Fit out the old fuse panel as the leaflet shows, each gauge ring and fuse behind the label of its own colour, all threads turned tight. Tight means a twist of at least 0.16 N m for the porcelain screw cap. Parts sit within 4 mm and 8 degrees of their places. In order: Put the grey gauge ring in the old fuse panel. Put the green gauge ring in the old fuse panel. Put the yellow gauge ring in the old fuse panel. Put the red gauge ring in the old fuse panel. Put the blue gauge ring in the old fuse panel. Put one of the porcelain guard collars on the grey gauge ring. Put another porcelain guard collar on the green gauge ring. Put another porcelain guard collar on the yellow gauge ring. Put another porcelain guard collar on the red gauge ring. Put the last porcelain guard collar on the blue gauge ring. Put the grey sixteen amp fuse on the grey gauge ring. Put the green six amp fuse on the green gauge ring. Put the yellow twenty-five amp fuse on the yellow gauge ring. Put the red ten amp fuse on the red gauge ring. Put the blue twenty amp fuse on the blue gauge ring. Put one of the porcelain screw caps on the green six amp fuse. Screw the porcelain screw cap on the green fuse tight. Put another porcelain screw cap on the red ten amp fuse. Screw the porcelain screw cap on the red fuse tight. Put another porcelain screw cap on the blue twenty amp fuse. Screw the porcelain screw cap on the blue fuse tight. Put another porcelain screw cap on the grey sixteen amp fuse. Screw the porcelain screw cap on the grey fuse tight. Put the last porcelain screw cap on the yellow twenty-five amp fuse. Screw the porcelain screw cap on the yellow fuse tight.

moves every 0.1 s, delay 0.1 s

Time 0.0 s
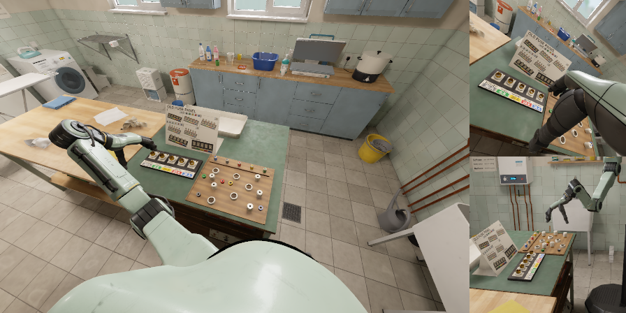C549 R389634364500600500543500590115t519487648i527625649m505626650r484626645e438623291 E526549

hold
B500500502
B500500506
B500500511
B500500517
B500500523
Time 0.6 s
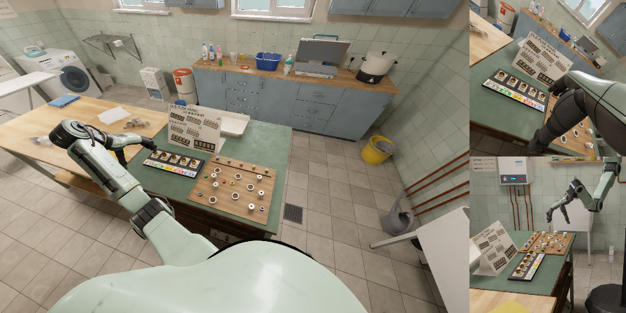C549 R389634364500600500543500590115t519487648i527625649m505626650r484626645e438623291 E526549

R499500499 B500500528
B500500533
B500500538
B500500543
B500500547
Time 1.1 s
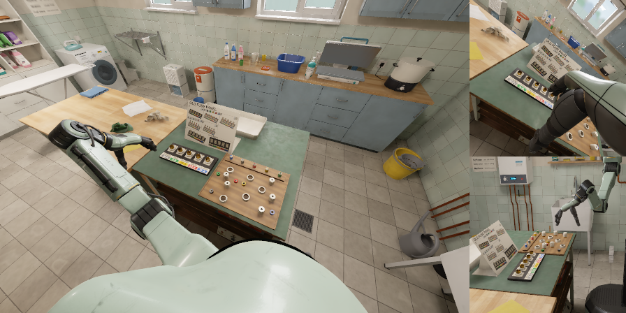C549 R389634363500600500543500590115t519487648i527625649m505626650r484626645e439623291 E526549

B500500551
R499499499 B500500554
B500500557
B500500561
B500500563
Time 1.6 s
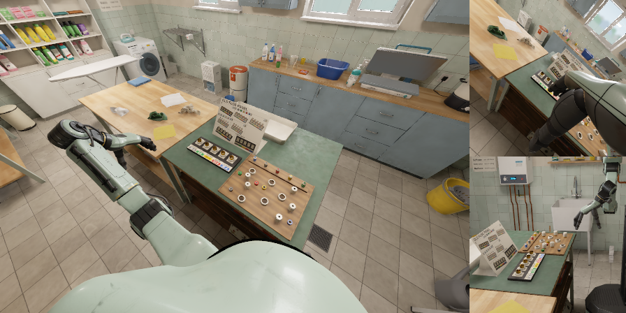C549 R389634363500600500543500590115t519487648i527625649m505626650r484626645e439623292 E526549

B500500565
B500500567
B500500568
B500500568
B500500569
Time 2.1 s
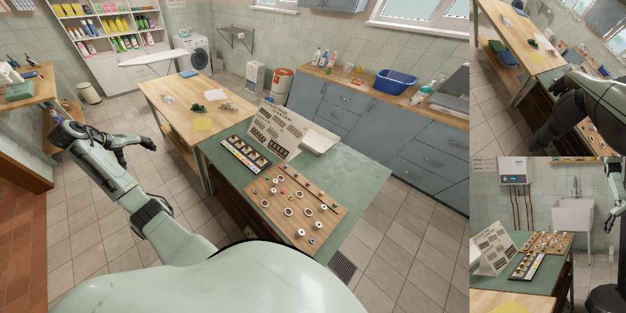C549 R389634363500600500543500590115t519487648i527625649m505626650r484626645e440623292 E526549

B500500569
B500500568
B500500566
B500500564
B500500563
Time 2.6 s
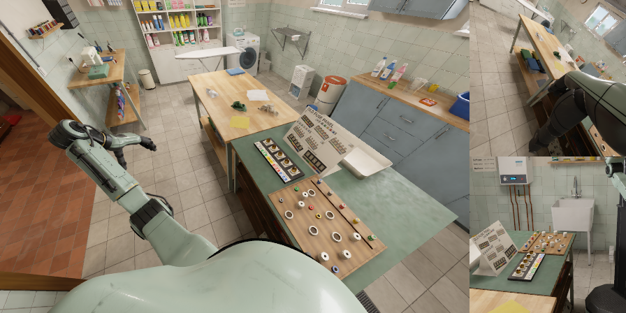C549 R389634363500600500543500590115t519487648i527625649m505626650r484626645e439623292 E526549

B500500561
B500500557
B500500553
R501500500 B500500550
B500500546
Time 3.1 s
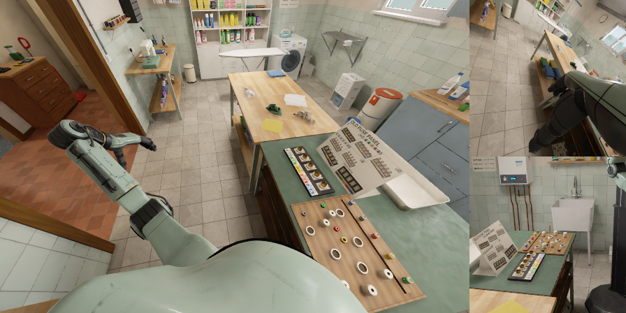C549 R389634363500600500543500590115t519487648i527625649m505626650r484626645e439623292 E526549

B500500542
B500500537
R501500500 B500500532
B500500527
B500500522
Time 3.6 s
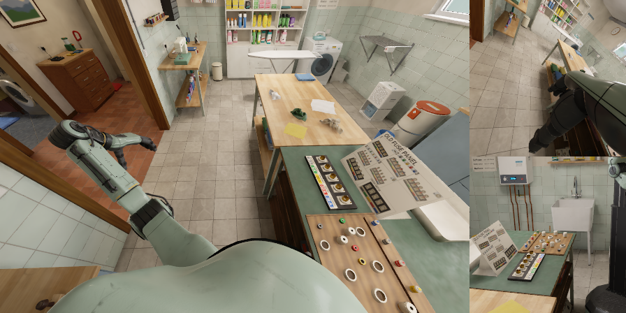C549 R389634363500600500543500590115t519487648i527625649m505626650r484626645e439623291 E526549

B500500516
R501500501 B500500511
hold
B502500497
R501499500 B505500487
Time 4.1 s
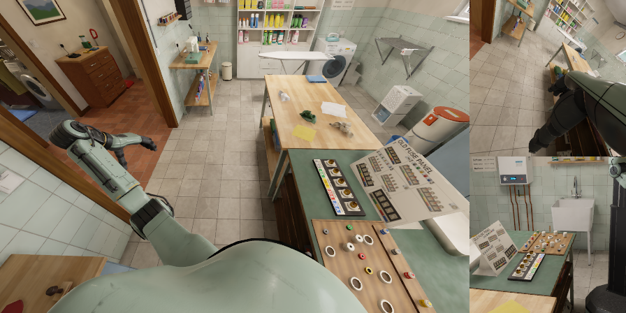C549 R389634364500600500543500590115t519487648i527625649m505626650r484626645e438623291 E526549

B510500476
R503500502 B515500466
B519499457
B521499449
R502500501 B524499444
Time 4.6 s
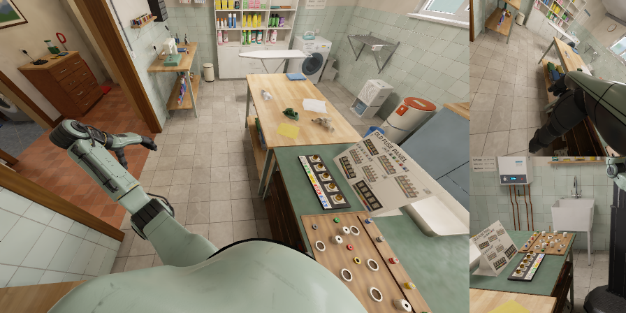C549 R390634364500600500543500590115t519487648i527625649m505626650r484626645e436623288 E526549

B526499441
B527498438
R501500501 B526498439
B525499443
B523499449
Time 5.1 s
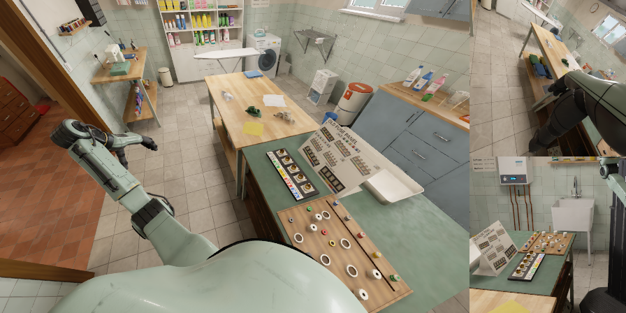C549 R390634364500600500543500590115t519487648i527625649m505626650r484626645e436623288 E526549

B520499453
R499499498 B516499461
B512499472
B508500483
R498499497
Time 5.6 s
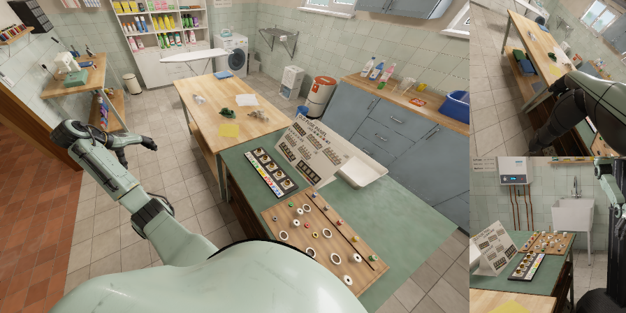C549 R390634364500600500543500590115t519487648i527625649m505626650r484626645e437623290 E526549

hold
hold
hold
hold
hold
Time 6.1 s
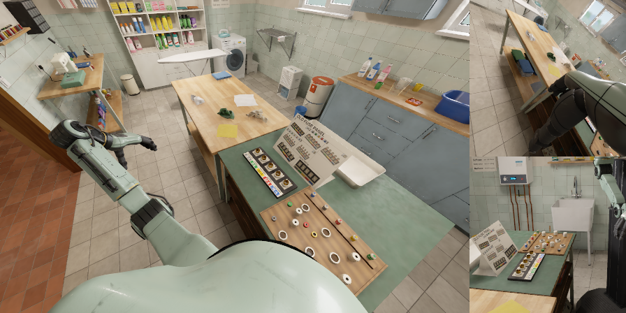C549 R389634364500600500543500590115t519487648i527625649m505626650r484626645e438623291 E526549

hold
hold
hold
Rr500498500
Ri502500500m501500500r500477500
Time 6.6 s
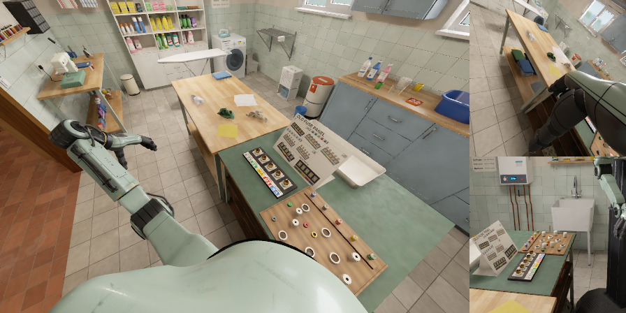C549 R389634364500600500543500590115t519487648i527625649m505626650r484626645e438623291 E526549

Ri503500500m502500500r501439484
Rm503500500r502427449
Rr502450438
Rr502483453
Rr501498484
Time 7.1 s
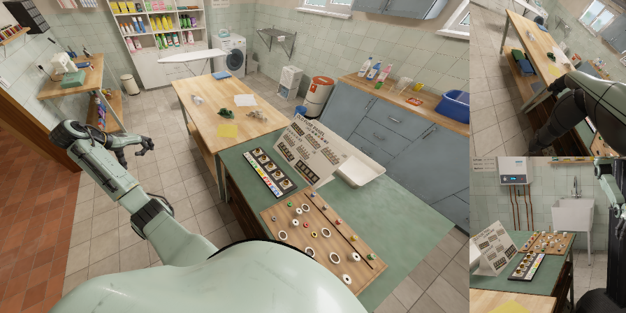C549 R389634364500600500543500590115t519487647i530625649m508626650r486548591e438623291 E526549

Rr501500494
E498500
E482500
E452500
E420500
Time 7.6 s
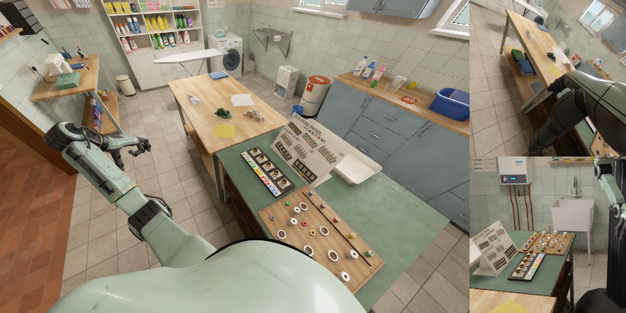C549 R384634359500600500540500592115t519487647i530625649m508626650r487548580e435623288 E524549

E397500
E393500
E407500
E438500
hold
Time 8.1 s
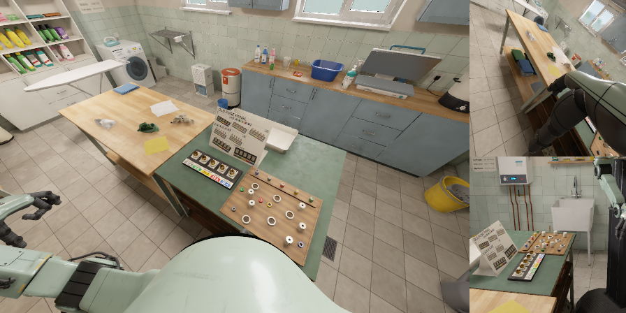C549 R335634285500600500489500599115t519487647i530625649m508626650r487548580e414623248 E495549

hold
hold
hold
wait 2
R511504505t500501500i500496501m500499500
R515506507t500504501i500493501m500495500
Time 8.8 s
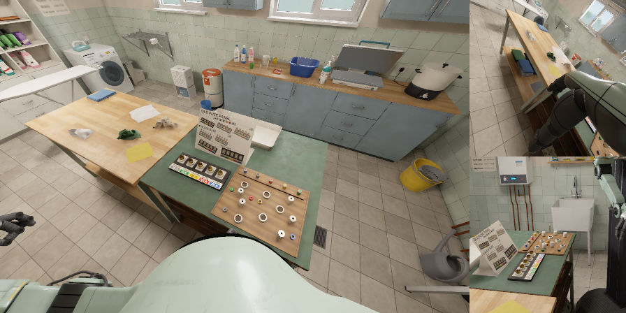C549 R331634273500600500482500598115t519487647i530625649m508626650r487548580e413623242 E490549

Rt500507501i500490501m500492500
Rt500510501i501490500m500490500
R500500500501500500500t500511500i501490499m500490500
Rt500511500i500490500m500489500
R500500500t500510500i500490500m500489500
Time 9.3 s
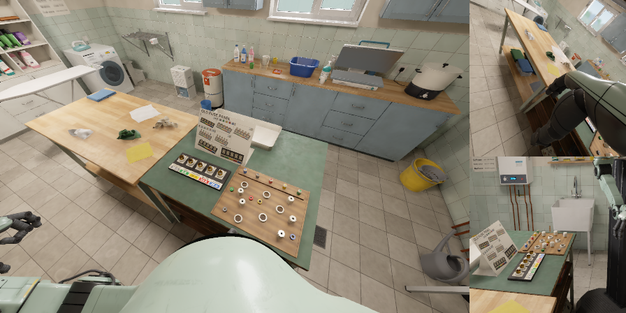C549 R335635274500600501482499598095t520498649i531611650m508615650r487548580e416627243 E490549

Rt500511500i500489500m500489500
Rt500511500i500489500m500489500
R504502503500499500500t500511500i500489500m500489500
R506503504t500510500i500489500m500489500
R504502502t500510500i500489500m500489500
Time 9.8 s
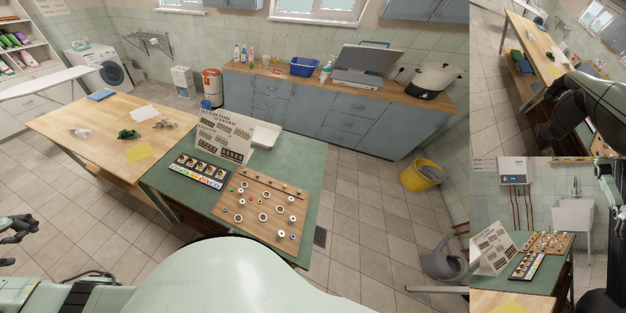C549 R336636275500600501482499598062t520515649i531594650m508597650r487548580e416628243 E490549

Rt500509500i500495500m500489500
Rt500509500i500495500m500495500
R500500500t500504500i500497500m500495500
Rt500503500i500497500m500497500
Rt500500499m500499500
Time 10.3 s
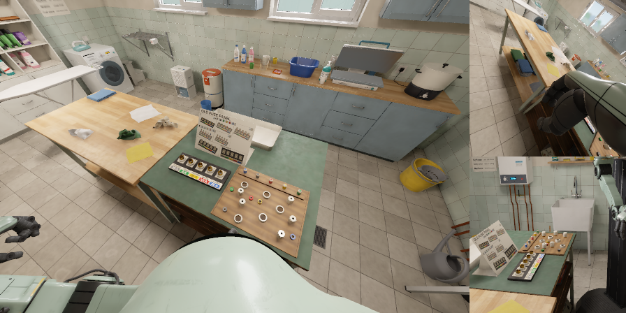C549 R336636276500600501481499598036t520528649i531583650m508584650r487548580e417629243 E490549

R504503502t500506499i500496499m500497499r500501499
R512512505499497500500t500502500i500499500m500499500r500501500
R521521508499495500500i500499500
R529528511500494500500t500498500i500502500r500500501
R535531513500494500500t500501500i500501500
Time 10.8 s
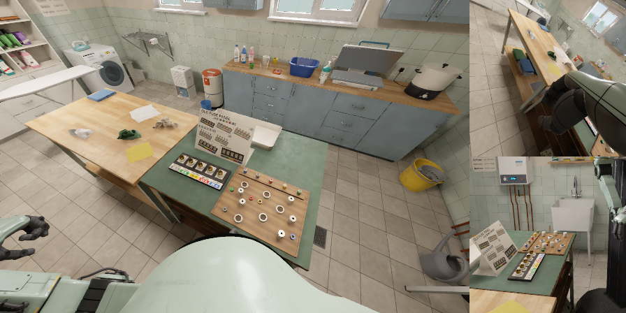C549 R342642278500600500478500597031t520531648i531580650m508581650r487549579e422635245 E490549

R538531515500494500500t500501500
R540530515500495500500
R542528516500496500500
R543526516500496499500
R544524517500496499500
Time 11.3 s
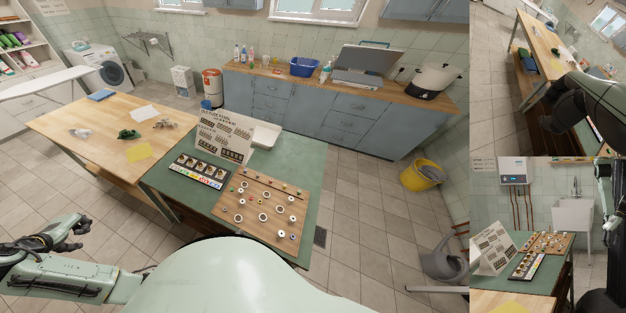C549 R362658286499600500467499594031t520531648i531581650m508581650r487549580e445653248 E490549

R544522517500497500500
R546520517
R547517518500499499500
R547515518
R547513518
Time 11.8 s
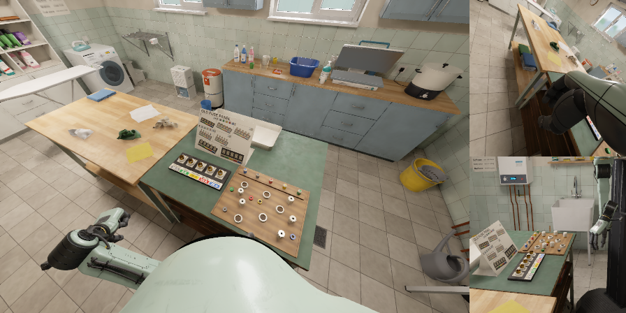C549 R387670296499600500462500593031t520531648i531581650m508581650r487549580e469665249 E490549

R548511519500501499500
R548509519500502500500
R548508518500503500500
R549506518500503499500
R549505519501503499500
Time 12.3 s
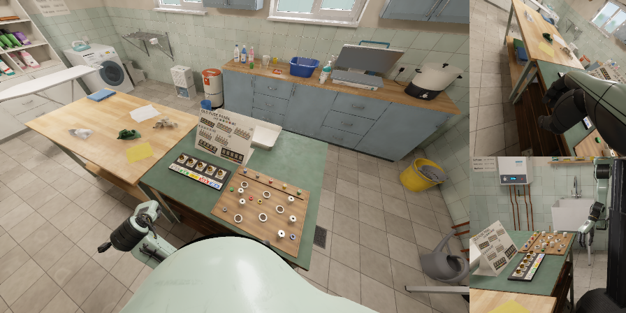C549 R414676306499600499464500593031t520531648i531581650m508581650r487549580e490669245 E490549

R549504519501503499500
R549503519500503499500
R548502518500503499500
R546502518501503499500
R545501518501503499500
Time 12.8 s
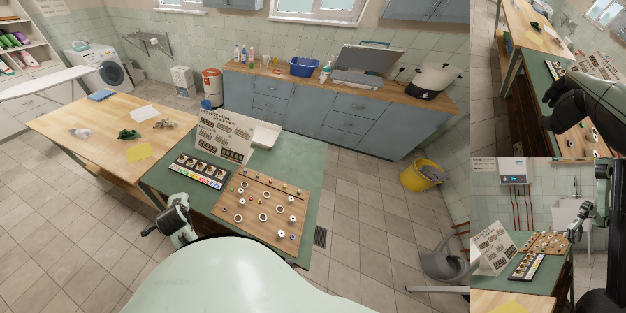C549 R441678317499600499469501595031t520531648i531581650m508581650r487549580e502669237 E490549

R544501517501503499500
R542501516
R542501516500502499500
R542500517
R541500516
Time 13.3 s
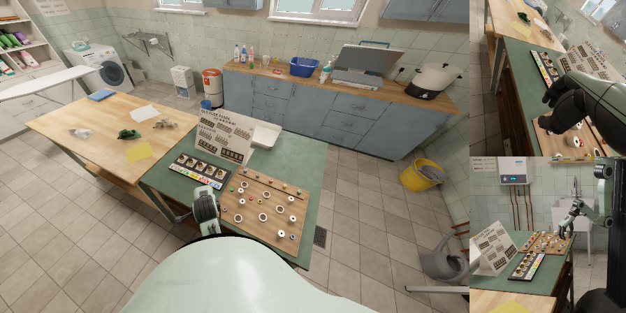C549 R466678327499600499473500596031t520531648i531581650m508581650r487549580e501669231 E490549

R538500515501501499500
R532500513
R525500510
R516500506
R507500503
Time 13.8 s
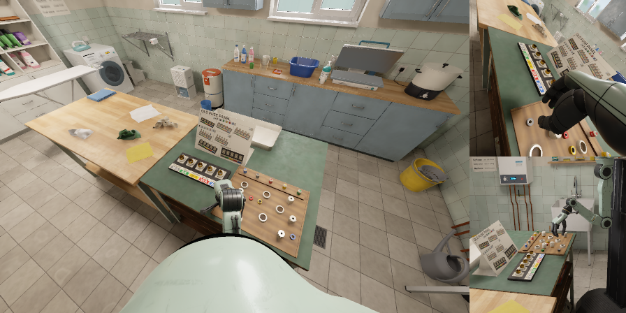C549 R485678334499600500474500597031t520531648i531581650m508581650r487549580e498669235 E490549

hold
hold
hold
R500502499
R500509500e500509500
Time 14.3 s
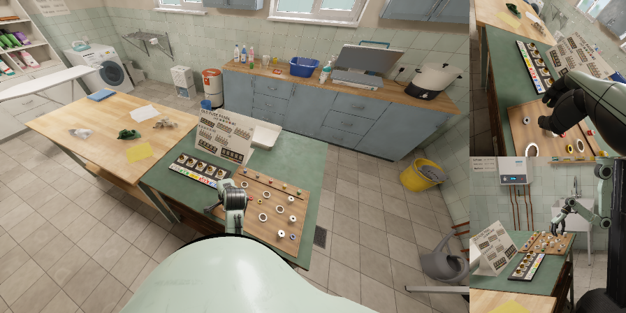C549 R487678335500600500474500597031t520531648i531581650m508581650r487549580e498669236 E490549

R500517500e500518501
R499522500e500522500
R500524500e500521498
R500524500e500520498
R500519500e500520501
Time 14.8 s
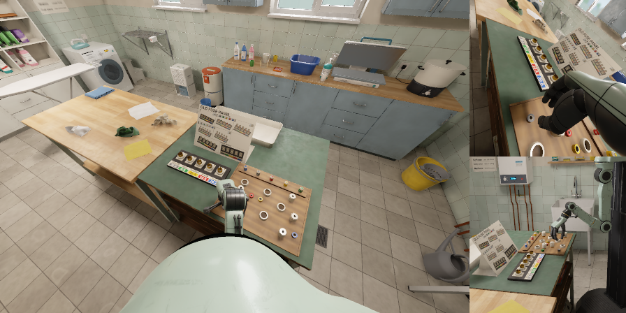C549 R487679335500600500474500597031t520531648i531581650m508581650r487549580e498669235 E490549

R500510500e500517504
hold
hold
hold
hold
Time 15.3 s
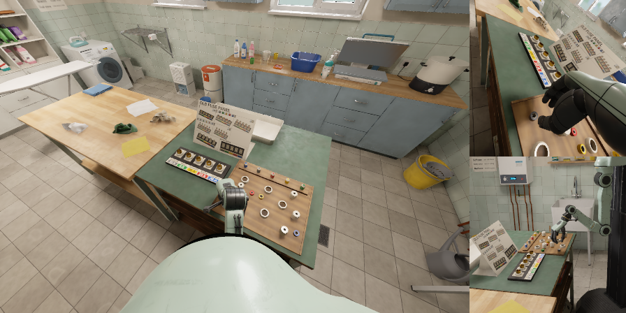C549 R487678335500600500474500597031t520531648i531581650m508581650r487549580e498669236 E490549

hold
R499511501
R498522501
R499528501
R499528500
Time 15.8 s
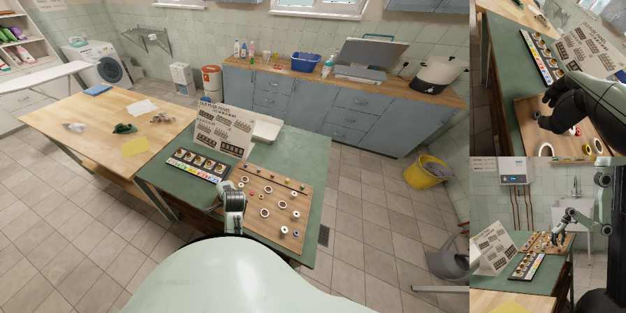C549 R486684335500600500474500597031t520531648i531581650m508581650r487549580e498669233 E490549

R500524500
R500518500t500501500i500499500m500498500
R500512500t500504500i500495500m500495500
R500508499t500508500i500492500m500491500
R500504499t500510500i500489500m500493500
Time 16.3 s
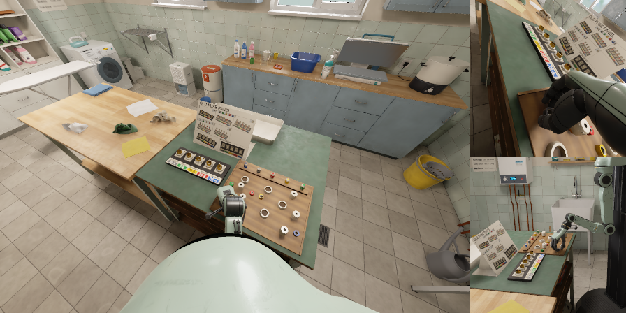C549 R486695335500600500474500597025t520534648i531578650m508578650r487549580e498668227 E490549

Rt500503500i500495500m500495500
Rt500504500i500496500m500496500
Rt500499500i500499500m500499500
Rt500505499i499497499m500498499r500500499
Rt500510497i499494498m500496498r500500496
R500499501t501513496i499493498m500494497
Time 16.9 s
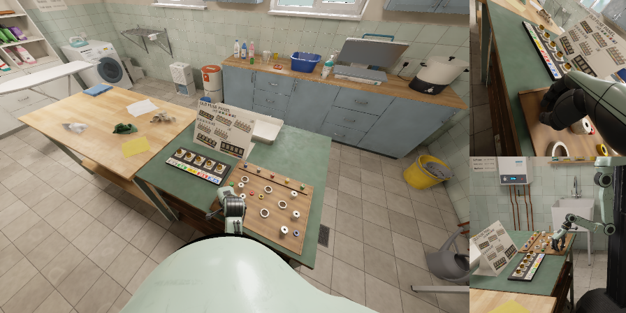C549 R486695335500600500474500597011t520539649i531570650m508571650r487549580e498668227 E490549

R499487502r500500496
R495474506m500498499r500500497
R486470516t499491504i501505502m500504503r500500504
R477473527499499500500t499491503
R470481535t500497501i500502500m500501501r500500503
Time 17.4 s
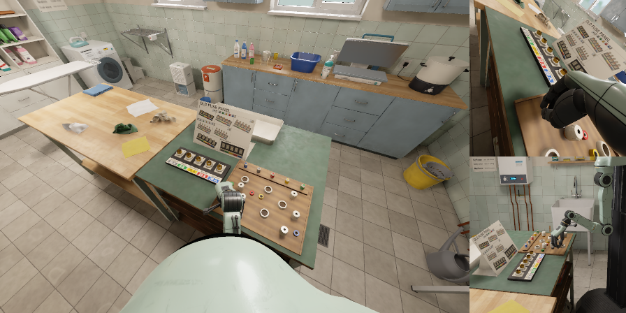C549 R483686339500600501474499597000t520549646i530565649m508566648r487549575e499669235 E490549

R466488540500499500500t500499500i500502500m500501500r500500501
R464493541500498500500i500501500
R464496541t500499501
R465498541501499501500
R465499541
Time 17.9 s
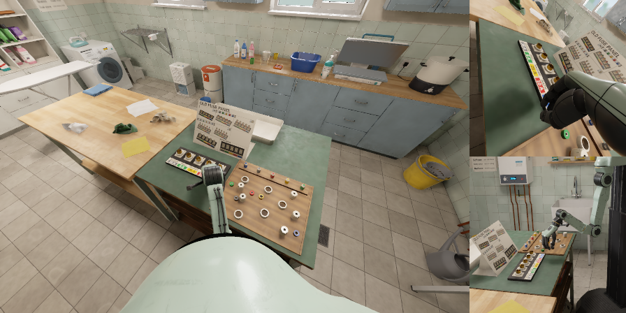C549 R464680360501600499472501596007t520543648i531569650m508569650r487548579e494667261 E490549

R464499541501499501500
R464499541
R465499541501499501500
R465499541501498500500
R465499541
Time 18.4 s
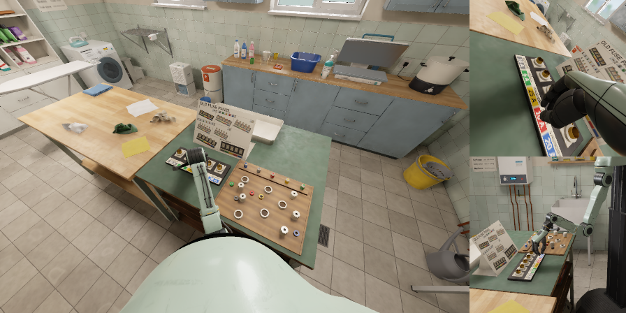C549 R444679382500600498470502595007t520543649i531569650m508569650r487548579e484659283 E490549

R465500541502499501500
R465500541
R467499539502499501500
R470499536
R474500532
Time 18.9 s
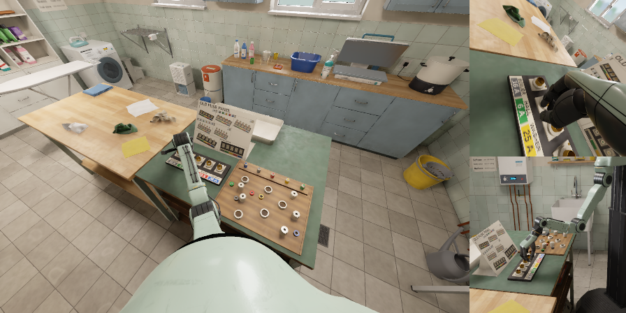C549 R424679405500600499467502595007t520543649i531569650m508569650r487549579e472644302 E490549

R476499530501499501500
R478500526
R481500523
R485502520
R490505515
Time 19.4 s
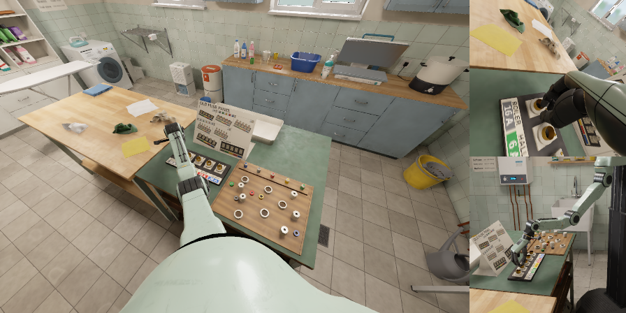C549 R411679420500600498466502594007t520543649i531569650m508569650r487549579e462625316 E490549

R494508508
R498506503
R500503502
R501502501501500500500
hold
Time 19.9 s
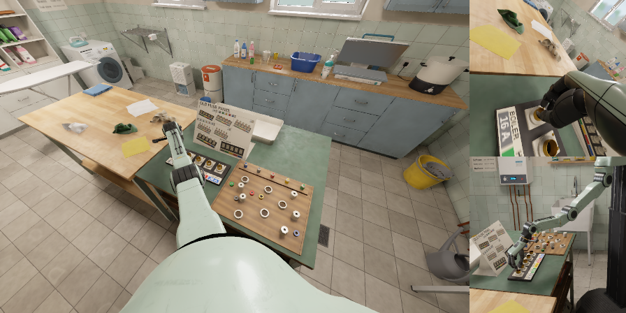C549 R407681424500600499466501594007t520543649i531569650m508569650r487549579e459616321 E490549

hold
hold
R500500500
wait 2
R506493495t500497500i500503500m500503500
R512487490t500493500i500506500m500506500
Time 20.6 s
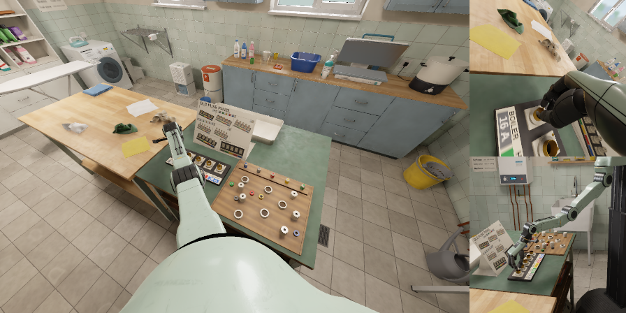C549 R407681425500600500466500594007t520543649i531569650m508569650r487548579e459617321 E490549

R518489485t500490500i500510500m500509500
R522494481t500490500i500510500m500509500
R525498479
R528499477499501500500t500497500i500503500
R532500473
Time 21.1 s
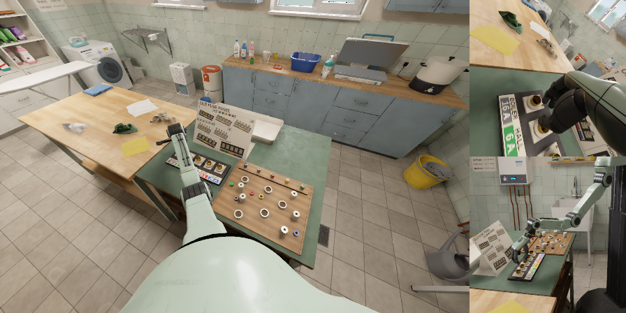C549 R417676416500600501466499594029t519532649i531581650m508580649r487549579e467633311 E490549

R536501470499501499500
R539500467
R541500465499501500500
R541501465
R542501465499501499500
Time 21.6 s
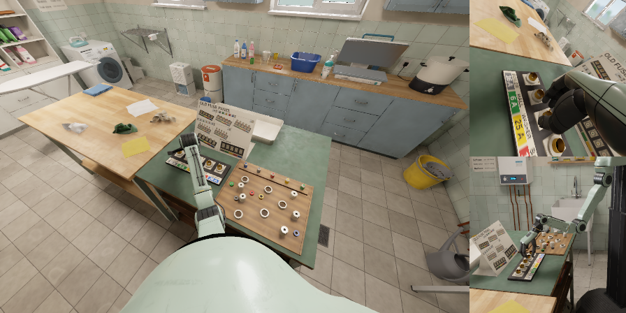C549 R437676399499600501468499595031t519531649i531581650m508581650r487549579e479650296 E490549

R542501465498501499500
R542501464498501500500
R542501464499501500500
R542501465499502499500
R541500465
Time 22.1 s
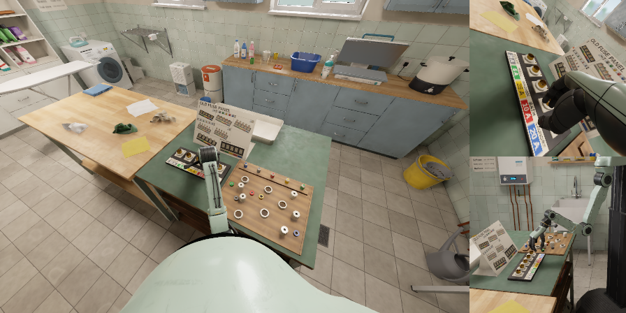C549 R460676380499600501470499595031t519531649i531581650m508581650r487549579e490661278 E490549

R541500465
R542501465498501500500
R542501465
R542501465499501499500
R540501466499501499500
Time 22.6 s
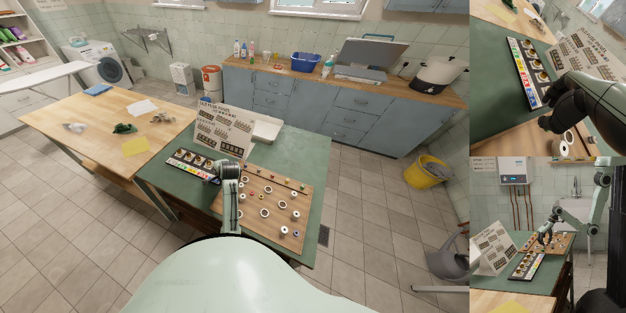C549 R483676361499600500472499596031t519531649i531581650m508581650r487549579e498667261 E490549

R535500469499501500500
R528502476
R519506485499501499500
R510508492
R504505497
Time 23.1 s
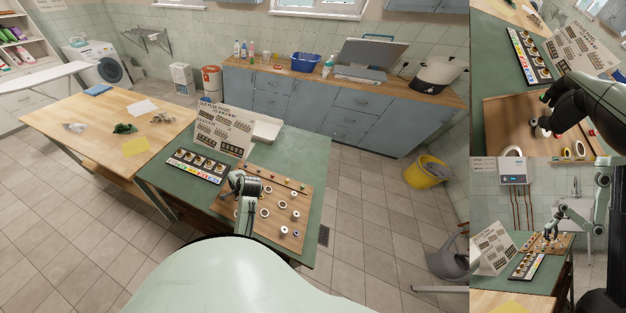C549 R500677346499600501474499597031t519531649i531581650m508581650r487549579e500669248 E490549

R502502499
R501501500
hold
hold
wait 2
R500510499
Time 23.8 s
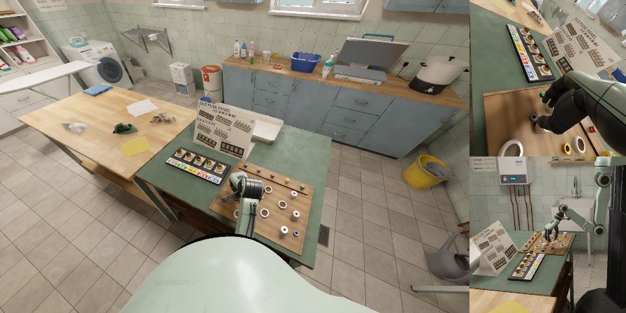C549 R502679345500600500474500597031t519531649i531581650m508581650r487549579e500669247 E490549

R500520498
R500526498
R500526499
R500522499
R500517500t500503500i500499500m500499500
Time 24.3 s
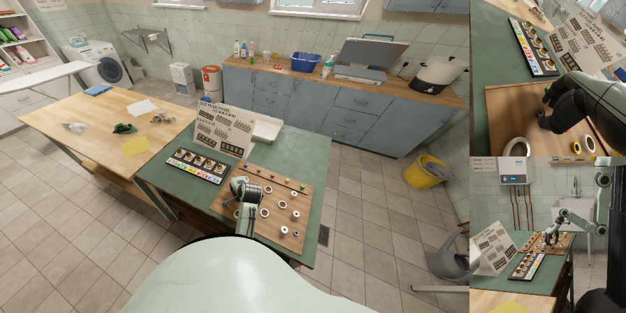C549 R502689345500600500474500597031t519531649i531581650m508581650r487549579e499669241 E490549

R500512500t500506500i500495500m500495500
R500507500t500509500i500492500m500492500
Rt500505500i500490500m500490500
Rt500504500i500495500m500495500
R500500500t500503499i500500499m500500499
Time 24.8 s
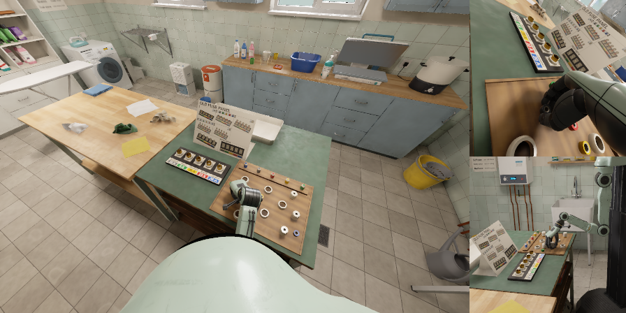C549 R502695345500600500474500597018t519537649i531575650m508574650r487549579e498669239 E490549

Rt501509497i499500499m500500498r500500498
Rt502514496i499497499m500497498r500500496
Ri499495498m500495498
R499498500t501511497i499493498m499494498r500500496
R498487501m499493498r500500497
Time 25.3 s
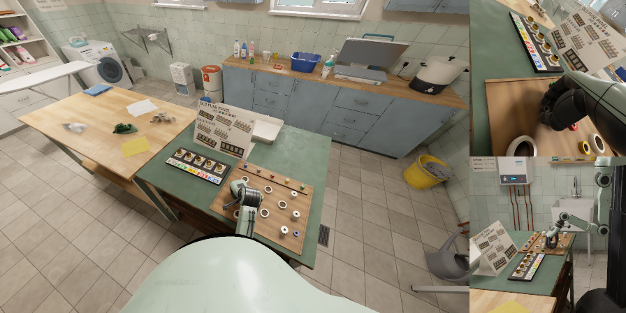C549 R502695345500600500474500597016t520540648i531576650m508575650r487549576e498669238 E490549

R496476504r500500497
R486472512r500500497
R476474521499499500500
R468480528r500501497
R463488532500499501500
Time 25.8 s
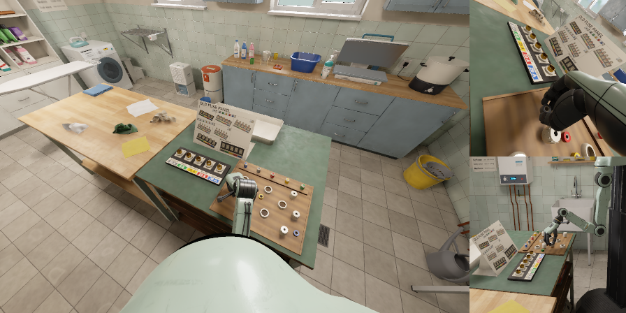C549 R495684350500600500473500596016t520539648i531575650m508574650r487549571e499669248 E490549

R461493533
R461496533500499500500r499501498
R461498533501498500500
R461499534
R461499534501499501500r500502499
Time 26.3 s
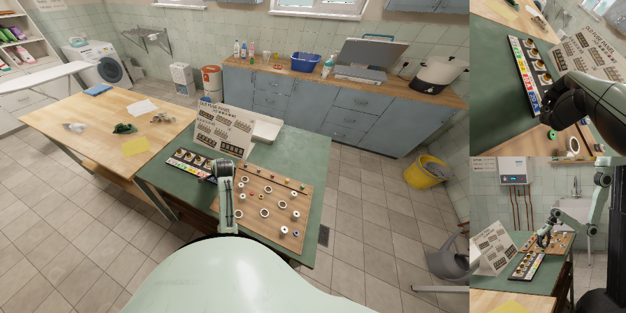C549 R474680368501600499471501596016t520539648i531575650m508574650r486550568e495666267 E490549

R461499534
R461500533501499501500
R461500533
R461499534501499500500
R461499534
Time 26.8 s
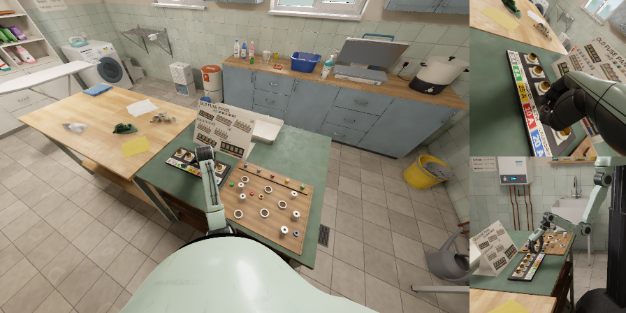C549 R452679386500600499470501595016t520539648i531575650m508574650r486552567e486658284 E490549

R462499534501499501500
R462500534501498501500
R461499534
R462499533
R465500531502499501500
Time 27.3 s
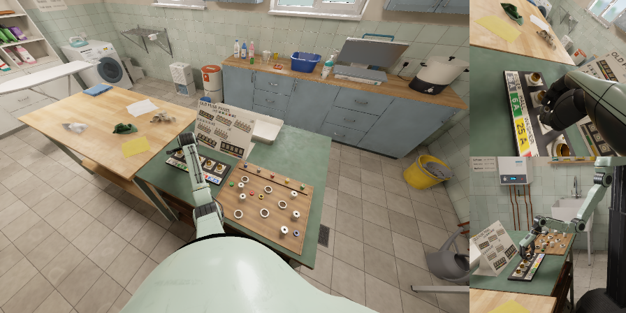C549 R430679405500600498468502595016t520539648i531575650m508574650r486552567e474645302 E490549

R469500528
R473499525
R476499523501499500500
R478501520
R485504514
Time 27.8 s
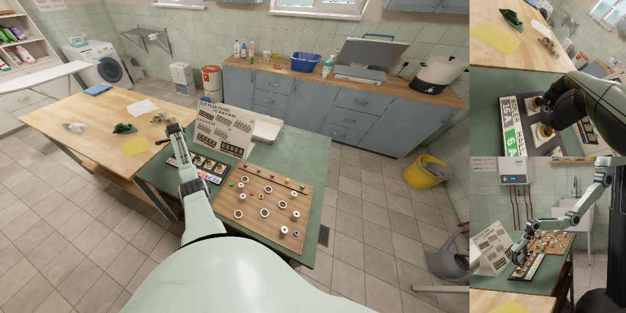C549 R412678420500600499466501594016t520539648i531575650m508574650r486552567e463626316 E490549

R493508508t500510497i499493498
R498507504
R499503502
R500501501
hold
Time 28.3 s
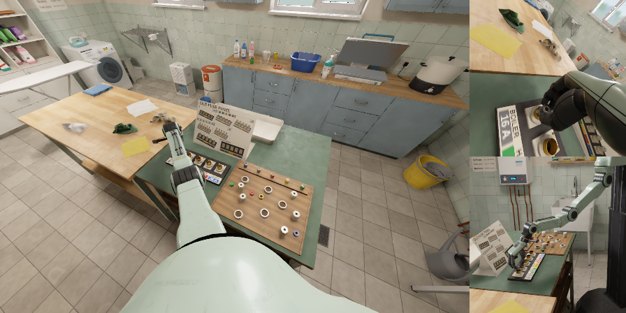C549 R407681424500600499466501594016t519539648i531574650m508574650r486552567e459617320 E490549

hold
hold
hold
R500501500
R500502500
R500503499
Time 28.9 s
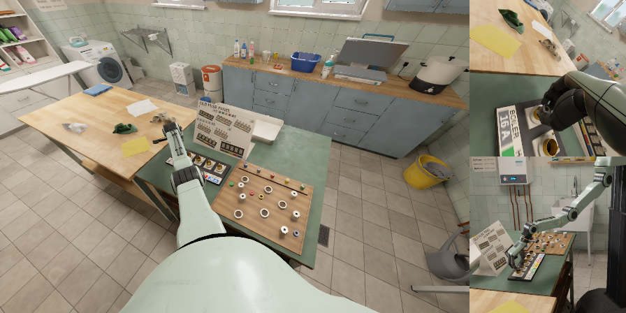C549 R407681424500600500466500594016t519539648i531574650m508574650r486552567e460618320 E490549

R500505499
R500506499
R500505500
R500504500
R500502500
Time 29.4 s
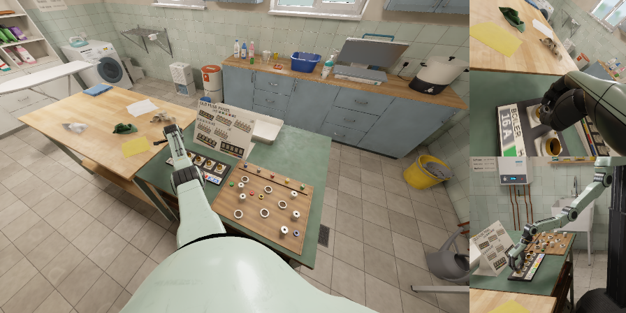C549 R407684424500600500466500594016t519539648i531574650m508574650r486552567e460617320 E490549

hold
hold
Rt501507498i499496499m500497498
Rt500502500i500499500m500499500
Rt500499500i500501500m500501500
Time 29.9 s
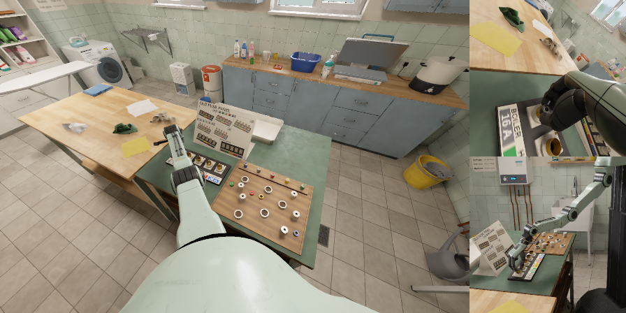C549 R407684424500600500466500594016t519538648i531574650m508574649r486552567e460617320 E490549

hold
Ri500501500m500502501
Rt500500499i500502500
Rt500498500i500503500m500505501
Rt500497500
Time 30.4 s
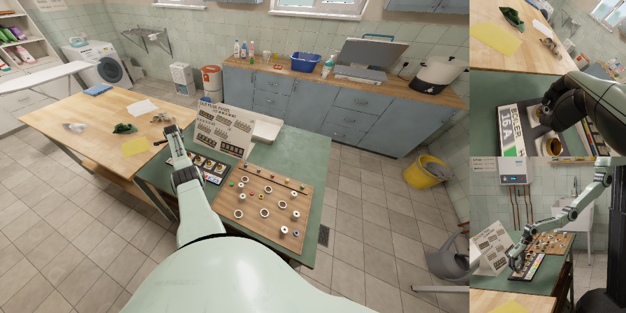C549 R407684424500600500466500594020t519536648i531576650m508574649r486552567e460618320 E490549

Rm500506501
Rt500499500m500505501
R501498500t500499500i500501500m500506501
R505487498t501498500i500502500r500498505
R511480493500502500500i500502500m500501500r500496508
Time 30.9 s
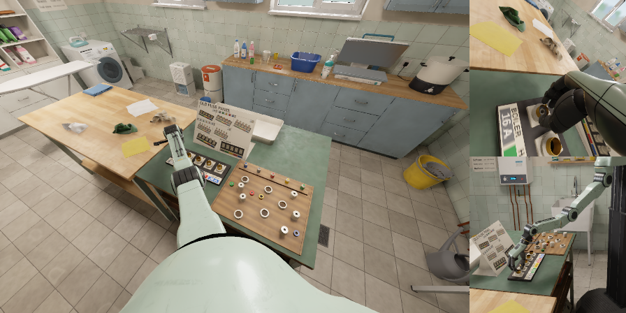C549 R408683423500600500466500594027t519534648i531579650m508581650r486552567e460618320 E490549

R518485488500504500500i500502500r500497509
R524491484500505500500t500499500r500499507
R527495482500505500500r500500505
R531496480499506500500m501500500
R536498477499508500500
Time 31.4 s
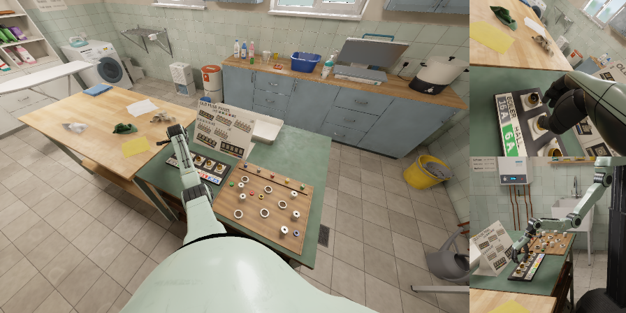C549 R420677416500600501473499596030t519532648i531581650m508581650r486549579e466633311 E490549

R540499474499508500500
R543500472499509499500
R544500471499509499500
R544501471499509500500
R544501472499509500500
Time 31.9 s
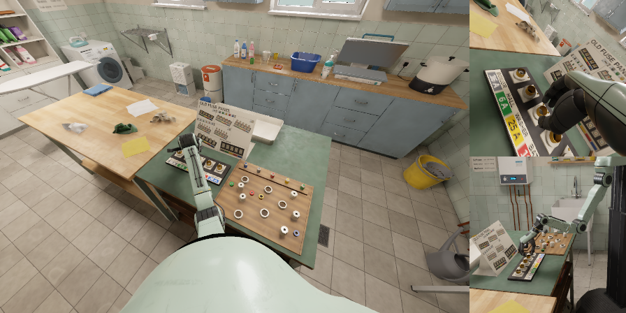C549 R442676401499600501489499599030t519531648i531581650m509581650r486549579e477649297 E490549

R544500472499509499500
R544500471498509499500
R544501471498509499500
R544501471499509499500
R544501472499509499500
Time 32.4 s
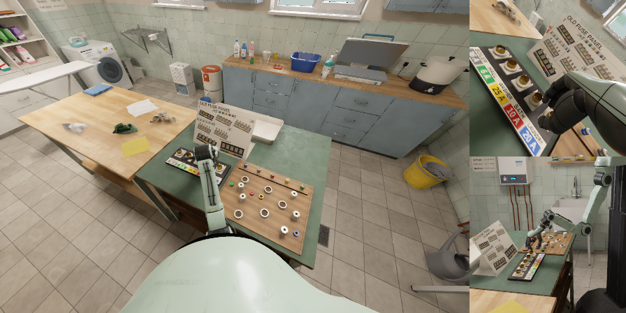C549 R466676385499600501506499600030t519531648i531581650m509581650r486549579e487659283 E490549

R544500472499509500500
R543500472499509500500
R539501474499508499500
R534501477499507499500
R524503484499505499500
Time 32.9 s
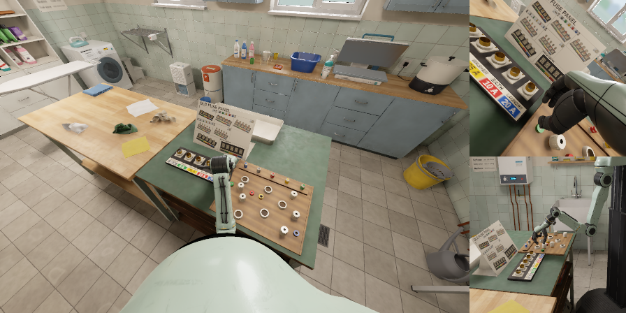C549 R489676371499600501522500598030t519531648i531581650m509581650r486549579e495665269 E490549

R514507492
R507507497500501500500
R502504499500501500500
R501501499
hold
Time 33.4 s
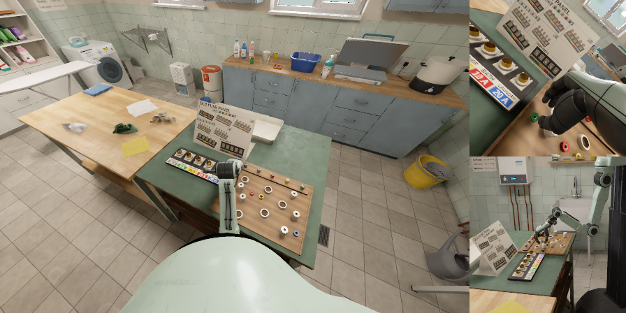C549 R495679367499600500526500597030t519531648i531581650m509581650r486549579e497667263 E490549

hold
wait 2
R499510500
R499520499
R500526499
R500526500
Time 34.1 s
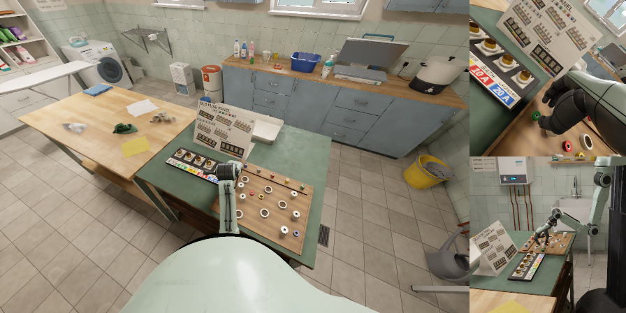C549 R495683367500600500526500597030t519531648i531581650m509581650r486549579e497667261 E490549

R500522500500500500500
R500517500t500501500i500499500m500498500
R500511500t500504500i500496500m500495500
R500507499t500508500i500492500m500492500
Rt500510500i500490500m500490500
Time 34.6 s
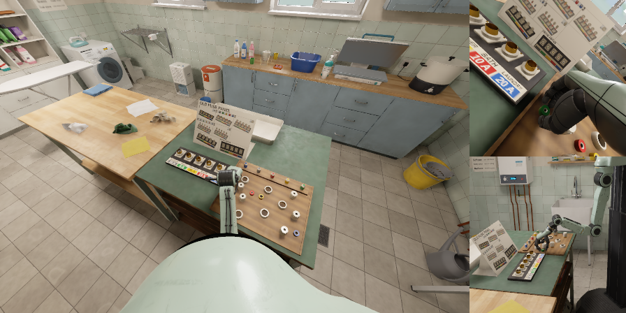C549 R495694367500600500526500597028t519533648i531580650m509580650r486549579e497668257 E490549

R500501500t500502500i500499500m500499500
Rt501505498i499499499m499498498r500500498
Rt501510496i499498498m499497497r500500496
Rt501511497i499496499m499495498
Ri499495499r500500496
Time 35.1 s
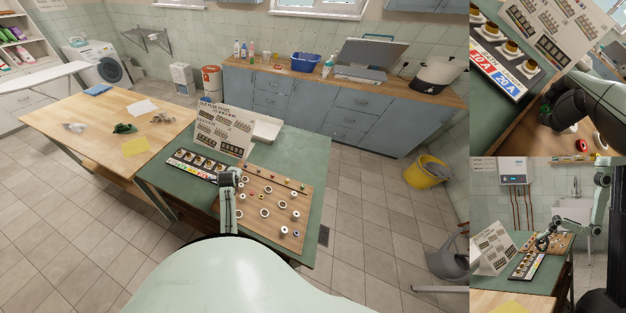C549 R495695367500600500526500597017t520538648i531575650m508575649r486549578e497668256 E490549

Ri499494499m500495499r500500497
Rm500494498r500500497
Rt500510497i499494498r500501497
Rr500501497
hold
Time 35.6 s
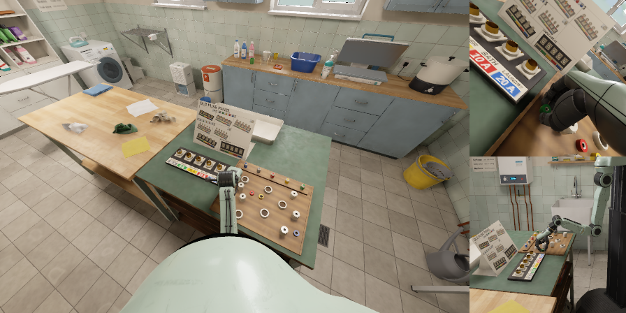C549 R495695367500600500526500597016t520539648i530574650m508574649r486549572e497668256 E490549

Rr500501497
hold
hold
R498488501500499500500r500501499
R495475503500498500500
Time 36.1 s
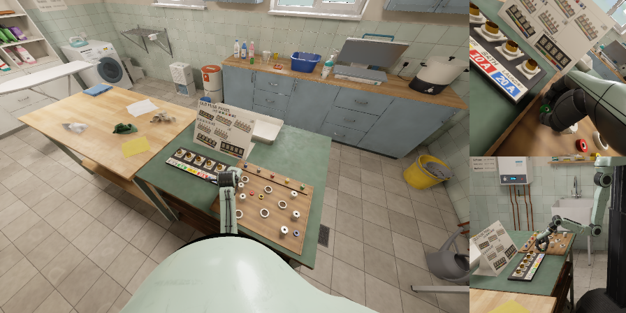C549 R495695367500600500526500597016t520539648i530574649m508574649r486550568e497668256 E490549

R486471510500495500500
R476474518500491500500
R467480524500489500500
R462487528500489500500
R460492529500488500500
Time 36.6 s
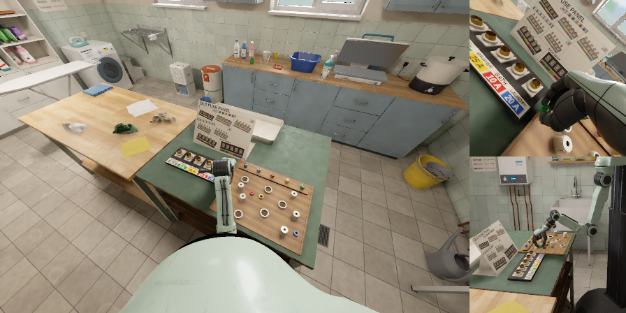C549 R485682374500600500514500599016t520539648i530574649m508574649r486551568e495665268 E490549

R459495529500488500500
R459497529500489501500
R459499529500489501500t499510497
R459499530501488501500
R459499530501488501500
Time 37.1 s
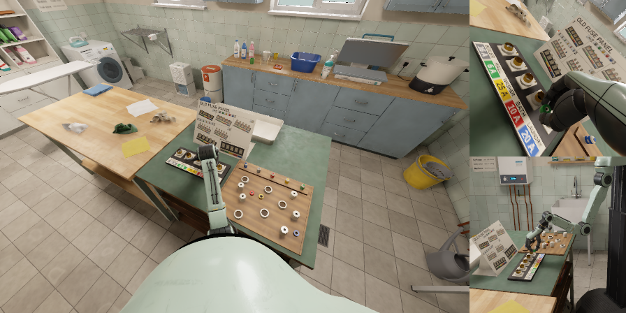C549 R462679390501600499492501600016t519539648i530574649m508574649r486551568e487658285 E490549

R459499529501489501500
R459499529501489501500
R460499529501489501500
R461499528501489501500
R465499526502490501500
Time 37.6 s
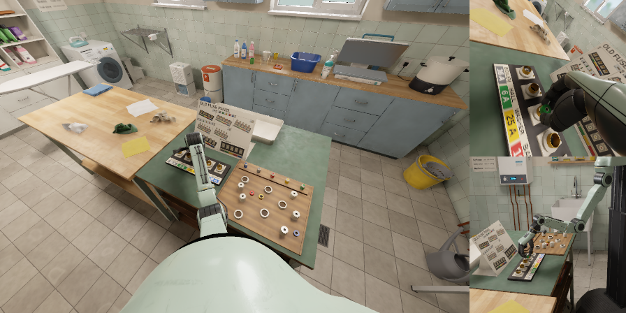C549 R439679406500600499470502595016t519539648i530574649m508574649r486551568e478646301 E490549

R470500522502491501500
R481504514501495501500
R491507507
R496506503
R499502502
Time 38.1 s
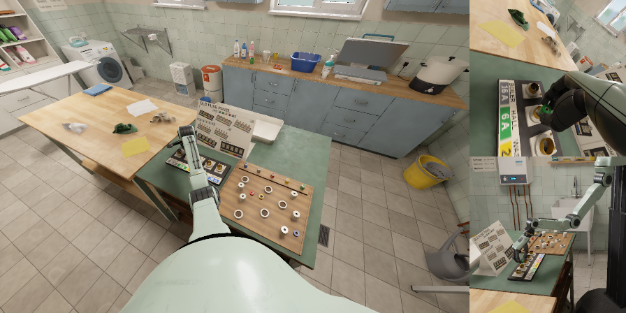C549 R425680415500600499458501591016t519539648i530574649m508574649r486551568e472636311 E490549

R500501501
hold
hold
hold
hold
R500501500
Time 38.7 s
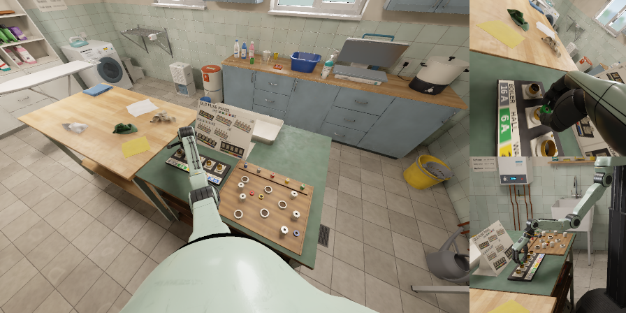C549 R425681416500600500458500591016t519539648i530574649m508574649r486551568e472636311 E490549

R500502499
R500504499
R500505499
R500506500
R500506500
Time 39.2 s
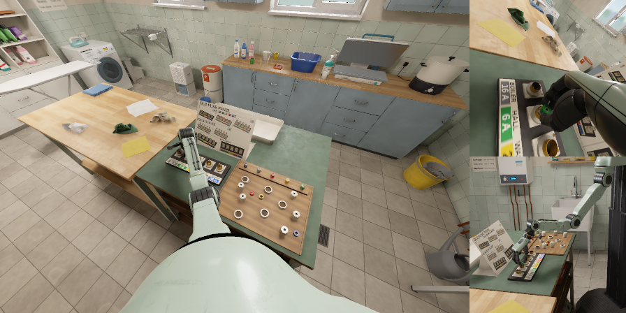C549 R425683416500600500458500591016t519539648i530574649m508574649r486551568e472636311 E490549

R500504500
R500502500
hold
hold
Rt500507498i500497499m500497499
Rt500502500i500499500m500499500
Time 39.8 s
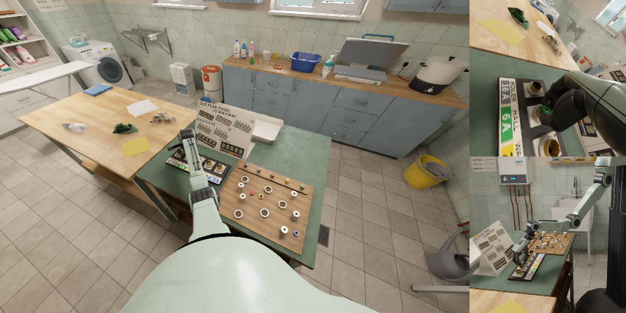C549 R424684416500600500458500591016t519538648i530574649m508574649r486551568e472636311 E490549

Rt500499500i500501500m500501500
hold
Ri500502500m500502500
Rt500500499
R500501500500499500500t500499500i500502500m500504501
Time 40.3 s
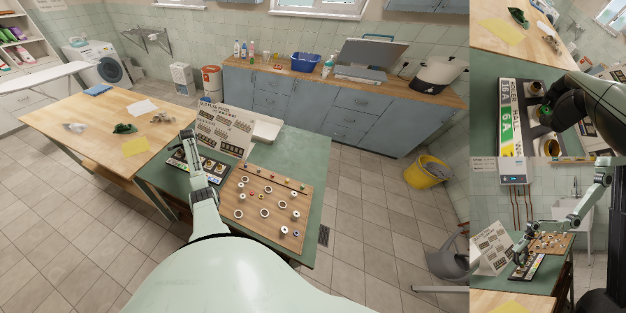C549 R424684416500600500458500591019t519536648i530575649m508574649r486551568e472636311 E490549

Rt500498500
R501497499t500498500i500502500m500505501
R505488496t500498500i500502500m500506501
R513481492500501500500t500498500i500502500r500499503
R527483484t501498500i500502500r500499506
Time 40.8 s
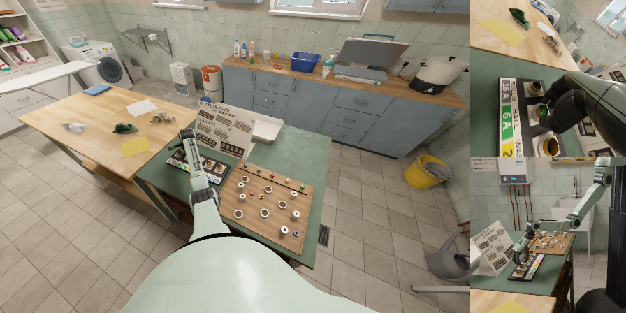C549 R426682415500600500457500590025t518534648i530578649m508579649r486551568e473637310 E490549

R538489477500502500500i500502500r500499506
R543494473499502500500t501498501r500499507
R545497472499502500500r500499506
R545499472499502499500r500499505
R545500472499502499500
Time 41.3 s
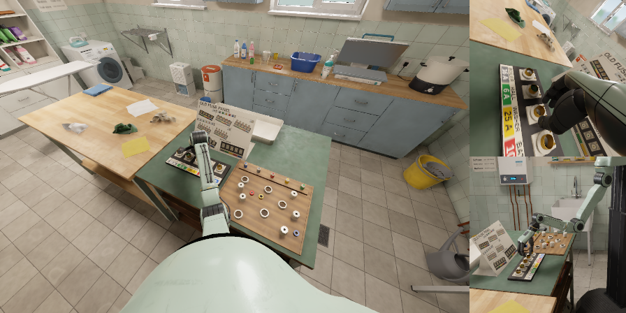C549 R445676403499600501461499592030t519531649i530581649m508581649r486549577e483650299 E490549

R545500472499502500500
R546501472499502500500
R546501472498502499500
R546501472498502499500
R545500472499502500500
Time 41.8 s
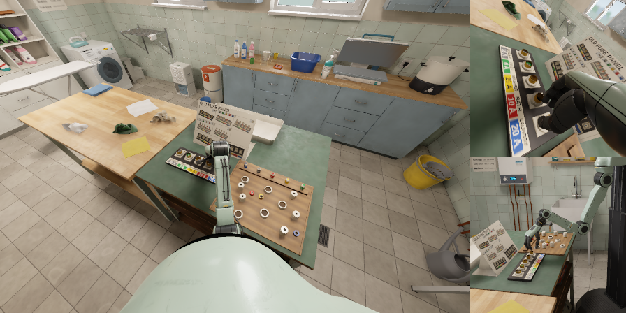C549 R470676387500600501464499593031t519531649i530581649m508581649r486549580e494659285 E490549

R545500472499502500500
R546500472499502499500
R546501472499502499500
R546501472499502500500
R545500472499502500500
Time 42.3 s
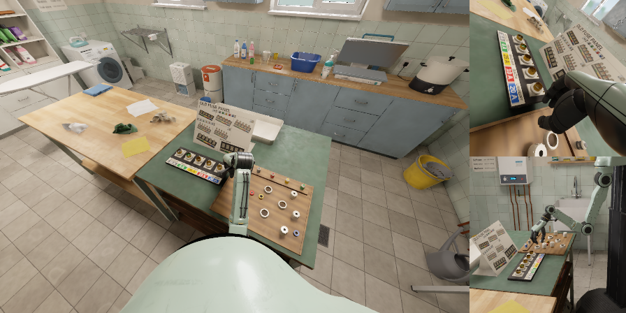C549 R495676372500600501468499595031t519531649i530581649m508581649r486549580e502664272 E490549

R545500472499502499500
R545501472499502499500
R546500472499502499500
R544500473499502499500
R540500476499502500500
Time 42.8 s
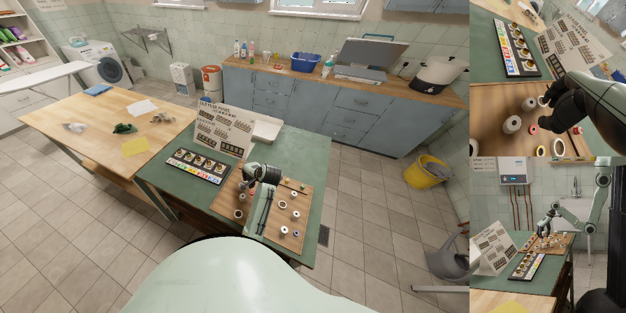C549 R520676356500600501471499596031t519531649i530581649m508581649r486549580e507667262 E490549

R532502480499502500500
R521506487
R511508494
R505505498
hold
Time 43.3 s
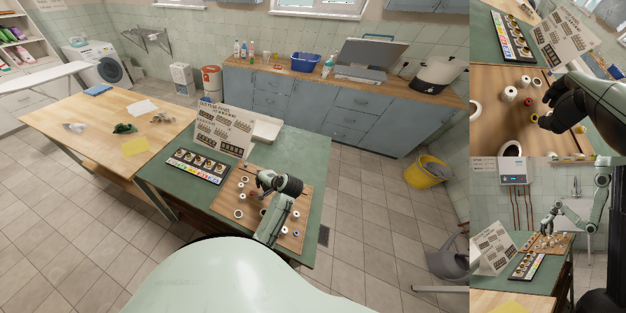C549 R535678347499600500474500596031t519531649i530581649m508581649r486549580e510667258 E490549

R501500500
hold
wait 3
R500510500
R500521500
R499526499
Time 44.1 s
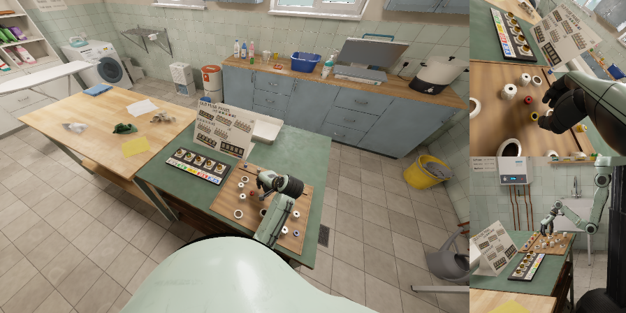C549 R536680347500600500474500596031t519531649i530581649m508581649r486549580e509667257 E490549

R499526499
R500522500
R500517500t500503500m501499501
R500511500t500506500i500497501m501496501
R500507500t500509500i500493501m500492501
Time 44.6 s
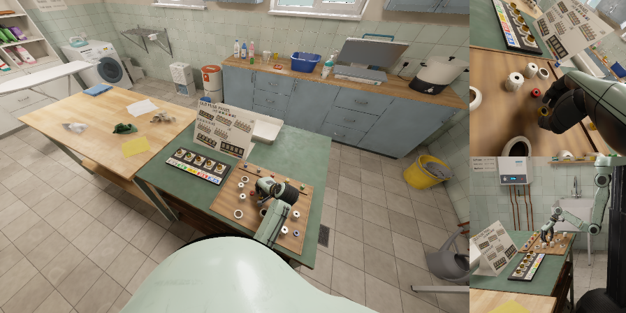C549 R536693347500600500474500596030t519531649i530581649m508581650r486549580e506668252 E490549

Rt500505500i500490501m500493500
Rt500505500i500494500m500493500
Rt500503499i500498499m500498499
Rt501509497i500497498m500497498r500500498
Rt501514496i499495498m499495497r500500496
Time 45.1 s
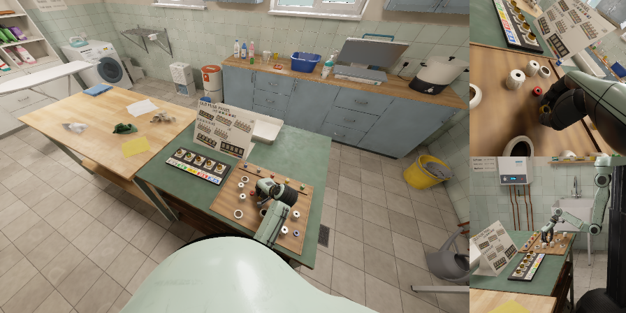C549 R536695347500600500474500596018t519537650i531574651m508574651r486549580e506668252 E490549

Rt501514496i499493498m499493497
R500498500r500500497
R499488501m500493497r500500497
R495476503r500500497
R484472510r500501497
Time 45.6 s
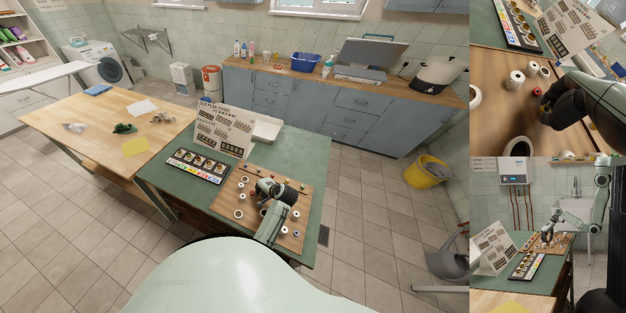C549 R535693347500600500474500596016t520539649i531574650m508574650r486549575e506668252 E490549

R473473518500499500500r500501497
R465480524
R460488527500499500500r500501497
R457493528
R457496528500499501500
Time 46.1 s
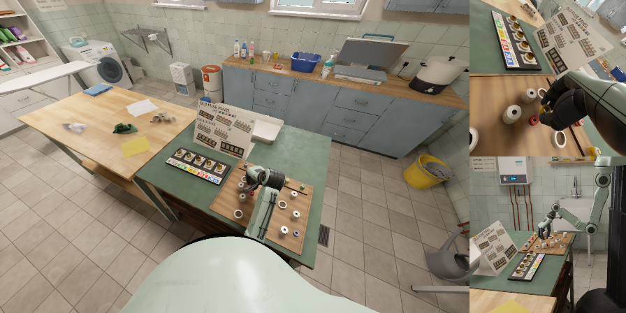C549 R520681357501600500473500596016t520539649i531574650m508574650r486550570e506667261 E490549

R457498528500498501500r500501498
R457499529
R457499529501499500500
R457500528501499500500
R457500528501499501500
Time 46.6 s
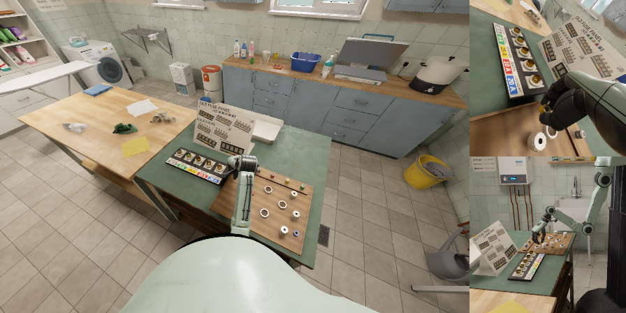C549 R496679373501600499470501596016t520539649i531574650m508574650r486552567e502664272 E490549

R457499529501499501500
R457499529501498501500
R457500528
R457499528501499500500
R457499529501499500500
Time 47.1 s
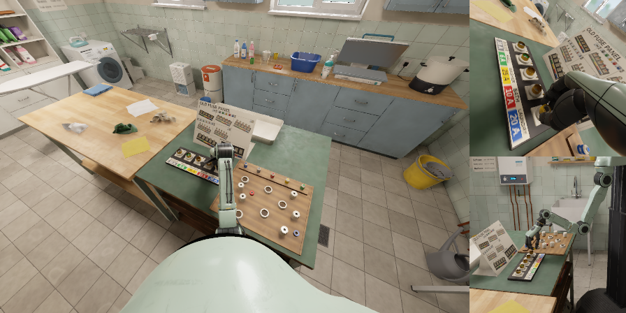C549 R471679389500600499468501595016t520539649i531574650m508574650r486552567e494659285 E490549

R458499529
R459500528501499501500
R463500525
R469500521502499500500
R480503514
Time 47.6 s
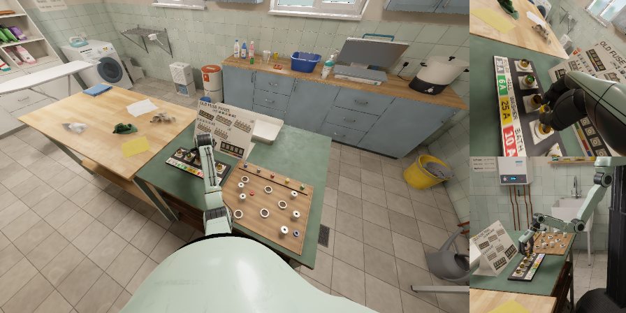C549 R448679403500600499466501594016t520539649i531574650m508574650r486552567e483649299 E490549

R490507507
R497506503
R500503502
R500501501
hold
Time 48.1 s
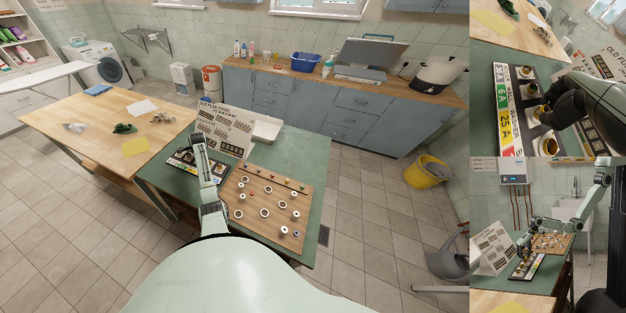C549 R442681408500600500466500594016t520539649i531574650m508574650r486552567e480647302 E490549

hold
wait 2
R500501500
R500503500
R500504500
R501505500
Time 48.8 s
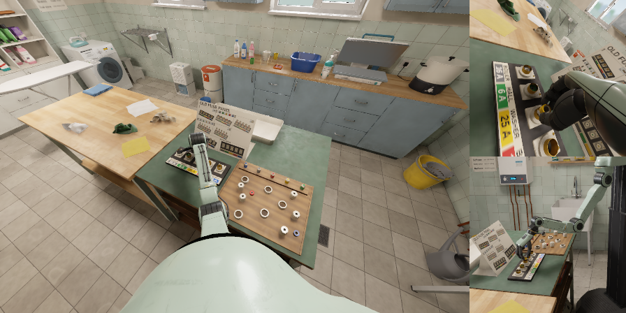C549 R442682408500600500466500594016t520539649i531574650m508574650r486552567e480647301 E490549

R501506500
R500506500
R500504500
R500503499m500495498
hold
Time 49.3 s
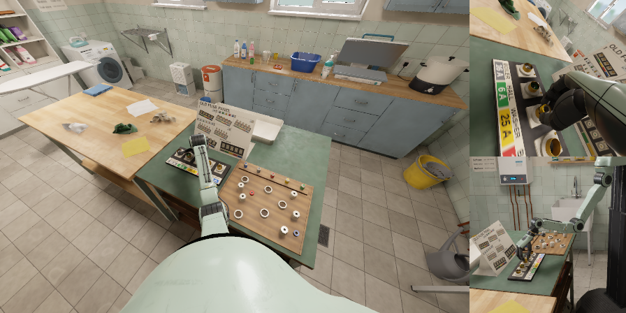C549 R442684408500600501466500594016t520539649i531574650m508573650r486552567e480647301 E490549

hold
R500500500500500500500
hold
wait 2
Rt501510497i499494498m500496499
R500501500t500503499i500498499m500499499
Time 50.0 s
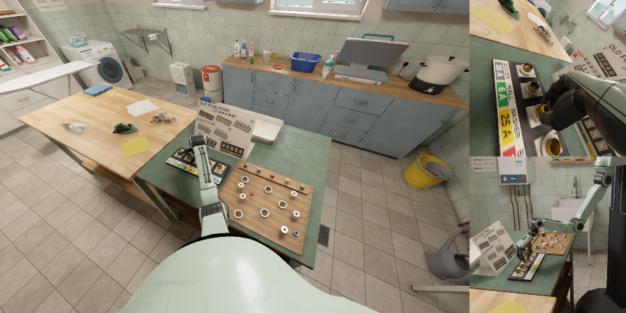C549 R442684408500600501466499594016t520539649i531574650m508574650r486552567e481647301 E490549

R500502500499500500500t500499500i500501500m500501500
hold
Ri500501500
Rt500499500i500501500m500502501
Rt500498500i500503500m500504501
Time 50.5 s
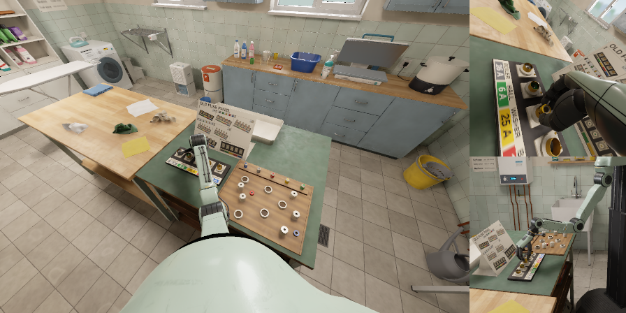C549 R442684408500600500466500594019t520536649i531575650m508574649r486552567e480647301 E490549

Rt500496500i500505500m500507501r500499503
Rt500496500m500508501r500499506
Rt500498500i499502500m500508501r500499506
R500498499m500501500r500499507
R504488496t500499500i500501500m500500499r500499506
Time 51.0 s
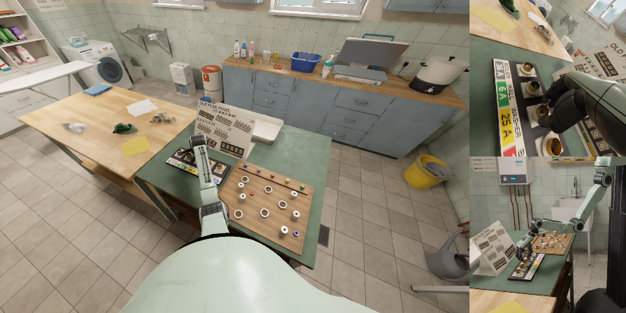C549 R442685408500600500466500594030t519532649i531580650m508582650r486550573e481647301 E490549

R510479493500501500500m500499500r500498505
R524481485500504500500i500501500
R536488476499507500500
R542495470499508500500r500500501
R545498469500509500500
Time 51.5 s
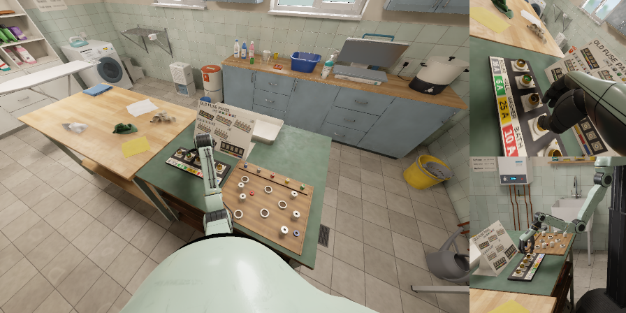C549 R454676400500600500473500596030t519531649i531581650m508581650r486548579e485652296 E490549

R545500469499509500500
R545501469499508500500
R546501469499508499500
R546501469499509499500
R546501469499509499500
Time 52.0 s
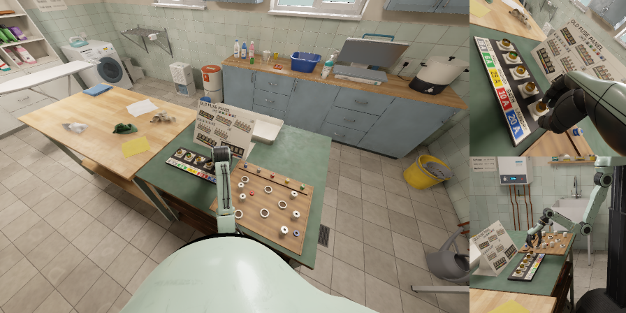C549 R479676383500600501489499599030t519531649i531581650m508581650r486548580e494661280 E490549

R546501469499509499500
R546500469499509500500
R545500469498509500500
R545501469498508499500
R545501470499508499500
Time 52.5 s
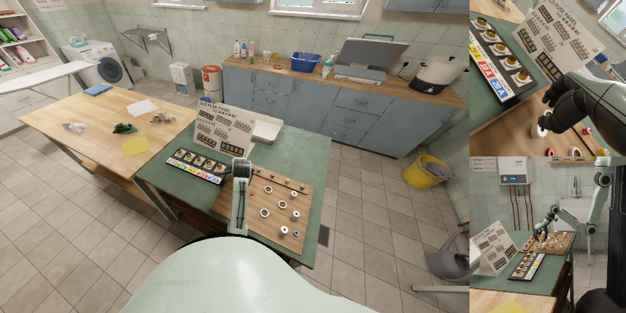C549 R504676366499600500506500600030t519531649i531581650m508581650r486548580e500666265 E490549

R541501472499508499500
R535501476499507499500
R524504484500504499500
R513508491500502499500
R506506496
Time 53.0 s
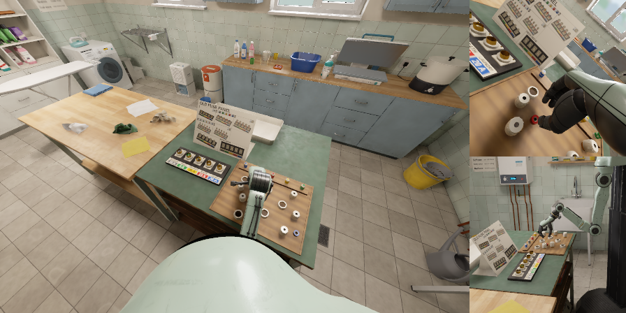C549 R522678353499600501516499599030t519531649i531581650m508581650r486548580e502668255 E490549

R502503499
R501502500499500500500
hold
hold
hold
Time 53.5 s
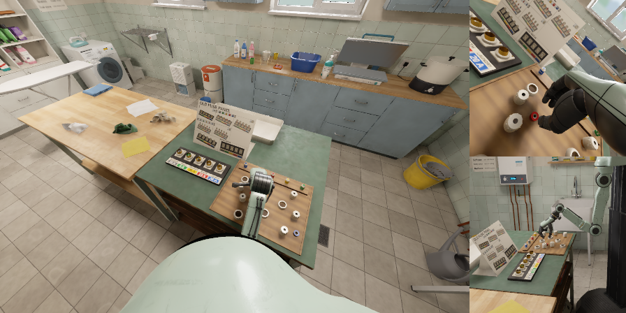C549 R524679353500600500517500599030t519531649i531581650m508581650r486548580e502668253 E490549

hold
R499509500
R499520500
R500525499
R500525499
R500522500
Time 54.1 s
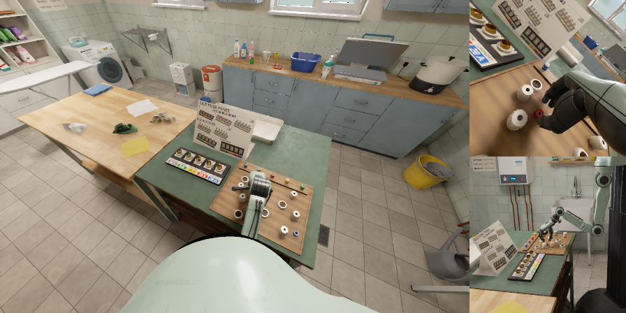C549 R523688353500600499517501599030t519531649i531581650m508581650r486548580e501669250 E490549

R500517500t500503500i500498500m500498500
R500511500t500506500i500494500m500495500
R500507500t500509500i500491500m500491500
R500503500t500505500i500494500m500493500
Rt500502500m500495500
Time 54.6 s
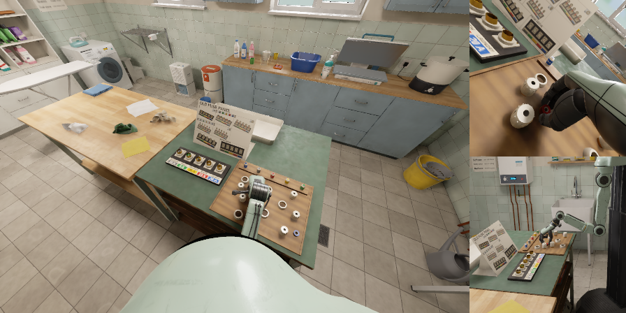C549 R523695353500600500517500599018t519537649i531575650m508575650r486548580e500669246 E490549

Rt500504499i500497499m500499499
Rt501509497i499495498m500497498r500500498
Rt501514496i499493498m500495497r500500496
Ri499493498
R500498500m500494498r500500496
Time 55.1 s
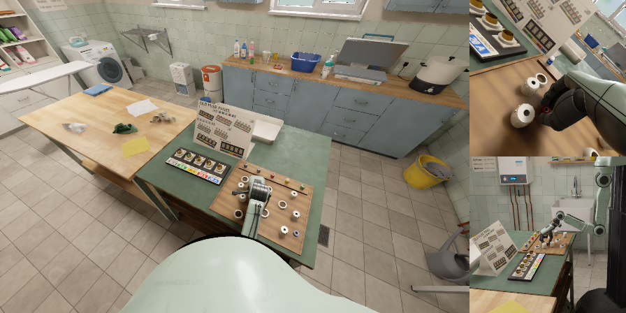C549 R523695353500600500517500599016t519538649i531574650m508574650r486548577e500669246 E490549

R499487501t502513496r500500497
R496473503500499500500r500500497
R487466510500496500500r500501497
R477466518500493500500
R467474525500492500500r500501497
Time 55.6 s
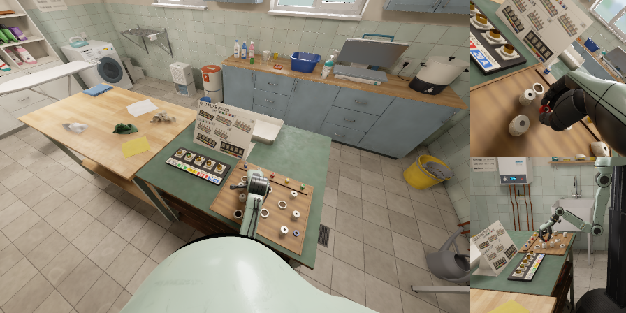C549 R519683356500600500513500599016t519539648i531573650m509574650r486549572e501669251 E490549

R460483530500492500500
R457491532500492500500r500501497
R457495533500492501500
R456498533500492501500
R456500533500492501500r500502499
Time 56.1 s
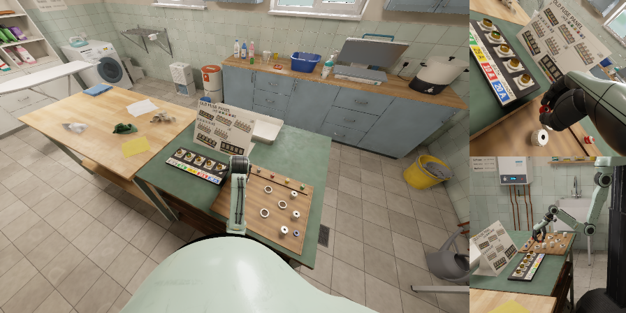C549 R497676372501600500498500600016t519539648i531574650m509574650r486550568e500665268 E490549

R457500533501492501500
R457500533501492501500
R456501532501492501500
R457501532501492501500
R461502529501492501500
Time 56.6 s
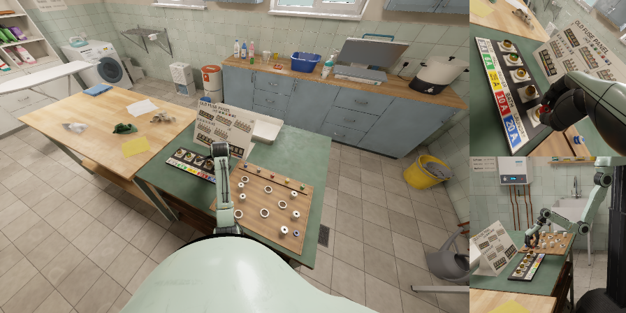C549 R472676390500600499482501598016t519539648i531574650m509574650r486552568e493659285 E490549

R467504525501493500500
R479509516
R490511508501499501500
R497509503
R499504501
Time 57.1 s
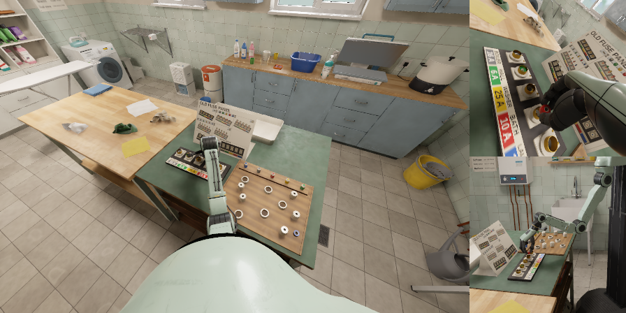C549 R459680400500600499474501597016t519539648i531574650m509574650r486552568e488653294 E490549

R500502501
hold
R500501500
hold
hold
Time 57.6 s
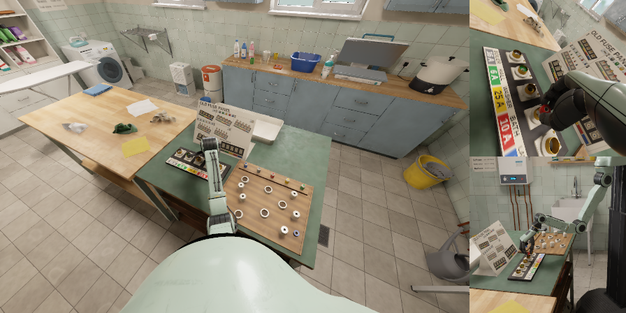C549 R459681400500600500474500597016t519539648i531574650m509574650r486552568e488654293 E490549

Rt503512497i498492498
hold
hold
hold
R500502500
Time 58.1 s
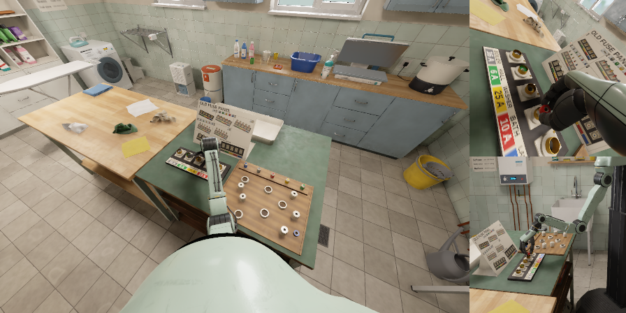C549 R459681400500600500474500597016t520538649i531574650m509573650r486552568e488654293 E490549

R500504500
R500505500
R500505500
R500505500
R500505500
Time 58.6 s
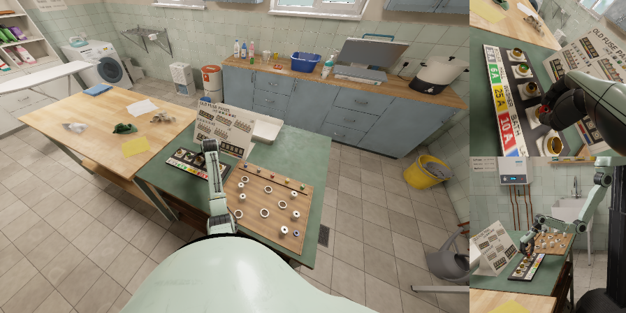C549 R459683400500600500474500597016t520538649i531574650m509573650r486552568e488654293 E490549

hold
R500502499
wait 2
Rt501509498i499495498m499497499
Rt500503500i500498500m500499500
Rt500499500i500501500m500501500
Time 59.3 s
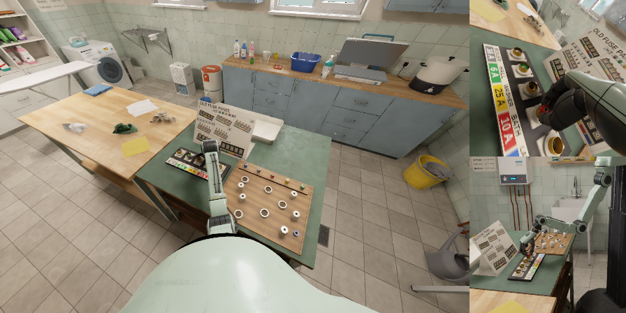C549 R459684400500600500474500597016t520538649i531573650m508573649r486552568e488654292 E490549

hold
Rt500500499i500501500m500501500
Rt500500499i500501500m500502501
R501501500t500497500i500504500m500505501
Rt500495500i500506500m500507501r500498504
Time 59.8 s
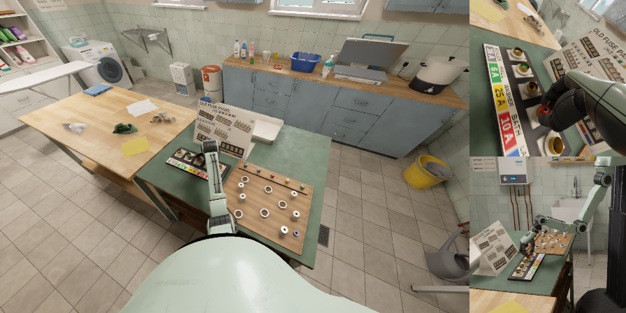C549 R459684400500600500474500597019t520536649i531575651m508574649r486552568e488654292 E490549

Rt500496500i500504500m500508501r500499506
Rt500499500r500499506
R500497499i500500499m500501500r500499506
R503487496t499500500i500501499r500498505
R509479492500502500500r500498505
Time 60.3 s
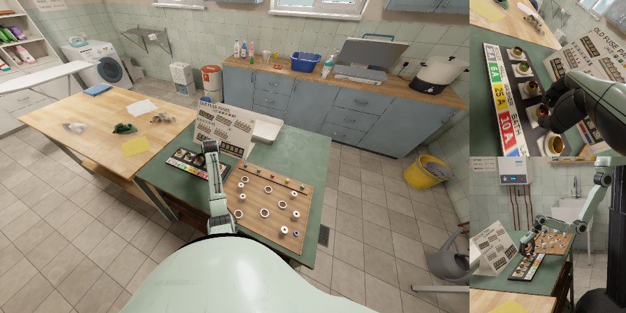C549 R459684400500600500474500597030t520532649i531580650m508582650r486550574e488654292 E490549

R521482483500505500500
R531489473500507500500t500499500
R536495467500509500500
R538498465499510500500
R539500465499510500500
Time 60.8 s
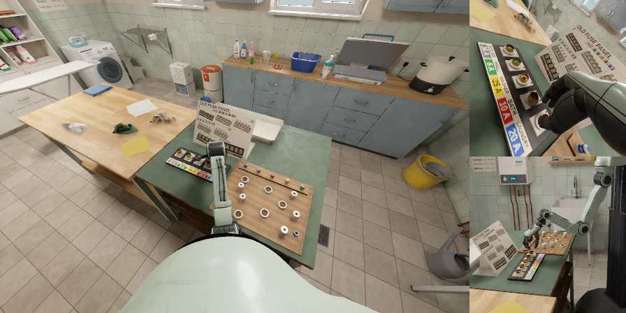C549 R472676389500600501484499599030t519531649i531581650m508581650r486548579e492659284 E490549

R539501466499510499500
R539501466499510499500
R539501465499510500500
R540501465499509500500
R540501465499509499500
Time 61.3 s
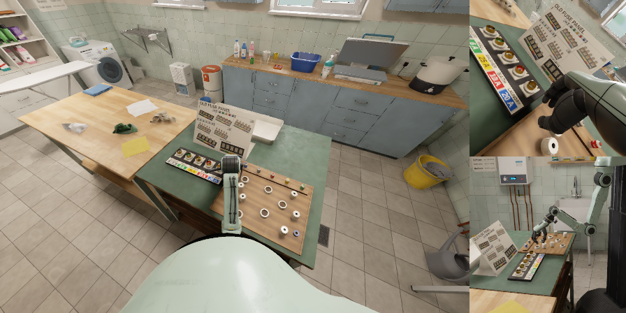C549 R493676370499600501503499600031t519531649i531581650m508581650r486548579e498666267 E490549

R539501465499510499500
R539501465499510499500
R539500465499510499500
R539500466499510499500
R539501466499510500500
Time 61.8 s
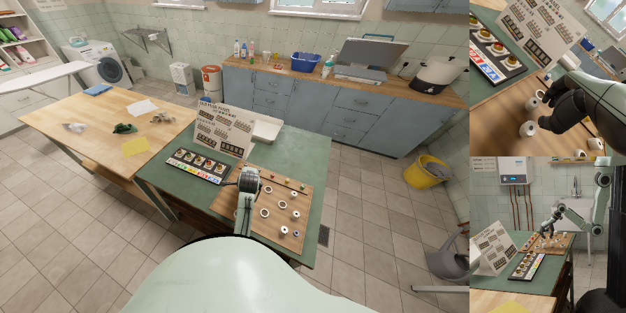C549 R515676351500600501521499598031t519531649i531581650m508581650r486548579e500669251 E490549

R539501465499510500500
R539501465499510499500
R539501465499510499500
R539500465499510499500
R540501465499510499500
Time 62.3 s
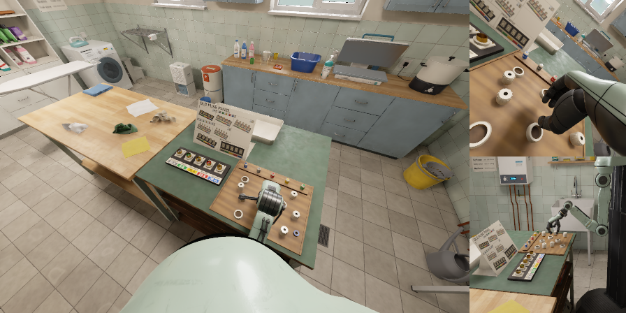C549 R537676332499600501539499592031t519531649i531581650m508581650r486548579e498669239 E490549

R540501465499510499500
R539501465499510499500
R539500466499510499500
R538500467499510499500
R534500470499509499500
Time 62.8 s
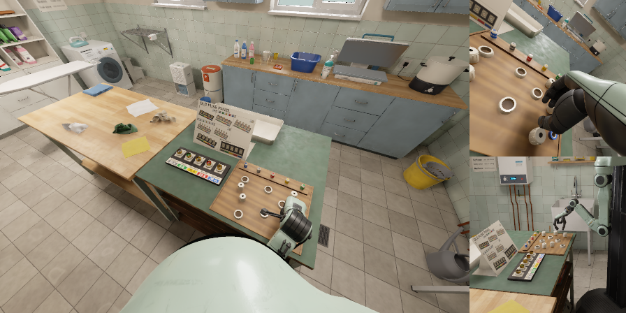C549 R558676313499600501555500583031t519531649i531581650m508581650r486548579e495669237 E490549

R528501475499507499500
R519505484499504499500
R510508491
R504506496
R502502499
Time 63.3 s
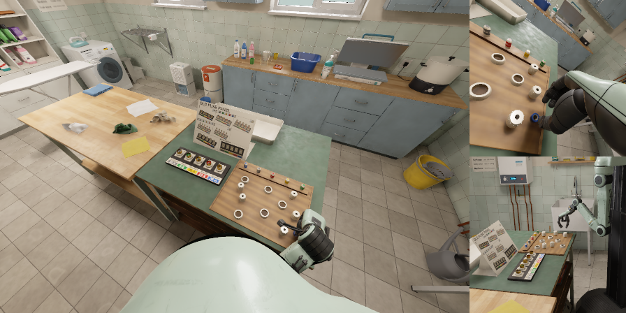C549 R571678302500600501564500577031t519531649i531581650m508581650r486548579e495669238 E490549

hold
hold
hold
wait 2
R500510500500501500500
R500521500
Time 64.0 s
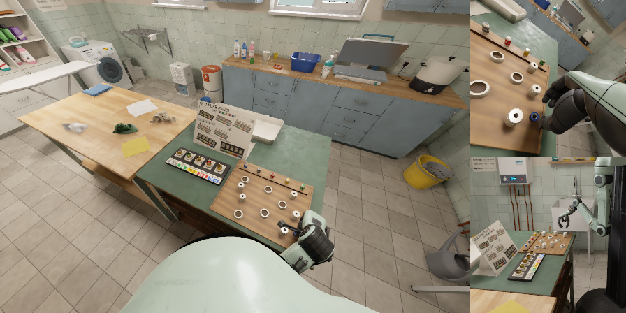C549 R572679301500600500564499577031t519531649i531581650m508581650r486548579e495669238 E490549

R499526500
R499525500500500500500
R500522500
R500517500t500502500i500499500m500498500
R500511500t500505500i500496500m500495500
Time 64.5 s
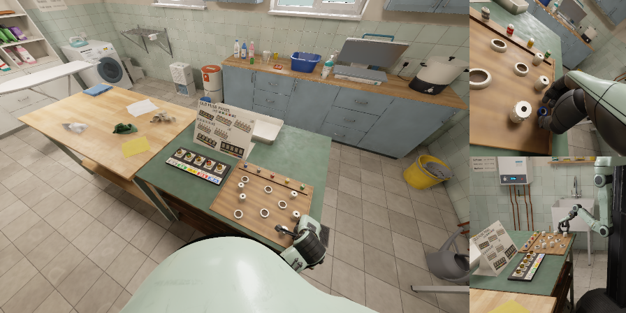C549 R572692301500600500564500577031t519531649i531581650m508581650r486548579e489669234 E490549

R499507500t500509500i500492500m500491500
Rt500510500i500490500m500495500
Rt500504500i500496500m500495500
Rt500502499i499500500m500498499
Rt501506498i499498499m500496498r500500498
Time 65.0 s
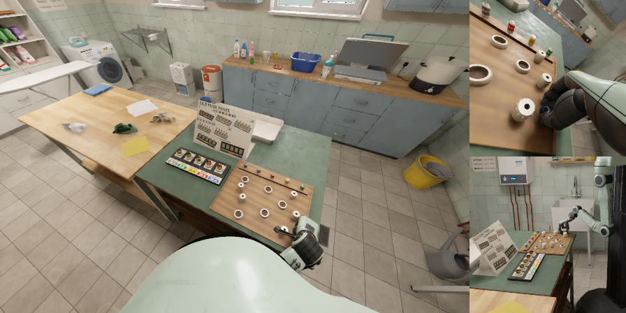C549 R571695301500600500564500577018t519537649i531574650m508574651r486548579e487668233 E490549

Rt502512496i499496498m499494497r500500496
Rt502513496i499495498
R500498500i499494498m500493497r500500496
R500487500t501512497r500500497
R499475501r500500497
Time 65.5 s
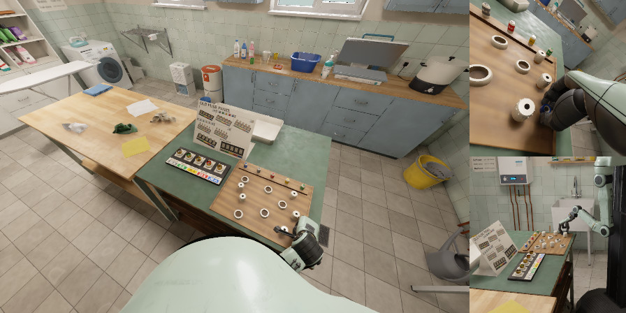C549 R571694301500600500564500577016t520539648i531575650m508574650r486549575e487668233 E490549

R491469509500497500500r500501497
R482470518500493500500
R473479527500491500500m499493498r500501497
R466489534500491501500
R463496536500490501500r500501497
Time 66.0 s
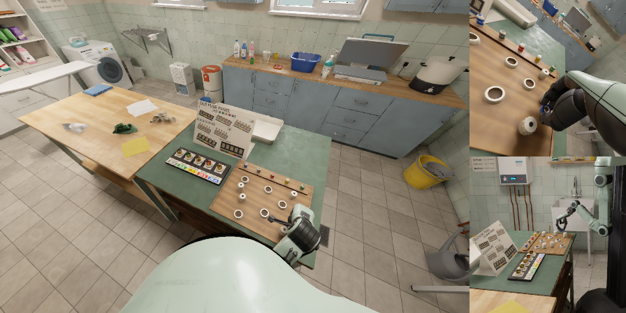C549 R562680310501600500556500583016t520539648i531574650m508573650r486550570e493669236 E490549

R463499536500490501500
R463500536500490501500
R463500537501490501500r500501499
R463500537501490501500
R462499536501490501500
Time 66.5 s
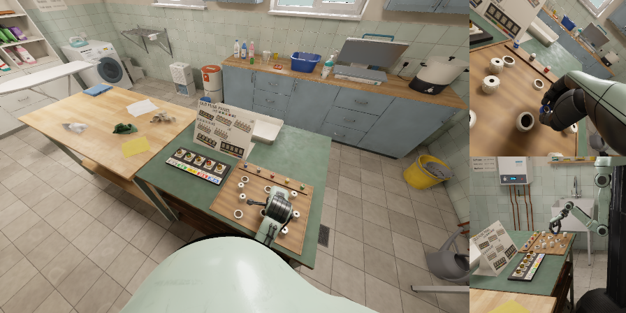C549 R541680330501600499540500592016t520539648i531574650m508573650r486551567e497669238 E490549

R463499536501490501500
R463500537501490501500
R463500537501490501500
R463499537501490501500
R463499536501489501500
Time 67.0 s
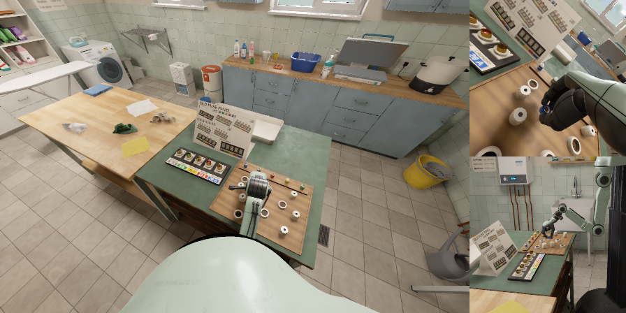C549 R521679350500600499522501597016t520539648i531574650m508573650r486551567e501669249 E490549

R462500536501489501500
R463500536501490501500t500512496
R463500537501490501500
R463499537501490500500
R463499537501490500500
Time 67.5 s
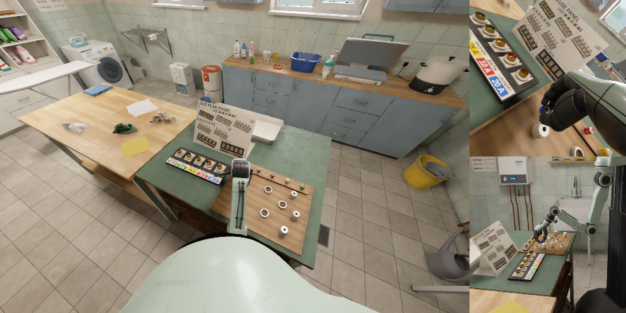C549 R500679370500600499503501600016t519539648i531574650m508573650r486551567e500666264 E490549

R463500536501490501500
R464499535501491501500
R467499532501492501500
R472500527501492501500
R482504518
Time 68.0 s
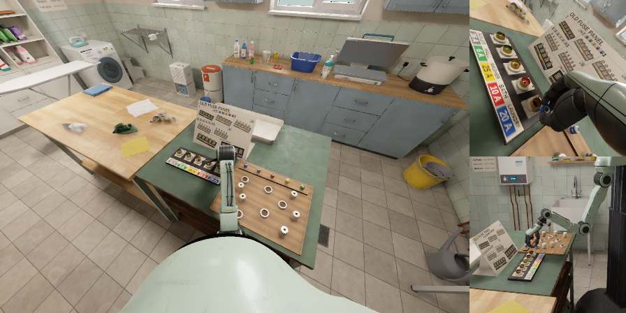C549 R481679388500600499486501599016t519539648i531574650m508573650r486551567e496661281 E490549

R491507510501498500500
R497506504
R499502502
hold
R500501500
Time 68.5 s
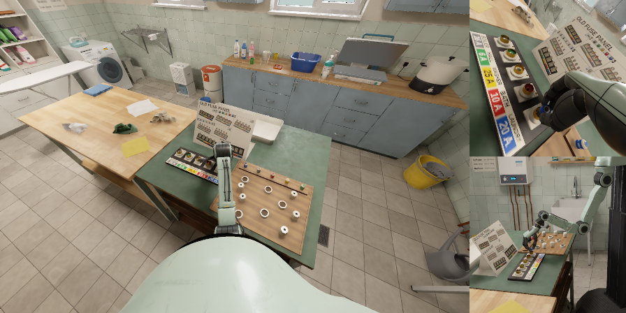C549 R476681392500600500483500598016t519539648i531574650m508573650r486551567e494659285 E490549

hold
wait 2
R500501500
R500502499
R500504499
R500505500
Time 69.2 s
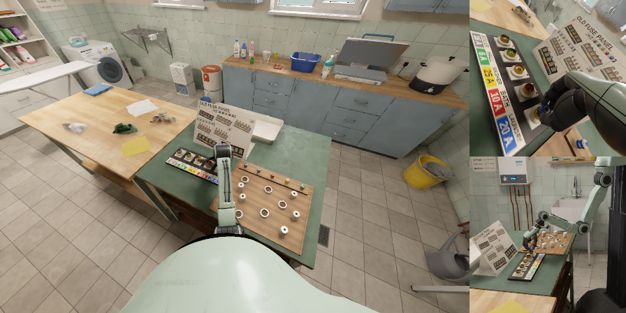C549 R477682392500600500483500598016t519539648i531574650m508573650r486551567e494659285 E490549

R500505500
R500505500
R500504500
hold
R500502499
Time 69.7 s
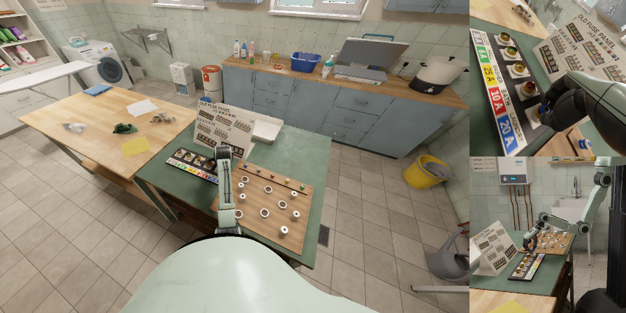C549 R476684392500600500483500598016t519538648i531574650m508573650r486551567e494659284 E490549

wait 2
Rt500506499i500497500m500497499
Rt500501500i500499500m500499500
Rt500499500i500501500m500501500
hold
Rt500500499i500502499m500502500
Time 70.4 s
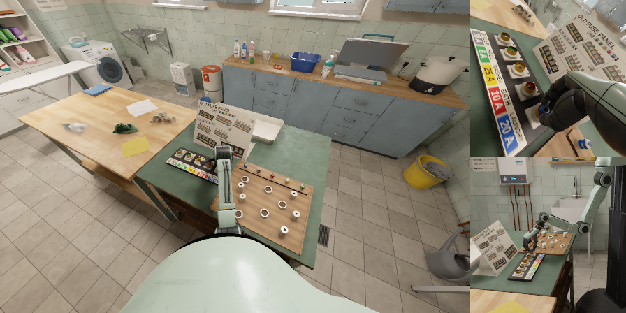C549 R476684392500600501483500598018t519536649i531574650m508573650r486551567e494659284 E490549

Rt500500499i500502500
Rt500497500i500504500m500505501
Rt500497500i500502500m500505501
Ri500501500m500506501
Rt501500500m500506501
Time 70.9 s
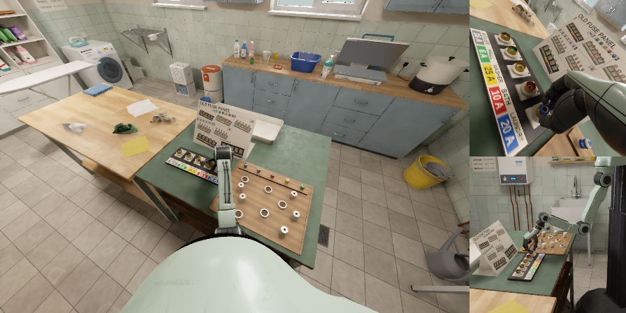C549 R477684392500600500483500598023t519534648i531578650m508575649r486551567e494659284 E490549

R502496500t500498500i500503500m500507500r500499503
R505485498t500494500i500507500m500507500r500498507
R514481493500498500500t500490500i500510500m500508500r500497508
R527485487500496500500t500488500i500512500m500509500r500498508
R537492483500495501500m500507500r500499505
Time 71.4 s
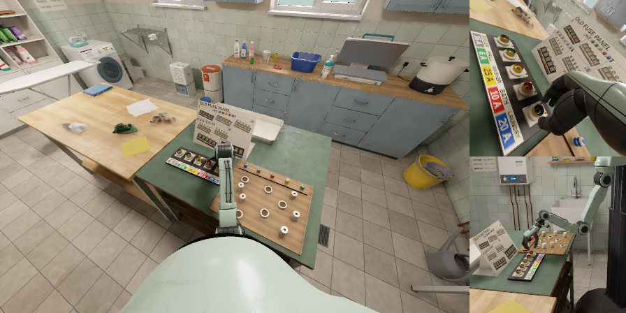C549 R480679390500600500482500598038t519528648i531584650m508586650r486549573e496659284 E490549

R542496481499494501500r500500504
R543498480499494500500
R543500480500494500500
R540501481499495500500t501499501
R535500484499495499500
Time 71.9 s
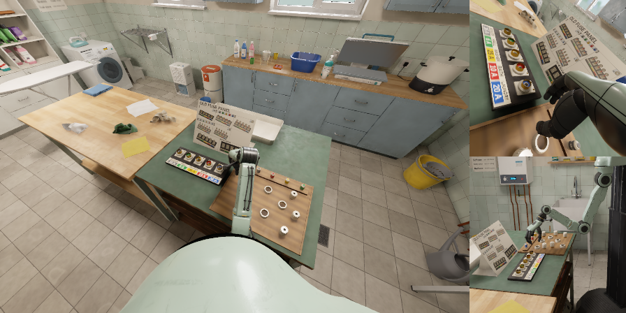C549 R502677380499600501471499596054t519519648i531593649m508593650r486548579e504662278 E490549

R526502488
R515507493499499500500
R507507497
R503504499
hold
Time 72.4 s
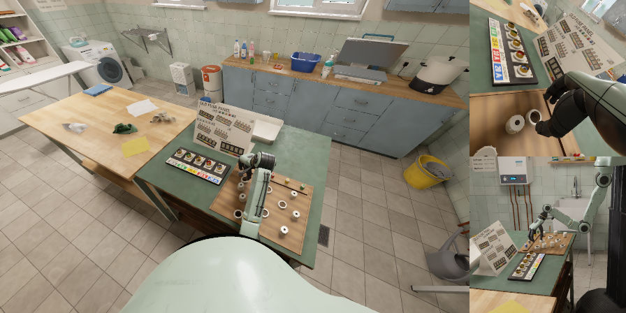C549 R514679375499600500466500594055t520519649i531593649m508593650r486548580e509663275 E490549

R500501500
hold
hold
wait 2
R500509500
R500520500
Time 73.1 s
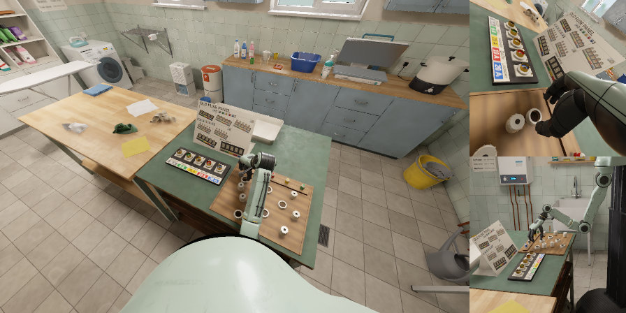C549 R515680375500600500466500594055t520519649i531593649m508593650r486548580e509663275 E490549

R499526500
R499525500
R500522499
R500517499t500502500i500499501m500498500
R500511500t500506500i500496501m500495500
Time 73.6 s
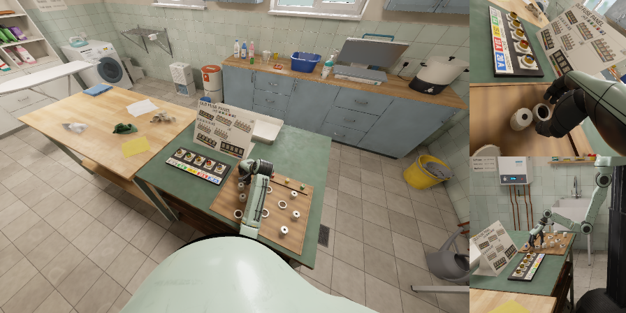C549 R514692375500600499466500594055t520519649i531593649m508593650r486548580e507664271 E490549

R500507500t500509500i500492500m500491500
Rt500511500i500494500m500495500
Rt500505500i500494500m500495500
Rt500501500i500499500m500499500
Rt500505498i500497499m500496499r500500499
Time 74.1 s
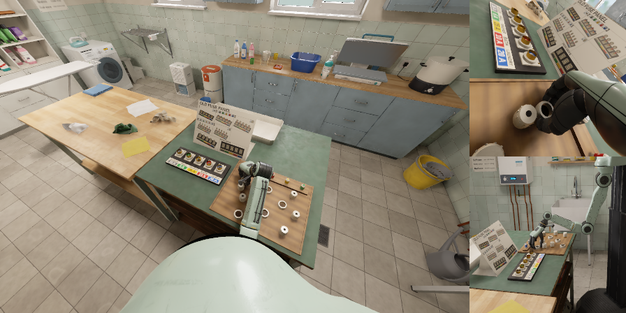C549 R514695375500600500466500594042t520525650i531587650m508586650r486548580e507665270 E490549

Rt500511497i499495498m500495498r500500496
Rt501514497i499494499m500494498
R500498500r500500496
R498487501r500500497
R494475504i499494499m500494498r500500497
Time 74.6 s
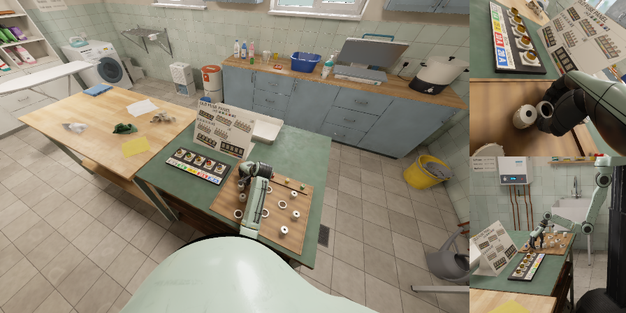C549 R514695374500600500466500594040t520526648i531585650m508585650r486548576e507665269 E490549

R481471509r500501497
R468473515500499500500r500501497
R459480520
R454488522r500501497
R451493523
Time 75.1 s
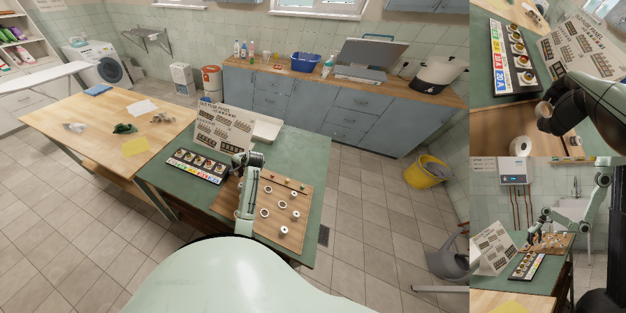C549 R502682381500600500466500594040t520526648i531585650m508585650r486549571e504662278 E490549

R451496523
R451498522r500501498
R451499523
R451499524
R452499523
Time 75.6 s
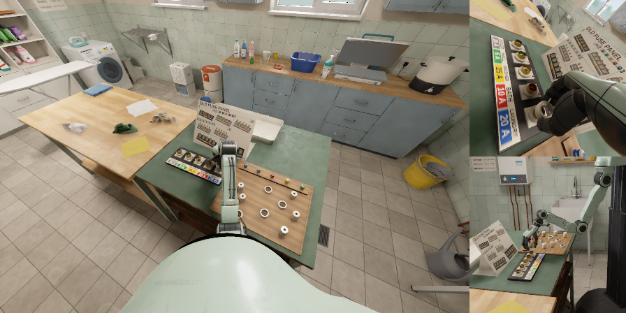C549 R474680393500600499466501594040t520526648i531585650m508585650r486551568e495657289 E490549

R452499522
R451499523
R451499523
R452499523
R452499523
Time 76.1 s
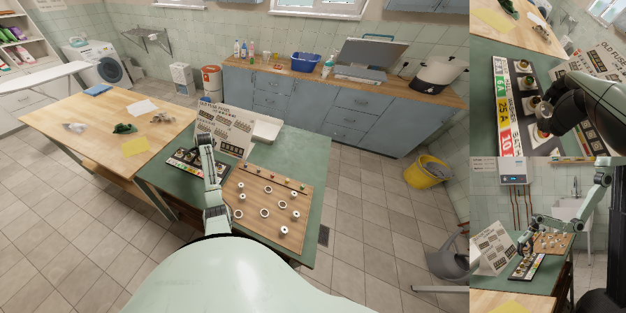C549 R447679406500600499466501594040t520526648i531585650m508585650r486551567e483648300 E490549

R452499523
R454499522
R456499521
R461499520
R466499518
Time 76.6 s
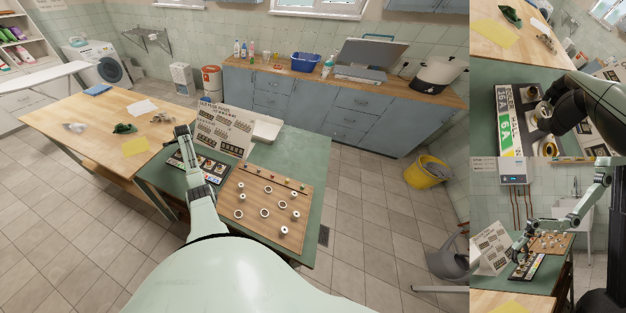C549 R420679418500600499465501594040t520526648i531585650m508585650r486551567e468632313 E490549

R474501513
R484505508
R493507504
R498505502
hold
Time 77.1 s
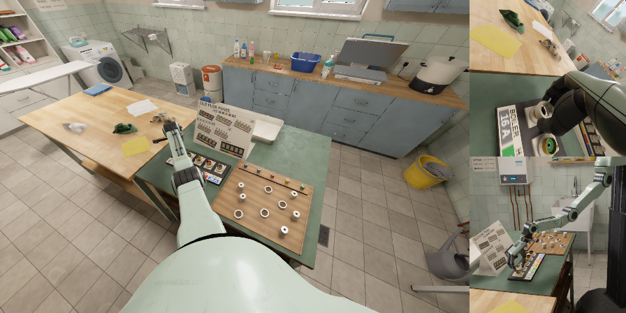C549 R408681424500600499465501594040t520526648i531585650m508585650r486551567e460618320 E490549

hold
R500500501
hold
hold
hold
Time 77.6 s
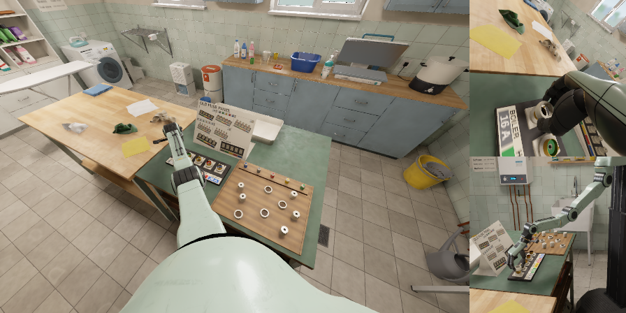C549 R407681424500600500465500594040t520526648i531585650m508585650r486551567e460618320 E490549

R501501500
R501502500
R500504500
R500505500
R500505500
R500505500
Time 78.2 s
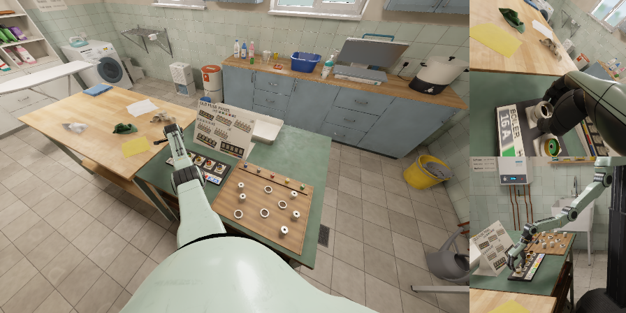C549 R407683424500600500465500594040t520526648i531585650m508585650r486551567e460618320 E490549

R500505499
R500505500
R500506500
R500505499
R501505498
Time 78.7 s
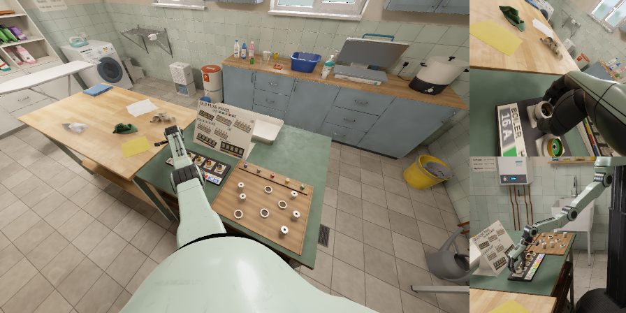C549 R407686424500600500465500594040t520526648i531585650m508585650r486551567e460617321 E490549

R501504498
R501503498
hold
hold
Rt500510499r500501500
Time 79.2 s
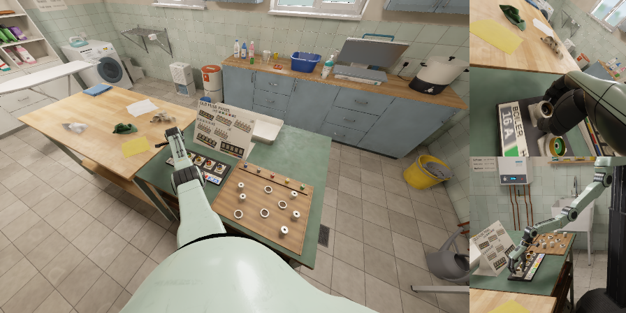C549 R408688424499600500466499594039t520527648i531586650m508585650r486551567e460618320 E490549

Rt500504499i500497499m500497499
Rt500499500i500501500m500501500r500499500
Rr500499500
Rt500499500
Rt500499500i500501500m500501500
Rt500498500i500502500m500501500
Rt500496500i500504500m500504500
Ri499504500
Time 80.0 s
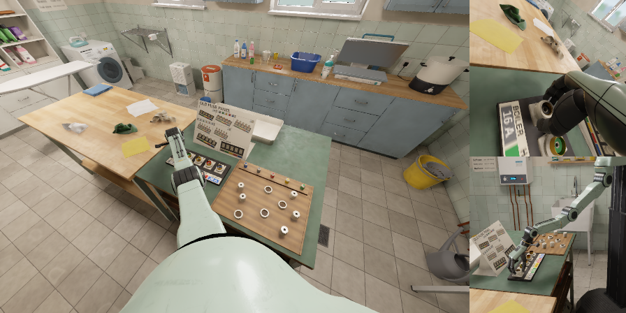C549 R408688423500600500465500594045t520525648i531590650m508589650r486551567e460618320 E490549

Ri500502500
R500499500i500499500m500500499r500499505
R500489500t500497500i500501500m500502500r500498507
R500476500r500497508
R505475495r500499507
R512483488r500500505
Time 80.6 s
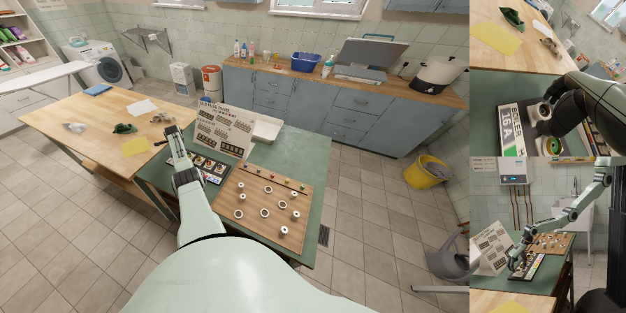C549 R408683423500600500465500594053t520520648i531593650m508593650r486548574e460619319 E490549

R515489484
R519493480r500500502
R524498475499499499500
R526501473499498499500
R529501470499498500500
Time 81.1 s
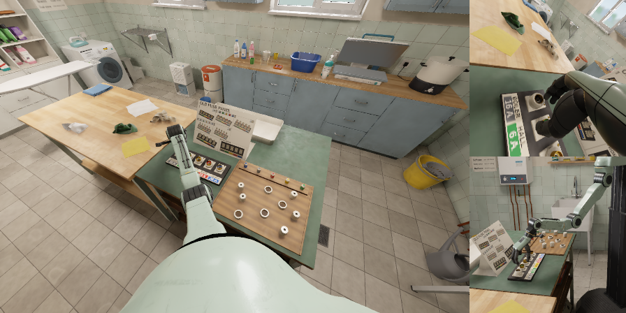C549 R417677414500600501465499594055t520519648i530593650m508593650r486548579e467635310 E490549

R532501466499498500500
R536501464499498499500
R537501462499498499500
R537502461498498500500
R538502460498498500500
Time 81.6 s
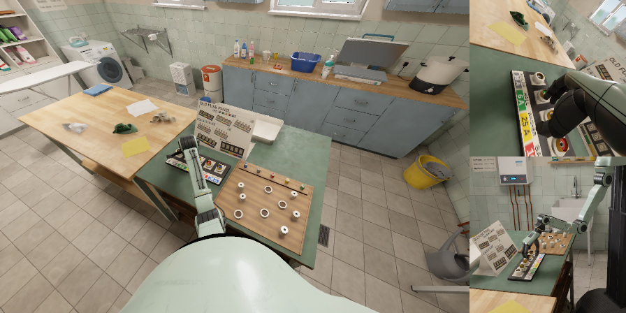C549 R435677395500600502462498592055t520519648i530593650m508593650r486548580e479652293 E490549

R538501461499498499500
R538501461499498499500
R538501460498498500500
R538501460498498500500
R538501461498498499500
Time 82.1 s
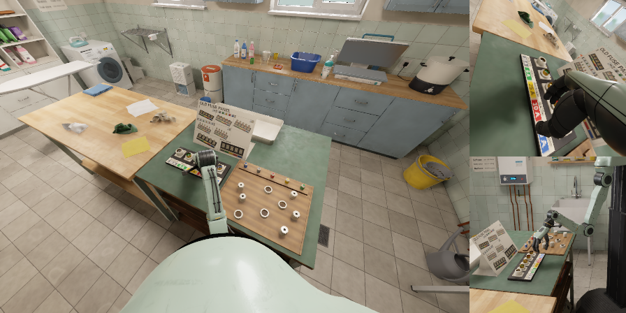C549 R456677373499600501458498591055t520519648i530593650m508593650r486548580e490663275 E490549

R537501461499498499500
R537501461499497499500
R538501460
R538501461498498500500
R538501461498498500500
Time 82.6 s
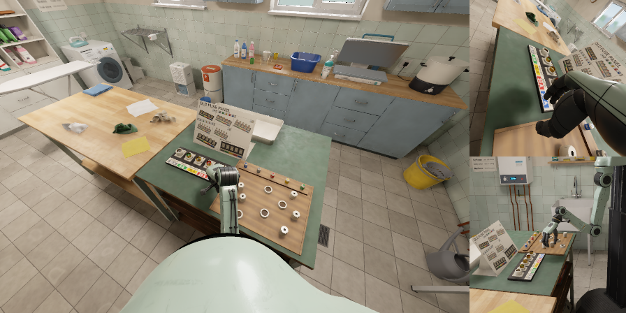C549 R477677352500600501454499589055t520519648i530593650m508593650r486548580e498668255 E490549

R538501461499498499500
R537501461499498499500
R535501464
R531501468499498499500
R523504476
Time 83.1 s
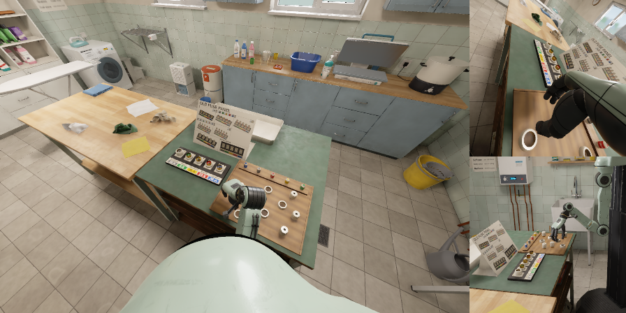C549 R497677331499600501451499587055t520519648i530593650m508593650r486548580e498669238 E490549

R514508486
R507508494498500500500
R503505498
hold
hold
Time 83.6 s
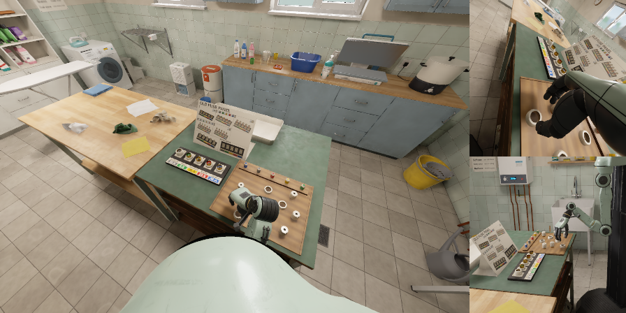C549 R504679323499600500450500587055t520519648i530593650m508593650r486548580e495669233 E490549

R500500499
hold
hold
R500502501
R500510500
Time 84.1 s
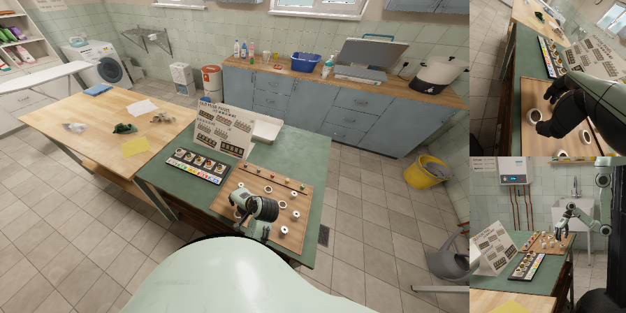C549 R504679323500600500450500587055t520519648i530593650m508593650r486548580e495669233 E490549

R500519499
R500524500
R500526500
R500522500
R500517500t500502500i500498500m500498500
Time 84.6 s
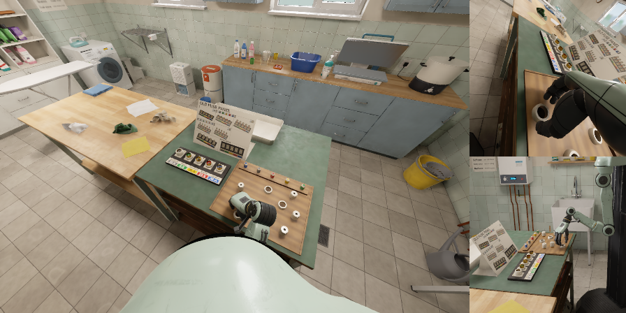C549 R504691323500600499450500587055t520519648i530593650m508593650r486548580e493668228 E490549

R500511500t500505500i500494500m500495500
R500507500t500508500i500491500m500492500
R500503500t500510500i500494500m500490500
Rt500503500i500494500m500495500
R500501499t500500499i500498500m500500499
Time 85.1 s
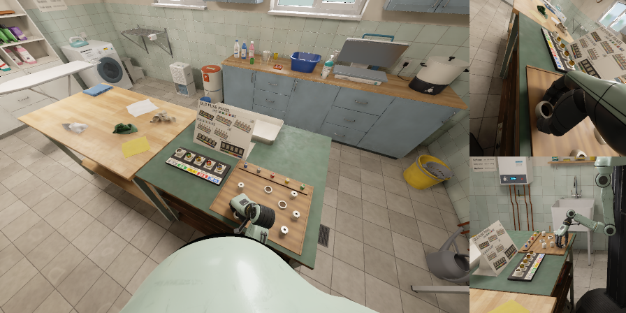C549 R504695323500600500450500587042t520525649i531587650m508586650r486548580e492668226 E490549

Rt500505499i500496499m500498499r500500498
Rt501511498i499495498m500496498r500500496
Rt501513498i499493498m500495498
R500498500t501513498i499493499m500494499r500500496
R499488502r500500497
R496476505r500500497
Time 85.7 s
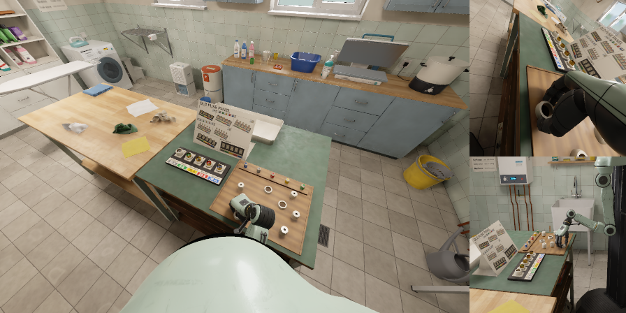C549 R505695323500600500450500587040t520526648i531586650m508585649r486548575e492668225 E490549

R488471514r500501497
R480473524500501500500
R473481533r500501497
R469487538500501500500
R467492539r500501497
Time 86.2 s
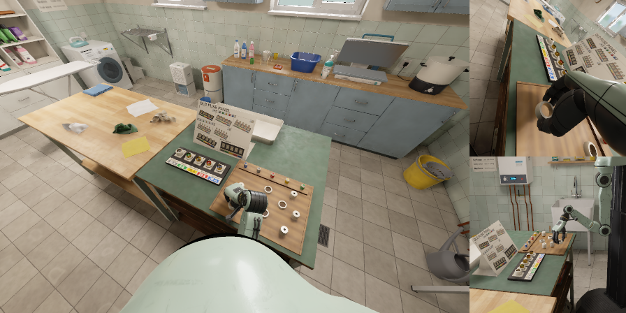C549 R496682333500600500451500587040t520526648i531586650m508585650r486549571e498669238 E490549

R467496539501501501500
R467498539501501501500
R467499539501501501500r500502499
R467500540
R467500540501501500500
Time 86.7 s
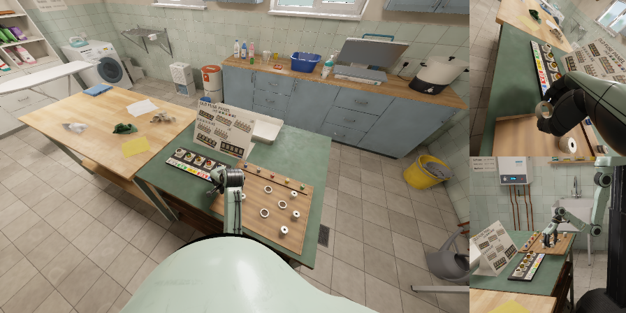C549 R477680354500600499453501588040t520526648i531586650m508585650r486551568e498668258 E490549

R467499540
R468499540501501501500
R468500540501502501500
R468500539
R467499539
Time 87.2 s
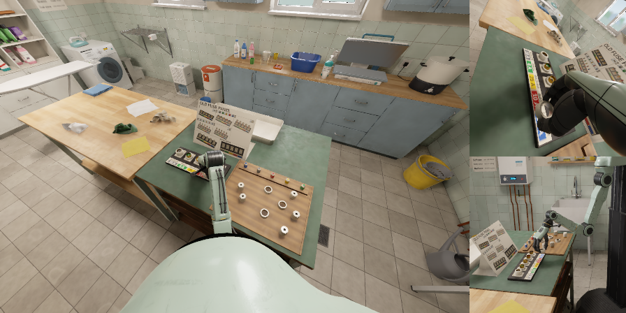C549 R459680376500600499454501589040t520526648i531586650m508585650r486552567e491662278 E490549

R467499540502501500500
R468500540
R468500540501501501500
R468499540501502501500
R469499538
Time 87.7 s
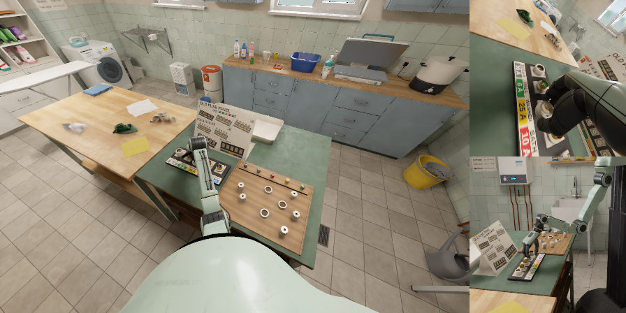C549 R440679398501600499456502590040t520526648i531586650m508585650r486552567e481651297 E490549

R473500534
R477500529
R485504520502501501500
R493508511
R499507504
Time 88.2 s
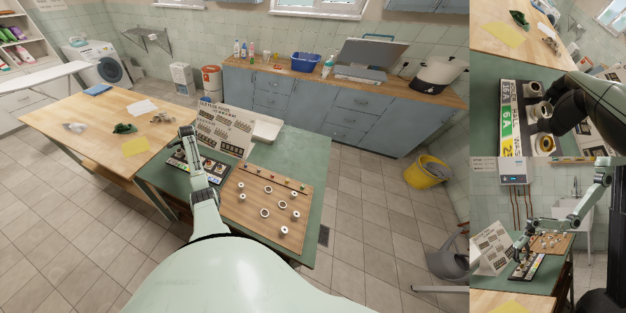C549 R425679415500600499457501590040t520526648i531586650m508585650r486552567e472636310 E490549

R500503502501500500500
hold
hold
hold
hold
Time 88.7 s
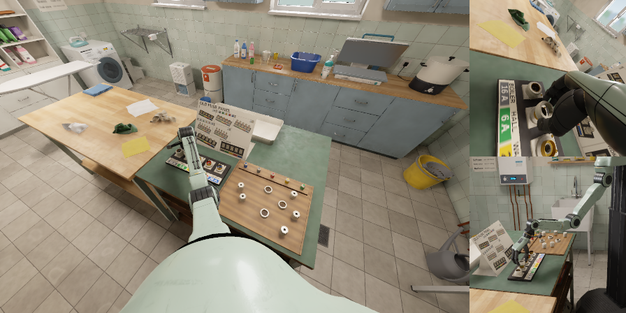C549 R425681416500600500458500591040t520526648i531586650m508585650r486552567e472636311 E490549

hold
R501501500
R500503500
R500504500
R500504500
R500505500
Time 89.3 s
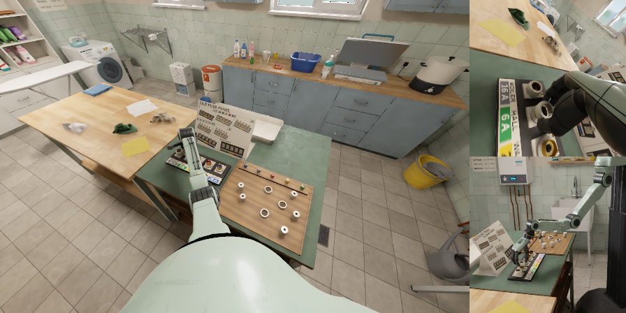C549 R425683416500600500458500591040t520526648i531586650m508585650r486552567e472636311 E490549

R500505500
R500505500
R500506500
R500506500
R501505499
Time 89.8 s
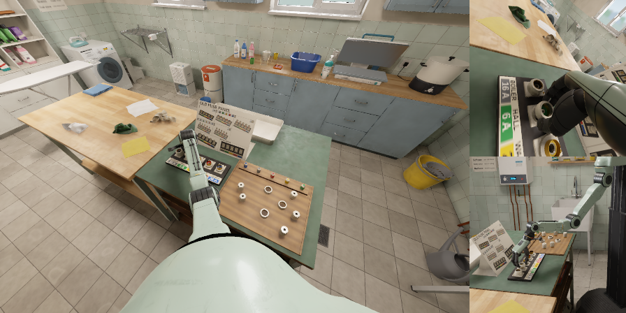C549 R425686416500600500458500591040t520526648i531586650m508585650r486552567e472636311 E490549

R501504498
R501504498
R501503498
hold
hold
Rt501507499i500495499m500496499
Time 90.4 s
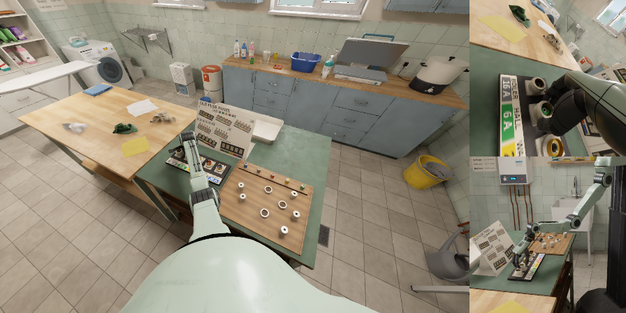C549 R425688416500600500458500591041t520526648i531587650m508586650r486552567e472637310 E490549

Rt500502500i500499500m500499500
Rt500499500i500501500m500501500
hold
Rt500499500m500501500
Rt500499500i500501500
Rt500496500i499503500m500503500
Ri499504500m500504500
Ri499504500m500504500
Ri500502500r500498503
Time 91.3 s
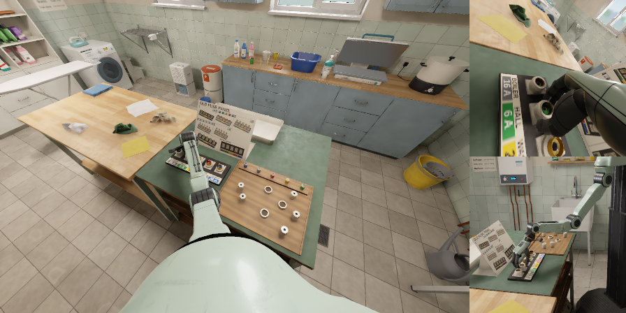C549 R425688415500600500458500591049t520523649i530591650m508590650r486552567e472637310 E490549

R500495500t500498500r500497507
R500483500t500498500m500501499r500497508
R504475498t500498500r500498508
R514476493500501500500
R526483487500502500500r500500503
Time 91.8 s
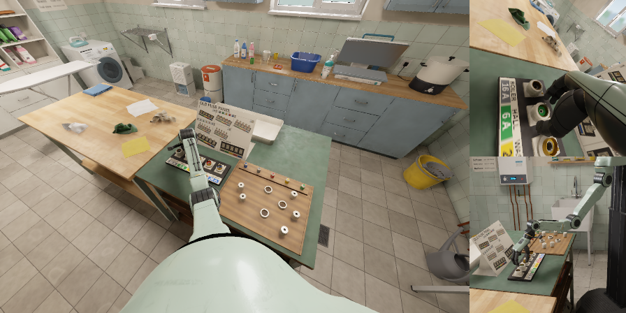C549 R426682415500600500458500591054t520520648i530593650m508593650r486548576e473637310 E490549

R538491483500503500500r500500502
R546498479499503500500
R548501477499504500500
R548501477499504500500
R548501477499504499500
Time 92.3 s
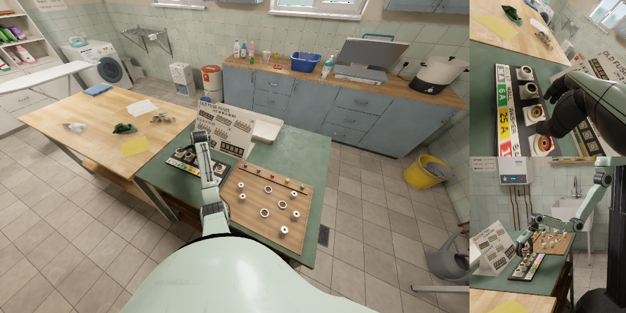C549 R446677405500600501463499593054t520520648i530593650m508593649r486548580e483649300 E490549

R548501477499504499500
R548501478498504500500
R548501478498504500500
R548501477499504499500
R548501477499504499500
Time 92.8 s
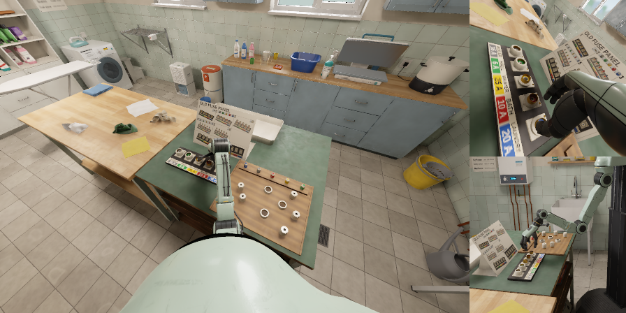C549 R473677393500600501470499595054t520520648i530593650m508593649r486548580e494657288 E490549

R548500477499504500500
R548500477499504500500
R548501478499504499500
R548501478499504499500
R548500477499505500500
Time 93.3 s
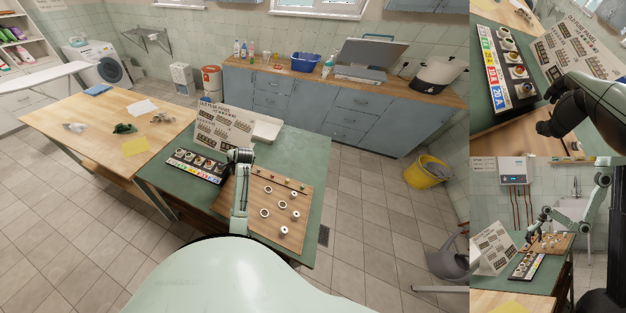C549 R499677380500600501477499597054t520520648i530593650m508593649r486548580e503662278 E490549

R548500477499504500500
R548501477500504499500
R548501478500504499500
R547500478499504500500
R545500478499504500500
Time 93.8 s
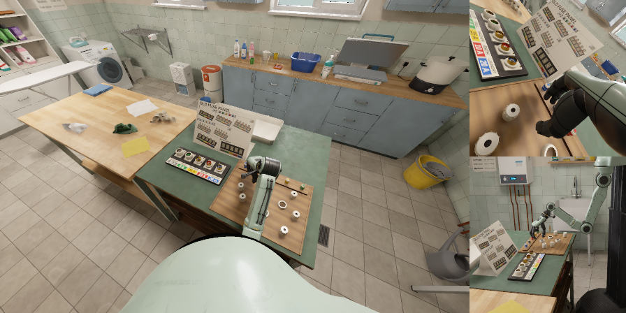C549 R526677368500600501485499599054t520520648i530593650m508593649r486548580e509664269 E490549

R541500480499504499500
R533501484499503499500
R521505491
R510508496
R503506499
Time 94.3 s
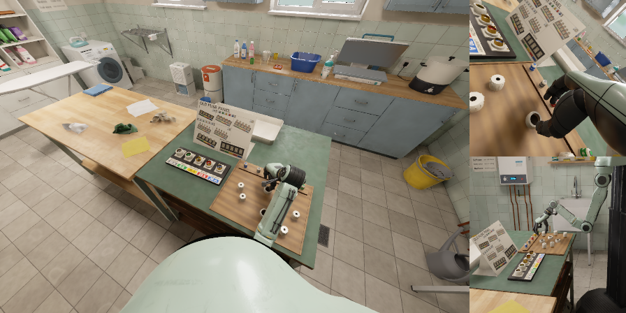C549 R545678359500600500491500600054t520520648i530593650m508593649r486548580e514665266 E490549

R501502499500501500500
R501500499
hold
hold
hold
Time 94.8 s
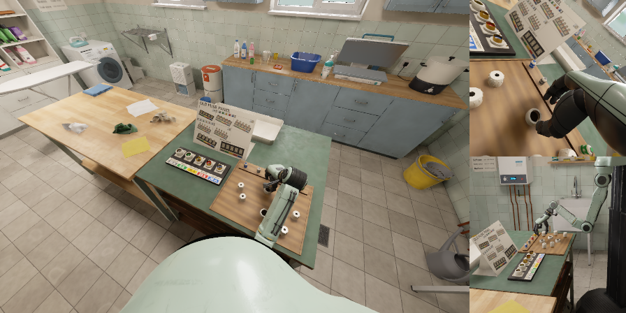C549 R547679358500600500491500600054t520520648i530593650m508593649r486548580e514665265 E490549

hold
R499510500
R499520500
R500526500
R500526500
R500522500
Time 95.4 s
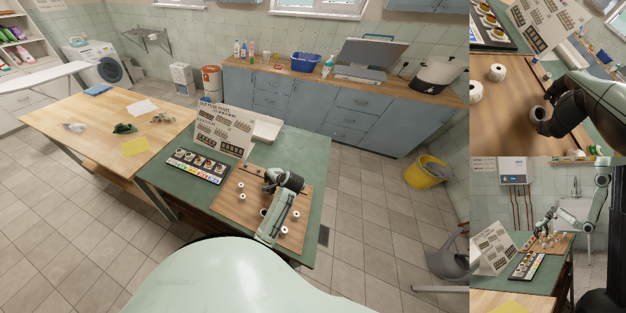C549 R547688358500600500491500600054t520520648i530593650m508593649r486548580e513666263 E490549

R500517499t500502500i500497499m500499500
R500511499t500505500i500494499m500495500
R500507500t500508500i500491499m500492500
Rt500510500i501494500m500490500
Rt500503500m500496500
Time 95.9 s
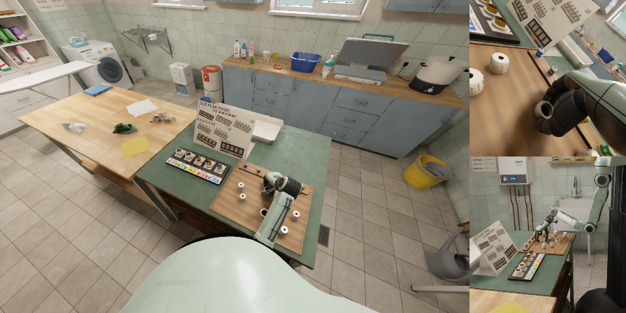C549 R547695358500600500491500600043t520524649i530586650m508587649r486548580e511667260 E490549

Rt500499500i500501500m500501500
Rt500504499i499498500m500499499r500500499
Rt501509498i499496499m500496499r500500497
Rt501513498i499494499m500494499r500500496
R499498500
R498487501t501512498i499493499m500494499r500500496
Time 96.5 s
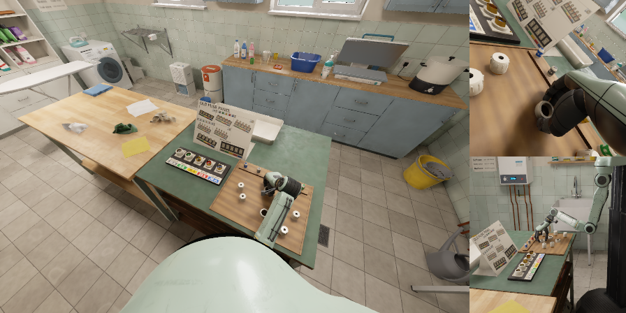C549 R547695358500600500491500600040t520526648i531586650m508585650r486548576e511667260 E490549

R494475503500499500500m500494498
R482471509500498500500r500500497
R469473515500497500500r500501497
R460480520500497500500
R455488523500497500500r500501497
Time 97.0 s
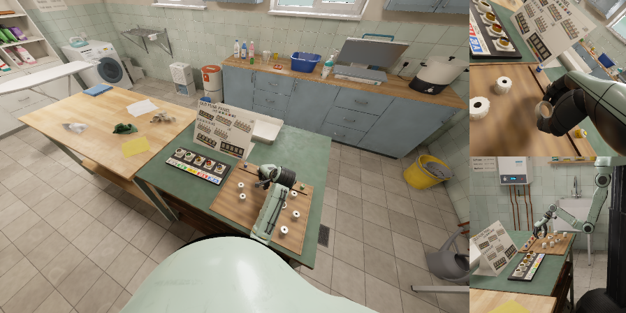C549 R536683363500600500488500599040t520526648i530585650m508585649r486549571e511666265 E490549

R453494523500496500500
R452497523500496500500r500501498
R452498523500497501500
R452499523500497501500
R453499523501496500500t500512498r500502499
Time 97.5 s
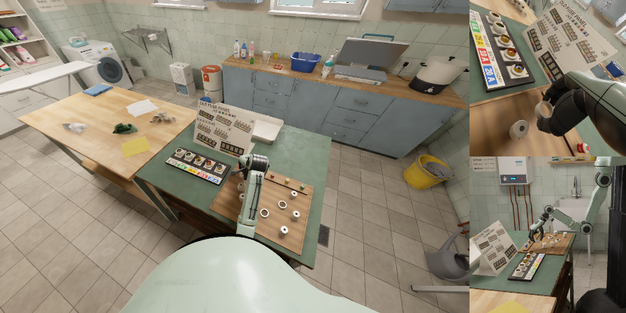C549 R510680376500600499482501598040t520526648i530585650m508585649r486550569e506664272 E490549

R453499523501496500500
R452499523501496501500
R452499523501497501500
R453499523501497501500
R453499523501496500500
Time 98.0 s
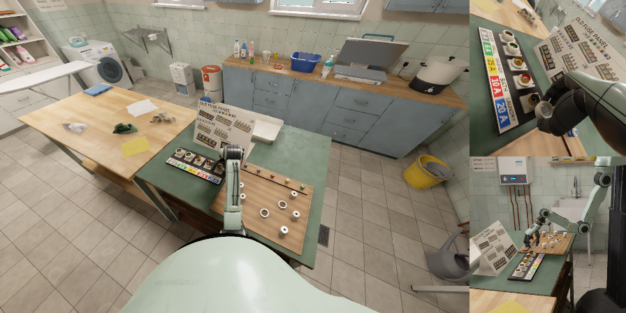C549 R483680388501600499475501597040t519526649i530585650m508585649r486552568e498660282 E490549

R452499524501496500500
R452499524500497501500
R453499523500497501500
R454499523501497501500
R458499520501497501500
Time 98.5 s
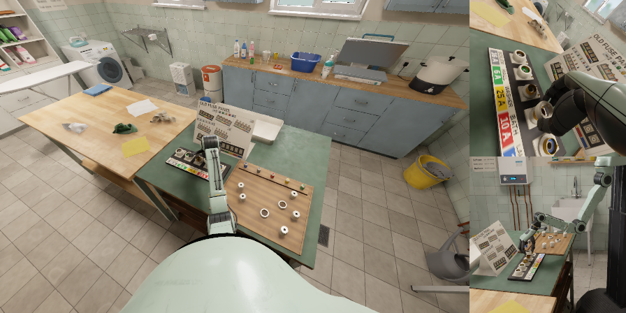C549 R456679401501600499469501595040t519526649i530585650m508585649r486552568e488653295 E490549

R465499517501497500500
R477503512
R489507507
R497506503
R499502501501500501500
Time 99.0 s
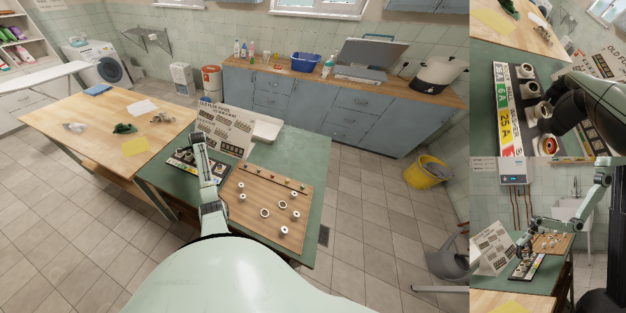C549 R442681408501600499466501594040t519526649i530585650m508585649r486552568e480646302 E490549

R500501500
hold
hold
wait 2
R500501500
R500502500
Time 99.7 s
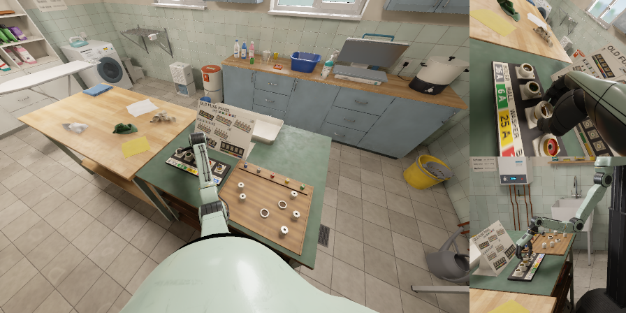C549 R442682408500600500466500594040t519526649i530585650m508585649r486552568e480647302 E490549

R500504500
R500505500
R500505500
R500505500
R500505500
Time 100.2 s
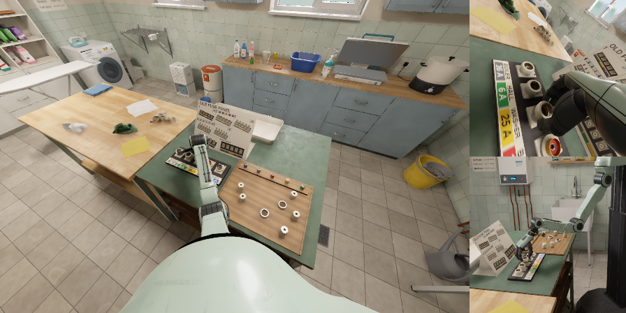C549 R442684408500600500466500594040t519526649i530585650m508585649r486552568e480647301 E490549

R500505500
R500506500
R500506499
R501505498
R501504498
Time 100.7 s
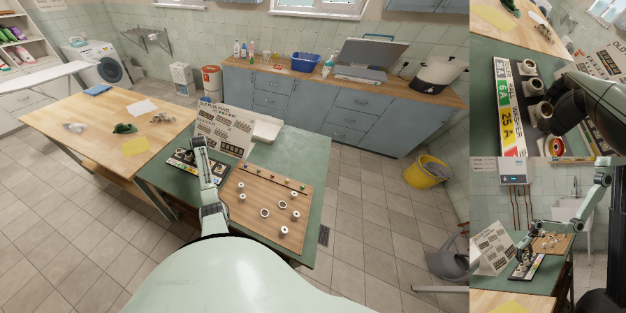C549 R442687408500600500466500594040t519526649i530585650m508585649r486552568e481647301 E490549

hold
hold
R501501498t502510499
Rt501505499i500497499m500497499
Rt500499500i500499500m500499500
Ri500501500m500501500
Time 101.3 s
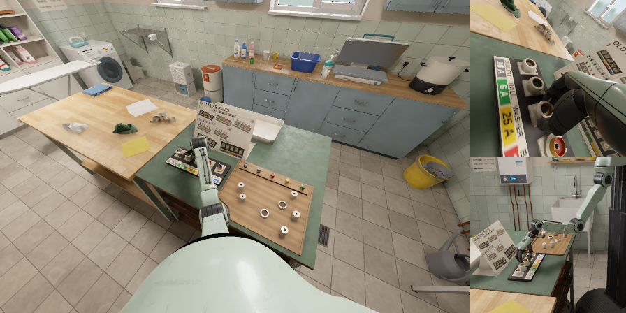C549 R442688408500600500466500594040t520527649i531586650m508585650r486552568e481648300 E490549

Rt499499500
Rt500499500i500501500m500501500
Rt500498500i500501500m500501500
Rt500495500i499504500m500504500
Rt500496500
Rm500503500
R500499500i501500500m500500499r500499503
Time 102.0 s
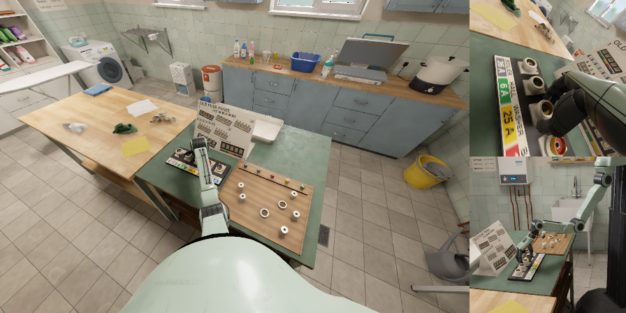C549 R442688407500600500466500594050t519522649i530591650m508591650r486552568e481648300 E490549

R500489500t500498500i501501500m500502500r500499506
R500476500r500499506
R508469493500502500500r500499506
R520470483500505500500r500498505
R530479473500507500500r500498505
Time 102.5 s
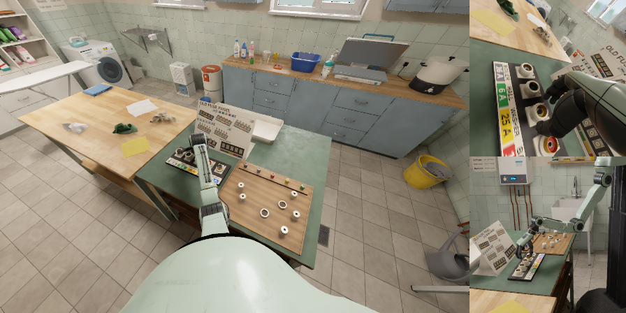C549 R444679406500600500467500594054t519520649i531593650m508593650r486550574e481648300 E490549

R537489467500508500500
R540497465499508500500
R541500465498508500500r500500501
R541501464498508499500
R541501464499509499500
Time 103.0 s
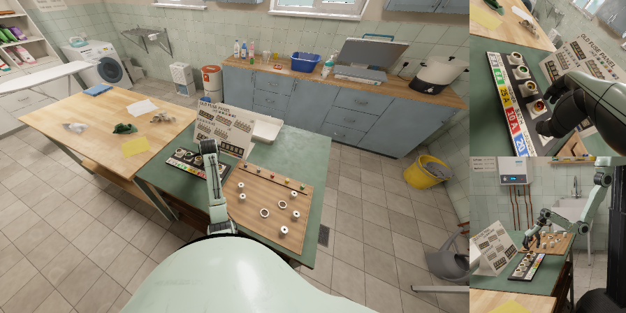C549 R463673389499600501481499598054t519519649i531593650m508593650r486548579e489658286 E490549

R541501464499509499500
R541501464499509499500
R541501464499508500500
R541501464499508500500
R541501464499509499500
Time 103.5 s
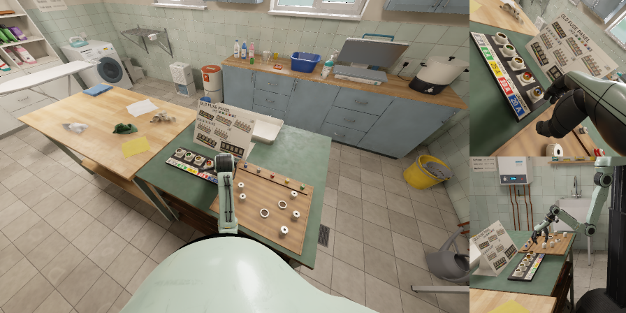C549 R486673369499600501498499600054t519519649i531593650m508593650r486549580e497665268 E490549

R541501464498509499500
R541501464498508499500
R541500464499508499500
R541501464499509500500
R541501464499509500500
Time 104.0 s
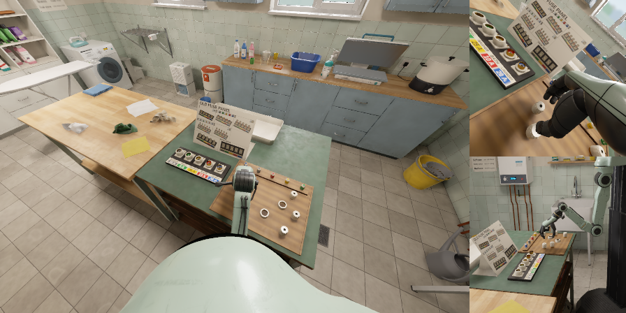C549 R509673350500600501513499599054t519519649i531593650m508593650r486549580e500669251 E490549

R541501464499509499500
R540501465499509499500
R537504468499508499500
R533507472499507499500
R523511480499505499500
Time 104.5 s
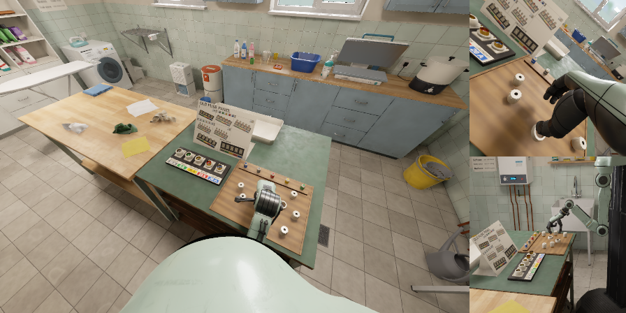C549 R531674331499600501529500596054t519519649i531593650m508593650r486549580e498669239 E490549

R511515490
R504512497
R502506499
R501503499
hold
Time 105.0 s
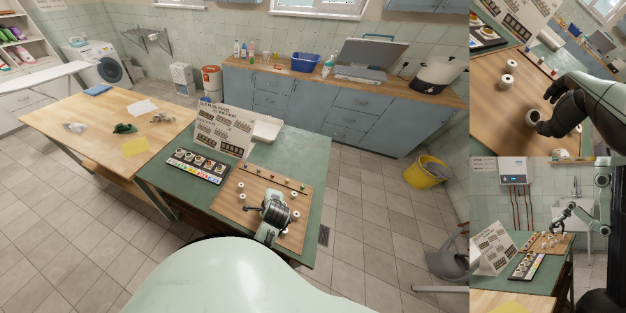C549 R538679325500600500534500594054t519519649i531593650m508593650r486549580e495669234 E490549

hold
hold
hold
R500510500
R500520500500501500500
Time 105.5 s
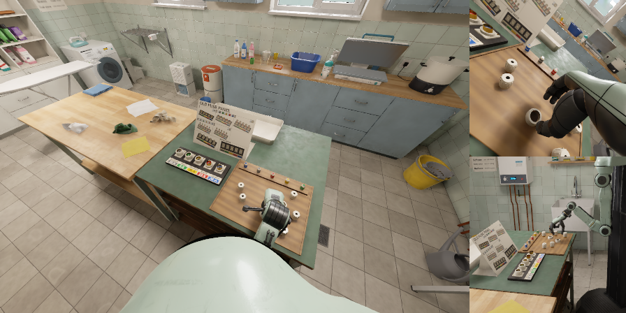C549 R538680325500600500534500594054t519519649i531593650m508593650r486549580e494669233 E490549

R500525500
R499525500
R500522500
R500517500t500502500i500498500m500498500
R500511500t500505500i500494500m500495500
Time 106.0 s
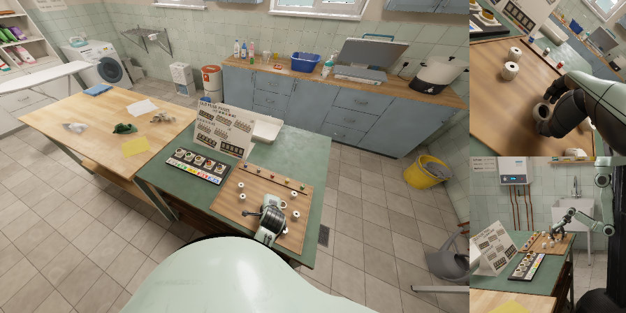C549 R537693325500600499534501594054t519519649i531593650m508593650r486549580e491668227 E490549

R500507499t500509500i500491500m500492500
Rt500510500i500494500m500490500
R500501500t500504500i500494500m500495500
Rt500501499i499498499m500499499
Rt501506499i499496499m500498499r500500498
Rt501512498i499494499m500496498r500500496
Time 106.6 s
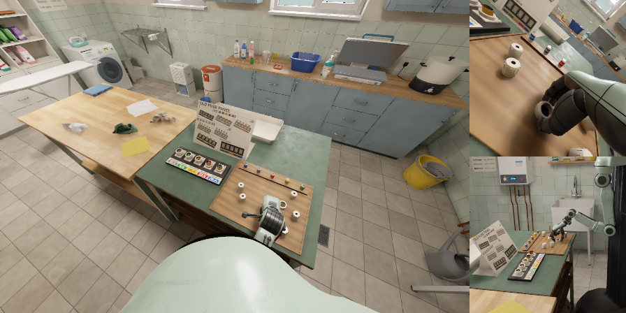C549 R538695325500600500534500594042t519525649i531586650m508586650r486549580e490668226 E490549

Rt501513498i499494499m500495499
R500499500t501513498i499493499m500494499r500500496
R498488501500499500500i499492499r500500497
R496476504m500493498r500500497
R488472512500496500500r500501497
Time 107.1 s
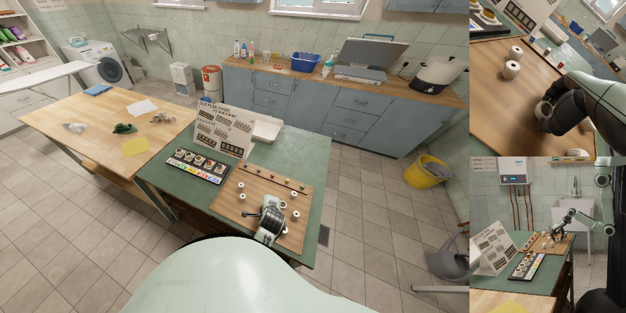C549 R537692325500600500534500594040t519526649i531585650m508585650r486549574e490668227 E490549

R479473522500494500500
R471480529500492500500t501513497m500494498r500501497
R466487533500492501500
R464492535500492501500r500501497
R464496536500492501500
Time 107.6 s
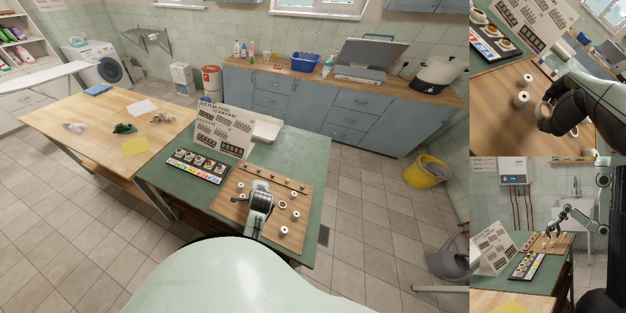C549 R522681339501600500522500598040t519526648i531585650m508585650r486550570e498669238 E490549

R464498536500492501500
R464499536500491501500r500501499
R464499535501491501500
R464499535501492501500
R464500536501492500500
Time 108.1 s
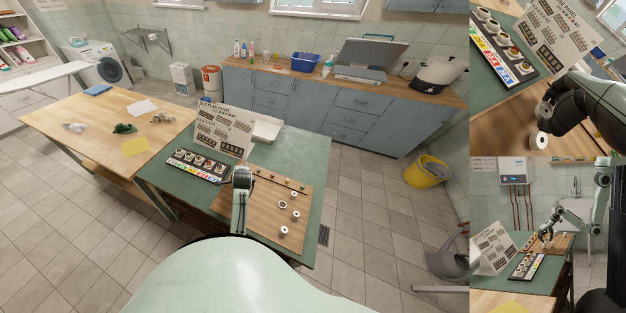C549 R502680359500600499506501600040t519526648i531585650m508585650r486551568e500668254 E490549

R464500536501492500500
R464499536501492501500
R464499536501492501500
R465499536501492501500
R465499535501492501500
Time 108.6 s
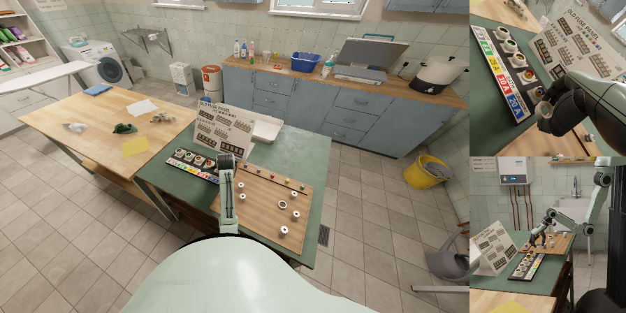C549 R482679378501600499491501600040t519526648i531585650m508585650r486551568e496664272 E490549

R465499535501492501500
R465499534501492501500
R469499531501493501500
R474500526501494500500
R483504518
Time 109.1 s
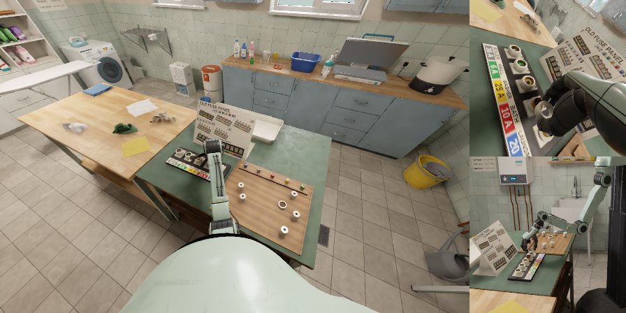C549 R463679396500600499476501597040t519526648i531585650m508585650r486551568e490656289 E490549

R492507509501499501500
R497506504
R499503502
hold
hold
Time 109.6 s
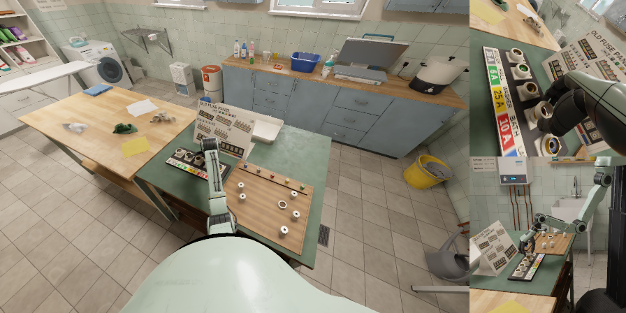C549 R459681400500600500474500597040t519526648i531585650m508585650r486551568e488654293 E490549

hold
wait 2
R500501500
R500503500
R500504500
R500505500
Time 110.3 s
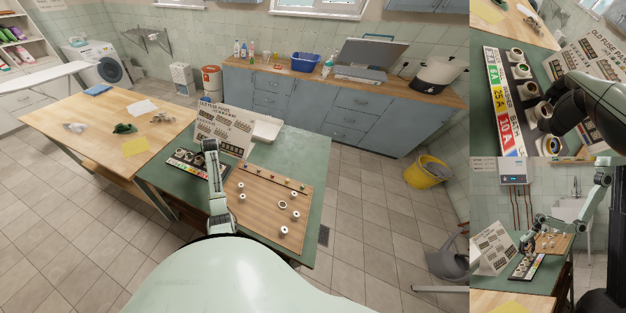C549 R459682400500600500474500597040t519526648i531585650m508585650r486551568e488654293 E490549

R500505500
R500505500
R500505500
R500506500
R500506500
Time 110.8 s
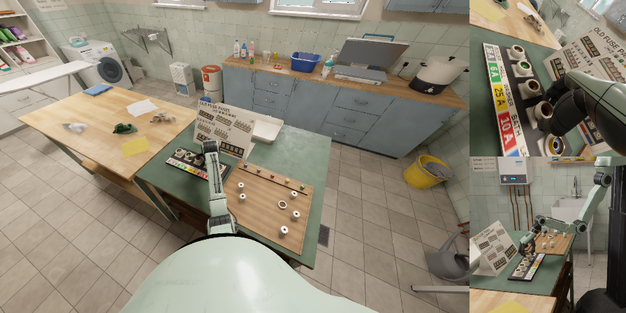C549 R459685400500600500474500597040t519526648i531585650m508585650r486551568e488654292 E490549

R501505499
R501505498
R501504498
hold
hold
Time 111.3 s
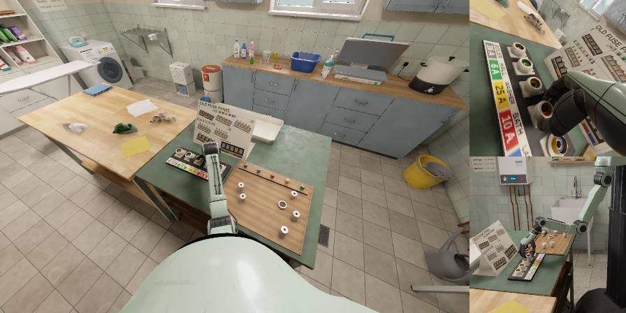C549 R459688400500600500474500597039t519526648i531585651m508585650r486551568e488655291 E490549

Rt502511498i499493498m500494498
Rt501505499i500497499m500497499
Rt499500500i500500501m500501500
Rt500499500i500501500
hold
R500500499t500499500i500500499m500501500
Rt500498500i499501500m500502500
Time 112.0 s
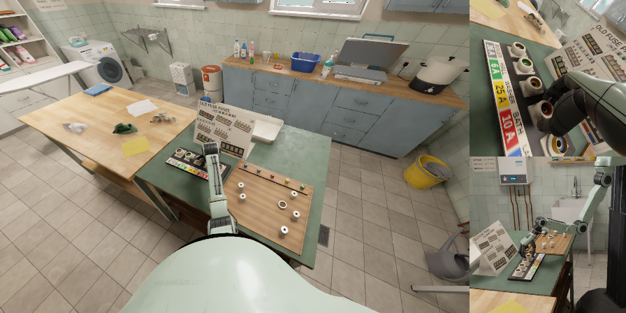C549 R459688400500600500474500597044t519525648i531588650m508588650r486551568e488655291 E490549

Rt500495500i499505500m500505500r500499502
Rt500496500i499506500r500498506
Rm500502500r500499506
Ri500500499r500499507
R500490500t500498501i500500499m500501500r500499506
R500478500r500499505
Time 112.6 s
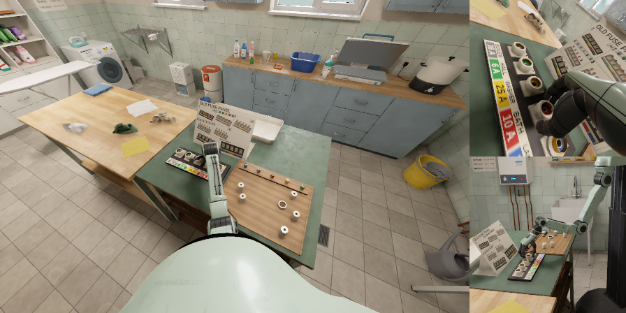C549 R459688399500600500474500597052t519521648i530593650m508592650r486549575e488655291 E490549

R507474495t500499500i500501500
R518478488500501500500
R530487482500504500500r500500501
R540496476499506500500
R544500473499506500500
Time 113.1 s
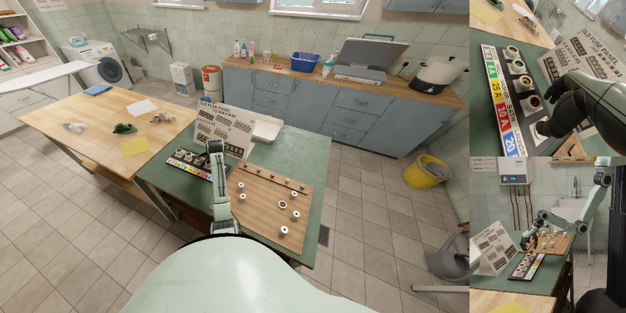C549 R469677394500600501478499598055t519519649i530593650m508593650r486549579e491656289 E490549

R545501472499506499500
R544501472499507499500
R544501472499507500500
R544500473499507500500
R545500472499507499500
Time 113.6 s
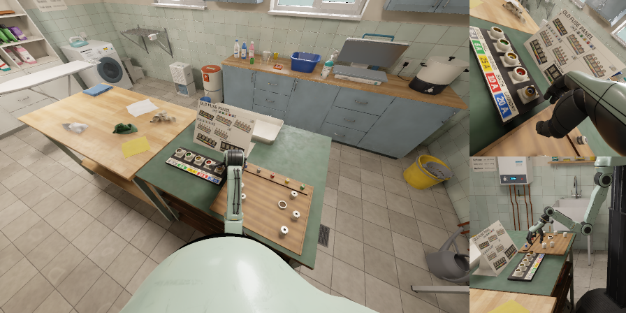C549 R494677378499600501491499600055t519519649i530593650m508593650r486549580e499663276 E490549

R545501472499507499500
R545501472499507500500
R545501473500507500500
R545501473500507499500
R544501472499507499500
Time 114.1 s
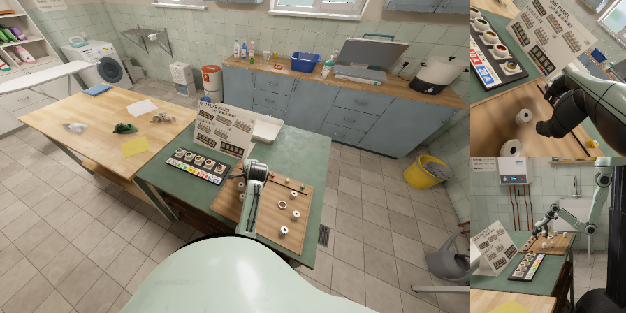C549 R518677363499600501504499600055t519519649i530593650m508593650r486549580e504666264 E490549

R544500472499507499500
R544500472499506499500
R544501472499507500500
R544501473499507500500
R544500473499507499500
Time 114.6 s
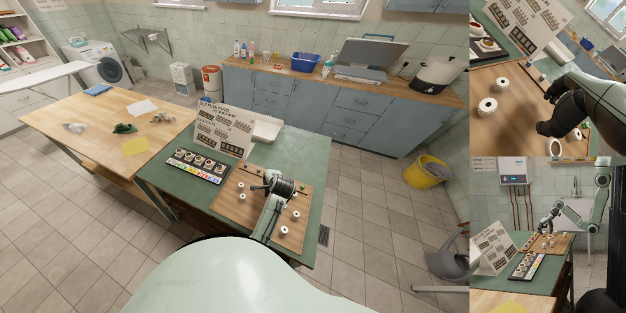C549 R543677348499600501516499599055t519519649i530593650m508593650r486549580e507668256 E490549

R540500475499506499500
R535500478499505499500
R525503484499504499500
R514507492
R506507497
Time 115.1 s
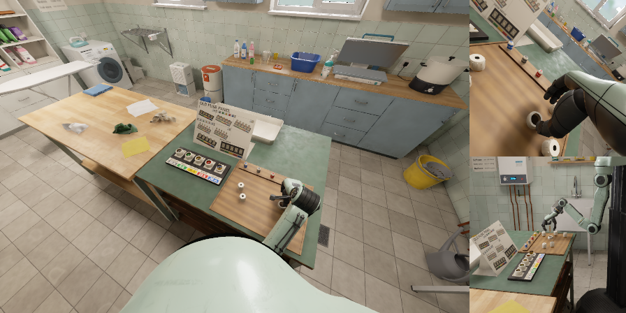C549 R561678337500600500525500597055t519519649i530593650m508593650r486549580e510668253 E490549

R502504499
R501502499
hold
hold
hold
hold
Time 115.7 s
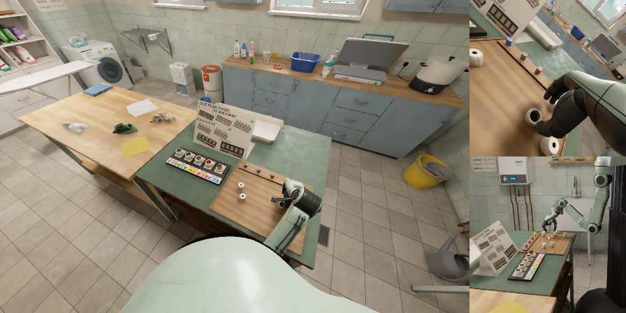C549 R562680336500600500525500597055t519519649i530593650m508593650r486549580e510668252 E490549

R500510500
R500520500
R500525500
R500525500501501500500
R499522499
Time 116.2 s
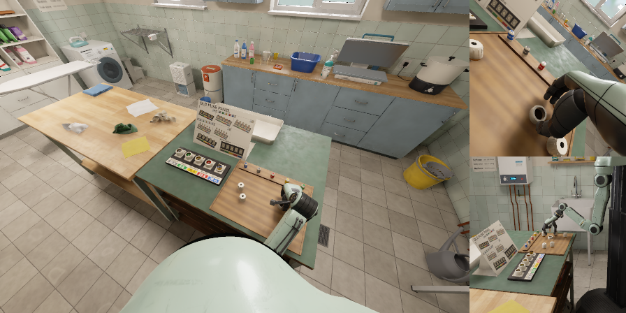C549 R562688336500600500526500597055t519519649i530593650m508593650r486549580e507668250 E490549

R500516500t500502500i500499500m500498500
R500511500t500505500i500495500m500494500
R500507500t500508500i500492500m500491500
R500503500t500510500i500490500m500495500
Rt500503500i500496500m500495500
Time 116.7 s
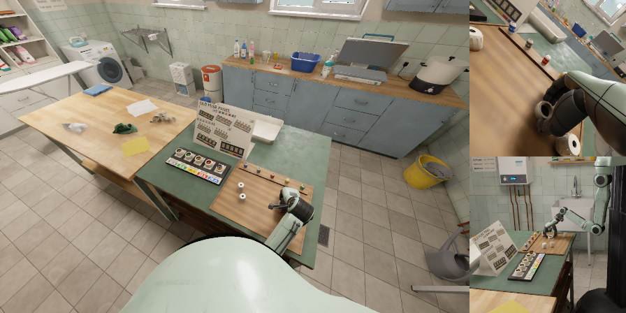C549 R562695336500600500526500596043t519524649i530587650m508586650r486549580e504669247 E490549

Rt500499500i500501500m500499500
Rt501504499i500499500m500496499r500500499
Rt501510498i500496499m500495498r500500496
Rt501513498i499494499m500494498
R499498500r500500496
R498487501500499500500t501513498i499494499m500493498r500500497
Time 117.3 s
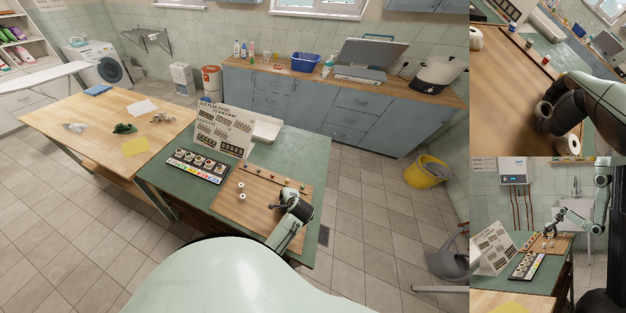C549 R562695336500600500526500596040t520526648i531586650m508585650r486549576e504669247 E490549

R495476504500498500500r500500497
R485471511500497500500r500501497
R473473518500495500500
R464480524500494500500r500501497
R458488528499494501500
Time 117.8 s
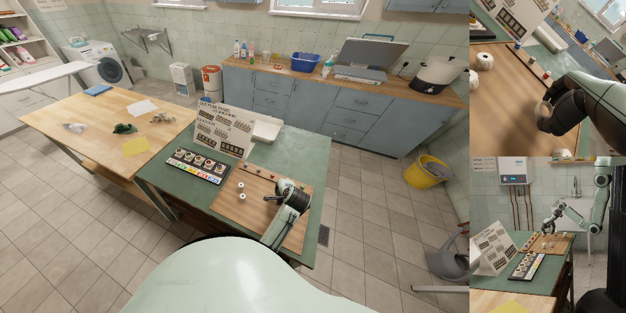C549 R553683342501600501520499598040t520526649i530585650m508585650r486550572e507668251 E490549

R456493530500494501500r500501497
R457496529500493500500
R457498528500493500500
R456499529501494501500t500512498r500501499
R456499529501494501500
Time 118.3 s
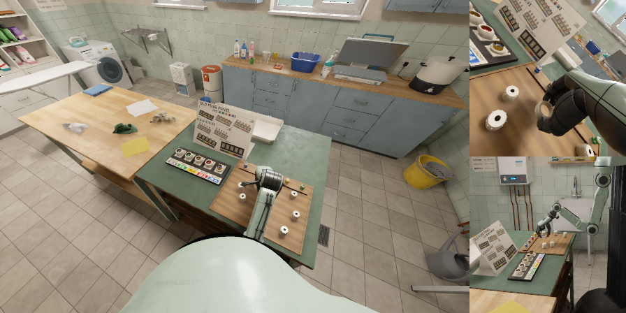C549 R529680358501600499508501600040t520526649i530585650m508585650r486551568e506667258 E490549

R457499530501493501500
R457499530501493501500
R456499529501494501500
R456499529501494501500
R457499529501493501500
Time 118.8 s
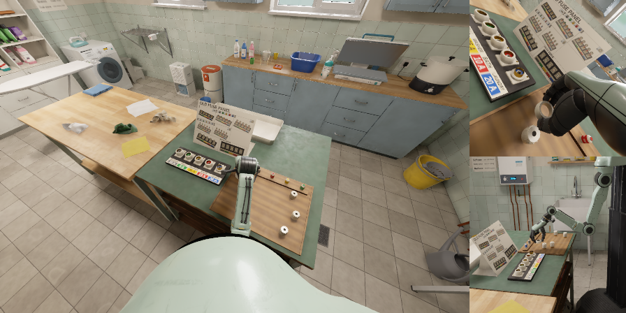C549 R504679374500600500496500600040t519526649i530585650m508585650r486552568e502665269 E490549

R457499529500493500500
R458499529500494500500
R462499526501495501500
R468500522501495501500
R479503514
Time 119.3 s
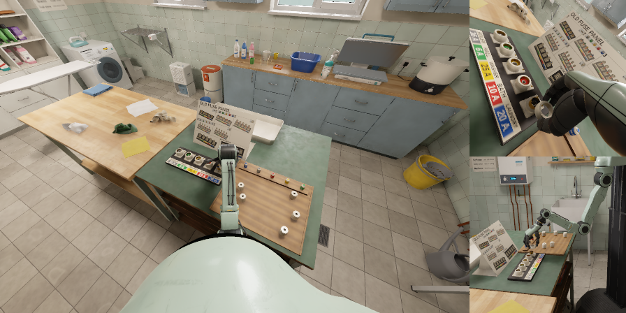C549 R481679389500600499485501599040t519526649i530585650m508585650r486552568e496660282 E490549

R490506507
R497506503
R499503502
hold
hold
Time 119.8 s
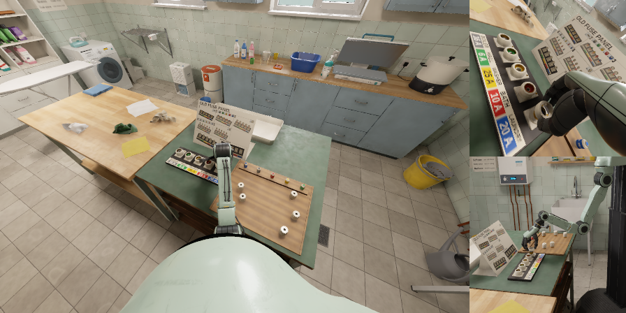C549 R476681392500600500483500599040t519526649i530585650m508585650r486552568e494659285 E490549

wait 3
R500501500
R500503500
R500504500
R500505500
R500505500
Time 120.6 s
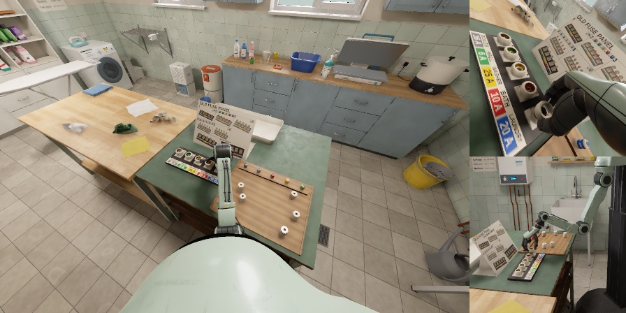C549 R476682392500600500483500599040t519526649i530585650m508585650r486552568e494659285 E490549

R500505500
R500505500
R500506499
R500506499
R500505499
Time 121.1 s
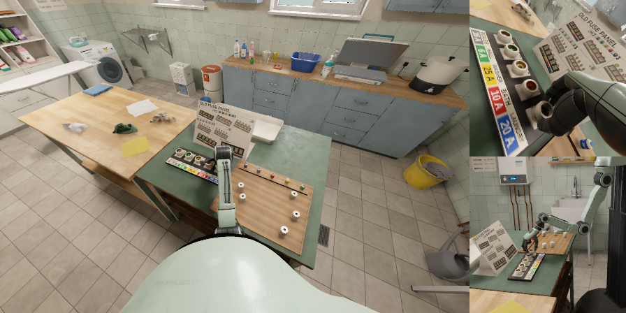C549 R476685392500600500483500599040t519526649i530585650m508585650r486552568e494659284 E490549

R500505499
R501504498
R501502498
R500501498
hold
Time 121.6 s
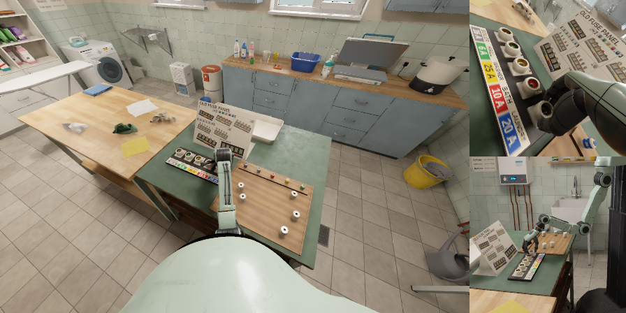C549 R477688392500600500483500599039t519527649i531586650m508585650r486552568e494660282 E490549

hold
R500500500500500500500
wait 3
Rt501509498i500495499m500494498
R500500499t500503500i500498500m500498500
Rt500499500i500501500m500501500
R500500498
Rt500499500i500501500m500501500
Rt500499500i500501500
Rt500497500i499502500m500502500
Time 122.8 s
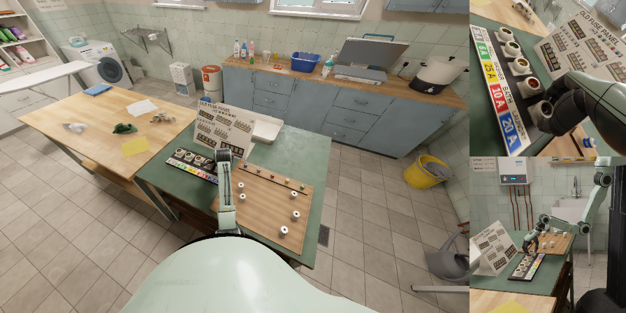C549 R476688392500600500483500599044t519525649i531589650m508588650r486552568e494660282 E490549

Rt500496500i499504500m500504500
R500500500t500496500i499504500m500504499
Ri500502500m500502499
R501498501r500498505
R502488500t500498500i501500500m500501500r500499506
R504477499r500499506
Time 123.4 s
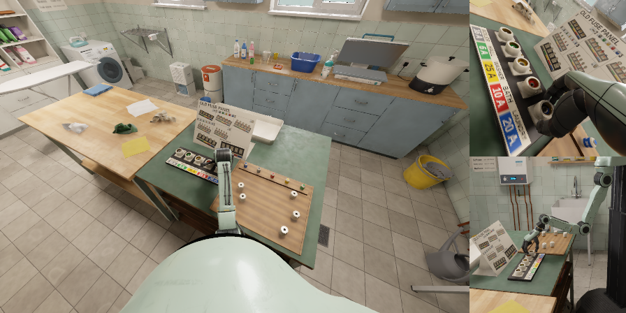C549 R477688392500600500483500599052t519521649i530593650m508592649r486551569e494660282 E490549

R514473499500503500500r500499506
R527473498500506500500r500498505
R537478498499507500500r500499504
R543484498499508500500t501502500i500498500m500499500r500499503
R547490497500508500500t501506500i500494500m500495500
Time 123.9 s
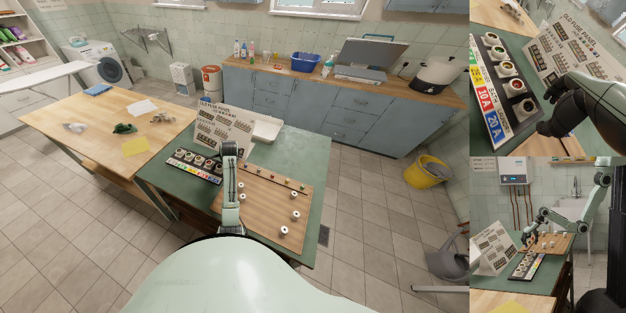C549 R488674391500600500490499600054t519519649i531593650m508593650r486549578e498659286 E490549

R548494496500508499500t500509500i500491500m500492500r500500501
R548496496499508499500t500511500i500494500m500490500
R547496497500508500500t500504500i500494500m500496500
R547497497500508500500t500503500i500496500m500496500
R545498497500507499500i500498500m500499500
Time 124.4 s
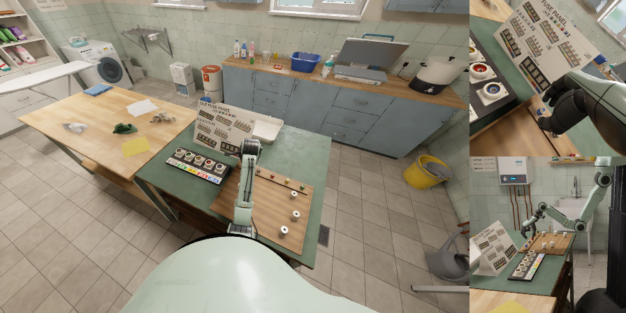C549 R514671389499600501506500600034t519530649i531584650m508583650r486548580e506658286 E490549

R541498497500506499500t500506499i499497499m500497499r500500498
R534498497500506499500t500502500i500499500m500498500r500500499
R522502498t500502500i500498500m500499500
R511507500t501505499i500496500m500498500r500500498
R504506500500501500500t500501500i500499500m500501500r500500501
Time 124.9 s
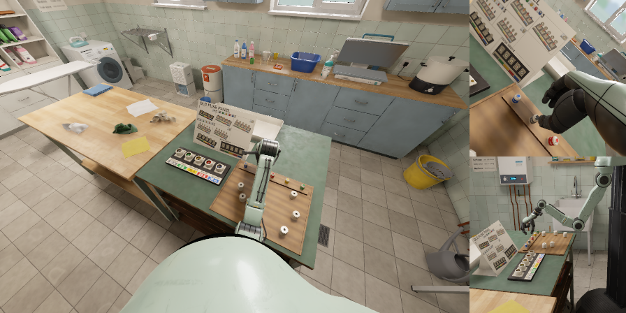C549 R534670388500600501517500599028t519533649i531580650m508580649r486548579e512657286 E490549

R501502500t500498500i500501500m500500501
hold
R501500500
Ri500501500
R500500500
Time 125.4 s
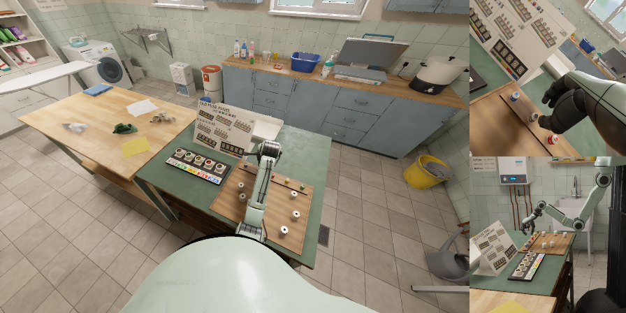C549 R535672388500600501518500598029t519532648i531580650m508580650r486548580e513657286 E490549

hold
hold
R500510499
R500520499
R500525499
R499526499
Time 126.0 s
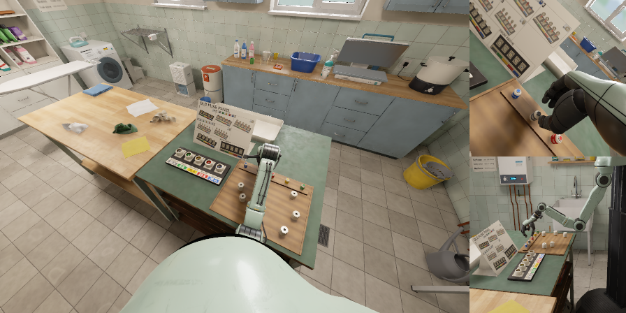C549 R536677388500600500518500598029t519532648i531580650m508580650r486548580e512658284 E490549

R499523500
R500517500t500501500i500498500m500497499
R500511500t500504500i500495500m500494499
R500506500t500508500i500492500m500491500
R500503500t500510500i500490500m500490500
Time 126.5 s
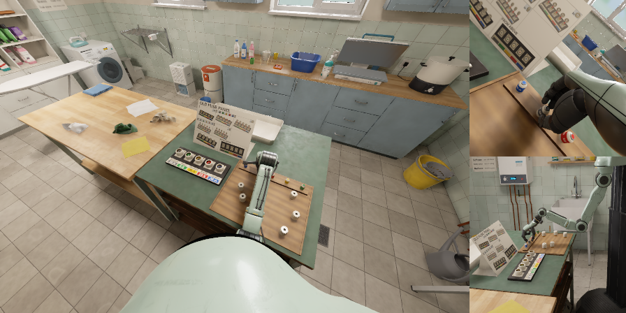C549 R535687388500600500518500598023t519534648i531577650m508576650r486548580e511660280 E490549

Rt500509500i500495500m500495500
Rt500499500i500499500m500499500
Rt500504498i499498499m500498498r500500499
Rt501509497i499495498m500495497r500500496
Rt501513496i499494498m500494497
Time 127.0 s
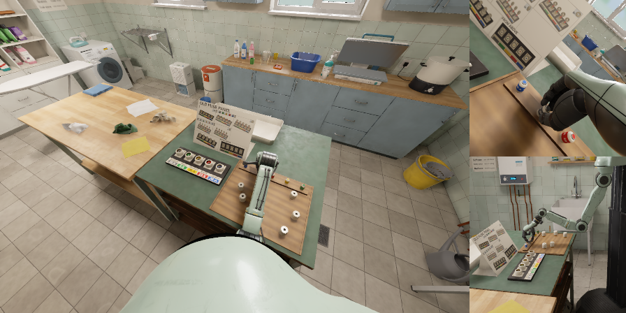C549 R535688388500600501518500598014t519538649i531572650m508571650r486548579e511660280 E490549

R500498500r500500496
R499486500500499500500i499494498m499494498r500500497
R496474501500498500500r500500497
R486467504500497500500r500501497
R474467508499495500500m500494498r500501497
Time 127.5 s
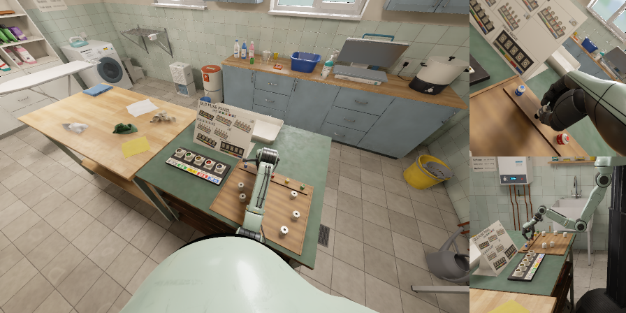C549 R534680388500600501516499599012t519539648i531571650m507570650r486549573e511660282 E490549

R463473511499494500500
R455482513500493500500r500501497
R451490514500493500500
R450495515500493500500
R450498515500493500500r500501498
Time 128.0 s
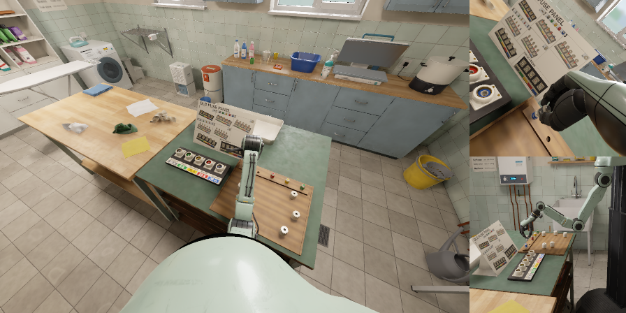C549 R511669394501600500504500600012t519539648i531571650m508570650r486550569e506656290 E490549

R450499515500494501500
R450500514500494501500
R450499514500493500500
R450499514500493500500
R451499515501493501500
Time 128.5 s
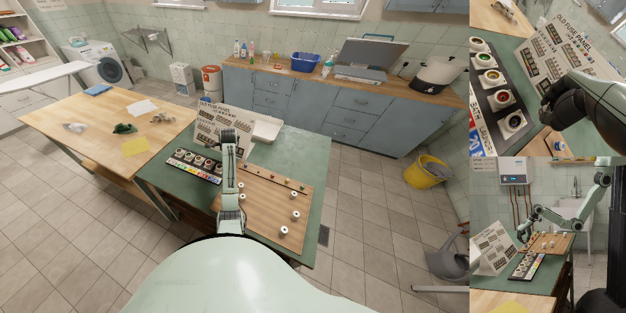C549 R483669402501600499491501600012t519539648i531571650m508570650r486551567e496652297 E490549

R451500514501493501500
R450500514501494501500
R450500514500494501500
R450499515501493500500
R450499515501493500500
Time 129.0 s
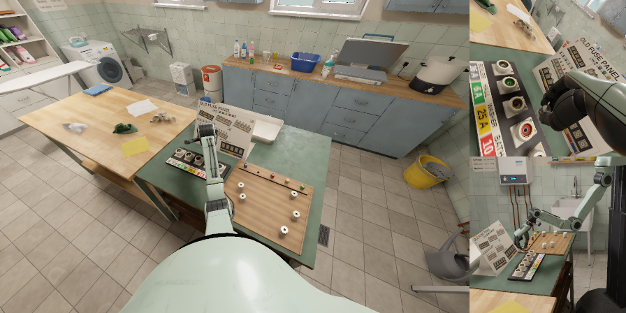C549 R455669410500600499478501598012t519539648i531571650m508570650r486551567e485646304 E490549

R451500514501493501500
R451500515501493501500
R451500515501494501500
R451500515501494501500
R452501514501493501500
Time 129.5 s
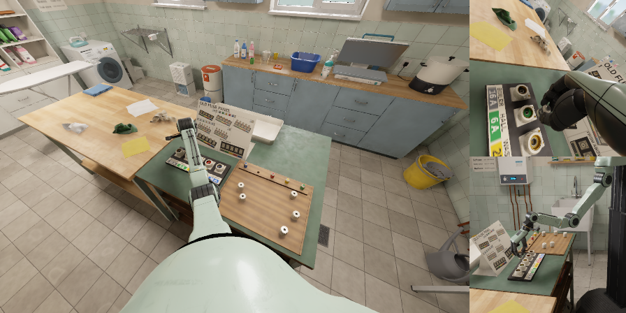C549 R427669418500600499466501594012t519539648i531571650m508570650r486551567e472634313 E490549

R457502512501494500500
R464505511501495500500
R478509507
R490511504
R497509502501500501500
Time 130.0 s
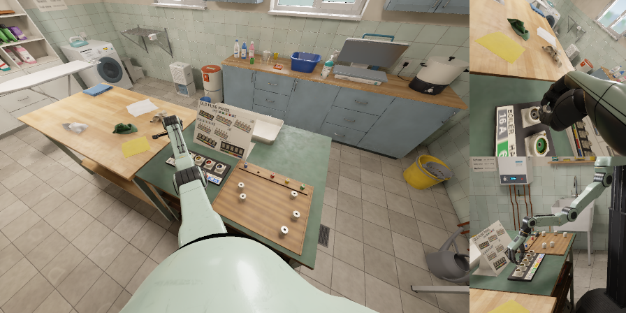C549 R408673423501600499458501591012t519539648i531571650m508570650r486551567e462619320 E490549

R500503501
R501501500
hold
hold
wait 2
R500501500
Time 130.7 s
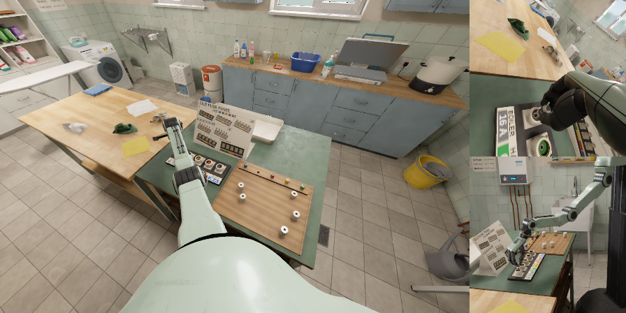C549 R408674424500600500458500591012t519539648i531571650m508570650r486551567e461618320 E490549

R500503501
R500504501
R500504501
R500505500
R500505499
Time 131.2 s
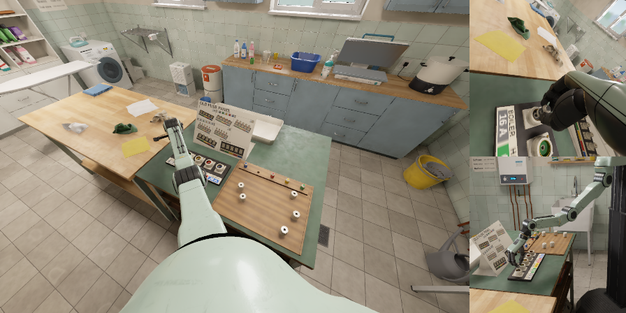C549 R408676424500600500458500591012t519539648i531571650m508570650r486551567e461618321 E490549

R500506499
R500505500
R500505501
R500505500
R500506500
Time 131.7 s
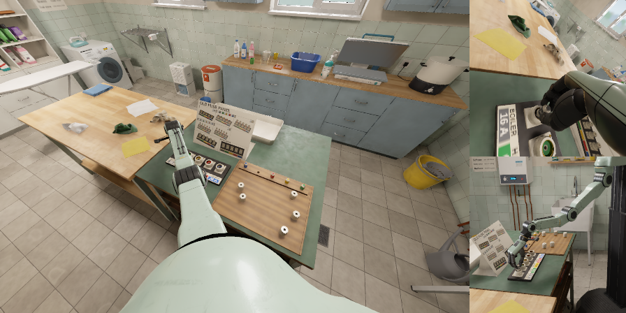C549 R407679424500600500458500591012t519539648i531571650m508570650r486551567e461617321 E490549

R500505500
R500503500
hold
hold
hold
hold
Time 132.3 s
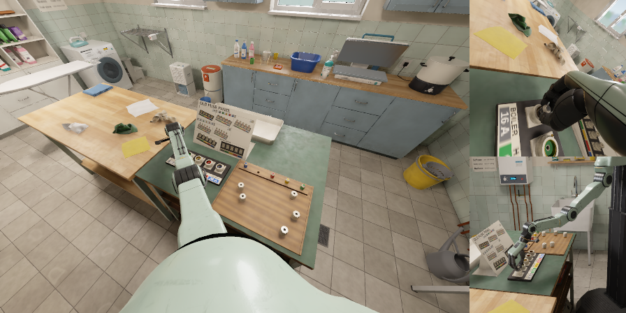C549 R407682424500600500458500591012t519539648i531571650m508570650r486551567e461617321 E490549

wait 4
Rt501507499i499496499m500497499
Rt500501500i500499500m500499500
Rt500499500i500501500m500501500
R500500500
Ri500501500m500501500
Rt500499500i500501500m500502500
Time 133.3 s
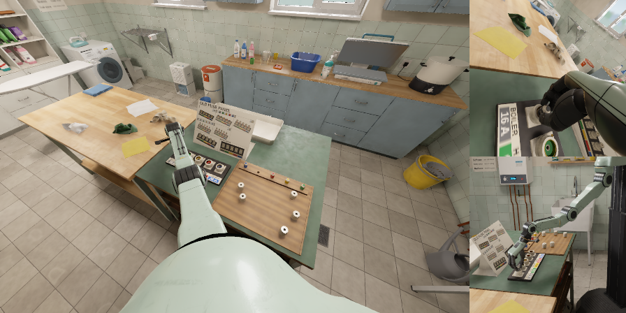C549 R407682424500600500458500591015t519537649i531572650m508571650r486551567e461617321 E490549

Rt500496500i500505500m500505500
Rt500495500i500506500m500506500
Rt500497500r500499502
Ri500502500m500503500r500498506
R500494500t500499500i499502500m500503500r500499506
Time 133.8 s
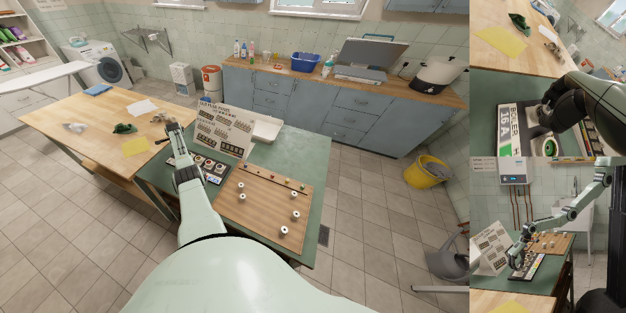C549 R407682424500600500458500591025t519533648i531578650m508577650r486551568e461617321 E490549

R500481500r500499507
R503471499r500499506
R512469496500501500500r500499505
R521472492
R531482489499502500500r500500502
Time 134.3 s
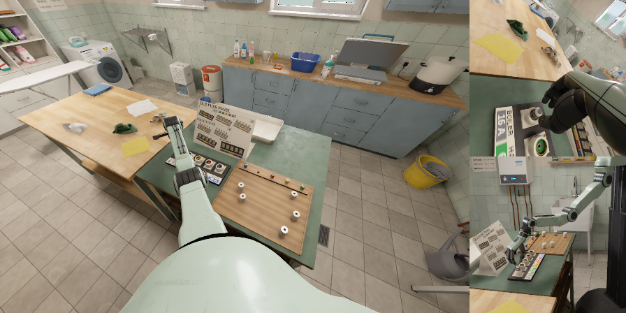C549 R410671423500600501458499591028t519532648i530580650m508580650r486548578e462620320 E490549

R538492486499504500500
R545499484499505500500
R549501483499505500500
R552501482499505500500
R552501481499505499500
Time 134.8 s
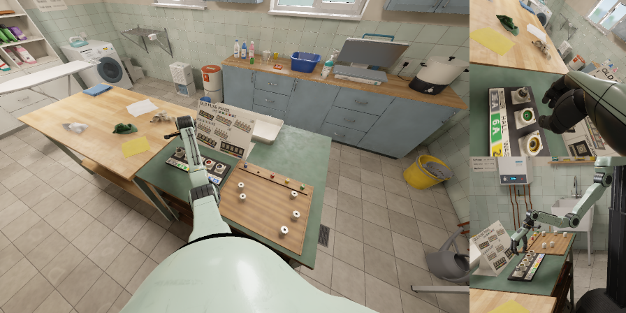C549 R431665416499600501465499594028t519532648i530580650m508580650r486548580e474636312 E490549

R552501481499504499500
R552501482499504500500
R552501482498505500500
R552502482498505499500
R552501482499505499500
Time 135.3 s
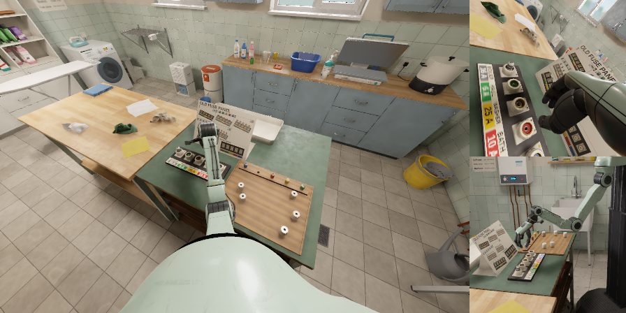C549 R460665406499600501473499596028t519532648i530580650m508580650r486548580e487648302 E490549

R552501482499505499500
R552501482499505499500
R552501481499505500500
R552501482499505500500
R552501482499505499500
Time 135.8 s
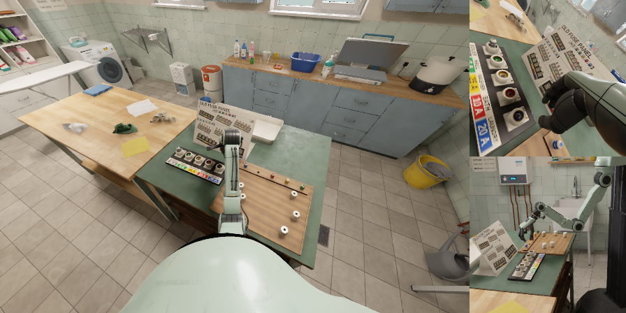C549 R488665396499600501482499598028t519532648i530580650m508580650r486548580e499654294 E490549

R552501482499505499500
R551501482499505500500
R551500482499505500500
R552500481499505499500
R551500482500505499500
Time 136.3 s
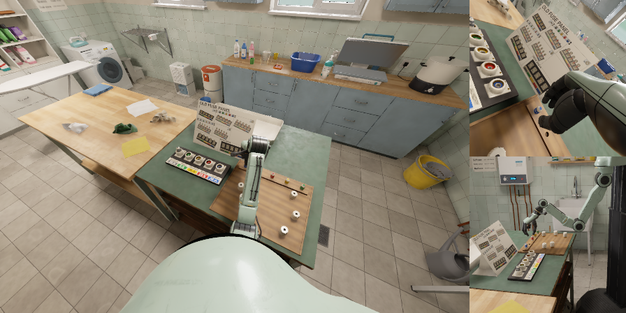C549 R517666386499600500492500600028t519532648i530580650m508580650r486548580e509657287 E490549

R551501482500505500500
R551500482499505500500
R551500482499505499500
R551500482500505499500
R551500482500505500500
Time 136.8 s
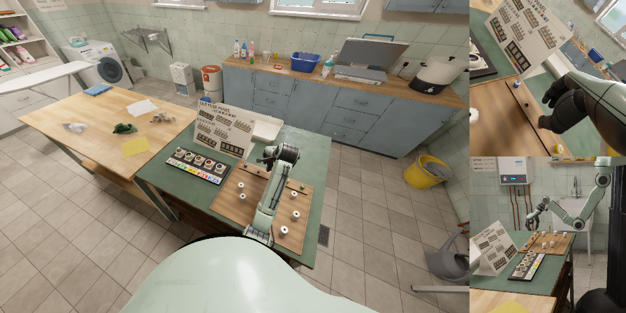C549 R546666376500600500501500600028t519532648i530580650m508580650r486548580e519658282 E490549

R550500482500505500500
R551500482499505499500
R551500482499505499500
R550501482500505499500
R546502483500505500500
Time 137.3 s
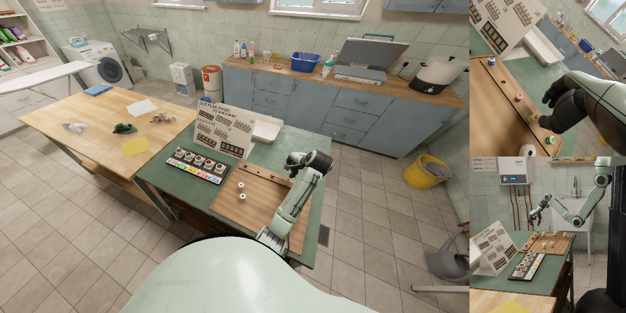C549 R574666366500600500511500599028t519532648i530580650m508580650r486548580e531656280 E490549

R540505485500504500500
R529510490500503499500
R514514495
R504512498
R501506499
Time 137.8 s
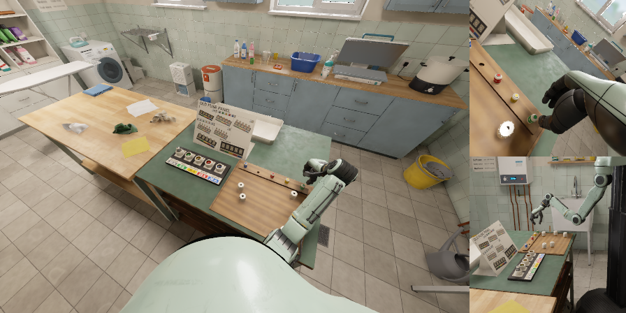C549 R593670360499600500517500599028t519532648i530580650m508580650r486548580e538654277 E490549

R500502500
R500501500
hold
hold
hold
R499510500
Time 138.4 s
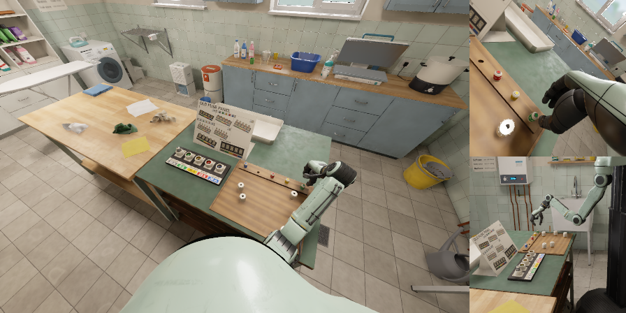C549 R593672359500600500517500599028t519532648i530580650m508580650r486548580e537654277 E490549

R499520500
R500525500
R500525500
R499522500
R499517500t500501500i500498500m500498500
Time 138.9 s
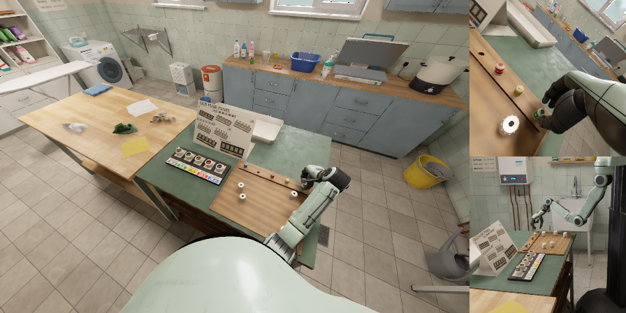C549 R593682359500600500517500599028t519532648i530580650m508580650r486548580e535656274 E490549

R500511500t500505500i500494500m500494500
R500507499t500508500i500491500m500491500
Rt500510500i500492500m500495500
R500500500t500504500i500494500m500494500
Rt501501499i500498499m500498499
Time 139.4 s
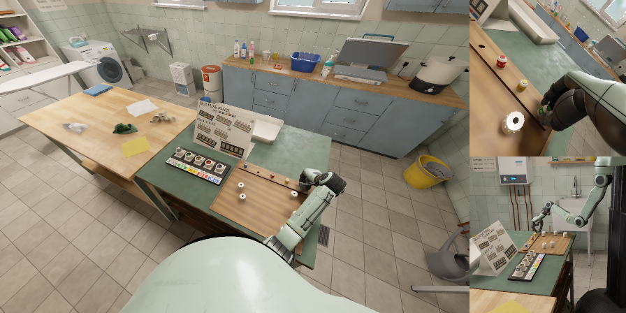C549 R593688359500600500517500599015t519538649i531573650m508573650r486548580e533657273 E490549

Rt501505498i499496498m500496498r500500498
Rt502511496i499495498m500495497r500500496
Rt501513496i499495498
R500497500i499494498m500495498r500500496
R498486500t501511497r500500497
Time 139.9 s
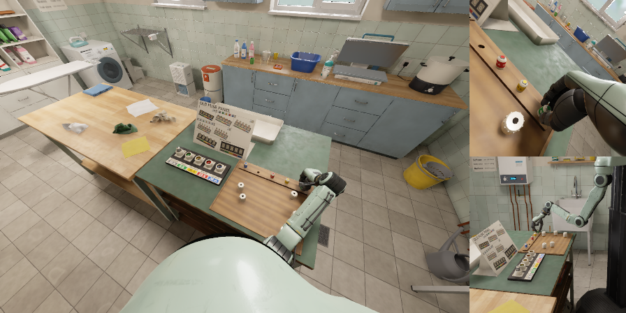C549 R593688359500600500517500599013t520539648i531572650m508571650r486549576e533657273 E490549

R495473502500499500500r500500497
R484466506500497500500r500501497
R471466510500496500500
R459474514499495500500r500501497
R452483517499495500500
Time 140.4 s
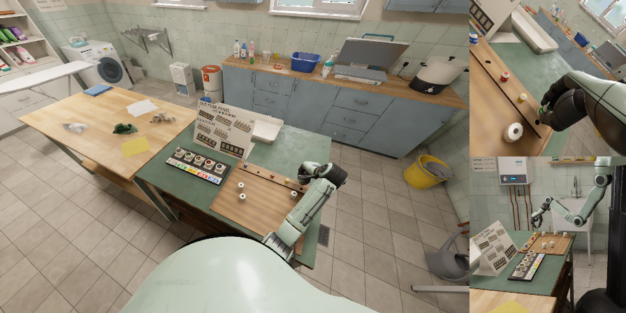C549 R586674362500600501514499599013t519540648i531572650m508571650r486549572e533656276 E490549

R449492518500495501500r500501497
R448497517500494501500
R449498517500494501500
R449499518500495501500r500501499
R448500518500495501500
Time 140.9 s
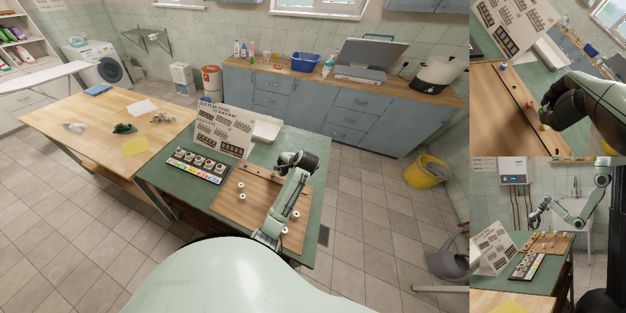C549 R559669371501600500503500600013t519540648i531571650m508571650r486551568e523658280 E490549

R448500518500494500500
R448500518500494500500
R448500518500495501500
R448500518501495501500
R449500518501495500500
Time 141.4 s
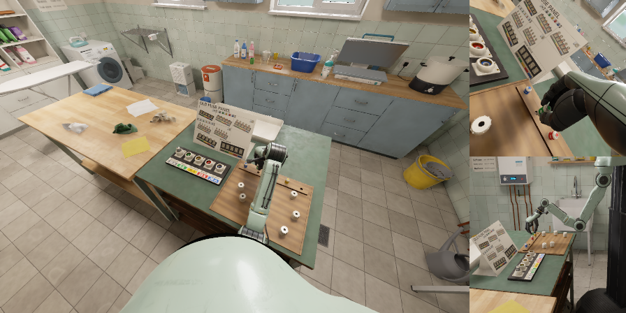C549 R529669381500600499493501600013t519540648i531571650m508571650r486551568e513659283 E490549

R448499518500494500500
R448499518500494501500
R449500517500495501500
R449500517501495501500
R448500518501495501500
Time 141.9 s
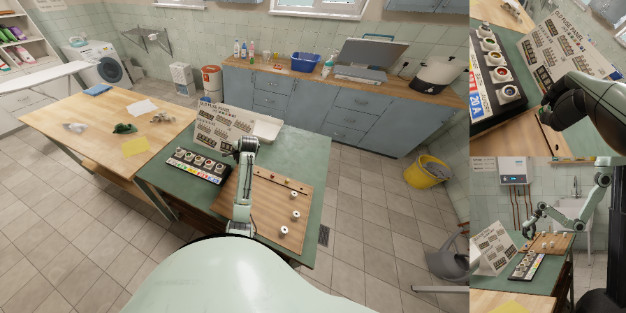C549 R500669391500600499483501599013t519540648i531571650m508571650r486551568e503657289 E490549

R449499518501495500500
R449499518501494500500
R448500518500494501500
R449500517500495501500
R449499518501495500500
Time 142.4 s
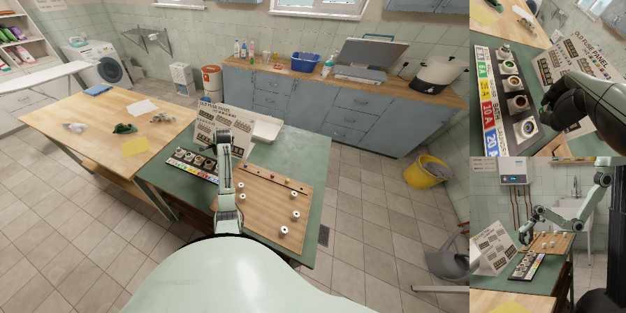C549 R471669400500600499473501596013t519540648i531571650m508571650r486551568e492652297 E490549

R449499518501495500500
R448500518501495501500
R449501517501495501500
R450501517501495501500
R455503516501495501500
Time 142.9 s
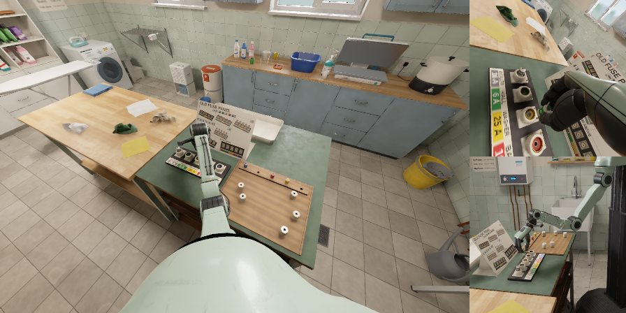C549 R442669410501600499464501593013t519540648i531572650m508571650r486551568e480642307 E490549

R462505513501496500500
R476509509
R490511505501499501500
R498509502
R500505501
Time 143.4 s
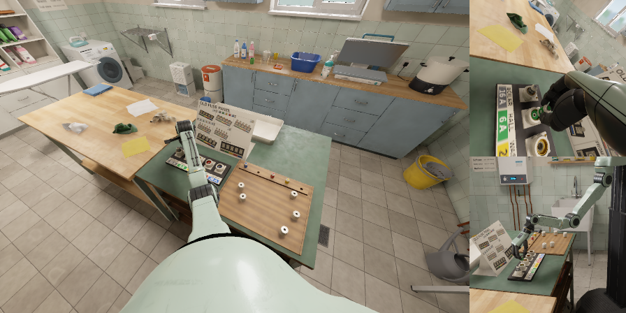C549 R425673416501600499458501591013t519540648i531571650m508571650r486551568e472634312 E490549

R500502500
hold
hold
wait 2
R500501500
R500502500
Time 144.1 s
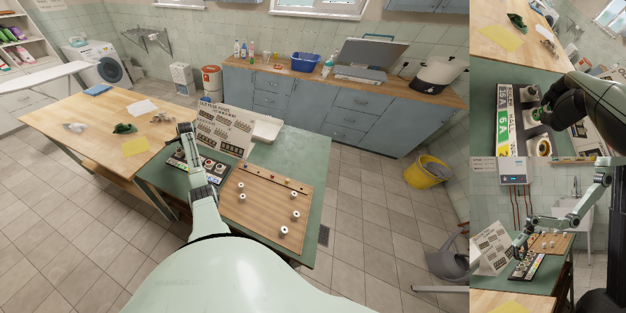C549 R425675416500600500458500591013t519540648i531571650m508571650r486551568e472635312 E490549

R500504500
R500505500
R500505500
R500505500
R500506500
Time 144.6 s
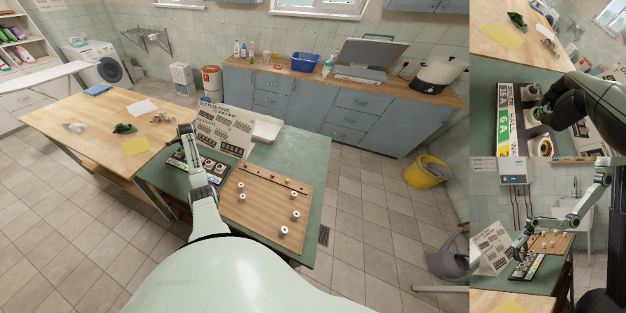C549 R425677416500600500458500591013t519540648i531571650m508571650r486551568e472635312 E490549

R500506500
R500505500
R500504500
R500505500
R500505500
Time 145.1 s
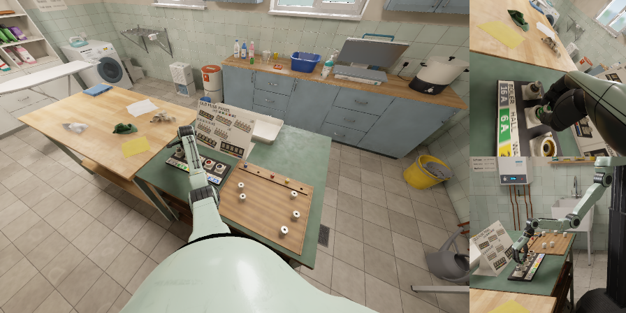C549 R425680416500600500458500591013t519540648i531571650m508571650r486551568e472636311 E490549

R500504500
hold
hold
hold
Rt500505499i500497499m500498499
Rt500499500i500501500m500501500
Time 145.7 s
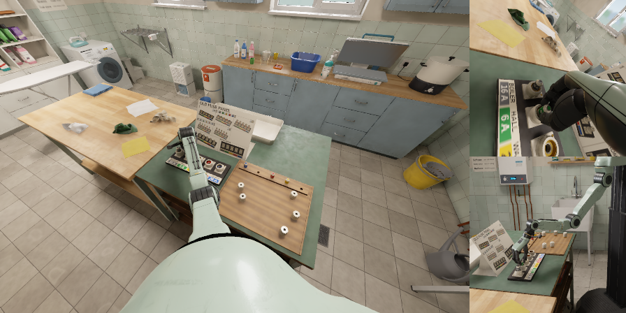C549 R425682416500600500458500591013t519540648i531572650m508571650r486551568e472636311 E490549

hold
hold
Rt500499500i500501500m500501500
Rt500499500i500502500m500502500
Rt500496500i500504500m500504500
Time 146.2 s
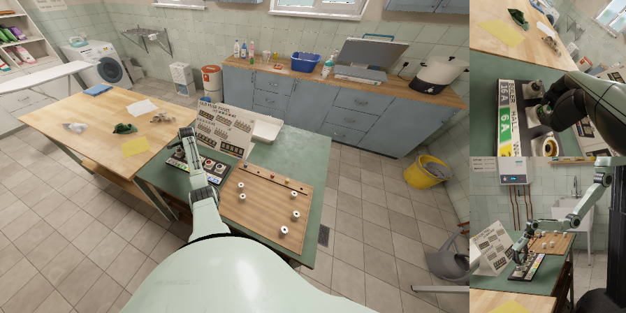C549 R425682416500600500458500591017t519537648i531573650m508573650r486551568e472636311 E490549

Rt500497500
Ri500503500m500503500r500499502
Rt500501500i500501500m500501500r500499506
R500491500t501498500i500503500m500503500r500497508
R500478500m500503500r500498508
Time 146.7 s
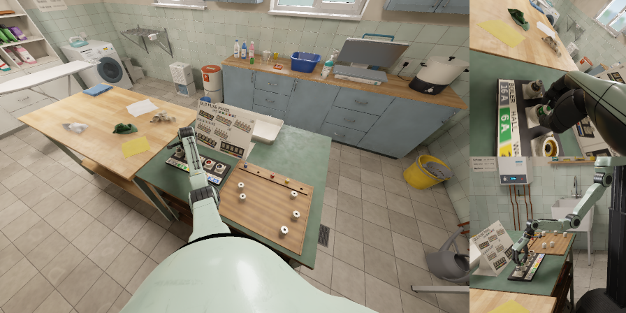C549 R425681416500600500458500591023t519535648i531577650m508577650r486550571e472636311 E490549

R506468498r500499506
R515465495500502500500
R528474490500504500500r500500502
R542486486499505500500
R550496484499506500500
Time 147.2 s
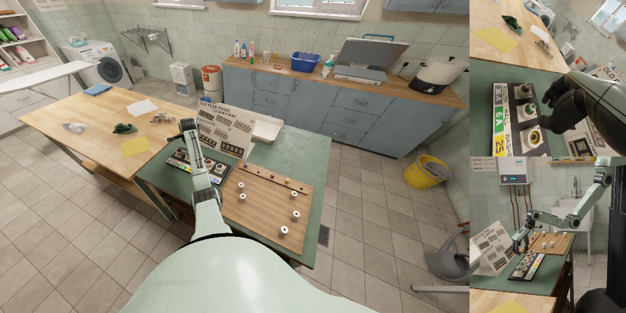C549 R434666413500600501461499592028t520533648i531580650m508580650r486549579e474637311 E490549

R552500484499507500500
R552501484499507499500
R551501484499507499500
R551501483499507500500
R552501483499507500500
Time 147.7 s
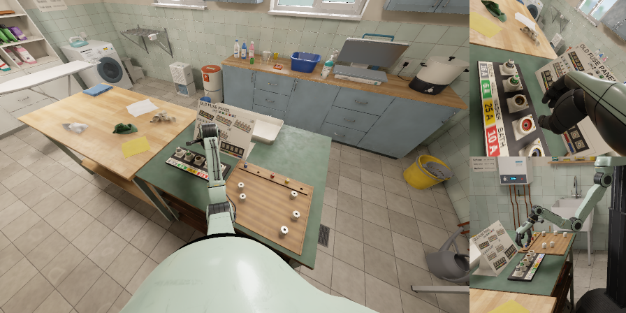C549 R462665404499600501474499596028t520533648i531580650m508580650r486548579e487648302 E490549

R552501483499507499500
R552501483499507499500
R551502483499507499500
R551501484499507500500
R552501484499507500500
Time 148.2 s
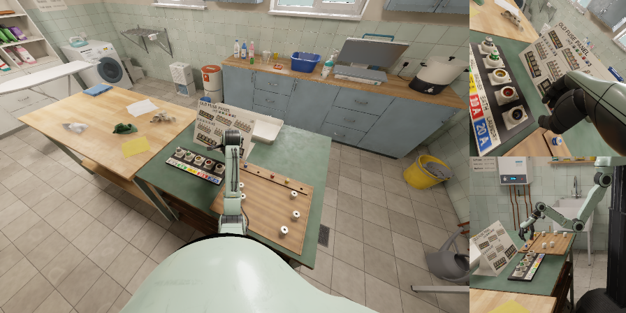C549 R490666395500600501487499599028t520533648i531580650m508580650r486548579e498654294 E490549

R552501483499507499500
R551501483499507499500
R551500484499507499500
R550500484499507500500
R550500483500507500500
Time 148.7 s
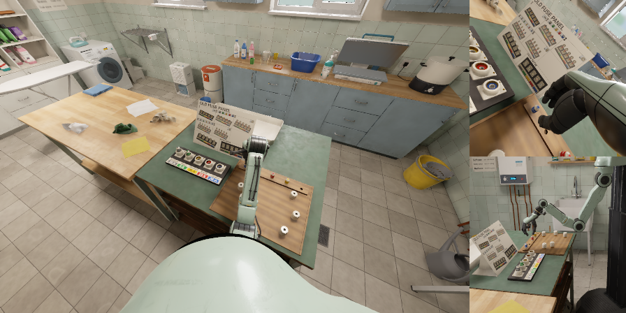C549 R519666387500600500500500600028t520533648i531580650m508580650r486548579e508657288 E490549

R551501483500507499500
R551500484500507499500
R550500484499507499500
R550500484499507500500
R550500484500506500500
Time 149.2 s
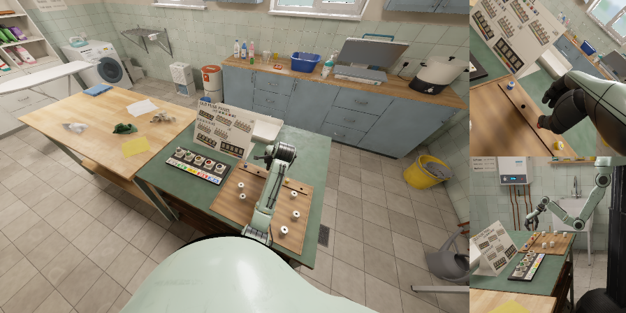C549 R547666378500600500513500599028t520533648i531580650m508580650r486548579e517658283 E490549

R550501484500506499500
R546503485500507499500
R540505487500506499500
R527510491499504499500
R513514495
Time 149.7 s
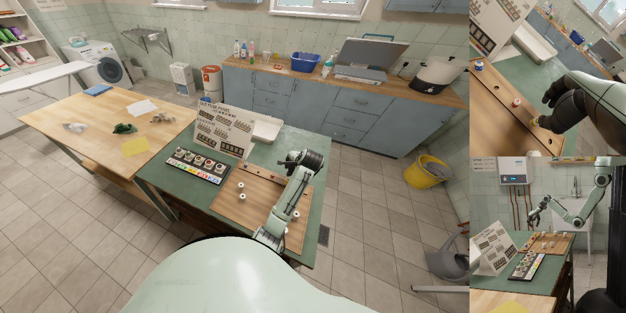C549 R572668370500600500525500597028t520533648i531580650m508580650r486548579e527657281 E490549

R505512498500501500500
R501506500
R500502500
R500501500500500499500
hold
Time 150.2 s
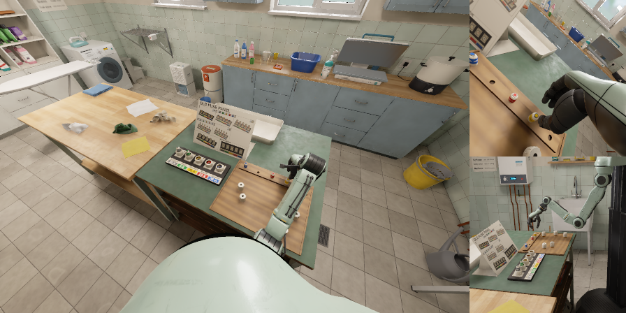C549 R574672369500600500526500597028t520533648i531580650m508580650r486548579e527657279 E490549

hold
hold
R499510500
R500520500
R500525499
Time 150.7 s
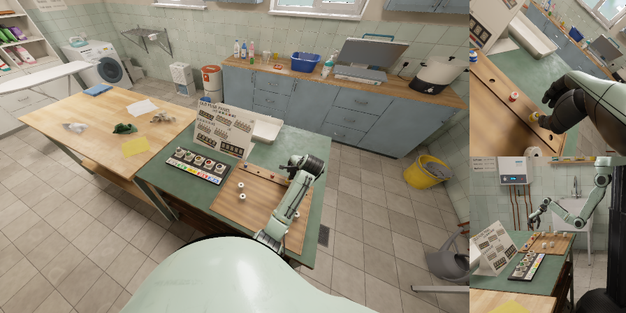C549 R574675369500600500526500597028t520533648i531580650m508580650r486548579e526658278 E490549

R500525499
R500522500
R500517500i500498500m500498500
R499512500t500504501i500495500m500495500
R499507500t500507501i500492500m500492500
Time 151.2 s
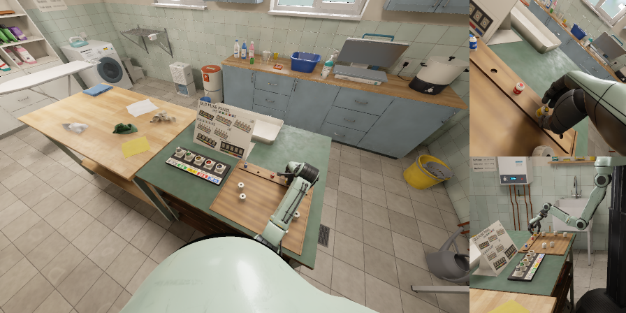C549 R574687369500600500526500597027t520533648i531579650m508579650r486548579e524660274 E490549

Rt500510500i500490500m500490500
Rt500505500i500495500m500495500
Rt500501500i500499500m500499500
Rt500507498i499498499m500498498r500500499
Rt501512496i499496498m500496497r500500497
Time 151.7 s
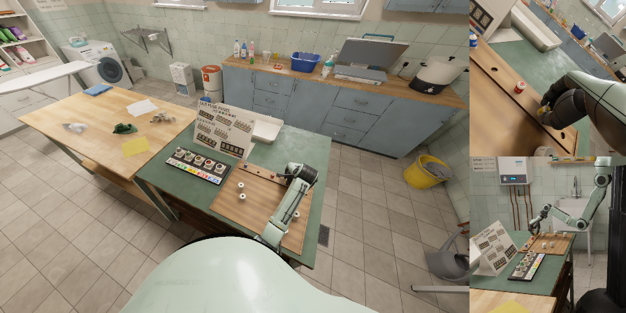C549 R574688369500600500526500597015t520538650i531572650m508572650r486548579e523660274 E490549

Rt501514496i499494498m500494497r500500496
R500498500
R499486500i499493498m499493498r500500497
R496473501500499500500r500500497
R485466505500496500500r500500497
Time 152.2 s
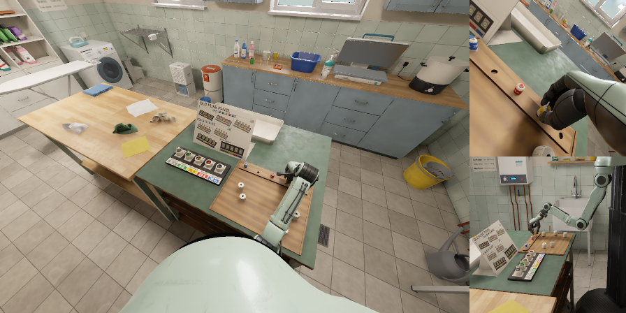C549 R573684369500600500526500597012t520540649i531571650m508572650r486549574e523660274 E490549

R472466509500494500500r500501497
R461474512500494500500r500501497
R453483514500494501500
R449490515499493501500r500501497
R449495516499493500500
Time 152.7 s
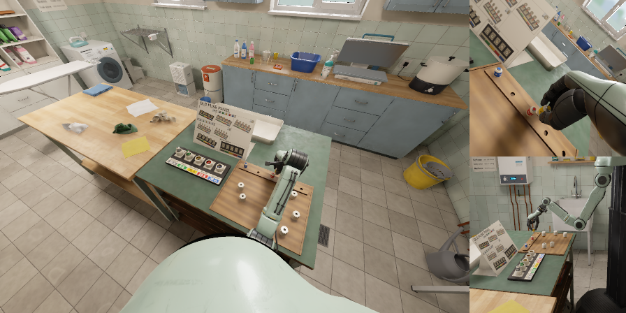C549 R554670375500600500515500599012t520540649i531571650m508571650r486550570e521659279 E490549

R449498516500493500500
R449500516500493501500r500502499
R449500516500494501500
R449500516501494501500
R449500515501493501500
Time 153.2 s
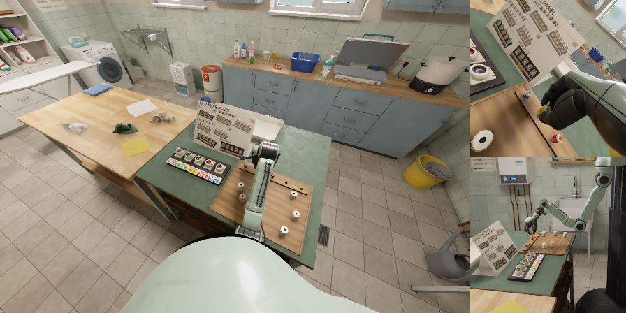C549 R525669383500600500502500600012t520540649i531571650m508571650r486552568e511659283 E490549

R449499515500493500500
R449499515500493500500
R448500516500493501500
R449500516500493501500
R449499516501494501500
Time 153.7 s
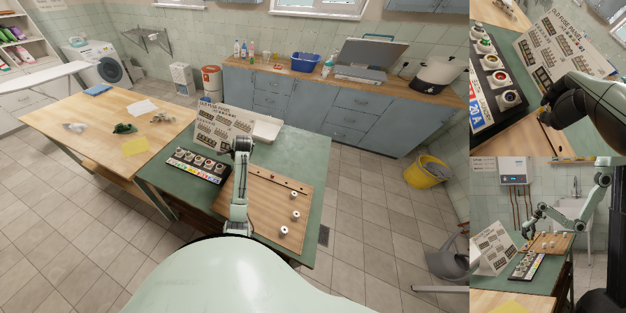C549 R497669392500600499489501599012t520540649i531571650m508571650r486552568e502657289 E490549

R449500515501494501500
R449500515501493500500
R449500515501493500500
R449500515500493501500
R449500516500494501500
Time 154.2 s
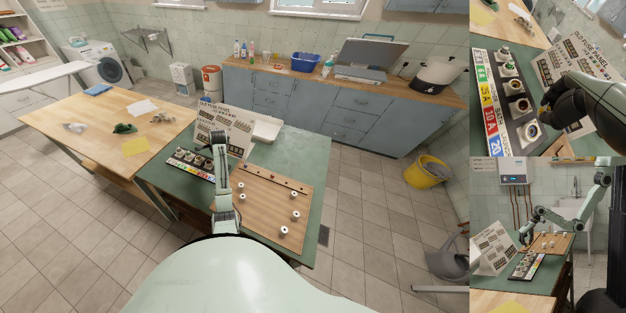C549 R468669400501600500477500597012t520540649i531571650m508571650r486552568e492652296 E490549

R451501515501494500500
R456503514501494500500
R463505512501495501500
R476509507501497501500
R489512503
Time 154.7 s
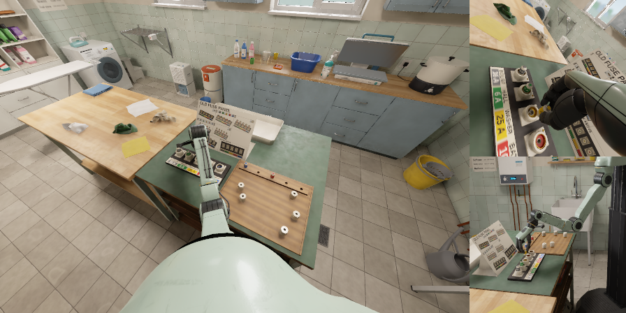C549 R444671407501600500466501594012t520540649i531571650m508571650r486552568e481645304 E490549

R497509502
hold
R500501500
hold
hold
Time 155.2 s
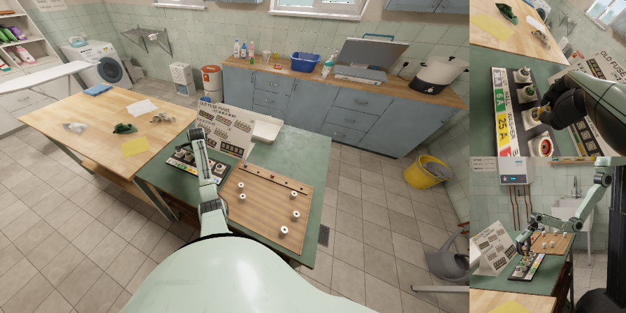C549 R442675408500600500466500594012t520540649i531571650m508571650r486552568e480645303 E490549

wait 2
R500501500
R500503500
R500504500
R500505500
R500505500
R500505500
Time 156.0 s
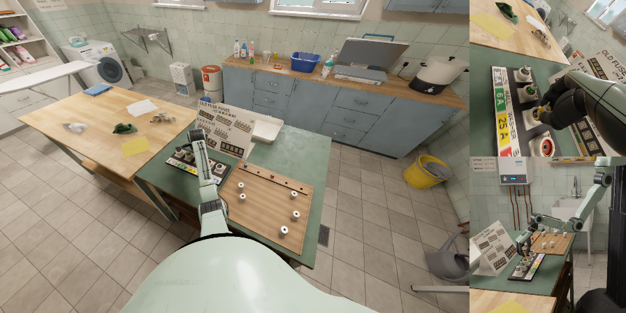C549 R442676408500600500466500594012t520540649i531571650m508571650r486552568e480646303 E490549

R500506500
R500506500
R500505500
R500505500
R500505500
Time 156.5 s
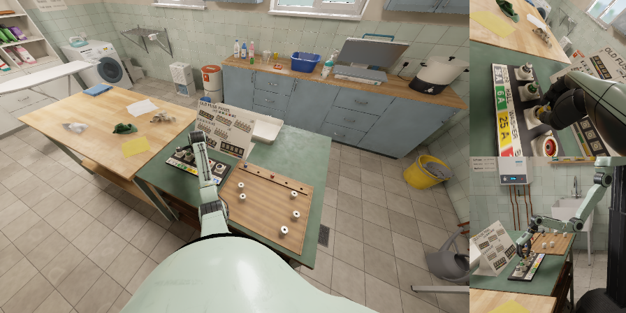C549 R442679408500600500466500594012t520540649i531571650m508571650r486552568e480646302 E490549

R500505500
R500504499
hold
hold
Rt500512497i498493498
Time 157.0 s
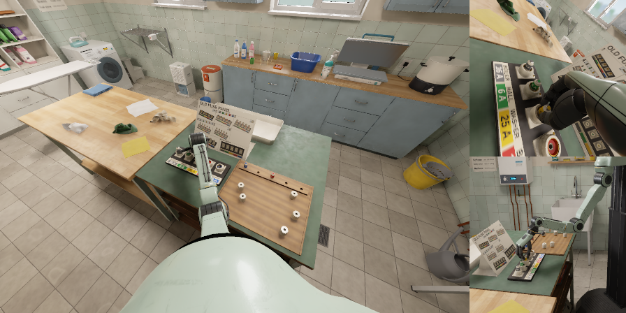C549 R442682408500600500466500594012t520540649i531571650m508571650r486552568e480647301 E490549

Rt500506499i499497499m500497499
Rt501500500i501500500m500501500
Rt501500500i500501500
Rt500499500i500501500m500501500
Ri500501500m500501500
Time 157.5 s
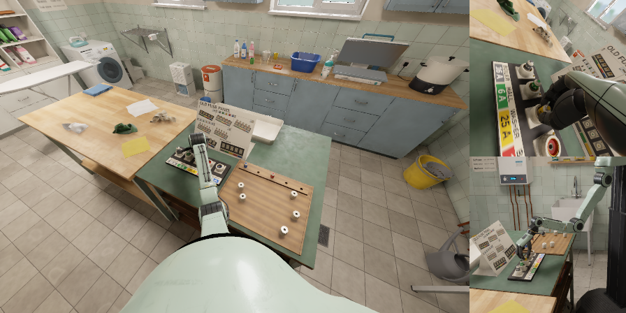C549 R442682408500600500466500594015t520538649i532572650m508572650r486552568e480647301 E490549

Rt500498500i500502500m500502500
Rt500495499i500506499m500506499r500499501
Rm500506500r500498505
Rt500497500i499504500m500504500r500497508
Rr500497508
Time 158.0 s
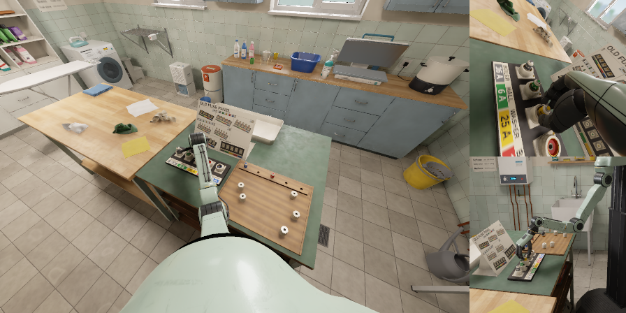C549 R442682408500600500466500594025t520534648i531578649m508578650r486550570e480647301 E490549

R500492500t500498500i500502500m500502500r500499506
R500479500t500499500i500501500r500500504
R507470499500501500500r500500503
R518467496499504500500
R531473492499506500500
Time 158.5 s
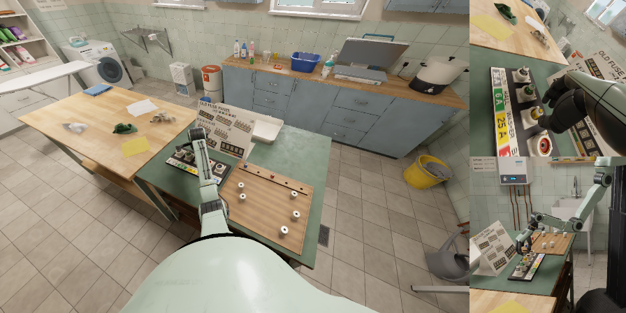C549 R444672407500600501468500595029t520532649i531580650m508581650r486548579e480646303 E490549

R542484489500508500500
R548494486499509500500
R549498486499509500500
R549501487499508500500
R550502487499508499500
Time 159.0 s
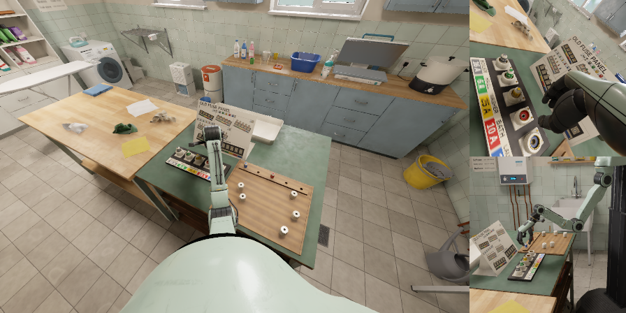C549 R468665401499600501482499598029t520532649i531580650m508581650r487548580e488650299 E490549

R550501486499509499500
R550501486500509500500
R550501487500509500500
R550500487499509499500
R549500486499509499500
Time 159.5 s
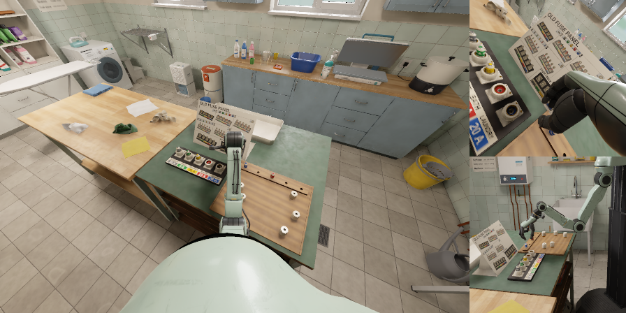C549 R495666394499600501499499600029t520532649i531580650m508581650r487548580e499655292 E490549

R549501487499508499500
R549501487499508499500
R549500487500509500500
R549500487500509500500
R549500486499508499500
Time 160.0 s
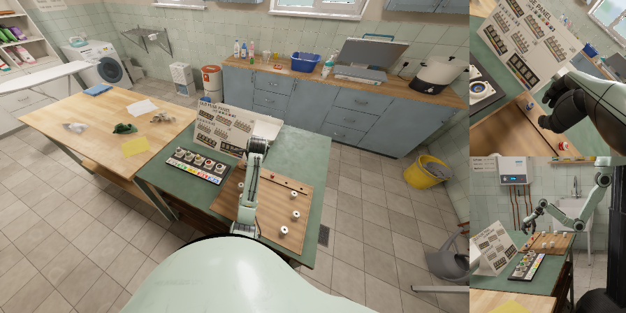C549 R523666387499600501516500599029t520532649i531580650m508581650r487548580e508657287 E490549

R548500486499508499500
R548501487500509499500
R544503488500508499500
R538506490500507500500
R527510493500505500500
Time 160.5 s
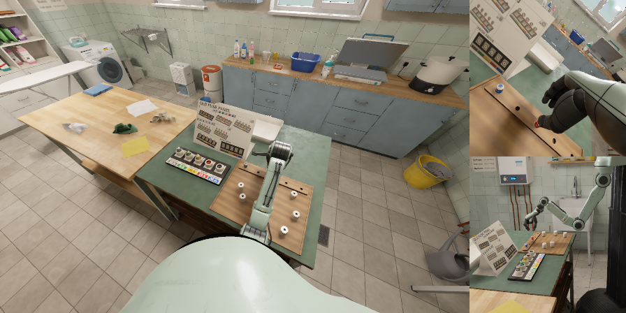C549 R549667380499600500531500595029t520532649i531580650m508581650r487548580e516658284 E490549

R513513496
R503512499500501499500
R500507500
R500502500
hold
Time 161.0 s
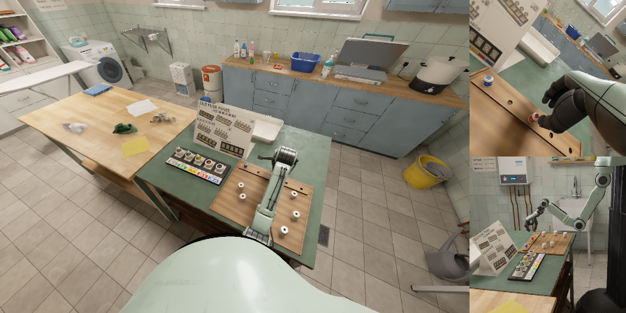C549 R555672378500600500534500594029t520532649i531580650m508581650r487548580e518659281 E490549

R501500500
R500500500
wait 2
R500501500
R500510499
R499519499
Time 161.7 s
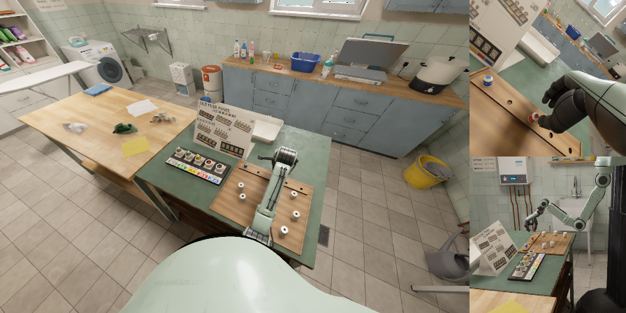C549 R555672379500600500534500594029t520532649i531580650m508581650r487548580e518659281 E490549

R499524499
R499526500
R500522500
R500517500t500502500i500499500m500498500
R500512499t500506500i500495500m500495500
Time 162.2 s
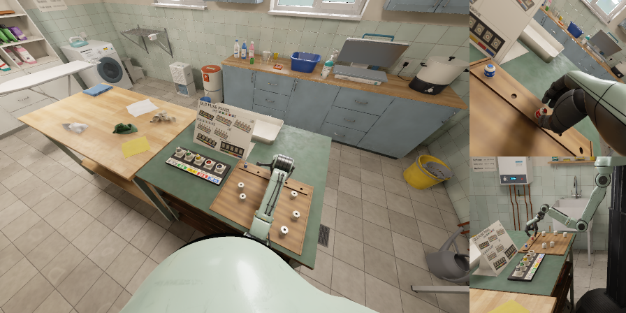C549 R554684378500600500534500594029t520532649i531580650m508581650r487548580e516661277 E490549

R500507499t500509500i500492500m500492500
R500502500t500510500i500490500m500490500
Rt500505500i500495500m500495500
Rt500501499i500499499m500500499
Rt500507497i499498498m500498498r500500499
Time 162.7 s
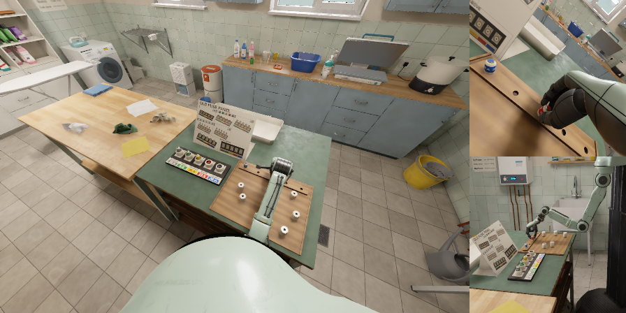C549 R554688378500600500534500594014t520539650i531572651m508572651r487548580e515662275 E490549

Rt501512496i499496498m500496497r500500496
R500500500t501513496i499494499m500494498
R500498500r500500496
R498487500500499500500i499494498r500500497
R494476502500498500500r500500497
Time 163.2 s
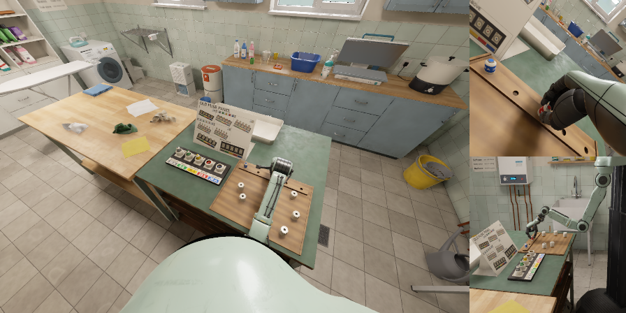C549 R554688378500600500534500594012t520541648i531572650m508573650r487548576e515662275 E490549

R483472505499496500500r500501497
R470474507499493500500r500501497
R460481509500492500500
R454487511500491500500r500501497
R451492512500491500500
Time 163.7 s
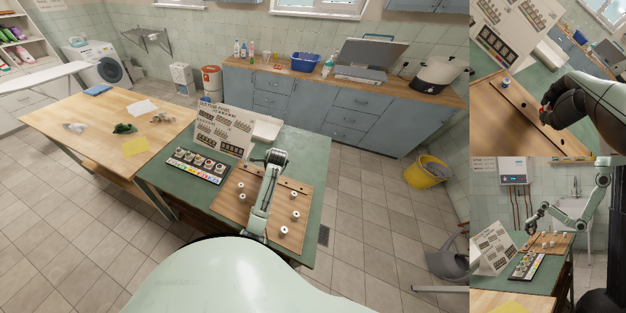C549 R542675381500600500525500597012t520541648i531572650m508573650r487549571e513660280 E490549

R451497512500491501500
R451499511500491501500r500501498
R451499511500491500500
R451500512500491500500
R451500512500491501500
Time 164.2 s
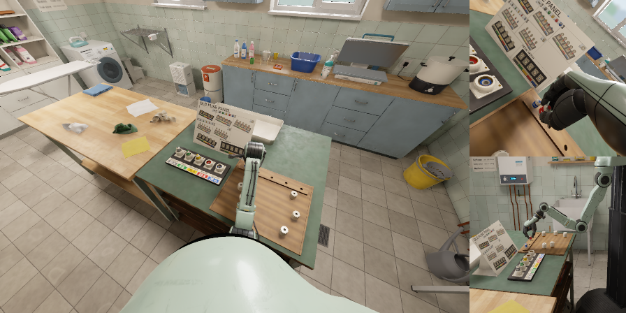C549 R515673387501600500508500600012t520541648i531572650m508573650r486551568e505659284 E490549

R451499512500491501500
R451499512500491501500
R451500511500491501500
R451499511501491501500
R451499511501491501500
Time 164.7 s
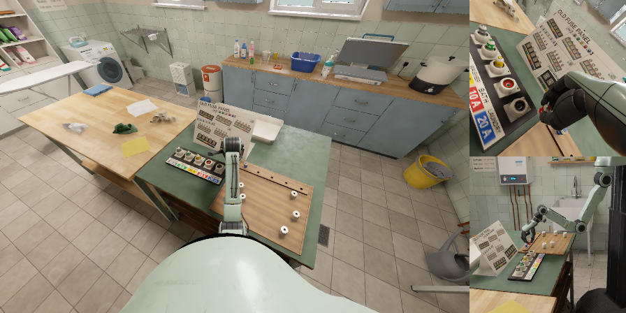C549 R487673394500600499491501600012t520541648i531572650m508573650r486551567e497657289 E490549

R453499511500491500500
R458499510500492500500
R464500508500494501500
R476504505501496501500
R488507503
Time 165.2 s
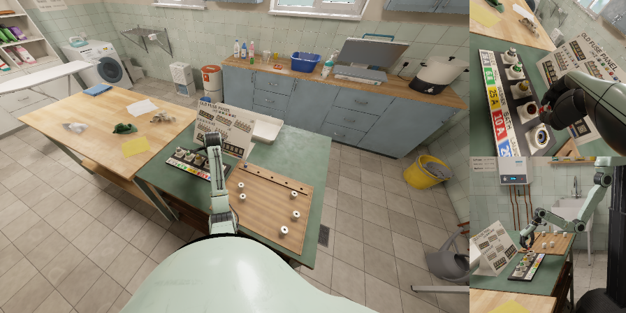C549 R463672399501600499476501597012t520541648i531572650m508573650r486551567e489653295 E490549

R496506501
hold
R500501500
hold
hold
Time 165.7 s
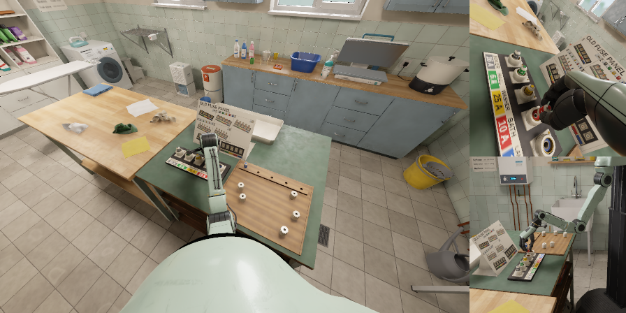C549 R459675400500600500474500597012t520541648i531572650m508573650r486551567e487653295 E490549

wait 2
R500500500
R499502500
R499504500
R500505500
R500505500
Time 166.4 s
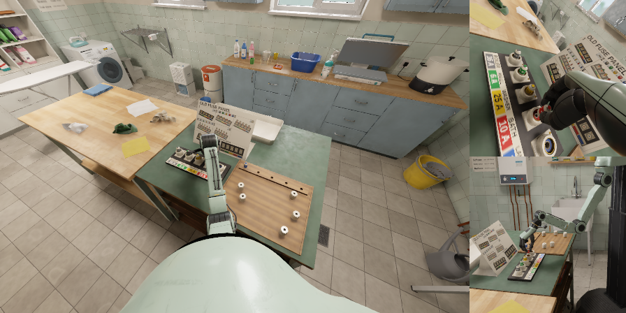C549 R459676400500600500474500597012t520541648i531572650m508573650r486551567e487653295 E490549

R500506500
R500506500
R500505499
R500505499
R500505500
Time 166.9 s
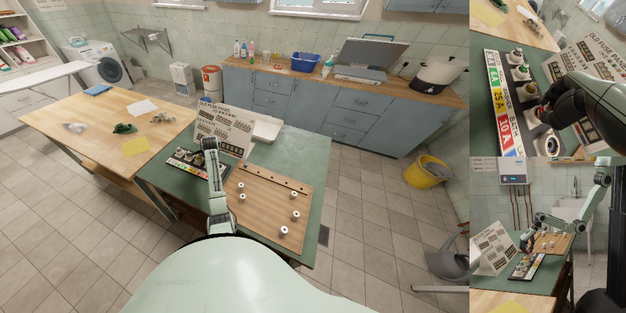C549 R459679400500600500474500597012t520541648i531572650m508573650r486551567e488654294 E490549

R500505500
R500506500
hold
R500501500
hold
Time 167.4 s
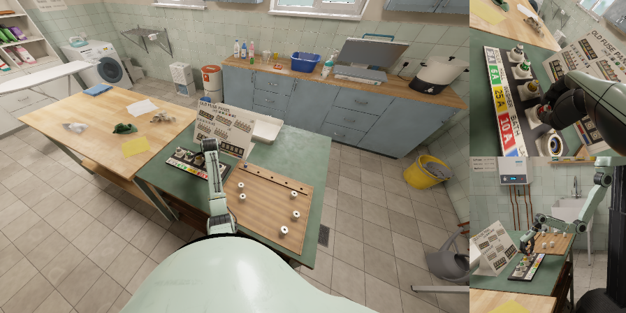C549 R459682400500600500474500597012t520541648i531572650m508573650r486551567e488654293 E490549

Rt501510497m500494497r500501500
hold
Rt501505499i499497499m500497499
Rt499500500i500501500m500500501r500499500
Rt499500500m500501500
Rt500500499i500501500m500501500
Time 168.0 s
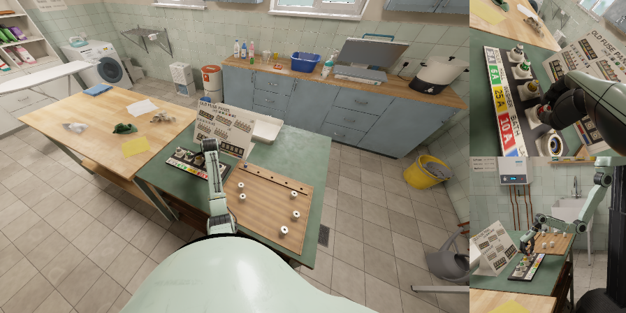C549 R459682400500600500474500597013t520540649i531573650m508573650r486552567e488654293 E490549

Rt500499500i500501500m500502500
Rt500499500i500502500m500502500
Rt500496500i500504500m500504500
hold
Ri500502500r500499503
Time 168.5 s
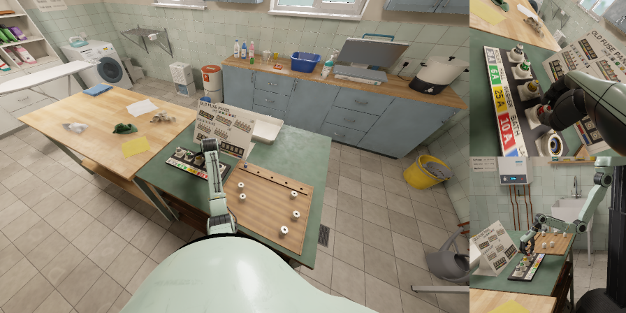C549 R459682400500600500474500597019t520538648i531576650m508576650r486551567e488654293 E490549

Rr500499506
R500492500t500497500i500502500m500502500r500498509
R500481500r500498508
R505474500r500499506
R514473499499501500500
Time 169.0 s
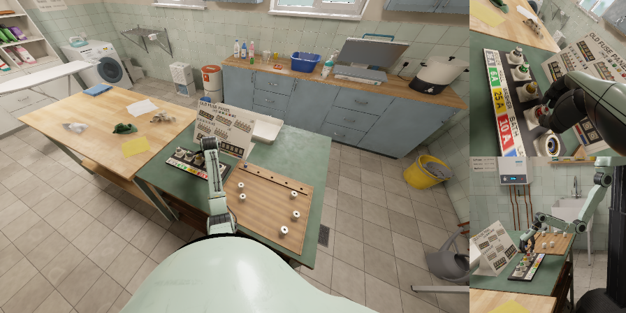C549 R459678400500600500474500597027t520534648i531579650m508579650r487548576e488653294 E490549

R527480499499504500500
R540491498500507500500r500500501
R547498497500508500500
R549500497499509500500
R549500498499509500500
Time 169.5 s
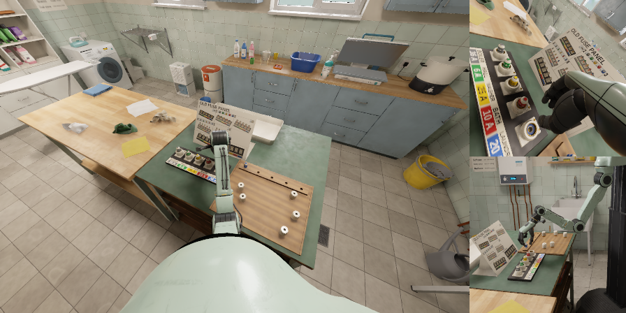C549 R476669399500600500483500599028t520533648i531580650m508580650r487548579e493653295 E490549

R548501498500509499500
R548500497500509499500
R547500497500509499500
R543500498500509500500
R538500498500508500500
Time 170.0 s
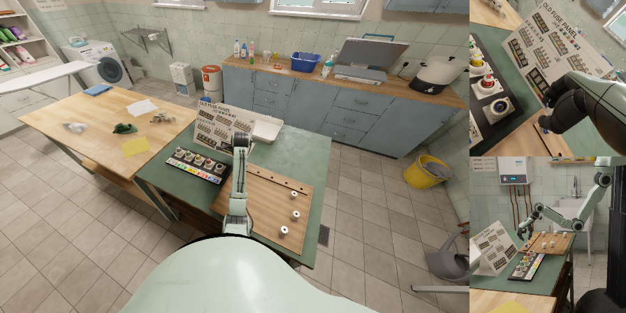C549 R503669398500600500500500600028t520533648i531580650m508580650r487548580e502655293 E490549

R528502498500505499500
R516507499
R506507500
R502504500
hold
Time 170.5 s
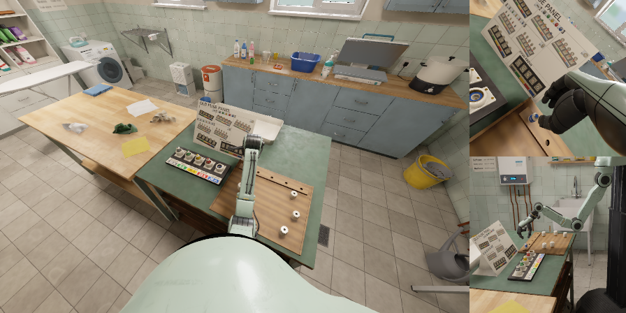C549 R516671397500600500508500600028t520533648i531580650m508580650r487548580e506655292 E490549

hold
hold
R500500500
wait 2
R500502500
R500510499
R500519499
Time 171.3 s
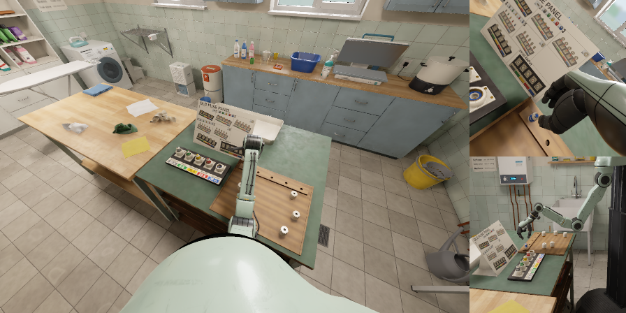C549 R516673397500600500508500600028t520533648i531580650m508580650r487548580e507655292 E490549

R500524499500501500500
R500525500
R500522500500500500500
R500517500i500499500m500498500
R500511500t500504500i500495500m500495500
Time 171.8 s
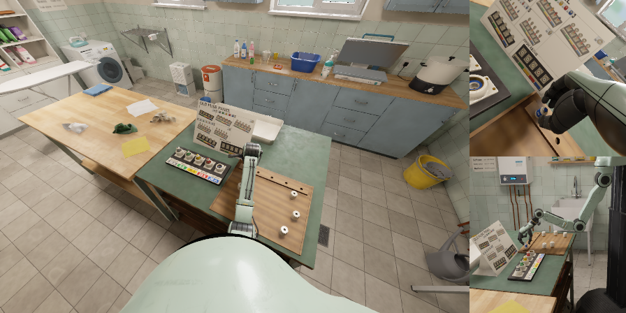C549 R516685397500600500509500600028t520533648i531580650m508580650r487548580e506657287 E490549

R500507499t500507500i500492500m500491500
R500503500t500510500i500490500
R500501500t500509501i499495500m500495500
Rt500498500i499500500m500499499
Rt500503498i499498499m500497498r500500499
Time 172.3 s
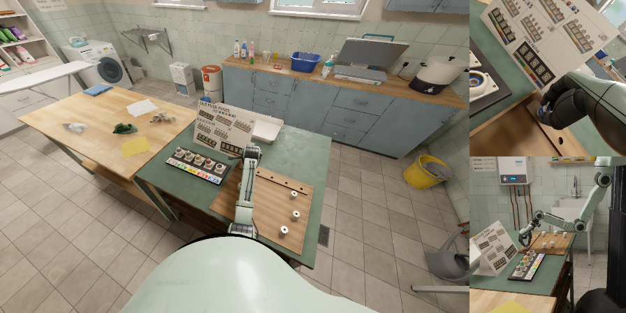C549 R516688397500600500509500600014t519539650i531572650m508572651r487548580e506658286 E490549

Rt501508496i499495498m500495497r500500497
Rt501512496i499494498m500494498r500500496
R500497500
R499487500r500500497
R496476499500499500500r500500497
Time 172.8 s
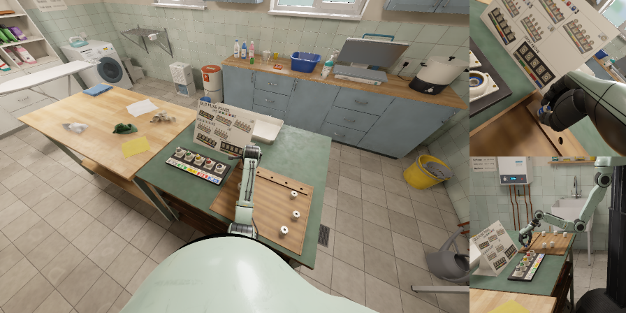C549 R516687397500600500509500600013t520539648i531571650m508571650r487548576e506658286 E490549

R485470498500496500500r500500497
R473471497500493500500r500501497
R461479496500491500500r500501497
R454487495499491500500
R451494494499491500500r500501497
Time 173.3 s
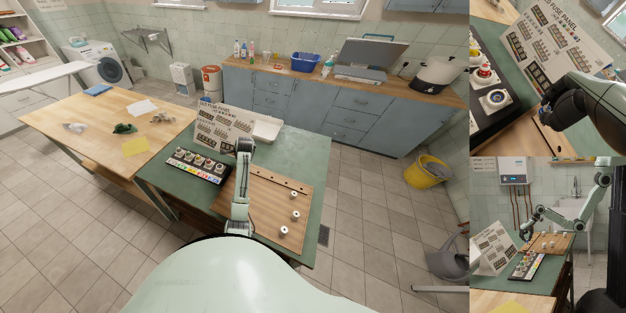C549 R502673395500600500498500600013t520539648i531571650m508571650r487549571e503657289 E490549

R451498494500491501500
R456500494500492501500
R463500496500494500500r500502499
R476503497500496501500
R488507499
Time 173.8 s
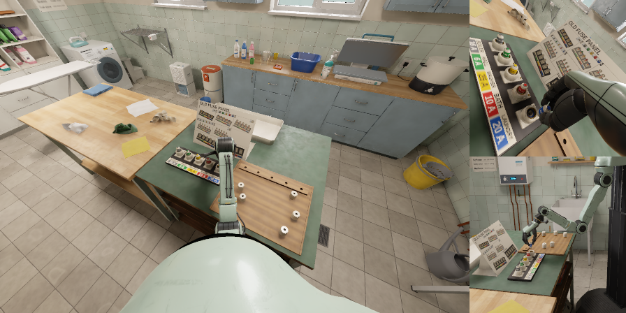C549 R479673392501600500483500599013t520539648i531571650m508571650r486551568e495657288 E490549

R495506500
R498502500
hold
hold
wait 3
R500501500
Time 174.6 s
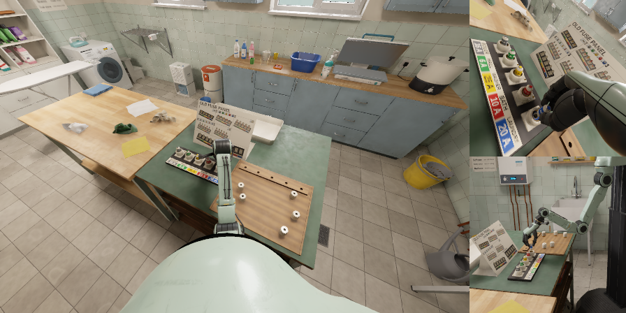C549 R476675392499600500483500598013t520539648i531571650m508571650r486552568e494658287 E490549

R500503500
R500505500
R500505500
R500505500500500499500
R500506500
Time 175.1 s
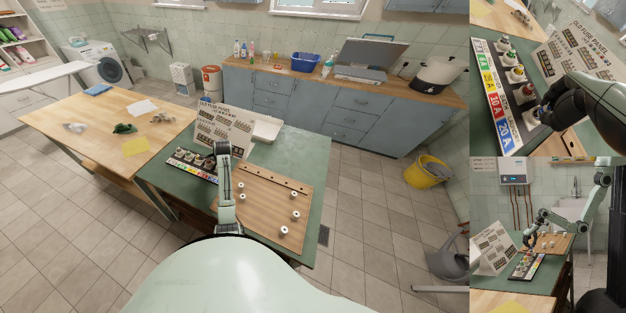C549 R476677392500600500483500599013t520539648i531571650m508571650r486552568e494658287 E490549

R499506500t499510497
R500505500
R500505500
R500505500
R500505500
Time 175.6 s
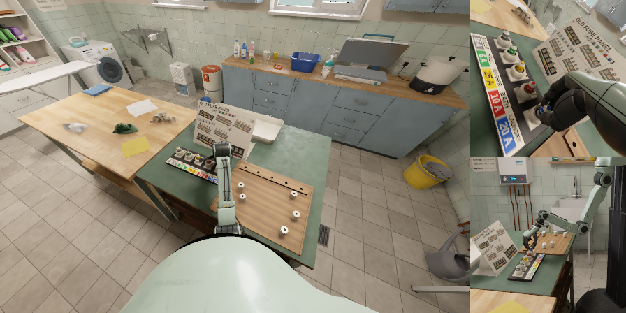C549 R476680392500600500483500598013t519539648i531571650m508571650r486552568e494659286 E490549

R500505500
R500504500
R500502500
hold
hold
Rt500507498i500497499m500496498
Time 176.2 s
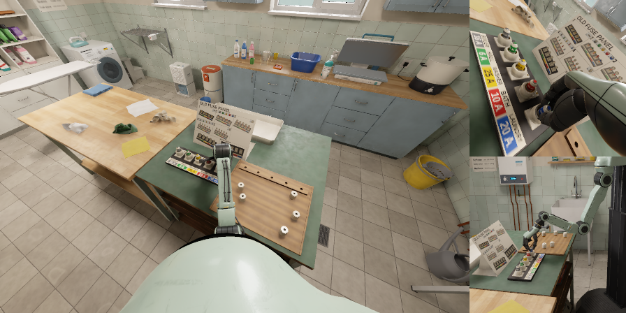C549 R476682392500600500483500598013t519539648i531571650m508571650r486552568e494659285 E490549

Rt500502500i500499500m500499500
Rt500499500i500501500m500501500
hold
R500500500i500501500m500501500
Rt500499500i500501500m500501500
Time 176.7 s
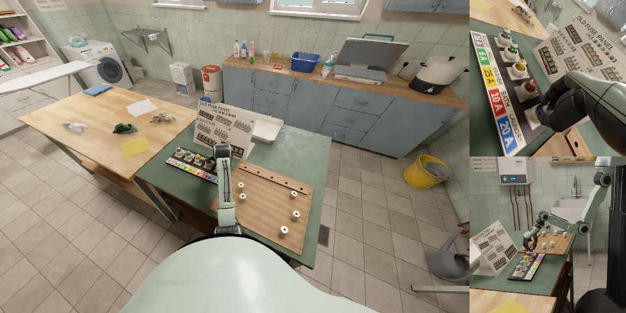C549 R476682392500600500483500598016t519537648i531572650m508573650r486552568e494659285 E490549

Rt500497500i500504500m500504500
Rt500496500m500504500
Rt500497500r500499501
Rt500499500i500502500m500503500r500498505
R500497500t501499500i500503500m500503500r500499506
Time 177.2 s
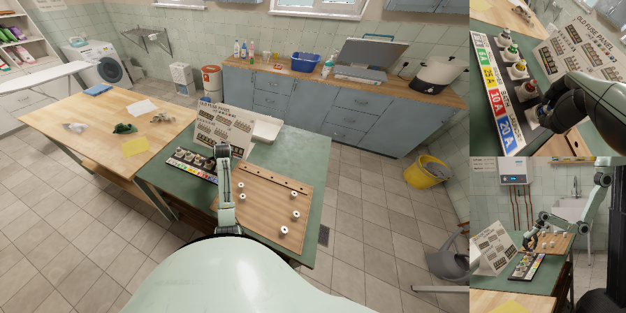C549 R476682392500600500483500598023t519534648i531576650m508577650r487551568e494659285 E490549

R500487500t501495501i500506500m500506500r500499506
R502477498500499500500t501492501i500509500m500508500r500499506
R508473491500496500500m500507500r500498505
R517475483499493500500r500499504
R526483475499490500500
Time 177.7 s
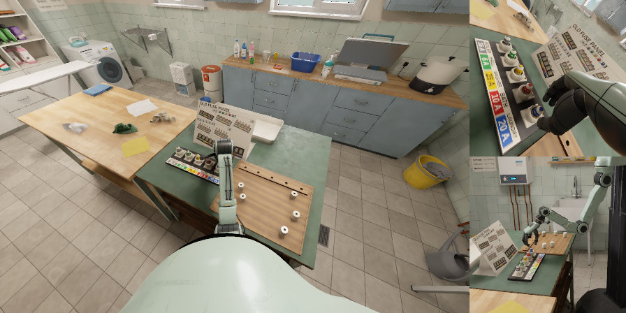C549 R479672389500600501479500598040t520527649i531586650m508586650r487549578e495658287 E490549

R532491469499488501500
R534497466499487501500
R534500466499486500500
R533501466499487500500
R532503468499488500500
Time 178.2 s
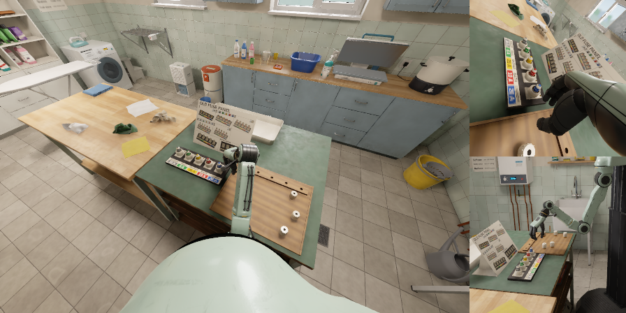C549 R496668372500600501456499590041t520526649i531586650m508587650r487549579e503661279 E490549

R528506471499489500500
R523509477499490500500
R514513487
R505514495498498500500
R501509498
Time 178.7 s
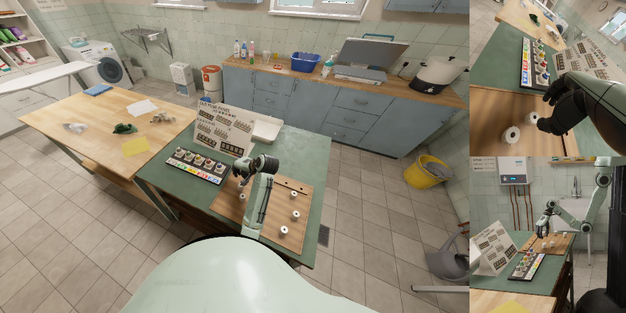C549 R508673361499600501443499582041t520526649i531586650m508587650r487549579e508664271 E490549

R500504499
R501502500
hold
R500500500
hold
hold
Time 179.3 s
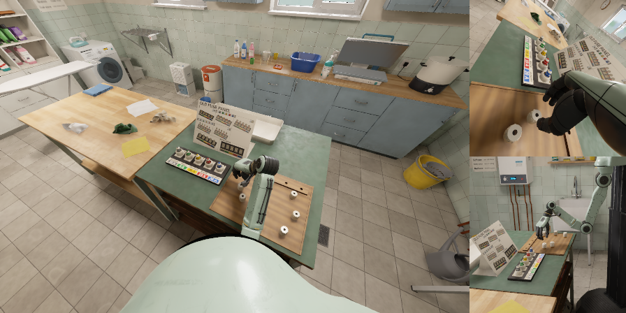C549 R508674361500600499443500582041t520526649i531586650m508587650r487549579e508664271 E490549

R500502499
R500510499
R500519500501500499500
R500524500
R499525500500500500500
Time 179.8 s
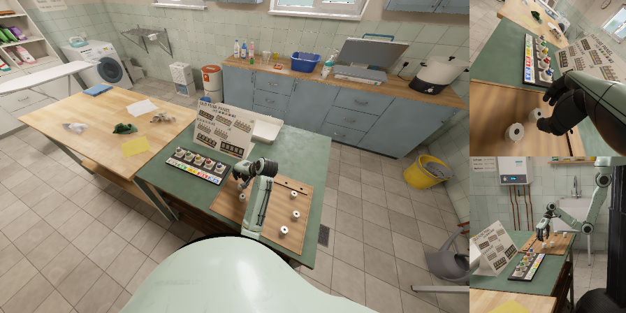C549 R508679360500600500443500582041t520526649i531586650m508587650r487549579e507665268 E490549

R499522500
R500517500t500504500i500499500m500498500
R500511500t500507500i500495500m500494500
R500507500i500492500m500491500
Rt500506500i500490500m500494500
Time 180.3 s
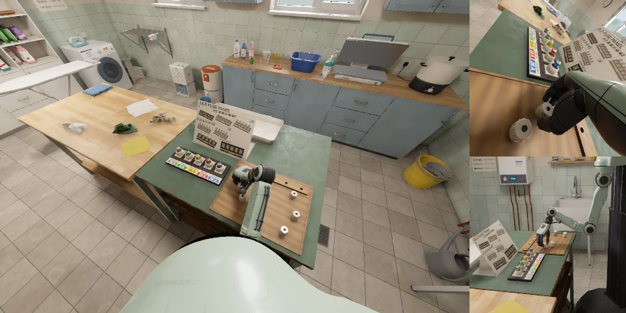C549 R508690360500600500442500582036t520529649i531585650m508585650r487549579e506666264 E490549

Rt500500499i500495500m500494500
Rt500503499i499500500m500498499
Rt500509498i499499499m500497498r500500498
Rt501515497i499497499m500496498r500500496
Ri500495499
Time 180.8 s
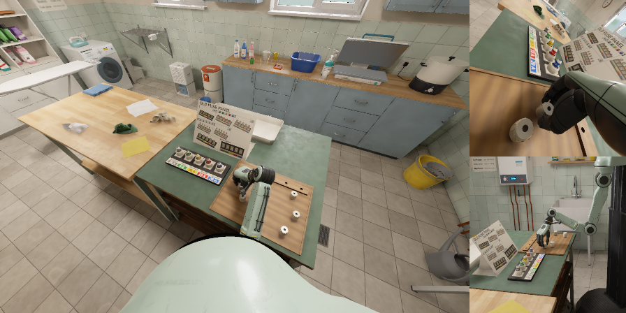C549 R508690360500600500443500582029t520531649i530580650m508579650r487549579e506666263 E490549

R500498500t501513497m499493498r500500497
R499486500i499494498r500500497
R497473502500499500500t500512497r500500497
R490464507500497500500r500501497
R482461512500495500500r500501497
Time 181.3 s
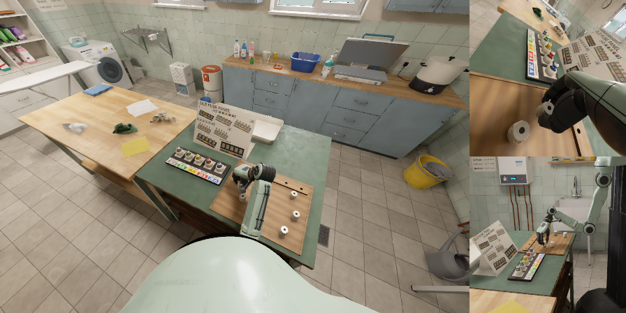C549 R508684361500600500442500582026t520534649i531579650m508579650r487549573e506666266 E490549

R472466520500494500500
R463475526500493500500r500501497
R458484528499493500500
R456491529500494501500
R456495530501494501500r500501498
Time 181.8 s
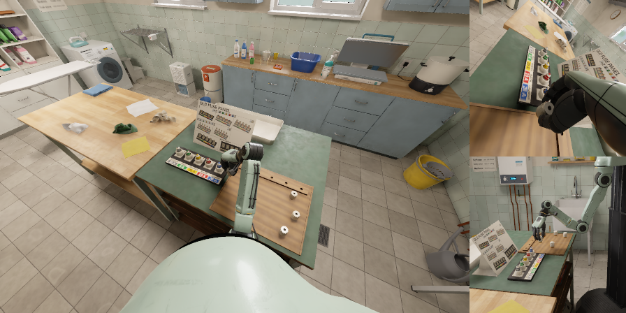C549 R491668372501600500433501574026t520534649i530579650m508579650r487550569e505660283 E490549

R456498530501494501500
R456499530500494501500
R455499531501494500500
R455499531501494500500
R456499530501494501500
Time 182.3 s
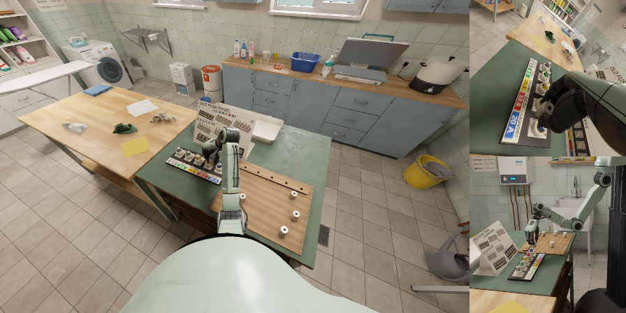C549 R466667388501600499425501566026t520534649i530579650m508579650r486551567e496651298 E490549

R456499530502494501500
R456499530502494501500
R456499530501494501500
R457499530501494500500
R461499528502494500500
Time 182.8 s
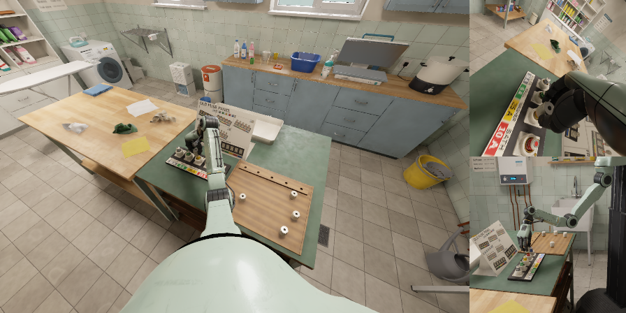C549 R441666405501600499417501556026t520534649i530579650m508579650r486551567e484637313 E490549

R467500523502496501500
R478504515501498501500t499512497
R489507508501499501500
R496506504
R499503503
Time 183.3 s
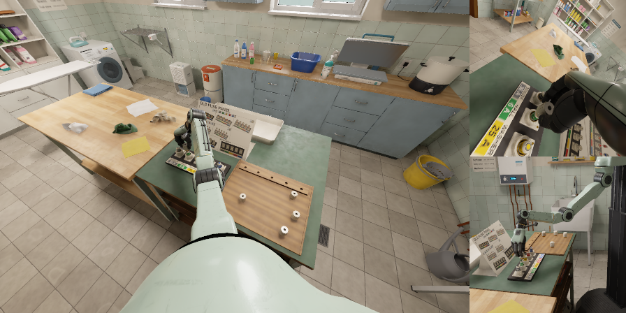C549 R425668415501600499413501550026t519534649i530579649m508579650r486551567e476623323 E490549

hold
hold
hold
hold
hold
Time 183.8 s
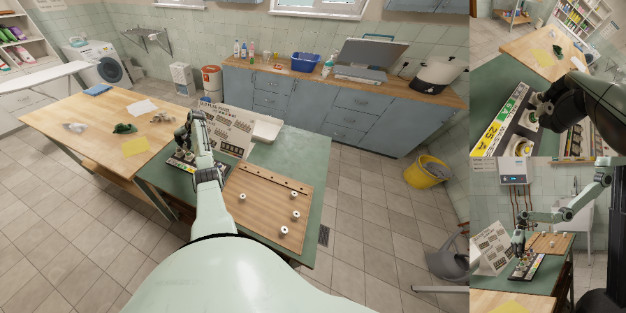C549 R425668416500600500413500550026t519534649i530579649m508579650r486551567e476622323 E490549

R500501500
R500503500
R500504499
R500505499
R500505500
R500505500
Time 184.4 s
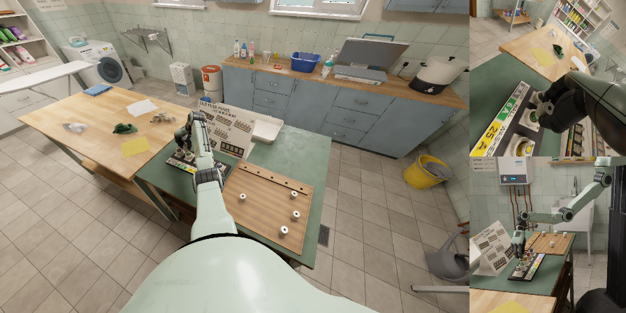C549 R425670416500600500413500550026t519534649i530579649m508579650r486551567e476623323 E490549

R500505500
R500506500
R500505500
R501505500
R501505500
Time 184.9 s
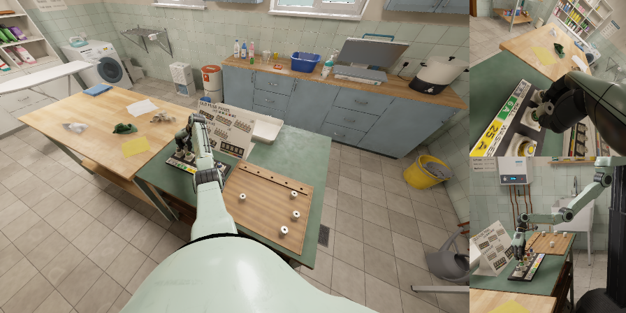C549 R425673416500600500413500550026t519534649i530579649m508579650r486551567e476623323 E490549

R500505500
R500505500
R500506499
R500506499
R500505500
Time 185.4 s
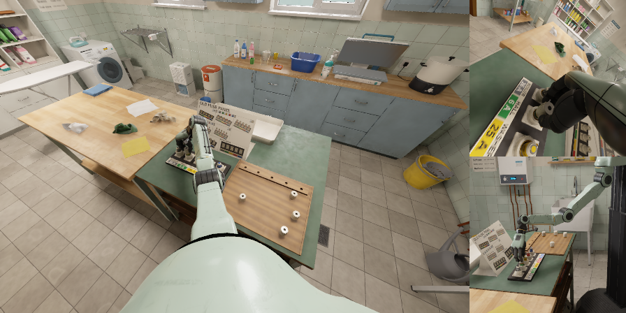C549 R425676416500600500413500550026t519534649i530579649m508579650r486551567e476624322 E490549

R500505500
R500505500
R500505500
R500504500
hold
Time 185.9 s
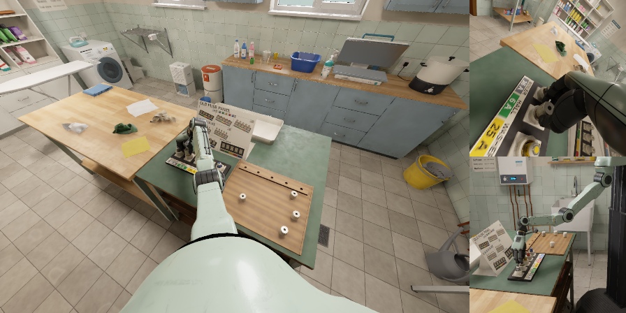C549 R425679416500600500413500550026t519534649i530579649m508579650r486551567e476624322 E490549

hold
R500501501
hold
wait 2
R500502500500513500500
R500502500500526500500
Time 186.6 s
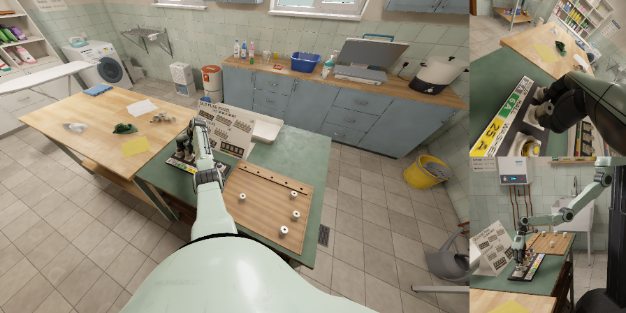C549 R425679416500600500415500552026t519533649i530579649m508579650r486551567e476624323 E490549

R501503499500531500500
R500503499500532500500
R500503499500532499500
R501503500500532499500
R501503500500533499500
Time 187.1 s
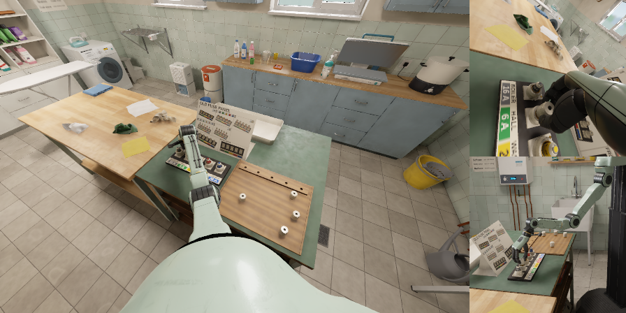C549 R424679416500600500458500591026t519534648i530579649m508579650r486551567e472635312 E490549

R500503499500533499500
R500503499500532499500
R501503500500533499500
R501503500500533499500
R501503499500531499500
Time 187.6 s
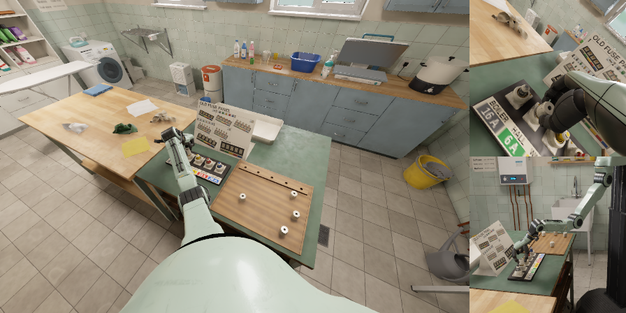C549 R424679416499600500519500598026t519534648i531579649m508579650r486551567e464634309 E490549

R501503499500526499500
R501502499500522499500
R501502499499520499500
R501503500499520500500t500511497m501494498
R501503500499517500500t500505499i500498500m500497499
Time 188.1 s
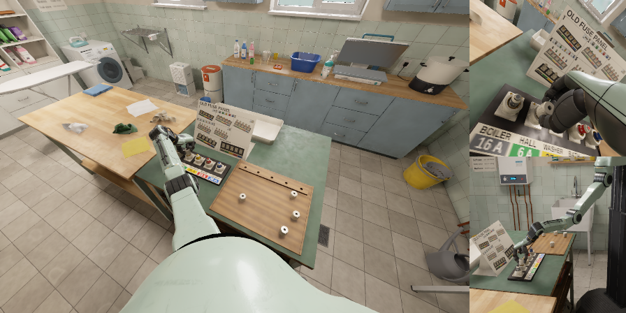C549 R424679416500600500560500580026t519534648i531579649m508579650r486551567e454622314 E490549

R501502499500512499500t501500500i500501500m499500500
R500502499500502499500t500499500m499501500
R500503499499491500500i500501500m500501500
R501502499499486500500t500499500i500501500m500501500
R501500499500481500500t500498500i500502500m500502500
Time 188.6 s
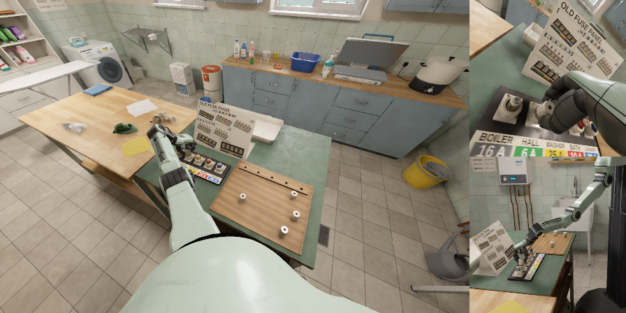C549 R424680416500600500564500577030t519532649i531581650m507581650r486551567e452616317 E490549

R500500500501476500500t500497500i500503500m500503500
R501500500500474500500t500498500
R501500500500473501500t500498500r500499502
R501500500500470501500r500499506
R501500500500468501500m501501500r500499508
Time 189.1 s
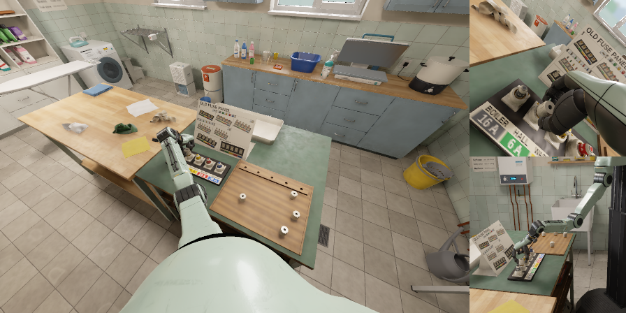C549 R424680416501600500521500598035t519529649i531584650m507583650r487551568e461632310 E490549

R501499500500467501500r500499507
R501500500500468501500r500499506
R501500501500469501500t501500500r500499505
R501500501500468501500r500499503
R500500500499468501500
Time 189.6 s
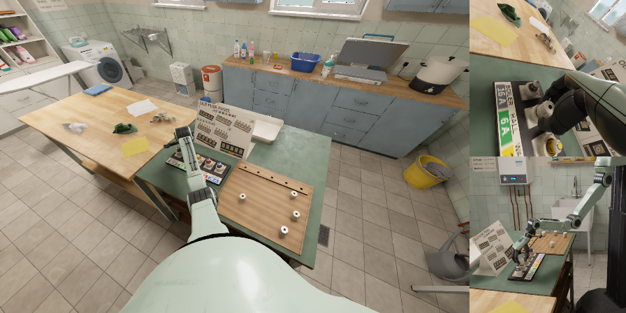C549 R425680416501600500460500592036t519528649i531584650m508584650r487549579e471636310 E490549

R500500500499469501500
R501499501500470501500t500503500i500498500m500497500
R501499501500474501500t500505500i500496500m500495500
R501499500499478501500m500495500
R500500500499480501500t500504500i500496500m500495500
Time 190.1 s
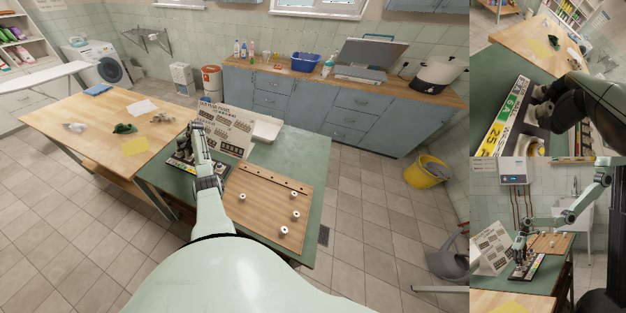C549 R425680416501600501418500557030t520532649i531581650m508581650r487549579e476628319 E490549

R500500500499480500500t500499500i500499500m500499500
R500500499499484500500t500504499i499499500m500498499
R501500499500490501500t500510498i499497499m500496498r500500497
R501500499500501500500t501513497i499495499m500494498
R500500499500513500500r500500496
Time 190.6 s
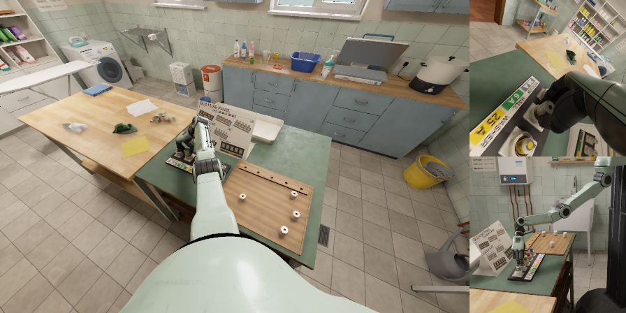C549 R425680416500600500405500532027t520534648i530581650m508580650r487549578e476615328 E490549

R500500499500522500500t501509498r500500497
R500500499500527500500t501510498i500495499m500493498r500500497
R499500500500530500500t502511497i499494498r500500497
R499500500500532500500r500501497
R500500499500532500500i499495499r500501497
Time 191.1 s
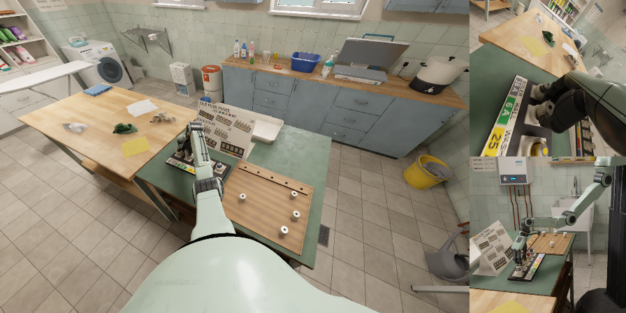C549 R425680416500600500430500572026t519534648i531580650m509580650r487549573e475630317 E490549

R499500499500531499500
R499500500500531499500r500501497
R499500500501532499500
R499500500501532499500
R499500500500532499500r500502498
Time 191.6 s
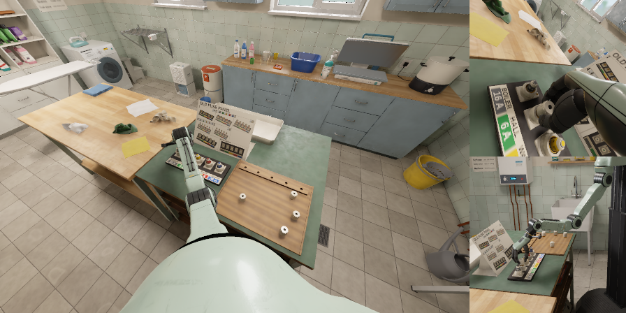C549 R425680416500600500483500599026t519534648i531580650m509580650r487550569e469637309 E490549

R500500500500533499500
R500499500500533499500
R499499500500530499500
R500499500500525499500
R500499500500522499500
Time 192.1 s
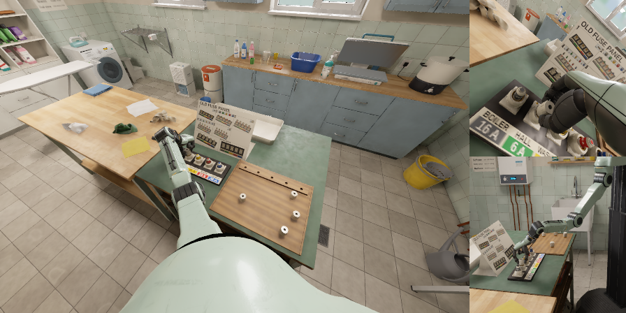C549 R424680416500600500541500591026t520534648i531580650m509580650r487552567e459630311 E490549

R500499500500522500500t501511498
R500500500500519500500t501505499i500497499m500497499
R500500500500514499500t500501500i500499500m500499500
R500499500500508499500t501500500i500501500m500501500
R500499499500503500500t500500499
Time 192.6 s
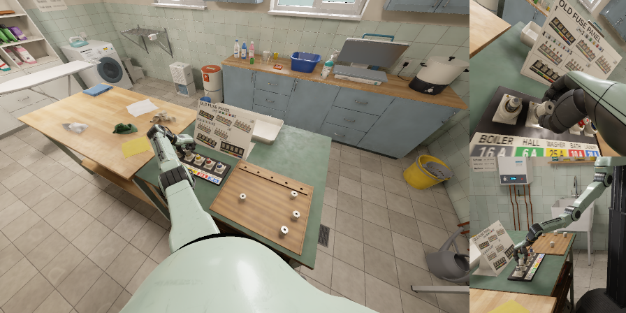C549 R424680416500600500569500572028t519533649i531580650m509580650r487552567e452615317 E490549

Rt500500499i500502500m500501500
R500500500t500499500m500501500
Rt500497500i500504500m500503500
Ri500503500
R500500500500497500500i500501500r500499503
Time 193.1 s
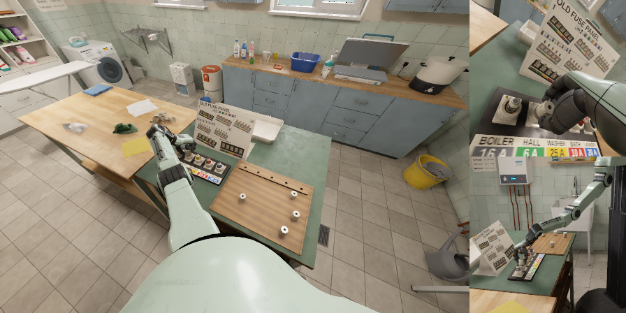C549 R424680416500600500570500571033t519530648i531583650m509583650r487552567e451613318 E490549

R500500500500489500500t500499500r500497507
R501500499500483500500r500497508
R501500499500478500500r500498508
R501500500500472500500t500499501i500501500r500499506
R501500500500470500500
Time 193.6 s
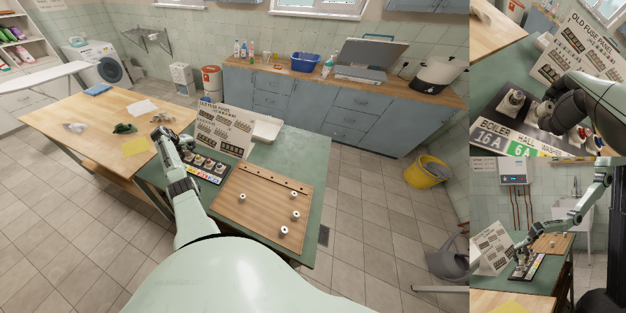C549 R424680416501600500546500589036t519529648i531584650m509584650r487549576e456625313 E490549

R501500500500469501500r500500502
R501500500500468501500
R501501500500468501500
R501500501500469501500
R501500501500469501500
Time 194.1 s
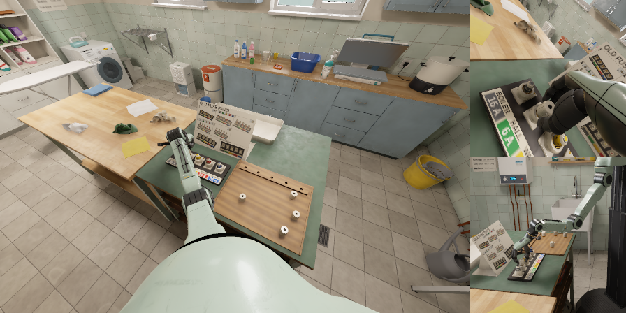C549 R425680416501600500487500599037t519528649i531584650m509584650r487549579e467636309 E490549

R500500500499469501500
R500500500499469501500
R501500501500469501500
R501500501500469501500t500503500i500499500m499498500
R501500500499473501500t500506500i500495500m499494500
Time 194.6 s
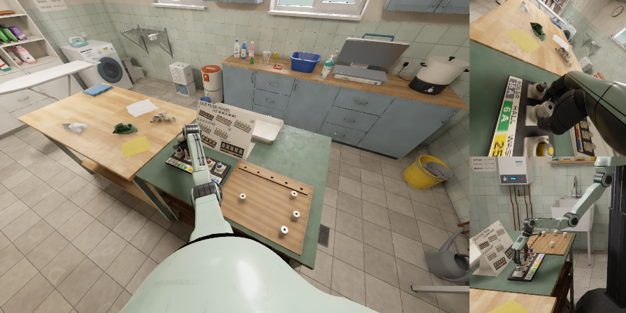C549 R425680416501600501433500574037t519528649i531584650m509584650r487549579e474634314 E490549

R501499501499477501500t500506500
R500500500499479500500t500505500i500495500m500499500
R500500500499479500500t500503499i499499500m500498499
R500500500499482500500t500508498i499497499m500496498r500500499
R500500499500488501500t501512497i499495499m500493498r500500496
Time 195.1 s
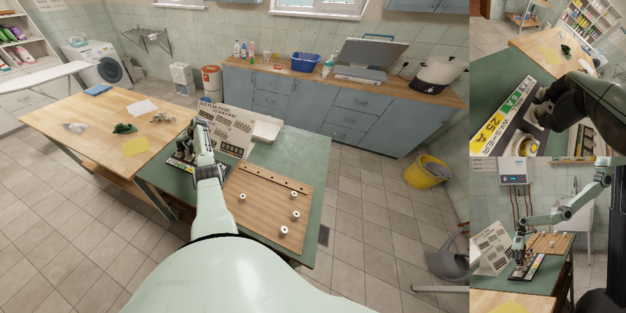C549 R425680416501600500408501539029t520532649i531581650m508581650r487549579e476620325 E490549

R500499499500497501500t500511497m500494498
R500499500500510500500t500509498i500497499m500495499r500500496
R500500499500520500500m500495498r500500497
R500499499500526500500r500500497
R500500500500529500500t502510498i499496499m500494498r500501497
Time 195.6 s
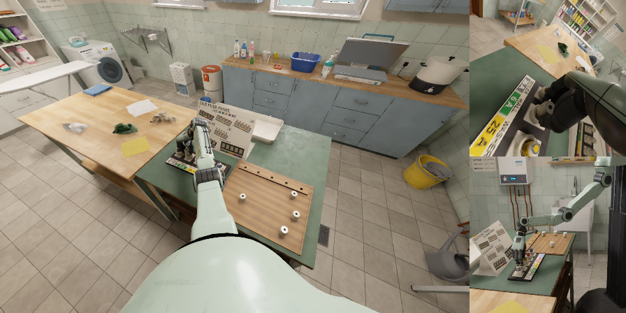C549 R425680416500600500414500551027t518534649i531580650m508581650r487549574e477623323 E490549

R499500500500531500500t502511497i499495499m500493498r500501497
R500499499500532500500t502512497r500501497
R499500499501531499500t502512497r500501497
R499500500501531499500m500492497
R500499500500531499500r500501498
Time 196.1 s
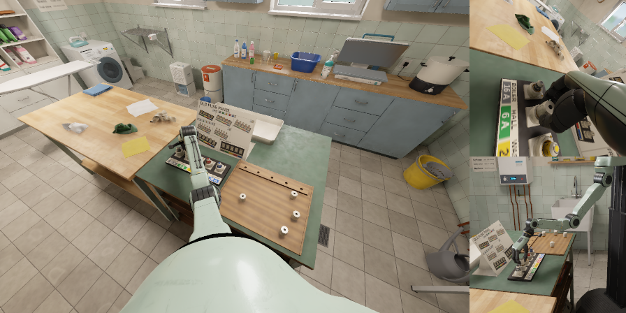C549 R425680416500600500457500590027t518534648i531580650m508580650r487550569e473636311 E490549

R499500500500531499500
R499500500500531499500
R500499500500532499500
R500499500500533499500
R500499500500531499500
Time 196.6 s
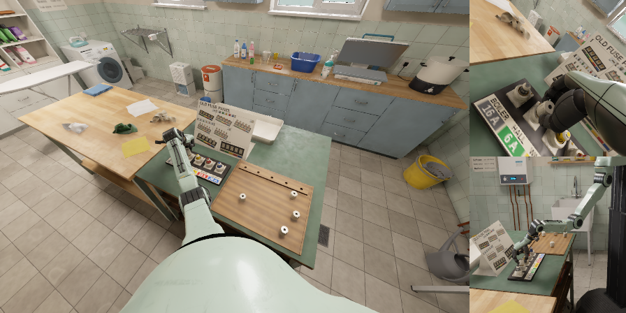C549 R424680416499600500516500599027t519534649i531580650m508580650r487551568e465635309 E490549

R500499500500526499500
R500499500500523499500
R500499500500521499500
R500499500500520499500t501507498i499497499m500496499r500501500
R500499500500516500500t500502500i500499500m500498500r500501500
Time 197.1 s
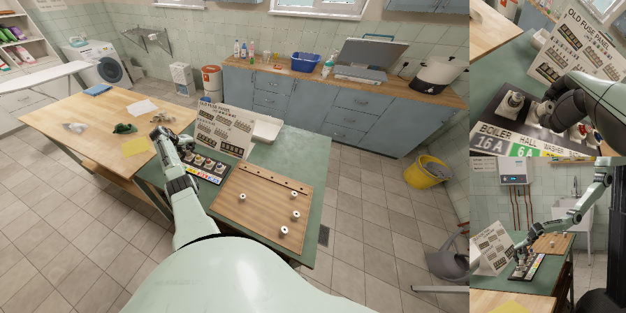C549 R424680416500600500560500580027t519534649i531580650m508580650r487551568e455623314 E490549

R500499500500509500500t500499500i500501500m500501500r500499500
R500499500500497500500r500499500
R500499500500487500500i500501500
R501500499500480500500t501500500i500501500m500501500
R501500499500474500500t500498500i500503500m500503500
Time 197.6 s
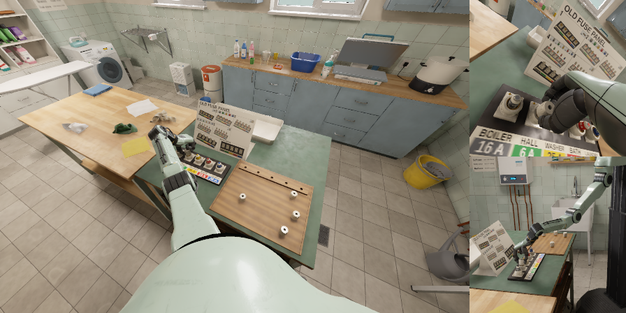C549 R424680416500600500558500581030t519532649i531581650m508581650r487551568e453620315 E490549

R501501500500471500500t500497500i500503500m500504500
R501500500500469500500i500503500m500502500
R501500500500468500500t500498500i500501500r500499505
R501500500500468501500r500499506
R500500500500468501500i500499500r500500508
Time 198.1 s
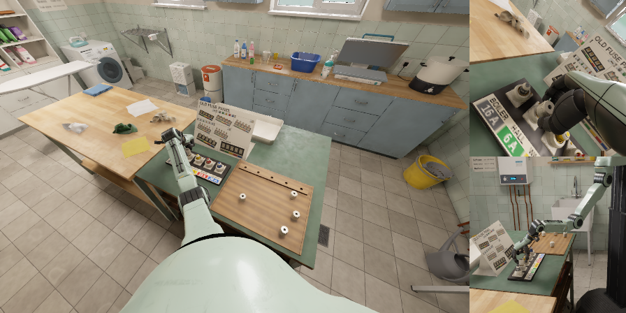C549 R425680416501600500504500600037t519529649i531585650m508584650r487550570e464634309 E490549

R500501500500468501500r500499507
R501500501499469501500r500499506
R501500500499469501500
R500500501500469501500
R500500501500469501500
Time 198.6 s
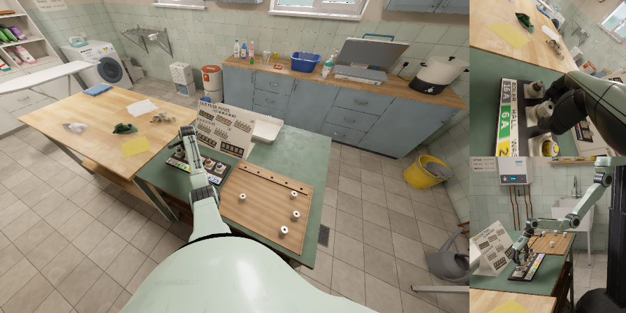C549 R425680416501600500446500584036t519529649i531584650m508584650r487549579e472636311 E490549

R501500500499471501500t500504500i499496500m500496500
R501499500499475501500t500505500i499495500m500495500
R500499500499479501500t500505500i500495500m500494500
R500500500499480501500t500501500i500499500m500499500
R501500500499480500500t500505498i500498499m500498498r500500499
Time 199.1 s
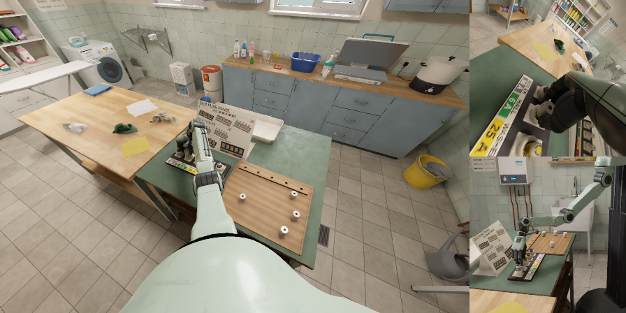C549 R425680416500600501413500549029t520532649i531581650m508580650r487549580e476625321 E490549

R501499500499485500500t501510497i499496499m500497498r500500496
R500499500500491501500t501512497i499494499m500495498
R500499499500496501500t500510498i499494499r500500496
Rt500511497i499494498m500494498r500500497
Ri499493498r500500497
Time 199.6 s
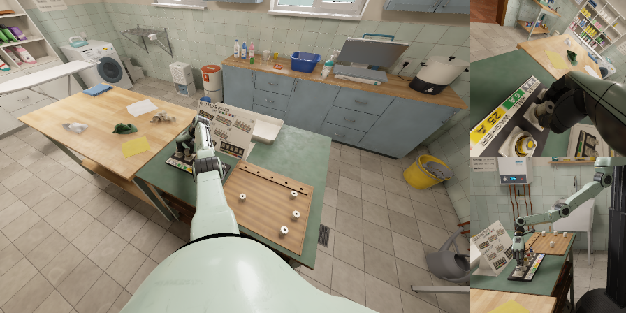C549 R425680416500600500405500530026t520534648i531580650m508580650r487549575e476614328 E490549

Rr500500497
R500499499500501500500t500511498r500501497
R500499500500507500500
R500499500500515500500r500501497
R500499499500522500500
R500499499500528500500
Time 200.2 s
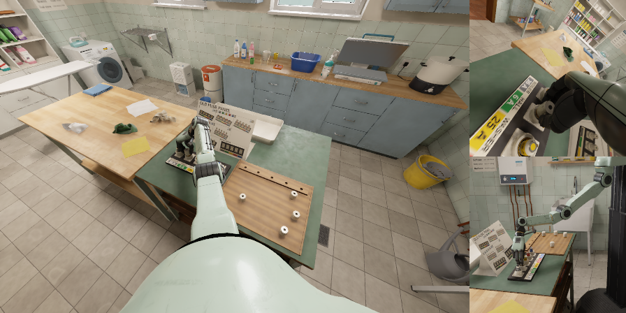C549 R425680416500600500409500541026t519534648i531579650m508580649r487550570e476620325 E490549

R500499500501530499500t502511497r500501498
R500499500501531499500
R500499500500531500500
R500500500500531500500
R499499500501531499500
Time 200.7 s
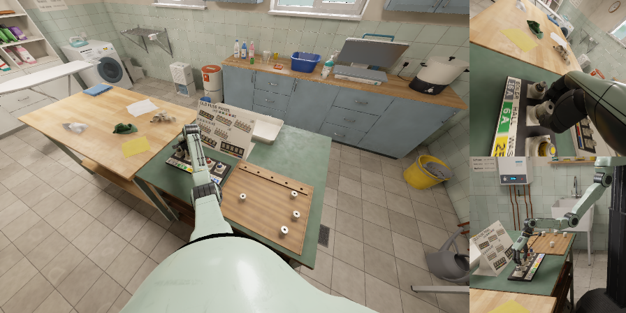C549 R425680416500600499446500584026t519534648i531580650m508580650r487551567e474635313 E490549

R500499499501531499500
R500499500500531500500
R500499500500531500500
R500499500500532499500
R500499500500533499500
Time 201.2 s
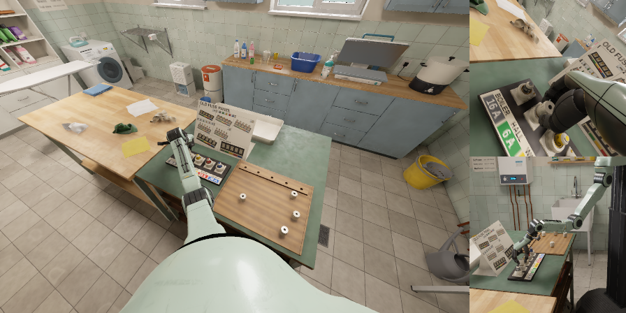C549 R425681416499600500503500600026t519534648i531580650m508580649r487551567e466636309 E490549

R500499500500529499500
R500499500500524499500
R500499500500522499500
R500499500500521499500
R500499500500518500500t501506498i500497499m500497499
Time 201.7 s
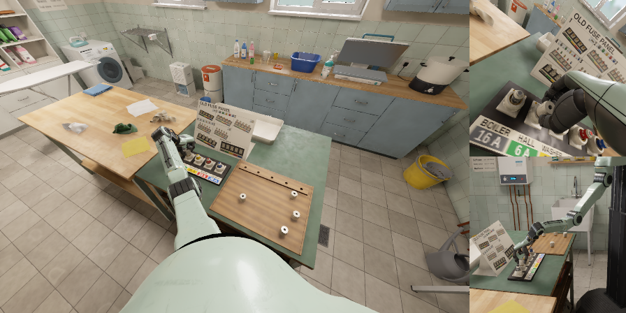C549 R424681416500600500553500585026t519534648i531579650m508579649r487551567e456624313 E490549

R500499499500513500500t500501500i500499500m500499500
Rt500499500i500501500m500501500
R500499499500493500500
R501499499500484500500t500499500i500501500m500501500
R501500499500478500500i500501500m500501500
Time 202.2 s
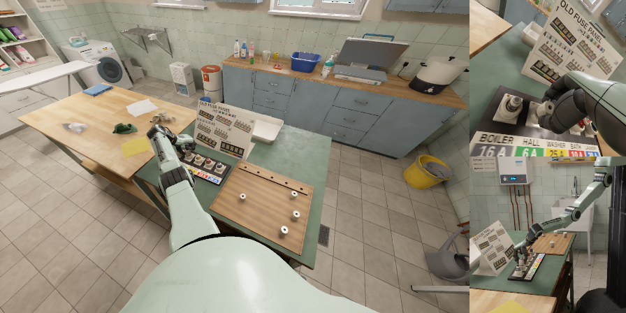C549 R424680416500600500565500576029t519532648i531581650m508581650r487551567e453617316 E490549

R500500500500473500500t500497500i500503500m500503500
R501501500500471500500m500503500
R501501500500469500500t500498500
R501500500500468501500t500499500r500498505
R501500500500468501500r500499506
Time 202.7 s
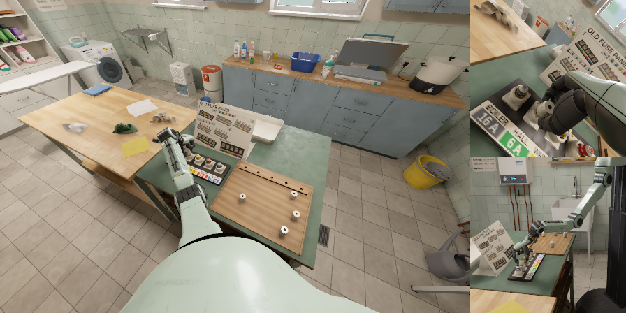C549 R425680416501600500519500598035t519529648i531584650m508584650r487551567e462633309 E490549

R501500500500468501500t500499500r500499506
R500500500500469501500r500499507
R500500500500469501500r500499506
R501501500499469501500r500499505
R501500501499469501500
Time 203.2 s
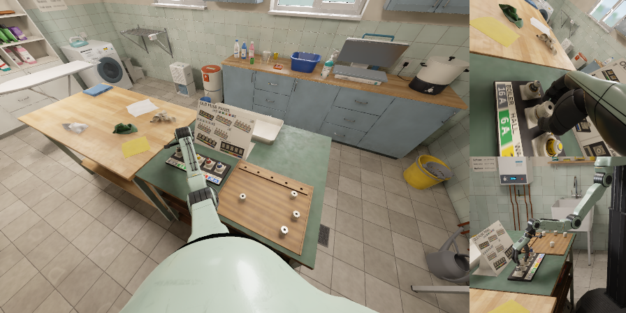C549 R425680416501600501459500591036t519528648i531584650m508584650r487549577e471636310 E490549

R501499501499469501500i500499500m500499500
R501500500499473501500t500504500i500495500m500496500
R500500500499477501500m500495500
R500500500499479501500t500504500i500495500m500495500
R501499500500480501500t500504500i499500500m500501500
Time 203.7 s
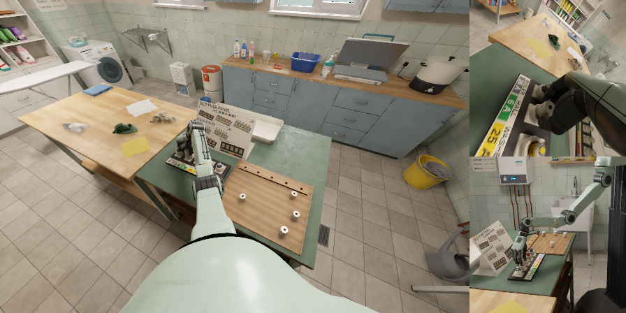C549 R425681416501600500418500557031t519531648i531581650m508581650r487548579e476627320 E490549

R500500500500482500500t501500500i499498500m500499500
R500500499499487500500t501505499i499496499m500497499r500500499
Rt500509498i500493498m500494498r500500496
R501500500500506500500t500508498i500494498m500495498
R501499499500516500500t500509498m500495498r500500496
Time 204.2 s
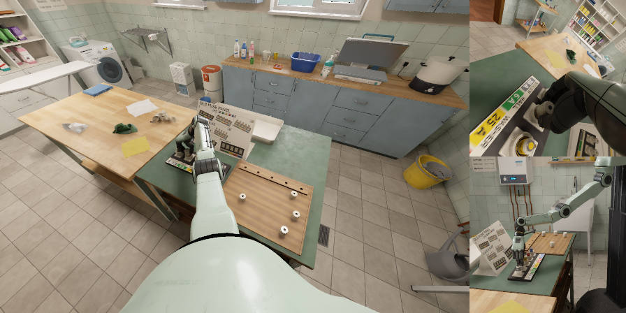C549 R425681416500600500405500533028t520533648i530580650m508580650r487548578e476615328 E490549

R500499499500524500500t500508498i499496499r500500497
R500500500500529500500t501508498i499495499m500494498r500500497
R500500499500531500500t502510498i499494499r500501497
R500499499501531500500m500493498r500501497
R500500499501531500500r500501497
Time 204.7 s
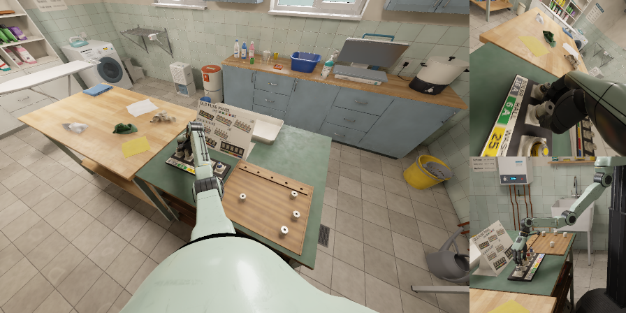C549 R425681416500600499430500571027t519533648i531579650m508580650r487548573e475631316 E490549

R500500500500531499500r500501497
R500500500500531499500
R500500499500531499500
R500500499500531499500r500502499
R500500499500531499500
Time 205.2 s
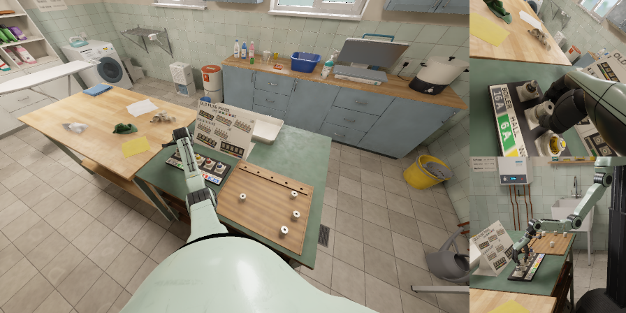C549 R425681416499600500482500598027t519534648i531579650m508580650r487550569e469637309 E490549

R500499499500532499500
R500500500500531499500
R500500500500527499500
R500499499500523499500
R500499499500522499500
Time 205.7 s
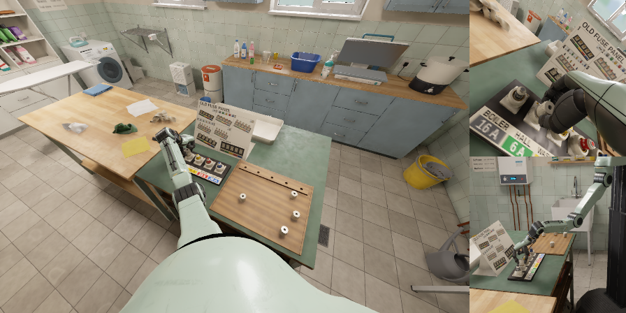C549 R425681416499600500539500592027t519533648i531579650m508580650r487552568e459629311 E490549

R500500500500521499500t501508498i499495499m499496499r500500499
R500500500500517500500t501504499i499498499m500498499
R500499499499513500500t501500500i500501500m501500500r500500501
R500499499499507500500t500499500m501501500r500500501
R500499500500502500500i500501500m500501500
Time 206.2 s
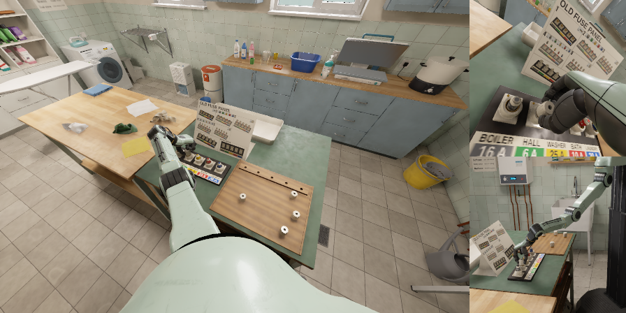C549 R424681416500600500569500573028t520532648i531580650m508580650r487552567e451614318 E490549

Rt500499500i500501500
Rt500499500i500502500m500502500
Rt500497500i500503500m500503500
hold
R500500500500498500500i500502500r500498505
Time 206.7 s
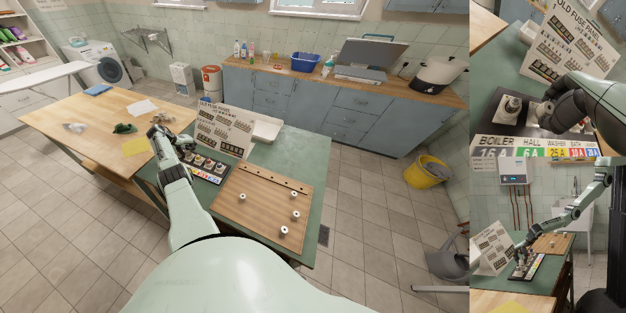C549 R424680416500600500570500571033t519530649i531582650m509583650r487552568e451613318 E490549

R500500500500491500500r500497508
R501500499500484500500r500497508
R501500499500479500500r500499506
R501500500500474500500r500500504
R501500500500470500500i499500500
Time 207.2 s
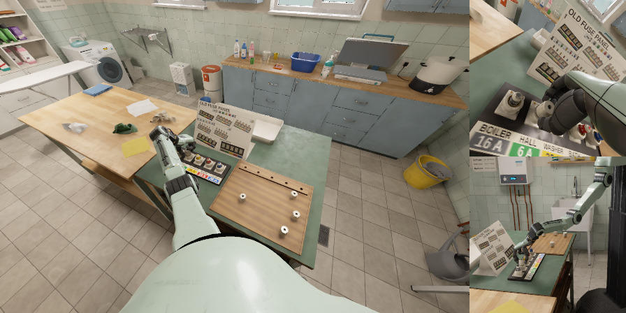C549 R424680416500600500553500585036t519528649i531584650m509584650r487548577e456624313 E490549

R501501500500469501500
R501501500500469501500
R501500500500468501500
R501500500500468501500
R501500500500468501500
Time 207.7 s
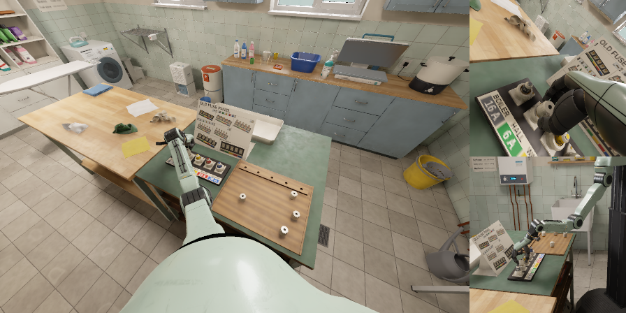C549 R424681416501600500496500600037t519528649i530584650m509584650r487549579e466636309 E490549

R500500501500469501500
R501500501500469501500
R501500501499469501500
R500500501499469501500i500499500m500499500
R500500500499472501500t500504500i500495500m500495500
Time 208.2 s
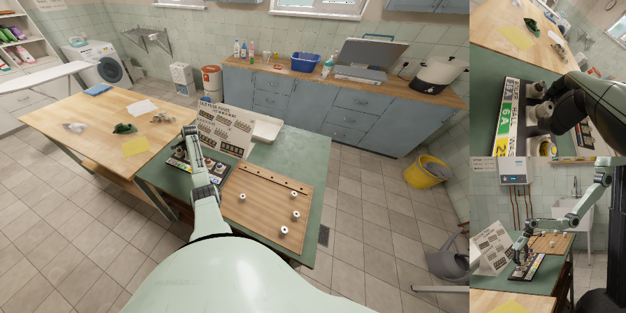C549 R425681416501600501439500579037t519528649i530584650m509584650r487549579e474634314 E490549

R501499500499477501500t500505500i500494500
R500499500499479501500i500494500m500495500
R501499500500480500500t500504500i500499499m500500499
R501500500500482500500t500503499i500497499m500498499
R501500499499486500500t501507498i500494498m499496498r500500498
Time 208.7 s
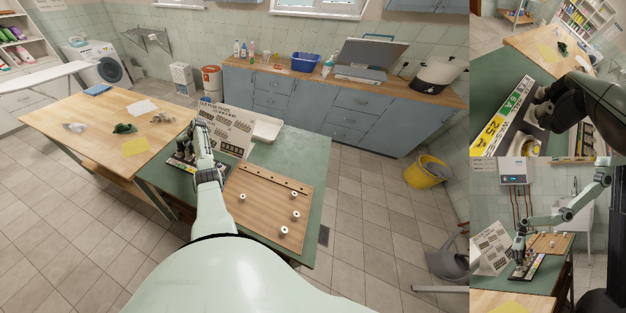C549 R425681416500600501410500544029t519532649i531580651m509580650r487549579e476622324 E490549

Rt501511497i499492498m499493498r500500496
R500499500500506500500
R500499499500516500500r500500497
R500499499500523500500r500500497
R500499500500528500500r500500497
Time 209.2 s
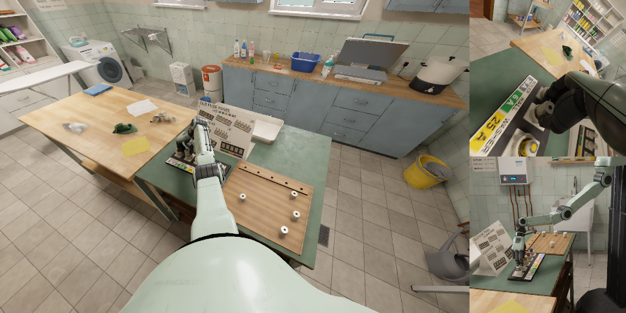C549 R425681416501600500410500543026t520534648i531579650m508579650r487549575e476621324 E490549

R500499499500531500500r500500497
R500499499501531500500r500501497
R500499499501531500500
R500499499500531500500r500501497
R500499499500531499500
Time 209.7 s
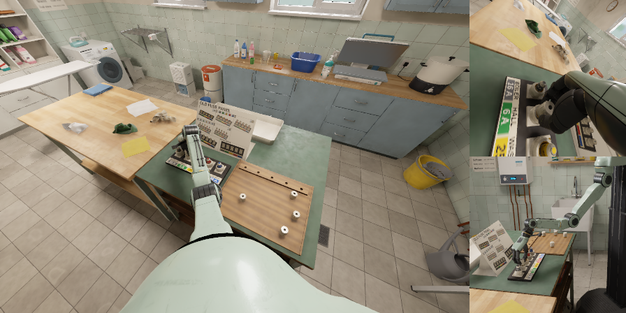C549 R425681416500600500448500585026t519534648i531579650m508579650r487550571e473635312 E490549

R500499500500531499500
R500499500500531499500r500501498
R500499499500531499500
R500499499500532499500
R500499499500532499500
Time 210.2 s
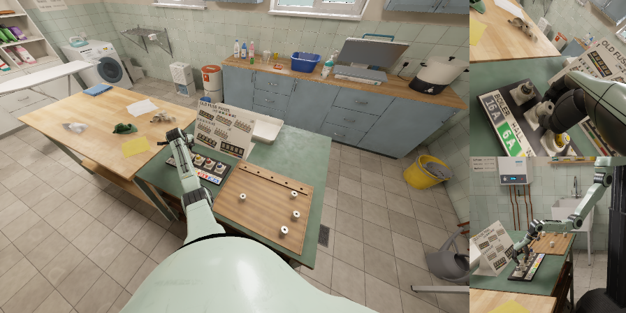C549 R425681416499600500505500600026t520534648i531579650m508579650r487551567e465635309 E490549

R500499499500528499500
R500499499500523499500t499510497r500501500
R500499499500521499500
R500499500500521499500
R500499500500518500500t500505499i499497499m500497499
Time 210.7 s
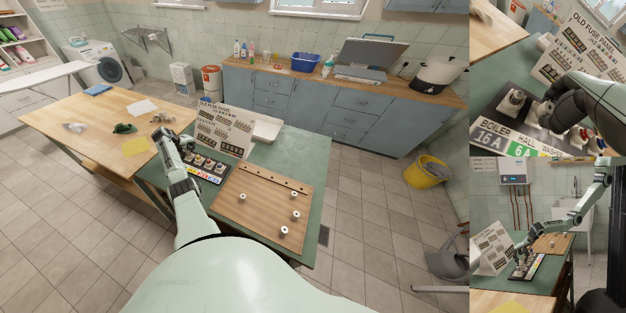C549 R424681416500600500553500585026t520533648i531579650m508579650r487552567e456624313 E490549

R500499499499513500500t501500500i500501500m500500501r500499500
R500499499499504500500m500501500
R500499499500492500500t501499500i500501500
R501499499500484500500i500501500m500501499
R501500499500477500500t500499500i500501500m500501500
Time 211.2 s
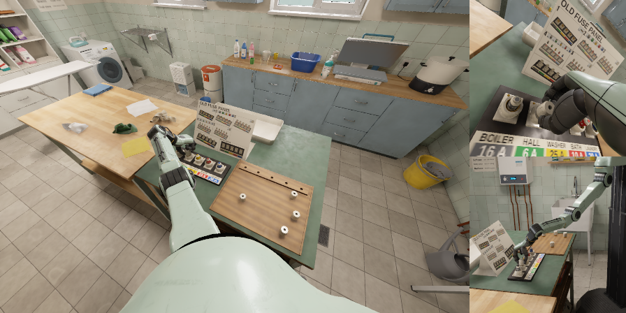C549 R424681416500600500564500576029t520532648i531581650m508580650r487551567e453618316 E490549

R500500500500472500500t500498500i500502500m500503500
R501501500500470500500i500502500
R500500500500469500500
R501500500500469501500t500499500m500501500r500499504
R501500500500468501500t500499500r500497507
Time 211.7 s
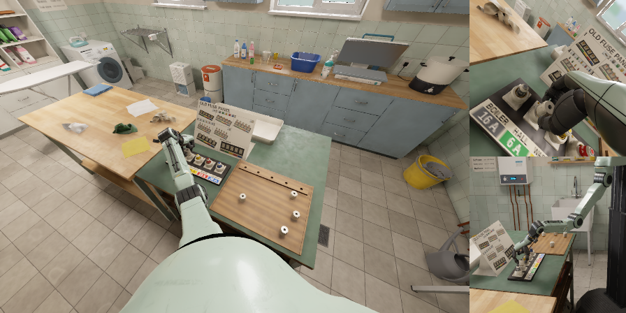C549 R424681416501600500518500598034t520530648i531583650m508583650r487551567e463633309 E490549

R501501500500468501500r500498509
R501500500500469501500t500499501r500499507
R501500500500469501500i500501500r500500505
R501500501499469501500r500500503
R501500501499469501500r500500502
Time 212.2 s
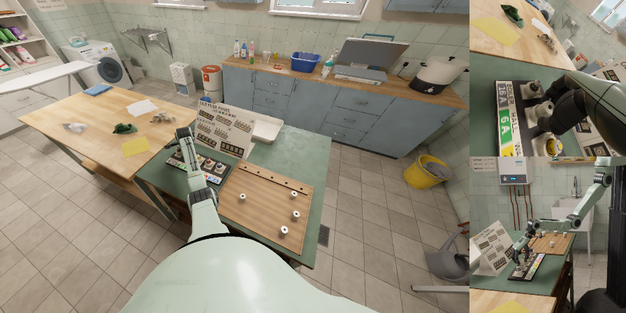C549 R425681416501600501458500591036t520529649i531584650m508584650r487548577e472636310 E490549

R500500501499469501500t500502500i500499500m500499500
R500500500499473501500t500506500i500495500m500495500r500500501
R501499500499478501500
R501500500499479501500t500505500i500495500m500495500
R501500500500480501500t500502499i500500499m500499499
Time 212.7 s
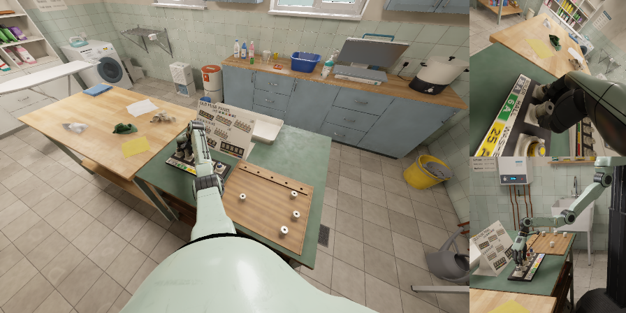C549 R425681416501600500417500556029t520533649i531581650m508581650r487548580e476627320 E490549

R500500500500482500500t500507498i499497499m500498499r500500498
R500500500499488500500t500511497i499496499m500496498r500500496
R500499499499493501500t499508498m500497499
Rt499508498m500496499r500500496
Rr500500497
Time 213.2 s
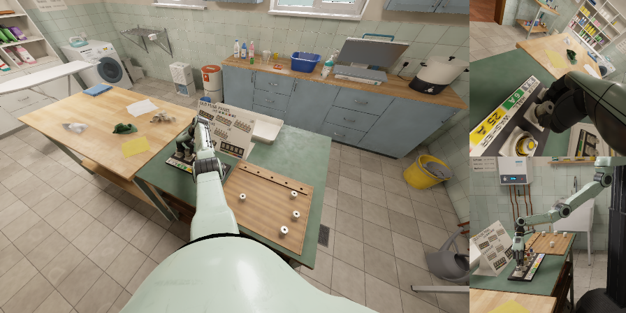C549 R425681416500600500405500531027t520534648i531580650m508580649r487548576e476614328 E490549

Rr500500497
Rr500501497
R500499500500503499500
R500500500500511499500r500501497
R500500500500518500500
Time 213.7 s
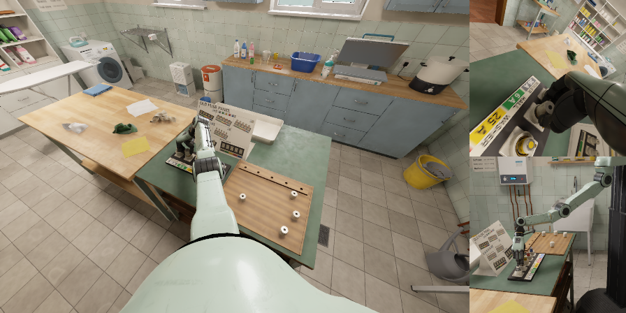C549 R425681416500600500405500532027t520534648i531580650m508580650r487549572e476615328 E490549

R500499500500524500500t501509498r500501497
R500500500500529500500t501510498i499496499m500495498
R500500500501531500500t502511497i499495499m500494498r500501498
R500500499501531500500t502512497r500501499
R499500500500530499500
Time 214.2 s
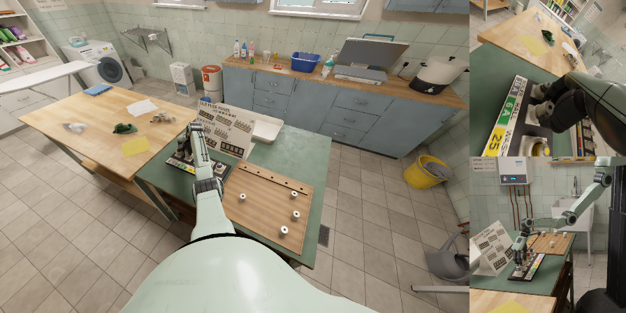C549 R425681416500600500431500572026t519534648i531580650m508580650r487551568e475632316 E490549

R499500500500531499500
R500500500500531499500
R500499500500531499500
R500500500500531499500
R500500500500531499500
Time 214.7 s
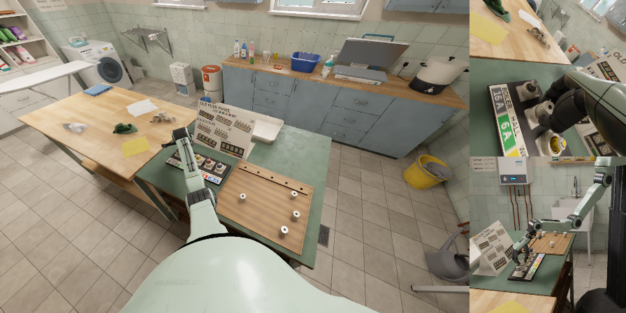C549 R425681416500600500483500599026t520534648i531580650m508580650r487551568e469637309 E490549

R500499500500532499500
R500499500500531500500
R500499500500527500500
R500499500500523499500
R500499500500521499500
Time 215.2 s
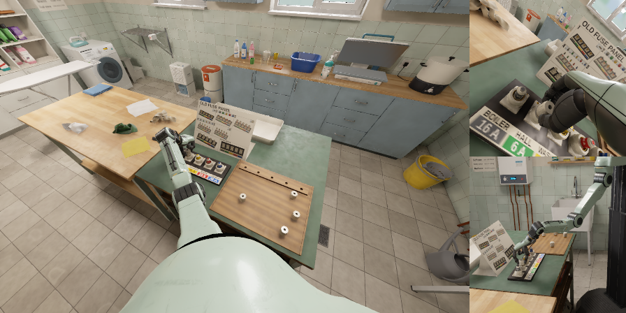C549 R425681416499600500540500592026t520534648i531580650m508580650r487551568e459629311 E490549

R500500500500521499500t500508498i500496499m500496499
R500500500500517500500t500504499i500498499m500498499
R501499500500512500500t501500500i500501500m500501500
R501499500500501500500t501500500
R500499500500490500500t501500500i500501500m500501500
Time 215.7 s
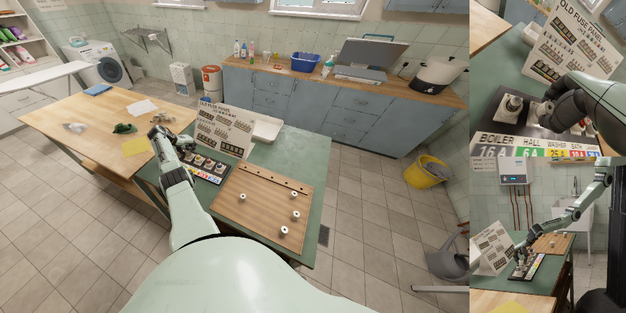C549 R424681416500600500569500573028t520533649i531580650m508580650r487551568e451615317 E490549

R500500499500483500500t500500499i500501500m500501500
R501500499500476500500t499498500i500502500m500502500
R501500500500471500500t499497500i500503500m500504500
R501500500500470500500t499497500i500503500
R500500500500469500500i500501500m500501500r500499503
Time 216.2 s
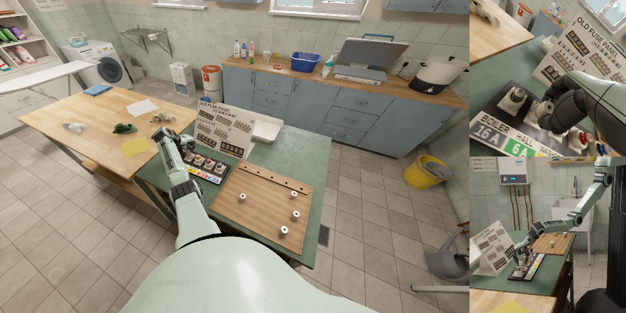C549 R425681416501600500538500592033t520531649i531583650m508583650r487551568e459629311 E490549

R500501500500468501500r500499506
R500501500500468501500r500499506
R501500500500468501500r500499507
R501499501499469501500r500499506
R501500500499469501500r500499505
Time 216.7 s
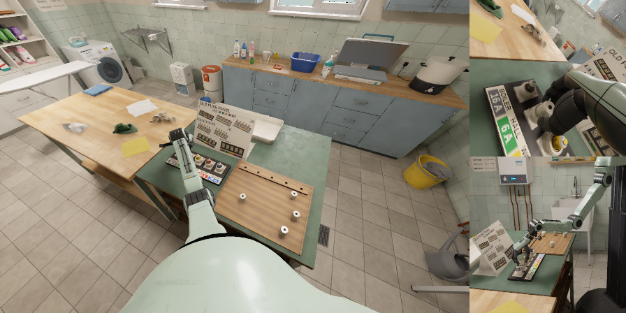C549 R425681416501600501478500598036t520529648i531584650m508584650r487550574e469637309 E490549

R500500500500469501500r500499503
R500500501500469501500
R501500501499470501500t500501500i500498500m500498500
R501500500499474501500t500504500i500495500m500496500
R500499500499478501500m500496500
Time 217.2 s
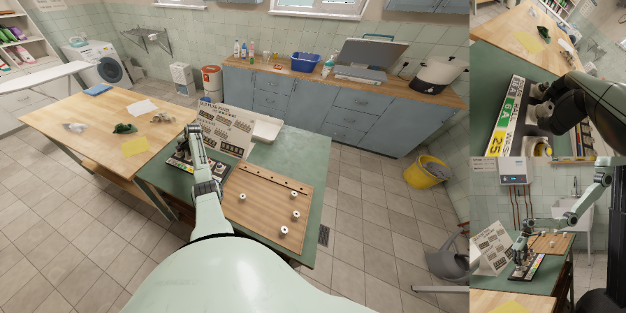C549 R425681416501600501427500569035t520529648i531584650m508584650r487548580e475631316 E490549

R500499500499479501500i500495500m500496500
R500500500499480501500t500503500i499500500m500501500
R500500500499483500500i499498499m500499499r500500499
R501500499500488500500t500508499i499496499m500497499r500500497
R501500500500498500500t500511497i500493498m500494498r500500496
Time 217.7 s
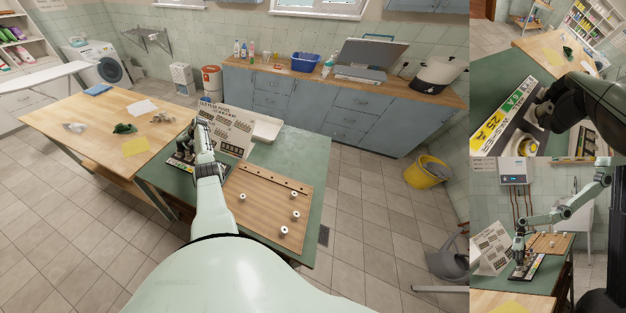C549 R425681416501600500407500536030t520532649i530581650m508581650r487548580e476616327 E490549

R500500500500509500500t499507498i500495499m500496499
R500500500500516500500t499506498r500500496
R500500500500523500500t500507498
R500500500500529500500t501506499r500500497
R500500500500531500500t501508498m500496499r500501497
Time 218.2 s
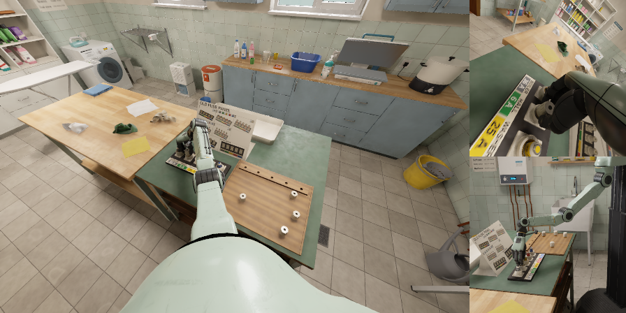C549 R425681416500600500415500553028t519533648i531580650m508580650r487548574e476625321 E490549

R500500500500531500500t501509498i499495499m500495499r500501497
R500500499500531500500t501510497m500494498r500501497
R500500499501531500500i499494499r500501497
R500500500501531499500
R500500500500530499500t500510498r500501498
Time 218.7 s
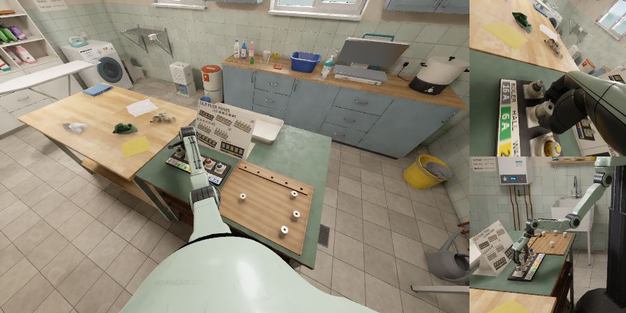C549 R425681416499600500460500591027t520533648i531580650m508580650r487550569e472637310 E490549

R500500500500531499500
R500500499500532499500
R500500499500532499500
R500500500500531500500
R501499499500527500500
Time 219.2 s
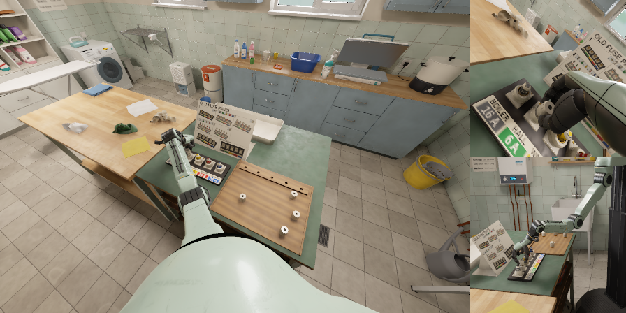C549 R424681416500600500519500598027t520533648i531579650m508580649r487551567e463634309 E490549

R501499499499523499500
R501500500499521499500
R500500499500521499500m500495499r499501500
R500500499500518500500t500505499i500498499m500498499r500501500
R501500499499513500500t500499500i500501500m500500499r500499500
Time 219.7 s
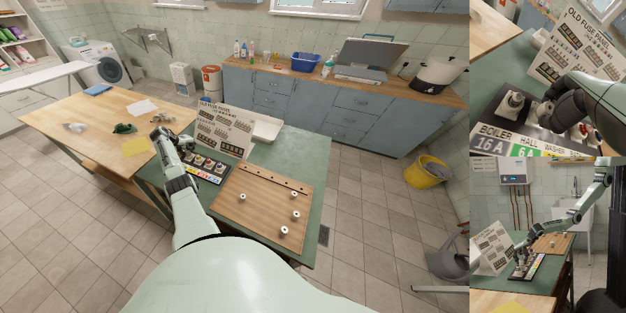C549 R424681416500600501561499580027t520533648i531579650m508580649r487551567e454620315 E490549

R501499499499507500500m500501500r501499500
hold
R500500499500500500500t500499500i500501500m500501500
Ri500502500m500502500
Rt500497500i500503500
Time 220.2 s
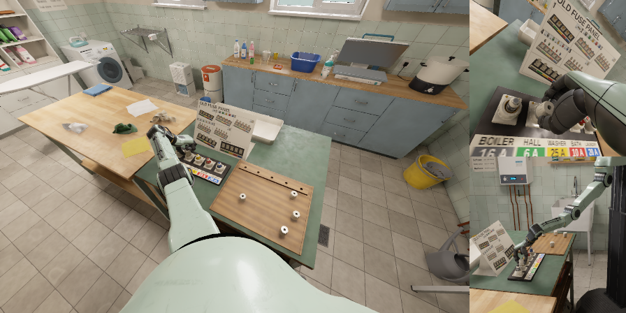C549 R424681416500600500570500571031t520531648i531581650m508581649r487550567e451613318 E490549

R499500501500495500500t500498500
R500500501500488500500i500502500m500501500r500499504
R501500500500483500500r500498506
R501500499500478500500r500497508
R501500499500475500500t499499500r499499507
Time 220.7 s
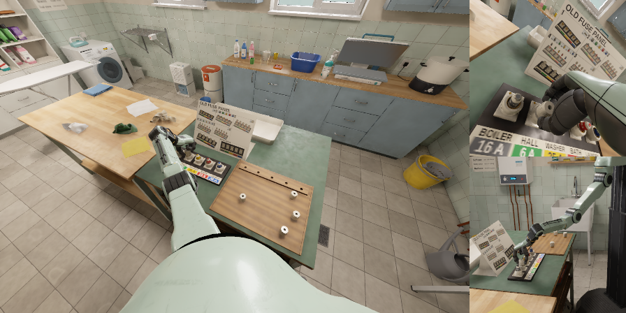C549 R424681416500600500558500581036t520529648i531584650m508583649r487549571e454621315 E490549

R501500500500473500500r499500506
R500500500500471501500
R501500500500469501500
R501500500500468501500r500500501
R501500500500468501500
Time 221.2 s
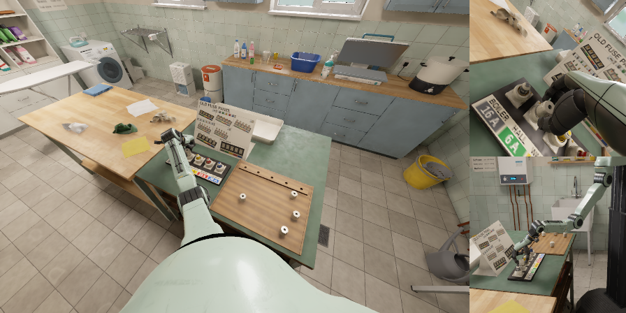C549 R424681416501600500508500600037t519528648i531584650m508584649r486548579e464635309 E490549

R500500501500469501500
R500500501500469501500
R501500500499469501500
R501500500499469501500
R501500501499469501500i499498499
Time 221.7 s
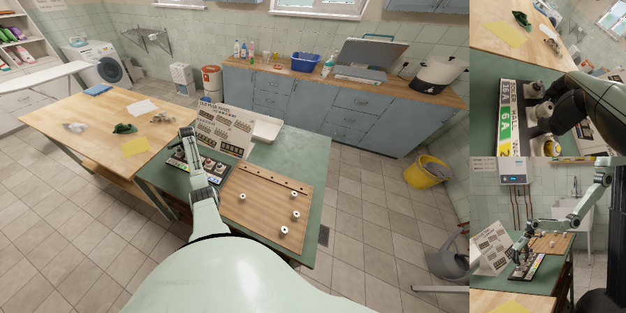C549 R425681416501600500449500586037t519528648i531584650m508584649r486548580e473636312 E490549

R501500501499472501500t500503500i499494499m500497500
R500499501500477501500t500504500i500495500m500496500
R500500500499480501500t500504500i500500501m500496500
R501500499499481500500t500504500i500503500m500496500
R501499500500481500500m500501500
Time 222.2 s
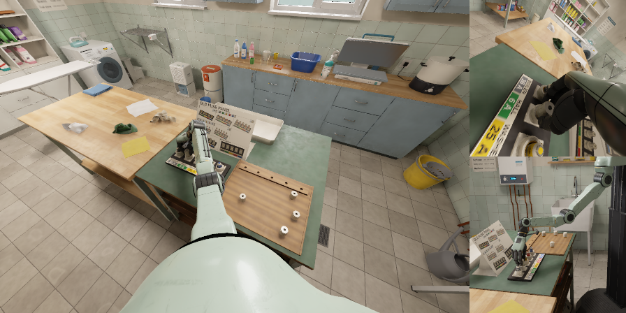C549 R425681416500600500414500551030t519531648i531581650m508580650r486548580e476625322 E490549

R500500500499486500500t500501500i500497500m500499500
R500500499499493500500t500504499i500494499m500497499r500500498
R500500499500503500500t501509498i499492499m500494498r500500496
R500500499500513500500t500507498i499495499m500495498
R500499499500519500500t501507498r500500496
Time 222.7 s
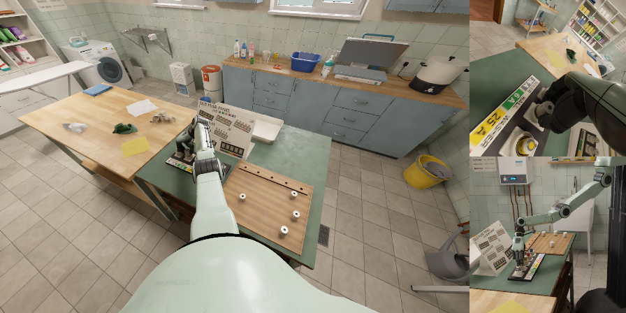C549 R425681416500600500406500535027t520533648i531580650m508580650r486548578e476616327 E490549

R500499499500525500500t502508498i499496499r500500497
R500500499500529500500t502509498i499495499m499494498r500500497
R500500499501530500500t502510498i499494499r500501497
R500499499501531500500r500501497
R500499500500532500500m500494498r500501497
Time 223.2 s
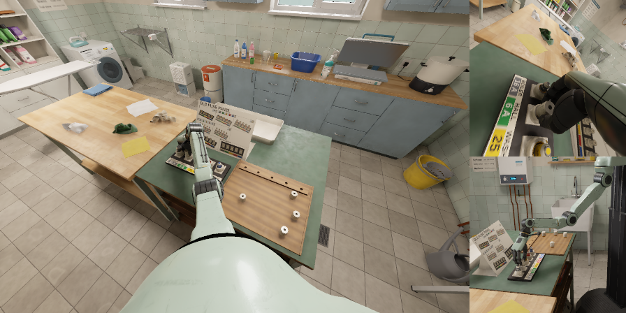C549 R425681416500600500433500574026t519534648i531580650m508580649r486548572e475633315 E490549

R500500500500531499500r500501497
R499500500500531499500
R499499500500531499500
R500499500501531499500r500502499
R500500500501532499500
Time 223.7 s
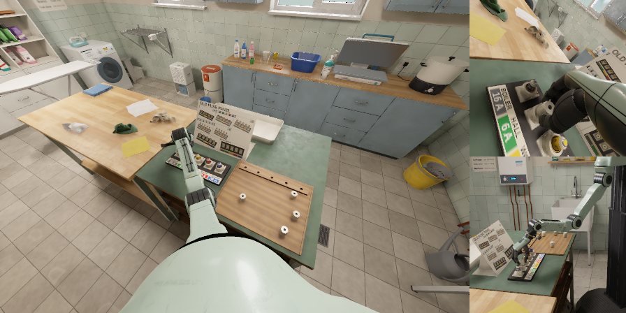C549 R425681416499600499486500599026t519534648i531580650m508580649r486550568e468636309 E490549

R500500500500532499500
R500499500500530499500
R500499500500525499500
R500499500500522499500
R500499500500521499500t501508498i499495499m500496499
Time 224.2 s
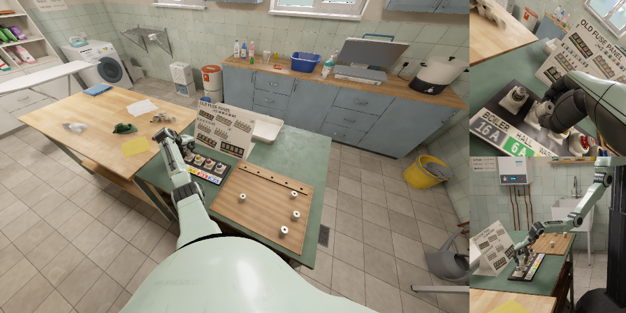C549 R425681416500600500542500591026t520534648i531579650m508579649r486552568e459628311 E490549

R500500500500520500500t500505499i500497499m500497499
R500500500500516500500t500502500i500499500m500499500
R500499499500510500500t501500500i500501500m500500499
R500499499500499500500t501500500m500501500
R500500500499488500500t501500500i500501500m500501500
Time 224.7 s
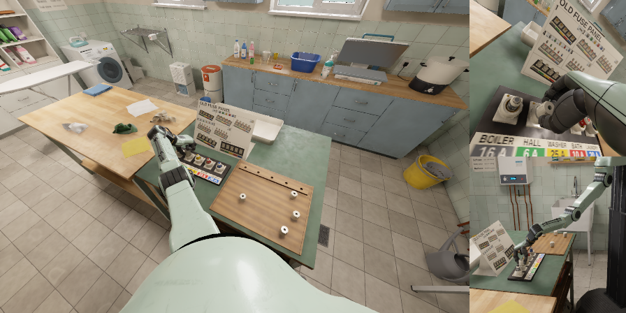C549 R424681416500600501569500573028t519532649i531580650m508580650r486552568e451615317 E490549

R500500500500481500500t500499500i500501500m500501500
R501499500500477500500t500497500i500503500m500503500
R501500499500474500500t499496500m500504500
R500500500500472500500t500498500m500503500
R500501500500470500500t500499500i500501500m500501500r500498505
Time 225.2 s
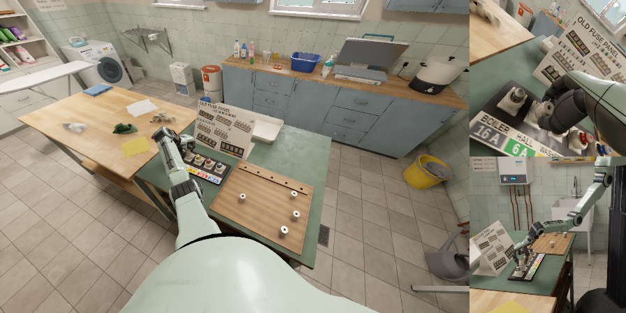C549 R424681416500600500538500592034t520530649i531583650m508583650r486552568e459629311 E490549

R501500500500469501500r500497508
R501500500500468501500r500497508
R501500501500468501500r500499506
R501500501500469501500r500500504
R501500500500469501500r500500503
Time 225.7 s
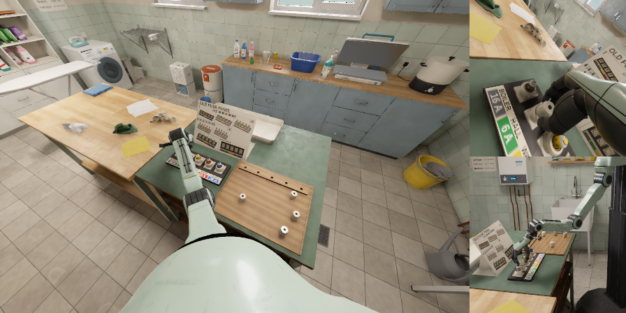C549 R424681416501600500479500598036t520529649i531584650m508584650r486548576e469637309 E490549

R501500500500469501500
R501500501499469501500
R500499501499470501500t500502500i500496499m500499500
R500499500499474501500t500505500i500493499m500496500
R501500500499478501500i500494500m500496500
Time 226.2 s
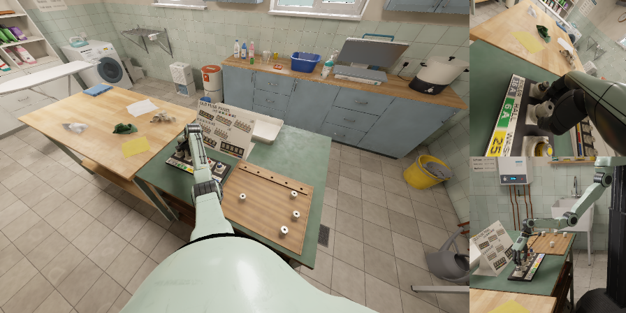C549 R425681416501600501428500569036t520529649i531584650m508584650r486548579e475631316 E490549

R500500500499480501500t500504500i500499500m500496500
R501499500499480501500t499500500m501500500
R501500500500482500500t500505499i499497499m500499500r500500499
R500500500500488500500t500510498i499494499m500496499r500500496
R500499500499493500500t500512497i499493498m500495498
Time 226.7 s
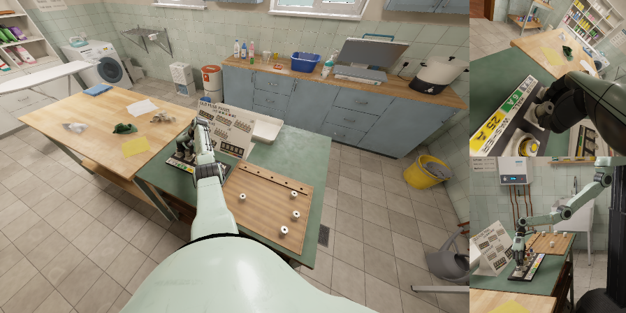C549 R425681416500600501407500536030t520532649i531581650m508581650r486548579e476618326 E490549

Rr500500496
Rt500513497i499492498m500494498r500500497
Rr500500497
Rr500501497
hold
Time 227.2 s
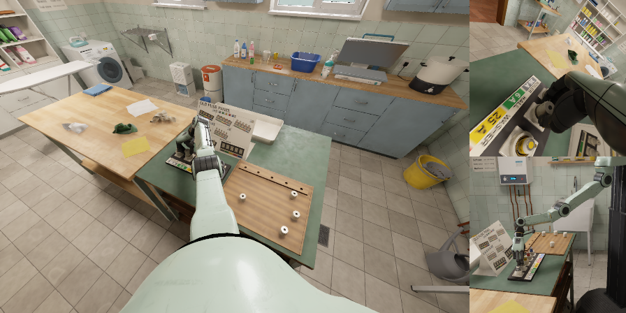C549 R425681416501600500405501531027t520534649i531579650m508580649r486549573e476612329 E490549

Rr500501497
hold
Rr500501497
hold
hold
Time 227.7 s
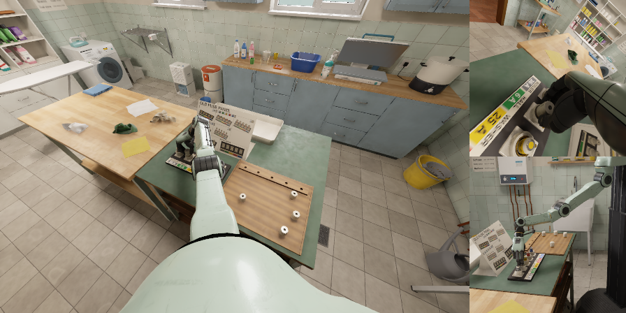C549 R425681416501600500405501531027t520533649i531579650m508580650r486550569e476612329 E490549

R500499500500507500500r500501499
R500499500500514500500t501514496i499492498m499494498
R500499499501520500500
R500499500501525500500
R500499500500528500500
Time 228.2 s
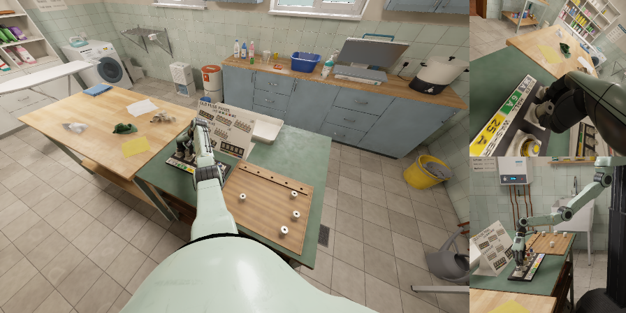C549 R425681416500600500413500548027t519534648i531579650m508580650r486551568e476623323 E490549

R500499500500530500500
R500499500501531500500
R500499500501531500500
R500499500500531499500
R500499500500531499500
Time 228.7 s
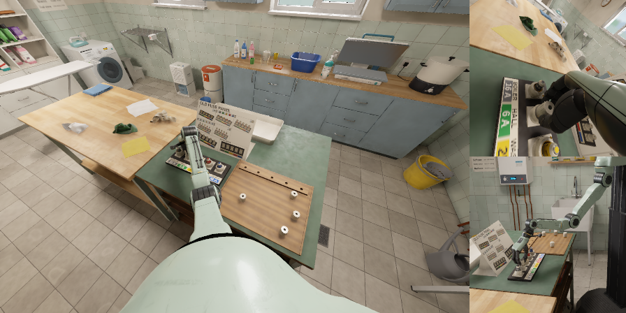C549 R425681416499600500453500588026t519534648i531579650m507580649r486551567e473636311 E490549

R500499500500531499500
R500499500500531500500
R500499500500531500500
R500499500500532499500
R500499500500530499500
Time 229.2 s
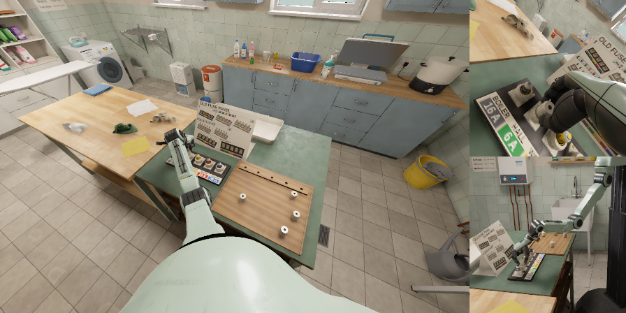C549 R424681416499600500511500599026t519534648i531579650m507580649r486551567e464635309 E490549

R500499500500525499500
R500498500500522499500
R501498500500521499500
R501499500500520500500t503511498i499494499m500495499
R501499500500516500500t501504499i500498499m500498499
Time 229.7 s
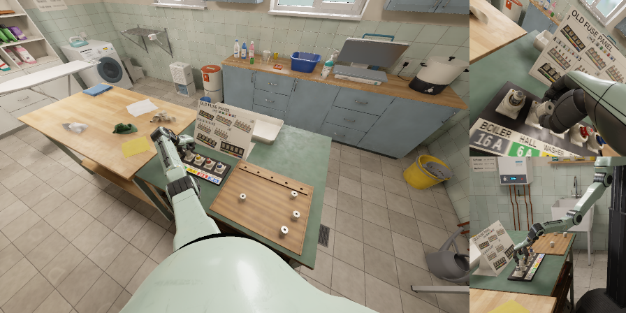C549 R424681416500600500556500583026t519534648i531579650m507580649r486551567e455622314 E490549

R500498499500510500500t500500499i500501500m500501500
R500499499500499500500t499500500
R500499500500488500500t499500500i500501500m500501500
R501499499500482500500t500499500i500501500m500501500
R501500499500478500500t500498500i500503500m500503500
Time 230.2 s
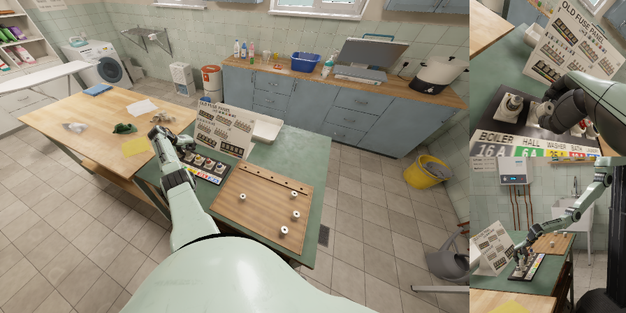C549 R424681416500600500563500578030t519531649i531580650m507581649r486551567e453619316 E490549

R501501500500474500500t500497500i500503500m500503500
R500501500500472500500t500498500
R500500500500471500500t500498500r500498505
R501500500500469501500i499500500r500497508
R501500500500468501500m501500500r500498509
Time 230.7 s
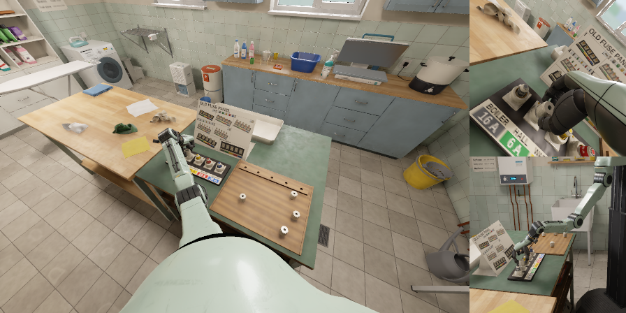C549 R424681416501600500518500598036t519529649i531584650m507584650r486551568e463633309 E490549

R501500500500468501500r500499507
R500500500500469501500
R501501500499469501500r500500502
R501501500499469501500r500500501
R501500501500469501500
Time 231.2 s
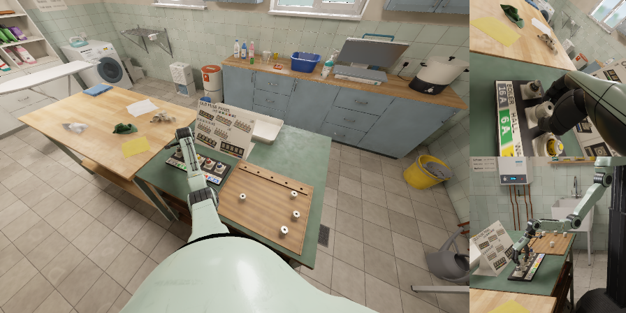C549 R425681416501600500458500591036t519528649i530584650m508584650r486548579e472636311 E490549

R500500501499469501500t501501500i500499500m500499500r500500501
R500500500499473501500t501505500i500495500m500496500
R501499500499478501500t500508500m500492500
R500500499499480500500t500504500i500495500m500495500
R500499500500480500500i500498499m500499499
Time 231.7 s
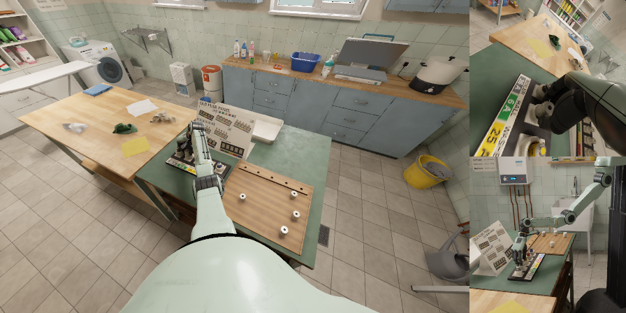C549 R425681416501600500417500556030t520532649i531581650m508581650r486548580e476627320 E490549

R501500500499482501500t501512497i499493498m500495498r500500498
R501500500499487501500t502523493i499488497m499491496r500500496
R500499500500493500500t502527491i498486496m499488495
R500499499500497500500t502527491i498485496m499487495r500500496
Rr500500497
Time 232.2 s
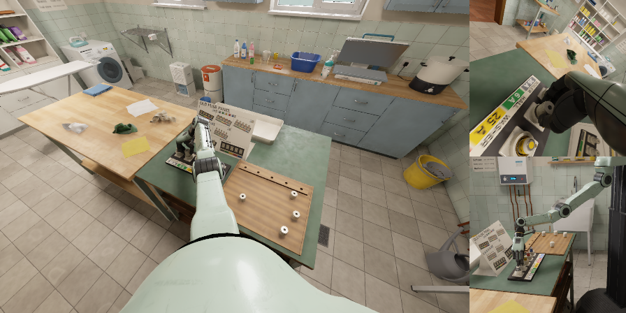C549 R425681416500600500405500531026t520534648i531579650m508579649r486548576e476614328 E490549

Rr500500497
Rm500488496r500501497
hold
R500499500t501526492r500501497
R500499500500505500500
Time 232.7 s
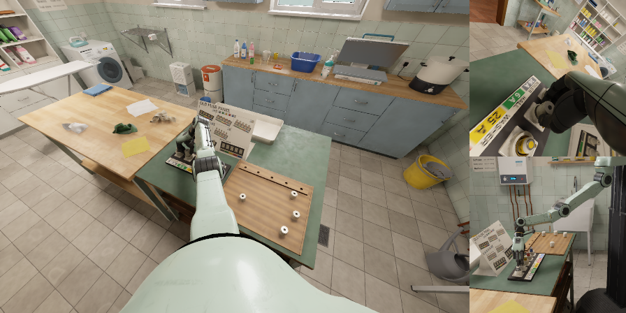C549 R425681416500600500405500530025t520534648i531579650m507579649r486549572e476613329 E490549

R500499500500513500500r500501497
R500499499500520500500
R500499499500524500500
R500499500500525500500t502524492i498486496r500501499
R500499500500525499500
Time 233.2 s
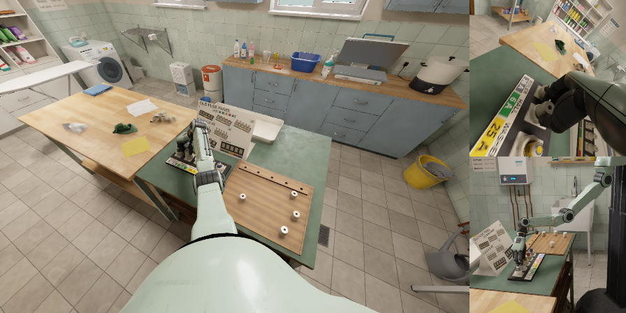C549 R425681416500600500417500555025t519534648i531579650m507579650r486550568e476626320 E490549

R500499499501527499500
R500500499501530500500
R500500500500531500500
R500499500500526499500
R500499500500517499500
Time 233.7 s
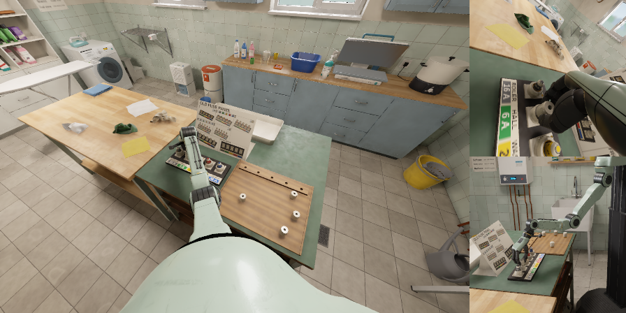C549 R425681416499600500457500590025t520534648i531579650m508579650r486551568e472636311 E490549

R500499500500512500500
R500499500500510500500t501524492m500489496
R500499500500510499500
R500499500500510499500
R500499500500510500500
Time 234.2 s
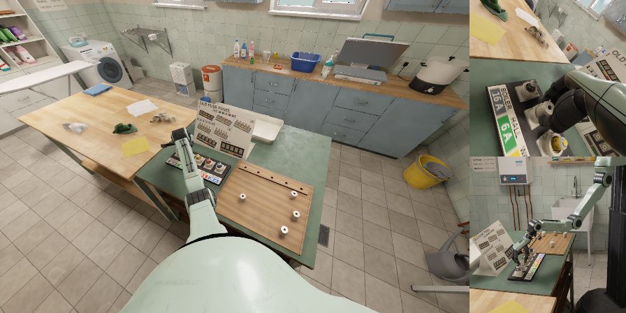C549 R424681416500600500482500598026t520534648i531579650m508579650r486551568e469637309 E490549

R500499500500510500500
R500499500500510500500
R500499500500511500500
R500499500500511499500
R500499500500510499500
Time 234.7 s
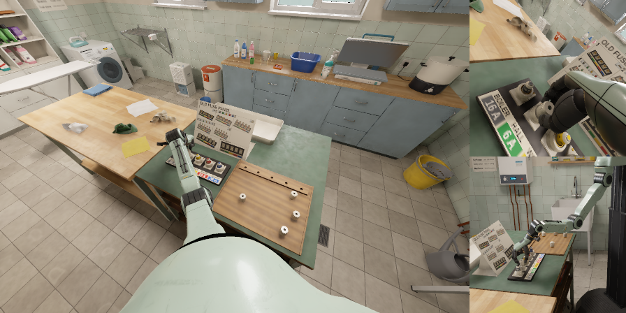C549 R424681416499600500502500600026t519534648i531579650m508579649r486551568e466636309 E490549

R500499500500511500500
R501499499500511500500
R501499499500510500500
R500499500500511500500
R500499500500511500500
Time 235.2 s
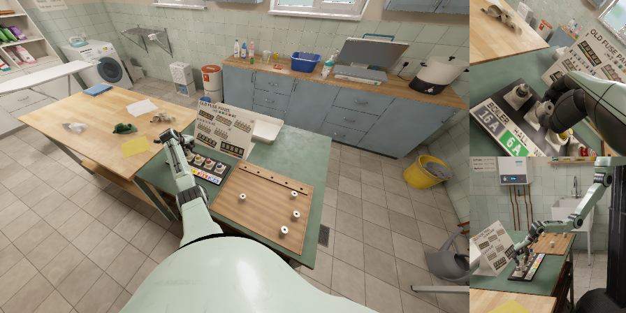C549 R424681416500600500523500597026t519534648i531579650m508579650r486551568e462633309 E490549

R501499499500511499500
R501499499500510499500
R501499500500508500500
R501499499500506500500
R501499499500506500500
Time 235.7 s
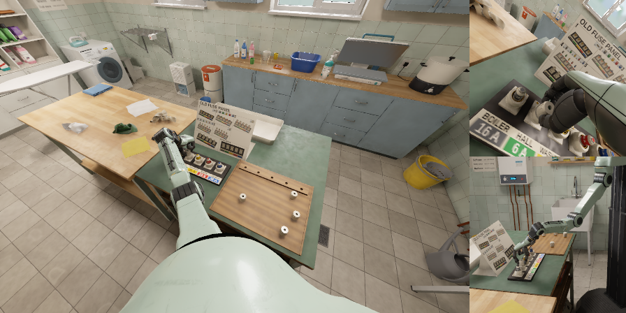C549 R425681416500600500541500591026t519534648i531579650m508579650r486551568e459629311 E490549

R500499500500505500500
R500499500500505500500
R501499499500505500500
R501499499500505500500
R501499500499505500500
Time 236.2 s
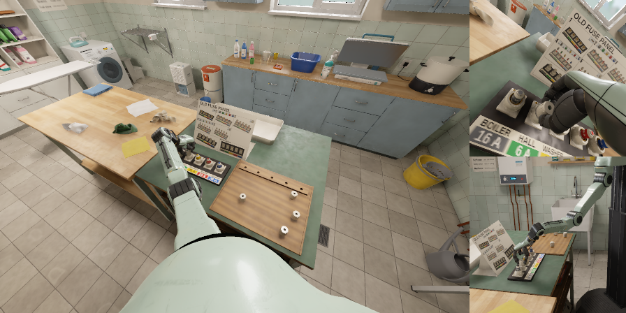C549 R424681416500600501550499587026t519534648i531579650m508579650r486551568e456626312 E490549

R501499500499505500500
R501499499500505500500
R501499499500505500500
R500499500500505500500
R500499500500505500500
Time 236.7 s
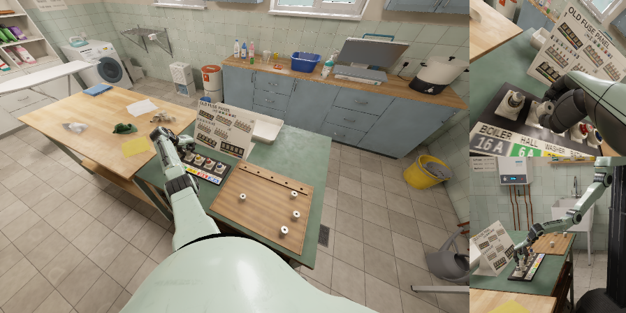C549 R424681416500600500558500581026t519534648i531579650m508579650r486551568e455622314 E490549

R501499499500505500500
R500500500500505500500
R500500500500505500500
R501499499500504500500
R500499500500505500500
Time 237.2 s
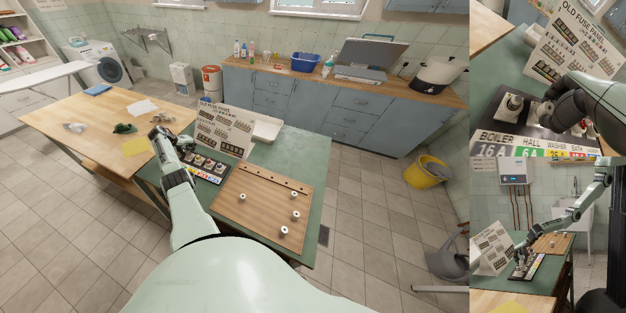C549 R424681416500600500566500575026t519534648i531579650m508579650r486551568e452617317 E490549

R500500500499505500500
R501499499499505500500
R501499499500504500500t503524493
hold
hold
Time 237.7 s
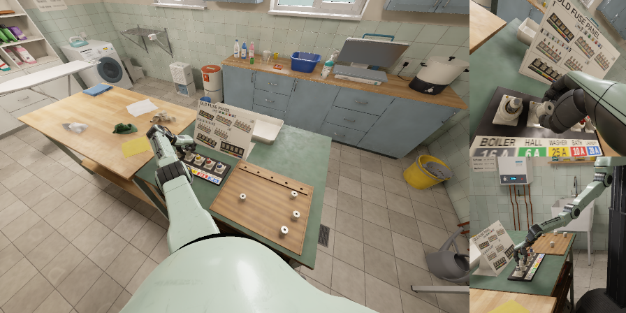C549 R424681416500600500572500569026t519534648i531578650m508579650r486551568e450610319 E490549

Rt502518495i498490497m500492497
Rt500506498i499497499m500497499
Rt499500500i500501500m500501500
Rt499500500
Rt500499500m500501500
Ri500501500m500501500
Rt500498500i500503500m500503500
Rt500496500i500504500m500504500
Rt500497500m500502500
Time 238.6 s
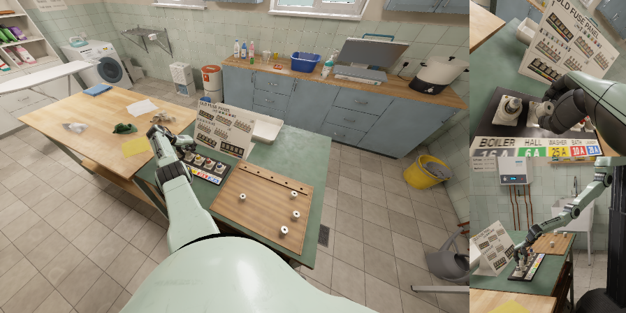C549 R424681416500600500572500569032t519531649i531582650m508582650r486551568e450610319 E490549

Ri500501500r500498504
R500500500500499500500r500497507
R500500500500494500500r500497508
R500500500500488500500r500499507
R500500500500485500500m500501500r500500505
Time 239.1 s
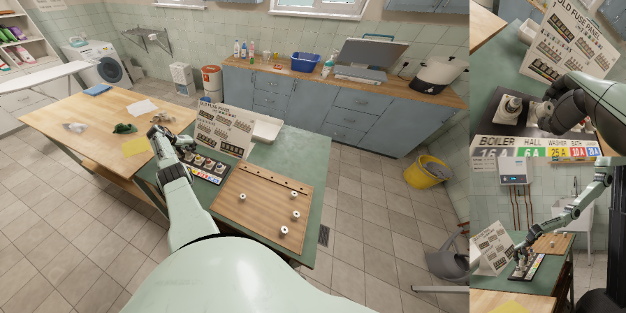C549 R424681416500600500569500572037t519528649i531584650m508584650r486548574e451614318 E490549

R500500500500480500500
R501500500500475500500r500500502
R501500500500473500500
R501500500500472501500
R501500500500470501500
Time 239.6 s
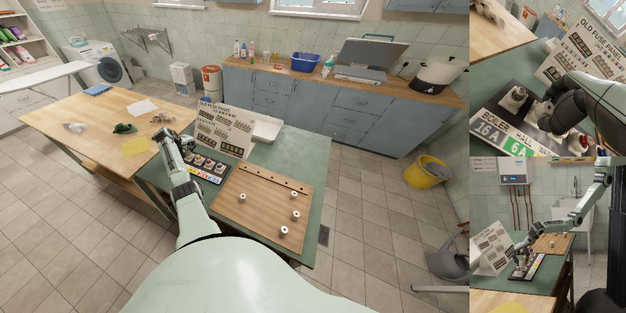C549 R424681416501600500534500594037t519528649i531584650m508585650r486548580e459630311 E490549

R501500500500469501500
R501500500500468501500
R501501500500469501500
R501500501500469501500
R500500501500469501500
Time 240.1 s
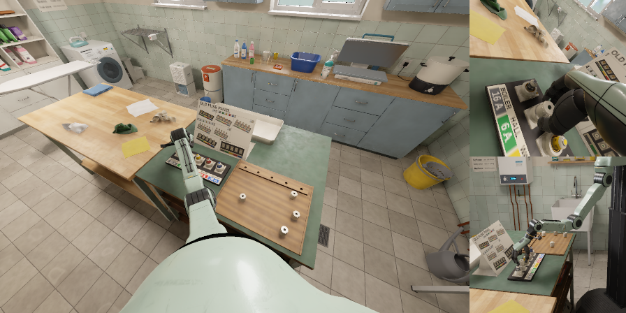C549 R425681416501600500476500597037t519528649i531584650m508585650r486548580e469637309 E490549

R500500500499469501500
R501500500499469501500
R501499501500471501500t500502500i500497500m500498500
R501499501499476501500t500506500i500494500m500494500
R500500500499480501500t500509500i500494500m500491500
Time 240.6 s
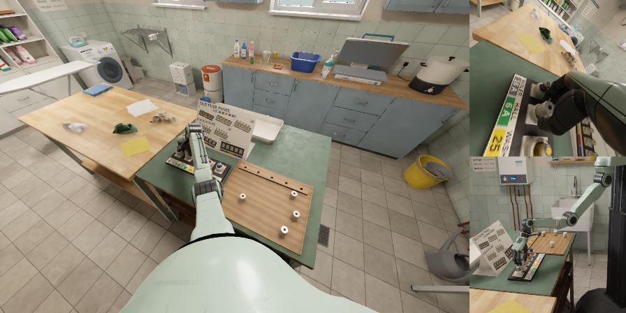C549 R425681416501600501426500567036t519528649i531584650m508584650r486548580e475631317 E490549

R500500500499482500500t500504500i500494500m500495500
R500500500499483500500t500501499i499497499m500499499
R500501500499483500500t501511497i499493498m500495498r500501498
R501500500500486500500t502522494i498489497m500491496r500500496
R501499499500491501500t502526492i498487496m500489496
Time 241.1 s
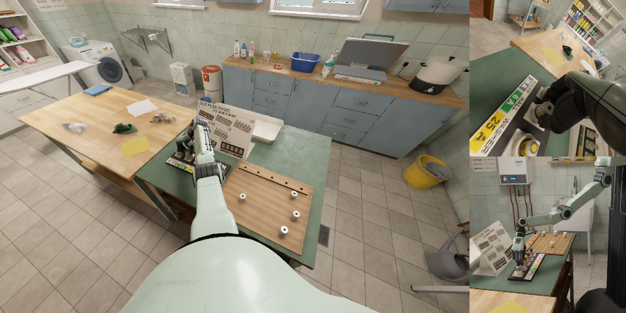C549 R425681416501600500407501536027t520532648i531579650m508579650r486548579e476616327 E490549

R501499499500495501500t501518495i498490497m500492497r500500496
Rt501518495m500491497r500500497
Rt502521494i498488497m500490496r500500497
Rr500501497
R500500500t502522493i498488496m500489496r500501497
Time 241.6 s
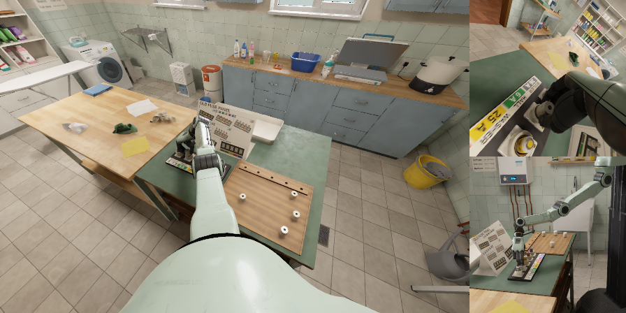C549 R425681416500600500404500528025t520534648i531579650m508579650r486548573e476611330 E490549

R500500500500505499500t502524492i498486495m499488495r500501497
R500500500500512499500t501519495i499489497m500491497r500501497
R500499499500516500500t502517495i499490497r500501497
R500499499500520501500t502518495r500501498
R500500500500523500500t503517495r500502499
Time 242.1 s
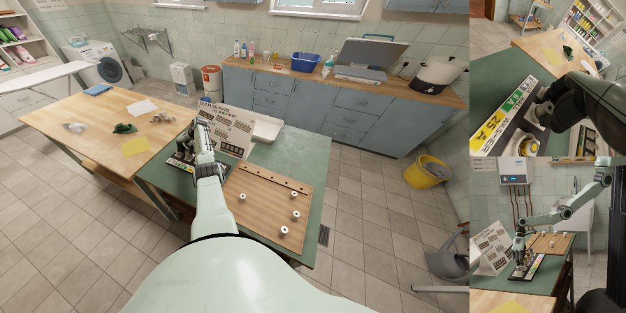C549 R425681416500600500409500542025t518534648i531578650m508579650r486550569e476620325 E490549

R500500499500523500500t503520494i498490497m499490496
R500500499500525500500t503522493i498489497m499489496
R500500500500528499500t504523493i498488497
R500500500500530499500
R500500500501531500500
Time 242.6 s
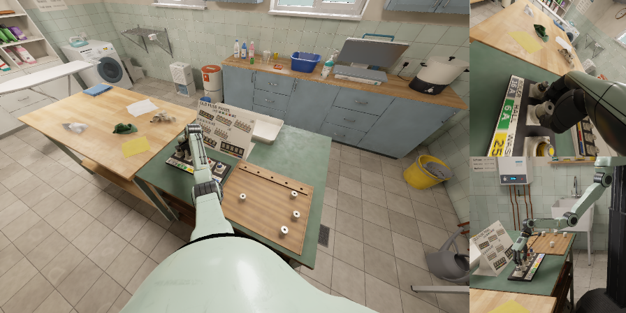C549 R425682416500600500439500579025t518535648i532578650m508579650r486552568e474634314 E490549

R500500500501532500500t505515496i498492498m500491497r500500499
R500500500500532499500t507518495i498491497m500490496
R501500500500532499500t508520494i497490497m499488495
R501500500500533499500t510521494
R501499500500532499500t512521494m499487495
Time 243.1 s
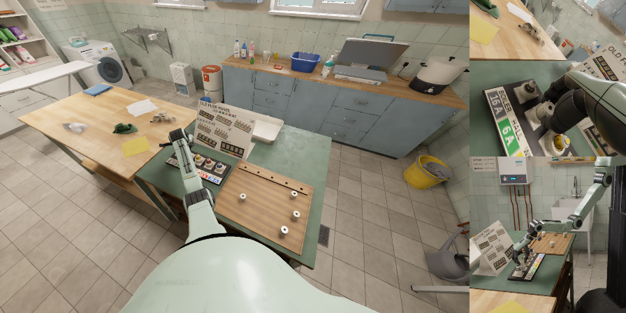C549 R424682416499600500494500600024t513535648i532577650m509580650r486552567e467636308 E490549

R501499500500490500500t514521494m499486495r500500501
Rt517521494
hold
R501500500
hold
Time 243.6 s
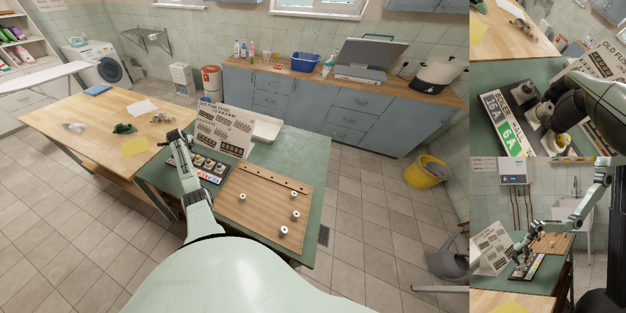C549 R424682416499600500497500600025t516535648i532577650m508579650r486552568e466636308 E490549

R500500500500504500500
R500499500500510500500
R500499500500516500500t513522493i497489496m499488495
R500500500500519500500
R501499499500516500500t517522493i497490497
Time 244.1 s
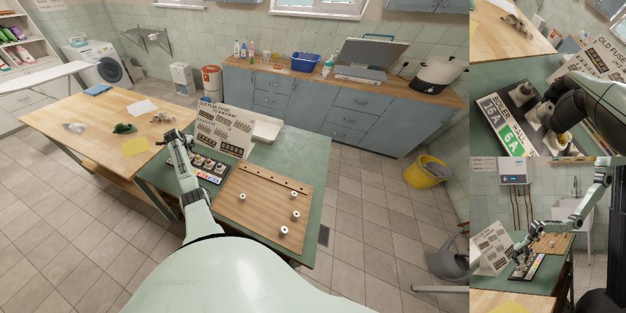C549 R424682416499600500509500600024t514535648i532577650m508580650r486552568e464635308 E490549

R502499499500509500500t519523493m500486495
Rt520524493i497489497
Rt511524492m500485494
hold
R501499500500500500500t508523492
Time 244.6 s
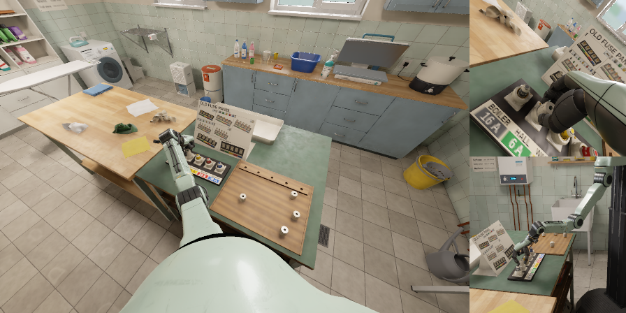C549 R424682416499600501522499597024t522535648i532576650m508581650r486552568e462633309 E490549

hold
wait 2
Rt505517495i498493497m500489496
R502499499500502500500t502505499i499498499m500497499
Rt500499500i500501500m500501500
R502499499499502499500
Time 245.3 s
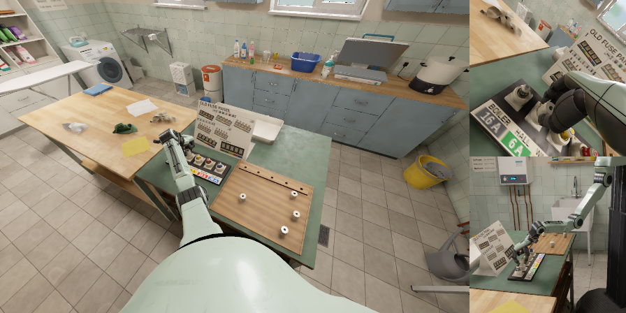C549 R424682416499600501522499598025t521535648i532576649m507581650r486552568e463633309 E490549

Rt501499500i499500500
Ri499500500m500501500
Rt500497500i500502500m500503500
Rt499495500i500506500m500505500r500498504
Rt498495500i499507500m500503500r500499506
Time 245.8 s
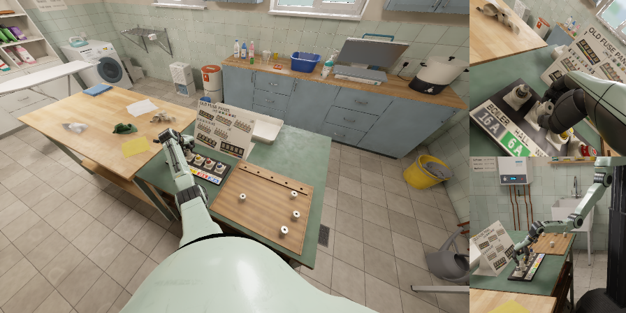C549 R424681416500600500524500597030t522532648i532580650m507583650r486552568e462633309 E490549

R500500500i499505500m501500500r500499506
R500497500t499498500m501500500r500499506
R500485500t499498500r500498505
R502473498499500499500m500501500r500498505
R510470491499498499500
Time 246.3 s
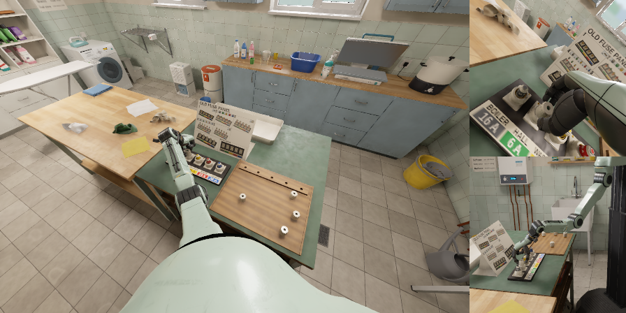C549 R424679416500600500524500597040t520527648i531586650m508586650r486549577e462633309 E490549

R519475483500496499500
R527487476500494500500
R532495473499492500500
R536500470499491500500
R539501467499490500500
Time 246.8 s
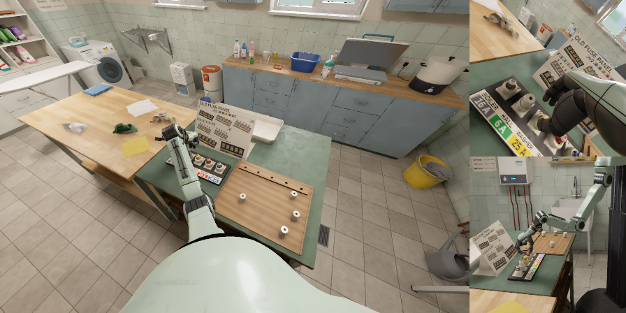C549 R435668406500600501515499599041t519526648i531586650m508586650r486548579e469643303 E490549

R540501464498489500500
R541500464498489500500
R542501464499490499500
R542501464499490499500
R541501464499489500500
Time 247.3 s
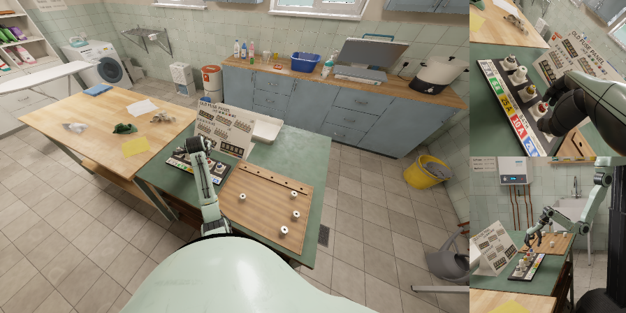C549 R458668387500600501496499600041t519526648i531586650m508586650r486548579e484657287 E490549

R541501464498489500500
R541500464498489500500
R541500465499489500500
R542501465499490500500
R542501464498490499500
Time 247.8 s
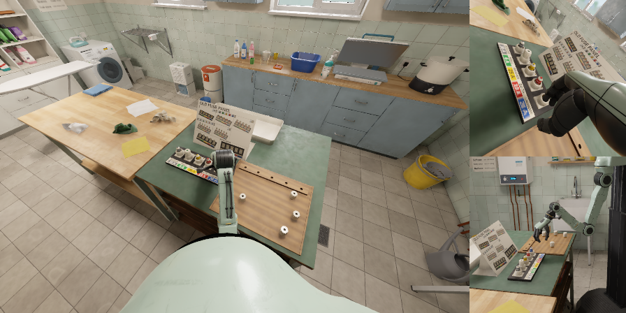C549 R480667367500600501475499597041t519526648i531586650m508586650r486548579e497664272 E490549

R541500464499489499500
R541501465499489500500
R538503467498490500500
R534506471498491500500
R524510480499494500500
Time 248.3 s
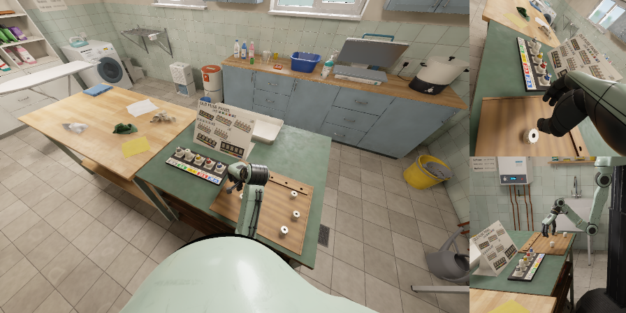C549 R503668348500600501457500590041t519526648i531586650m508586650r486548579e504667260 E490549

R512515489499497499500
R505514495
R502507499
R501503500
hold
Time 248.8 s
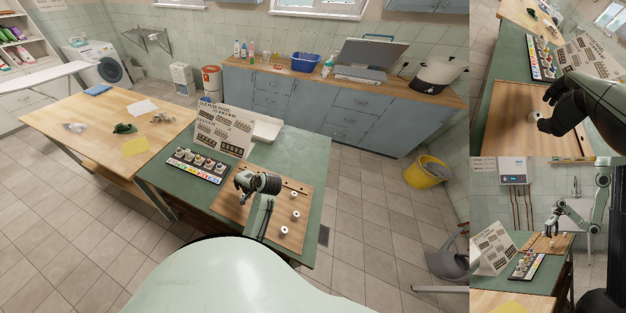C549 R510673342501600500451501587041t519526648i531586650m508586650r486548579e504668255 E490549

hold
hold
hold
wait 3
R500501500
hold
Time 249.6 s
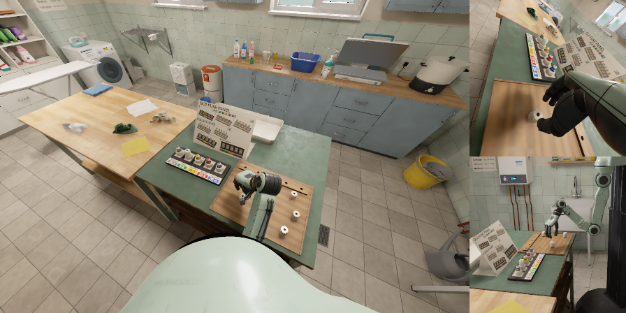C549 R510674342501600500451501587041t519526648i531586650m508586650r486548579e504668255 E490549

hold
R500501500
R500510501500499501500
R501520503
R501525502
R501526501
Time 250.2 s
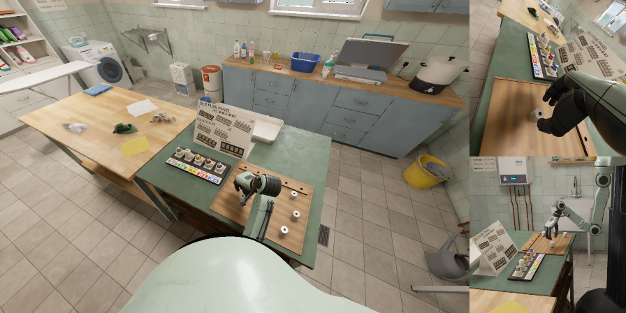C549 R510678343500600499450501587041t519526648i531586650m508586650r486548579e503668253 E490549

R500522500501500500500
R500517500t500501500i500498500m500498500
R500512499t500504500i500494500m500495500
R500507500t500508500i500491500m500491500
R500503500t500510501i500494500m500495500
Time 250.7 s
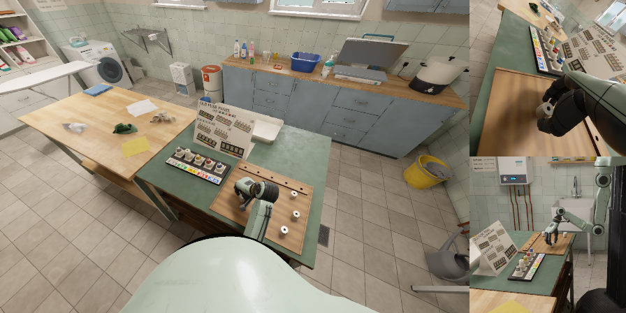C549 R510689343500600500450500587038t519527648i531584650m508584650r486548579e501669247 E490549

Rt500508501i500494500m500495500
Rt500500499i499498499m500498499
Rt501504498i499496499m500496498r500500498
Rt501510496i499494498m500494497r500500496
Rt501512497i499495499
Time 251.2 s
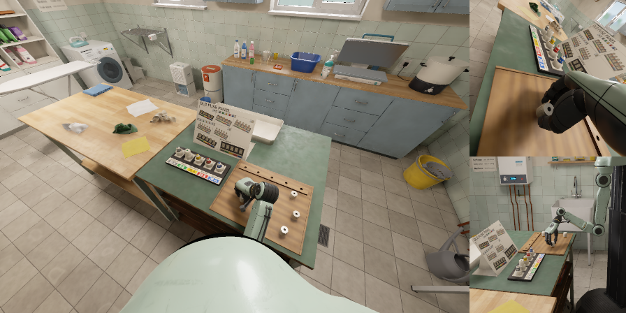C549 R510690343500600500450500587029t519530649i531578650m508579650r486548579e501669247 E490549

R500498500t501513497i499494498m500494498r500500496
R499486501500498500500r500500497
R498473503500496500500r500500497
R492464509500491500500r500501497
R485461517500486500500
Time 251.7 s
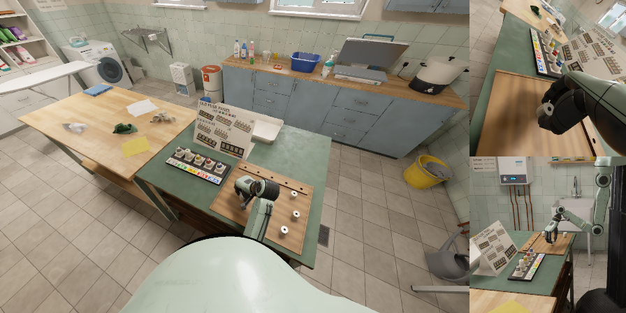C549 R510684344500600500448500585027t520532648i531577650m508579649r486548573e503669250 E490549

R478465526499483500500i499494499r500501497
R471473534499482500500
R466482539500482501500r500501497
R464490540500482501500
R464494540500482501500
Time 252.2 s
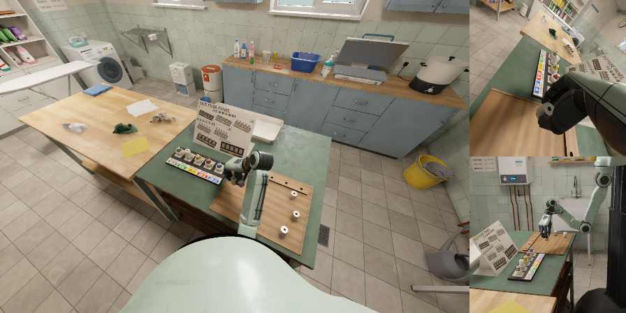C549 R496668359500600500424500565027t520532648i531577650m508579649r486550569e507662276 E490549

R464496540501482501500t500512497r500502499
R464498541501482501500
R464498541501483500500
R465498540501483500500
R467498537501484501500
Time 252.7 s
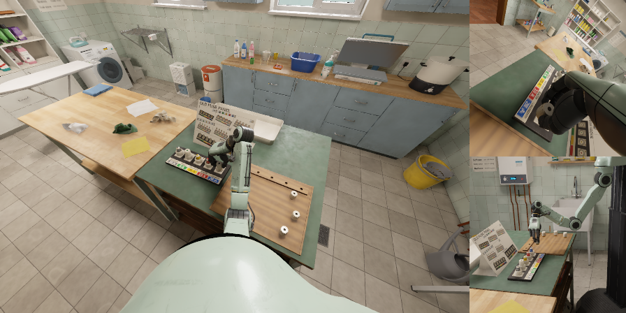C549 R476666381501600499407501536027t519532648i531577650m508579649r486552567e502650300 E490549

R470498534501485501500
R473499531501487501500
R480502523502491501500
R488506513502495500500
R494506506
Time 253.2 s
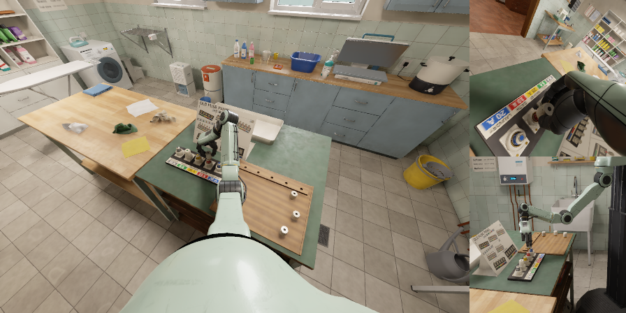C549 R461666398500600499401500510027t519532648i531577650m508579649r486552567e495633318 E490549

R497503503
hold
hold
R500501500
hold
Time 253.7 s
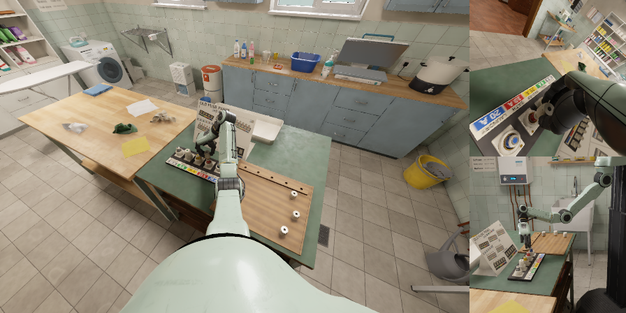C549 R459668400500600500400500509027t519532648i531577650m508579649r486552567e494632319 E490549

hold
hold
R500501500
R500502499
R500504499
R500505500
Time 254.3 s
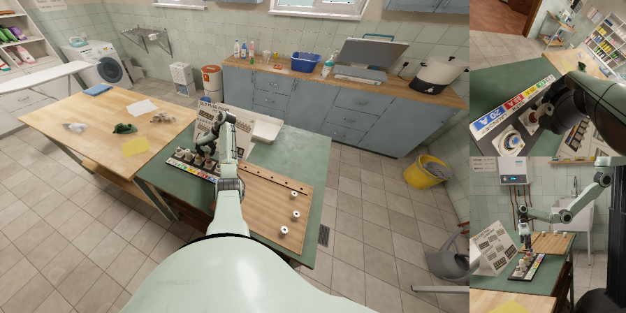C549 R459669400500600500400500509027t519532648i531577650m508579649r486552567e494632319 E490549

R500506500
R500505500
R500505500
R500505500
R500506499t502512498m499494499
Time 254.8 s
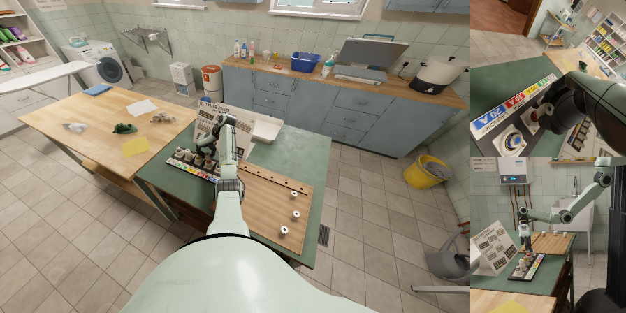C549 R459672400500600500400500509027t519532648i531577650m508579649r486552567e494633318 E490549

R500505500
R500505500
R500505500
R500506500t501509498i500496499m500496499
R500505500t501508498
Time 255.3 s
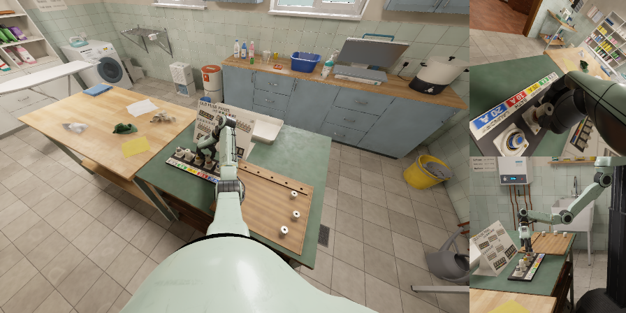C549 R459675400500600500400500509027t520532649i531577650m508579650r486552567e494633318 E490549

R500505500
R500505500t500508498
R500505500
R500506500
R500506499
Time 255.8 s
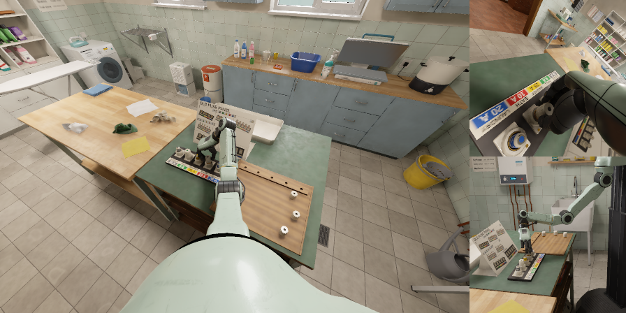C549 R459678400500600500400500509027t519532648i531577650m508579650r486552567e494634317 E490549

hold
R501502500t501509498m500495498
Rt501511498i499495499m500494498
Rt501512497
R500500500
Ri499494498
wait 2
R500501500500516500500
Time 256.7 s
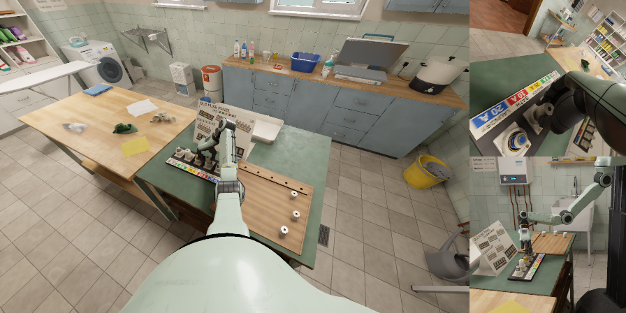C549 R459679400500600500400500509026t520532648i531577650m508579650r486552567e494634317 E490549

R500502500500532500500t500509498i499496499
R501502499500537500500t500511498i499495499m500493498
R501502499500537500500
R501502499500538500500
R500503499500538500500
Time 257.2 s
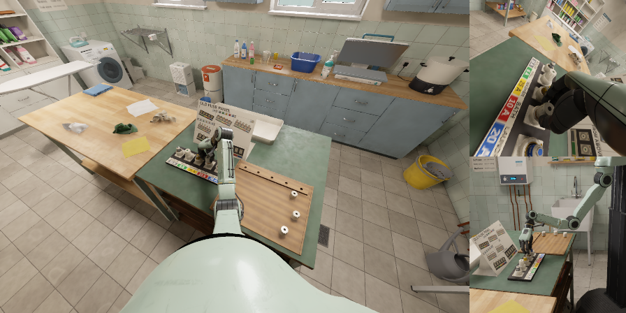C549 R459679400500600500423500563026t519533648i531578650m508580650r486552567e494646305 E490549

R500503499500537500500
R500502498500536499500t501509498
R500503498500536499500m500493498
R501503499500536499500t501508498m500493498
R501502498499536499500
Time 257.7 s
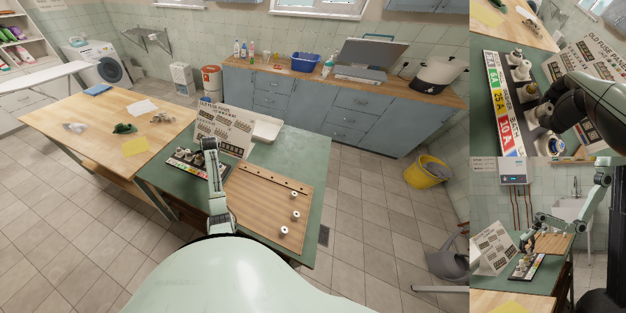C549 R459679400499600500482499598027t519533648i531578650m508580651r486552567e488654293 E490549

R500503498499536500500t501507498
R500503498499537499500
R500503498499537499500
R500503498499538499500t501509498i499493498m499492497
R500502498499539499500t500510498m499491497
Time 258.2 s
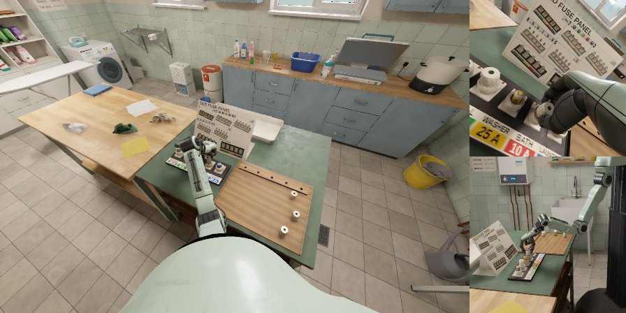C549 R459679400499600501549500587027t520533648i531578650m508580651r486552567e478651295 E490549

R500502498499539499500
R500502498499538499500m500492497
R500502498498537500500
R499502497498533500500
R499502497499529499500
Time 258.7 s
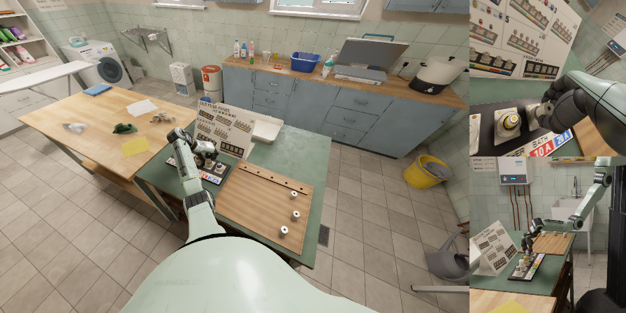C549 R459679400499600501594501533026t520533648i532578650m508579650r486552567e468638307 E490549

R499502498499526500500
R499502498499524500500t500508498i499495499m500495498
R499502498498519500500t500503500i500498500m500498500
R499502498498511500500t500499500i500501500m500501500
R499502497499496500500
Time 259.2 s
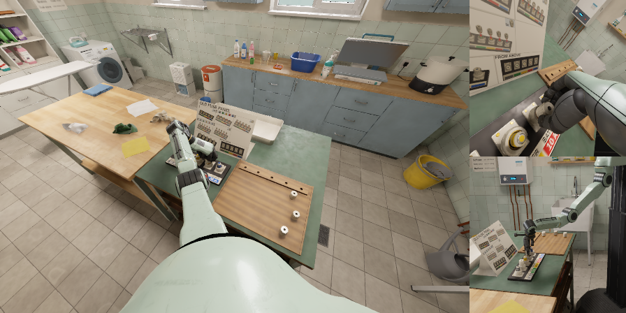C549 R459679400500600500600500491028t520532648i532578650m508580650r486552567e463621319 E490549

R499502497499483501500t500499500i500501500m500501500
R499501498500475501500t500499500i500501500m500501500
R499500498500471500500t500497500i500502500m500503500
R499501499500469499500
R500501500500466500500t500499500i499501499
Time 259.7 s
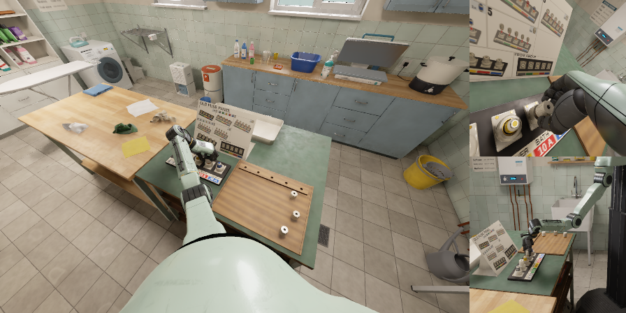C549 R458679400500600500596500530033t520530648i532582650m508583650r486552567e466633311 E490549

R500500499500463500500i499501499
R501500499501461500500
R501500499501461501500
R501501499500462501500m500501500r500499501
R500501500500462501500r500499502
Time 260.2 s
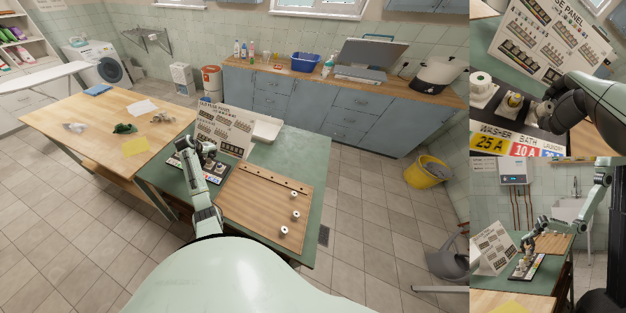C549 R459679399500600499552500585035t520529648i531584649m508584650r486552567e475649297 E490549

R500500500501463501500r500499502
R501500500501464501500i500500501r500499503
R501500500500464501500t499499500r500498505
R501500500500464501500r500498506
R501500501500465501500r500499506
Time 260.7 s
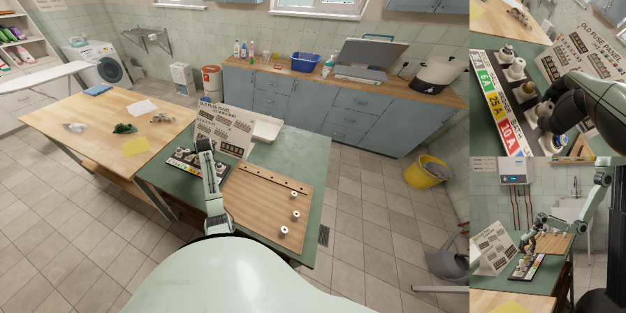C549 R459680399501600500484500599036t520529648i531584650m508585650r486550572e485654292 E490549

R501500501500465501500
R500500500500464501500
R500500500499464501500r500499502
R501499501499464501500i499500499r500499502
R501499501499463501500
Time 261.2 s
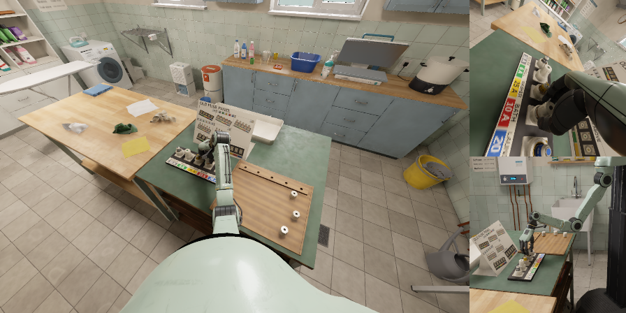C549 R459680399501600501425500566037t520528648i531584650m508585650r486548578e492650300 E490549

R501500501499462501500t500501500i499497500m500498500r500500501
R500499501499464501500t500504500i500496500m500495500r500500501
R500499500499468501500m500495500
R500499500499470501500t500504500i500495500m500494500
R500499500499475500500t500499500i500499500m500499499
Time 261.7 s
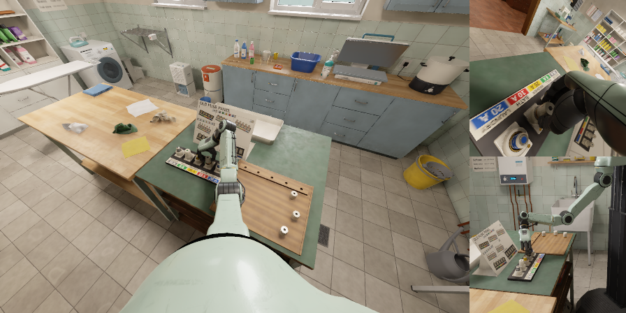C549 R459680400500600500400500505030t520531649i531580650m508581650r486548580e495635316 E490549

R500499500500485500500t500504499i500499500m500498499r500500499
R500499500500493500500t500509498i500497499m500496498r500500497
Rt500513497i499495498m500494498r500500496
hold
Rt499512497i499495499m500493498r500500497
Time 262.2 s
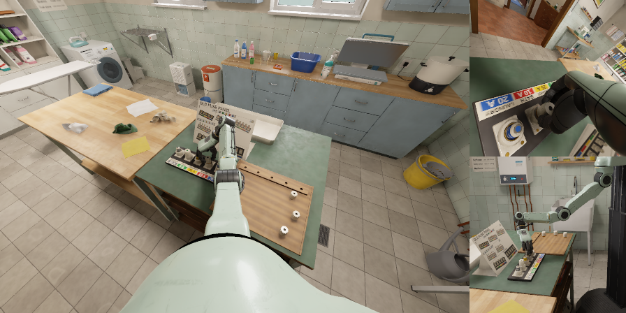C549 R459680400500600500401500484027t521533648i531578649m508580650r486548576e494625324 E490549

Rt499508499i500498500m500495499r500500497
Rr500500497
Rt499508498r500501497
Rr500501497
R499499500
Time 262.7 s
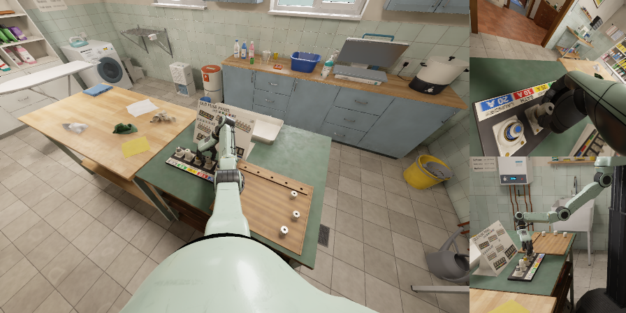C549 R459680400500600500401500484027t521532649i531578650m508580650r486549572e494625324 E490549

Rr500501497
hold
Rt498510498i499497499r500501498
R500499500500502500500t499512497i499496499m500494498r500502499
R500499500500510500500t499513497r500502499
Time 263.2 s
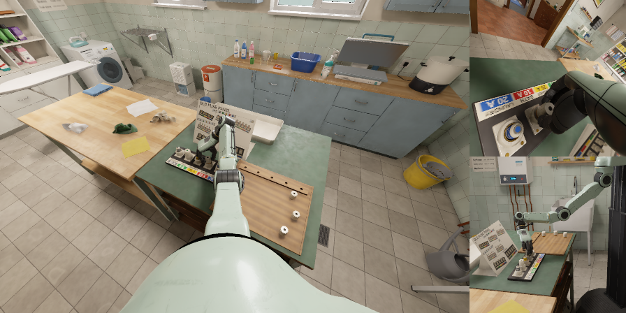C549 R459680400500600500401500485027t520532649i530578650m508579650r486550568e494625324 E490549

R500499500500519500500
R500499500500526500500t499511497i500497499
R500499500500531500500t499510498i500498499m500495498
R500499500500534500500t500511497i500497499
R499499499501536500500t500512497i499496499m499493497
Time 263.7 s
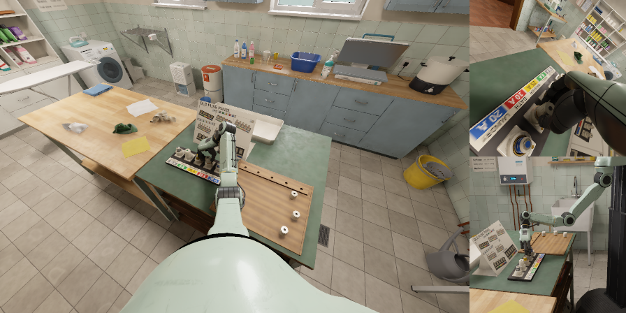C549 R459680400500600499404500529027t519533648i531578649m509580650r486552568e495638314 E490549

R500499499501537500500
R500499500500537500500
R500499500500537499500
R500499500500537499500
R500499499500536500500
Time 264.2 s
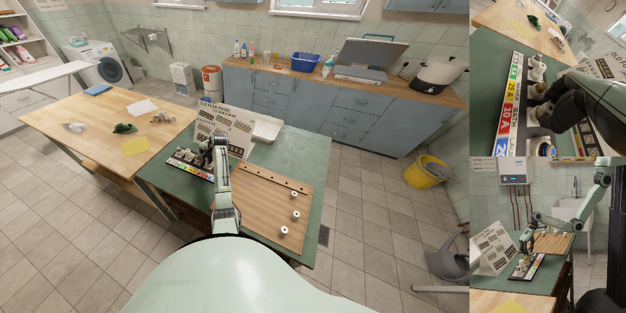C549 R459680399500600500447500585026t519533648i531578650m508580650r486552568e491651298 E490549

R500499499500535500500
R500499499500535499500
R501499499500535499500
R501499499500535499500
R501499498499536499500
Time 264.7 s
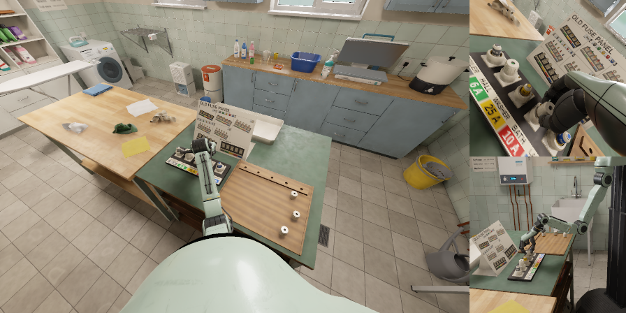C549 R459680400499600501512500599026t519534648i531578650m508581650r486552568e484654292 E490549

R501499498499537499500
R500499498499537499500
R500499498499538499500
R501499498498539499500
R501499498498539500500
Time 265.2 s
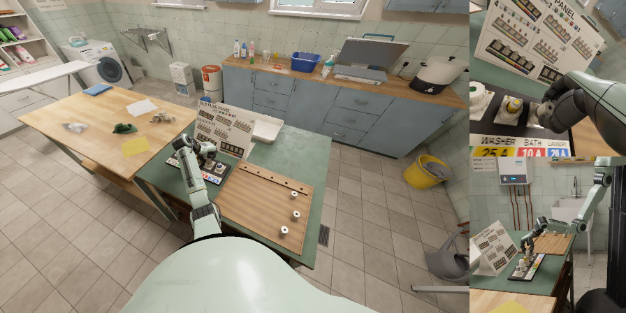C549 R458680400499600501575500566026t520534648i531579650m508581650r486552568e474647298 E490549

R500499498498535500500
R500499497498531499500
R500498497498530500500t500509498m500493498
R500498497499523500500t500504499i500498499m500497499
R500499497499513500500t499500500i500501500m500501500
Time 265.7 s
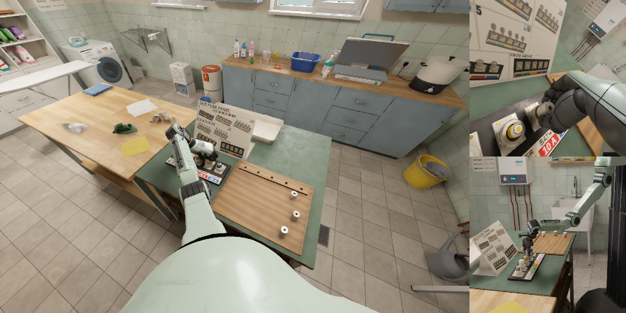C549 R458680400500600501599500510027t520534648i531579650m508581650r486552568e465630313 E490549

R500498496498499500500t500499500
R500499496498485501500m500501500
R500500497499475501500t500499500i500501500m500501500
R500501498499469500500t500498500i500501500m500502500
R499501499499467500500t500497500i500502500m500502500
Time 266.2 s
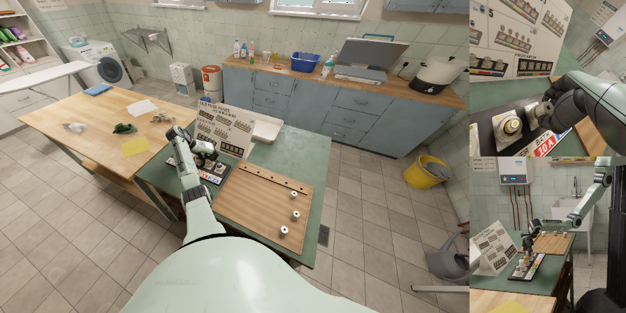C549 R458679400500600500595500531031t520532648i531582650m508582650r486552568e466634311 E490549

R500501499500465500500
R500501499500462500500i499501499
R501501499500461500500
R501501499501462501500i500499500
R501501499500463501500i500500501r500500501
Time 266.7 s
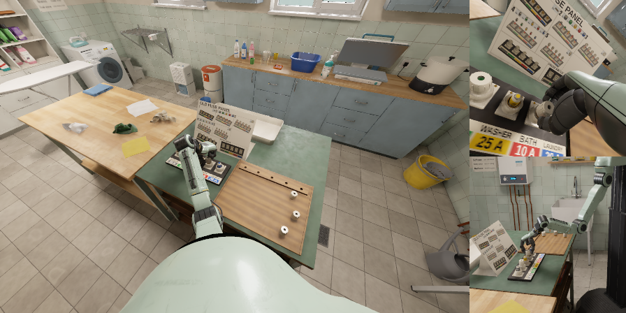C549 R459679400501600500552500585035t520529648i531584649m508584650r486552568e475649297 E490549

R501501500500464501500r500499502
R500501500500465501500
R500501500500465501500r500498504
R501501500500465501500
R501500500500465501500r500499503
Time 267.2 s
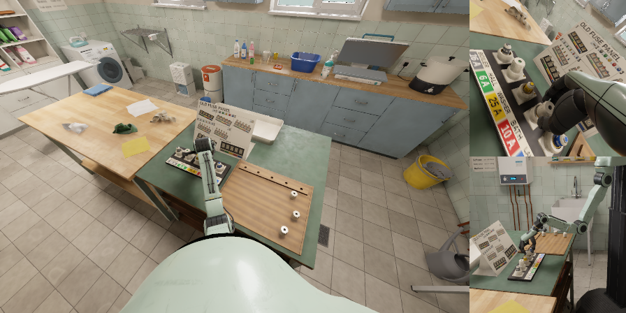C549 R459680399501600500486500599036t520529648i531584650m508584650r486550571e485654292 E490549

R500500501499464501500t499499500r500499505
R500501501499464501500
R501501500499464502500r500499504
R501500500499463502500r500500503
R500499501499462501500
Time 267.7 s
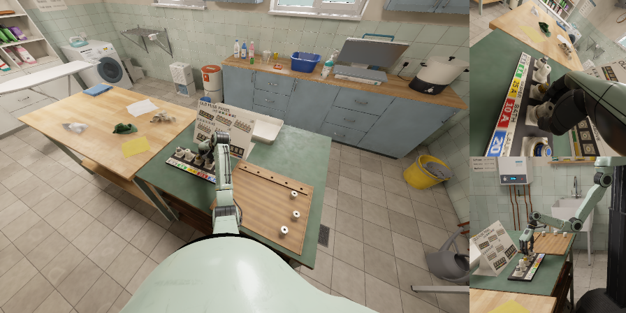C549 R459680400501600501426500567036t519529648i531584650m508584650r486549577e492650300 E490549

R500500501499462501500i500498499m500498499r500500502
R500500500499465501500t500504500i500494499m500495499
R500499500499468500500i500494500m500494500
R500499500499470500500t500504500
R500499500499475501500t500499500i500501500m501500500
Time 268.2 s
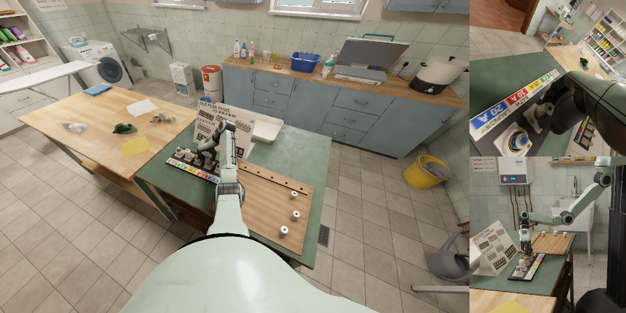C549 R459680400500600501400500506029t520531649i531579650m508580650r486549579e494635316 E490549

R500499500499484500500t500505499i500499499m500499499r500500499
R500499499499492500500t500510498i499497499m500497498r500500496
Rt500511498i499496499m499496498
R500499500t499506499i500498500m500498499r500500496
Rt499506498m500497499r500500497
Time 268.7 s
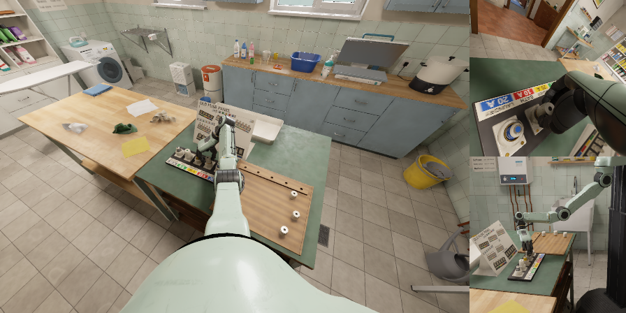C549 R459680400500600500401499484027t520532648i530578650m508580649r486549576e494625324 E490549

Rt499507498i500498499r500500497
R499500500500504500500t500509498i499496499m500495499r500501497
R500499500500513500500r500501497
R500499500500522500500r500501497
R500500500500529500500r500501497
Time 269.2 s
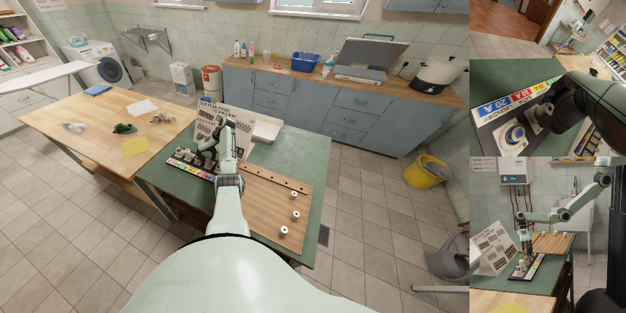C549 R459680400500600499400500498027t520532648i530578650m508580650r486550571e494629322 E490549

R500500499501532500500t500510498m500495498r500501497
R500500499501534499500t500511498i500495499m500494498r500501498
R500500500500536499500t501512498m500493498r500501499
R500500499500537500500
R500500499500536500500
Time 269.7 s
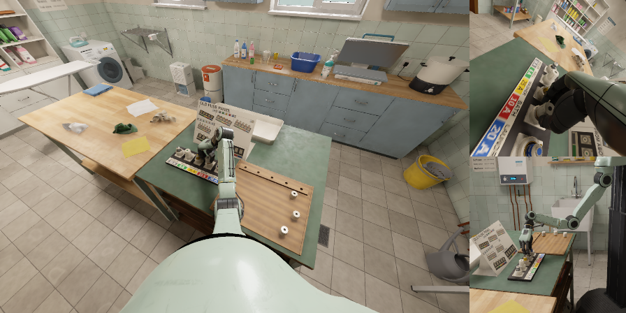C549 R459680400500600500419500559027t519533649i531578650m508580650r486551568e494646306 E490549

R500500499500535500500t501510497
R500500499500535500500
R500500499500535499500t501509498
R500500499500535499500t501508498
R500500499500535499500t501509498m499492497
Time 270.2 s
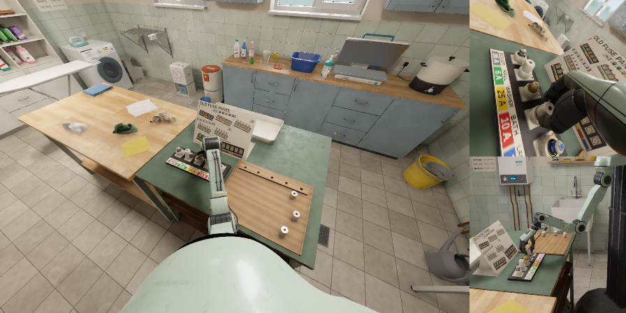C549 R459680400499600500475500597027t519533648i531578650m509581650r486551568e489654293 E490549

R500500499499535499500
R500500498499535499500
R500500498499536499500
R500500498499537499500
R500500498499538499500
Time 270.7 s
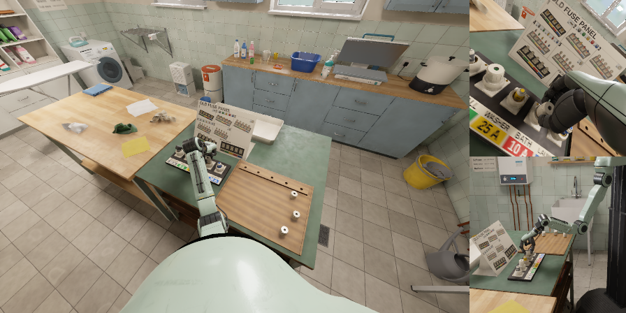C549 R458680400499600501542500591027t520533648i531578650m508580650r486551568e480652293 E490549

R500500498498539499500
R500500498498539499500
R500500498498538499500
R499500498498534499500t499510497
R499500497498531499500
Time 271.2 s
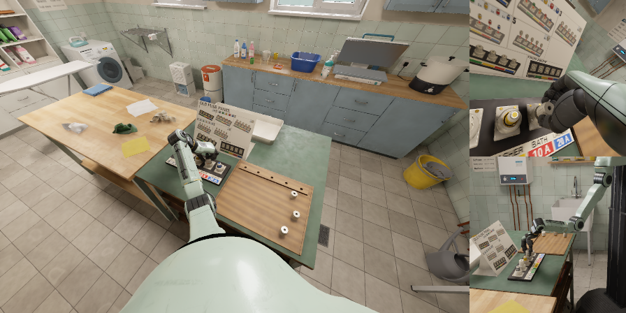C549 R459680400499600501592500540027t521533649i531578650m508580650r486551568e469640305 E490549

R499499497498528500500t499508498i499496499m500494498
R499499497498521500500t500503500i500498500m500498500
R499499497498511500500t500499500i500501500m500501500
R499499497499496500500
R500500497499483500500t500499500i500501500
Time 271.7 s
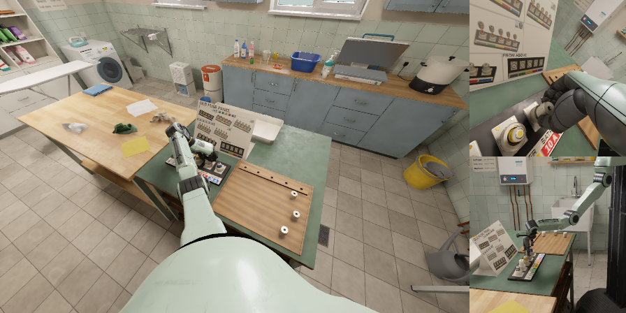C549 R458680400500600501600500505029t521532649i532580650m508582650r486551568e464626316 E490549

R500500497499473500500t500499500m500501500
R500501498499468500500t500497500i500502500m500503500
R500501499499467500500t500497500i499503499
R500501499500464500500
R500501499500462500500
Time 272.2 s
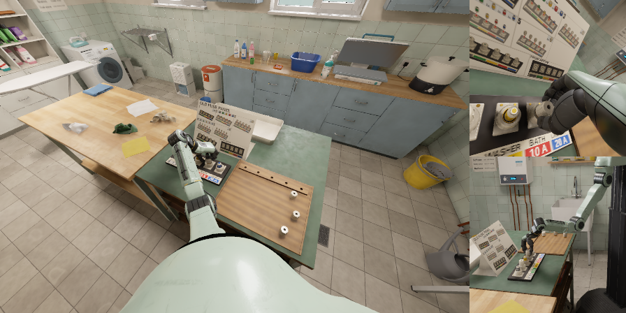C549 R458680400500600500582500557035t521529649i531584650m508584650r486551568e469641304 E490549

R500501499500462500500i500499500
R501500500500462501500i500500501r500499503
R501501500500463501500r500498504
R501501500500464501500r500499503
R501501500500465501500t499500500r500499505
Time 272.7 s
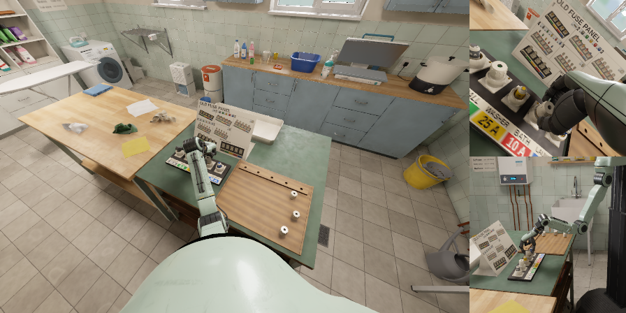C549 R459680399501600500524500597037t521529649i531584651m508585650r486550571e480652293 E490549

R501500500500465501500i500500499r500499506
R500501500500464501500r500499506
R500500500500464501500r500499505
R501500501500465501500
R501501501499465502500
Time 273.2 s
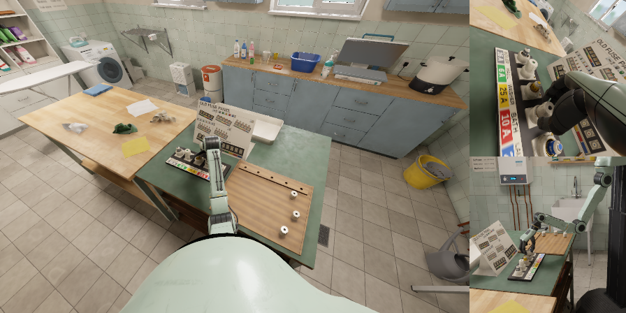C549 R459680399501600501457500590037t520529649i531584650m508585650r486548578e488653294 E490549

R501501500499464501500
R500500500499463501500
R500500501499462501500t500499500
R501500501499462501500t500501500m500498499
R500499500498465501500t500504500i500496500m500494499
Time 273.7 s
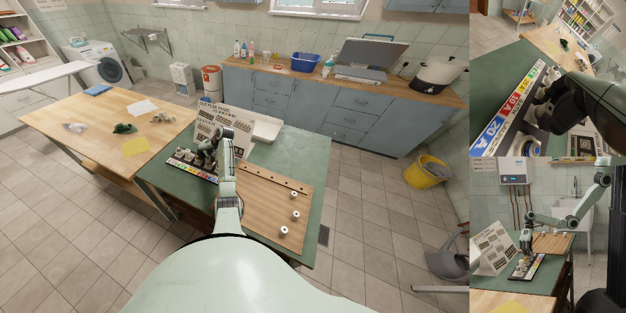C549 R459680400501600501408500540037t520528649i531584650m508585650r486548579e494645307 E490549

R500499500498468500500m500495500
R500499500499470500500t500504500m500496500
R500499500499477501500t499499500i500496500m500501500
R500499500499486500500t499502499i499500500m500499499
R500499500500494500500t499507499i499499500m500497499r500500498
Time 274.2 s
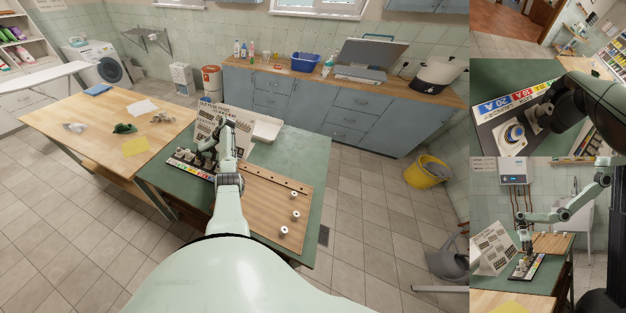C549 R459680400500600500401500488030t521531649i531579650m508581650r486548579e494628322 E490549

R500499500500498500500t500511497i499497499m500494498r500500496
Rt500509498i500498499m500496499
Ri500497499m500495499r500500496
Rr500500497
R499499499500506500500r500500497
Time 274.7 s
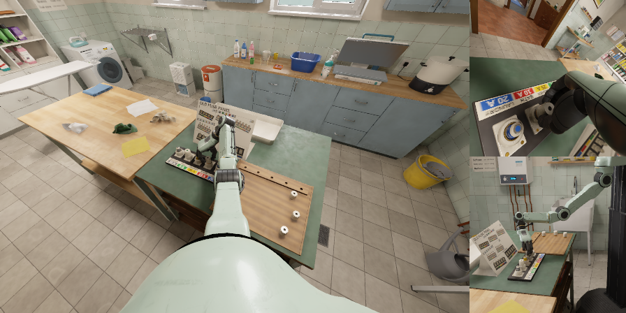C549 R459680400500600500401500484028t521532648i531579649m508580650r486548574e494625324 E490549

R499500499500516500500t500509498r500501497
R500500500500524500500
R500500500500529500500t500510498m500495498r500501497
R500500499500532500500t500511498m500494498r500501497
R500500499500534500500t501512497i499497499m500493497
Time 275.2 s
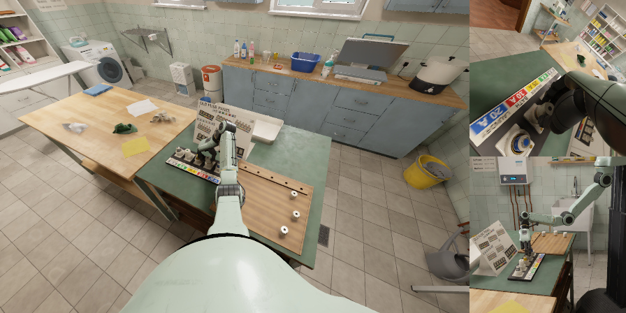C549 R459680400500600500403500524027t520532648i531578649m508580650r486549570e495637315 E490549

R500500499500536500500r500501498
R500500499500537499500r500502499
R499500499500537499500
R499500499501536500500
R500500499500535499500
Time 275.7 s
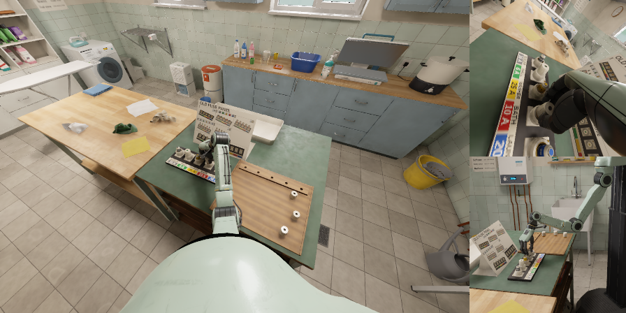C549 R459680399499600500441500581027t520533648i530579649m509580650r486552568e492650299 E490549

R500500499500535499500
R500500499500535499500
R500499499500535499500
R500500499499535499500
R500500499499535499500
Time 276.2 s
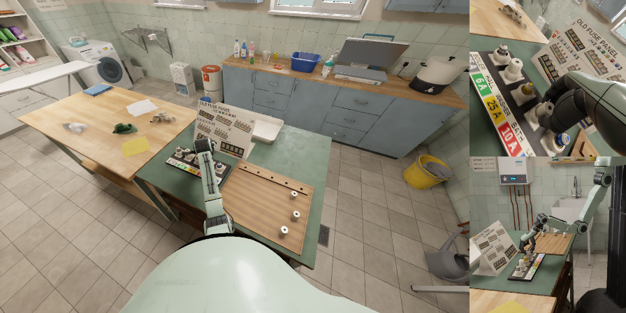C549 R459680399499600500504500600027t520534648i530580649m509581650r486552568e485654292 E490549

R500499499499536499500
R500499499499537499500
R500500499499538498500
R500500498499539498500
R500499498499539499500
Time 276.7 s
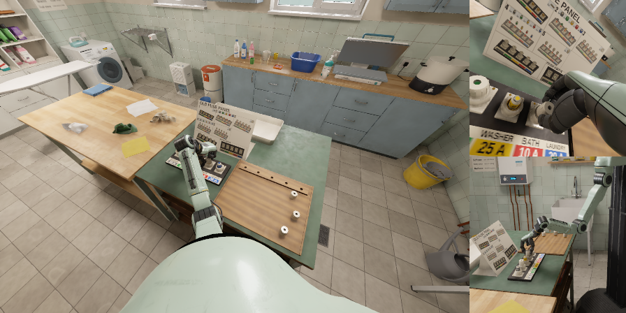C549 R458680400499600501568500573027t521534648i530580649m509581650r486552568e475649297 E490549

R500499499498537499500
R500499498498534499500
R500499498498531500500
R500499498499527500500t499506499i500497500m499494499
R500499498499519500500t500501500i500499500m500499500
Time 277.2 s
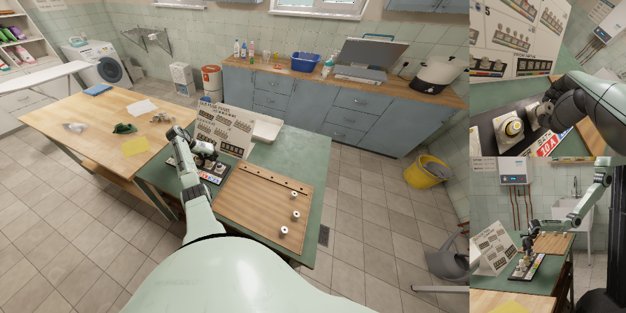C549 R458680400499600501599500516027t522534648i530580649m509580649r486552568e466633311 E490549

Rt500499500i500501500m500501500
R500499497498493500500
R500500497499481500500i500501500m500501500
R500500498499472500500t500499500i500501500m500501500
R500500499499468500500i500501500m500502500
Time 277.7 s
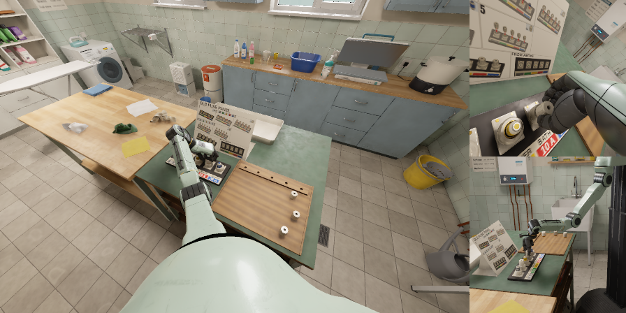C549 R458680400499600500597500523030t522532648i531582650m509582650r486552568e465632312 E490549

R500500499500466500500
R500501499501463500500
R500501499501461500500i499500499
R500501499500462500500
R501500500500463500500
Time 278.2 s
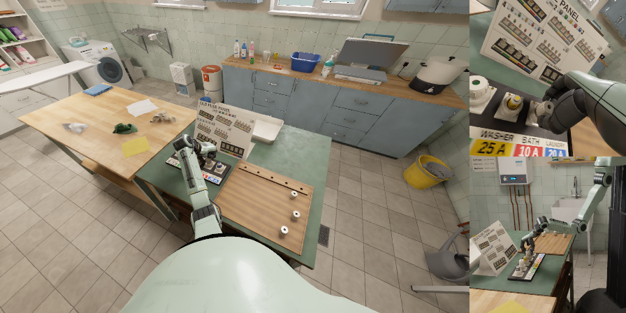C549 R458680399500600500559500581033t522531648i530584649m508584650r486552568e474648298 E490549

R501500500500464501500i500499500
R501501500500464501500i500498500
R500501500501465501500t499499500r500499501
R500500500500465501500
R501500500500465501500
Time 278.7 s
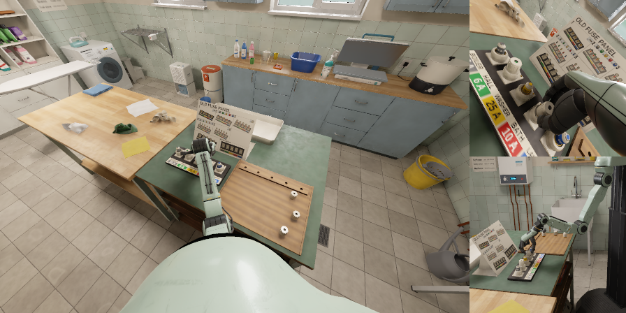C549 R458680399501600500494500600033t521531648i530583649m508584650r486551568e484654292 E490549

R501500501500465501500t500499500i500500501
R501501500499464501500
R501501500499464501500r500500501
R501500501499464501500t499499500r500498506
R501500501499463501500t499499500i501501500r500498507
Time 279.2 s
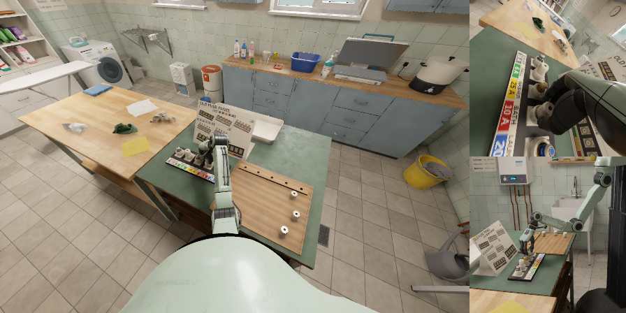C549 R459680399501600501432500573034t521530648i530583650m509584650r486551569e491651298 E490549

R500500501499462501500r500498508
R501500500499463501500t499501500i500498500m500498500r500499506
R501499500499466501500t499504500i500495500m500495500
R500499500499469500500
R500499500499471500500t500503500i500496500m500495500
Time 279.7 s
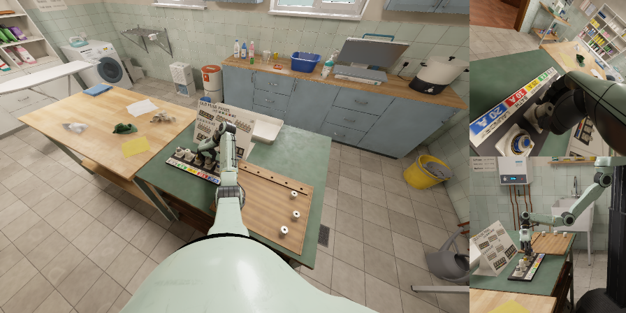C549 R459680400500600501401500513030t520531648i531580650m508581650r486548579e495638314 E490549

R500499500499478500500i500499499m500499499
R500499500499487500500t499507498i499497499m500497498r500501498
Rt499512497i499496499m499495498r500500496
R500499500500499500500
Rt499512497i500495499m500494498r500500497
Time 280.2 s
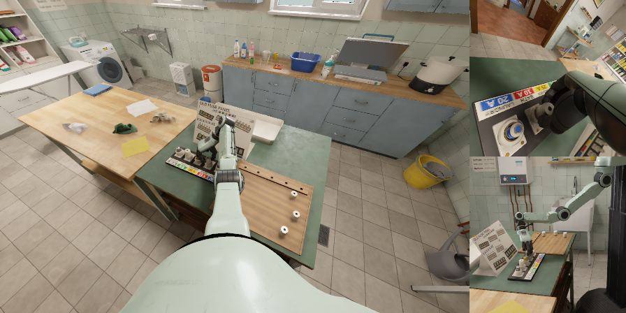C549 R459680400500600500401500484027t521533648i530578650m508580650r486549577e494625324 E490549

Rm500494498r500500497
Rr500500497
R499499500500508500500r500501497
R499500500500518500500r500501497
R500500500500525500500
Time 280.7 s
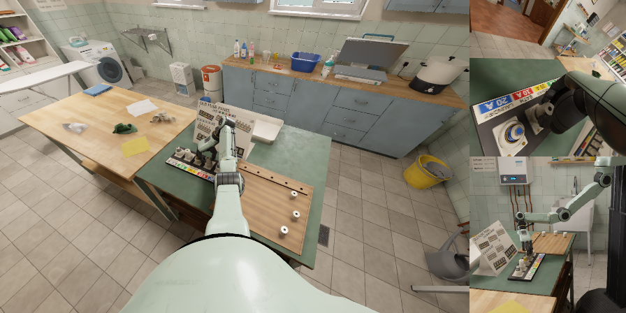C549 R459680400500600500400500493027t520533648i531577650m508580650r486549572e494627323 E490549

R500500500500530500500r500501497
R500500500500533500500
R500500499500535500500
R500500499500536500500r500501498
R500500500500537500500
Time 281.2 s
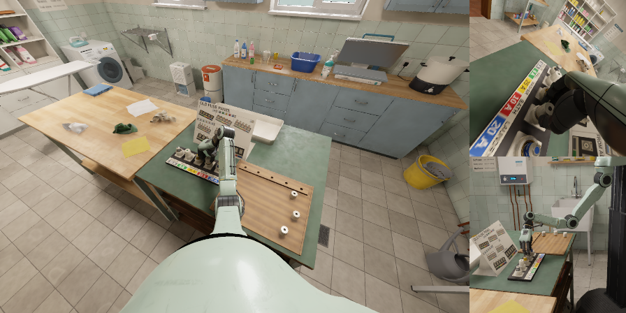C549 R459680399499600499414500551026t519533648i531577650m508580650r486550569e494644307 E490549

R500500499500536499500
R500500499500535499500
R500500499500535499500
R500500499500535499500
R500500499500535499500
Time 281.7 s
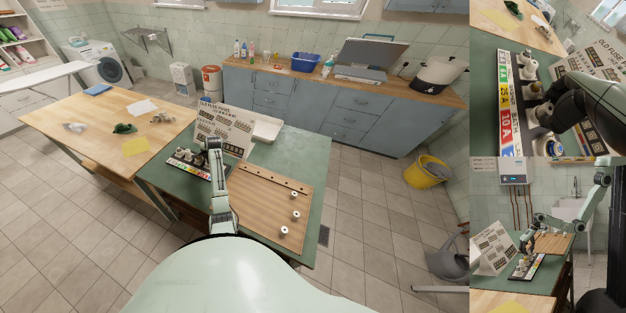C549 R459680399499600500467500594026t519534648i531578650m508581650r486551567e489653294 E490549

R501500499500535499500
R501500499500535499500
R500500499499536499500
R500500499499537499500
R501500498499537499500
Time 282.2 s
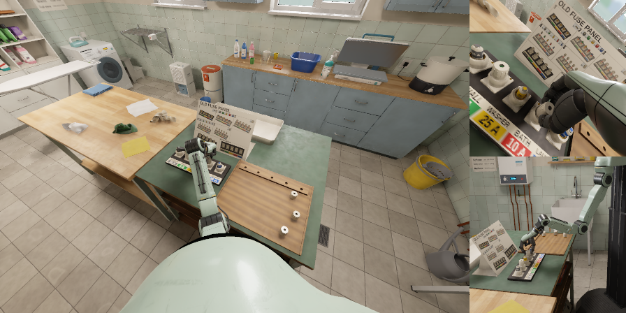C549 R458680400499600501534500594026t520534648i531578650m508581650r486551567e481653292 E490549

R501500498499538499500
R500500498498539499500t500510498i498494499m500492498r500501500
R500500498498539500500
R500500498498536500500
R500500497498533499500
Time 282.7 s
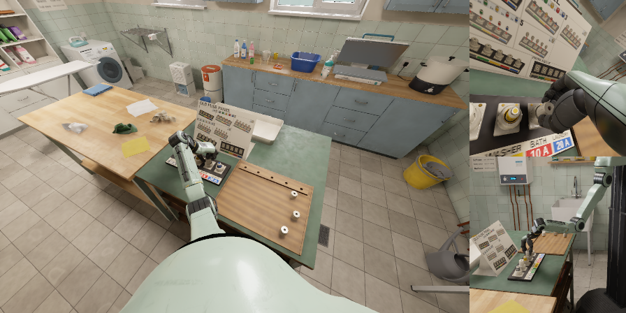C549 R458680400499600501588500547027t520534648i531578650m508580650r486552567e470642303 E490549

R500500497498531499500
R500500497498526500500t499506499i499497499m500496499
R500500497498517500500t500501500i500499500m500499500
R499499496498505500500t500499500i500501500m500501500
R499500496498490500500
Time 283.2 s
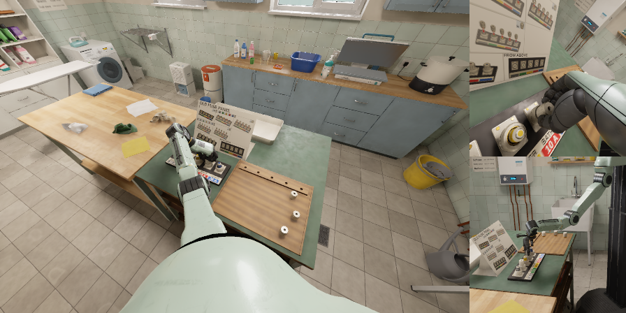C549 R459680400500600501600500504028t521532649i531579650m509581650r486552567e464627315 E490549

R499500497499478501500t499499500i500501500m500501500
R500500497499471501500i500501500m500501500
R500501498499468500500t500497500i499503500m500504500
R500501499500466500500i499502499
R500501499500463500500m500502500
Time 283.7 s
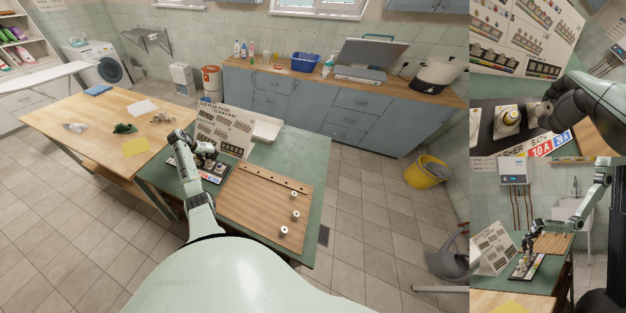C549 R458680400500600500587500550034t520530649i531584651m509584650r486552567e468639306 E490549

R500501499500461500500
R501501499500462500500
R501501500501463501500
R500501500500463501500
R500501500500464501500r500500501
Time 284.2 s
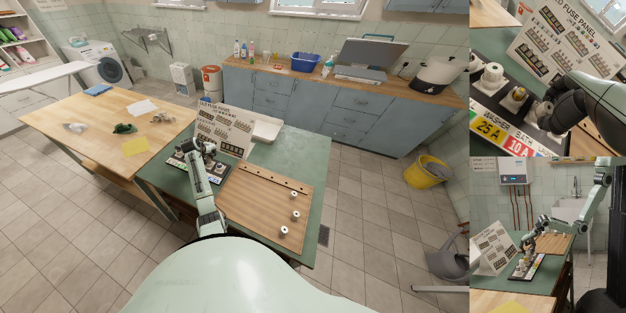C549 R458680399500600500531500595036t521529649i530584650m509585650r486552567e479652294 E490549

R501500500500465501500t499500500r500498505
R501501500500465501500t499499500m500499499r500499506
R501500500500465501500r500499506
R501500500499465501500r500499506
R500500501499464501500r500498505
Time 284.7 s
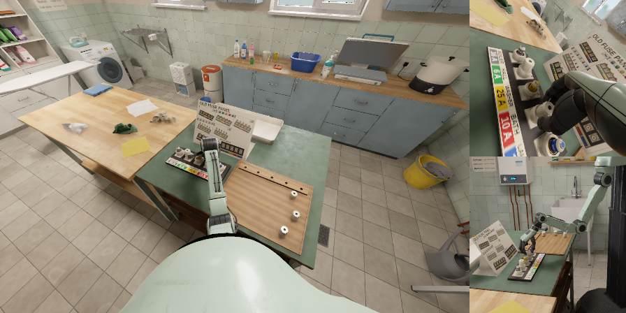C549 R459680399501600501464500593037t520528649i530584650m509584650r486551574e488654293 E490549

R500501501499464501500r500498504
R501501500499464501500
R501500500499463501500r500500502
R501500501499462501500
R500500501499463501500t500503500i500498500m500498500r500500501
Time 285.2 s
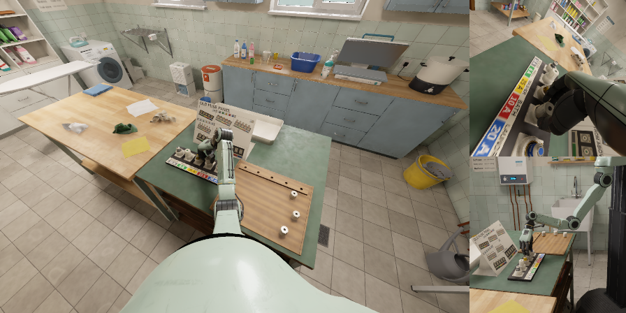C549 R459680400501600501412500548037t520528649i530584650m509584650r486548579e493646304 E490549

R500499500498466501500t500505500i500496500m500496500
R500499500498469501500m500496500
R500499500499472501500t499504500i500496500m500496500
R500499500500480500500t499500500i500501500m499500500
R500499500500489500500t499505499i500499500m500499500r500500499
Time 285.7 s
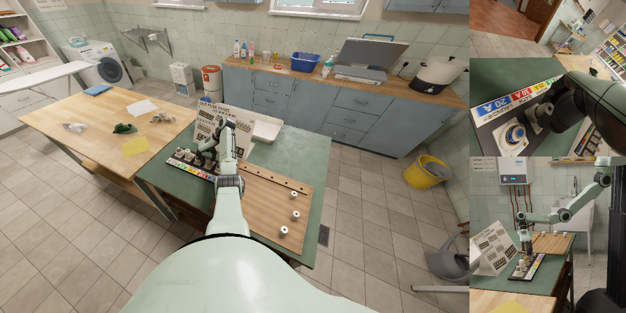C549 R459681400499600500401500490029t521532649i530580650m509580650r486548580e494629321 E490549

Rt500510497i500497499m500496498r500500496
Rt500513497i500495499m500495498
R499499500r500500496
Rt500512497i499495499m499494498r500500497
R499499500500501500500t500514497i499494499m500493498r500500497
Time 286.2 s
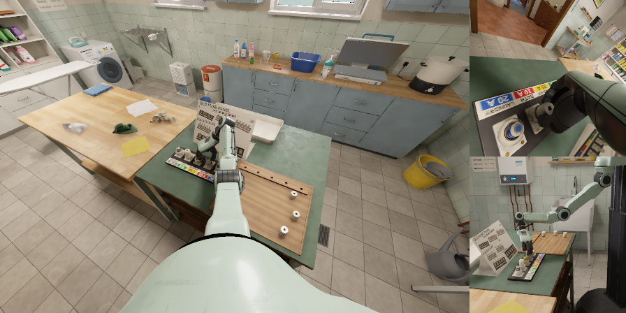C549 R459681400500600500401500484027t521533649i531579649m508580649r486548575e494626324 E490549

R499499500500509500500t500518495i499493498m500491497r500501497
R499499500500519500500t500519495i499493498r500501497
R499499499500527500500r500501497
R499499499500531500500t501518495r500501497
R500499500500533500500t501517496r500501497
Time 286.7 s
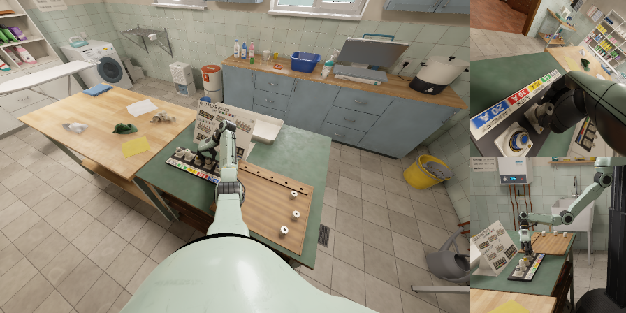C549 R459681400500600500401500516026t520533649i530578649m508580649r486550570e494635317 E490549

R500499500500535500500t502516496i499494499m499492498r500501498
R500499499500537500500r500501498
R500500499500537500500t502515496i499495499r500501499
R499500499500536499500t501513496m500492497
R500500499500536499500t501512497
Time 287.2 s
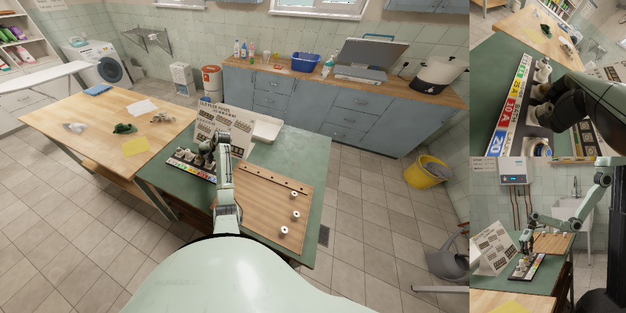C549 R459681400499600499434500575026t520534649i530579650m508580650r486551567e493649301 E490549

R500500499500535499500t501511497i500495498m500493497
R500500499500535499500m500493498
R500500499500535499500
R500499499500535499500t501513497i499494499m500492498
R500500499499535499500t501514497m499491497
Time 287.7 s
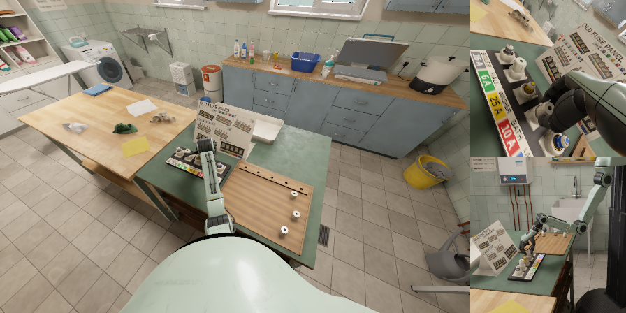C549 R459681400499600500496500600027t520534648i531579649m508581650r486551567e486654292 E490549

R500500499499535499500
R500500499499536499500t501513497
R500500499499538499500t501512497
R500500498499539499500t500510497i499494498m500492497
R500500498499539499500t500509497
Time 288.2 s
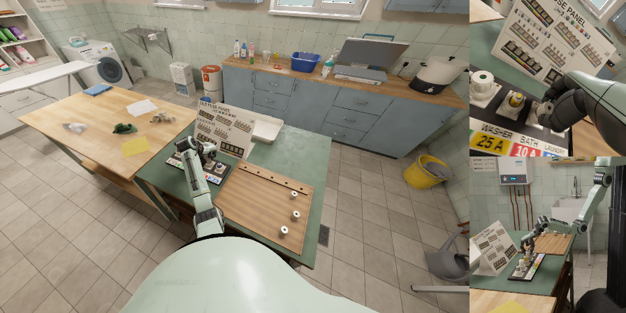C549 R458681400499600501562500579026t521535649i531579650m508581650r486551567e476650296 E490549

R500500498498539499500m500493498
R500499498498536499500t500510498
R500499498498532499500t500514496i499493498m500491497
R500499498498530500500
R500499497498524500500t500507499i499497500m500496499
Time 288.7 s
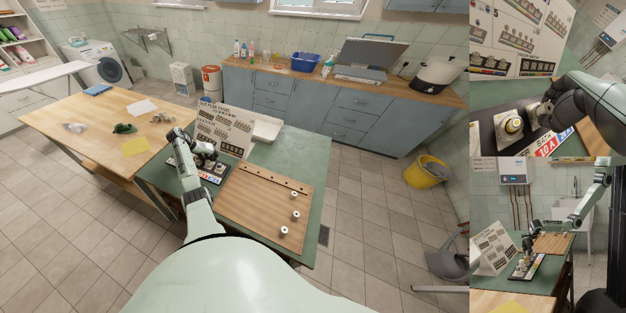C549 R458681400500600501597500522026t522534648i531579650m508580650r486551567e466635309 E490549

R500499497498516500500t500499500i500501500m499500500
R500499497499502500500m500501500
R499499497499487500500t500499500i500501500m500501500
R499500497499476500500i500501500m500501500
R500500498499470500500t500498500i500501500m500501500
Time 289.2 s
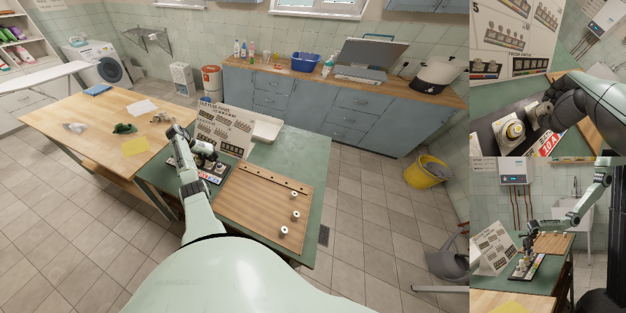C549 R458680400500600501598500518030t522532649i531582650m508582650r486551567e465630313 E490549

R500501499499467500500t500497500i500502500m500503500
R500501499500465500500i499501499
R500501499501463500500
R501501499500462500500m500500499
R501501499500462500500m500499500
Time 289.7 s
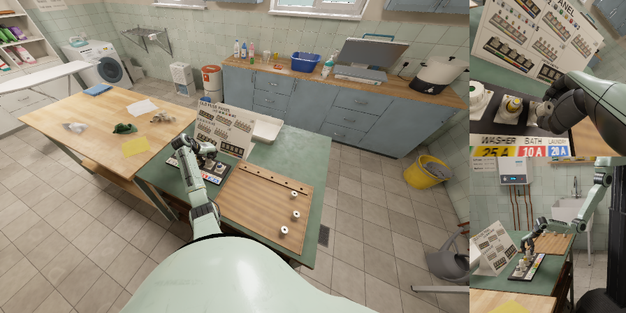C549 R458680399500600500566500575036t522529649i531584649m508585650r486551567e473646299 E490549

R501501500501462501500m500499500
R501501500500463501500i501499500
R501500500500464501500t499499500r500499502
R501500500500464501500r500499503
R501501500500465501500
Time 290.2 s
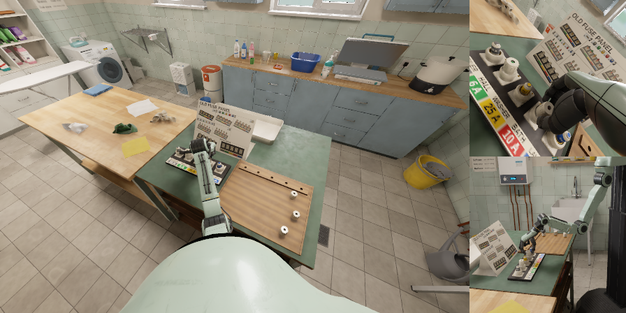C549 R459680399501600500500500600035t521529649i531583649m508584650r486551568e483654292 E490549

R500501500500465501500i499500501r500499504
R500501500499464501500r500499504
R501501501499464501500t499500500
R501500501499464501500
R501500500499464501500r500499503
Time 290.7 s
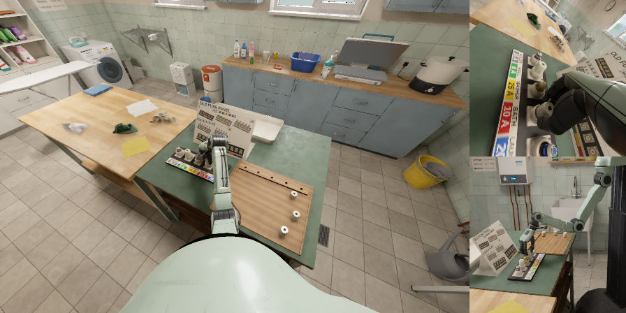C549 R459681400501600501436500577036t521529649i531583650m508584650r486549574e491652297 E490549

R501500500499463501500i500501500r500499504
R500500501499463501500r500499505
R500500501498463501500t499501500i500498500m500499500r500500504
R501500500498467501500t499504500i500494500m500495500
R500499500499472501500t499505500m500495500
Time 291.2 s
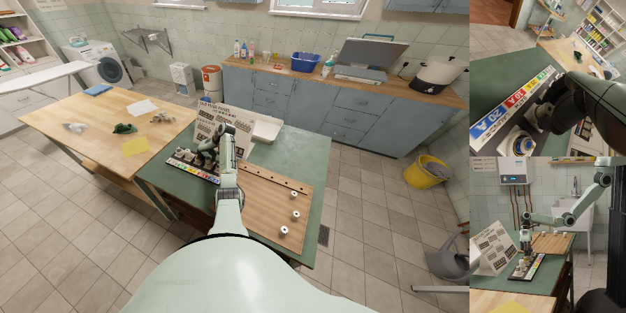C549 R459681400500600501402500517035t520529649i531583650m508584650r487548579e494639313 E490549

R500499500499475500500t500505500i500494500m500495500
R500499500500476500500t500502499i500498499m500499499
R500499500500480500500t500512497i499493498m500494498r500500498
R500499500499487500500t501522494i499489497m500490496r500500496
R500498500499494500500t502528491i498487496m499487495
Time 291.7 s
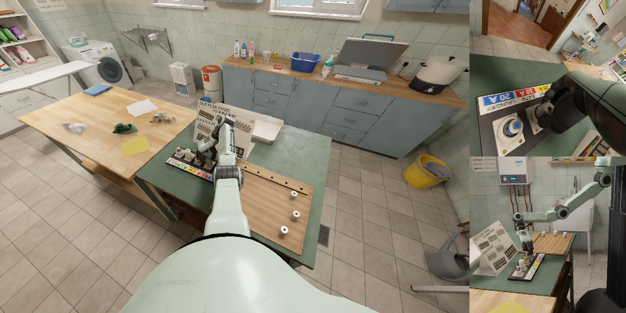C549 R459681400500600500403500474027t520532649i531578650m508579650r486549579e493622326 E490549

R500498500500498500500r500500496
Rt501528491i498486496m499487495r500500497
Rr500500497
Rt501527491i498487496r500501497
R499499500500504500500t501526492i498488496r500501497
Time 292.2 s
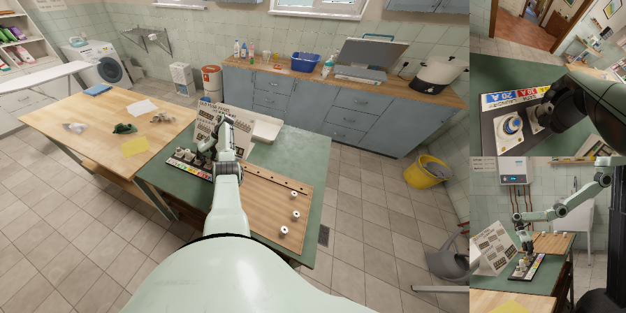C549 R459681400499600500404499471025t521533649i531576650m508579650r487549573e493619328 E490549

R499499500500511500500t500525493m500488496r500501497
R499498500500519500500t501524493i498489497m500489496r500501497
R500499500500524500500t501523493i498490497r500501497
R500499500501527500500m500489496r500501498
R500499500501528500500t501522494i498490497r500501498
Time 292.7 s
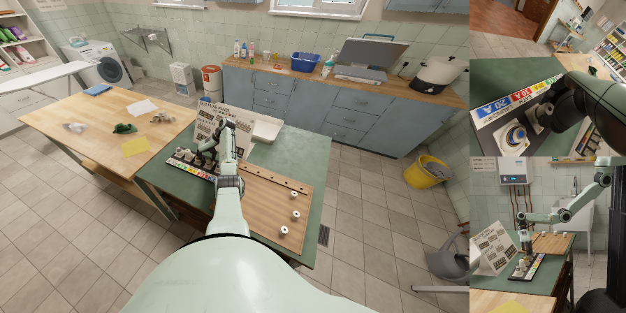C549 R459681400500600499400500501025t520533649i531576650m508579650r486551568e494630321 E490549

R500499500500532500500t501521494m500490496
R500499500500537500500i498491497
R500499499500539500500t501520494
R500499499500538500500
R500499499500536499500
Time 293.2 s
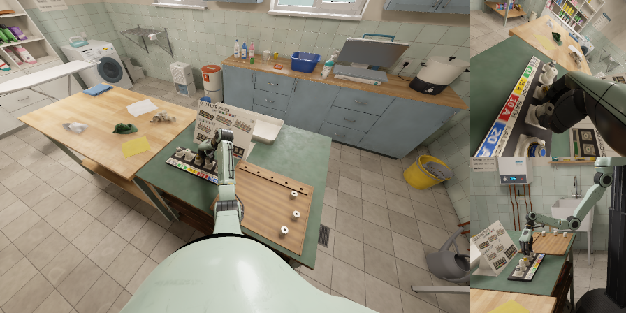C549 R459681400499600499423500564026t519533649i531577650m508580650r486551567e494647304 E490549

R500499499500535499500
R500499499500535500500t502521494i499489497m499488496
R501499499500535499500
R501499499500536499500
R501499499500536499500t505521494m499487495
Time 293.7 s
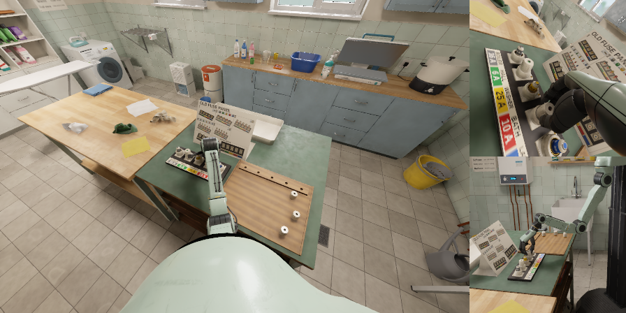C549 R459681400499600500480500598025t517534648i532576650m508581650r486551567e488654293 E490549

R501499498499536499500
R501499499499537499500t510519495i497491497
R502499499499537499500
R502499498499538499500
R501499499500498500500t514518495
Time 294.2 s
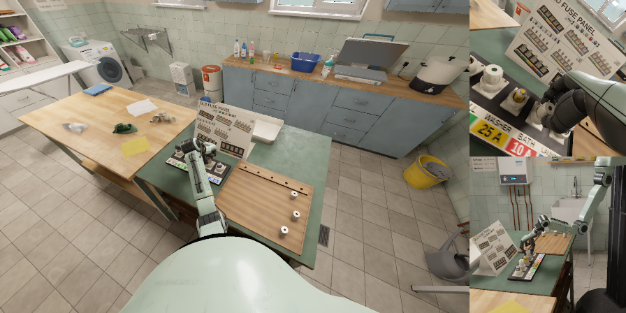C549 R458681400498600501546500589024t512535648i532575650m508581651r486551567e479652293 E490549

Rt516518496
Rt514519495
hold
hold
R500499499500508500500
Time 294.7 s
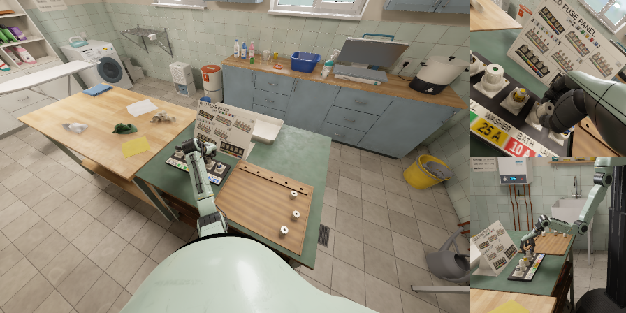C549 R458681400498600501538500593025t517534648i532577650m508581650r486551567e480652293 E490549

R500499499500514500500t510520494i497489497m500486495
R500500499499516500500
R501499498499515500500t505519494m499485494
R501499498499510499500
hold
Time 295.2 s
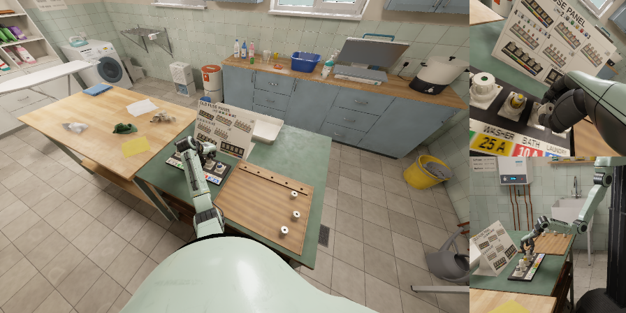C549 R458681400498600502557500582023t520536648i531574650m508582651r486551567e477650295 E490549

Ri498492498
hold
R501499499500500500500
hold
hold
hold
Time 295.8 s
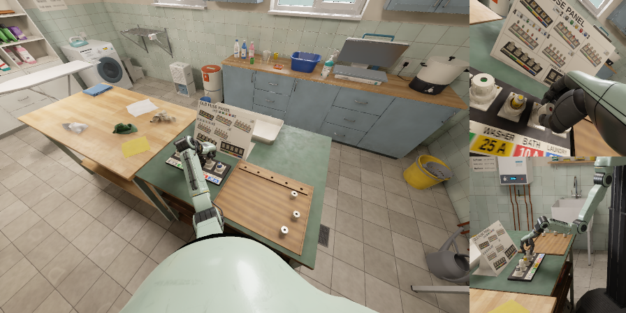C549 R458681401498600502557500582023t520535648i531574650m508581651r486551567e476650296 E490549

R500499499500500500500
hold
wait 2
Rt507518495i498493497m500485494
R501499499t503509498i499497499m500493498
R502499497499503500500t500499500i500500501m499500500
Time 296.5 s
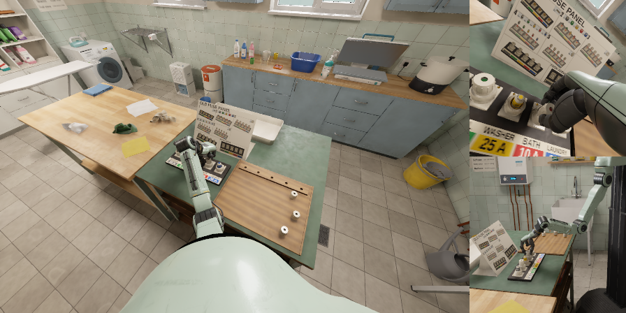C549 R457681401498600502556500583023t519535648i531574650m508581651r486551567e476650296 E490549

Ri500501500m500501500
Rt500499500
R503500497t500499500i499501499m500500499
Rt500498500i499501500
Rt500495500i499505500m500504499r500499501
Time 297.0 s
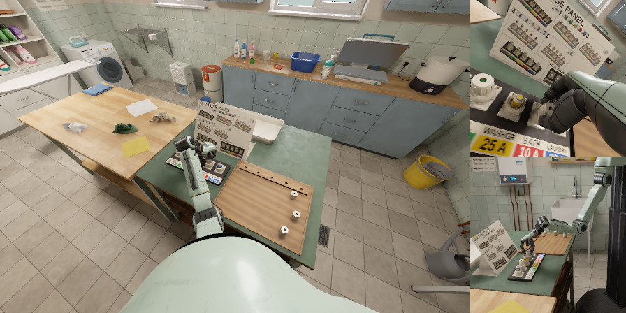C549 R458681400498600501558500581028t519533648i531577650m508585651r486551567e476650296 E490549

Rt500494500i499509499m500504499r500498506
Rt500496500i499509499
Ri500505500m501499500r500499506
R502494499499500499500t500498500i500502500m501500500r500499507
R507483497498500498500m500499500r500499506
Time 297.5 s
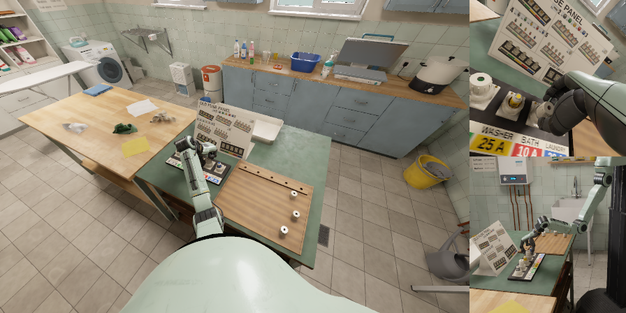C549 R458680400498600501559500581040t519528648i530587650m508588650r486549574e476650296 E490549

R518480490499499498500
R531484482500497499500m500499500r500500502
R541491476499495500500
R544495473499495500500
R544498471499495500500
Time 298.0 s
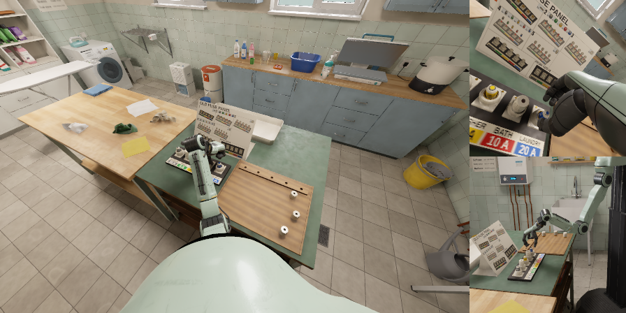C549 R473672391500600500554500584041t519526648i530587650m508587650r487548579e482654292 E490549

R543499470500495500500
R543500469500496500500
R542500468499496500500
R541500467499495500500
R540501466499495499500
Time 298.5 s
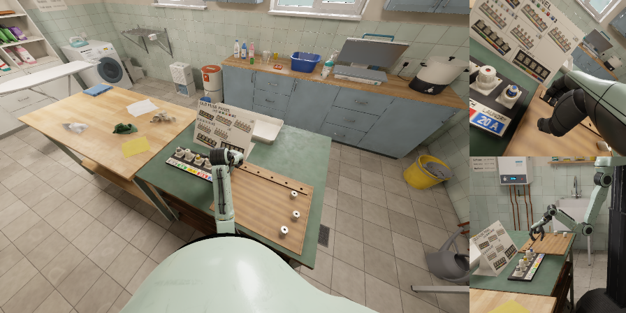C549 R497672374499600500546500589041t519526648i530587650m508587650r487548580e494663276 E490549

R539500465499496499500
R538500463499496500500
R537500462499495500500
R536500462500495500500
R535500462500495500500
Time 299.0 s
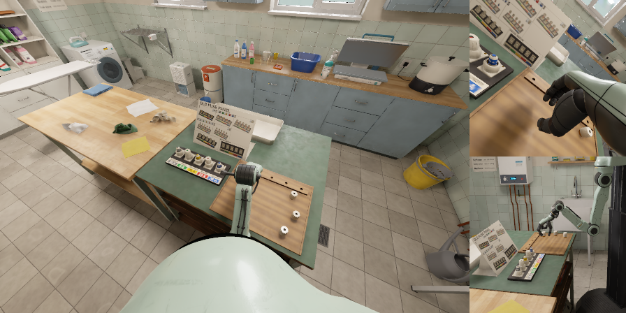C549 R519672354499600500537500593041t519526648i530587650m508587650r487548580e501667259 E490549

R533500460499496499500
R532500459499496499500
R531500460499496500500
R529500461499496500500
R527500462499496499500
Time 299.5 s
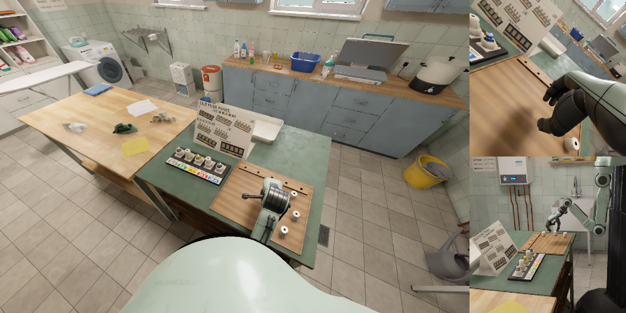C549 R537672332499600500529500596041t519526648i530587650m508587650r487548580e501669245 E490549

R525500462499496499500
R523500462499496500500
R522501463499496500500
R521501465499496500500
R519501466498497500500
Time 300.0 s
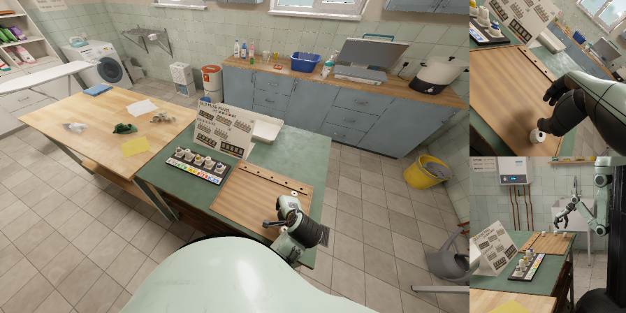C549 R550671311500600501521499598041t519526648i530587650m508587650r487548580e497669239 E490549

R514503475498498500500
R508507486
R503507494
R501504498
hold
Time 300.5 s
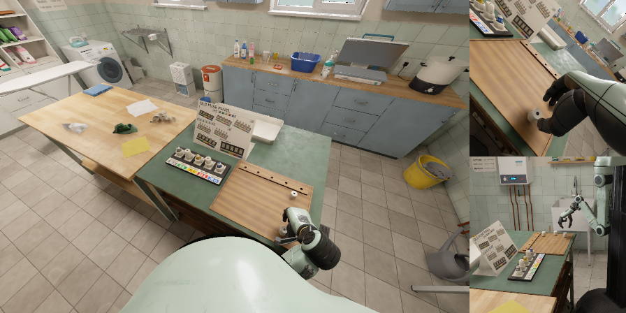C549 R556674301499600500518500598041t519526648i530587650m508587650r487548580e496669239 E490549

hold
hold
hold
R500500500
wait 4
R500501500
hold
hold
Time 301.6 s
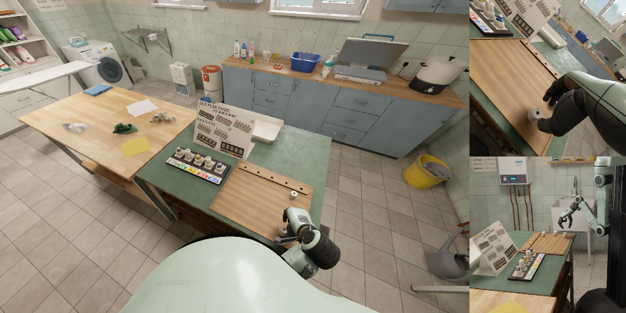C549 R556674301500600499518501598041t519526648i530587650m508587650r487548580e496669239 E490549

R501510502501499499500
R501520503
R500525503
R500526502
R500522500
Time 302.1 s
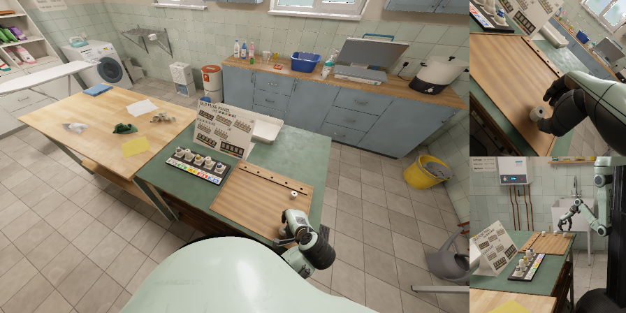C549 R556682302500600500518500598041t519526648i530587650m508587650r487548580e491669236 E490549

R500517500m500498500
R500511500t500504500i500496500m500495500
R500507500t500507500i500493500m500492500
R500503500500500500500t500510500i500490500m500490500
Rt500508500i500491500m500499500
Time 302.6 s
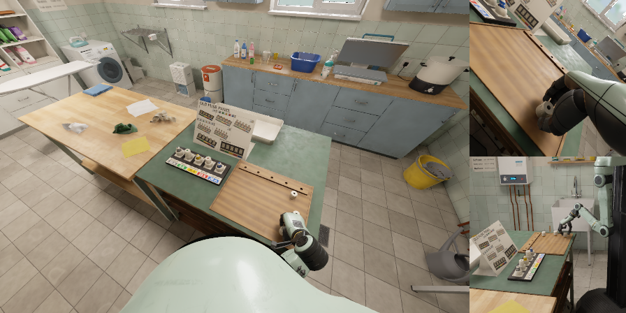C549 R556690302500600500518500598034t519529648i530583650m508582650r487548580e487668234 E490549

Rt501501500i500501500m500499499
Rt501505498i500501499m500498498r500500497
Rt501507498i499500499r500500496
Rt501506498i500498499
R500498500t500507499i499495499m500495499r500500497
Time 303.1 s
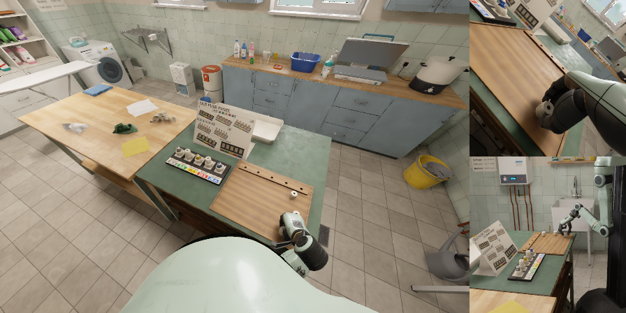C549 R556690302500600500517500598028t520533648i531581650m508579649r487548577e487668234 E490549

R499488501500499500500r500500497
R496476504500497500500r500500497
R489471513500493500500r500501497
R481471523500488500500t501509498r500501497
R474477530500485501500t501510497i500496499r500501497
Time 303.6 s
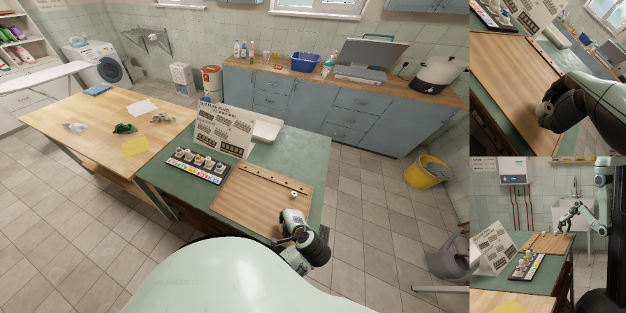C549 R554682305501600500512500599027t519533648i530580649m508578650r487549572e492669236 E490549

R469484535500484501500t501512497i500495499m500495498r500501497
R467489538500484501500t501511497
R467492538501484501500r500501498
R467494538501484501500r500502499
R466495539501484501500
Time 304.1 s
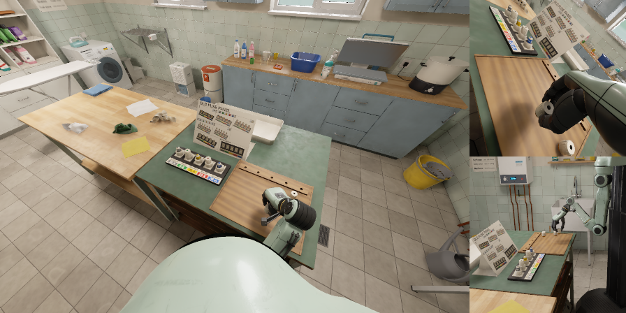C549 R537673324501600499483501598026t520534648i531580649m509579650r486550568e502669245 E490549

R466496539501484501500
R466496539501484501500
R467496539501485501500
R467496539501485501500
R466496539501484501500
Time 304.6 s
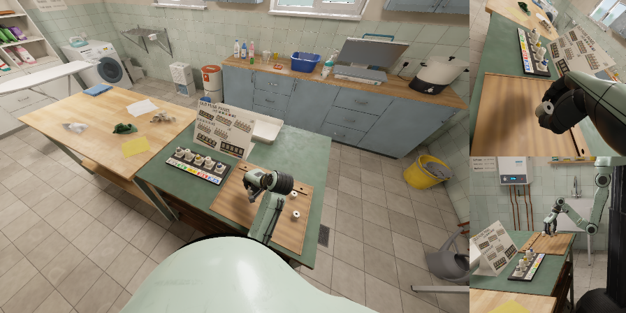C549 R518671345501600499454501589026t520534648i531580649m509579650r486552568e508667260 E490549

R466495539501484501500
R466495539501484501500
R467496538501484501500
R467496539501485501500
R466495539501485501500
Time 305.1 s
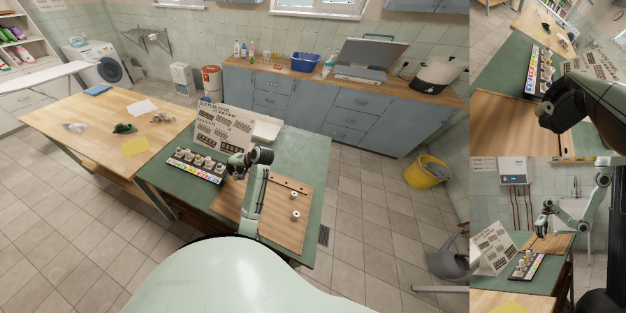C549 R500668366501600499429501571026t520534648i531580649m509579650r486552568e508661280 E490549

R466495538501484500500
R468496537501485500500
R471496534501487501500
R475497529501489501500
R484502519501493501500
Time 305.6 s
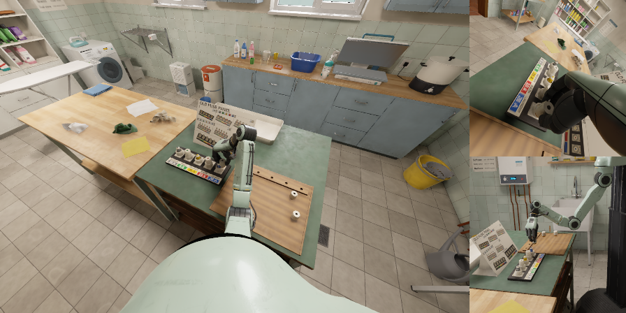C549 R482666386501600499412501548026t520534648i531580649m509579650r486552568e504649301 E490549

R492506510502497501500
R497505504
R499503501
hold
R500501501500500500500
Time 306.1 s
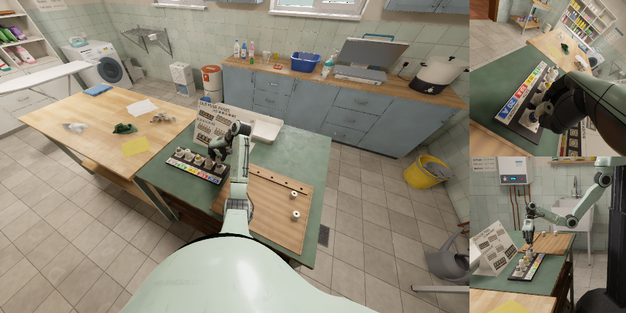C549 R477668392500600500409500542026t520534648i531580649m509579650r486552568e502646305 E490549

hold
hold
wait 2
R500502500
R500504500
R500505500
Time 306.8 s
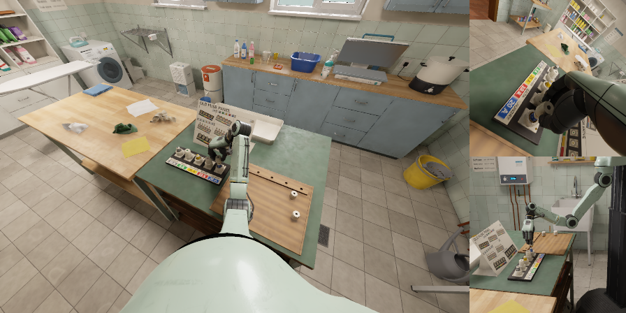C549 R477668392500600500409500542026t520534648i531580649m509579650r486552568e502646305 E490549

R500505500
R500506500
R500506500
R500505500
R500505500
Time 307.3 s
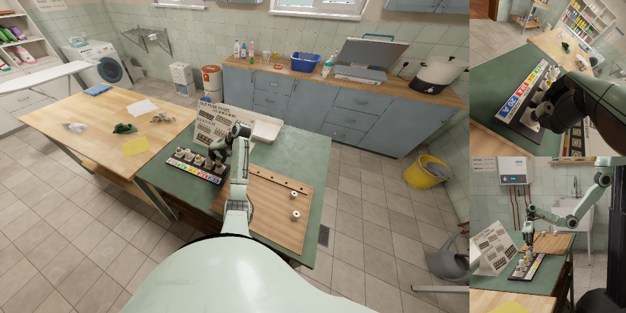C549 R477672392500600500409500542026t520534648i531580649m509579650r486552568e502647304 E490549

R500505500
R500505499
R500505499
R500506500
R500506500
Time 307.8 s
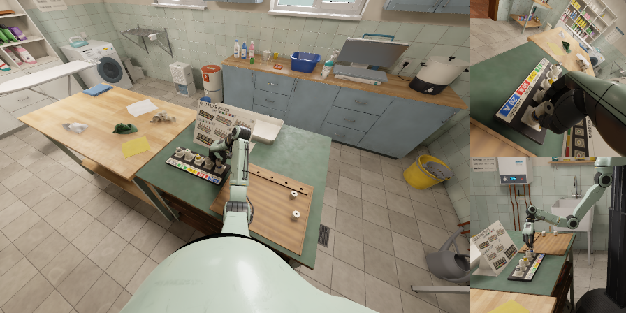C549 R477675392500600500409500542026t520534648i531580649m509579649r486552568e502648303 E490549

R500505500
R500505500
R500505500
R500506500
R500505500
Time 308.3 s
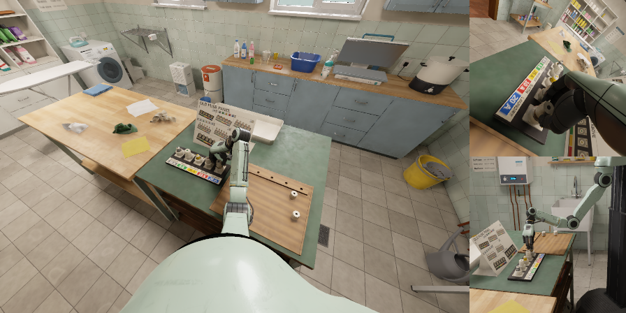C549 R477678392500600500409500542026t520534648i531580649m509579649r486552568e502648302 E490549

R500503499
R500502498
hold
hold
R500500500500500500500
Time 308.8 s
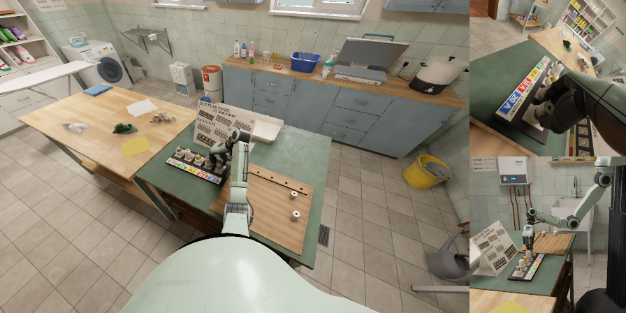C549 R477679392500600501409500542026t519534648i531580649m508579649r486552568e502648302 E490549

hold
hold
hold
R500500500
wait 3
R500501499499517500500
R499502498499535500500
R499502497500540499500
R499502498500539499500
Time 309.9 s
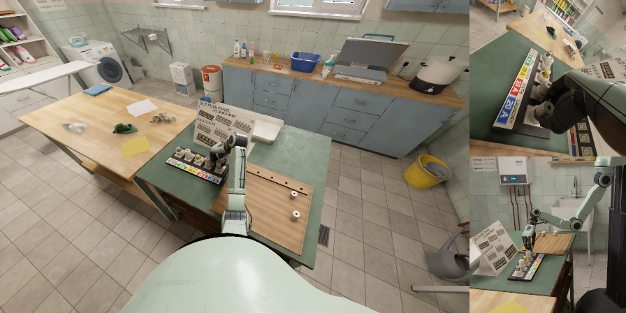C549 R477679392500600500428500570026t518534648i531580649m509580649r486552568e500652296 E490549

R499502499500538500500
R500502499501537500500t504510498i499494499m499494499
R499502499500536499500
R499502499500536499500
R499502499500536499500
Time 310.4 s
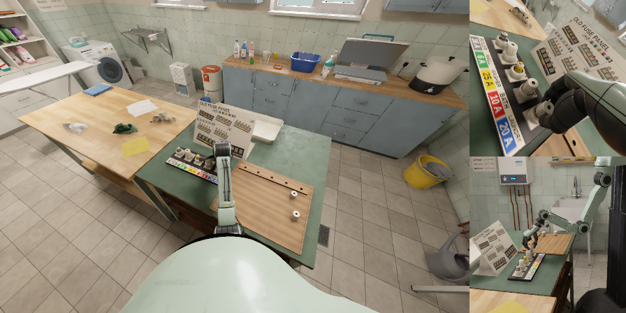C549 R476679392499600500492500600026t520534648i531580650m508579650r486552568e494659286 E490549

R499502499500537499500
R499502500499538499500
R499502500499538499500
R499502500500539499500
R499502500500540499500
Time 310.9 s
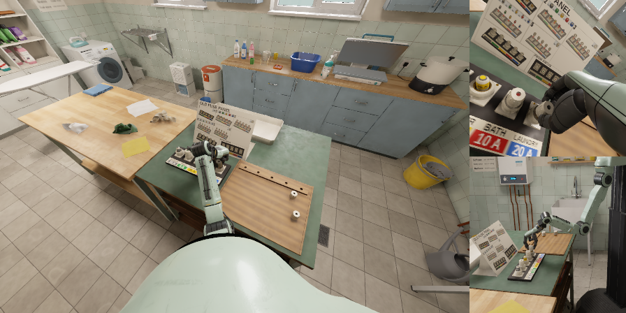C549 R476679392500600500559500581026t520534648i531580650m508579650r486552568e485657288 E490549

R499502500499541500500t500510498
R500502501499542500500
R500501500499533499500t500505499i499497499m500498499
R500501500499519499500t501500500i500501500m500501500
R500501500499503500500
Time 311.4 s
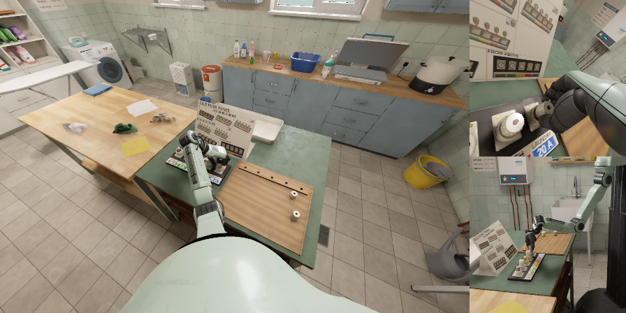C549 R476679392500600501597500525027t519533648i531580650m508579650r486552568e476646301 E490549

R500501499499488500500t501500500i500501500m500501500
R501501499499474500500t501499500i500501500m500501500
R501501500500464500500t500498500i500502500m500502500
R501501500500460500500t500497500i500503500m500503500
R500500499500459500500
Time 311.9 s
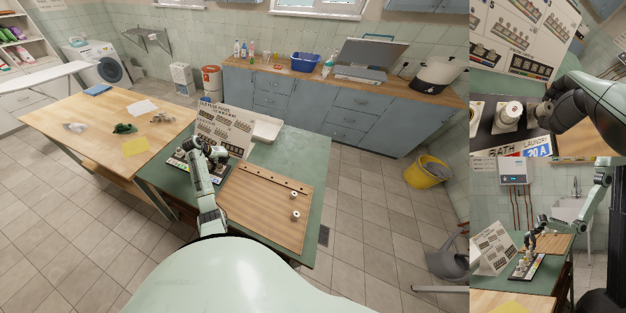C549 R476680392500600499579500561032t520531648i531582650m508581650r486552568e479651295 E490549

R500499499501459501500t500499500i500501500m500503500r500498504
R501499500501461501500t499499500r500499506
R501500500501463500500r500499506
R501500500501463501500r500499506
R501500500500463501500r500498505
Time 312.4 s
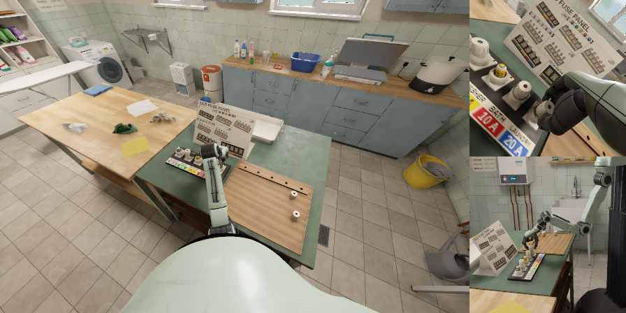C549 R476680392501600500517500599036t520529648i531584650m508585650r487551574e489658285 E490549

R501499500500463501500r500498505
R500499501500463501500
R500499501500463501500
R501499501500463501500
R501499501500462501500
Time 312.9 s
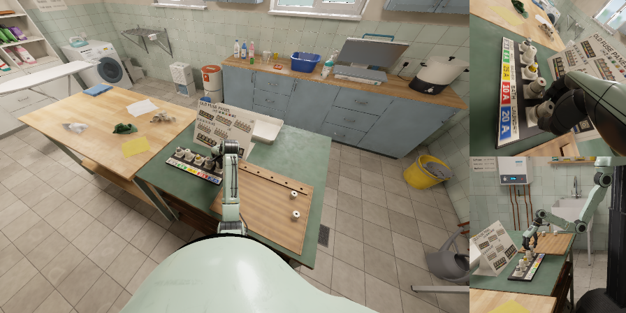C549 R476680391501600500448501586036t520529648i531584650m508585650r487548580e497657289 E490549

R501499500500461501500
R501499501500460501500
R501499501500458501500t500501500i500499500m500498500
R500499501499458500500t500504500i500496500m500495500
R500499501499460500500i500496500
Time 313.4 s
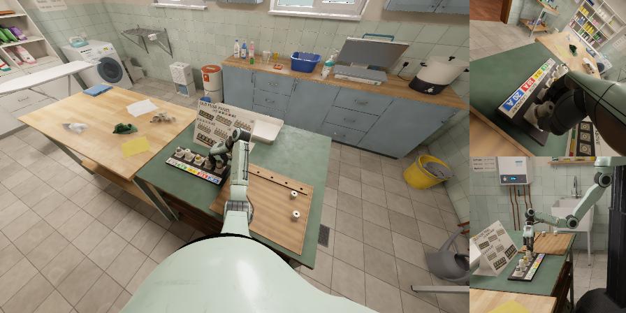C549 R477680392501600501403500526035t520529648i531584650m508584650r487548580e502647304 E490549

R500498501499470501500t500504500i500495500m501500500
R500498500500484501500t500503500i500496500
R500499499500494500500i499499500m500498499
Rt500507498i499497499m500494498r500500497
Rt501510497i499496498m499493498r500500496
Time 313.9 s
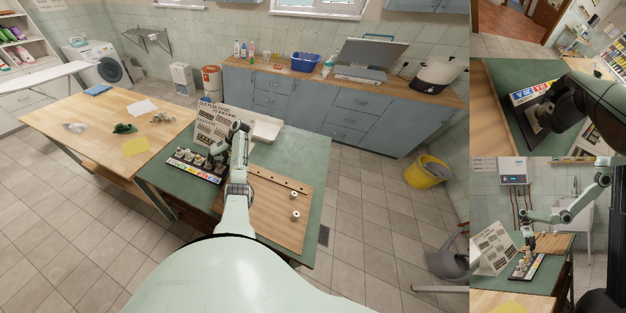C549 R477680392500600500401500488029t519533649i531580650m508582650r487548580e502636316 E490549

Rt501507498i500497499m500495499
Rt501508498i500497499m500495499r500500497
R500499500500507500500r500500497
R500499500500517500500r500500497
R500499500500527500500r500501497
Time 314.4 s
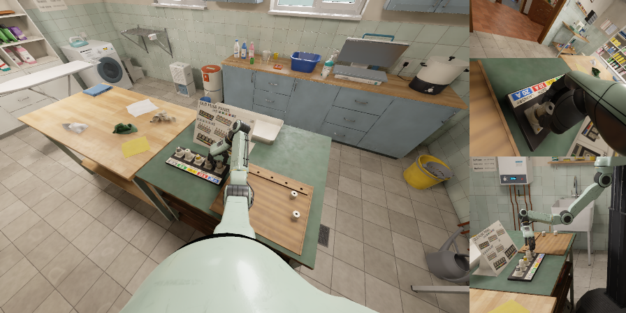C549 R477680392500600500400500496027t519533648i531579649m508581650r487548574e502637315 E490549

R500500500500536500500r500501497
R500500499501541500500t501510498i499496499m499494498r500501497
R500500499501541500500t501511498i499495499r500501497
R500500500500540500500m500493498
R500500500500539500500m500493498r500501498
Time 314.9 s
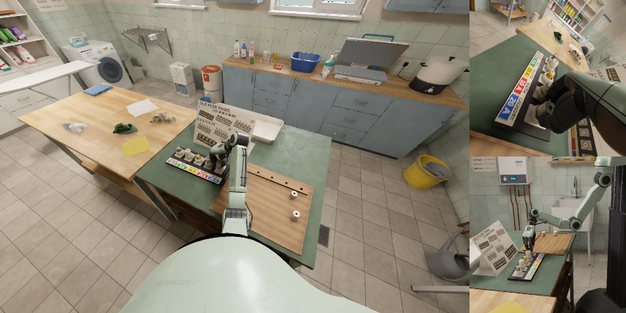C549 R477680392500600500422500562026t520534648i531579650m508581650r487550569e501651298 E490549

R500500500500537499500r500502499
R500500499500536499500t500511497
R500500499501536500500
R501500499500536500500
R501500500500536499500
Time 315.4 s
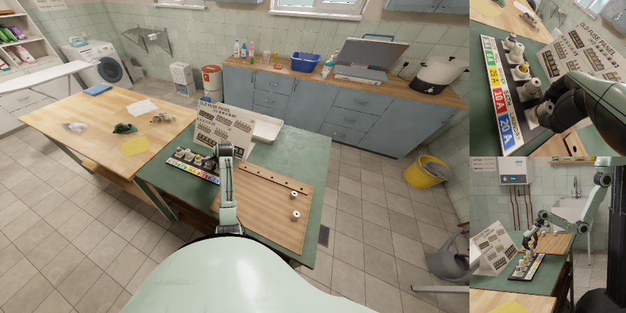C549 R476680392499600500482500598026t521535648i531579650m508581650r487552568e495659286 E490549

R500500500500537499500
R500500499500537499500
R501500500500537499500
R501500500499538499500
R501500499499539500500
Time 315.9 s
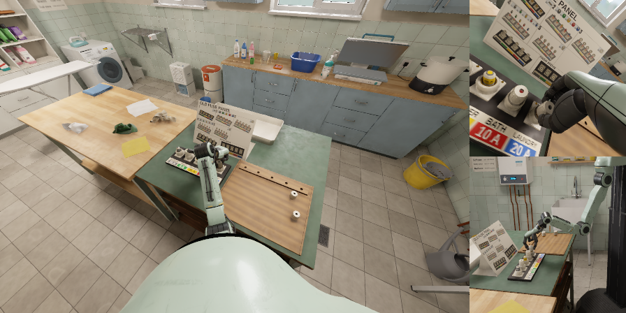C549 R476680392500600500551500586026t521534648i531579650m508580650r487552568e487658286 E490549

R501500499500540500500
R501500499499541499500t498510498
R501500499499533499500t499505499i499497499m500497499
R501500499499519499500t500501500i500501500m500501500
R501499498499502500500t500500499
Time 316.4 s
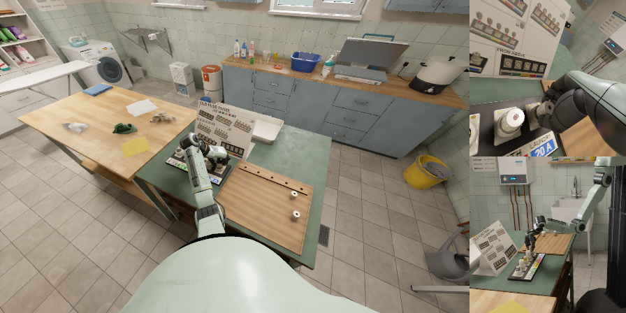C549 R476680392500600501594499535027t521533649i531579650m508580650r487552568e478648298 E490549

R501500498499487500500t500500499i500501500m500501500
R501500499500474501500t500499500i500501500m500501500
R501501500500464501500i500502500m500502500
R500501500500460500500t500497500i500503500m500503500
R500500499500460500500t499498500m500503500
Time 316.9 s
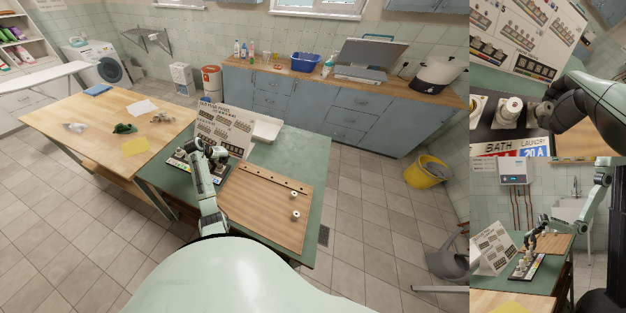C549 R476680392500600500573500568032t522531649i531582650m508582650r487552568e481653293 E490549

R500500499500460501500i500501500r500499502
R500500500500460501500t499499500r500498506
R500499500501461501500t499499500r500497508
R500499500501462501500r500498507
R501500500501463501500r500499505
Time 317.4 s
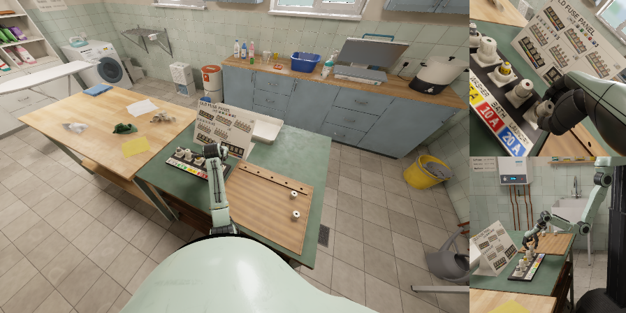C549 R476680391501600499508501600036t520529648i531584650m508585650r487549575e490659285 E490549

R501499501501463501500r500500503
R500499501501463501500i499500500r500500502
R500499501500463501500t499500500
R501499500500462501500
R501498501500461502500r500500501
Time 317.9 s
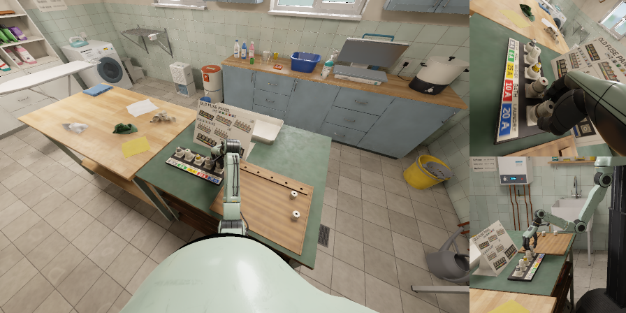C549 R477680392502600499442501582037t520528648i530584650m508585650r487549579e497657290 E490549

R500498501500460502500
R500498501500459501500m500499500
R500499501501460501500t500503500i500496500m500495500
R500498502500460501500t500504500i500495500
R500498501500464501500t500504500m500494500
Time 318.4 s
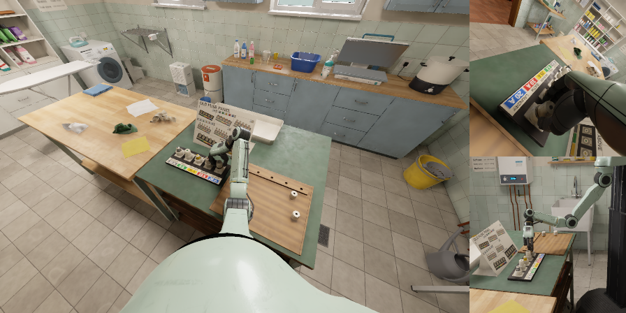C549 R477681392501600500402501519033t520530648i530582650m508583650r487549580e502646306 E490549

R500498500500476501500t500503500i500499500m500500499
R500499499500488501500t500503500i500501500
Ri500498500m500497499
Rt500506499i500495499m500493499r500500497
Rt501505499i500496499m500493499
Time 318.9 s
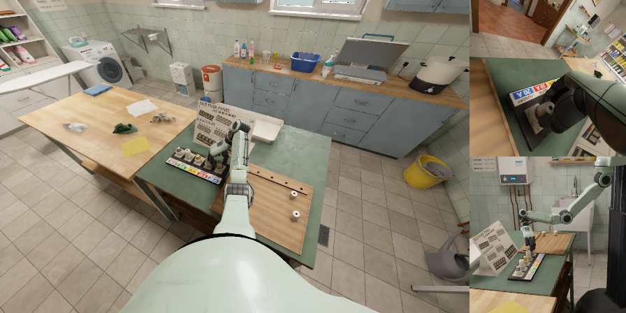C549 R477680392500600500401500488029t519533649i530580650m508582650r487549580e502636316 E490549

Rt501504499r500500496
R501499500500502500500t501506498r500500497
R501500500500511500500t501508498i499497499r500500497
R501500500500521500500r500500497
R501500500500531500500t501508498m500494497r500501497
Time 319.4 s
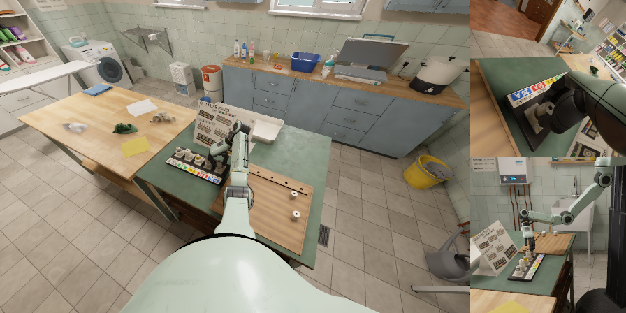C549 R477680392500600500400500500027t520533648i531579650m508581650r487549574e503638314 E490549

R500500500500539500500t501510498i500496499m500493497r500501497
R500500499500541500500i500495499m500492497r500501497
R501500499500540500500r500501497
R500500499501540499500i499495499r500501497
R500500499501539499500
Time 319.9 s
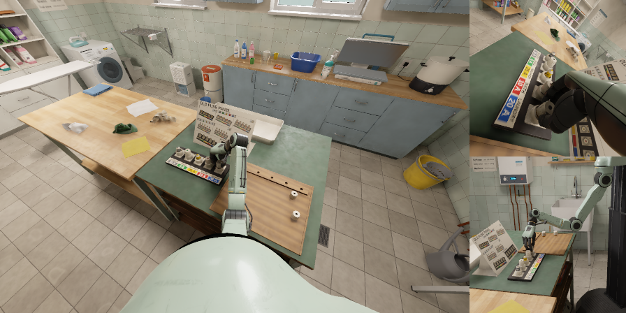C549 R477680392500600499425500567027t520534648i531579650m509581650r487550569e501652297 E490549

R501500499500537500500
R501500499500537500500
R500500499500536499500
R500500499500536499500
R501500499500536499500
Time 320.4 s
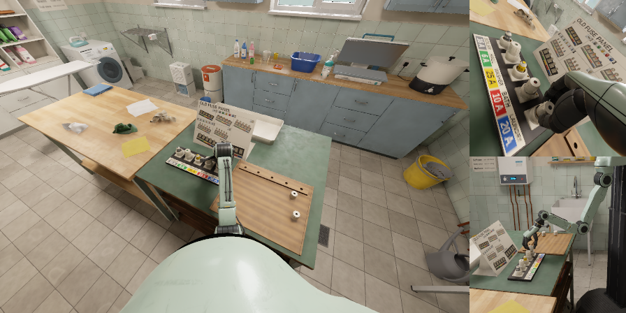C549 R476680392499600500488500599027t520534648i531579650m509581650r487551568e495659285 E490549

R501500499500535498500
R500500499500536498500
R500500499499537499500
R501500499499538499500
R501500499499539499500
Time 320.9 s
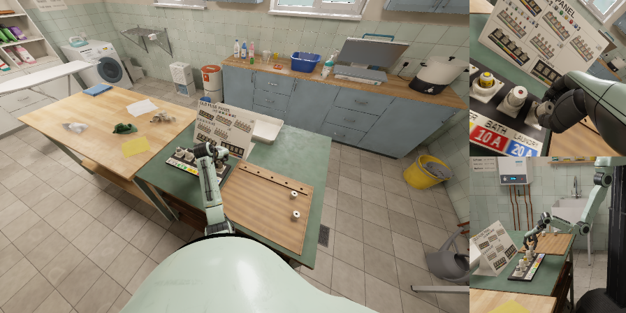C549 R476680392499600500555500584027t521534648i531579650m509580650r487551568e486657286 E490549

R500500499499540499500
R500500499499540499500t499508498i499496499m499495499r500501500
R500500499500529499500t500503499i500498499m500498499
R501500499500515499500t500499500i500501500m500501500r500499500
R501499498499498500500r500499500
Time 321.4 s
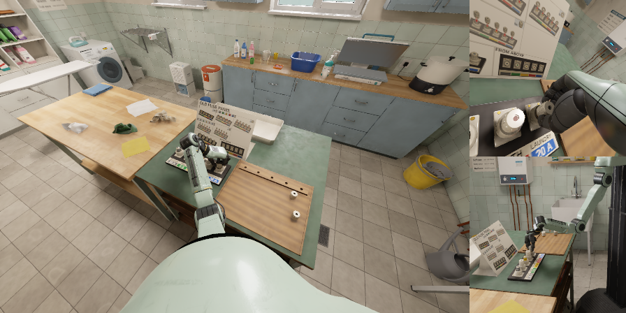C549 R476680392500600501594499534028t521533648i531579650m508580650r487552568e477648299 E490549

R500500499499483500500i500501500m500502500
R500500499499471500500t500499500i500501500
R500500500500463501500t500498500i500503500m500503500
R500500500500460501500t499497500i500503500
R501500499501461500500t500498500m500502500
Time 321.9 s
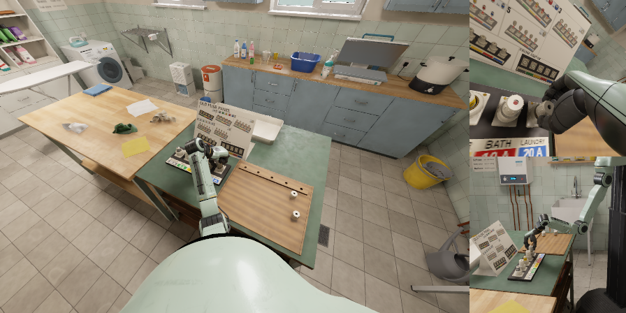C549 R476681392500600499570500572033t522531649i531583650m509583650r487551568e481653292 E490549

R501500500501462500500t499498500i500501500r500499505
R500500500501462501500t499499500r500499506
R500499500501463501500i499500500r500499506
R501499500500464501500t499500500r500499507
R501499501500464501500r500499506
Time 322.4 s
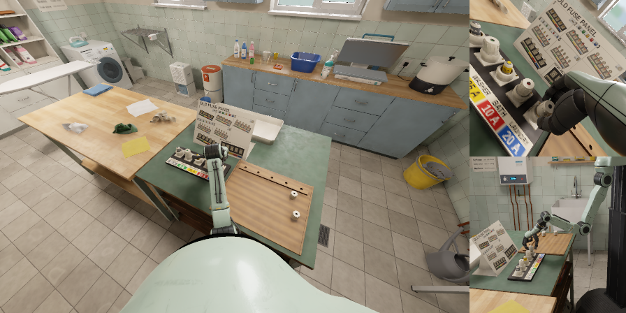C549 R476681391501600500505500600037t521528649i531584650m509584650r487549574e491659284 E490549

R500499501500463501500t499500500
R500499501500463501500
R501499501501463501500
R501499500500463501500
R500499500500462501500
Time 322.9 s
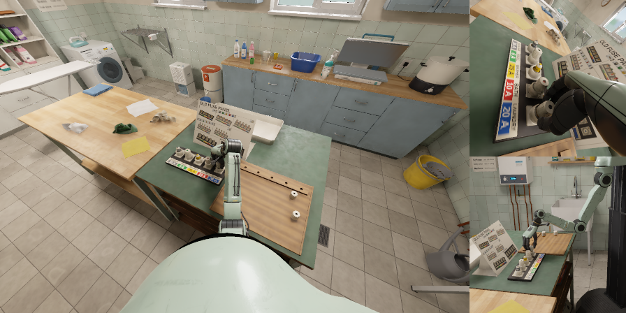C549 R477681392501600500440501580037t520528649i530585650m509584650r487548579e498656290 E490549

R500499501500460501500
R500499501499460501500t500501500i500499500
R500499502499460501500t500505500i500495500
R500499501500460501500
R500498501500466501500t500504500i500495500
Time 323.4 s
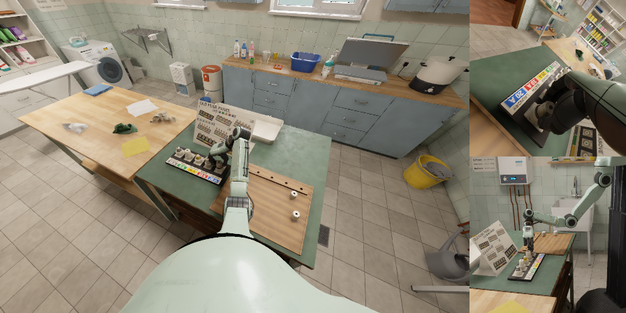C549 R477681392501600500401501516033t520531649i530582650m509584650r487548579e502645307 E490549

R500498500499479500500t500500499i500499500m500499500
R500499500499491500500t500505499i500498499m499497499r500500499
R500499500500497500500t500509498i500496499m499495499r500500496
Rt500506499i500498499m500497499
Ri500498499r500500496
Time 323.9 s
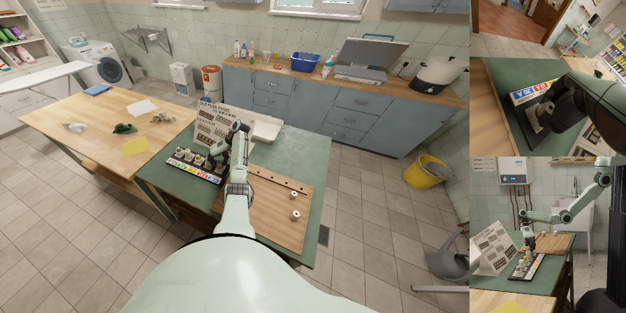C549 R477680392500600500401500488028t520534648i531580650m508582649r487549577e502636316 E490549

Rt500505499i499497499m500497499r500500497
Rt500507498i499496499r500500497
Rr500501497
Rr500501497
Rm500497499r500501497
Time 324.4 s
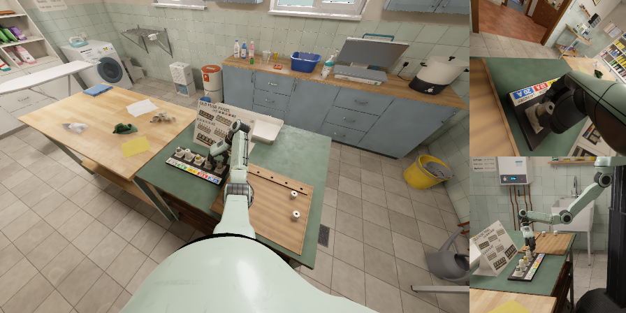C549 R477681392500600500401500488028t520534648i531580649m508582649r487549572e502636316 E490549

Rt500507499r500501497
hold
hold
R499499500500510500500r500502499
R499499500500521500500
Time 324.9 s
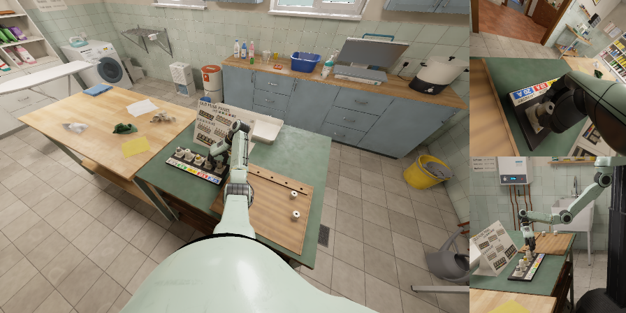C549 R477680392500600500400500490028t520534649i531579649m508582649r487550568e502636316 E490549

R500499500500531500500t500509497i500496499m500496499
R500499500500538500500t500511497i499495499
R500499500501540500500t500512497i499494499m500495499
R499499500501540500500
R499500500501540500500
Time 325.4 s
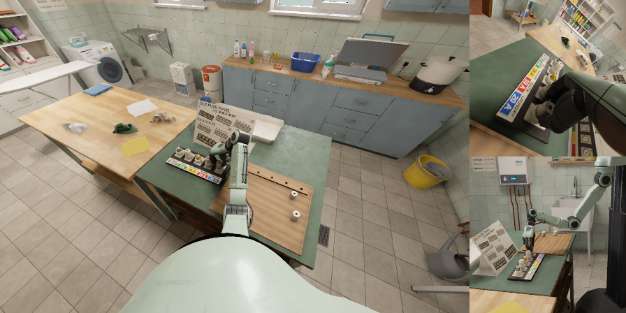C549 R477680392500600500415501553027t520534648i531579650m508581649r487552568e502649301 E490549

R500500500501539500500
R500500500500537500500
R500500500500537500500
R500500500500536499500
R500500500500536499500
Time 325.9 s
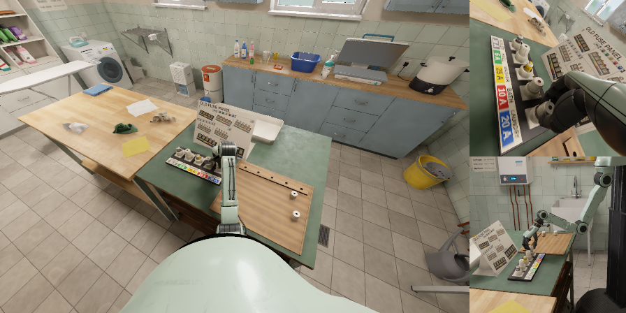C549 R476681392500600500473500596027t520534648i531579650m508581650r487552568e496658287 E490549

R500500500500536499500
R501500500500535499500
R501500500500535500500
R501500500500537500500
R501500499500538499500
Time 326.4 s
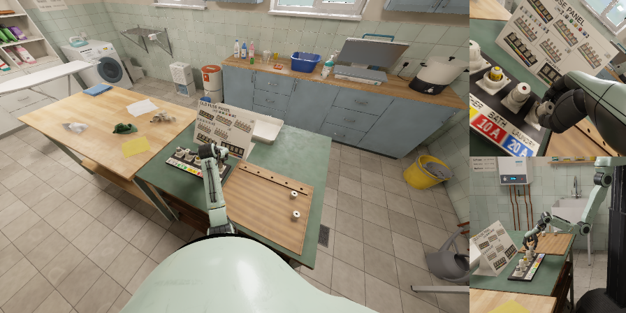C549 R476681392499600500540500592027t520534648i531579650m508581650r487552568e488658285 E490549

R501500500499539499500
R501500500499540499500
R501500499499540499500t500509498i499495499
R501499499500530500500t500504499i500498499m500498499
R501499499500516500500t499500500i500501500m500501500
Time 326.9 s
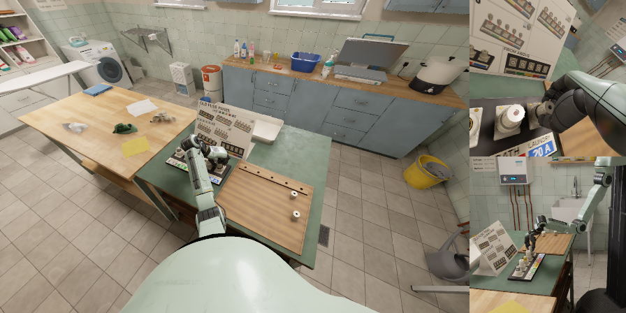C549 R476681392500600501592500540027t520534648i531579650m508581649r487552568e478650297 E490549

R501499498499499500500t500499500
R501500498499485500500i500501500m500501500
R501500499499472500500i500501500m500502500
R501500500500463500500t500498500i500502500m500503500
R500501500500460501500t499497500i500503500
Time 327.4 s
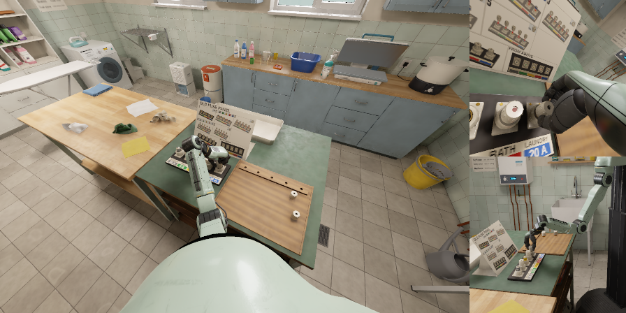C549 R476680392501600500581500559031t521532649i531582650m508583649r487552568e479651295 E490549

R500500499500460501500i500502500m500501500
R500500499501461501500m500499500r500499501
R500500500501462501500t500499500m500499500r500498505
R500499500501462501500t500499500r500497508
R500499500501462501500i499500500r500497508
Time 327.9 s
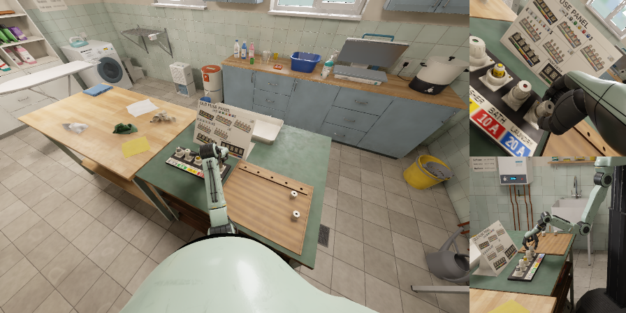C549 R476681392501600499521501598035t520529649i531584650m508584649r487550571e489658285 E490549

R501499500501463501500r500499506
R501499501501463501500m500501500r500500504
R500499501500463501500r500500502
R500499500500463501500
R500499500501462501500
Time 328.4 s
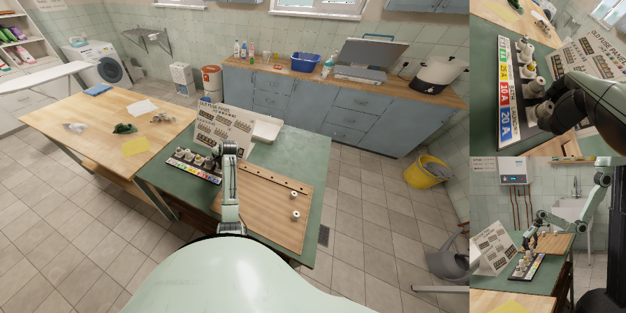C549 R476681392501600499453501588036t520529649i530584650m508584650r487549579e496658288 E490549

R500499501501461501500
R501498501500460501500
R500498501500460501500t500501500i500499500r500500501
R500499502500460502500t500504500i500496500m500496500
R500499501500460501500t500505500i500495500
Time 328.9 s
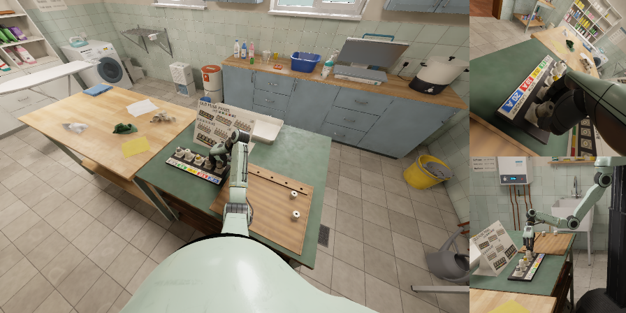C549 R477681392501600500406501533036t520529649i530583650m508585650r487548579e502648302 E490549

R500498501500465501500i500495500m500496500
R500498501500478501500t500499500i500499500m499500500
R500498500500489500500t500503499i500498499m500499499r500500499
R500499499500496500500t500509498i500496499m500497499r500500496
Rt500508498
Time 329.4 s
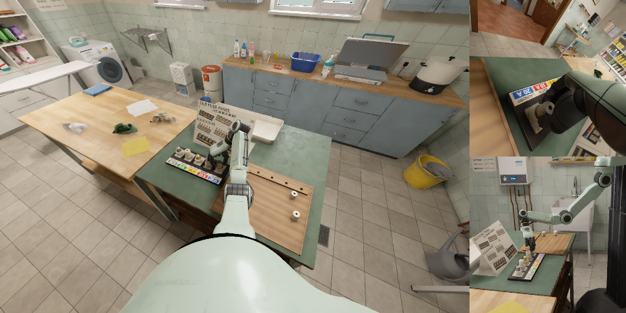C549 R477681392500600500401500488029t520533648i531580650m508582649r487548579e502636316 E490549

R500499500m500496499r500500496
Rt500507499i499496499m500495499r500500497
R500499500500503500500r500500497
R500499500500512500500r500500497
R500500500500522500500t501508498r500501497
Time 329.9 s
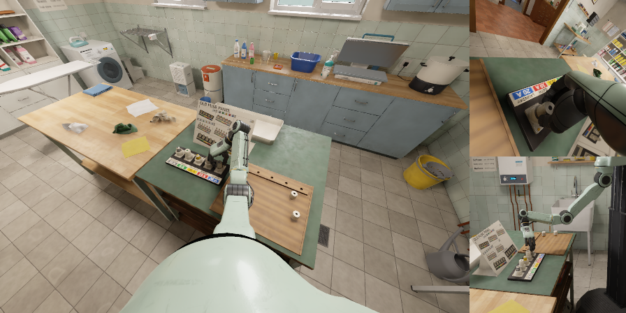C549 R477681392500600500400500492027t520533649i531579650m508581650r487549573e502636315 E490549

R500500500500532500500
R500500499500539500500t501509498i500495499r500501497
R500500499501540500500t501510498m500495498r500501497
R500500499501540500500t502511498i499494499m500494498
R500500499500540500500t502511497r500501498
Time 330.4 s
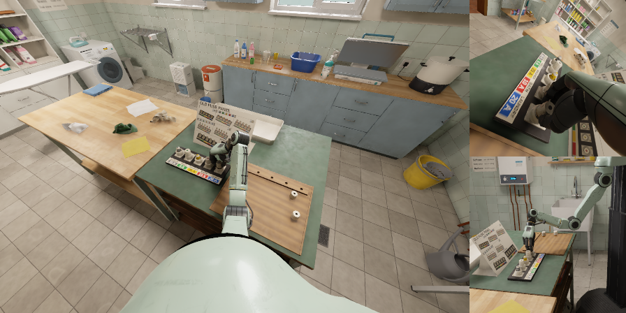C549 R477681392500600500417500556027t519534648i531579650m508581650r487550569e502650300 E490549

R500500500500538500500r500502499
R500500500500537499500i499494498
R500500499500537499500
R500500499501536499500
R500500500501535499500
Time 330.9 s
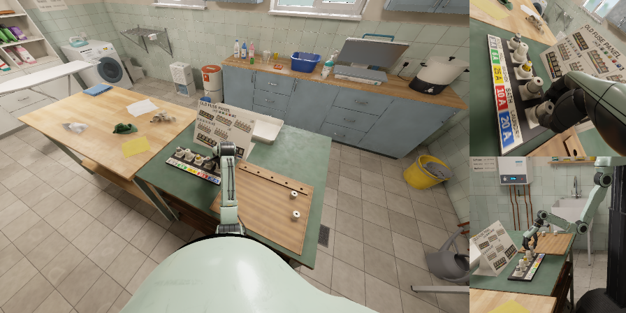C549 R476681392500600500476500597026t520535648i531580650m508581650r487552567e496658286 E490549

R500500500500536500500
R500500500500536500500
R500500500500536499500
R500500500499537499500
R500500500499538499500
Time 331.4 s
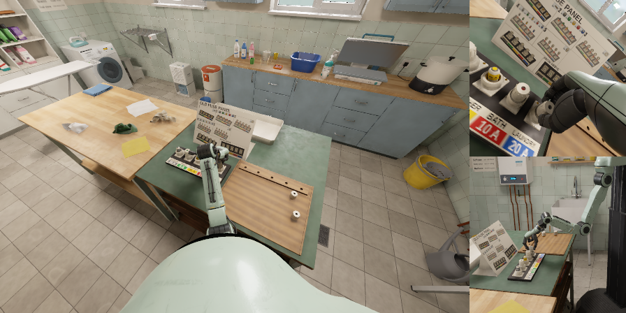C549 R476681392500600500543500590026t521534648i531579650m508581650r487552567e488658285 E490549

R500500500500539499500
R501500500500540500500
R501500499500539500500t501508498i499495499m500495498
R500499499499527499500t500503500i500499500m500499500
R501499499499513499500t499500500i500501500m500501500
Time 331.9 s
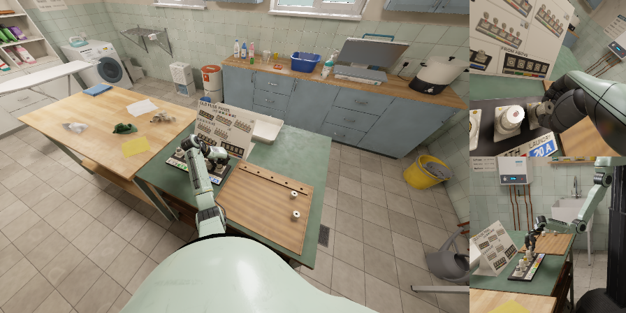C549 R476681392500600501592500538027t521534648i531579650m508580649r487552567e478649297 E490549

R501500499500496500500t499500500m500501500
R500500499500482501500t500500499i500501500m500502500
R500500499500470500500t500499500i500501500m500502500
R501500500500462500500t500498500i500502500m500503500
R501500500500460500500t499498500i500502500
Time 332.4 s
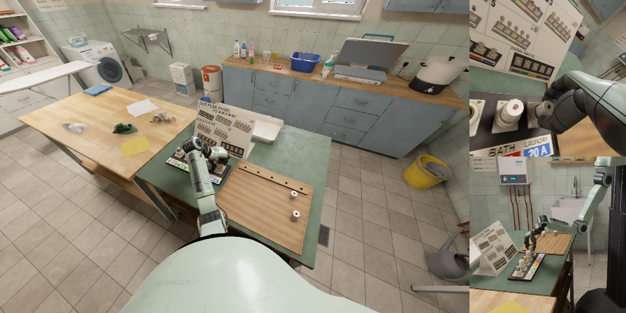C549 R476681392501600500579500561031t521532648i531582650m508583650r487552567e480652295 E490549

R500500500500461501500m500501500
R500500500501462501500t499498500r500498505
R500499500501462501500i499500500r500496508
R500499500501463501500r500497508
R501499500501463501500t499499500r500499506
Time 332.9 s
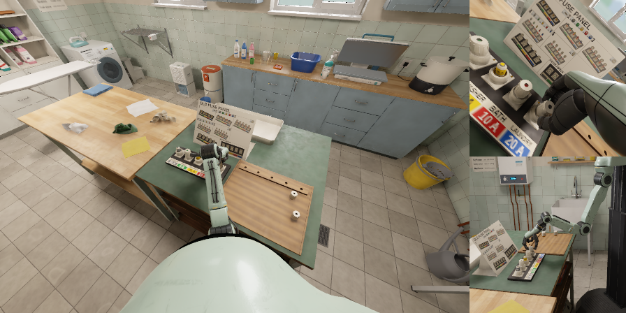C549 R476681392501600499518501598036t520529648i531584650m508584650r487549573e489659285 E490549

R501499500500463501500r500500504
R501499500500464501500r500500503
R500499501501464501500
R500499501501463501500
R500499501500462501500
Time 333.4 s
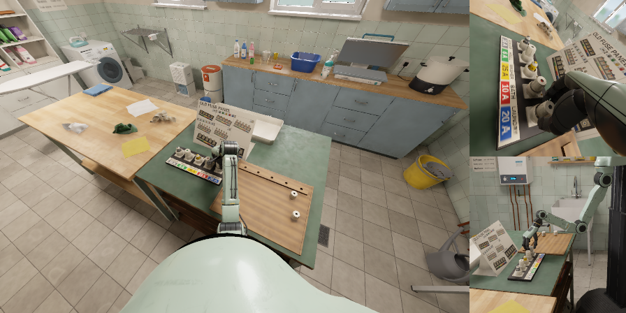C549 R476681392501600500450501587036t519529648i530584650m508584650r487549579e497658288 E490549

R501499501500462501500
R501499501500461501500
R500499501499459501500t500501500i500498500m500499500r500500501
R500498501499460501500t500504500i500495500m500495500
R500498501500461501500i500495500
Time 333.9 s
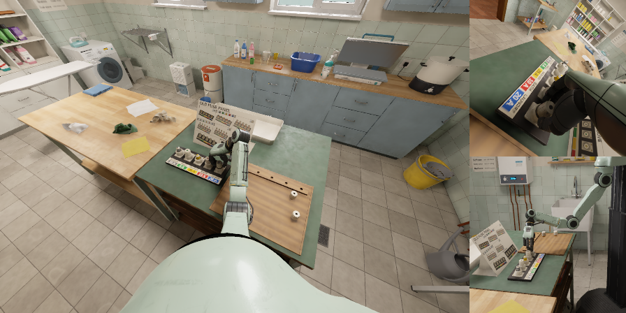C549 R477681392501600500404501529035t520529648i530583650m508584650r487549580e502648303 E490549

R500499501500467501500t500504500i500495500m500501500
R500499500499480500500t500504500i500499500m500502500
R500499499500491500500t500503499i500497499m500498499r500500499
R500499500t500507498i499495498m500494498r500500497
Rt500505499m500495499r500500496
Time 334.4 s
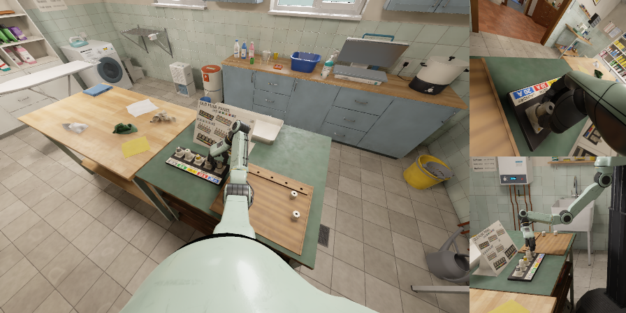C549 R477681392500600500401500488029t520532649i531579650m508582650r487549580e502636316 E490549

Rt500507498
Rm499496499r500500497
R500499500500505500500t500510498i500495499m499495499r500500497
R500499500500514500500t500511498r500500497
R500499500500524500500i499494499r500500497
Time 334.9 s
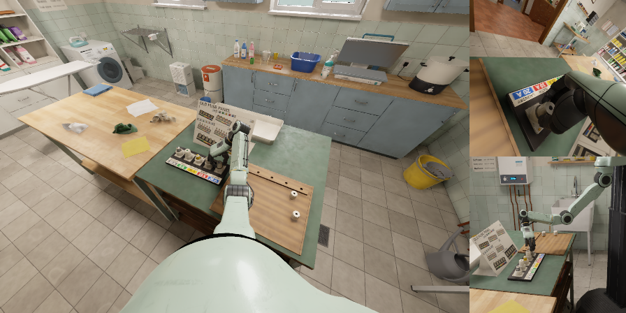C549 R477681392500600500400500494027t520533648i531578650m508581650r487549574e502637315 E490549

R500499500500534500500t501512497m500493498r500501497
R500500500500540500500i499493498r500501497
R500500500501541500500
R500500500501540500500r500501497
R500500500500539500500
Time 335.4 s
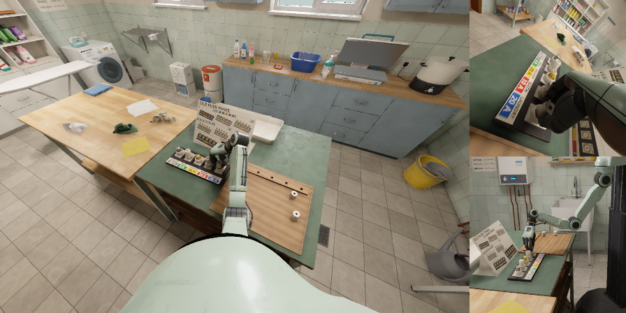C549 R477681392500600500419500559026t520534648i531578650m508580650r487550570e501651299 E490549

R500500500500538500500
R500500499500537499500t500512497r500501499
R500500499500536499500
R501500500500536500500
R501500499500536500500
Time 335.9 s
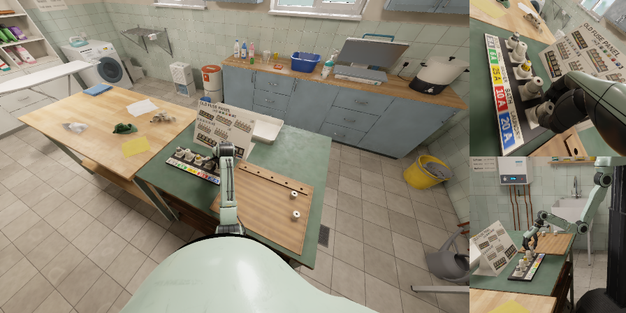C549 R476681392500600500478500598026t520534648i531578650m508580650r487551567e495658286 E490549

R501500499500535499500
R501500499500535499500
R501500499500536499500
R501500499500537499500
R501500499499538499500
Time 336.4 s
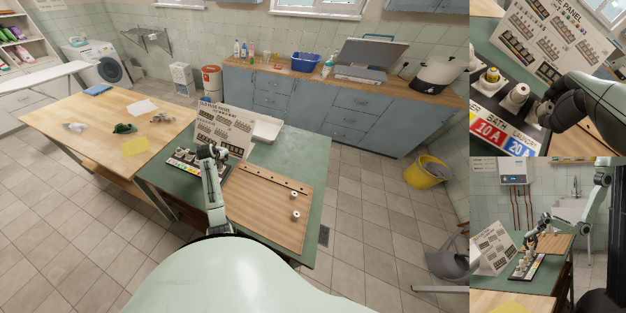C549 R476681392500600501546500589026t521534648i532578650m508580650r487551567e488658285 E490549

R501500499499540500500
R501500499499541500500
R501500499499537499500t499508498i499495499m500496498
R501499499499525499500t500502500i500499500m500499500
R501499498t500499500i500501500m500501500
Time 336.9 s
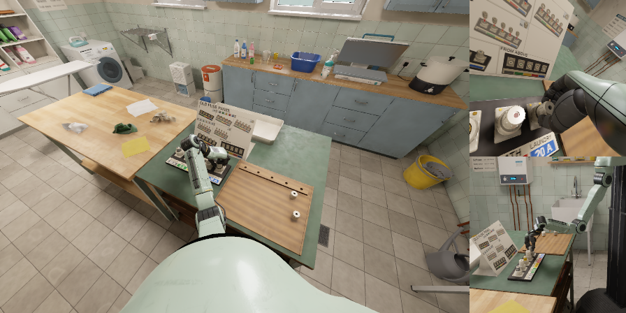C549 R476681392500600501593499537027t521533648i532578650m508580650r487551567e478649297 E490549

R501500498499493500500m500501500
R500500498499480500500i500501500m500501500
R500500498499468500500t500500499i500501500m500502500
R500501499499461500500t500497500i500503500m500504500
R500501499500460501500i500503500m500503500
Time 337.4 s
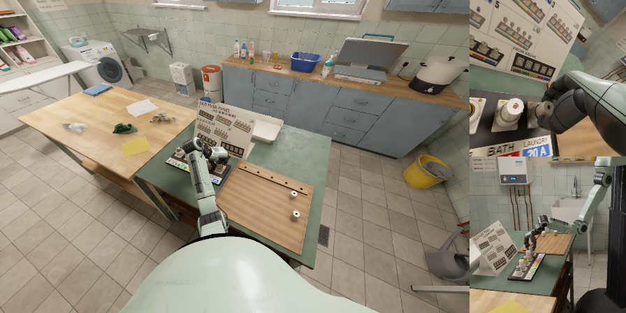C549 R476681392501600500577499564031t521531648i532581650m508582650r487551567e480652294 E490549

R500501500500461501500i500503499
R500500500500462501500r500499501
R500500500500462501500t499499500i499501500r500498506
R501500499501463501500r500497508
R501500499501463501500r500498509
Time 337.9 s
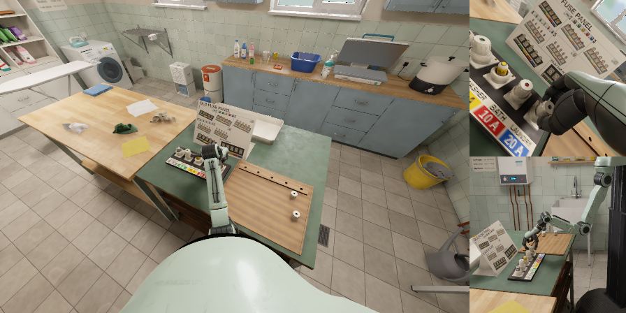C549 R476681392501600499515501599037t521529649i531585650m508584650r487550571e489659285 E490549

R500500500500463501500t499500500r500499506
R500500501500463501500r500500504
R500500501500463501500
R500499500500463501500
R500499500500462501500
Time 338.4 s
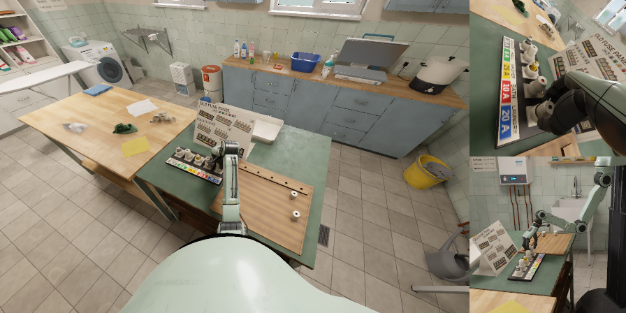C549 R476682392501600500448501585037t520528649i531585650m508584650r487548579e497657288 E490549

R500499501500461501500
R500499501500460501500
R501499501499459501500t500502500i500498500m500498500
R500499501499460501500t500505500i500495500m500495500
R500499501500461501500
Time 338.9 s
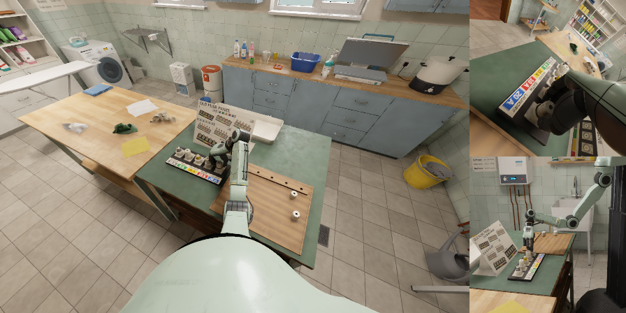C549 R477682392501600500404501527035t520529649i531584650m508583650r487548579e502647304 E490549

R500499500500469501500t500504500i500495500m500495500
R500498499499483501500t500499500i500499500m500499500
R500499499499493500500t500504499i499498499m500498499r500500499
R500499499t501510498i499496499m500496498r500500497
Rt501512497i499494498m500494497r500500496
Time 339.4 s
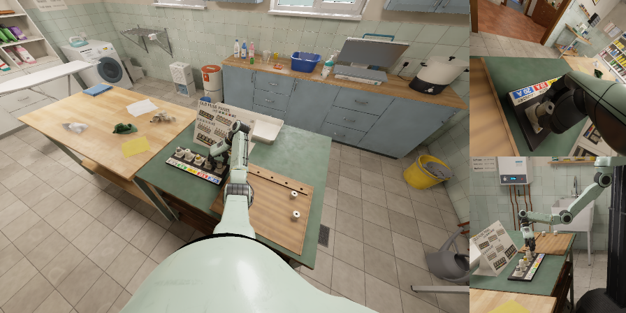C549 R477682392500600500401500488028t520533648i531580650m508580650r487548579e502636316 E490549

Rm500494498
Ri499494499m500493498r500500497
R500499499500506500500t501515496i499492498m500491497r500500497
R500499499500515500500t501517496i499491498m500490497r500500497
R500499499501526500500r500501497
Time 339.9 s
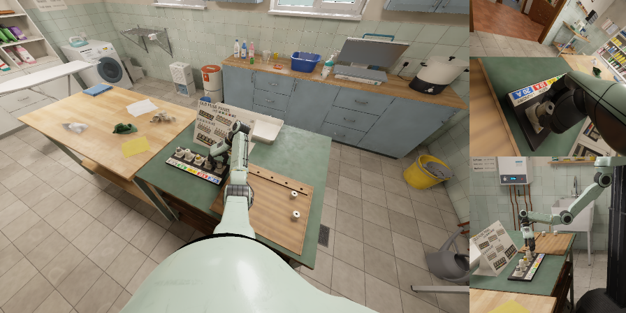C549 R477682392500600500400500495026t519534648i531579650m508580650r487548573e502637315 E490549

R500499499501536500500t502514497i499494499m500492498r500501497
R500499499500540500500t502514496i499493498m500492497r500501497
R500500499500541500500t502513497i499494499r500501497
R500500499501541500500t502511497m499493497
R500500499501539500500t502510498i499495499r500502499
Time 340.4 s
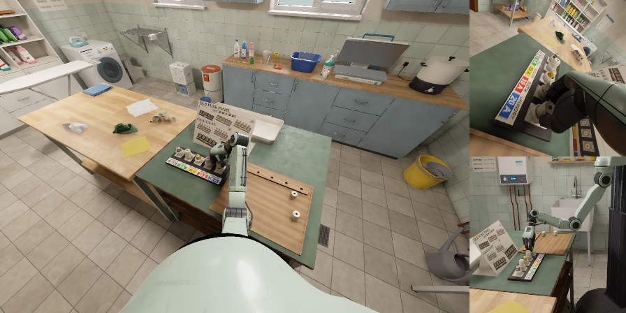C549 R477682392500600499421501561026t519534648i531579650m508580650r487550569e501651298 E490549

R500500499500538500500t502509498r500502499
R500500499500537499500m500493498
R500500499501536499500
R500500499501536499500t502508498
R500500499500536499500m500494498
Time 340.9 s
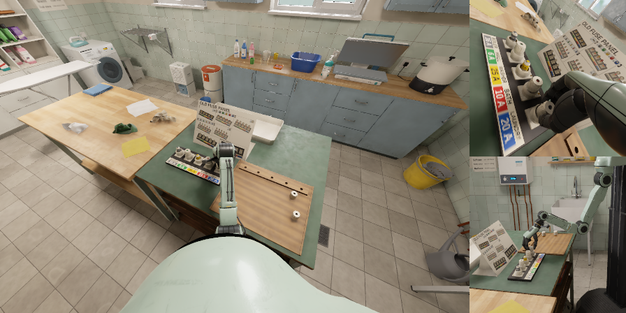C549 R476682392499600500481500598026t520534648i531579650m508580650r487552567e495659285 E490549

R500500500500536499500
R500500500500536499500
R500500499500537499500
R500500499499537499500
R500500500499538499500t500509498m500494498
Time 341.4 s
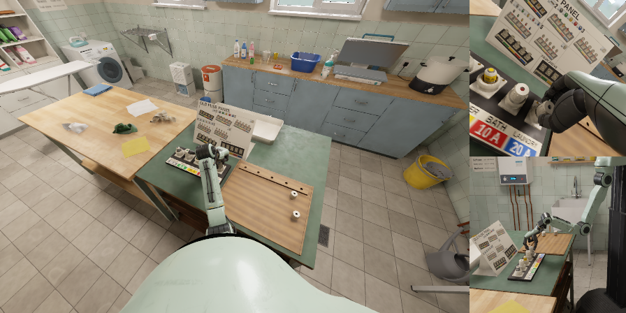C549 R476682392499600501549500587026t521534648i531579650m508580650r487552567e487658285 E490549

R500500500499540499500
R500500500499541499500
R500500500500535499500t500506499i499497499m500497499
R500499499500522499500t500501500i500499500m500499500
R500499499499506500500t501500500i500501500m500501500
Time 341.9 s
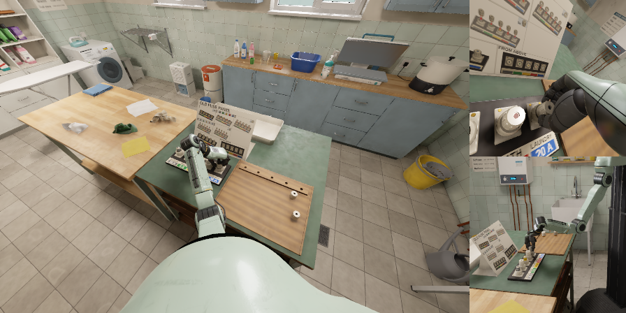C549 R476682392500600501594499535027t520533649i531579650m508579650r487552567e478649298 E490549

R500500499499490500500t500499500i500501500
R500500499500476500500i500501500m500501500
R501500499500466500500t500499500i500501500m500502500
R501500500500461501500t500496500i500504500m500505500
R500500500500460501500
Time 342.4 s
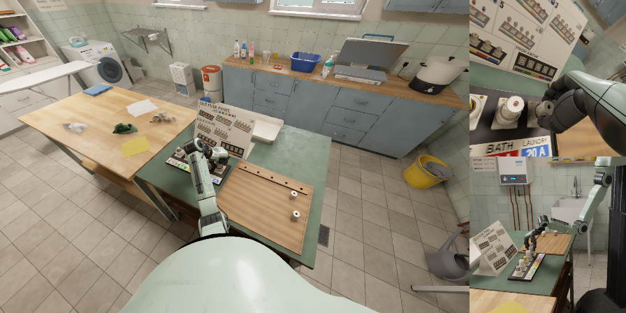C549 R476682392501600499574500567031t521531649i531582650m508582650r487552567e481653293 E490549

R500500500501461500500m500502500
R500500500501462501500t499499500r500498505
R500500500500464501500i500499500r500497508
R501499500500465501500r500497509
R501499500501465501500r500499506
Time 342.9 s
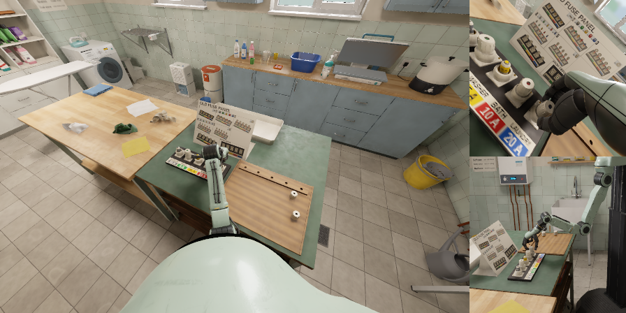C549 R476682392501600499511501599038t520528649i531585650m508585650r487549573e490659284 E490549

R501500500501465501500r500500504
R500500500500464501500r500500503
R500500501499463501500
R501499501499463501500
R501499501500462501500i499500500
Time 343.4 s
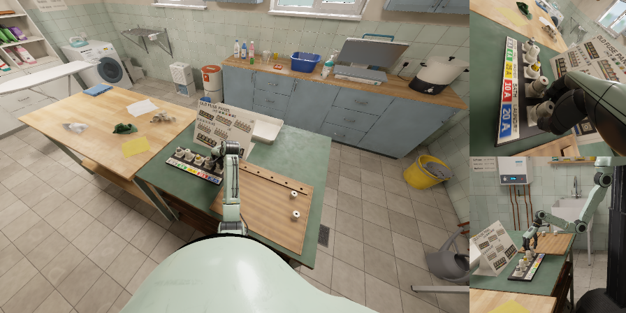C549 R476682392501600500445501583037t520528649i531584650m508585650r487549579e497657288 E490549

R500500501500461501500
R500500501499460501500
R501499501499459501500t499501500i500498500m500499500
R500499501499459501500t499504500i500495500m500495500
R500499501499461500500t500506500i500494500m500494500
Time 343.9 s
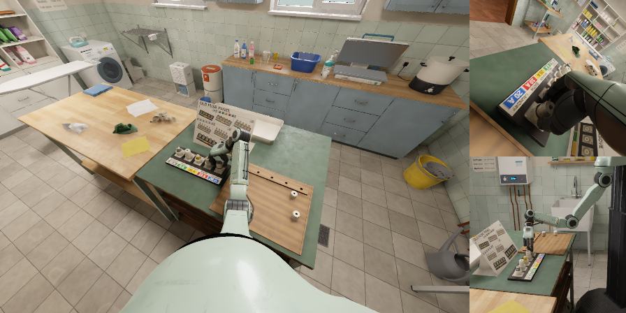C549 R477682392501600501402500522036t520528649i530583650m508584650r487549580e502647304 E490549

R500498500499466500500i500494500m500494500
R500498499499478500500t500505500i500499500m500500499
R500498499499489500500t500507498i500495498m500496498
Rt501517495i499490497m500491496r500500497
R500499500500499500500t502526491i498486495m499486495r500500496
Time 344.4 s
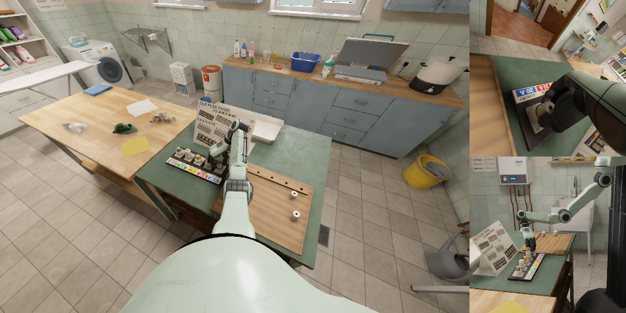C549 R477682392500600500403500477028t520533649i531579650m508581650r487549580e502633318 E490549

Rt502523493i498488497m499488496
Rt501518495i499491498m500490497r500500497
R500498500500502500500r500500497
R500499500500509500500r500500497
R500499500500517500500r500500497
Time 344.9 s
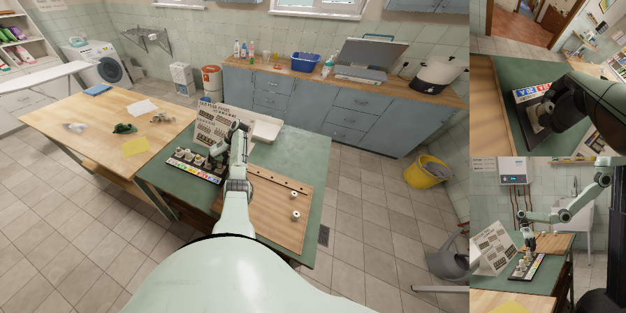C549 R477682392500600500402500480026t520534649i531578650m508580650r487549574e502633318 E490549

R500499500500527500500t501517495r500501497
R500499500500535500500
R500499499501539500500r500501497
R500499499501540500500t502520494i498491497m499489496
R500499500500540500500t503521494i498490497r500501498
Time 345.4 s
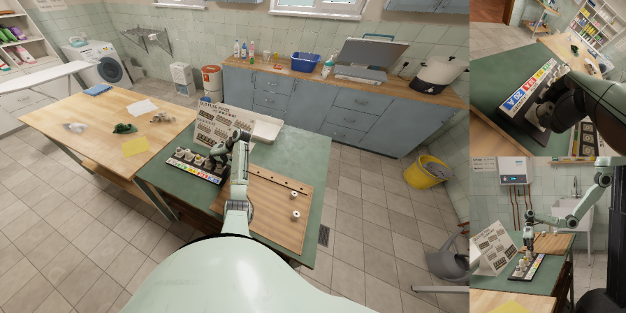C549 R476682392500600500408500539026t518534648i532577650m509580650r487550569e502647304 E490549

R501499500500539499500t505516496i498493498m499490496
R501499500501539499500t507518495i498492498m499488496r500502499
R501499500501538500500t508520494i497491497m499487495
R500500499500536500500t510521494i497490497
R501500500500535499500
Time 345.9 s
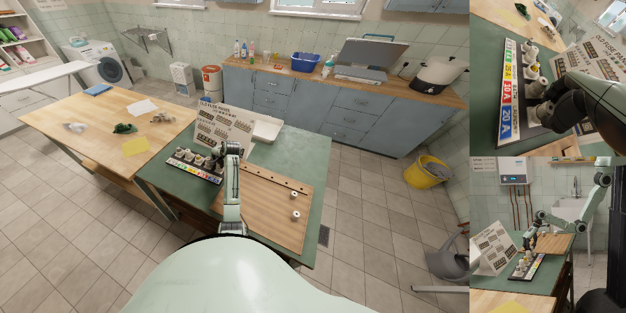C549 R476682392499600500458500591024t513535648i532577650m508580650r487552568e498657288 E490549

R502499500500527499500t514521494
R501500500500499500500t517521494
hold
Rt519521494
hold
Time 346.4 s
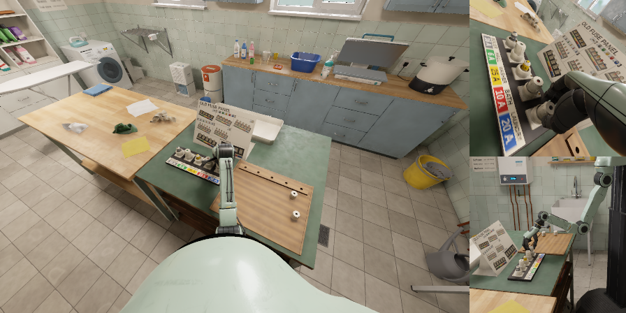C549 R476682392499600500474499597024t512535648i532576650m508581650r487552568e495659285 E490549

hold
Rt513520494m500487495
Rt508509498i499496499m500494498
Rt500499500i500501500m499500500
Rm499501500
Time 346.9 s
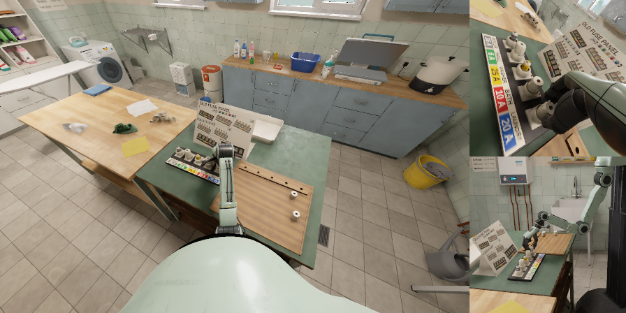C549 R476682392499600500474499597025t512534648i532576650m508581650r487552568e495659285 E490549

Rm500501500
Rt501500500i499500500m500501500
Rt501498500i499501500m500502500
Rt502494500i499506500m500505500r500499502
Rt505493501i499507500m500504500r500498506
Rt505496501m500501500r500497508
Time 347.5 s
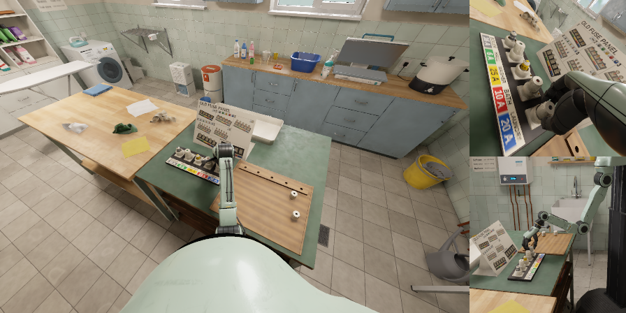C549 R476682392499600500475500597032t512531648i531581650m508584650r487552568e495659285 E490549

R500499500t505499501i500501500m500498500r500498508
R499490500t503499500i500501499m501500499r500499506
R499477500i500501500
R505470496499500499500i500501500r500500502
R512470491m500501500
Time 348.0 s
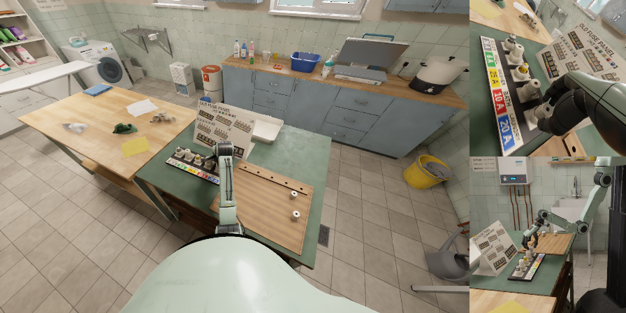C549 R476677392499600500475499597041t519526649i531586650m508586650r487549578e495658287 E490549

R524479482500501500500
R536492473500502500500
R543499468499503500500
R544500468499503500500
R543501468499503500500
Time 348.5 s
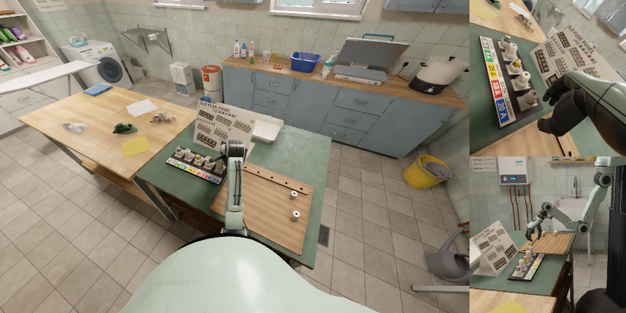C549 R491668381500600501478500598042t519526648i531587650m508587650r487549579e500660282 E490549

R543502468499504500500
R544501467499504500500
R544500467499503499500
R544500468499503499500
R543501468498503500500
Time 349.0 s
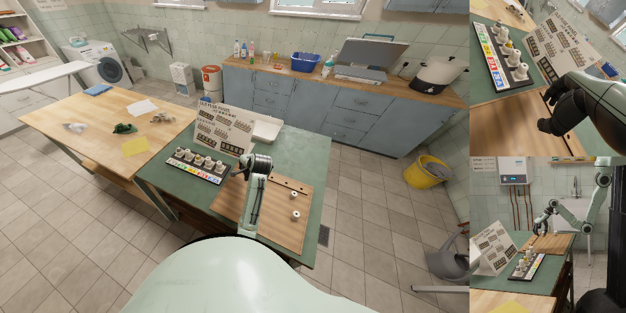C549 R515668363500600501484499599042t519526648i531587650m508587650r487549579e507665269 E490549

R543501468499504500500
R544501467499504499500
R544501467499503499500
R543500467499503500500
R544500468499504500500
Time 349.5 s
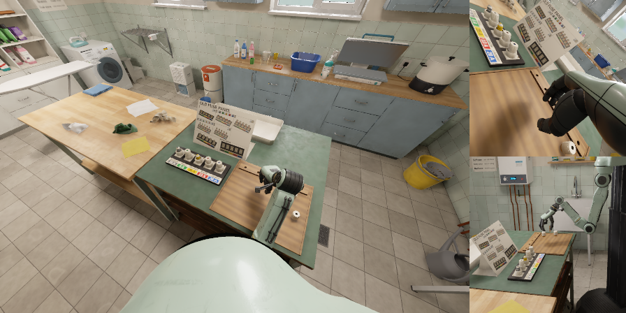C549 R539668346500600501491499600042t519526648i531587650m508587650r487549579e512666261 E490549

R544501468499504500500
R544501468499503499500
R543501468499503499500
R539503471499503500500
R534506474499503500500
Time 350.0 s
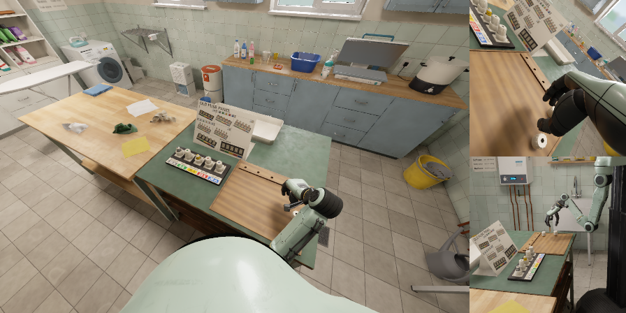C549 R563668328500600501497499600042t519526648i531587650m508587650r487549579e518666256 E490549

R524510482
R512514492499501499500
R504513497
R500507499
hold
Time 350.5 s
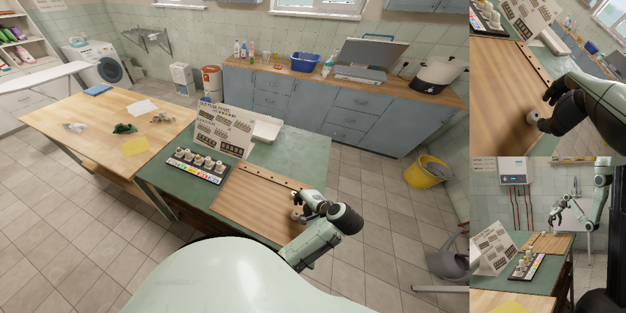C549 R574673320500600500500500600042t519526648i531587650m508587650r487549579e520666253 E490549

R500501500
hold
hold
hold
R500510500
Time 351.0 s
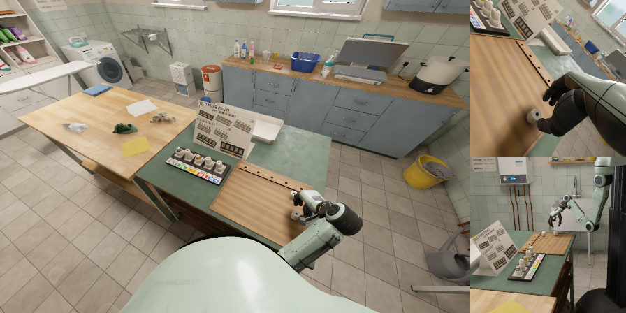C549 R574674320500600500500500600042t519526648i531587650m508587650r487549579e519666253 E490549

R500520501
R500525501
R500526501
R500522500
R500517500t501501500i500498500m500499500
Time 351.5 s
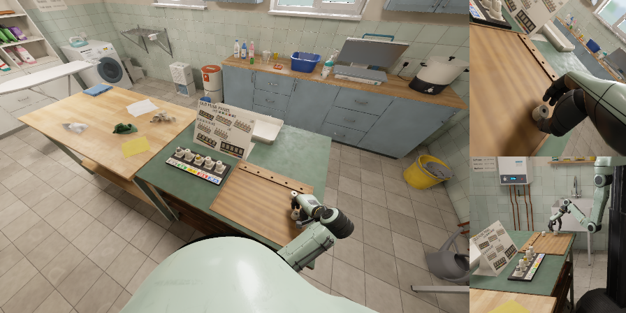C549 R574686321500600499500501600042t519526648i531587650m508587650r487549579e515667251 E490549

R500512500t501505500i500495500m500495500
R500507500t500508500i500491500m500492500
Rt500511500i500490500m500490500
Rt500503500i500495500m500495500
Ri499499499m500500499
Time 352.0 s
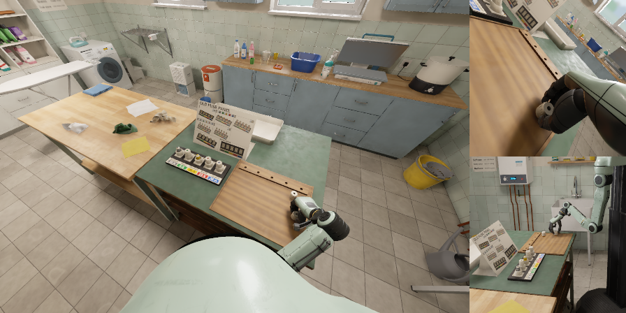C549 R574690321500600500500500600028t519532649i531579651m508580650r487549579e513668249 E490549

Rt501506498i499498498m500498498r500500498
Rt501512497i499495498m499496498r500500496
Rt501512497
R499498500i499493499m500494498r500500497
R498487501r500500497
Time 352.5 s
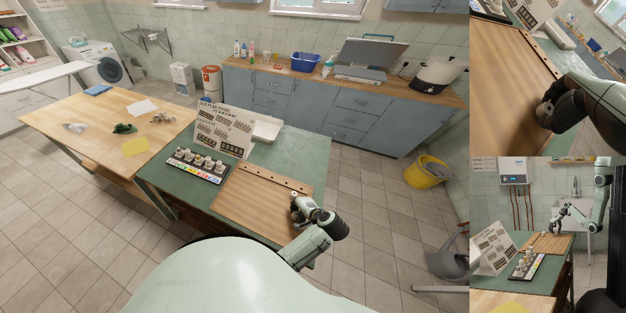C549 R574690320500600500500500600027t519533648i531579650m508580649r487549576e513668249 E490549

R495475503500499500500r500500497
R485469510500496500500r500500497
R474469517500494501500r500501497
R465475523500494501500
R459481526500494500500t502511498r500501497
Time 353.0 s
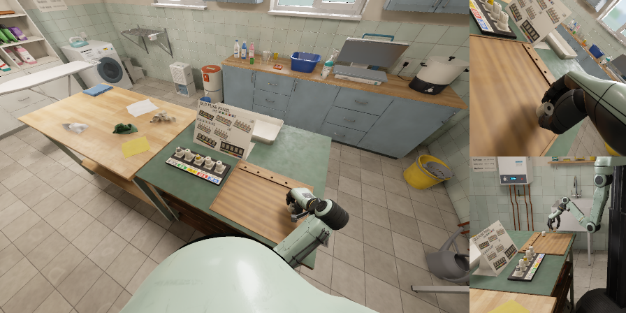C549 R565676326500600500494500600027t519533648i531579650m509580649r487549571e515667253 E490549

R456486527500493500500
R456489528500493501500
R457491528500493501500t501512497m499495499r499501498
R456492528501493501500
R456492528501494501500
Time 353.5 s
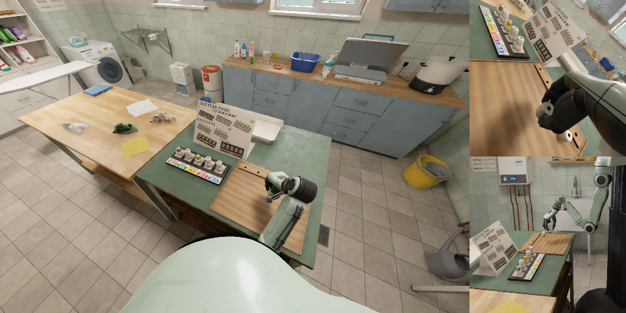C549 R541669341501600499481501598027t519533648i531579650m508580649r486551568e513667259 E490549

R456492528501494501500
R455492528501493501500
R456492528500493501500
R456492529500493501500
R456492529501493501500
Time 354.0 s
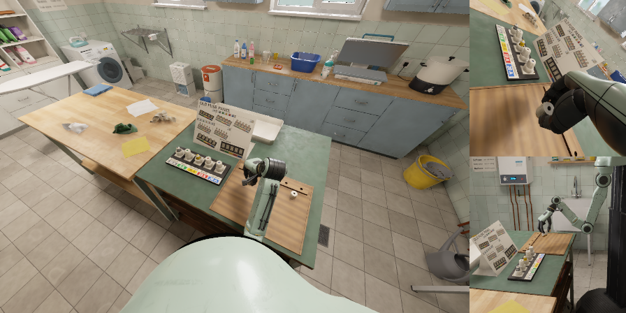C549 R517665356501600499469501595027t519533648i531579650m508580650r486551567e509665268 E490549

R456492528501493501500
R456492528501494501500
R456492529501494501500
R456492529501493501500
R457492528501493500500
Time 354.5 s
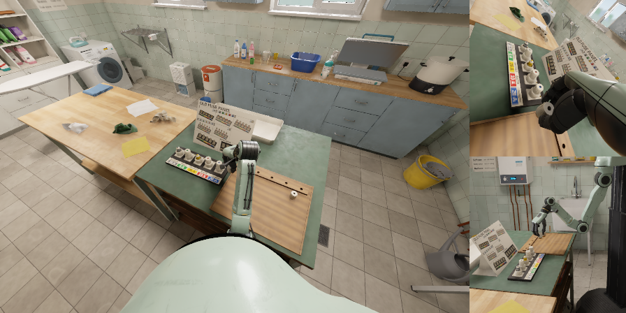C549 R492661372500600499457501590027t519533648i531579650m508580650r486551567e504660282 E490549

R456492528501494500500
R456491528501494501500
R456492529501493501500
R456492529501493501500
R456492529501493501500
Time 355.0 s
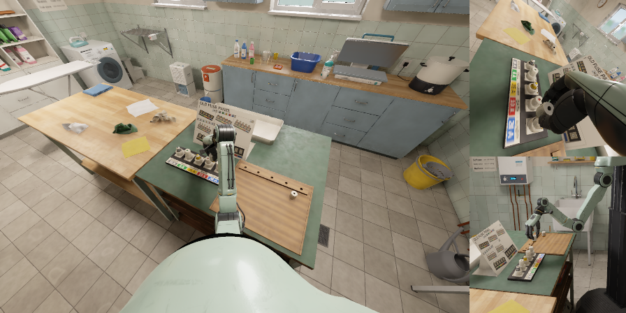C549 R467656387500600499446501584027t519533648i531579650m508580650r486551567e494653296 E490549

R457492529501494500500
R457492528501494500500
R456491528501493501500
R456491529501493501500
R456492529501494501500
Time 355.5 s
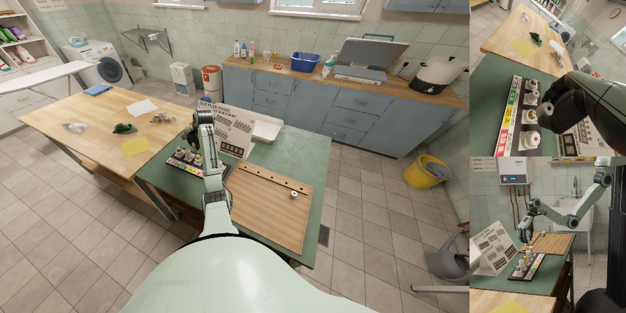C549 R442652402500600499436501576027t519533648i531579650m508580650r486551567e483640310 E490549

R457492529502494501500
R459492528502494501500
R461492526501494501500
R465493523501495501500
R469494521502496501500
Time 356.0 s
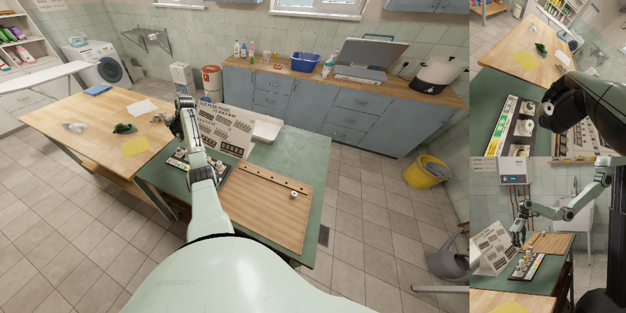C549 R419648417500600498427502568027t519533648i531579650m508580650r486551567e471621323 E490549

R474495518502496501500
R480495514
R488497509501499500500
hold
R501500502
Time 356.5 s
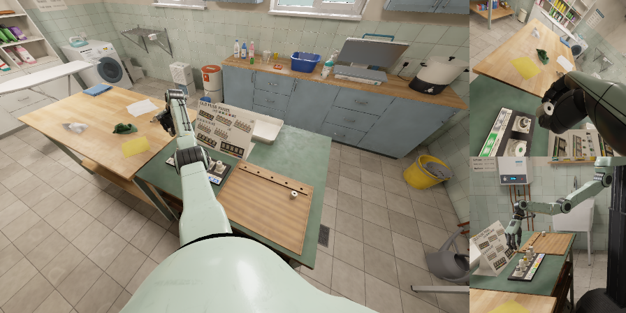C549 R407645424501600499423501564027t519533648i531579650m508580650r486551567e464603330 E490549

R502500501501500501500
hold
hold
R500502500
R500508500e500508500
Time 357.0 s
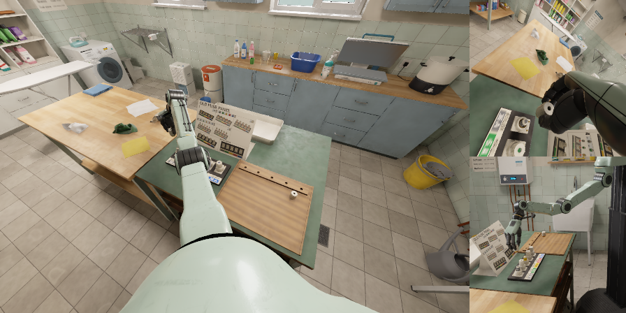C549 R408646424500600500423500564027t519533648i531579650m508580650r486551567e464603330 E490549

R500516500e500516500
R500523500e500520500
R500522501e500519500
R500521500e500519500
R500518500e500519500
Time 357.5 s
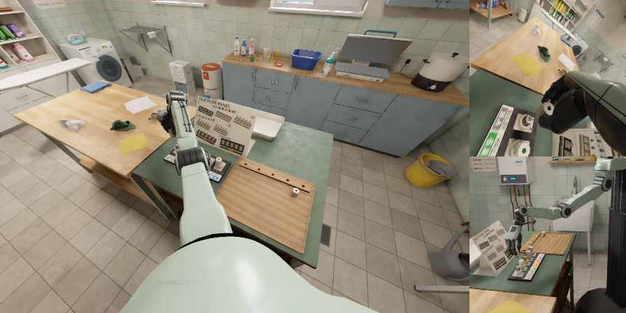C549 R408647424500600500423500564027t519533648i531579650m508580650r486551567e465603329 E490549

R500519499e500520500
R500518500e500519500
R500519500e500519500
R500516500e500518500
R500508500e499514501
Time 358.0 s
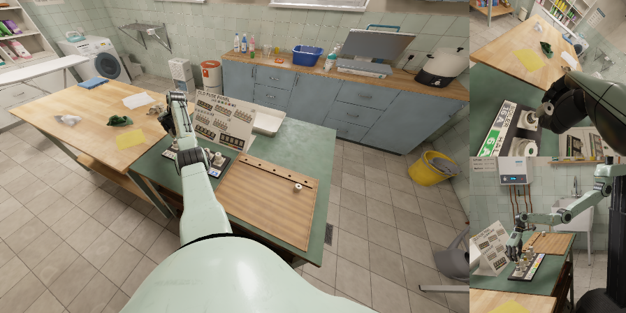C549 R408647424500600500423500564027t519533648i531579650m508580650r486551567e465603329 E490549

R500501500
hold
hold
hold
hold
R500501499
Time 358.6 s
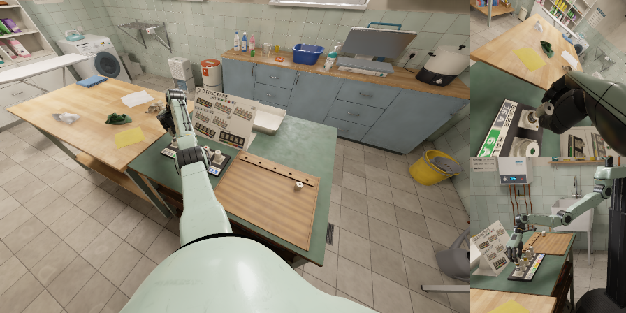C549 R408645424500600500423500564027t519533648i531579650m508580650r486551567e464603330 E490549

R500503498
R500504498
R500505499
R500506500
R500506500
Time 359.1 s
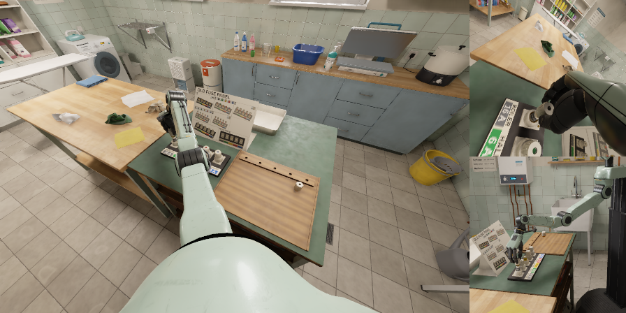C549 R408647424500600500423500564027t519533648i531579650m508580650r486551567e465604329 E490549

R500505500
R500506500
R500506500
R500505500
R500505500
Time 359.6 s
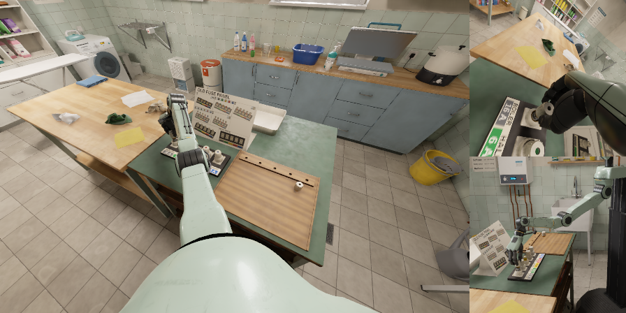C549 R407650424500600500423500564027t519533648i531579650m508580650r486551567e465605329 E490549

R500505500
R500505500
R500505500
R500506499
R500506499
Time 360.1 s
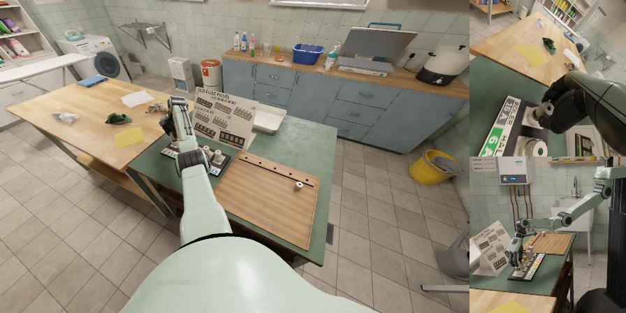C549 R407653424500600500423500564027t519533648i531579650m508580650r486551567e465606329 E490549

R500505500
R500505500
R501505500
R501504500
hold
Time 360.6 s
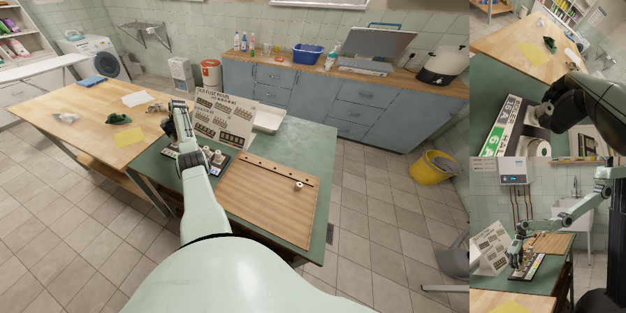C549 R407656424500600500423500564027t519533648i531579650m508580650r486551567e465607328 E490549

R501503500500500499500m500494497r500501500
hold
hold
R500500500500500500500
hold
hold
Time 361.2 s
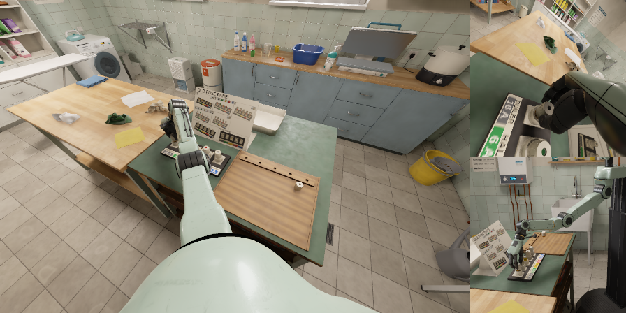C549 R407656424500600500423500564027t519533648i531579650m508580649r486552567e465607328 E490549

hold
R500501500500513500500
R500502500500526500500
R500503499500530500500
R500503499500531499500
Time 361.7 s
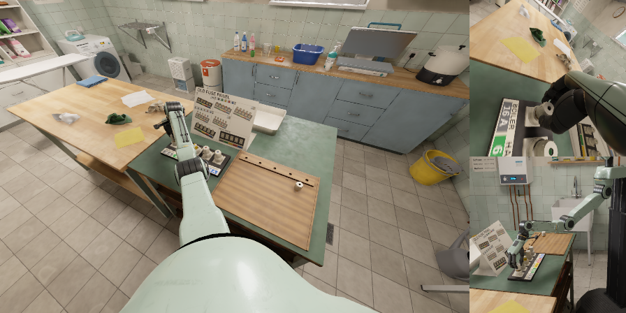C549 R407656424500600500442500581027t518533648i531578650m508580649r486552567e463612325 E490549

R500503500500532499500
R500503500500533499500
R500503499500532499500
R500503499500530499500t503511498m500494499
R500503499500529499500
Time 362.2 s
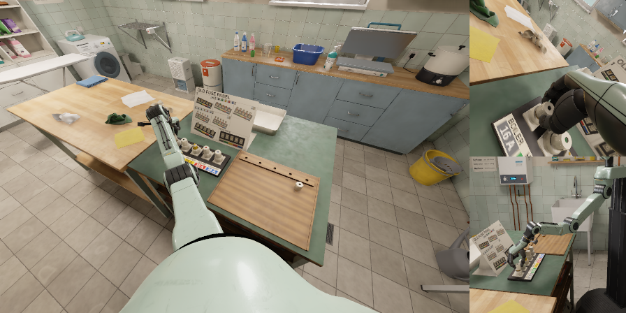C549 R407656424499600500498500600027t518533648i531578650m508580649r486552567e455614320 E490549

R500503499500529499500t503509498m500495499
R500503500500523499500t501504499i499498499m500498499
R500503499500513499500t499500500i500501500m500500499
R500503499499499499500m500501500
R501502499499486499500t500499500i500501500m500501500
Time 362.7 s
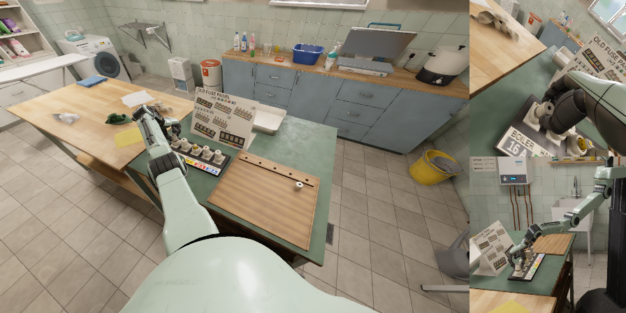C549 R407656424500600501535500594029t518532648i531580650m508581649r486552567e447602321 E490549

R501502499500477500500t500499500m500501500
R501502500500471500500t500497500i500502500m500502500
R501501500500467500500m500502500
R501500500500467501500t500498500
R501500500499467501500i500502500r500498504
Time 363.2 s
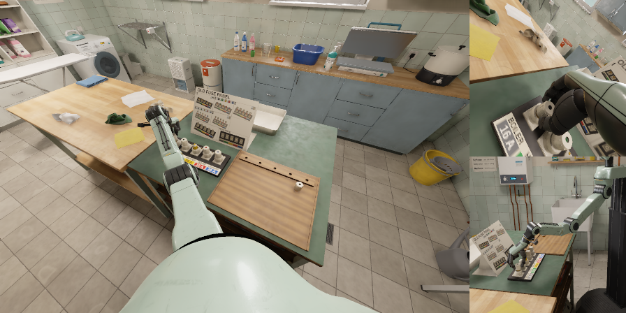C549 R407657424501600500486500599034t518529648i531582650m508583649r486552567e455615319 E490549

R501499501499467501500t501499500r500498506
R501499501500468501500t501503501i500496500m500498501r501497512
R501499501500470501500t501504501i500494500m500496501
R501499500500471501500t501505500
R501499500500473501500t501501500i500499500m500498500
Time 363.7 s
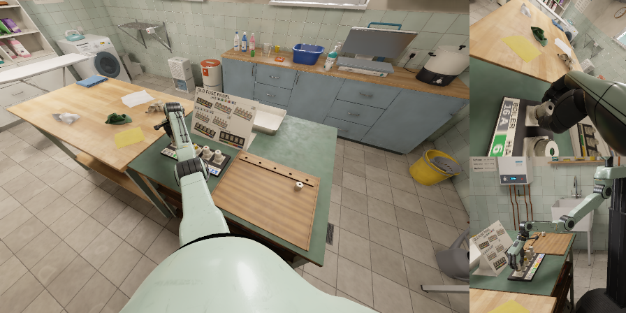C549 R407657424501600500432500574030t519532649i531580650m508581650r487548579e463612325 E490549

R501500500499481501500t501505499i499497499m500498499r500500499
R501499500499491501500t500510497i499494498m500496498r500500497
R500499499500505500500t500514497i499492498m500495498r500500496
R500499499500517500500t500512497r500500496
R500499500500525500500t501512497i499492498m500494498r500500497
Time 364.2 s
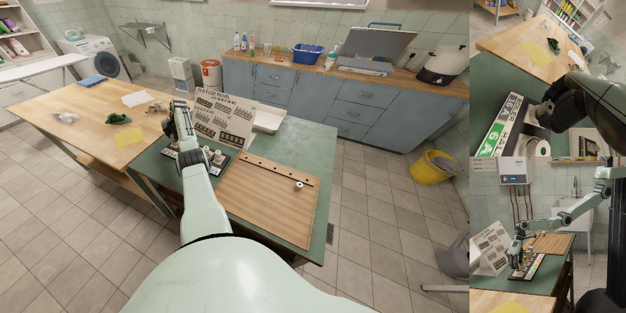C549 R408657424500600500422500563027t519534649i531579650m508580650r487548576e465605329 E490549

R500499500500529500500r500500497
R500499500500531500500r500500497
R499499500500532500500r500501497
R499499500500532499500r500501497
R500499500501532499500
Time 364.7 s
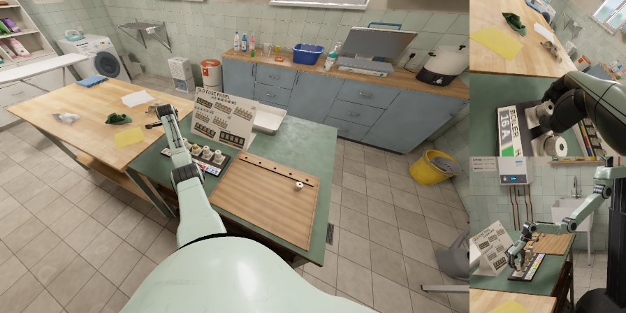C549 R407657424499600499469500595027t518534648i531579650m508580650r487549571e460616321 E490549

R500499500501532499500t503512497r500501497
R500499500500530499500
R500499500500529499500
R500499500500525499500t501507499i499496499m500497499
R500499500500517499500t500501500i500499500m500499500r500500501
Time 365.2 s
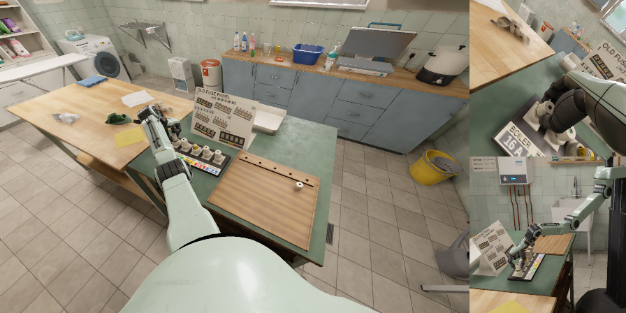C549 R407657424500600500526500597026t519533648i531579650m508580650r487550568e450609320 E490549

R500499500500505499500t500499500i500501500m500501500
R500499499500491500500m500501500
R501500499500480500500t500500499i500501500m500501500
R501500500500472500500t500499500i500501500m500501500
R500500500500469500500t500497500i500503500m500504500
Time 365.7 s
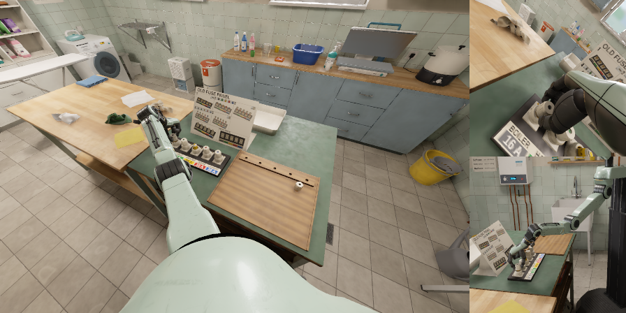C549 R407657424501600500515500599031t519531648i532581650m508581650r487550569e450608320 E490549

R501500500500468501500i500503500m500503500
R501500500500467501500m500501500r500499503
R501500500500467501500i499501500r500499506
R500500500499468501500t501503500i499496500m500498500r500498510
R500500500499469501500t501505500i499494500m500495500r500499508
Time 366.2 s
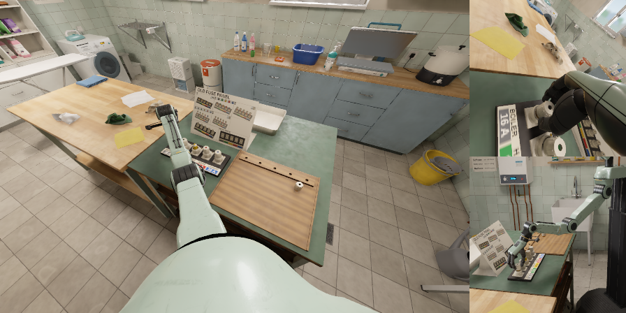C549 R407657424501600501455500589036t519529649i531584650m508584650r487549573e460616321 E490549

R501500500499471501500t501505500i500494500m500495500
R501500500499472501500t500504500m500495500
R501500500500477501500t500503499i500497499m500499499
R501500500500486501500t500508498i499495498m500497498r500500497
R500500499499500501500t500512497i499493498m500496498r500500496
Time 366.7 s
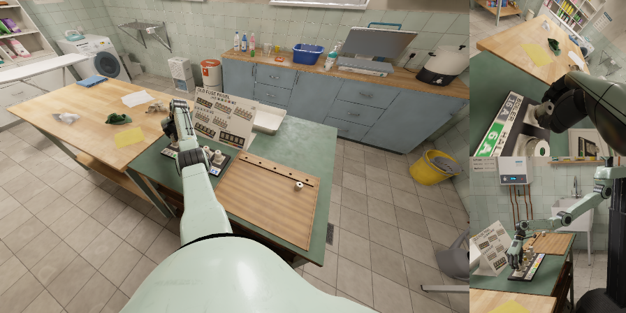C549 R407657424500600501418500557028t520532649i531579650m508580650r487548580e465604329 E490549

R500500499499513500500m500495498
R500500500500522500500t500512497i499492498m500494498r500500496
R500500500500528500500
R500500500500531500500t502512497r500500497
R500500500500531500500r500501497
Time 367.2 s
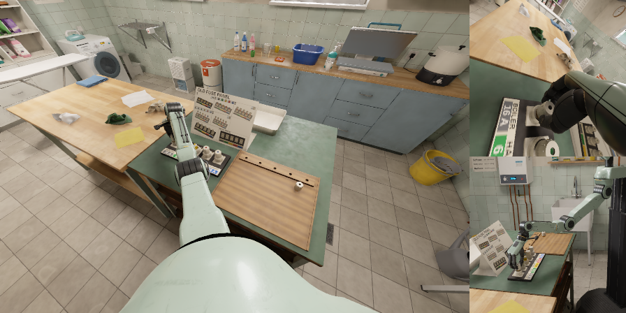C549 R407657424500600500442500582026t518534648i531578650m508580649r487548574e463612325 E490549

R500500500500532499500
R500500500500533499500r500501497
R500500499501532499500
R500500499501530499500r500501497
R500500500500530499500
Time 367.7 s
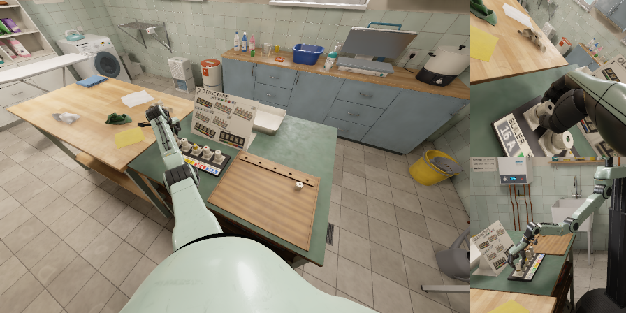C549 R407657424500600500500500600026t519534648i531579650m508580649r487550570e455615319 E490549

R500500500500528499500t502508498i499495499m500496499
R500500500500520500500t501503500i500498500m500499500r500500501
R500499500500512500500t499500500i500501500m500501500r500499502
Rt500499500
R500500499500501499500i500501500m500501500
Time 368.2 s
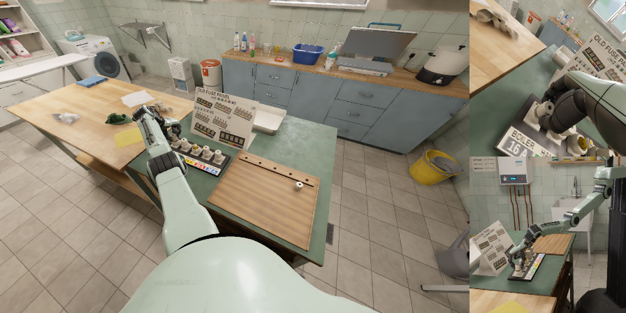C549 R407657424500600500538500593029t519532649i532579650m508581650r487550569e447601321 E490549

Ri500501500m500501500
R500500500500500500500t500498500i500503500m500503500
Ri500503500m500503500
Rm500502500
R500500500500494500500t500498500i499502500r500499503
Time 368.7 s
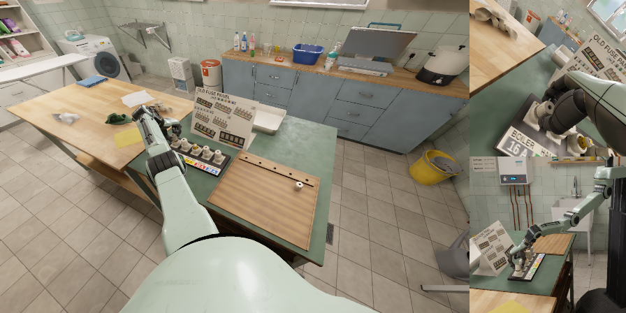C549 R407657424500600500538500593034t519530649i532583650m508584650r487549570e446601321 E490549

R500500500500484500500r500499506
R501500500500476500500t501498500r500499507
R501500500500471500500r500500506
R501500499499469501500r500500504
R501500500499468501500
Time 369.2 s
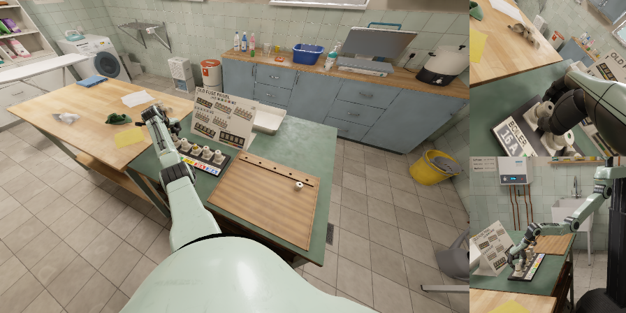C549 R407657424501600500499500600037t519528649i531584650m508584650r487548578e452612319 E490549

R501500500500467501500
R501500501500467501500
R501500501500469501500t500503500i500496500m500497500
R500499501500471501500t500505500i500494500m500495500
R500499500499472501500i500494500
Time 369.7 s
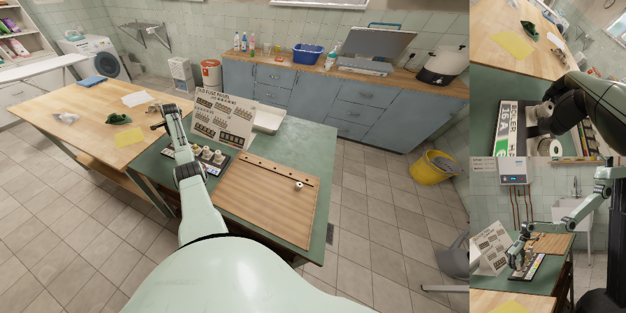C549 R407657424501600501442500581034t520529648i531582650m508583650r487548579e462614323 E490549

R501499500499473501500t500504500i500496500m500495500
R501500500499479501500t500501500m500499500
R501500499500488501500t500505499i499496499m500498499r500500499
R500500499500502500500t500510497i499493498m500496498r500500496
R500500499499516500500t500512497m500494498
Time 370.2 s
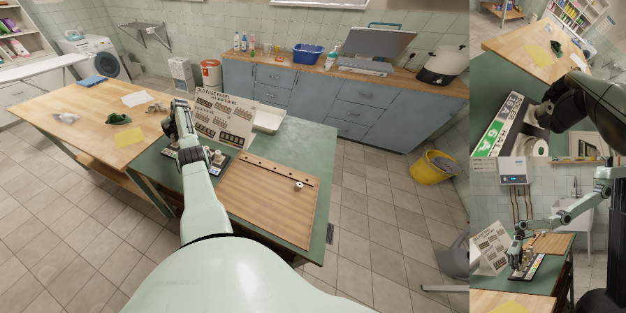C549 R408657424500600501417500556028t520533649i531580651m508580650r487548579e465602330 E490549

R500500499500525500500t501512497i499491498m500493498r500500496
R500500499500529500500t502510498i499493498r500500497
R500500500500530500500t502511498i499492498r500500497
R500500500500532499500r500501497
R500500499500533499500r500501497
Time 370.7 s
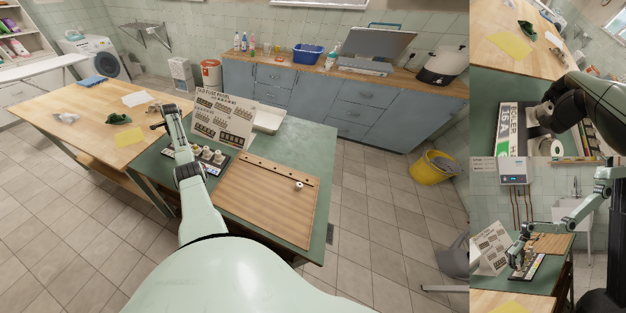C549 R407657424500600500455500589026t519533648i531578650m509579650r487548573e462615323 E490549

R500500499500533499500t502511497r500501497
R500500499500532499500
R500500499500530499500t503510498i498493498m499494498r500501498
R500500499500529499500
R499499499500527499500t501506499i499496499m500496499
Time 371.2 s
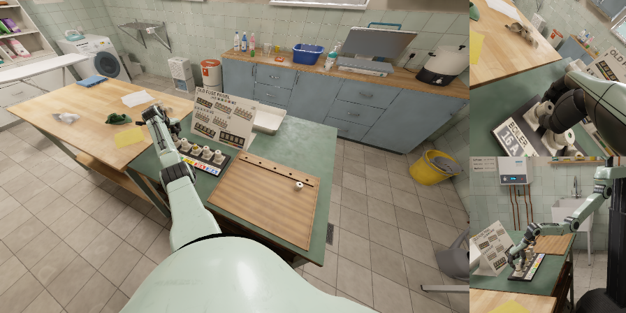C549 R407657424499600500513500599026t520533648i531578650m508579650r487550569e453612320 E490549

R500500499500519499500t500502500i500499500m501499500r500500501
R500500499t499500500i501500500m501501500r500499501
R500499499500494499500i500501500m500501500
R500500500500482499500t500499500m500501500
R500500500500474500500i500501500m500501500
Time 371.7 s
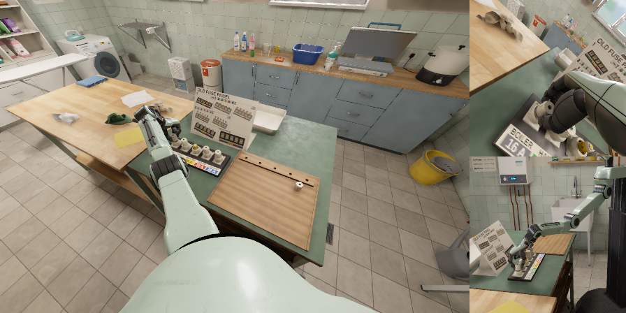C549 R407657424500600500527500596029t519532649i532580651m509581650r487549570e448605321 E490549

R501500500500469501500t500496500i500503500m500504500
R501500500500467501500t500496499i500504499m500504499
R501500500500467500500t500497499r500500501
R501500500499468500500t500499500m499500500r500499505
R500500500499468501500t500501500i499498500r500499510
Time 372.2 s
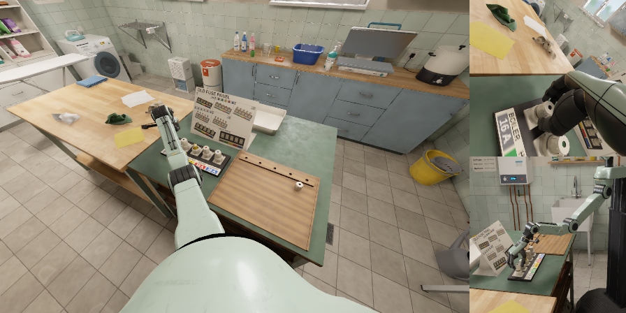C549 R407657424501600501469500595038t519528648i531584650m509585649r487549570e458616320 E490549

R500499501500469501500t500504500i499496500m500496500
R501499501500471501500t500504500m500495500
R501500500499472501500i500496500m500495500
R501500500499476501500t500503500i500496500m500495500
R501499500499484501500i500501500m500501500
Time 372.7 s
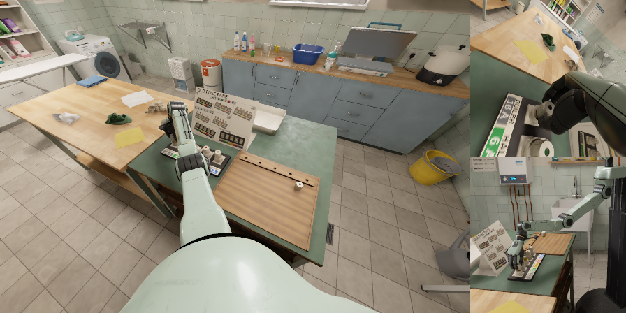C549 R407657424501600501423500563030t519531648i531581650m508581650r487548580e464609327 E490549

R500499499499495501500i500499500m500499500
R500500499499509501500t501507499i499497499m500496499r500500497
R500500499500521500500t501511497i499493498m500493497r500500496
R499500499500527500500
R499500500500530500500t501511497i499493498m500492497r500500496
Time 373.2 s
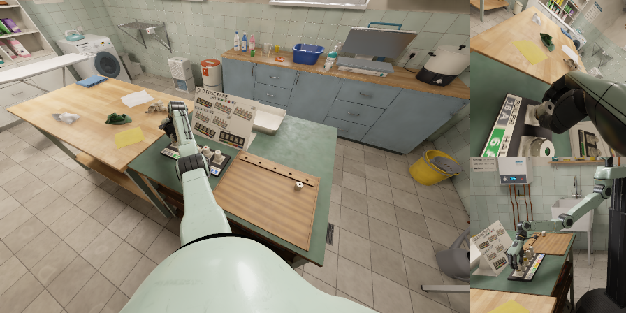C549 R407657424500600500431500572027t519534648i531580650m508580650r487548576e464609327 E490549

R500500500500531499500t502511498i499494499
R500500499500532499500r500500497
R499499499500533499500r500501497
R499500500500533499500
R500500500501532499500r500501497
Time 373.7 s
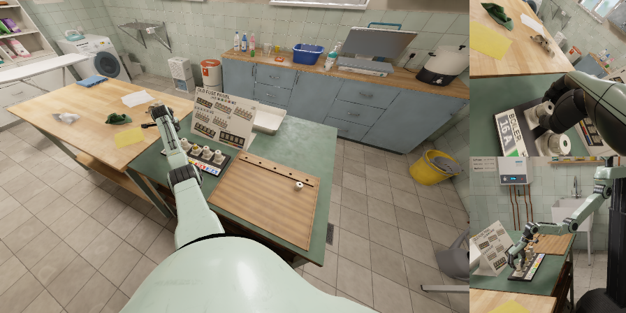C549 R407657424500600499484500599027t518534648i531579650m508580650r487549572e457616320 E490549

R500500499501530499500
R500500499500529499500t502510498m499494498r500501498
R500500500500523499500t501504499i500497499m500497499r500501500
R500500500500514499500t499500500i500500499m501500500r500500501
R500499500500507499500t500499500i500501500m500501500r500499502
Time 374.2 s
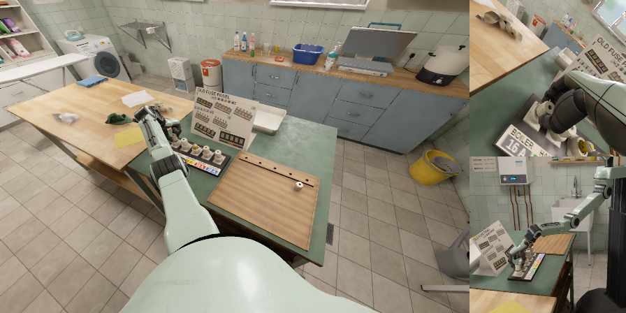C549 R407658424500600500534500594027t519533648i531579650m508580650r487550569e448605321 E490549

Rt500499500m500501500
R500500499500501500500i500501501m500501500
Rt500498500i500502500m500502500
Rt500497500i500503500m500503500
R500500500500499500500
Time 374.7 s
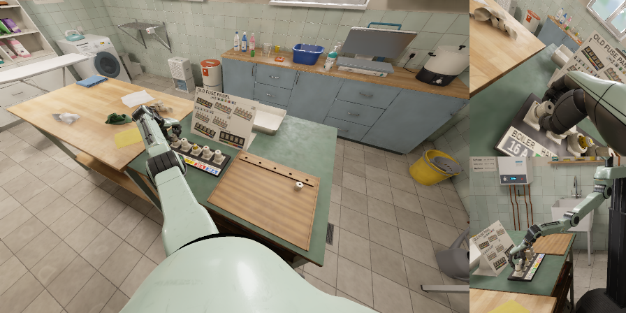C549 R407657424500600500538500592032t518531648i531582650m508582650r487549571e446601321 E490549

R500500500500493500500t501498500m500501500r500500502
R500500500500485500500r500499505
R501500500500477500500r500499506
R501500501500471500500r500499506
R501500500500468500500r500500504
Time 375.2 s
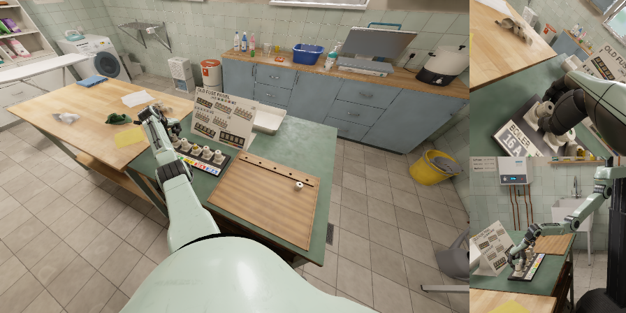C549 R407657424501600500512500599036t519528648i531584650m508584650r487548576e450610320 E490549

R501500500500468501500
R501500500499468501500
R501499501499467501500
R501500501500468501500t500503500i500497500m500497500
R501500500500470501500t500504500i500495500m500495500
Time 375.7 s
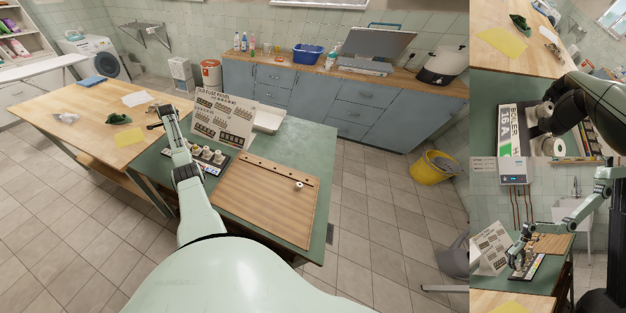C549 R407658424501600500451500587036t519528648i531584650m508584650r487548579e460615322 E490549

R500499500499472501500t500504500i500495500m500495500
R501499500499473501500t500504500i500495500m500499500
R500499500500480501500t501500500i500499500m500499500
R500499499500489501500t501504499i499497499m500497499r500500499
R500500499499502500500t500509498i499495498m500494498r500500496
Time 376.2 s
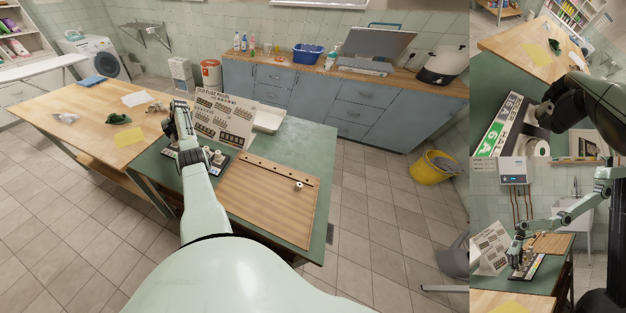C549 R407657424500600501418500557030t520531649i531580650m508581650r487548579e465604329 E490549

R500500500499515500500
R500499499500524500500t500509498i499495499r500500496
R500499499500529500500t501508498i499496499r500500497
R500500499500531500500t502509498r500500497
R500500499500532500500t502510498i499495499m499493498r500501497
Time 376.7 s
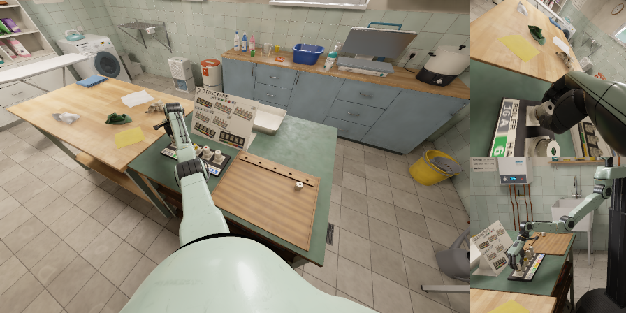C549 R407658424500600500444500583027t518533648i531579650m509580650r487548574e463613324 E490549

R500499499500533499500i499494499r500501497
R500500500500533499500r500501497
R499500500501532499500r500501497
R500499499500530499500
R500499500500529499500
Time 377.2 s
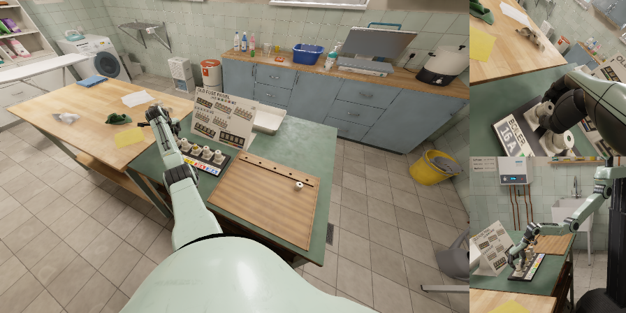C549 R407658424499600500502500600027t519533648i531579650m508580650r487550569e455614320 E490549

R500500500500527499500t501507499i499496499m500496499r500501499
R500499499500519499500t500502500i500499500m500499500r500500501
Rt500500499i500501500m500501500
R500500499500493499500t500499500i500501500m500501500r500499501
R501500499500482499500i500501500
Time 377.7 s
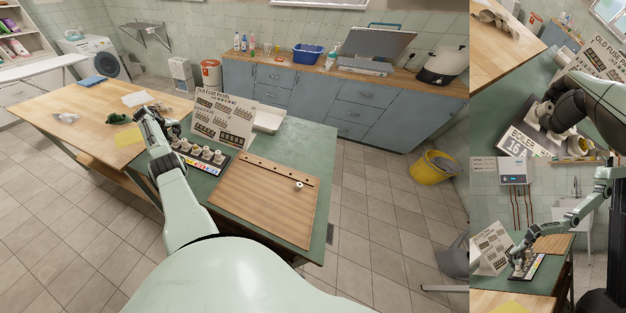C549 R407657424500600500534500594029t518532648i531580650m508581651r487550569e447602321 E490549

R501500500500474500500t500499500i500501500m500501500
R500500500500469501500t500497500i500503500m500504500
R500500500500468501500
R501500500500467500500t500498500r500500502
R501500501500467500500m500500499r500499506
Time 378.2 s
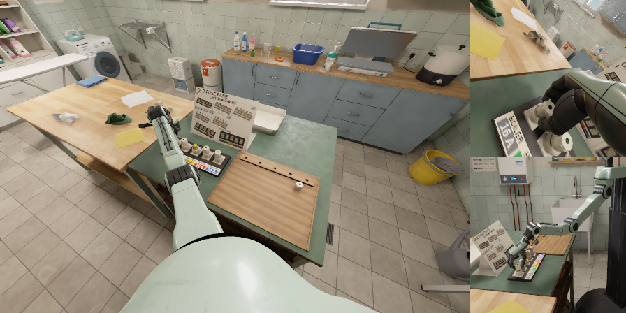C549 R407658424501600500481500598036t519529648i531584650m508585650r487550569e456615319 E490549

R501500500499468501500t501501500i500497499m500497499r500499510
R501499500499470501500t501505500i500493499m500494499
R501499501500471501500
R500499501499472501500i500499500m501496500
R500500500499475501500t500499500i499500500m501500500
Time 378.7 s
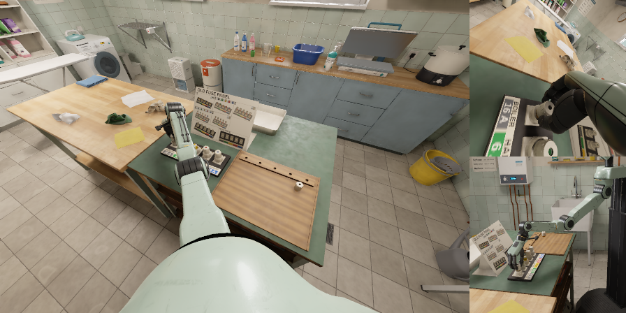C549 R407658424501600501430500571029t520532649i531580650m508580650r487549579e463612325 E490549

R501500500500484501500t500505499i499497499m500499499r500500499
R501500499500495501500t500510498i499494499m500496499r500500496
R500499499499509501500m500496499
R499500499499520500500t500510498i499493499m500495499r500500496
R499500499500526500500t502511497i499493498m500494498r500500497
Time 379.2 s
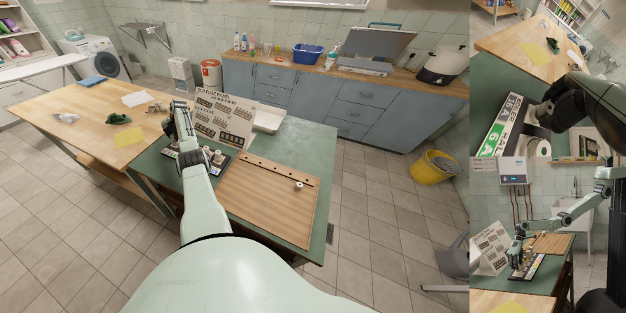C549 R408658424500600500424500564027t518534648i531580650m508580650r487549576e465605329 E490549

R500500500500529500500r500500497
R500500500500531500500r500500497
R500500499500532499500r500501497
R499500499500533499500
R499500500500533499500t503510498m499494498r500501497
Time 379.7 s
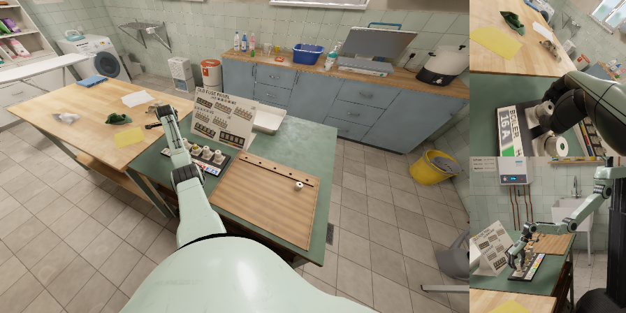C549 R407658424499600499471500596026t519534648i531579650m508580650r487549571e460616321 E490549

R499499500500532499500
R499499500501530499500
R500500499501529499500i499494499r500501499
R500499499500524499500t501505499i500497499m500498499
R500499500500516499500t499500500i500500499m500501500r500500501
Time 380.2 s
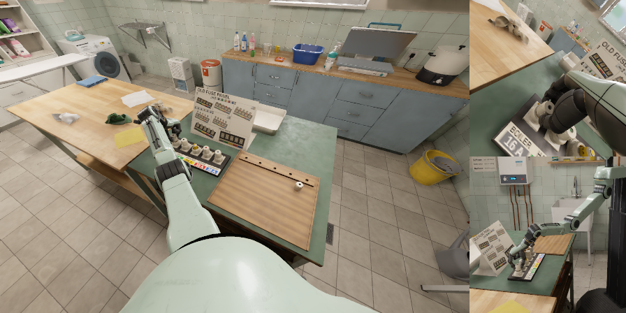C549 R407658424499600500527500596027t519534648i531579650m508579649r487551568e450609320 E490549

R500499500500508499500t500499500i500501500r500499501
Rt500499500m500501500
Rt501499500i500501500m500501500
R500500500t500498500i500501500m500502500
Rt500498500i500503500m500503500
Rt500498500m500502500
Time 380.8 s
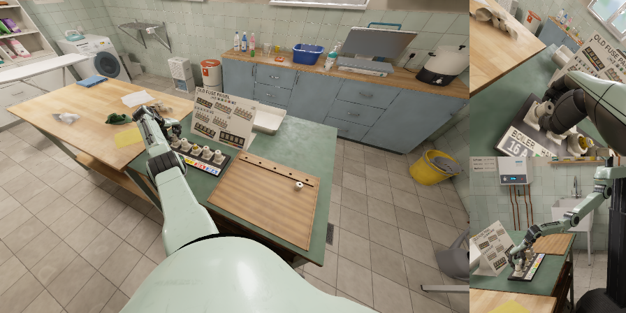C549 R407658424500600500538500593032t519531648i531581650m508582649r487550569e446601321 E490549

Rr500499504
Rt501498500r500499507
Rr500499507
Rr500499506
R500501499
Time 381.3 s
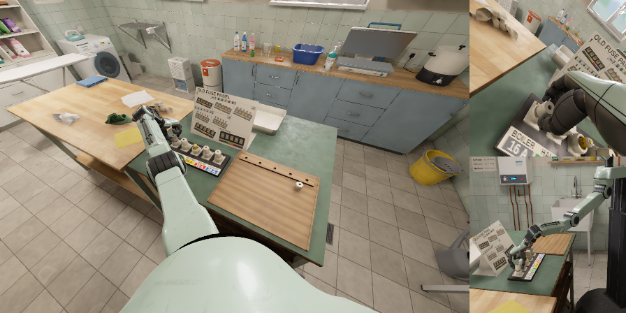C549 R407658424500600500537500593036t519528648i531584650m508584649r487549576e446601321 E490549

Rr500500503
R500500500
R500499500500498500500
R501500500500490500500
R501501500500482500500
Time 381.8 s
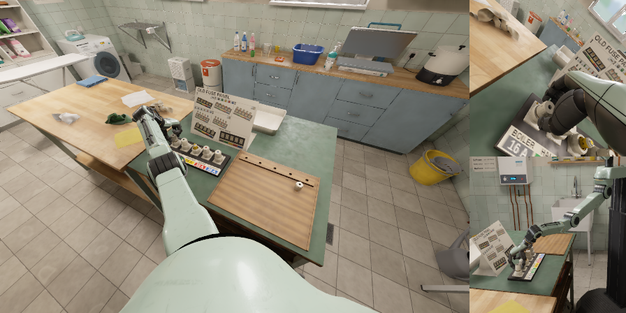C549 R407658423500600500534500594036t519528648i531584650m508584649r487548580e447602321 E490549

R501500500500475500500
R501499500500470500500
R501500500500468500500
R501500500499467501500
R501500501499467501500
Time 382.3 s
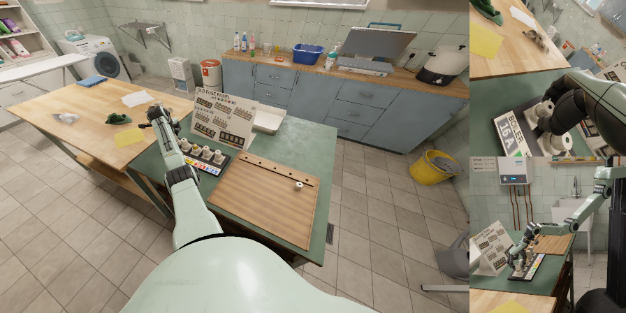C549 R407658423501600500482500598036t519528648i531584650m508584649r487548580e455615319 E490549

R501500501500468501500i500499500
R500500500500470501500t500504500i500496500m501496500
R500499500499471501500i500495500
R500499500499472501500t500504500i500495500m500496500
R501499500499475501500t500503500i500499500m500501500
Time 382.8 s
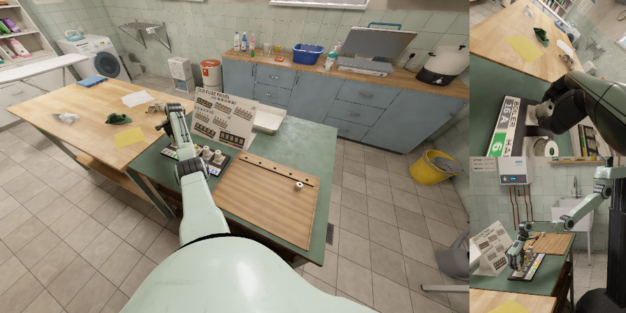C549 R408658424501600500430500572030t519531648i531581650m508581650r487548580e463612325 E490549

R501499500499483501500t500499500m500499500
R500500499500494501500t500504499i499497499m500497499r500500499
R500500499500508501500t500508498i499494498m500494498r500500496
R500500499499519500500i499494499m500495499
R500500499500526500500t502509498i499494499m500495498r500500496
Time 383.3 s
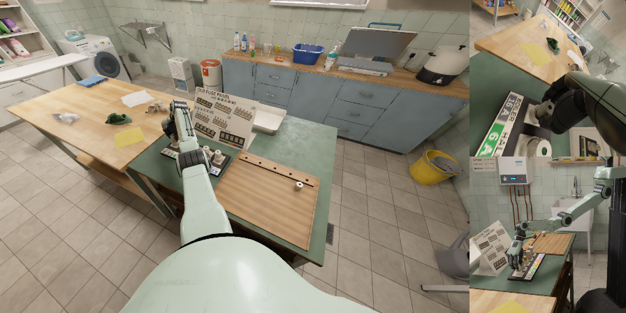C549 R408658424500600500423500564028t519533648i531580650m508581650r487548577e465606329 E490549

R500500499500530500500t503509498m500494498r500500497
R500500499500531499500t503510498i499494499r500500497
R500500499500532499500i499494498r500500497
R499500499500533499500r500501497
R499500499500533499500r500501497
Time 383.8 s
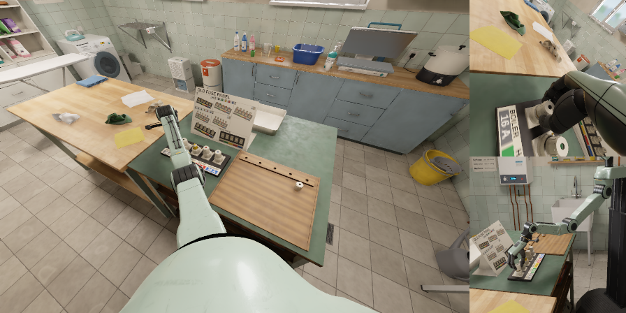C549 R408658424499600500470500596027t519534648i531580650m509580650r487549572e460616321 E490549

R500500499500532499500
R500500500500530499500m499494498r500501497
R500499500500529499500
R500499500501524499500t501505499i499497499m500497499r500500499
R500499500500516499500t499500500i500501500m501501500r500499502
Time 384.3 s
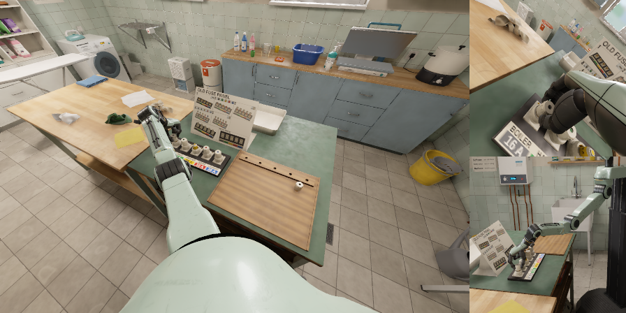C549 R407658424499600500528500596027t519533648i531580650m508580649r487550568e450608320 E490549

R500499500500502499500t500499500
R500499500500488499500i500501500m500501500
R501500499500478500500t500499500i500501500m500501500
R501500499500471500500t500499500i500502500m500502500
R500501500500468500500t500498500i500502500m500502500
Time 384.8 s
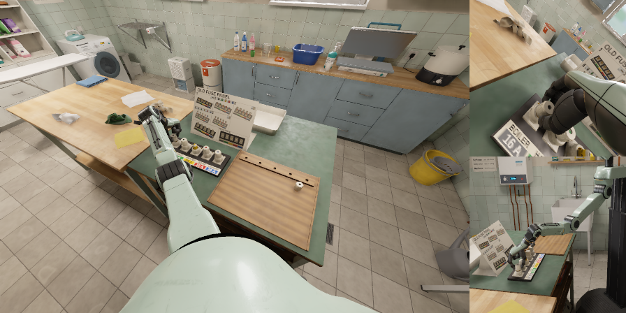C549 R407658424501600500513500599031t519531648i531582650m509582650r487549570e450609320 E490549

R500500501500468501500
R501500500500468501500r500500503
R501500500500467501500t500499500r500499506
R501500500499468501500t500502500i500498500m500498500r500499509
R501499501499470501500t500504500i500495500m500495500
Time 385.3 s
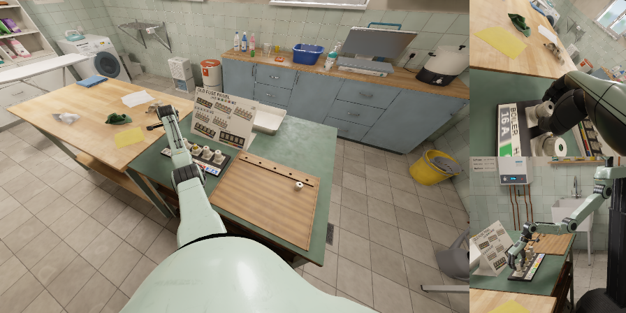C549 R407658424501600501453500588035t519530648i531584650m508584650r487548575e460616321 E490549

R501499501499471501500
R500500500500473501500t500503500i500495500m500501500
R500500499500479501500t500501500i499499500m500499500
R501500499499487501500t501506499i499497499m500497499r500501498
R500500499499501501500t501511497i499495498m499493498r500500496
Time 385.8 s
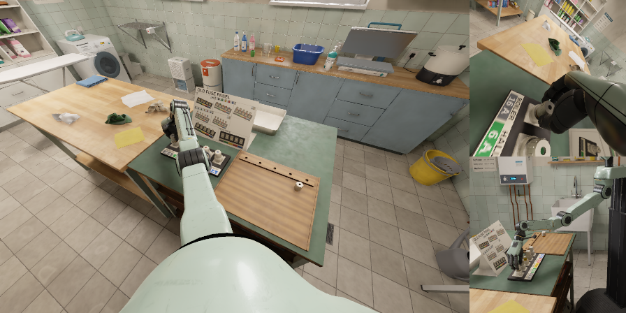C549 R408658424500600501418500557030t519532649i531581650m508582650r487548580e465604329 E490549

R500500499500515500500t501511497i499494498
R500500499500524500500t501510498i499494499r500500496
R499500500500529500500t502510498i499493499m500493498r500500497
R499500500500530500500r500500497
R500500499500531500500r500500497
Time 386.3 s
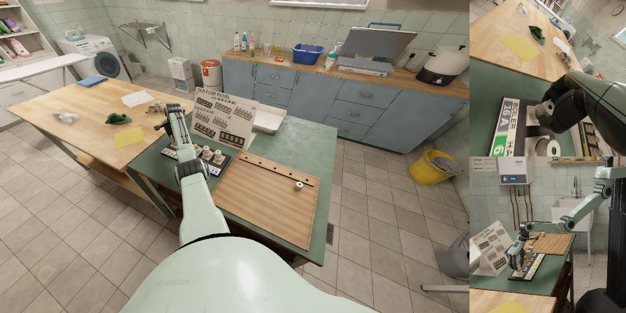C549 R407658424500600500443500582027t518534648i531579650m508580650r487549574e463613325 E490549

R500500499500533499500t502511497r500501497
R499500500500533499500
R499500500500532499500r500501497
R500500499500531499500
R500500500500530499500
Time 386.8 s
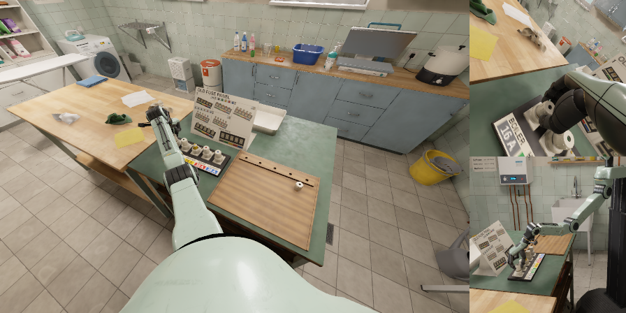C549 R407658424499600500501500600026t518534648i531579650m508580650r487550570e455615320 E490549

R500500500500528499500t502508499i499496499m500496499r500501499
R500500499500520499500t500502500i500499500m500499500r500500501
R500500499500511499500t499500500i500501500m500501500
R500500500500505499500t500499500
Ri500501500m500501500
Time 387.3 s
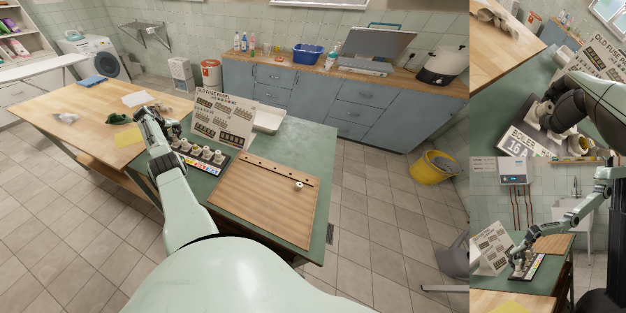C549 R407658424500600500537500593029t518533648i531580650m508581650r487550570e447602321 E490549

Rt500499500i500501500m500501500
Rt500497500i500503500m500503500
Ri500503500
Ri500503500r500499502
R500499500500493500500t501499500r500499505
R500499500500483500500t501499500r500499507
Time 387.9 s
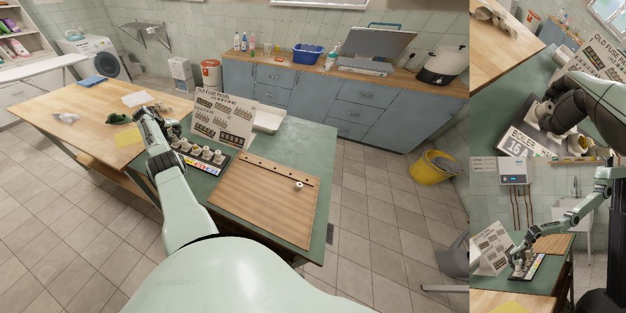C549 R407658424500600500538500593035t518529648i531584650m508584650r487550570e446600321 E490549

R502501499500476500500i499500500r500499507
R502500500500471500500r500500505
R501500500500468501500
R501500501500468501500
R500500500500468501500
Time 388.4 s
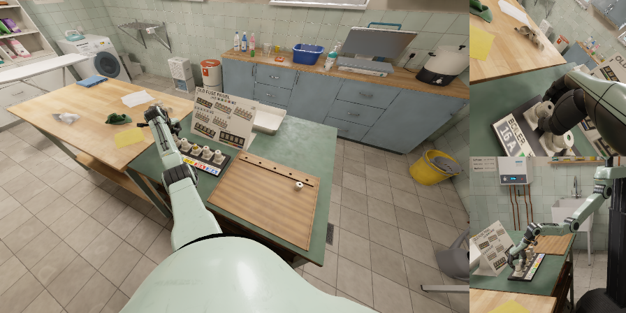C549 R407658424501600500492500600037t519529648i530585650m508584650r487548579e455615319 E490549

R500500500499467501500
R501500501499468501500t501503500i500495500m500496500
R501499501500471501500t501504500i500494500m500495500
R501499500500472501500t500504500i500494500m500495500
R501500500499473501500t500504501i500498500m500499500
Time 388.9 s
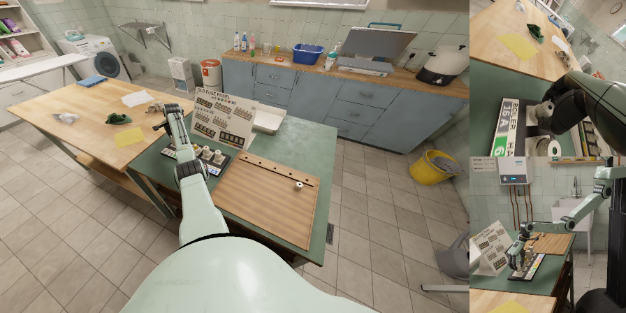C549 R407658424501600501437500577031t519531648i530581650m508581650r487549579e463613325 E490549

R500500499499480501500t500500501
R500500499499490501500t500503499i500495499m500497499
R500500499499504500500t501508497i499493498m500494498r500500497
R500500499500516500500t501510497i499492498m500493498
R500500499500524500500t501510498r500500496
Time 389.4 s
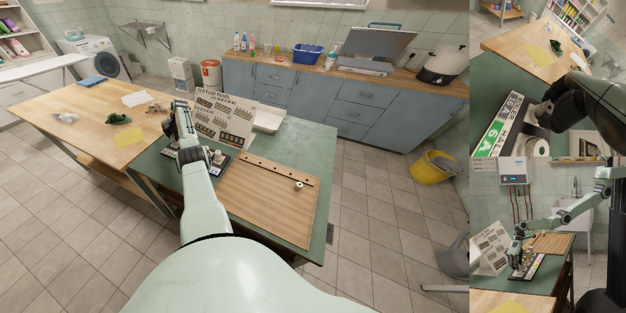C549 R408658424500600500419500559028t519533649i531580651m508580650r487549579e465604329 E490549

R500500499500529500500t502510498i499493498m500494498r500500497
R500500499500531500500r500500497
R500500499500532499500t503510497r500500497
R500500499500532499500r500500497
R500500499500533499500r500501497
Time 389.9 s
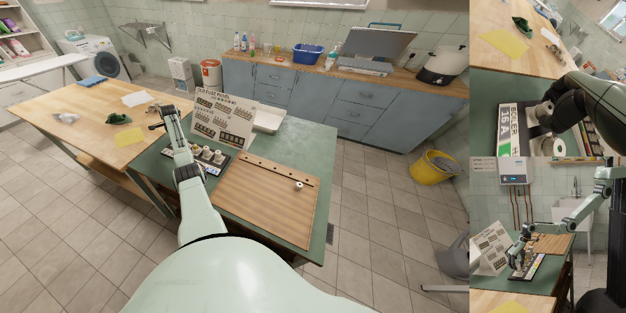C549 R407658424500600500460500592026t519534648i531579650m508579650r487549573e460616321 E490549

R499500499500533499500t502510498r500501497
R499500499500531499500
R500499499500529499500r500501498
R500499499500527499500t501507499i499495499m500496499
R500500500500520499500t500502500i500499500m500499500r500500501
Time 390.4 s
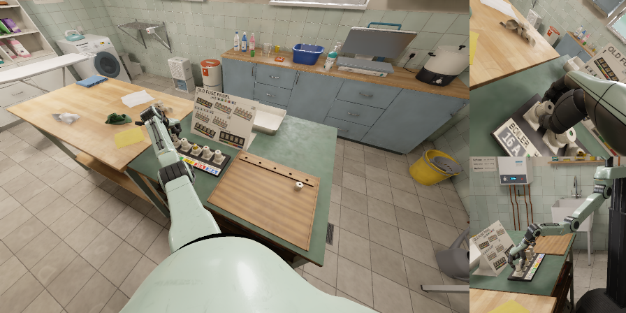C549 R407658424500600500518500598027t520533648i531579650m508579650r487550569e451610320 E490549

Rt500500499i500501500m500501500
R500499499500494500500t500500499
R500500499500482500500t500499500i500501500m500501500
R501500500500474500500i500501500m500501500
R500500500500469500500t500497500i500502500m500503500
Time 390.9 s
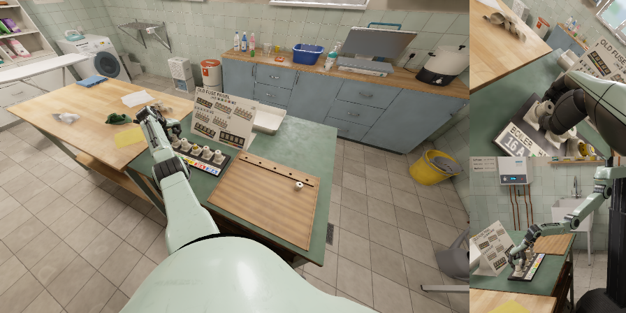C549 R407658424500600500523500597030t519532648i531581650m508581650r487550570e450608320 E490549

R500500500500467500500i500502500
R501500500500468501500t500499500
R501499501500468501500t500499501i500502500m500501500r500499504
R501500500499468501500i500497500m500498500r500498510
R501500500499470501500t500503501i500493500m500495500
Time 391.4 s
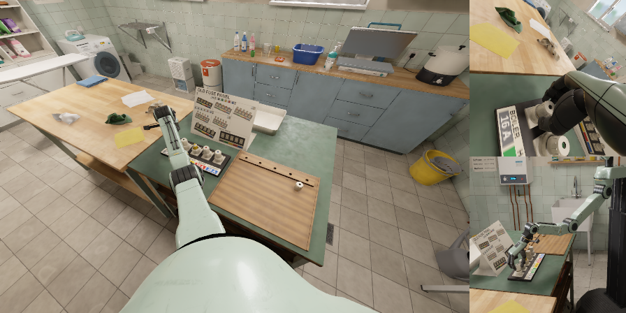C549 R407658424501600501463500593035t519529648i531584650m508584650r487550571e459616321 E490549

R501500501500471501500t500506500m500494500
R500499501500472501500i499498500m500499500
R500499500499476501500t500503499i499497499m500499499r500501499
R501499499499484501500t501506498i499495498m500497498r500500497
R501499499499495501500t501508498i499494498m500496498r500500496
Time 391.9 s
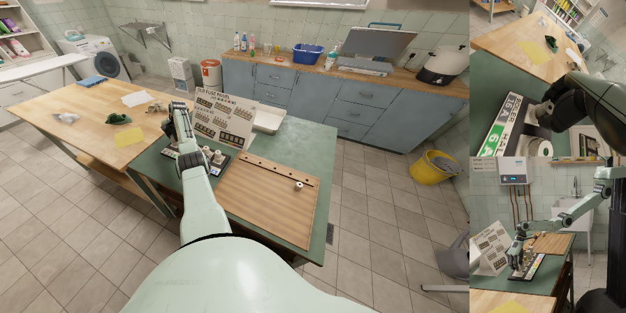C549 R407658424501600501420500560029t519532649i531580651m508581650r487548580e465605329 E490549

R500499499499509500500t501510497i499493498m500495498r500500496
R500499499500520500500t501510497i499493498m500495498r500500496
R500499499500526500500r500500497
R500499499500530500500i499493498r500500497
R500499500500532500500m500494498r500501497
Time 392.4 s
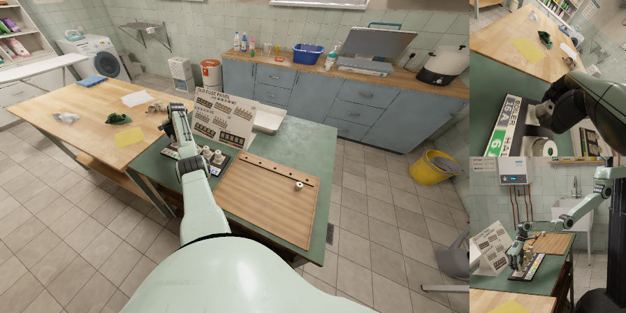C549 R408658424500600500434500575026t518534648i531579650m508580649r487548574e464612325 E490549

R500499499500532499500r500501497
R500499499501533499500
R500499499501533499500r500501497
R500499499500532499500
R500499500500531499500
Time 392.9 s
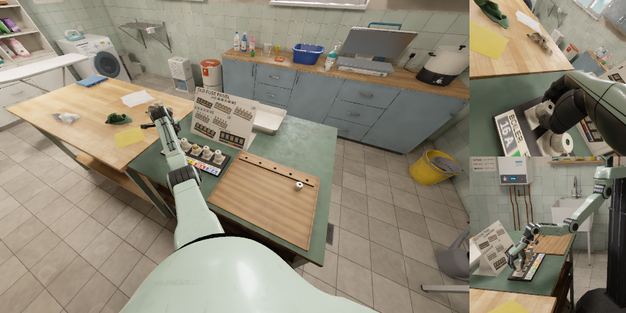C549 R407658424499600500489500599026t519534648i531579650m508580649r487550570e456616319 E490549

R500498500500529499500t502509498r499502499
R500498499500524499500t501505499i500497499m500498499r500501500
R500498499500516499500t500501500i500501500m500501500r500499501
R500498499500508499500t500499500
Ri500501500m500501500
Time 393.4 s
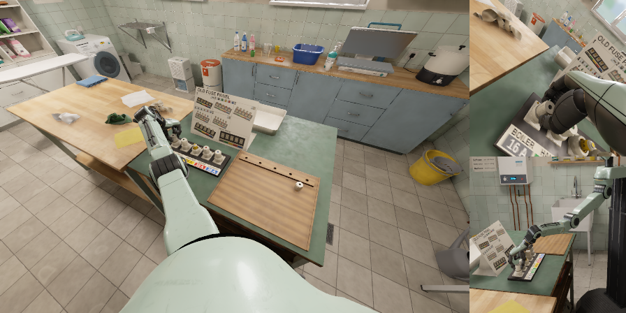C549 R407659423500600500535500594028t519533648i531580650m508581649r487551568e447603321 E490549

Rt500499500i500501500
Rt500498500i500501500m500502500
R500500500i499502500
R500500500500495500500
R501500500500486500500i500501500
R501501500500478500500t500499500i500501500r500499504
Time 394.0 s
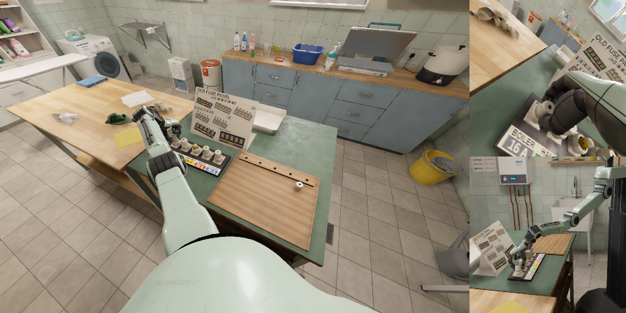C549 R407658424500600500534500594033t519531648i531583650m508583649r487550569e447602321 E490549

R501500500500471501500r500499506
R501500500500468501500t501498500m500501500r500499507
R501500501500468501500t501498501r500500506
R500500500500468501500r500500505
R501500500500468501500
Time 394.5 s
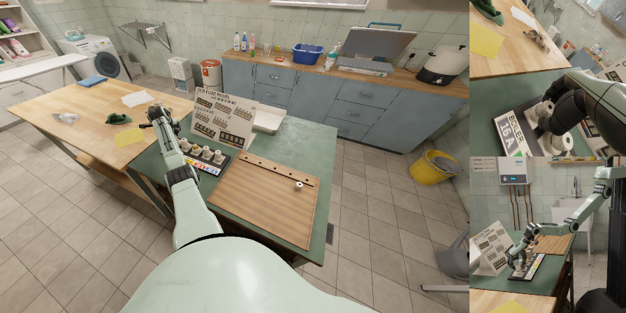C549 R407658424501600500482500598036t519529648i531584650m508584649r487548576e457616320 E490549

R501500501500468501500t500502500i500497500m500498500r500500502
R501499501499470501500t500506500i500495500m500496500
R501499500499472501500i500495500m500496500
R501500500500473501500t500505500i500495500m500496500
R500500500500479501500t500501499i500498499m500499500
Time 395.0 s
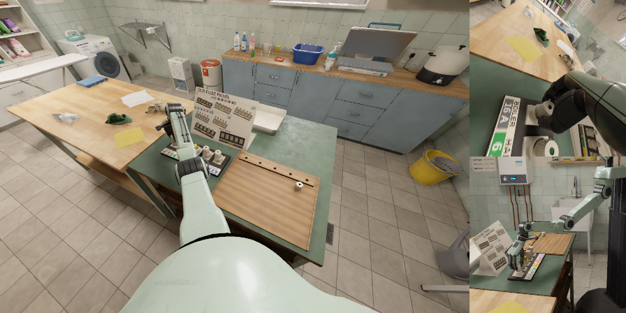C549 R408658424501600500430500572030t520532649i531581650m508581650r487548580e464611326 E490549

R500500499499487500500t500506498i499496499m500498499r500500498
R500500499499500500500t500511497i499494498m500496498r500500496
R500500499499514501500t501512497i499493498m500495498
R500500499500523500500r500500496
R500500500500528500500r500500497
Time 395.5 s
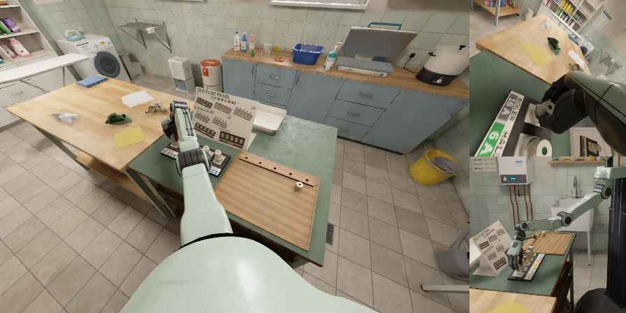C549 R408658424500600500422500563027t519534648i531580650m508581649r487548576e465607328 E490549

R500499500500531500500r500500497
R499499499500531499500r500501497
R499500500500531499500
R500500500501532499500m499494499r500501497
R500499499501532499500
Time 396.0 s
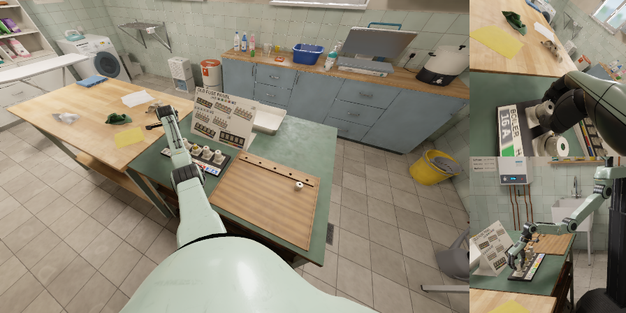C549 R407658424500600499469500595026t519534648i531579650m509580649r487549572e459616321 E490549

R500499500500530499500t503511498r500501497
R500500500500529499500
R500499500500528499500t502509498i499495499m500496498
R500499500500522499500t500503499i500498499m500499499r500500501
R500500500500512499500t499500500i500501500m500501500r500499501
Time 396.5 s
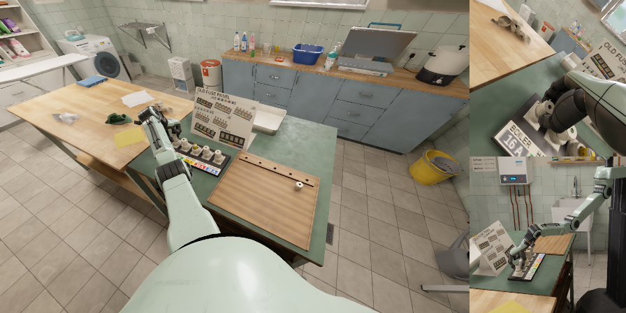C549 R407658424500600500526500597026t520534648i531580650m508579650r487550568e449607320 E490549

R500499500500497500500t499500500
R501499500500485500500t500499500i500501500m500501500
R501500500500476500500i500501500m500501500
R500500500500470500500t500498499i500503500m500503500
R500500500500468500500
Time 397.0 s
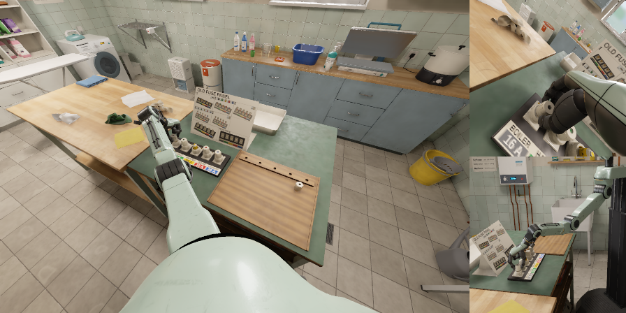C549 R407658424500600500515500599031t519532649i531582650m508581650r487550569e451610320 E490549

R501500500500467501500t500498500r500500501
R501500500500467501500r500499505
R501500500500467501500t500498501r500499510
R500500500500469501500t500502500i499496500m501496500r500499509
R500499500499471501500t500504500i499495500
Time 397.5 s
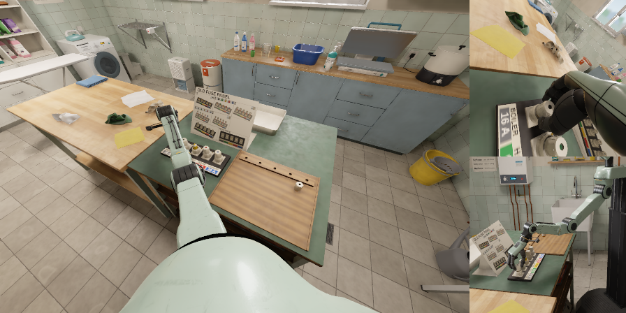C549 R407658424501600500455500589035t519529648i531584650m508584650r487548574e461616322 E490549

R500499501499471501500m500495500
R501499500500473501500t500504500i501500500m500501500
R500499499500481501500t501500500i500499500m500499500
R500499499499491501500t501505499i500496499m500497499r500500498
R500500499499505501500t501509498i499493499m500493498r500500496
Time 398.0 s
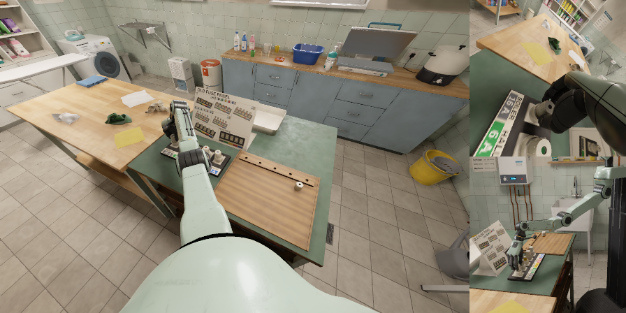C549 R408658424501600501418500557030t520533649i531582650m508582650r487548580e465604329 E490549

R500500500500516501500t500511497i499493498
R499499499500524500500t500511497i499493498m500492497r500500496
R499500499500529500500r500500497
R500500500500531500500t502511498r500500497
R500499499500531499500t503511498i499494499r500501497
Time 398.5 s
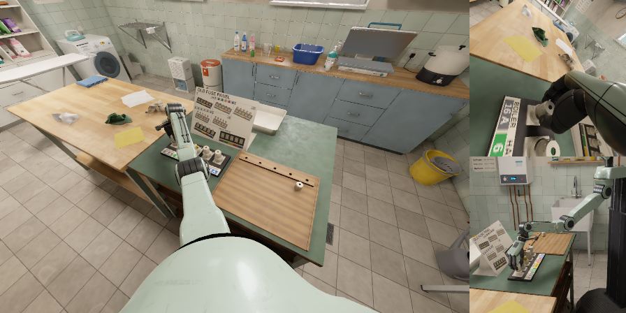C549 R407658424500600500440500580026t518534648i531579650m508580650r487548574e463613324 E490549

R500499499501532499500r500501497
R500500500501532499500
R499500500500531499500m499493498r500501497
R500500499500530499500
R500499500500530499500
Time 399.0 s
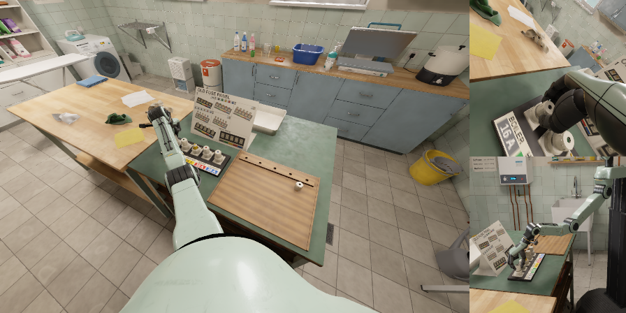C549 R407658424499600500496500600026t519534648i531579650m508580650r487549570e455614320 E490549

R500499500500527499500t501507498i499496499m500496499
R500500500501519499500t500502500i500499500m500499500r500500501
R500500499500510499500t499500500i500501500m500501500
R500499499500504500500t500499500m500501500
Ri500501500m500501500
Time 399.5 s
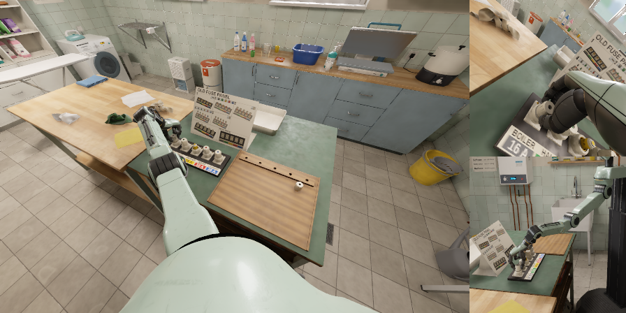C549 R407658424500600500537500593028t519533649i531580650m508580650r487550569e447602321 E490549

R500500500t500499500i500501500m500502500
Rt500497500i500504500m500504500
hold
Rm500501500r500499502
R500500500500497500500r500499506
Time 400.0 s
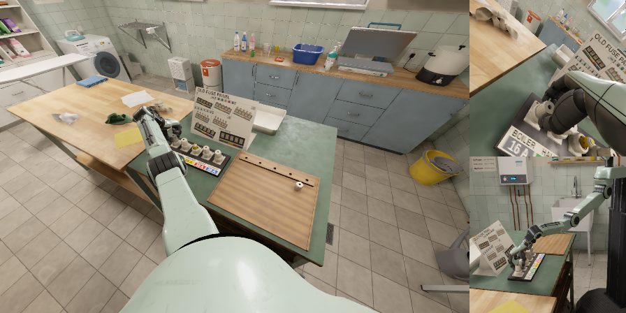C549 R407658424500600500538500593035t519530649i531584650m508584650r487550569e447602321 E490549

R500500500500489500500t501499500i499499500r500499507
R501500500500481500500r500499507
R502500500500474500500
R501500500500469500500r500500503
R500500500500468500500
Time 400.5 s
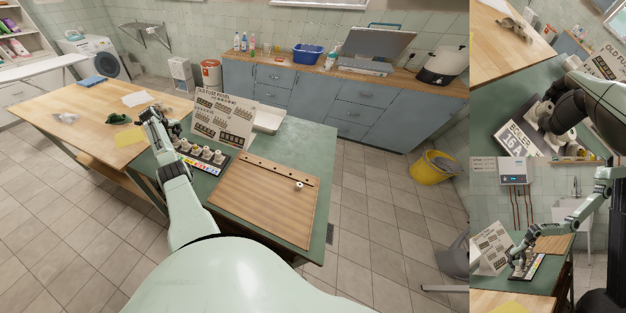C549 R407658424500600500511500599036t519529649i530584650m508584650r487548578e452612319 E490549

R500500500500468500500
R501500501499467501500
R501500501499468501500t500501500i500498500m500498500
R501499501500470501500t500504500i500494500m500495500
R501499500500471501500m500495500
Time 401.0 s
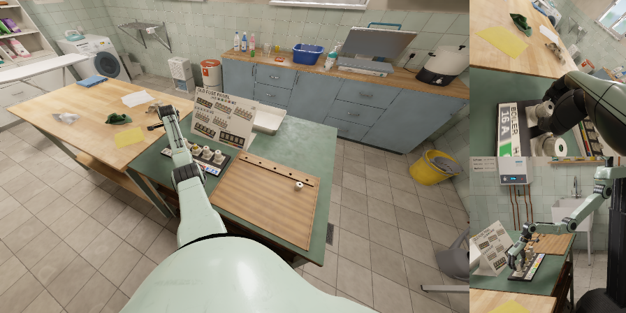C549 R407659424501600500451500587036t519529649i530583650m508584650r487549580e461615322 E490549

R500499500499472501500t500504500i500495500m500495500
R500499500499476501500t500501500i500497499m500499499
R501499499499484501500t500504499i500496499m500498499r500500499
R501499499499495501500t501509498i499494498m500496498r500500496
R500499499500508501500t501512497i499492498m500493498
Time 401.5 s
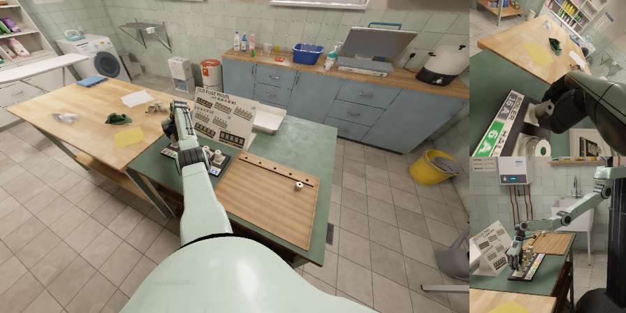C549 R408659424501600500418500557029t520532649i531580650m508580650r487549579e465603330 E490549

R500499499500519500500r500500496
R500499499500526500500i499492498m500493498r500500497
R499500499500530500500r500500497
R499499499500531500500r500500497
R499499499500532499500r500501497
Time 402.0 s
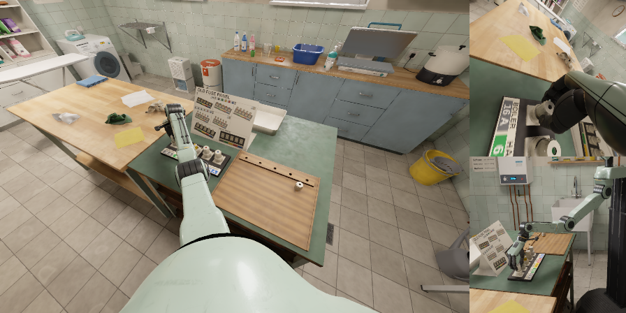C549 R408659424500600500443500582026t519534648i531579650m508579650r487549574e463614323 E490549

R499500499500532499500
R500499499500532499500t503511498r500501497
R500499499500531499500
R499499499500530499500
R499499499500530499500r500501498
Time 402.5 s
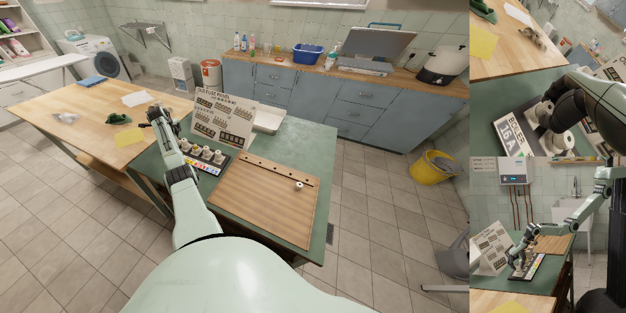C549 R408659424500600500499500600026t519534648i531579650m508579650r487550569e454614319 E490549

R499499500501525499500t501505499i499496499m500497499r500501499
R499499500501516499500t499500500i500501500m500501500r500500501
R500499499500504499500t500499500
R500499499500490500500i500501500m500501500
R501500500500479500500t501499500i500501500
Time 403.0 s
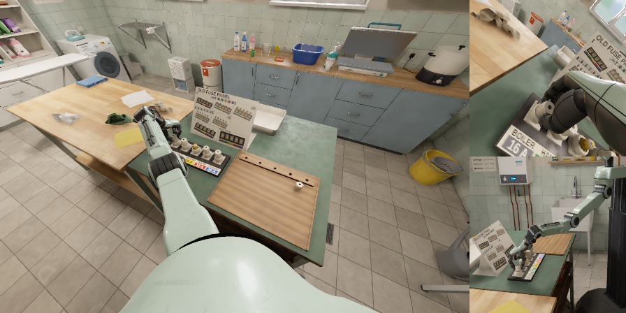C549 R407658424500600500534500594029t518532649i531581650m508580650r487550569e447603321 E490549

R501500500500472500500t500499500m500501500
R500500500500468500500t500496500i500504500m500504500
R500500500500468500500t500497500m500504500
R501500500499468501500r500499501
R501500500499468501500i499500500m500501500r500499505
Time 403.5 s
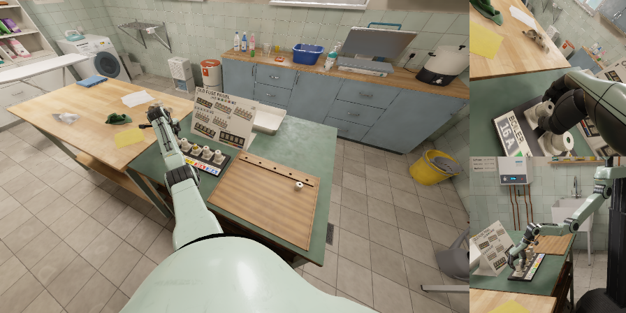C549 R407658424501600501483500599036t519529649i531584650m508584650r487550569e456616319 E490549

R501500501500468501500t500503500i499495500m500496500r500498510
R501500501500470501500t500505500i500493499m500494499r500499509
R501500500499472501500t500505500i500493499m500494499
R501500500499473501500t500504500i500496500m500495500
R501499500499478501500t500502499i499497499m500498499
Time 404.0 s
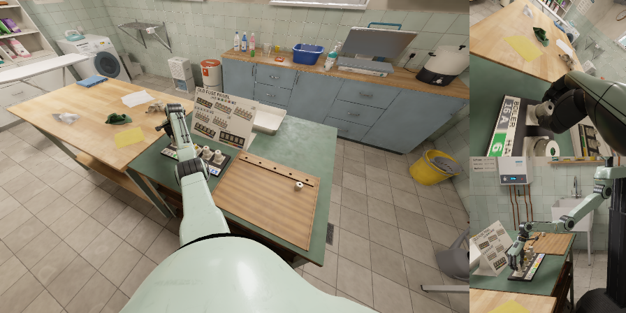C549 R408659424501600501431500572029t519532649i531580650m508581650r487548579e464611326 E490549

R501499499499487501500t501508498i499496499m500497499r500500497
R500500499499499500500t500511497i499494498m500495498r500500496
R500500499500512500500m500495498
R500500499500522500500t500511497i499492498m500494498r500500496
R500500499500528500500
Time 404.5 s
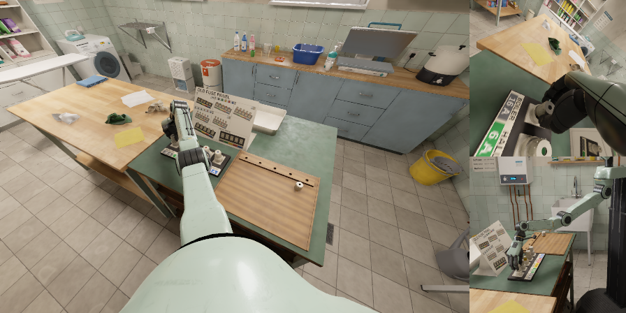C549 R408659424500600500422500562026t519534648i531579650m508580650r487548576e465606328 E490549

R500500500500531500500t502511498m500493498r500500497
R500500500500531500500r500501497
R500500499500532499500
R500500499500532499500r500501497
R500500500500531499500
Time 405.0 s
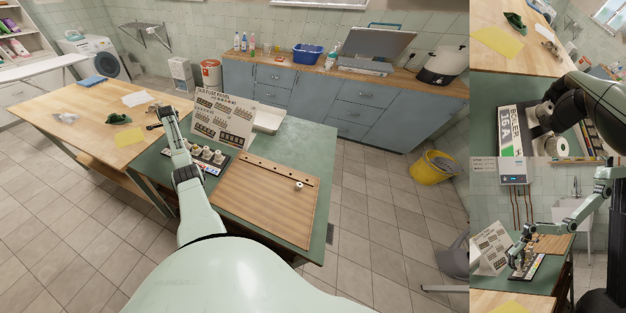C549 R407659424500600500468500595026t519534648i531579650m508580650r487549571e459617321 E490549

R500500500500531499500r500501497
R500500499500530499500
R500500499500528499500t502509498i499495499m500495498
R500500500500522499500t501504499i500498499m500498499r500500501
R500500499500514499500t499500500i500501500m500501500
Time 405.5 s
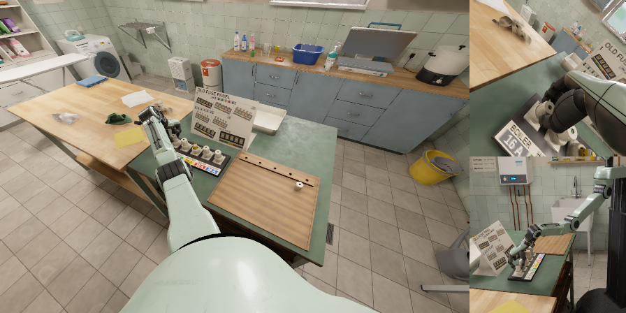C549 R407659424499600500525500597026t519534649i531579650m508579650r487550568e449608320 E490549

R501500499500507499500t500499500r500499501
R501499500i500501500m500501500
R500500500500500500500t500499500
Rt500498500i500502500m500502500
Rt500496500i499504500m500503500
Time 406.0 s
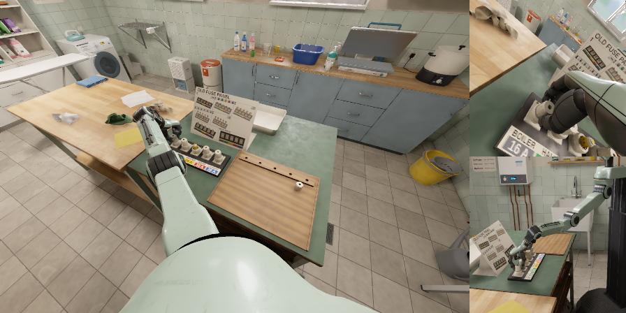C549 R407659424500600500538500593030t519532649i531581650m508581650r487549569e446601321 E490549

hold
R500500500500495500500i500501500r500499504
R500499500500486500500r500499507
R501500500500478500500r500499507
R502500500500472500500r500500506
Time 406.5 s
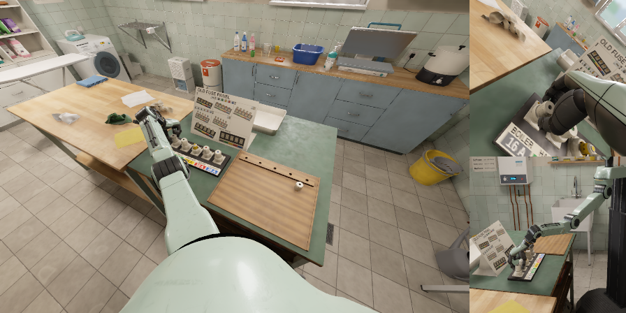C549 R407658424500600500524500597037t519528649i531584650m508584650r487548574e448606320 E490549

R501500500500469500500t501500500r500500504
R501500500500468501500
R500500500500468501500
R501500500499468501500r500500501
R501500501499468501500t500502500i500498500m500497500
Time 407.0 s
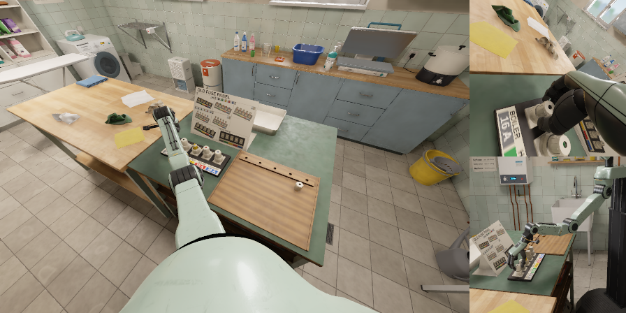C549 R407659423501600501465500594037t520528649i531584650m508584650r487548579e458617320 E490549

R500500501500470501500t500505500i500495500m500495500
R500500500500472501500m500495500
R501499500499473501500t500505500i500495500m500499500
R500499500499478501500t500501500i499499500m500499500
R500499500500486501500t500505499i499497499m500496499r500500498
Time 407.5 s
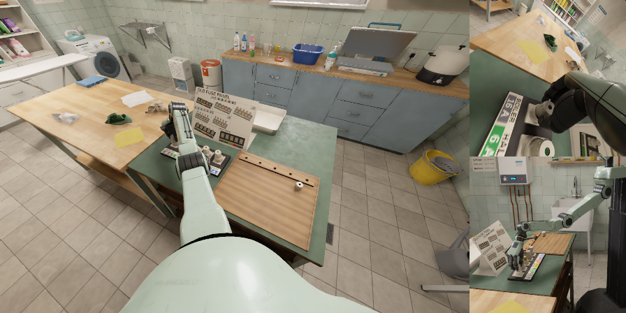C549 R408659424501600500421500562029t520533649i531580650m508581650r487548580e465608328 E490549

R500499499500498501500t500510497i499495498m500494497r500500496
R500500499499511500500t500508498m500495498
R500500499499521500500t500509498i499494499m500494498r500500496
R500499499500527500500t501508498r500500497
R500499499500530500500t502509498m500493498r500500497
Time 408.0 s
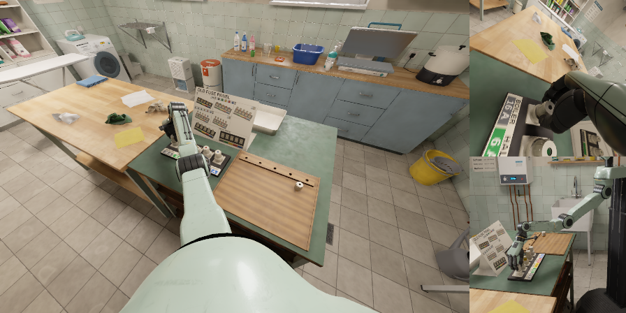C549 R408659424500600500431500572027t518534648i531580650m508580650r487548575e464609327 E490549

R500500500500531500500t503511498i499493499m500492498r500500497
R500500500501532499500t503511497i499493498r500501497
R500500499501532499500r500501497
R500500499500532499500i499494498r500501497
R500500499500531499500t501510498
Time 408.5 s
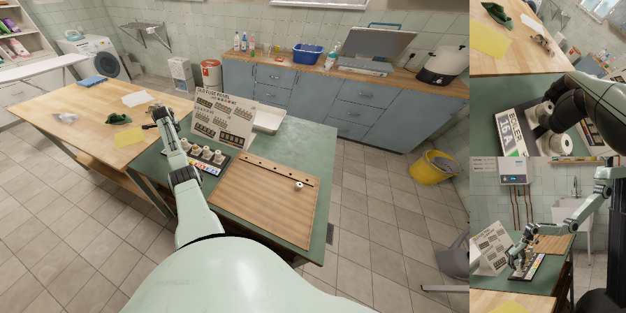C549 R407659424499600500484500599026t520534648i531579650m508579650r487549570e458617320 E490549

R499499499500530499500t501511497r500501498
R500499499500529499500t501510498m499494498r500501499
R500499500500523499500t501505499i500497499m500497499
R500499500500515499500t501500500i500501500m500501500r500499501
R500499499500501499500t501500500
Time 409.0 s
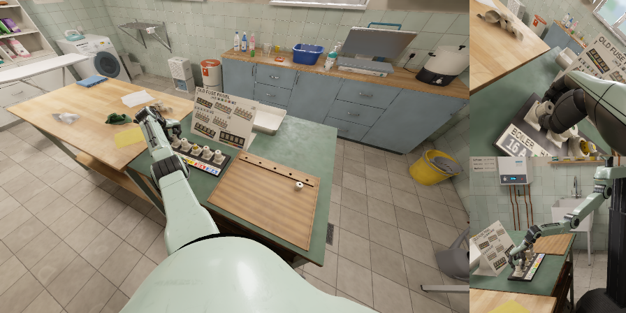C549 R407659424500600500534500594027t519533648i531579650m508579650r487550568e448605321 E490549

R500499499500487499500t500499500i500501500m500501500
R501500500500477500500i500501500m500501500
R501500500500471501500t499498500i500502500m500502500
R500500500500468500500t499497500i500503500m500503500
R501500500500467500500t500497500i500503500
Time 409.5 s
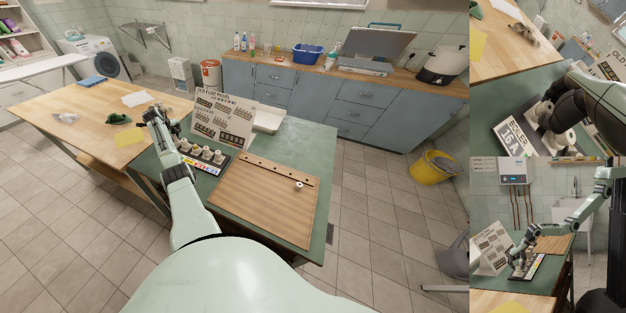C549 R407659424501600500499500600032t520531649i531583650m508582651r487549569e453613319 E490549

R501500500500467501500t500498500i500501500m500502500r500500503
R501500500499468501500r500499506
R501500501499469501500t500503500i500496500m500495499r500499510
R501500501500471501500t500505500i500494500m500493499
R500500500500472501500
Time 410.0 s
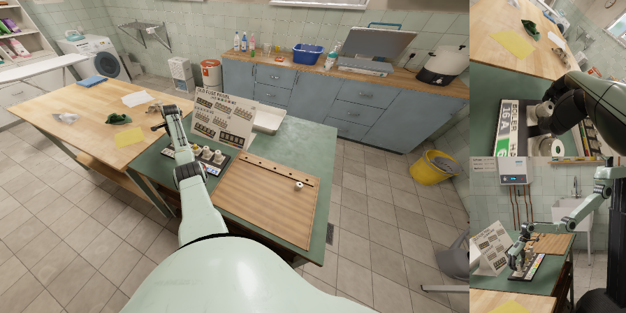C549 R408659424501600500442500581033t520530649i531582650m508582650r487548577e462615323 E490549

R500499500499473501500t500504500i500498500m500500499
R500499500499479501500t500502499i499498499m500498499
R501499499499488501500t500507499i499496499m500496499r500501497
R500499499500501501500t500510497i499494498m500494498r500500496
R500499499500514500500t500507499m500495499
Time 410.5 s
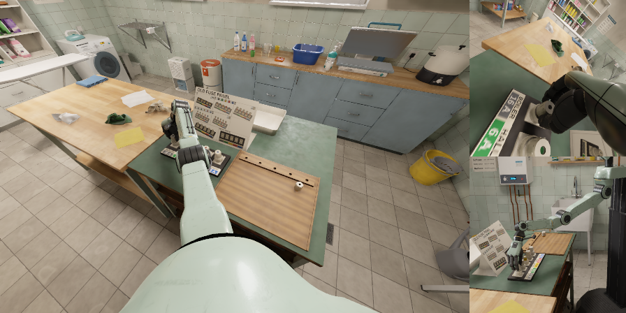C549 R408659424500600500417500556028t520534648i531580650m508580650r487549578e465602330 E490549

R500499499500523500500i499495499r500500497
R500500499500528500500t502507498m500495498r500500497
R500500499500530500500t502509498i499495499m500494498r500500497
R500500500500531500500t503510497i499494498r500501497
R500499500500532499500m499493498r500501497
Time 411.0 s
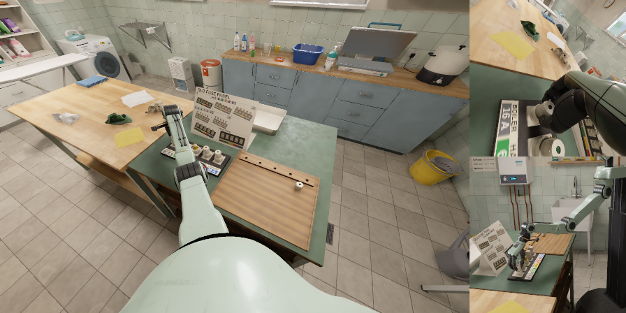C549 R408659424500600500452500588027t519534648i531580650m508580650r487549573e462615323 E490549

R499499499500532499500r500501497
R499499499500532499500t501510498r500501497
R500499500500531499500
R500499500501530499500
R500499499501528499500t501508498i499495499m500496498r500501499
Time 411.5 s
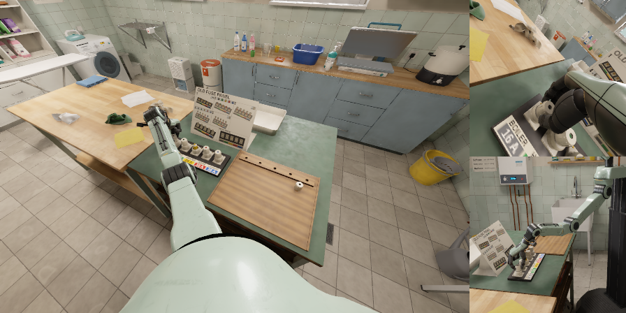C549 R407659424500600500510500600026t520534648i531580650m508579650r487550569e453613319 E490549

R500499500500521499500t500503500i500498500m500499500
R500499500500513499500t500500499i500501500m500501500r500500501
R500499499500506500500t500499500r500499501
R500499499500502500500i500501500m500501500
Rt501499500i500501500m500501500
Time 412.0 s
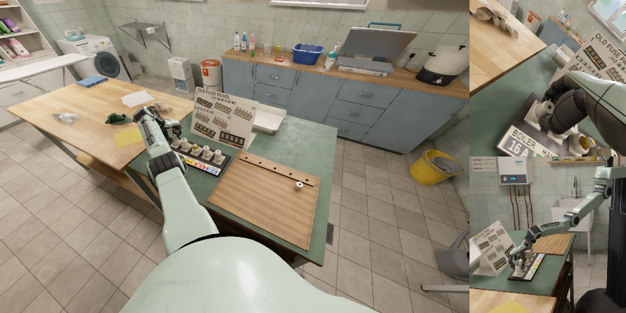C549 R407659424500600500537500593029t519532648i531581650m508581650r487550569e447602321 E490549

R500500500t501498500i500503500m500503500
hold
Rt500498500r500500501
R500500500500499500500t500498500r500499505
R500500500500492500500r500499507
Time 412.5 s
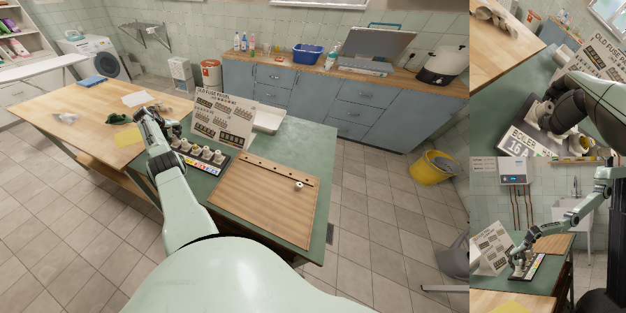C549 R407659424500600500537500593035t520530648i531584650m508584650r487550569e446601321 E490549

R501500500500483500500r500499507
R502500500500475500500r500499506
R501500500500470500500
R500500500500468500500t500499500
R501499500500468501500
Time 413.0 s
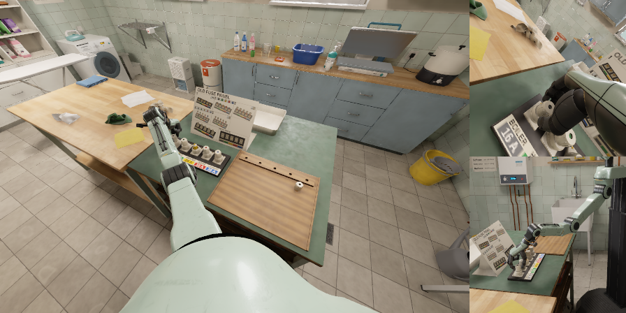C549 R407659423501600500496500600036t520529648i531584650m508584650r487548579e453614319 E490549

R501499501500468501500
R501500501499468501500
R501500501499469501500t500503500i500497500m501496500
R500500500500471501500t500506500i500493500m501495500
R500499500500472501500t500509500m500495500
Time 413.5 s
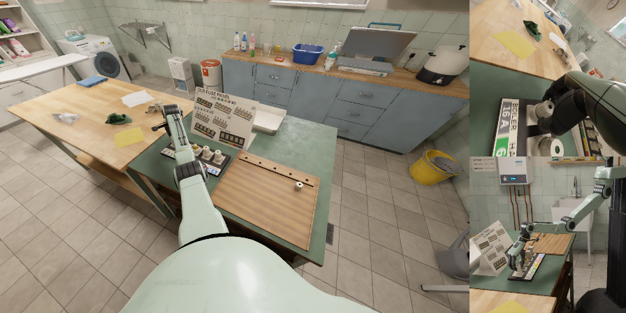C549 R408659424501600500440501580034t520530648i531583650m508582650r487548579e462614323 E490549

R500499500499474501500t500503501i500495500m500500499
R500499500499481501500t500501500i499497499m500497499
R501499499500489501500t501511497i499493498m500493498r500500498
Rt502522493i498488496m499488496r500500496
Rt502526491i498485496m499486495
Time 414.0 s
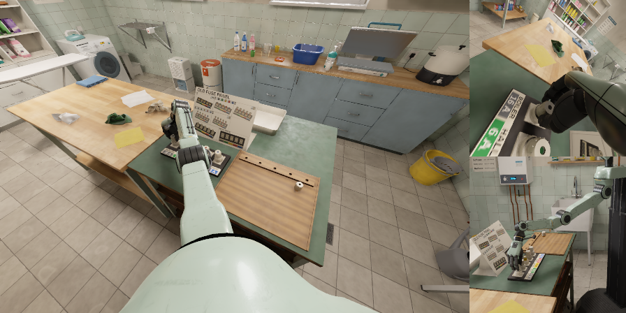C549 R408659424500600501416500554026t520534648i531580650m508580650r487548578e465602330 E490549

R500499499499500500500i498484496m499485495r500500496
Rt502525492r500500497
Rr500500497
Rt502524492i498486496m500487495r500501497
R500500499500507500500t502523492i498487496m500488495r500501497
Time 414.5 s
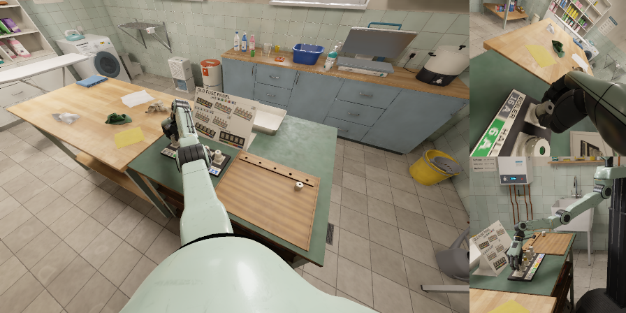C549 R408659424500600500416500554025t520535648i531578650m507578650r487548573e466601331 E490549

R500500499500515500500t502522493r500501497
R500500499500522500500t502521493i498488496m500489496r500501497
R500500499500528500500t502521494
R500500499500532499500i498489497r500502498
R500500499500533499500
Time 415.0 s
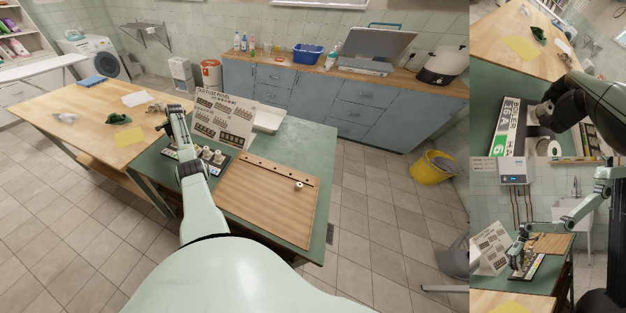C549 R408659424500600500442500581025t519534648i531578650m508579650r487550568e464613324 E490549

R500500499500533500500
R500500499500533499500t503521494
R500500499500532499500
R500500500500530499500
R500500500500526499500
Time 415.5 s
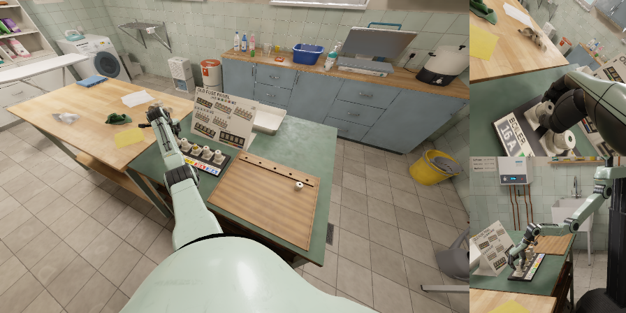C549 R407659424499600500500500600025t519534648i531578650m508579650r487552567e455615319 E490549

R500500499500522499500
R500500499500520499500
R500500500500517499500
R501500499500510499500
hold
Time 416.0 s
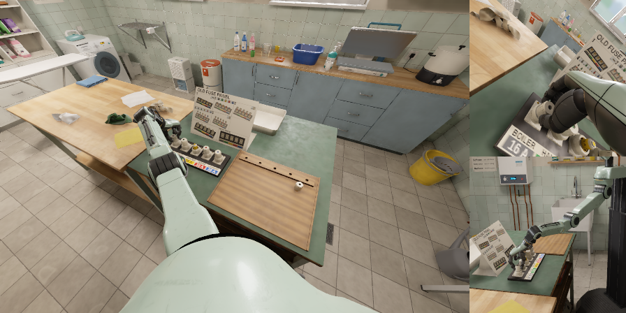C549 R407659424500600500537500593025t519534648i531578650m508579650r487552567e447602321 E490549

hold
Rt502515496i498492498m500492498
Rt500504499i500498499m500498499
Rt500499500i500501500m500501500
hold
Rt500499500
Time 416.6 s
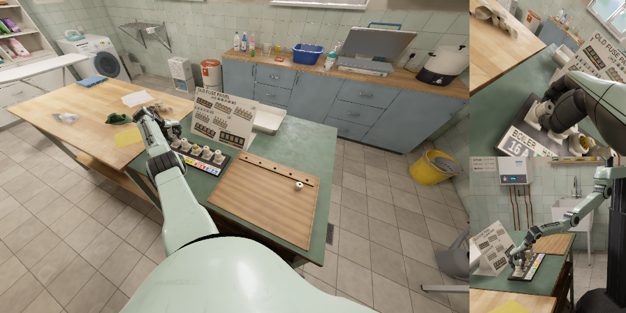C549 R407659424500600500538500593028t520533648i532580650m508580650r487552567e446601321 E490549

R500500500i500501500m500501500
Rt499497500i500503500m500503500
Rt500495500i499505500m500505500r500498504
Rr500497507
Rt500498500i499501500m500501500r500498509
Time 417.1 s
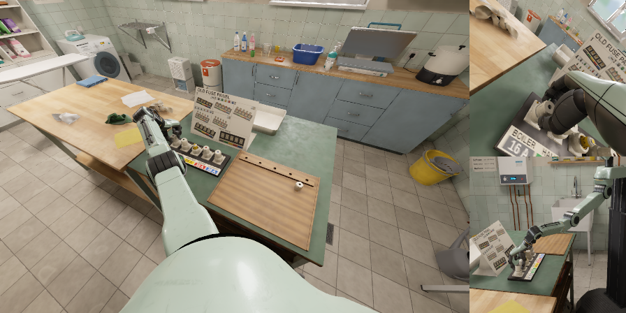C549 R407659424501600500538500593036t519529649i531584650m508584650r487550569e446601321 E490549

R500499500500498500500r500499507
R500499500500491500500r500500505
R501500500500483501500r500500503
R501501500500475501500
R501500500500470500500
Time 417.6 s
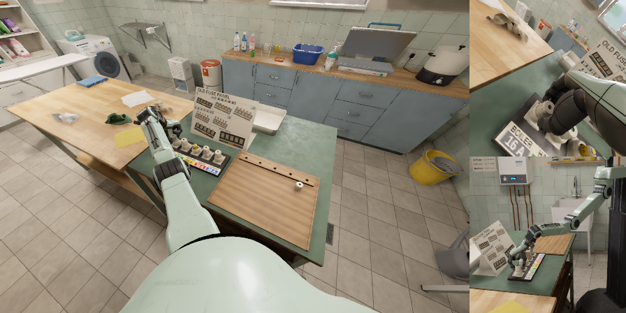C549 R407659424500600500520500598037t519528649i530584650m508584650r487549579e449608320 E490549

R501500500500468500500
R501500500500467501500
R500499501500467501500
R501500501500468501500i500498499m500499499
R501500501499470501500t500504500i500494499m500495499
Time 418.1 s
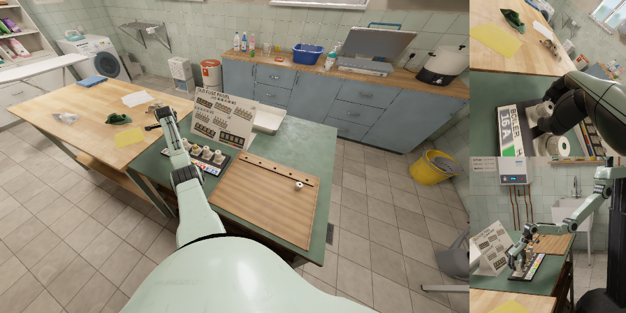C549 R407659424501600501459500591037t519528649i530584650m508584650r487549579e459617321 E490549

R501500500499471501500t500507500i500494500m500495500
R500498500500472501500t500510500i500501500m500496500
R500499500500475501500t500504500m500501500
R500499500499482501500t500503499i500496499m500498499
R500499500499490501500t501513496i499490498m500492497r500500498
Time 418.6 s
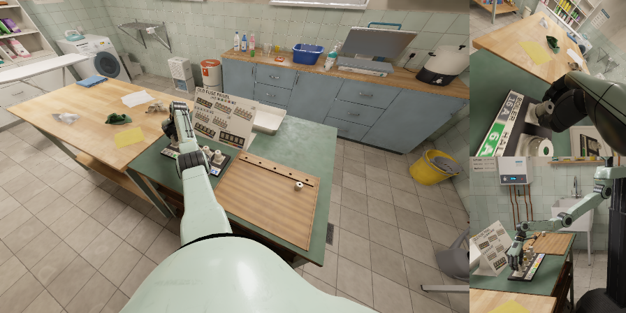C549 R408659424501600501419500559029t520534649i531583650m508581650r487549579e465607328 E490549

R500500500500496500500t502523492i499485496m500486495r500500496
R500500499500499500500t502526491i498485496m500486495
R500499499t502526491r500500497
Rt502523493i498488497m500488496r500500497
R500499499500501500500t503525491i498486496m499487495r500500497
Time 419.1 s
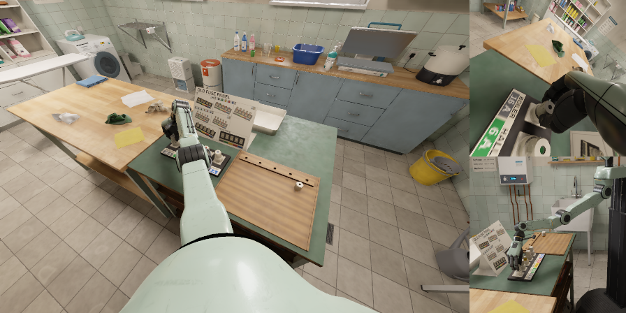C549 R408659424500600500416500554025t519535648i531579650m508579649r487549575e465601331 E490549

R500499499500507500500r500500497
R500499499500515500500r500501497
R499499500500523500500t503522493i498488497m500488496r500501497
R499499500500528500500t503518495i498490498m500490497r500501497
R500499500500530499500t504523493i498488497m500488496
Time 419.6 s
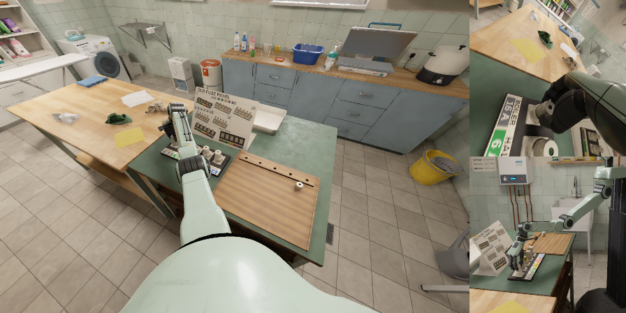C549 R408659424500600500434500575025t519535648i531579650m507579649r487550570e464610326 E490549

R499499499500532499500t504526492i498486496m500487495r500501498
R500500499500533499500t504525492i498487496r499502499
R500500500500532499500m500488495
R500499500500532499500t504524492
R500499500500532499500
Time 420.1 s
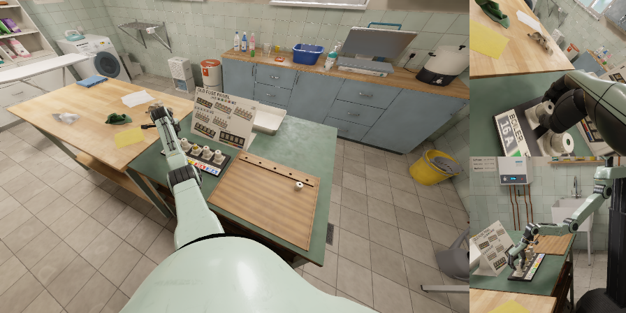C549 R407659424499600500488500599025t519535648i531579650m508579649r486552568e457616320 E490549

R500499500500531499500
R500499499501522499500t504523493i498488497m500489496
hold
Rt505524492
hold
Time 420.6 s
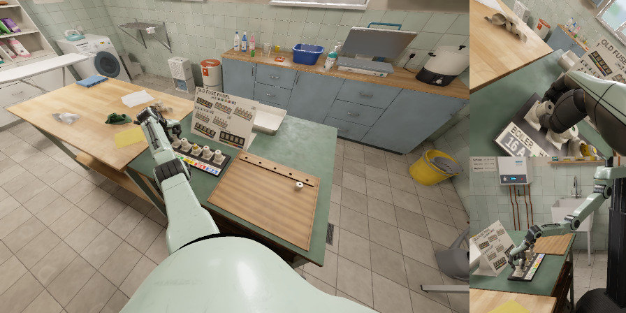C549 R407659424500600501526499597025t519535648i531579650m508579650r486552568e449608320 E490549

Rt504521494i498489497m499489496
Rt502510498i499495499m500495499
Rt500499500i500501500m501500500
Rm500501500
Ri500501500
Rt500500499m500501500
Rt500499500i500502500m500502500
Rt500496500i500504500m500504500
Ri499504499
Ri500502500m500501500r500499503
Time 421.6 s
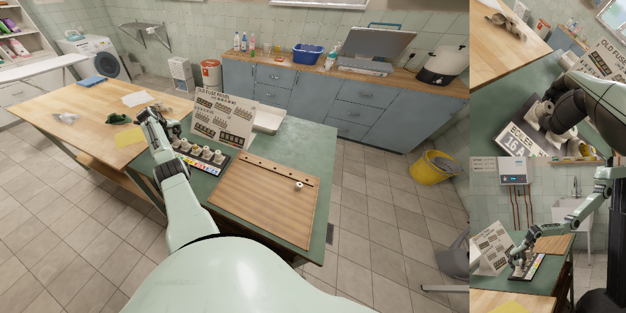C549 R407659424500600501526499597034t519530648i531584650m508584650r486552568e449608320 E490549

Rr501497507
R500500500500494500500t501499500i500499500r501497508
R500500500499484500500r500498507
R501500500499475500500r500499505
R501500501500470500500
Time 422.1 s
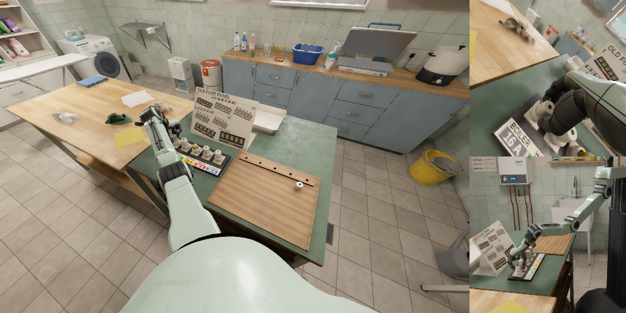C549 R407659423500600500509500600037t519528648i531584650m508584650r486548577e451611320 E490549

R501500501500468500500r500500502
R501500500500467501500
R501500500500467501500
R501500501500468501500t500501500i500498500m500497499
R501499501500470501500t500505500i500495500m500494499
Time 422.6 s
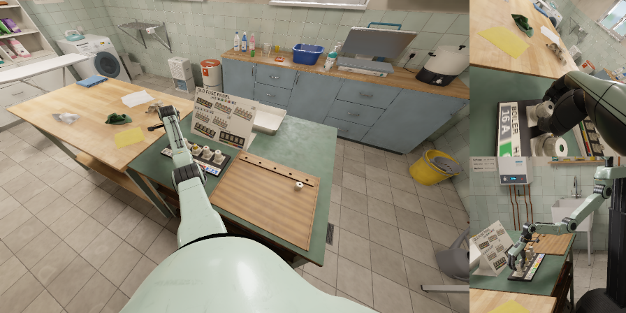C549 R407659424501600500450500587037t519528648i531584650m508584650r486548579e461616322 E490549

R501499500499472501500t500508500i500492500m500495500
R501499500499474501500t500509500i500496500m500499500
R500499500499481501500t500503500i500501500m500502500
R500500499500489501500t500507498i499495498m500495498r500500499
R500500499t501516495i499489497m500490497r500500496
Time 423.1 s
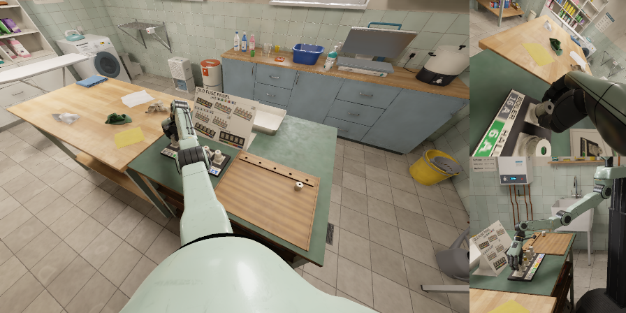C549 R408659424501600500417500556029t520533649i531581650m508582650r486548579e465603330 E490549

Rt501517495i499488497m500489497
Rt501519494i499488497m500489496r500500496
Rt501522493i498488497m499488496r500500497
R500500499499501500500t501525492i498487496m499487495r500500497
R500500499499507500500r500501497
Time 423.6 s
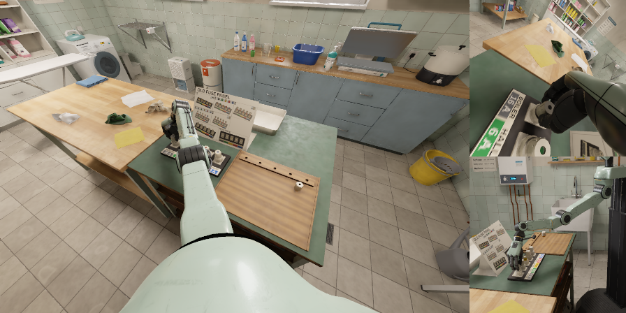C549 R408659424500600500416500555025t520535648i531579650m508579649r486548574e466602330 E490549

R500500500500515500500r500501497
R500499500500523500500t503524492r500501497
R500499500500528499500
R500500500500531499500t505524492r500501497
R500499500501532500500
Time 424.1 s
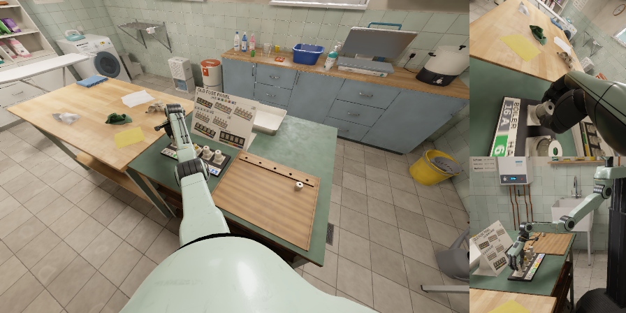C549 R407659424500600499443500582025t516535648i531578649m508579649r486550570e463613324 E490549

R501499500501531500500t508524492r500502498
R501499500500530499500
R501499500500520499500
Rt512524493m499485495
R502499500500502499500
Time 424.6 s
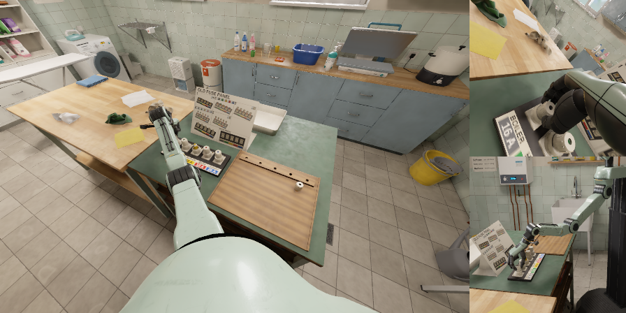C549 R407659424500600500486500599023t512535647i532576649m508580650r486552567e457616319 E490549

Rt515524492
hold
R502499500500502500500t516523493i497491498m500486495
R502499500500507500500
R502499500500512500500
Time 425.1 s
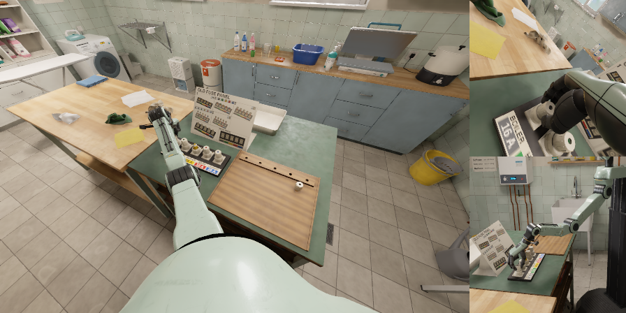C549 R407659424500600501488499599024t513535647i532577649m508580650r486552567e456616319 E490549

R502499500499514500500t516522493i496490497
R502499500499514500500
R502499500500510500500t518521494i496491497
Ri497491497
hold
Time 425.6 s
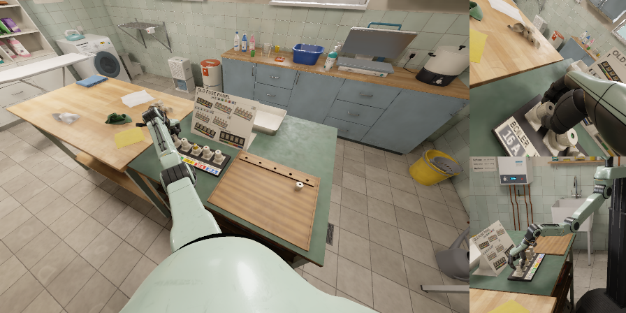C549 R407659424499600501506499600025t513535648i531577650m509581650r486552567e453613319 E490549

hold
R501499500500500500500
hold
hold
hold
R500500500500500500500
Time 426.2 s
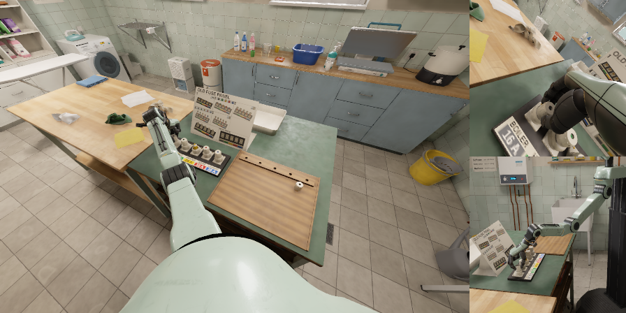C549 R407659424500600501505499600025t514534648i531576650m509580650r486552567e453613319 E490549

hold
hold
hold
Rt512517496i498493498m498490496
R502499499500504500500t505506499i499498499m499496499
R502499499499505499500t500499500i500501500m501500500
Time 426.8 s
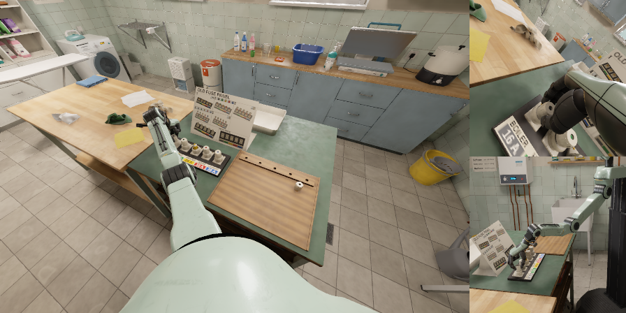C549 R407659424500600501504499600025t514534648i531576650m508580650r486552567e453614319 E490549

R502499499499504499500m501500500
Rt501499500i500501500m501500500
R502500499t501499500m500500499
R502500499500501500500t501497500i499502500m500502500
Rt502494500i499505500m499505499r500499504
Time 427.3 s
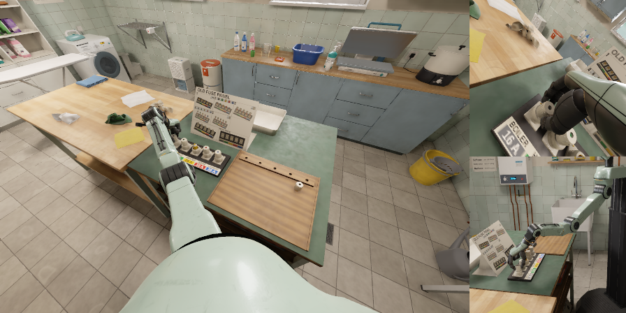C549 R407659424500600500508500600030t514532648i532580650m509582650r486552567e452612319 E490549

Rt503496501i499506500r500497507
R500500500t504498501m499502500r500497508
R499498500t503499500r500498508
R499486500t502498500
R501475499499500500500
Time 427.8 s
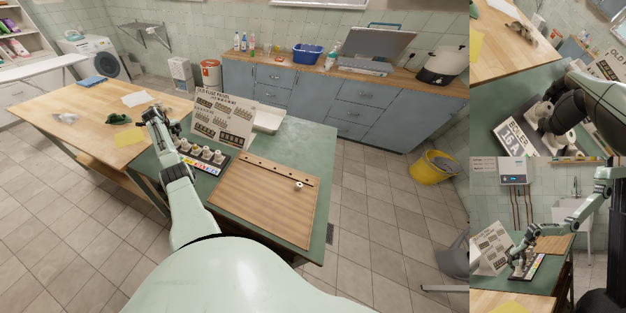C549 R407658423500600500508500600040t518527649i531586650m508586650r486548577e452613319 E490549

R510477492t501499500r500500502
R519487485
R524495480500501499500
R528497477
R531500474499501500500
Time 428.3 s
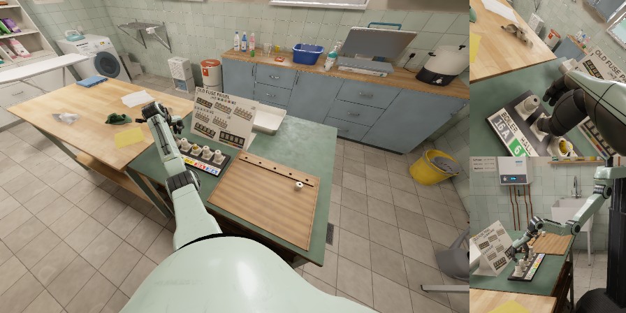C549 R416649417500600500509499600041t519526649i531586650m508586650r486548580e456620316 E490549

R536501472499502500500
R541501470
R544501468498501499500
R545500468498502499500
R545500469
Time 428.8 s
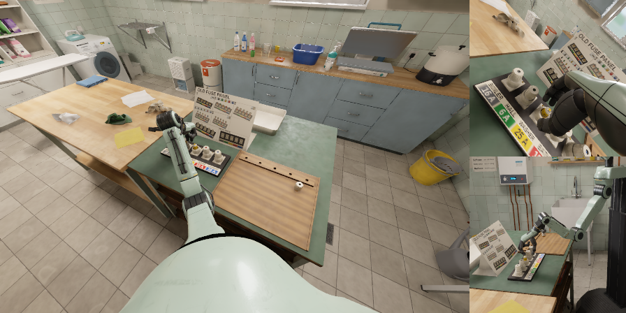C549 R437649401500600501512499599041t519526649i531586650m508586650r486548580e467638306 E490549

R546501470498502499500
R547501471
R547500472499502499500
R548500472
R548501473499502500500
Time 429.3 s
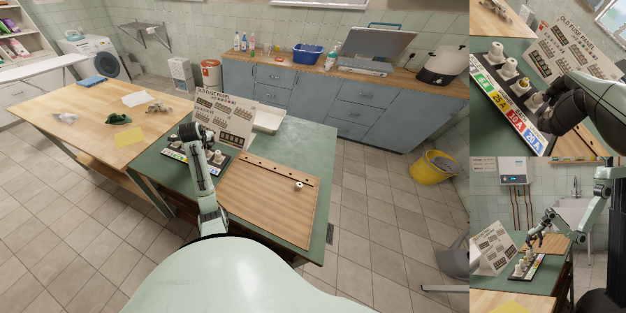C549 R463648385500600501515499599041t519526649i531586650m508586650r486548580e480651296 E490549

R548501474
R549500475498502499500
R550500476
R550500477499502499500
R550500477
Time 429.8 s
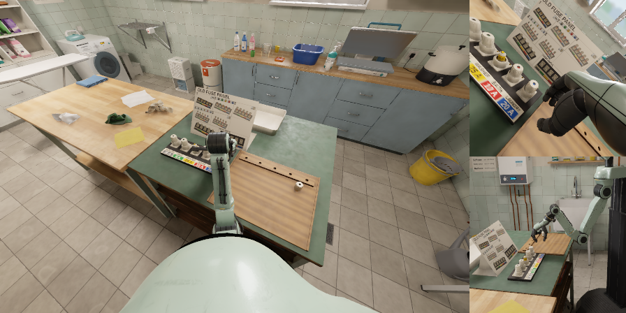C549 R490648371500600500518500598041t519526649i531586650m508586650r486548580e493657288 E490549

R550500478499502500500
R551500480499502500500
R551500481499502499500
R551500482
R551500482500502500500
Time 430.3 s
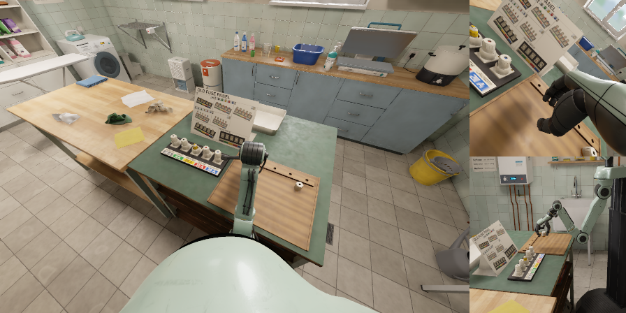C549 R518648360500600500521500598041t519526649i531586650m508586650r486548580e505661281 E490549

R552499483500502500500
R552499484499502499500
R552500485499502499500
R552500486500502499500
R552499487500502500500
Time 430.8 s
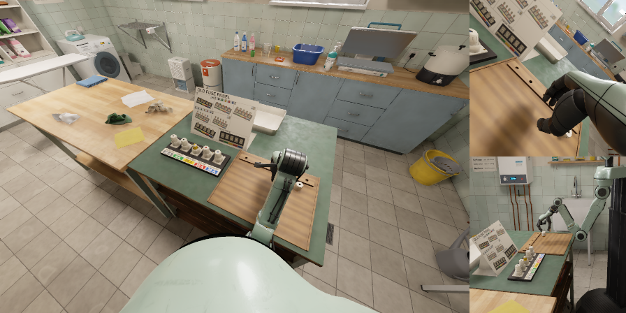C549 R547648351500600499524501597041t519526649i531586650m508586650r486548580e518660277 E490549

R552499488500502500500
R549500489500502499500
R543500491
R531502494500501499500
R518506496
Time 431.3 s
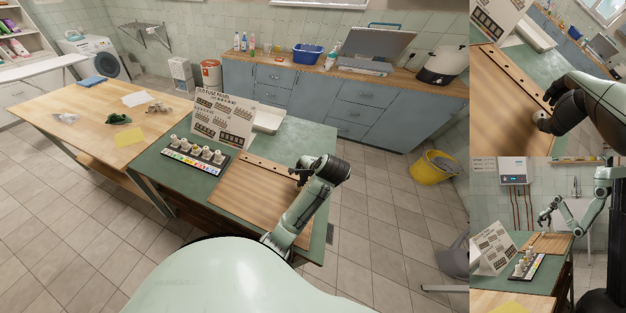C549 R574648345500600500527500596041t519526649i531586650m508586650r486548580e531657276 E490549

R508507498
R503504500
hold
hold
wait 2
R500500499
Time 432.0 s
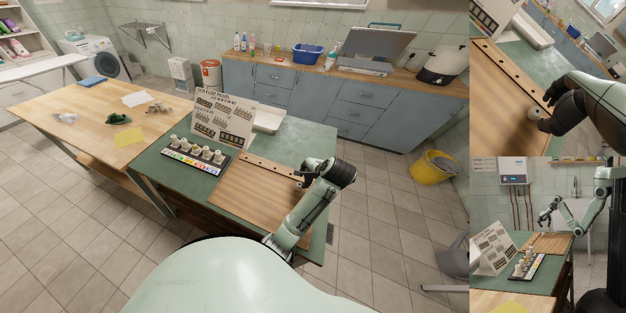C549 R577650345501600500528500596041t519526649i531586650m508586650r486548580e533657274 E490549

hold
R500500500
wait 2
R501507503
R502517507500499501500
R502524508
R501528505
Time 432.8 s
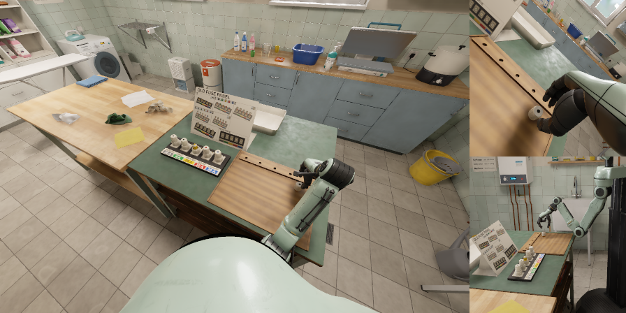C549 R578654346500600499527501596041t519526649i531586650m508586650r486548580e532658274 E490549

R500526501
R499520500m500499500
R500514499t500504500i500496500m500496500
R500509500t500507500i500493500m500492500
R500505500t500510500i500490500
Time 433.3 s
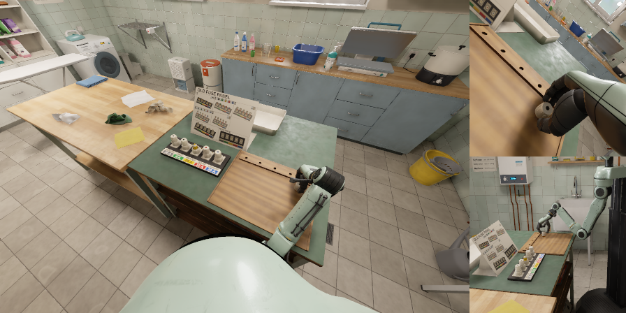C549 R578666347500600499527501596040t519526649i531586650m508585650r486548580e527661269 E490549

Rt500509500i500495500m500494500
Rt500499500i500499500m500499500
Rt501504499i499498499m500496499r500500499
R500501500t501509497i499495498m500494497r500500496
Rt501512497i499494498m500494497
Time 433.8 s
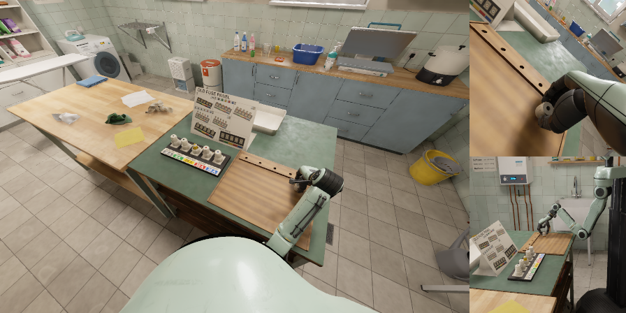C549 R578667347500600500527500596029t519531649i531580650m508580651r486548580e526661268 E490549

Rr500500496
R500498500t501513497i499493499m500493498r500500497
R500491500r500500497e500491500
R500482500r500501497e500482500
R500475500r500501497e501478501
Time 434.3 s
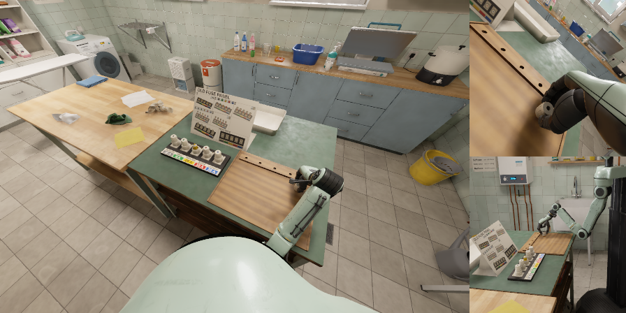C549 R578667347500600499527501596027t519532648i531579650m509578650r486548574e526661268 E490549

R500475499e502478502
R500477500r500501497e501479501
R500480500e500480500
R500482500e499481499
R500489500r500501498e497484497
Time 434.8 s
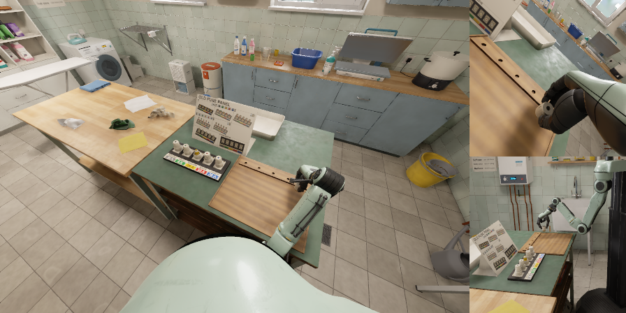C549 R578666347500600500527500596027t519532648i531578650m509578650r486550569e527661269 E490549

hold
hold
hold
R500498500
hold
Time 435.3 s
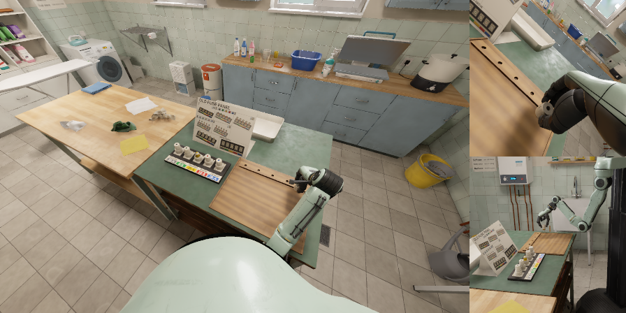C549 R578668347500600500527500596027t519532648i531578650m509578650r486551567e526661268 E490549

R498494501500499500500
R494483503501498500500
R485477507501494500500
R470481513500488500500
R460487518499484500500
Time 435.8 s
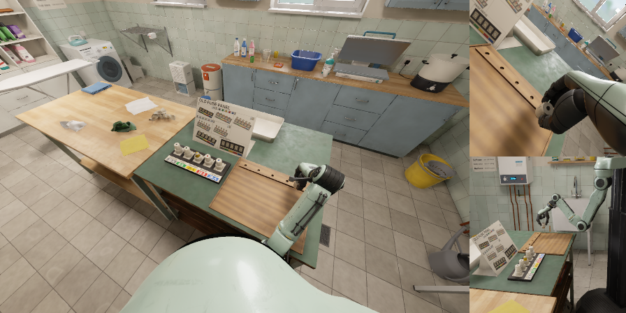C549 R575661349500600501522499598027t519532648i531578650m509578650r486551567e528660271 E490549

R455492521500482500500
R453496521500482500500
R453498521500482501500
R454499521500481501500
R453499522500481501500
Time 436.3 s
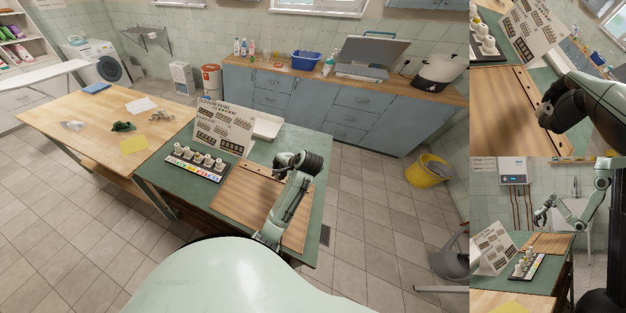C549 R550657359501600500489500599027t519532648i531578650m509578650r486551567e524659278 E490549

R453500522500482501500
R453500521500482501500
R453500521501482501500
R453500521501482501500
R454500521500482501500
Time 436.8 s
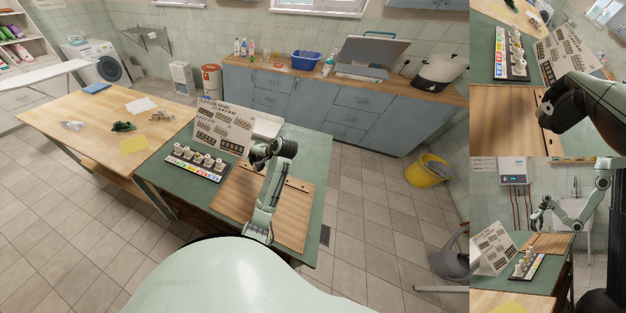C549 R524657371501600500455500589027t519532648i531578650m509578650r486551567e517656286 E490549

R454499522500481501500
R453500522501481501500
R453500521501482501500
R454500521501482500500t503513497m499494498r500501500
R454499522501482500500
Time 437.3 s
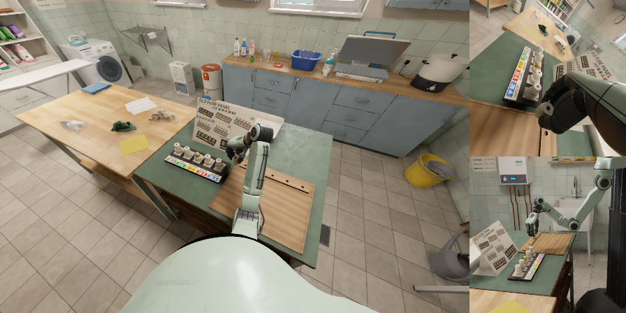C549 R498657383500600500427501568027t519532648i531578650m509578650r486551567e510651298 E490549

R453499522500482501500
R453500522500482501500
R454500521501482501500
R454500521501482501500
R454500521501483501500
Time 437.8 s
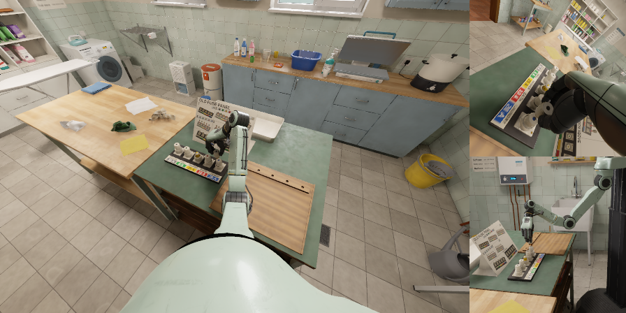C549 R472657394501600499408501538027t520532648i531579650m508578650r486552567e500640312 E490549

R456500521501483500500
R459501520501484500500
R464502517501486501500
R470503515501488501500t500513497i499493498
R480507510501493501500
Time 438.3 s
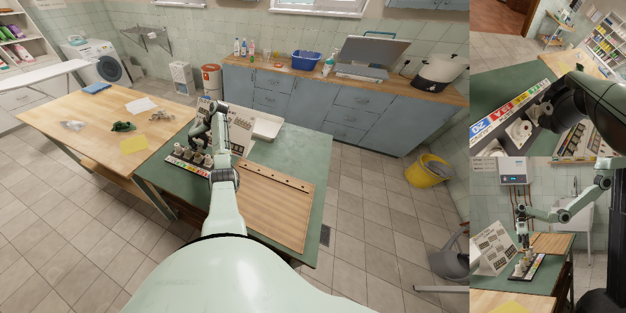C549 R448658405501600499400501507027t520532648i531579650m508578650r486552567e489623325 E490549

R490511506501497500500
R496509503
R499504501
R500502500
hold
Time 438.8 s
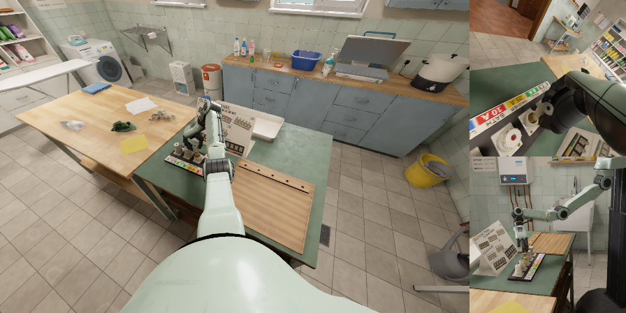C549 R442662408501600500400501500026t519532648i531578650m508578650r486552567e485616329 E490549

hold
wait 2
R500500500
R500502500
R500504501
R500505501
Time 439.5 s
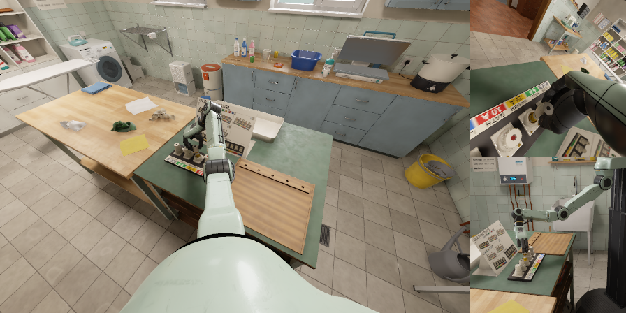C549 R442663408500600500400500500026t519532648i531578650m508578650r486552567e485616329 E490549

R500505500
R501505499
R501505500
R500505500
R500505500
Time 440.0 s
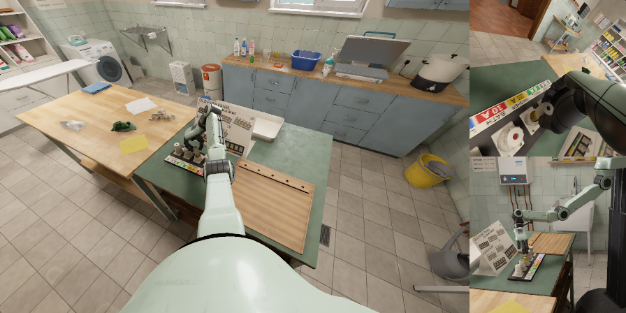C549 R442666408500600500400500500026t519532648i531578650m508578650r486552567e485617329 E490549

R500506500
R500506500
R500505500
R500505500
R500505500
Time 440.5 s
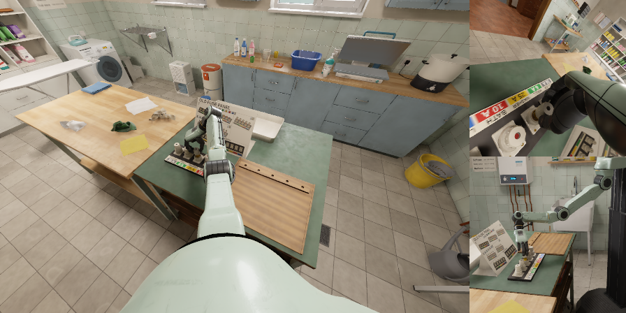C549 R442669408500600500400500500026t519532648i531578650m508578650r486552567e485617328 E490549

R500505500
R500505500
R500505500
R500505500
R500505500
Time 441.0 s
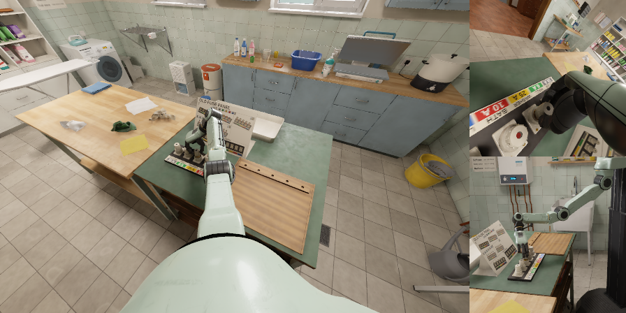C549 R442672408500600500400500500026t519532648i531578650m508578650r486552567e485617328 E490549

R500504499
hold
Rt503513497
hold
R500500500500500500500
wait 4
R500501499500511500500
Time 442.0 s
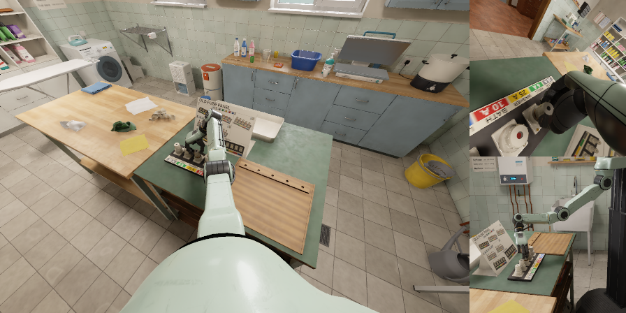C549 R442673408500600501400500500026t519532648i531578650m508578650r486552567e485617328 E490549

R500501499499523500500
R501501499500527500500t502512497m500495498
R501502499500528500500
R500502498500532500500
R500502499500535500500
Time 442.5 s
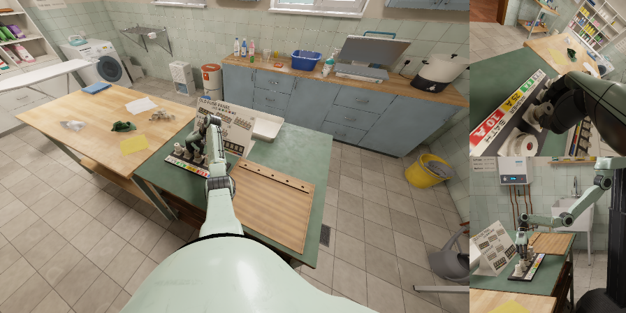C549 R442673408500600500407500537026t518533648i531578650m508578650r486552567e486632318 E490549

R500502499500536500500
R500502499500536500500
R499502499500536499500
R499502499500536499500t504512498
R499502499500536499500
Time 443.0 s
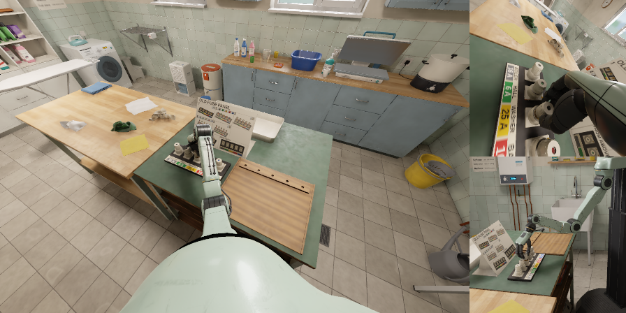C549 R442673408499600500451500587026t518533648i531578650m508579650r486552567e482644306 E490549

R499502499500536499500
R499502499500536499500
R499502499500536499500
R499502499500537499500t503510497m500495499
R499502500500538499500
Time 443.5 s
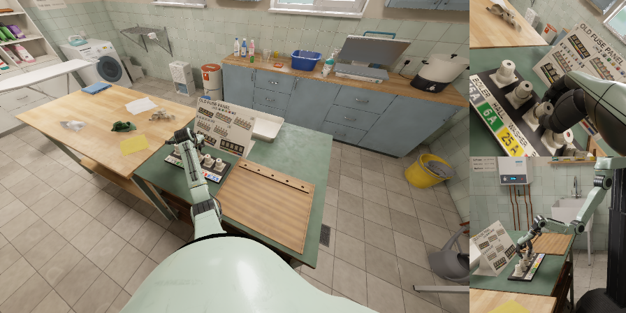C549 R442673408499600500518500598026t519533649i531579650m508579650r486552567e473644302 E490549

R499502500500538499500t503510498
R499502500500537499500t503511498
R499502500499532499500
R499502500499527499500t503513497
R499502500499524499500t503512497
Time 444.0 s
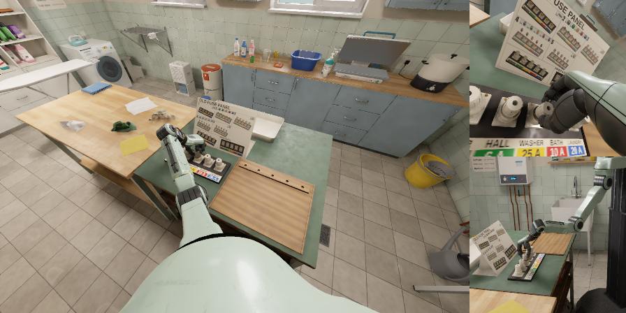C549 R442674408499600501576500565026t519533648i531578650m508578650r486552567e461632310 E490549

R499502500499523500500t503509498i499494499m500496499
R499502500500519500500t501503499i499498499m500498499
R499502500500511500500t500499500i500501500m500501500
R499502500499498500500
R499501500499486500500t500499500i500501500m500501500
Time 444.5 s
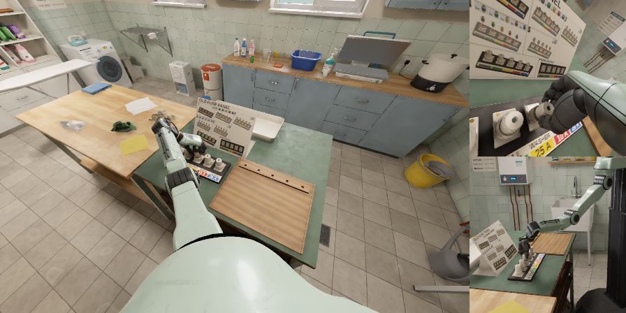C549 R441674408500600501594500533028t519532648i531579650m508579650r486552567e455617318 E490549

R500501500500478500500t500499500m500501500
R500501499500473500500t500497500i500502500m500503500
R500501500500471500500t500496500i500504500m500504500
R500500500501469500500t500497500
R500500500501465501500t500499500m500502500r500499502
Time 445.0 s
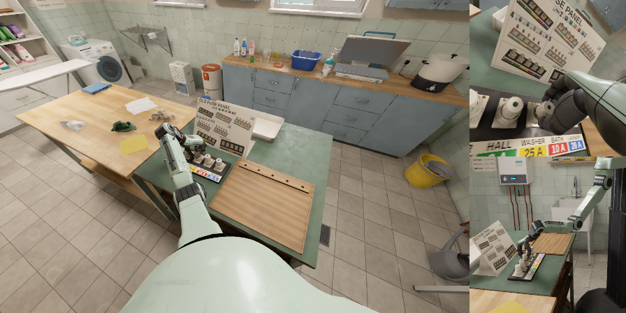C549 R441674408500600499574500568034t519529648i531583650m508583650r486552567e461632310 E490549

R501500499500463501500r500498506
R502500500500463500500r500499506
R501500500500464501500i500499500r500499507
R501500500500465501500r500499506
R501500500501465501500r500498505
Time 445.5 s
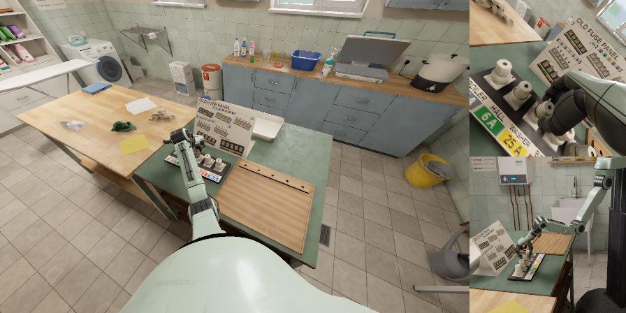C549 R441674408501600499514500599037t519528648i531585650m508585650r486550574e473644302 E490549

R501499500500465501500r500499503
R501499500500464501500
R501500501500464501500r500500501
R501500501500465501500
R500499501499465501500
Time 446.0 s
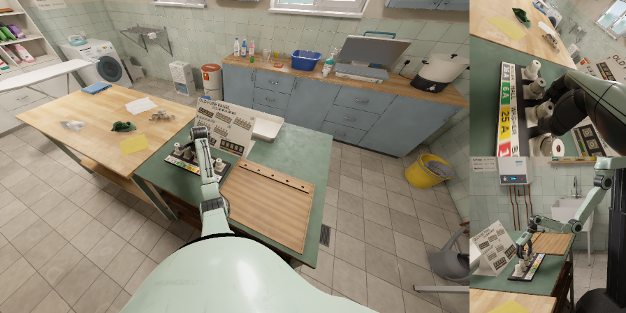C549 R442674408501600500448500585037t519528648i531584650m508585650r486549579e482644305 E490549

R501499501499464501500
R501499501500464501500t501501501i500497500m500497500
R501500500500468501500t501504501i500495500m500494500
R500499500499472501500i500495500
R500499500499474500500t500506500i500496500m500495500
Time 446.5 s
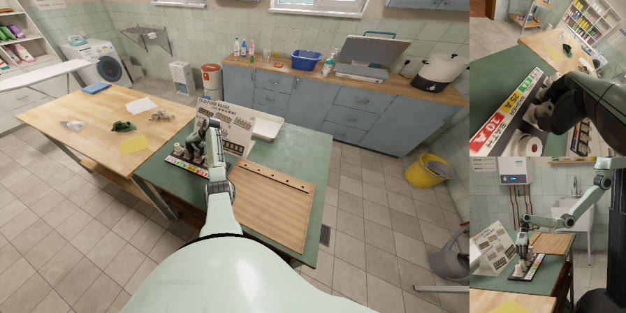C549 R442674408500600501406500535033t519529649i531581650m508582650r486548580e486632318 E490549

R501499500499479500500t500503499i499499500m500499499
R501499500499487500500t500507498i499497499m500497498r500500497
R500499500500494500500t500511496i499495498m500495497r500500496
Rt500510497m500495498
Rt500508498r500500497
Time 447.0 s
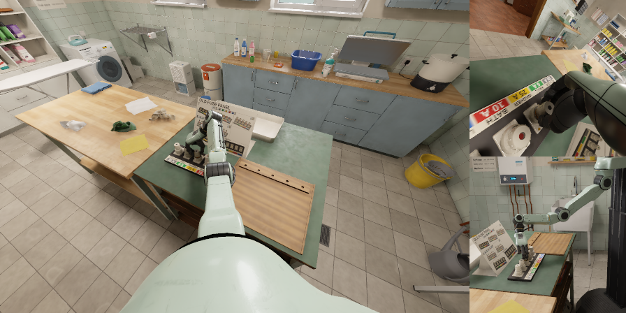C549 R442674408500600500400500503027t520533648i531579650m508579650r486549577e486619327 E490549

Rt500506499i499496499m500497499r500500497
Rr500500497
Rr500501497
Rr500501497
R500498500
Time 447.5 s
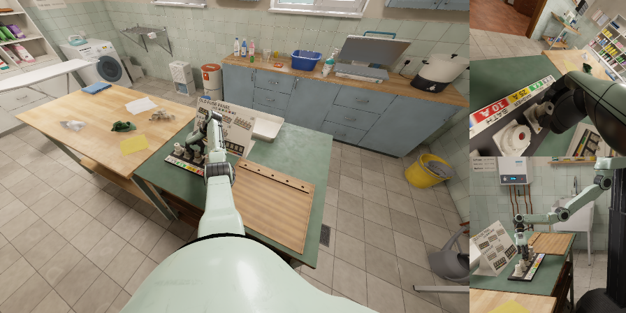C549 R442674408500600500400500503027t520533648i531579650m508579649r486549573e485619327 E490549

Rr500501497
hold
hold
R500498500500510500500t499507498r500501498
R500498499500520500500
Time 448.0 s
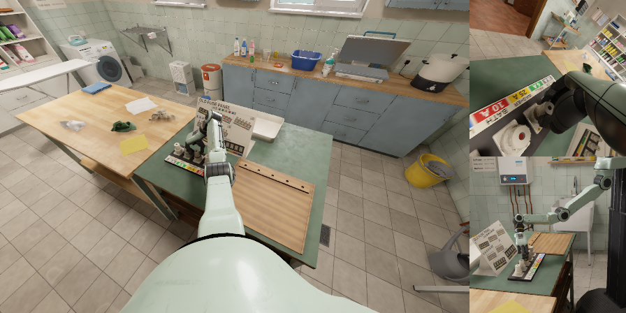C549 R442674408500600500400500503027t520533648i531579650m508579649r486550569e485619327 E490549

R500498499500526500500
R500499500500530500500t501509498i500495499m500495499r500501500
R500499500501532500500t502511498
R500498499501533500500t502512498i499494499m500494499
R500499499500535500500m500494498
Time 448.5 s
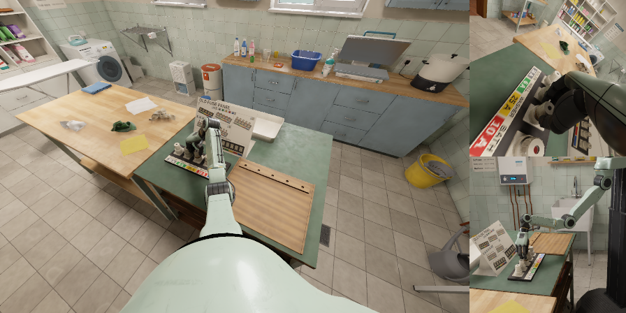C549 R442674408500600500414500551026t519533648i531578650m508579650r486552567e485636314 E490549

R500499500500535500500i499493498
R499499499500535500500i499494498
R499499499500536499500t501509498
R500499499500535499500t502509498i499495499m500495498
R500499499500535499500
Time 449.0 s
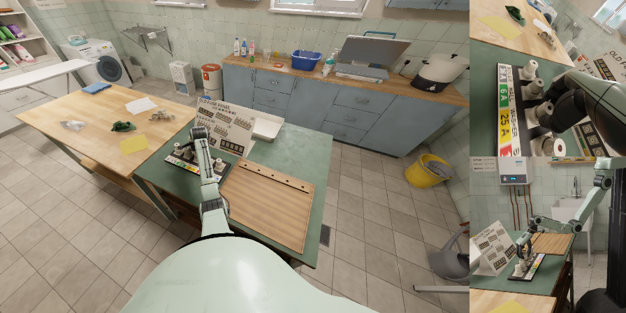C549 R442674408499600500466500594026t519533649i531578650m508579650r486552567e480645303 E490549

R499499499500536499500
R499499499500536499500t501508498
R499499500500536499500
R499499500499537499500
R499499499499538499500t502508498i499496499
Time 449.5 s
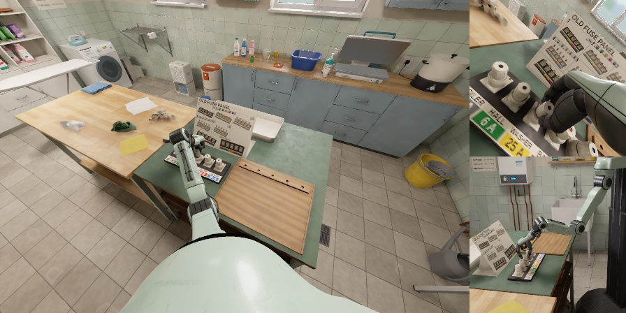C549 R442674408499600500533500594026t519533649i531578650m508579650r486552567e470643303 E490549

R499499499499537499500
R499499499499532499500
R499499499499528499500
R499499499499526499500t502507499m500496499
R500499500499519500500t500502500i500499500m500499500
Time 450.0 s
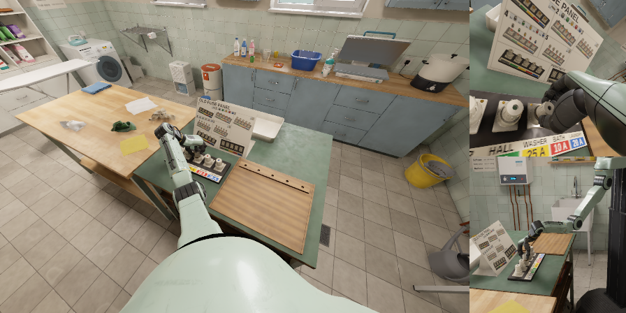C549 R441674408499600501584500555026t519533649i531578650m508579650r486552567e459628312 E490549

R500498499499510500500t500499500i500501500m500501500
R500499499499496500500
R500499499499483500500t501499500i500501500
R500500498499474500500t500499500i500501500m500501500
R500501499500469500500t500497500i500503500m500503500
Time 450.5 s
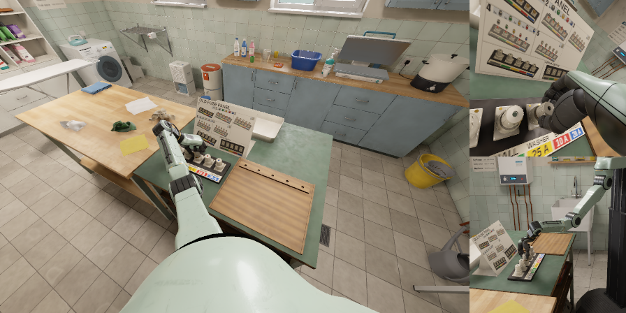C549 R441674408500600500587500550030t519532649i531580650m508581650r486552567e458625314 E490549

R500501500500468500500t500496500i500504500m500504500
R500501499500466500500
R501501499500464500500t500499500m500501500r500498504
R502501499500464500500r500497507
R501500500500464501500r500497508
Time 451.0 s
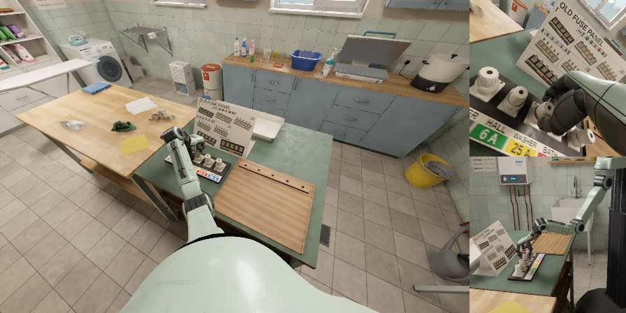C549 R441674408501600500540500592038t519528649i531585650m508585650r486551568e469641304 E490549

R501501500500464501500r500499507
R501501500500465501500i499499500r500500505
R501501500500466501500
R501501500499466501500r500500502
R501501501499465501500
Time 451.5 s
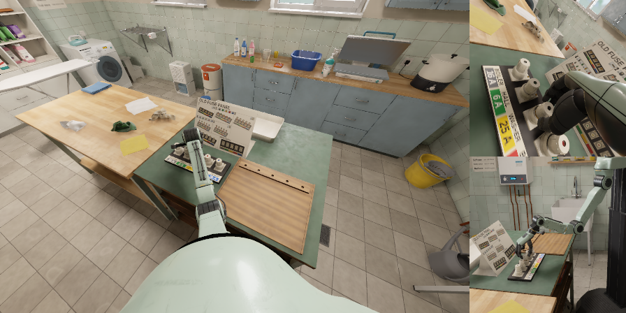C549 R442674408501600501473500596037t519528649i531584650m508585650r486549579e479646302 E490549

R501500501499465501500
R500500500499465501500
R500500500499464501500
R501500501499465501500t500503500i500496500m500497500
R501500500499469501500t500506500i500493500m500494500
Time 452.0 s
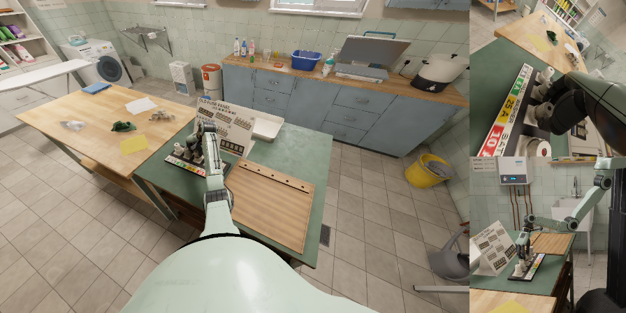C549 R442674408501600501418500557037t519528649i530584650m508585650r486549580e485638312 E490549

R501500500499472501500
R500500500499473500500t500505500i500498500m500495500
R500500500499479500500t500505499i500496499m500499499r500500499
R501499499499488500500t501509497i499494498m500497498r500500496
R501499499499494500500t500511497i499493498m500497498
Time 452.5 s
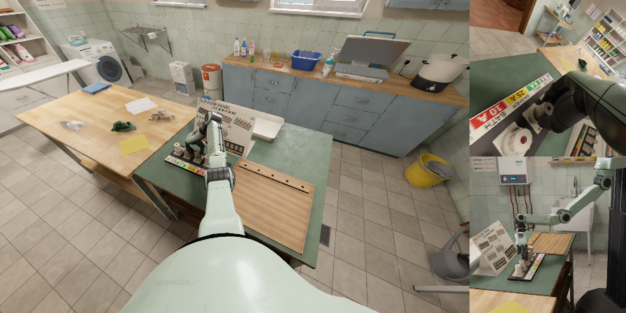C549 R442674408500600501400500509029t520531649i531580651m508579650r486549579e486622326 E490549

Rt500507498i499494498m500497499r500500496
Rt500510498i499493498m500496499r500500497
Ri499492498r500500497
Rt501512497i499491498m500494498r500501497
R500499500500506500500r500501497
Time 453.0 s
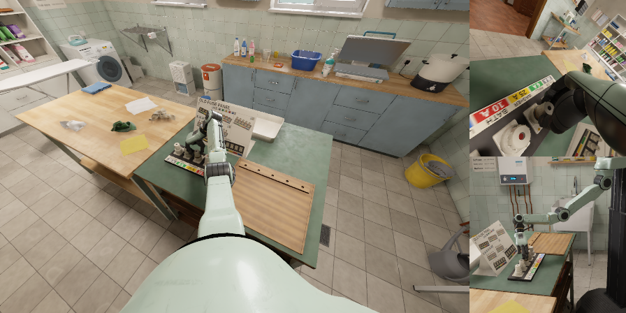C549 R442674408500600500400500503027t519533648i531579650m508579650r486549574e486619327 E490549

R500499500500515500500r500501497
R500499499500524500500m500495498r500501497
R500499499500529500500
R500500499500531500500i499492498r500501498
R500500499501533500500
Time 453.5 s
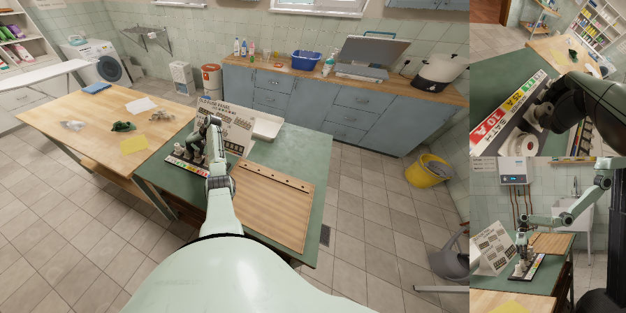C549 R442674408500600500407500536027t519533648i531579650m508579650r486551569e486632318 E490549

R500499499501534500500
R500499499500535500500
R499500500500535499500
R499500499500535499500
R499499499500535499500
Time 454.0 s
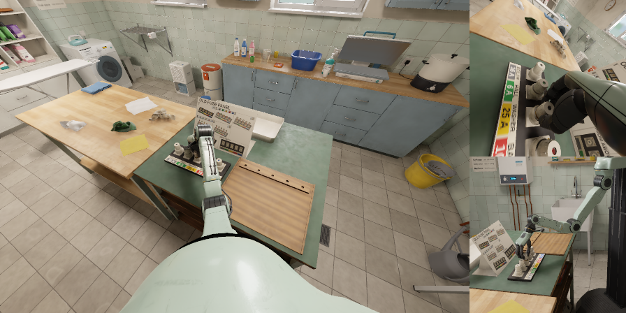C549 R442674408499600500448500586027t518533648i531579650m508580650r486551568e482644305 E490549

R499499500500535499500
R500500499500536499500
R500499499500536499500
R499499500500535499500
R499500500500536499500
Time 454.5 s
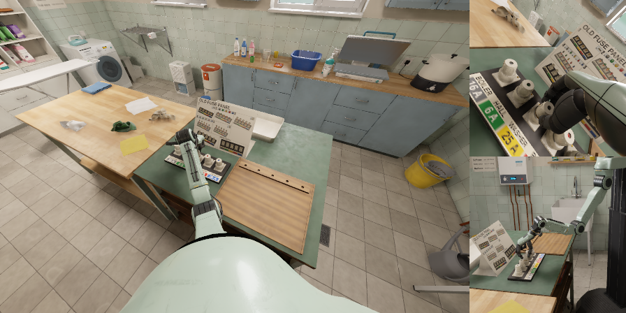C549 R442674408499600500514500599027t519533648i531579650m508580650r486551568e474645302 E490549

R499499499499537499500t503512497
R499499500499537499500
R499499500499534498500
R499499499499530498500
R499499499499528499500
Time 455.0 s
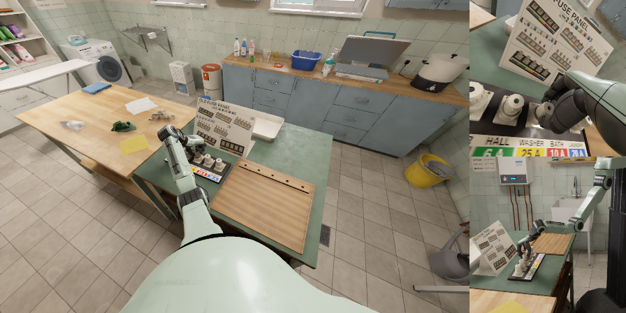C549 R442674408499600501574500568027t519533648i531579650m508579649r486551568e462633309 E490549

R499499500499523500500t501506499i499496499m500497499
R499499500499515500500t500499500i500499500m500499500
R500499499499503500500i500501500m500501500
R500499499499489500500
R500499499500478500500t500499500i500501500m500501500
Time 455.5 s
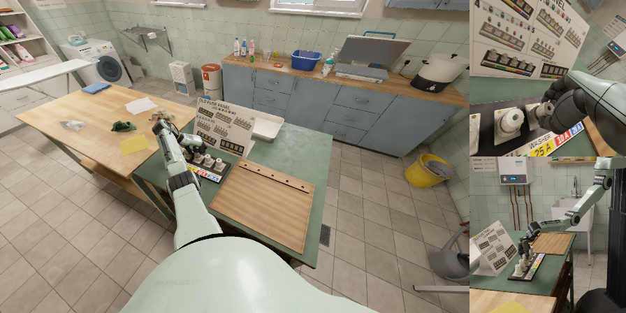C549 R441674408500600500592500540030t519531648i531580651m508581650r486551568e457621316 E490549

R500500499500472500500i500501500m500501500
R500501499500469500500t500497500i500503500m500504500
R500501499500467500500
R501501500500465500500
R501500500500464500500i500502500m500500499r500498504
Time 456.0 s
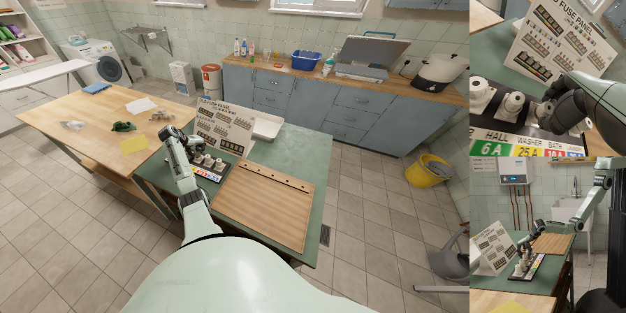C549 R441674408500600500559500581035t519529648i531583651m508584650r486551568e465637306 E490549

R501500499500464500500m500499500r500499506
R501500500500465501500i499501499r500499506
R501500500500465501500r500499507
R501501500500465501500r500499506
R501501501500466501500
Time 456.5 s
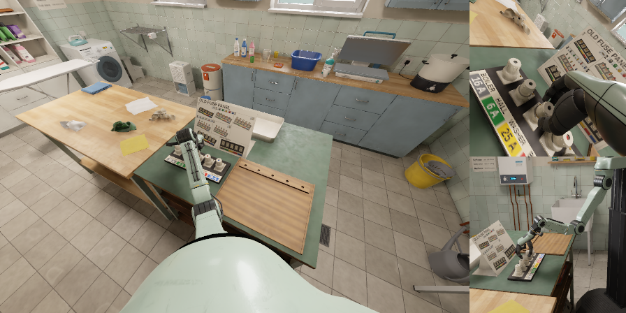C549 R442674408501600500494500600037t519528648i531584650m508584650r486549575e476645302 E490549

R501500501500466501500
R501500500499465501500r500500501
R501500500499464501500
R501500501499464501500i500499500
R501500501499465501500
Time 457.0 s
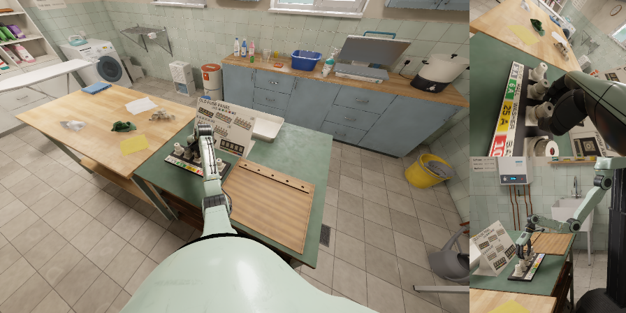C549 R442674408501600501433500574037t519528648i530585650m508584650r486549579e483642308 E490549

R500500501499467501500t501503500i500498500m500497500
R500500500499470501500t501504500i500496500m500495500
R500499500499473501500m500495500
R501499500499475500500t500503500i500496500m500496500
R501499500499482500500t499499500i500499500m500499500
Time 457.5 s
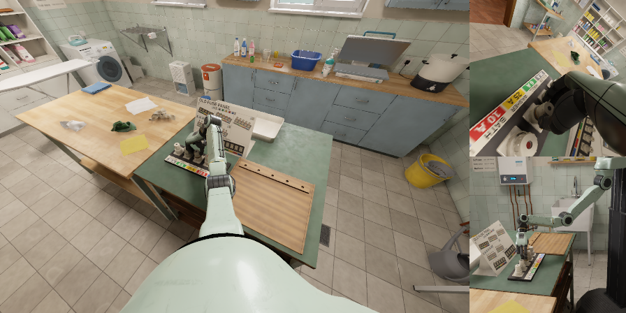C549 R442674408500600501402500522030t520531648i530581650m508580650r486549580e486627322 E490549

R500499500499490500500t500504499m500497499r500500499
Rt500509498i500497499m500495498r500500496
Rt501512497i500495498m500494497
Rr500500496
R500499499t500511498i499495499m500493498r500500497
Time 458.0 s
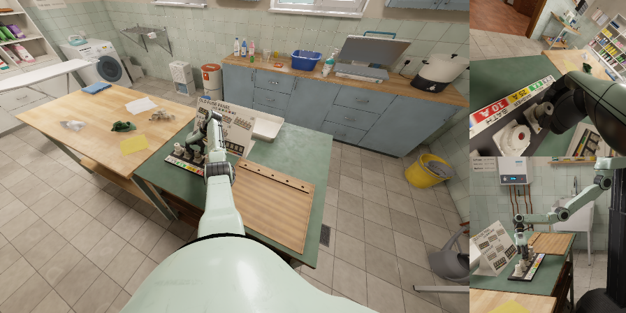C549 R442674408500600500400500503028t520532648i531580649m508579650r486549576e485619327 E490549

R500499499500501500500t500509498m500494498r500500497
R500499499500509500500t500508499i499496500m500495499r500501497
R500500499500519500500t500507499r500501497
R500500499501526500500i500497499r500501497
R500500499501530500500t502509498r500501497
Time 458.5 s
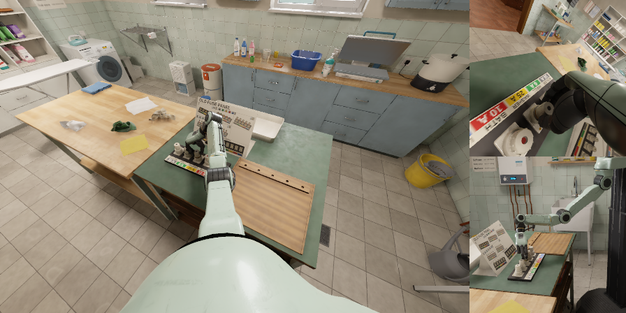C549 R442674408500600500402500518028t519532648i530579650m508580650r486550572e486625323 E490549

R500500499500532500500t502510498i499496499m500494498r500501497
R500500499500534500500t503512497m500493497r500501498
R500500499500535500500t503511497i499495499
R499500499500535500500r500501499
R499500499500535499500
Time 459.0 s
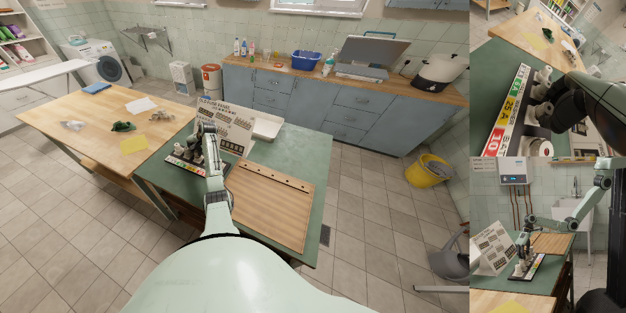C549 R442674408500600500431500573027t519533648i530580650m508580650r486551568e484641309 E490549

R499500499500535499500
R499500500501535499500
R499500500500535499500
R499500499500535499500
R499500500500536499500
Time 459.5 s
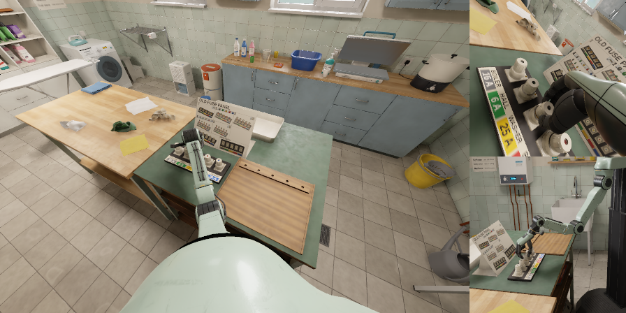C549 R442674408499600500492500600027t519533648i531579650m509580650r486552567e477646302 E490549

R499500500500536499500
R499500500500536499500
R499500500499537499500
R499500500499537499500
R499499500499532498500
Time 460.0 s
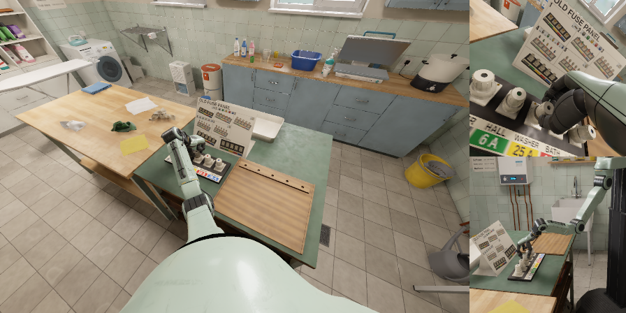C549 R442675408498600501558500581027t520533648i531579650m509580650r486552567e466638306 E490549

R499499500499528499500
R499499500499526499500t502509498i499496499m499494498
R499499500499520499500t501503500i500498500m500498500
R499499500499512500500t500499500i500501500m500501500
R500499500500497500500
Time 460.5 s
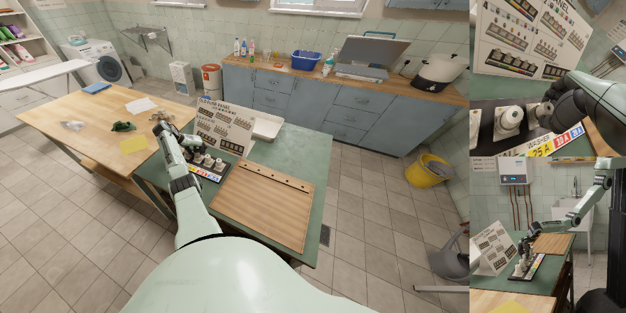C549 R441675408500600500591500541028t519533648i531579650m508580650r486552567e457622316 E490549

R500499499500483500500t500499500i500501500
R500500499500475500500t500499500i500501500m500501500
R500500500500471500500t500498500i500502500m500502500
R500501500500469500500
R500501499500467500500m500502500r500499501
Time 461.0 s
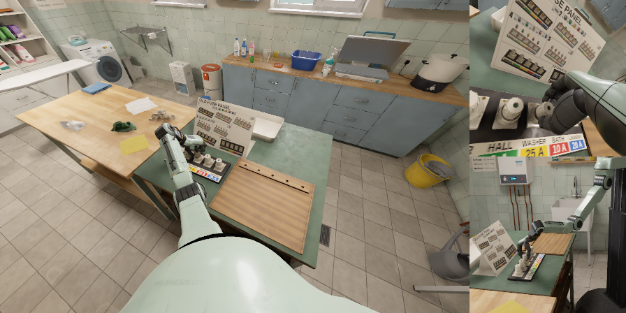C549 R441674408500600500574500567032t520531648i531582650m508582650r486552567e461632310 E490549

R501501499500465500500r500499503
R502500500500464500500
R501500500500464501500t500499500r500498505
R501500500500464501500i500501500r500499506
R501501500500465501500r500499507
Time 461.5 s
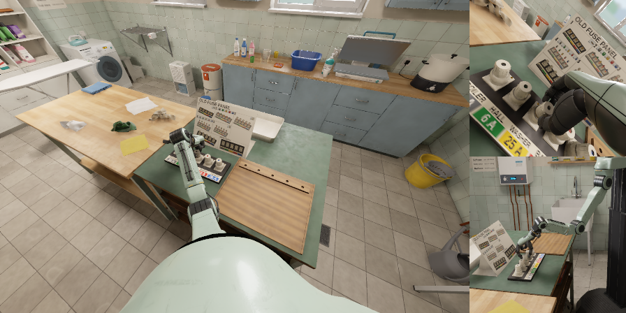C549 R441674408501600500516500599035t519530648i531583650m508584650r486550571e472644302 E490549

R501500500500465501500r500499506
R501500500500466501500r500499504
R500500501499466501500
R500501500499466501500r500500501
R501500501499466501500
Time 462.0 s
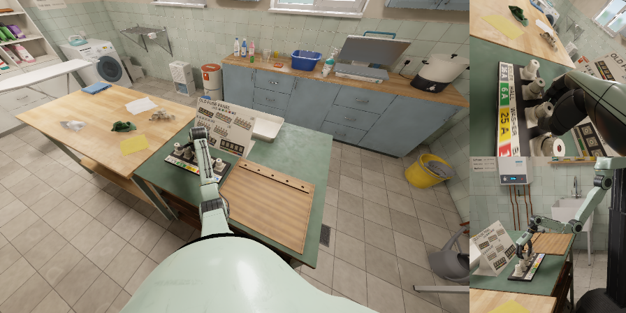C549 R442674408501600500451500587036t519529648i531584650m508584650r486548579e481644305 E490549

R501500501499465501500
R501499501499465501500i500499500m500498500
R501500500499467501500t500503501i500495500m500495500
R500500500499471501500m500494500
R500500500499473501500t500504500i500495500m500495500
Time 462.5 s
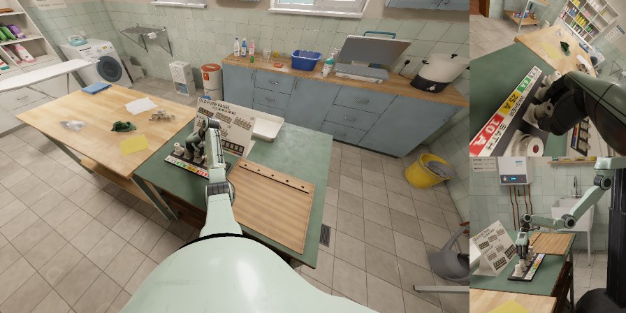C549 R442675408501600501408500539034t519529648i531583650m508582650r486548579e486633317 E490549

R500499500499477500500t500502500i500499500m500499500
R500499499499485500500t500506498i499498499m500498498r500500499
R500499499500492500500t501511497i499495498m500495497r500500496
Rm500495498
Rt500507498i500496499m500496499r500500496
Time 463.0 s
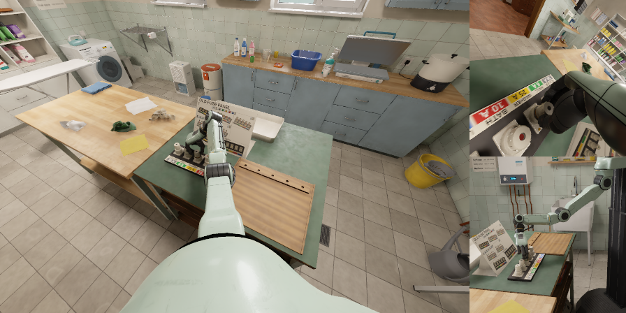C549 R442675408500600500400500504027t520533648i530579650m508579649r486549578e486619327 E490549

Rr500500497
Rr500500497
R500499499500504500500r500501497
R500499499500512500500
R500499499500521500500r500501497
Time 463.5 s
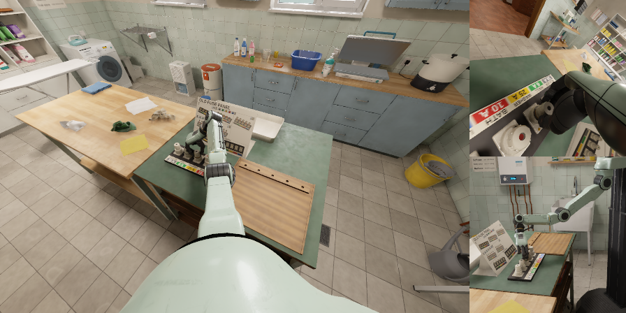C549 R442675408500600500400500506027t519532648i531579649m508579650r486549572e486621326 E490549

R500499499500528500500
R500499499500531500500t502509498m500495498r500501497
R500499499500532500500t503510498i499496499
R500499499500534500500t503511498m499494498r500501498
R500499499500535500500r500501499
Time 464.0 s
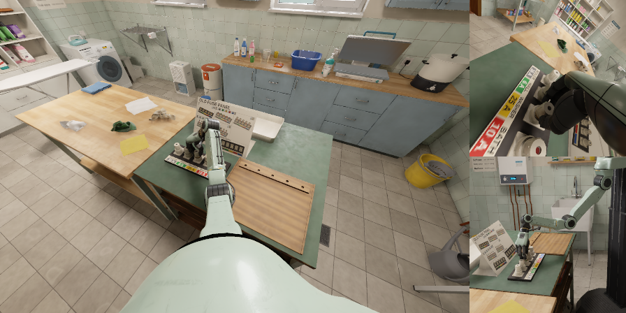C549 R442675408500600500416500555027t518533648i531579649m508579650r486550568e485637313 E490549

R500499499500536499500i499495499
R499499499501536499500
R499499500501535499500
R499499500500535499500
R499499500500536499500
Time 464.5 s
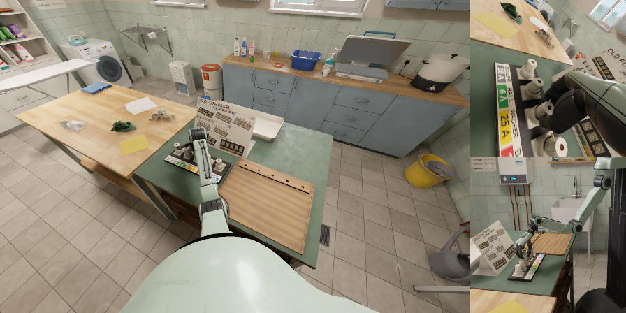C549 R442675408499600500469500595026t519533648i531579650m508579650r486551567e480646303 E490549

R499499500500536499500
R499499499500535499500
R499499500500536499500
R499499500500537499500
R499499500500538499500
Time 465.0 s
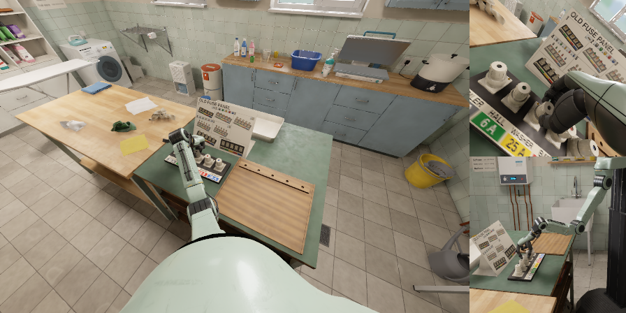C549 R442675408499600500536500593026t519533648i531579650m508579650r486551567e470642303 E490549

R499499500499536499500
R499499500499531499500
R499499500500528499500
R499499500499525499500t501507499i499496499m500496499
R500499500499518499500t500502500i500499500m500499500
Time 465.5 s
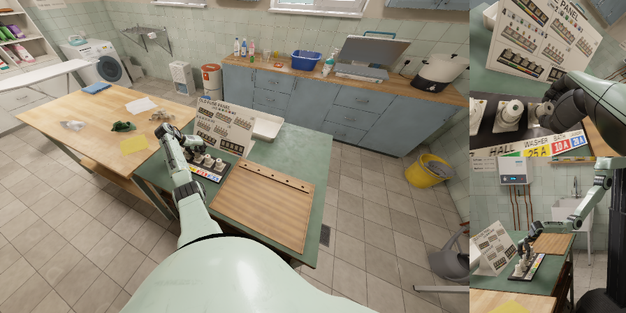C549 R441675408499600501585500553026t519533648i531579650m507579650r486551567e459628313 E490549

Rt500499500i500501500m500501500
R500499499500493500500
R500499499500480500500t501499500i500501500m500501500
R500500499500473500500t500499500i500501500
R500500500500470500500t500497500i500503500m500503500
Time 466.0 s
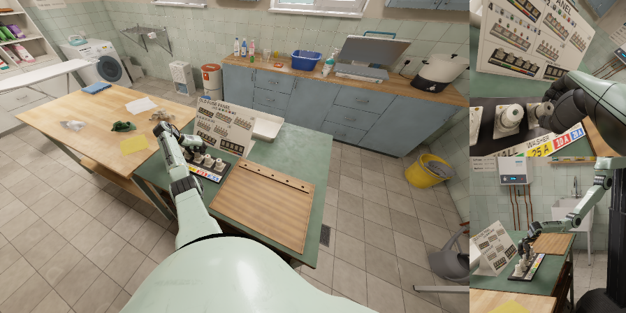C549 R441675408500600500586500552030t519532649i531581650m507581650r486551567e459626313 E490549

R500500500500469500500
R500501499500466500500r500500501
R501501499500464500500t500499500r500498506
R502500500500464500500r500499506
R501500500500464501500r500499506
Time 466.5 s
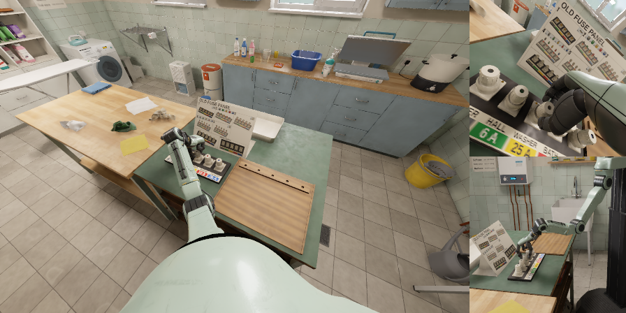C549 R441675408501600500539500592036t519529649i531584650m507584650r486551569e469642303 E490549

R501500500500464501500m501501500r500499506
R501501500500465501500r500498505
R501500501500466501500r500499504
R501500500499466501500
R501500500499466501500
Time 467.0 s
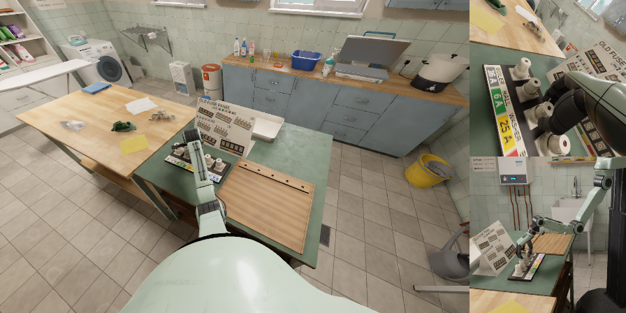C549 R442675408501600501471500596036t519529649i531584650m508585650r486548578e479646303 E490549

R501501501499466501500
R501501501499465501500
R500500500499465501500
R500500500499466501500t500502500i500498500m500497500
R501500500499469501500t500505500i500495500m500494500
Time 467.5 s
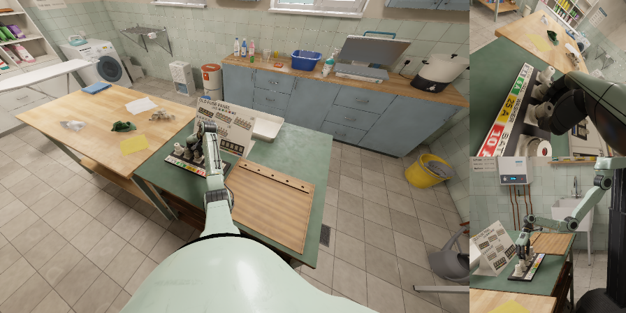C549 R442675408501600501418500557036t519529649i531584650m508585650r486549579e485638312 E490549

R501499500499472501500i500495500
R500499500499474500500t500504500i500495500m500495500
R500499500499479500500i500499499m500498499
R500499500499487501500t501507498i499497499m500497498r500500498
R501499500500494500500t501512497i499496499m500495498r500500496
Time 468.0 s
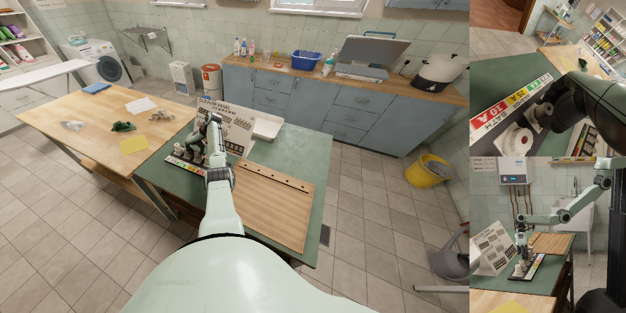C549 R442675408500600500400500509028t519532649i531579650m508579650r486549579e486622325 E490549

hold
R500499499t500512497i499493498m500493498r500500497
Rr500500497
Rr500500497
R500499499500506500500r500501497
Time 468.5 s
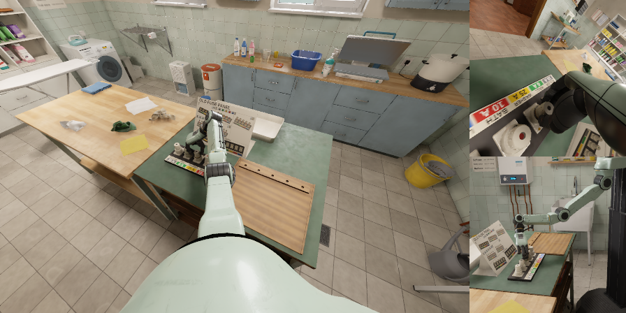C549 R442675408500600500400500504026t520533648i530579650m508579650r486549574e486619327 E490549

R500499499500515500500r500501497
R500499500500523500500
R500500500500529500500r500501497
R500500499500531500500
R500500499500533500500
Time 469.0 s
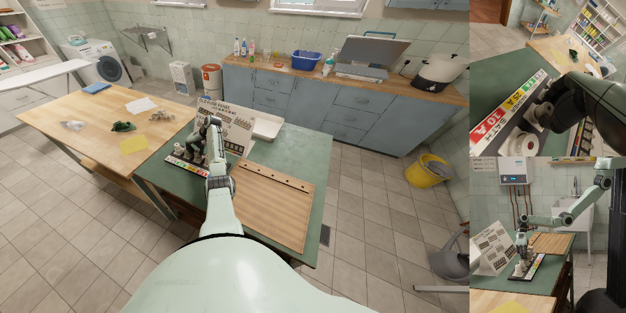C549 R442675408500600500407500536026t519533648i531579649m509579650r486550570e486632318 E490549

R500500500500534500500i499495499r500502498
R500500499500535500500
R499500499501536499500
R499500499500535499500
R499500499500535499500
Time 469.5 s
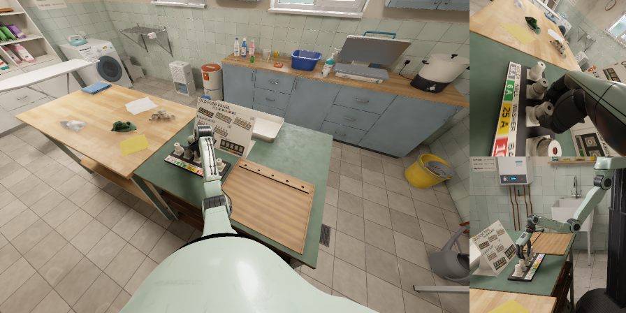C549 R442675408500600500449500586026t519534648i531579650m509579650r486552567e482644305 E490549

R499500500500535499500
R499500500500535499500
R499500500500536499500
R499500500500536499500
R499500500500536499500
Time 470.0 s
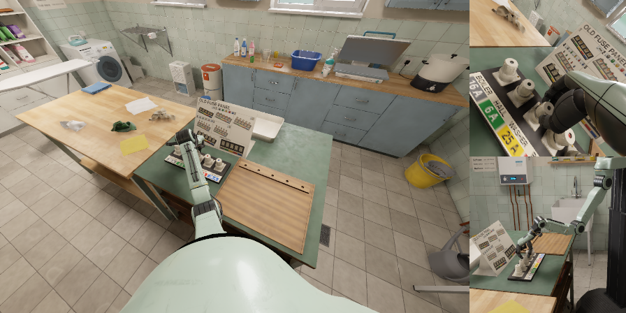C549 R442675408499600500514500599026t519534648i531579650m509579650r486552567e473645302 E490549

R499500500499537499500
R499499500499537499500
R499499500499534499500
R500499500499530499500
R500499500499527499500
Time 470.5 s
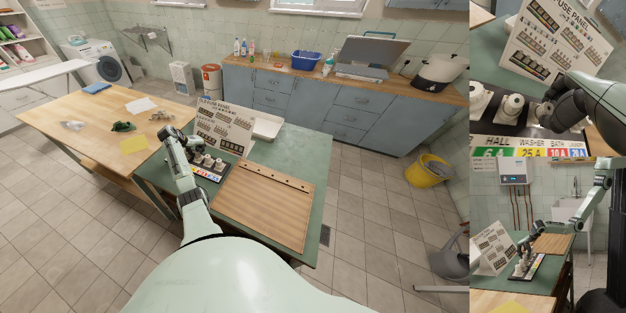C549 R441675408499600501574500567026t519534648i531579650m509579650r486552567e462633309 E490549

R500499500499522499500t501506499i500497500m500496499
R500499499499515500500t500499500i500499500m500499500
R500499499500504500500i500501500m500501500
R500500499500489500500
R500500499500478500500t500499500i500502500m500501500
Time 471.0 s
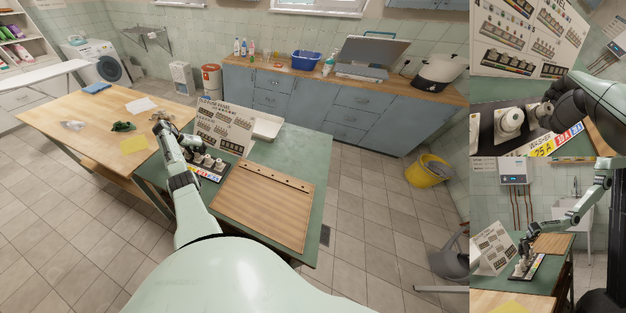C549 R441675408500600500592500540029t519532649i531579650m509580651r486552567e456621316 E490549

R500500499500472500500m500501500
R500500500500469500500t500496500i500503500m500504500
R500500500500468500500t500497500i499503500
R500501500500465500500t500498500r500500501
R501501499500464501500i500501500r500498505
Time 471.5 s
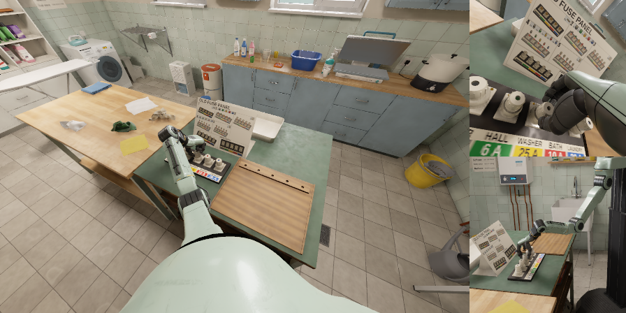C549 R441675408500600500559500580036t519529649i531583650m509584650r486552567e465637306 E490549

R502500499500464501500t501500500r500496508
R502500500500464501500r500497508
R501500500500465501500r500499506
R500500500500465501500m500499499r500500505
R500501500500466501500
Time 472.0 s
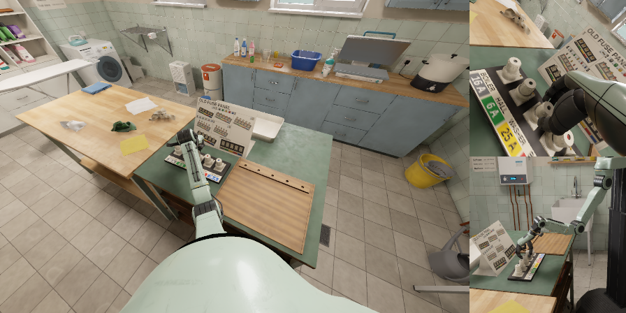C549 R442675408501600500494500600037t519529648i531584650m509585650r486549576e476646302 E490549

R501501501500466501500
R501500501499466501500
R501500500499466501500
R501500500499465501500
R501500500499465501500
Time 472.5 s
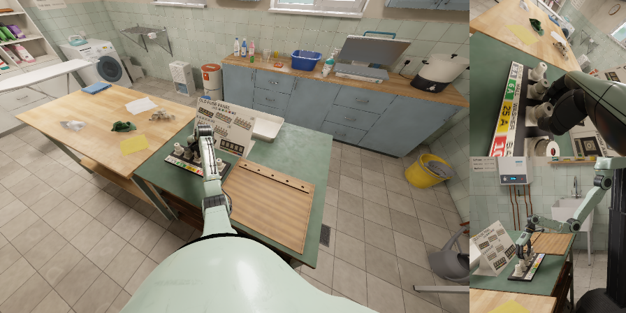C549 R442675408501600501434500575036t519529648i531584650m509584649r486549579e483642308 E490549

R500500501499466501500t500503500i500496500m500497500
R500500501499470501500t500504500i500494500m500496500
R500499500499473500500t500504500m500496500
R501499500499475500500t500499500i500496500m500496500
R501499500499481500500t500504499i500498499m500499500
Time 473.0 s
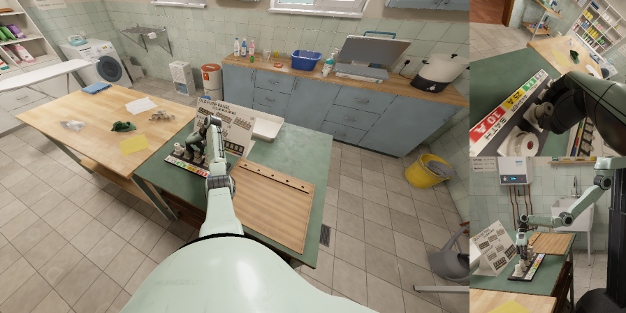C549 R442675408500600501403500523030t520531649i531580650m509580650r486549579e486628321 E490549

R500499500500489500500t500508498i499496499m500498499r500500497
R500500499t501512497i499494498m499496498
Rr500500496
R500499499t500511498i499493498m500495498r500500497
Rr500500497
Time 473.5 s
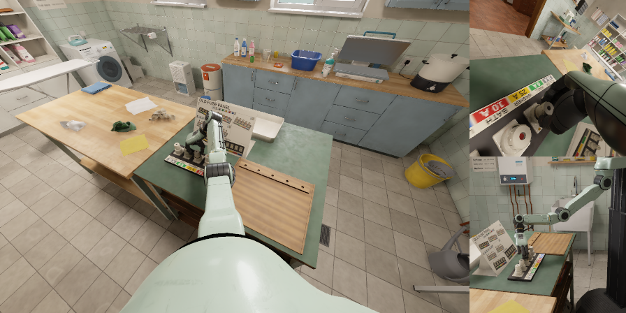C549 R442675408500600500400500504027t520533648i531579650m508579649r486549576e485620327 E490549

Rr500500497
R500499499500508500500r500501497
R500500499500518500500
R500500499500526500500r500501497
R500500500500530500500
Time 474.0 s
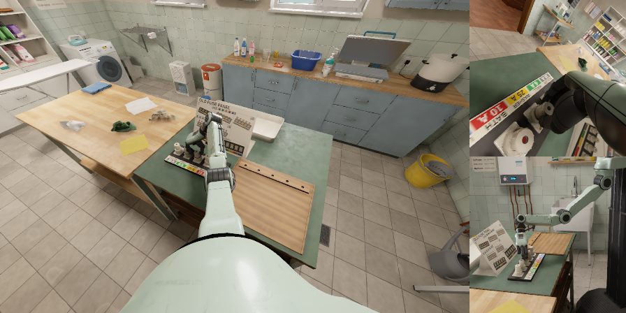C549 R442675408500600500401500517026t518533648i531579650m508579649r486550572e486625323 E490549

R500500500500531500500t503511498r500501497
R500500499500533500500
R500500499501535500500
R500500499501535500500
R499500499500535500500
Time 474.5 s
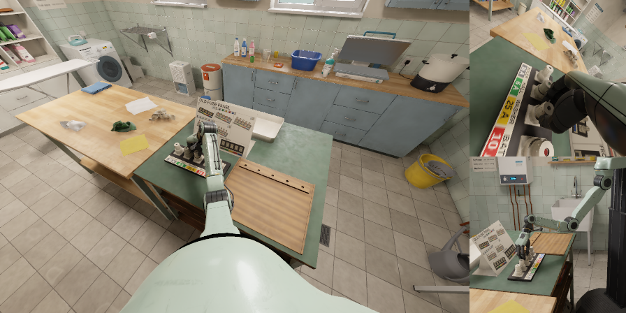C549 R442675408500600500430500571026t519534648i531579650m508579649r486551568e484641309 E490549

R499500500500536500500
R499500500500535499500
R499500499500535499500
R499500499500535499500
R499500500500535499500
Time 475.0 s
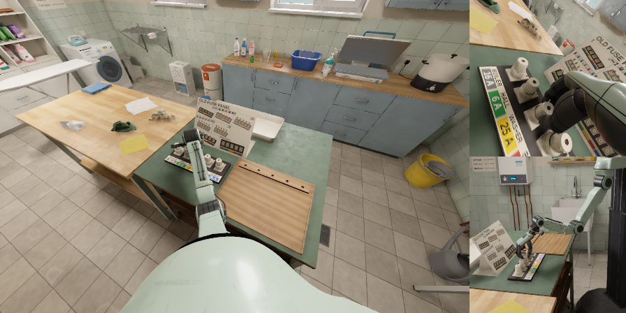C549 R442675408499600500491500600026t519534648i531579650m508579649r486551568e477646302 E490549

R499500500500536499500
R499500500500536499500
R499500500500537498500
R499500500499537498500
R499500500499533499500
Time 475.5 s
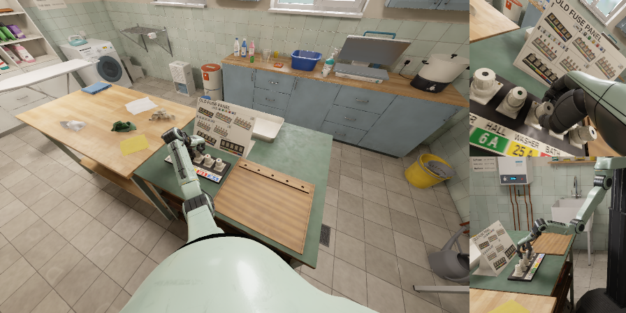C549 R442675408499600501557500582026t519534649i531579650m508579649r486551568e466639305 E490549

R499499500499529499500
R499499500499527499500t502509498i499494499m499496499r500501499
R500499500499520499500t501504499i500498499m500498499
R500499500499512500500t500499500i500501500m501500500r500499500
R500499499500499500500m501501500r500499501
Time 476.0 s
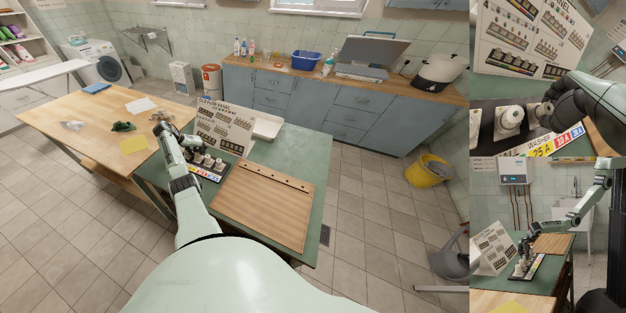C549 R441675408500600500591500542027t519533648i531579650m508580649r486552567e457622316 E490549

R500499499500485500500t500499500i500501500
R500500499500476500500t500499500i500501500m500501500
R500500500500471500500t500497500i500502500m500502500
R500501500500469500500t500497500i500503500m500503500
R500501500500467500500m499503499
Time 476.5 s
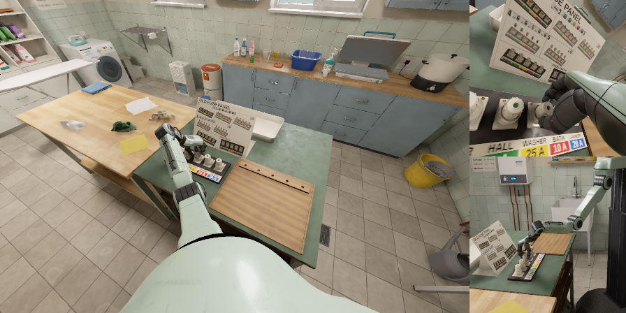C549 R441675408500600500575500566032t519531649i531582650m509582650r486551568e461632310 E490549

R501501499500465500500i500501500m499501500r500499503
R501500499500463500500t501499500r500499506
R501500500500464501500r500499507
R501500500500465501500r500499507
R501501500500465501500r500499505
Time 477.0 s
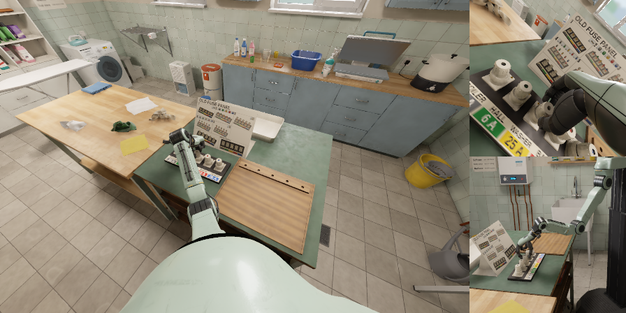C549 R441675408501600500517500599036t519529649i531584650m508584650r486549574e472644302 E490549

R501501500500465501500r500499504
R501501500500465501500r500500502
R501500500499466501500
R501500501499466501500
R500500501499466501500
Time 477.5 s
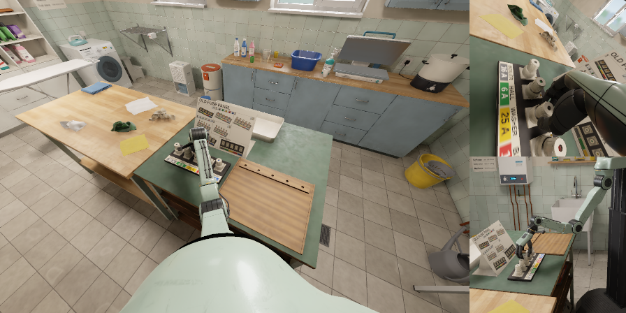C549 R442675408501600501452500588036t519528649i531584650m508584650r487548579e481645305 E490549

R500500500499465501500
R501500500499465501500i500499500
R501500501499467501500t500504500i500496500m500496500
R501500501499471501500t500505500i500495500
R500499500499473501500i500495500m500496500
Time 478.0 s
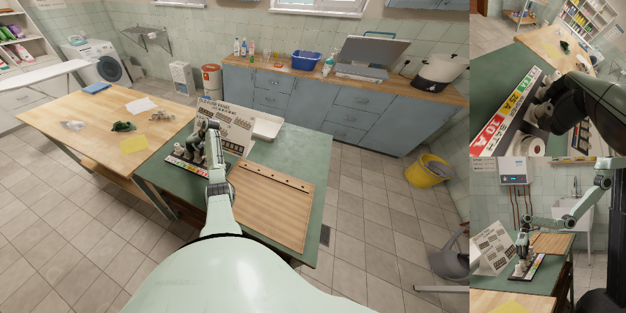C549 R442675408501600501408500540035t519529649i531583650m508583650r487548580e486633317 E490549

R500499500499477500500t500499500i500499500m500499500
R500499500499484500500t500504499i499498499m500499499r500500499
R500499499500491500500t500509498i499496499m500497499r500500496
Rt501513497i499494498m500496498
Rr500500496
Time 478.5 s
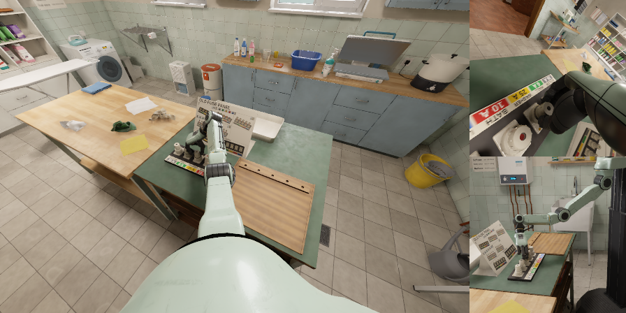C549 R442675408500600500400500504028t520532648i531580650m508580649r487549578e486620327 E490549

Ri499494499m500495499r500500497
R500499500r500500497
Rr500501497
Rr500501497
R500500500500503500500t500513497i499493498m500494498r500501497
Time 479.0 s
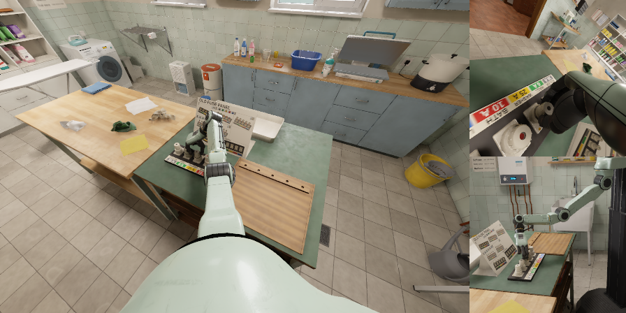C549 R442675408500600500400500504026t520533648i530579650m508579649r487549573e486619327 E490549

R500500500500511500500t500514497r500501497
R500500500500520500500i499492498m500493498r500501497
R500500500500527500500r500501498
R500500500500531500500
R500500500500533500500
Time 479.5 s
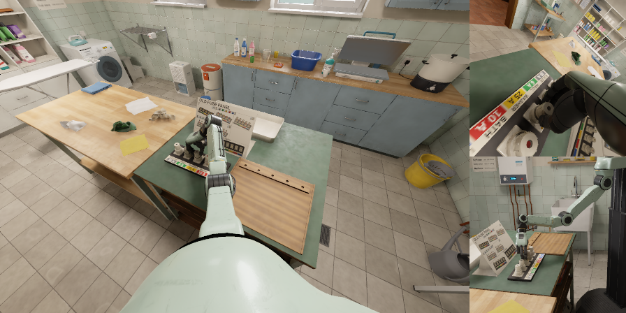C549 R442675408500600500405500531026t519533648i530578650m508579650r486551568e486630320 E490549

R500500499500534500500t502512497i499494498m500494498r500501499
R499500499500534500500t502511497m500495498
R500500500500534500500
R500500499500534499500
R499500499500535499500t502512497m500494498
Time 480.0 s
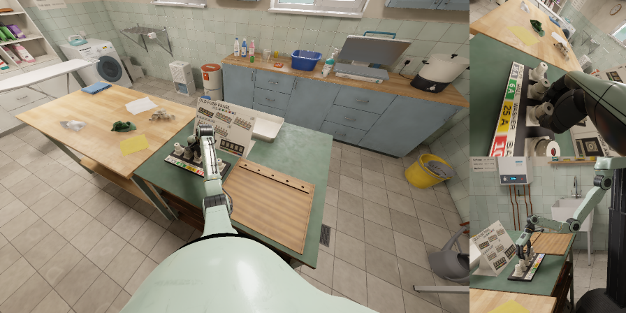C549 R442675408499600500443500582026t519533648i531579650m508579650r486552567e483644306 E490549

R499500500500535499500t501513497i499492498m500493498
R499500500500535499500
R499500499500535499500
R499500499500535499500
R499500500500535499500t502513497
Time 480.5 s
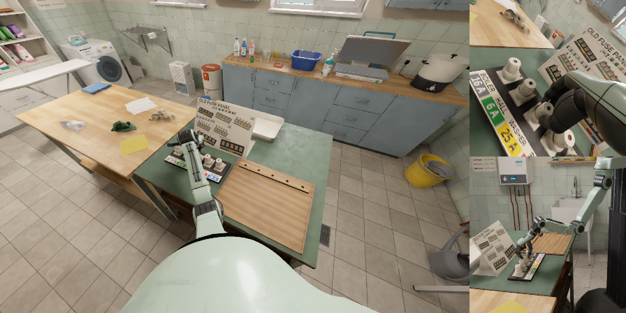C549 R442675408499600500507500600026t519534648i531579650m508579650r486552567e474645301 E490549

R499500500499537499500
R499500500499538499500i499494499
R499500500499536499500
R499500499499532499500t502512497m499494498
R500500499499528499500
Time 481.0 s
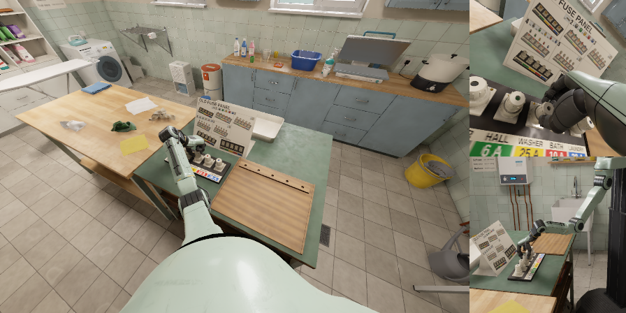C549 R441675408499600501570500572026t519533648i531578650m508579650r486552567e463635308 E490549

R500500500499525500500t502508498i499496499m500496498
R500500500499519500500t500503500i500498500m500499500
R500500499499511500500t499500500i500501500m501500500
R500499499500496500500t500499500m500501500
R500500499500482500500i500501500
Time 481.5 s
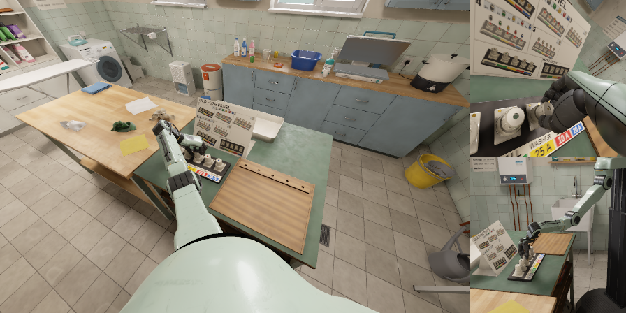C549 R441675408500600500592500538028t519532649i531579650m508580650r486552567e456620317 E490549

R500500499500475500500t500499500i500501500m500501500
R500500500500471500500t500497500i500503500m500503500
R500500500500469500500t500496500i500504500m501505500
R500501500500467500500
R500501499500465500500t500499500m500501500r500498505
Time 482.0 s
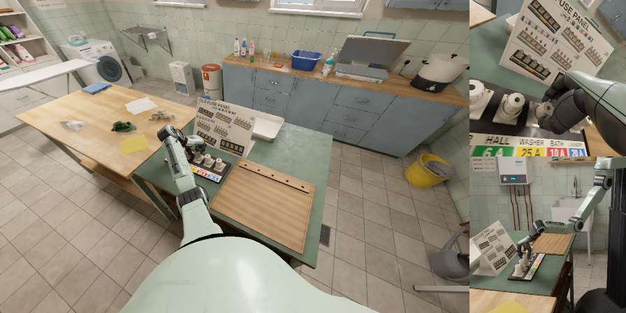C549 R441675408500600500565500576035t519529649i531583650m508583650r486552567e464636307 E490549

R501500499500464500500i500500499r500496508
R501500500500464501500r500498509
R501500500500465501500r500499507
R501501500500465501500r500500505
R501500501500465501500
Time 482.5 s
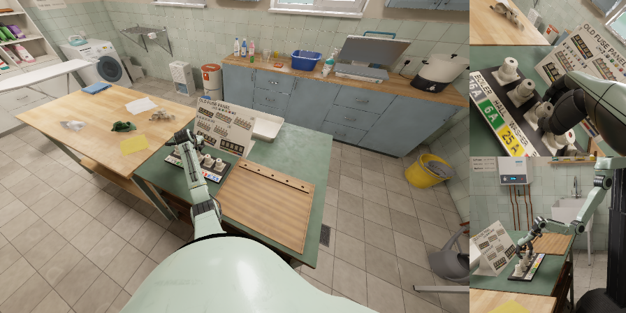C549 R441675408501600500502500600037t519528649i531584650m508584650r486549576e475645302 E490549

R501500500500465501500
R501500500499465501500r500500501
R501501500499465501500
R501500501499465501500
R501500501499464501500
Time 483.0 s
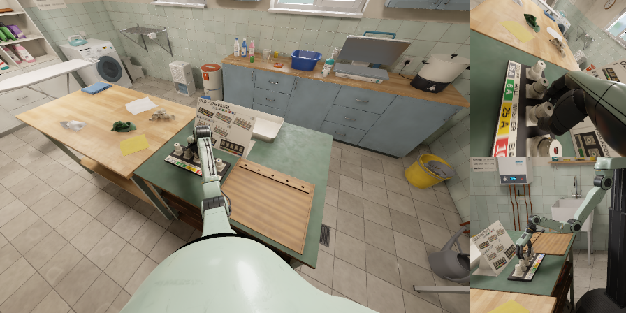C549 R442675408501600501439500579037t519528649i531584650m508584650r487548580e483643307 E490549

R500499501499464501500i500501500
R500500500499468501500t501504500i500497500m500496500
R501500500499473501500t501505500i500494500m500493500
R500499500499477501500t500505500i500490500m500495500
R500499500499478501500t500501500i500496500m500499500
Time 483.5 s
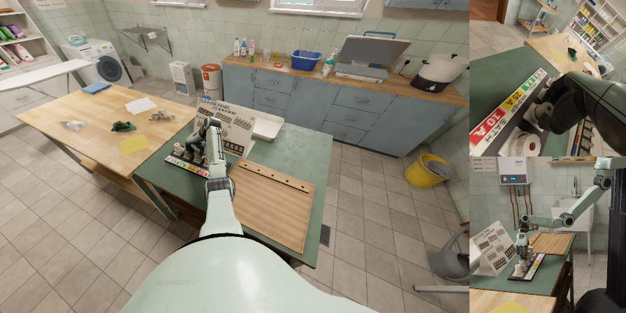C549 R442676408501600501404500528031t520531649i531582650m508581650r487548580e486630320 E490549

R500499500499480500500t500503499i499500500m500498499
R501499500500487500500t501514497i499497499m500493498r500500498
R500499499500493500500t502524493i498491497m499489496r500500496
Rt502527491i498487496m499487495
Rr500500496
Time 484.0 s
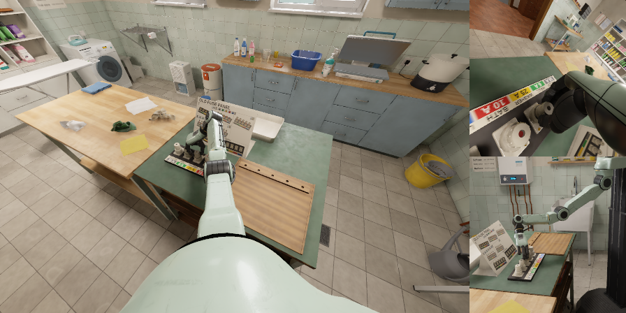C549 R442675408500600500400500498026t520534648i531579650m508579650r487548578e485616329 E490549

Rt502526491i499487496m500486495r500500497
Rr500500497
R500499500500503500500t501526491r500501497
R500499500500510500500
R500499499500517500500t501525492r500501497
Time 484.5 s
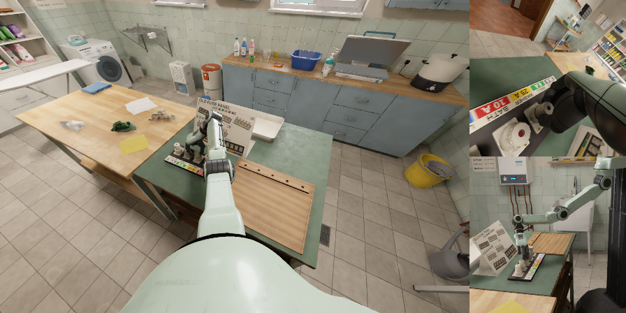C549 R442675408500600500400500499025t520534648i531578649m508578650r487549573e485617328 E490549

R499499499500522500500
R499499500500525500500t502524492i498489497m499487495r500501497
R500499500500526500500
R500499499500528500500t503524493r500501498
R499499500500532500500t503523493r500502499
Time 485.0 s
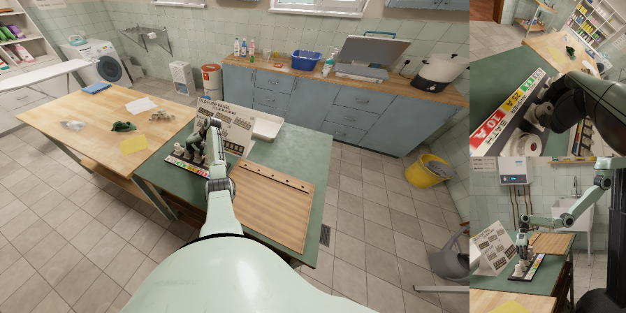C549 R442675408500600500408500540025t519534648i531578650m508578650r486550569e486633317 E490549

R499499500500534500500
R499499499500535499500i498490497
R499499499500535499500
R500499500501535499500
R500499499501535499500
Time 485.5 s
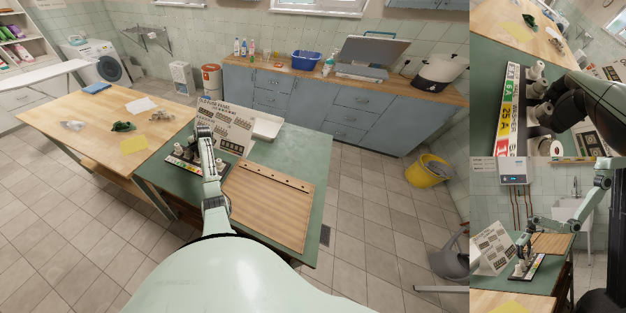C549 R442675408499600499451500587025t519534648i531578650m507578650r486552568e482644305 E490549

R500499499500535499500
R500500500500535499500
R500499500500535499500t508522494m500486495
R501499499500498500500
Rt514522494m499484494
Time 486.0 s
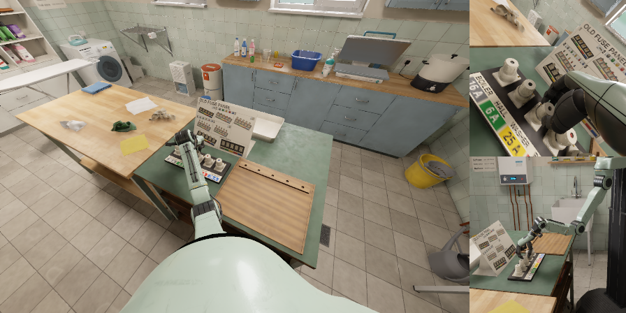C549 R441676408499600500515500599024t512535648i531576649m508581650r486552568e473645301 E490549

hold
R500500500
hold
R500499499500501500500
R500499500500506500500
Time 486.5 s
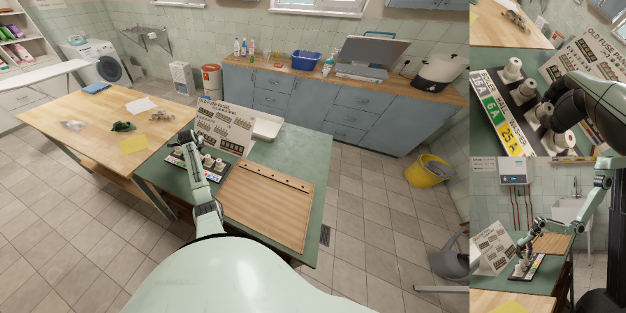C549 R442676408499600500500500600025t516534648i531577649m508579650r486552568e476646301 E490549

R500500500500513500500
R500499499500517500500t512523493m499486495
R500499499500518500500
R501499500500513500500t516522493
hold
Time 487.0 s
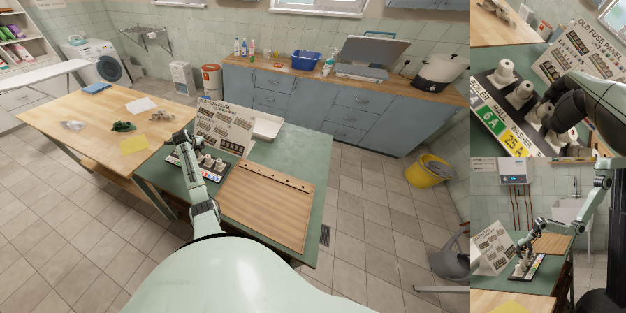C549 R441676408499600501521500598025t512535648i532576649m508581650r486552568e473645301 E490549

Rt519522494m499484494
Ri497491497
Rt513521494i497491497m500487495
Rt505510498i499495499m500496499
Rt497500500i500499500m500503501
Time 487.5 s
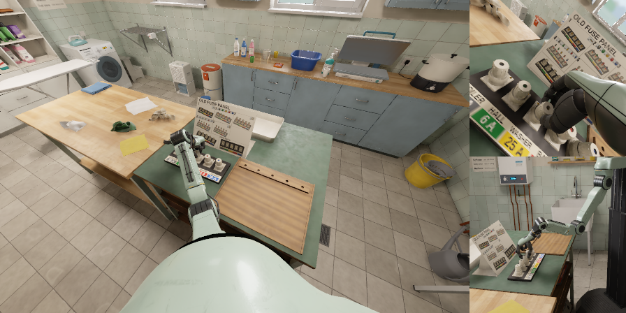C549 R442676408499600501525500597024t515534648i532578649m507577650r486552568e472644302 E490549

hold
R498500500499501500500t499500500i500500499m500503500
Rt501500500m500502500
R499500499t501498500i500502500m500503500
Rt503494500i500506501m500506500r500499502
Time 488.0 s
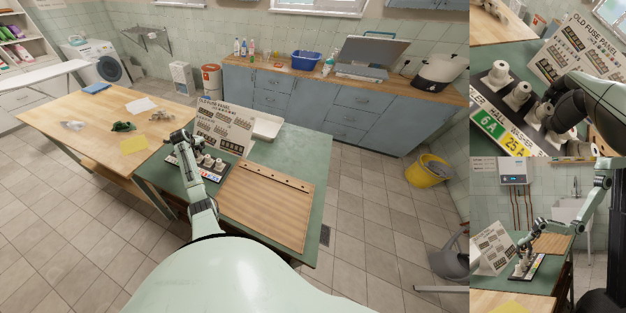C549 R441676408499600500526500597028t512533648i532579649m507581650r486552568e471644302 E490549

Rt505494500i499507501r500498506
Rt505496500i499504500m501502499
Rt504500500i499500500m501498499r500499506
R501491500t503498501i499502500m501501500r500499506
R501480499500501499500t502495500i499505500m500505500r500499505
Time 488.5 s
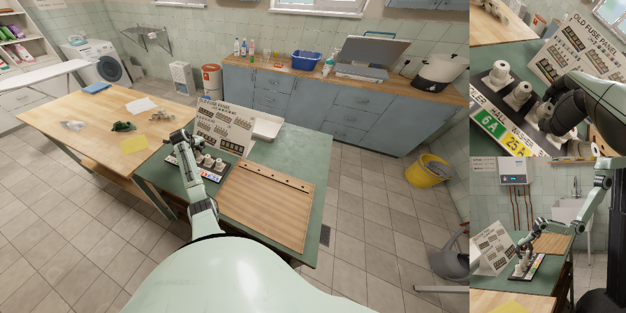C549 R441675408499600500526500597039t517527648i531585650m508586650r487550574e471644302 E490549

R503470496500503499500r500499504
R507465490499506499500r500499502
R513465483499508500500
R518468476499509500500
R521474473499509499500
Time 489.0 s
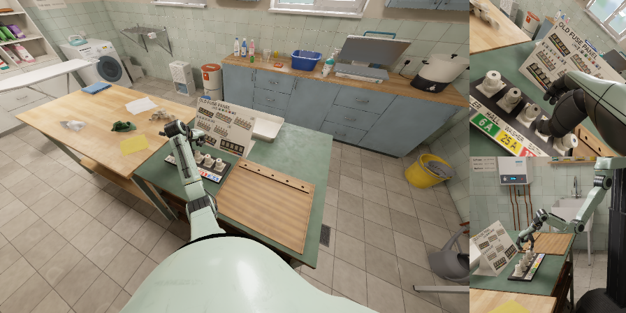C549 R445660403500600500534500594049t519522648i530590650m508591650r487548580e470642304 E490549

R519480474499508499500
R515486480499506500500
R511490485499504500500
R507494491
R504498496
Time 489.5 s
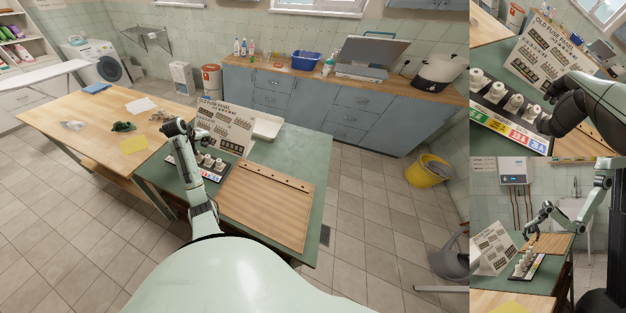C549 R454649391499600500546500589049t519522648i530590650m508591650r487548580e472645301 E490549

hold
R500499499
R500499500
hold
hold
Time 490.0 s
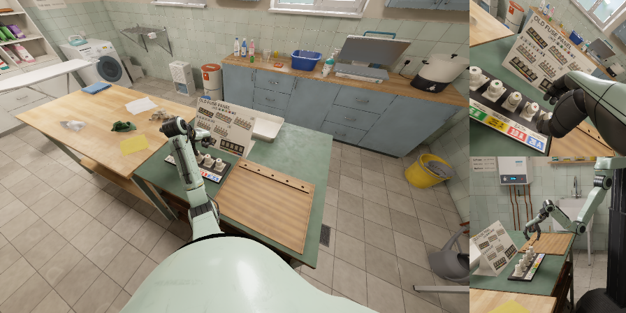C549 R455649390500600499546501589049t519522648i530590650m508591650r487548580e472645300 E490549

hold
hold
hold
R500501499
hold
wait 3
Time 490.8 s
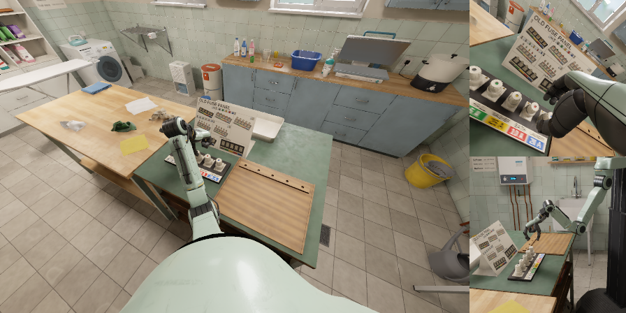C549 R455649390500600499546501589049t519522648i530590650m508591650r487548580e472645300 E490549

hold
hold
hold
hold
hold
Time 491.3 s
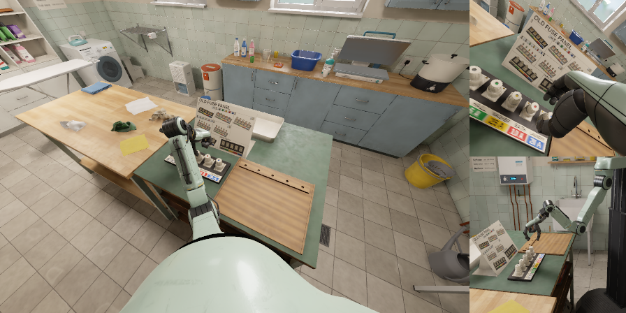C549 R455649390500600499546501589049t519522648i530590650m508591650r487548580e472645300 E490549

done
